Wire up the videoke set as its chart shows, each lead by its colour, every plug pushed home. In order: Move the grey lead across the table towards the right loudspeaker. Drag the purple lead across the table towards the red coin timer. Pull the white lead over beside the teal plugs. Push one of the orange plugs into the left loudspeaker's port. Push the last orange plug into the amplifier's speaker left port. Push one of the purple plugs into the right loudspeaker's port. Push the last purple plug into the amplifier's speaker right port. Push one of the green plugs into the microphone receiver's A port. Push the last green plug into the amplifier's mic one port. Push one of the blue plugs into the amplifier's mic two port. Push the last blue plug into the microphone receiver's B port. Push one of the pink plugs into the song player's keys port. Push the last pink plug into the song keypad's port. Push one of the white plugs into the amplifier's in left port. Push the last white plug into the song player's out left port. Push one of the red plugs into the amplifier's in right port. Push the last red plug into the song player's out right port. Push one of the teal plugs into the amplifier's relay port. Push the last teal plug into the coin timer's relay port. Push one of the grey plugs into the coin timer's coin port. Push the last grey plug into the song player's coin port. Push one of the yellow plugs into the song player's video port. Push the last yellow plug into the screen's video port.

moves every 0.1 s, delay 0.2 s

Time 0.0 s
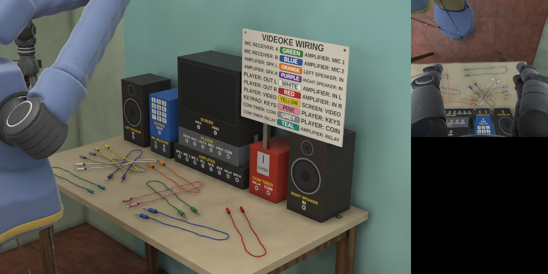C520 R343667799500600500439500579152t500408677i515590678m485590678e435555746

R499499499
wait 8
R501499498t500501500i500499500m500499500
R510501494t500509500i500491500m500491500
R521503489501500499500t500512500i500488500m500488500
R532504483t500511499i500489499m500489499
R539505478501499499500t500508499i500490499m500490499
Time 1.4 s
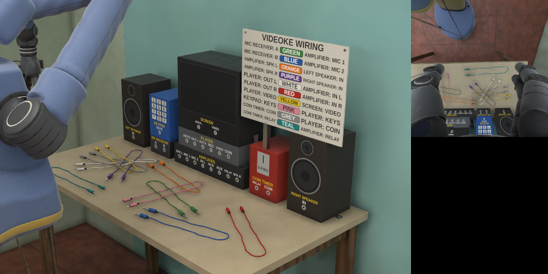C520 R348668797500600500439500579143t500417677i515582679m485582679e439555744

R544505477t500506500i500489500m500489500e537499475
R546506476501499498500t500506500i500488500m500488500
R546507475t500506500i500488500m500488500
R546507476500499498500t500507500i500488500m500488500
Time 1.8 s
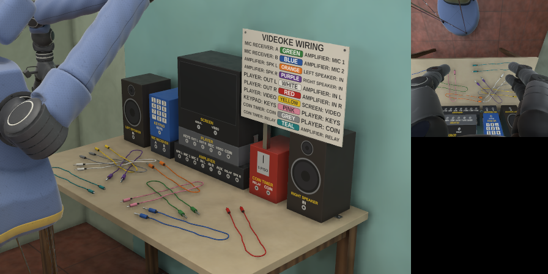C520 R367671787502600502438499578120t500426677i515568678m485568678e456555733

R547506477500499498500t500508500i500488500m500488500e535502468
R546506477501500498500t500509500i500488500m500488500e534502465
R545507476501500498500t500509500i500488498m500488498e533504465
R546507476500499498500t500509500i500488492m500488492e533506463
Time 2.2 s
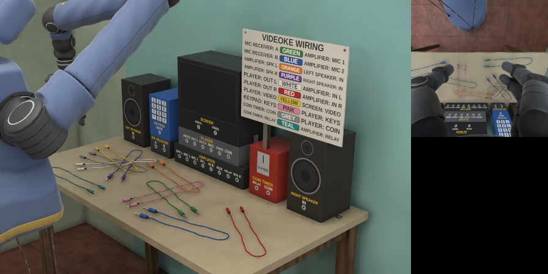C520 R388674777503600504437499578096t500435677i515553678m485553678e473556719

R546506478500499498500t500509500i500488487m500488487e532507462
R546507477501499497500t500510500i500488485m500488485e531508461
R546507477t500510498i500489490m500489490e530508458
R545507477500500498500t500512491i500490495m500490495e521498453
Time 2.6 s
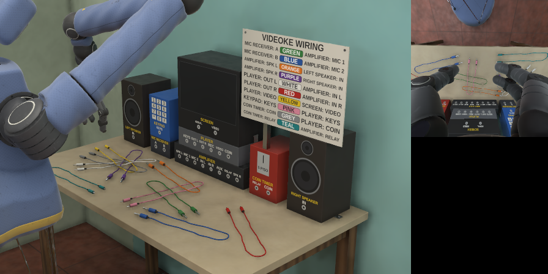C520 R410678767505600506436499577067t500447677i515536665m485536665e488560702

R546506477501500498500t500512485i500491498m500491498e514490448
R546505478501499497500t500511484e517498450
R546506477t500510490i500495500m500495500e522510453
R547507477501500498500t500508496i500496500m500496500e523515452
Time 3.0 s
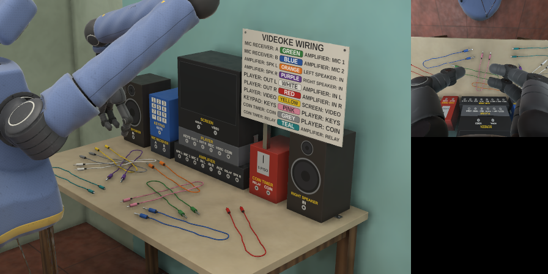C520 R429681758507599507435499576043t500461665i515526660m485526660e495558685

R546507477501500498500t500507499e521516452
R546507477501499497500t500505500e518517452
R546506477t500507500e517519450
R545506477501500498500t500504499i500498499m500498499e514520450
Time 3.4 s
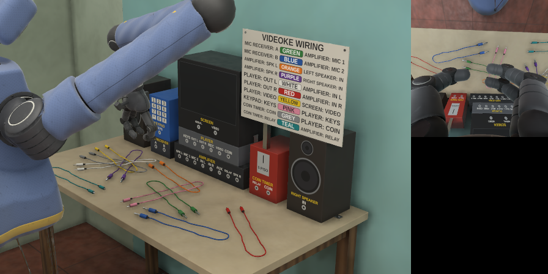C520 R453685747509599509434499575028t500472658i515522660m485522660e507565658

R545506477501500497500t500503500i500500501m500500501e506510451
R544505479501499497500t500502499i500498499m500498499e499501454
R537504482t500501501i500501500m500501500e500505460
R531504485501500498500e503512467
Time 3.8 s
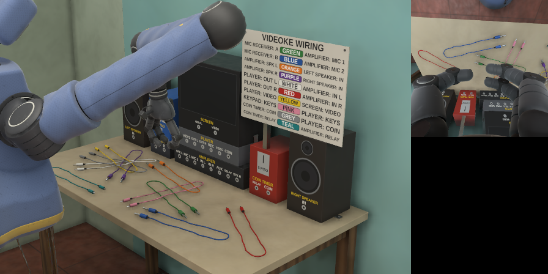C520 R471688738511599511434499575023t500476658i515521660m485521660e511570642

R525503488
R518502491500500498500
R509500495
hold
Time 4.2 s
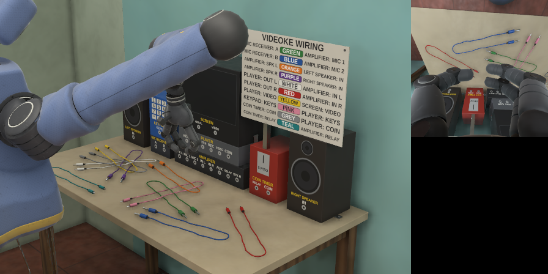C520 R485690731512599512433499574022t500477659i515522660m485522660e511574627

hold
hold
hold
hold
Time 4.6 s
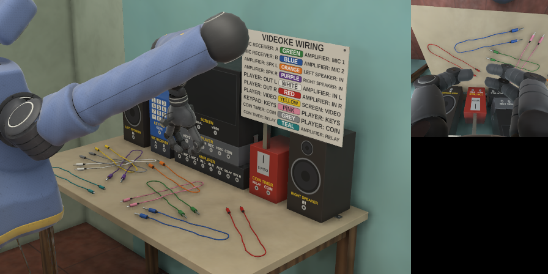C520 R487691731513598512433500574023t500477659i515522660m485522660e512574625

R498498500
R497498501
R497498501
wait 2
B500503500
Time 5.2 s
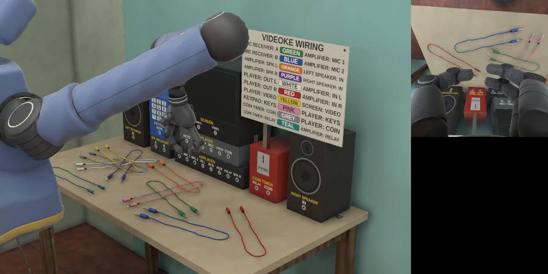C520 R486690731513598512433500574023t500477659i515522660m485522660e512574625

B500510500
B500521500
B500532501
B500542501
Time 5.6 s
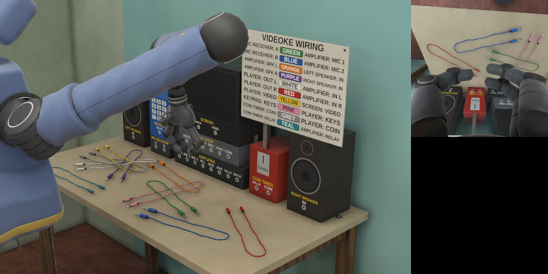C520 R485691732513598512433500574023t500477659i515522660m485522660e510574627

B500551501
B500557501
B500561501
B500564501
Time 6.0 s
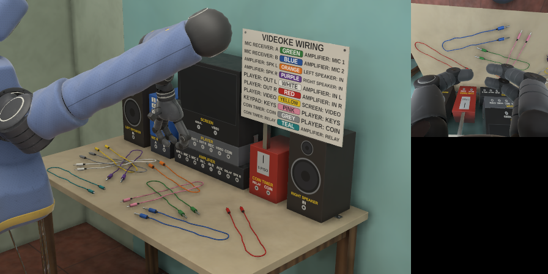C520 R474690747513598512433500574023t500477659i515522660m485522660e499574642

R499499499 B500565501
B499564501
B499560501
B500556501
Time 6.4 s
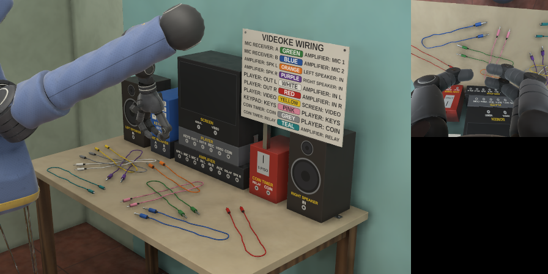C520 R454690772513598512433500574023t500477659i515522660m485522660e478574669

B500548501
B500539501
B500529501
B500517501
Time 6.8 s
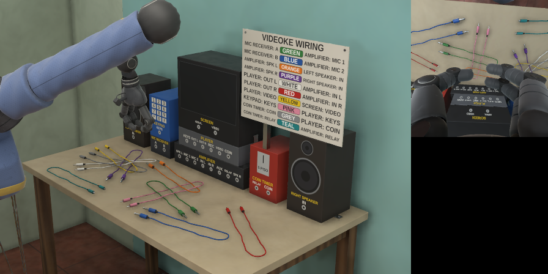C520 R439690790513598512432500574023t500477659i515522660m485522660e465574686

B500507500
hold
hold
hold
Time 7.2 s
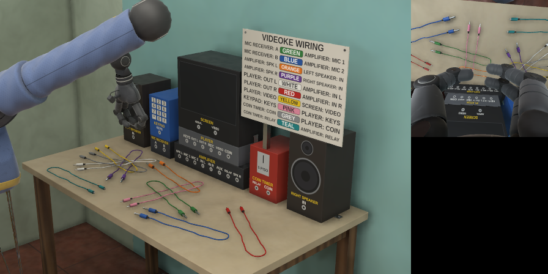C520 R435690795513598512432500574023t500477659i515522660m485522660e462575689

hold
hold
hold
hold
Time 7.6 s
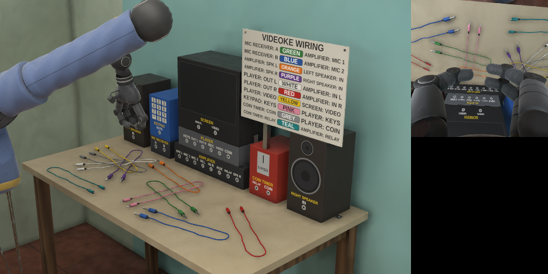C520 R436690795513598512432500574023t500477659i515522660m485522660e462574690

R498504504500493500500
R498509509499485500500
R498514514499478500500
R498517517499472500500e509515506
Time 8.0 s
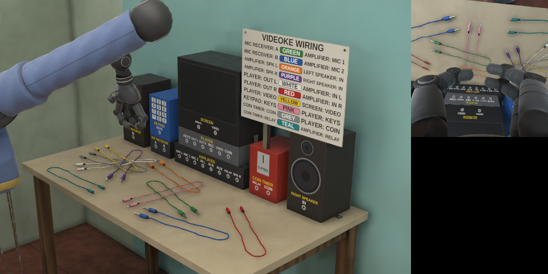C520 R435691796512598512429500571023t500477659i515522660m485522660e462575690

R498520518499469500500e509515508
R498521519499468500500e509515511
R497521519499468501500e508515513
R497521519499468500500e508514516
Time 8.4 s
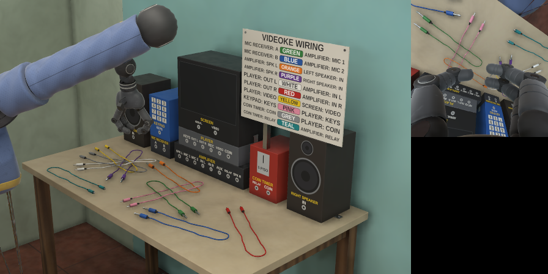C520 R435701804505599514405501531023t500477659i515522660m485522660e466581698

R498521519500467499500e507513518
R498521519500467500500e505512521
R497520519499468500500
R497521520499468499500
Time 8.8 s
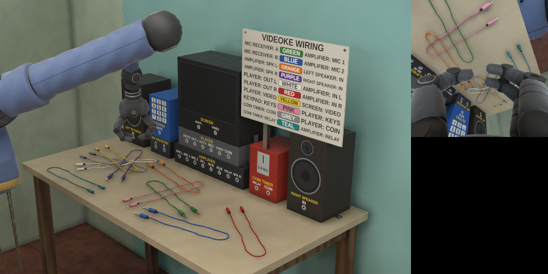C520 R434711812498599513402500481023t500477659i515522660m485522660e469586708

R497521520500467499500
R497521519500467499500e501507529
R498521519500468498500e498504533
R497521520499468498500
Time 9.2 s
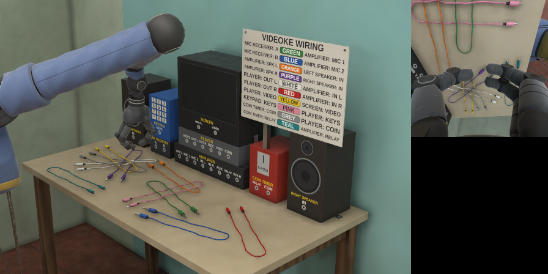C520 R433721821492599509423500436023t500477659i515522660m485522660e469589722

R497521520499467499500
R497520520500467498500
R497521519501468498500e494505534
R497520519500468498500
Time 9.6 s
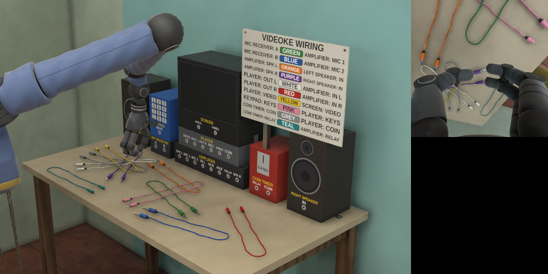C520 R433731829491600503464499407023t500477659i515522660m485522660e467592738

R497520520500467498500e496515533
R496520521501467498500e500524527
R497520520501468498500
R497519520501469498500
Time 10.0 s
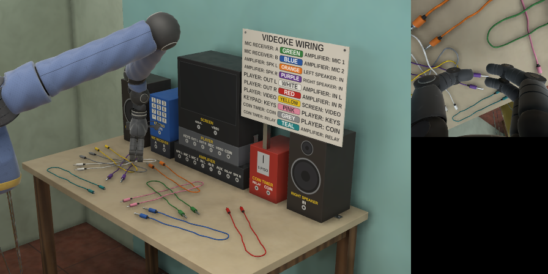C520 R432741838492600499513500401023t500477659i515522660m485522660e465597753

R497517519501472498500e492510528
R497514515501476499500e499520517
R498510510501482499500e501519510
R498506507501488499500e499510509
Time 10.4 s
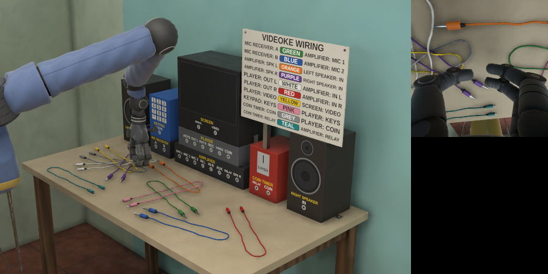C520 R431749846495600497555500417023t500477659i515522660m485522660e462602764

R498502504500494499500
hold
hold
R499499500
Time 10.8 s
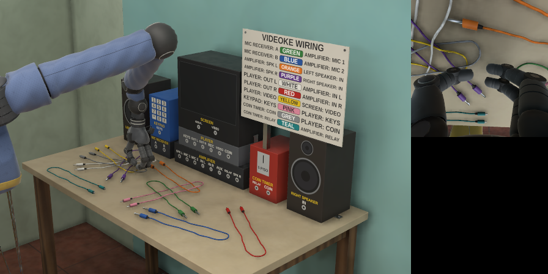C520 R431752849496600496568500427023t500477659i515522660m485522660e461603767

R500499501
R507501506
R514504511
R515509512
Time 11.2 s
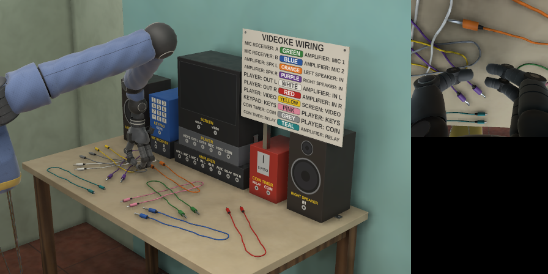C520 R431752849496600496568500426023t500477659i515522660m485522660e461604767

R513512510
R507513506
R501512502
R499510500
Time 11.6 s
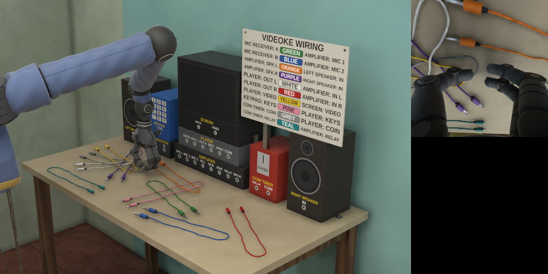C520 R437756854496600496568500426023t500477659i515522660m485522660e461607770

R499508500e504516499
hold
hold
R499503500i500500502
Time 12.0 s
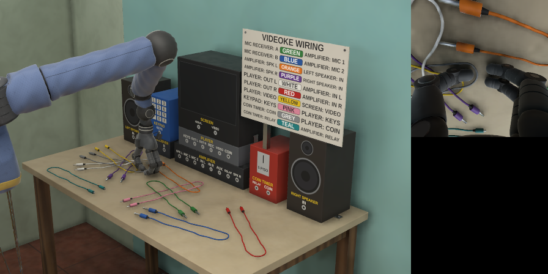C520 R438761854496600496568500426022t500477658i515522659m485522660e462612770

hold
Rt500503501i500498502m500496501
Rt500504501i500496502
Rm500495500
R498503500t500503500i500496501m500495500
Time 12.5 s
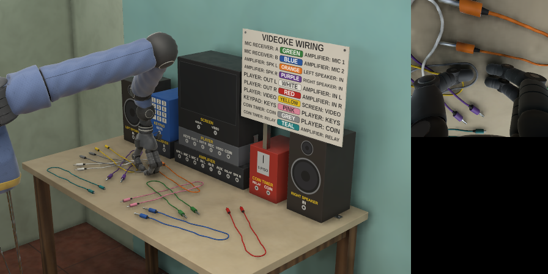C520 R438761854497600497568500426019t500478658i515521659m485520660e462612770

Rt500503500i500496501m500495500
Ri500496501m500495500
Rt500503501m500495500
Rt500503501i500497501m500496500
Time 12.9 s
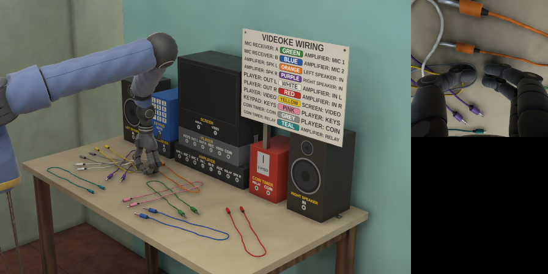C520 R438761854497600497568500426011t500482658i515517659m485515660e462613770

Rt500503501i500497502m500496501
Rt500503501i500497502m500496501
Rt500503500i500497501m500495500
Rt500504501i500496501m500495500
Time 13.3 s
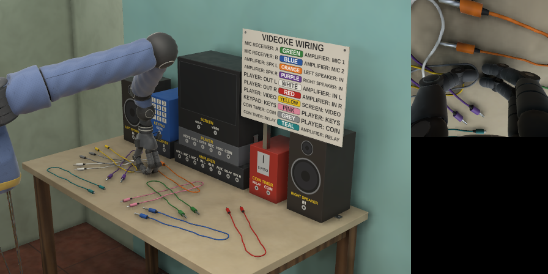C520 R438761855497600497568500426003t500486658i515512659m485509660e462612770

Ri500496501m500495500
Rt500504501
Rt500504500i500496501
Rt500501500i500496501
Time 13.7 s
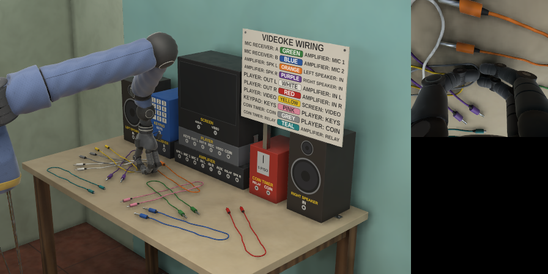C520 R438760854497600497568500426000t500489658i515508659m485505660e462612770

Rt500499500i500496501m500499499
Rt500501499i500501500m500497499
Rt500504498i500499499m500496498
Rt500507497i500498498m500495497
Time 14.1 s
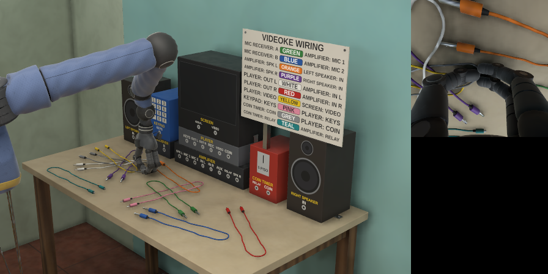C520 R438760854497600496568500426000t500489658i515505659m485505661e462612770

Rm500494497
R498499499
R499495499500500500500
R501490498
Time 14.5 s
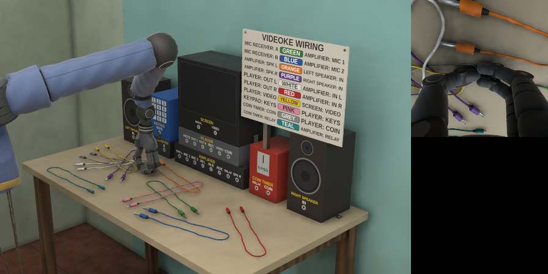C520 R438761854496600496568500426000t500490658i515505658m485505660e462613770

R502487496
R502486494
R503486494
R502491497
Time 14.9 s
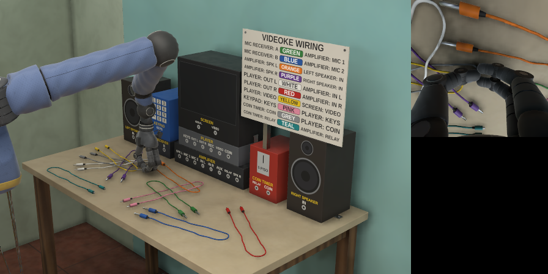C520 R439758854496600497568500426000t500490658i515505659m485505660e462610768

hold
R499499501
hold
hold
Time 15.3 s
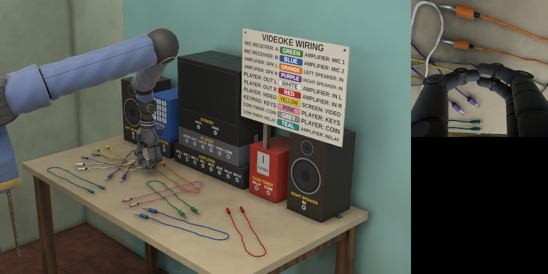C520 R440754852496600497568500426000t500490658i515505659m485505660e463608766

hold
R501491492t500508496i500495498m500492496
R504482484t500508495i500495497
R506475478m500491495
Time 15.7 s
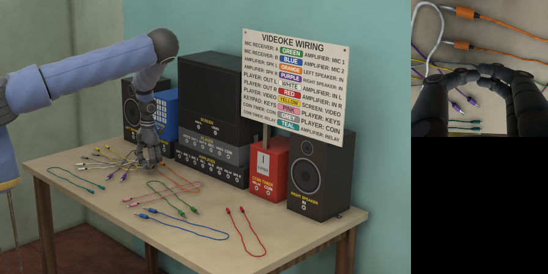C520 R440754852496600496568500426000t500490658i515505659m485505660e463608766

R507473474t500509494i500494497
R508471473
R508471474
R507471474e502480471
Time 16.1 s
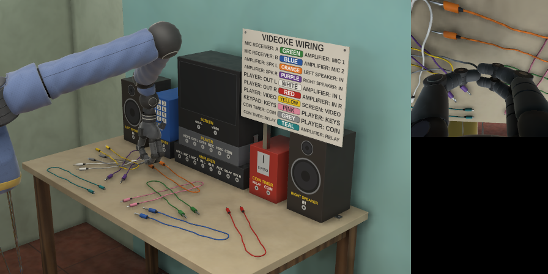C520 R443743841496600497568500426000t500490659i515505659m485505661e465601755

R507470474
R507470473
R508471473
R508471473
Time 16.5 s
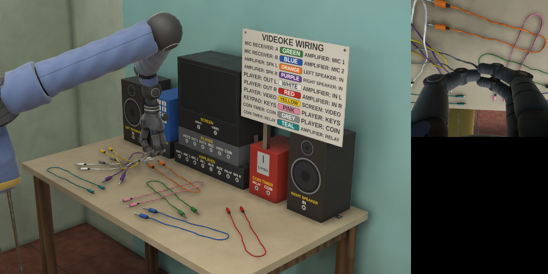C520 R447730830496600497568500426000t500490659i515505659m485505661e467591741

R507471474
R507472475e497485471
R507474477e496485473
R505479482
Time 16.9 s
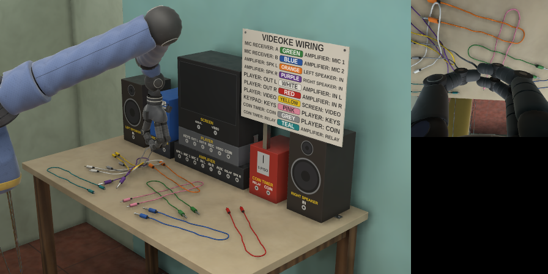C520 R452718818496600497568500426000t500490659i515505659m485505661e467584725

R503485487
R501492493
hold
R499498501
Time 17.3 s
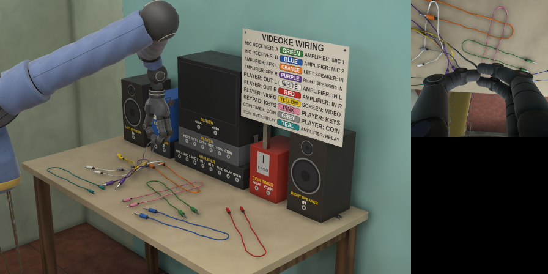C520 R454710810496600497568500426000t500490659i515505659m485505661e465579714

hold
hold
hold
hold
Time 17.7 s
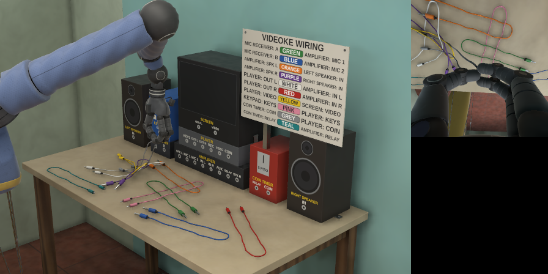C520 R454710810496600497568500426000t500490659i515505659m485505661e465578714

hold
R493493507
R488486514
R483481520
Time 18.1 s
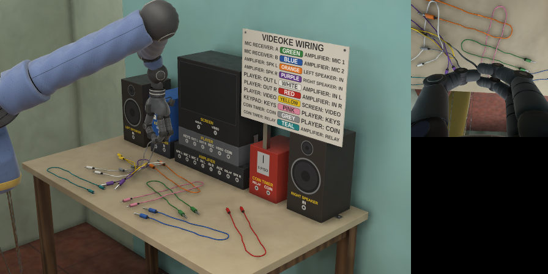C520 R454710811496600497568500426000t500490659i515505659m485505661e465578714

R481480522
R480478524e491488522
R480478524
R479477524
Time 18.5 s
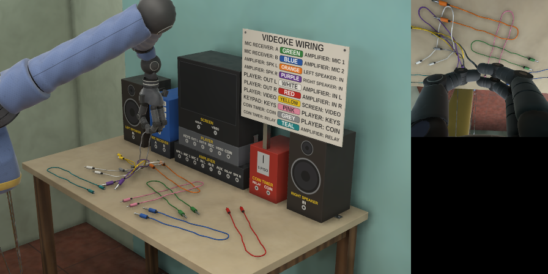C520 R446701821497600497568500426000t500490659i515505659m485505661e461573724

R481477523
R483475521
R484473520
R485472518
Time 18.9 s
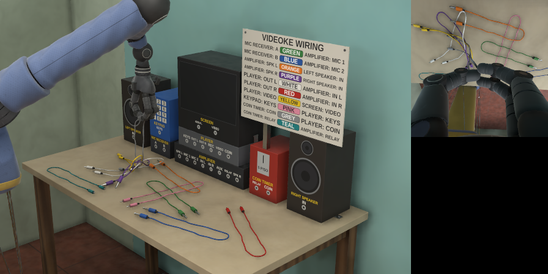C520 R438691831497600497568500426000t500490659i515505659m485505661e457567732

R487471517e488485512
R489470514e487484509
R490469512
R492468511
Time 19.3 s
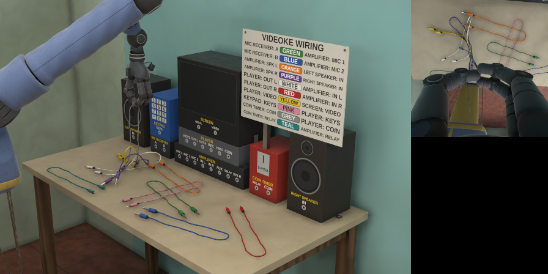C520 R434680838496600497568500426000t500490659i515505659m485505661e452562736

R493468510
R493469509
R494470509
R495476508
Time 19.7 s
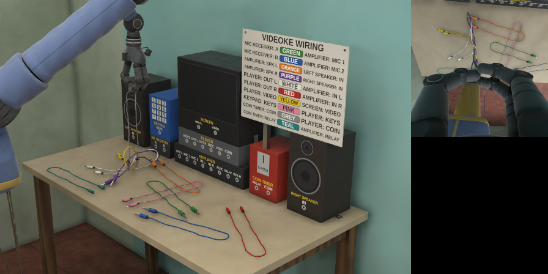C520 R431667842496600497568500426000t500490659i515505659m485505661e447555738

R496483505
R497491502
hold
hold
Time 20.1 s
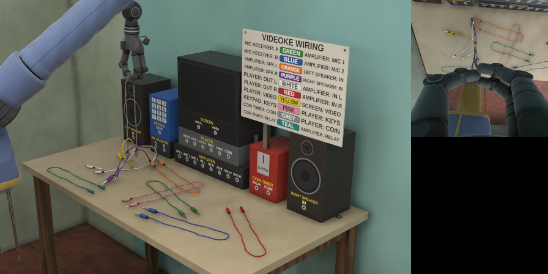C520 R429657845496600497568500426000t500490659i515505659m485505661e442550739

R498499501
hold
R497499501
R497499501
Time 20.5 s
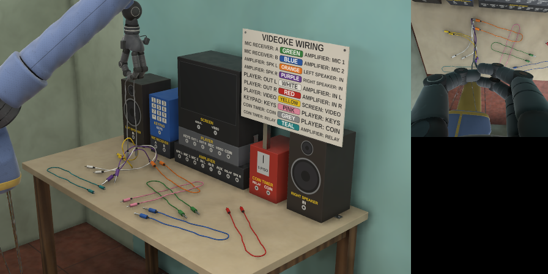C520 R429658845496600497568500426000t500490659i515505659m485505661e442550740

hold
hold
R491495508e494496508
R482491516e482486516
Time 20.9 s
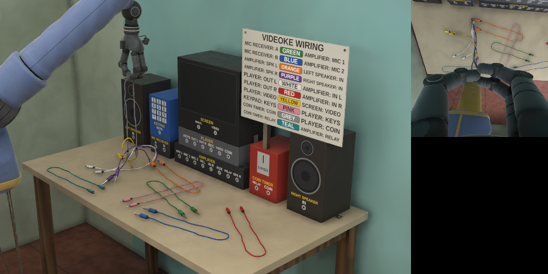C520 R429658845496600497568500426000t500490659i515505659m485505661e442550740

R473487524e475482523
R467484530e476487528
R465483533
R465483533
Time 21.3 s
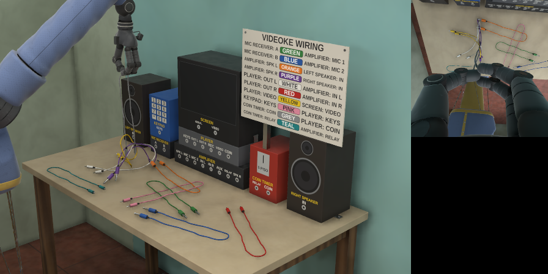C520 R419653855496600496568500426000t500490659i515505659m485505661e432543749

R469485529
R473487524
R479490518
R485493512
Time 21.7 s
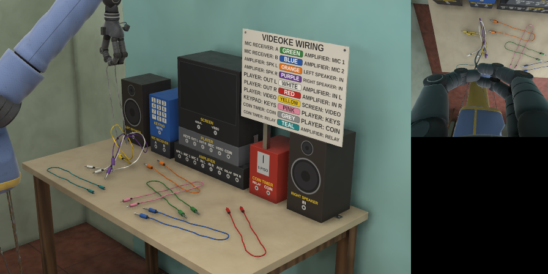C520 R405647868496600496568500426000t500490659i515505659m485505661e423541761

R492496506
hold
hold
hold
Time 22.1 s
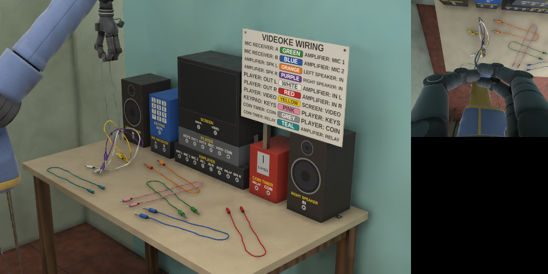C520 R402645871496600497568500426000t500490659i515505659m485505661e421541764

hold
hold
hold
hold
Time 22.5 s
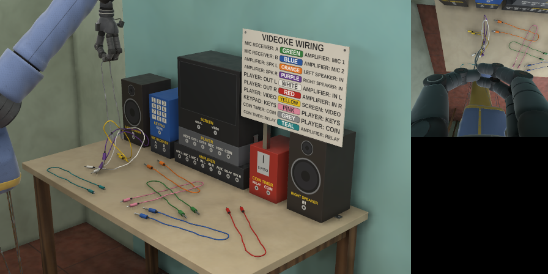C520 R402645871496600497568500426000t500490659i515505659m485505661e421541764

hold
hold
hold
hold
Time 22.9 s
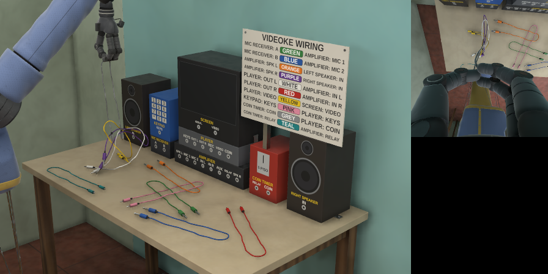C520 R402645871496600497568500426000t500490659i515505659m485505661e421541764

hold
hold
R498520500
R498532500
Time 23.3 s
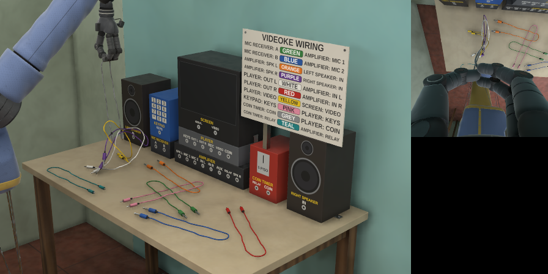C520 R402645871496600497568500426000t500490659i515505659m485505661e421541764

R499489500e494494499
R499443500
R495483499
R496544499
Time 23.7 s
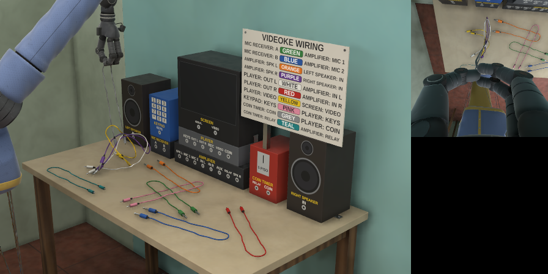C520 R402641871496600497568500426000t500490659i515505659m485505660e419538763

R501514502
R502456502
R496485499
R493543498e518522511
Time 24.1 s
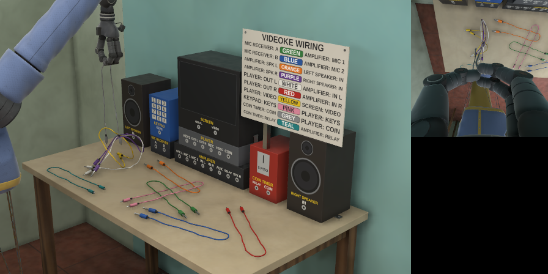C520 R403641872496600497568500426000t500490659i515505659m485505660e419539763

R499511500
R501452502
R497464500
R494512498
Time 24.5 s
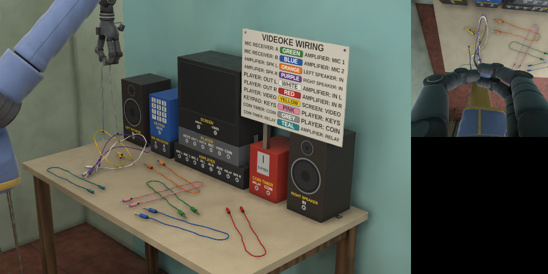C520 R403641872496600497568500426000t500490659i515505659m485505660e418538763

R498524500
hold
R499500500
hold
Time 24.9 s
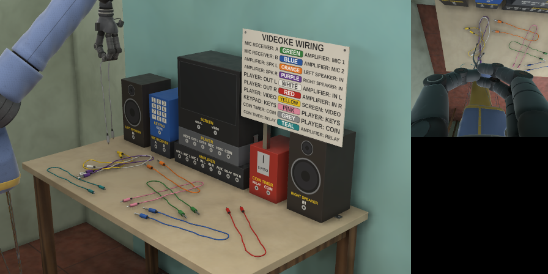C520 R402645871496600497568500426000t500490659i515505659m485505660e420541764

hold
hold
hold
hold
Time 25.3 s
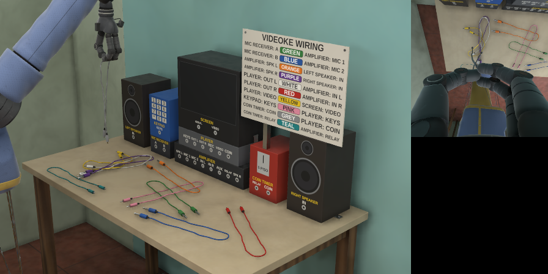C520 R402645871496600497568500426000t500490659i515505659m485505660e421541764

hold
hold
hold
hold
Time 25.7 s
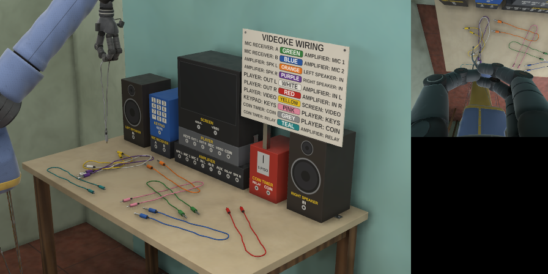C520 R402645871496600497568500426000t500490659i515505659m485505660e421541764

hold
hold
hold
hold
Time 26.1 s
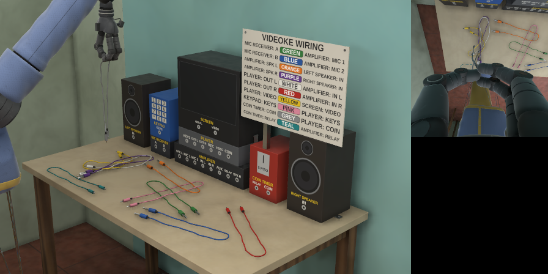C520 R402645871496600497568500426000t500490659i515505659m485505660e421541764

hold
hold
hold
hold
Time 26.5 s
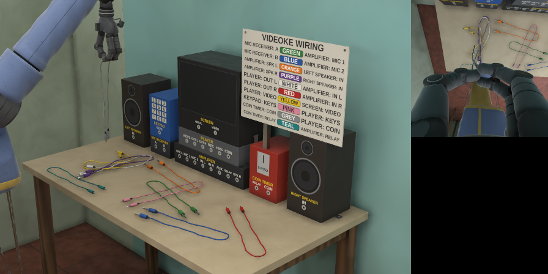C520 R402645871496600497568500426000t500490659i515505659m485505660e421541764

hold
hold
hold
hold
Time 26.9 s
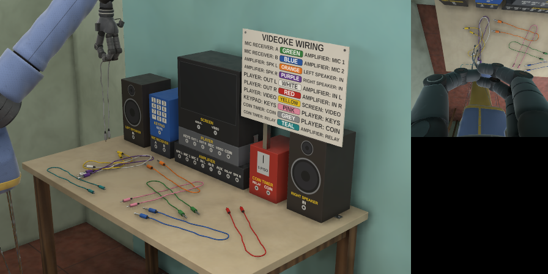C520 R402645871496600497568500426000t500490659i515505659m485505660e421541764

hold
hold
hold
hold
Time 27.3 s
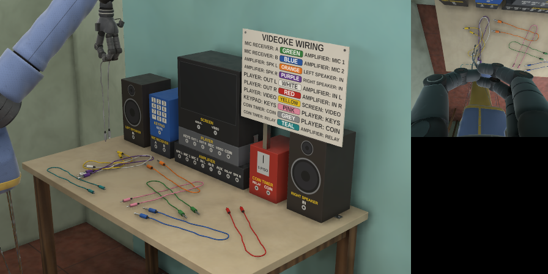C520 R402645871496600497568500426000t500490659i515505659m485505660e421541764

hold
hold
hold
hold
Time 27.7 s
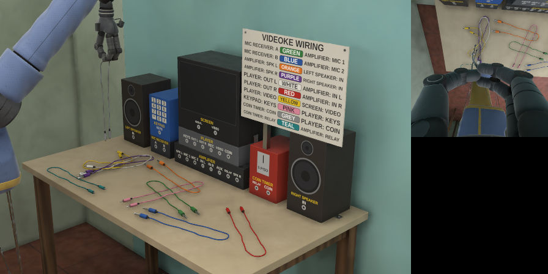C520 R402645871496600497568500426000t500490659i515505659m485505660e421541764

hold
R502500496500492500500
R505500491500483500500
R507501487500479500500
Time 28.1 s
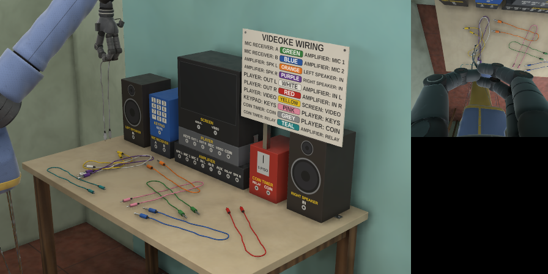C520 R402645871496600497569500428000t500490659i515505659m485505660e421541764

R508502486500476500500
R509502485500472501500
R510501483500470501500
R511502482500469501500e496490484
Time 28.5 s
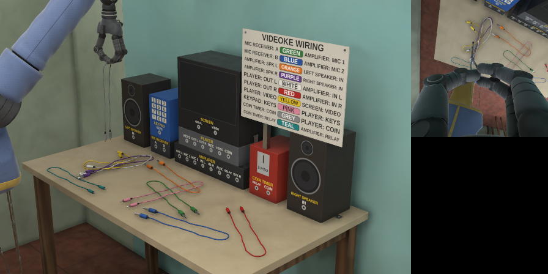C520 R406646865497600496589501455000t500490659i515505659m485505660e421538759

R511502482500469500500
R510501482500469500500
R511502481500470501500
R515503476500477501500
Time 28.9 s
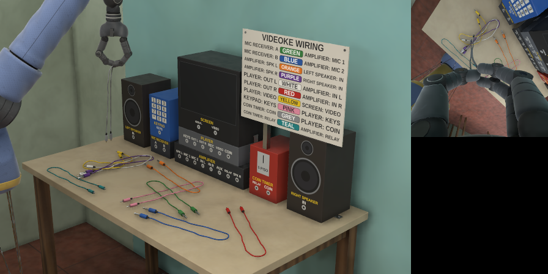C520 R412648856498600495600502508000t500490659i515505659m485505660e418532750

R521505469499485501500
R524505463499494502500
R526506460499501502500
R528506458499504502500
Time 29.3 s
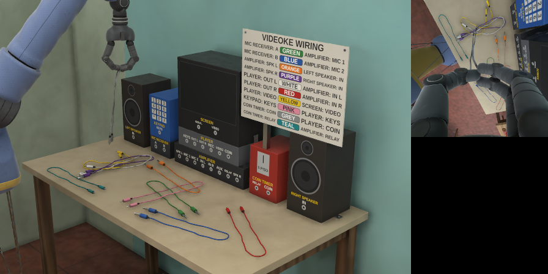C520 R421650843497600494595505532000t500490659i515505659m485505660e422531738

R527506459499505502500e514505466
R527506459499505501500
R527506459499504501500
R527506459499505502500
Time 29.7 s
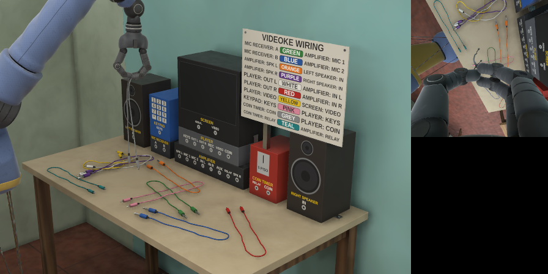C520 R435654824493600494596508526000t500490659i515505659m485505660e429533721

R528506458499507502500e524520463
R528506458498508502500e524522464
R527507460498508502500
R523506466499508501500
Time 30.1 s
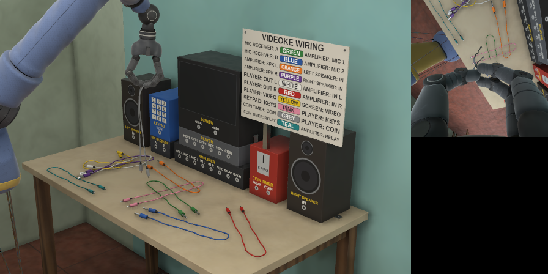C520 R446657808490599494598511518000t500490659i515505659m485505660e436538708

R517503472499507500500
R513502478499505500500
R509501486499504500500
R504500493
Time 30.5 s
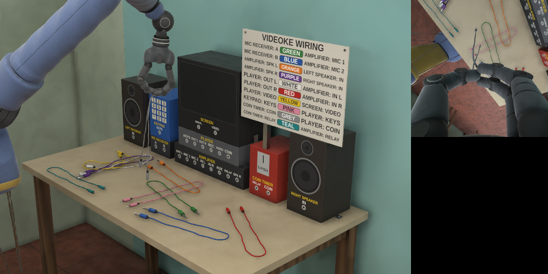C520 R457660793487599495599514506000t500490659i515505659m485505660e441545692

R500499498
hold
hold
hold
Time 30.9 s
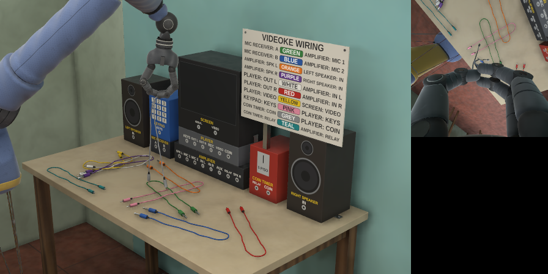C520 R459660791486599494599514504000t500490659i515505659m485505660e442546691

R498498500
R498496500
R498492500e500494501
R498487501e501488501
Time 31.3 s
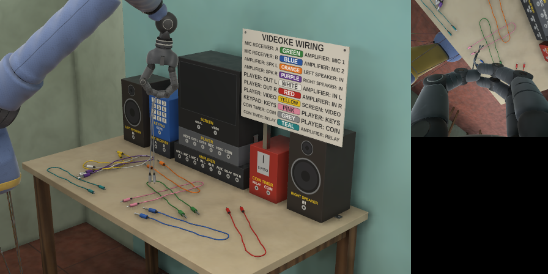C520 R459660791486599494599514504000t500490659i515505659m485505660e441545691

R498483501e502485501
R498480500e502484500
R498476500e501481499
R498474500e500479500
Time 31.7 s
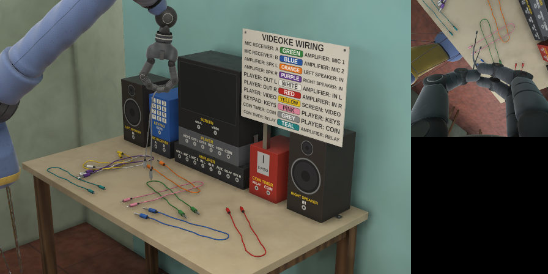C520 R459653791487599494599514504000t500490659i515505659m485505660e441538691

R498475500e501480500
R498477500e502481500
R499479500e502481501
R499479501e502482501
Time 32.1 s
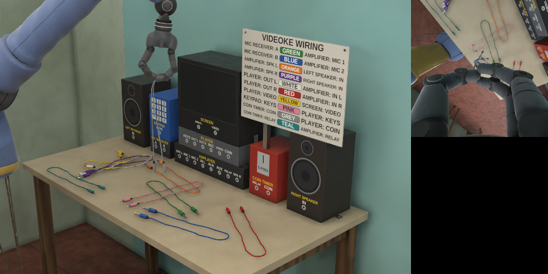C520 R458644791487599494599514504000t500490659i515505659m485505660e440531691

R498478501e502482500
R498479500e502482500
R498478500e502482500
R498478500e502482500
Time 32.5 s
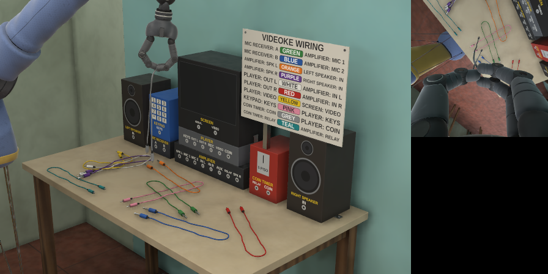C520 R459634791486599494599514504000t500490659i515505659m485505660e441519691

R498480500e502482500
R498479500e502482501
R498477501e501481500
R498478501e502482500
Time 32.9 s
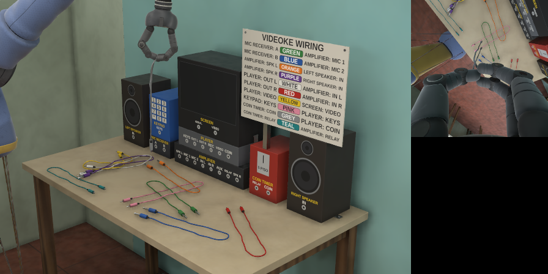C520 R459625791486599494599514504000t500490659i515505659m485505660e441510691

R498479500e502482500
R498479500e502482500
R498478500e502481500
R498479500e502481500
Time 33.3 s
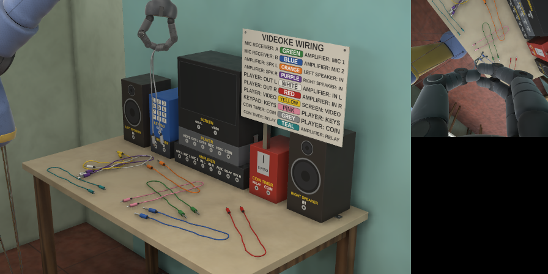C520 R459615791486599494599514504000t500490659i515505659m485505660e440501691

R498478501e502481501
R497478501e502481501
R497477500e502481500
R498478500e502481500
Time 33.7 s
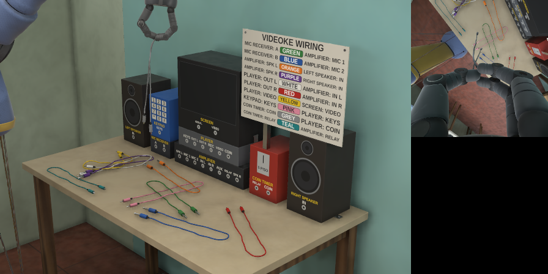C520 R459607791486599494599514504000t500490659i515505659m485505660e441492691

R498481500e503482500
R498485500e504485501
R498489500e503491501
Re502497500
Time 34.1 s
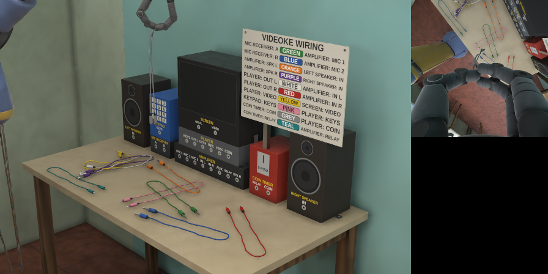C520 R459599791487599494599514504000t500490659i515505659m485505660e441484691

hold
hold
hold
hold
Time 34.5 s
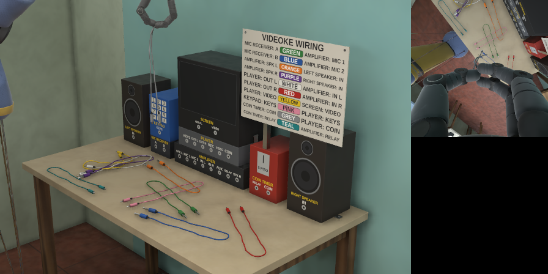C520 R459598791486599494599514504000t500490659i515505659m485505660e441482691

R498498501
R498498501
hold
hold
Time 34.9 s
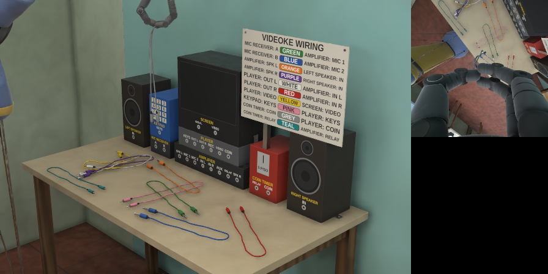C520 R459598791486599494599514504000t500490659i515505659m485505660e441482691

hold
hold
hold
hold
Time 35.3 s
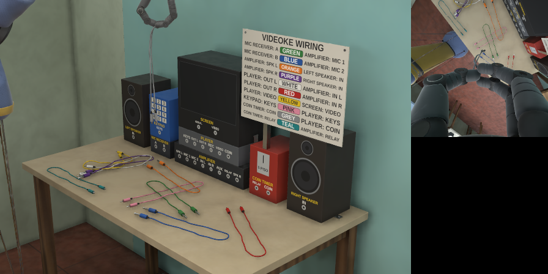C520 R459598791486599494599514504000t500490659i515505659m485505660e441482691

hold
hold
hold
hold
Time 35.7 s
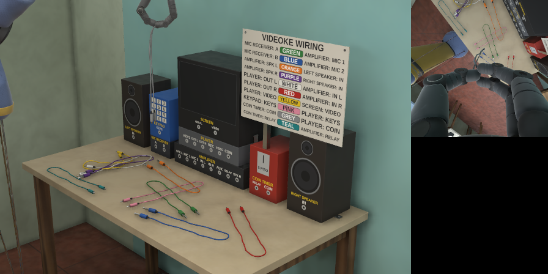C520 R459598791486599494599514504000t500490659i515505659m485505660e441482691

hold
hold
hold
hold
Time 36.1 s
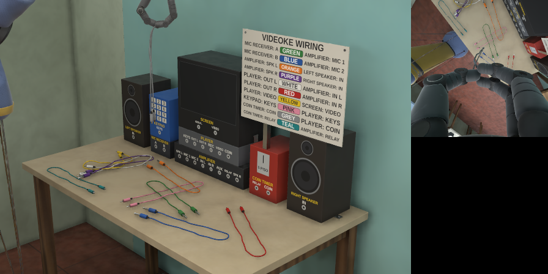C520 R459598791486599494599514504000t500490659i515505659m485505660e441482691

hold
hold
hold
hold
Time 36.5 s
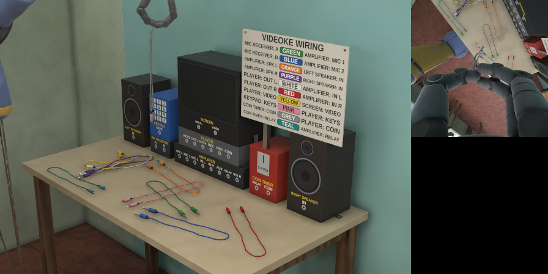C520 R459598791486599494599514504000t500490659i515505659m485505660e441482691

hold
hold
hold
hold
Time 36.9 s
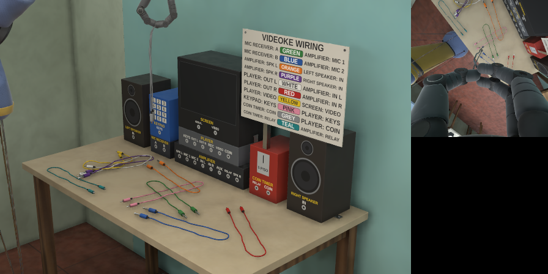C520 R459598791486599494599514504000t500490659i515505659m485505660e441482691

hold
hold
hold
hold
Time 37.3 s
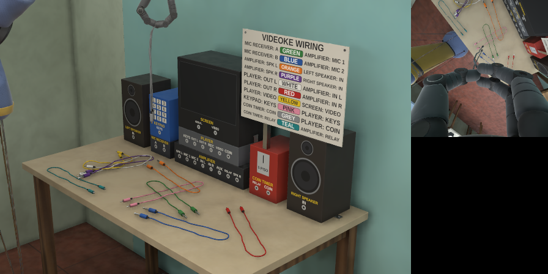C520 R459598791486599494599514504000t500490659i515505659m485505660e441482691

hold
hold
hold
R500505496501506501500e514518487
R502513490502514502500e525535474
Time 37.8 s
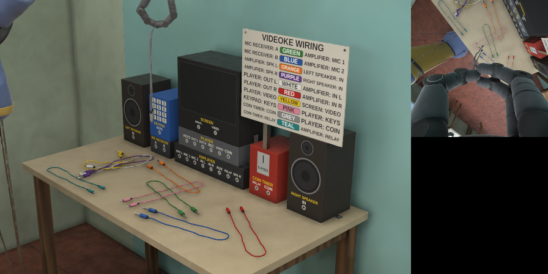C520 R459598791486599494599514504000t500490659i515505659m485505660e441482691

R506522483504522502500
R507527480505528503500
R506530478505531503500
R506530479506532502500
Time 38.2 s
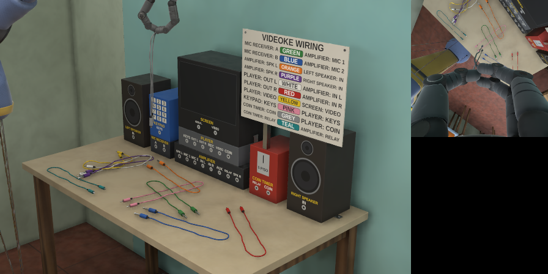C520 R461605786483599502596517479000t500490659i515505659m485504660e451499675

R505530479506533501500e505546445
R505530478506533500500e500544447
R505530478506533499500e498546449
R505530479506532498500e496547452
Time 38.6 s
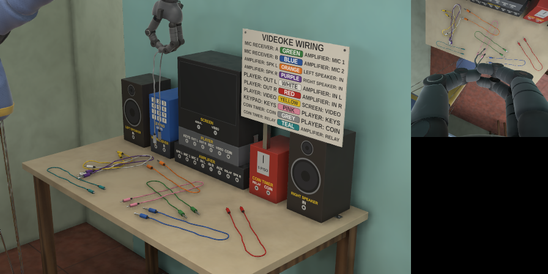C520 R464618777484597516578522442000t500490659i515505659m485504660e454513658

R505531479506532498500e497558455
R506530479505532498500e498564459
R507529477504532498500e494554465
R507527476504532498500e489539470
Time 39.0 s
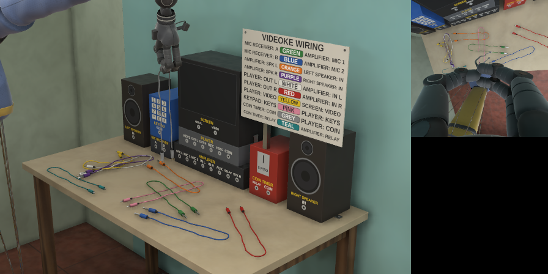C520 R468634767499595530536528411000t500490659i515505659m485504660e453541634

R507524475503532499500
R507522473503531501500
R509520469503530503500
R510517466503529505500e483537472
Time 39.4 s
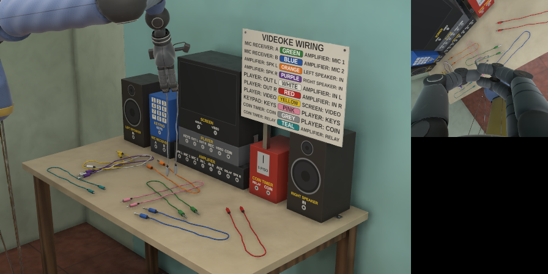C520 R473645758514594532497532405000t500490659i515505659m485504660e450552625

R512514464504528506500e479539470
R512512462505527507500
R512509461507526507500
R513508460508526507500
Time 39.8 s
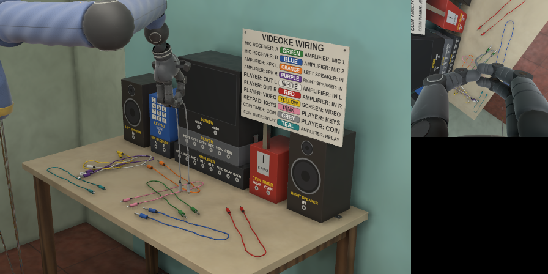C520 R479654740520594529449535422000t500490659i515505659m485504660e440571610

R512508460509525506500
R512508460509525505500
R512508460509525504500e456539471
R512509462510525502500e455539475
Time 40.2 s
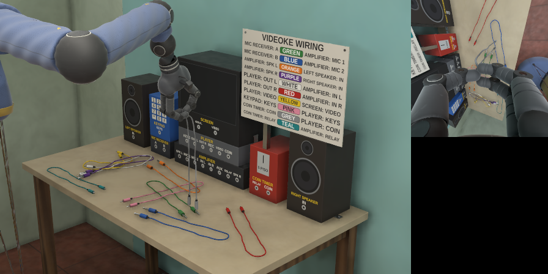C520 R485659723522592533419536453000t500490659i515505659m485504661e423586595

R510508466509523501500e458528478
R508506471508519500500e463517482
R506504479506514499500e471513487
R503502485504510499500e478512491
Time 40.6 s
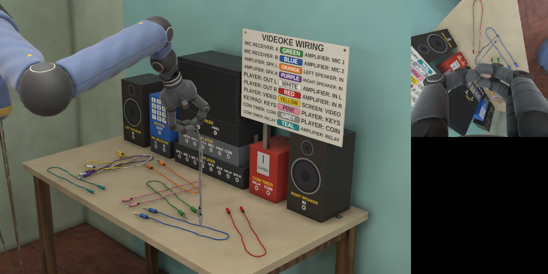C520 R491662708530589536408536486000t500490659i515505659m485504661e410597587

R500500492502505500500e487508495
R499499498e494505498
hold
R499499501499500499500
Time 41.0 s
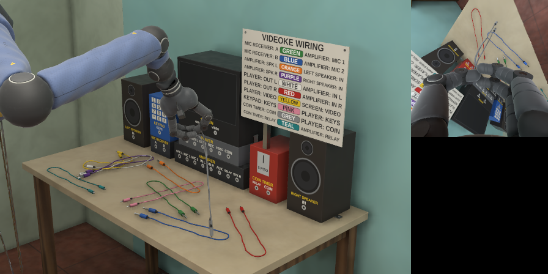C520 R493664701535586537407537504000t500490659i515504659m485504660e401601583

hold
hold
hold
hold
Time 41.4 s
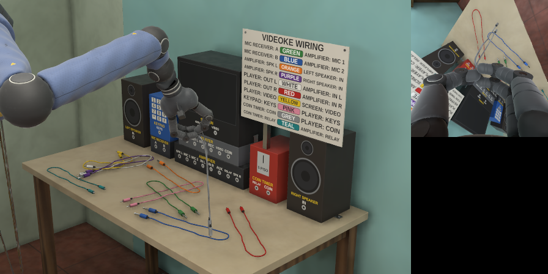C520 R494664701536586536407537503000t500490659i515504659m485504661e401601583

R498497501
hold
R499498501
R499498501
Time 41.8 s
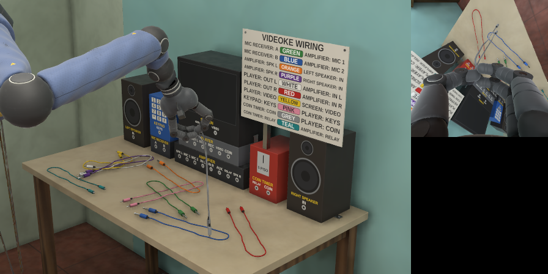C520 R493664701536586536407537503000t500490659i515504659m485504661e401601583

hold
hold
hold
hold
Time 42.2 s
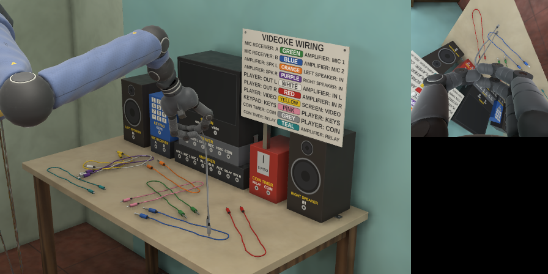C520 R494664701536586536407537503000t500490659i515504659m485504661e402601584

hold
hold
hold
hold
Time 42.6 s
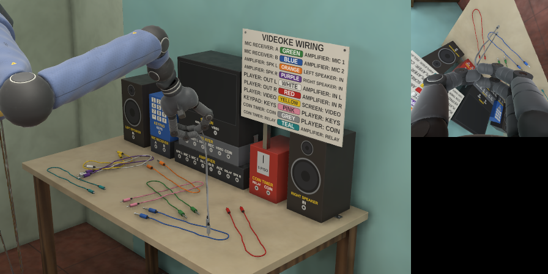C520 R494664701536586536407537503000t500490659i515504659m485504661e402601584

hold
hold
hold
hold
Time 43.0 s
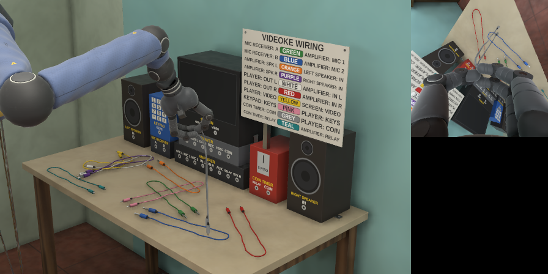C520 R494664701536586536407537503000t500490659i515504659m485504661e402601584

hold
hold
R497500490506498502500
R496502480511496504500
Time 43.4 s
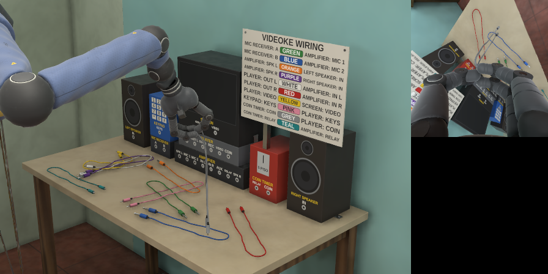C520 R494664701536586536407537503000t500490659i515504659m485504661e402601584

R495504473513496504500e459530490
R496505473514495504500e463528493
R496506476514495504500e468524495
R496508480513497504500
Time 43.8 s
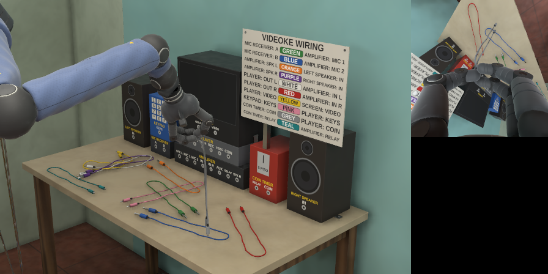C520 R493665694530582548405532504000t500490659i515504659m485504660e390609580

R496512491508498503500
R496515502
R494514509e498505501
R491511513e498507502
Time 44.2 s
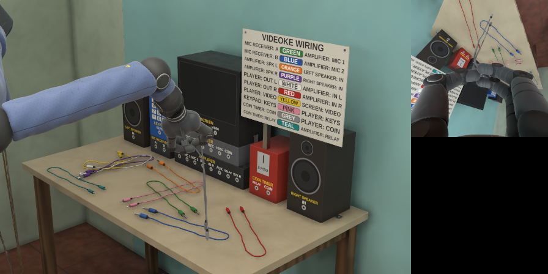C520 R491669687522574564403526504000t500490659i515504659m485504660e380617578

R488507517e498505501
R486504520e499504501
R485503522e500504501
R487504521e501502501
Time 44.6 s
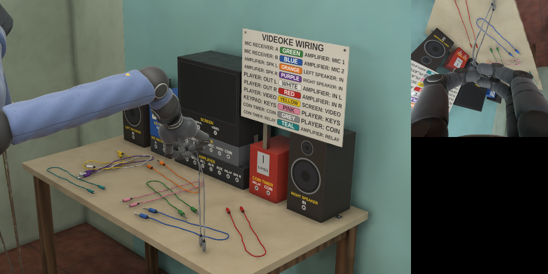C520 R488675692522574564403525504000t500490659i515504659m485504660e379618579

R496510516498501500500e509498502
R507515510496501500500e517493503
R516520504494501500500e525489505
R522523500493502501500e529486506
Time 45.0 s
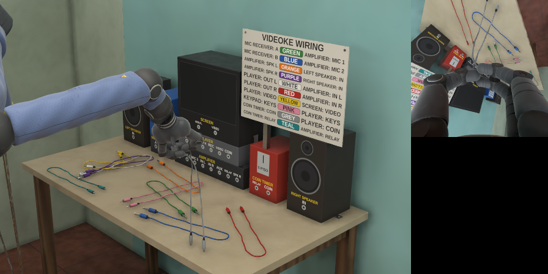C520 R484678700522575562403526504000t500490659i515504659m485504660e381619579

R527525499493503501500e535482509
R530526500492502501500e541478512
R532528501491502502500e548472516
R533529501492503503500e550468519
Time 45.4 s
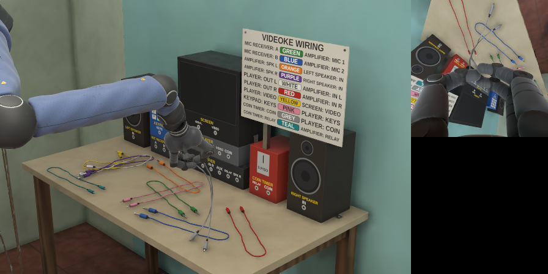C520 R495691701522582553403524504000t500490659i515504659m485504660e399610584

R529525500493502502500e546467520
R524520500493502501500e541465520
R522518500494502501500
R523519501494502501500
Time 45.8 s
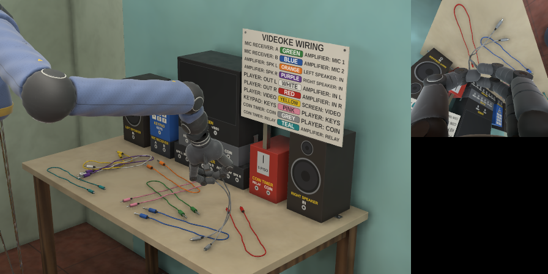C520 R509704701520588543402520503000t500490659i515504659m485504661e419595593

R524522501494501502500
R526524502494501502500
R529526502493502502500
R530527501492502502500
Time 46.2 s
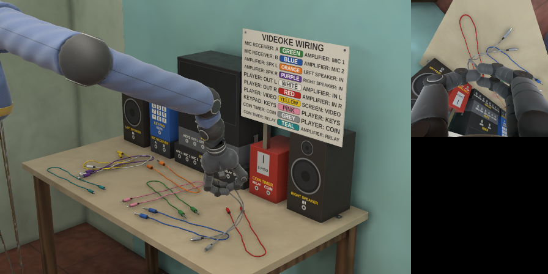C520 R521715701518592534402517504000t500490659i515504659m485504661e440577609

R531528501492501503500
R530528501493501503500
R529527501494501503500
R528525500494501503500
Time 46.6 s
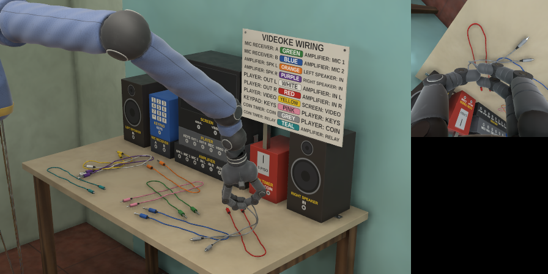C520 R535728701513596523401513504000t500490659i515504659m485505661e459572634

R528524501494501503500
R525523501495500503500e522527547
R525523500495500503500e518532546
R525524499495501503500e514539545
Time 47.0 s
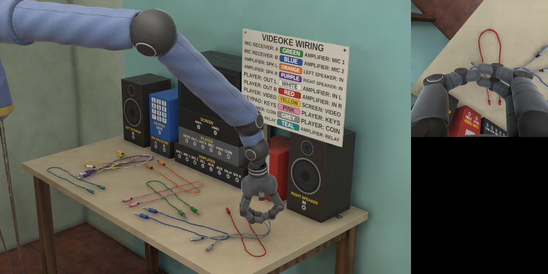C520 R548740701508599515400507504000t500490659i515505659m485505661e469579655

R525523501495500503500e511547545
R523522500496500503500e507549545
R518518501497500502500e504544541
R512511501497500501500e501536533
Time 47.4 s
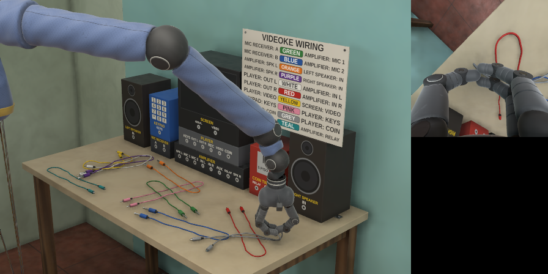C520 R559750701502600509400502503000t500490659i515505659m485504661e474591669

R504504500e499522520
Re499514511
hold
hold
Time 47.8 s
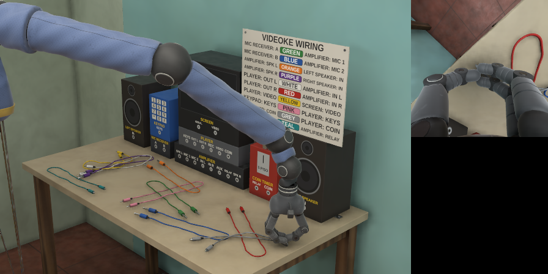C520 R565757701499600506400499503000t500490658i515505659m485504661e474603679

hold
R499496501t500509495
R499493500t500504496i500499498m500497496
R498492500t500496499i500508500m500507499e499508504
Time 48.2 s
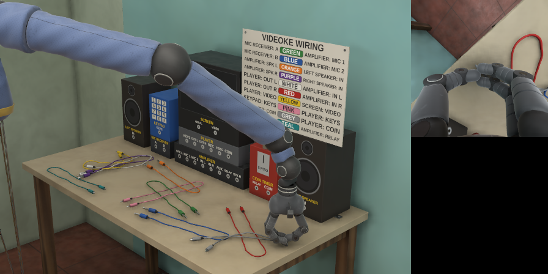C520 R565757701500600506400499503000t500490658i515505659m485504661e474603680

R498490500500501500500t500490500i500513501m500513499e498509502
R497483499500502500500t500489502i500513502m500514501e498503497
R496474500500503500500i500508501m500509501e500497493
R490469511500505500500t500497500
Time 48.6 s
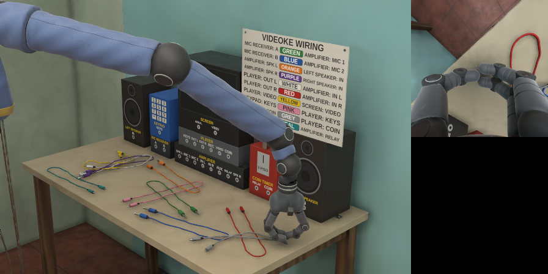C520 R565754701500600506400500504001t500487657i515511659m485510659e474602677

R481471525500507500500
R474482536500507501500
R470492544500507501500
R468497546500507501500
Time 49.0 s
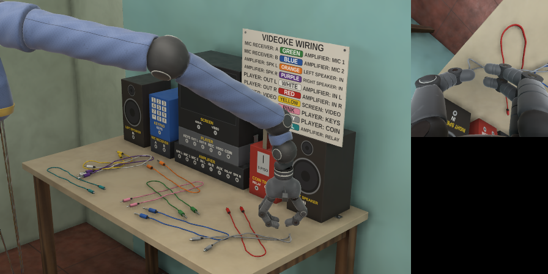C520 R561743706501600506401501511016t500480658i515518660m485519660e473595668

R468498546500507501500
R467498545500507501500e503501512
R467497545500507500500
R468496545501507500500
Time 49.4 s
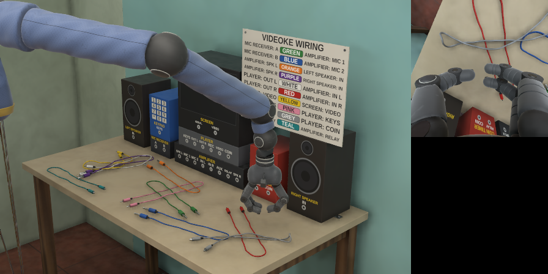C520 R546741728501600505403500524017t500480658i515519660m485519660e473593668

R467497546501507501500
R467497546500507501500
R468498545500506500500e505506521
R467498546500506500500e505505524
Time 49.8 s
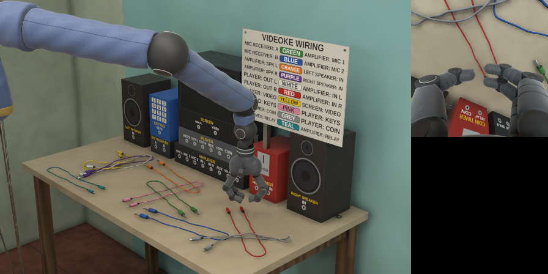C520 R534740746502600505406500533017t500480658i515519660m485519660e474594671

R467497546501507501500e505506525
R468497545501507501500
R468498545500507500500
R467497546500507500500
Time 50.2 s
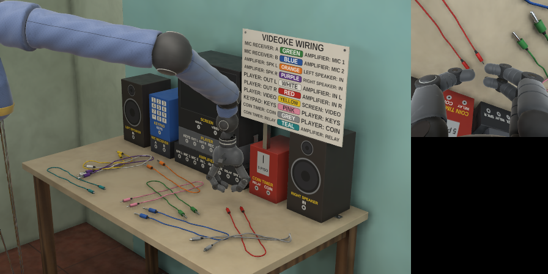C520 R518740768502600505410500544017t500480658i515519660m485519660e476596683

R468497545500507500500e504506533
R467497545500506501500
R468497546500506500500
R467497546500507500500
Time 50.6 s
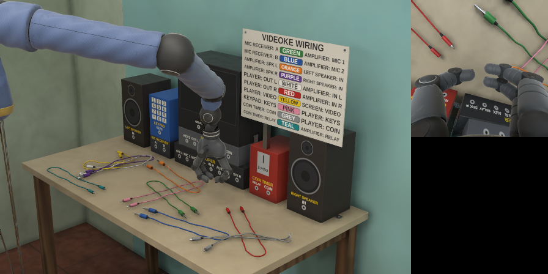C520 R504740788503600504415500553017t500480658i515519660m485519660e477599696

R467497545500507500500
R468498545500507500500e499507540
R468497546500507500500
R468496546500507500500
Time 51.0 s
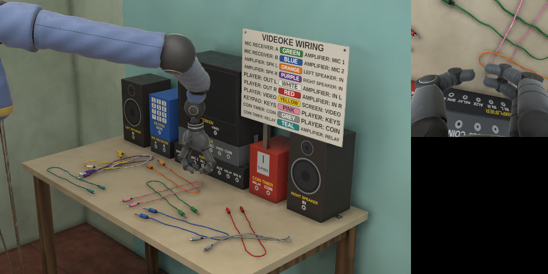C520 R492739806503600504421500561017t500480658i515519660m485519660e477602708

R467498546501507500500
R468498545501506500500e493508541
R467497546500506500500
R467497546500507500500
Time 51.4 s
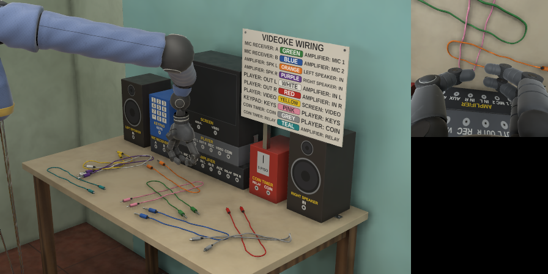C520 R478739826504600504428500569017t500480658i515519660m485519660e475606726

R468499544500507500500e488504545
R467501545500507500500e486502547
R467503545500507500500e483507546
R467508543500507500500
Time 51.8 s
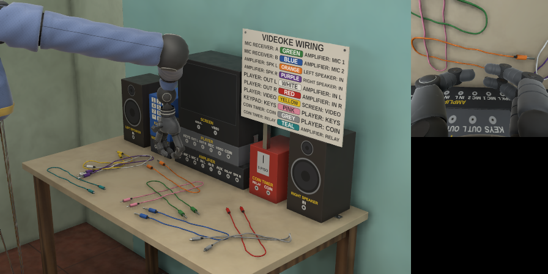C520 R462738849504600503436500577017t500480658i515519660m485519660e469608751

R467510543500507500500
R468514542500506499500
R470516541501506499500
R473516537501506500500e473516538
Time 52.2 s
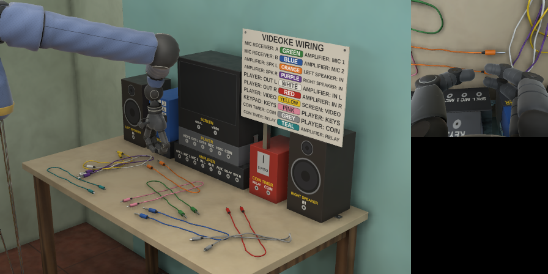C520 R448743868504600502445500584017t500480658i515519660m485519660e458615771

R479513532501505500500
R485509524501504499500
R489506516
R494502509501501499500
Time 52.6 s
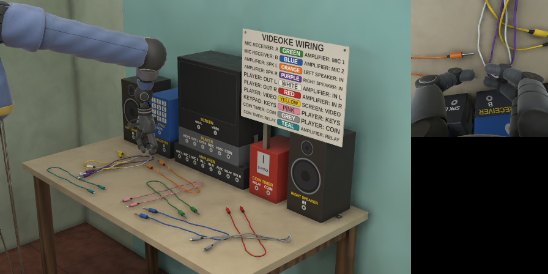C520 R437750883504600502452500588017t500480658i515519660m485519660e448621785

hold
hold
R499498499500500500500
R497499499
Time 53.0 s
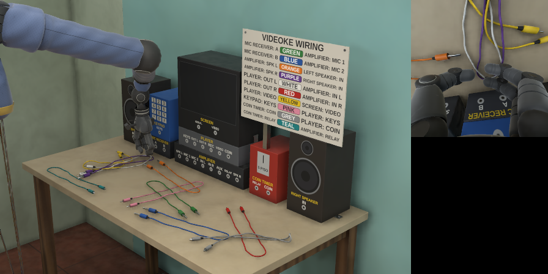C520 R436752886505600503454500589017t500480658i515519660m485519660e446622787

R490502497
R483505494
R482509492
R485513493
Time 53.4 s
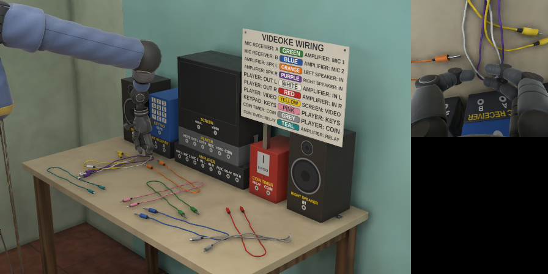C520 R433752885505600502454500589017t500480658i515519660m485519660e446623786

R491514496
R496512500
R499510501
R499508500
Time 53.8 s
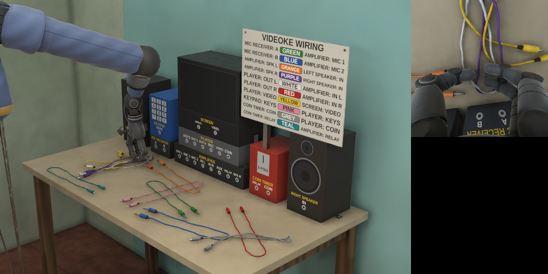C520 R428758883505600502454500589017t500480658i515519660m485519660e445627786

hold
R499502499
hold
Rt500500501
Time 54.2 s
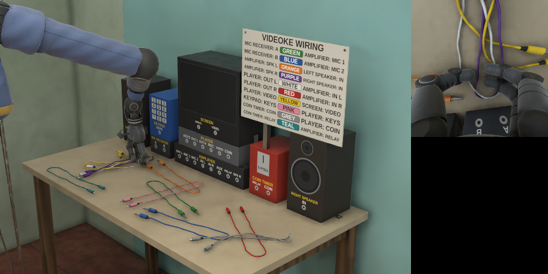C520 R428761883504600503454499589016t500480658i515518659m485519660e444628785

Ri500501502
hold
hold
Rt500501501m500499500
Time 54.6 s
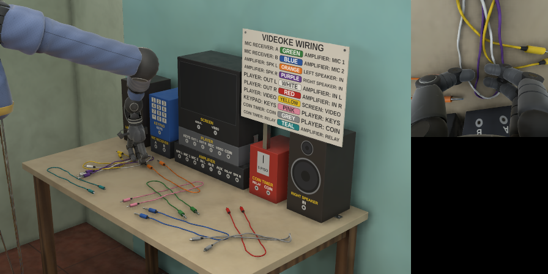C520 R428761883504600503454499589016t500480658i515518659m485519660e444628785

Rt500505500i500496501m500495500
hold
Rt500505500m500495500
Rt500504500i500501500m500495500
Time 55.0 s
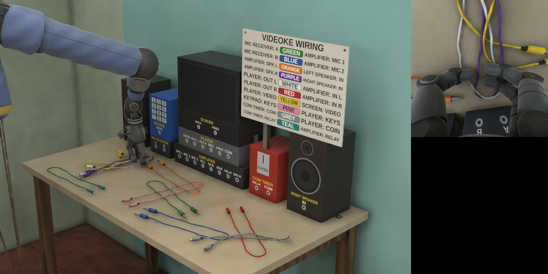C520 R428760883504600503454499589012t500482659i515518660m485516660e444628785

Rm500495500
Rt500504500m500495500
Rt500504500m500495500
Rt500504500i500501501m500495500
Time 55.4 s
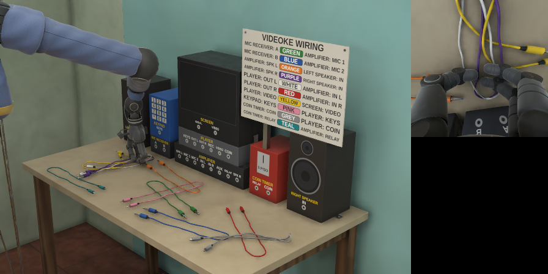C520 R428761883504600503454499589005t500486659i515518659m485510660e444628785

Rt500504500m500494500
Rt500504500
Rt500504500
Rt500501499i500499500m500497498
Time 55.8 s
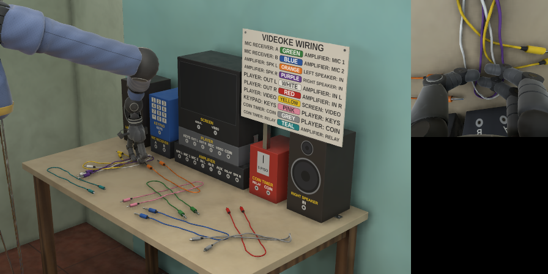C520 R428761883504600503454499589000t500490659i515519659m485506661e444628785

Rt500503497i500497499m500495496
Rt500506496i500495499m500493496
R499500499i500495499
R499496499e500496503
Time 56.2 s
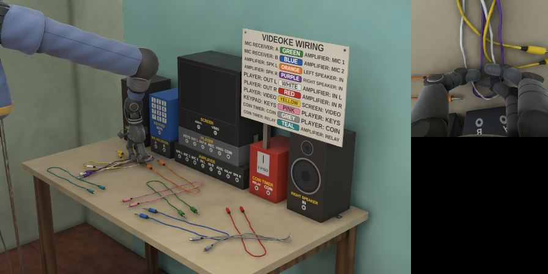C520 R428761883504600503454499589000t500490658i515518659m485505661e444628786

R498492499
R497489498
R497487498m500493496
R498485498i500499500
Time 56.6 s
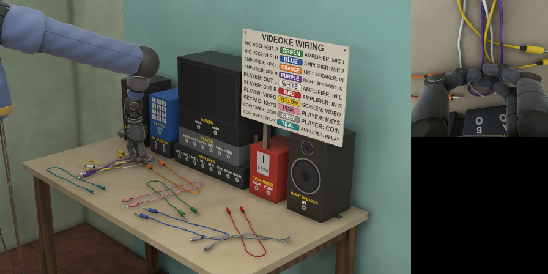C520 R428759883505600503454500589000t500492658i515514658m485505661e445626785

R498488499
hold
R498498500
hold
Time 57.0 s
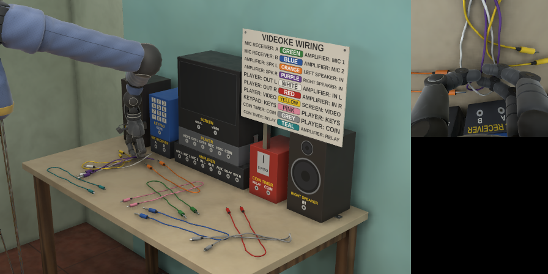C520 R428754882505600503454500589000t500492658i515513658m485505661e447624784

hold
hold
hold
R499500499
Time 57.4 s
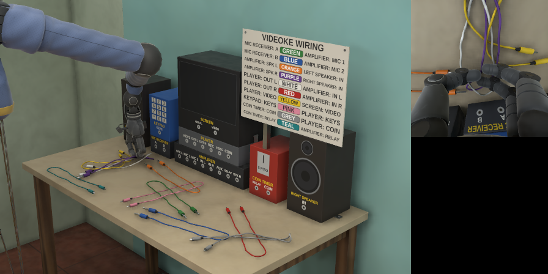C520 R427754882505600502454500589000t500492658i515513658m485505661e447624785

hold
hold
hold
R494488500t500507496i500498499m500492496
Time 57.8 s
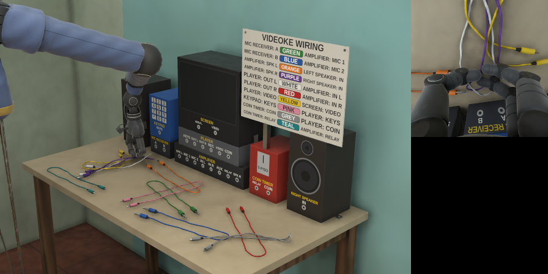C520 R427754882505600502454500589000t500492658i515513658m485505661e447624784

R490476499t500508495i500497499m500491495
R486466499m500490495
R482462498t500508495i500497499e506481501
R482459499e506469507
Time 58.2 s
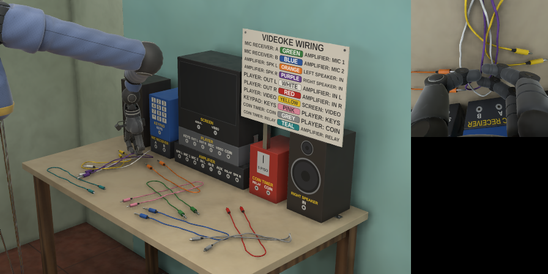C520 R425747882505600503454500589000t500492658i515512658m485505661e449620783

R482458499t500509494e505463510
R482458498i500498499e504458511
R481458497e503457510
R480458495e502456509
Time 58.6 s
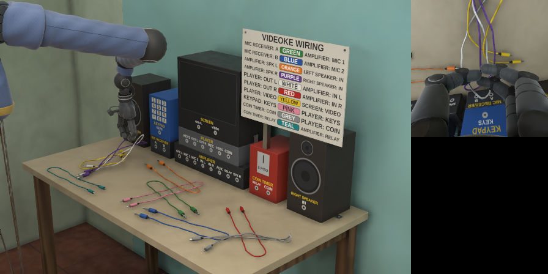C520 R418732881505600503454500589000t500492659i515511658m485505661e452609785

R479460494e500458509
R478461493e499463507
R477461493
R477461491e498460505
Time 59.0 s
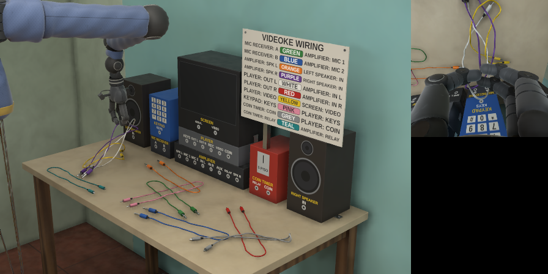C520 R410714879506600503454500589000t500492659i515511658m485505661e453589788

R477462490t500509494e494450508
R476460490e494452505
R476462490i500499500e495462502
R478464491e492459503
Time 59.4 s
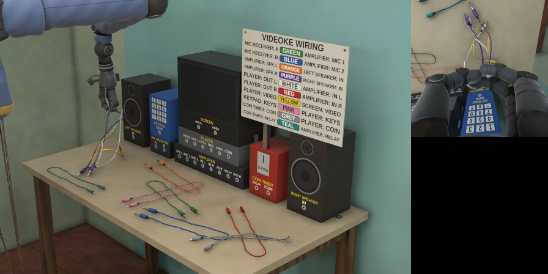C520 R400695874506600503454500589000t500493659i515509657m485505661e452566791

R480467492e491461503
R484474493e494476501
R489482496t500509494e498489499
R494491498e500496499
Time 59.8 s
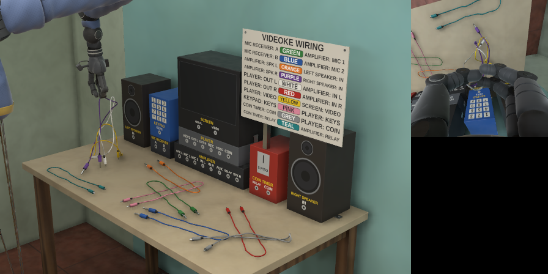C520 R392682870506600503454500589000t500493659i515509657m485505661e449553791

R497497499
hold
hold
hold
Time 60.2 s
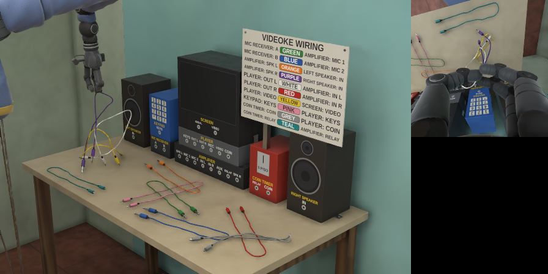C520 R389677869505600503454500589000t500494659i515509657m485505662e448549791

hold
hold
hold
hold
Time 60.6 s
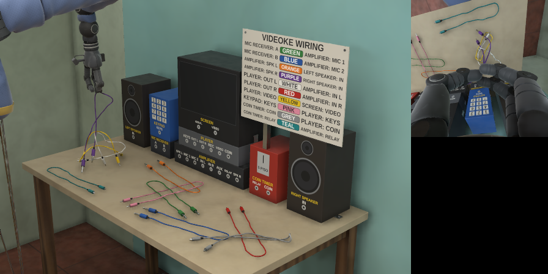C520 R389677869505600503454500589000t500494659i515509657m485505662e448549791

hold
hold
hold
hold
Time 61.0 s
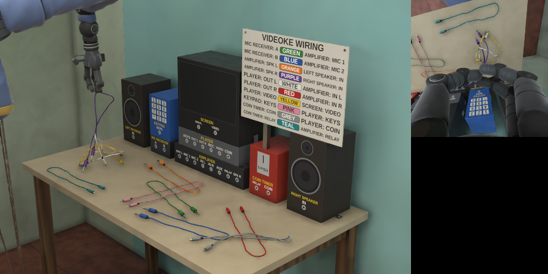C520 R389677869505600503454500589000t500494659i515509657m485505662e448549791

hold
hold
hold
R499513501
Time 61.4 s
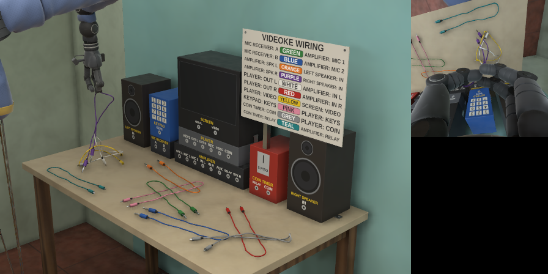C520 R389677869505600503454500589000t500494659i515509657m485505662e448549791

R499519501
R498479500e500489496
R498439500e499461487
R498480499e500488496
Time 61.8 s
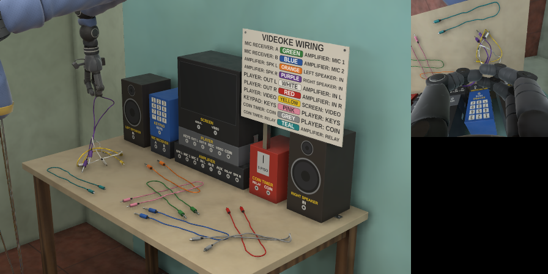C520 R389682869505600502454500589000t500494659i515509657m485505662e448553792

R497534499e501526508
R498502501e500504501
R500446503e499466488
R499478500e500486495
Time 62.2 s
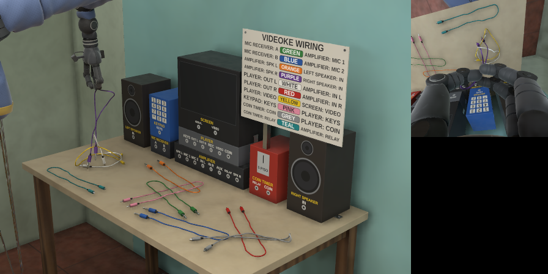C520 R389677869505600503454500589000t500494659i515509657m485505662e448549791

R497533497
R497501499
R499442502e496461488
R498454500e491455491
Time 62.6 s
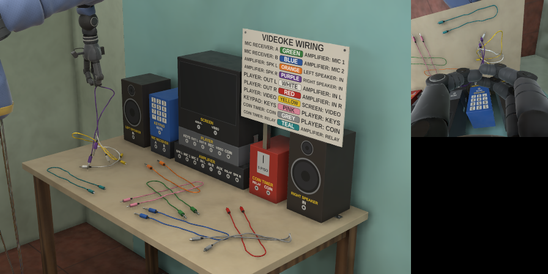C520 R389673869505600503454500589000t500494659i515509657m485505662e448547790

R496499498e492483502
R497512500e497500504
hold
hold
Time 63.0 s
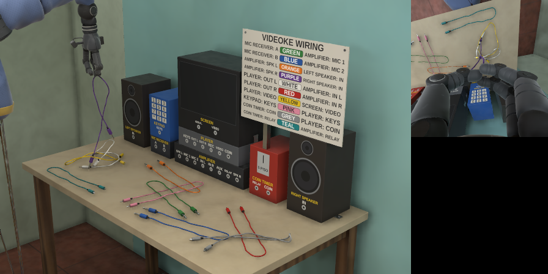C520 R389661869505600503454500589000t500494659i515509657m485505662e445534788

hold
hold
hold
R497499500
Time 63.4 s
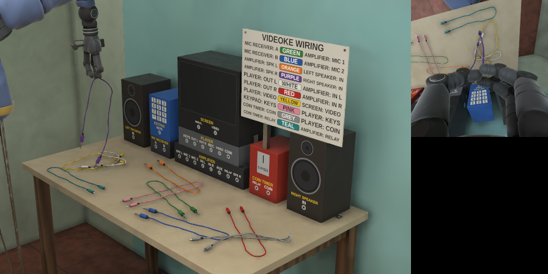C520 R390663869505600503454500589000t500494659i515509657m485505662e445534788

R497499500
hold
hold
hold
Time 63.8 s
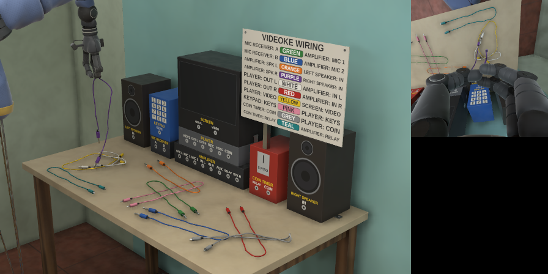C520 R389662869505600503454500589000t500494659i515509657m485505662e445534789

hold
hold
hold
hold
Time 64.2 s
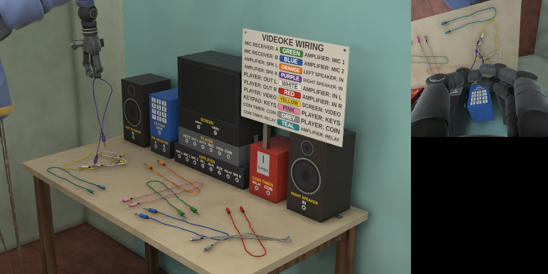C520 R389662869505600503454500589000t500494659i515509657m485505662e445534788

hold
hold
hold
hold
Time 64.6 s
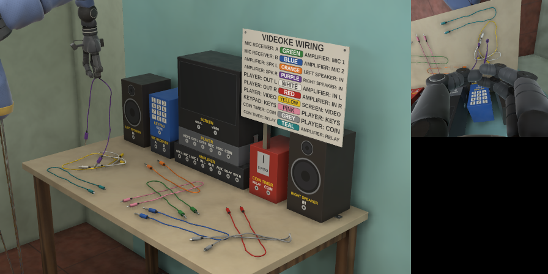C520 R389662869505600503454500589000t500494659i515509657m485505662e445534788

hold
hold
hold
hold
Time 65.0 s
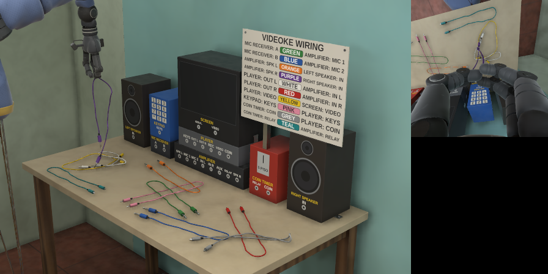C520 R389662869505600503454500589000t500494659i515509657m485505662e445534788

hold
hold
hold
hold
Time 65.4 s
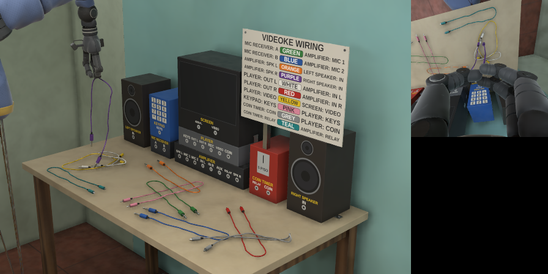C520 R389662869505600503454500589000t500494659i515509657m485505662e445534788

hold
hold
hold
hold
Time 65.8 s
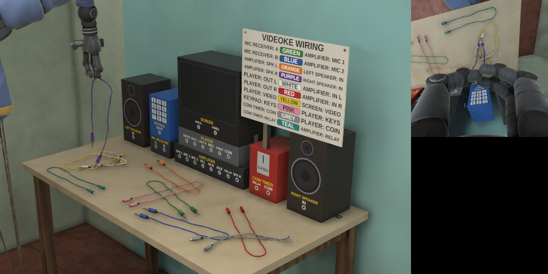C520 R389662869505600503454500589000t500494659i515509657m485505662e445534788

hold
hold
hold
hold
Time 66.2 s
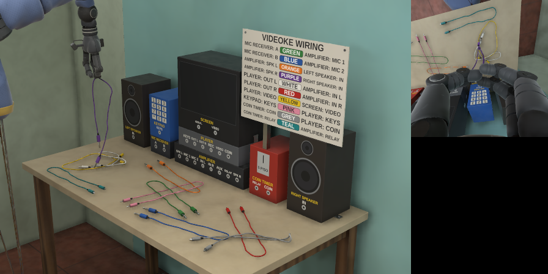C520 R389662869505600503454500589000t500494659i515509657m485505662e445534788

hold
hold
hold
hold
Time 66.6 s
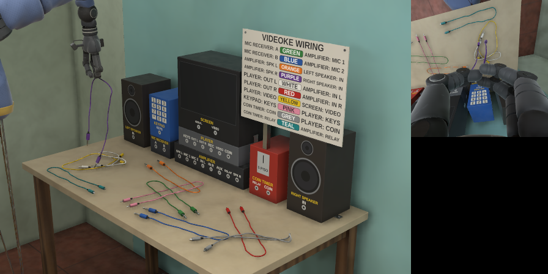C520 R389662869505600503454500589000t500494659i515509657m485505662e445534788

hold
hold
hold
hold
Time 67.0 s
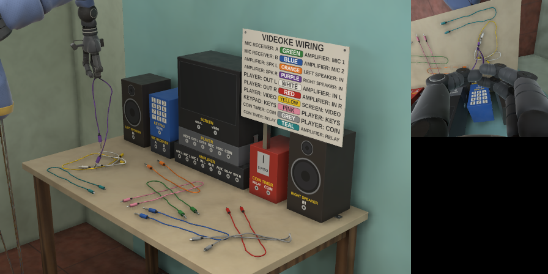C520 R389662869505600503454500589000t500494659i515509657m485505662e445534788

hold
hold
hold
hold
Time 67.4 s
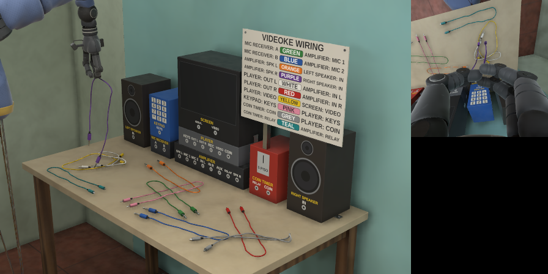C520 R389662869505600503454500589000t500494659i515509657m485505662e445534788

hold
hold
hold
hold
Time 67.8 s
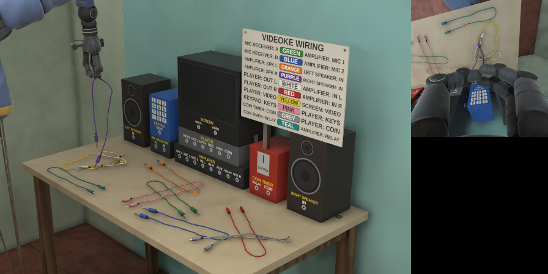C520 R389662869505600503454500589000t500494659i515509657m485505662e445534788

hold
hold
hold
hold
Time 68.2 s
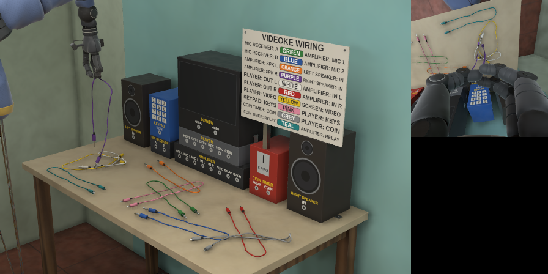C520 R389662869505600503454500589000t500494659i515509657m485505662e445534788

hold
hold
R503489496
R509478492500502500500
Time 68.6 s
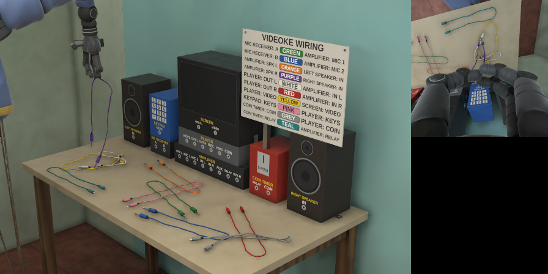C520 R389662869505600503454500589000t500494659i515509657m485505662e445534788

R514470488500503500500
R519467484500504500500
R527472478500505500500e515485465
R533481472500507501500e519490458
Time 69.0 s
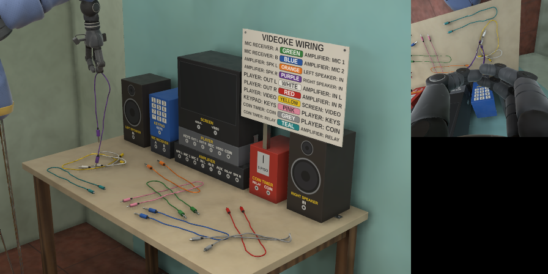C520 R393655866505600503456500590000t500494659i515509657m485505662e447529782

R537490468501509501500e522497454
R540496466501509500500
R540498466502509500500
R539498466502510500500e519505450
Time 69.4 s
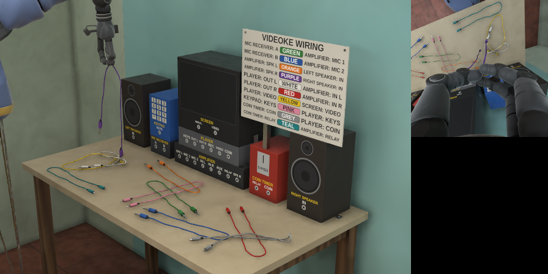C520 R411646852504600504468497595000t500494659i515509657m485505662e459524758

R539498466501510499500
R540497466501509499500
R540498466502509499500e513507449
R540498465502509499500e510506448
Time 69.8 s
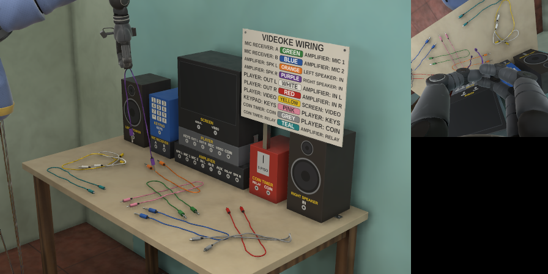C520 R427646839505600506480495598000t500494659i515509657m485505662e465526741

R540498465501509499500e509509450
R540498465501510499500e507509451
R540497466502510499500e504508452
R539497466502509499500e502510453
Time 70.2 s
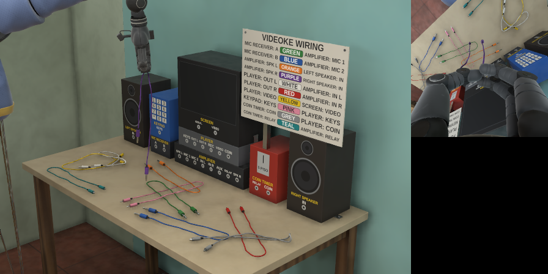C520 R448645822506599509496491600000t500494659i515509657m485505662e471529713

R539497466501509499500e501511454
R539498465501509499500e499510456
R540499465502509498500e498512456
R540499466502509498500e497513458
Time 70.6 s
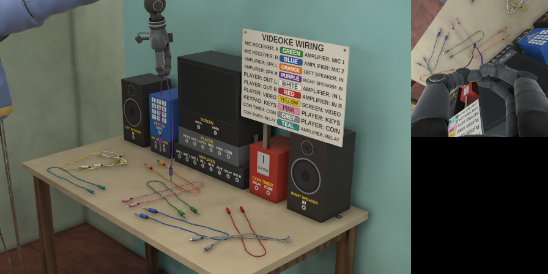C520 R467645806508599511510489599000t500494659i515509657m485505662e471533692

R540499465502509499500e496514460
R539499465502509499500e495514461
R539499465502509499500e494514463
R539500465502509499500e493514465
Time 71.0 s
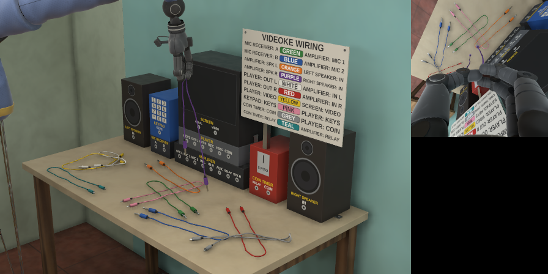C520 R486645791511599513523485596000t500494659i515509657m485505662e470538673

R539500464502508499500e492514465
R538500464502508498500e492514468
R538500464502508498500e492515470
R539501465502508499500e493514475
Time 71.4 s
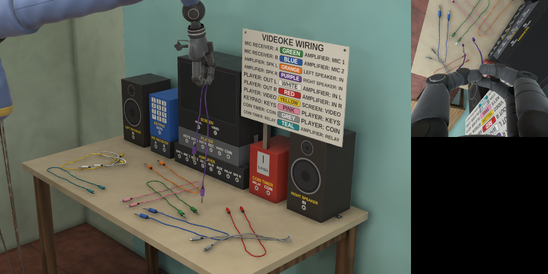C520 R502646777512598515534482592000t500494659i515509657m485505662e467542662

R540501465502509499500e493513477
R539500465502509498500e493512479
R538500464502508498500e493513480
R537500466502508498500e494510484
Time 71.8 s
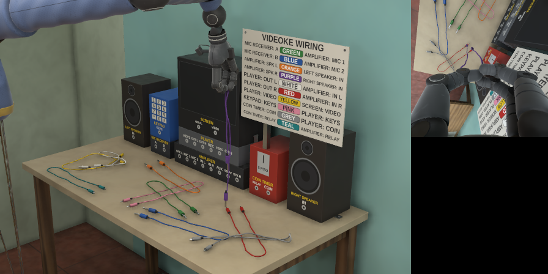C520 R523647760515597517547478586000t500494659i515509657m485505662e463549648

R533500469502507498500e495507488
R527499475502506498500
R520499481501505498500
R513499488500503498500
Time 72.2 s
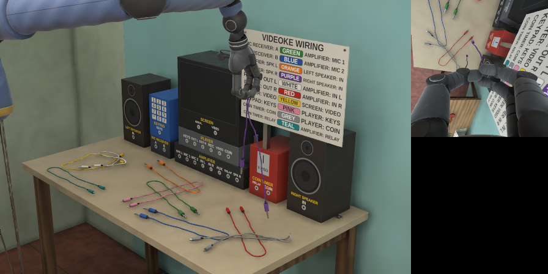C520 R537648747518597518555475580000t500494659i515509657m485505662e461552643

R506498495
R501497499500501499500
R498497500
R497498500
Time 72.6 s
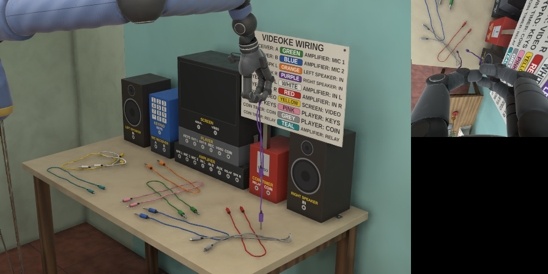C520 R545649741520596518558473577000t500494659i515509657m485505662e460553641

hold
hold
R499498501
hold
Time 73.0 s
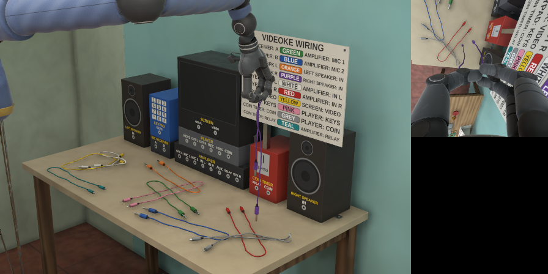C520 R545649740521596518558473576000t500494659i515509657m485505662e460554640

hold
R498498501
hold
hold
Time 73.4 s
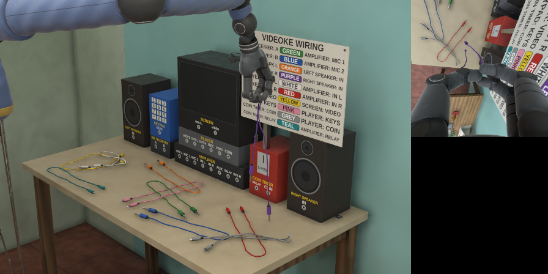C520 R545649741521596518558473576000t500494659i515509657m485505662e460553640

hold
hold
hold
hold
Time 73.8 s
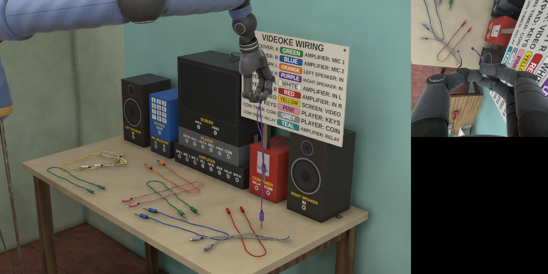C520 R545649741521596518558473576000t500494659i515509657m485505662e460553641

hold
hold
hold
hold
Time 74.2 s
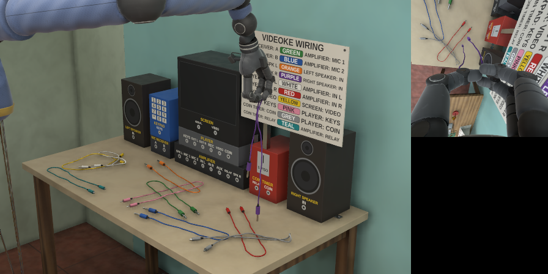C520 R545649741521596518558473576000t500494659i515509657m485505662e460553641

hold
hold
hold
hold
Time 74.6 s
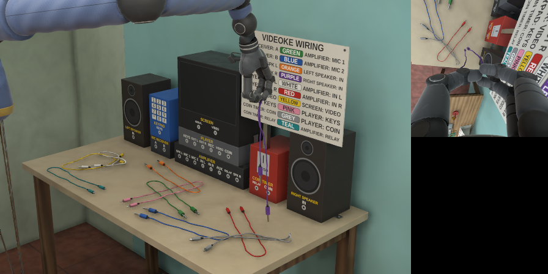C520 R545649741521596518558473576000t500494659i515509657m485505662e460553641

hold
hold
hold
hold
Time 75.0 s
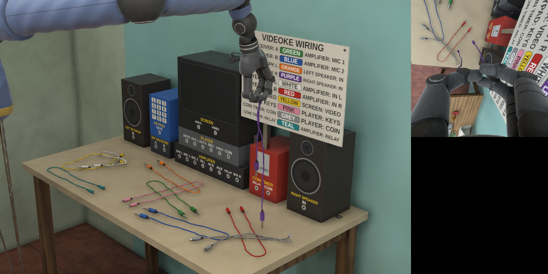C520 R545649741521596518558473576000t500494659i515509657m485505662e460553641

hold
hold
hold
hold
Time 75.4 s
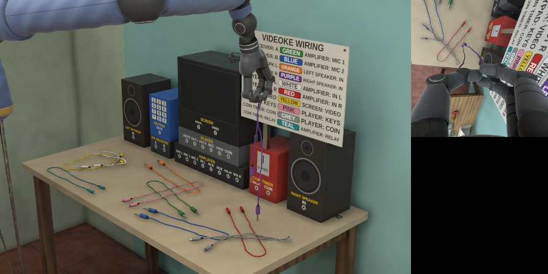C520 R545649741521596518558473576000t500494659i515509657m485505662e460553641

hold
hold
hold
hold
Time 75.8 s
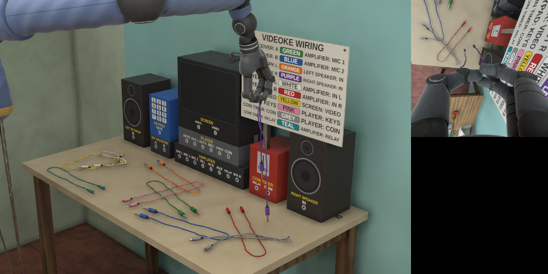C520 R545649741521596518558473576000t500494659i515509657m485505662e460553641

hold
hold
hold
hold
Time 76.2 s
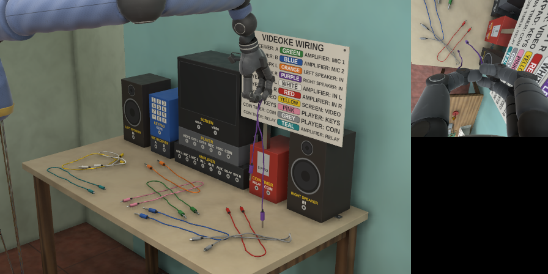C520 R545649741521596518558473576000t500494659i515509657m485505662e460553641

hold
hold
hold
hold
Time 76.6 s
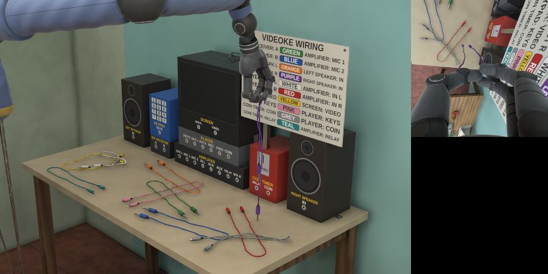C520 R545649741521596518558473576000t500494659i515509657m485505662e460553641

hold
hold
hold
hold
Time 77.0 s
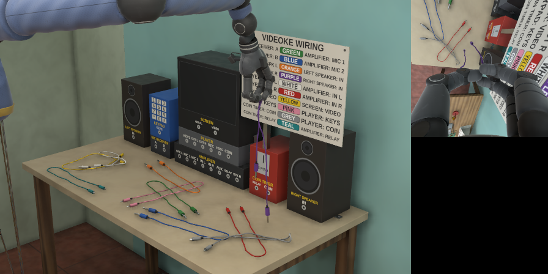C520 R545649741521596518558473576000t500494659i515509657m485505662e460553641

hold
hold
hold
hold
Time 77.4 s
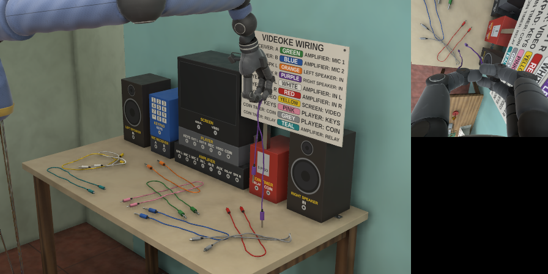C520 R545649741521596518558473576000t500494659i515509657m485505662e460553641

hold
hold
hold
hold
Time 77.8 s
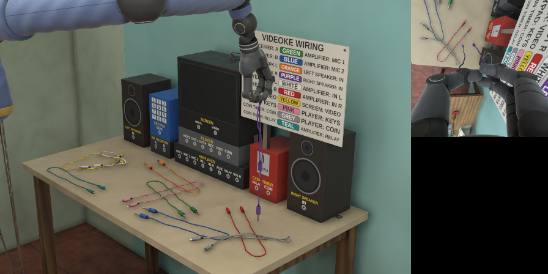C520 R545649741521596518558473576000t500494659i515509657m485505662e460553641

hold
hold
hold
hold
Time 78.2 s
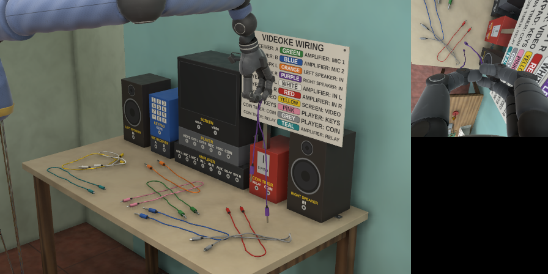C520 R545649741521596518558473576000t500494659i515509657m485505662e460553641

hold
hold
hold
hold
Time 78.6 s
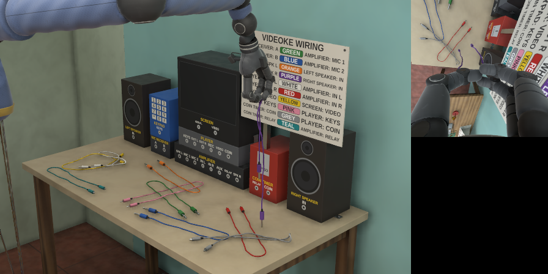C520 R545649741521596518558473576000t500494659i515509657m485505662e460553641

hold
hold
hold
hold
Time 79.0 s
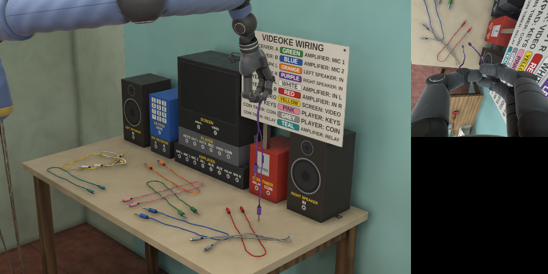C520 R545649741521596518558473576000t500494659i515509657m485505662e460553641

hold
hold
hold
hold
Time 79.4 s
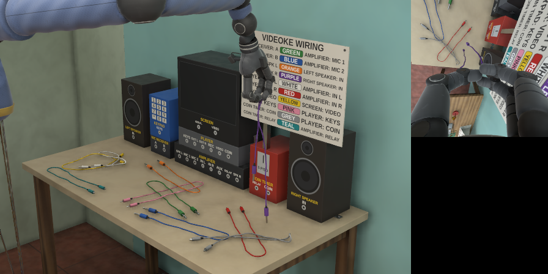C520 R545649741521596518558473576000t500494659i515509657m485505662e460553641

hold
hold
hold
hold
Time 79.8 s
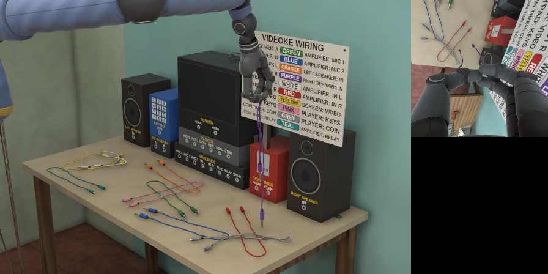C520 R545649741521596518558473576000t500494659i515509657m485505662e460553641

hold
hold
hold
hold
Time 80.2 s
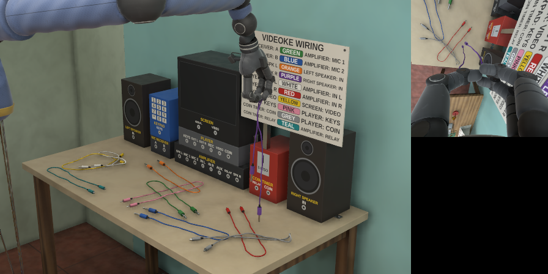C520 R545649741521596518558473576000t500494659i515509657m485505662e460553641

hold
hold
hold
hold
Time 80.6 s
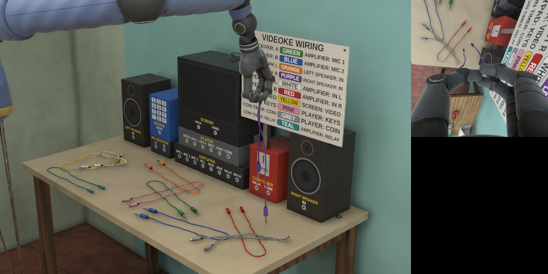C520 R545649741521596518558473576000t500494659i515509657m485505662e460553641

hold
hold
hold
hold
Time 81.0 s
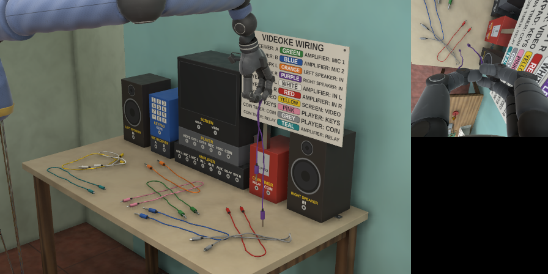C520 R545649741521596518558473576000t500494659i515509657m485505662e460553641

hold
hold
hold
hold
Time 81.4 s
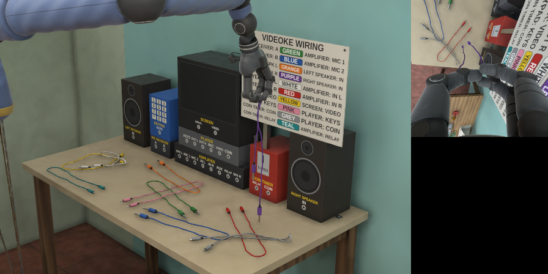C520 R545649741521596518558473576000t500494659i515509657m485505662e460553641

hold
hold
hold
hold
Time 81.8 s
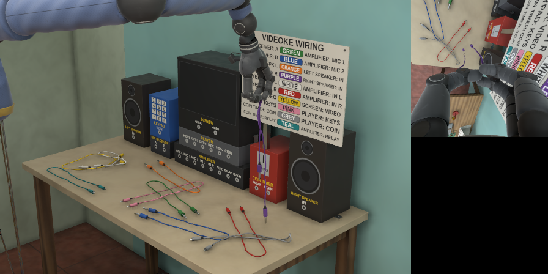C520 R545649741521596518558473576000t500494659i515509657m485505662e460553641

hold
hold
hold
R499498501
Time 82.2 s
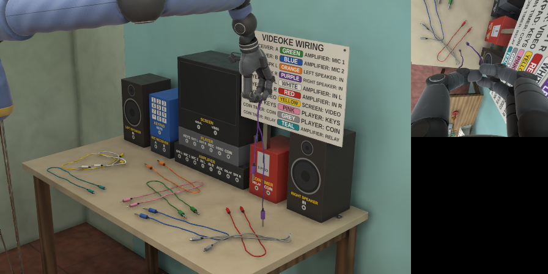C520 R545649741521596518558473576000t500494659i515509657m485505662e460553641

R507498505
R515497509
R519498512
R519500513500500500500e511495524
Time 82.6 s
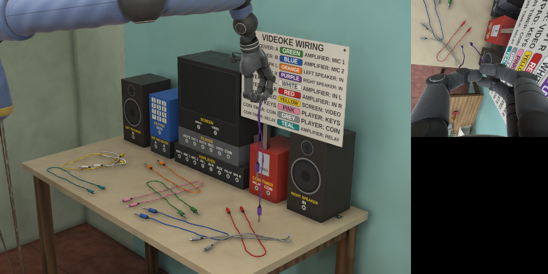C520 R548649742521596518558473576000t500494659i515509657m485505662e462553645

R508508513499500501500e509496521
R496516513
R487520514498500501500
R482520517498500501500
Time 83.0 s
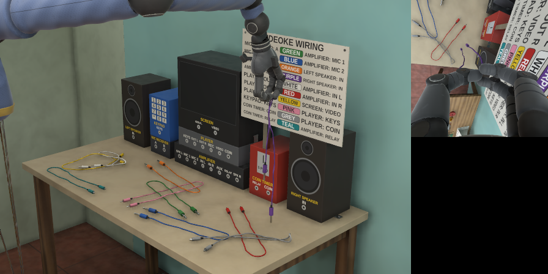C520 R554650747520596518559474577000t500494659i515509657m485505662e465551652

R477520523497500501500
R474520527497500502500e509502522
R472519530497500503500
R471518530497500502500
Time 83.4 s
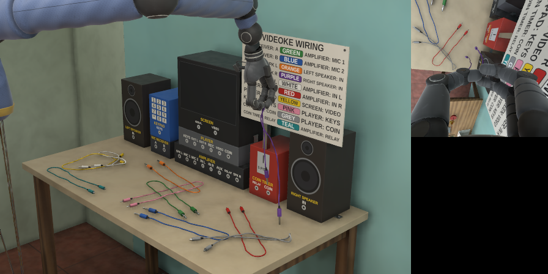C520 R547660755518597514559478577000t500494659i515509657m485505662e468553658

R471518530498500502500
R471518529498500503500e509505527
R471518529497500503500e509503531
R471517529497500502500e509505532
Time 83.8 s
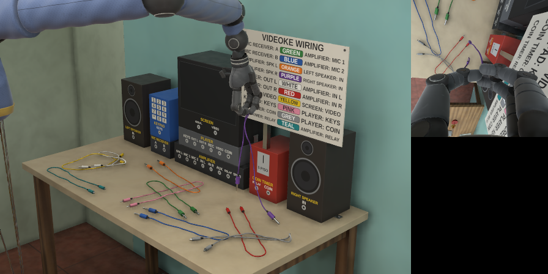C520 R535670768515598510560483578000t500494659i515509657m485505662e472554668

R474515527498500502500e507505527
R476512524499499502500
R479509521499499502500i500499500
R482506518499500501500
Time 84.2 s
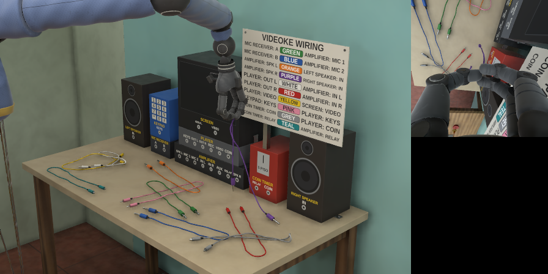C520 R522679781511599505560489579000t500494659i515509657m485505662e476555683

R483505517499500501500
R484505516499500501500
R487508511499500501500
R491513504e502506509
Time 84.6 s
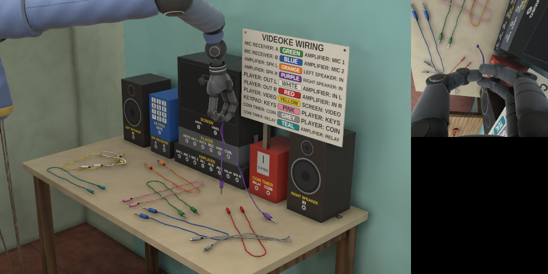C520 R515682788509600503560492579000t500494659i515509657m485505662e477556689

R494515497
R496516494
R497520489500500500500
R497525484
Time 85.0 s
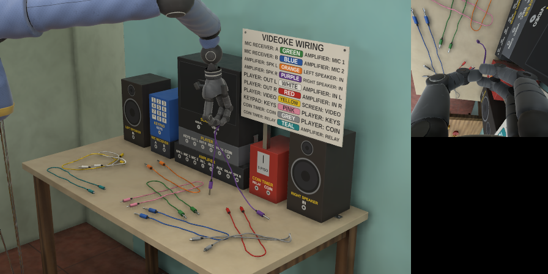C520 R511689790508600502560493580000t500494659i515509657m485505662e478559693

R496531477499500501500e501518492
R495535472498500501500e500516489
R495537470499500501500e499526483
R495536469499500501500e498534478
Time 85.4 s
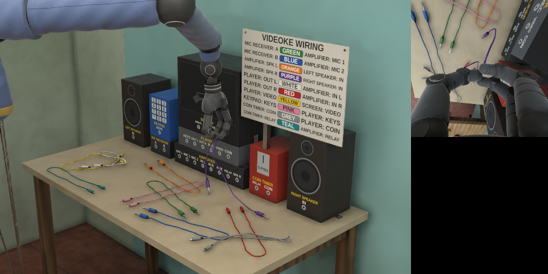C520 R511701782507600501560495580000t500494659i515509657m485505662e478566688

R495536468498500501500
R495536470498500501500
R495536472499500501500
R494534475
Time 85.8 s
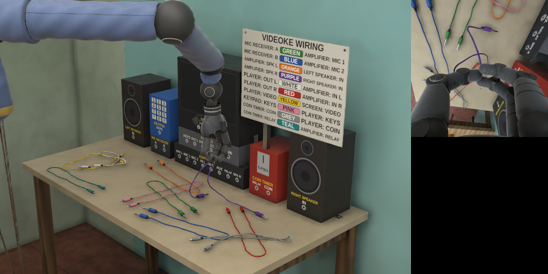C520 R509716769505600499560498580000t500494659i515508657m485505662e477575682

R494534476e498518492
R494534478500500500500
R493533479e496525490
R493532480e494530487
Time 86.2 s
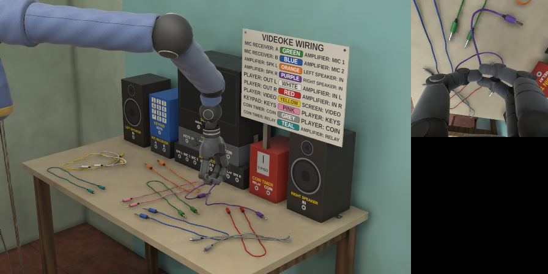C520 R507735756504600497560500580000t500494659i515508657m485505662e476585676

R493532480e496524493
R494530482e497518496
R495523487
R496515491500500499500
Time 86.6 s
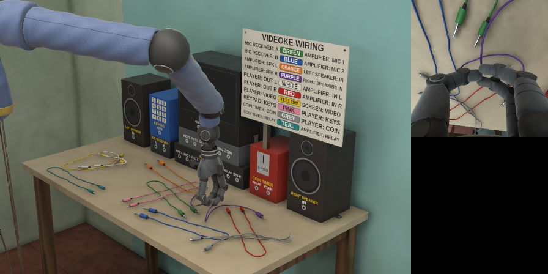C520 R506748748503600497561501580000t500494659i515508657m485505662e474593672

R497507495
hold
hold
hold
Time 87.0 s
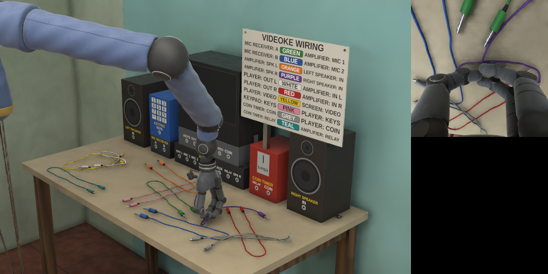C520 R504757744504600497560500580000t500494659i515508657m485505661e473597671

hold
hold
hold
R499498500
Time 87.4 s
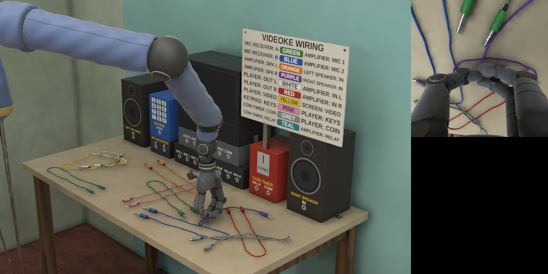C520 R504756744504600497560500580000t500494659i515508657m485505661e473597671

hold
hold
R499498500
R499497500t500507495i500501500m500492495
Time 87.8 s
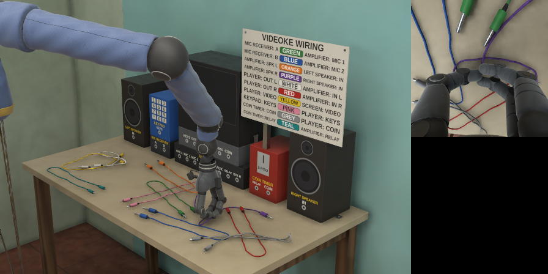C520 R504756744504600497560500580000t500494659i515508657m485505661e473597671

R499495500t500497497i500506501m500502497
R499494500t500487500i500511503m500513499
R499494500t500483500i500512502m500516499
R498493500t500484502i500510502m500517501
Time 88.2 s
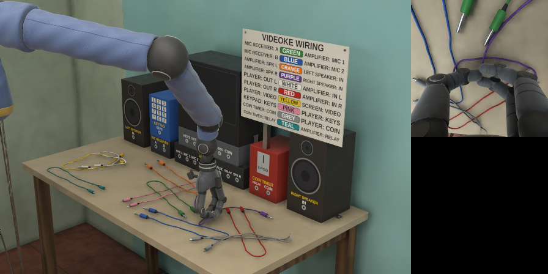C520 R505756744504600497560500580000t500493658i515510657m485505661e473597670

R498493500t500493500i500505501m500508500
R498488500
R499479500
R502468501499501499500e500485495
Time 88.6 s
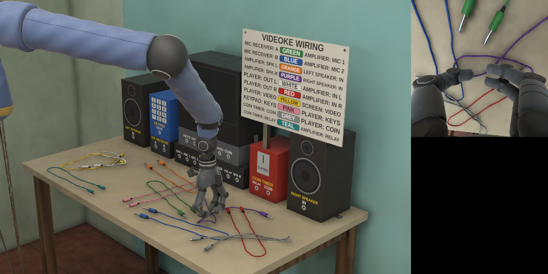C520 R505753744504600497560500580023t500476658i515522660m485522660e473595669

R507458502e501481497
R516454503498502499500e501480498
R526458504498502499500e503484506
R533461506498501499500e504486511
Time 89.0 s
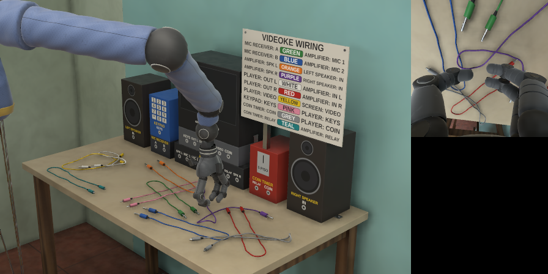C520 R507738744506600496561500579023t500476658i515522660m485522660e473587665

R536462507498501499500e505487514
R535463506498501498500e505486515
R535461506499501498500
R536461506499502498500
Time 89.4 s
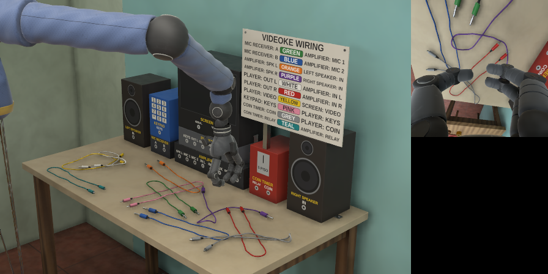C520 R522722747507600494563500578023t500476658i515522660m485522660e474580669

R534464505498502499500
R535462506498501498500
R534462506498501498500e505485523
R531465506498501498500
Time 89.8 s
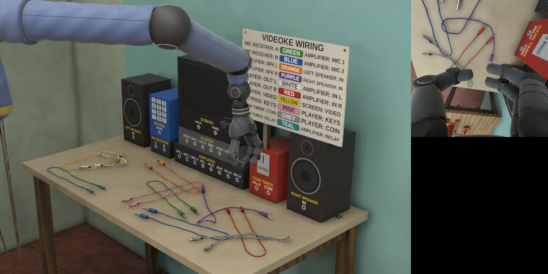C520 R539706749509599493565500576023t500476658i515522660m485522660e476574675

R527470505
R521476503499501499500
R515482502
R508488502499500499500
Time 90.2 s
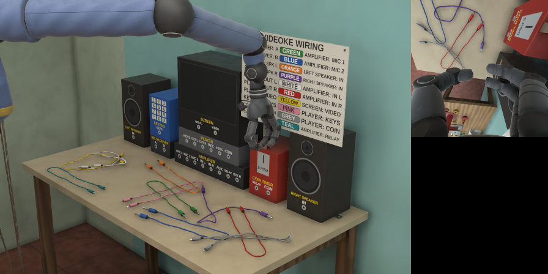C520 R551693751510599491565500576023t500476658i515522660m485522660e477569682

hold
hold
R498498500
hold
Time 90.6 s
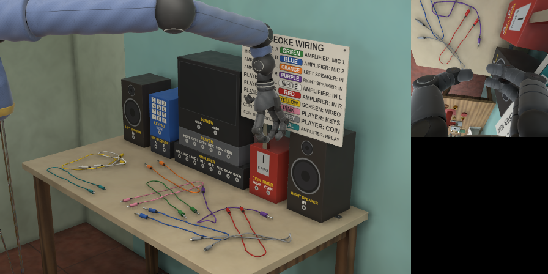C520 R556689752511599490566500575023t500476658i515522660m485522660e477567685

R493498504500499499500
R484498510500497500500
R472497517500494500500e500497501
R462497524500492500500
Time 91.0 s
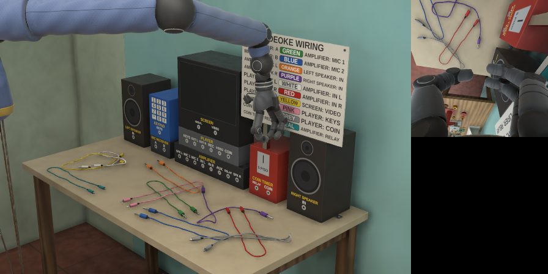C520 R553689754511599490564500577023t500476658i515522660m485522660e477567684

R455496528501490501500
R453496530501489501500
R453496531500489501500e501498507
R453497532500489501500e502497512
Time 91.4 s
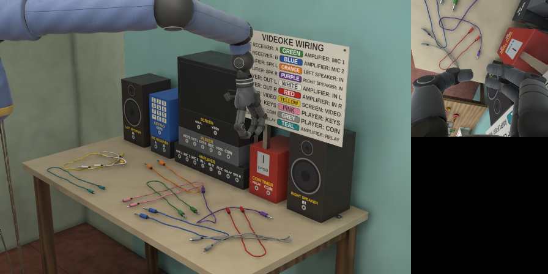C520 R535688766513599493552499585023t500476658i515522660m485522660e477565682

R453497533500489502500e502498512
R454497532500490502500e502498513
R453497532501490502500e502499515
R453497532500489502500
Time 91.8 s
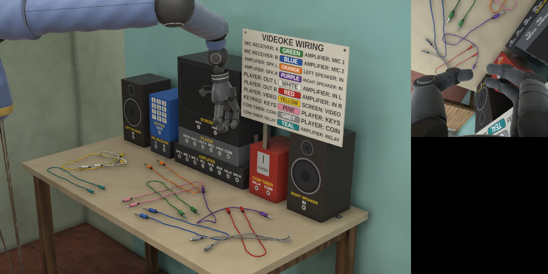C520 R515687780513599495538500593023t500476658i515522660m485522660e477563687

R454497531500489501500
R454497532500489501500e503501522
R453497532500489502500e502497526
R453497533500489502500
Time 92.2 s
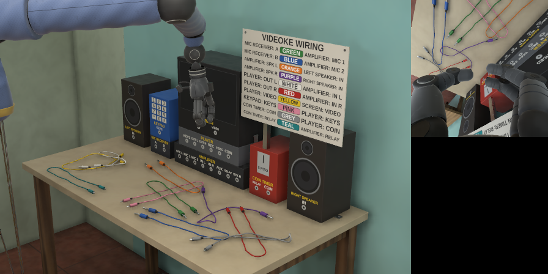C520 R497686791513599497524500597023t500476658i515522660m485522660e478562694

R455498534500489501500
R457497535501489501500e501502531
R456498536501489502500e500501534
R458498537500489502500e499501537
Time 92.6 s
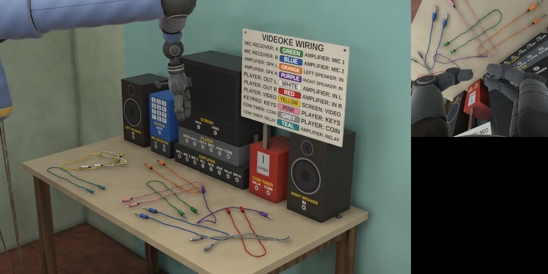C520 R475686808511599499504500600023t500476658i515522660m485522660e478561710

R459499538500489501500e497501541
R460499539500490501500e495500543
R460498540500490501500
R462499541500489501500
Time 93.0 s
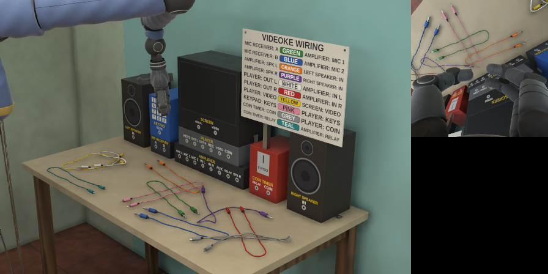C520 R459686823510600501490500599023t500476658i515522660m485522660e477560724

R463499543500489501500e491504544
R464500542500489501500e489503544
R464500542501489501500e487503543
R464500543501489501500e485503543
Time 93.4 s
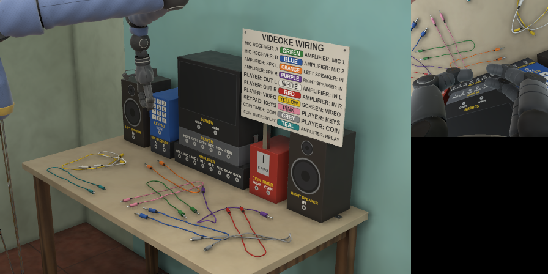C520 R441686843508600501472501596023t500476658i515522660m485522660e472560750

R465500544500489501500e482504546
R464500544500489500500e481505545
R464500544500489500500e479504544
R464500543500489501500e477504543
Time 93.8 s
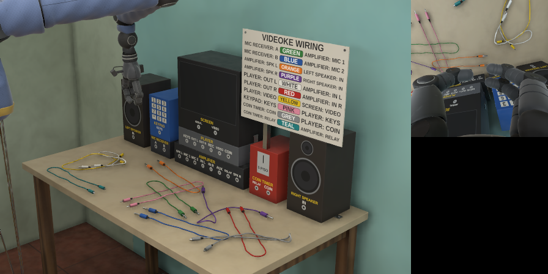C520 R428686860506600502458501591023t500476658i515522660m485522660e466561766

R465500543500490501500e476505541
R466499542501490500500e475505539
R467500540501490500500e473505539
R471500535500491500500e476504532
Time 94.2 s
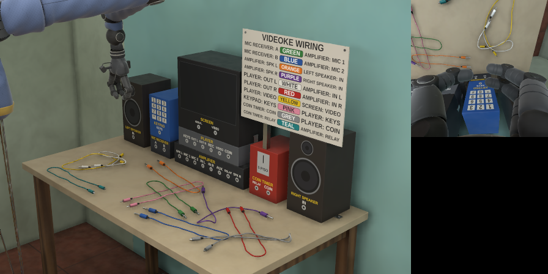C520 R410687882505600503442501581023t500476658i515522660m485522660e452562790

R476500528500493500500e479503526
R483500520501495500500
R490498512501497500500
R494499504
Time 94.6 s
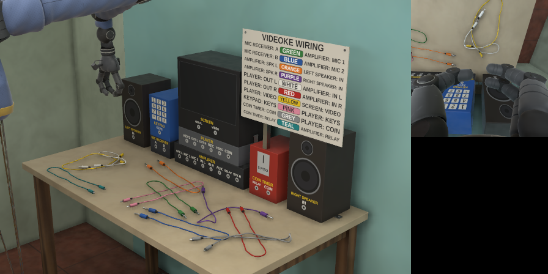C520 R401687893504600503434501575023t500476658i515522660m485522660e443563800

R498499501
hold
hold
hold
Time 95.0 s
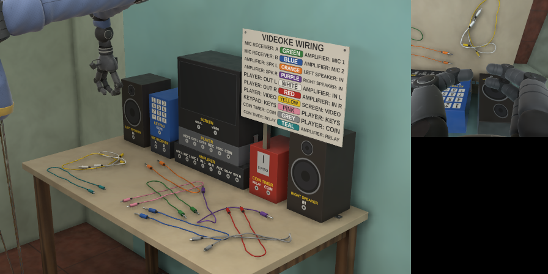C520 R399687896504600503432500574023t500476658i515522660m485522660e441563803

hold
R498499499
R498500499
hold
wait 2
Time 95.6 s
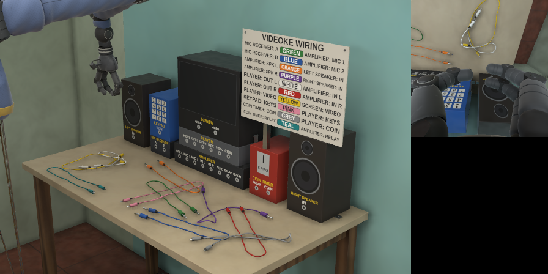C520 R399688895504600503432500574023t500476658i515522660m485522660e441563803

hold
R498503500
R498508500e500512501
R499513500e499517500
R499517500e499521501
R499520501e499523501
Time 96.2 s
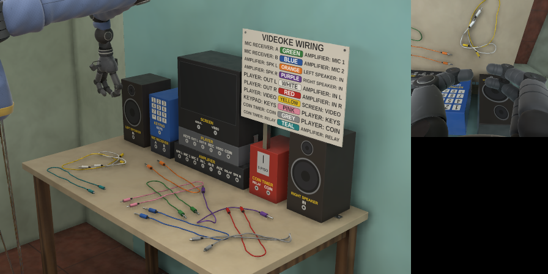C520 R399691895504600503432500574023t500476658i515522660m485522660e441567803

R498524501e499526501
R498526500e500528501
R499523499e500526501
R499518500e499520500
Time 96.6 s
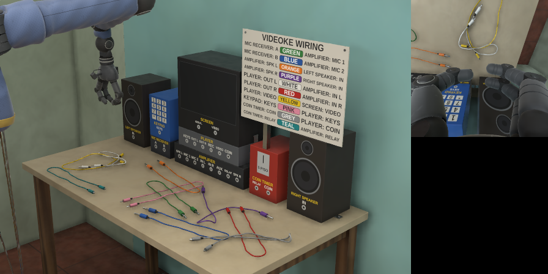C520 R399701896504600503432500574023t500476658i515522660m485522660e441578803

R498518500e499521501
R498519500e500523500
R499519500e500524500
R499520500e499524500
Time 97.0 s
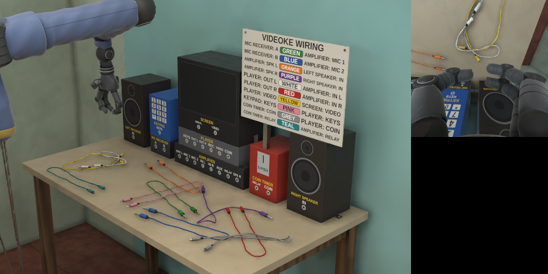C520 R399710895504600503432500574023t500476658i515522660m485522660e441587803

R499523500e499525501
R498523500e499525501
R498521500e499524500
R499520500e499524500
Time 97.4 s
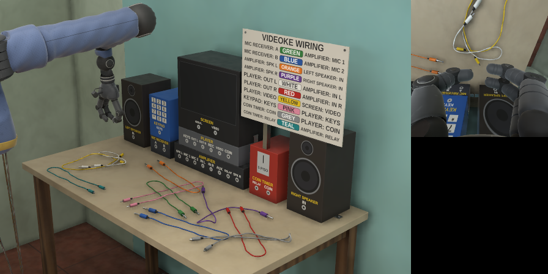C520 R399719895504600503432500574023t500476658i515522660m485522660e441594803

R499520500e499524500
R499521500e499524500
R499521500e499525500
R498523500e499526500
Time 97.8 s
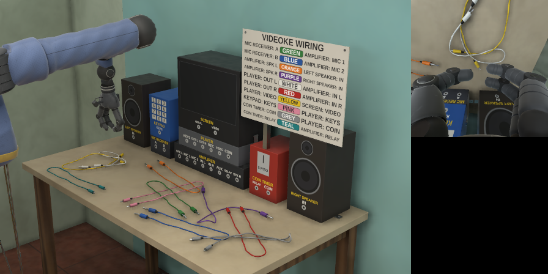C520 R399730895504600504432500574023t500476658i515522660m485522660e441606803

R498522500e499525501
R499521500e500525501
R499516500e499520500
R499515500e499519501
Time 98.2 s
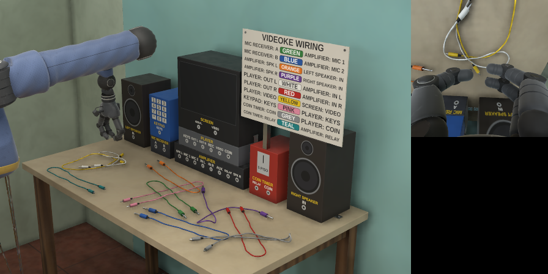C520 R399740895504600503432500574023t500476658i515522660m485522660e441617803

R498515500e500520500
R499512500e500517500
R499507501
hold
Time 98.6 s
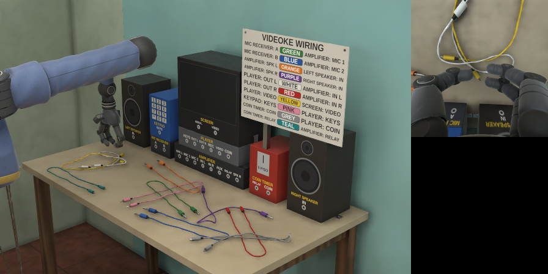C520 R399748895504600504432500574023t500476658i515522660m485522660e441624803

hold
hold
hold
R498499501
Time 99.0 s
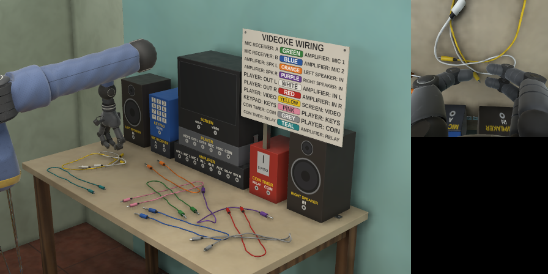C520 R399749895504600503432500574023t500476658i515522660m485522660e441624803

R494500508
R490502517
R484504526
R481504532
R481503531
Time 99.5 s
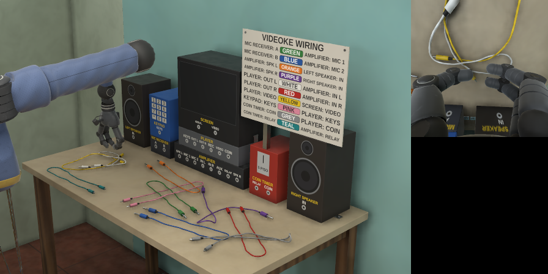C520 R396750901504600503432500574023t500476658i515522660m485522660e435626809

R483503527
R488502520501499500500e481504516
R492501513
R496499506
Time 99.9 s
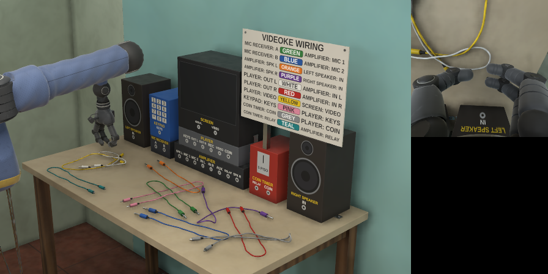C520 R389752914504600503432500574023t500476658i515522660m485522660e425629818

R498499501
hold
hold
hold
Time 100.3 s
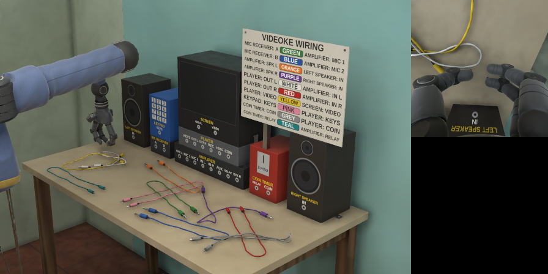C520 R387752916504600503432500573023t500476658i515522660m485522660e423629819

hold
hold
R500499499
hold
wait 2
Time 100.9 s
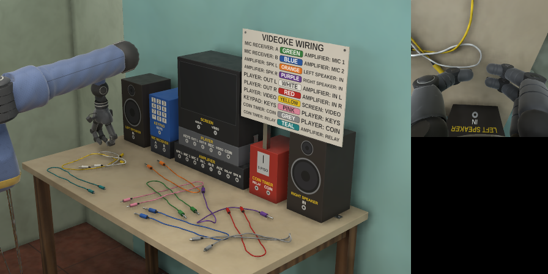C520 R388752916504600504432500573023t500476658i515522660m485522660e423629819

R492502495
R486506490
R486510490
R490513493
R495513497
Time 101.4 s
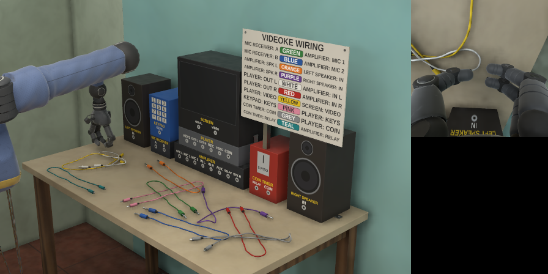C520 R385753914504600504432500573023t500476658i515522660m485522660e424630819

R498511499
R499509500
R499508500
hold
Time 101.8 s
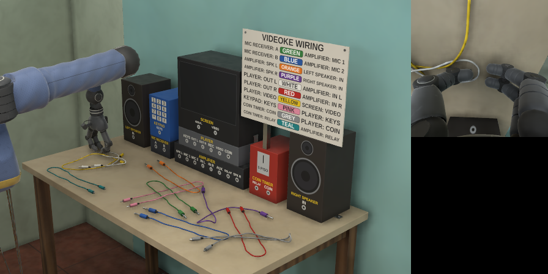C520 R382760912504600504432500573023t500476658i515522660m485522660e424635819

R500503499t500500501i500500502
hold
hold
Rt500505501i500497502m500495500
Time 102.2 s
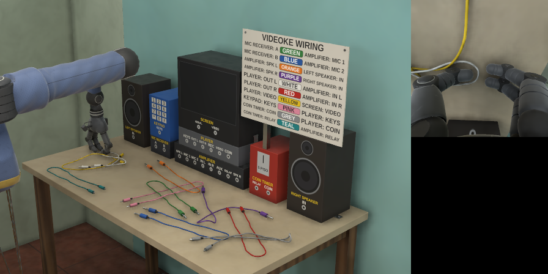C520 R382761912503600504432500573023t500477658i515522659m485522660e424635819

Rt500504501
Ri500496501
Rt500503500i500496501m500495500
Rm500495500
Rt500502501i500497502
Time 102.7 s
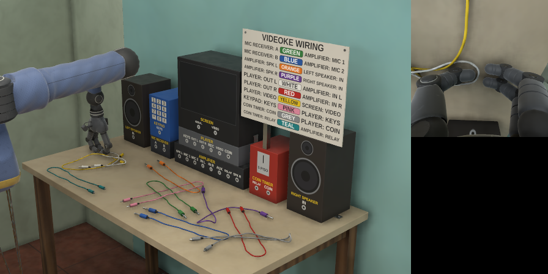C520 R382761912503600503432500573015t500481658i515518659m485518660e424635819

Rt500503501i500497502m500495500
Rm500496500
Rt500503501i500497501m500495500
Rt500503500i500497501m500495500
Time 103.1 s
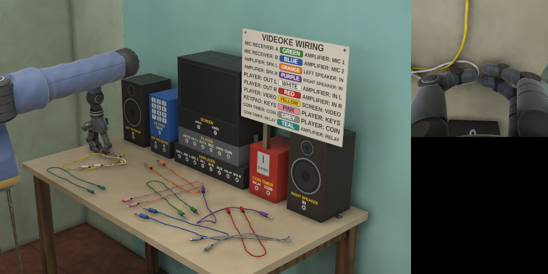C520 R382761912503600504432500573007t500484658i515515659m485512660e424635819

Rt500503501i500497502
Rt500503501i500497501
Rt500503501i500497501
Rt500504501i500497502m500496501
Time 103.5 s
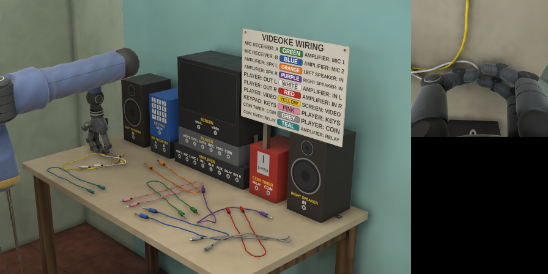C520 R382761912503600504432500573000t500488658i515511659m485507660e424635819

Ri500497502m500496500
Rt500503501i500497502
Rt500504500i500496501
Rt500499500i500496501m500499499
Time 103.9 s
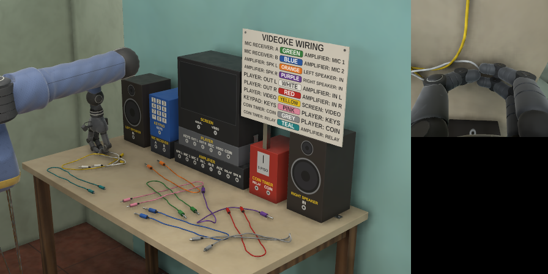C520 R382760912503600504432500573000t500490659i515508659m485505661e424635819

Ri500496501
Rt500501499i500499500m500497498
Rt500504498i500499499m500496498
Rt500507497i500497498m500494497
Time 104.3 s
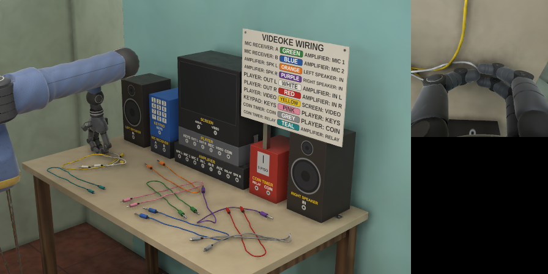C520 R382761913503600504432500573000t500489658i515505659m485505660e423635819

R500501498
R499497499
R499493499
R498489499
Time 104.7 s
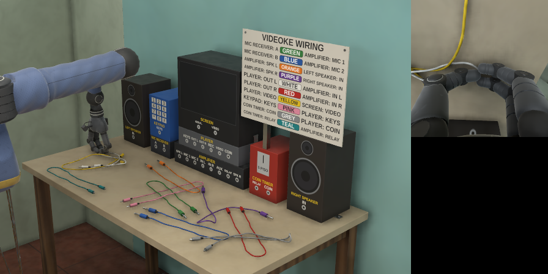C520 R382761912503600504432500573000t500491658i515506659m485505660e424635819

R498486498
R498485498e498490501
R498489498
R498494499
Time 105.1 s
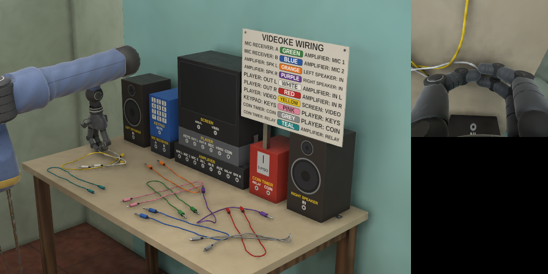C520 R382755912504600504432500573000t500491658i515506659m485505661e424631819

hold
R500499500
hold
R499493498t500508495i500495497m500492495
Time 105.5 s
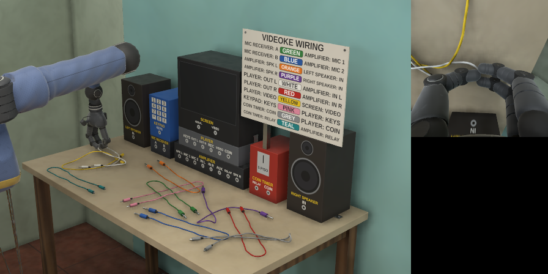C520 R382754912504600504432500573000t500491658i515506659m485505661e424630819

R499483494i500494497
R499471490e506480493
R499462487e503462492
R499458486e503459490
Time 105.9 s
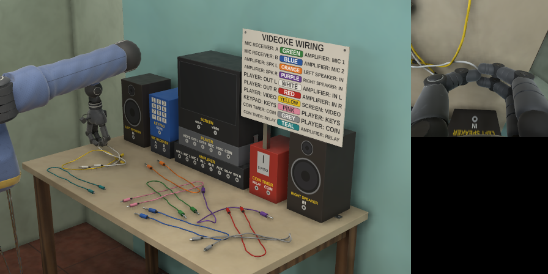C520 R382747909504600504432500573000t500491658i515506659m485505661e426625816

R498456485e505468489
R499456485e506470487
R499457486e499458488
R499457486e497457487
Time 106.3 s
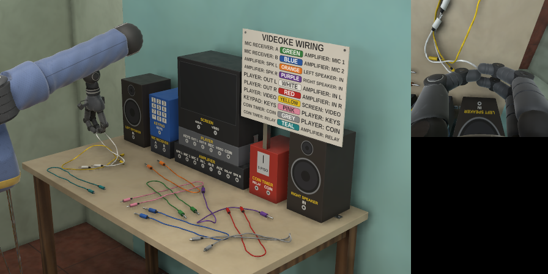C520 R382731904504600504432499573000t500491658i515506659m485505661e428612812

R498456486t500509495e500466486
R498457486e501472486
R499455487e494460485
R499456487m500491495e491458484
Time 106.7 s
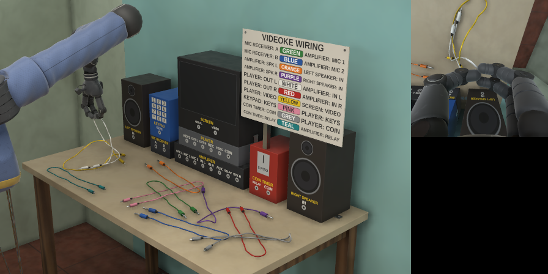C520 R381712898504600505432499573000t500491659i515506659m485505661e429594806

R498456487e495467484
R497456487
R498456487i500493496
R499458488t500509494e492470484
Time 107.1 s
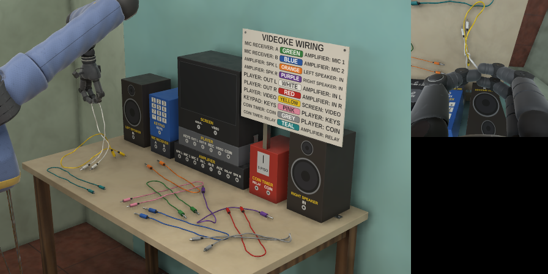C520 R381691891504600505432499573000t500491659i515506659m485505661e427574795

R498460489e485462483
R497466490e487469486
R498474493
R499485496499500500500
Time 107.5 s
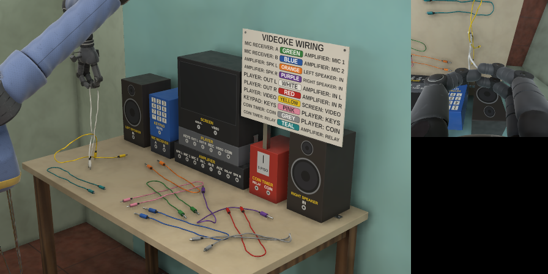C520 R381675887504600504432499573000t500491659i515506659m485505661e425563789

hold
hold
hold
hold
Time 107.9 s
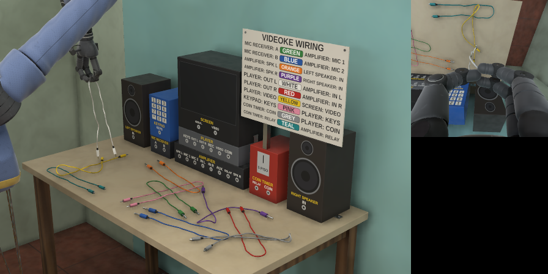C520 R381670885504600504432500573000t500491659i515506659m485505661e423557785

hold
hold
R498499501
hold
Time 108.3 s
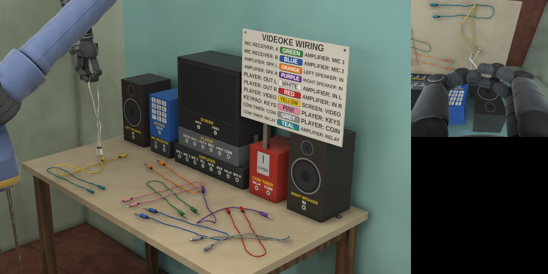C520 R381670885504600504432500573000t500491659i515506659m485505661e423557786

hold
hold
hold
hold
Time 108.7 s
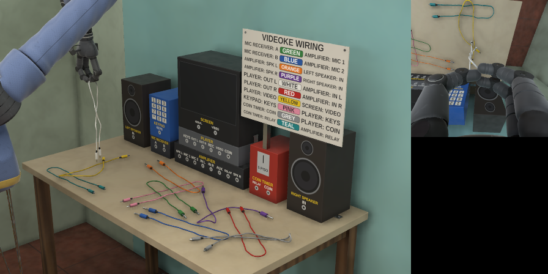C520 R381670885504600504432500573000t500491659i515506659m485505661e423557786

hold
R498499500
hold
hold
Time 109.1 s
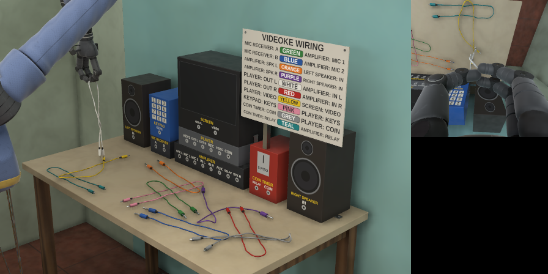C520 R381670885504600504432500573000t500491659i515506659m485505661e423557786

hold
hold
hold
hold
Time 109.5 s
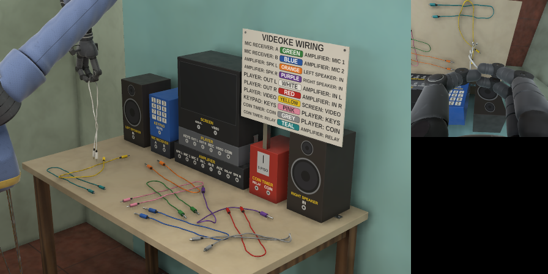C520 R381670885504600504432500573000t500491659i515506659m485505661e423557786

hold
hold
hold
hold
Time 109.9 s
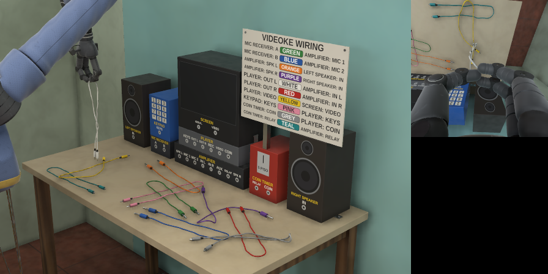C520 R381670885504600504432500573000t500491659i515506659m485505661e423557786

hold
hold
hold
hold
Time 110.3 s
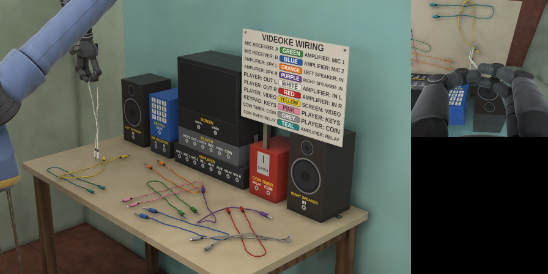C520 R381670885504600504432500573000t500491659i515506659m485505661e423557786

hold
hold
hold
hold
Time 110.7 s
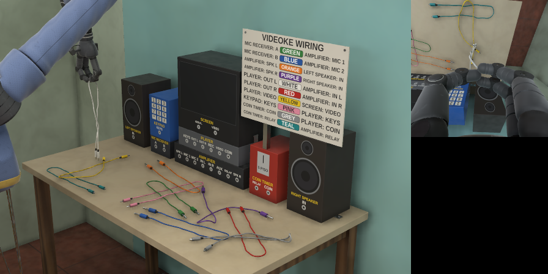C520 R381670885504600504432500573000t500491659i515506659m485505661e423557786

R491498500502495498500
R483497499505490495500
R476496499507486493500
R472496499509483493500
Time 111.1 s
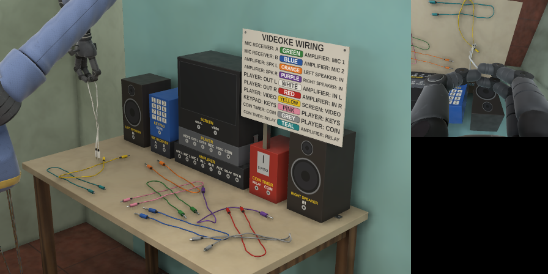C520 R378670885507600507427500568000t500491659i515506659m485505661e421556785

R471497499510481493500e494489493
R473497499510481494500
R473496499511482495500
R473497498511482495500
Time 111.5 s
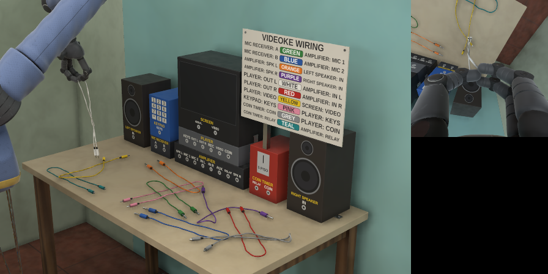C520 R367668885513596524411500545000t500491659i515506659m485505661e418550783

R473497498511481496500
R472497499512481497500e511501489
R473497499512481499500e515504488
R473496498512481499500
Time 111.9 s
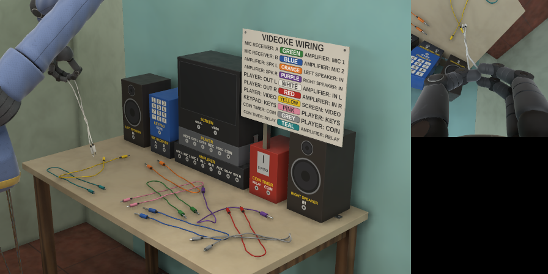C520 R356667885510590541402501522000t500491659i515506659m485505661e419549780

R474497499513482500500
R475497499512482501500
R476498499511482502500
R478498500511483502500
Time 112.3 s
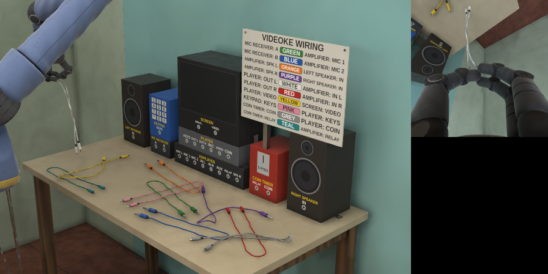C520 R343666885495580560400501490000t500491659i515506659m485504661e427553775

R482498500509487502500
R487498500506491502500e519519494
R492499501503495502500e513512495
hold
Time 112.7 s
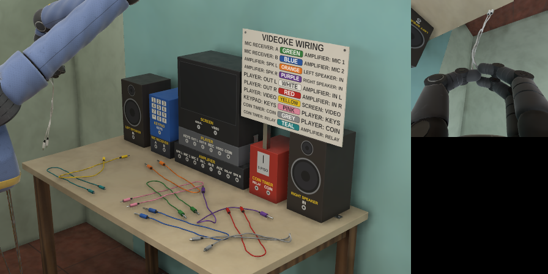C520 R336665885482572567404501473000t500491659i515506659m485504661e435560774

hold
R499499500
hold
hold
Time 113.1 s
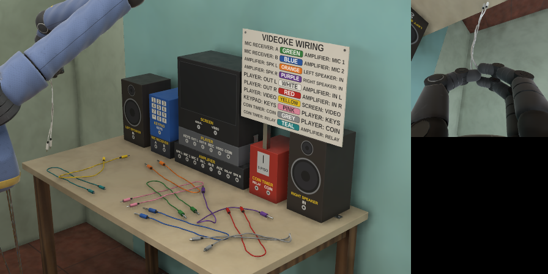C520 R335665885479571568405500470000t500491659i515506659m485504661e437563773

hold
hold
hold
hold
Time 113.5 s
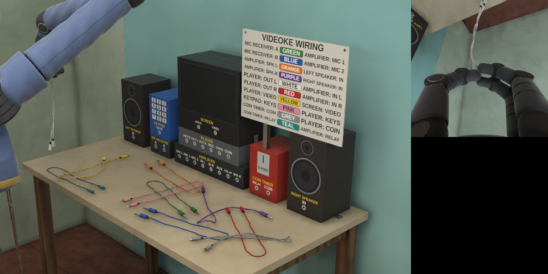C520 R335665885478570568405500470000t500491659i515506659m485504661e437563773

hold
hold
hold
hold
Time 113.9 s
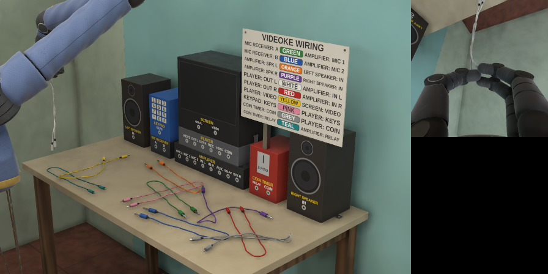C520 R335665885478570568405500470000t500491659i515506659m485504661e437563773

hold
hold
hold
hold
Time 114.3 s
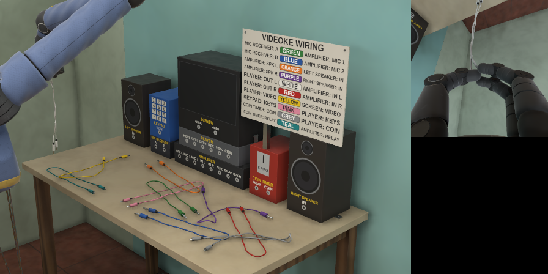C520 R335665885478570568405500470000t500491659i515506659m485504661e437563773

hold
hold
hold
hold
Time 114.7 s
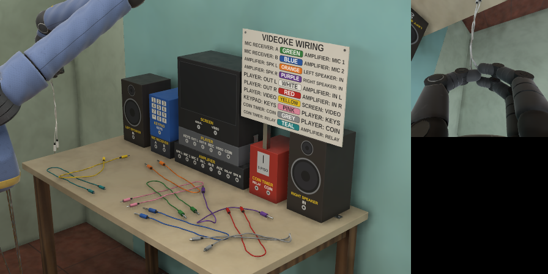C520 R335665885479570568405500470000t500491659i515506659m485504661e437563773

hold
hold
hold
hold
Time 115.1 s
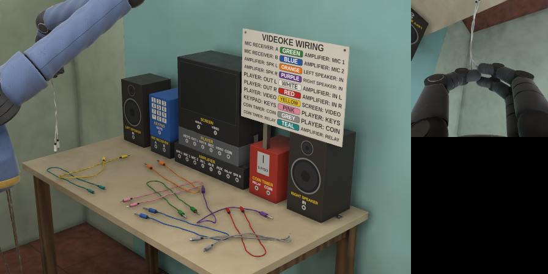C520 R335665885479570568405500470000t500491659i515506659m485504661e437563773

hold
hold
hold
hold
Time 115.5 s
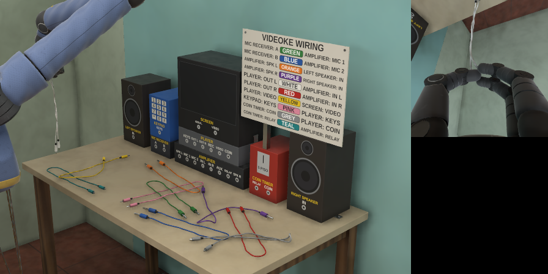C520 R335665885479570568405500470000t500491659i515506659m485504661e437563773

hold
hold
hold
R498475500
R498461500
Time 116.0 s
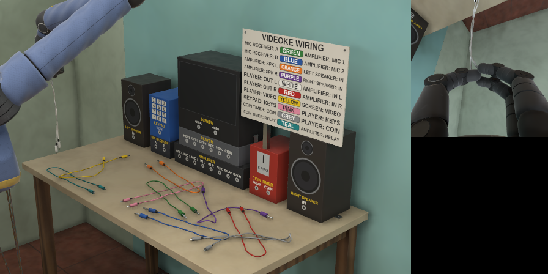C520 R335665885479570568405500470000t500491659i515506659m485504661e437563773

R498502499e502503500
R498545500e507527520
R499509503e503507503
R499456502e496477478
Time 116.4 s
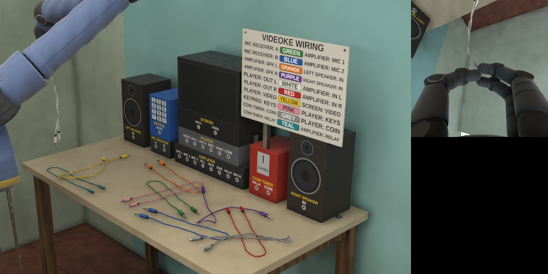C520 R335663884479571568405500470000t500491659i515506659m485504661e437564773

R497488497e501495494
R496541497e509527520
R499512502e505510505
R500457503e497478478
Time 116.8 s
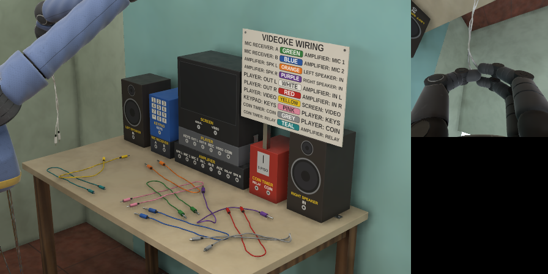C520 R335662884479571568405500470000t500491659i515506659m485504661e437563773

R498476498e499488488
R496526497e506518513
R498534501e508523516
R500514503
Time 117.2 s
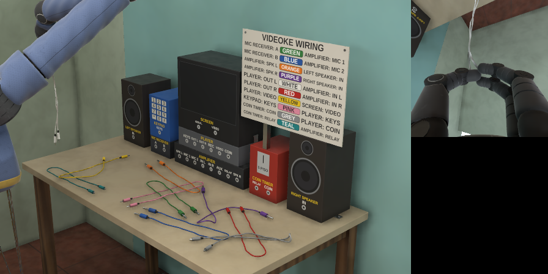C520 R335656884479570568405500470000t500491659i515506659m485504661e436558769

hold
hold
hold
hold
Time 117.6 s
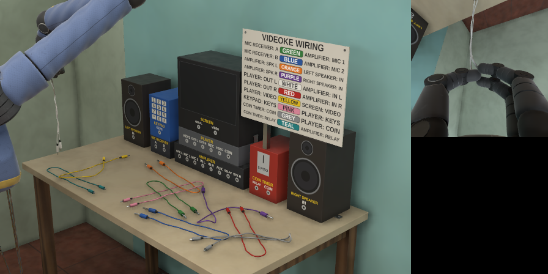C520 R336665885478571568405500470000t500491659i515506659m485504661e438563773

hold
R495507499
R491514498
R489517498
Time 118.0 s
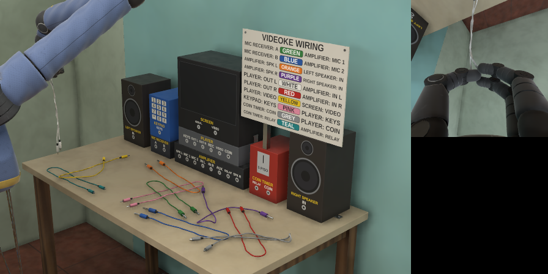C520 R335665885479570568405500470000t500491659i515506659m485504661e437564774

R491517498
R496514499e502509506
R502510502e504508502
R508507506e509511498
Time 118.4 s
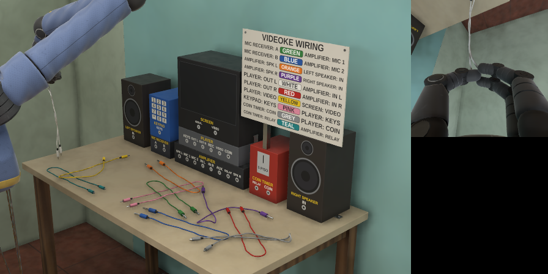C520 R332672884478571567405500470000t500491659i515506659m485504661e437567778

R513505509e512513496
R515504511e513513495
R516504512e512512494
R516503513
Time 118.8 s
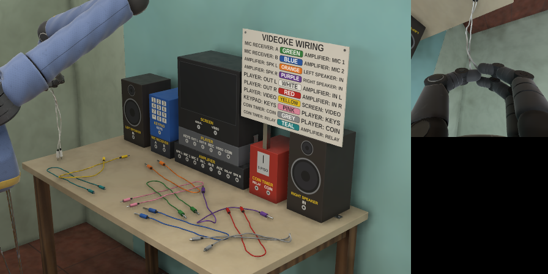C520 R336676886479570568405500470000t500491659i515506659m485504661e439570778

R515502513
R516503512
R516505510
R515510503497501499500e504504497
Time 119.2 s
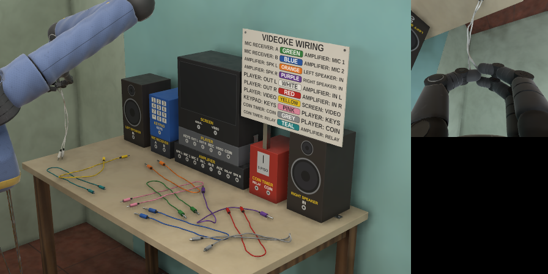C520 R343678892478571567405500470000t500491659i515506659m485504661e443575776

R514517494494502498500
R511521487492503497500
R510525482490503497500
R511527479490504497500
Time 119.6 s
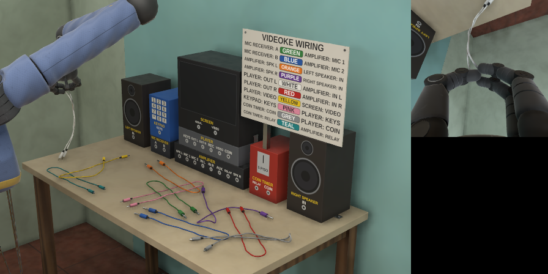C520 R352684892481575563404500471000t500491659i515506659m485504661e445577776

R513529477490504497500e498499503
R515531474489503497500e498500503
R515531473488503497500e500503503
R516532472489503497500e501506503
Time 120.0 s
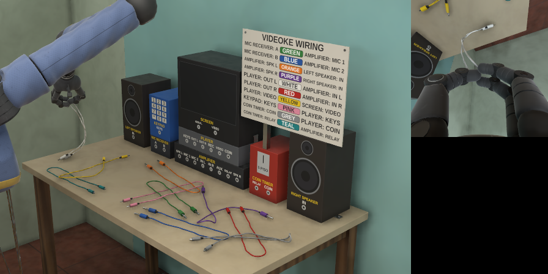C520 R357696884486583554403500476000t500491659i515506659m485504661e444577777

R516532472489503497500
R516532472488504498500
R516533472488504498500
R515532473490503498500e501510505
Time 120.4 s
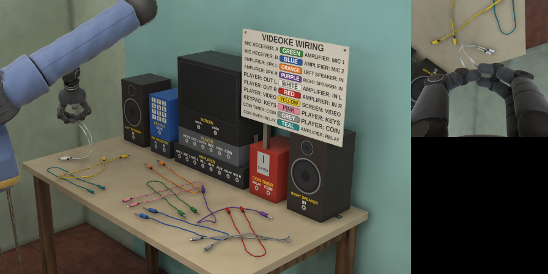C520 R365710871492591541402500480000t500491659i515506659m485504661e445579777

R515532474490503498500
R514531476491503498500
R514531477492503498500
R515530478493503499500i500494497
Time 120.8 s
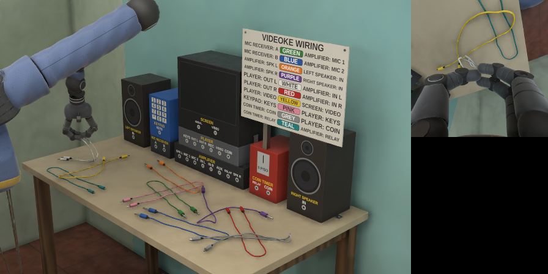C520 R373727857496597524401500486000t500491659i515506659m485504661e447586780

R514529479493503499500e507517501
R514529479494503499500e505516502
R512529481494503499500e508519501
R513528481495503499500e508520500
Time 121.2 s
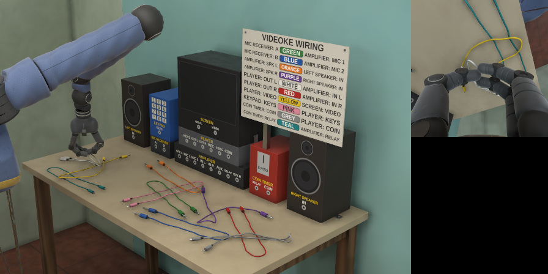C520 R380741847498599514400500490000t500491659i515506659m485504661e450593780

R512526483495502499500e507518500
R509520487496502499500e505515500
R506514491e504511499
R502506495
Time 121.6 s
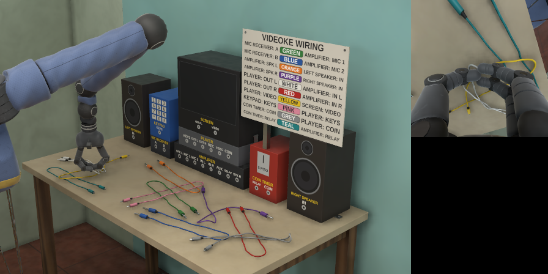C520 R386752840499600508400500494000t500491659i515505659m485504661e452599780

R499501498499500500500
hold
hold
hold
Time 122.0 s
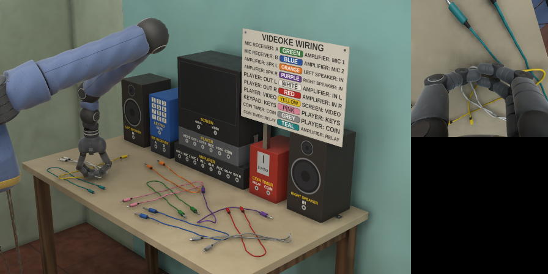C520 R388757837499600505400500495000t500491659i515505659m485504661e453602780

hold
R500498501
hold
hold
hold
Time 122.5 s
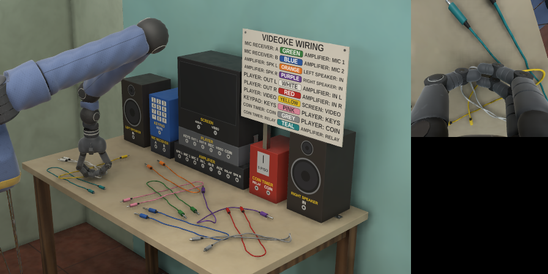C520 R388756837499600505400500495000t500491659i515505659m485504661e453602780

R500500493
R501500486
R501499481
R501499481
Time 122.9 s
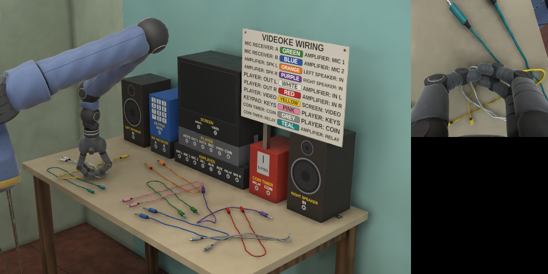C520 R388757835500600505400500495000t500491659i515505659m485504661e455602778

R500500484
R500500489e504499493
R500499494
hold
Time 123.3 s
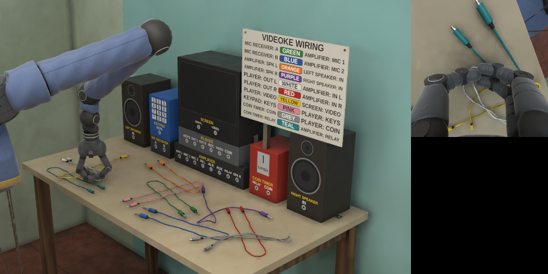C520 R389757828499600505400500495000t500491659i515505659m485504661e457602774

hold
hold
R498496500t500507495i500496497m500494495
R499493500t500498497i500504499m500503497
R500491501t500489499i500513500m500514499
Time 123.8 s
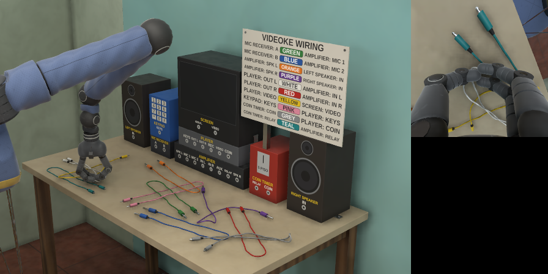C520 R389757827499600505400500495000t500491659i515505659m485504661e457601774

R501488503500499500500t500485501i500516501m500517500
R507481508501495500500
R516474514501491500500t500494501
R527476522502488500500e501482482
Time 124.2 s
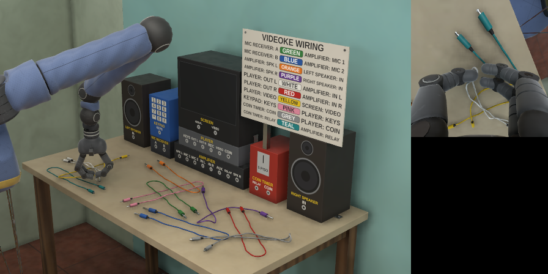C520 R390752827499600505400500493015t500480658i515518659m485518660e457597771

R535482529502486500500e502486484
R539488534502485500500e504494487
R541493535502485500500e504500492
R541496535502485500500e503503496
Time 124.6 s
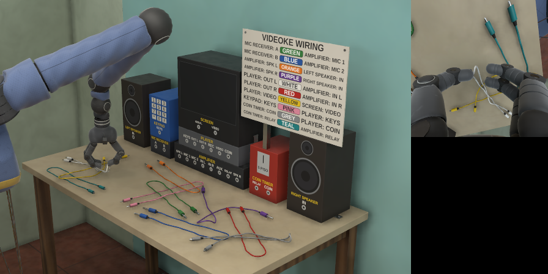C520 R403743838498600508403500474023t500477659i515522660m485522660e458590764

R541496536503486500500
R541502535503486500500e510523497
R538509532503486501500e510530502
R533517527502487501500e507530507
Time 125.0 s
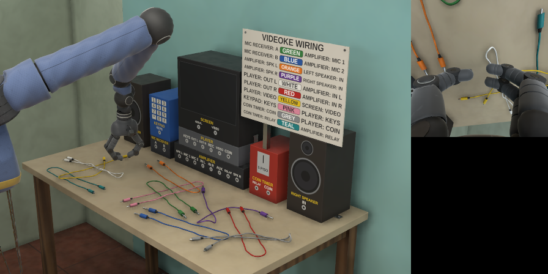C520 R420742853495599510411499455023t500477659i515522660m485522660e458591764

R525518522502489500500e507533506
R517516516502492499500e506529504
R511511510502495499500
R504504505
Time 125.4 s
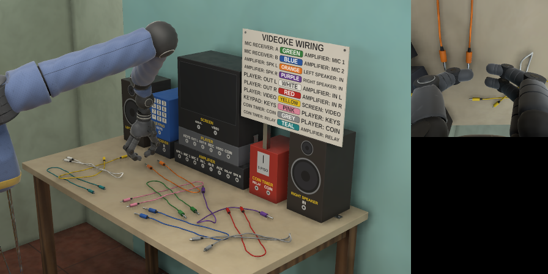C520 R436750866490599510422499437023t500477659i515522660m485522660e462607766

hold
hold
hold
R505502494500499500500
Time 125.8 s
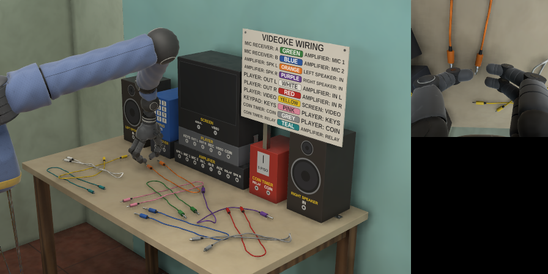C520 R438752868490599511424500435023t500477659i515522660m485522660e463608766

R511506488500498500500
R511511487500498500500
R507514490500498500500e506517495
R502513496e507522495
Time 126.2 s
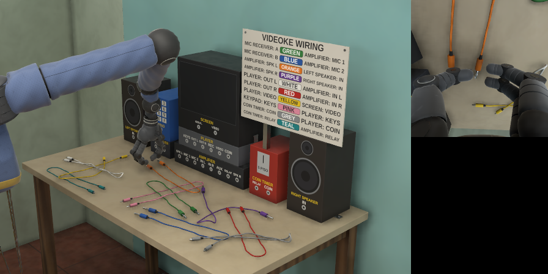C520 R440753865490599511425500434023t500477659i515522660m485522660e464609764

R499511499e505522498
R499509500e502515501
R499507500e501511502
R500504500i500501502
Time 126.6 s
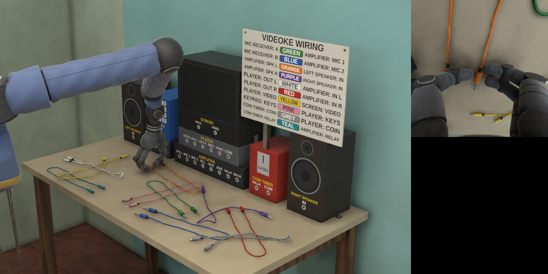C520 R442760863489599511426499432023t500477659i515522659m485522660e467617762

R500504500
Ri500501503
Ri500501504
Rt500504500i500499503m500496500
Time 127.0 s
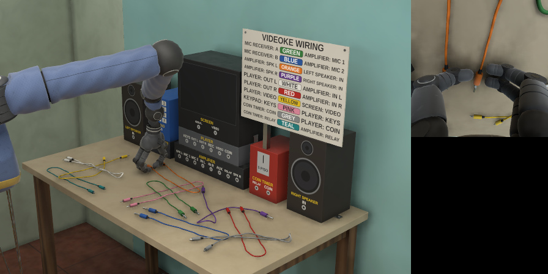C520 R442760863490599511426500432022t500477658i515521658m485522660e467617762

Ri500498503m500495500
Rt500504500m500495500
Rt500503500i500498502m500495500
Rt500503501i500498503m500495500
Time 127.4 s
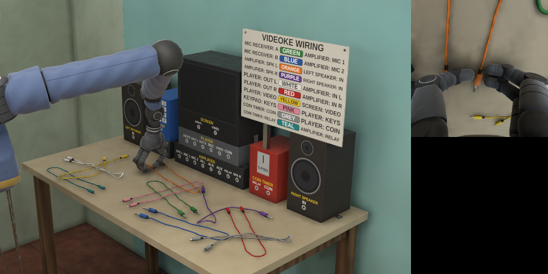C520 R443760863490599511426500433018t500480658i515521658m485519660e466617762

Rm500495500
Rt500503501i500503503m500495500
Rt500500499i500501502m500499499
Rt500503497i500498500m500497497
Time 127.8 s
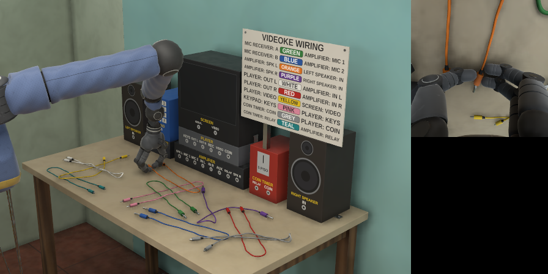C520 R443760863490599511426500433011t500483658i515518658m485514660e466617762

Rt500508495i500494499m500492495
hold
R499499500
R499494500
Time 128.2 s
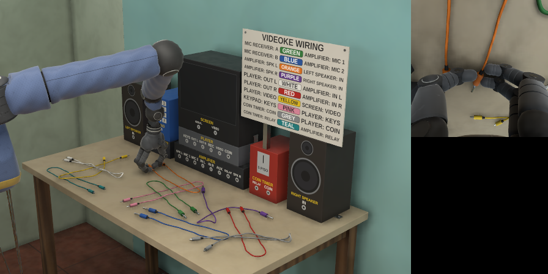C520 R443761863490599511426499432008t500485657i515517656m485513659e466617762

R499490500i500496500m500492497
R499486500t500505498i500498500m500494498
R498483500
R498483500i500497500
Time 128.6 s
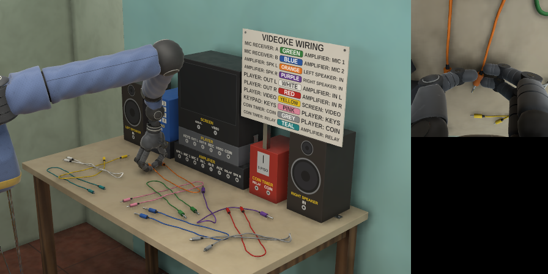C520 R443759863489599511426500432007t500485657i515516658m485512659e467616761

R499489500t500506497m500493497
hold
hold
hold
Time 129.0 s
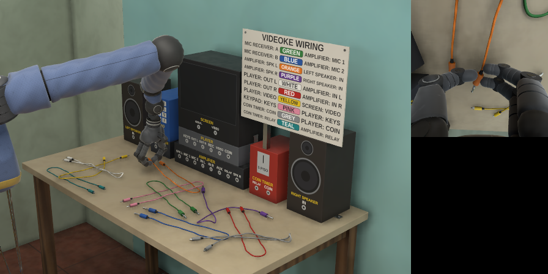C520 R443753863489599511426500432007t500485658i515516659m485512660e467613760

R488495502500504500500t500508496i500496498m500492496
R477490505500508500500t500512493i500492496m500488494
R466484507499512499500t500514492i500491495m500487493e494495512
R457480509499515499500t500516491i500489495m500485493e492494516
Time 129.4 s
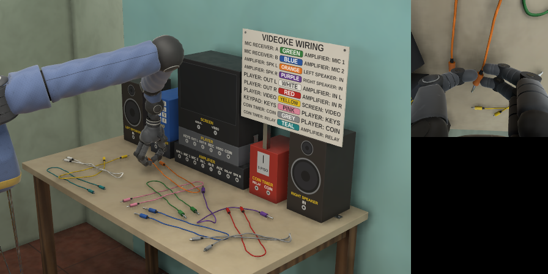C520 R441752863489599512425500434007t500485658i515515659m485512660e467613760

R452479510500517500500t500517489i500488494m500483491e491494517
R451479511500518500500t500518489i500488494
R451478510499518500500t500518488i500488494m500482491
R450478511499518500500
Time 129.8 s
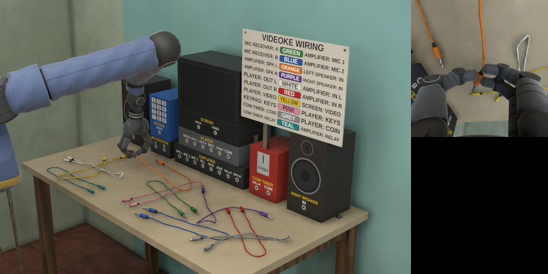C520 R424745867493599513412500452005t500486658i515514658m485512660e464609765

R451480512499518500500m500482490
R452480514499518501500e481493530
R456484522499520501500
R462490532499523500500
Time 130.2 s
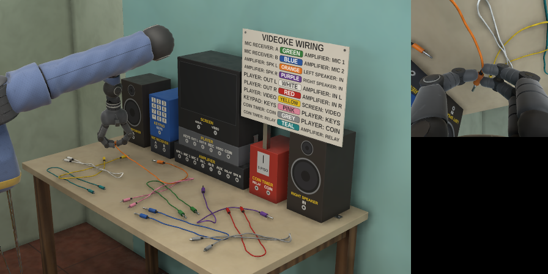C520 R400735872498599514402500482004t500486658i515513658m485512660e455605779

R475499542499523500500
R488507548500522500500e473515540
R498512550500520500500e473518538
R504514550500518500500e474522535
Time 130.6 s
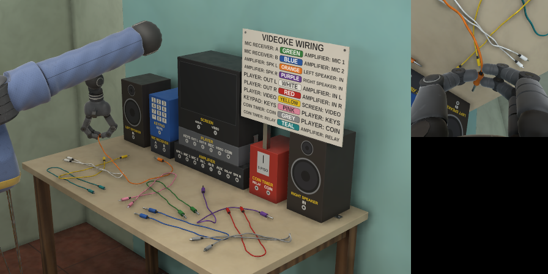C520 R387731884502599512401500512004t500486658i515513658m485512660e445607793

R506516549500517500500e474522532
R508517546501515499500
R513519541501512499500
R518521533501507499500
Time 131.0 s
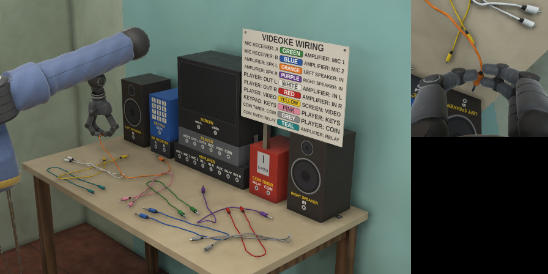C520 R388738906504599510408500540004t500486658i515513658m485512660e433615809

R521522526501503499500
R520520520
R517516513502500499500
R512511508
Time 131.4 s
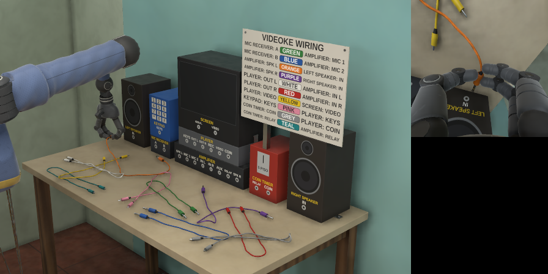C520 R395748922505600508414500551004t500486658i515513658m485512660e424625819

R506504504t500518489m500483491
Rt500516490i500490495m500484492
R500499499t500514492i500492496m500486493
hold
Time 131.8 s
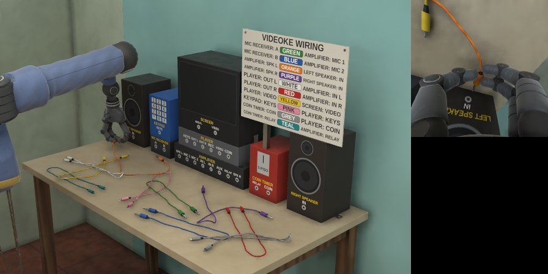C520 R400753927506599510414500551004t500486658i515513658m485512660e422630820

hold
hold
hold
hold
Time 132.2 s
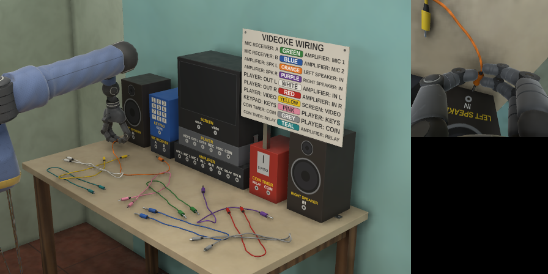C520 R400753927506599510414500551005t500486659i515514659m485512661e422630820

hold
hold
R505499504503500498500
R510500508506500496500e504501497
R511500509506500496500e503501498
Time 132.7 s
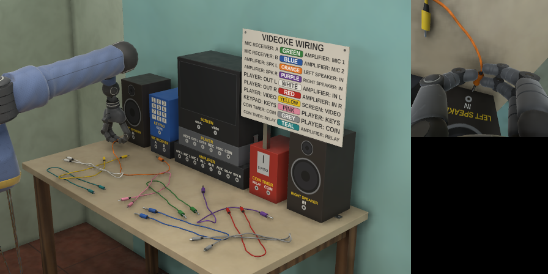C520 R401753927506599511414500551005t500486659i515514659m485512661e422630820

R510500508505500497500t500515490i500490495m500485492e502503499
R508499507t500514492i500491496m500486493e500503500
R505499505e498502501
Rt500514491e498504502
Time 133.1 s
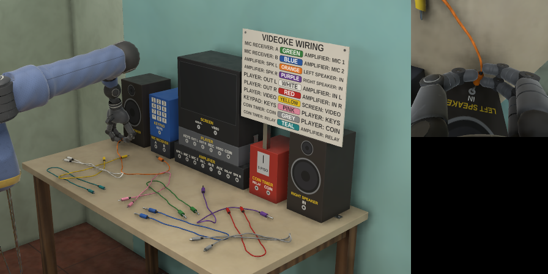C520 R406754932511598518414500551005t500486659i515514659m485512661e424629819

hold
hold
hold
hold
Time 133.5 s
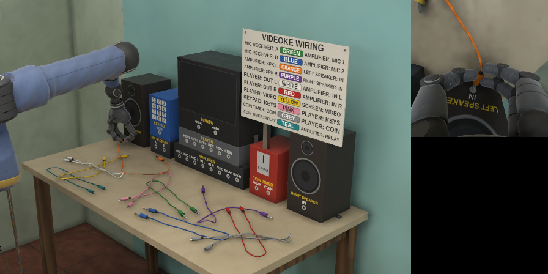C520 R407754932511598518414500551005t500486659i515514659m485512661e424629819

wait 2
R503498503
R506498506
R507498507
R508498508t500515490i500490494m500485492
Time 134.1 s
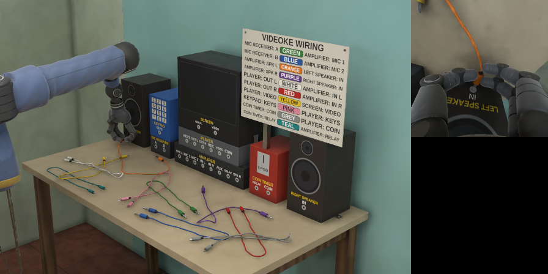C520 R408754933511598518414500551005t500486659i515514659m485512661e423630820

R508498508t500517489i500489494m500483491
R509498508t500519488i500487493m500482490
R510498508t500520486i500486492m500481489
R508498507
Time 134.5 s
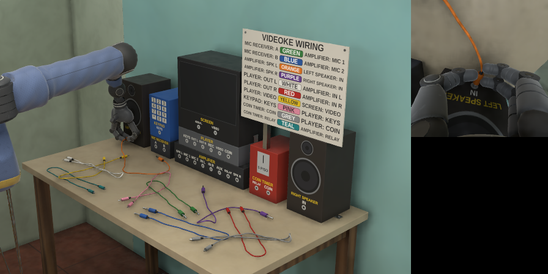C520 R410754935511598518414500551005t500486659i515514659m485512661e421631821

R505498505
R505498504
R502498502
R500498500
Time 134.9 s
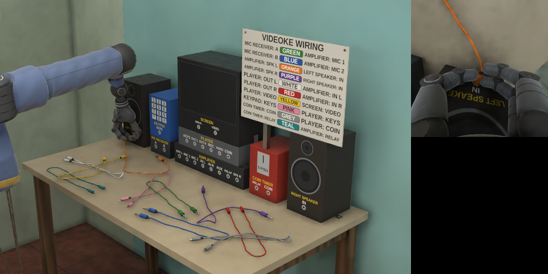C520 R412754937511598518414500551005t500486659i515514659m485512661e420632821

hold
R500498500
hold
hold
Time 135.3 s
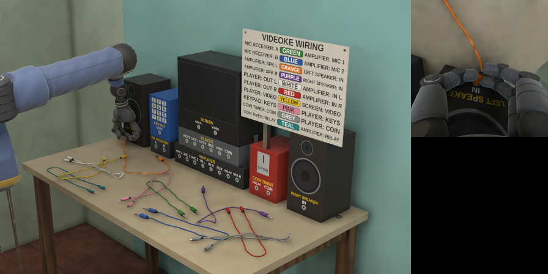C520 R412754937511598519414500551004t500486659i515514659m485512661e421631821

Rt500517488i500488493m500484490
Rt500507494i500496497m500494495
Rt500495498i500505500m500506498
Rt500491500i500508501m500510500
Rt500491501i500507501m500510500
Ri500505501
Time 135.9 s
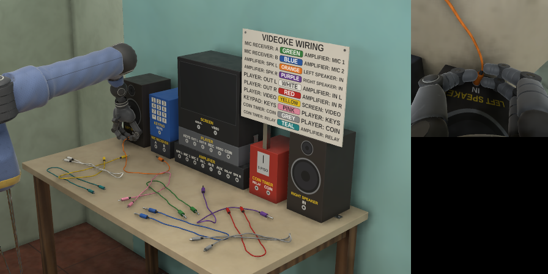C520 R412754937511598519414500551010t500483657i515517659m485514659e421631821

Rt500498500i500502500m500502500
hold
Ri500499500
hold
R499497499
R499492499
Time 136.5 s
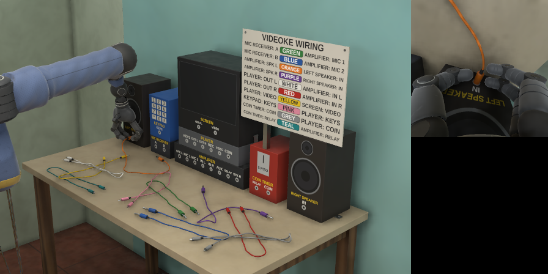C520 R412754937511598519414500551023t500476658i515522660m485522660e421631821

R495486495e502490497
R487481488
R488481478500502500500
R498483466499503501500
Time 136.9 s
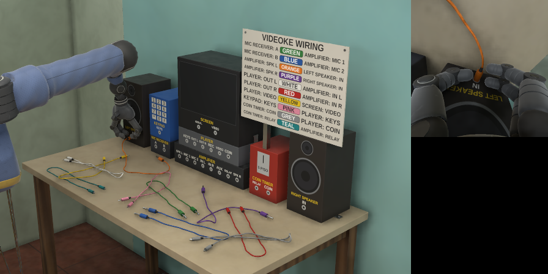C520 R409749935511598519414500551023t500476658i515522660m485522660e423626819

R512489457499505501500
R525496456499506501500e533494468
R532500457498506502500e530497470
R533501457497506502500e529498468
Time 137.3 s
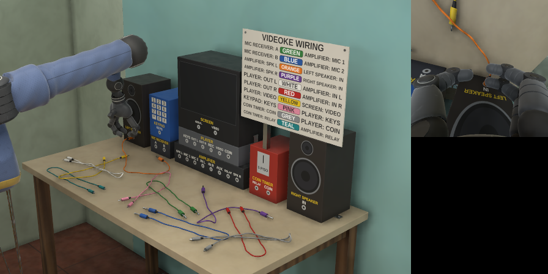C520 R412744920512598518417500556023t500476658i515522660m485522660e432622811

R533502457497507501500
R532501458498507501500
R532501458498506501500
R533501457498506501500e525500463
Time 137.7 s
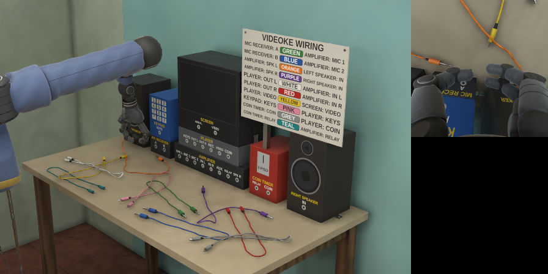C520 R429745899512598514424500565023t500476658i515522660m485522660e450620792

R533503460498507501500e521501467
R533505466498506501500e518504470
R530511479498504501500e511510483
R525517498499503501500e503514498
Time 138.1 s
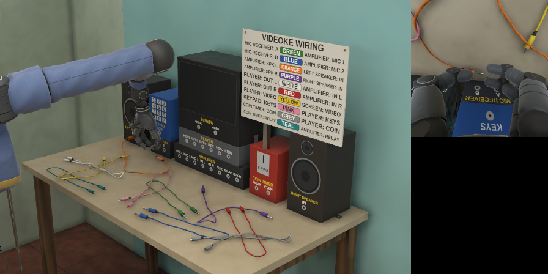C520 R443746884512599512430500571023t500476658i515522660m485522660e458620779

R518519510
R512514512
R507507507
R502502502
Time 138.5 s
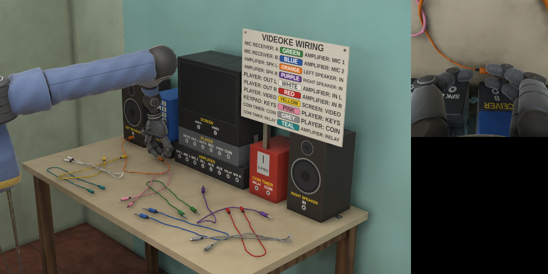C520 R453754883510599510432500574023t500476658i515522660m485522660e460624776

hold
hold
hold
hold
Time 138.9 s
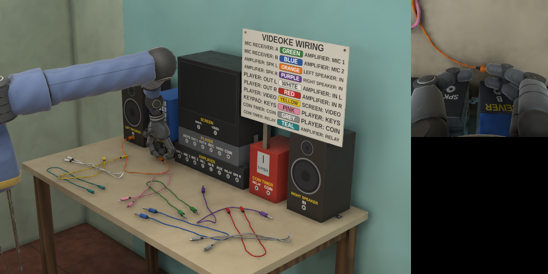C520 R454755884511599510432500574023t500476658i515522660m485522660e460626778

R498498501
R498498501
hold
hold
R500505502
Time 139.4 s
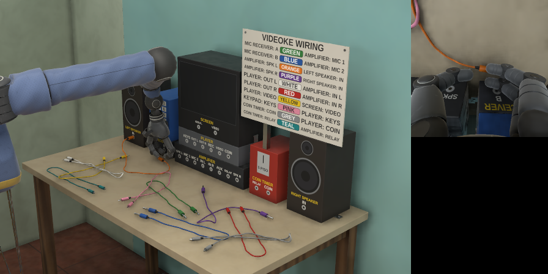C520 R454755885511599510432500574023t500476658i515522660m485522660e460626778

R501510503
R501511502
R499509500
R492505494
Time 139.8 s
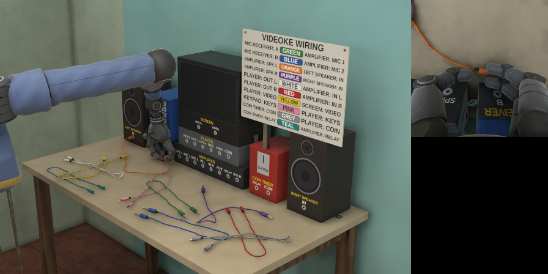C520 R455758885511599510432500574023t500476658i515522660m485522660e459628779

R486504488t500500501
R482504485t500500502m500500501e504501493
R480504483
R480503483t500498503
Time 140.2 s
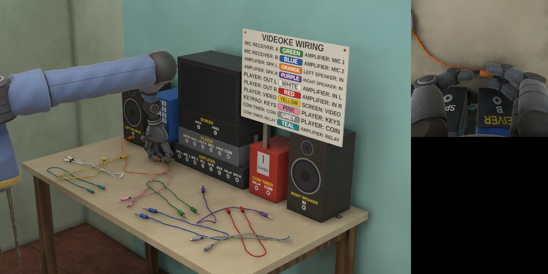C520 R451759881511599511432500574021t500478657i515521660m485521659e461628777

R480503483m500501502
R484499486
R489495490t500497503m500502502
R494490496
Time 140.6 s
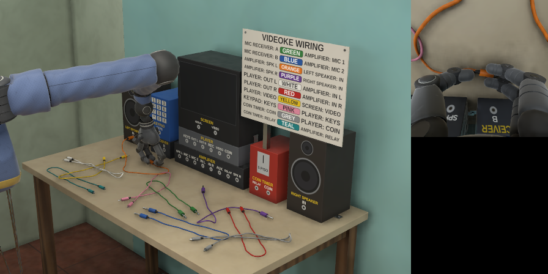C520 R443759875511599511432500574021t500478658i515522660m485521660e463628773

R498487500m500502501
R499489501t500500499m500501500
Rm500500499
hold
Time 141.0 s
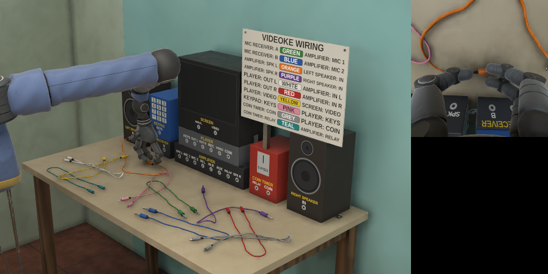C520 R442755874511599510432500574024t500476660i515522660m485522661e463626772

Rt500501499
hold
hold
hold
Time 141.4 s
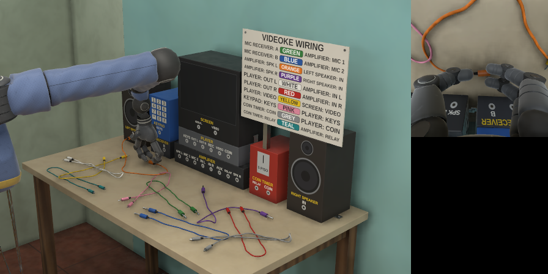C520 R442755874511599510432500574023t500477659i515522660m485522660e463625772

R498490500500496499500e499492500
R498481501500492499500e498484500
R496475502499484499500
R494474501498476499500
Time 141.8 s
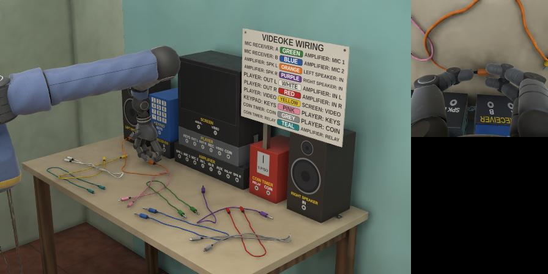C520 R442753874511599511429500571023t500477659i515522660m485522660e463624772

R493478501499471498500
R493483500499470498500
R493490499499470498500e498486498
R493495498499470497500
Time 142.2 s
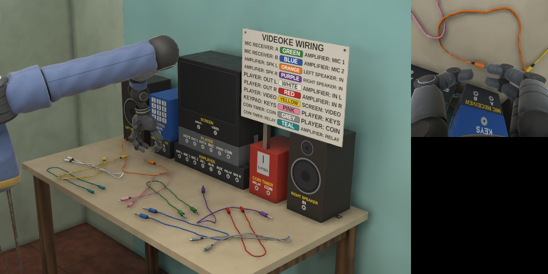C520 R440742874508599514406503534023t500477659i515522660m485522660e462613769

R492498499500470497500
R493499499500470498500
R496499500500470498500e500493496
R498498502501470498500e499493498
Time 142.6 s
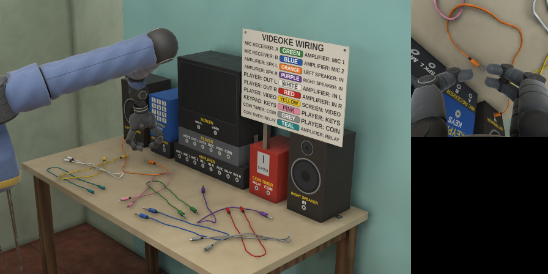C520 R437741874506599516400507494023t500477659i515522660m485522660e462608768

R498499503501470498500
R499502505501470498500
R501508505501471498500e499502503
R502513506502472499500e499504504
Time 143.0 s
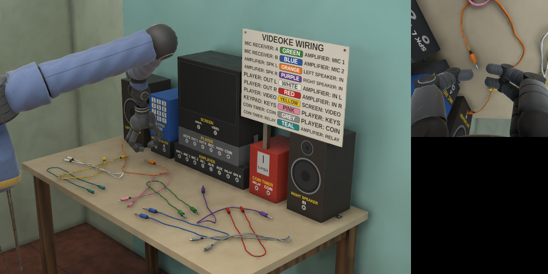C520 R437742875500598519417510445023t500477659i515522660m485522660e461604767

R502516506502475499500
R502516507502479499500
R502513506501484500500
R502509504501490500500
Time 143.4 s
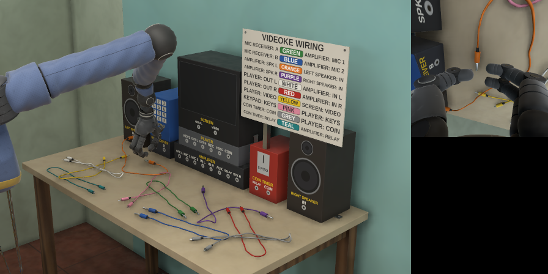C520 R438749878494598520444513418023t500477659i515522660m485522660e460606770

R500503502501495499500
R499500500
hold
hold
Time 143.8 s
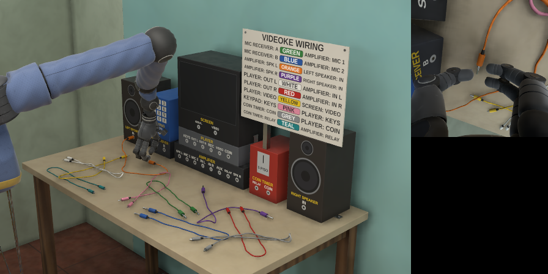C520 R439752879492598520453514413023t500477659i515522660m485522660e460608771

R506501495
R513505491
R513511491500501500500
R509515494
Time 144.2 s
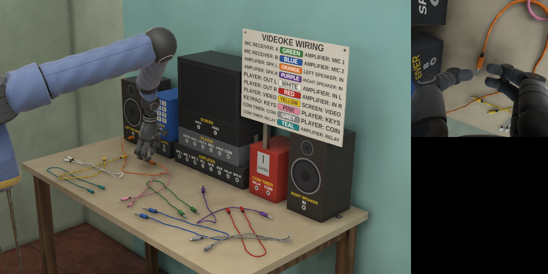C520 R442753877492598520452514413023t500477659i515522660m485522660e462609769

R504513497498500501500
R500507499496500502500e500514506
R498502499495500503500e500514506
R498500499495500503500e499512507
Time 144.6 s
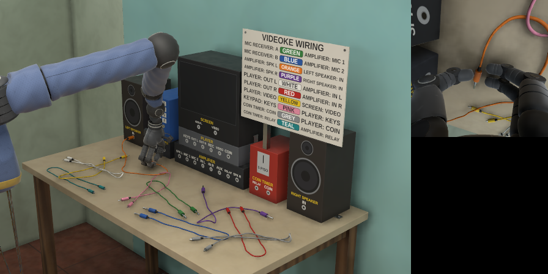C520 R444759875490598517452510413023t500477659i515522660m485522660e462613769

R498500499494500502500
R498501500494500502500
R497503500
R499506500499500501500
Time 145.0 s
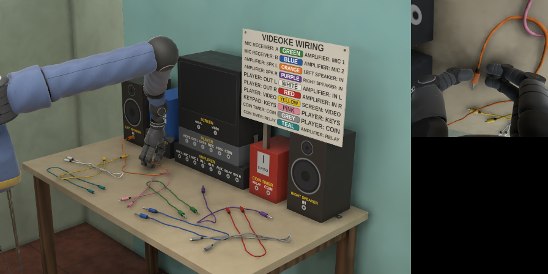C520 R444759875487599510452502413023t500477659i515522660m485522660e462616772

hold
Ri500501502
R499503500i500502503
hold
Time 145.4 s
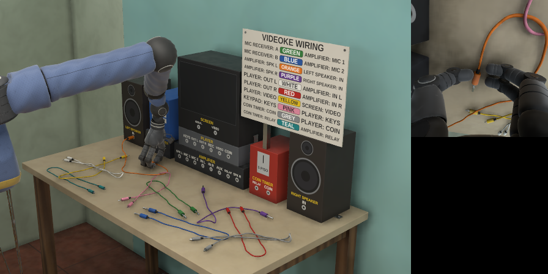C520 R444760875485599508451500413022t500477659i515521658m485522660e461617774

Rt500504500i500499503m500496500
Rt500505500i500498502m500495500
Ri500497502m500495500
Rt500504500m500495500
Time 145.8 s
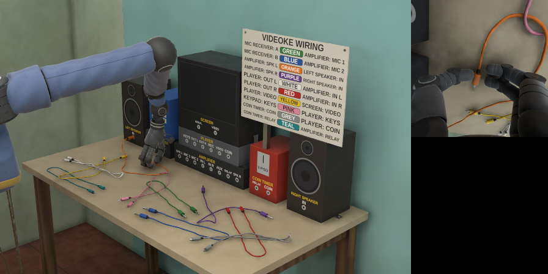C520 R444760874486599508451500413017t500480658i515520658m485519660e460617774

Ri500498502m500495500
Rt500503500i500498502m500495500
Rt500498500m500500499
Ri500498502m500501499
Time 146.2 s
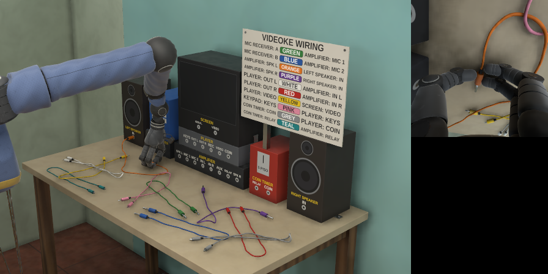C520 R444760875486599508451500413010t500483658i515517658m485514660e460617774

Ri500498502
Ri500498502
Ri500501502
Rt500504499i500500501m500498499
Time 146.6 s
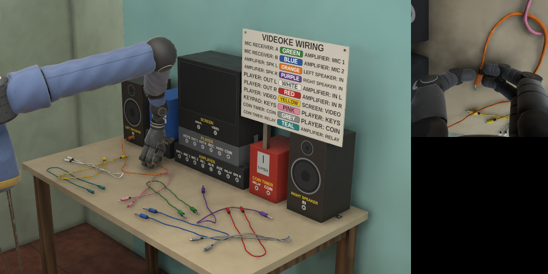C520 R444760874485599508451500413011t500481658i515515658m485515660e460617774

Rt500507497i500498500m500495498
Rt500510495i500495499m500493497
Rm500493497
R499498500
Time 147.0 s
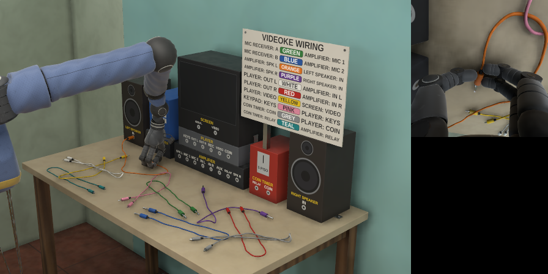C520 R444761874485599507451499413007t500485657i515515657m485514659e460617774

R499494500i500495499
R499490500t500506497i500496499m500494498
R499486500t500505498i500497500m500495499
R499483500
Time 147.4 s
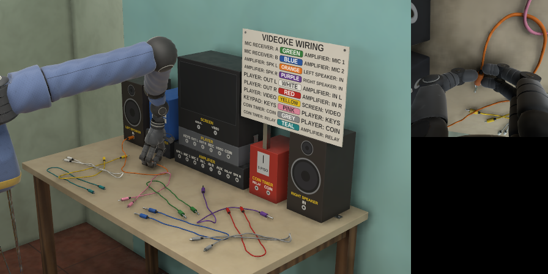C520 R444759875485599508452500413006t500485657i515514658m485514659e461616774

R499483500i500496499m500494498
R498490500t500506497
hold
R499499501
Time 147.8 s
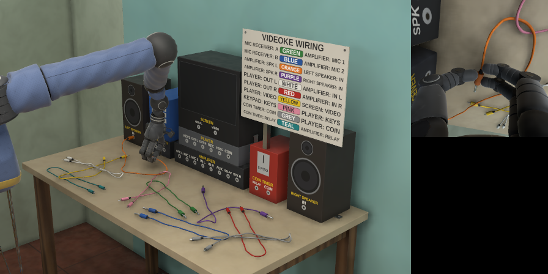C520 R444753874485599508452500413006t500485658i515514659m485513660e461613772

hold
hold
R499496498500507500500t500508496i500495498m500493497
R499492496500514500500t500512493i500491496m500489495
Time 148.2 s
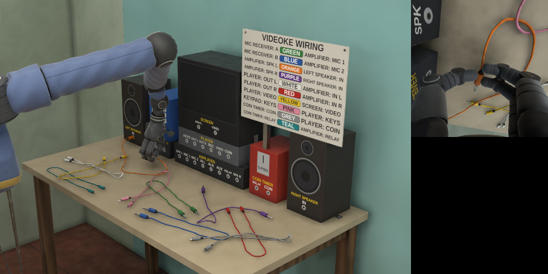C520 R444753875485599508452500412006t500485658i515514659m485513660e461612772

R499489493500521500500t500514492i500490495m500488494
R499487491500527500500t500516490i500488494m500486492
R500486491500530500500t500518488i500487493m500484491e509503481
R499486491500531500500t500519488i500486493m500483491e507502484
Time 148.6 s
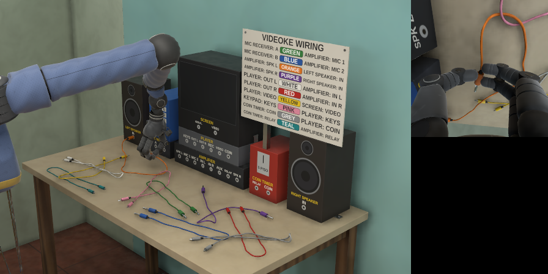C520 R444749872489599512427500432005t500486658i515513659m485513660e465613765

R498487491499531500500e506504487
R499488490499531500500e506505487
R500490489500531500500m500482490e506506487
R500492487500532500500e505506489
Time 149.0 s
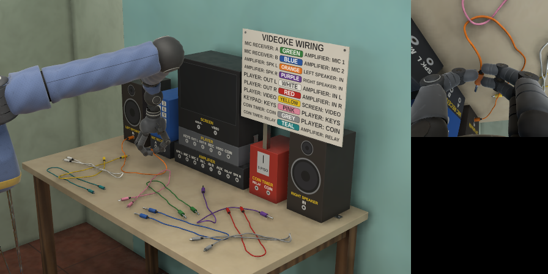C520 R445743868496599516404500473004t500486659i515513659m485513660e468614757

R500494487500531500500e504505491
R500497486500531500500e504505491
R501498485500532500500e503507494
R503501487499530500500e503509496
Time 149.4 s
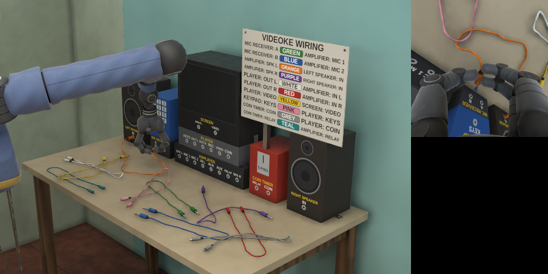C520 R446741862504599516402500522004t500486659i515512659m485513660e470615752

R509509495499526500500e501514504
R516516504500521500500e500517508
R518520512500512500500e498517513
R518519516500504500500e497514514
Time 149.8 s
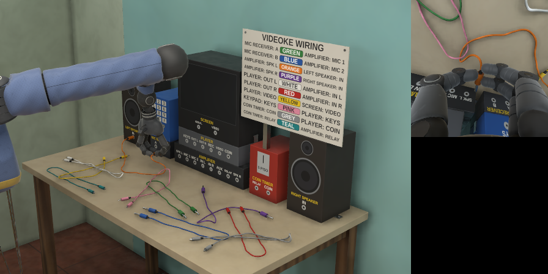C520 R449744859509599513417500555004t500486659i515512659m485513660e471618752

R514515514e497513513
R510509509
R505504504t500518488i500487493m500483491
Rt500516490i500488494m500485492
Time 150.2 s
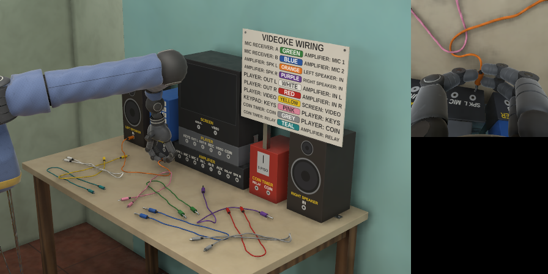C520 R457753865509599512421500561004t500486659i515512659m485513660e469625758

Rt500514491i500490495m500487493
hold
hold
hold
R503499506500501499500
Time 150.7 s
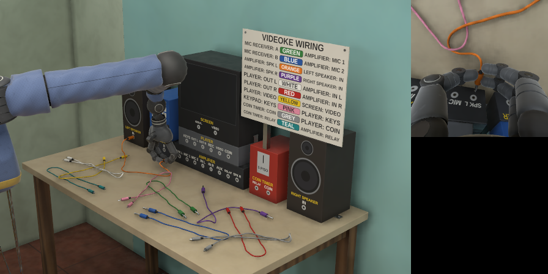C520 R458753865510599513421500561004t500486659i515513659m485513661e469625758

R508499510
R509499511500501500500
R508499509
R506499507
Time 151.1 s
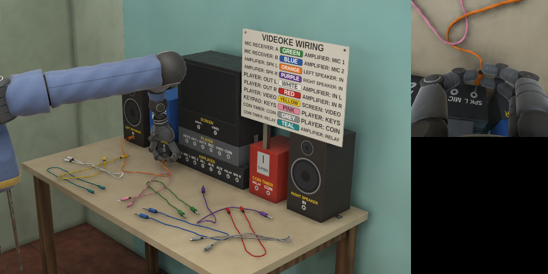C520 R461753869510599512422500562004t500486659i515513659m485513661e468626760

R504498505
hold
R500498501
hold
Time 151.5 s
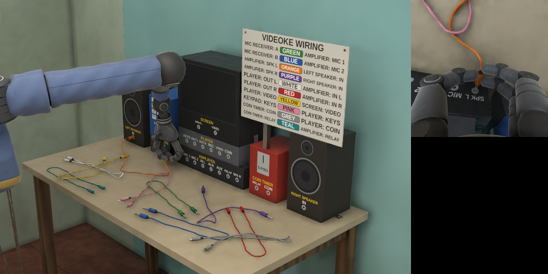C520 R463753871510599512422500562005t500486659i515513659m485513661e468626762

hold
R502498503
R505498506
R507498508
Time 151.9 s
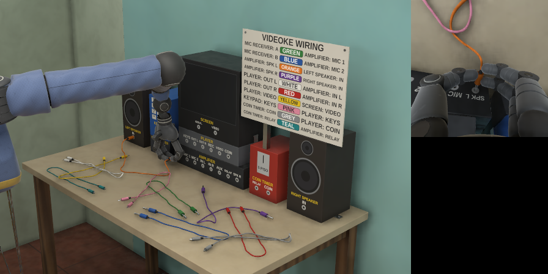C520 R464753872510599513422500562005t500486659i515513659m485513661e468626762

R507497509t500515491m500486493
R507498509t500517489i500488494m500484492
R508497509501500499500t500518488i500486493m500483491
R508497509t500520487i500485492m500482490
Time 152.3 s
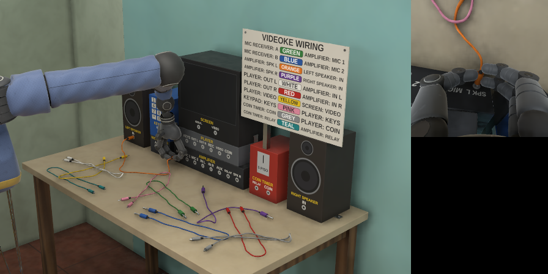C520 R466753874510599512422500562005t500486659i515513659m485513661e467627764

R507498508
Re497498507
hold
R501497503
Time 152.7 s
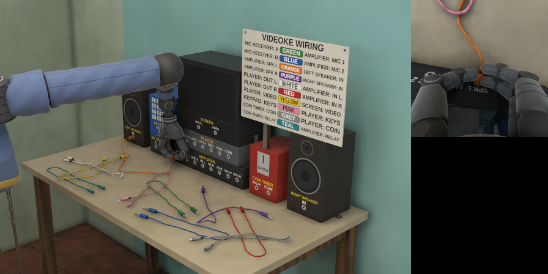C520 R468754876510599513422500563004t500486659i515513659m485513661e466627766

R499497501
hold
R499497501
hold
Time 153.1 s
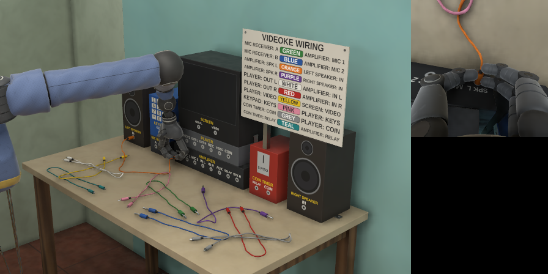C520 R468754876511599513422500563004t500486659i515512659m485513661e466626765

hold
Rt500517488i500487493m500484491
Rt500507494i500496497m500494495
Rt500495499i500506500m500505498
Rt500491501i500509501m500509499
R499498501t500490501i500509501m500509500
Rt500494500
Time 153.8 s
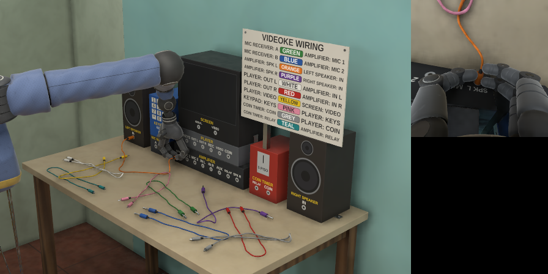C520 R468753876510599513422500563012t500482659i515517659m485516659e466626765

Rt500498499i500502500m500502500
hold
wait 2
R499497500
R499494500
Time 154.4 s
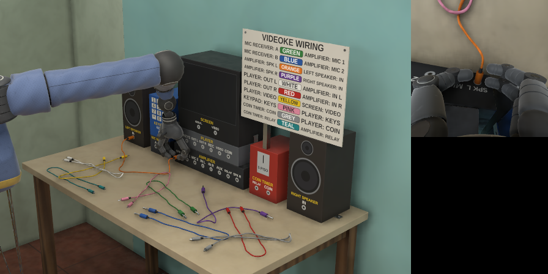C520 R468753876510599513422500562024t500476658i515522660m485522660e466626765

R495488497
R489483492
R487480483500498500500
R489480470499495500500
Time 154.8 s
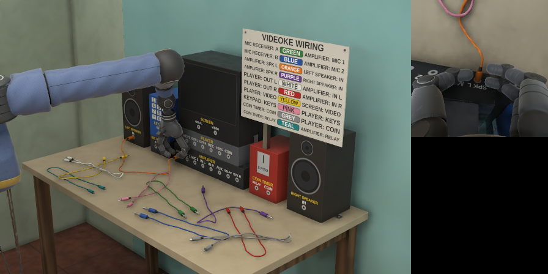C520 R466749874511599513422500563024t500476658i515522660m485522660e467624763

R499483461499491500500
R512491456500487500500e513492454
R521496454500484501500e512493451
R523497454499483501500e510495452
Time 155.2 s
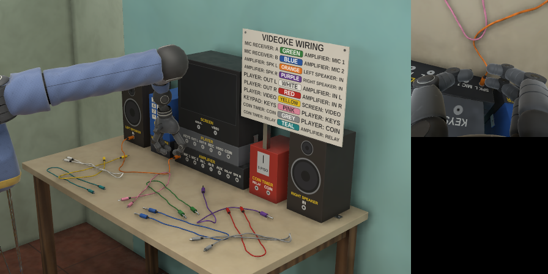C520 R467743858510598515414501552024t500476658i515522660m485522660e472618746

R524497455499483500500e508496453
R525497455500483500500e507498451
R525497455500484500500e505499453
R526497456499484500500e503499456
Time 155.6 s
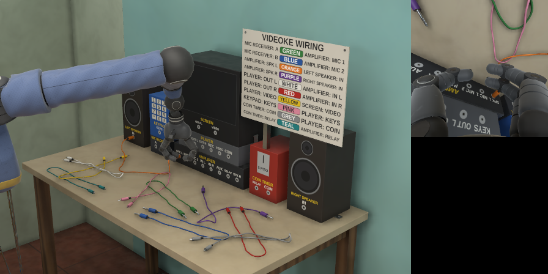C520 R476742841506598516405500530024t500476658i515522660m485522660e476615730

R525501457499483500500e501499462
R525509459500483500500
R522514465500484500500
R519517470499487500500
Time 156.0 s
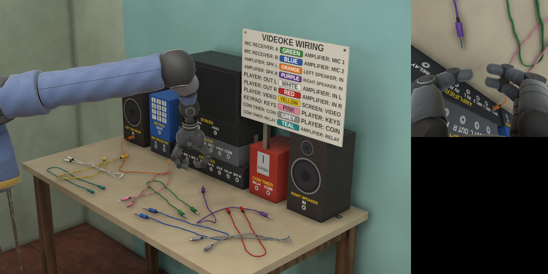C520 R488743821501598517400500505024t500476658i515522660m485522660e477614710

R514515478500490500500
R510512486500493499500
R506506492500496499500e500501499
Re500500502
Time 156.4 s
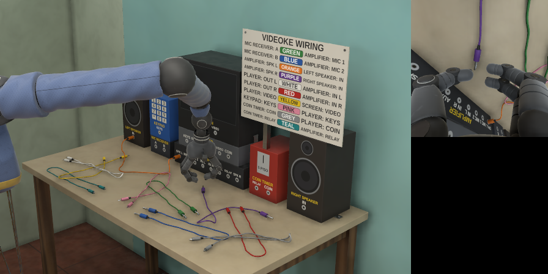C520 R496750810497598518401500486024t500476658i515522660m485522660e478617699

hold
hold
hold
R499502491500499500500
R500506483
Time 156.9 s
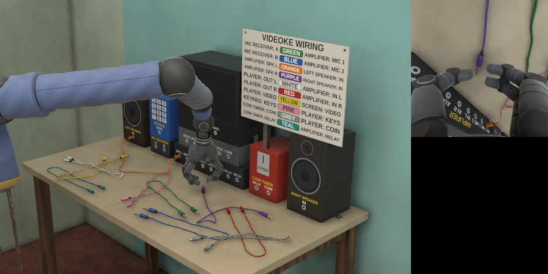C520 R498751808497598517401500484024t500476658i515522660m485522660e478617699

R500511485500499500500
R500514491
R499513496
R499509499
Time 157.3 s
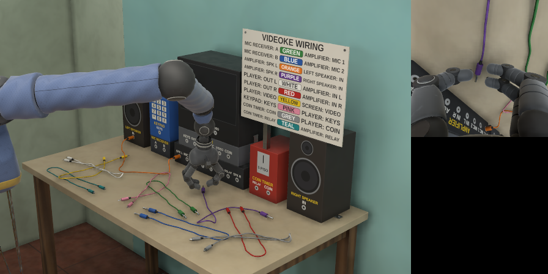C520 R498756803497598517402500482024t500476658i515522660m485522660e478620694

R499508500
R499507500
hold
hold
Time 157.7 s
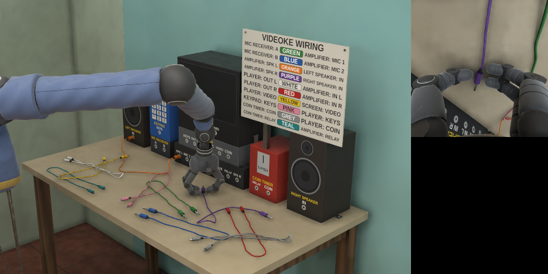C520 R498760802497598517402500482023t500476658i515522659m485522660e478622695

Ri500501503
Rt500501500i500501504
Rt500505500i500499503m500496500
Ri500498502m500495500
Rt500504500i500497502
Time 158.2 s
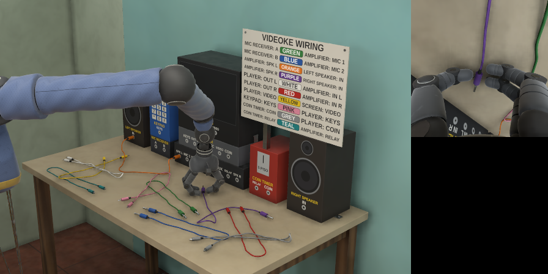C520 R498760802497599517402500482023t500477658i515522658m485522660e478623695

Rt500503500m500495500
Rt500503500i500498502m500495500
Rt500503500i500498502m500495500
Rt500503500m500495500
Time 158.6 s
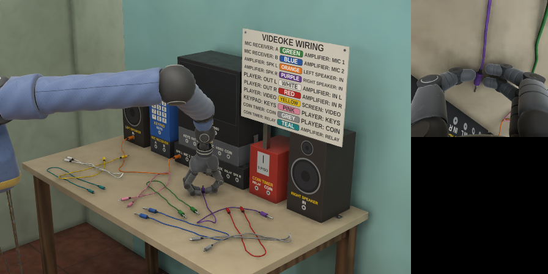C520 R498760802497599517402499482014t500482658i515519658m485517660e478623696

Rt500498500i500498502m500501500
hold
Ri500498502
hold
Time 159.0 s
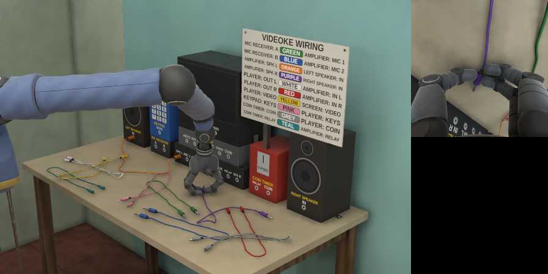C520 R498760802497599517402500482010t500483658i515517658m485514660e478623695

Rt500503499i500501502m500497499
Rt500507497i500498500m500494497
Rt500510495i500496499m500492496
Rm500493497
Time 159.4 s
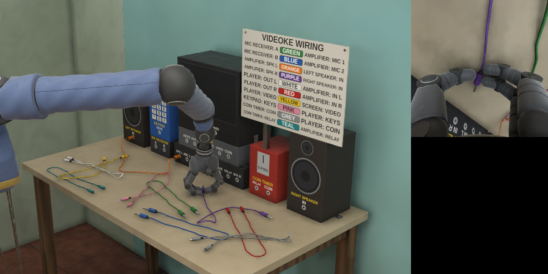C520 R498760802497599517402500482011t500482658i515516658m485515660e478623695

R499498500i500495500m500493497
R499493500
R499489500t500508496m500492497
R499485500t500505498i500498500m500494498e499493498
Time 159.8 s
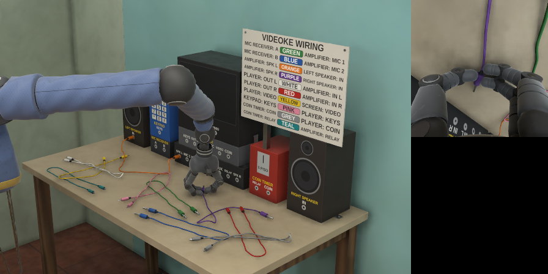C520 R498760802497599517402500482006t500485657i515515658m485513659e478622695

R498483500t500506497e499492499
R498483500i500497499e499493499
R499489500
R499496500
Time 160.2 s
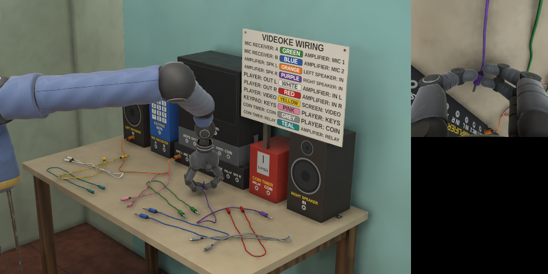C520 R498754802497598517402500482007t500485658i515515659m485513660e477618693

hold
hold
R501490494500502500500t500508496i500496498m500492497
R504479487500504500500t500512493i500492496m500489494
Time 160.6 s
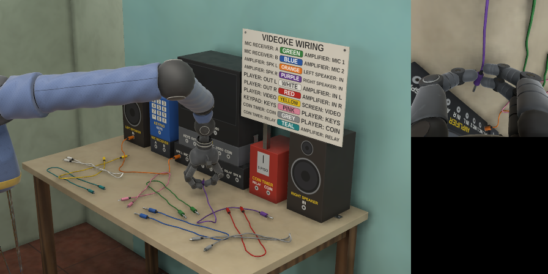C520 R498753802497598517402500482006t500485658i515515659m485513660e477618693

R508469480500506500500t500513493i500491496m500488494
R511462474500507500500
R512458472500508500500t500514492i500491496m500486494e491485470
R512458471499509500500t500516490i500489495m500485492e490483472
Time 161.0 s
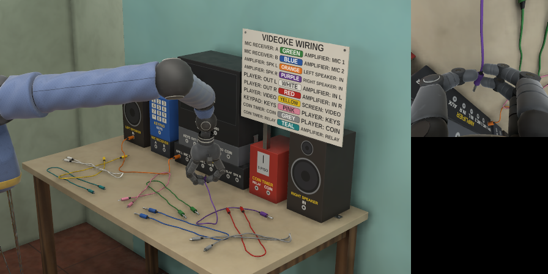C520 R501743795498598518401500489005t500486658i515514658m485513660e475614682

R513457471499509500500t500518489i500488494m500483491
R514458470499509500500t500519487i500487493m500482490
R518463467499510501500
R522469464499510501500i500487493
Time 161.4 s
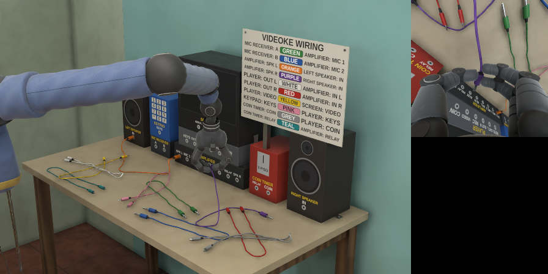C520 R507727784501598518400500501005t500486658i515513659m485513660e471608671

R526479461499510500500e491498477
R530489460499510500500e492500479
R532498460499510500500e495506484
R533504461499510499500e496510485
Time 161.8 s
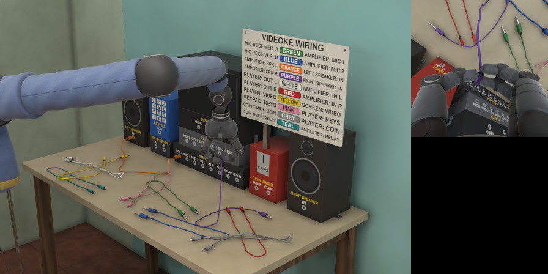C520 R517714768503598518401500516004t500486658i515513659m485513660e467606659

R533508461499510499500e497510488
R533510462499509499500t500517489i500489494m500483491e499511492
R534513465500509499500t500519487i500487493m500481490e501517494
R534519467500509499500e503522497
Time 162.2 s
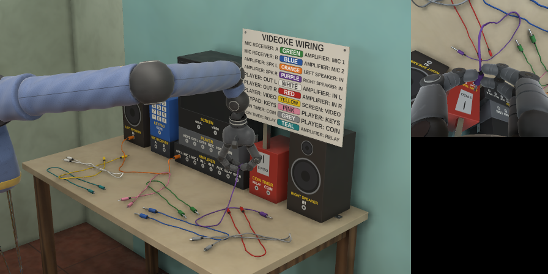C520 R534717749505598517405499533004t500486658i515513659m485513660e464610650

R533526472499509499500
R532531478499510499500
R531533485500509499500
R530535489500508499500
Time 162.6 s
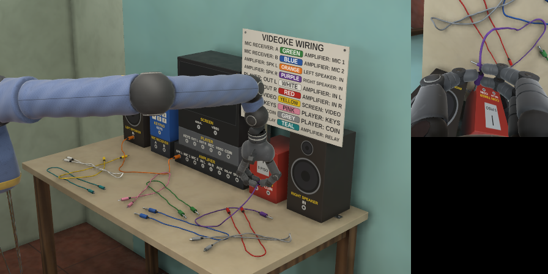C520 R550727735507599515411499545004t500486659i515513659m485513661e466618651

R529534498500506499500
R527532508500504498500
R523527516
R519522518e513521534
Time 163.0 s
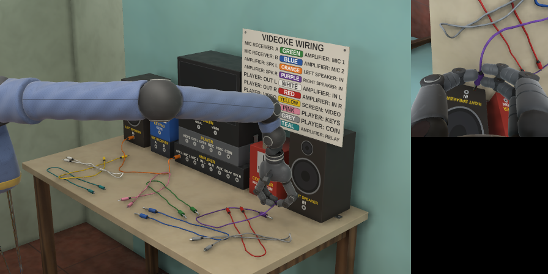C520 R564743732508599515416498555004t500486659i515513659m485513661e471625662

R514515516e510520528
R509510511500500499500
R503504507t500518489i500488494m500482491
Rt500515491i500491496m500485493
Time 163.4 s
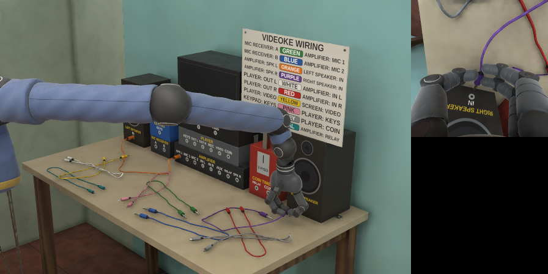C520 R573752738509599514417499556004t500486659i515513659m485513661e475631673

Rt500514492m500486493
Rt500514491
hold
R499498500
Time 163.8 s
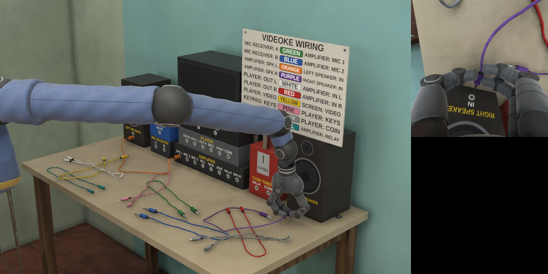C520 R573753739509599514417500556004t500486659i515513659m485513661e475631673

R499497500
R499497499
hold
hold
hold
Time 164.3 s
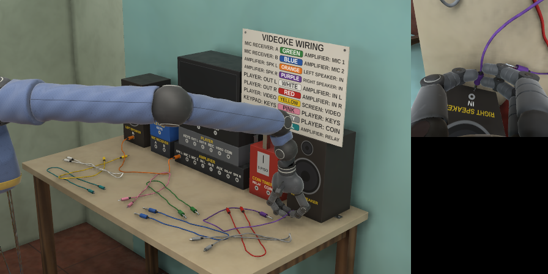C520 R573753739510598514417500556005t500486659i515513660m485513661e475631673

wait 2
R503499506502501499500
R508500511504502497500
R508500511503502497500
R507500509502502498500t500515490i500490494m500485492
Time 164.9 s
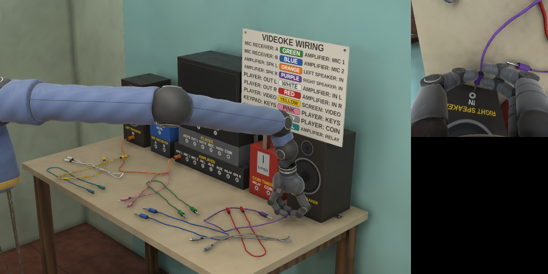C520 R575753742512598517418500557005t500486659i515513660m485513661e475632674

R505499508t500514491i500490495
R504498505
hold
hold
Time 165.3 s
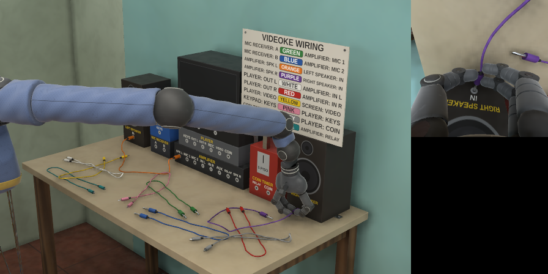C520 R578754745513597519419500558005t500486659i515513660m485513661e476634676

hold
hold
hold
R502498504
R505497507
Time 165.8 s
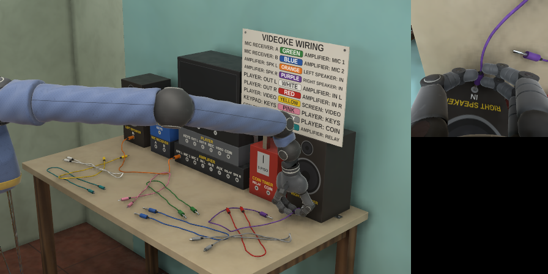C520 R579754745513597519419500558005t500486659i515513660m485513661e476634677

R506497508
R507497509t500515490i500490494
R507498508t500517489i500488493m500483491
R507498509t500519487i500487492m500482489
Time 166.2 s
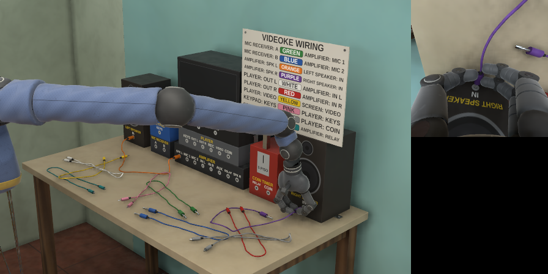C520 R581754747513597519419500558005t500486659i515513660m485513661e477634681

R508497510i500486492m500481489
R507498509t500519487
R504498506
hold
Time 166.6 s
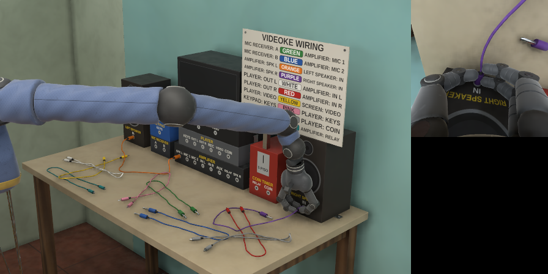C520 R584754749513597518419500559004t500487659i515513659m485513661e478636687

R501497503
R499497502
R498497501
hold
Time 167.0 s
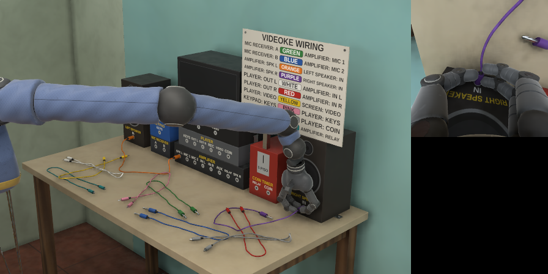C520 R584754749514597519419500559004t500487659i515513659m485513661e478636686

hold
Rt500517488i500488493m500483490
Rt500507494i500496497m500493495
R500498502t500495498i500505500m500505498
Rt500491500i500508501m500509499
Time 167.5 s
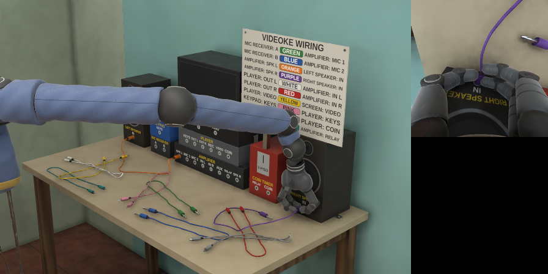C520 R584754750514597519419500559005t500486659i515514659m485513661e478635685

Rt500490501i500508501m500510500
Rm500506501
Rt500498500i500502500
hold
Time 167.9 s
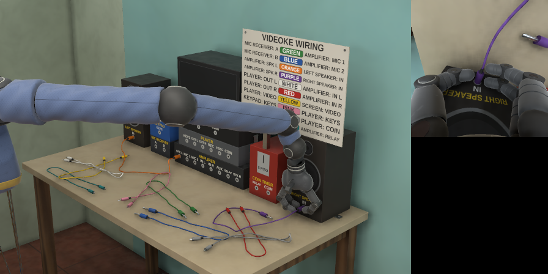C520 R584754750513597519419500558022t500477659i515521660m485521660e478635686

Ri500499500m500499500
hold
R498495500
R498492500
R494487496
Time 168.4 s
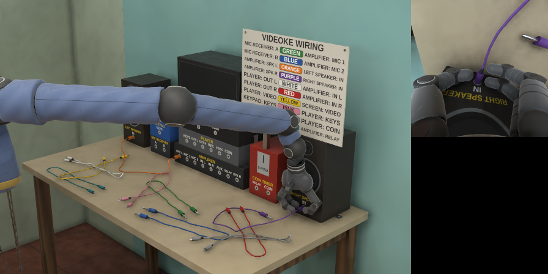C520 R584754750513597519419500558023t500476658i515522660m485522660e478635686

R487482490
R479478486500504500500e494489474
R471476487500513500500e491488466
R468479491500521501500
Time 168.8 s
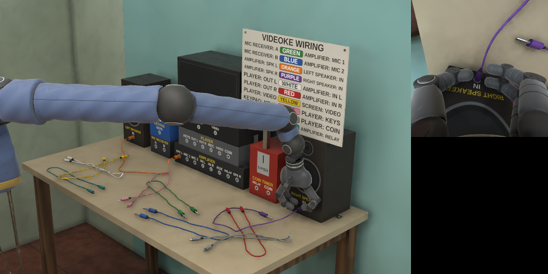C520 R582750748514597518419500559023t500476658i515522660m485521660e477633680

R471487498500527502500
R475493502500531502500
R478498502500531502500
R481498501500532502500e502502505
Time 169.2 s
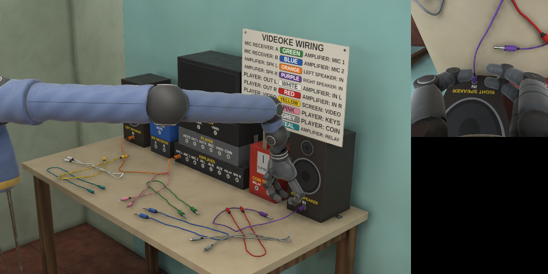C520 R568741744519597513444500583023t500477658i515522660m485521660e472629664

R483498502500532502500e504501511
R485497505500531502500e505502515
R488499506500531502500
R490501508500532502500
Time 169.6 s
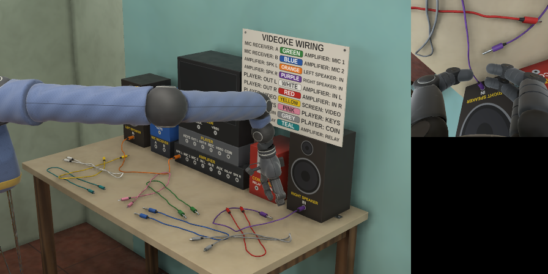C520 R561741744521598503490499599023t500477658i515522660m485521660e473629665

R491507509500531502500
R492513509500529501500
R493518510500525501500
R495518508500520501500e506510524
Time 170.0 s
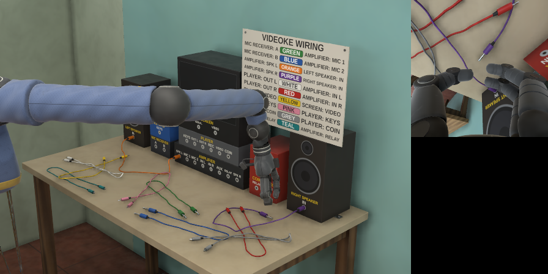C520 R557743747518598495532499595023t500477658i515522660m485521660e475631671

R498513508500514500500
R499506505500508500500
hold
hold
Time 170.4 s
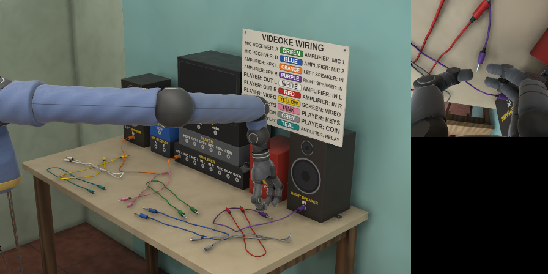C520 R556751750514598489560500580023t500477658i515522660m485521660e477635680

hold
R492501506500501500500
R486505512
R487510512500501500500
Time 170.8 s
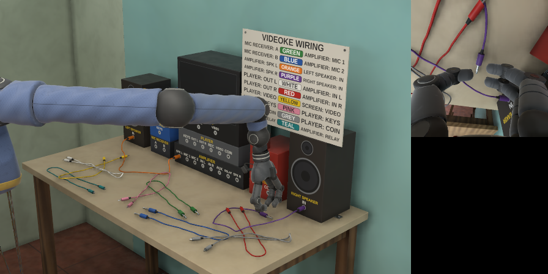C520 R555752751514598489562500578023t500477658i515522660m485521660e477636681

R490513508
R494513504
R497510501
R499507500
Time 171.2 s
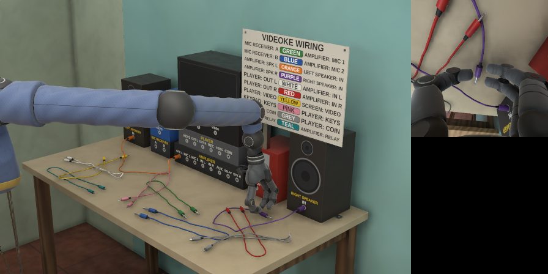C520 R551756755513598489563500577023t500477658i515522660m485521660e477638683

R499506500
R498504500
hold
hold
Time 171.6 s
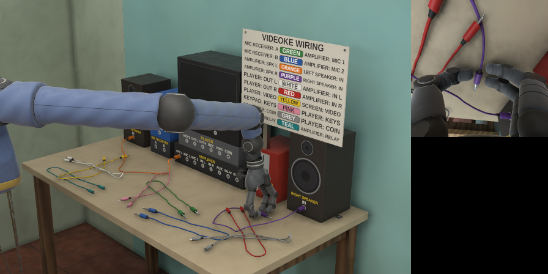C520 R551760755513599489563500577022t500477658i515521658m485521660e477640683

Rt500504500i500498502m500496500
Ri500497502m500495500
Rt500504500m500495500
Rt500504500i500498502m500495500
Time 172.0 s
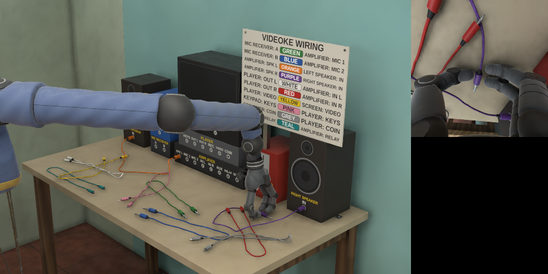C520 R551760755513599490563500577019t500478658i515520658m485520660e477640683

Ri500498502m500495500
Rt500503500i500498502m500495500
Rt500500501i500498502m500499500
Rt500498500i500498502m500501500
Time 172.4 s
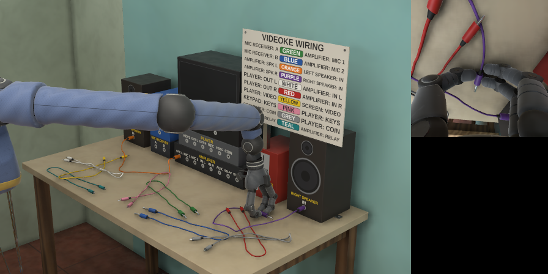C520 R551760755513599490563500577010t500483658i515516658m485514660e477640683

Ri500497502
hold
Ri500497502
hold
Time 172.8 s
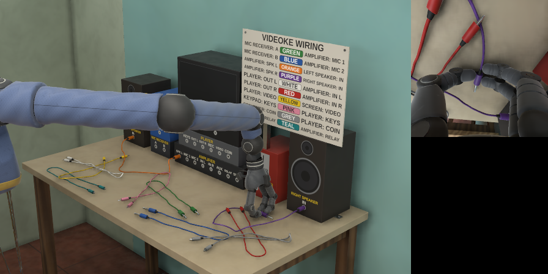C520 R551760756513599490563500577010t500481658i515514658m485514660e477640683

Ri500497502
hold
Ri500497502
Ri500497502
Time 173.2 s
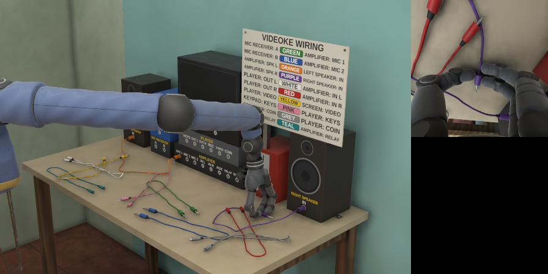C520 R551760756513599490563500577010t500481658i515511658m485515660e477640683

hold
Ri500497502
Ri500497502
hold
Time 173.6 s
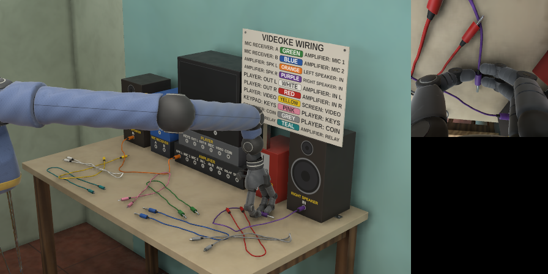C520 R551760756513599490563500577009t500480658i515509658m485515660e477640683

Rt500505498i500499500m500497498
Rt500509497i500497499m500494497
R498501498t500511495i500495497m500492496
R498498499
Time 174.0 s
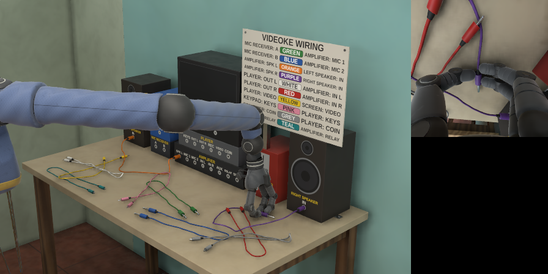C520 R551760755513599490563500577007t500482658i515508658m485514660e477640683

R498494499t500509495i500494498m500492496
R498489499
R499485500t500506497i500495498m500494498
R498482500
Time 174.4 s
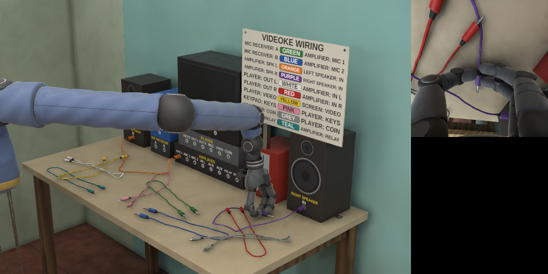C520 R551759755513599489563500577005t500484658i515509659m485513659e477639683

R498482500e501493502
R499488500t500507497
hold
Rt500506498i500495498
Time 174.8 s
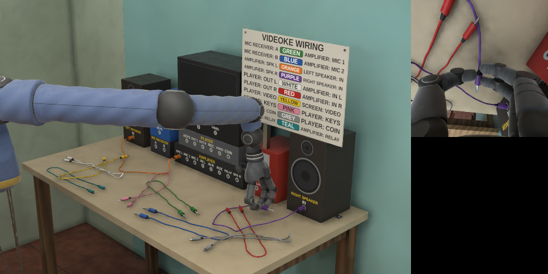C520 R551752755514598489563500578005t500484658i515509660m485513660e477637682

Rt500503499i500497499m500497499
hold
hold
R492491504500494499500
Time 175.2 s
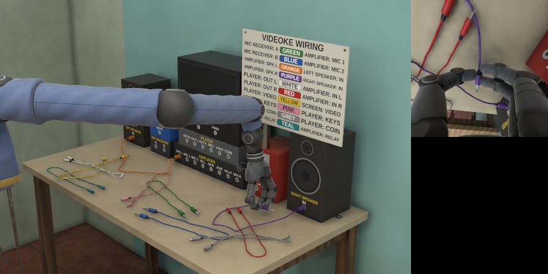C520 R551753755513598489563500578006t500483659i515510660m485513660e477636682

R485484508499486499500
R478477512499479499500e498477494
R473475517500474500500e497476491
R468478523500470500500e497485491
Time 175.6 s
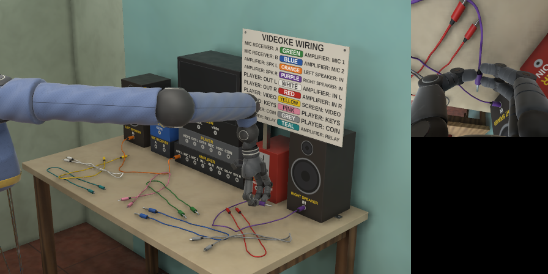C520 R547749757516598490551500586006t500483659i515510660m485513660e477634680

R465486525499468500500
R465492528500468499500
R464497530500468499500
R464498531500469500500
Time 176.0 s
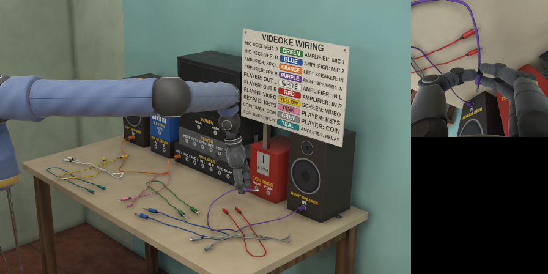C520 R531741769520598500501500600006t500483659i515510660m485513660e475625674

R463498532500468500500e501499504
R463499531501468500500e501503503
R465500531501469500500
R478507531501474500500
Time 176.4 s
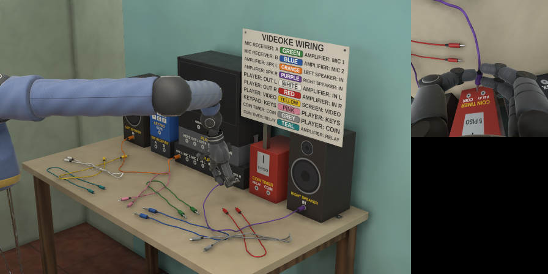C520 R515741783519598509454501589006t500483659i515510660m485513661e475625675

R492515533501480500500
R506521529501489500500
R515521522
R515516514
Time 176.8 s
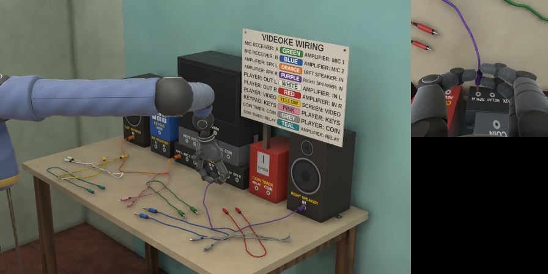C520 R511747797516598515429500570006t500483659i515510660m485513661e477628684

R511510509
R505504504
R501500501500500500500
hold
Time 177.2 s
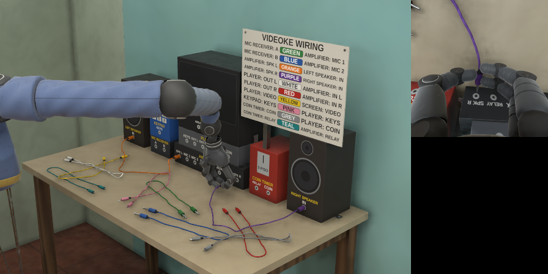C520 R516753801515598515429500570006t500483659i515510660m485513661e478632690

hold
R504499505500501500500
R509500510499502500500
R510500511
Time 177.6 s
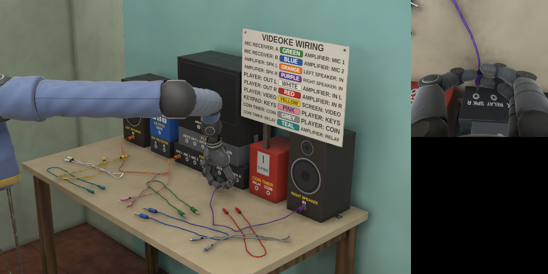C520 R517753802515598515429500571006t500483659i515510660m485513661e478632691

R508499510499501500500
R506497507
R504497505
hold
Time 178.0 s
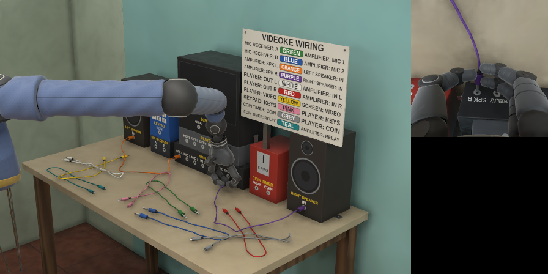C520 R521754806514598514430500572006t500483659i515510660m485513661e479632697

R500498501
hold
Rt500505498i500495498m500495498
hold
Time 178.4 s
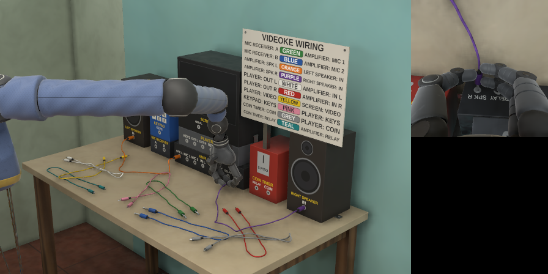C520 R522754807515598514430500572006t500483659i515510660m485513661e479632698

R501498503
R505498506t500506497i500495497m500495497
R507498508
R508498509
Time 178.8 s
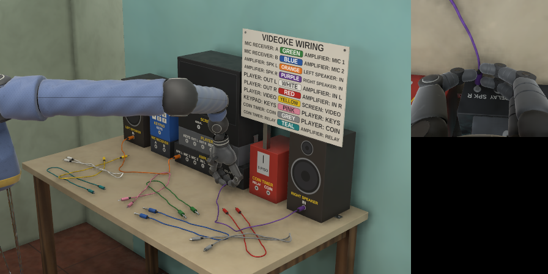C520 R523754808515598514430500572005t500484659i515510661m485513661e479633700

R508498510i500494497m500494497
R508499509t500507496
R508499508m500493497
R510499510t500508496
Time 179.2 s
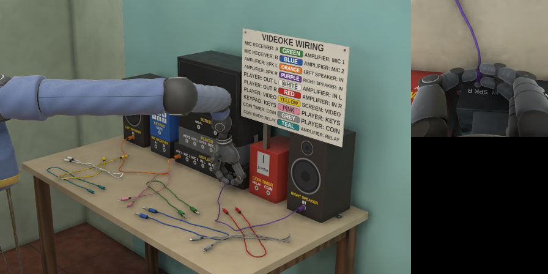C520 R525753810514598513431500572005t500483659i515509660m485513660e479633703

Ri500493498
Rt500509495i500493497m500492496
R500500502
R498500499501500500500
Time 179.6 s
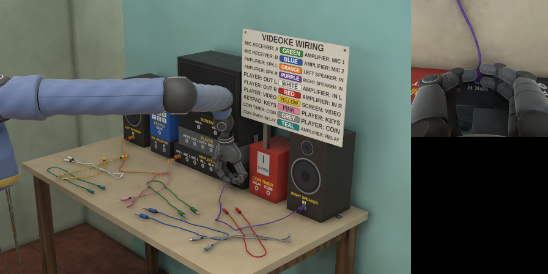C520 R527753812514598513431500572005t500483659i515509659m485513660e479633705

R497500499t500510495i500492497m500491496
Rt500511494i500491496
hold
Rt500512493i500491496m500490495
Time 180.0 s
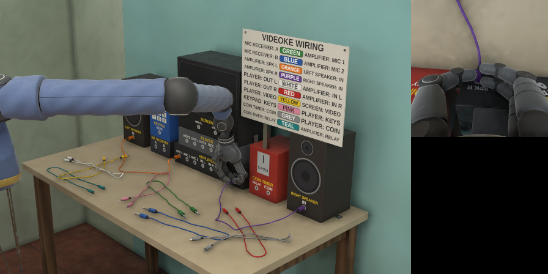C520 R527753812514598514431500572005t500483659i515509659m485513661e479633704

hold
Rt500508495i500496497m500495496
Rt500500498i500506499m500503498
Rt500494499i500512500m500509499
Rt500493500i500513501m500509500
Rt500493501m500508501
Rt500497500i500504500m500503500
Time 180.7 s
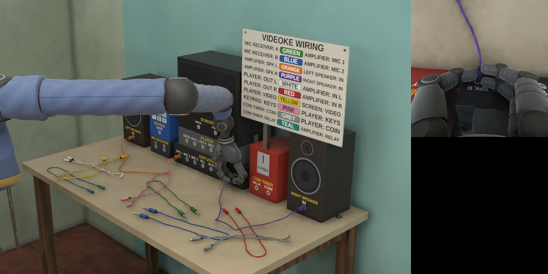C520 R527753812514598514431500572014t500480658i515516659m485517659e479633704

Ri500501500
Rt500501500
R499499499499499500500
R498499498499497501500
R498499499499497501500
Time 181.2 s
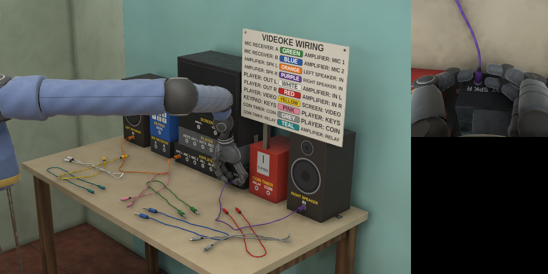C520 R527754812514598514431500572024t500476658i515522660m485522660e479633704

R498498498499497501500
R498498499
hold
hold
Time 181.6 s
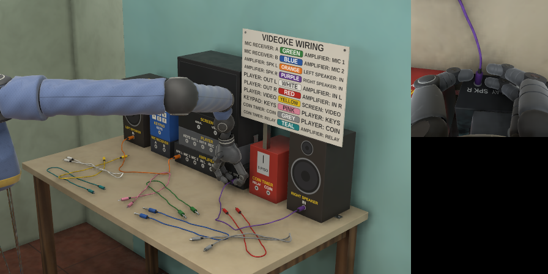C520 R526754811512598513427500569023t500477659i515522660m485522660e479633704

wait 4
Rt500505500i500495500m500495500
hold
hold
Rt500503500i500495500m500495500
Rt500503500
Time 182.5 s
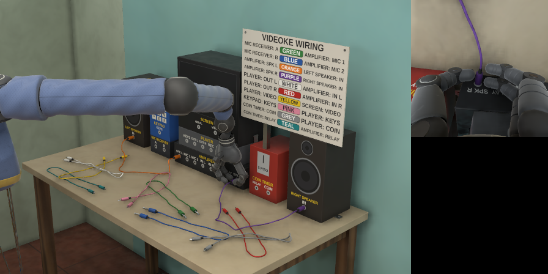C520 R526754811512598513427500569016t500480659i515519660m485519660e479633704

Rt500503500i500495500m500495500
Rt500498500i500495500m500495500
Ri500495500m500501500
Ri500495500m500501500
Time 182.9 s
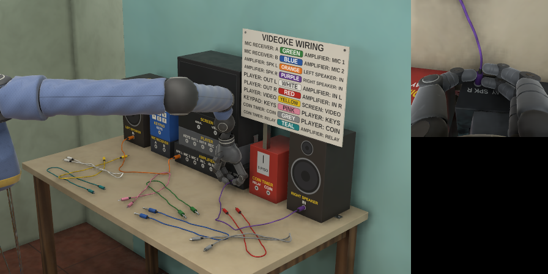C520 R526754811512598513427500569008t500483659i515514660m485514660e479633704

R499499500t500501500i500500499m500499500
Rt500508496i500495497m500493497
Rt500514492i500490494m500488494
Rt500515492i500489494m500488494
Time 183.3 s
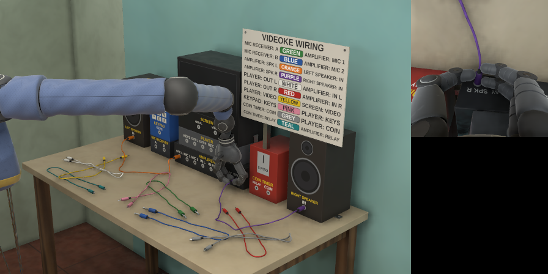C520 R526754811512598513427500569009t500481659i515511660m485514660e479633704

Rm500488494
Rt500514492i500489494
Rm500487493
Rt500515491i500488494m500486493
hold
Ri500487493
R500499501t500516490m500485492
R502499503t500517490i500486493
R503499505t500518488i500485491m500483490
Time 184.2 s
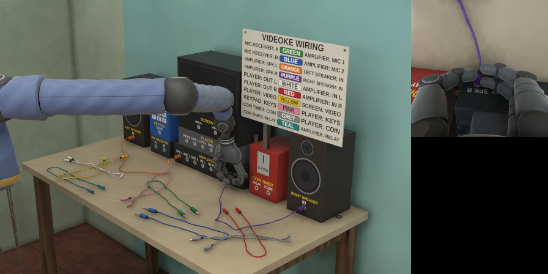C520 R526754811512598513427500569005t500484658i515510660m485513660e479633704

R505499507t500519488i500484491
R505499506
hold
R503498504
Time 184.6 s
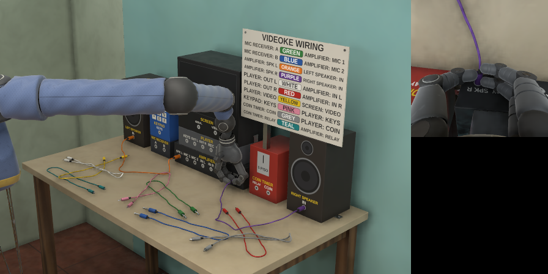C520 R527754811512598513427500569004t500485658i515510660m485513660e479634706

R500498502
R499498501
R499498501
hold
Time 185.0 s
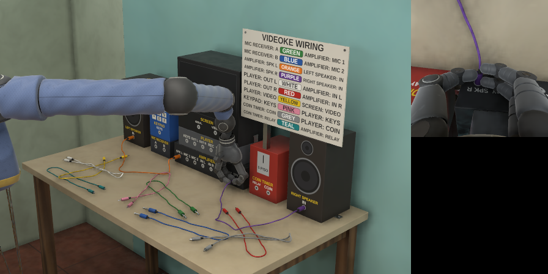C520 R527754811512598513427500569004t500485658i515510660m485513660e479634705

hold
Rt500517489i500487492m500485491
Rt500507495i500496497m500494496
Rt500496500i500508500m500505499
Rt500492501i500511500m500509499
Rt500491501i500512500m500510500
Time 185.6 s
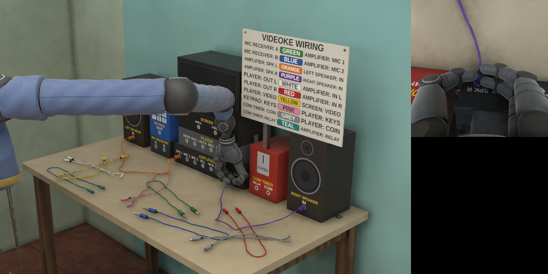C520 R527754811512598513427500569007t500484658i515512660m485514660e479633705

Rt500494501i500507501m500506501
Rt500498500i500502501
Rt500501499
Rt500501500i500499500
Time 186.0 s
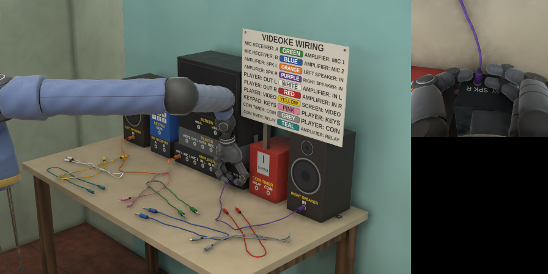C520 R527754812512598513427500569024t500476659i515522660m485522660e479633705

R499498500
R499496499
R498491499
R492485495
R484480488
R478479479499506500500
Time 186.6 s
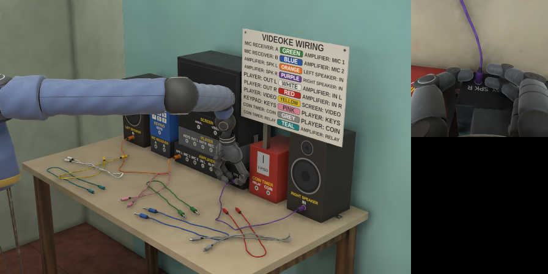C520 R527752811512598513427500569023t500476659i515522660m485522660e479632703

R474481471499517500500
R474487467500525501500e497499473
R477493467500530501500e497500478
R480496469500532501500e497500482
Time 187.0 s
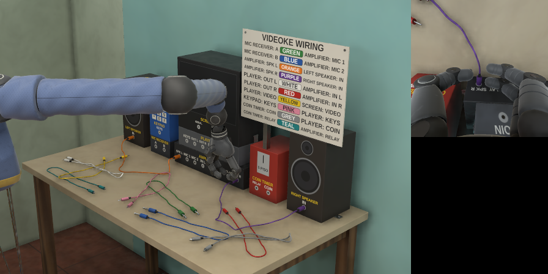C520 R517744801515598511440500580023t500476659i515522660m485522660e478629690

R480497469500533502500e497501484
R480495469499534502500e497488488
R480496468499534501500e497478493
R480498469499533501500e497485491
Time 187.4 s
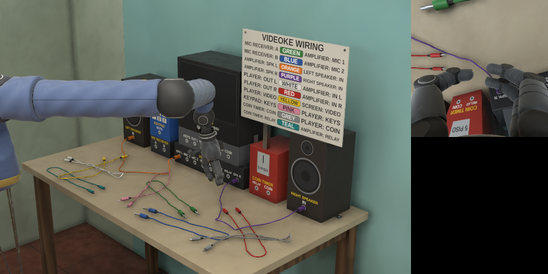C520 R509742786517599503484499599023t500476659i515522660m485522660e477627682

R480502470500533501500e497491491
R482508471500533501500e497493492
R483511472500533501500e498501493
R484514475500530502500e499510492
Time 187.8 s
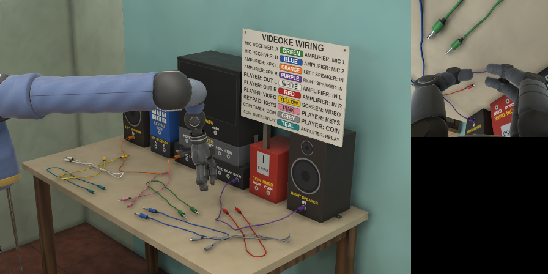C520 R500743772516599495535499594023t500476659i515522660m485522660e475620676

R487514479500526501500e499511492
R489512484500521501500
R492508489500515501500
R495504493500509500500
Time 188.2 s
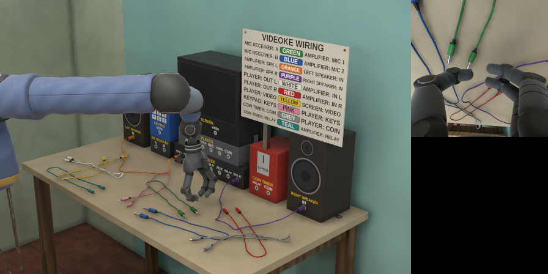C520 R495749762512599490569499573023t500476659i515522660m485522660e475623673

hold
hold
hold
R493501509500501500500
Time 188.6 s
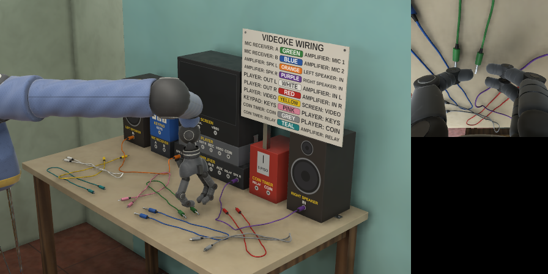C520 R493752759509599488579500561023t500476659i515522660m485522660e474625671

R488506516
R488512516499501500500
R493515511
R500513506
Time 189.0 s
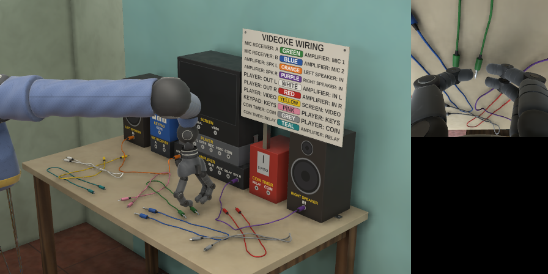C520 R490754763509599488580500561023t500476659i515522660m485522660e476627677

R504508504
R503505503
R500507501
R499505500
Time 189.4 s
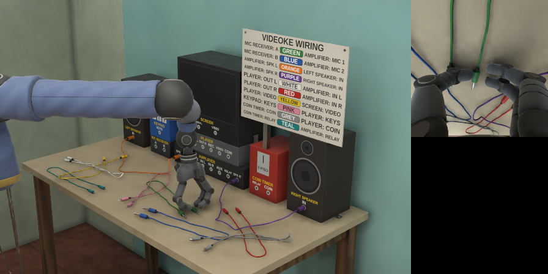C520 R491759766509599487580501560023t500477659i515522660m485522660e477629680

hold
Ri500502503
hold
Rt500503501i500499503m500496500
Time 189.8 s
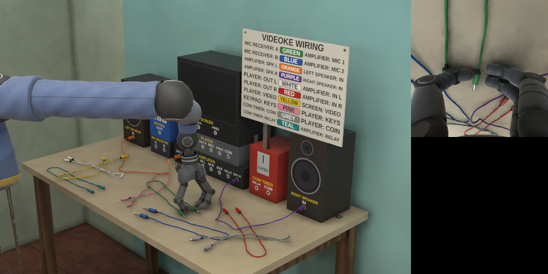C520 R491760766509599488580500560022t500477658i515520658m485522660e477630680

Rt500504500i500498502m500495500
Rt500504500i500497502m500495500
Rt500503500i500497502m500495500
Rt500503500m500495500
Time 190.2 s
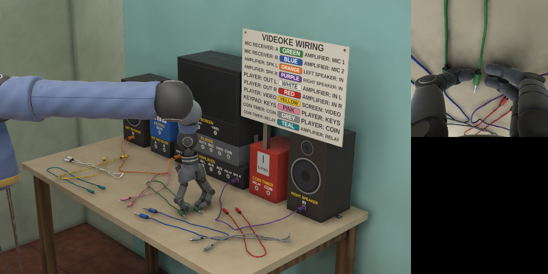C520 R491760767509599488580500560018t500479658i515519658m485520660e477630680

Rt500503501i500498503m500495500
Rt500503501i500498503m500495500
Rt500498500i500498502m500500499
Rt500497500i500497502m500501499
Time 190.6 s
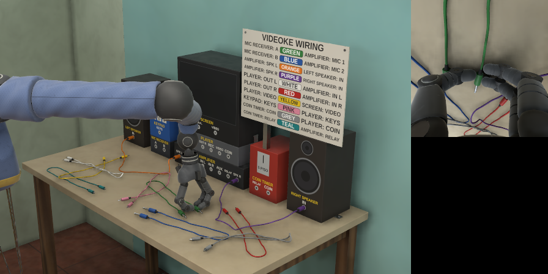C520 R491760767509599488580500560010t500483658i515516658m485514661e477630680

Ri500497502
Ri500497502
Ri500497502
hold
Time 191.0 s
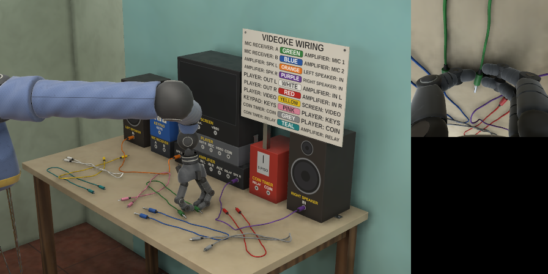C520 R491760767509599488580500560011t500481658i515513658m485515660e477630680

Ri500497502
hold
Ri500497502
hold
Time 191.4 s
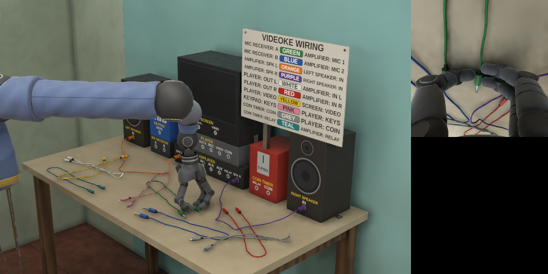C520 R491760767509599488580500560010t500481658i515511658m485515660e477630680

Rt500503499i500501501m500499499
Rt500506498i500499500m500495498
Rt500510496i500496499m500493497
Rt500509496i500494499m500492497
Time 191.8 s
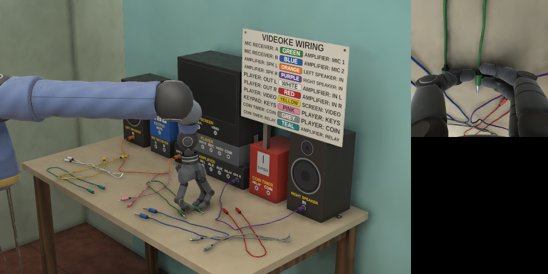C520 R491760767509599489580500560009t500481658i515510658m485515660e477630680

R498498498t500509496
R498494498
R498490499t500509496i500493497m500492496
R498486500t500506497i500495498m500494497
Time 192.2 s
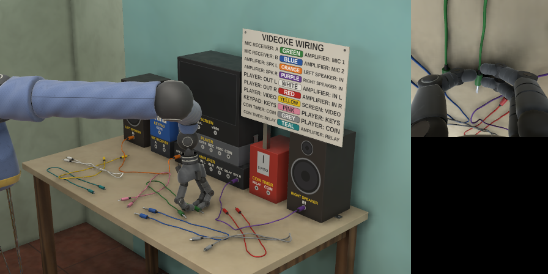C520 R491760767509599488580500560006t500484658i515510659m485513660e477630680

R498484500
R498483501e499486499
R499488501e500488503
Re500496501
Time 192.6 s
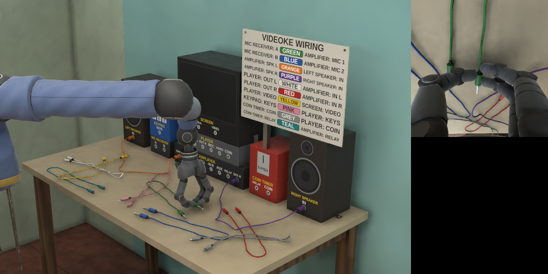C520 R491755766509599488580500560006t500484658i515511660m485514660e476626679

hold
hold
hold
hold
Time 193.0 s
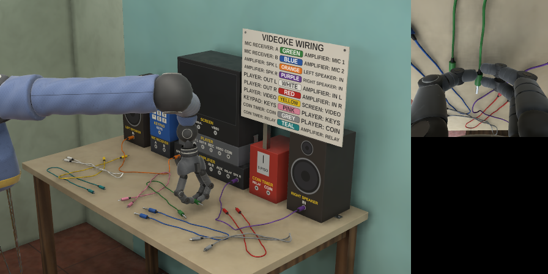C520 R491753766509599488580500560006t500484658i515511660m485514660e476624680

R505494492500498500500
R514490484500496500500t500510495i500491495m500491495
R522485475500493500500t500513493i500489494m500488494
R527481468500491500500e491496469
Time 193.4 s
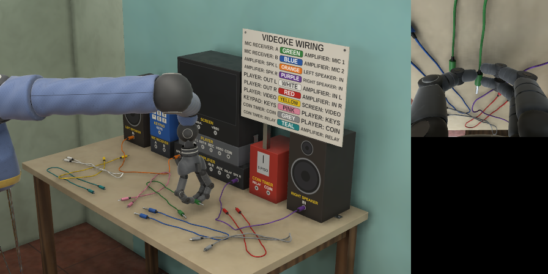C520 R492752765509599488579500561006t500484658i515511660m485514660e476624678

R530480464500491499500t500514492i500488493m500487493e489493467
R531479463500490499500t500515491i500486493m500486492
R531479464499490500500t500517489i500485491m500484491
R531477466499489500500t500518489i500484491m500483491
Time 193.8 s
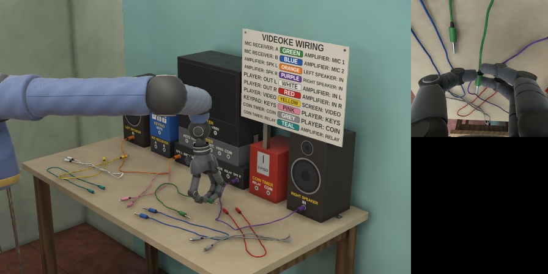C520 R506744750511599490569500572004t500485658i515510660m485513660e470621660

R526471474500486499500
R517465486500483499500e491491483
R498467510499484499500e499487502
R481473532499486499500e505487515
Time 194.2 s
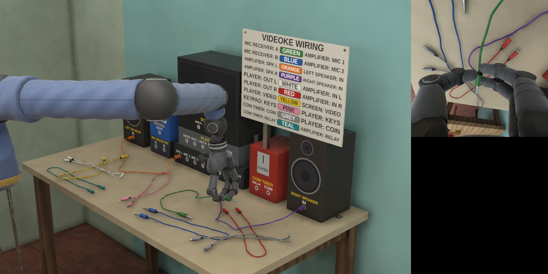C520 R519733737512599493554500584004t500485658i515509660m485513660e465619649

R472478542499488500500e507480523
R470480543499490500500m500484491e507475528
R471480542500490500500e507480529
R471480541500490500500t500519488m500483490e505476528
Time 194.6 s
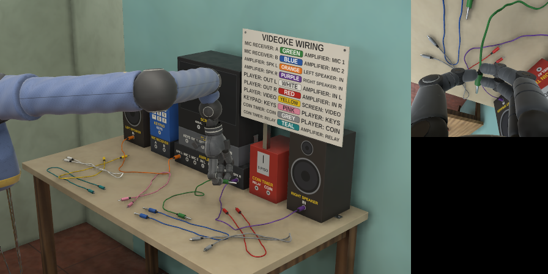C520 R511722750514599495535500594004t500485658i515509660m485513660e468609658

R471480540500490501500t500517490i500486492m500484492e504473532
R471480541500490501500t500519488i500484491m500483490e504478532
R470481542500490501500e504483530
R471481541500490500500t500518489i500485491m500484491e504487531
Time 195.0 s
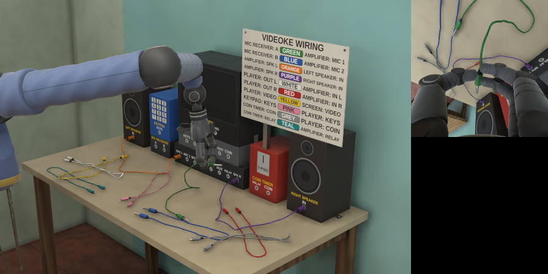C520 R501715766515599496522500598004t500485658i515510660m485513660e469600668

R471482541500490500500t500516490i500486492m500485492e503487531
R470484542501490501500t500514492i500488493m500487493e499478535
R470488543501490501500e496473539
R469493544500489500500t500516491i500487493m500486492e498482541
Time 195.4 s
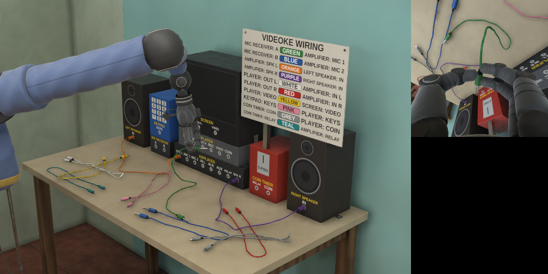C520 R486707787516599499505500600004t500485658i515510660m485513661e470589687

R469501544500489500500t500517489i500485491m500484491e502495540
R470507543500490501500t500519488i500484490m500483490e503501540
R471511542501490501500t500517489i500485491m500484491e502504540
R470516541501490500500t500519488i500484490m500483490e502507541
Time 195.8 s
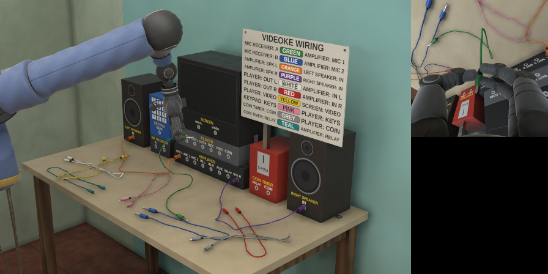C520 R473706806515599501488501599004t500485658i515510660m485513661e469583707

R471516541501490500500e501509542
R470517541501489500500e500511542
R471517541501490500500e502519539
R472517541501490500500
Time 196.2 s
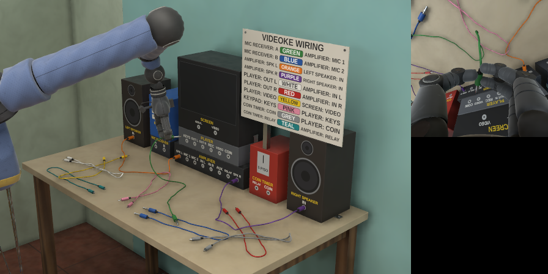C520 R462712822515599503475501597004t500485658i515510660m485513661e468584723

R471518541501490500500
R471517540501490500500
R471517541500490500500e492513543
R471517541500490500500e489512544
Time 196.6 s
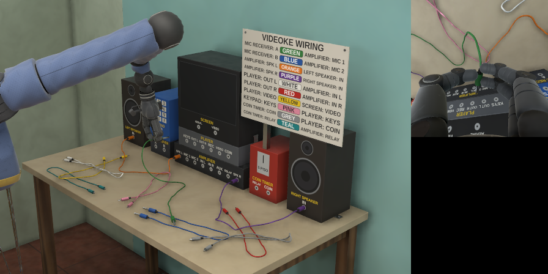C520 R450720840514599505460500592004t500485658i515510660m485513661e467591742

R470517541501490500500e488514542
R472517540501490500500e488517540
R472517541501490500500e486516540
R472518541501490500500e484516540
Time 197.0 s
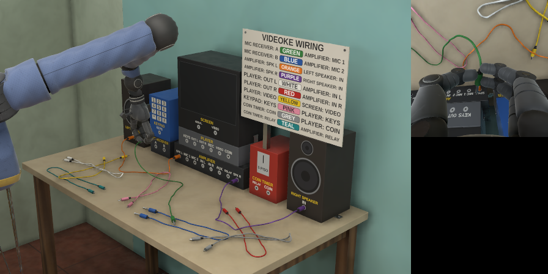C520 R435730861512599507445501584004t500485658i515510660m485513661e460598767

R473518540501490500500e483517539
R476518540501490500500e482519538
R488522537501493500500e485522532
R501525532501495499500e488524526
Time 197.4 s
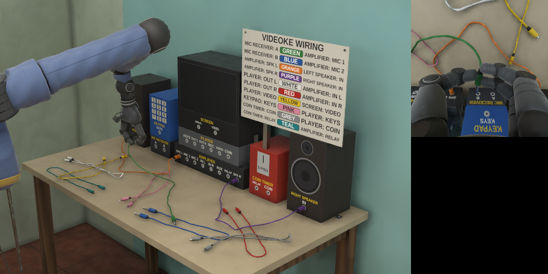C520 R425737877511599509434500575004t500485658i515510660m485513661e453602781

R512524526e493522517
R517521520e496522512
R516515514e498517507
R512510509e498513506
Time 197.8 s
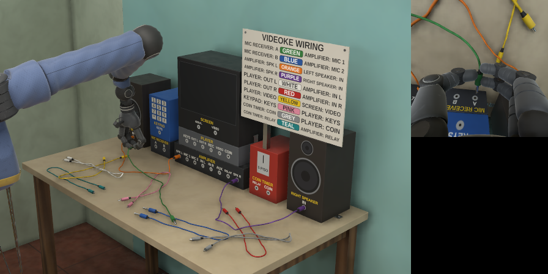C520 R424748891510599510428501570004t500485658i515510660m485513661e447611793

R506504504e500507502
R501501501t500516490i500486492m500485492e500504501
R499499500t500514492i500488493m500487493
hold
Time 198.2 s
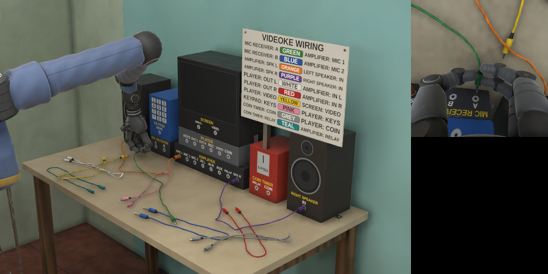C520 R429753896510599510428500570004t500485658i515510660m485513661e446616796

R500498501
R505500505
R509500509499499501500
R510500510
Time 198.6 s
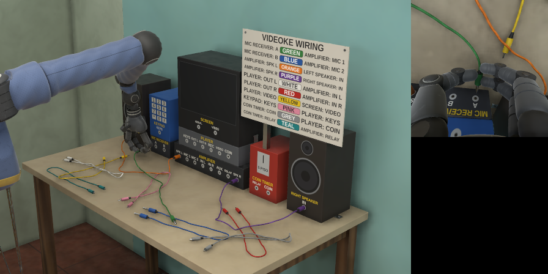C520 R430753897510599511428500570004t500485658i515510660m485513661e446616796

R509499509
R506499506
R504498504
R501499502
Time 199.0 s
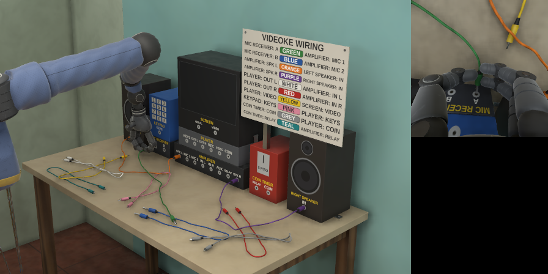C520 R434754900509599510428500569004t500485658i515510660m485513661e445617798

R500499501
hold
hold
R502498503
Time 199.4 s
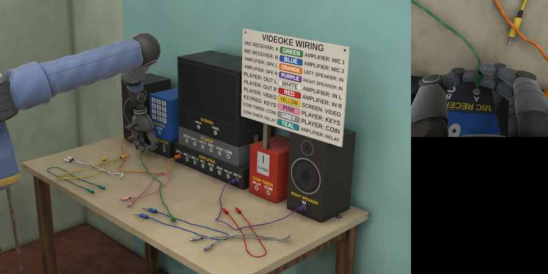C520 R435754901509599510428500569004t500485658i515510660m485513661e444618798

R505498506
R507498508
R508498508t500515491i500487493m500486492
R508499508t500517489i500486491m500485491
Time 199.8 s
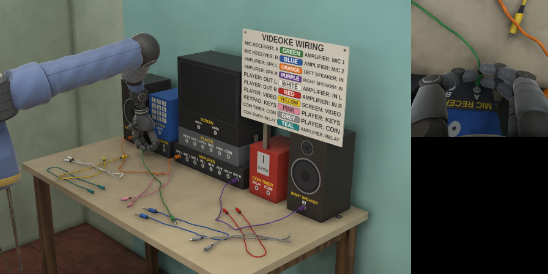C520 R437754903509599510428500569004t500485659i515510660m485513661e444619799

R508499509t500519488i500484490m500483490
R509499510t500519487i500483490
R507499508
Rm500483490
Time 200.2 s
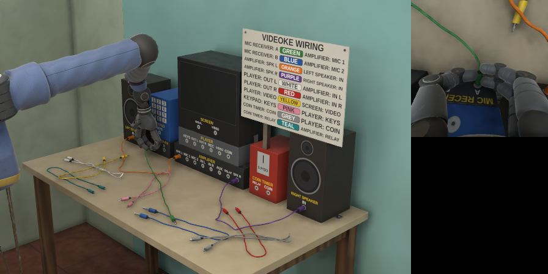C520 R439754905509599510428500569004t500485659i515510660m485513661e443619800

hold
R502499503
R500499501
hold
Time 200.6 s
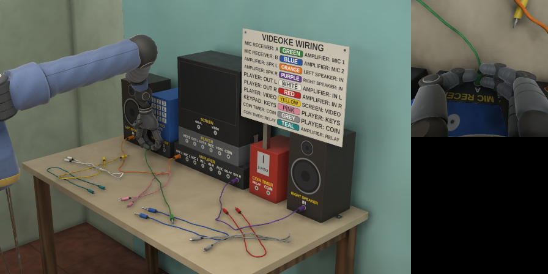C520 R440754906509599510428500569004t500485659i515510660m485512661e442620801

R500499501
hold
hold
Rt500517489i500486492m500485491
Rt500508494i500496496m500495495
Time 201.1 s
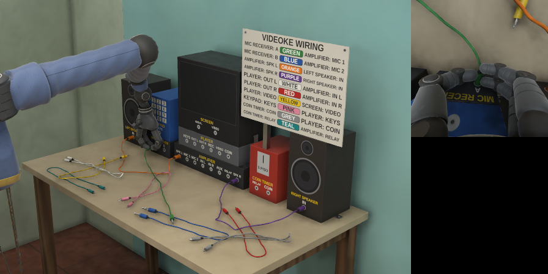C520 R440754906509599510428500569004t500485659i515509660m485512661e443620801

R500498501t500496499i500508500m500505499
Rt500492500i500512500m500509499
Rt500491501i500512500m500509500
Ri500507500
R498499500t500498500i500502500m500502500
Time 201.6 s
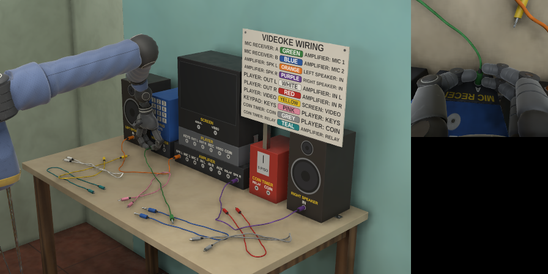C520 R440753906509599510428500569012t500482658i515516660m485516659e443620800

hold
Rt500501500
hold
R499496500
R498492499
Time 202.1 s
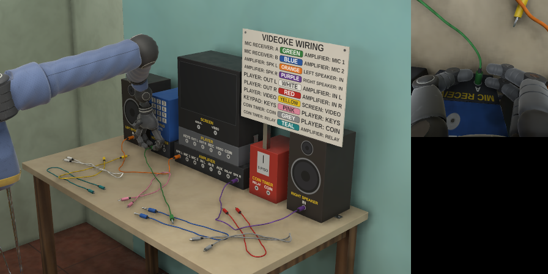C520 R440754906509599510428500569023t500476658i515522660m485522660e443620801

R493486495
R485481487
R484479475500503500500
R489482462500509500500e517487475
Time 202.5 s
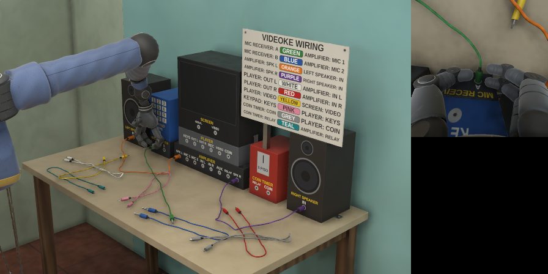C520 R439751905509599510428500569023t500477658i515522660m485522660e443618799

R498489453500514501500e521491469
R506494450499517501500e523496465
R511498448499518501500e523501464
R512499448499518500500e523503462
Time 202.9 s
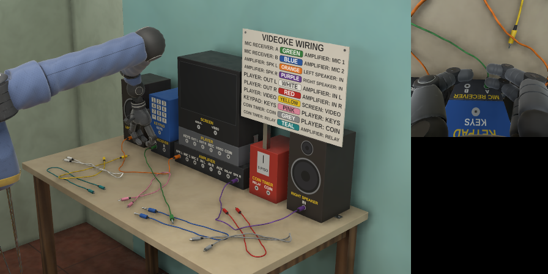C520 R435743890511599510437500577023t500477658i515522660m485522660e451611788

R512499447499519500500e521502462
R511499447499519500500e519501462
R511498448499519500500e518503461
R512498448499519500500e516502461
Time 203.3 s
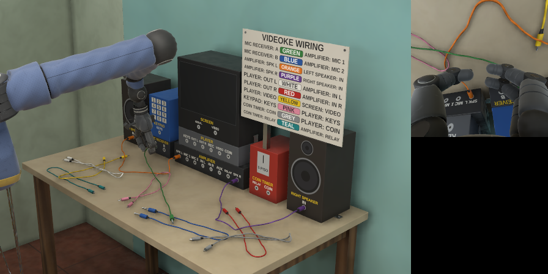C520 R442743864513599506464499593023t500477658i515522660m485522660e464610766

R512498448499518500500e514500461
R512498448499518500500e513501460
R512498448499519500500e512502459
R512498449499519500500e511504458
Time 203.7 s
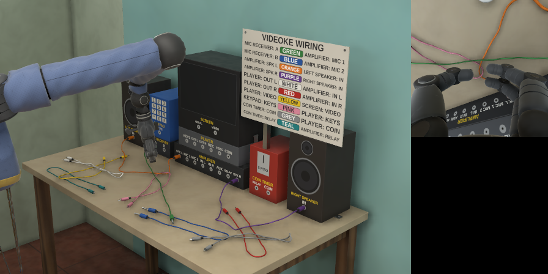C520 R447742844515599503488499599023t500477658i515522660m485522660e469610752

R511498449499518500500e509503458
R511498448499518500500e508502455
R512498448499519500500e506502455
R512498449499519500500e505503453
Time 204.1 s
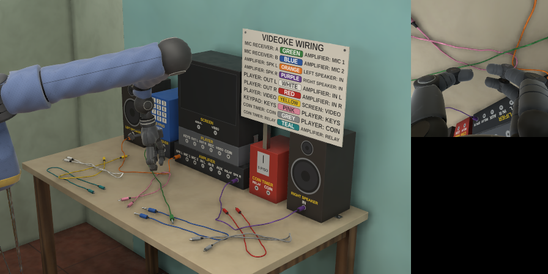C520 R453742821515599498516499599023t500477658i515522660m485522660e474610732

R512498449499518500500e503504453
R512497448499518500500e501504451
R511497449499518500500e499504451
R511498449499518500500e497505451
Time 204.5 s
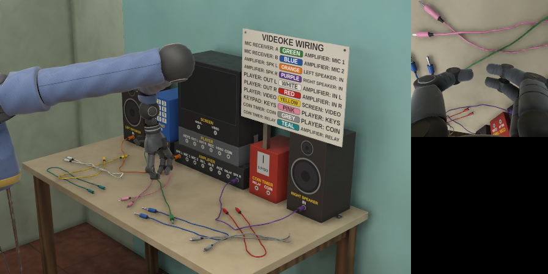C520 R459742797514599494544499590023t500477658i515522660m485522660e477610711

R512498449499519500500e495505450
R512498449499519500500
R512502450499518500500
R511509450499518500500
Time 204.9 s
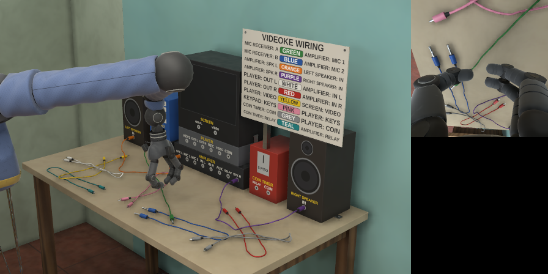C520 R465741774511599490567500574023t500477658i515522660m485522660e476612688

R510515455499517499500e491514460
R508518464499514499500e493512471
R505516474499511500500
R504512481499509500500
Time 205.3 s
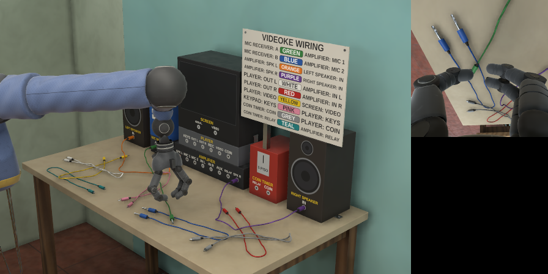C520 R471746751508599487586500551023t500477658i515522660m485522660e471618664

R502506489500506499500
hold
hold
hold
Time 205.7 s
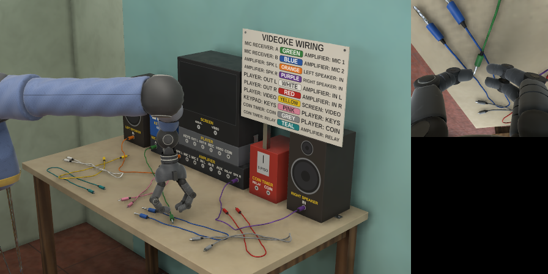C520 R473751743506599486592500540023t500477658i515522660m485522660e470621659

R499499500
R498503498500501500500e498509497
R497511495500504500500
R496516494500505500500
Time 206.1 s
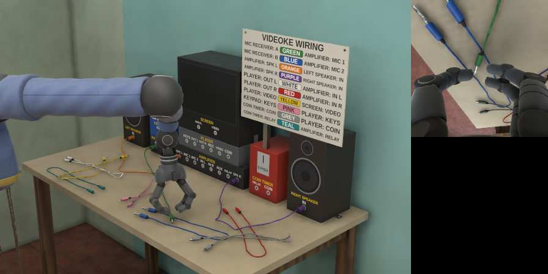C520 R473752743507599485592500540023t500477658i515522660m485522660e470622659

R497516496500504500500
R496514501
R497506510500501500500
R496501517
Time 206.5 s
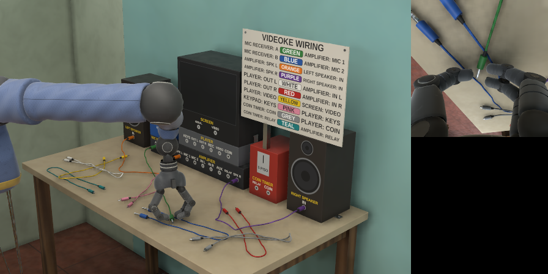C520 R472758741505599485594500535023t500477658i515522660m485522660e470626659

R496501520i500501502
R497502516i500502503e506498518
R498504510e504500511
R498504505i500504504
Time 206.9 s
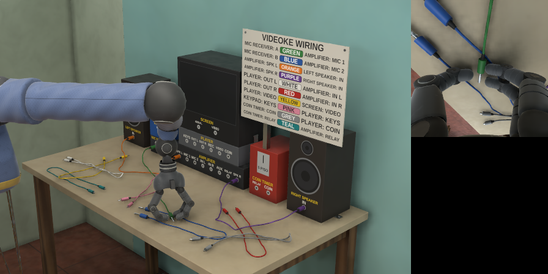C520 R471760747505599485594500534022t500477658i515520658m485522660e472626665

Ri500506505
Ri500507506
Ri500508507
hold
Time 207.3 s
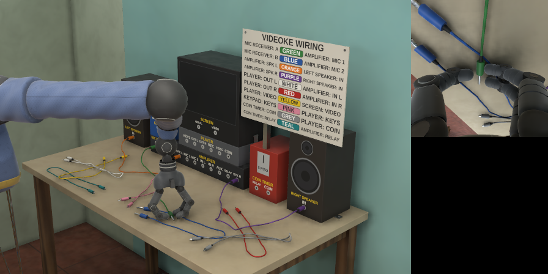C520 R471760749506599486594500533021t500477658i515518657m485522660e473626667

Ri500509508
Rt500505500i500500504m500495500
Ri500498503
Rt500505500
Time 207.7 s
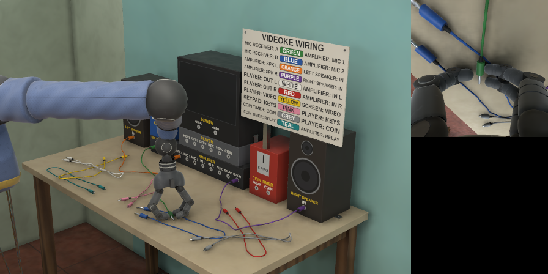C520 R471760749506599486594499533021t500477658i515518658m485522660e473626667

Rt500504500i500503502m500495500
Ri500504503
Rt500498500m500495500
R497503501m500495500
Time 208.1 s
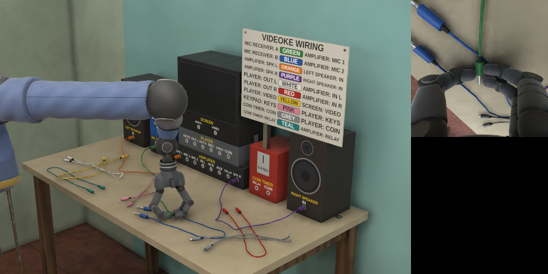C520 R471760749506599486594499533012t500482659i515516657m485517660e473626667

Rm500495500
Ri500504503m500495500
Rm500495500
Rm500495500
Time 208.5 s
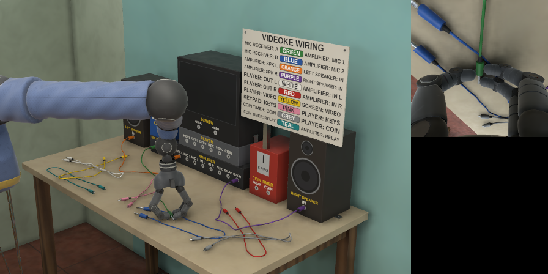C520 R471760749506599486594499533011t500481658i515517657m485511660e473626667

Rt500503499i500502503m500499499
Rt500507497i500499502m500497497
Rt500510496i500496501m500495496
hold
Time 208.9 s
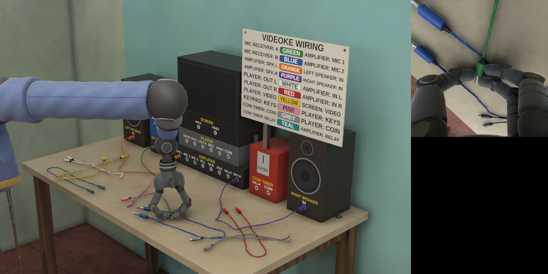C520 R471760749506599486594500533009t500481658i515518656m485507660e473626667

hold
hold
R497498501499496500500
R498493501499494500500
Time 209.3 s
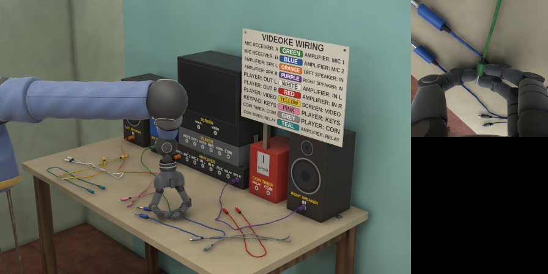C520 R471760749506599486594499533006t500484658i515518656m485508659e473626667

R500488503499495500500
R503485506499498500500
R509489512
R515495519500502500500e505496520
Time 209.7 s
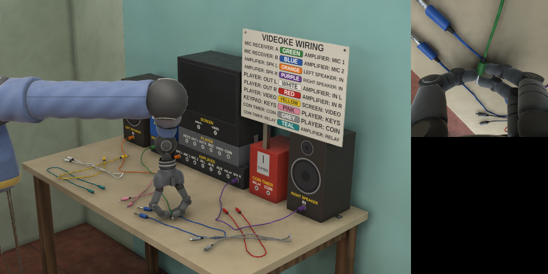C520 R471757750507599486592500539006t500485657i515519659m485508660e473624668

R517498523500503500500t500507497i500494498m500493497
R517499523500502500500
R515501519500502500500
R512503516
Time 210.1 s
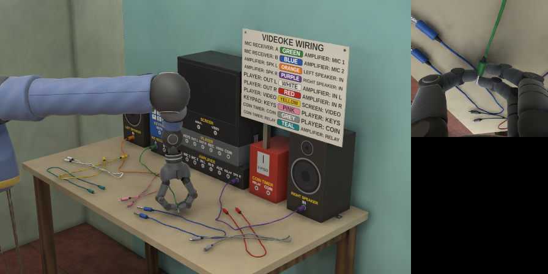C520 R478755759506599485593500536006t500485657i515519659m485508660e475623677

R506507509500501499500
R501509502500501499500
R499505500
hold
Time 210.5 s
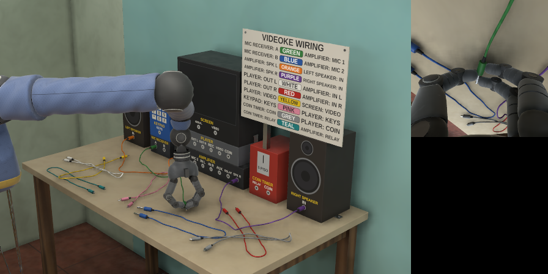C520 R482758764505599484594500534006t500485658i515519660m485507660e476624682

hold
R498496500t500505497i500495498m500495497e500498500
R498494500t500502499i500498499m500498499e499495498
R499493500t500499500i500501500m500501500e499497497
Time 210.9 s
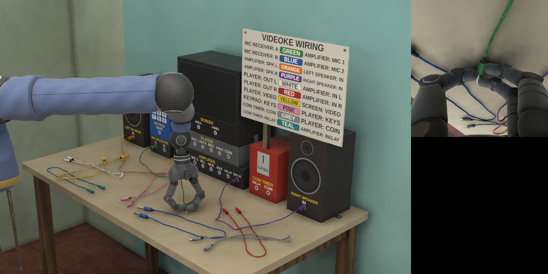C520 R482759764506599485594500534006t500485658i515519660m485507660e477624683

R499492500t500498500i500502500m500502500
R501488501500496500500t500497500i500504500m500504500
R501486501500491500500t500496500i500504500m500505500
R502485500500490500500t500494500i500505500m500512500
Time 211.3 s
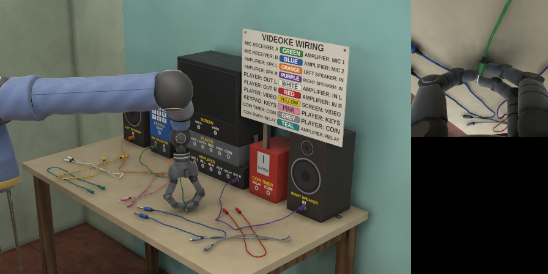C520 R483756764506599485594500535009t500483658i515520660m485509661e476622682

R502488500500492500500i500501500
Ri500498500
R499497500
Rt500500501
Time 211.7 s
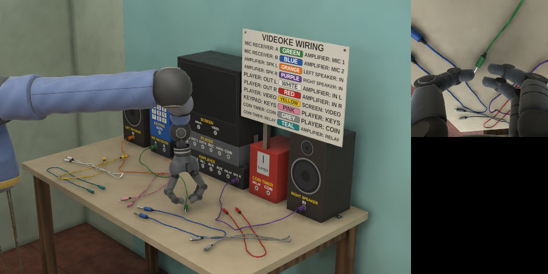C520 R484751764507599486588500547022t500477658i515524660m485520660e476620680

hold
R498499501
R497501507500506500500
R496505513500512500500
R496510514500512500500
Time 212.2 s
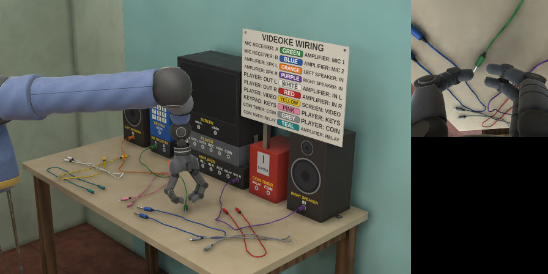C520 R484752765507599486589500546022t500477659i515522660m485521661e476620681

R496513511500509500500e504509516
R497513506500505500500e503508510
R498511502e501506505
R499509499
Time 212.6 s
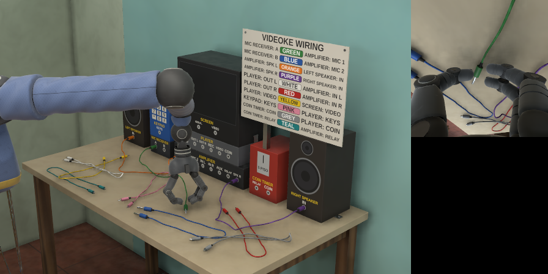C520 R483756769505599485595500532022t500477659i515522660m485521661e477623687

R499506500
R498503500
R498503500i500501502
Rt500499500i500501503
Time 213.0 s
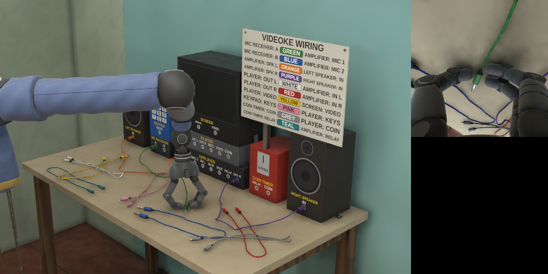C520 R483760770505599485595500530021t500477658i515521658m485521661e477624688

Ri500502503
R498502500t500503501i500499503m500495500
Rt500504501i500498503
Rt500504500i500497502m500494499
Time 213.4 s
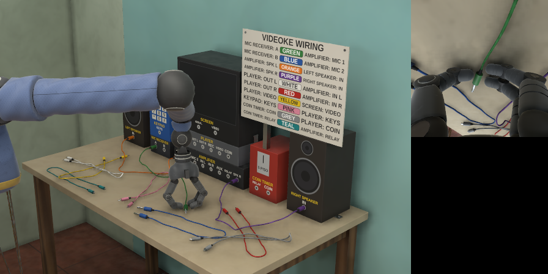C520 R483760770505599485595500530021t500477658i515520658m485521661e477625688

Rt500504500i500497502m500494499
Ri500497502m500495500
Rt500503500m500495500
Rt500498500i500498502m500501500
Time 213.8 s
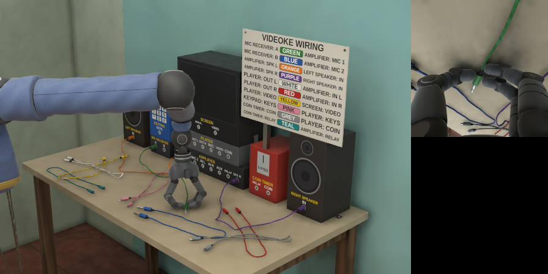C520 R483760770505599486595500530012t500482658i515517658m485515660e477625688

Ri500497502
hold
hold
Ri500498502
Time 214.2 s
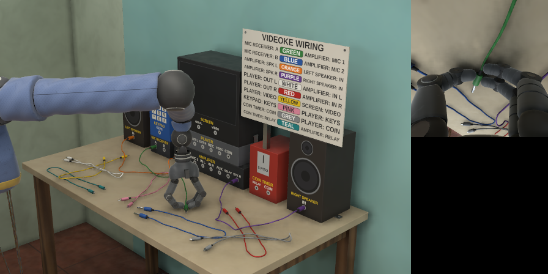C520 R483760770505599486595500530011t500482658i515515658m485514660e477625688

Ri500498502
Ri500498502
Ri500498502
Ri500497502
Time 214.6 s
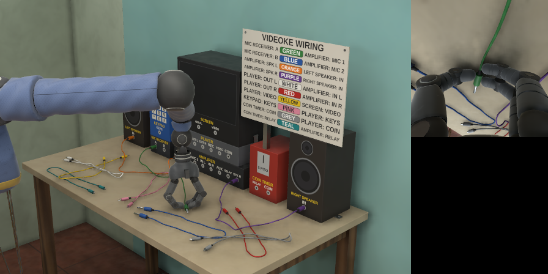C520 R483760770505599486595500530010t500481658i515513658m485514660e477625688

hold
Rt500503499i500501501m500498499
Rt500507498i500499500m500495498
Rt500510496i500496499m500492497
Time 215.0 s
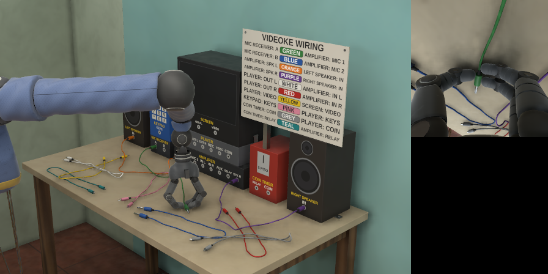C520 R483760770505599486595500530009t500481658i515511658m485515660e477625688

Rt500509496i500495499m500492496
R498501499t500508496
R498498499499500500500i500494499m500492496
R498493499t500508496
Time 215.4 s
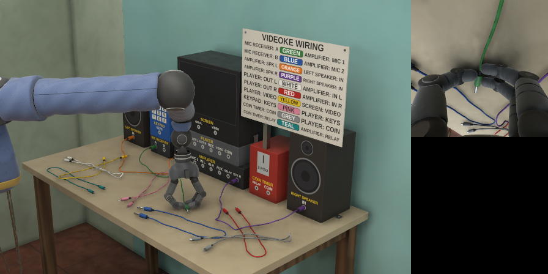C520 R483760770505599486595500530005t500485657i515511657m485513660e477625688

R498489499
R499486500t500506498i500496499m500494498
R499484500
R498483500t500506497m500493497
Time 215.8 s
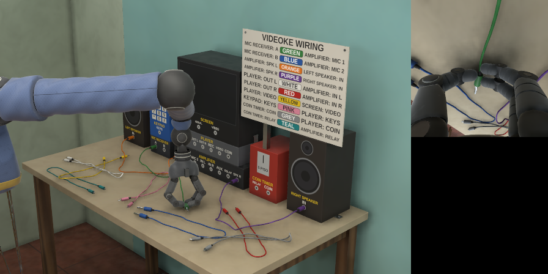C520 R482758770505599485595500530005t500485658i515511659m485513660e477624688

R498489500
hold
hold
hold
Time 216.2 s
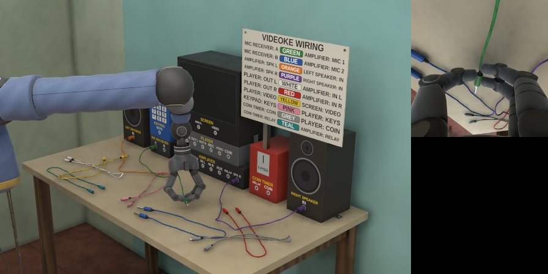C520 R482753770505599485595500530005t500484658i515511659m485513661e477621686

hold
R497492507500494499500t500510494i500492496m500490495
R494485514500486499500t500513492i500490494m500487493e501491510
R490478521500479498500e500484515
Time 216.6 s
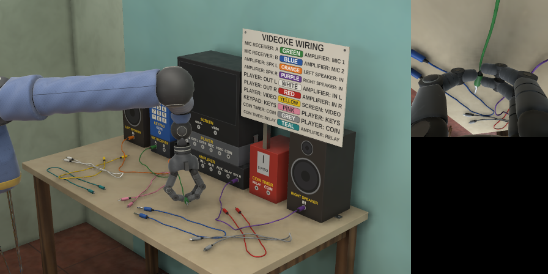C520 R482753770505599485595500531005t500485658i515511659m485513661e477621687

R487476527500473498500t500514492i500489494m500487493e500484516
R486479532501470498500e500489517
R486484535501469498500t500516491i500488494m500485492e500489520
R484492538501469498500t500518489i500487493m500483491e501494523
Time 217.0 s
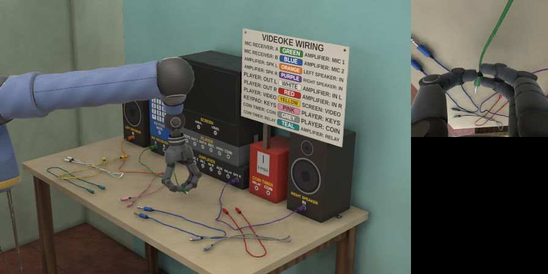C520 R478744780512599489578498562004t500485658i515510659m485513660e477613695

R483496540502469498500t500518488i500486492m500483490e501498523
R484498541502469498500t500519488m500482490e501499521
R484499540502469499500e501501518
R483499540503469499500e501503516
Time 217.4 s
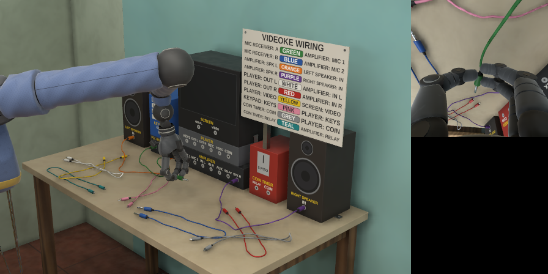C520 R473741796518598497546495589003t500486658i515510659m485513660e477611703

R484498540503469500500e501503513
R484499540503469500500e500503515
R484499541503469500500e500503515
R485498540503469500500e500505515
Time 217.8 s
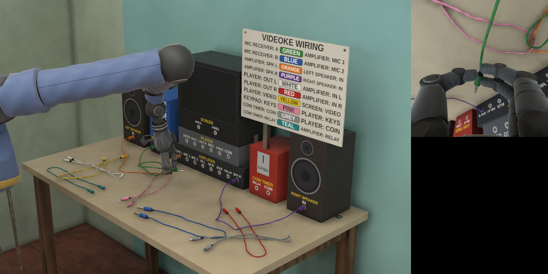C520 R466741814517598508499492600003t500486658i515510659m485513660e477610713

R485498540503469501500e500506515
R486500542503469501500e500506517
R488502541503470501500e499506520
R498509539503476501500e499510522
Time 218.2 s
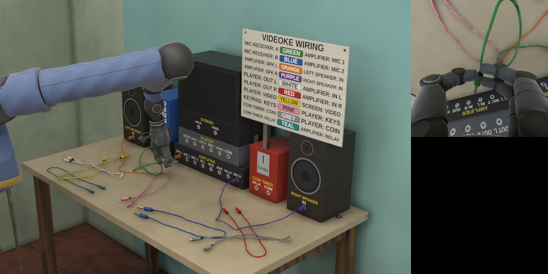C520 R459741832510598518453488588003t500486658i515510659m485513660e476611722

R509516534502485501500
R516520527501493501500
R518520519
R515515513
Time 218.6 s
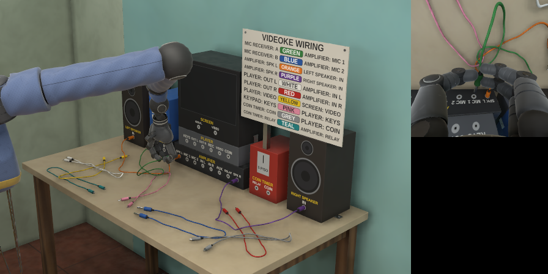C520 R458745849501597523426485565003t500486658i515510659m485513660e475614734

R510509509
R504504504t500517489m500483491
Rt500514492i500489495m500486493
Rt500513492i500490495
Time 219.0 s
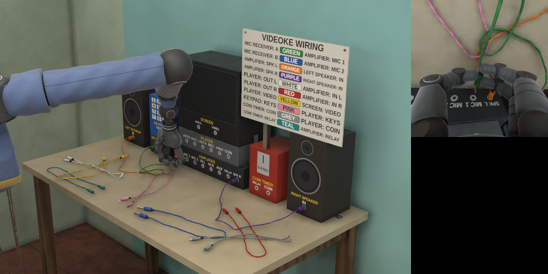C520 R465753856500597523425484564003t500486658i515510659m485513660e474620740

R499499500
hold
hold
R504500505501499499500
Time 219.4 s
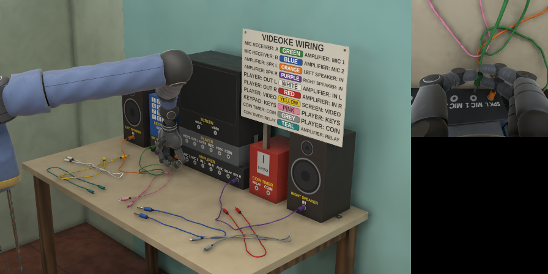C520 R465753856500597524425484564003t500486659i515510660m485513661e474620740

R510501509502498498500e499502506
R511501510
R508499509501499499500
R506499507
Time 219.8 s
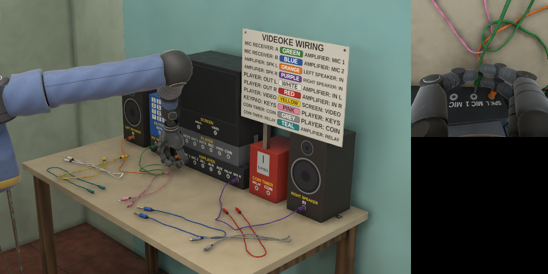C520 R468754859501597525423484562003t500486659i515510660m485513661e474620741

R504498505
R502498503
hold
hold
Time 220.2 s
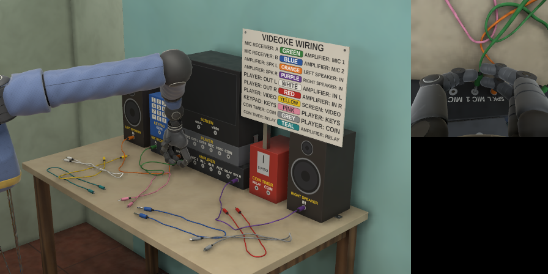C520 R471754862501597526423484562003t500486659i515510660m485513661e474621743

hold
R502498503
R505498506
R506499508
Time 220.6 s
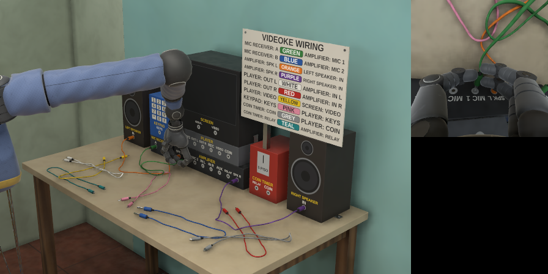C520 R471754862501597526423484562003t500485659i515510660m485513661e474621743

R508498509t500515491i500488494
R509498509t500517489i500487492m500484491
R509498509t500518488i500485491m500483490
R510498510t500519487m500482489
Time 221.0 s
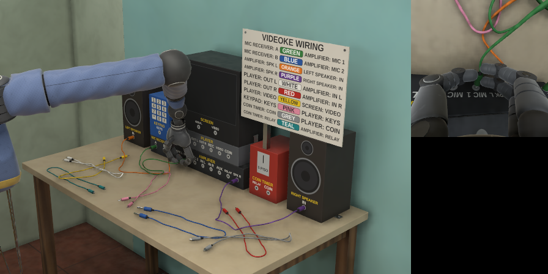C520 R474754864501597526423484562003t500486659i515510660m485513661e473622745

R507499508m500482490
R505498506
hold
R502498504
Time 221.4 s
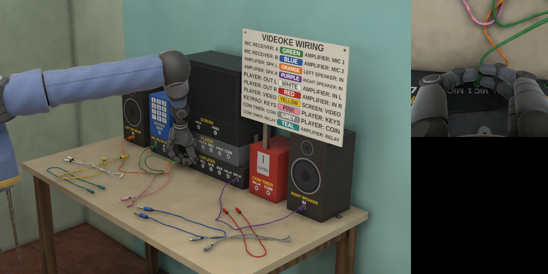C520 R476754866501597526423485562003t500486658i515510659m485512660e473622747

R500498502e499499503
R500498501
hold
hold
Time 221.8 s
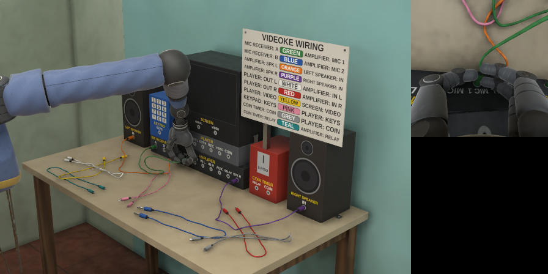C520 R476754866501597526423485562003t500486658i515510659m485512661e473622747

Rt500517489i500488493m500484491
Rt500507495i500497497m500494495
Rt500496499i500508500m500505499
Rt500491500i500512501m500509499
Rt500491501i500511501m500509500
Rt500493501
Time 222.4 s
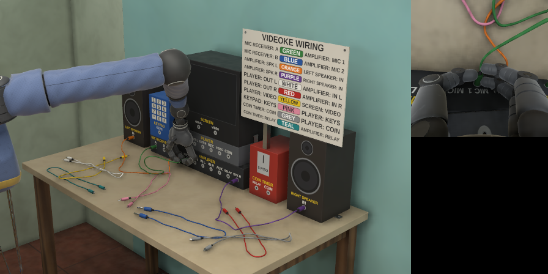C520 R476754866501597526423484562006t500485658i515512659m485514660e473621747

Rt500498500i500502500m500502500
hold
Rt500501500i500499500
hold
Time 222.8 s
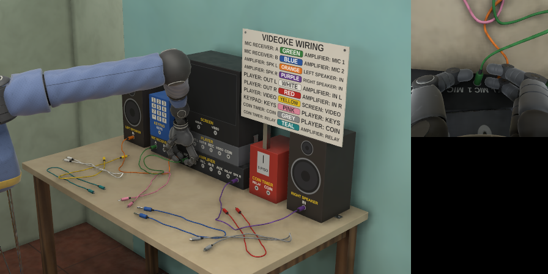C520 R476754867501597526423484562024t500476658i515522660m485522660e473621747

R499496500
R499492499
R495487494
R488482487
R482479476500496500500
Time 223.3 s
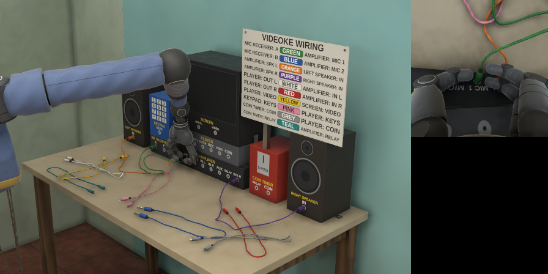C520 R475751865501597526423484562023t500477658i515522660m485522660e473620745

R479482465499489500500e504484470
R480487456498481499500e503482467
R483493452498474499500e503486465
R485497450497470499500
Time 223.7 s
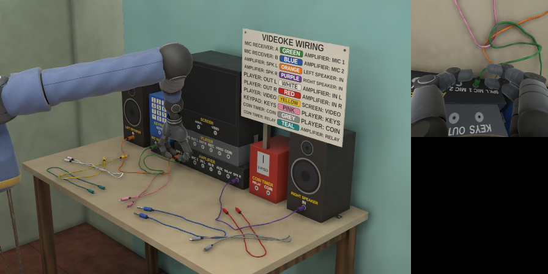C520 R469744853499597526416485553023t500477658i515522660m485522660e474614736

R486497450497470498500
R485497449498469498500e502498461
R485497448498469498500e502504460
R485498448498469498500
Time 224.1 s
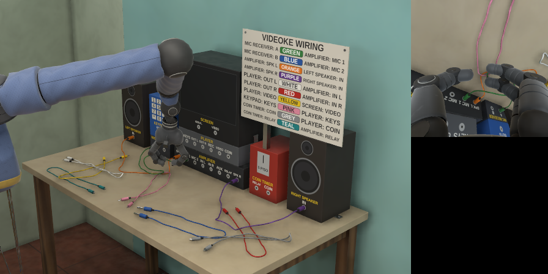C520 R462743831492597521401490512023t500477658i515522660m485522660e476608720

R485498449498469498500e500504462
R485497451499470498500e499510461
R485498449499469498500e498509459
R485497449499469498500e497512458
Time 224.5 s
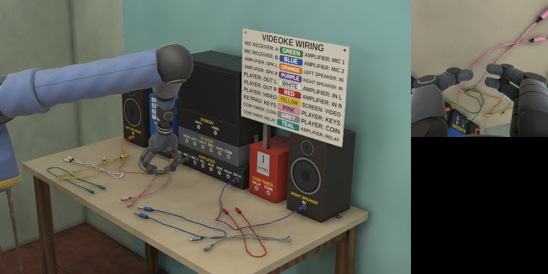C520 R455742806487598515408494461023t500477658i515522660m485522660e476609696

R485498450499470498500e496511458
R485503450500470498500e494509461
R485508452500469498500e494518462
R486514457500471498500e495522467
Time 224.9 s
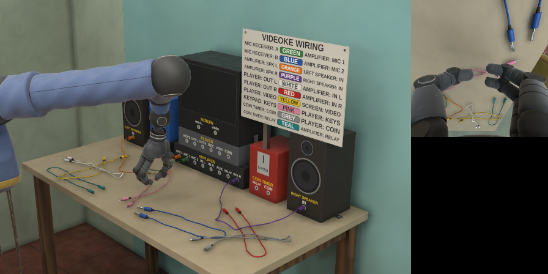C520 R449742783485598510435497424023t500477658i515522660m485522660e474613677

R489519464500475498500e495517477
R491517473500480499500e496510485
R494513482500486499500e497512488
R496506490500492500500e499512490
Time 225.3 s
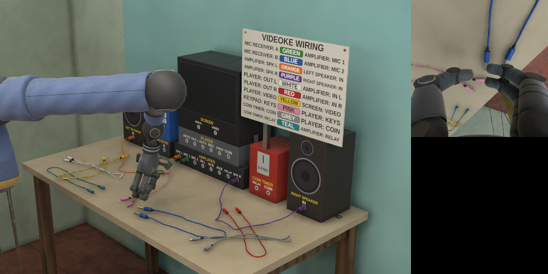C520 R445749767484599505469500405023t500477658i515522660m485522660e472620666

R497502495
hold
hold
R499498501
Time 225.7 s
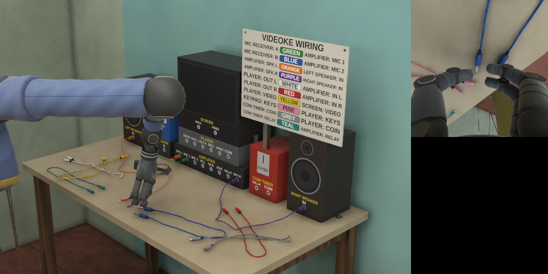C520 R444751764484599504476500403023t500477658i515522660m485522660e472623663

hold
R500499500
R507501499500498499500
R515504499500496499500
R515510499500497500500
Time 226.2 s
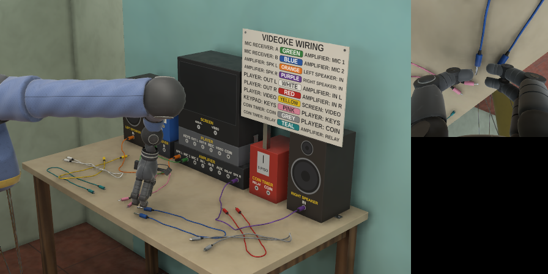C520 R445752764484599504476500403023t500477658i515522660m485522660e472623664

R511514499500498500500
R506513501
R502511503
R500509502
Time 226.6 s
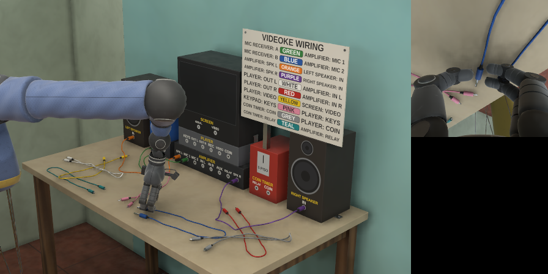C520 R451757763484599503481500402023t500477658i515522660m485522660e472625664

R499507501
hold
hold
Ri500501503
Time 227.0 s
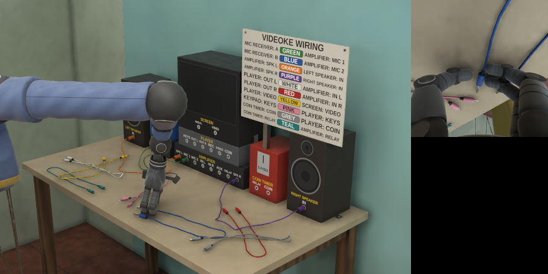C520 R451760764485599503481500402022t500477658i515521658m485522660e473627666

Ri500502504
Rt500501501m500499501
Rt500504501i500498503m500495501
Rt500505500m500495500
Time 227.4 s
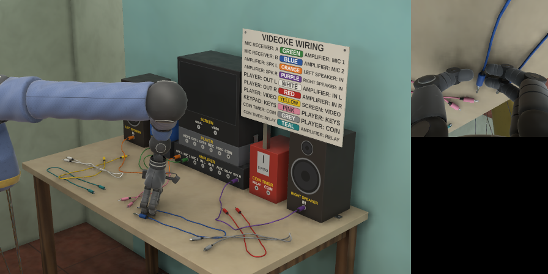C520 R451760764485599503481500402022t500477658i515521658m485522660e473627666

Ri500497502m500494500
Rt500503500i500497502m500494499
Rt500503500m500495500
Rt500503500i500498502m500495500
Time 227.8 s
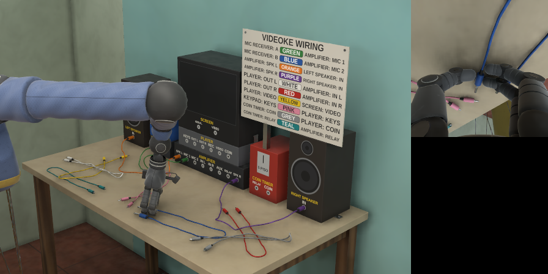C520 R451760764485599503481500402012t500482658i515518658m485515660e473627666

Rt500498500i500498502m500501500
Rm500501499
Ri500498502
Ri500498503
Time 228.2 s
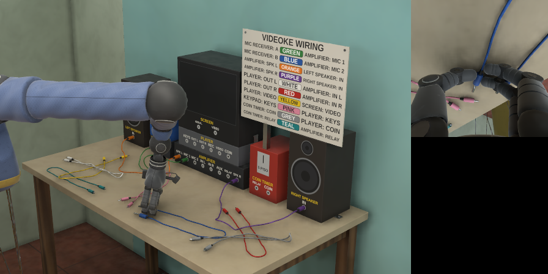C520 R451760764485599503481500402011t500482658i515516658m485514660e473627666

Ri500498502
Ri500498502
Ri500497502
hold
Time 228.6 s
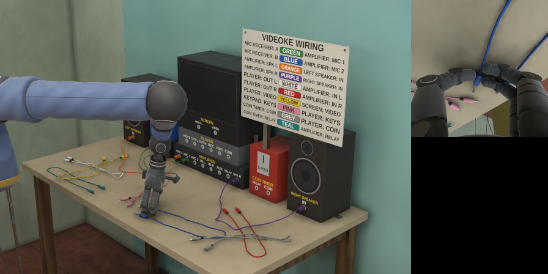C520 R451760764485599503480500402011t500481658i515515658m485514660e473627666

hold
Ri500498502
Ri500498502
Ri500498502
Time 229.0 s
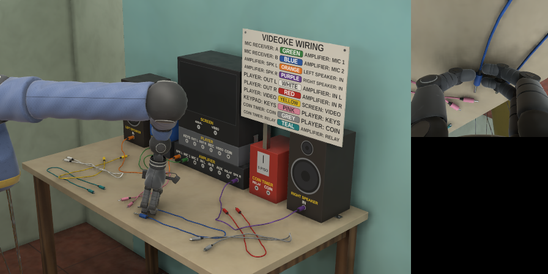C520 R451760764485599503480500402010t500481658i515513658m485514660e473627666

Ri500498502
Ri500498502
Ri500498502
Rt500503499i500501501m500498499
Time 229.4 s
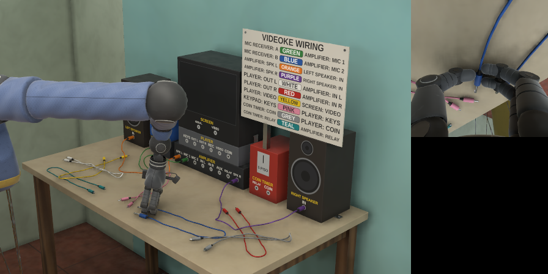C520 R451760764485599503480500402010t500481658i515512658m485514660e473627666

Rt500507497i500498500m500495498
Rt500510495i500495498m500493496
R499499500t500509496m500493497
R499495500
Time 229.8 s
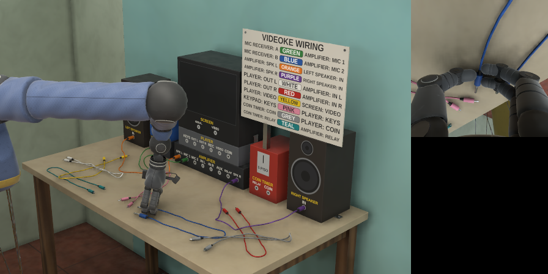C520 R451760764485599503481500402006t500484657i515512657m485513659e473627666

R498490500m500493497
R498486500t500506497i500495499m500494497e497494496
R498484501t500505498i500496500m500494498e498491497
R498483500i500496499
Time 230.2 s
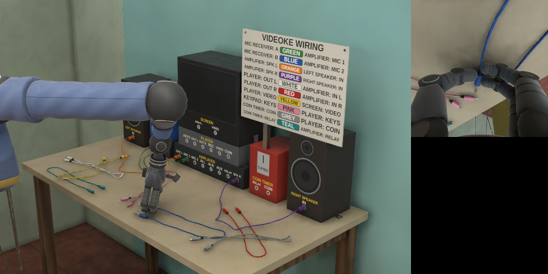C520 R451758764484599503481500402006t500485657i515512658m485513659e473626665

R499487500
Rt500507497i500495498
hold
hold
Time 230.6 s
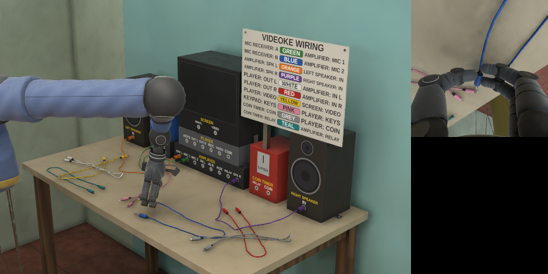C520 R451753764484599503481500402006t500484658i515512659m485513660e472623664

R499493506499506500500
R500486513499513500500t500510494i500492496m500491495
R502480521499520501500t500514491i500489494m500487493
R503477526498526501500t500516490i500487493m500486492
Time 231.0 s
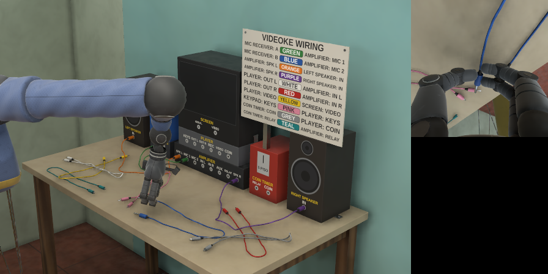C520 R452750767485599504471499404005t500485658i515511659m485513660e472622665

R504479530498529501500t500517489i500486492m500484491e504492517
R504484533498530501500t500518488i500486492m500483491e505493521
R505490536499530502500i500486492e506501522
R504496538499531502500t500519488e507505524
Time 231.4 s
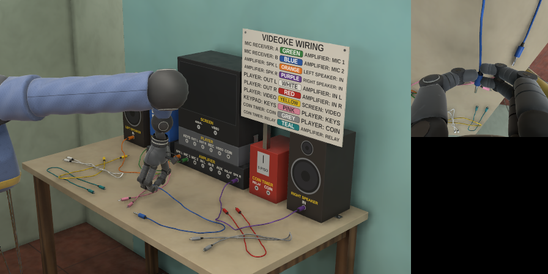C520 R454742780486599507434496425004t500485658i515510659m485512660e474618674

R505499539499531502500i500486492e507504526
R505498540500531502500e505505528
R505498540500531502500e505506526
R504498539500531502500
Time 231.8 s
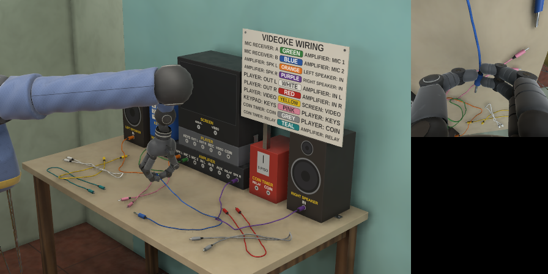C520 R456741795486598511409492459003t500485658i515510659m485513660e476619683

R505498539501531502500
R505499539501530502500
R504498539501530502500e503508527
R504499540501531501500e502506530
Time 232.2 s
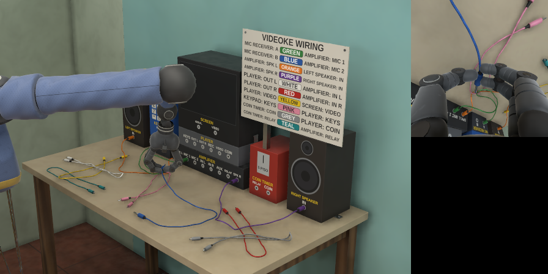C520 R459741813490598516401489505003t500485658i515510659m485513660e478622696

R506499541502531501500e501507530
R507502539502528501500
R512509535502521501500
R517516531501514501500
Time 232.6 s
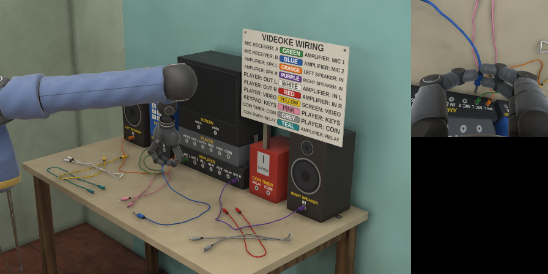C520 R462741831496598521414486549003t500485658i515510659m485513660e479624710

R519519524501506500500
R518519519
R514515512
R509509508e499504510
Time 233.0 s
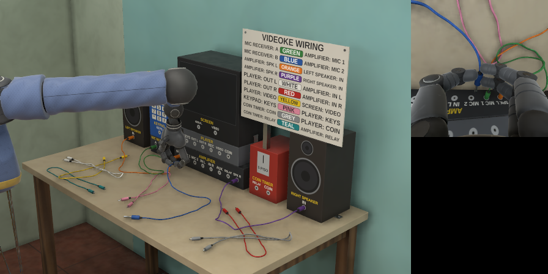C520 R470749844498598522424484563003t500485658i515510659m485513660e478630722

R505504504t500518489i500486493m500484491e500501504
Rt500514491i500489495m500486493e500504501
Rt500514492m500487493
hold
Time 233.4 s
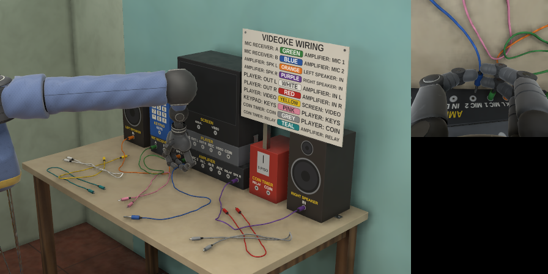C520 R473753847498597522424484563003t500485658i515510659m485513660e478632726

hold
R504499505500501499500
R509500509
R510500510
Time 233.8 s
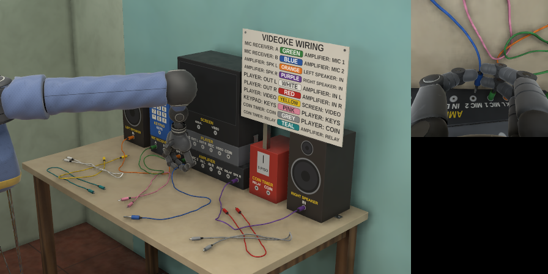C520 R474753847498597522424484563004t500485659i515510660m485513661e478633726

R509499509
R507498507501501499500
R504498505
hold
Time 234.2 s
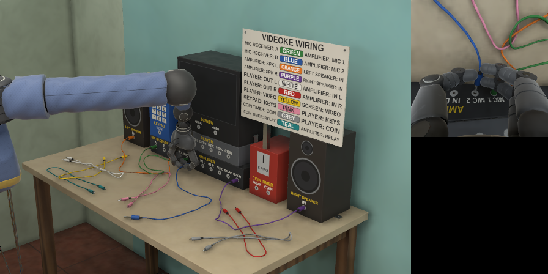C520 R479753852499597523425484564004t500485659i515510660m485513661e478634730

R500498501
hold
hold
R502498503
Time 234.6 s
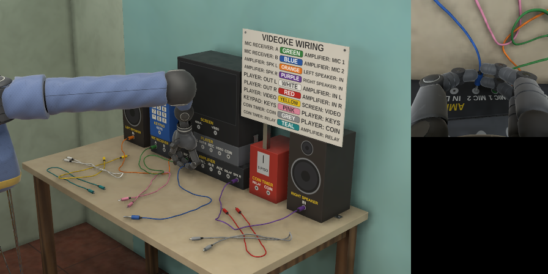C520 R480753852500597523425484564004t500485659i515510660m485513661e477634731

R505498506
R506498508
R508497509t500515490m500486492
R508498508t500517489i500487492m500484491e498498510
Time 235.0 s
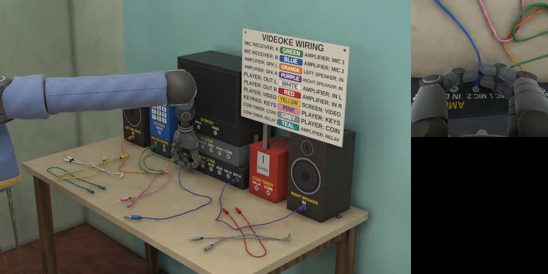C520 R482754854500597523425484564004t500485659i515510660m485513661e477634733

R508497508t500519487i500485491m500483490e498498510
R509497509m500482490
R507498508
hold
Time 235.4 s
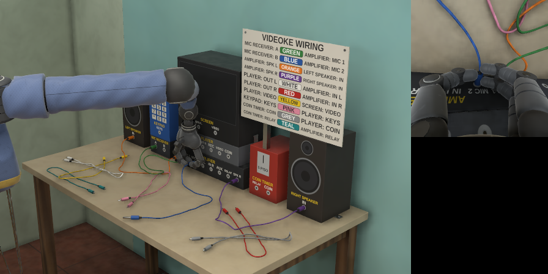C520 R484754857499597523425484564004t500485659i515510659m485513661e476633736

hold
R502497503
R500497501
R499497500
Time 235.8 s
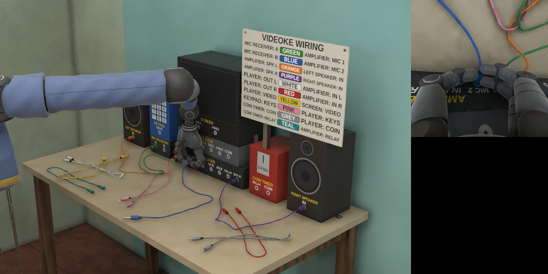C520 R484754857500597523425485564004t500485659i515510659m485512661e476634736

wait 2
Rt500517489i500487493m500485491
Rt500507494i500497496m500494495
Rt500496500i500508500m500505499
Rt500491501i500511500m500509499
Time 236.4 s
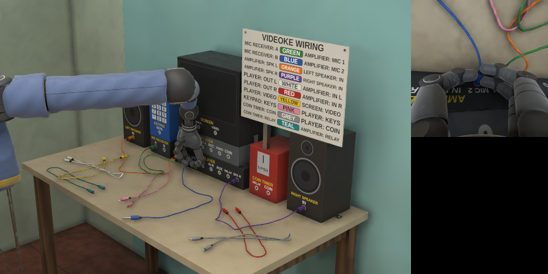C520 R484754857500597523425484564004t500485659i515510659m485512661e477634735

Rt500491502i500511501m500510500
Rt500493500i500507501m500506500
Rt500498499i500502500
hold
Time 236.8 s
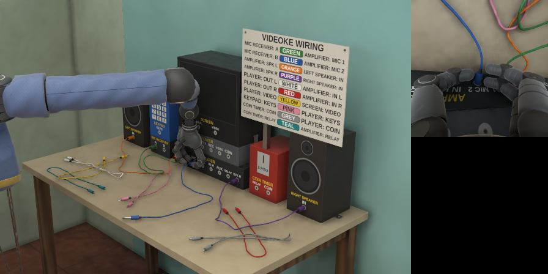C520 R485753857500597523425484564023t500476660i515522660m485522660e477634735

Rt500501500i500499500
hold
R499496500
R499492499
R495486494
R487481486
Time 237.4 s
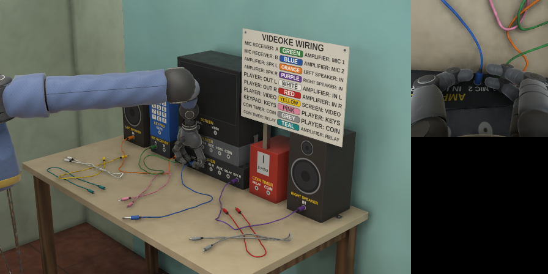C520 R485753857500597523425485564023t500476659i515522660m485522660e477633735

R480480475499495500500
R476482464499487500500e503488468
R476487457499479499500e502485464
R477494452498472499500
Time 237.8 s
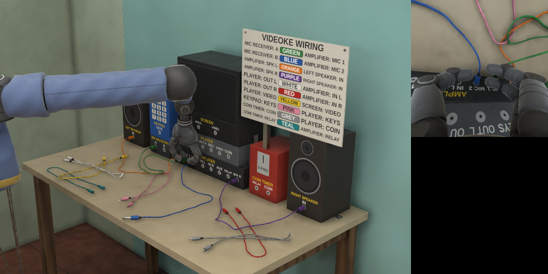C520 R479745849499597523421485560023t500476659i515522660m485522660e478630728

R477497451498468499500
R477498450498467499500
R478498450498467499500e498490468
R478498451498467498500
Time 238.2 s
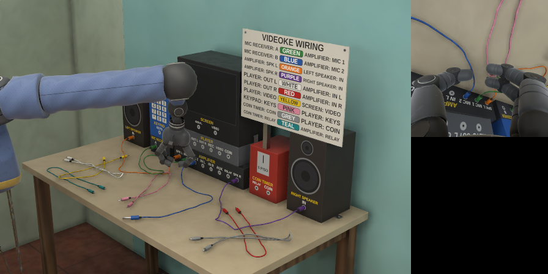C520 R468743825492598519402489516023t500476659i515522660m485522660e479623706

R477498451499467498500
R477498451499467499500
R477498450499467499500e495494467
R478498451499468498500e494493469
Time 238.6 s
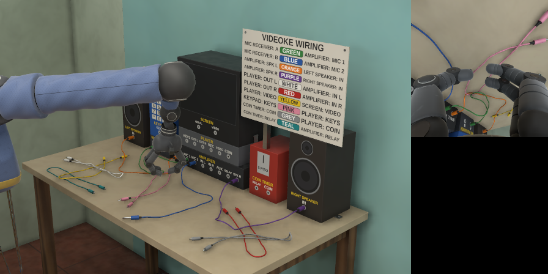C520 R458742803487598513406492467023t500476659i515522660m485522660e477619691

R477498450499467498500e493495467
R477498451500467499500e492498465
R477498451500467499500e491499465
R477498451500468499500e490500464
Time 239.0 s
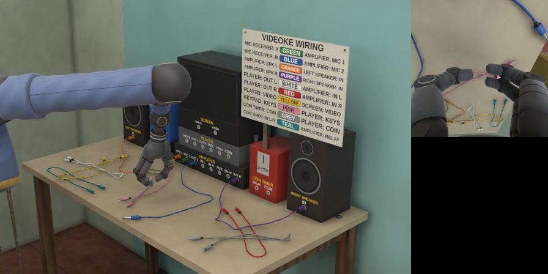C520 R450742783485599508429495430023t500476659i515522660m485522660e475617679

R477502451500467499500e489504465
R478508453501467499500e489507466
R480515458501469500500e490511471
R484518465500473500500e493512479
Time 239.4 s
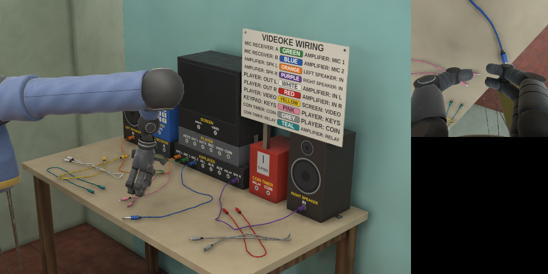C520 R441742762485599503471498404023t500476659i515522660m485522660e471617663

R487517474500479500500e495513485
R491512482500485499500e497511487
R494507489500492499500e497511490
R496502496500497500500e498508493
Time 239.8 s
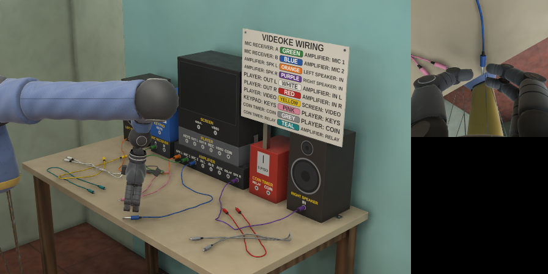C520 R435750747485599499510500401023t500476659i515522660m485522660e467622652

R498500499
hold
hold
hold
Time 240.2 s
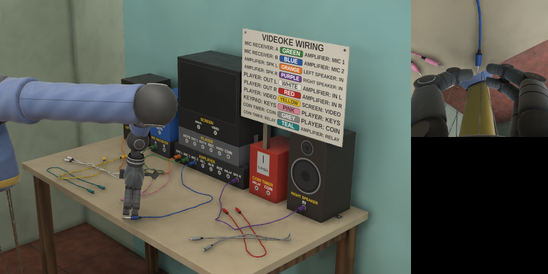C520 R434751745485599498513500401023t500476659i515522660m485522660e467624651

R508501502500494500500
R516505504500489500500
R515511504499490500500
R510514503500493499500
R504512502500497499500
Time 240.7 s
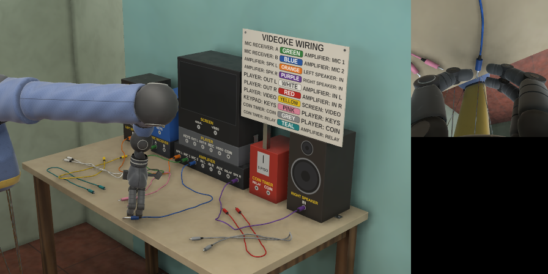C520 R439753746485599497523500403023t500476659i515522660m485522660e469625654

R499510500
R498508500
R499507500
R499504501e499509496
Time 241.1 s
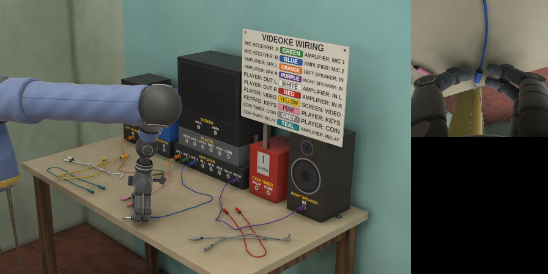C520 R441759747485599495527500404023t500476659i515522660m485522660e469627656

Re499507496
Ri500501503
Rt500501500i500502502m500499500
Rt500503499i500500501m500497499
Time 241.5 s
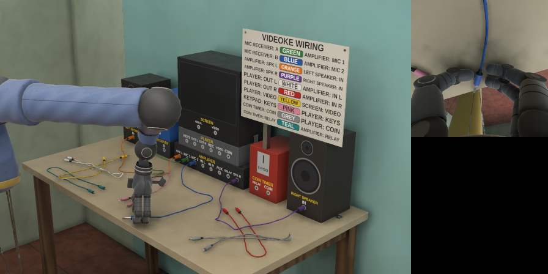C520 R441760747486599496527500404022t500477658i515521658m485522660e469628656

Rt500506497i500497500m500494498
Rt500508496i500494499m500493497
R499497501t500507497m500494498
R499493501t500505499i500495501m500496499
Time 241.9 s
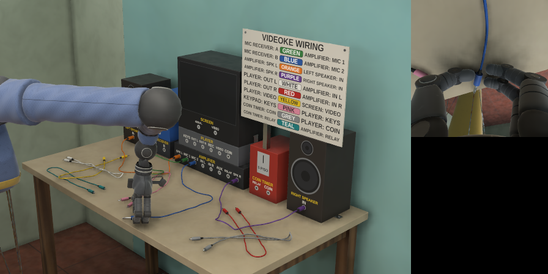C520 R441761747486599496527500404013t500483655i515519656m485517658e470628656

R498489500t500504499i500496500m500496499
R498486500t500502500i500498501m500497500
R498483500t500500501i500500501m500499501
R499483500t500502500i500499501m500497500
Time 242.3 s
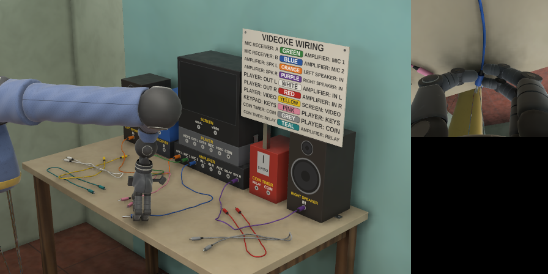C520 R441757747486599496527500404007t500485656i515515657m485515658e469627655

R499489500t500502500m500498500
Ri500498500m500497500
hold
Rt500503499
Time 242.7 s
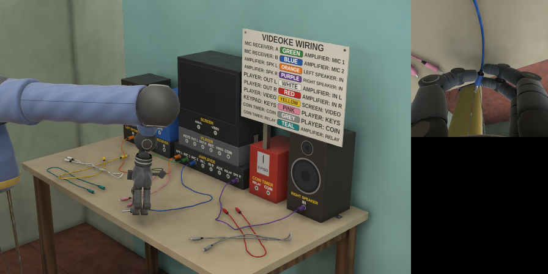C520 R441752747486599496527500404008t500485657i515515659m485515659e468626653

R499497501t500504498i500497499m500496498
R503491507500504500500t500507497i500494498m500494497
R508484514500510500500m500493497
R514476522499516500500t500510495i500493497m500491496e503488510
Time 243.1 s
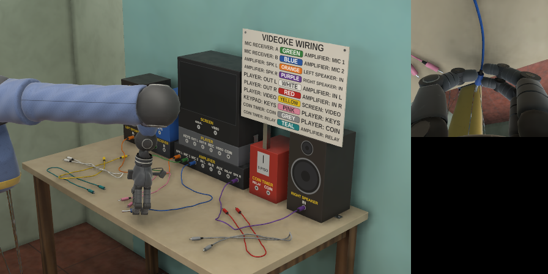C520 R442751748485599496525500403007t500485657i515514659m485514660e468625654

R518470528498520500500t500512494i500491496m500489495e505484515
R520466532498522500500t500514492i500490495m500487494e505485516
R520465532499523501500t500515490i500488494m500485492e503486515
R520465532499523501500t500517489i500487493m500483491e503485515
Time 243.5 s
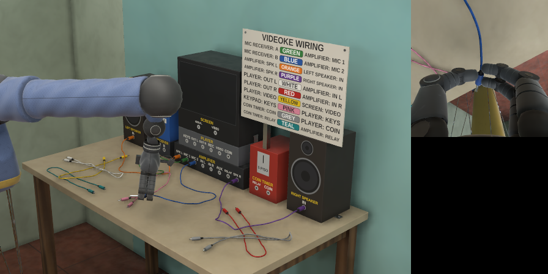C520 R448741758485599498500498400005t500486658i515513659m485515660e470620659

R521465533499523500500t500518488i500486493e503485518
R517467537499525501500e504487522
R512470541499526501500t500519488m500482491
R505477545499526501500
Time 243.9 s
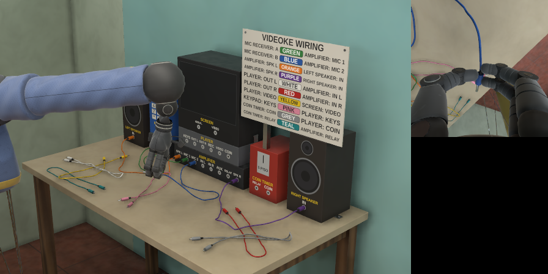C520 R459725775483599503460496409004t500486658i515511659m485514660e472611669

R498484548499526501500
R490490550500525501500e507498536
R486495550500524501500t500519487i500485492m500481490e506498538
R483497549500524501500
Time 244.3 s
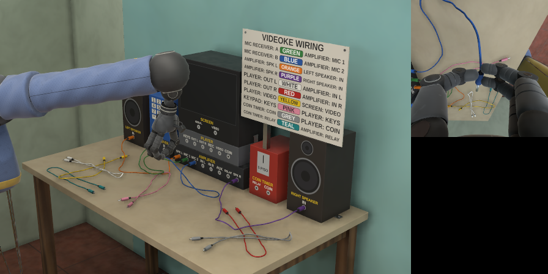C520 R459718793483598506431493428004t500487659i515512659m485514661e474609681

R482499549500524501500
R482499549501524501500
R481499549501523501500e503506538
R481498549501523501500e501504540
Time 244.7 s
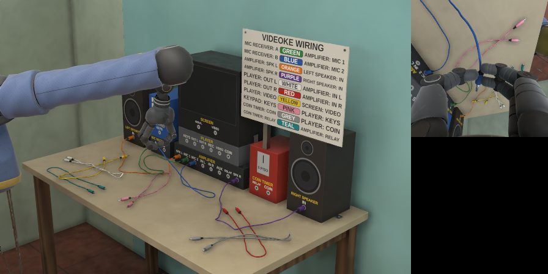C520 R452717818485598512408491462004t500486659i515511660m485514661e476610704

R482499549501524501500t500520486m500481489e500506540
R482503549501524502500e499509541
R481506548501524502500
R480513546502525501500
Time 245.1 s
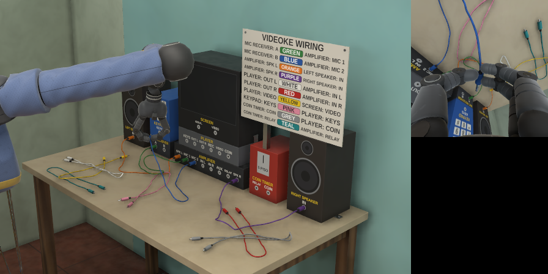C520 R444718840488598516401489498004t500486659i515511660m485514661e476611723

R481519543502525501500
R481525539502525501500
R482529537502524500500e494524538
R483533535502523500500e492526539
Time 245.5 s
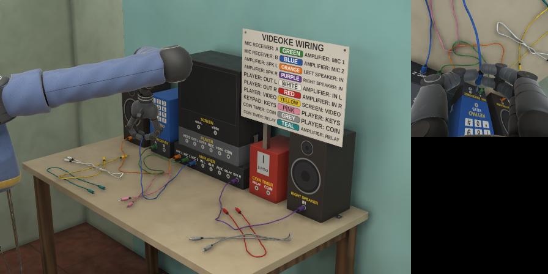C520 R437724858492598520406486530004t500486659i515511660m485514661e474617738

R486533533502521501500e492526534
R497532531502516500500e492526529
R508530528501510500500
R515526522
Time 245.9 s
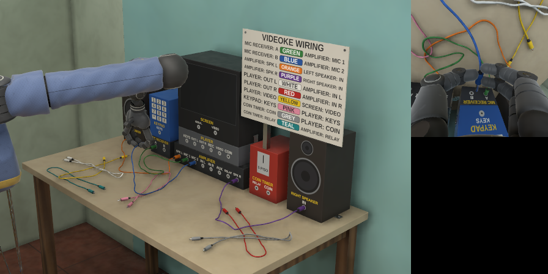C520 R431739873498597523421485560004t500486659i515511660m485514661e471627755

R518521518501501499500
R515516513
R511510508
R505505503t500519487i500486492m500482490
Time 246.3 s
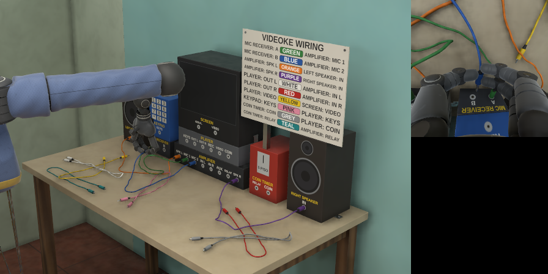C520 R438751884500597523425484565004t500486659i515511660m485514661e467637765

R501501501t500517488i500488493m500484491
Rt500515490i500490494m500486492
hold
hold
hold
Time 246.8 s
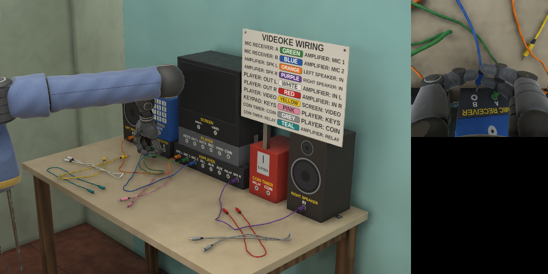C520 R439753885500597524425484564004t500486659i515511660m485514661e467638765

R504499505501502499500
R509499510501503499500
R510500510501503499500
R509499508e498500505
R507499506
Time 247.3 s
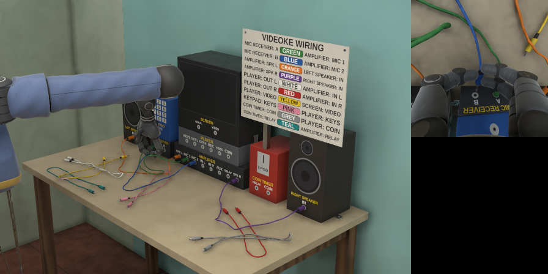C520 R442753887501597524427484566004t500486659i515511660m485514661e466639767

R505498505
hold
Rt500516490i500489494m500485492
R499498500
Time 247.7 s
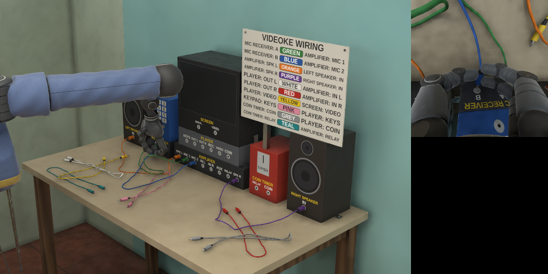C520 R445753890502597525427484567004t500486659i515511660m485514661e466638768

Rt500515490i500490494
R499498501
R502498504
R505498506
R507498507
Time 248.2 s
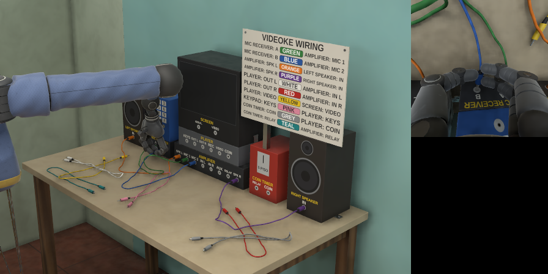C520 R446753891502597525427484567004t500486660i515511660m485514662e465638769

R508498508t500516489i500489494
R507498509t500518488i500487493m500483490
R508498509t500520486i500486492m500482489
R509498509i500485492m500481489
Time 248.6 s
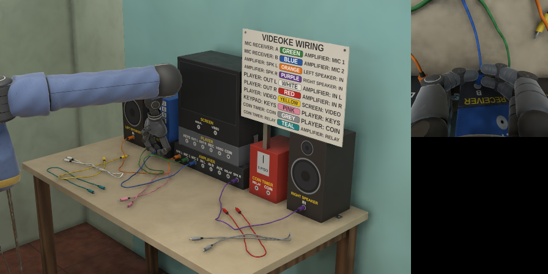C520 R449753893502597525427484567004t500486660i515511659m485514662e464638771

R507498508
hold
hold
R502498503
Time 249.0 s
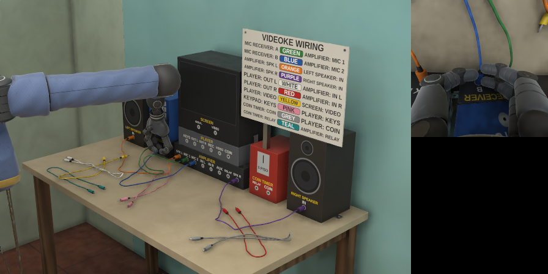C520 R450753895502597525427484567004t500486660i515511659m485514662e464639772

R500498501
hold
R499498501
hold
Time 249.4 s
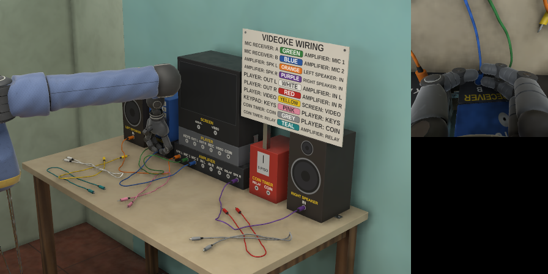C520 R450753895502597525427484567004t500486660i515511659m485514662e464639771

hold
Rt500518487i500488493m500483490
R500498501t500508493i500497496m500493494
Rt500495499i500507500m500504498
Rt500490501i500510501m500508499
Rt500490501i500511501m500509499
Rt500493500i500506501m500506500
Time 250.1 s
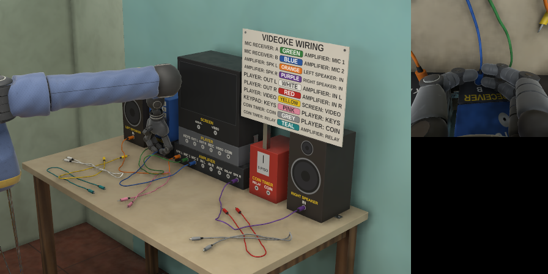C520 R450753895502597525427484567012t500482659i515516659m485517660e464639771

Rt500498499m500502500
Rt500501499
hold
R499498500
R499496500
R498491498
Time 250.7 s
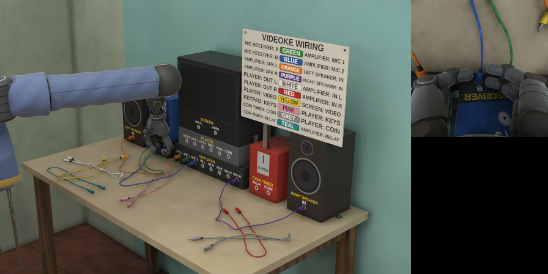C520 R450753895502597525427484567023t500477659i515522660m485522660e464639771

R494486493
R487480485e505486489
R481479475499494500500
R480483464499484499500
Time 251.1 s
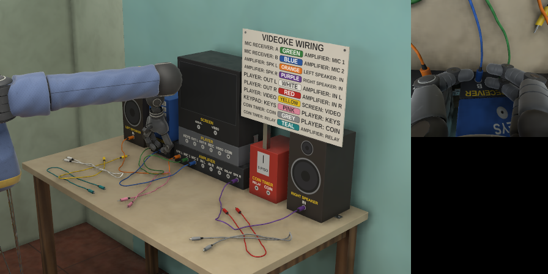C520 R450750893502597525427484567023t500477659i515522660m485522660e465637770

R484490459499475499500
R488495458498470499500
R490498459497467499500
R490498460498467499500e507488473
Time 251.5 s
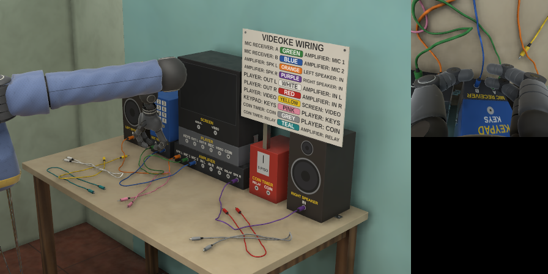C520 R442743879499597525414486549023t500477659i515522660m485522660e470630757

R489499459498466499500e506487474
R489498459498466499500e505488476
R490498459498467499500e504488478
R489498459499467499500e503488479
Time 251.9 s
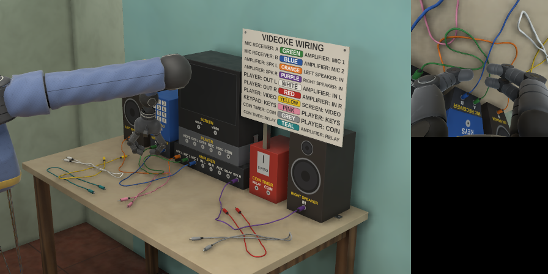C520 R438742861490597520401489502023t500477659i515522660m485522660e474624745

R489499459499466498500
R490498459499466498500
R489498459499466499500
R489498459499466499500
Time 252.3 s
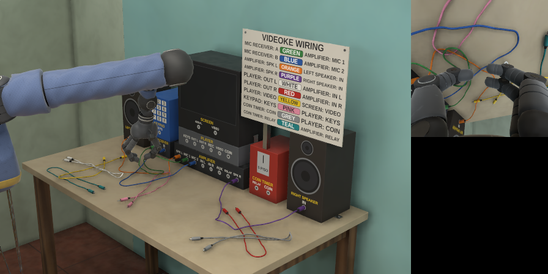C520 R434742840484598512415492449023t500477659i515522660m485522660e476617732

R489498460500467498500e500487483
R490499460500467498500e500486482
R490498459500467499500e499487483
R489498459500467499500
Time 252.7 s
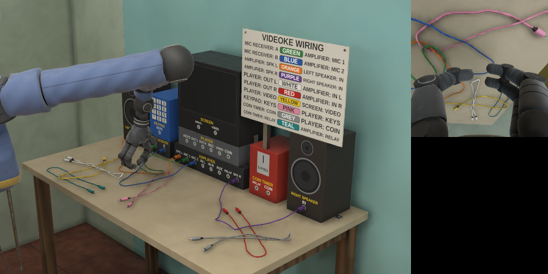C520 R430742824483598505445495417023t500477659i515522660m485522660e476613726

R489499460500467499500
R489502461501467499500
R490506462501467500500
R490511463500467500500e501499487
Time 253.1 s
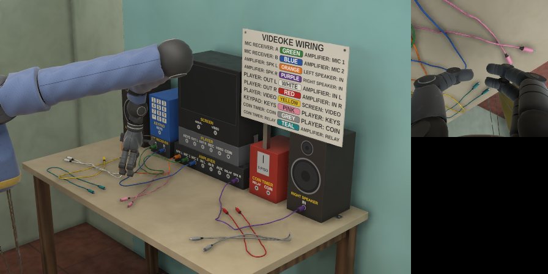C520 R426741806484599498493497400023t500477659i515522660m485522660e476608718

R491515467500470499500e501501493
R492516473500474500500e503510491
R493514479500479500500e505522488
R495510485500485500500e505522487
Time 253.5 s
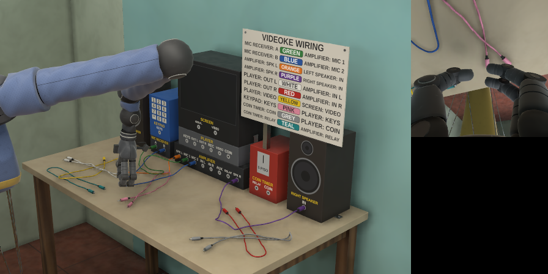C520 R422747788487599493545499411023t500477659i515522660m485522660e476609711

R497505492500491500500
hold
R498499500
hold
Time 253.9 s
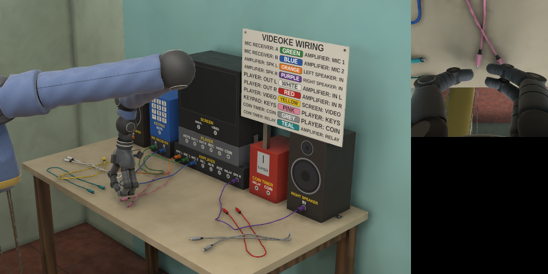C520 R421751782488599491562500421023t500477659i515522660m485522660e477614709

hold
R506501507500498500500
R512505514500495500500
R511511513500495500500
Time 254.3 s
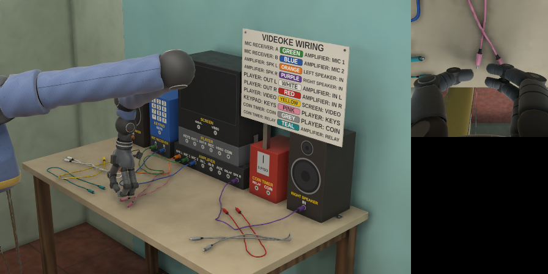C520 R421751782488599490562500422023t500477659i515522660m485522660e477614709

R507516510
R501514507501499499500
R497509506
R496507504
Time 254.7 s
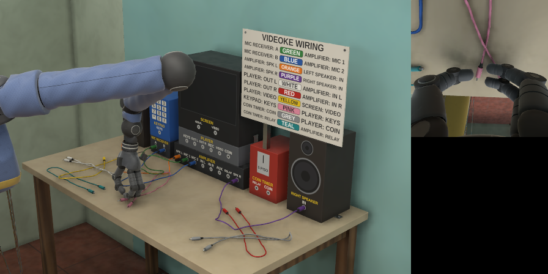C520 R426757788488599489567500425023t500477659i515522660m485522660e478618714

R497506502500500500500
R498505501i500499501
hold
hold
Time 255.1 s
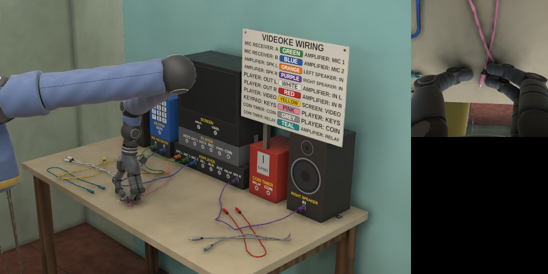C520 R425760789489599490567499426023t500477659i515523659m485522660e478620717

R500501498m500500501
R501498496i500498502
R501498496
R499499498
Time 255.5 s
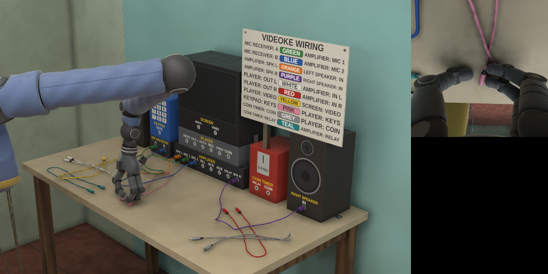C520 R426760788490599489567499426022t500477659i515521659m485521660e478619716

R498502499e500500498
R498505500i500502501e500502501
Re501506497
Ri500503502
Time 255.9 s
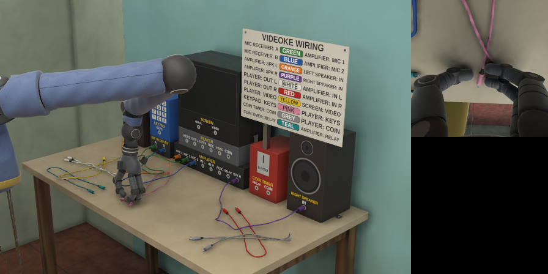C520 R426760788489599490567499426021t500477659i515519660m485521660e478618716

hold
Ri500503502
Rt500504500i500498502m500497501
Rt500505500i500496501m500496500
R498504499t500505500m500496500
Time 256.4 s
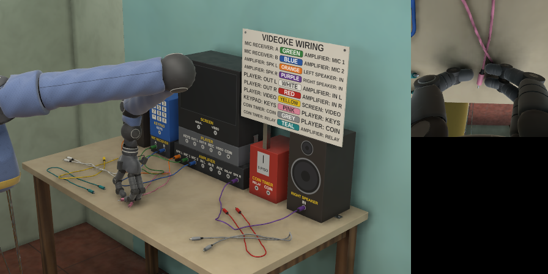C520 R426760788490599489567499426021t500477659i515520659m485521660e478619717

Rt500504500i500496500m500496500
Rt500503500i500496501m500496501
Rt500503500i500496501
Rt500503500i500496501m500497501
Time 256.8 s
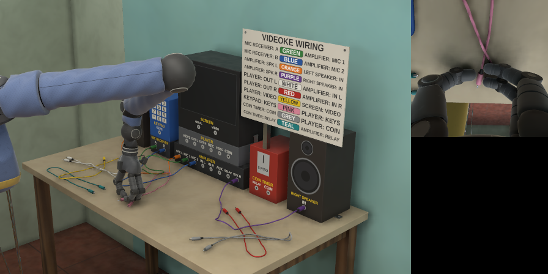C520 R426760788490599489567498426011t500483659i515516659m485517659e478619717

Rt500504500i500496501m500497501
Rt500504500i500496501m500496501
Rt500499500i500496501m500502501
Rt500502499i500498500m500499500
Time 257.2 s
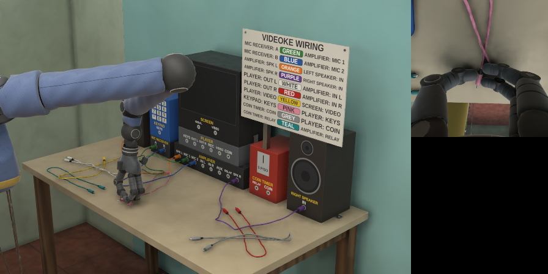C520 R426760788490599489567499425005t500486659i515514659m485513659e478619716

Rt500506496i500495498m500496498
Rt500510494i500493497m500493497
hold
Ri500493497
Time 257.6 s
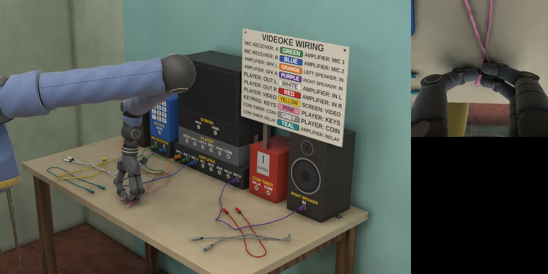C520 R426760788490599489567499425003t500487659i515513659m485513659e478619716

hold
hold
hold
Rt500511494i500492497m500491496
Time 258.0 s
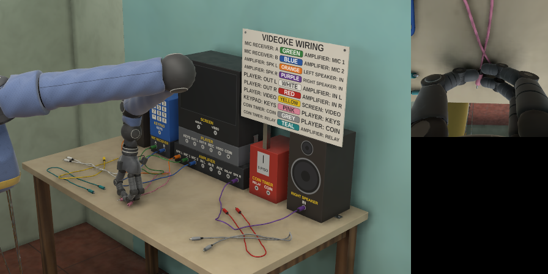C520 R426760788490599489567499425003t500487658i515512659m485513659e478619716

R499502500t500513491i500490495m500489494
R498499500t500514491m500488494
R498496500i500489495
R498491500t500514491
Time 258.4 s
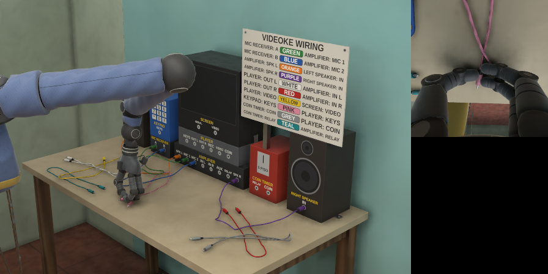C520 R426760788490599489567499425002t500488658i515511659m485513659e478619716

R498486500t500511493i500492496m500490495
R498484500t500510494i500493496m500491496
R499484500
R499489500
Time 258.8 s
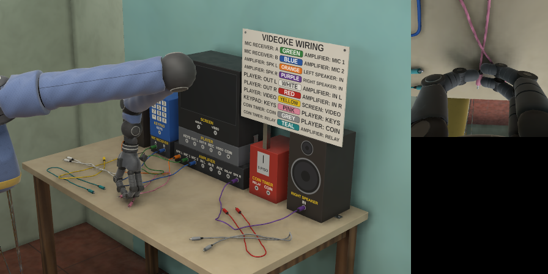C520 R426755788489599490567500426002t500488659i515511659m485513660e478616713

hold
hold
hold
hold
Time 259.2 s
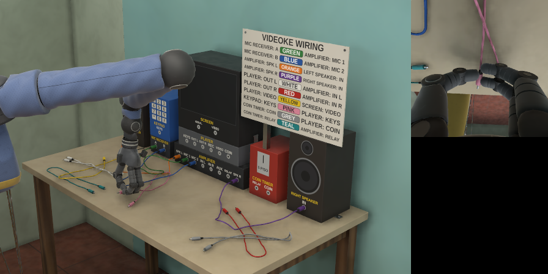C520 R426753788489599490567500426002t500488659i515511660m485513660e477615712

R502492502500506500500
R505483503500514500500e499492486
R508474503500522500500e498490479
R510469504500528500500t500512493i500491496m500489495e497489475
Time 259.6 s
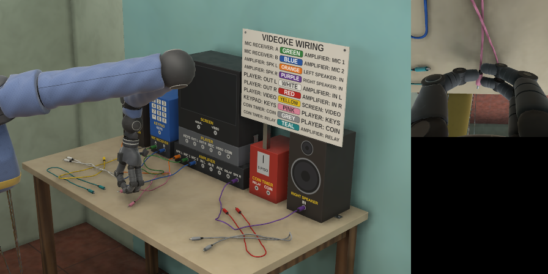C520 R427750788488599491562500421002t500488659i515511660m485513660e477614712

R512466505500532500500t500513491i500490494m500488494
R512465506500532500500t500515490i500489494m500487493
R512464505500532500500
R512465506500532500500e495489476
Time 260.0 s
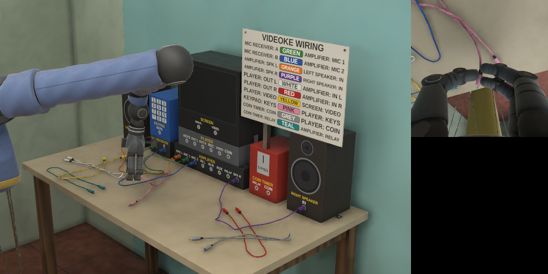C520 R432737790486599497522500403002t500488659i515511660m485513660e476609701

R511467507500532500500e495489480
R511468509500533500500e496493482
R511474512500532501500e497496489
R511480516500532500500e499497497
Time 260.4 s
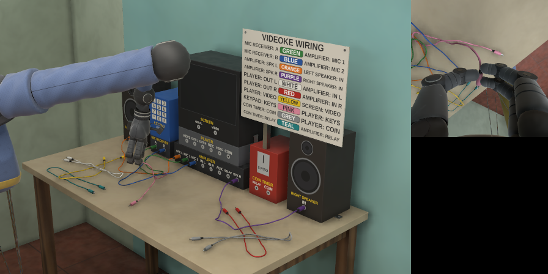C520 R438721794486599505467500406001t500488659i515511660m485513660e474603690

R511488521500533500500e501501504
R510493525500532500500e502502511
R509499529500532500500e503503518
R509503532500533500500
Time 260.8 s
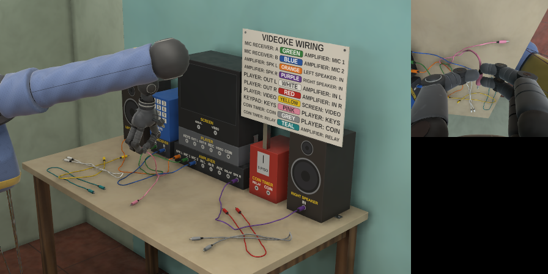C520 R444715803490599511426500433001t500488659i515511660m485513660e474602692

R509506534500533500500
R508507534501532499500
R508507534501532499500e503507530
R509507535501533499500e501505535
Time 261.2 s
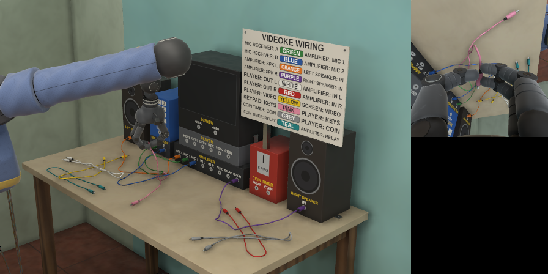C520 R448718818496599514403499477001t500488659i515511660m485513660e475604705

R509507536500533499500e501507536
R508507535500532500500e500509536
R508507535501532500500e499509536
R509507534501531499500e497509539
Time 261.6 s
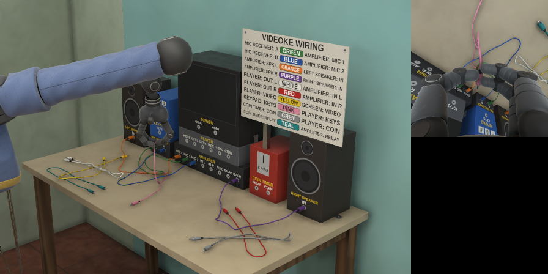C520 R453722833503599513404499527001t500488659i515511660m485513660e475607722

R513509535500529499500e496511540
R517510536500523499500e496512536
R521510532501514499500e496512530
R522509525501505499500e497511521
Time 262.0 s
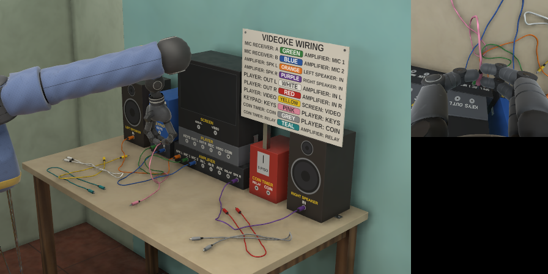C520 R459726849509599511424500565001t500488659i515511660m485513660e473610739

R519507517e498509514
R513504511
R506501506
Rt500514491i500490495m500488494
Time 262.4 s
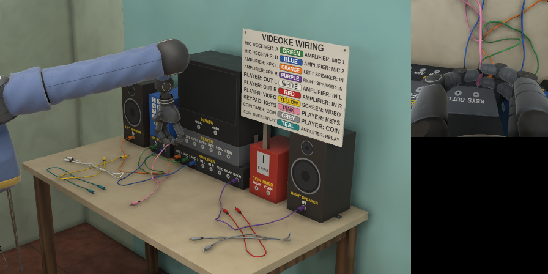C520 R468730858509599510427500568001t500488659i515511660m485513660e471613747

R498499500t500511493i500492496m500490495
R498499500500500499500
hold
hold
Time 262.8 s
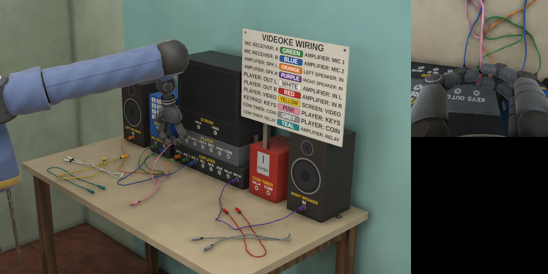C520 R468730858510599511427500568002t500488659i515511660m485513660e471613747

R505501505
R510503510500499500500
R510504511
R508503508
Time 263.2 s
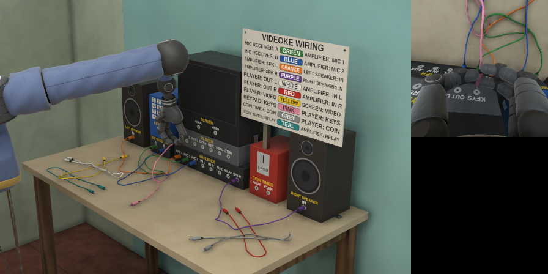C520 R470731860510599511427500568002t500488659i515511660m485513660e471614748

R506502506
R504502504
R502501504
R501500503
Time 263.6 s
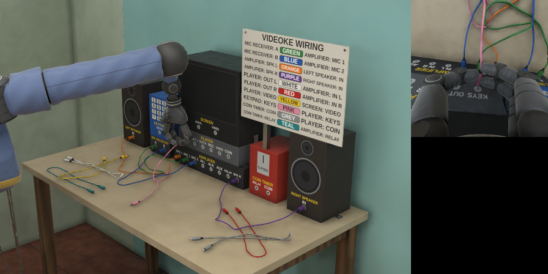C520 R474733863510599511426500568002t500488659i515511660m485513660e470616751

R501499502t500512493m500489495
hold
Rt500513492i500490495m500488494
Rt500515490i500489493m500487493
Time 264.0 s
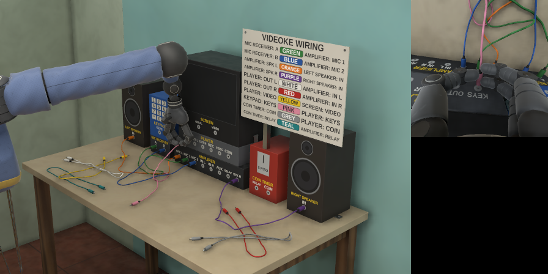C520 R475734864510599511426500568001t500488659i515511660m485513661e470616752

Ri500488493m500486493
R500496502
R501493503
R503493505
R505494506
R505495507
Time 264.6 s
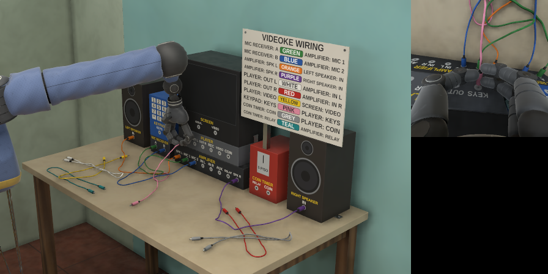C520 R475733865510599511426500568001t500488660i515511660m485513661e470616753

R506495508501500499500
hold
hold
R501497502
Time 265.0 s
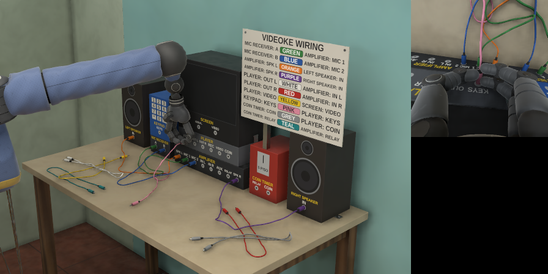C520 R476732866509599510426500568001t500488660i515511660m485512661e470616754

R499497500
hold
R498497500
hold
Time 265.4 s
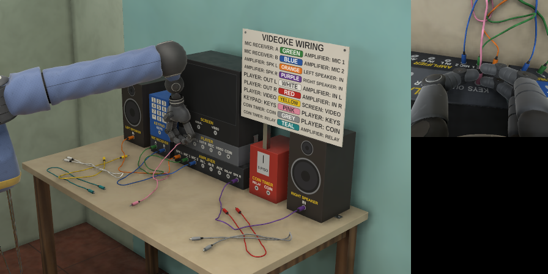C520 R476732866510599511426500568001t500488660i515511660m485512661e470616753

hold
Rt500514490i500490495m500488493
R499497500t500505495i500498498m500496496
Rt500494498i500508500m500506498
Rt500489500i500511501m500509499
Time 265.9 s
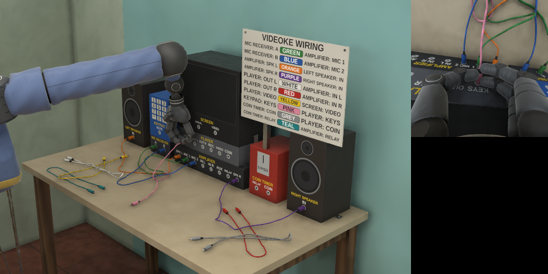C520 R476732866510599511426500568002t500487660i515511660m485512661e470616753

Rt500488501i500512501m500510499
Rt500493500i500506500m500506500
Rt500498499i500502500m500502500
hold
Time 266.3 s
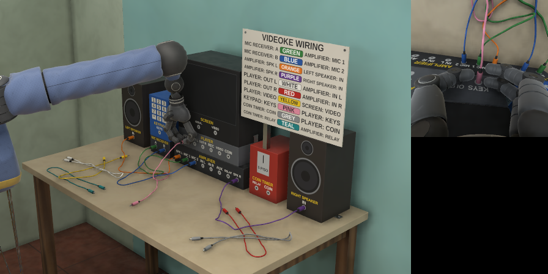C520 R476732866510599511426500568024t500476659i515522660m485522660e470616753

Rt500501500
hold
R498496500
R498492500e499496501
R494487496e499492499
R486481489
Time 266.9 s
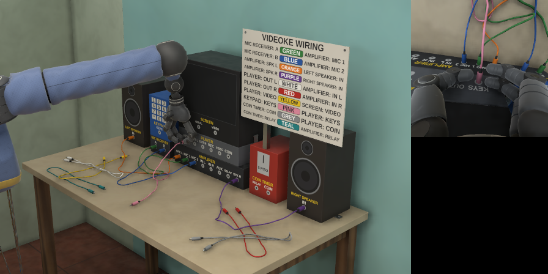C520 R476730866510599511426500568023t500477659i515522660m485522660e470615753

R480479480500494500500
R477482471499485500500
R479488467499478500500
R483494468499472500500e506493466
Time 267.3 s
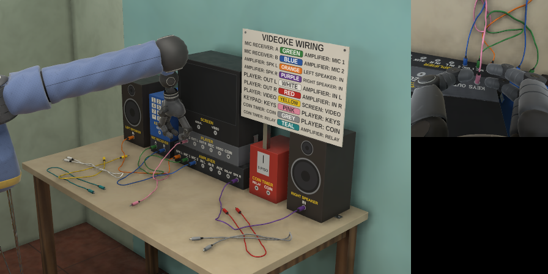C520 R469723857510599512420500559023t500477659i515522660m485522660e471609744

R486499469499468501500e505494467
R486500470499467501500
R486500470499468501500
R487501470500468500500
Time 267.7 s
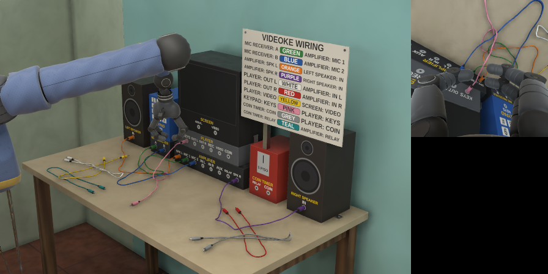C520 R463722845504599515403501524023t500477659i515522660m485522660e473606732

R487502470500468500500e502498471
R487504470499468501500e501497476
R487506471499468501500
R487507471499468500500
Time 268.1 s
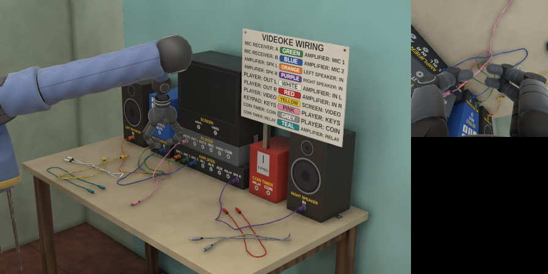C520 R457723830496599515405501469023t500477659i515522660m485522660e475604716

R487509471499468500500
R487510472500468500500e500501484
R487511472500468500500e499500488
R487511472499468500500e500500489
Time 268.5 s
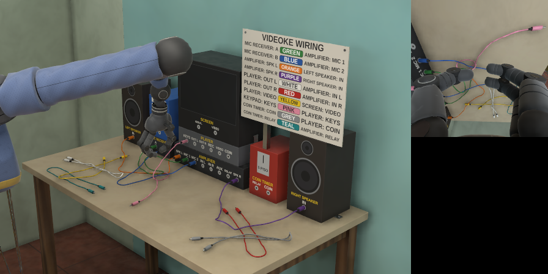C520 R453727819490599511427501432023t500477659i515522660m485522660e475604710

R488510473499469500500e500501491
R487510473499468500500e500500492
R487511472499468500500e500501492
R487511472499469500500e499499495
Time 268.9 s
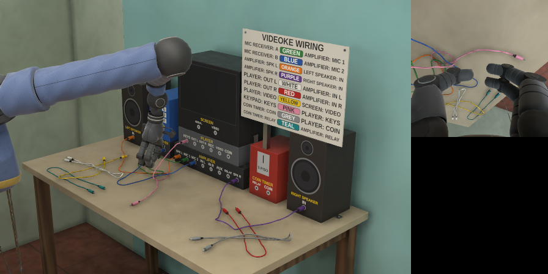C520 R448732806486599505468501405023t500477659i515522660m485522660e475603704

R487511472499469500500
R487511473499468500500
R487512473499468500500e504516491
R487513474499468500500e505519490
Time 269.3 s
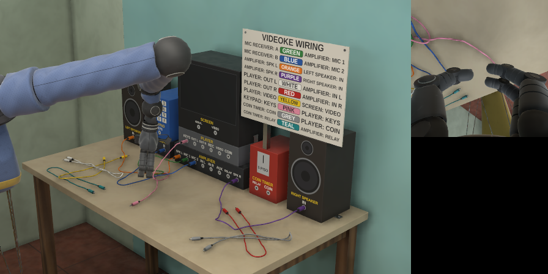C520 R442738792486599497523500403023t500477659i515522660m485522660e475603701

R487515474499469500500e503511495
R488516475499469500500e501505500
R488515478500471499500e501506500
R490513481500475499500e501505500
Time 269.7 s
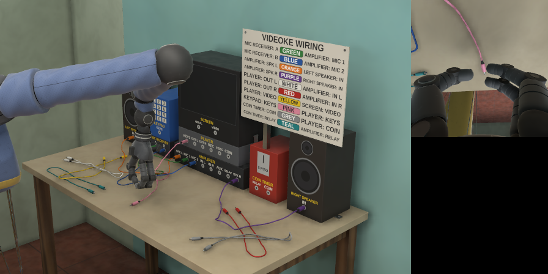C520 R437745781488599491561500421023t500477659i515522660m485522660e476608699

R492510484499480500500
R494507489499486500500
R496504494500491500500
hold
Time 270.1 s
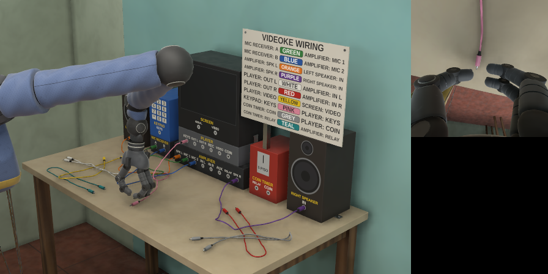C520 R434751772492599487586500449023t500477659i515522660m485522660e476610699

hold
R498498500
hold
R501500505
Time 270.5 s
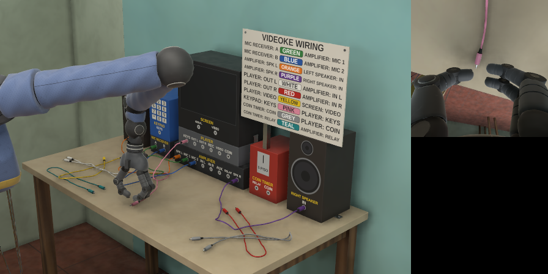C520 R434751772493599487588500452023t500477659i515522660m485522660e476610699

R506503513500501500500
R507508516
R505513514e504522508
R503513509500501499500e505527500
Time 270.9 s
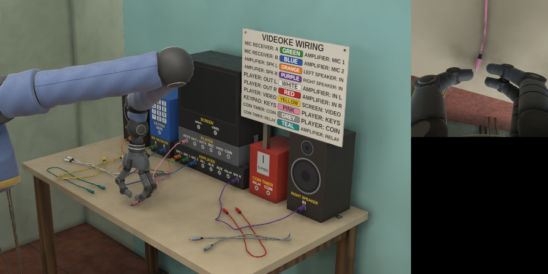C520 R435753775492599487587500451023t500477659i515522660m485522660e477610701

R501512503
R499509500
R498508501
R498505500
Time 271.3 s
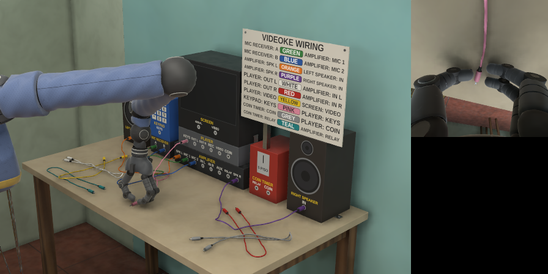C520 R437759778493599487587500450023t500477659i515522660m485522660e478619705

R498503500
hold
hold
Rt500504500i500497502m500495500
hold
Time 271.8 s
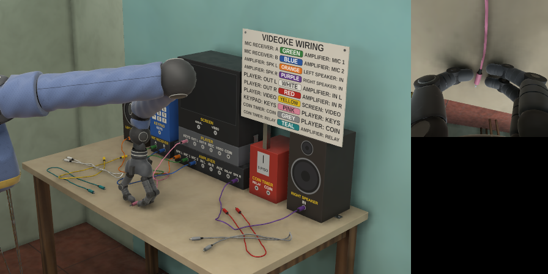C520 R437760779493599487587499450022t500477658i515522658m485522660e478620705

Rt500504500m500495500
Rt500503500i500497502m500495500
Rm500495500
Rt500503500i500497502m500495500
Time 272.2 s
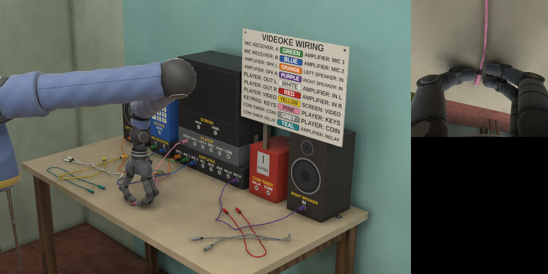C520 R437760779493599487587499450014t500481658i515519658m485517660e478620705

Rt500503501m500495500
Rt500503501i500498502m500495500
Rt500498501i500498502m500499500
Ri500497502m500501499
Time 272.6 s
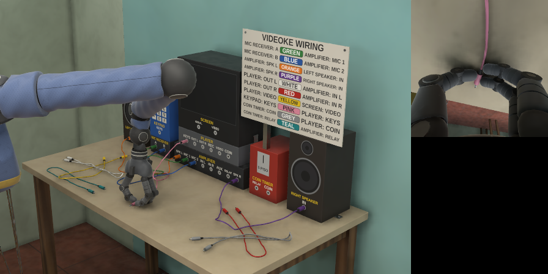C520 R437760779493599487587499450007t500484658i515515658m485512660e478620705

hold
R498502500i500497502m500501500
Ri500497502
hold
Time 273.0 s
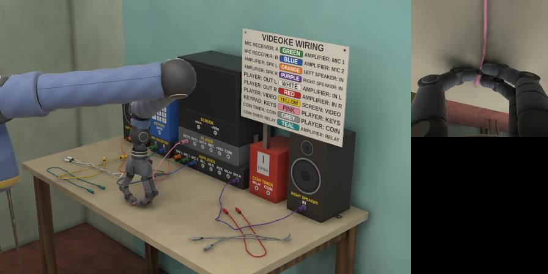C520 R437760779493599487587499450007t500483658i515513658m485512660e478620705

Ri500497502
Ri500497502
Ri500497502
Ri500497502
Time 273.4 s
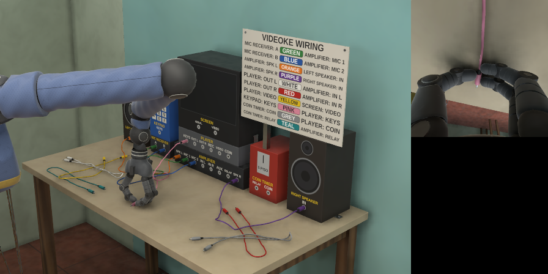C520 R437760779493599487587499450006t500483658i515510658m485512660e478620705

Ri500497502
Rt500503499i500500501m500498499
Rt500507497i500498499m500495497
Rt500510495i500495498m500492496
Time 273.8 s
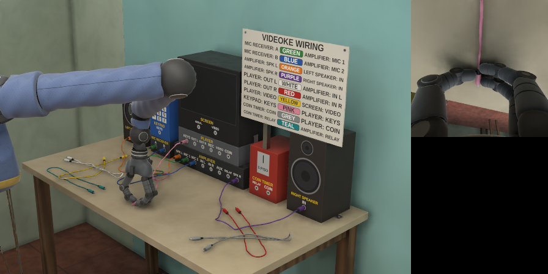C520 R437760779494599487587499450006t500482658i515508659m485512660e478620705

R498500500t500508496i500495499m500493497
R498496500t500505498i500497500m500495498
R498492500
R498488500t500506497i500496498m500495498
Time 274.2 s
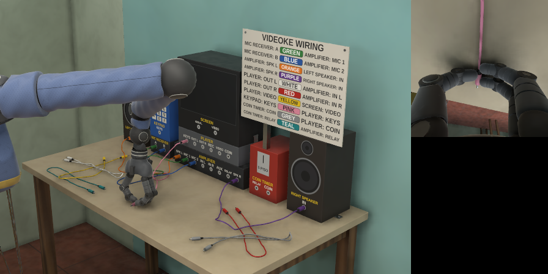C520 R437760779493599487587500450003t500485658i515509659m485511660e478620705

R498485500i500495498
R498483500t500507497
R499486500m500494497
R499493500
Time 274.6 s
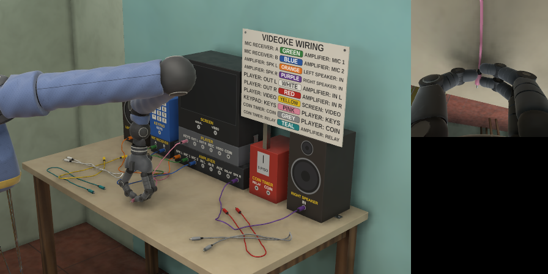C520 R437754778493599487587500450003t500485658i515509660m485511660e478617703

hold
hold
hold
R498498500
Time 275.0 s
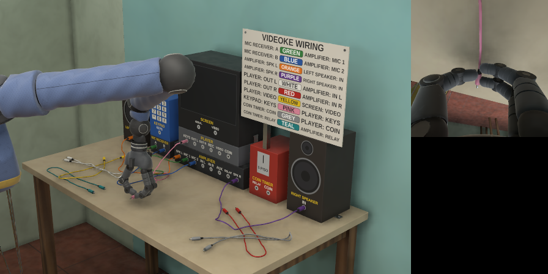C520 R437753778493599487587500450002t500485659i515509660m485511660e478616702

hold
hold
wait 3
R497495507500507500500e500498501
R496490515500515500500t500510495i500492496m500491496e500496504
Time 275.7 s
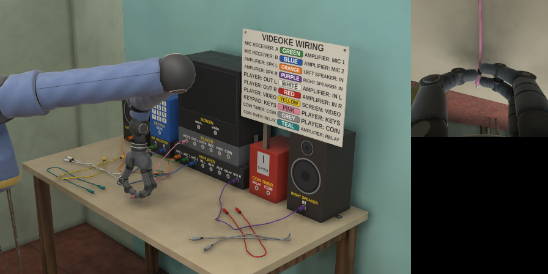C520 R437752778493599487587500450002t500485659i515509660m485511660e478616703

R494484523500523500500t500511493i500491495m500490495e500497506
R492480528500529500500t500513492i500490494m500489494e500498507
R492479530500532500500t500514491i500488494m500487493e500498507
R492478531501532501500t500515491e499497506
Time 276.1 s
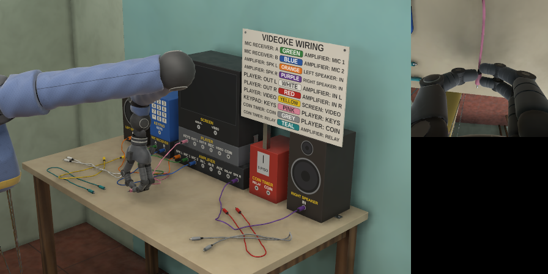C520 R435748786490599489570500429002t500486659i515509660m485511660e477614705

R492478531501532501500
R491478531500533500500i500488493m500486492
R491479531500533500500
R491479532501533500500
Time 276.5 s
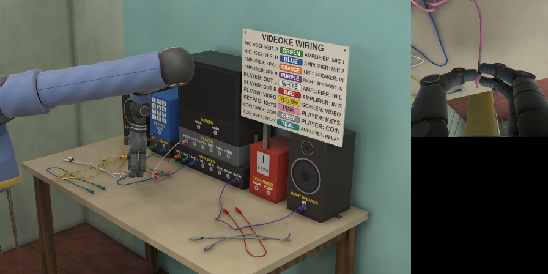C520 R431737801486599496521499402001t500486659i515508660m485511661e477612711

R492480532501533501500e499498510
R492482532501533501500e499497512
R493484532501533500500
R494487533500534500500
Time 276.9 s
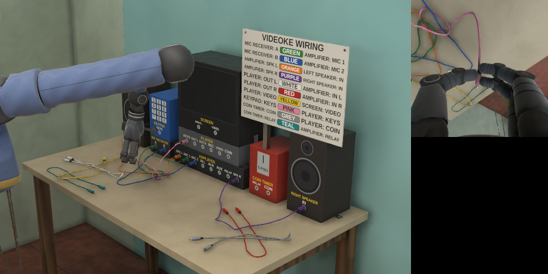C520 R428729816485599504471500404001t500486659i515508660m485511661e476610717

R496491535500533500500
R496495537501533500500e498505524
R496498537501533500500e497505527
R497498538501533500500e497507528
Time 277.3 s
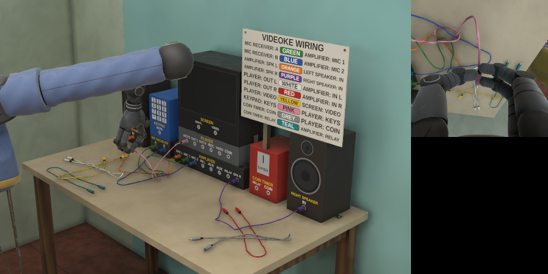C520 R427725829489599510432499427001t500486659i515508660m485511661e476611724

R498500538501533500500e496509531
R498501537501533500500e494507533
R498500538501534499500
R498500538501533499500
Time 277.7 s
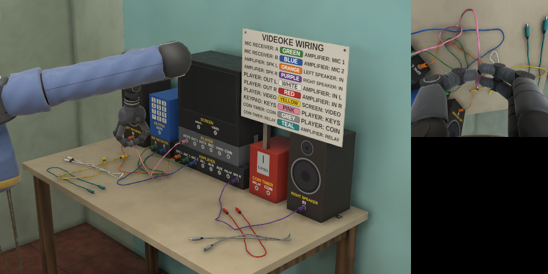C520 R426726846495599514405499470001t500486659i515508660m485511661e474613738

R498501538501533500500
R498501539501533500500e484496542
R498500538500533499500e480485544
R498500538500532499500e477483544
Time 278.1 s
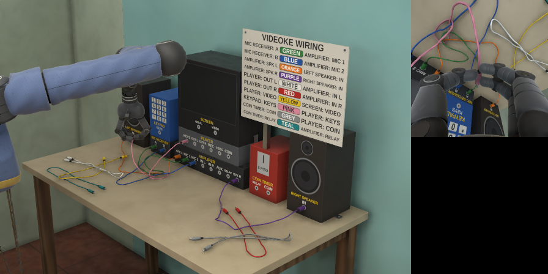C520 R426727864502599515402499521001t500486659i515508660m485511661e469616755

R503502540501530499500e476488543
R509504540501526499500e479499538
R517507534501516499500e486509528
R522509527501506499500e492513518
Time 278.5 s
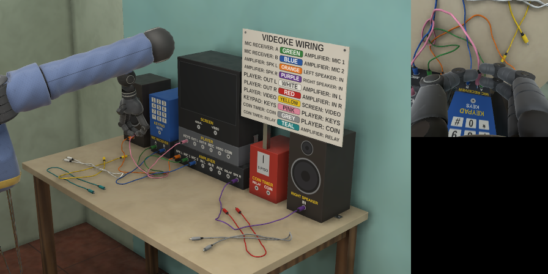C520 R427728881510599512422500563001t500486659i515508660m485511661e459609775

R520507519501502500500e496510510
R513505512e497509508
R506502506
Rt500513492i500490495m500489494
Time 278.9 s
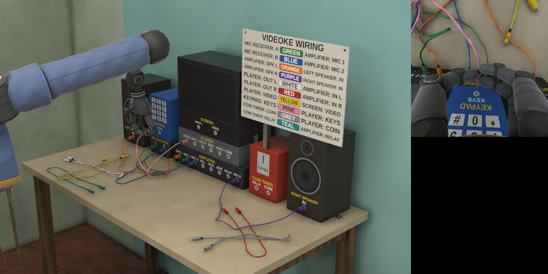C520 R436732893510599511430500571001t500486659i515508660m485511661e453613785

Rt500511493i500491495
hold
hold
hold
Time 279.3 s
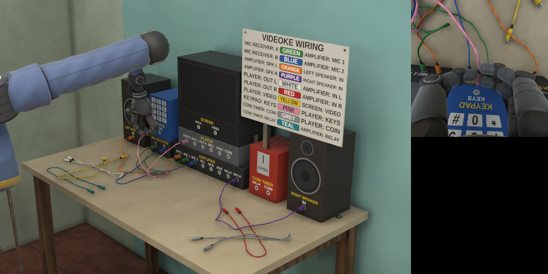C520 R437732893511599511430500571001t500486659i515508660m485511661e453613785

hold
R499499500
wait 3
R504499505498501501500
R509500511497502502500
R509502511498502502500
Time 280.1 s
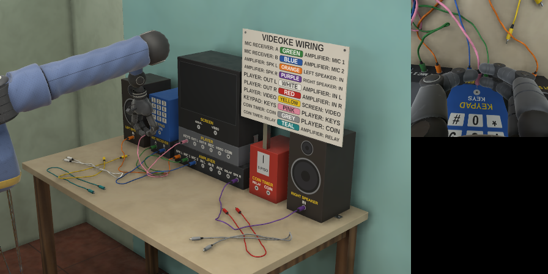C520 R437733893511599511430500571001t500486659i515508660m485511661e454613785

R507504508
R505503506
R504502505
R503501504
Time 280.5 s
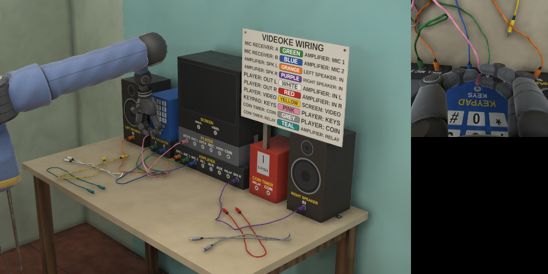C520 R441734897508599508431500573001t500486659i515508660m485511661e451615789

R502500503
R501498502t500513492i500490494
Rt500514491i500489494m500487493
Rt500516490i500488493m500486492
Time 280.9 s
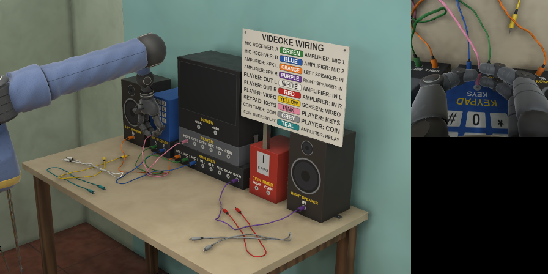C520 R443735899508599508431500573001t500486659i515508660m485511661e450617790

hold
R500498501
R503497503
R505496506
R506496507
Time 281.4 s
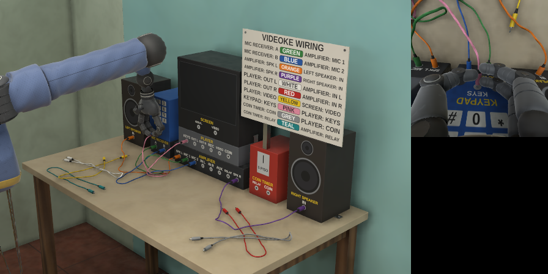C520 R443735899508599508431500572001t500486659i515508660m485511661e450617790

R507496507
R506497506
hold
R501498502
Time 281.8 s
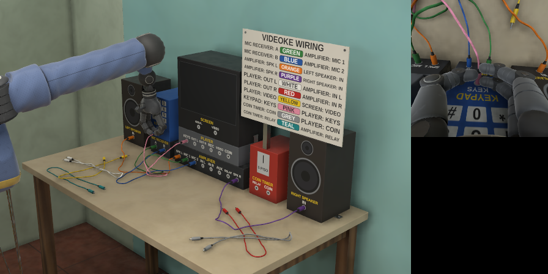C520 R445735901508599508431500572001t500486659i515508660m485511661e449617791

R499498501
R499498500
hold
hold
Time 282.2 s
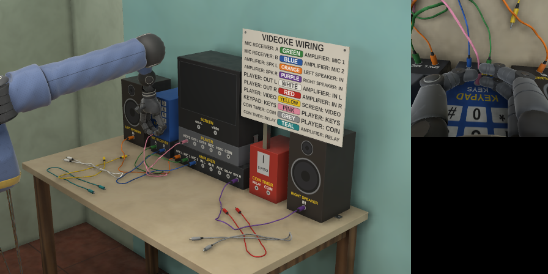C520 R445735901508599508431500573001t500486659i515508660m485511661e450617791

Rt500514491i500490494m500487492
Rt500505495i500499497m500497495
Rt500495499i500510500m500507498
Rt500491500i500513501m500510499
Rt500490500i500514501m500511500
Rt500494501i500507501m500506501
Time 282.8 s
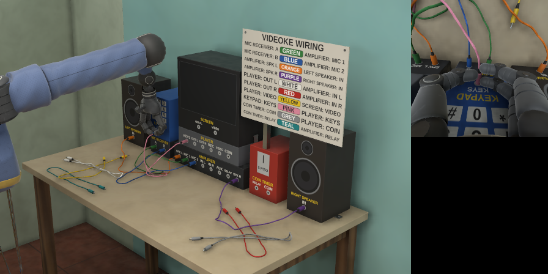C520 R445735900508599508431500573004t500485658i515510659m485512659e450617791

Rt500498500i500502500
hold
Rt500501500
hold
R499496500
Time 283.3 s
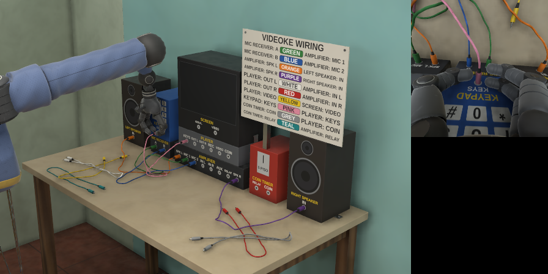C520 R445734901509599508431500573023t500476659i515522660m485522660e450617791

R498492500
R493487496e499491499
R486482489
R476480485500496500500
R464482484500489500500
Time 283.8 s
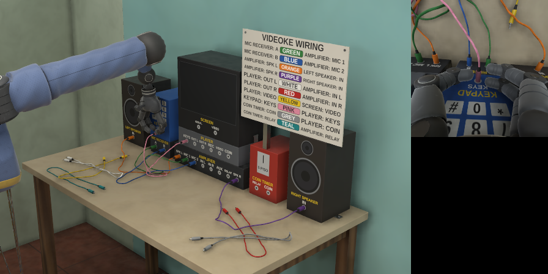C520 R444732900509599508431500573023t500477659i515522660m485522660e450614790

R454488486499481500500
R448495492499474500500e496491502
R446500496500469500500e494493506
R446504496500468500500e493495508
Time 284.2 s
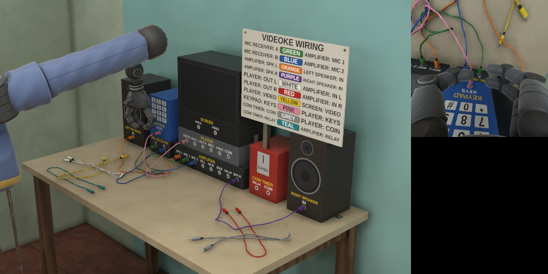C520 R427724893507599511417500556023t500477659i515522660m485522660e451606786

R446506495500469500500
R447509495500468501500
R448512496500469501500
R448514496500469500500
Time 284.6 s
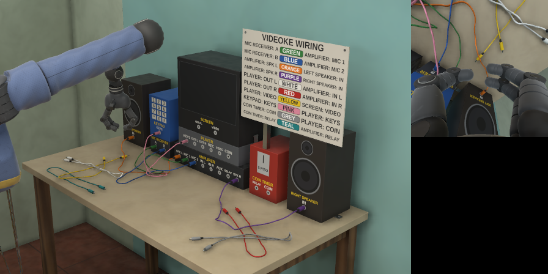C520 R406726891503599513402501517023t500477659i515522660m485522660e448604789

R449515496500469500500e487503518
R448516497500469501500e485504520
R449516496500469501500e485507520
R450516496500469501500e483507521
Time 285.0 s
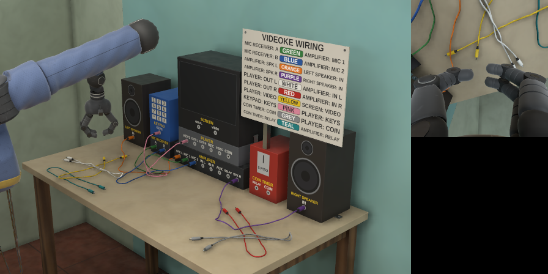C520 R384732889497599513405501469023t500477659i515522660m485522660e443605796

R450518496500469501500
R452521496500469501500
R457522497500471500500
R463521498501476500500
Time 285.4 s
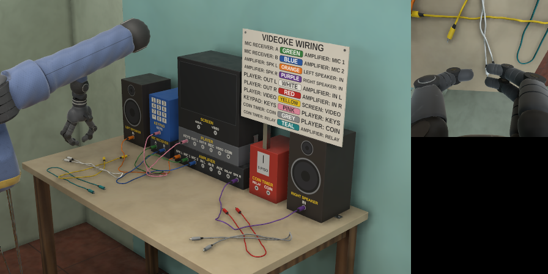C520 R359741886490599509434500425023t500477659i515522660m485522660e432608808

R472517498501481501500
R481512498500486501500e488505511
R489507499500492500500
R494502499
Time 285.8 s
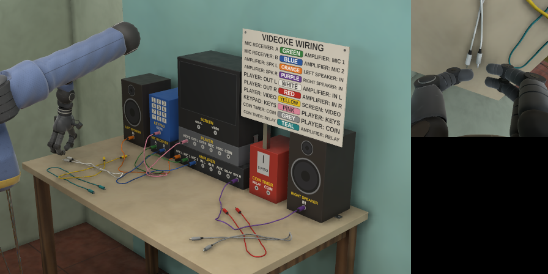C520 R345749885487599506462500408023t500477659i515522660m485522660e425611815

hold
R500499499500500501500
R500499500
hold
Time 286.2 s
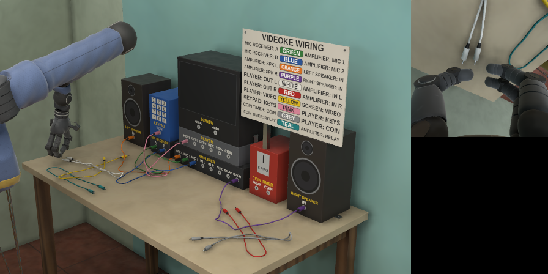C520 R342751885486599505469500405023t500477659i515522660m485522660e423611817

R498496498498498499500t500491500i500508500m500508500
R495490495495493498500t500485503i500517506m500517506
R493487492493488497500t500483512i500519516m500519516
R491488489491486496500t500476517i500525516m500525516
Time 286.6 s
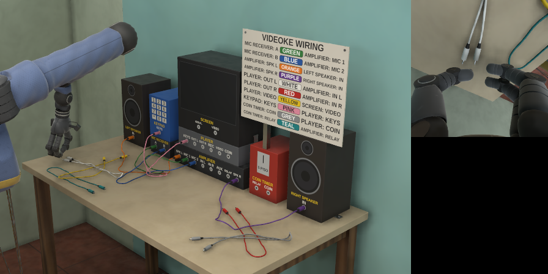C520 R342750884486599502471498404031t500472659i515526660m485526661e420609818

R491493488491487496500t500475513i500526510m500526510
R493499490492489497500t500477506i500522503m500522503
R495502493495493498500t500486501i500514501m500514501
hold
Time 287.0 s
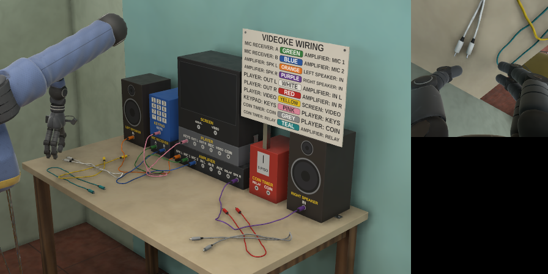C520 R339747879492599488490487401091t500443676i515557678m485557678e409604824

R499499498t500497499
Rt500498500
hold
hold
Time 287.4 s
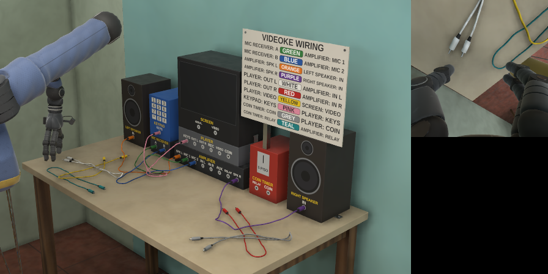C520 R338747878494599485494485401111t500433676i515566678m485566678e408603825

R499507500
R499515500
R500515499
R502510498e505515501
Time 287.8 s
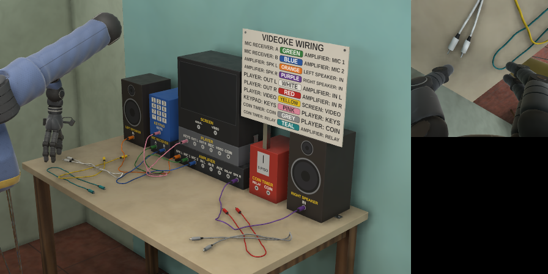C520 R338750878494599485494484401112t500432676i515566678m485567678e408604825

R506504496e511515497
R511503494e515514494
R513502493e513510494
R513502493
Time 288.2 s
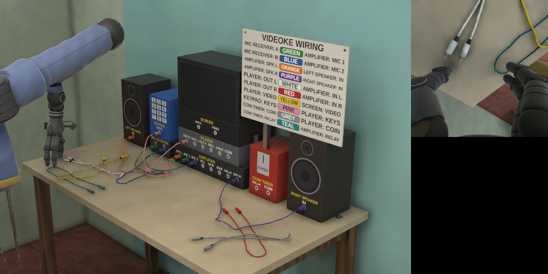C520 R341753877494599486494486401113t500431676i515566678m485567678e412610824

R513502496t500502501
R513501498
R513501500t500503501
R513502504
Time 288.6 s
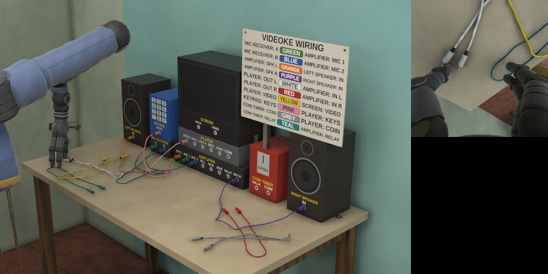C520 R346753876494599487495487401113t500431676i515566678m485567678e416611822

R512502507
R511502508
R510502509
R508501509t500497500
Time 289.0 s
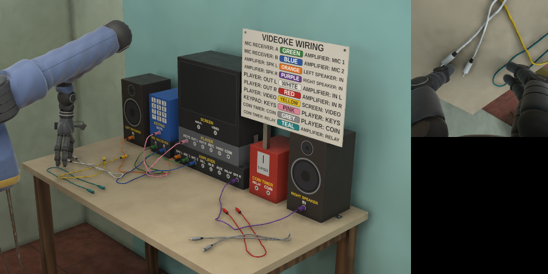C520 R351753879494599487495486401109t500435677i515566678m485567678e418610820

R506497508t500496500
R504492506t500495500
R501486503
R499483499t500499500
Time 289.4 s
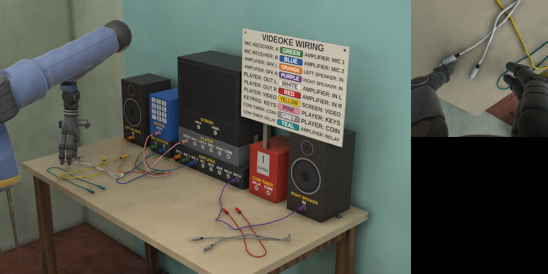C520 R355752882494599485494485401112t500432677i515566678m485567678e417610821

R499489498
hold
hold
R495502501503505501500t500504500i500496500m500497500
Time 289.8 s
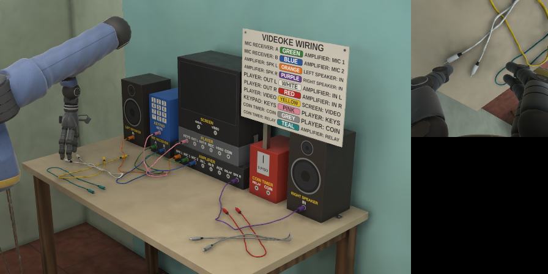C520 R355747882494599485494485401113t500432677i515566678m485567678e417607820

R490504502506510503500t500512500i500488500m500489500
R487505502508513504500m500489500
R486506502510514504500t500508500i500488500m500489500e521517487
R488505502509512503500t500504499i500488498m500488499
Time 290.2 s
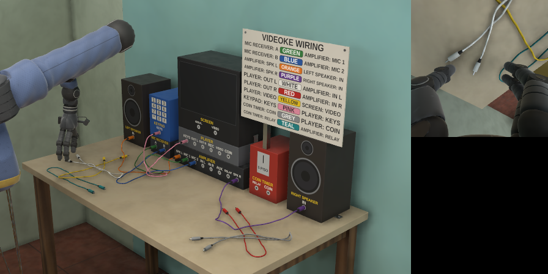C520 R352749883490599491484490402099t500439677i515559678m485560678e420610818

R491503502506508502500t500504499i500488494m500488496
R495501501503504501500t500506499i500488488m500488490
Rt500509498i500487484m500486483
R499500500t500512491i500489488m500489486
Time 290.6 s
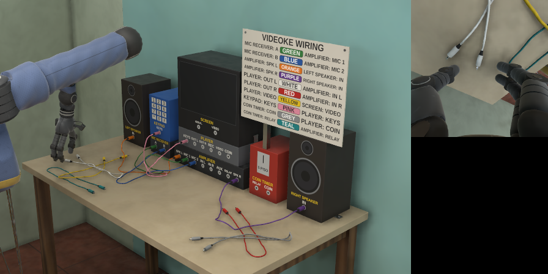C520 R347751884486599504470500405077t500446676i515544674m485545676e427615814

Rt500512487i500490494m500490492
Rt500512485i500491498m500490498
R499499499t500510491i500494500m500495500
Rt500507495i500495500m500495500
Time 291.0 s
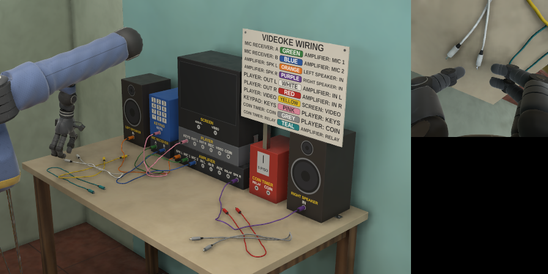C520 R347751885486599504469500405047t500460666i515530660m485531660e428616814

R499499499t500505499i500496500m500495500
Rt500505500
Rt500505500
Rt500503500m500500499
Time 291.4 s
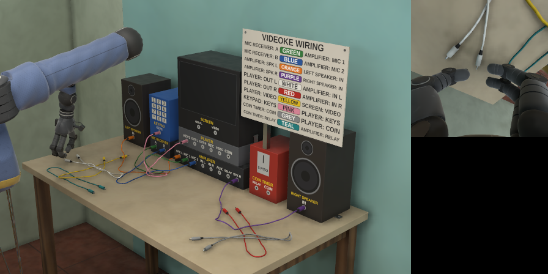C520 R347751884486599504469500405030t500471659i515523660m485523660e428616814

Rt500504499i500498499m500498499
Rt500501500i500499500m500499500
Rt500504498i500496499m500496499
Rt500502500i500501500m500501500
Rm500501501
Rt500500501m500502501
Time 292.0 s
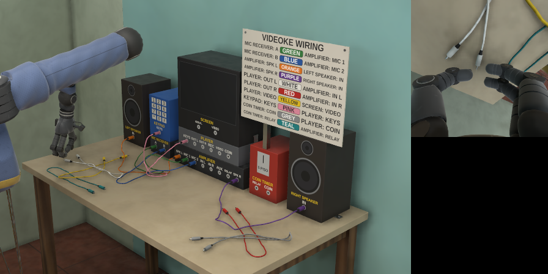C520 R347751884486599504469500405021t500477658i515520659m485520659e428616814

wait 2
R508502496500501500500
R516506493
R515511494500501500500
R510514496
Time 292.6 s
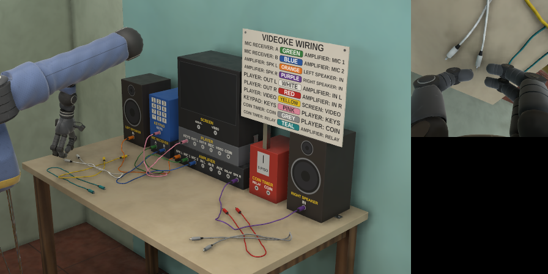C520 R350752883486599505468500405023t500477658i515522660m485521660e431617811

R504513498
R500511500
R499509500
R499507500
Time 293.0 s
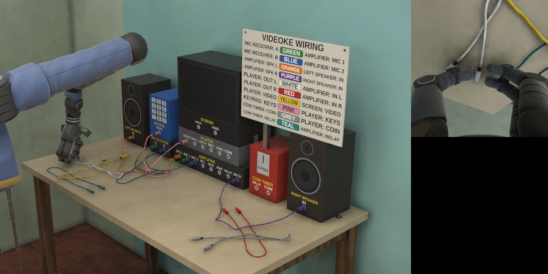C520 R354758882486599504468500405023t500477658i515522660m485521660e432621811

R499505500i500500501
Ri500500502
Ri500501503
Ri500501504
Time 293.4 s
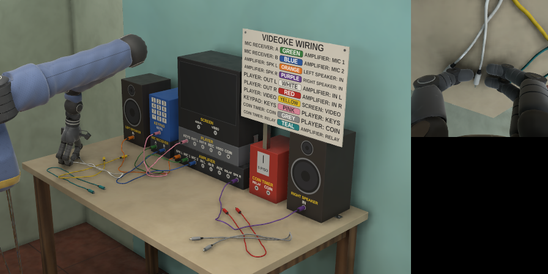C520 R354760882486599505468500405022t500477658i515521658m485521660e432622811

Rt500499501
Rt500504501i500499504m500496500
Ri500498503m500495500
Rt500504500i500497502m500495500
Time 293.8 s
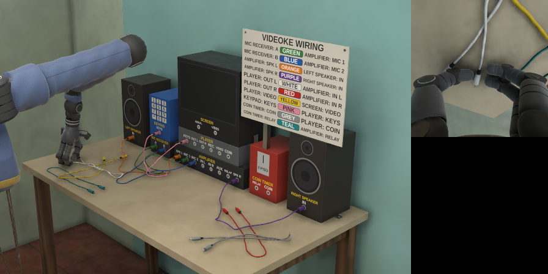C520 R354760882486599504468500405022t500477658i515521658m485521660e432622811

Rt500503500i500497502m500495500
Rt500503500m500495500
Ri500498503m500495500
Rt500503501i500498503m500495500
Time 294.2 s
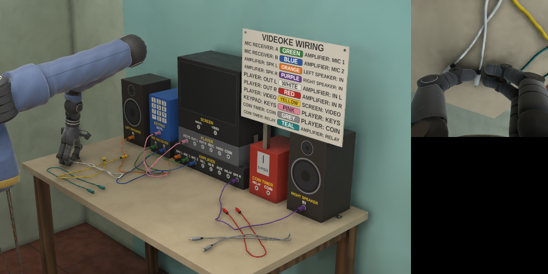C520 R354760882486599504468499405013t500482658i515519658m485516660e432622812

Rt500503501m500495500
Rt500498501i500498503m500499500
Ri500497502
Rm500501499
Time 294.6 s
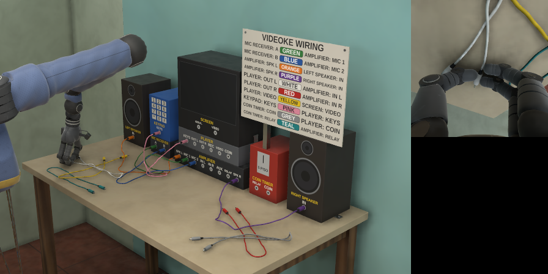C520 R354760882486599504468499405006t500485658i515517658m485511661e432622812

Ri500497502
hold
Ri500498502
Ri500498502
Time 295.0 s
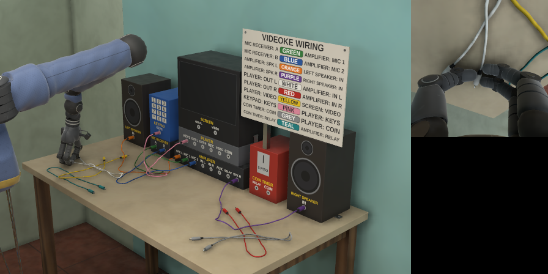C520 R354760882486599504468499405007t500483658i515514658m485512660e432622812

Rt500502499i500501501m500498499
Rt500505498i500499501m500495498
Rt500509496i500496499m500493496
hold
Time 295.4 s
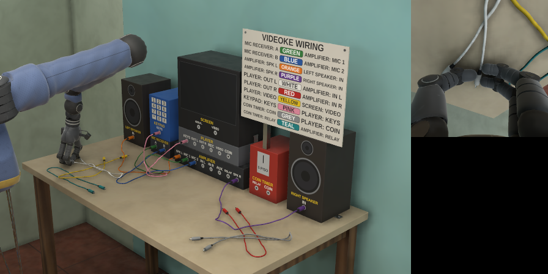C520 R354760882486599504468499405007t500483658i515513658m485512660e432622812

R499499501m500493497
R499494500t500507496i500495500
R499490500t500508496i500495499m500492497
R499487500t500506498i500497500m500494498
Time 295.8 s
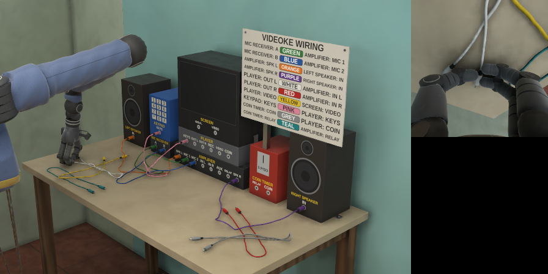C520 R354760882486599504468499405003t500486658i515513658m485511659e432621811

R499485499t500506497
R499484500i500496499m500493497e501489497
R499489500e501493498
R498496500500500500500e501498499
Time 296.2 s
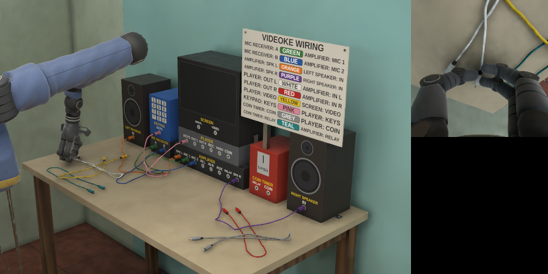C520 R354754882486599505468500405003t500486658i515512659m485511660e433617810

hold
hold
R499499500
hold
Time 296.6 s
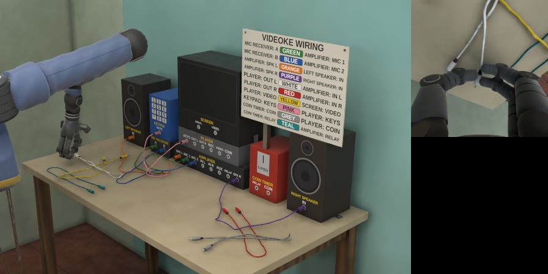C520 R354753882486599505468500405003t500486658i515512659m485510660e433616810

hold
R499499501
hold
hold
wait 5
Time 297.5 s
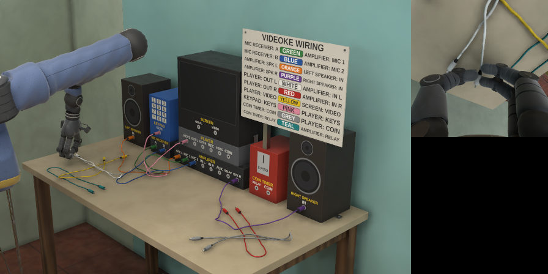C520 R354753882486599505468500405003t500486658i515512659m485510660e432616810

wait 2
R501488497500503500500t500508495i500495497m500492496
R504475495500506500500t500510494i500493497m500490495
R507462492499509500500
R509453490499511501500t500511494i500493497m500489495
R509448489499512501500t500513492i500492496m500488494e513470476
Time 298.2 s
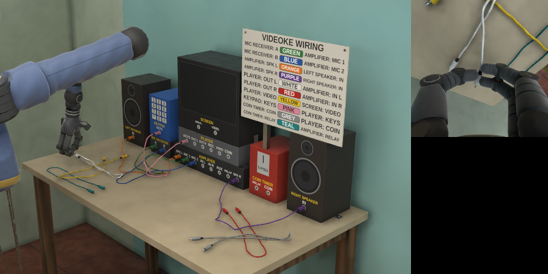C520 R355746881486599506462500408002t500486658i515511659m485510660e436611805

R510447489499513501500t500514491i500491495m500487493e510468476
R509446489498513501500t500515490i500490494m500486492e510470475
R509446489498513501500e509472475
R510446489498513501500i500490495e508472475
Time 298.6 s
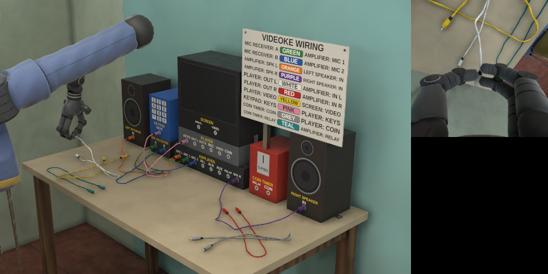C520 R359726877486599508447499415002t500486659i515511659m485510661e440600797

R510447489498513501500e507472474
R511448487499514501500
R514451484499514501500
R522459477498516501500
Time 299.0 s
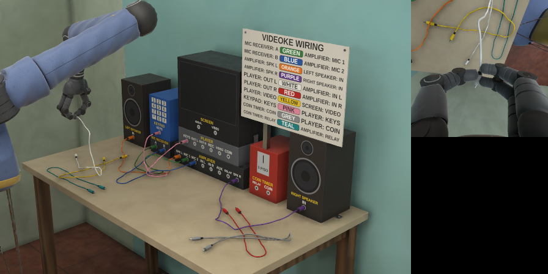C520 R365700871486599509429497430002t500486659i515510659m485510661e445584782

R528471469498517501500e519488456
R533487464499516502500e523498452
R535500462499515502500
R536509461499514501500
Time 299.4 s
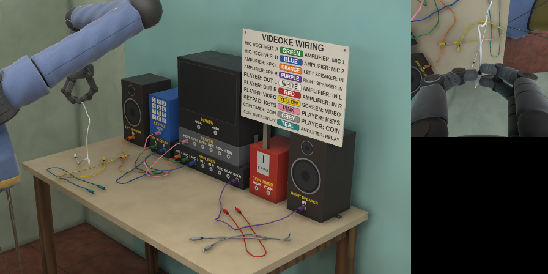C520 R376684859487598512414495449002t500486659i515510659m485510661e454579762

R535512462499513501500
R534513462499513501500t500514491i500492495m500487493e521514449
R534513461499513501500t500513492i500493496m500488493e517513449
R534512461499513501500t500512493m500489494e516516447
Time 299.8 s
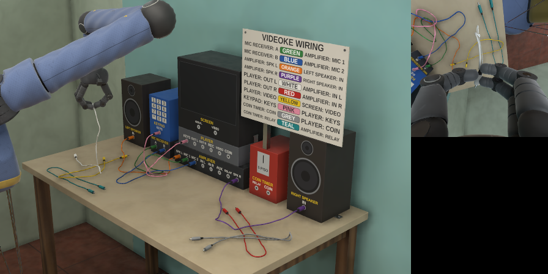C520 R393689842487598514405492469001t500486659i515510659m485510661e465585740

R535512462499513501500t500511494i500494497e514518446
R536514462499513500500e512519446
R537516465500513500500e509520448
R539520472500514501500t500512493i500493496e508523452
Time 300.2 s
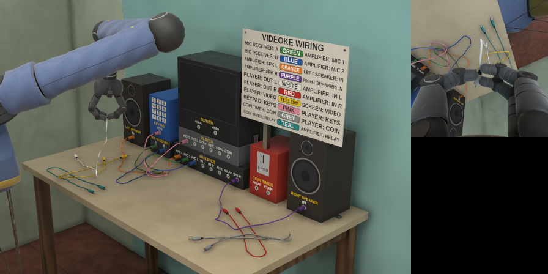C520 R407694827488598516401490486002t500486659i515510659m485510661e470590722

R541524479500515501500t500511493e506524460
R542528488500514501500t500512493
R542530496500513500500
R542532502500514500500t500513491i500492495m500487493
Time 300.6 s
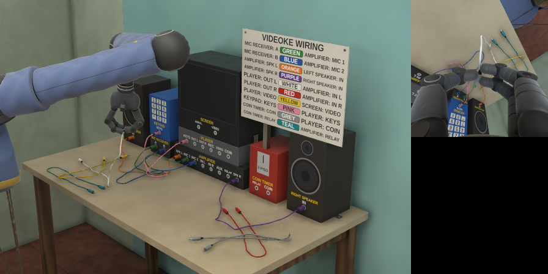C520 R428705814490598519401488510002t500486659i515511659m485510661e475603699

R541533505500514500500t500515491i500490495m500486493
R541531507501513500500t500516490i500490494m500485492e503521497
R542530509501514500500e503518499
R542528514501515500500
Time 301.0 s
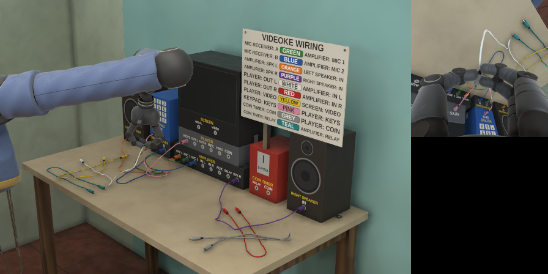C520 R447720815492598520406486530001t500486659i515510659m485510661e477613696

R540524521502514499500
R538522528501513499500
R534520532501512499500e503513529
R529522531501508499500e503514527
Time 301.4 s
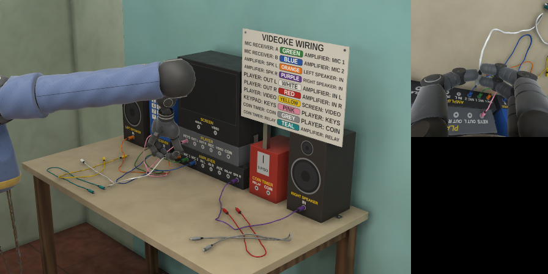C520 R464731821495597522413485547001t500487659i515510659m485510661e478619699

R524525526501504499500e502516526
R522526523
R519524520501501499500
R514516516
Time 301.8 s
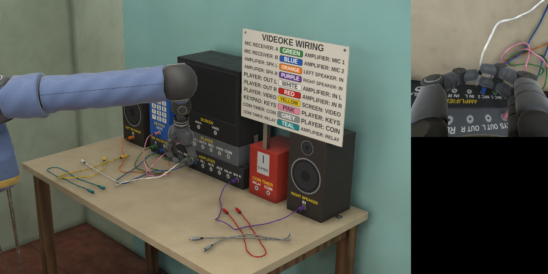C520 R479744834497597523420484558001t500487659i515510659m485510661e479627714

R509509512
R504503507t500514490i500491495m500486492
R499500503501500499500t500512493i500493497m500488494
R498498501501500499500
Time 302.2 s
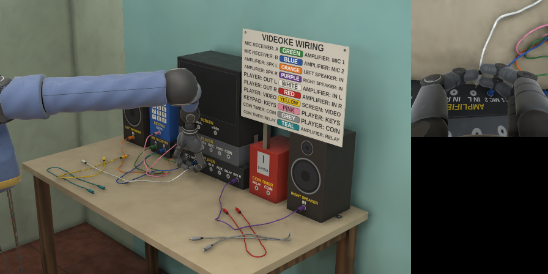C520 R485752840498597523421484559001t500487659i515510659m485510661e479630719

hold
hold
hold
hold
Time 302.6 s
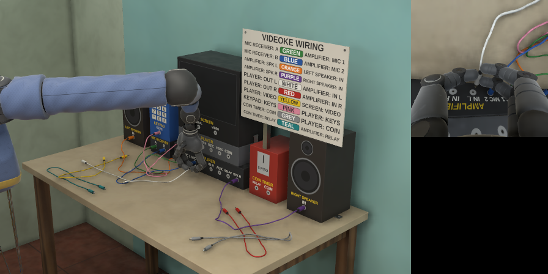C520 R485752841498597524420484558001t500487660i515511660m485510661e479631719

R498498501
hold
R499498501
hold
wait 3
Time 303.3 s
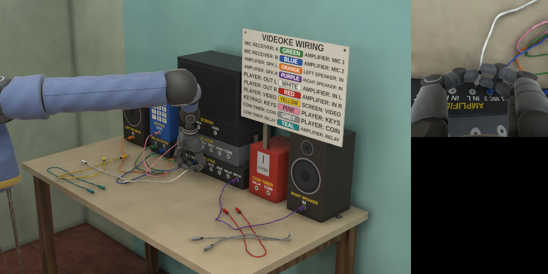C520 R485751841498597524420484558001t500487660i515511660m485510661e479631719

R504499505
R509500509499500500500
R509502510
R507503508
R505503506
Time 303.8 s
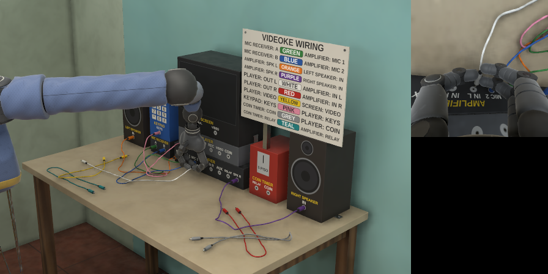C520 R488752844498597523420485559001t500487660i515511660m485510661e478631723

R505502504
R503500503e499501507
R503499503e499499507
R502499503500501500500t500513492i500491495m500487493
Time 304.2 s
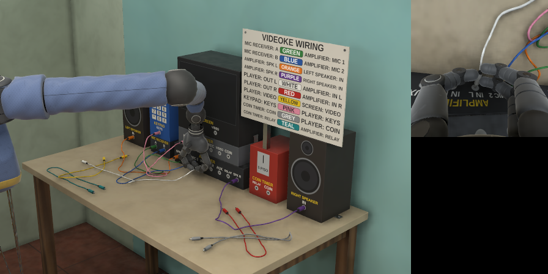C520 R491754846498597523420485559001t500487660i515511660m485510661e478632726

Rt500515490i500490494m500485492
Rt500516489i500489493m500484491
hold
hold
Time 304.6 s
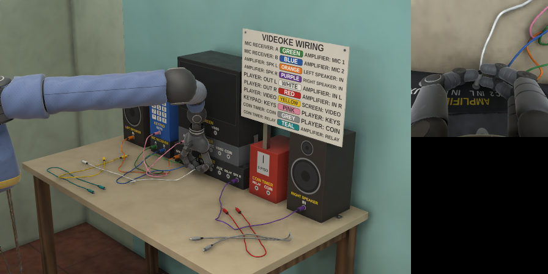C520 R491754847498597523421485559001t500487660i515510660m485510661e478632726

R501498503
R504497506
R506496508
R508497509
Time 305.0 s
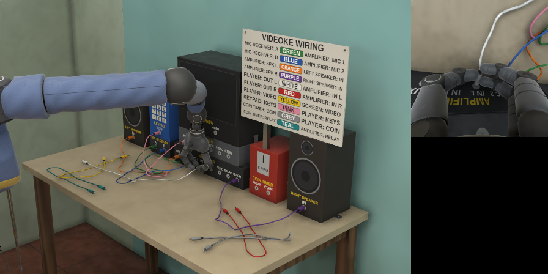C520 R492754847498597523421485559001t500487660i515510659m485510661e478632727

R507497508
hold
R502498504
R500498502
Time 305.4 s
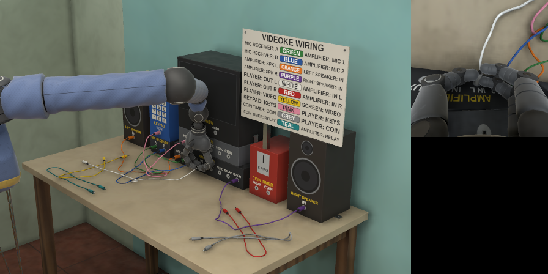C520 R493754848498597523421485559001t500487660i515510659m485510661e478632728

hold
R500498502
hold
hold
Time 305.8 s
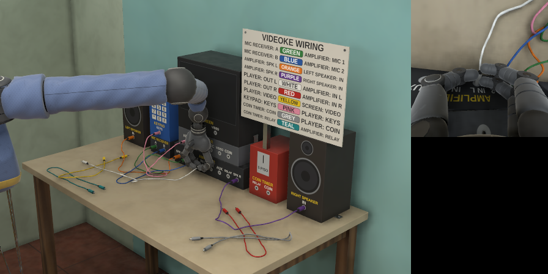C520 R493754848498597523421485559001t500487660i515510659m485510661e478632728

Rt500514490i500491495m500487492
Rt500505495i500499498m500497496
Rt500494499i500508500m500508498
Rt500490501i500511501m500511499
Rt500489501i500511501m500512500
Rt500494500i500506501m500507501
Rm500502500
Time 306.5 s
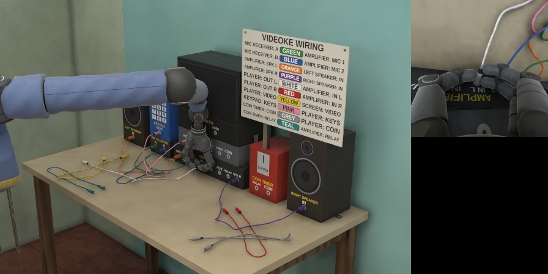C520 R493754848498597523421485559016t500480659i515519659m485518659e478632728

Rt500501499i500499500
R499498500
R499498500
R499496499
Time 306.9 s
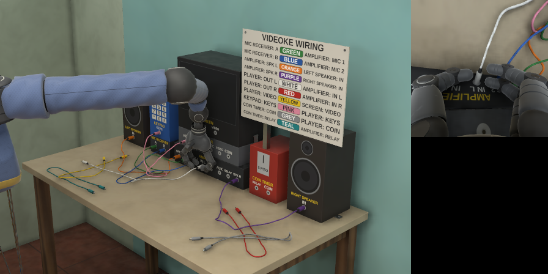C520 R493753848498597523421485559023t500477658i515522660m485522660e478632728

R498492499
R495484495
R490476489
R483468486500499500500
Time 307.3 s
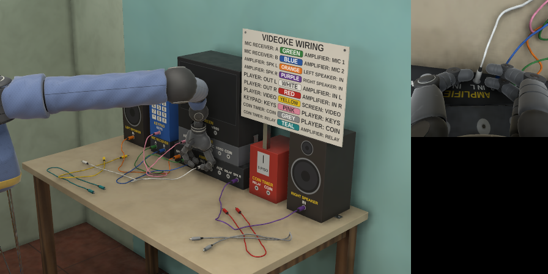C520 R493751848498597523421485559022t500477658i515521660m485522660e478631727

R476461487500497500500e499478484
R469459494499493500500
R463464504498488500500
R457473513498484499500
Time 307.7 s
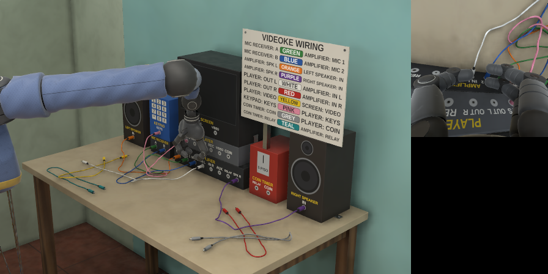C520 R483735842498597523418485555022t500477658i515521660m485522660e478620719

R452484516498482499500
R449492518498480499500e496491527
R449499517498480499500e495493531
R449504517499481499500e495498530
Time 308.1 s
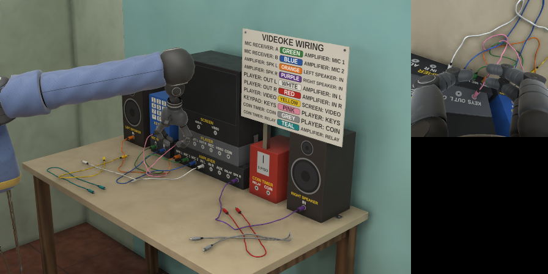C520 R463727848494598520406488531022t500477658i515521660m485522660e476614727

R448508517499481499500e495502530
R449508517500481499500e493502533
R449509518500481498500
R449510517500480498500
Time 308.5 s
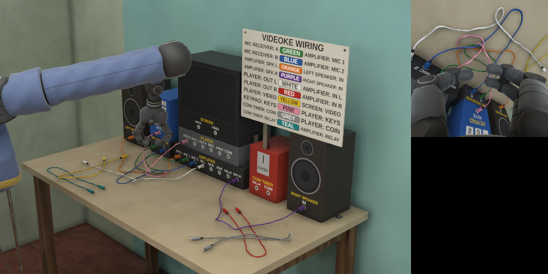C520 R441730855491598517400490503022t500477658i515521660m485522660e473613741

R450512516500481499500
R450513516500481499500e488505538
R449513517500481498500e486503540
R450510518500481498500e484503540
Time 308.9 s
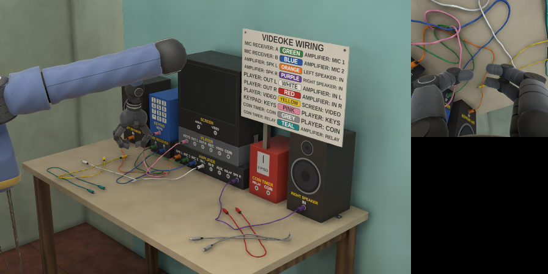C520 R418736862489598514404493473022t500477658i515521660m485522660e468614758

R449507517501481499500e483502537
R448505517501481499500e481502538
R449503517501481498500
R449506517501481498500
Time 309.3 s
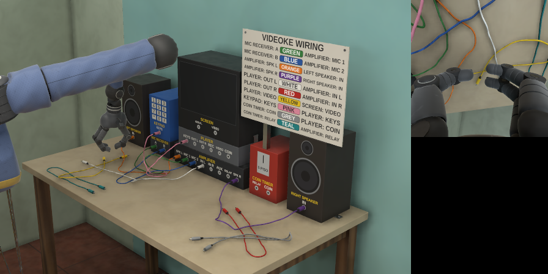C520 R399740869488599511414495449022t500477658i515521660m485522660e461614771

R450512516501480498500
R456517515501481499500
R463519512501484499500e479510530
R473517509501488499500
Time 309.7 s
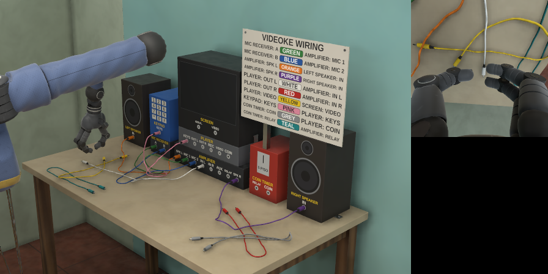C520 R375745877488599508436498423022t500477658i515521660m485522660e448616793

R481512506501491500500
R488507503501495500500
R494502501
hold
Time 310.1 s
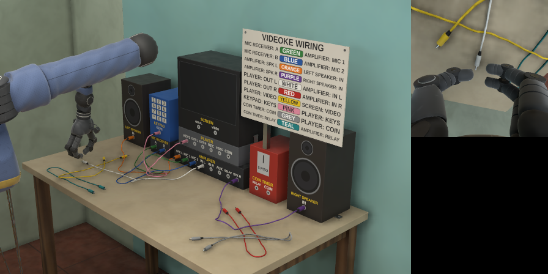C520 R367751879487599507447500415022t500477658i515521660m485522660e443619800

hold
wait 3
R499500500
hold
hold
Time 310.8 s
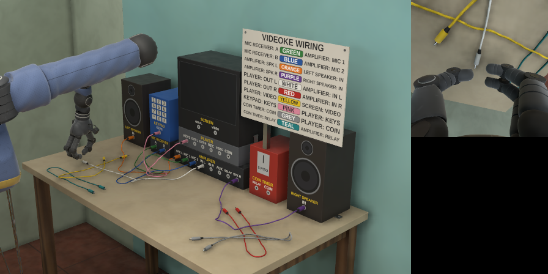C520 R366751880487599508447500415022t500477658i515521660m485522660e442619801

R499499500
hold
R500499499
R507502496500501500500
R514506493500502500500
R515510493
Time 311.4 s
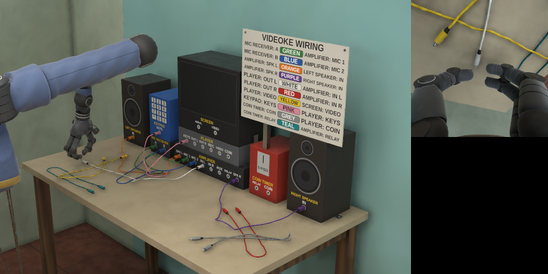C520 R367752879487599508447500415022t500477658i515521660m485522660e443620800

R511514494500501500500
R505514497
R501511499
R498509500
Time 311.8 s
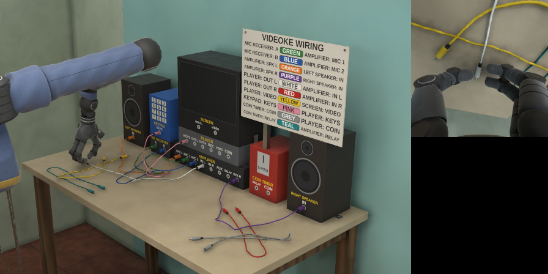C520 R372756877487599508446500416022t500477658i515521660m485522660e446623797

R498508500
hold
Ri500502503
Ri500502504
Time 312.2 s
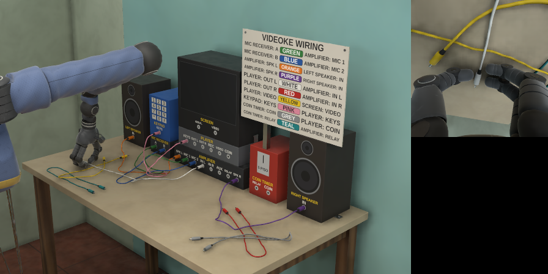C520 R373760876487599508445500416022t500477658i515520657m485522660e446626797

hold
Rt500503501i500499504m500496501
Rt500504501i500498503
Rt500504500i500497502m500495500
Rt500504500i500497502m500494499
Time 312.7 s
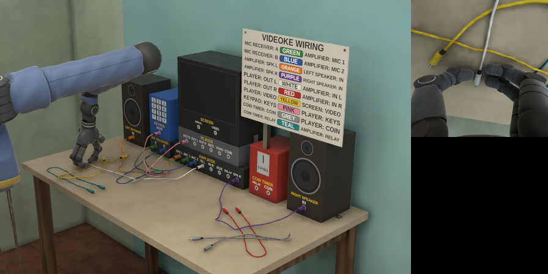C520 R373760876488599508445500416021t500478658i515521658m485521660e446625797

Ri500497502m500494499
Rt500503500m500495500
Rt500503500i500498502m500495500
Rt500503500i500498502m500495500
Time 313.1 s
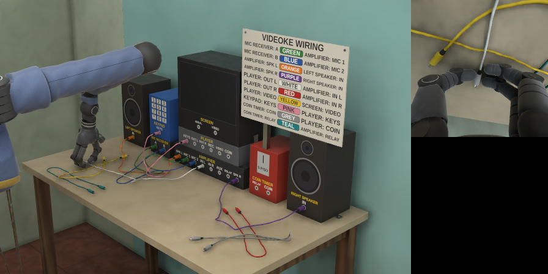C520 R373760876488599508445500416010t500483658i515517658m485514660e446625797

Rt500498500m500501500
Ri500498503m500501500
Ri500498502
hold
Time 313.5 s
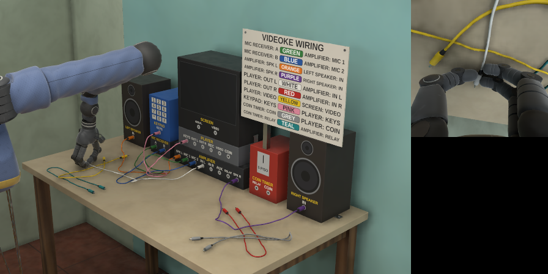C520 R373760876488599508445500416007t500484658i515515658m485512660e446626797

Ri500498502
hold
hold
R499503501i500498503
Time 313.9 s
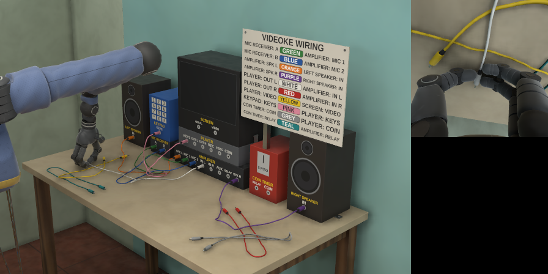C520 R373760876488599508445499416008t500483658i515514658m485512660e446626797

hold
Rt500500501i500503503m500499500
Rt500504499i500500501m500496498
Rt500508497i500497500m500494497
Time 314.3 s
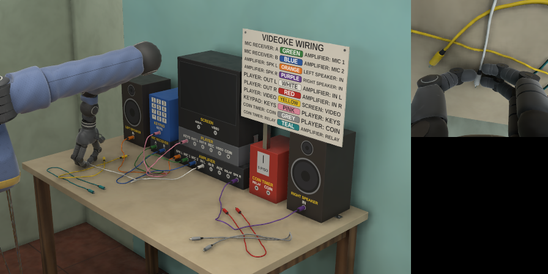C520 R373760876488599507445499416007t500482658i515512658m485512660e446625798

Rt500510495i500495499m500492496
R499499500t500507496e502500498
R499495500t500508496i500495499e501495498
R499490501t500507496i500496499m500493497
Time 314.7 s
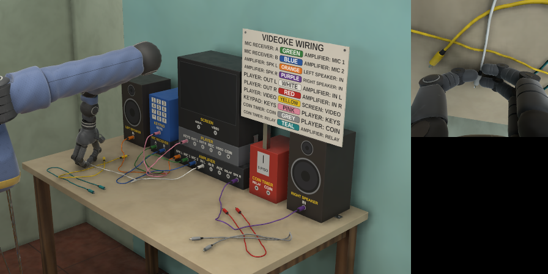C520 R373760876488599507445499416004t500486658i515513657m485511660e446626798

R498486500t500506497i500497499m500494497
R499483500
R499484500
R499490500
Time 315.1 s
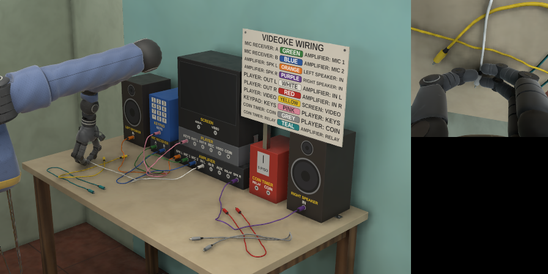C520 R373757876488599508445500416003t500486658i515512658m485511660e446622797

hold
hold
hold
hold
R498499500
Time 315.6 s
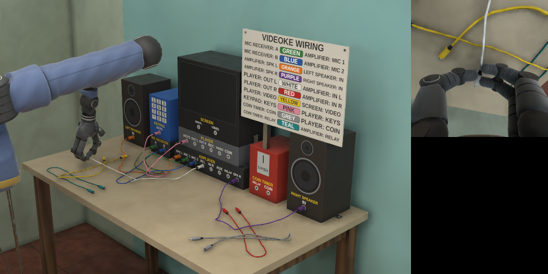C520 R373753876487599508445500416003t500486658i515512658m485511660e446620796

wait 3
R503490494500504500500t500509495i500494498m500491496
R508480488500508500500
R512469482499511501500t500510494i500494497
R515462477498514501500i500494497m500490495e517478470
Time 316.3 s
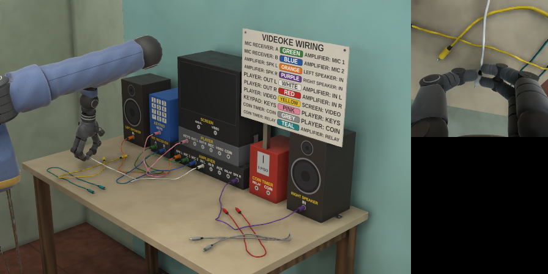C520 R374750875488599509442500419003t500486658i515511659m485511660e449617792

R517458475498515501500t500511494i500493497m500489495e517475466
R518457474499516501500t500512493i500492496m500488494e517476462
R521461472498517502500t500514492i500491496m500487493e518478458
R524464471498517502500t500515491i500490495m500486492
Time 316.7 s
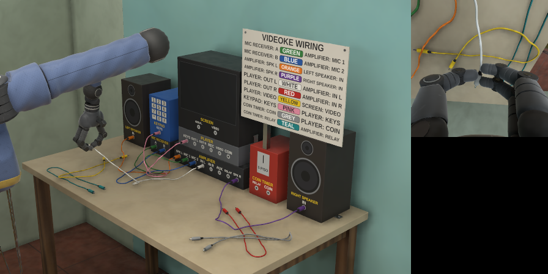C520 R380736866488599510428498431002t500486658i515511659m485510660e455609782

R529470468498517502500
R532476466498518502500
R536484465499518501500e518495446
R538490464499517501500e515498447
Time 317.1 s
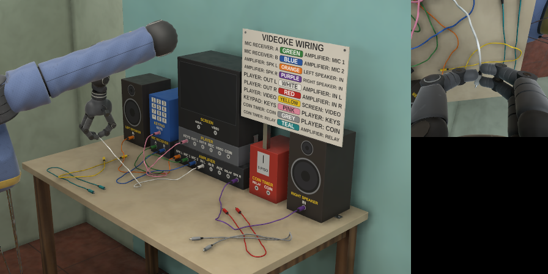C520 R394719851489599512411495455001t500486659i515510659m485510661e465600755

R539493464499516502500e515503443
R539494465499516502500e513505443
R539495465499516501500e510505445
R538495466499516501500e508506445
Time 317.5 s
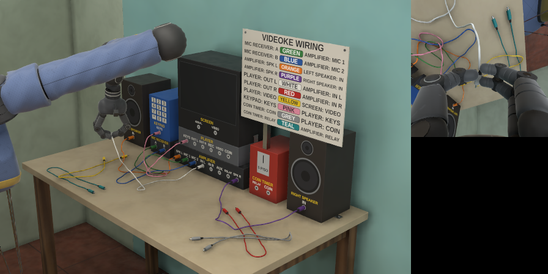C520 R409715837489598514403493477001t500486659i515510659m485510661e471600737

R540496467499517502500t500514492i500491496m500486493e505507446
R542497471499518502500t500512492i500492496m500488493
R545502484500520501500t500511493i500493497m500489494
R547507499500521501500t500512493m500488494
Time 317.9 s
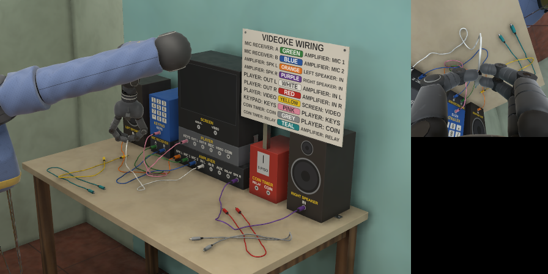C520 R430714820490598516401489506001t500486659i515510659m485510661e475603707

R544511516500521501500t500513492i500491496m500487493e503512500
R539513529500519501500t500515490i500490494m500486492e503510517
R535515536501517501500m500485491e503512526
R532516537501516500500t500516490
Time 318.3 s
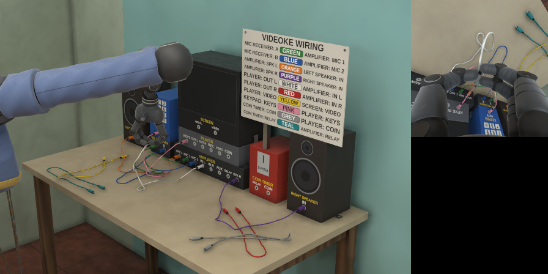C520 R448717821492598519407487533001t500486659i515510659m485510661e476607703

R531515536501514499500
R530513534501510499500
R527511530501505499500e500510525
R523510526501502499500e499506523
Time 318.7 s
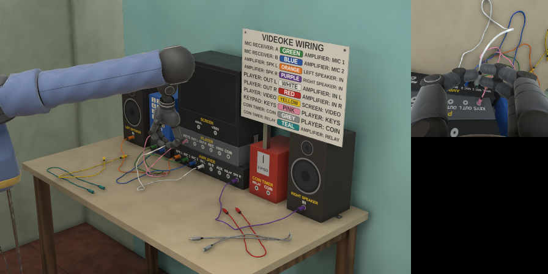C520 R464724836495598520418485554001t500487659i515510659m485510661e477612715

R518507520
R512504513
R505501507t500514491i500491495m500486492
Rt500513492i500492496m500487493
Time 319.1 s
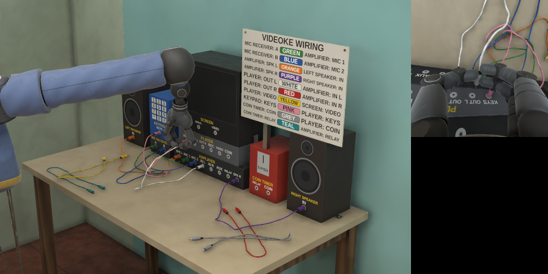C520 R476730848496598521421484559001t500487659i515510659m485510661e476616727

R498498501501500499500t500511493i500493497m500488494
hold
Rt500512493i500493496
hold
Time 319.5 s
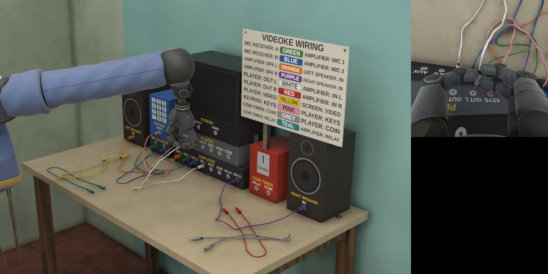C520 R476730849497598521420484559001t500486659i515510660m485510661e476616727

R499498501
R504499505501501499500t500513492i500492496
R509500511501502499500t500512493
R509502511
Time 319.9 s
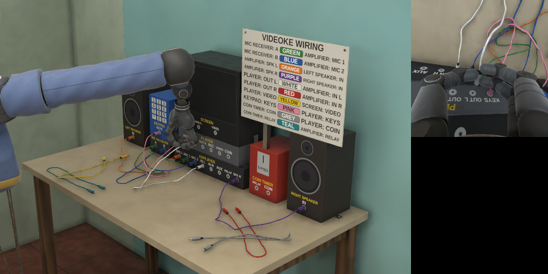C520 R477730850497598522421484559001t500486660i515510660m485510661e476616727

R507503509500501500500
R505503506
R504502505
R503501503
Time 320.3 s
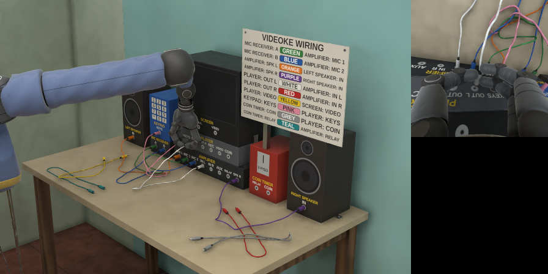C520 R481732854498597522422484560001t500486660i515510660m485510662e476618731

R502500503
Rt500513491i500491495m500487493
Rt500515490i500490494m500485492
Rt500516489i500489493m500484491
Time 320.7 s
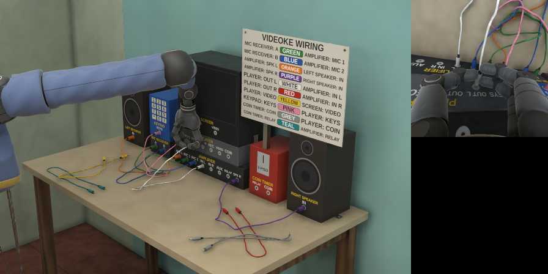C520 R482733855498597522422484560001t500486660i515510660m485510662e476619732

hold
hold
R502497504
R505496506
R506497507
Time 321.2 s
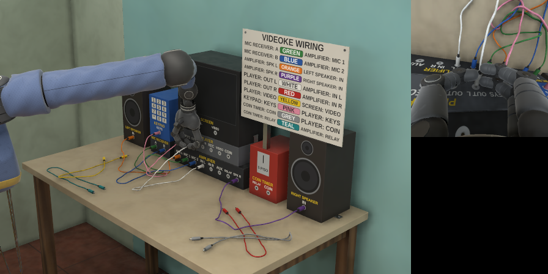C520 R482733855498597523422484560001t500487660i515510660m485510661e476619732

R506497507
R504498506500500499500
hold
R501497503
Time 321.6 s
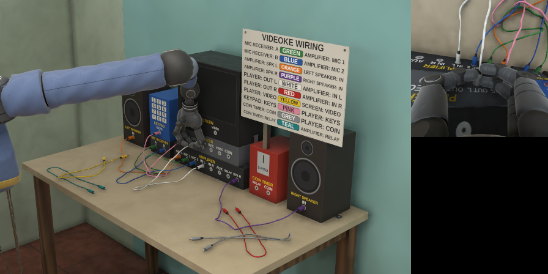C520 R484732857498597522422484560001t500487660i515510659m485510662e475619735

R499498501
hold
R499498501
hold
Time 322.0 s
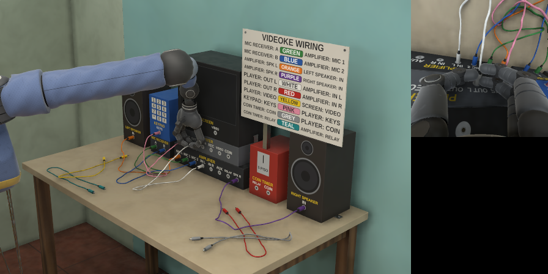C520 R484732857498597522422485560001t500486660i515510659m485510662e475619734

hold
Rt500515490i500491495m500486492
Rt500506495i500499498m500496495
Rt500495498i500508500m500507498
Rt500490500i500511501m500511499
Rt500490500i500511501m500512500
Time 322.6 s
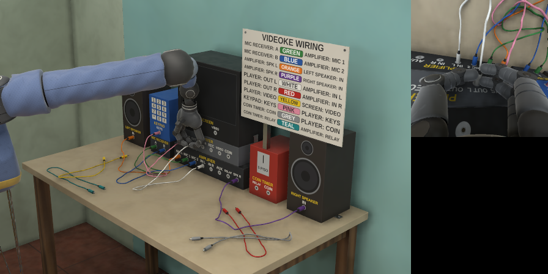C520 R484732857498597522422485560004t500485659i515512659m485511660e475619734

R499498500m500507500
Rt500498500i500502500
hold
Rt500501500
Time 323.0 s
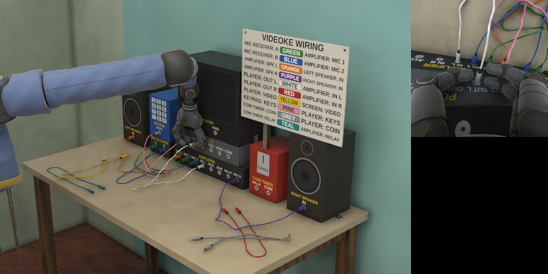C520 R484732857498597522422485560024t500476659i515522660m485522660e475618734

hold
R499496500
R498491499e499495501
R494486494
R486480485
R487478473500497500500
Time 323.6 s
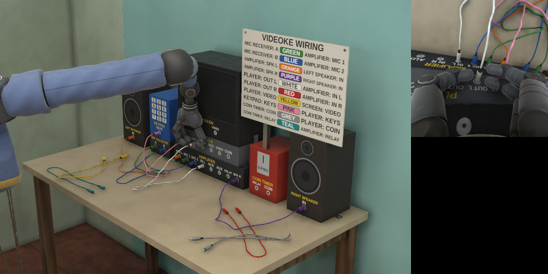C520 R484730857498597522422485560023t500477659i515522660m485522660e475616733

R498483461499492500500
R510490453498487499500e502493462
R518496451498484499500e501494461
R521501450498483499500e500496462
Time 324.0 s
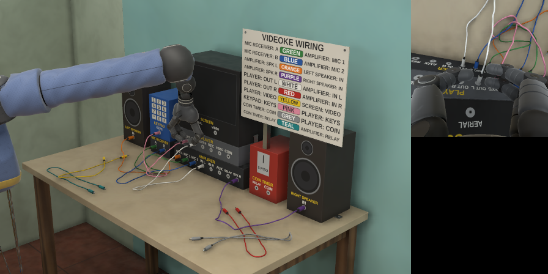C520 R481723845498597522418486556023t500477659i515522660m485522660e476613721

R520504450498483498500e499498463
R517506450498483498500e499502463
R515509449498484498500e498503464
R514512449499484498500e497504465
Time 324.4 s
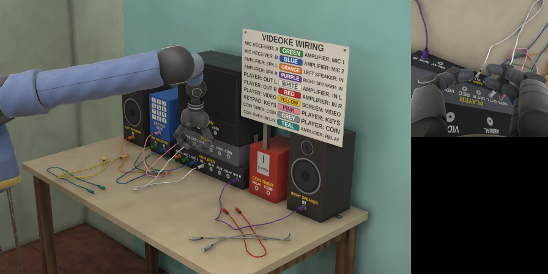C520 R491724821495598519405489530023t500477659i515522660m485522660e476610699

R514514450499484497500e496506465
R515515451499484497500e496508468
R517516453499484498500e496508472
R522516454499483498500e496507476
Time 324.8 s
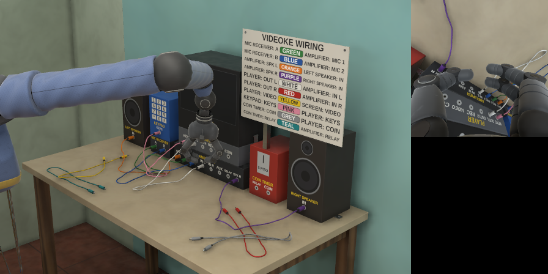C520 R498730798494598517400493506023t500477659i515522660m485522660e475612682

R525516457499483497500e497514478
R529518460499483497500e498519480
R533521465500483497500e500518490
R533522471500484497500
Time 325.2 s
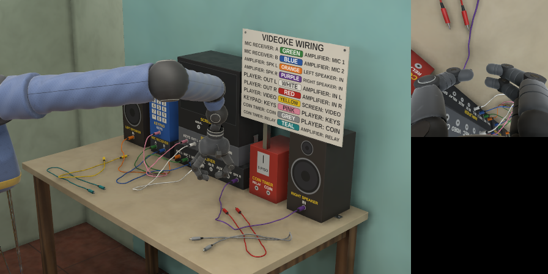C520 R509738778493599515402496480023t500477659i515522660m485522660e473617671

R529521477500486497500e502515500
R524518483500488497500e503520502
R517513489500492498500
R511507494500496498500
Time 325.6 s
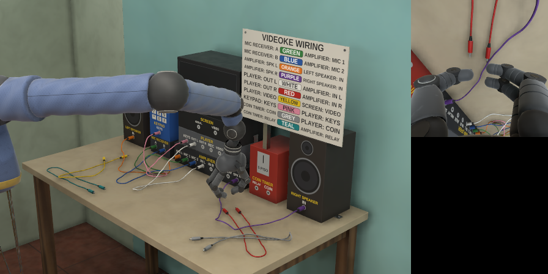C520 R522747767492599514409498459023t500477659i515522660m485522660e473621670

hold
hold
hold
hold
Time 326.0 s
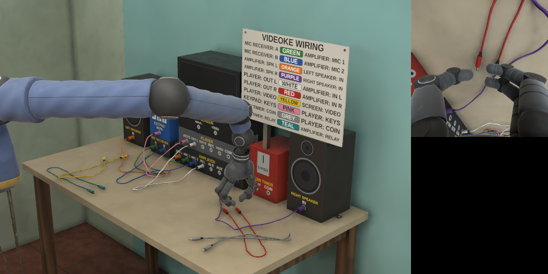C520 R528752764493599514412500452023t500477659i515522660m485522660e474625671

hold
R504502493500499500500
R509506486
R508512487
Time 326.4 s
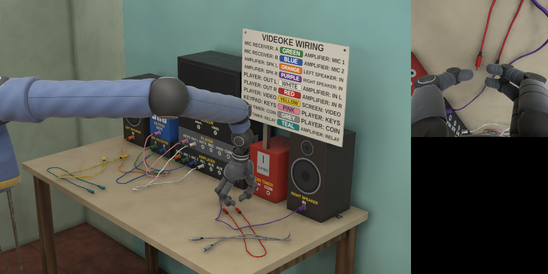C520 R529752763493599513412500452023t500477659i515522660m485522660e474625670

R505516492
R504512498
R505507502
R504505503
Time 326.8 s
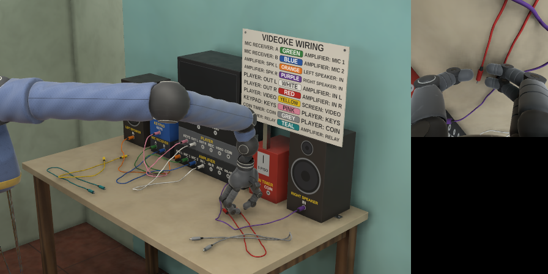C520 R532758759492599513413500451023t500477659i515522660m485522660e474628670

R501506501
hold
Ri500501502
Ri500501503
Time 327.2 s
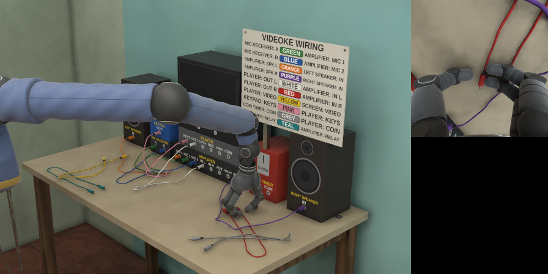C520 R534760760493599513413500451022t500477659i515521658m485522660e475629672

hold
Ri500502504
R497499499
R495498498i500502504
R495498499
Ri500505504
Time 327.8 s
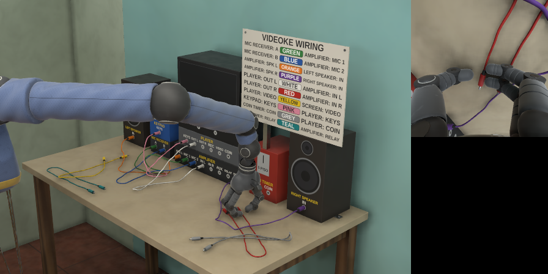C520 R533760759493599513413500451021t500477659i515519659m485522660e475629672

R497501500
R497503500i500505503
R498503500i500506504
Ri500507504
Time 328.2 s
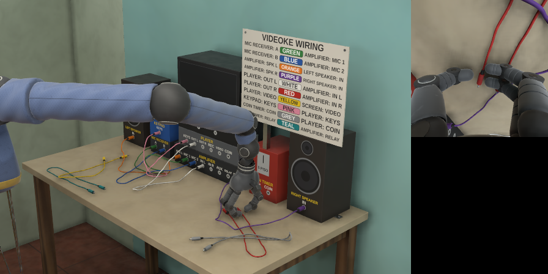C520 R533760759493599513413500451021t500477659i515519659m485522660e475629671

hold
Ri500507505
Ri500508505
Rt500504500i500500504m500496501
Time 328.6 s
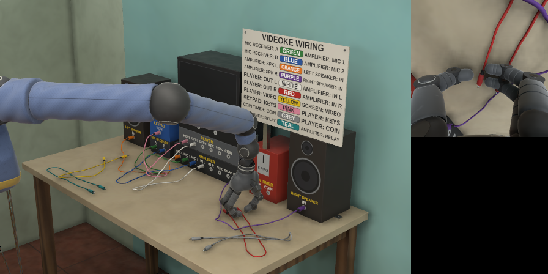C520 R533760759493599513413500451021t500477659i515520659m485522660e475629672

Rt500505500i500497502
Rt500505500i500496501m500495500
Rt500504500i500496501m500495500
Rt500503500i500496501m500495500
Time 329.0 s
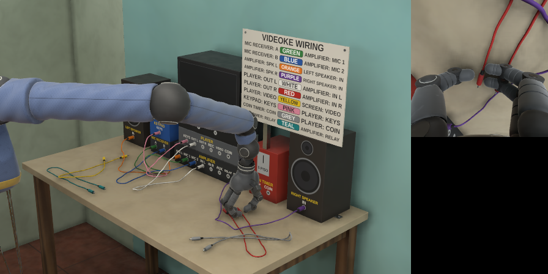C520 R533760759493599513413500451015t500481659i515518659m485519660e475629672

Rt500503500m500495500
Rt500503500i500497502m500495500
Rt500504500i500497502m500495500
Rt500499500m500500499
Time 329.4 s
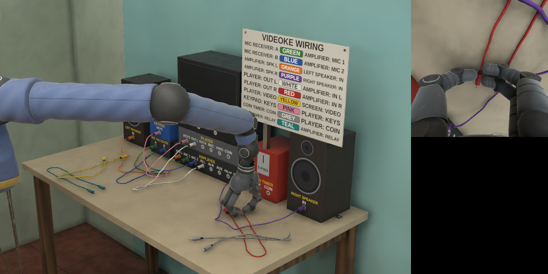C520 R533760759493599513413500451007t500484659i515514658m485514660e475629672

Ri500497501m500501499
Ri500496501
hold
hold
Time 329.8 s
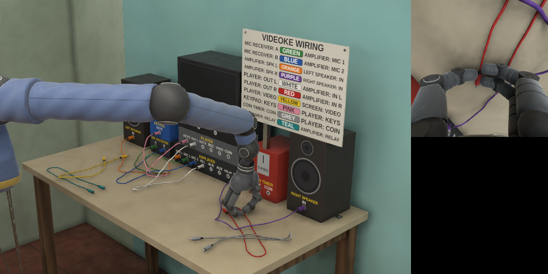C520 R533760759493599513413500452006t500484659i515512659m485513660e475629672

Ri500497502
hold
Ri500497502
Ri500497501
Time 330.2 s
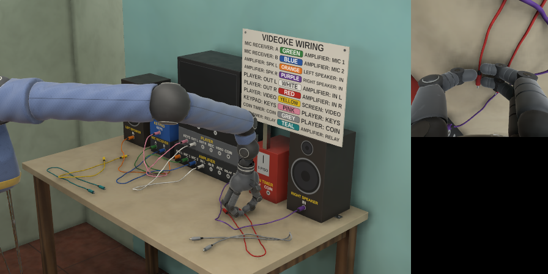C520 R533760759493599513413500452005t500484659i515509659m485513660e475629672

Ri500496501
hold
hold
Ri500497501
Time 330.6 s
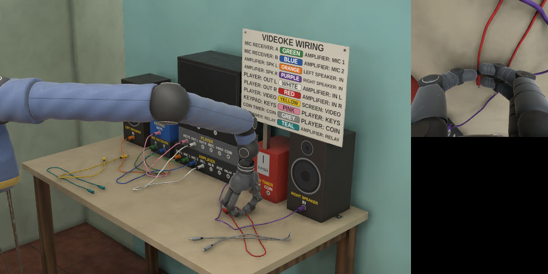C520 R533760759493599513413500452004t500483659i515507659m485513660e475629672

Ri500497501
Ri500497501
Rt500503498i500500501m500498499
Rt500507497i500497499m500495498
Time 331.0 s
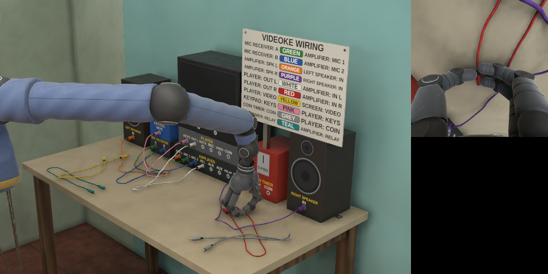C520 R533760759493599513413500452004t500483659i515506659m485513660e475629672

Rt500510494i500495497m500493496
Rt500510495i500494497m500492496
R498498500
R498493500
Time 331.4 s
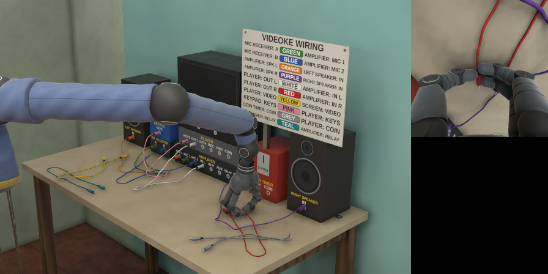C520 R533760759493599513413500452002t500485658i515506658m485513660e475629672

R498489500t500508496i500494498m500493497
R498485500t500506497i500495498m500494497
R499482500t500507497
R499483500e500492502
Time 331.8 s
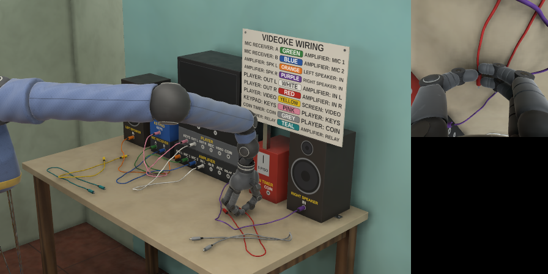C520 R533759759493599513413500451002t500486658i515507659m485513660e474629671

R498489501e501495505
hold
hold
hold
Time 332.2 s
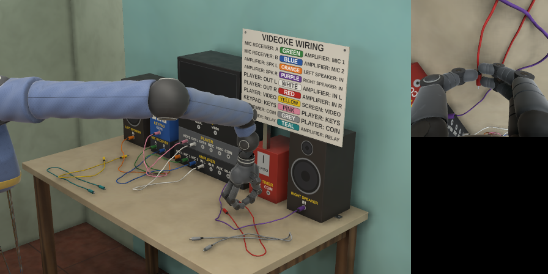C520 R532753759493599514413500451002t500486659i515507660m485513660e474625670

R489492502500505501500t500508495i500493496m500493496
R479485506499510501500t500510494i500491496m500491496
R472478516499517501500t500511493i500491495m500490495
R469473526499523502500t500513492i500490494m500489494
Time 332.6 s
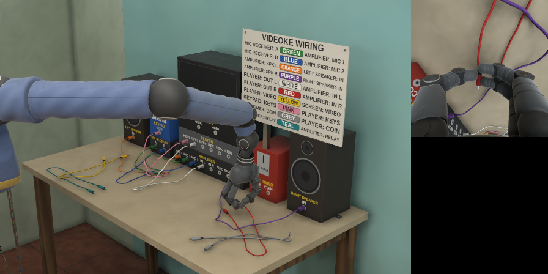C520 R530751760493599514410499456001t500486659i515507660m485513660e473625667

R466475532500525503500t500515491i500488493m500488493e501496505
R463480536500526504500m500487493
R464487541500526504500t500515490
R467495544500526504500i500488493
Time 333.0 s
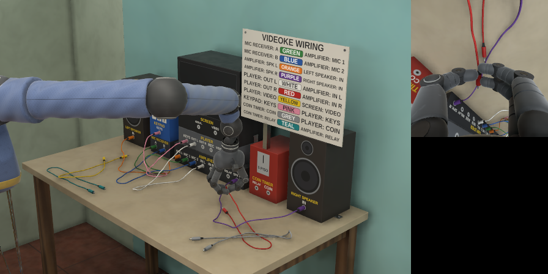C520 R516741772495599515401497489001t500486659i515506660m485512660e473623668

R471499546501525503500e508505528
R471500548501525503500e508504530
R472498549502524503500e507505531
R471498548502524503500
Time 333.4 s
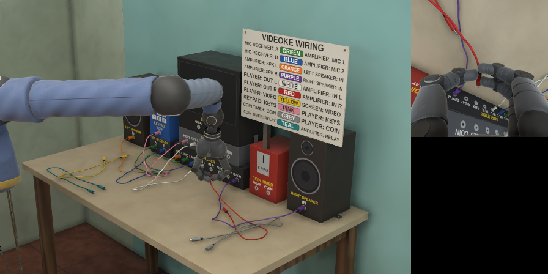C520 R504739788497599516403493524001t500486659i515506660m485512660e475624676

R470498545502525503500
R470499545502524502500
R479507542502520502500e505511533
R492516538502515501500e504513533
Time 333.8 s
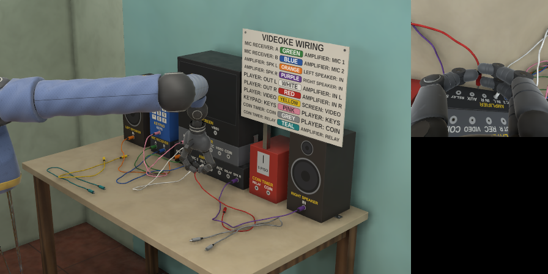C520 R491739809499598518419488558001t500486659i515506660m485512660e478626691

R507521530501508500500e503514528
R516522521501503500500e501513524
R516517515e500511517
R511509510e500511511
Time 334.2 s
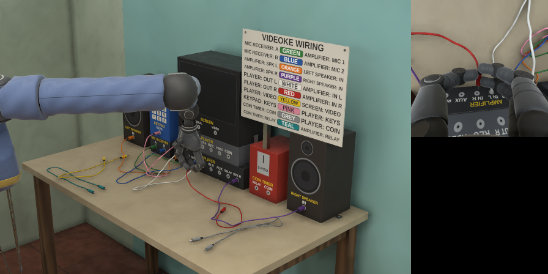C520 R488747827502598519436486575001t500486659i515506660m485512660e479632709

R506502505t500514491i500489494m500488493e500507506
Rt500511493i500491495m500490495e500503502
hold
hold
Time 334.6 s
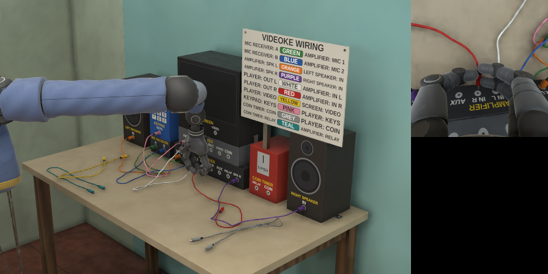C520 R493751831502598520436486575001t500486659i515506660m485512660e479634712

hold
hold
R505500505500499500500
R510502510500498500500
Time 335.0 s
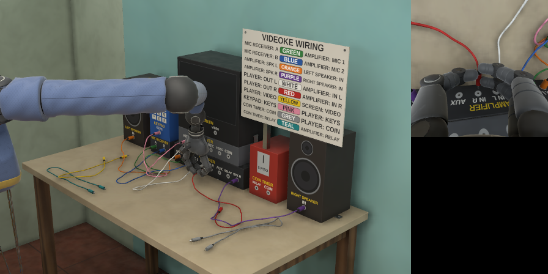C520 R493751831502598520436486575001t500486659i515506660m485512661e479634712

R510504511500498500500
R507504508
R505502505500500499500
R504501504
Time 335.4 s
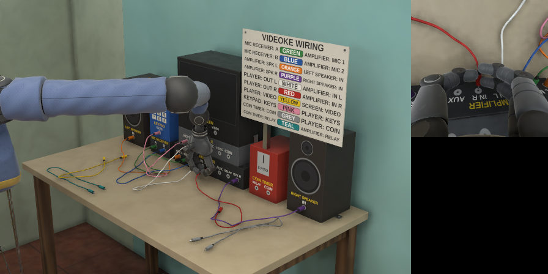C520 R497753835501598520434485574001t500486659i515506660m485512661e479636716

R503500504
R502499504t500512493
Rt500514491i500490494m500488493
R501499502t500515490i500488493m500487493
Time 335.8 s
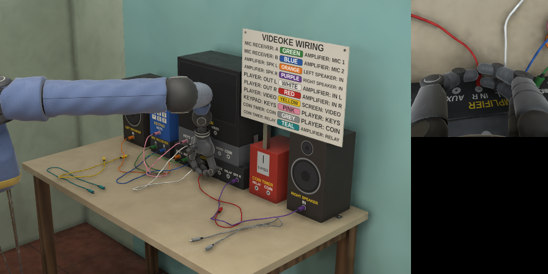C520 R499754836502598520434486574000t500486659i515505660m485512661e479636718

Rt500516490
Rm500486493
hold
R501496502
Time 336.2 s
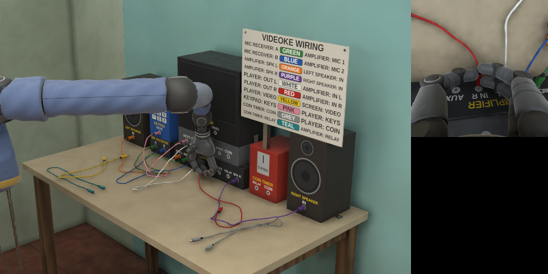C520 R499755837502598520434486574000t500486659i515505660m485512661e479636718

R503494503
R504494505
R505495507e499499509
R506496508e500498508
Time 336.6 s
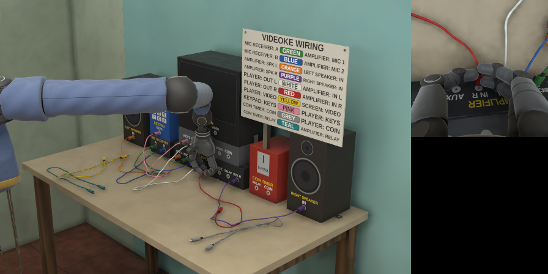C520 R499754837502598520434486574000t500486660i515505660m485512661e479636718

R508496509
hold
hold
R506496506
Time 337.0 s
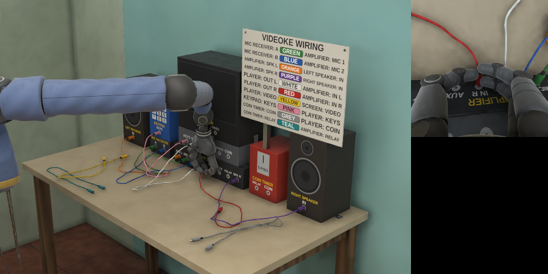C520 R500754837501598520434486574000t500486660i515505660m485512661e479635720

R504496504
R503496504
hold
hold
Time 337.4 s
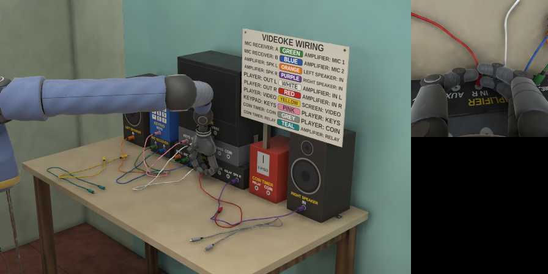C520 R500754837501598520434486574000t500486660i515505660m485512661e479635720

Rt500514490i500490494m500488492
Rt500505495i500500497m500496495
Rt500494500i500512500m500506498
Rt500491499i500514500m500509499
Rt500489500i500517502m500510500
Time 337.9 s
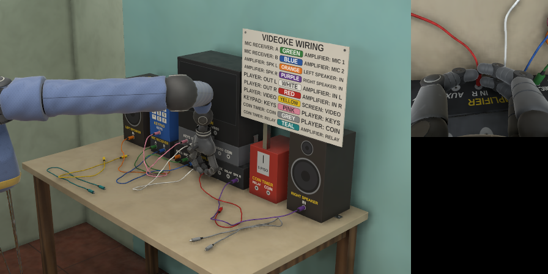C520 R500754837501598520434486574000t500486659i515505659m485512661e479635720

Rt500494500i500516503m500506501
Rt500498500i500515504
Ri500504501
R497499498500499499500t500501500i500497500
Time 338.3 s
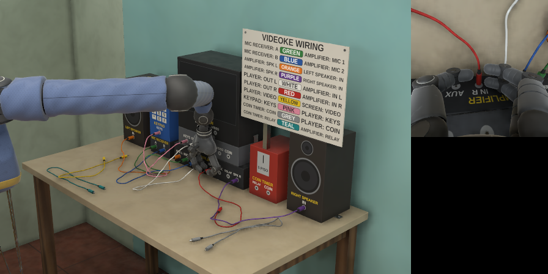C520 R501753839502598520434486574024t500476658i515523660m485522660e479635721

R495499496501498497500
R495499496
hold
hold
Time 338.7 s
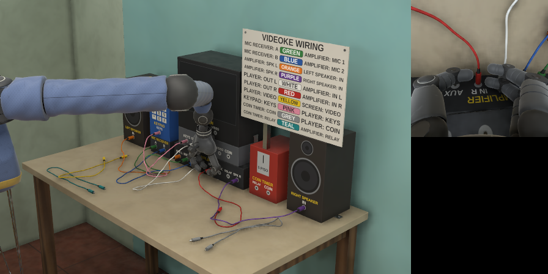C520 R500754838503598521433487573024t500477658i515523660m485522660e479635719

hold
Rt500504500i500495500m500495500
hold
Rt500504500i500495500m500495500
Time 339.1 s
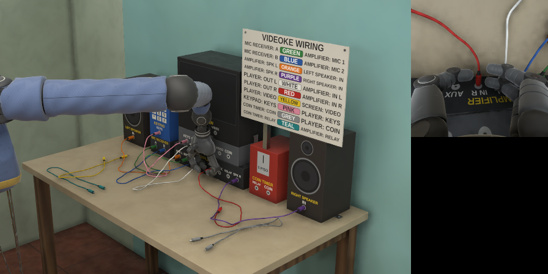C520 R500754837504598521432487572023t500477658i515522660m485522660e479635718

Rt500503500i500495500m500495500
Rt500503500i500495500m500495500
Rt500503500i500495500m500495500
Rt500504500i500495500m500495500
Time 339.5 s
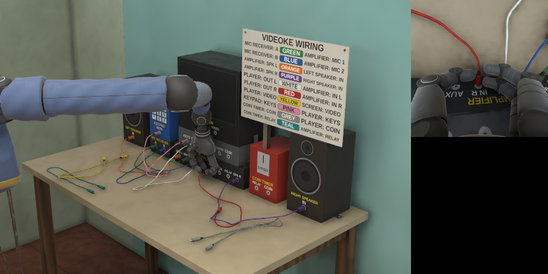C520 R500754837504598521432487572011t500482659i515516660m485516660e479635718

Rt500504500i500495500m500495500
Rt500499500i500495500m500500499
Rt500503498i500498499m500496498
Rt500504498i500498499m500495498
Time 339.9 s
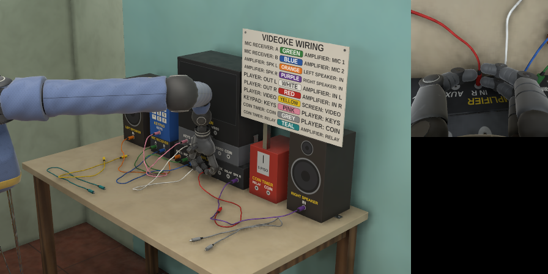C520 R500754837504598521432487572005t500485659i515511660m485512661e479635718

hold
Rt500504498i500498499
Rt500505497
Ri500497498m500494497
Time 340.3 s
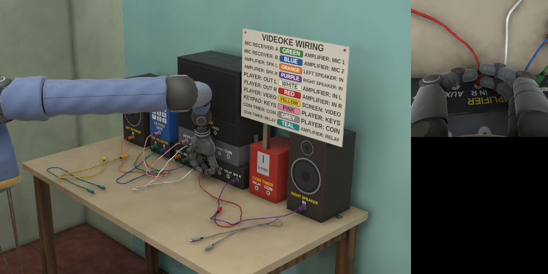C520 R500754837504598521432487572003t500485659i515509660m485512661e479635718

R499498500t500504498i500498499m500495498
R500496500
R501496502t500504498i500497498
R503496504t500505498m500494497
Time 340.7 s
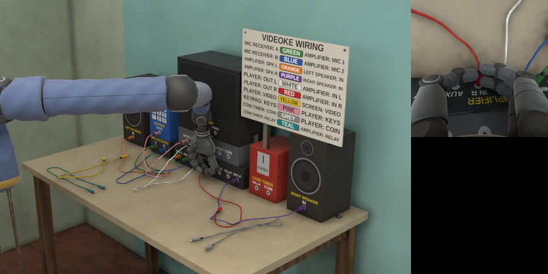C520 R500753837504598521432487572003t500485658i515509660m485512661e479635718

R505497506
R506498507t500506497i500496498m500493496
R505498506m500493496
Rt500507496m500492496
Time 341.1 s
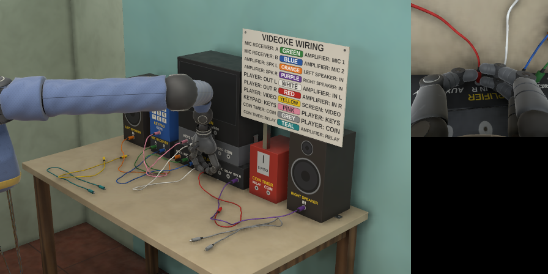C520 R501753839504598521432487572003t500485659i515509660m485512661e479635719

R501497501t500508496i500495497
R499498499i500494497
R498498499
R497498499t500509495i500493496m500491495
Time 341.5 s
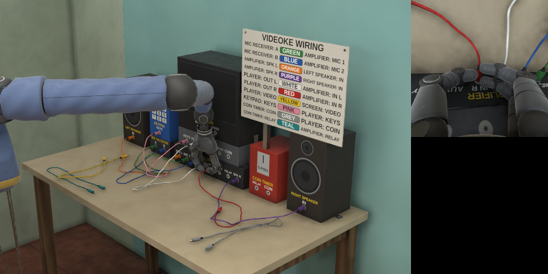C520 R502753839504598521432487572003t500485659i515509660m485512661e479635720

Rt500509494m500490495
Rt500510494
Ri500492496
Rt500511493i500492495m500489494
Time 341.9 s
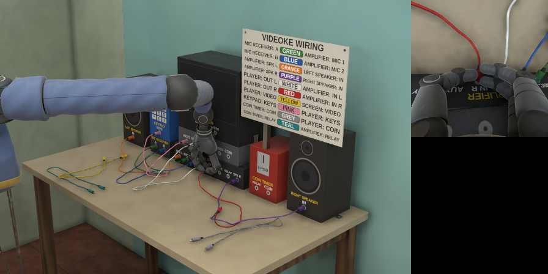C520 R501753839504598521432487572003t500485659i515509660m485512661e479635720

Rt500508495i500494497m500492496
Rt500503499i500498499m500497499
Rt500499500i500501500m500501500
Rt500498500i500502500m500502500
Rt500496500i500504500m500504500
Rt500495500i500505500m500505500
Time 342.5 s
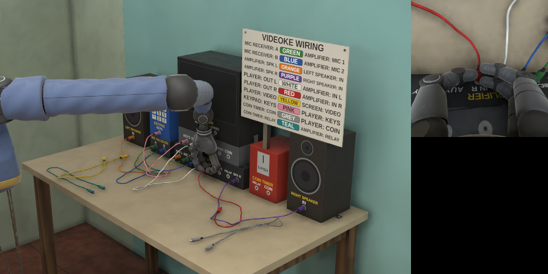C520 R501753839504598521432487572005t500484659i515510660m485512661e479635719

Rt500493499i500511500m500509499
hold
Rm500505499
Rt500499500
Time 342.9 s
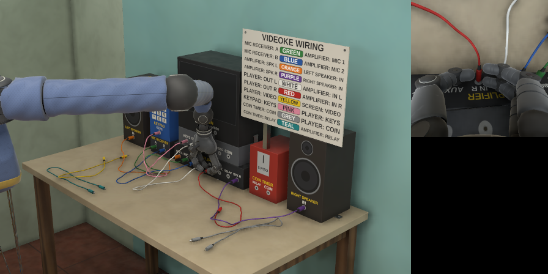C520 R501753839504598521432487572018t500478659i515518660m485519661e479635719

hold
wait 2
R497500498
R495502496
R495501497
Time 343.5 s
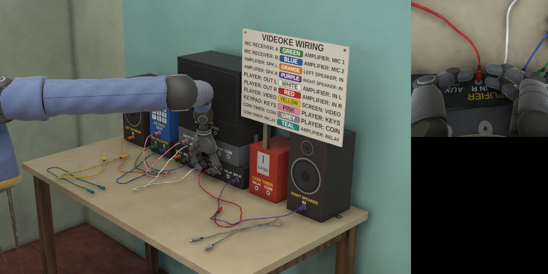C520 R501753838504598521432487572023t500476659i515522660m485522660e479635719

R497499499
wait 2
Rt500506500i500495500m500495500
hold
Rt500505500i500495500m500495500
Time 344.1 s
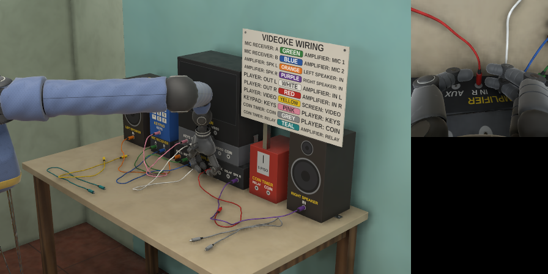C520 R500754838504598521432487572023t500476659i515522660m485522660e479635718

Rt500503500i500494500m500495500
Rt500503500i500495500m500495500
Rt500503500i500494500m500495500
Rt500504500i500494500m500495500
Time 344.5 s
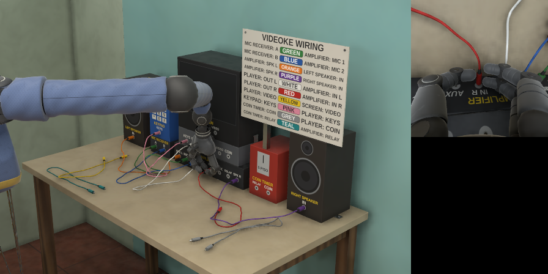C520 R500754838504598521432487572010t500483659i515515661m485516660e479635718

Rt500499500i500494500m500499500
Rt500502498i500497498m500497498
Rt500504498i500497498m500496498
Rt500505498
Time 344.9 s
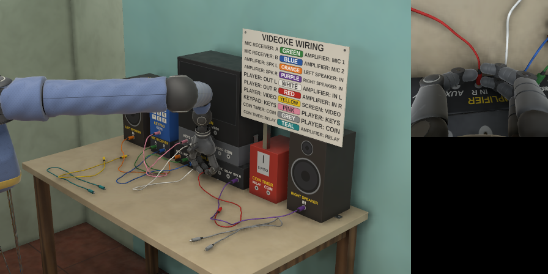C520 R500754838504598521432487572005t500484660i515510661m485513661e479635718

Rm500496498
Rt500505498i500497498m500495498
hold
Rt500505497i500496497m500494497
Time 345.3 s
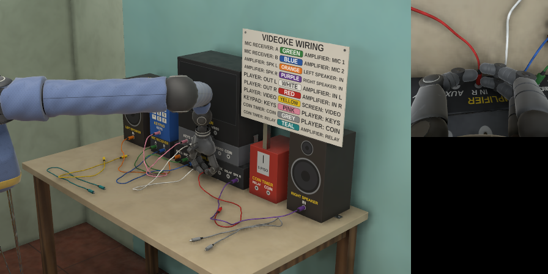C520 R500754838504598521432487572004t500485659i515510660m485513661e479635718

R499497500
R499496501t500506496i500495497m500493497
R500495502
R501495503
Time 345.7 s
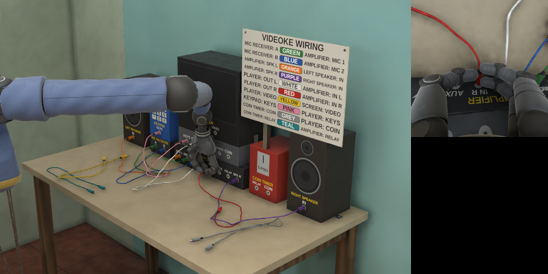C520 R500753838504598521432487572003t500485659i515510660m485513661e479635718

R503496505500500499500
R506497507
R506498507
hold
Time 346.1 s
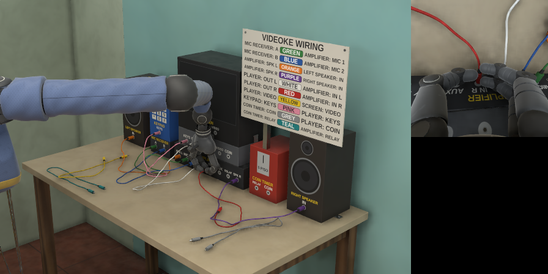C520 R501752838504598521432487572003t500485659i515509660m485512661e479635720

R501497502t500508496i500494497m500493496e500498502
R498497500
R497498499
Rt500510495i500493497m500492496
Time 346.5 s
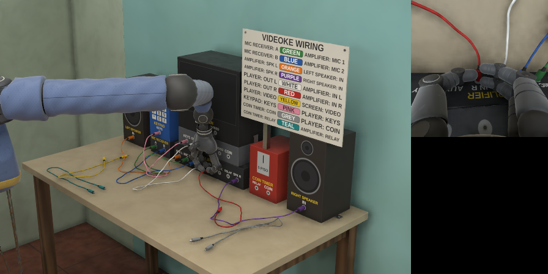C520 R502752839504598521432487572003t500485659i515509660m485512661e479634720

hold
hold
R498498500t500509494i500494496m500493496
Rt500502497i500502498m500500498
Rt500494500i500510499m500508499
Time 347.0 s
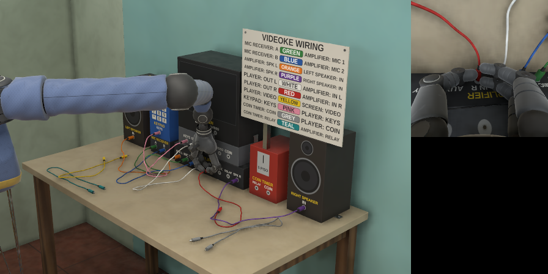C520 R501752839504598521432487572003t500485660i515509661m485511661e479634720

Rt500492501i500512500m500510500
Rt500492500i500511501m500510500
Rm500505500
Ri500502500
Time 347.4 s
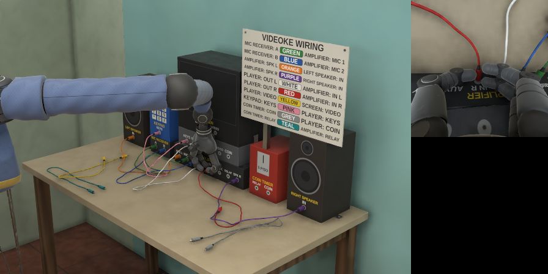C520 R501752839504598521432487572014t500481659i515516659m485517660e479634720

hold
R498500499
R496502497
R496502496
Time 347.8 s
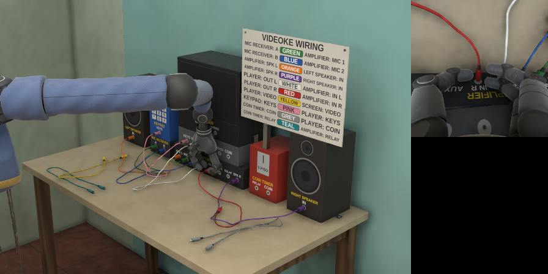C520 R501753839504598521432487572023t500476658i515522660m485522660e479634720

R497500498
hold
hold
hold
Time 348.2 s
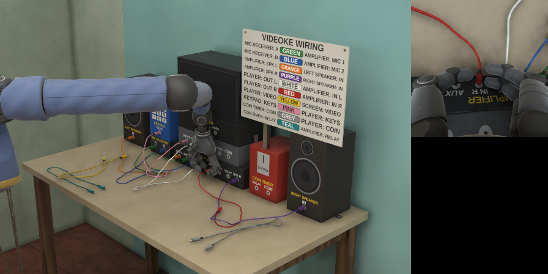C520 R500754838504598521432487572023t500476658i515522660m485522660e479635718

hold
hold
hold
R499497500
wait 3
Rt500506500i500495500m500495500
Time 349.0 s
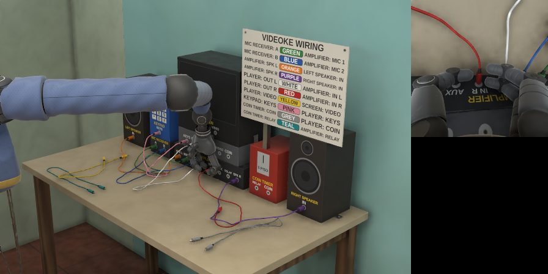C520 R500753838504598521432487572023t500476658i515522660m485522660e479635718

hold
Rt500505500i500495500m500495500
Rt500503500i500495500m500495500
Rt500503500i500495500m500495500
Rt500503500i500495500m500495500
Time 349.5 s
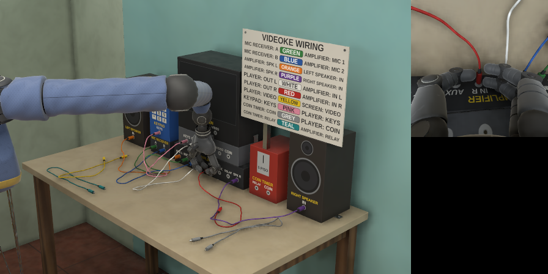C520 R500753838504598521432487572012t500482659i515516660m485516660e479635719

Rt500503500i500495500m500495500
Rt500504500i500495500m500499500
Rt500499500i500495500m500500499
Rt500503498i500498499m500496498
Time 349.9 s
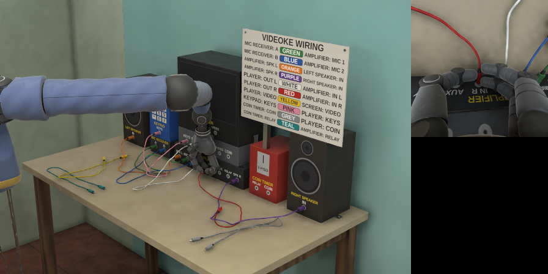C520 R500753838504598521432487572005t500485659i515511660m485513661e479635719

Ri500498498
Rt500504498
Rt500504498m500495498
Ri500498499
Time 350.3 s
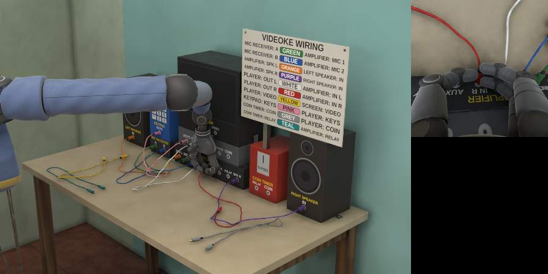C520 R500753838504598521432487572003t500485659i515509660m485513660e479635719

Rt500505498i500497499
Rt500505497i500497498m500494497
hold
Rt500506496i500496498m500493497
R499497501
R500495502
R501495503t500508495i500495497m500492496
R503495505
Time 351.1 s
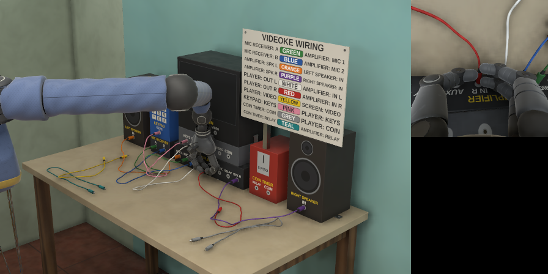C520 R500753838504598521432487572003t500485659i515509660m485512661e479634719

R505497506t500509495i500494497m500491496
R505497506
Rt500510494i500492496m500490495
R501497502
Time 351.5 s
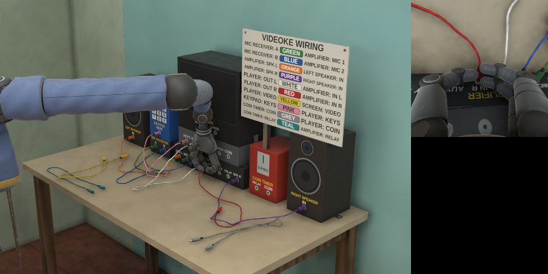C520 R501752839504598521432487572003t500485659i515510660m485512661e479634720

R498497500t500511493i500491495m500490494
R497498499
Rt500512493m500489494
hold
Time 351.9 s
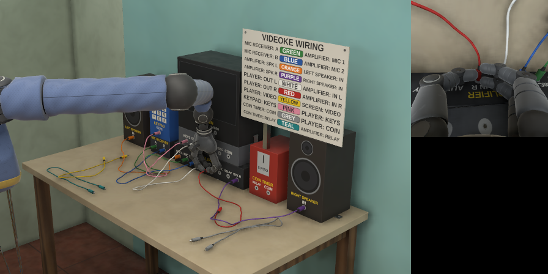C520 R502752839504598521432487572003t500485659i515510660m485512661e479634720

Rt500513492i500490495m500488494
hold
Rt500512492i500492495m500490494
Rt500504496i500500497m500498497
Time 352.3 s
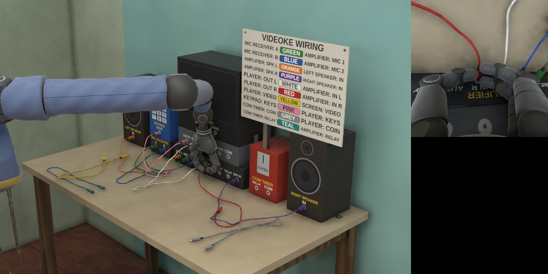C520 R501752839504598521432487572003t500485660i515509660m485512661e479634719

Rt500495499i500509499m500507498
Rt500491501i500512500m500510499
Rt500490501i500512501m500510500
R499498500t500495500i500506501m500506501
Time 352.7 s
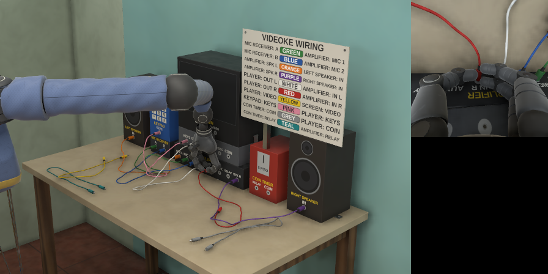C520 R501752839504598521432487572008t500483658i515513659m485514659e479634719

hold
hold
R498500499
R496502497
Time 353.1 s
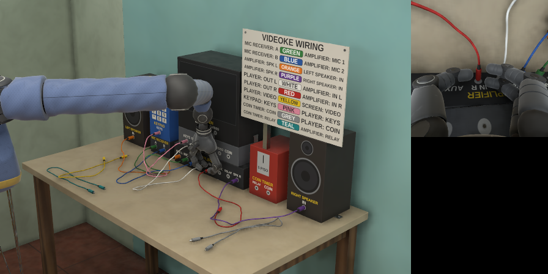C520 R501752839504598521432487572023t500476659i515522660m485522660e479634719

R496502497
R497500499
hold
hold
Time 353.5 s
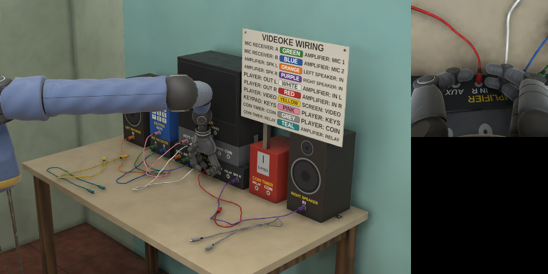C520 R500753838504598521432487572023t500476659i515522660m485522660e479635719

hold
Rt500506500i500495500m500495500
hold
Rt500505500i500495500m500495500
Rt500504500i500495500m500495500
Ri500495500m500495500
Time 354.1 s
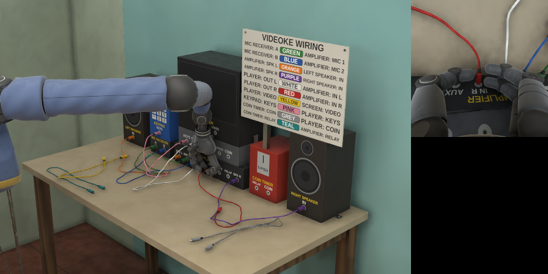C520 R500753838504598521432487572016t500480659i515519660m485519660e479635719

Rt500503500i500495500m500495500
Rt500504500i500495500m500495500
Rt500504500i500495500m500495500
Rt500500499i500498500m500499500
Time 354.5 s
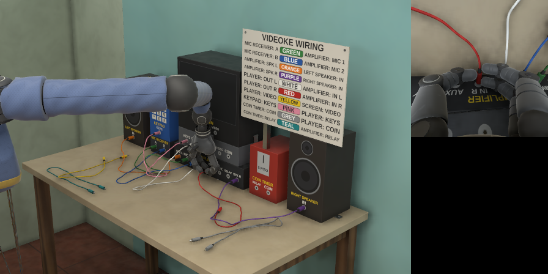C520 R500753838504598521432487572007t500484659i515513660m485513660e479635719

Rt500504497i500497498m500496498
Ri500497498
Rm500496498
Rt500505498m500495498
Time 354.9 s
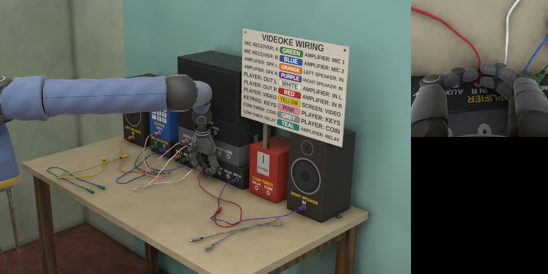C520 R500753838504598521432487572003t500485659i515510660m485512661e479635719

Ri500496498m500495497
Rt500506497m500494497
R499498500
R499497500
R500496501
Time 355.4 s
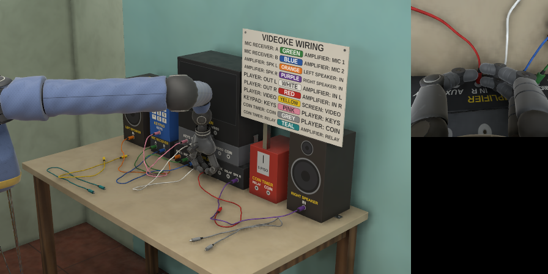C520 R500753838504598521432487572003t500486659i515509660m485512661e479635719

R502496503t500507496i500495497m500493496
R504497505
R505497506t500508495i500494497m500492496
R504498505
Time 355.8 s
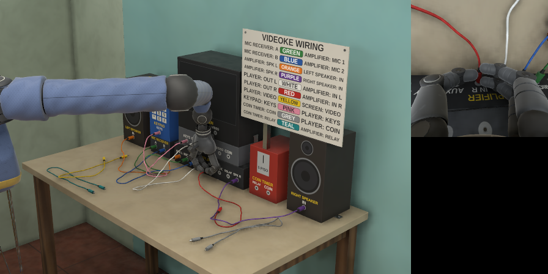C520 R501753838504598521432487572003t500486659i515510660m485512661e479635719

Rt500509494i500493496m500491495
R501498502
R499498500t500510494i500492496m500490495
R497498499
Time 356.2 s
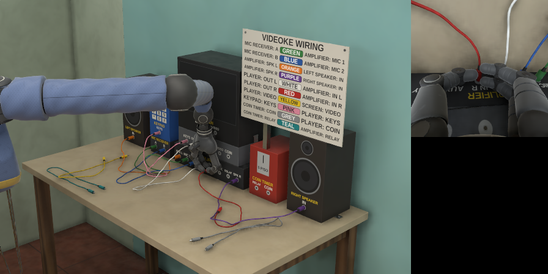C520 R502753839504598521432487572003t500486659i515510660m485512661e479635720

Rt500511493i500492495
hold
Rt500513493i500491495m500489494
hold
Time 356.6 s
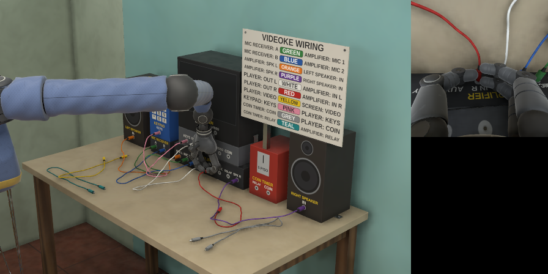C520 R501753839504598521432487572003t500485659i515510660m485512661e479635719

Rt500511493i500492495m500490494
Rt500503496i500500498m500498497
Rt500494499i500509499m500507498
Rt500491501i500512500m500510499
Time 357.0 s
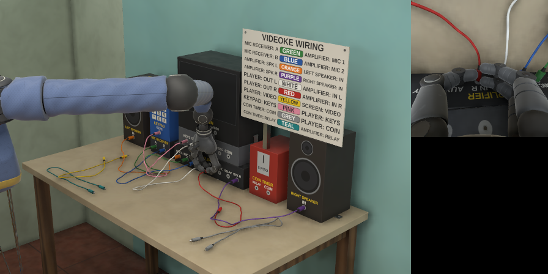C520 R501753839504598521432487572003t500485659i515510660m485512661e479635719

Rt500491501i500512501m500510501
Rt500495500i500506501m500505501
hold
R499498500t500500499
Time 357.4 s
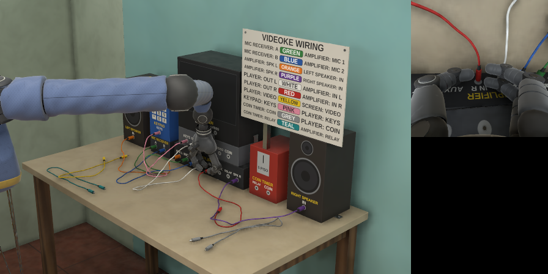C520 R501752839504598521432487572023t500477659i515522660m485522660e479635719

R498499499
R496501497
R495501497
hold
hold
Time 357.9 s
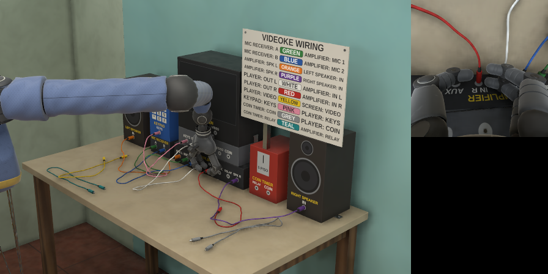C520 R500753838504598521432487572023t500477658i515522660m485522660e479635718

hold
Rt500505500i500495500m500495500
hold
Ri500495500m500495500
Rt500503500i500495500m500495500
Rt500503500i500495500m500495500
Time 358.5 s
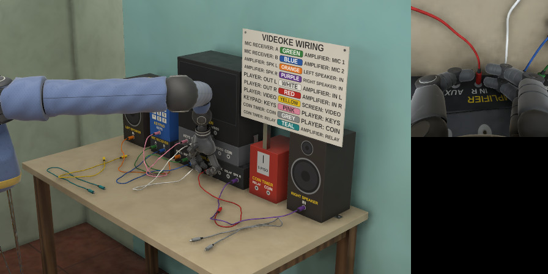C520 R500753838504598521432487572016t500480658i515519660m485518660e479635718

Rt500503500i500495500m500495500
Rt500504500i500495500m500495500
Rt500504500i500495500m500495500
Rt500499500i500495500m500500499
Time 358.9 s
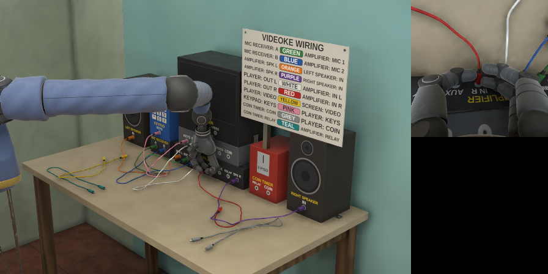C520 R500753838504598521432487572006t500484659i515513660m485512660e479635718

Rt500505497i500496498m500494497
Rt500508495i500494496m500492495
Rt500508496m500492497
hold
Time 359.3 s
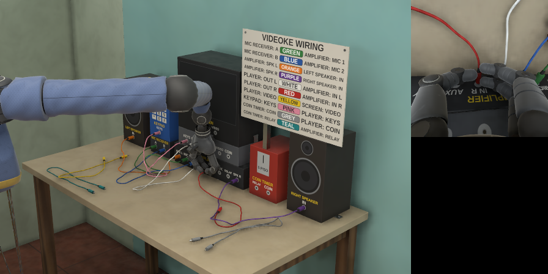C520 R500753838504598521432487572003t500484659i515509661m485512661e479635718

Rm500492496
Rt500509495i500494497m500491496
hold
hold
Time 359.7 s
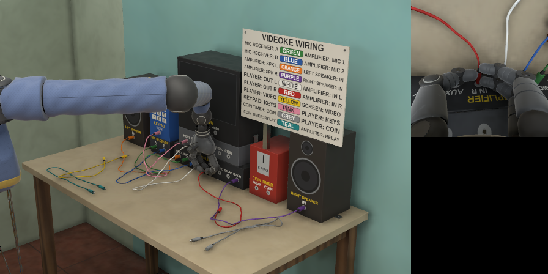C520 R500753838504598521432487572003t500485659i515508660m485512661e479635718

R499498500t500511494i500493496m500490495
R499496500e500497502
R501495502i500492495m500489494
R502496504t500512493m500488494
R504497506
R506497507t500513492i500491495m500487493
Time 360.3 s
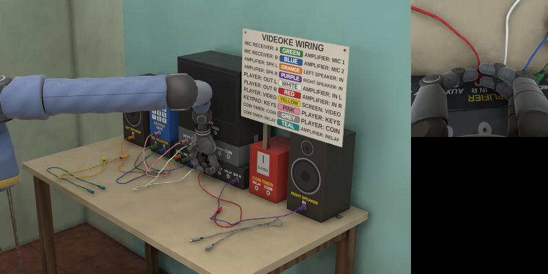C520 R500752838504598521432487572002t500485659i515508660m485512661e479634719

hold
Rt500514491i500490494
R500497501
R498497499t500515490i500489493m500486492
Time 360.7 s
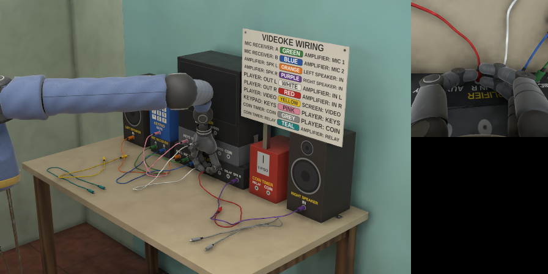C520 R502752839504598521432488572003t500485660i515509660m485512661e479634720

hold
Rt500516490i500488493m500485492
hold
hold
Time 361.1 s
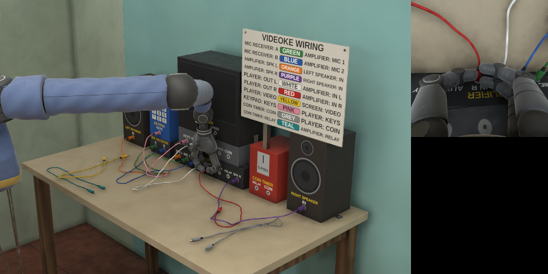C520 R502752839504598521432487572002t500485660i515508660m485511662e479634720

Rt500515490i500490493m500487492
Rt500506495i500499496m500496495
Rt500495499i500510499m500507498
Rt500492499i500513500m500510499
R498498500t500490500i500513501m500511500
Rt500495500i500507501m500506500
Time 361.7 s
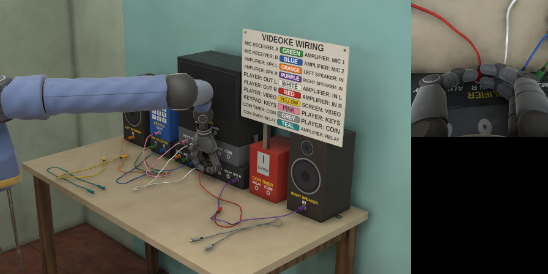C520 R501752839504598521432487572007t500484658i515513659m485514659e479634720

Ri500502500
hold
R498499499
R497501497
R496502497
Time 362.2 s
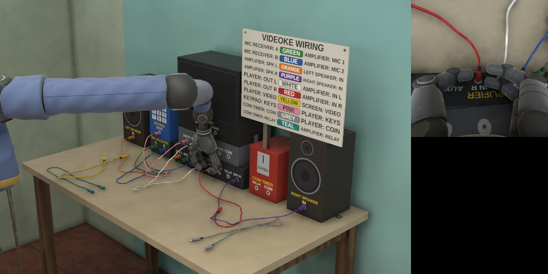C520 R501752839504598521432487572023t500477659i515522660m485522660e479634720

hold
hold
hold
Rt500506500i500495500m500495500
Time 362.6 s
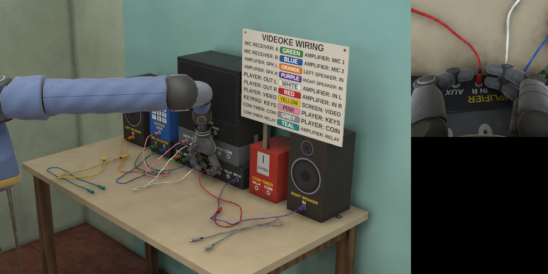C520 R501753838504598521432487572023t500477659i515522660m485522660e479635719

hold
Rt500505500i500495500
Rt500503500i500495500m500495500
Rt500503500i500495500m500495500
Rt500503500i500495500m500495500
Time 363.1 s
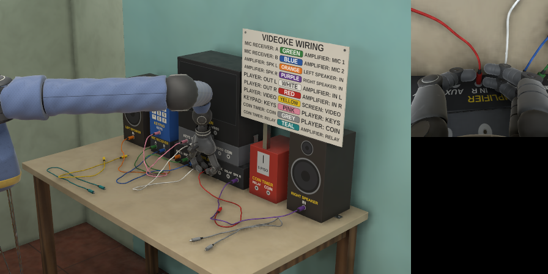C520 R501753838504598521432487572012t500482659i515517660m485517660e479635719

Rt500504500i500495500m500495500
Rt500499500i500495500m500495500
Ri500495500m500500499
Ri500495499m500501499
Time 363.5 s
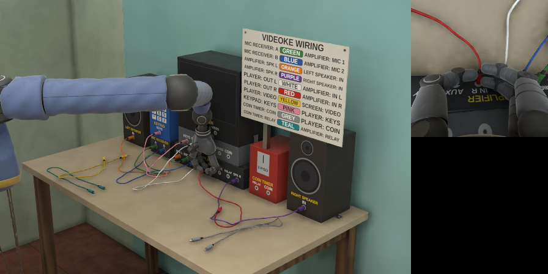C520 R500753838504598521432487572005t500485659i515511660m485513661e479635719

Ri500494499
Rt500504498i500498498m500497499
Ri500498498
hold
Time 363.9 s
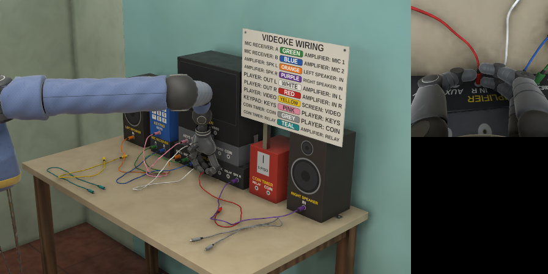C520 R500753838504598521432487572005t500483659i515508661m485513660e479635719

Rt500504498m500497499
Ri500497498m500496499
Rt500504498i500496498
Rt500505497m500495498
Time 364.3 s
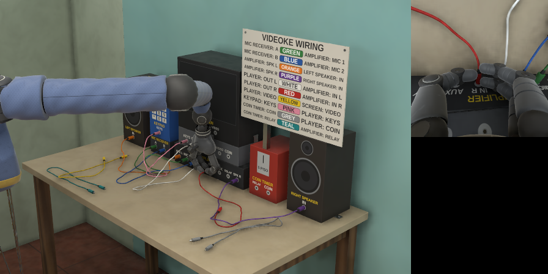C520 R500753838504598521432487572003t500485658i515509660m485512660e479635719

hold
R499498500t500506497i500495497
R499497501
R500496501t500507497i500494497m500494497
R501495503
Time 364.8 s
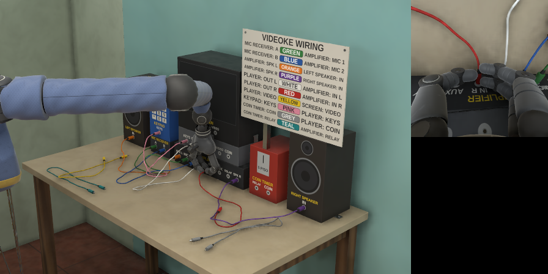C520 R500753838504598521432487572003t500485658i515508660m485512660e479635719

R502495504t500508495i500493496m500492496
R504496506t500509495
R505497506i500492496m500492496
Rt500510494m500491496
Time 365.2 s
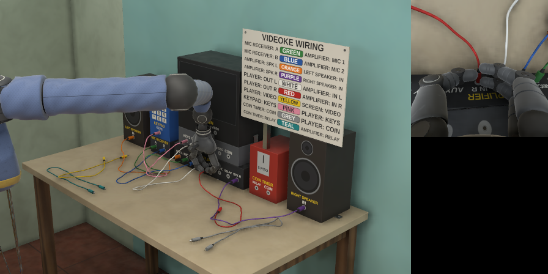C520 R501752839504598521432487572003t500485659i515508660m485512660e479634720

R500497502t500511494
R498497499t500511493i500491495m500490495
R497497499
Rt500513492i500490494m500489494
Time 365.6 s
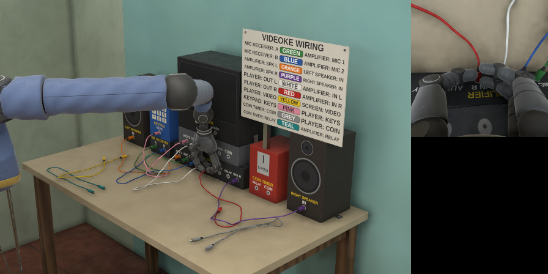C520 R502752839504598521432487572003t500485659i515508661m485511661e479634720

R497497499
hold
Rt500514491i500489493
Rt500512492i500491494m500490494
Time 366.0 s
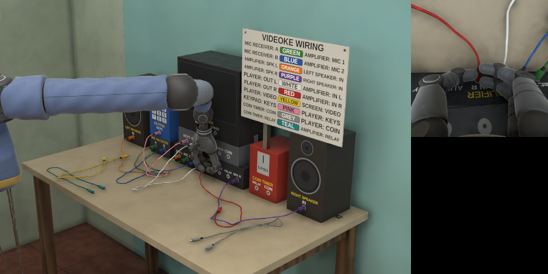C520 R502752839504598521432487572002t500485660i515508661m485511661e479634720

Rt500504496i500500497m500498497
Rt500496498i500510499m500507499
Rt500492500i500514500m500511500
Rt500491501i500513501m500511501
Rt500495501i500507501m500506501
Ri500502500m500502500
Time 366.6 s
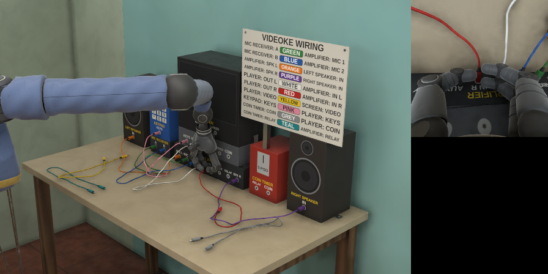C520 R501752839504598521432487572016t500480659i515518660m485518660e479634719

hold
hold
R499498500
R499495499
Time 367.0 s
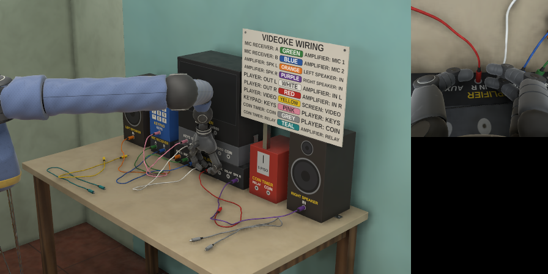C520 R501752839504598521432487572023t500476659i515522660m485522660e479634719

R499491498
R494485493
R485479485
R485478473499496500500e500487474
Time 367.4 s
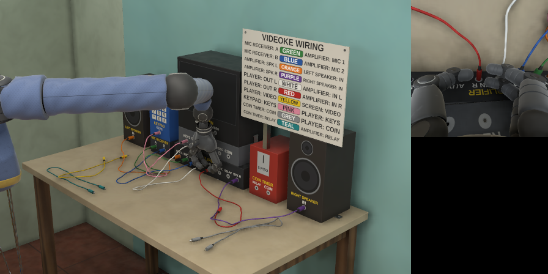C520 R501750838504598521432487572023t500477659i515522660m485522660e479634719

R492481460499490500500e499486464
R501488452498486499500
R509494447497482499500
R513498447497480499500
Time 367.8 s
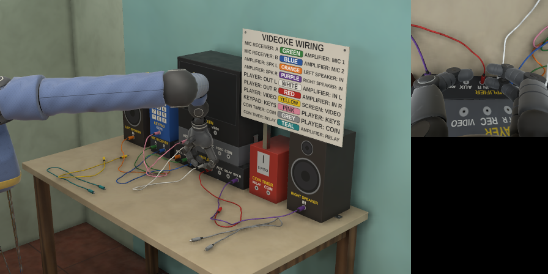C520 R497741824504598521425489565023t500477659i515522660m485522660e479628706

R514499448497481498500e495496463
R514499448497481498500e494495464
R513498448498480497500e492496461
R513502448498480497500e491498462
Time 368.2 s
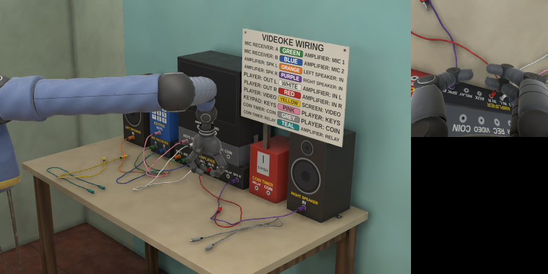C520 R504741798500598518408493538023t500477659i515522660m485522660e477625683

R513508448498481497500
R512513455498482498500
R509518462498484498500
R507517472499487498500
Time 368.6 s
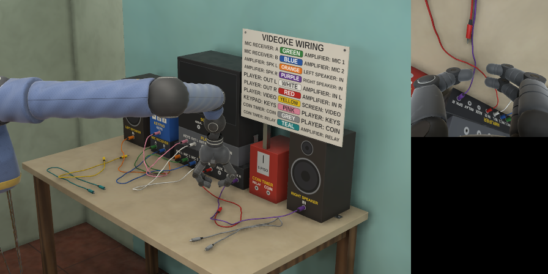C520 R510745776499599516400498509023t500477659i515522660m485522660e473625667

R504513480499491498500
R502507489499495498500
R500501496
R499498500500500500500
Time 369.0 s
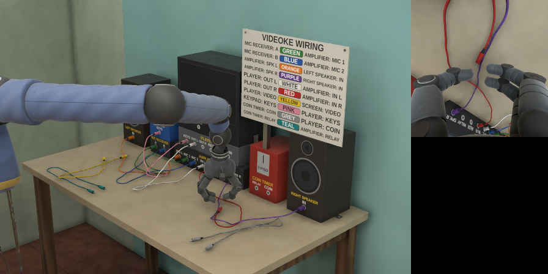C520 R513751766499599515400500494023t500477659i515522660m485522660e471628662

hold
hold
R498500494500506500500e499502497
R497503488500511500500e497503491
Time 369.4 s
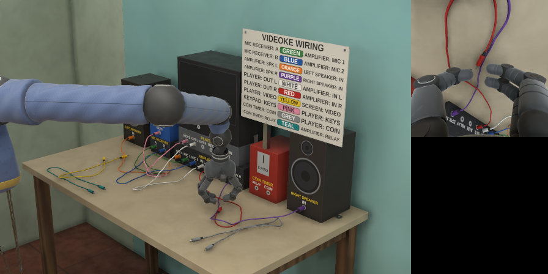C520 R513751766499599515400500494023t500477659i515522660m485522660e471628661

R497506485500514500500e496506488
R498508485500515500500e495507486
R499512490500510499500
R501513496
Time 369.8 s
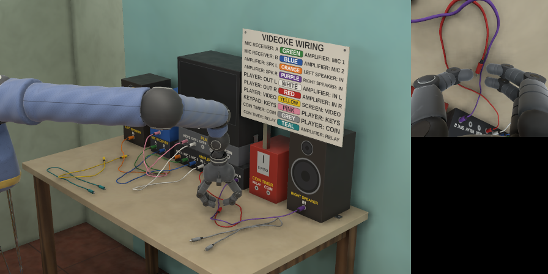C520 R513754761501599515401500511023t500477659i515522660m485522660e470628657

R504507499
R506502498
R508500497
R507501497
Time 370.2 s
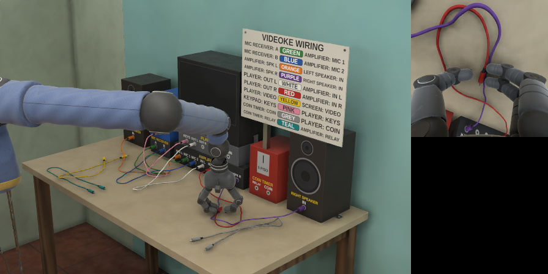C520 R514759759503599515401500517023t500477659i515522660m485522660e470631656

R504503498
R501505499500500500500
R500505500
hold
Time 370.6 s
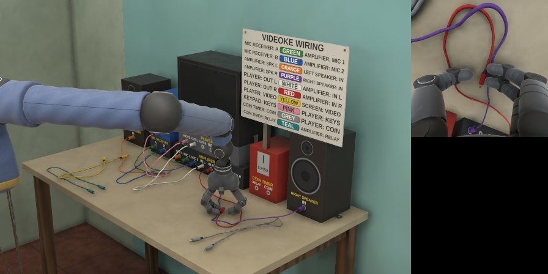C520 R517760758503599515401500517024t500477659i515523659m485522660e470631657

Ri500498502
hold
R499503499i500497503
R496500500
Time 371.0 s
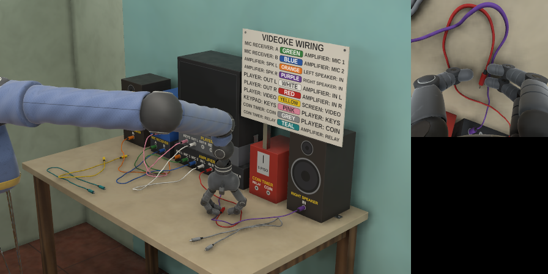C520 R517760758502599514401499517024t500477659i515523658m485522660e470632657

R493497501
Ri500498503
Ri500501503
R497502501i500502503
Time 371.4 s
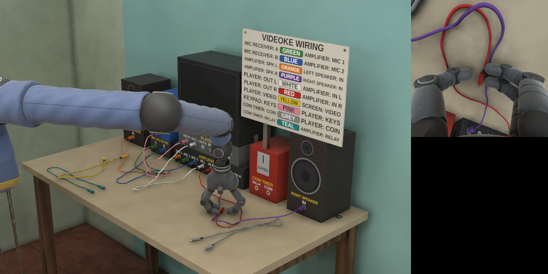C520 R516759758502599514401500517021t500477659i515519660m485522660e470632657

R498505501i500503503
Ri500505503
R499504500
Ri500507504
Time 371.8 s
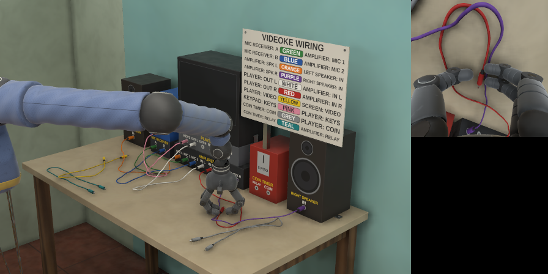C520 R516760758502599514401500517021t500477659i515518659m485522660e470632657

Ri500507504
Rt500505499i500499503m500496500
Rt500506499i500498502m500495500
Rt500505500i500497502m500495500
Rt500504500i500503502m500495500
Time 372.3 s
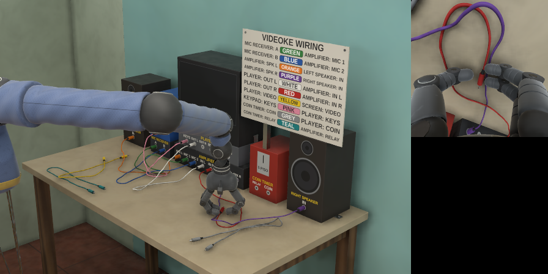C520 R516760758502599514401500517020t500478659i515518658m485521660e470632657

Rt500503500i500503502m500495500
Rt500503500m500495500
Rt500504500m500495500
Rt500504500i500503503m500495500
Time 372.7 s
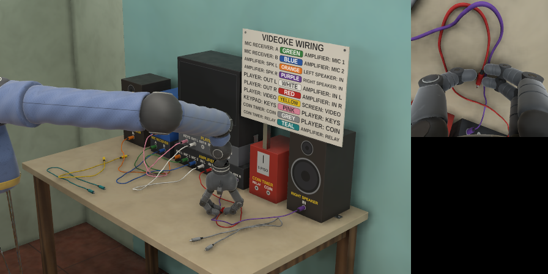C520 R515760758502599514401500517010t500484659i515518657m485515660e470632657

Rt500504500m500495500
Rt500501499i500501503m500498499
Rt500505496i500498501m500494497
Rt500508494i500495500m500491495
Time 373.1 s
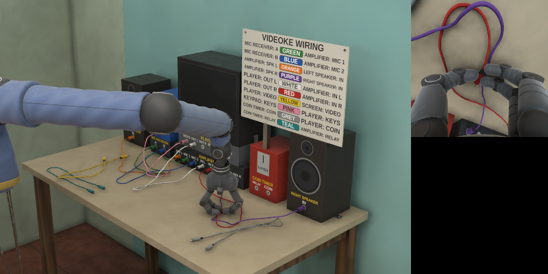C520 R516760758502599515401500517006t500487659i515518657m485512661e470632657

Rt500509494i500494499
hold
hold
Ri500496500m500491496
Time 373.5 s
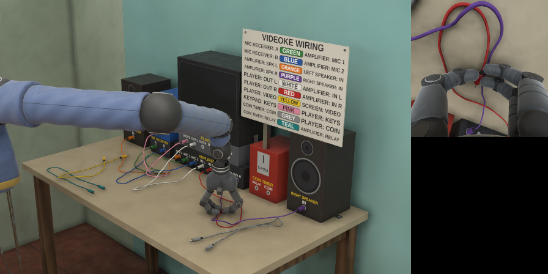C520 R515760758502599515401500517004t500488658i515516657m485512660e470632657

Rt500510494i500495500m500489495
Rt500513491i500492498m500487493
R499500500
R499497500t500513491m500486493
R499494500i500493498
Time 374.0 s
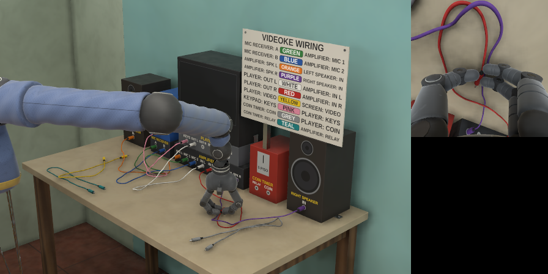C520 R515760759502599515401500517003t500488658i515515657m485512660e470632657

R499490500t500514491
R498486500
R498483500
R499483500i500492497m500485492e499492498
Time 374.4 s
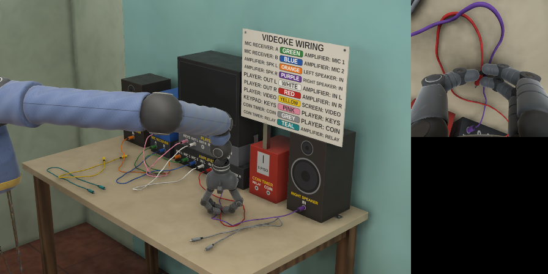C520 R516758758502599515401500517002t500488659i515514657m485512660e470631656

R499489500e500494500
hold
hold
hold
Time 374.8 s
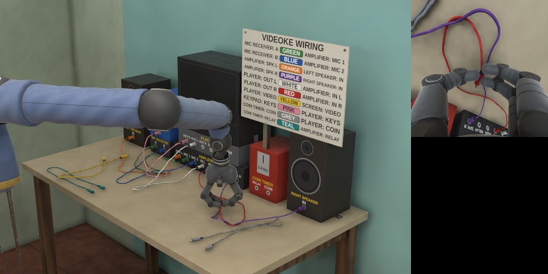C520 R516752758503599515401500517002t500488659i515513658m485512661e469628655

hold
R495489507500502500500
R490479515500503501500
R485471524501504502500
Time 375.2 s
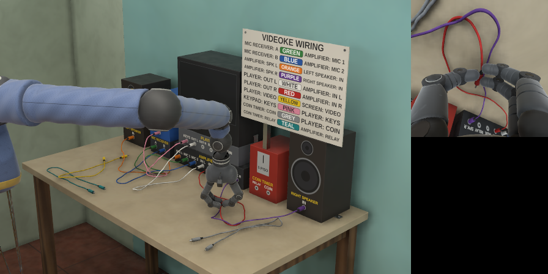C520 R515752759503599515401500517002t500488659i515513658m485512661e469628655

R481467531501506502500
R477470538500507502500e508489524
R474477544500507503500e510490530
R473484547501507503500e510493533
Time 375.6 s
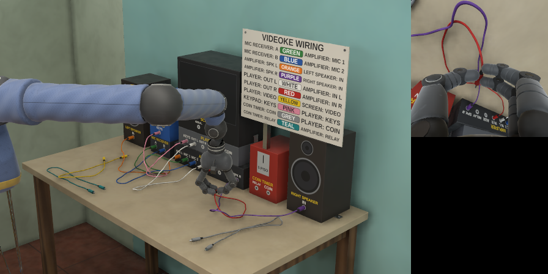C520 R510742768502599516403498523002t500488659i515513658m485512661e470625658

R472488547501507503500e509495532
R472488547501507502500
R472488547501507502500
R472488546502507503500
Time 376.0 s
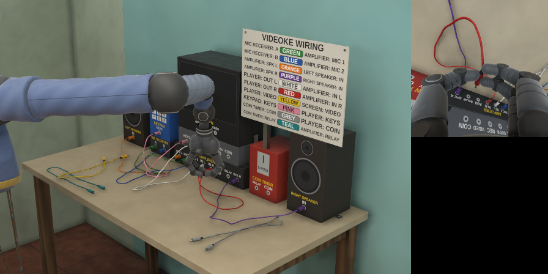C520 R498734788500599516406494534002t500488659i515513658m485512661e474621673

R471488546502507503500e506497536
R472488546502506502500e505496537
R473489547502506502500e504498539
R479492547502506502500e503500540
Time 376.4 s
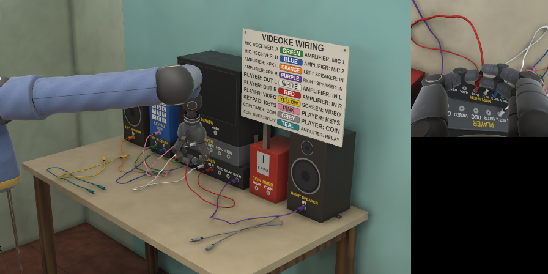C520 R485729811498598518411490545002t500488659i515513658m485512661e477618693

R488495546501506501500
R504501538501504501500
R516506529
R518506520
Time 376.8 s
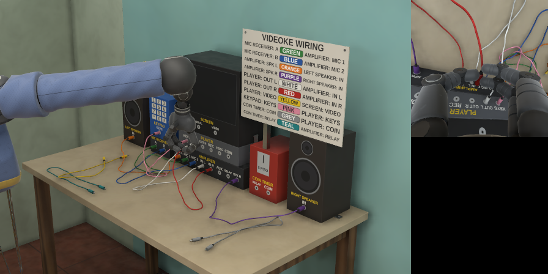C520 R478727829498598520416488552002t500488659i515513658m485512661e478618708

R513505513
R506501506
hold
hold
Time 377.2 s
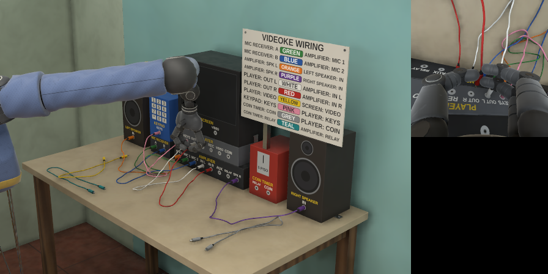C520 R485730839497598520416486553002t500488659i515513658m485512661e478621718

R499499500
R500499501
R505500506500501500500
R509501510500503500500e499500513
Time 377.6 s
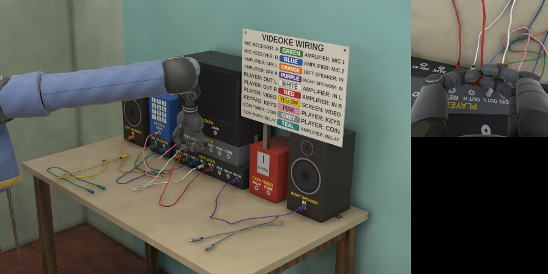C520 R485730840497598521416487553002t500488659i515513658m485512661e478621718

R509503510e499502514
R507503508
R505503505
R504502504
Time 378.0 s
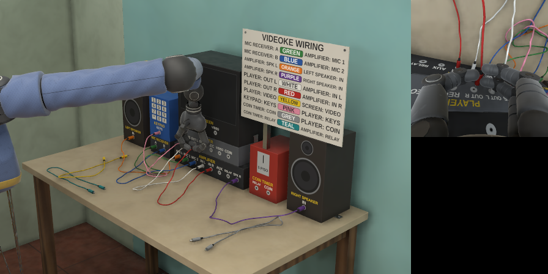C520 R489732844498598520418486555002t500488659i515513658m485512661e478621722

R503501504
R502500504
hold
hold
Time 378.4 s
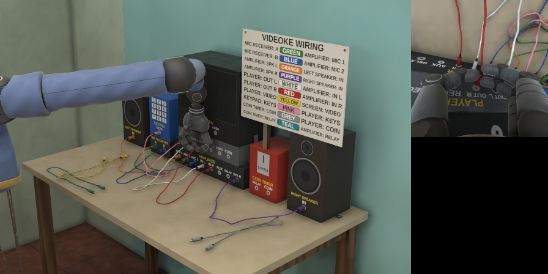C520 R491733845498598521418486555002t500488659i515513658m485512661e477622724

hold
R502496503
R504495505
R505495506
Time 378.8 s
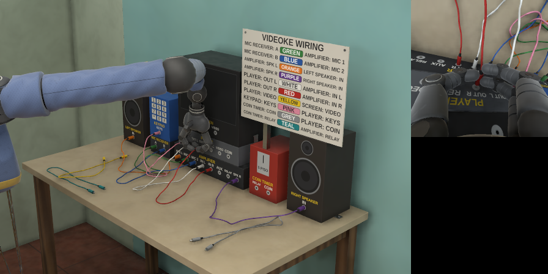C520 R492733846498598521418487555002t500488659i515513658m485512661e477622725

R506496507
hold
Rt500515490m500484492
R500496501
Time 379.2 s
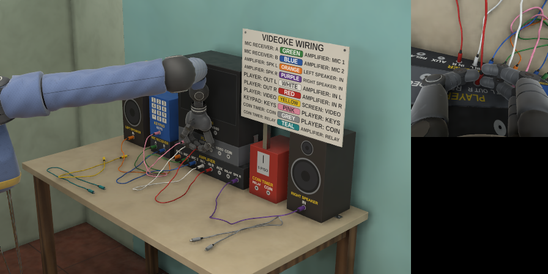C520 R493732847497598520418486555002t500488659i515513658m485512661e477622727

R498497500
R498497499
hold
R498497500
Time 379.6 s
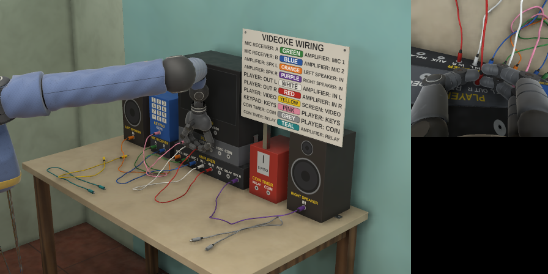C520 R493732847498598521418486555002t500488660i515513658m485512662e477622726

hold
Ri500492496m500484491
Rt500510492i500496497m500490493
Rt500498498i500503501m500501497
Rt500490499i500508502m500509498
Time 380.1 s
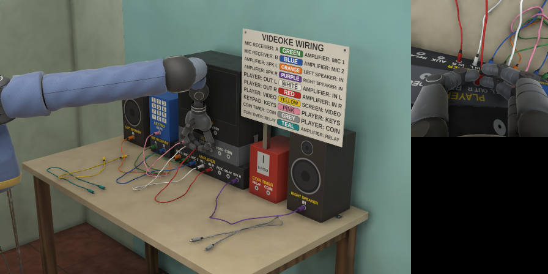C520 R493732847498598521418486555002t500488660i515513658m485511662e477622726

Rt500488499i500508502m500511498
Ri500507501m500509500
Rt500496500i500503500
Ri500501500m500501501
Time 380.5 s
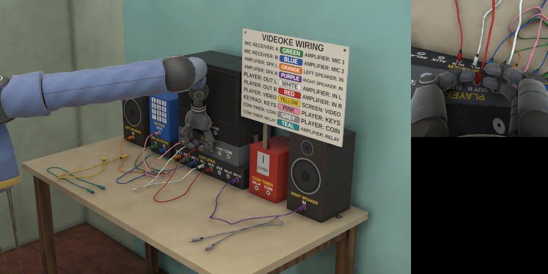C520 R493732847498598521418486555019t500478658i515520660m485520659e477621726

Rt500501500
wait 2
R498493499
R496487496
R489481488
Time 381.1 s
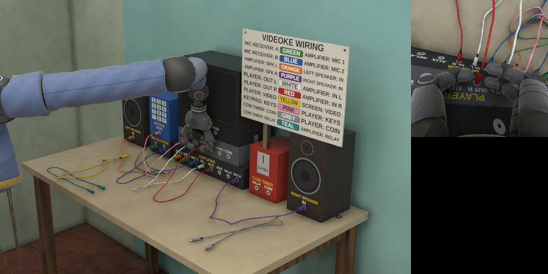C520 R493732847498598521418486555023t500477658i515522660m485522660e477621725

R479478481500502500500e500488481
R465481478499508500500
R454488478499514499500
R448495481498519499500
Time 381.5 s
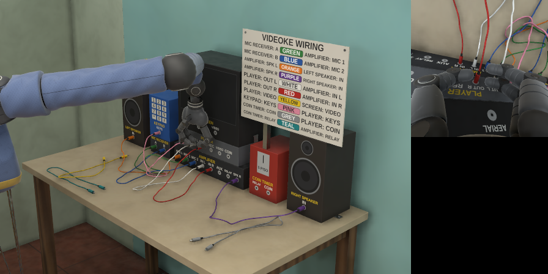C520 R487724841499598521420487558023t500477658i515522660m485522660e477616717

R446500483498522500500e500500498
R446505485498522500500e499496507
R446508484497523500500e497486515
R447512484497523500500e496485522
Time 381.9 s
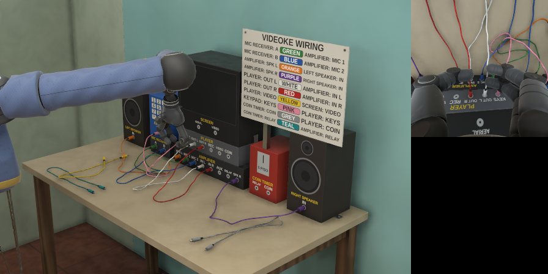C520 R468722833506598519437489577023t500477658i515522660m485522660e478616713

R448516485497523500500e494482530
R449520484497523500500e494488534
R450520485497522500500e493490537
R450521484497522501500e491491540
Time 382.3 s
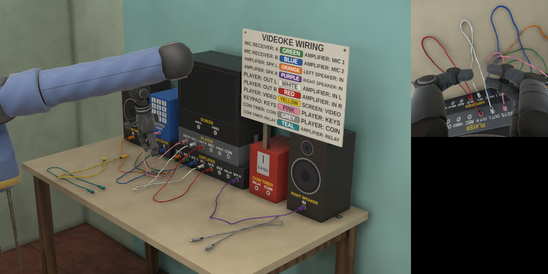C520 R445728825513598512467492594023t500477658i515522660m485522660e475609723

R451520485498523501500e491500541
R451523485498523501500e493512540
R453524486497522501500e493517541
R459524488497520501500e489506541
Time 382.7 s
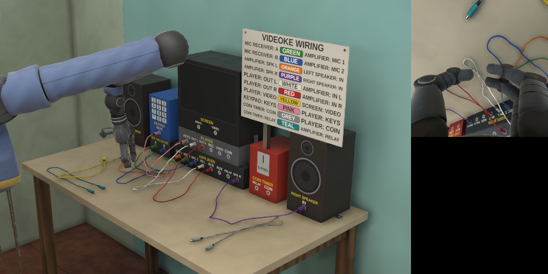C520 R421739817516599503506496600023t500477658i515522660m485522660e470607746

R467521490498517501500e488501534
R475516493499513501500e493507522
R483511495499509501500e499510510
R491505497
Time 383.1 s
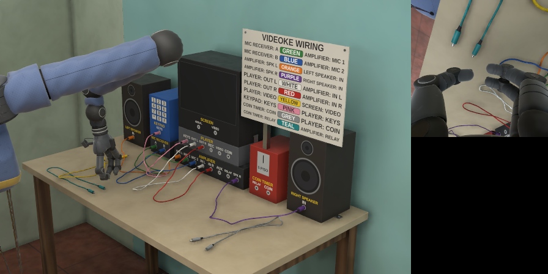C520 R405749812515599496534499594023t500477658i515522660m485522660e465609762

hold
hold
hold
R492502508500498500500
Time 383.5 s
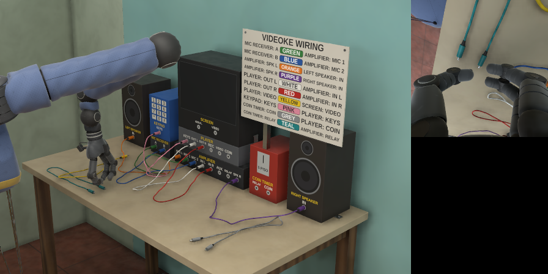C520 R402751810514599494539500592023t500477658i515522660m485522660e464611764

R486506514500495500500
R487512512500495500500
R492516508500497500500
R499514506
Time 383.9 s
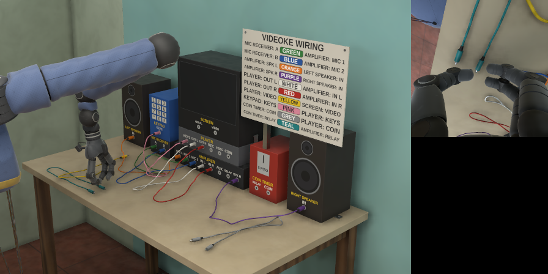C520 R398754814514599495535500594023t500477658i515522660m485522660e462614770

R503508505
R502506503e502504498
R500507502e501504500
hold
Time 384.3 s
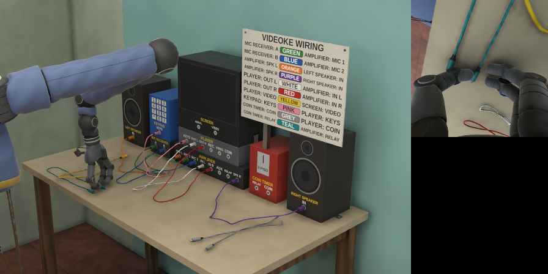C520 R399759817514599495533500594023t500477658i515522660m485522660e462618772

Ri500501503
Rt500499501i500502504
hold
R498503499t500503501i500499504m500495500
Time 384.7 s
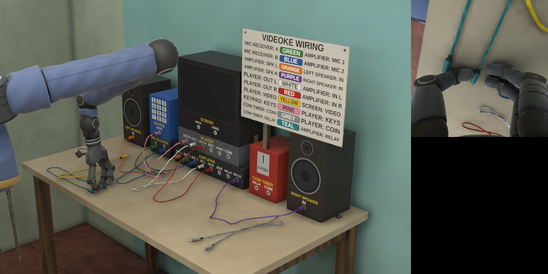C520 R399760817514599495533500594021t500477658i515520657m485522660e462618772

Rt500504501i500498503
Rm500495500
Rt500503500i500497502m500495499
Rt500503500m500495499
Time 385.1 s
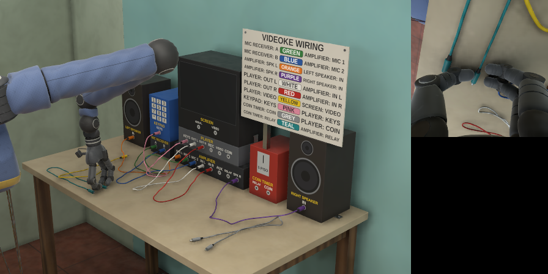C520 R399760817514599496534500594016t500480658i515519658m485518660e462618771

Ri500498503m500495500
Rt500503500i500498502m500495500
Rt500503501m500495501
Rt500503501i500498502m500495500
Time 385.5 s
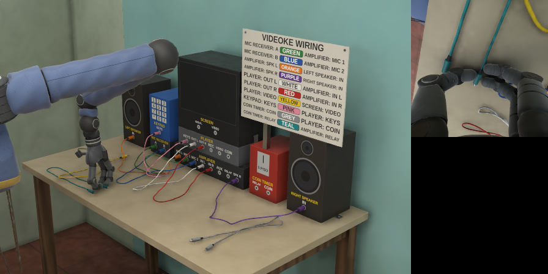C520 R399760817514599496534500594009t500483658i515516658m485513660e462618772

Rt500498501m500500499
Ri500498502m500501499
Ri500501502
Rt500503499i500500501m500496498
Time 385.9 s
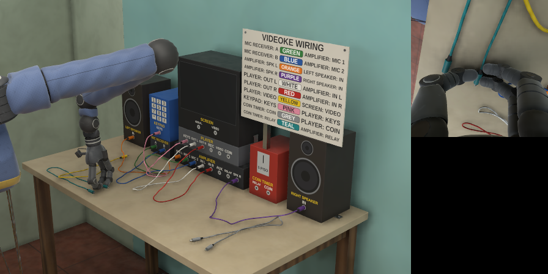C520 R399760817514599496534500594006t500484658i515515658m485511660e462618772

Rt500504499m500495498
R498502498
R499499498t500504499i500499501m500495499
R499495499
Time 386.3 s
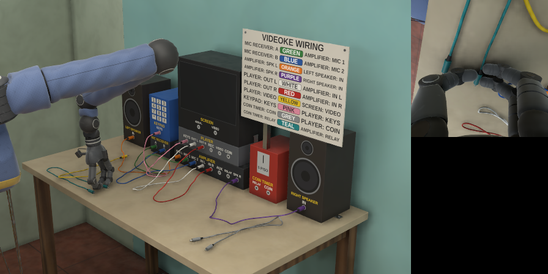C520 R399760817514599496534499594005t500485658i515515657m485510660e462618772

R498490499t500505498i500498500m500495498
R498486500t500506497i500496499m500494497
R499484500m500493497
R499484500t500504498i500498500m500495498
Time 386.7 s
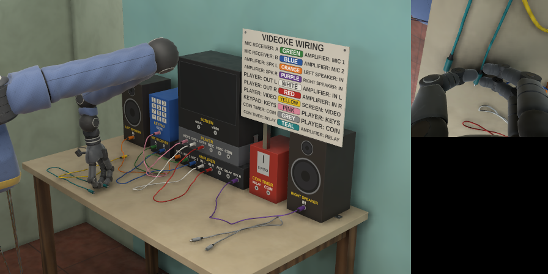C520 R399758817514599495533500594005t500485659i515515659m485510660e462616771

R499490500
Rt500506497i500497499m500494497
R499499500t500505497i500498499
hold
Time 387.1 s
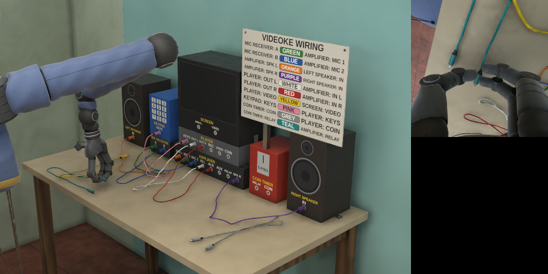C520 R399753817514599495533500594004t500485659i515514659m485510661e462613770

R498499500
hold
hold
hold
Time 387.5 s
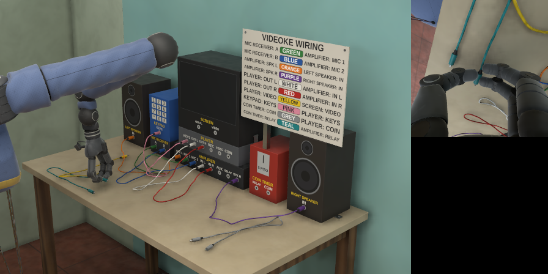C520 R399753817514599495533500594004t500485659i515514659m485510661e462613770

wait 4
R506498492500497500500i500497499
R515496482499493500500t500507496i500496498m500493496e511494474
R524494472498489500500e515491462
R530493466498486500500t500508496i500495498m500492496e518493450
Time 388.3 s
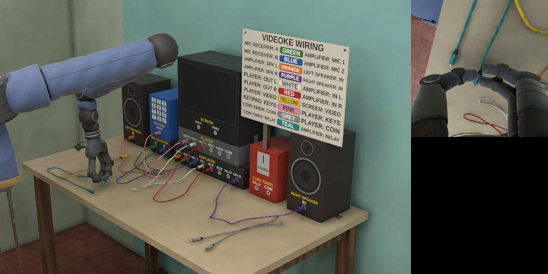C520 R400753816514599495532500595004t500485659i515514659m485510661e463612768

R533493461498485500500t500509494i500494497m500491495e519493440
R535493460497485500500t500511494i500493497m500489495e516493438
R535493461497485500500t500512493i500492496m500488494e512493439
R535493461497485499500t500514492i500492496m500487493e510494437
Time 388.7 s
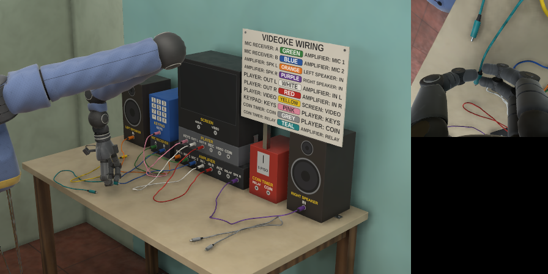C520 R413750801515599496512503599004t500486659i515513659m485510661e470608748

R536493463497484499500t500515490i500490495m500485492e507496437
R539493466496484499500e505498436
R544493474497483499500e500498443
R548494482497483498500
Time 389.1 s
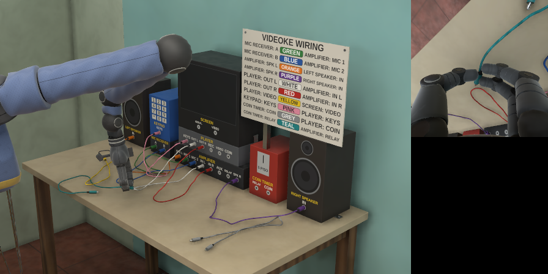C520 R429748784516599496488506599002t500486659i515512659m485510661e475605720

R550494492497483498500
R551496500497483498500e500511468
R552496506497484498500e501517476
R551496510497485498500
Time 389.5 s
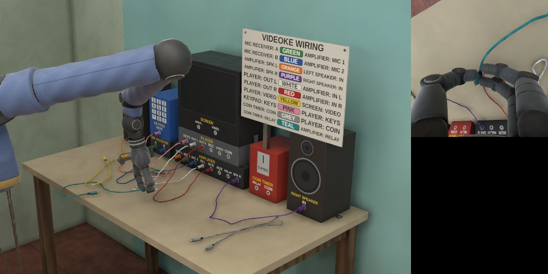C520 R451746776518598496463510592002t500486659i515512659m485510661e475605698

R550495515498484497500
R548494521498483497500
R544493527498484497500
R540493534499484497500e504510516
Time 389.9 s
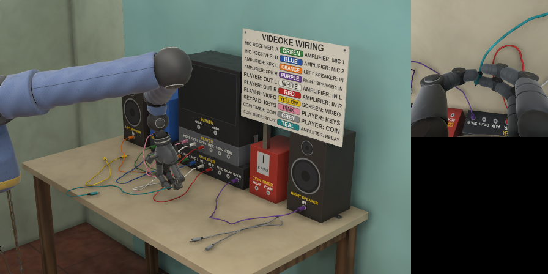C520 R474745780520598497442515580002t500486659i515512659m485510661e475609691

R536493538499484497500e505513520
R534495538499485497500e503506526
R530501536500489497500e502505530
R528508533500493497500e503511529
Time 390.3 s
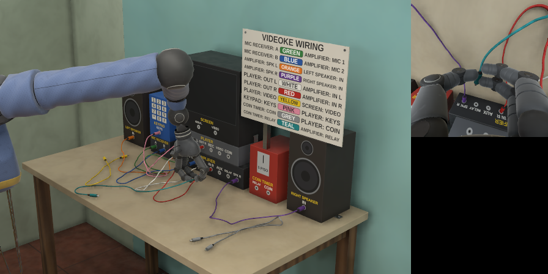C520 R493742794523597499424518563002t500486659i515512659m485510661e477611699

R525514528500496498500e503514527
R520518523e502515524
R515515517e501512518
R509510511
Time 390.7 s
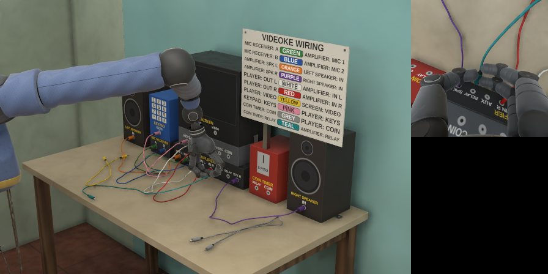C520 R508747810525597501417521552002t500486659i515512659m485510661e477615715

R503504506501500499500
Rt500514491i500492495m500486492
Rt500511493i500494497m500488494
hold
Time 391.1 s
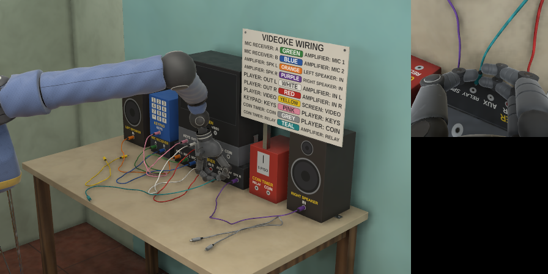C520 R512752814525597501417521552002t500486659i515512659m485510661e477617718

hold
hold
R504498505501503500500
R509499510501505499500
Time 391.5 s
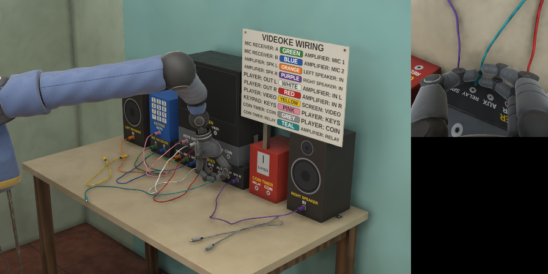C520 R512752814526597502418521553002t500486659i515512659m485509661e477617718

R508501511500504499500
R506503509
R505502506
R504501504
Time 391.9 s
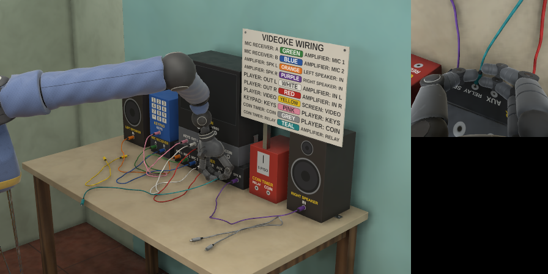C520 R515753817526597501421521557002t500486659i515512659m485509661e477619722

R503500503
R502499503t500512493
R501499502t500513492i500492496m500487493
Rt500515491i500490495m500485492
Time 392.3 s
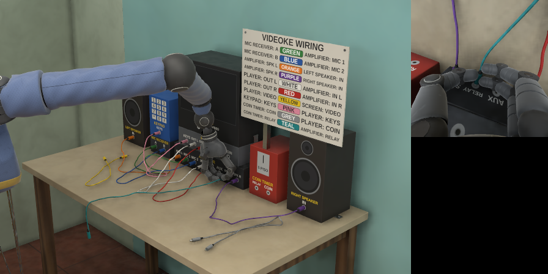C520 R517754819526597501421521557003t500486659i515512659m485510661e477620724

Rt500515490
hold
hold
R502498503
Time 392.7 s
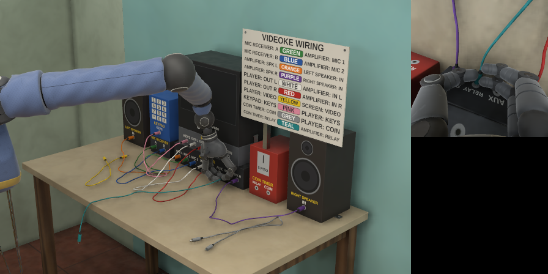C520 R517754819526596501421521557002t500486659i515512659m485510661e477620724

R503496505
R504496507
R506497508
hold
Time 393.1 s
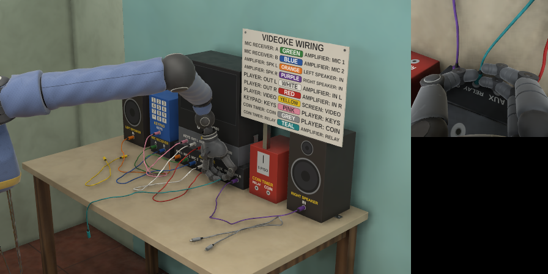C520 R518754820526596501421521557002t500486659i515512659m485510661e477620725

hold
R500497502
R499497501
R498498500
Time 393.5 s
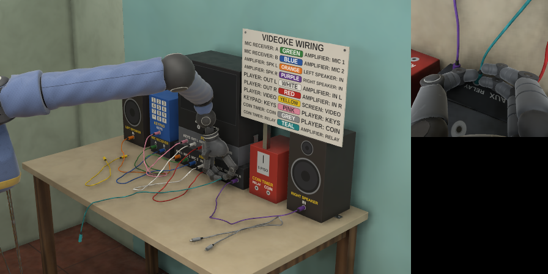C520 R519754820526597501421521557002t500486659i515512659m485510661e477621726

hold
hold
hold
hold
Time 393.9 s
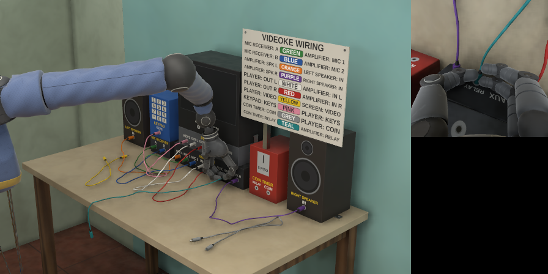C520 R518754820526596501421521557002t500486659i515512659m485509661e477620725

hold
R499498501
Rt500515491i500491495m500486492
Rm500485491
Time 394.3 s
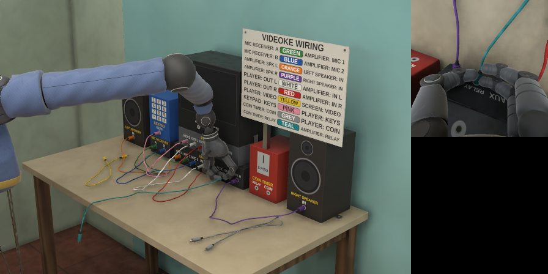C520 R518754820526596501421521557002t500486659i515512659m485509661e477620725

Rt500516490i500490495
hold
hold
hold
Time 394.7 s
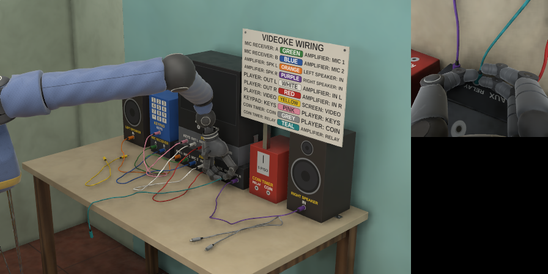C520 R518754820526596501421521557002t500486659i515512659m485509661e477620725

hold
hold
hold
hold
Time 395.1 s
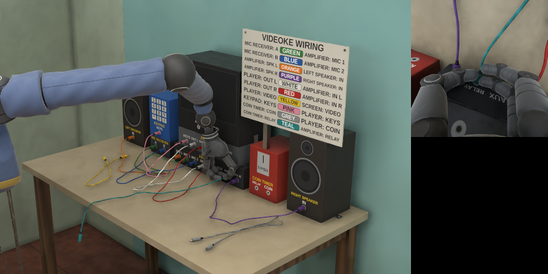C520 R518754820526596501421521557002t500486659i515512659m485510661e477620725

hold
hold
hold
hold
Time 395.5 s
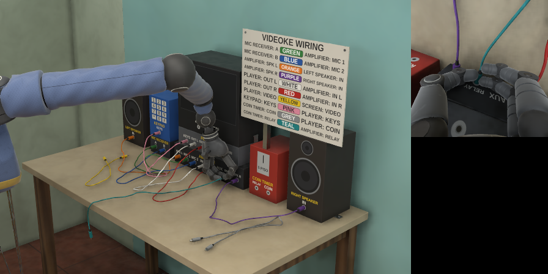C520 R518754820526596501421521557002t500486659i515512659m485510661e477620725

hold
hold
hold
hold
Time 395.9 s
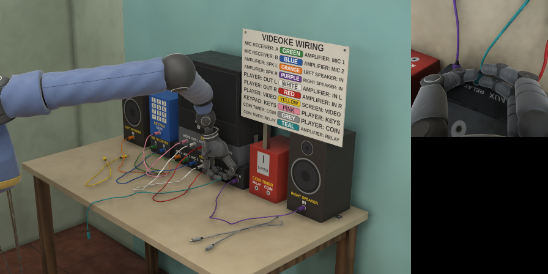C520 R518754820526596501421521557002t500486659i515512659m485510661e477620725

hold
hold
hold
hold
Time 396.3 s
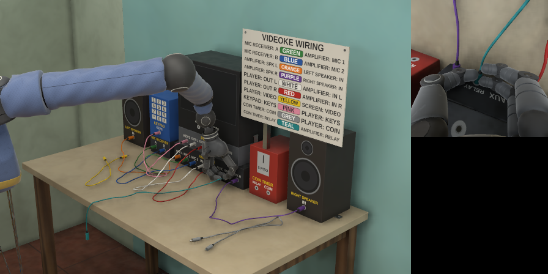C520 R518754820526596501421521557002t500486659i515512659m485510661e477620725

hold
hold
hold
hold
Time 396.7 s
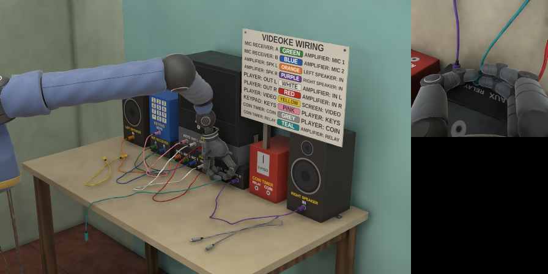C520 R518754820526596501421521557002t500486659i515512659m485510661e477620725

hold
hold
hold
hold
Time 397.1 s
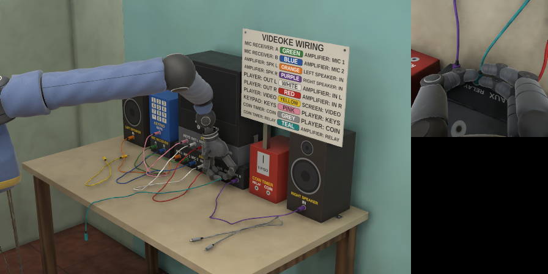C520 R518754820526596501421521557002t500486659i515512659m485510661e477620725

Rt500514491i500491495m500486492
Rt500506495i500498498m500496495
Rt500495499i500506500m500507498
Rt500490501i500509501m500512499
Rt500490501i500509501m500513500
Rt500494500m500508501
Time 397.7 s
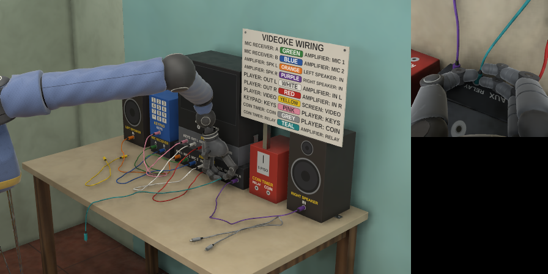C520 R518754820526596501421521557005t500485658i515514659m485511660e477620725

Ri500502500m500502500
Rt500500499
R499498500
hold
R498496500
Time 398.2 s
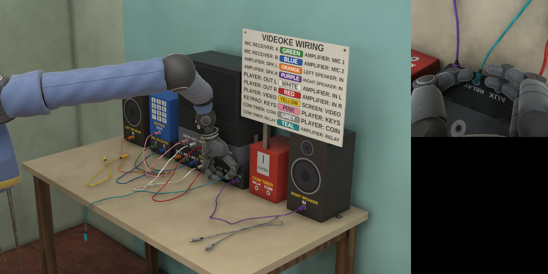C520 R518754821526596501421521557023t500476658i515522660m485522660e477620725

R497493500
R494488499e499493500
R487482495
R479475490500500501500
R471470485500501501500
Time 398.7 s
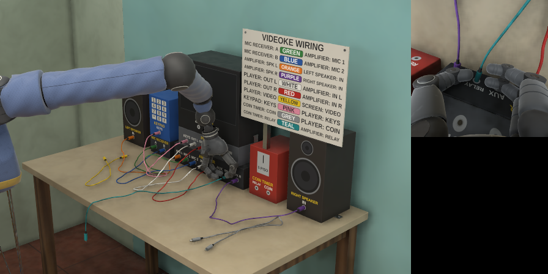C520 R517750820526596501421521557023t500476658i515522660m485522660e477616723

R464469484500502501500
R457475486500503503500e498486485
R453480488500505504500
R451484489499505504500
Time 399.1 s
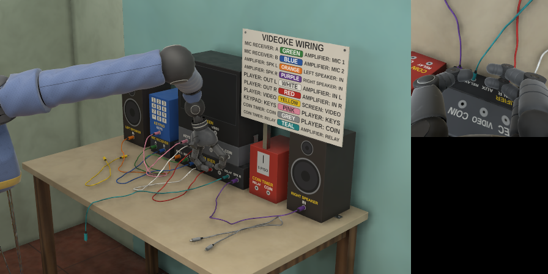C520 R506740815526597502421520558023t500476658i515522660m485522660e477611716

R450489488500505504500
R449496488500505505500e500499493
R449502488500505505500e500501497
R450508489500505504500e501505499
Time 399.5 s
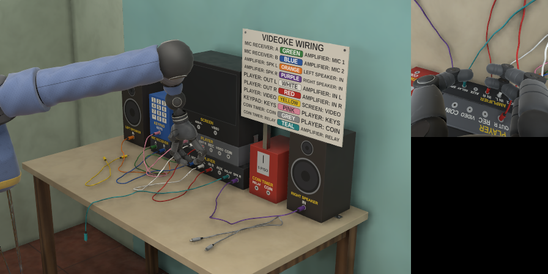C520 R482733808521598501425515565023t500476658i515522660m485522660e476607709

R450513489500505504500
R451516489501505504500
R451518488501505504500
R451517488501504504500e503513502
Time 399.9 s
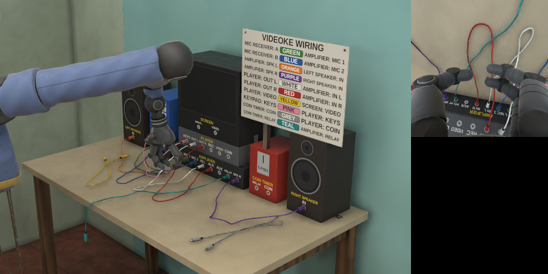C520 R461737803516599500430511570023t500476658i515522660m485522660e476610709

R451515489501504504500e502510505
R451514489501505504500
R451513488501505504500
R451511488501504504500
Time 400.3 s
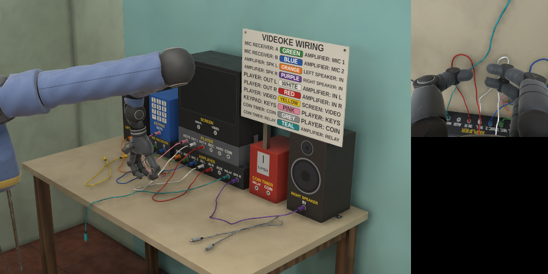C520 R442744798512599501434507574023t500476658i515522660m485522660e477613712

R454509489501504504500e502512507
R460508490501504504500e500509509
R467505493501503503500
R476503494
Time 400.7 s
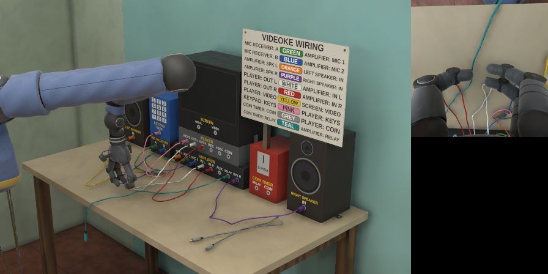C520 R419750792507600502439502580023t500476658i515522660m485522660e478619719

R485502496500501501500
R493500499
hold
hold
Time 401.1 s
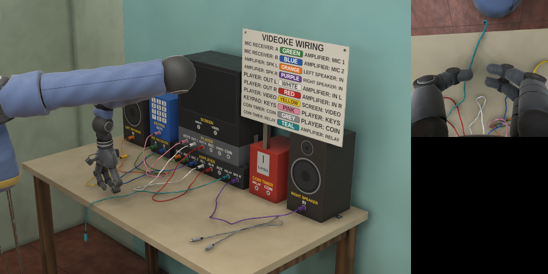C520 R411751790505600503442500581023t500476658i515522660m485522660e478621722

hold
R496500493500507500500
R493502487500514500500
R492505483500518500500
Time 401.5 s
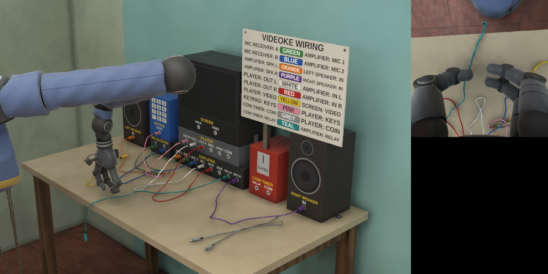C520 R410751789505600503443500582023t500476658i515522660m485522660e478621721

R492508483500518500500
R494512490500511500500e502510494
R497514497500504500500
R499513500
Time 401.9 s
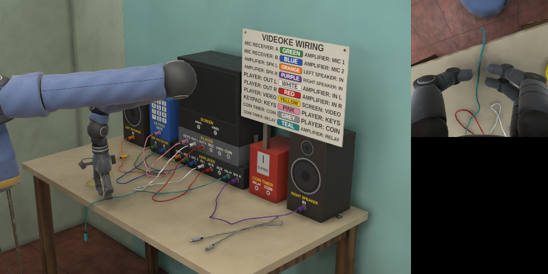C520 R408755782505600502466500594023t500476658i515522660m485522660e478626719

R499510500
R499505500
hold
Ri500500501
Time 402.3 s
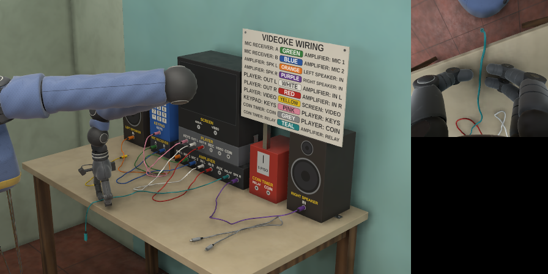C520 R408760782505600502466500594023t500476658i515522659m485522660e479629720

hold
Rt500504500i500497501m500496500
Rt500505500i500496501m500495500
Ri500496501m500495500
Rt500503501i500496501m500495500
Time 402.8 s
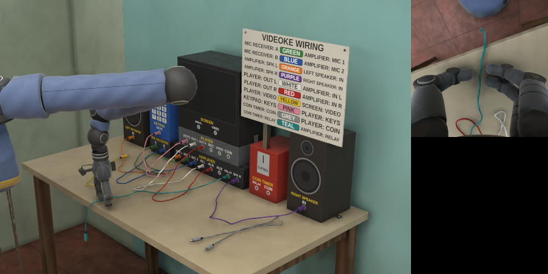C520 R408760782505600502466500594022t500477658i515521659m485521660e479629720

Rt500503501i500496501m500495500
Rt500503500i500496501m500495500
Rt500504500i500496501m500495500
Rt500504500i500495500m500495500
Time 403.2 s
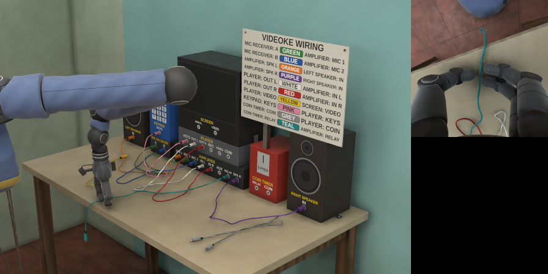C520 R408760782505600502466500594011t500482659i515516660m485515660e479629720

Rt500504500i500495500m500495500
Rt500504500i500495500m500495500
Rt500504500i500496501m500495500
Rt500505500i500495501m500494500
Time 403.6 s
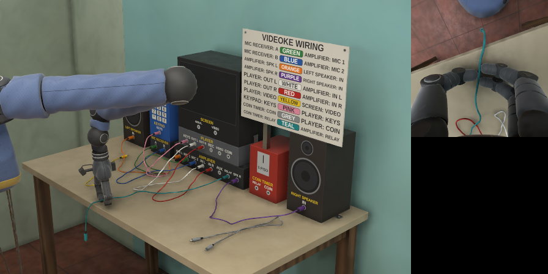C520 R408760782505600502466500594001t500486659i515511660m485509660e479629720

Rt500500499i500495500m500495499
Ri500494500m500498499
Rt500503498i500498499m500497498
Rt500506497i500498498m500496497
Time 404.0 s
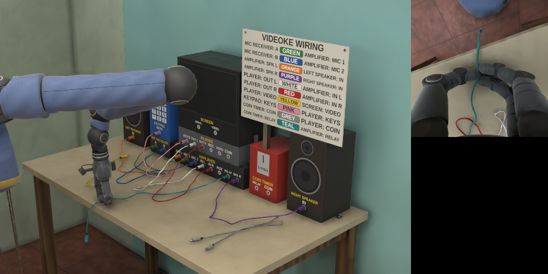C520 R408760782505600502466500594000t500487660i515507661m485506662e479629720

Rt500507497i500497498m500495497
Rt500507497
hold
R498496500
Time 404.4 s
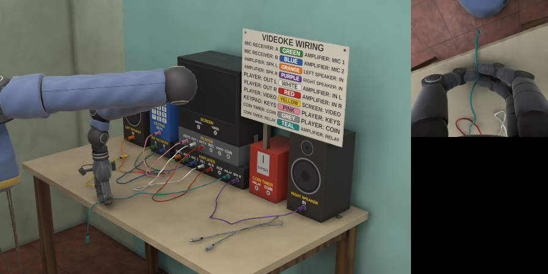C520 R408760782505600502466500594000t500488659i515507660m485505661e479629720

R498492500
R499489500
R499488500
R498489500
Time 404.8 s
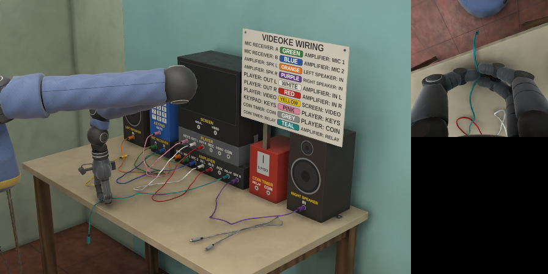C520 R408758782505600502466500594000t500489659i515506660m485505661e479627719

R498491501
R499494501
R499497500
hold
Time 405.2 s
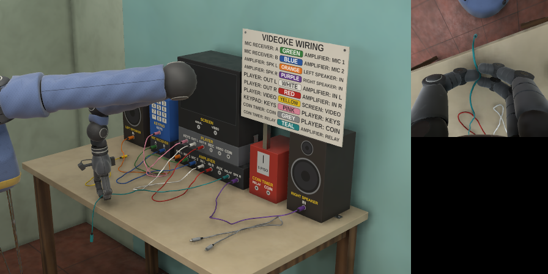C520 R408754782505600502466500594000t500489659i515506660m485505661e478625719

hold
hold
hold
hold
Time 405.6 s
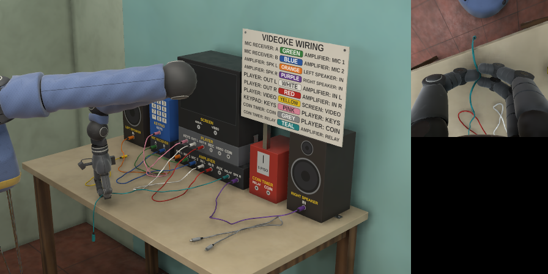C520 R408754782505600502466500594000t500489659i515506660m485505661e478625719

R498500500
hold
hold
hold
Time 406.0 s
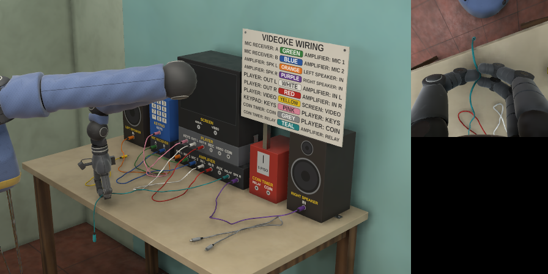C520 R408754782505600502466500594000t500489659i515506660m485505661e478625719

hold
hold
hold
hold
hold
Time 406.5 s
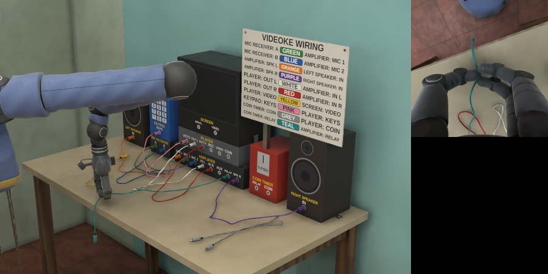C520 R408754782505600502466500594000t500489659i515506660m485505661e478625719

hold
R503488497500498500500t500506497i500496498m500494497e500489485
R507477494500496500500t500509495i500494496m500492495
R511468490500493500500
R514463488500492500500m500492495
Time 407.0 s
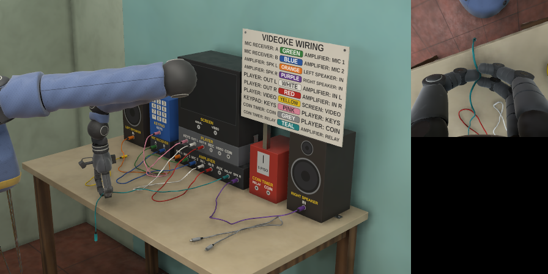C520 R409751781505600502464500593000t500489659i515506660m485505661e478623717

R519462488499490500500i500494497
R521464487499489500500e492477452
R525466487499487500500
R527468487499486499500
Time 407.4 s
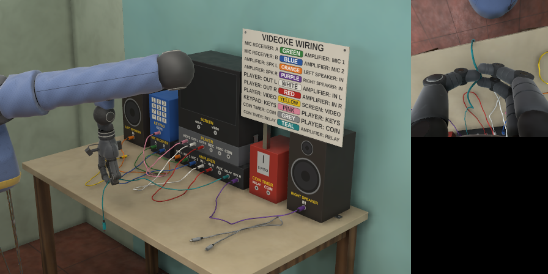C520 R417736776504600503452500588000t500490658i515506659m485505660e477613701

R529470487499485499500
R530471487500484499500
R531472486500483500500e485495453
R531473483499482499500
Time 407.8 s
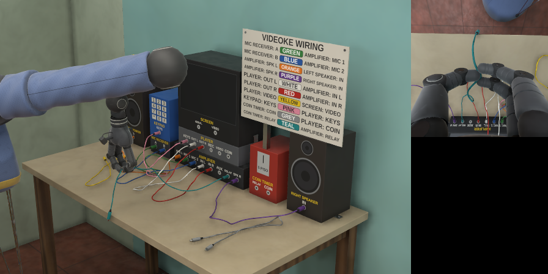C520 R431721769504600504431499573000t500490658i515506659m485505660e471605673

R531476481499479499500
R530479479499477499500
R530483477499475499500e483499462
R529486476499473499500e482495465
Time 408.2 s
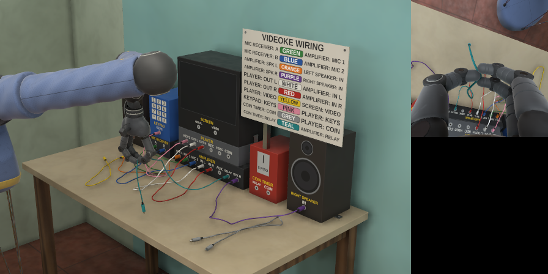C520 R445711761502600505412499547000t500490658i515505659m485505660e465606654

R528486476499473499500e484503467
R527487476499474499500e486509469
R527487475499473499500
R527488476499473498500
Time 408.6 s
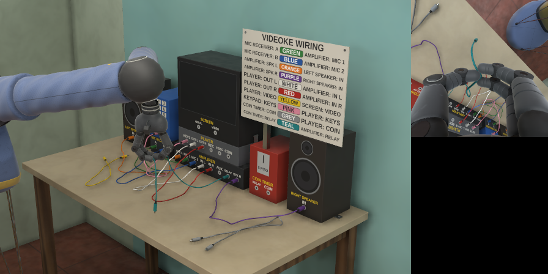C520 R458705750499600506400499508000t500490658i515505659m485505660e458606640

R524495479499475499500e491507483
R519504484499477499500e494505489
R507517494499483499500e499505496
R495528504499491499500
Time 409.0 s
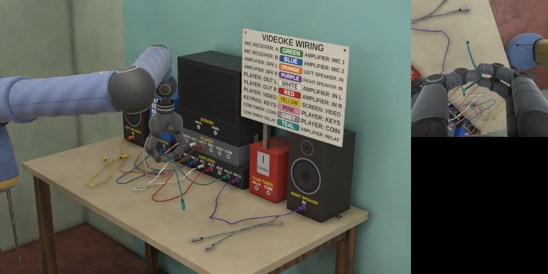C520 R470704741497600506405499470000t500491658i515505659m485505660e454609632

R483531513499496499500
R476530518
R473529520501500499500
R473528520e511503518
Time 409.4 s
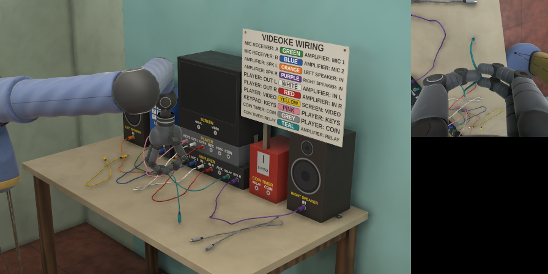C520 R464717745498600504408499461000t500491658i515505659m485505660e458610638

R474529520
R475530521
R476531521
R478531521e514508529
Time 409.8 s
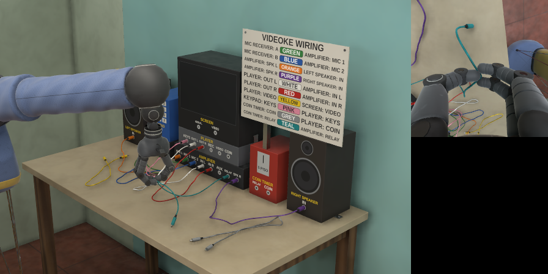C520 R453731754498600504408500461000t500491658i515505659m485505660e464611650

R478533521e514509531
R479532520
R480530519m500492496
R482527518
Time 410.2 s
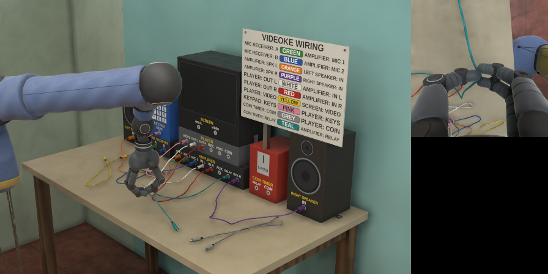C520 R445744762498600504408500461000t500491658i515505659m485505660e470613662

R486521514e508520517
R490513509e504523506
R494506504e501517499
R497501501e500507494
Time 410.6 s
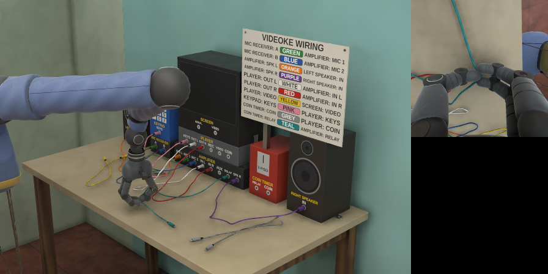C520 R438756769498600504408500461000t500491658i515505659m485504660e475622676

Re499503496
hold
hold
R499495500
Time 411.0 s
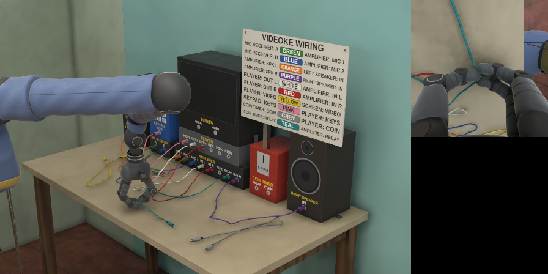C520 R438757769498600505408500461000t500491658i515505659m485504660e475623676

R499493500t500503497i500499498m500497497
R499491500500501500500t500494499i500508500m500508499
R499490499500504500500t500487501i500515501m500516500
R502488496500511500500t500486502i500516502m500517501
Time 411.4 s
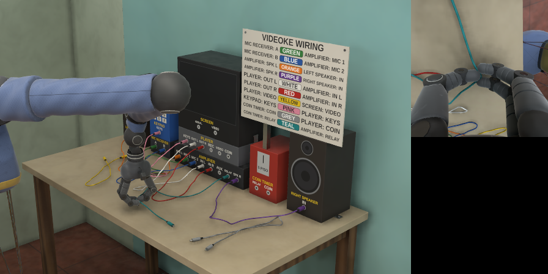C520 R438755769498600505408500462000t500490657i515506659m485505660e475623675

R505486493500519500500i500511501m500512501
R507483491501526500500t500497500m500505500
R509481489502531500500i500501500e491495473
R510483487501532500500
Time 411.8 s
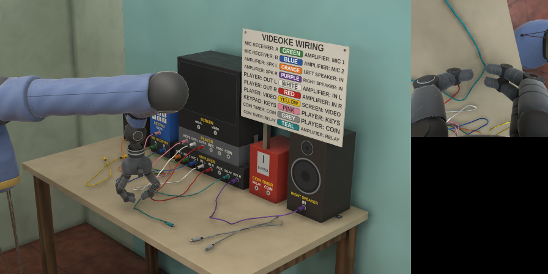C520 R440749767499600506402500483022t500477658i515521660m485521660e474621671

R512487486501532500500
R514493485501532500500
R515496483501532500500e490504475
R516496482501532499500e490503477
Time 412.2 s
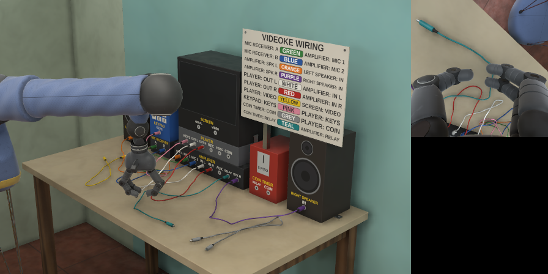C520 R446743760503600508407500538023t500477658i515522660m485522660e469620657

R515496482501533499500e490504478
R515496482501533499500
R515497482500532499500
R516497483500532499500
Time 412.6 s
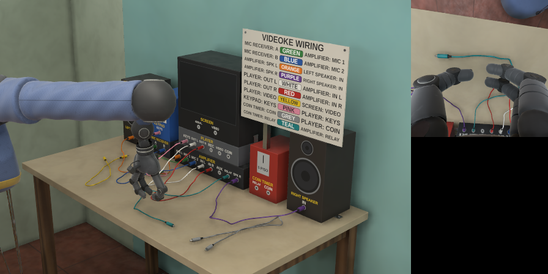C520 R453742753507599507433499574023t500477658i515522660m485522660e466621650

R516498483500533499500e494503488
R515500483500533498500e495501490
R514503484500532498500e496503492
R513506485500532499500e497505494
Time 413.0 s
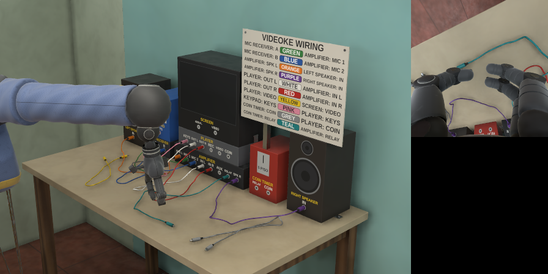C520 R462742744511599502483500599023t500477658i515522660m485522660e463623642

R514508485499533499500e500505498
R514510485499533498500e501505500
R512511486500531498500e500505500
R510511487500528499500
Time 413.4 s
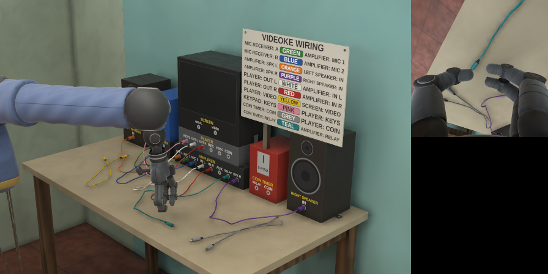C520 R469746737513599496533500594023t500477658i515522660m485522660e462624642

R509509490499524499500
R507506493499518499500
R504503496500511499500
R501501497500506499500
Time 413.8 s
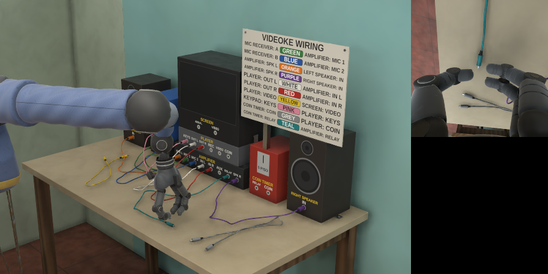C520 R473751733511599490565500576023t500477658i515522660m485522660e463626642

R499499499
hold
hold
hold
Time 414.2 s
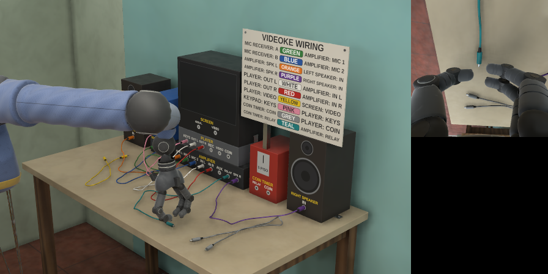C520 R474752732511599490569500572023t500477658i515522660m485522660e463627642

hold
R491501506500495500500
R484505512500490500500
R484510513500490500500e506501512
R488513510500492500500
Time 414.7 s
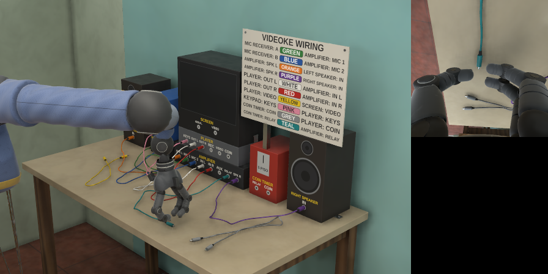C520 R471753734512599491563500578023t500477658i515522660m485522660e464627644

R493512506500495500500
R496511501
R498509500
R499507500
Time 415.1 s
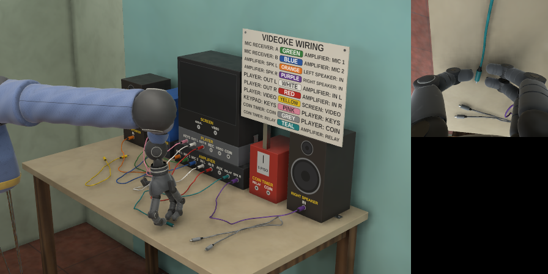C520 R468758737513599491557500582023t500477658i515522660m485522660e466627649

hold
R498503499t500500501i500502503
hold
Ri500502504
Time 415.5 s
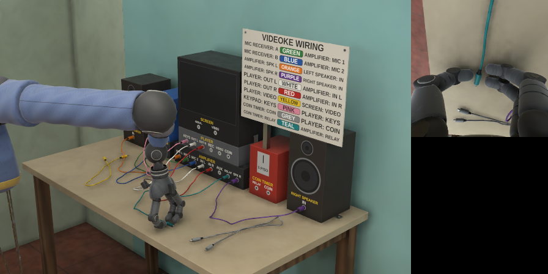C520 R468760737512599492557500582022t500477658i515520657m485522660e466629649

Rt500503501i500499503m500496500
Rt500504501i500498503m500495500
Ri500497502
Rt500503500m500495500
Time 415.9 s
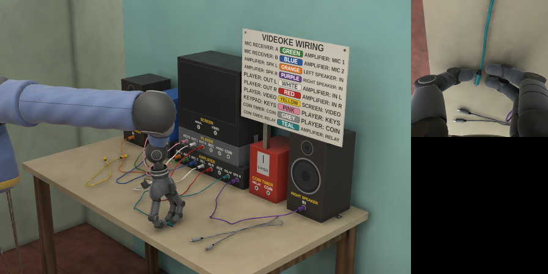C520 R468760737512599492557499582017t500480658i515520658m485519660e466629648

Rt500503500i500498502m500495500
Rt500502501i500498503
Rt500503501m500495500
Rt500503501i500498503m500495500
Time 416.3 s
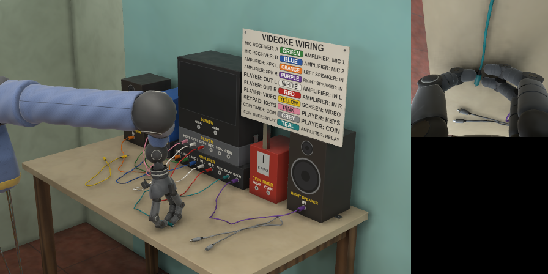C520 R468760737512599492557499582010t500483658i515517657m485514660e466629648

Rt500503500i500498502m500495500
Rt500498500i500497502m500501500
hold
hold
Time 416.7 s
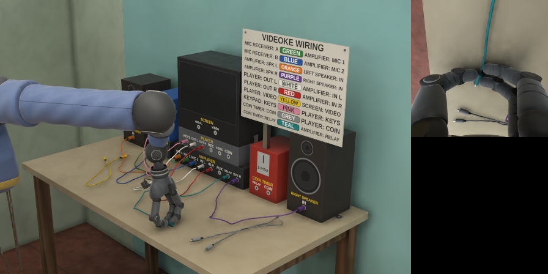C520 R468760737512599492557499582005t500485658i515515658m485511661e466629648

Rt500499501i500498502
Ri500498502
Rt500502500i500501502m500498499
Rt500505498i500499500m500495497
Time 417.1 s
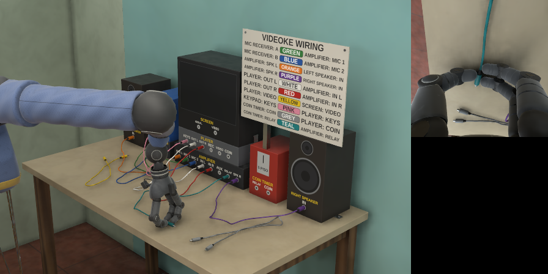C520 R468760738512599492557499582007t500484658i515513658m485513660e466629648

Rt500508496i500496499m500492496
Rt500508496i500495499
R498501499m500493497
R498498499
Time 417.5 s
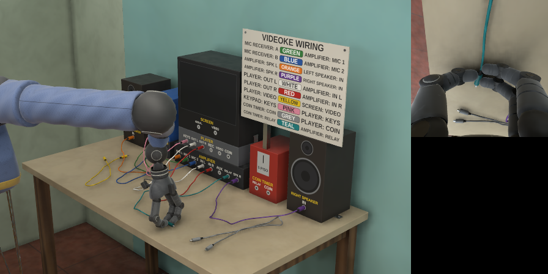C520 R468761737512599492557499582004t500486657i515513657m485511659e466629648

R498494499t500508496i500495499
R499489499m500492497
R499486500t500505498i500497500m500494498
R498484501t500506497
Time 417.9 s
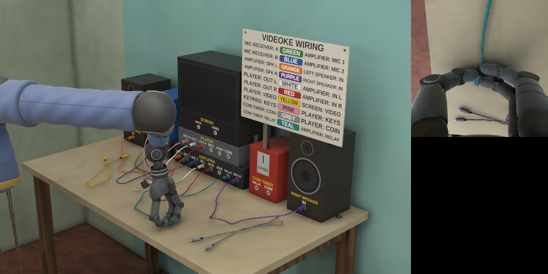C520 R468759737512599492557500582003t500486658i515512658m485511660e466629648

R498483501e498493497
R499488500i500496498m500493497
hold
hold
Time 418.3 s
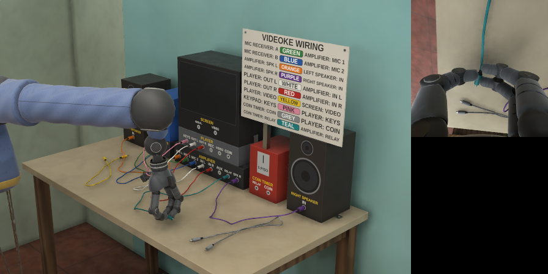C520 R468753737513599492557500582003t500486658i515513659m485511660e465626647

hold
hold
hold
hold
hold
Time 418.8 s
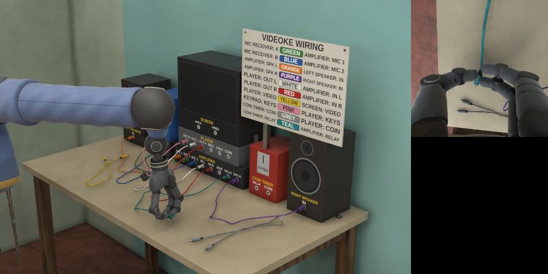C520 R468753737512599491557500582003t500486658i515512659m485511660e465626647

hold
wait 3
R500497501
R505491504500494500500t500509495i500494497m500491495
R511484508500487500500t500510494i500493497
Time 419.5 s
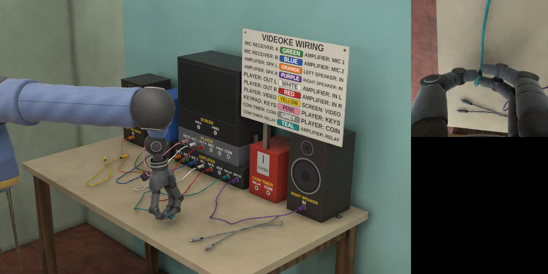C520 R468753737512599492557500582003t500486658i515512659m485511660e465626647

R519477513500480499500m500490495
R526474518499475499500t500512493i500492496m500489494e500490502
R533479522499471499500t500513492i500491495m500488493e502491507
R538487525500470499500t500515491i500490495m500486493e503493509
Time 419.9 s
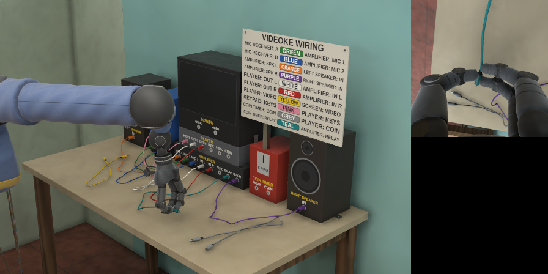C520 R475746742514599495536500593002t500486658i515511659m485511660e465622647

R540493525500470499500
R541496525500470499500
R542498526500469499500
R542498527501470498500e507498518
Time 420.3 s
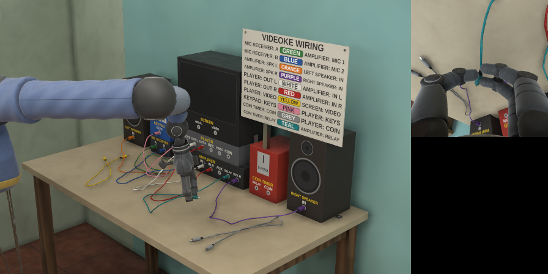C520 R492741753515599501491500600002t500487659i515511659m485511661e467619653

R541498526501470498500e507496519
R540497526501470498500e508499522
R540499526501471499500e509500526
R540501526501474499500e509500528
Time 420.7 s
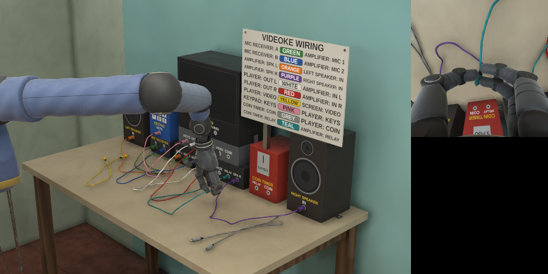C520 R509741763514599507452500588002t500487659i515511659m485511661e470618660

R536507525501481498500e510504532
R530513524500488498500e510508533
R524516521500494499500e509510532
R520516518e507510527
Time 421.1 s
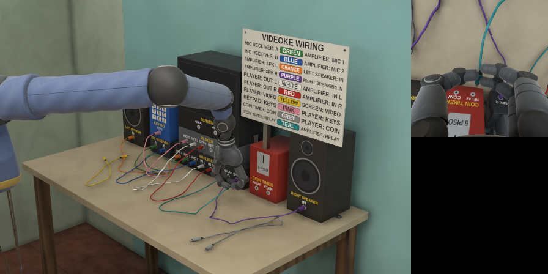C520 R528744777510599513421500562002t500487659i515511659m485511661e475618677

R514513514
R509508510
R503503505t500514491
Rt500511494i500493497m500489495
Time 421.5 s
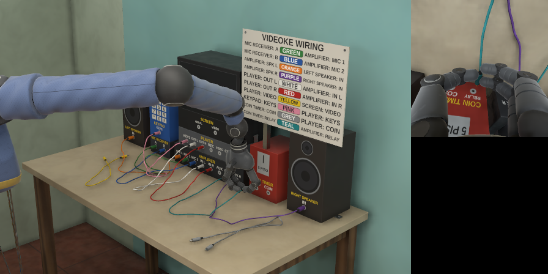C520 R536751784509599513419500559002t500487659i515511659m485511661e477621687

hold
Rt500511493m500489494
R499499500
hold
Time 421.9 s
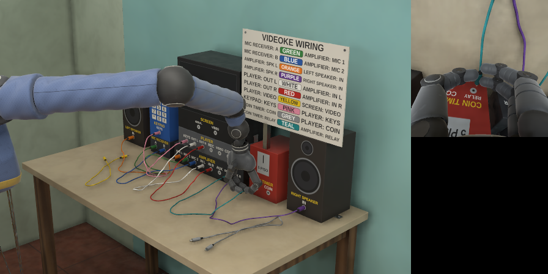C520 R537751785510599514419500559002t500487659i515511660m485511661e477621688

hold
R503498504501501499500
R509499509501502499500
R510502510500502500500
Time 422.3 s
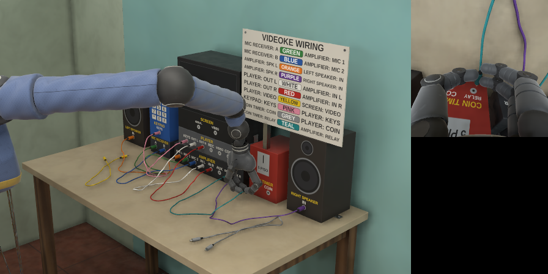C520 R537751785510599514419500559002t500487659i515511660m485511661e477621688

R508504509
R505503507
R504501505
R503500504
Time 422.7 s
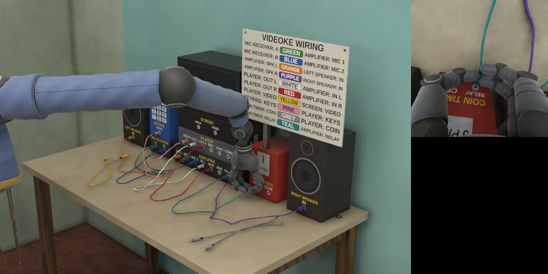C520 R542753789511598514421500561002t500487659i515511660m485511661e478623694

Rt500512493i500492496m500488494
R501499502t500513492i500491495m500487493
Rt500515490i500490494m500486492
Ri500489494m500485492
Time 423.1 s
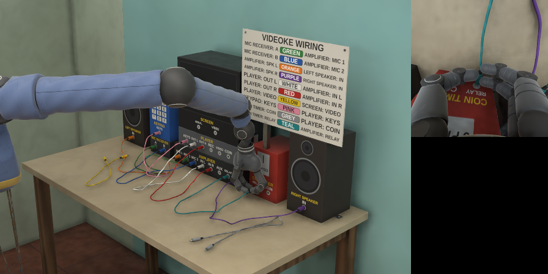C520 R543754790511598514421500561002t500487659i515511660m485511661e478624695

hold
hold
R501497503t500516490
R502496505
R504496506
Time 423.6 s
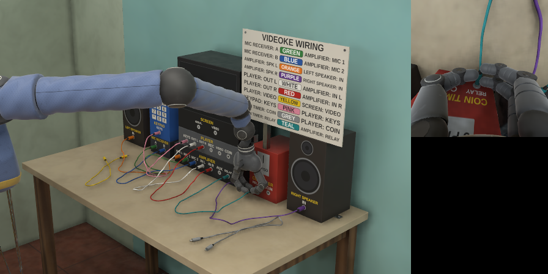C520 R543754790511598514421500561001t500487659i515510660m485511661e478624695

R505496508
R505496507
hold
R501497503
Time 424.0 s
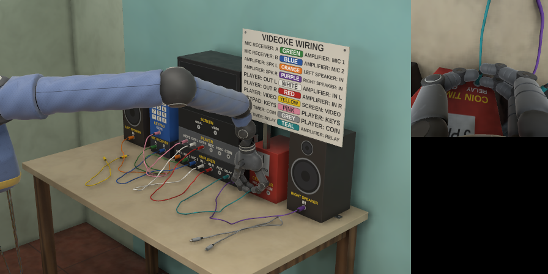C520 R544754792511598514421500561001t500487659i515510660m485511661e478624697

R499497501
R498497500
hold
hold
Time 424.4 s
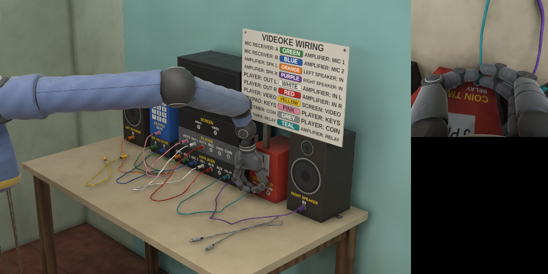C520 R544753792511598514421500561001t500487660i515510660m485511661e478624697

Ri500490494
Rt500508493i500496496m500493494
R499498501t500496498i500506499m500504497
Rt500490501i500511501m500511499
Rt500489501i500511501m500511499
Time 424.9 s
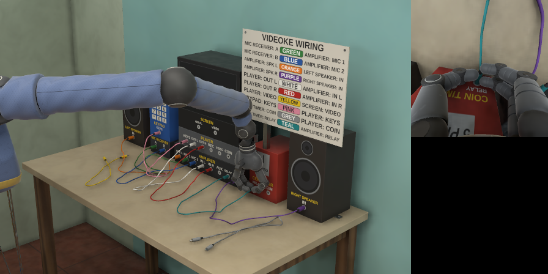C520 R544753792511598514421500561002t500487660i515511659m485511661e478624697

Rt500492500m500508501
Rt500498499i500503500
hold
Ri500499500
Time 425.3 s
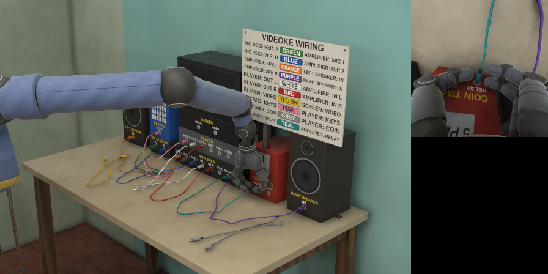C520 R544753792511598514421500561024t500476659i515522660m485522660e478624697

hold
R499496500
R498492500e500498503
R495487497e499494498
R487481490e497492484
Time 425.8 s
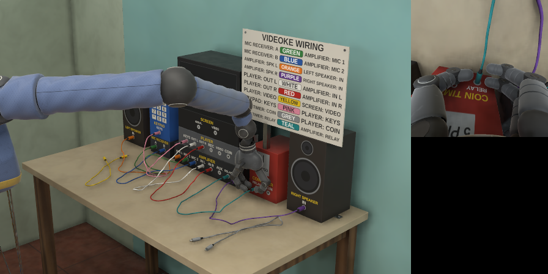C520 R544752792511598514421500561023t500477659i515522660m485522660e478623696

R479478481500497500500e495490472
R474481471500487500500
R473486465499477500500e492501457
R476492464499471501500e492507460
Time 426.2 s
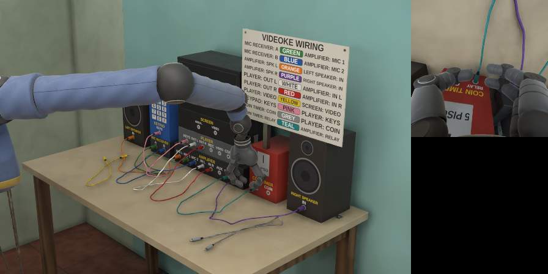C520 R537745784511598515416501554023t500477659i515522660m485522660e476618683

R479497465499468501500
R479499466499466501500
R478498467499466501500e492509472
R478497466499466500500e491510471
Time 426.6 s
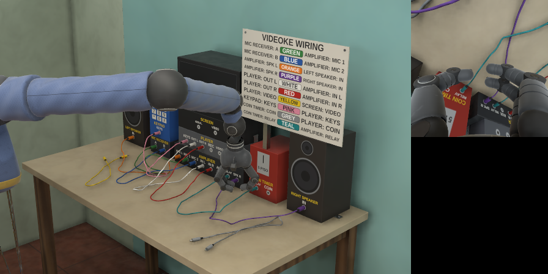C520 R528743770504598518401501516023t500477659i515522660m485522660e473619669

R478498465499467500500e491512473
R479497466499467500500e492511478
R479498466498467501500e492505480
R479498467498467501500e493499485
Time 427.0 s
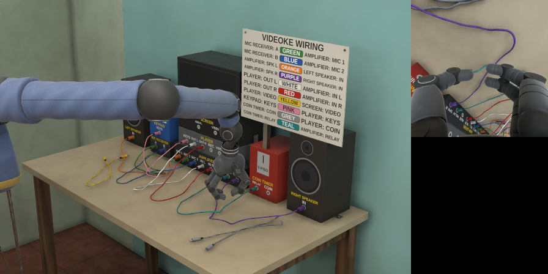C520 R519742755495599517406501465023t500477659i515522660m485522660e468622655

R479498467499467500500e492498485
R479497467499467500500
R478497465499467500500
R479497466499467500500
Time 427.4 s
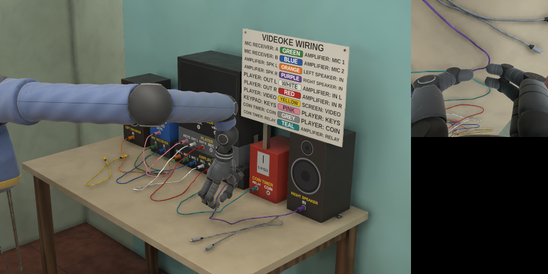C520 R510742739488599512435501424023t500477659i515522660m485522660e464622645

R479499466498467500500
R479501468498467500500e492500487
R479505469499467500500e492502488
R480510470499467500500e492505487
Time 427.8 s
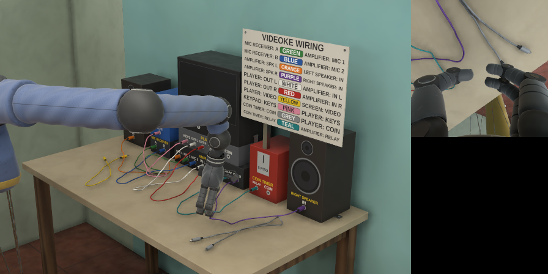C520 R500742722485599503487501401023t500477659i515522660m485522660e458623633

R481514472499468500500
R484515476499471500500
R487514481499477500500
R490510486499483499500
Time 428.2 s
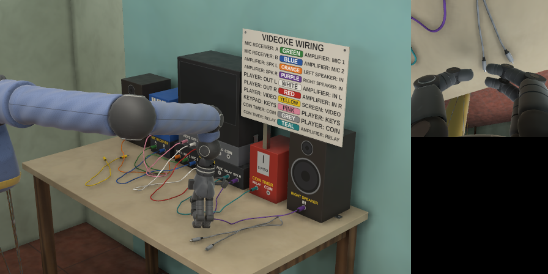C520 R493747711485599496530501404023t500477659i515522660m485522660e454625628

R493506491499489499500
R495502496
hold
hold
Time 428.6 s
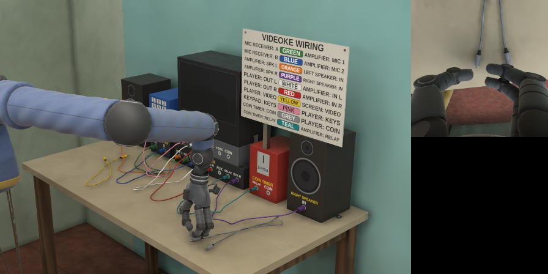C520 R490752705487599492551500414023t500477659i515522660m485522660e452628624

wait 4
R499498501
hold
R499498500
hold
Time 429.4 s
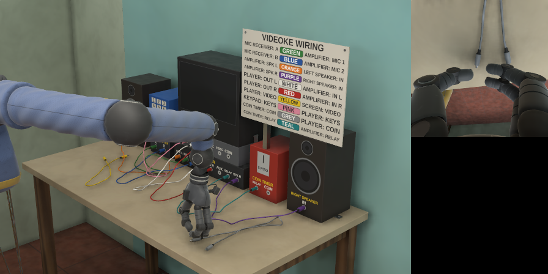C520 R490752705487599492551500414023t500477659i515522660m485522660e452628624

R501499502500499500500
R508501507500496500500
R513505511500495500500e513494519
R511511510500496500500e512495518
R507513507500496500500
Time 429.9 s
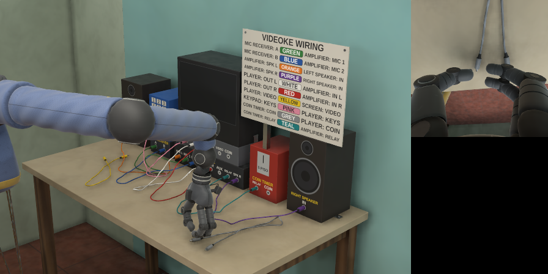C520 R493753708487599492554500416023t500477659i515522660m485522660e455626629

R502512503
R500509501501500499500e501509500
R498508500e500511499
R498506500e501510501
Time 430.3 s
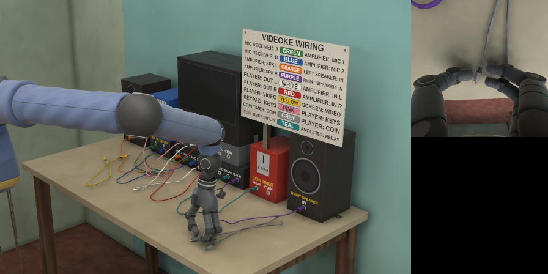C520 R496759710487599491557500418023t500477659i515522660m485522660e458627633

R499503501
Ri500501502
Ri500502503
Ri500502504
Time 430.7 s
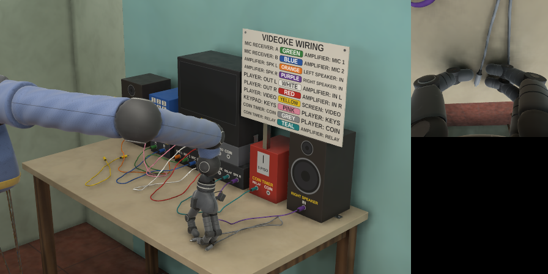C520 R496760710488599492557500418022t500477658i515521658m485522660e458629632

Rt500504501i500498503m500495500
hold
Rt500504500i500497502m500495500
Rt500503500i500497502m500495500
Rt500503500m500495500
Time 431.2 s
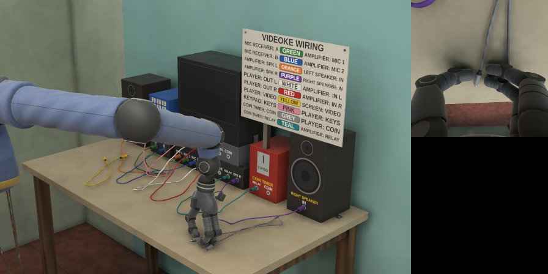C520 R496760710489599492557500418016t500481658i515519658m485518660e457629632

Ri500498502m500495500
Rt500503501i500498503m500495500
Rt500503501i500498502m500495500
Rt500500501i500498502m500498500
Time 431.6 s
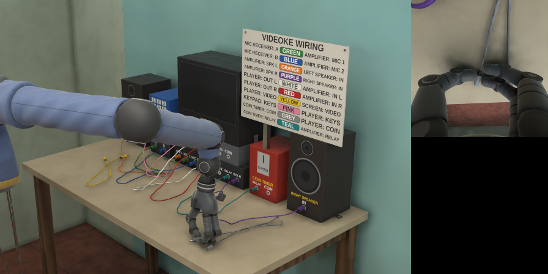C520 R496760710489599492557500418008t500484658i515516658m485513660e457629632

Rt500498500i500497502m500500499
hold
Ri500497502
hold
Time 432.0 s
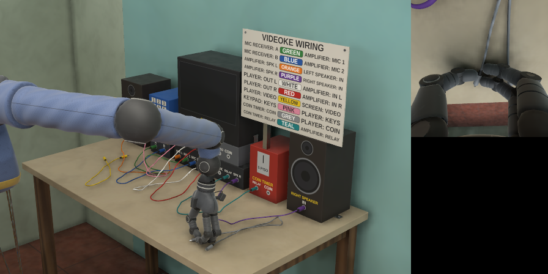C520 R496760710488599492557500418006t500484658i515514658m485511660e457629632

Ri500497502
hold
Rt500503499i500500501m500498499
Rt500507498i500498500m500495498
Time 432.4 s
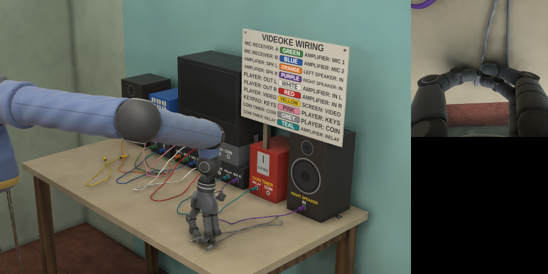C520 R496760709489599492557500418006t500483658i515512658m485511660e457629632

Rt500510495i500495498m500492496
Rt500508496i500495499
Rt500508496
Ri500495499
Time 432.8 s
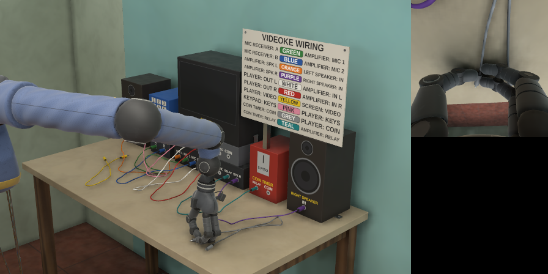C520 R496761710489599492557500418003t500486658i515512657m485511659e458629632

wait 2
R497498500t500509495i500494498m500491496
R497493500t500510494i500493498m500490495
R498489500t500511494i500493497
R498485500t500510495i500494498m500490496
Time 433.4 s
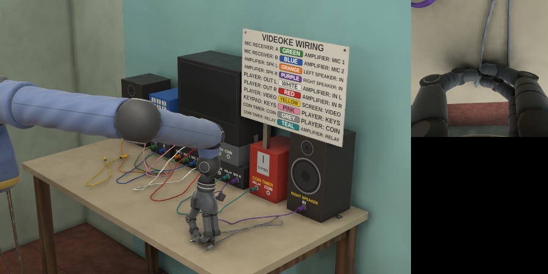C520 R496760709488599492557500418002t500486658i515511658m485511660e457629632

R498483500
R499484501i500494497
R499489501i500493497m500489495
hold
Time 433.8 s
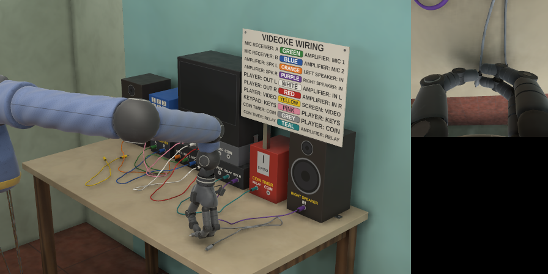C520 R495754710488599492557500418002t500486659i515510659m485511661e456628630

hold
hold
R499498500
hold
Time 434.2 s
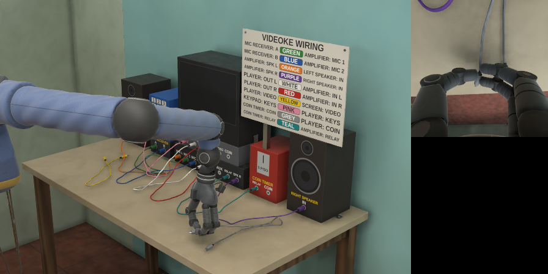C520 R496753710488599492557500418002t500486659i515510659m485510661e456628630

Rt500511493
R500497501500503500500
R503493505499509500500
R505487509499517500500
R508482514499526500500t500512493i500492496m500489494e505494508
R511480516499531500500t500513492i500491495m500487493e506491511
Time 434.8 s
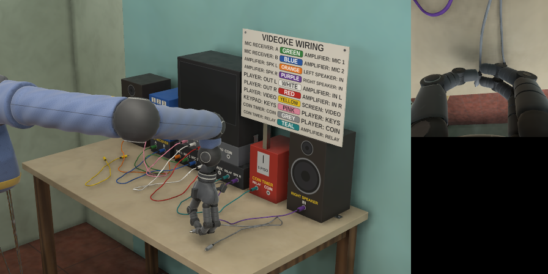C520 R497751711487599492549500413002t500486659i515510659m485510661e457627632

R513481518498532500500t500515491i500490495
R513484518498533500500t500515490i500490494m500486492
R514487520499533500500m500485492
R514492521499532501500
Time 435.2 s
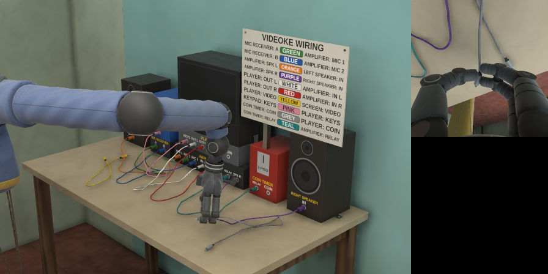C520 R502744718484599496504497400001t500486659i515509659m485510661e460624637

R516495522499533501500
R516497523499533501500e509499516
R516497523499533501500e509499517
R516497524499533501500e508504514
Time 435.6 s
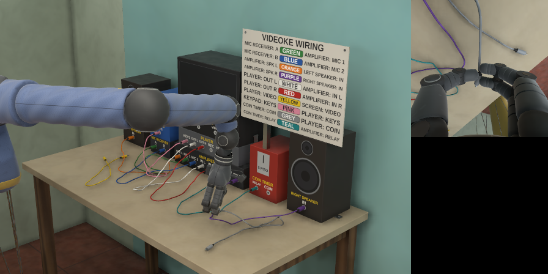C520 R509741728483598503455494411001t500486659i515509659m485510661e463624643

R516498523500533501500e507506513
R516499522500533501500e506504511
R516498523500533501500
R516498523500533501500
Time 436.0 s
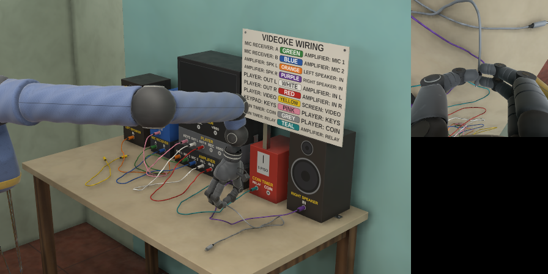C520 R517741738483598510417491445001t500486659i515509659m485510661e466625650

R516498523501533501500
R516498523501533501500
R515497523501534501500e505506511
R515498523501533501500e505505511
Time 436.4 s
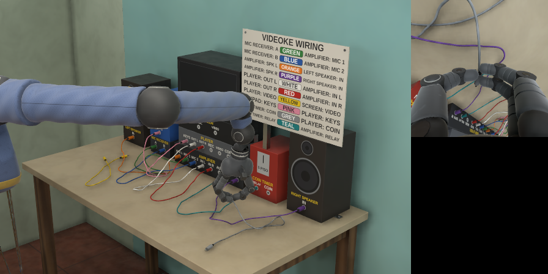C520 R525741749488598517401489493001t500486659i515509659m485510661e469628655

R516498523502533501500e505508512
R518501524502531501500e506508514
R521507527501526500500
R524513528501518500500
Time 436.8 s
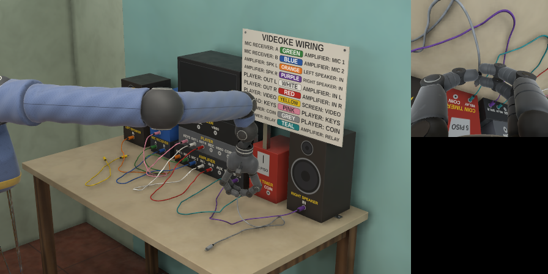C520 R533741759495597522410486542001t500486659i515509659m485510661e471630660

R523517525501509500500
R520516520
R514512514
R508507508
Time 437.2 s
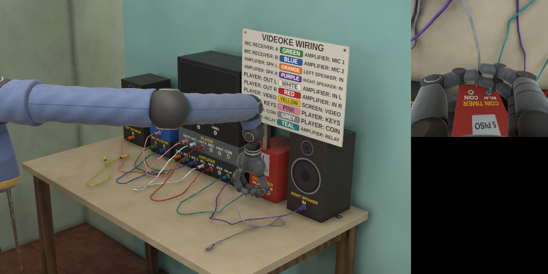C520 R543748771499597523422484561001t500486659i515509659m485510661e475634674

Ri500491495m500486492
Rt500511493i500494497m500489494
R498498500500500499500
R499498500
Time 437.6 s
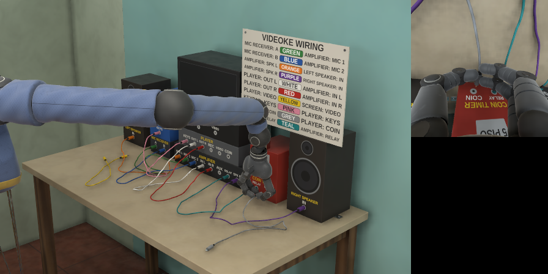C520 R547751774499597523422485561001t500486659i515509659m485510661e476635677

Ri500493496
R501498501
R506499506
R509501509
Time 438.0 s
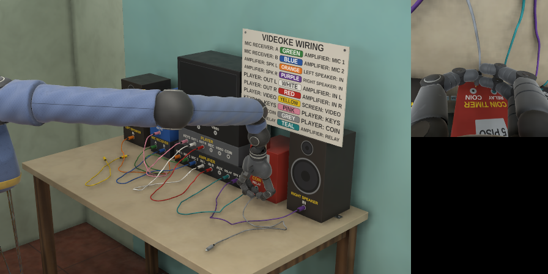C520 R547751774500597523422485561001t500486659i515509659m485510661e476635677

R509502509
R507503507
R504502506
R503501504
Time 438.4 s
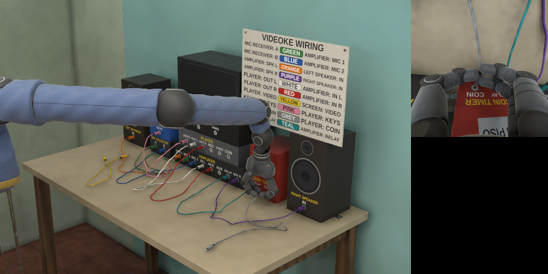C520 R551752777499597523422485561001t500486659i515509659m485510661e477636683

R502499503t500512493m500488494
R501498502500501499500t500514492i500491495m500487493
Rt500515490i500490494m500486492
Rt500516490i500489494m500485492
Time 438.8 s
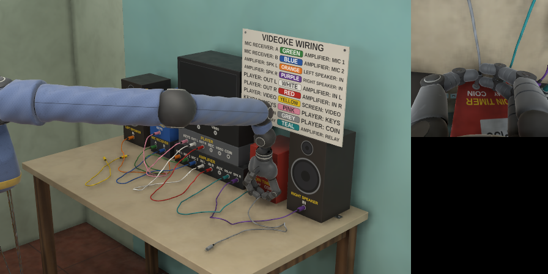C520 R553754779500597523422485561001t500486659i515509659m485511661e478637686

hold
hold
hold
R502497503
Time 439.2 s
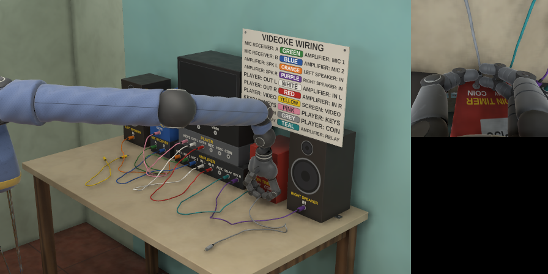C520 R553754779500597523422486561001t500487659i515509660m485511661e478637686

R504495505
R505495507e503499517
R506496508
hold
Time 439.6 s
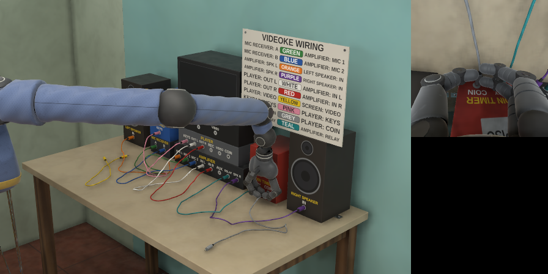C520 R554753780500597523422486561000t500487659i515509659m485511661e478637688

hold
R500497502
R498497500
hold
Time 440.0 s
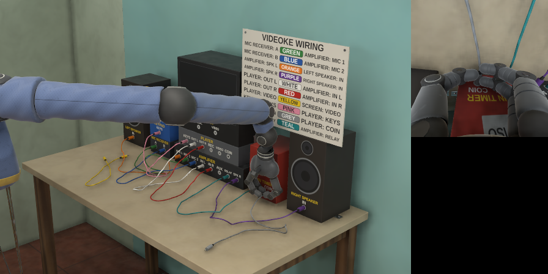C520 R554753780500597523422486561001t500487660i515509659m485511662e478636689

hold
Rt500516489m500484491
Rt500510492i500495496m500490493
Rt500499498i500505499m500502497
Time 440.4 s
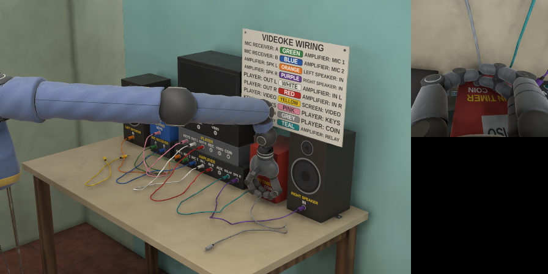C520 R554753780500597523422486561001t500487660i515509659m485511662e478636688

Rt500491498i500512500m500510498
R499497501t500490499i500512501m500511499
Rt500491500i500510501
Rt500497501i500504501
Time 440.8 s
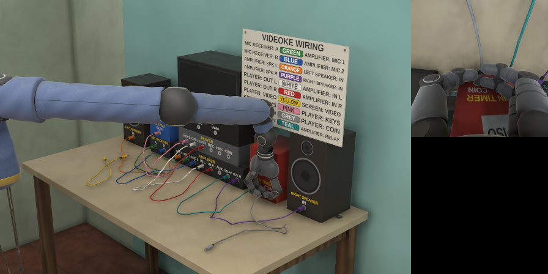C520 R554753781500597523422486561012t500482658i515516659m485516659e478636688

hold
Ri500499500
hold
R499497500
R498493499
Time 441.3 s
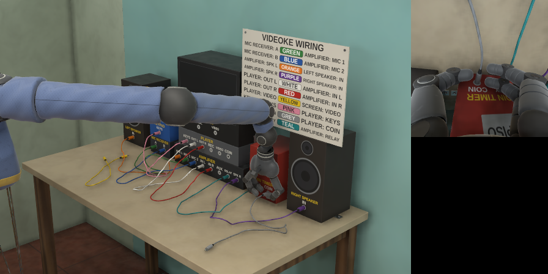C520 R554753781500597523422486561023t500477659i515522660m485522660e478636688

R496488497
R490482489
R482478480500502500500
R476480470500511500500
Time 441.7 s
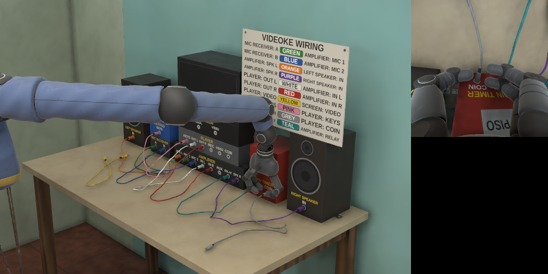C520 R553749778501597523422486561023t500477659i515522660m485522660e477634684

R473486464499522500500
R475492464499528500500e486501456
R478496466499531501500
R479497467499533501500
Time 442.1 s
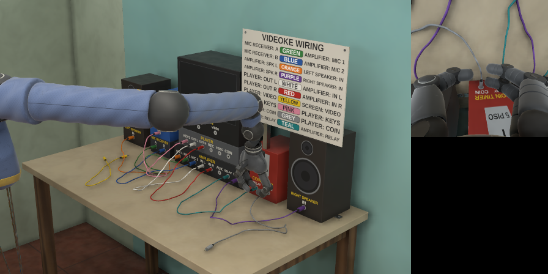C520 R543743764508597521443487581023t500477659i515522660m485522660e472633662

R478498466498533501500
R478498466498533501500
R479498466498533501500e490501480
R479498466498533501500e491500483
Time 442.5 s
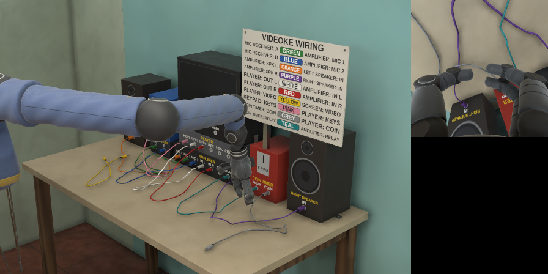C520 R535742750516598514484489598023t500477659i515522660m485522660e467634650

R479497467498532501500e492502485
R479498466498533502500e492503486
R479497466499533502500e492501487
R479498466498533502500e493499489
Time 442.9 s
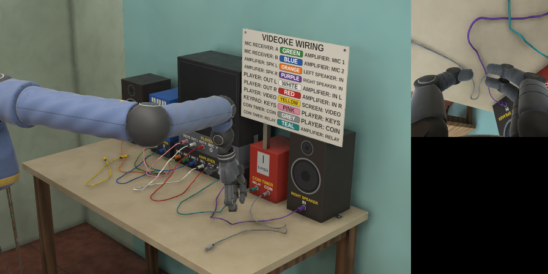C520 R525742732519598501540491591023t500477659i515522660m485522660e462634639

R479498466498533502500e493497489
R480497466499533503500
R479498466499533503500
R480500466499534503500
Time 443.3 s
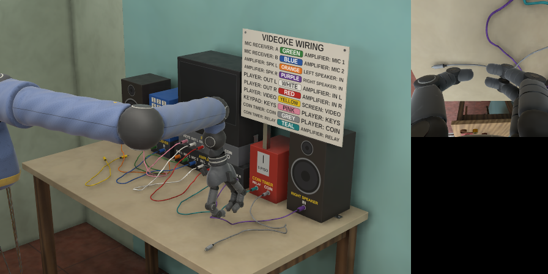C520 R517741717514599491579494561023t500477659i515522660m485522660e457634632

R481503467499534503500
R482509468499533503500e492486491
R483513471500532502500e492493490
R484516473500532502500
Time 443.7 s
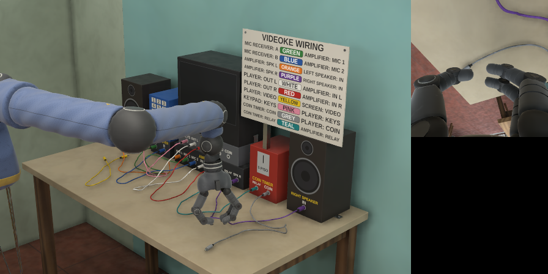C520 R510743704506599486598497520023t500477659i515522660m485522660e454633627

R486515477500525502500
R490512484500518501500
R494507490501512501500
R496502495500506501500
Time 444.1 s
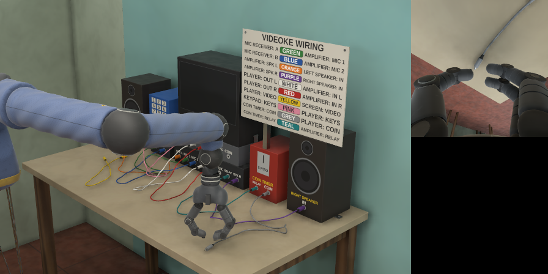C520 R504750693497599485598499479023t500477659i515522660m485522660e450633621

R498499499500502500500
hold
R498498500
R499499501e500507500
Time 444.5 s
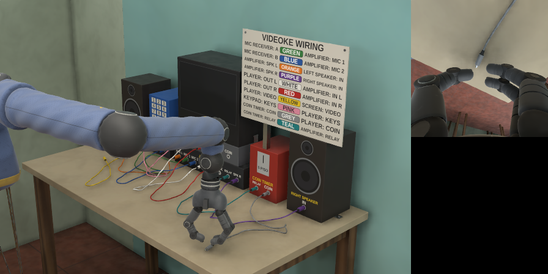C520 R503752691495599486596500470023t500477659i515522660m485522660e449634619

R502501509
R505504516500499500500
R506509516
R503514511
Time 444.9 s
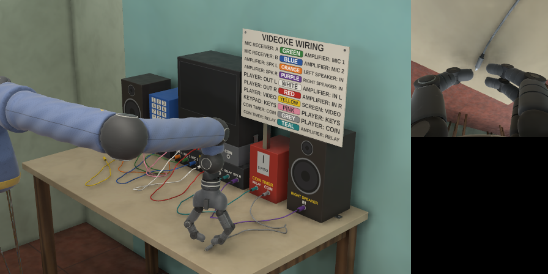C520 R504752694496599486596500471023t500477659i515522660m485522660e450636620

R501512505
R499510500
R499508500
R499506501
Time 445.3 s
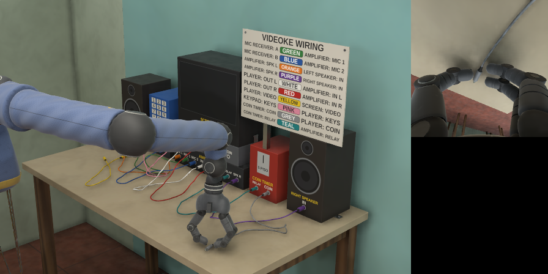C520 R505759697495599486596500471023t500477659i515522660m485522660e454636626

R498504501
Ri500501502
Ri500501503
hold
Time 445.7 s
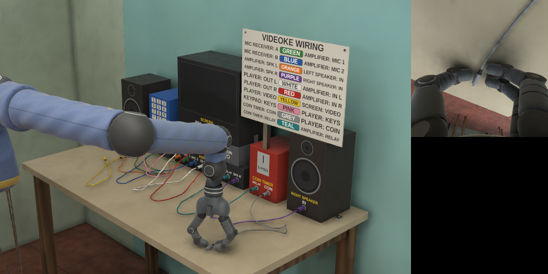C520 R505760697496599486596500471022t500477658i515521658m485522660e454636626

Rt500503501i500499503m500496500
Rt500504500i500497502m500495500
Rm500495500
Rt500503500i500497502m500495500
Rt500503501m500495500
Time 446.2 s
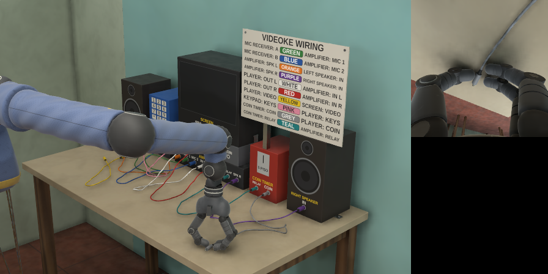C520 R506760697496599487596500471016t500480658i515519658m485518660e454636626

Ri500498502m500495500
Rt500503501i500498503m500495500
Rt500503500i500498502m500495500
Rt500503500i500497502m500495500
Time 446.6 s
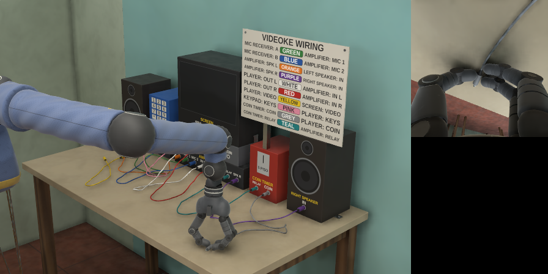C520 R506760697496599487596500471008t500484658i515516658m485512660e454636626

Rt500498501m500500499
Ri500497502m500501499
Rt500498500i500497502
hold
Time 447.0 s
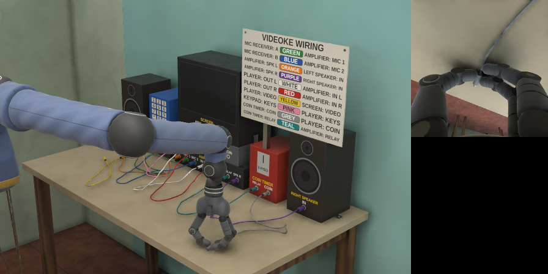C520 R506760697496599487596500471006t500484658i515514658m485511660e454636626

Ri500497502
R497502500499499501500
Ri500497502
Ri500497502
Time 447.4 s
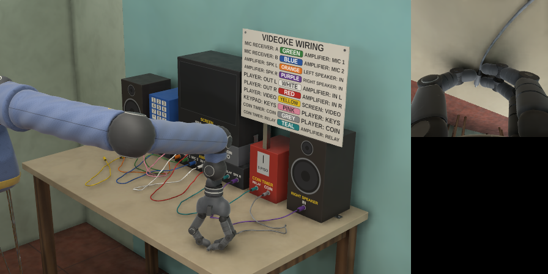C520 R506760697496599486596500471006t500483658i515512658m485512660e454636626

hold
Ri500497502
hold
Ri500497502
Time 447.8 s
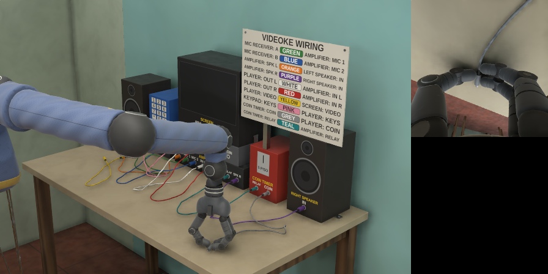C520 R506760697496599486596500472006t500483658i515510658m485512660e454636626

hold
Rt500503499i500500501m500498499
Rt500504499
hold
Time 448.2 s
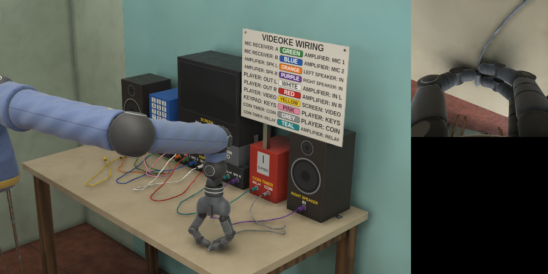C520 R506760697496599486596500472005t500482658i515508658m485512660e454636626

hold
R497499499i500499501m500497499
R497495499
R497490500t500503499
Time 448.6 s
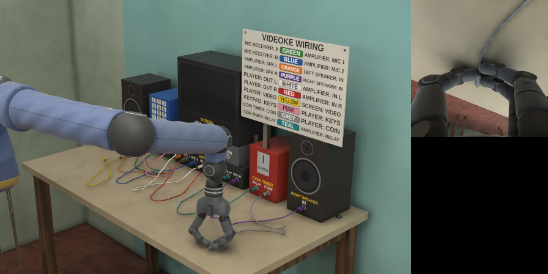C520 R506760697496599486596500472004t500484658i515509658m485512660e454636626

R498486501i500498499
R498483500t500504499i500497499m500497499
R499482500t500504498m500496498
R499488500t500505498i500496499
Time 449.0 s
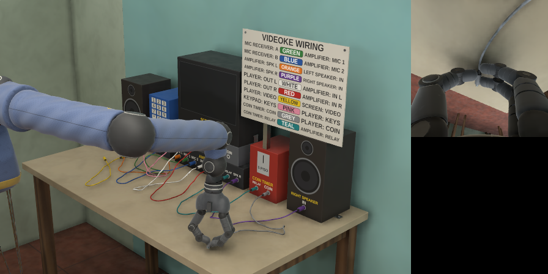C520 R505755697496599486596500472003t500485658i515509660m485511660e453636625

Rt500505497i500496498m500495498
Rt500506497i500496498m500494498
Ri500495497m500494497
Rt500507496m500493496
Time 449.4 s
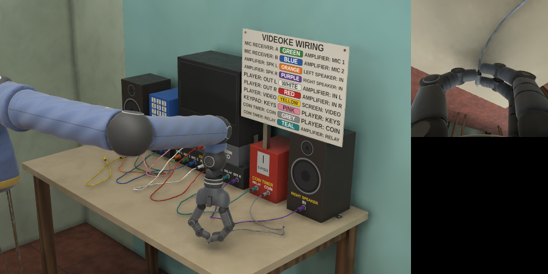C520 R505753697496599486596500472003t500485659i515509660m485511660e453635625

Rt500508496i500494497
Rm500492496
R499498501
R498493508500494499500t500509495i500494497m500491496
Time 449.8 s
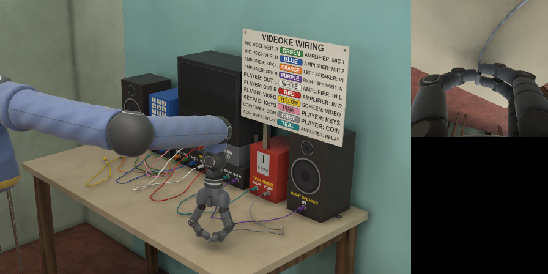C520 R505753697495599486596500472002t500485659i515508660m485511661e453635625

R497486516500486499500e505493508
R497477526499478500500t500510494i500493496m500490495e510486514
R497471533499473500500e513478521
R496471537499469500500t500511493i500492495e513478522
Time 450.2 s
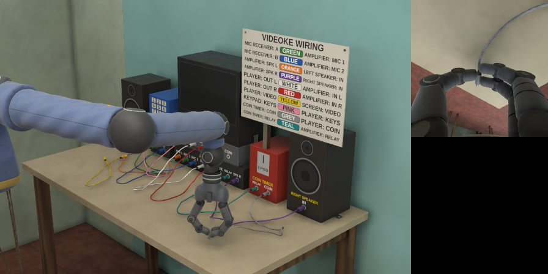C520 R505747704499599485600500492002t500485659i515508660m485511661e455632628

R496470540499467500500t500512493m500489494e513479524
R496474542499467500500e513483524
R497478544499467500500t500513492i500491495e513486525
R496483546500467500500m500488493e513487527
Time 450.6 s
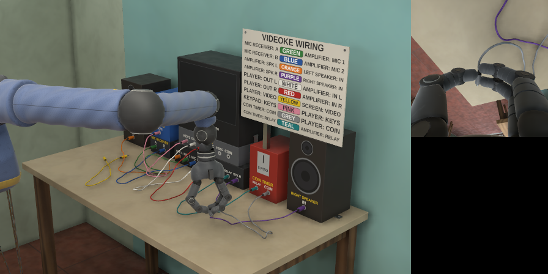C520 R504736721507599485592500540002t500485659i515508660m485511661e460622638

R496488547500467500500t500514492i500490495e513489529
R496491548500467500500e513492530
R496493549500467500500t500515491i500489494m500487493e512493529
R497493549500467499500m500486492e511493529
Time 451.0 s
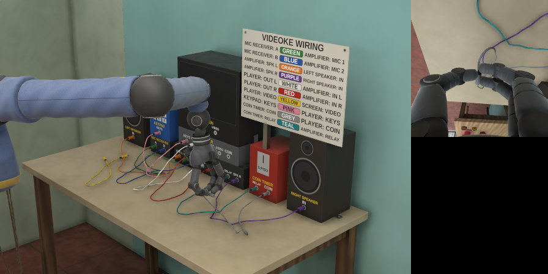C520 R503731740512599489565500576001t500485659i515507660m485511661e465617648

R496494549500467499500t500516490i500488493m500485492e510493529
R496494549501467500500e508493526
R496494549501467500500
R497493548501467499500
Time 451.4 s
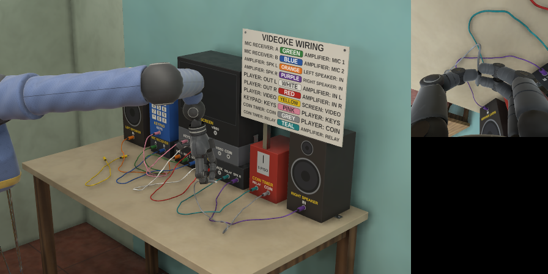C520 R502729765517599497513501599001t500485660i515507660m485511661e471612666

R497494548501467499500
R497494550501467500500e506495530
R497494550500467500500e506494532
R502495549501469499500e505496531
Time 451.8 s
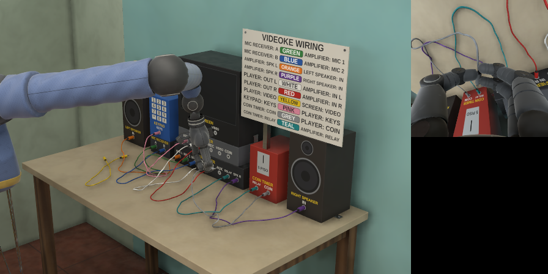C520 R501727784516599505469500595001t500485660i515507660m485511661e473610676

R507498546501474499500
R514503539501483499500
R520507530501493500500
R520507520
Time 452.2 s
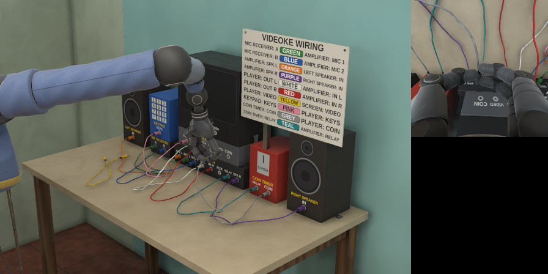C520 R504727807513599512430500572001t500485660i515507660m485511661e476607696

R515504514
R507502507
Rt500514491i500490494m500487492
Rt500513492i500491495m500488493
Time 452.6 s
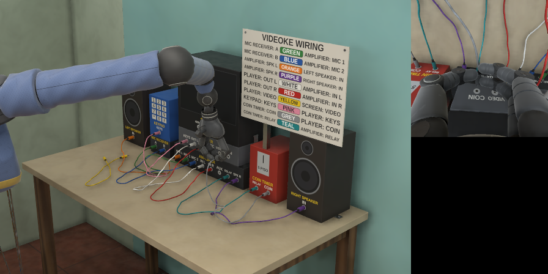C520 R511730814512599512429500571001t500485660i515507660m485511661e476610703

hold
R500499501500500499500
R504500505501501499500e500499506
R508500509501504499500e501502512
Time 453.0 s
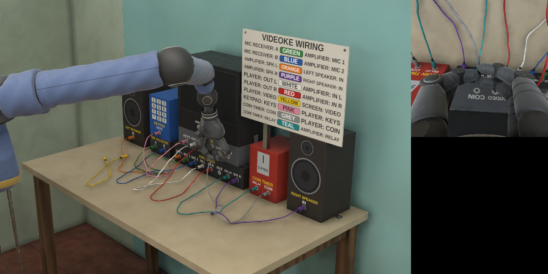C520 R511730814512598513429500571001t500485660i515507660m485511661e477610703

R509500510e502507514
R507503509e502508513
R506503506e501505509
R504502504
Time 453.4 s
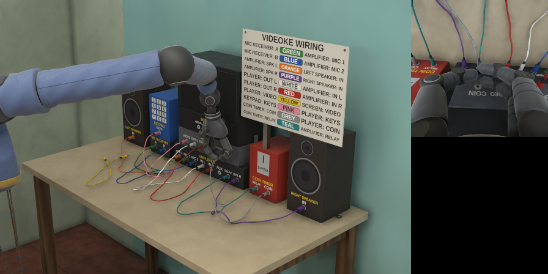C520 R515731817513598513432500573001t500485660i515507660m485511661e477610707

R502500504
R502499503m500487493
Rt500515491i500490494m500486492
R501499502t500516490i500488493m500485492
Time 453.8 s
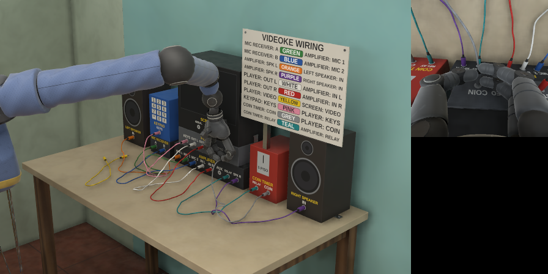C520 R516732819514598513432500573001t500486660i515507660m485512662e477611710

Rt500516489i500488492m500484491
hold
hold
R501498503
R503497505
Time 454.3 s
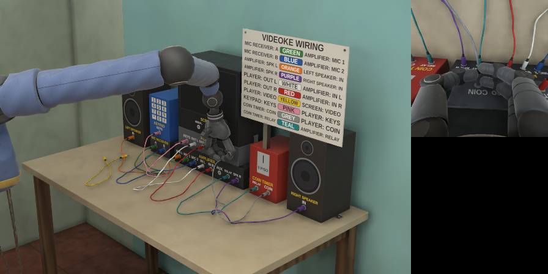C520 R517732819514598513432500573001t500486660i515507661m485512662e477611710

R505496506
R506496508
R504497506
hold
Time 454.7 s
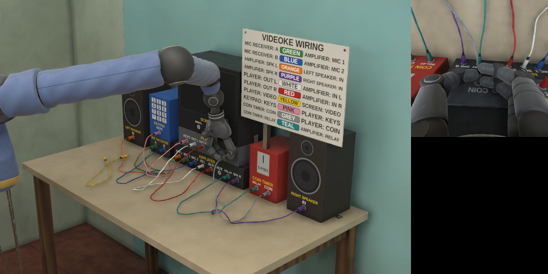C520 R518732820513598512432500573001t500486660i515507660m485512662e477611712

R502498503
R500498502
R500498501
hold
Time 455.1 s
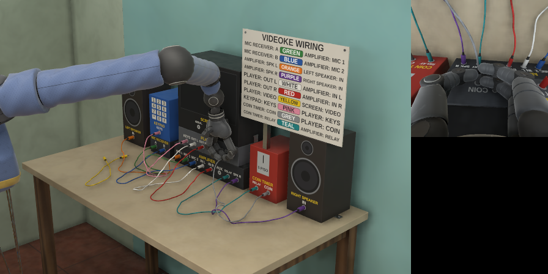C520 R518732820514598513432500573001t500486660i515507660m485512662e477612712

hold
Rt500515490i500489493m500485491
Rt500508494i500498496m500493494
Rt500497498i500509499m500504497
Rt500491500i500514500m500510498
Rt500490500i500514501m500510499
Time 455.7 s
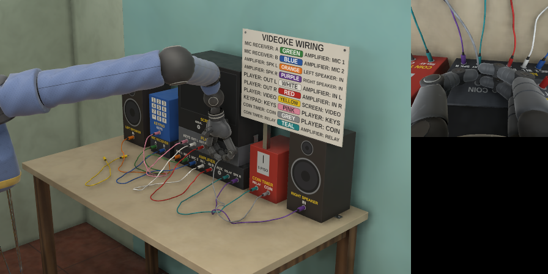C520 R518732820514598513432500573003t500486658i515510659m485513661e477612711

Ri500509501
Rt500498500i500503500
Rm500500501
hold
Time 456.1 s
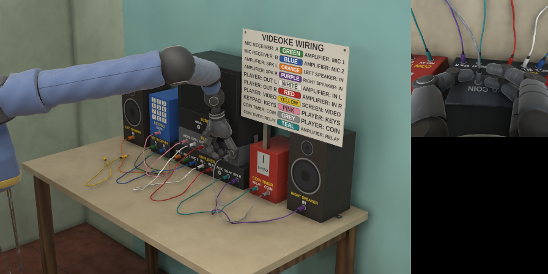C520 R518732821514598513432500573023t500476658i515522660m485522660e477611711

hold
R499496500
R498492500
R494487497
R486481489
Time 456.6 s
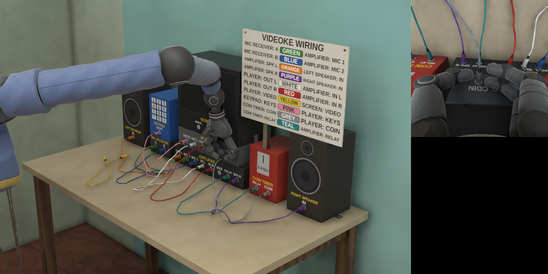C520 R518731821514598513432500573023t500477659i515522660m485521661e477611711

R476479488500499500500e497488484
R464482497500495500500e497488491
R455488511499490500500
R453494522499488501500
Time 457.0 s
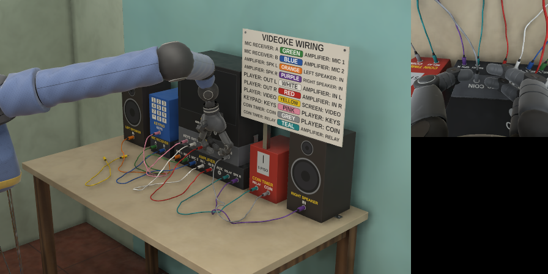C520 R508723817514598514429500571023t500477659i515522660m485521661e476606705

R453499529499487501500
R453501530499486501500e500500525
R453503529499486501500e499498526
R454504528500486500500e499501526
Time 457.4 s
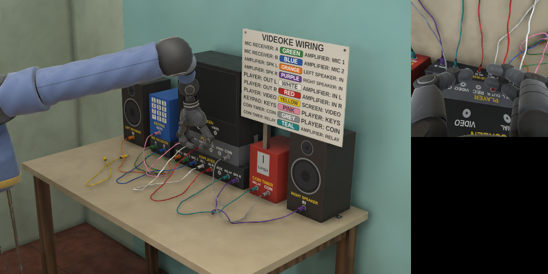C520 R490722827511598515418500558023t500477659i515522660m485521661e475604710

R453505527500486500500e498501528
R452506526500486501500e498502528
R453506526500487501500e497504530
R453506527500487501500e496505532
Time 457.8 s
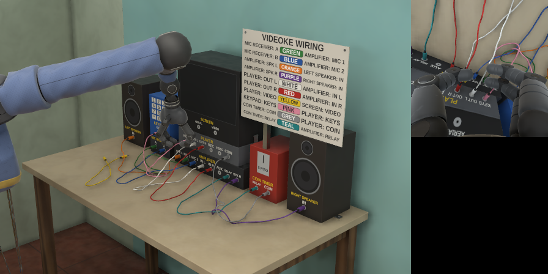C520 R470725839508598516408501539023t500477659i515522660m485521661e474603723

R454506529500486501500e495505534
R455506531500486500500e493504538
R456507531500486500500e492506539
R456508531500486500500e491507538
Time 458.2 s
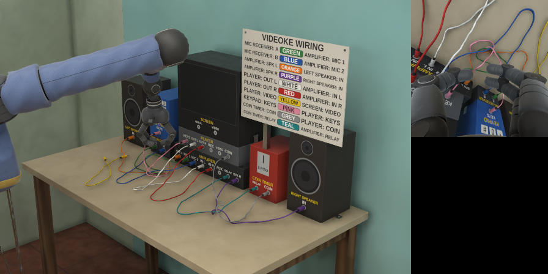C520 R450728851504599517402500519023t500477659i515522660m485521661e472603737

R456509531500486500500e489508540
R455509530500486500500e488508539
R454508530500486501500e485507541
R454506529500486500500
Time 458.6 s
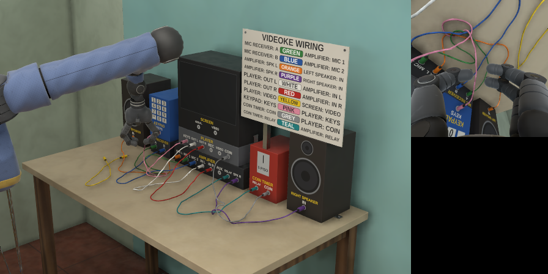C520 R431732864500599516400501498023t500477659i515522660m485521661e467605755

R454505529500486500500
R455505529500487500500
R457509528500487500500e479507539
R458518527500487500500e478511539
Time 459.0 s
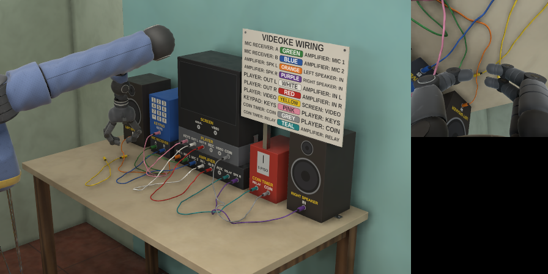C520 R411736877497599515403500477023t500477659i515522660m485521661e459607774

R463525523500488500500
R471527519500490500500
R477523514501492500500
R483516510501494500500
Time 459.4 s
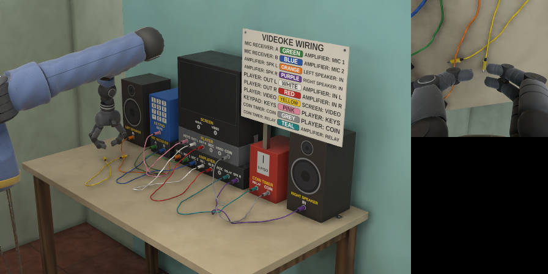C520 R392746889493599513410500457023t500477659i515522660m485521661e447613794

R488509506500496500500
R493503503
hold
hold
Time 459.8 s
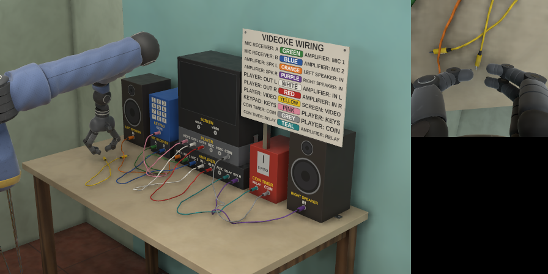C520 R387751892493599513413500451023t500477659i515522660m485521661e444617798

hold
hold
R504502493
R509506486
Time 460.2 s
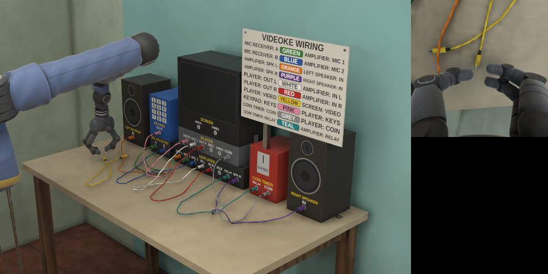C520 R387751892493599513413500451023t500477659i515522660m485521661e444617798

R509511486
R506514490e506507494
R502514495
R498510499
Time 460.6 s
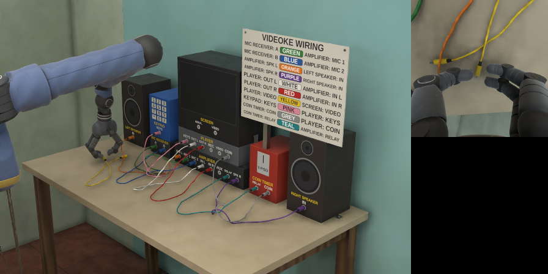C520 R391755887492599513413500451023t500477659i515522660m485521661e447619795

R498509500
R499508500
hold
Ri500500502
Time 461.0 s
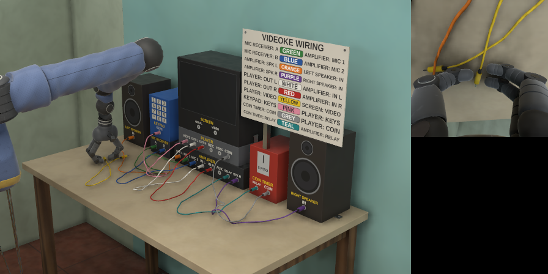C520 R391760886492599513413500451022t500477658i515521658m485521661e447622795

Ri500501503
hold
Rt500504500i500498503m500495499
Rt500505500
Ri500497502m500495500
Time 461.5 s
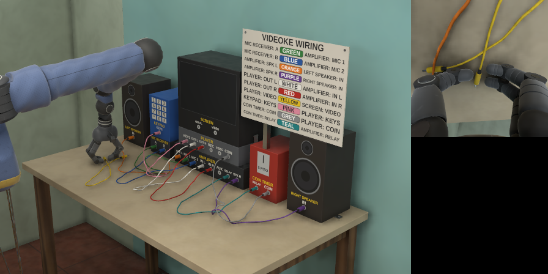C520 R391760886492599512413499451021t500478658i515521658m485521660e447622795

Rt500503500i500497502m500495500
Rt500503500m500495500
Ri500498502m500495500
Rt500503500i500498502m500495500
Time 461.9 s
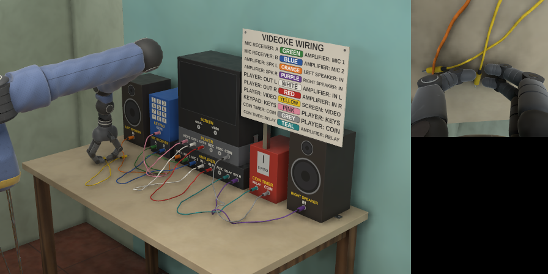C520 R391760886492599512413499451011t500483658i515517658m485514660e447622795

Rt500503500i500498502m500495500
Rt500499500i500498502m500501500
Ri500498502m500501499
Ri500497502
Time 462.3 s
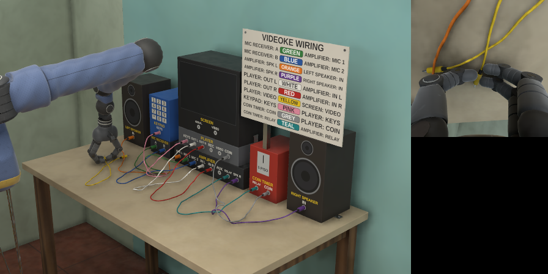C520 R391760886492599512413499451006t500485658i515516658m485511661e447622795

Ri500502502m500499500
Rt500503499i500501501m500497499
Rt500504499i500500501
Rt500503499i500501501
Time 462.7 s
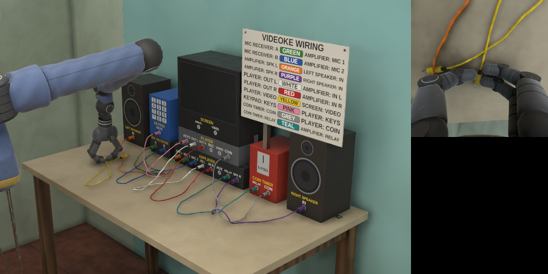C520 R391760886492599512413499451007t500484658i515515658m485511660e447622795

R500498500i500500501
R500494500t500503499m500497499
R499490500i500499501
R498486500t500504498i500498500m500496498
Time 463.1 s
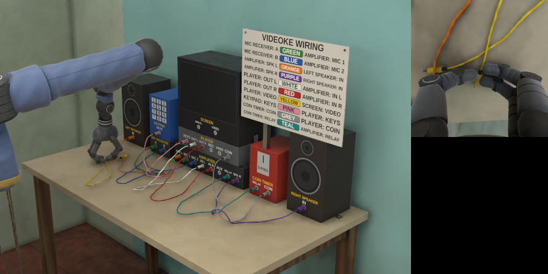C520 R391760886492599513413500451006t500485658i515515658m485511660e447622795

R498484500
R498484500
R499489500
hold
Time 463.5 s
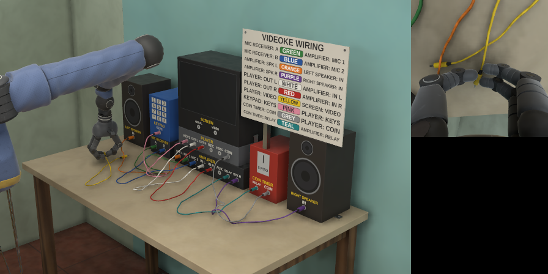C520 R391754886493599513413500451005t500485658i515515659m485511660e448619794

hold
hold
hold
hold
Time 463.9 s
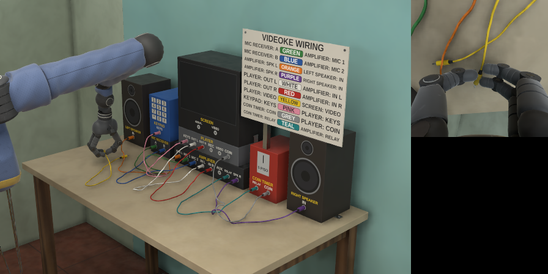C520 R391753886492599513413500451005t500485658i515515659m485511660e448617793

R499500500
hold
hold
hold
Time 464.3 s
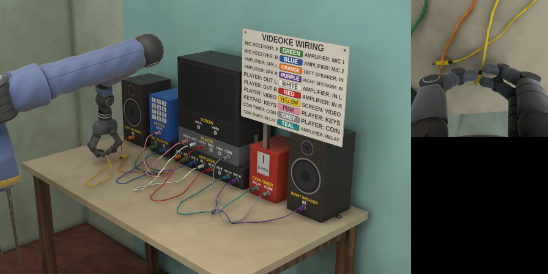C520 R391753886493599513413500451005t500485658i515515659m485511660e448617793

R499490494501503499500t500506497i500497499m500494498
R499479486501505499500i500496499e506486488
R499469478500507499500m500494497e508479483
R499462472500509499500t500507496i500496498m500493496e510474477
R500458470500510498500i500496498m500492497
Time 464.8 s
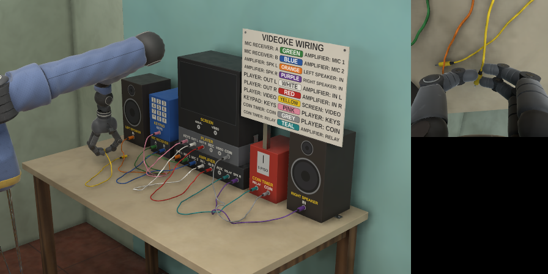C520 R391749883494599514411501455004t500486658i515514659m485511660e449614791

R502458468500510498500t500509495i500495497m500491496
R507460466500511498500t500510494i500494497m500490495
R513464464499512499500t500512493i500492496m500489494e510474466
R521471463499512499500t500513492m500487493e511478463
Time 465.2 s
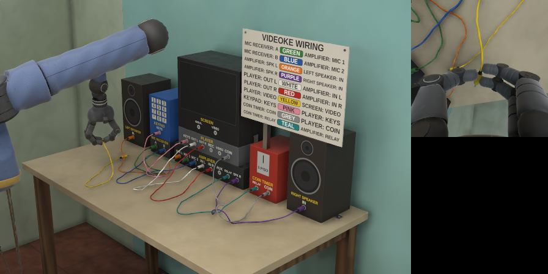C520 R393729868500599517405505470003t500486658i515513659m485510660e455599776

R528477463499511498500t500515491i500491495m500486493e513484460
R534485464499511498500e514489458
R537490465499511498500i500491495
R539493466499511498500m500485492
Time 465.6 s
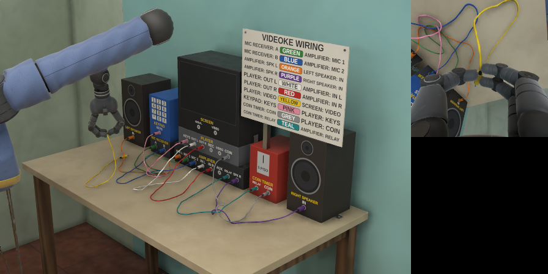C520 R402718854504598517401507486002t500486658i515512659m485511660e459591762

R539493466499511498500
R539493466499511498500e510497458
R539493466499510497500e508496458
R539494468499510497500t500514492i500492496m500486493e507499459
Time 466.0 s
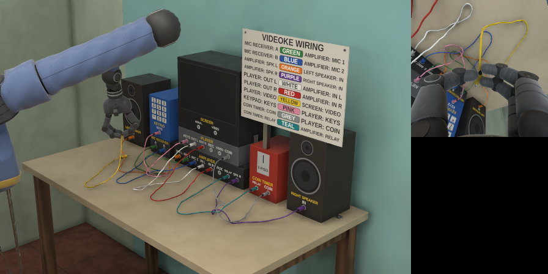C520 R422715837510598515401509505002t500487659i515511658m485511661e467589738

R540495469499511498500t500515490i500491495m500485492e506502460
R543497471499511498500t500514492i500492496m500486493e506504462
R545501474499511497500t500511493i500494497m500488494e505506468
R546505480499511497500e505510475
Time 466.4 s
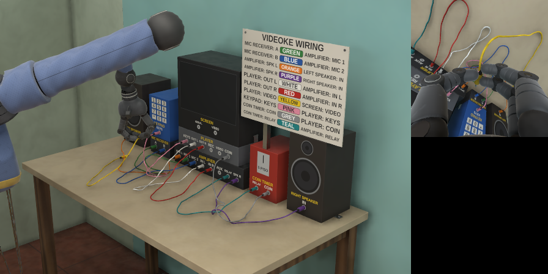C520 R441713823515598513403512521002t500487659i515512659m485511661e470589720

R547508485498511497500t500513492i500492496m500487493e505511482
R549511489499511497500t500514491i500491495m500486492e504512489
R549514493499511497500t500515490i500490495m500484492e505514494
R548515495499511498500e505515499
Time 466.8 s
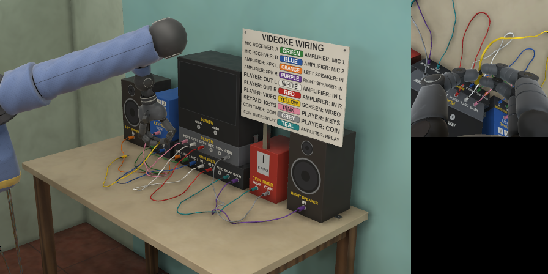C520 R460715815519598509407515534002t500487659i515512659m485511661e471592712

R547516497499510498500e504513503
R545515502499508497500t500516490
R541514508500506497500
R534513515500504498500
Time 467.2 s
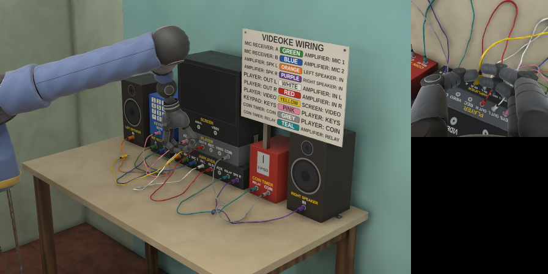C520 R485724812522597503415518550002t500487659i515511659m485510661e474598712

R527511520
R518507519e501508519
R511504514e500504515
R504500507t500515490m500485492
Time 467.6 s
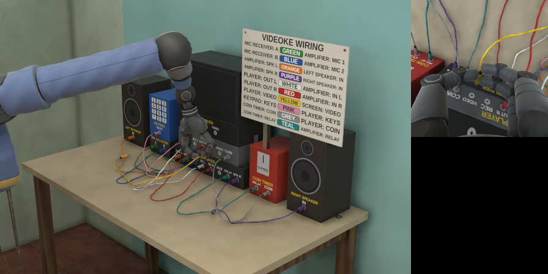C520 R499729818524597501418519554002t500487659i515511659m485511662e474602718

R500499502t500513492i500492496m500486493
Rt500512492i500493496m500487493
hold
hold
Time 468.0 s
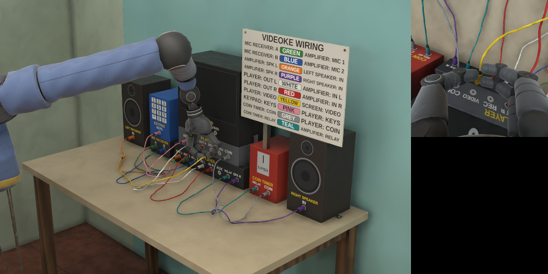C520 R502731821524597502418520554002t500487660i515511659m485510662e474603722

hold
R498497501
hold
hold
hold
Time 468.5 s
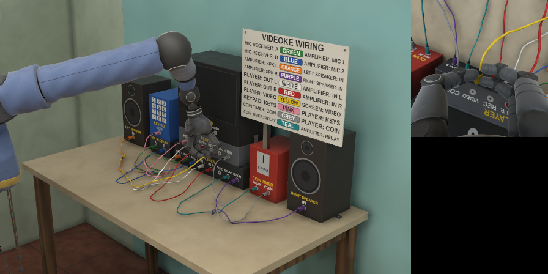C520 R502731822524597502418520554002t500487660i515511659m485510662e474603722

hold
R504499506502502498500
R510499511503503497500
R510501510502502498500
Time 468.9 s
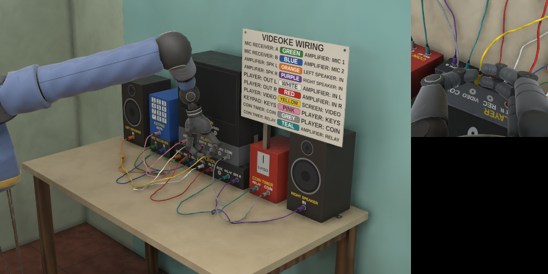C520 R502731822525597502419520554002t500487660i515511659m485510662e474603722

R507502508
R505503506501500500500
R503502505
R503501503
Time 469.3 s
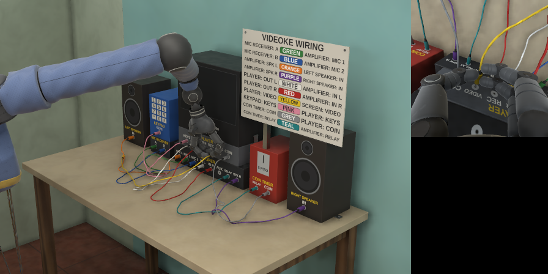C520 R507732827527596504420520557002t500487660i515511659m485510662e474605725

R502499503
Rt500513492i500492496m500486493
Rt500515491i500491495m500485492
Rt500516489i500490494m500484491
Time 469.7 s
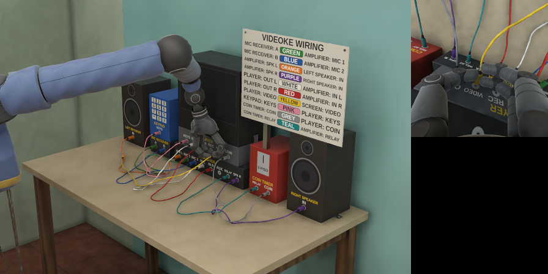C520 R508733828527596504420519557002t500487660i515511660m485510661e474606726

hold
R500498501
R502497503
R504496506
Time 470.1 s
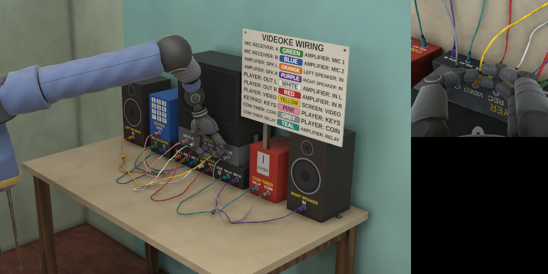C520 R508733828527596504420519557002t500487660i515511659m485510661e474606726

R505496507
R506497508
hold
hold
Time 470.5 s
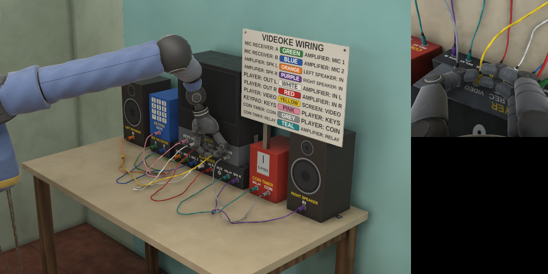C520 R510732829527596504420519557001t500487660i515511659m485510662e474606727

R501497503
R499497501
hold
hold
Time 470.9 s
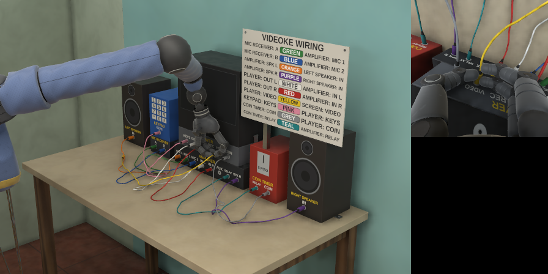C520 R510732829527596504420520557002t500487659i515511659m485510661e474607728

hold
Rt500510493i500495497m500491494
Rt500499497i500504500m500502497
Rt500491500i500510501m500510499
Rt500490500i500510501m500512499
Rt500491501i500508501
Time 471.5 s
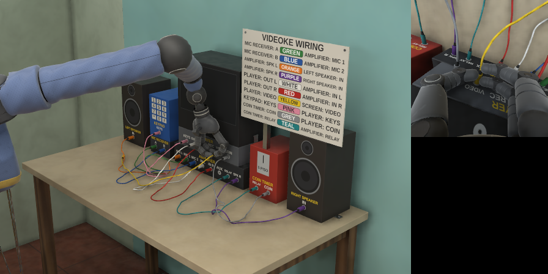C520 R510732829527596504420520557005t500485658i515514659m485512660e474606727

Rt500496500i500503500m500504500
Rt500499500
Ri500499500
Rt500501500
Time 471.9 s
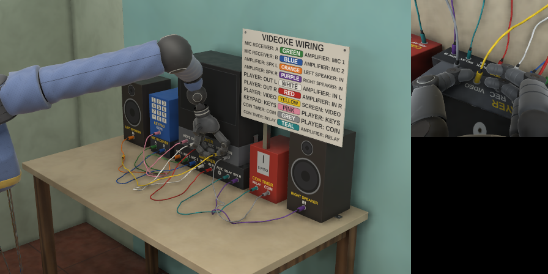C520 R510732830527596504420520557024t500476659i515523660m485522660e474606728

hold
R497493500
R494488499e498493502
R486482494
R476479490
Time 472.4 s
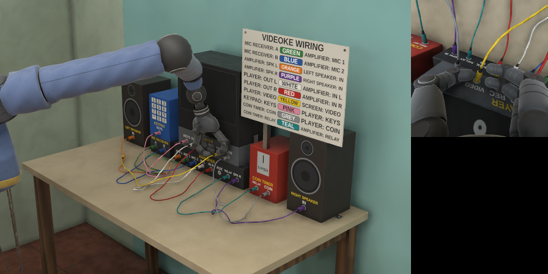C520 R509730830527596504420519557023t500477659i515522660m485522660e474604727

R465480499500497501500
R457487513500494502500
R454493525500492502500e497496518
R455498530500491502500e496498524
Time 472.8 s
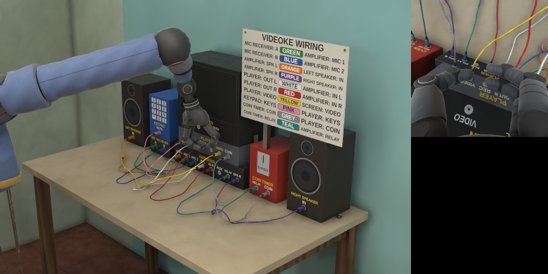C520 R495723830526596506418518554023t500477659i515522660m485522660e473599725

R453500531500491503500e496500525
R452502528501491503500e497504523
R451503527501491503500e497505523
R452505525501491503500e496506525
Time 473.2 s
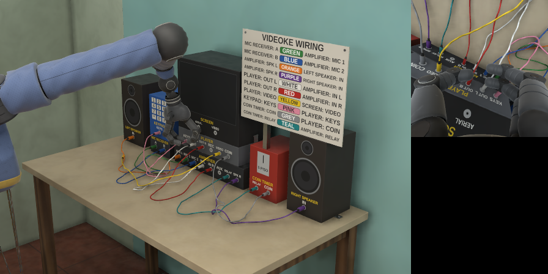C520 R475723842522597510411516542023t500477659i515522660m485522660e471598735

R450506525501491503500e496506525
R451506525500491503500e495507527
R454508527500491503500e494509529
R455508531500491503500e493510531
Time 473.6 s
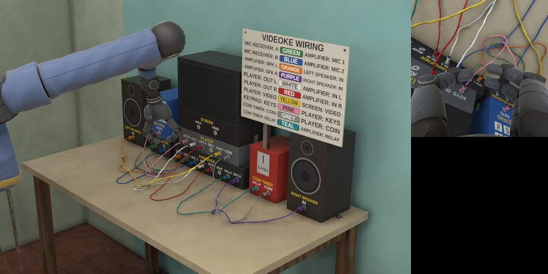C520 R454726853516598513405512529023t500477659i515522660m485522660e468599748

R457507534501491503500e491510533
R458506535500490503500e489509535
R459503535500490503500e487508535
R459501537500490503500e485508536
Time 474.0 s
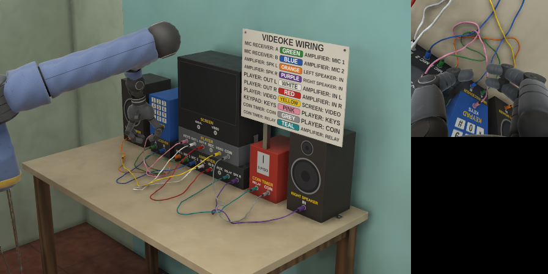C520 R435730868510598515401508515023t500477659i515522660m485522660e463602763

R463506539500491503500e484512537
R468513540501491502500e483516538
R474525536501492502500e485524535
R479534531500493502500e487529531
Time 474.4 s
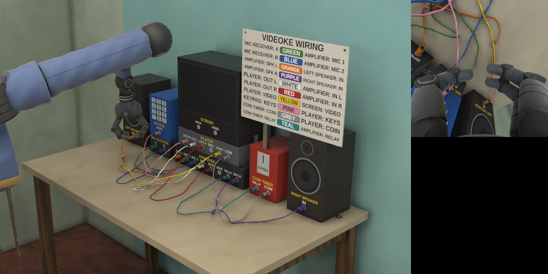C520 R418733885504599515400504501023t500477659i515522660m485522660e454606780

R483535526500494502500e488529527
R487529521501495501500e490526521
R490520517501496501500e491520517
R493512512501497501500e493512512
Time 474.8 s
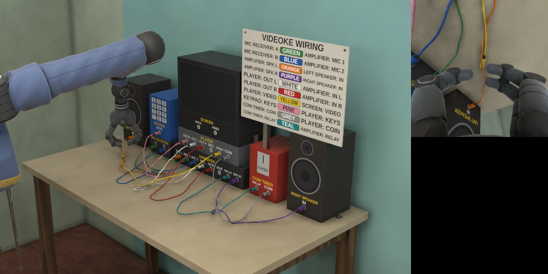C520 R410748897499599515400501491023t500477659i515522660m485522660e448617793

R496504507501498500500e497506505
R498501502
hold
hold
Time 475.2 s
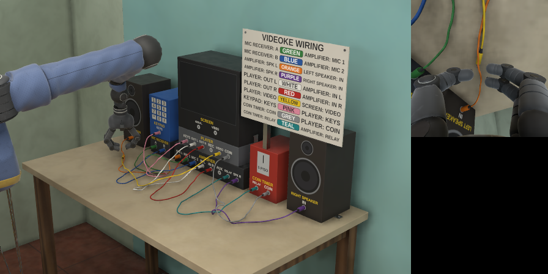C520 R408751900498599515401500488023t500477659i515522660m485522660e446619796

hold
hold
R500500499
hold
hold
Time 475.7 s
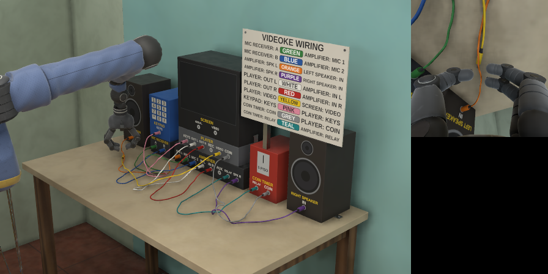C520 R409751900498599515401500488023t500477659i515522660m485522660e446620796

hold
R499498492499498500500
R500498482498495500500
R501498472497492499500
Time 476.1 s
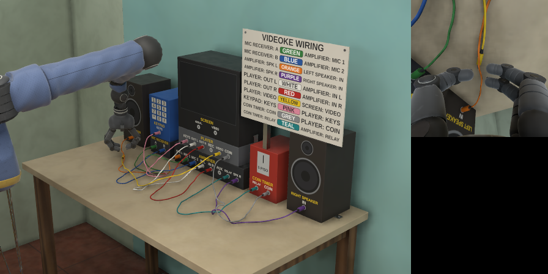C520 R409751899498599515401500487023t500477659i515522660m485522660e447619795

R502498464497489499500
R502497461496488499500
R502497462496489499500e509487483
R502497466496490499500
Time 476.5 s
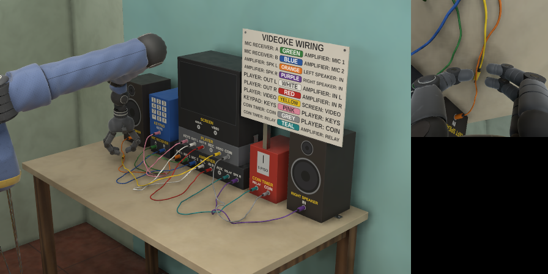C520 R410751886498599511403501474023t500477659i515522660m485522660e451617789

R501497472496491499500
R500498480497494499500
R500499486498496500500
R500499493
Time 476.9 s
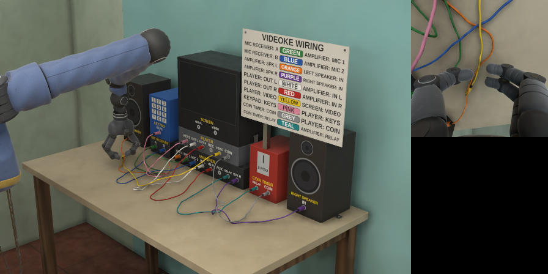C520 R411750872498600506408501460023t500477659i515522660m485522660e454611783

hold
hold
hold
R503502493
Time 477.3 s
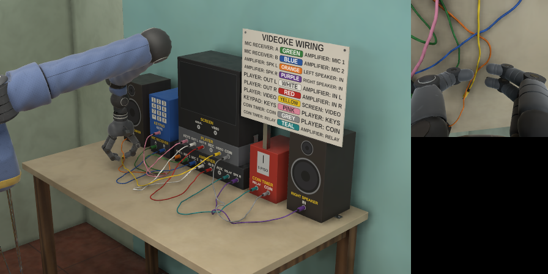C520 R412750869498600505409500458023t500477659i515522660m485522660e456610781

R508506487
R510509485
R509512486
R504513492e504508496
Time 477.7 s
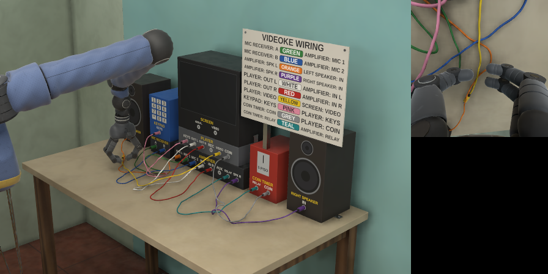C520 R415752865498600505409500458023t500477659i515522660m485522660e457611778

R500512498
R499510500
R499508500
R499503500
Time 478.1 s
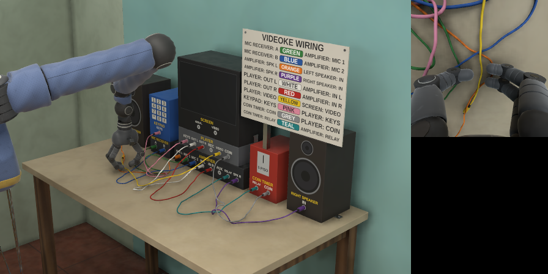C520 R416758863497600505409500458023t500477659i515522660m485522660e459614776

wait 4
R499499500
hold
hold
Rt500504500i500496501m500496500
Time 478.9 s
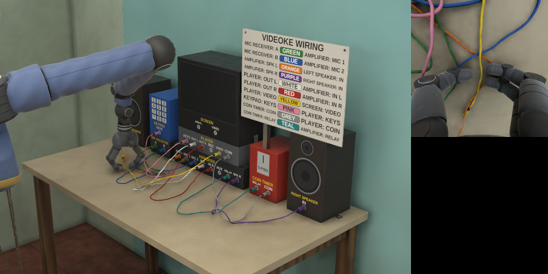C520 R416760862497600505409500458022t500477659i515522660m485522660e459616776

Rt500505500m500495500
Ri500495500m500495500
Rt500504500i500495500m500495500
Rt500503500i500495500m500495500
Rt500503500i500495500m500495500
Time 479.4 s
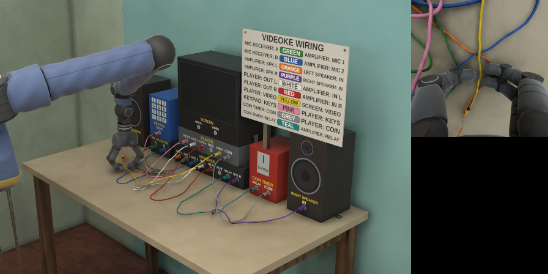C520 R416759862497600505409500458013t500482659i515518660m485517660e459616776

Rt500503500i500495500m500495500
Rt500504500i500495500m500495500
Rt500504500i500495500m500495500
Rt500504500i500495500m500495500
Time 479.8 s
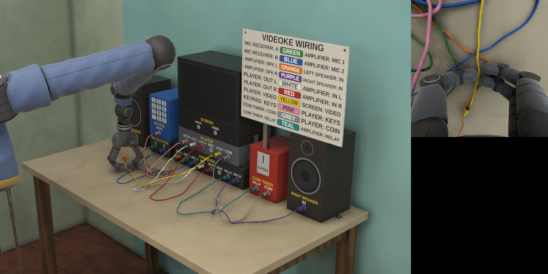C520 R416759862497600505409500458004t500486659i515514660m485511660e459616776

Rt500504500i500495500m500495500
R500496501t500504499i500495500m500495500
R500492500t500505499i500498500
R499490500t500505499i500501499
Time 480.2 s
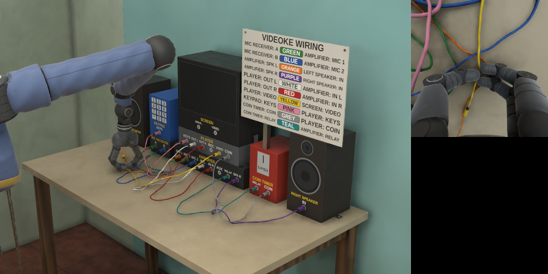C520 R417759862498600505409500458000t500490659i515509660m485506661e459615776

R498489500t500502498i500498499
R498489500t500503497i500496498m500496497
R499490500t500505496i500494498m500494497
R499493500i500495498m500494497
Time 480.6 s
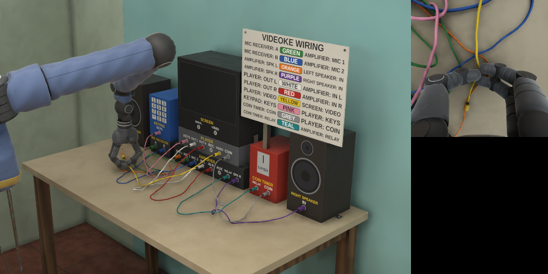C520 R417755862498600505409500458000t500491660i515509660m485506661e459614775

hold
hold
hold
R491499494500503500500t500507495i500495497m500493496
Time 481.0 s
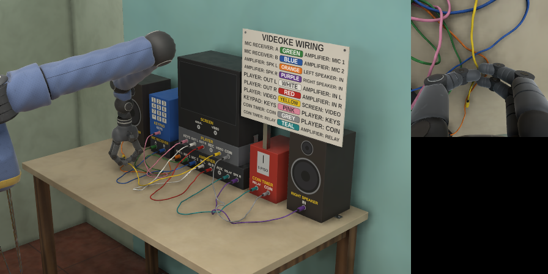C520 R417753862498600505409500458000t500491659i515507660m485505661e459612775

R483498486500507500500t500508495e503501495
R476497479500511499500e503501495
R472497474500514500500i500495497e504503493
R472499470500515500500e505505492
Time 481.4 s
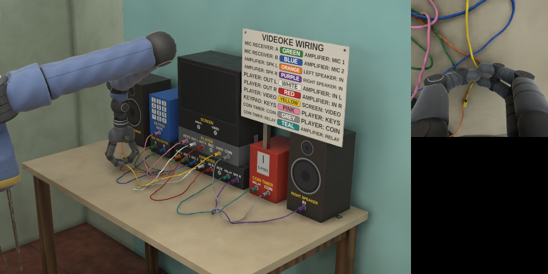C520 R411753857499600505405500468000t500491659i515507660m485505661e460612773

R475500468500514500500e506506490
R477502466499512501500e507508489
R481503464499511501500e508506486
R485504463500510500500
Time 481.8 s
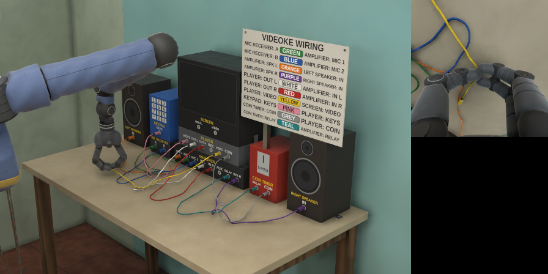C520 R400753842500600506401500488000t500491659i515506660m485505661e463614769

R487506462499509500500
R489506464499508500500
R491505469499507500500
R492504476499506500500
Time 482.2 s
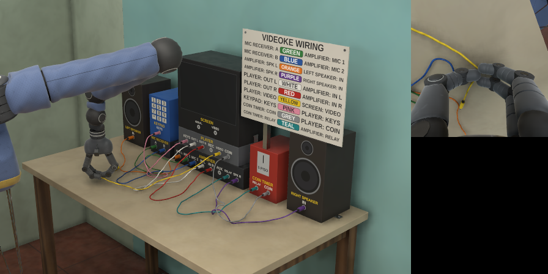C520 R395756826501600506400500503000t500491659i515506660m485505661e466616763

R494502484500504500500e503503493
R496500492
hold
hold
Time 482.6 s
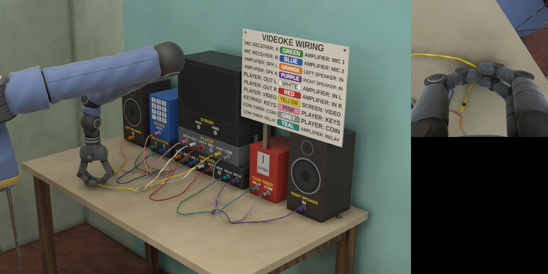C520 R393757818501600506400500509000t500491659i515506660m485505661e468618760

R499499501499500500500
hold
hold
hold
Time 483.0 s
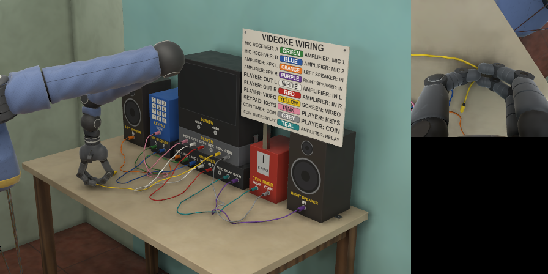C520 R393757818501600505400500509000t500491659i515506660m485505661e467618760

R499496500
R499493500t500502496i500500498m500499497
R499491501t500493499i500509500m500509499
R499488503501500500500t500486500i500515501m500516500
R502480509502501500500t500486501m500516501
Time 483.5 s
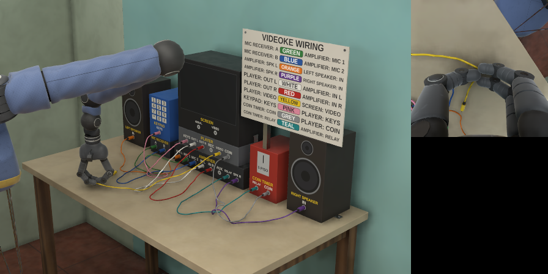C520 R393756818501600505400500509000t500491658i515507659m485505660e467616760

R506473518
R511473530502502500500t500497500m500504500e496479498
R515478541503502499500
R518491546503502499500
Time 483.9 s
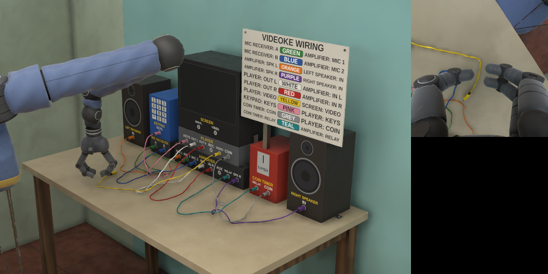C520 R395747824501600507401500510022t500477659i515521660m485521660e466608758

R518504546504502499500
R515514540504502499500e499516512
R511518532503501499500e500517511
R508515523503501499500e500515508
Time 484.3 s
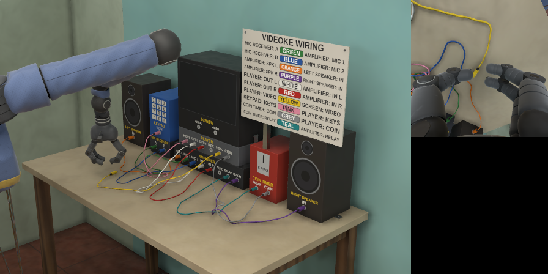C520 R402744842502599511401500513023t500476659i515521660m485522660e465609762

R505511515
R501505507
hold
hold
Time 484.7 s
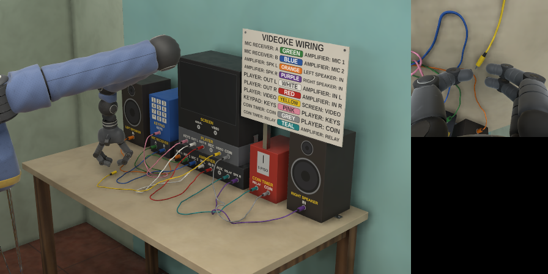C520 R406751853502599514401500515023t500476659i515521660m485522660e464615768

hold
R497501495501506500500
R495503491500512500500
R493503488500516500500
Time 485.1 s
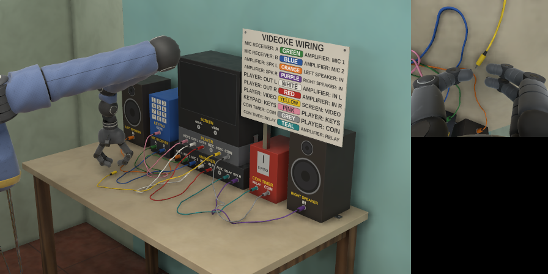C520 R406751853502599515401500515023t500476659i515521660m485522660e464615768

R492504488500517500500
R494509490500513500500e501508501
R496513494500509500500
R497513497
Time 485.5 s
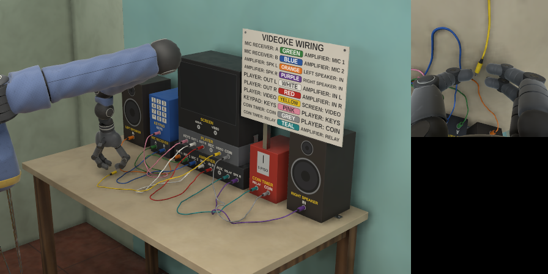C520 R404754848506599514408500538023t500476659i515521660m485522660e464618768

R498511499
R499509500
R499507500
hold
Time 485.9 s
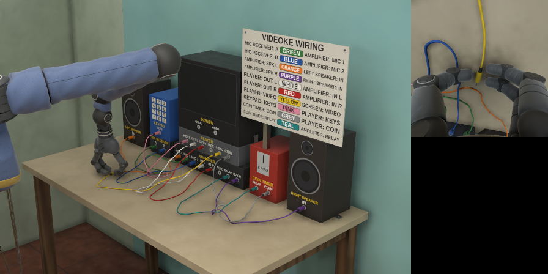C520 R404759847506599514410500544023t500476659i515521660m485522660e464622769

R500504499i500501502
Ri500502503
hold
Rt500505501i500499503m500495500
Ri500498503
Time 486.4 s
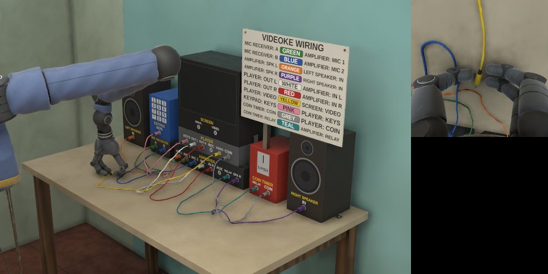C520 R403760847506599513410499544022t500477658i515521658m485522660e464623769

Rm500495500
Rt500503500i500498502m500495499
Ri500497502m500495499
Rt500503500m500495500
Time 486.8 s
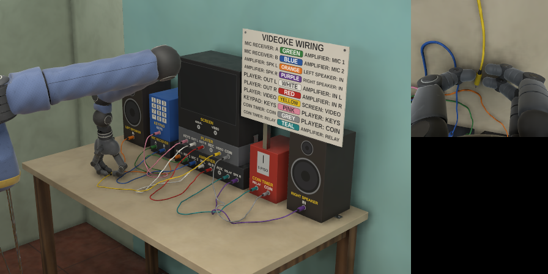C520 R403760847506599513410499544013t500482658i515519658m485516660e464623769

Rm500495500
Rt500503501i500498503m500495501
Rt500498501m500501500
Ri500498503
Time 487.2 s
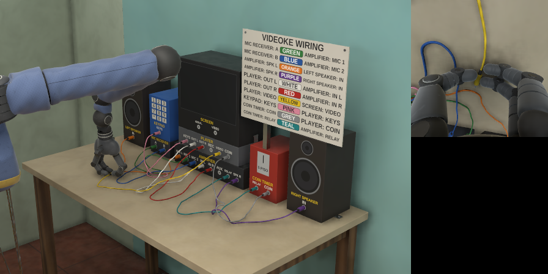C520 R403760847506599513410499544007t500484658i515517657m485511660e464623769

Ri500497502
hold
Ri500498502
Ri500498503
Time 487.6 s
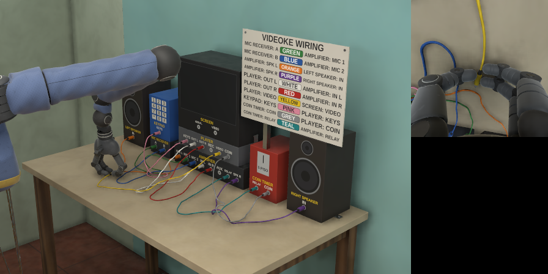C520 R403760847506599513410499544007t500483658i515514658m485513660e464623769

hold
Ri500498503
Rt500503499i500500501m500497499
Rt500507497i500498500m500494497
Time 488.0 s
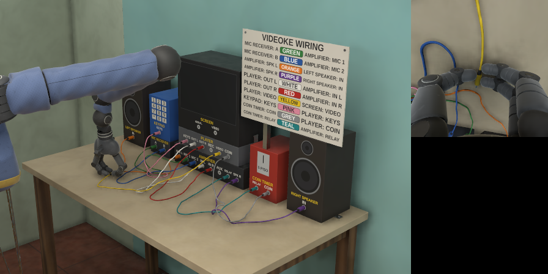C520 R403760847506599513410499544007t500483658i515513658m485513660e464623769

R501503499t500510495i500495498m500492496
R501499499t500506497i500497500m500495497
R500494500t500506497i500496500m500494497
R499490500m500493497
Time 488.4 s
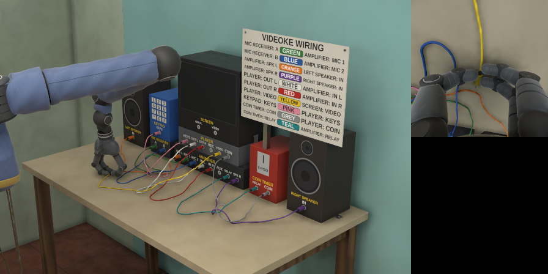C520 R404760847506599513410499544003t500486657i515512657m485511659e464623769

R499486500m500494497
R499484500t500503499i500499500m500496499e499488498
R498484500
R498489500t500504498
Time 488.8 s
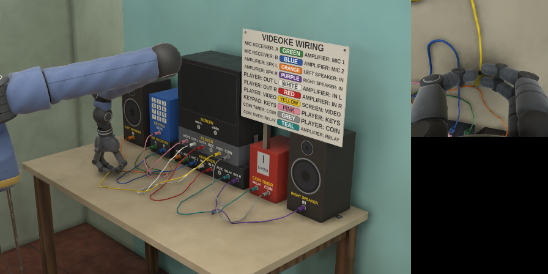C520 R404756847506599514410500544003t500486658i515512658m485511660e465621768

hold
hold
Rm500495498
Ri500498499
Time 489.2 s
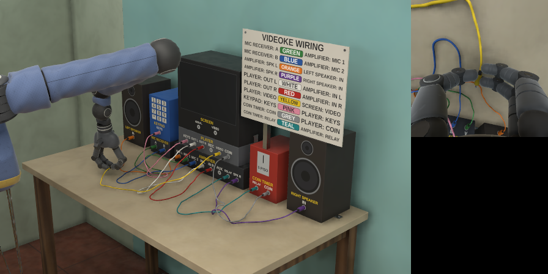C520 R404753847506599514410500543003t500486658i515512659m485511660e464617767

R499497500t500505498i500497499
R503490497500501500500t500506497i500496499m500494497
R508480493500502500500t500507497
R514469488500503500500t500507496i500496498m500493497
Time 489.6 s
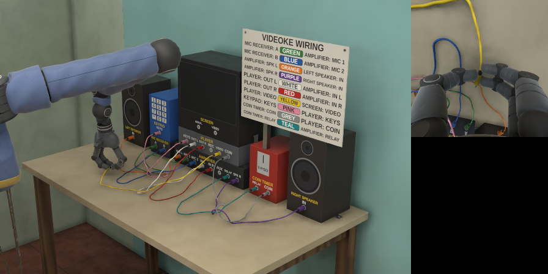C520 R404751846506599514410500544003t500486658i515512659m485511660e465616766

R518461484500503500500i500496498e506473469
R522458483499503500500t500508495i500495497m500492496e506470465
R524458483499503500500t500509495i500494497m500491496e505473463
R529462483499504500500t500511494i500493497m500490495e506478459
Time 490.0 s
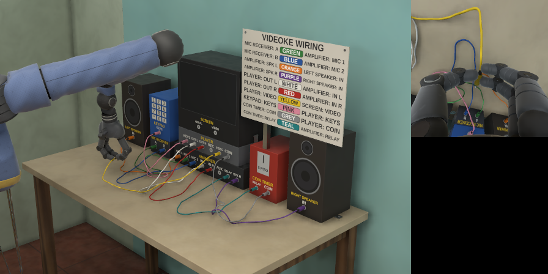C520 R413735840507599514412500548003t500486659i515511659m485511661e467604753

R535466483499504500500t500512493i500492496m500488494e506482457
R540473484499503500500t500514492i500491495m500487493e506487458
R544478485500503499500t500513492e505492460
R547482485500504499500t500512493i500493496m500488494e504496462
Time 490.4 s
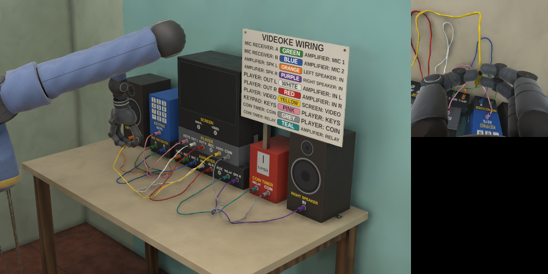C520 R428721833507599513415499552001t500487659i515510659m485511661e470596735

R548486485499504500500t500511493e504499465
R547486487499503500500e503500468
R547486487500503499500e502500470
R548487486500504499500e501500472
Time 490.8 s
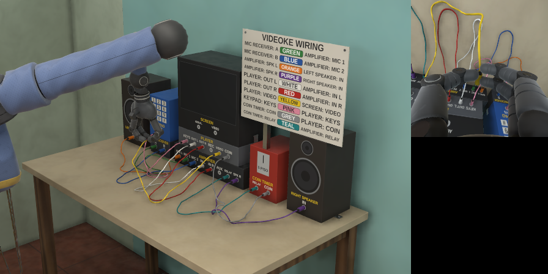C520 R447715827508599512417499556001t500487659i515510659m485511661e472594722

R547486485500504499500e500499476
R547486486500503499500
R547487487499503499500
R546491494499503499500t500512493
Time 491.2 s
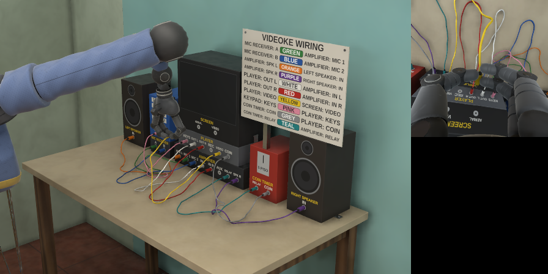C520 R472709820508599512421499561001t500487659i515510659m485511661e472593707

R543496503500503499500t500513492i500491496m500487493e501503503
R535502512t500514491i500490495m500486492e502505514
R527506518t500515490i500490494m500485492e503508520
R518506517i500490494e502507519
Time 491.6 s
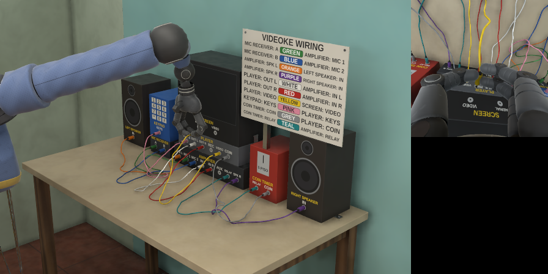C520 R491708821508599511423499564001t500487659i515510659m485511661e472594708

R511504513e501505514
R504501506
Rt500512493i500493496m500487494
Rt500511493m500488494
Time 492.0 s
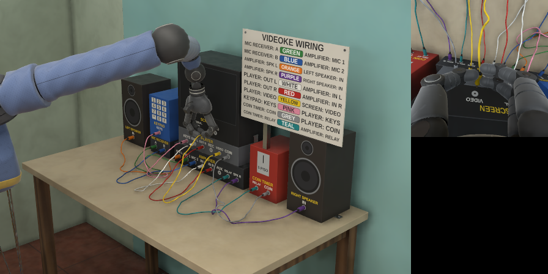C520 R498711826509599511423500564001t500487659i515510659m485511661e473596713

hold
hold
hold
R498498501
R498498501
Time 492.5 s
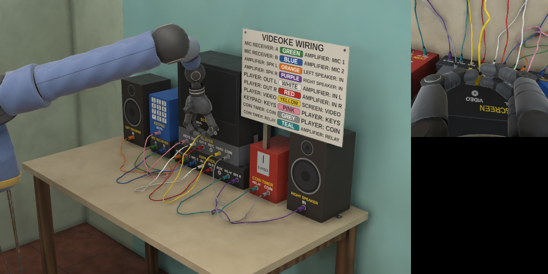C520 R497711826509599512423500564001t500487659i515510660m485511661e473596713

hold
hold
R504499505502499498500
R509499510503498497500
R510501510502498498500
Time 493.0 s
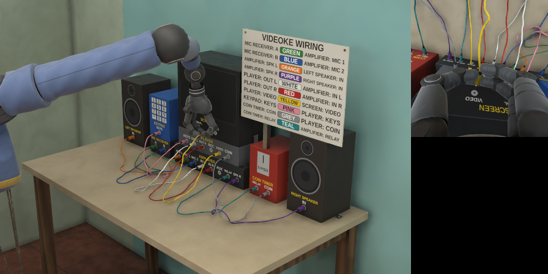C520 R497710827509599512423500564001t500487659i515510660m485511661e473596714

R507503508
R505503506
R504501505
R503500504
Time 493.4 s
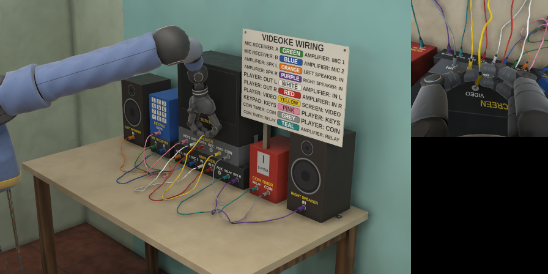C520 R502712831511598514422500562001t500487659i515510660m485511661e473598716

R502499503
Rt500512492
Rt500514492i500491495m500487493
Rt500515491i500490494m500485492
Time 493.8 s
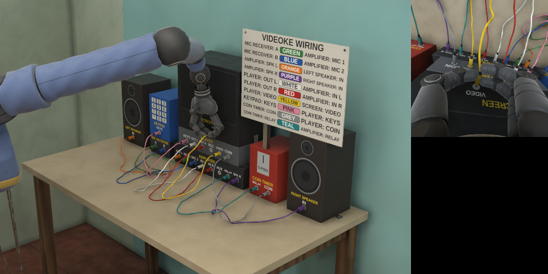C520 R504713832512598515422500562001t500487659i515510660m485511661e473598717

Rt500516490
hold
Ri500489494
R501498504
R504497506
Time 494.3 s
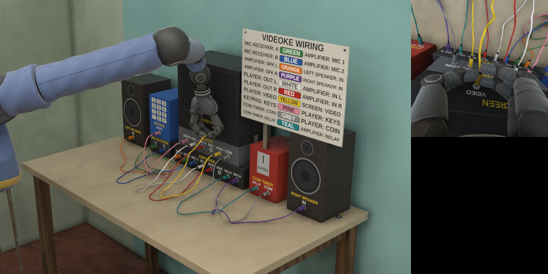C520 R504713832512598515422500562001t500487659i515510660m485511661e473598717

R505497507
R506497508
R505497507
hold
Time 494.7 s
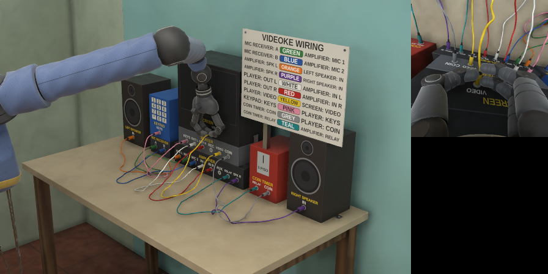C520 R505712833512598515422500562001t500487659i515510660m485511661e473598719

R501497503
R499497501
R498497501
hold
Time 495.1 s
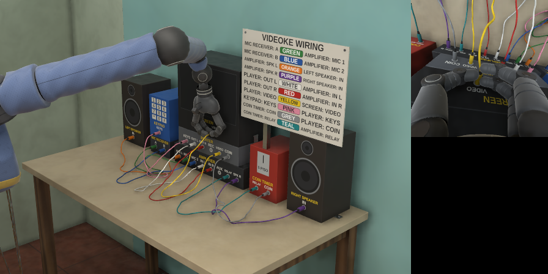C520 R505712834512598515422500562001t500487659i515510660m485511661e473599719

hold
Rt500514490i500491494m500486492
Rt500503497i500501498m500498496
Rt500487498i500514499m500513498
Rt500479499i500521500m500516498
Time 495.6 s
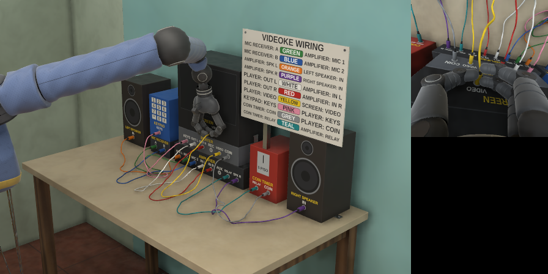C520 R505712834512598515422500562002t500487659i515510660m485511661e473598719

R499498501t500478500i500521500m500521500
Rt500488501i500513501
Rt500496501i500505501m500507501
hold
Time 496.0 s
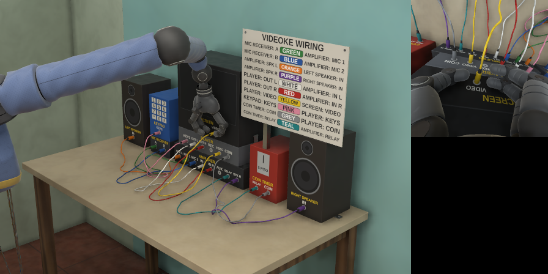C520 R506712834512598515422500562044t500465658i515533660m485531660e473598719

Rt500501500
Ri500499500
R498497500
R498494500e499497501
R496490498
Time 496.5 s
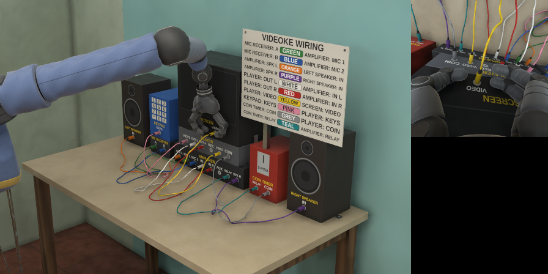C520 R505712834512598515422500562045t500465659i515533661m485533660e473598719

R491485494
R484479488
R475474481
R467473478e496487475
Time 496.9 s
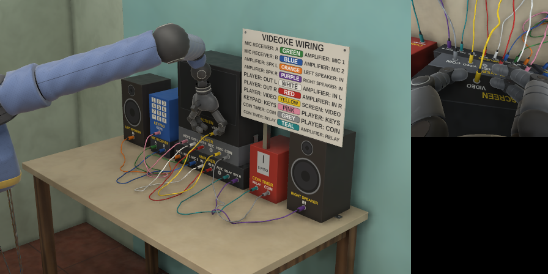C520 R504709833512598515422500562045t500465659i515533661m485533660e472596717

R463472480e495485477
R460472482e495487479
R459473483e494487481
R459473482e494488481
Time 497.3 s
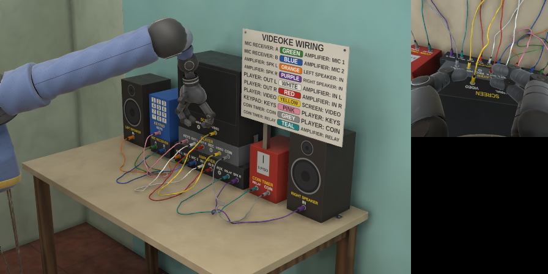C520 R491697824513598515422500562045t500465659i515533661m485533660e471589706

R459472483e494488483
R461474483e491483485
R466477486e487475488
R473482489e488478491
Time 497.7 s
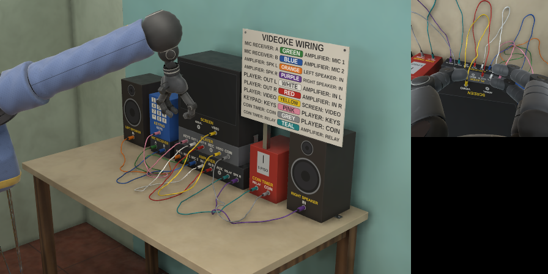C520 R474686816513598515422500562045t500465659i515533661m485533660e468583697

R479486492
R487491495
R494495498
R497498500
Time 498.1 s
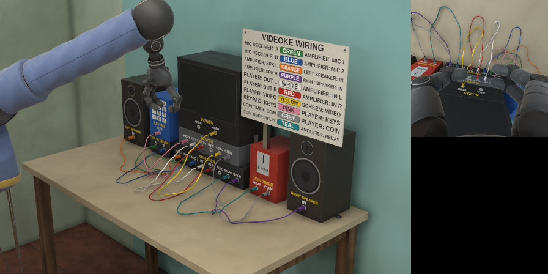C520 R462678810513598515422500562045t500465659i515533661m485533660e463574692

hold
hold
hold
hold
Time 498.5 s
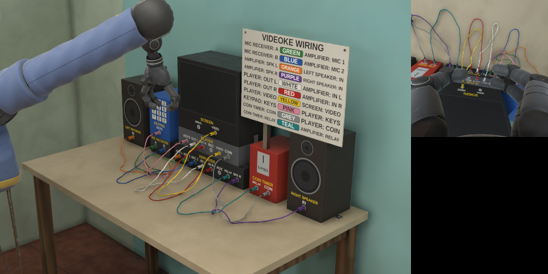C520 R461677810512598515422500562045t500465659i515533661m485533660e463573692

hold
hold
hold
hold
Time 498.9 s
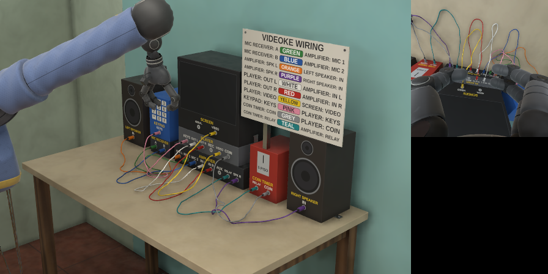C520 R461677810512598515422500562045t500465659i515533661m485533660e463573692

hold
hold
hold
hold
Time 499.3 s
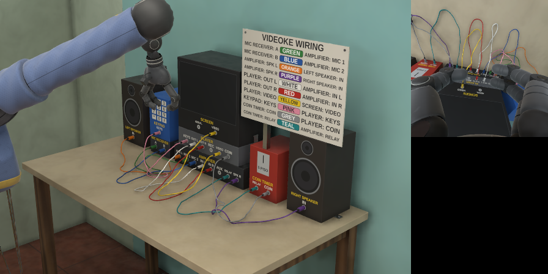C520 R461677810512598515422500562045t500465659i515533661m485533660e463573692

done
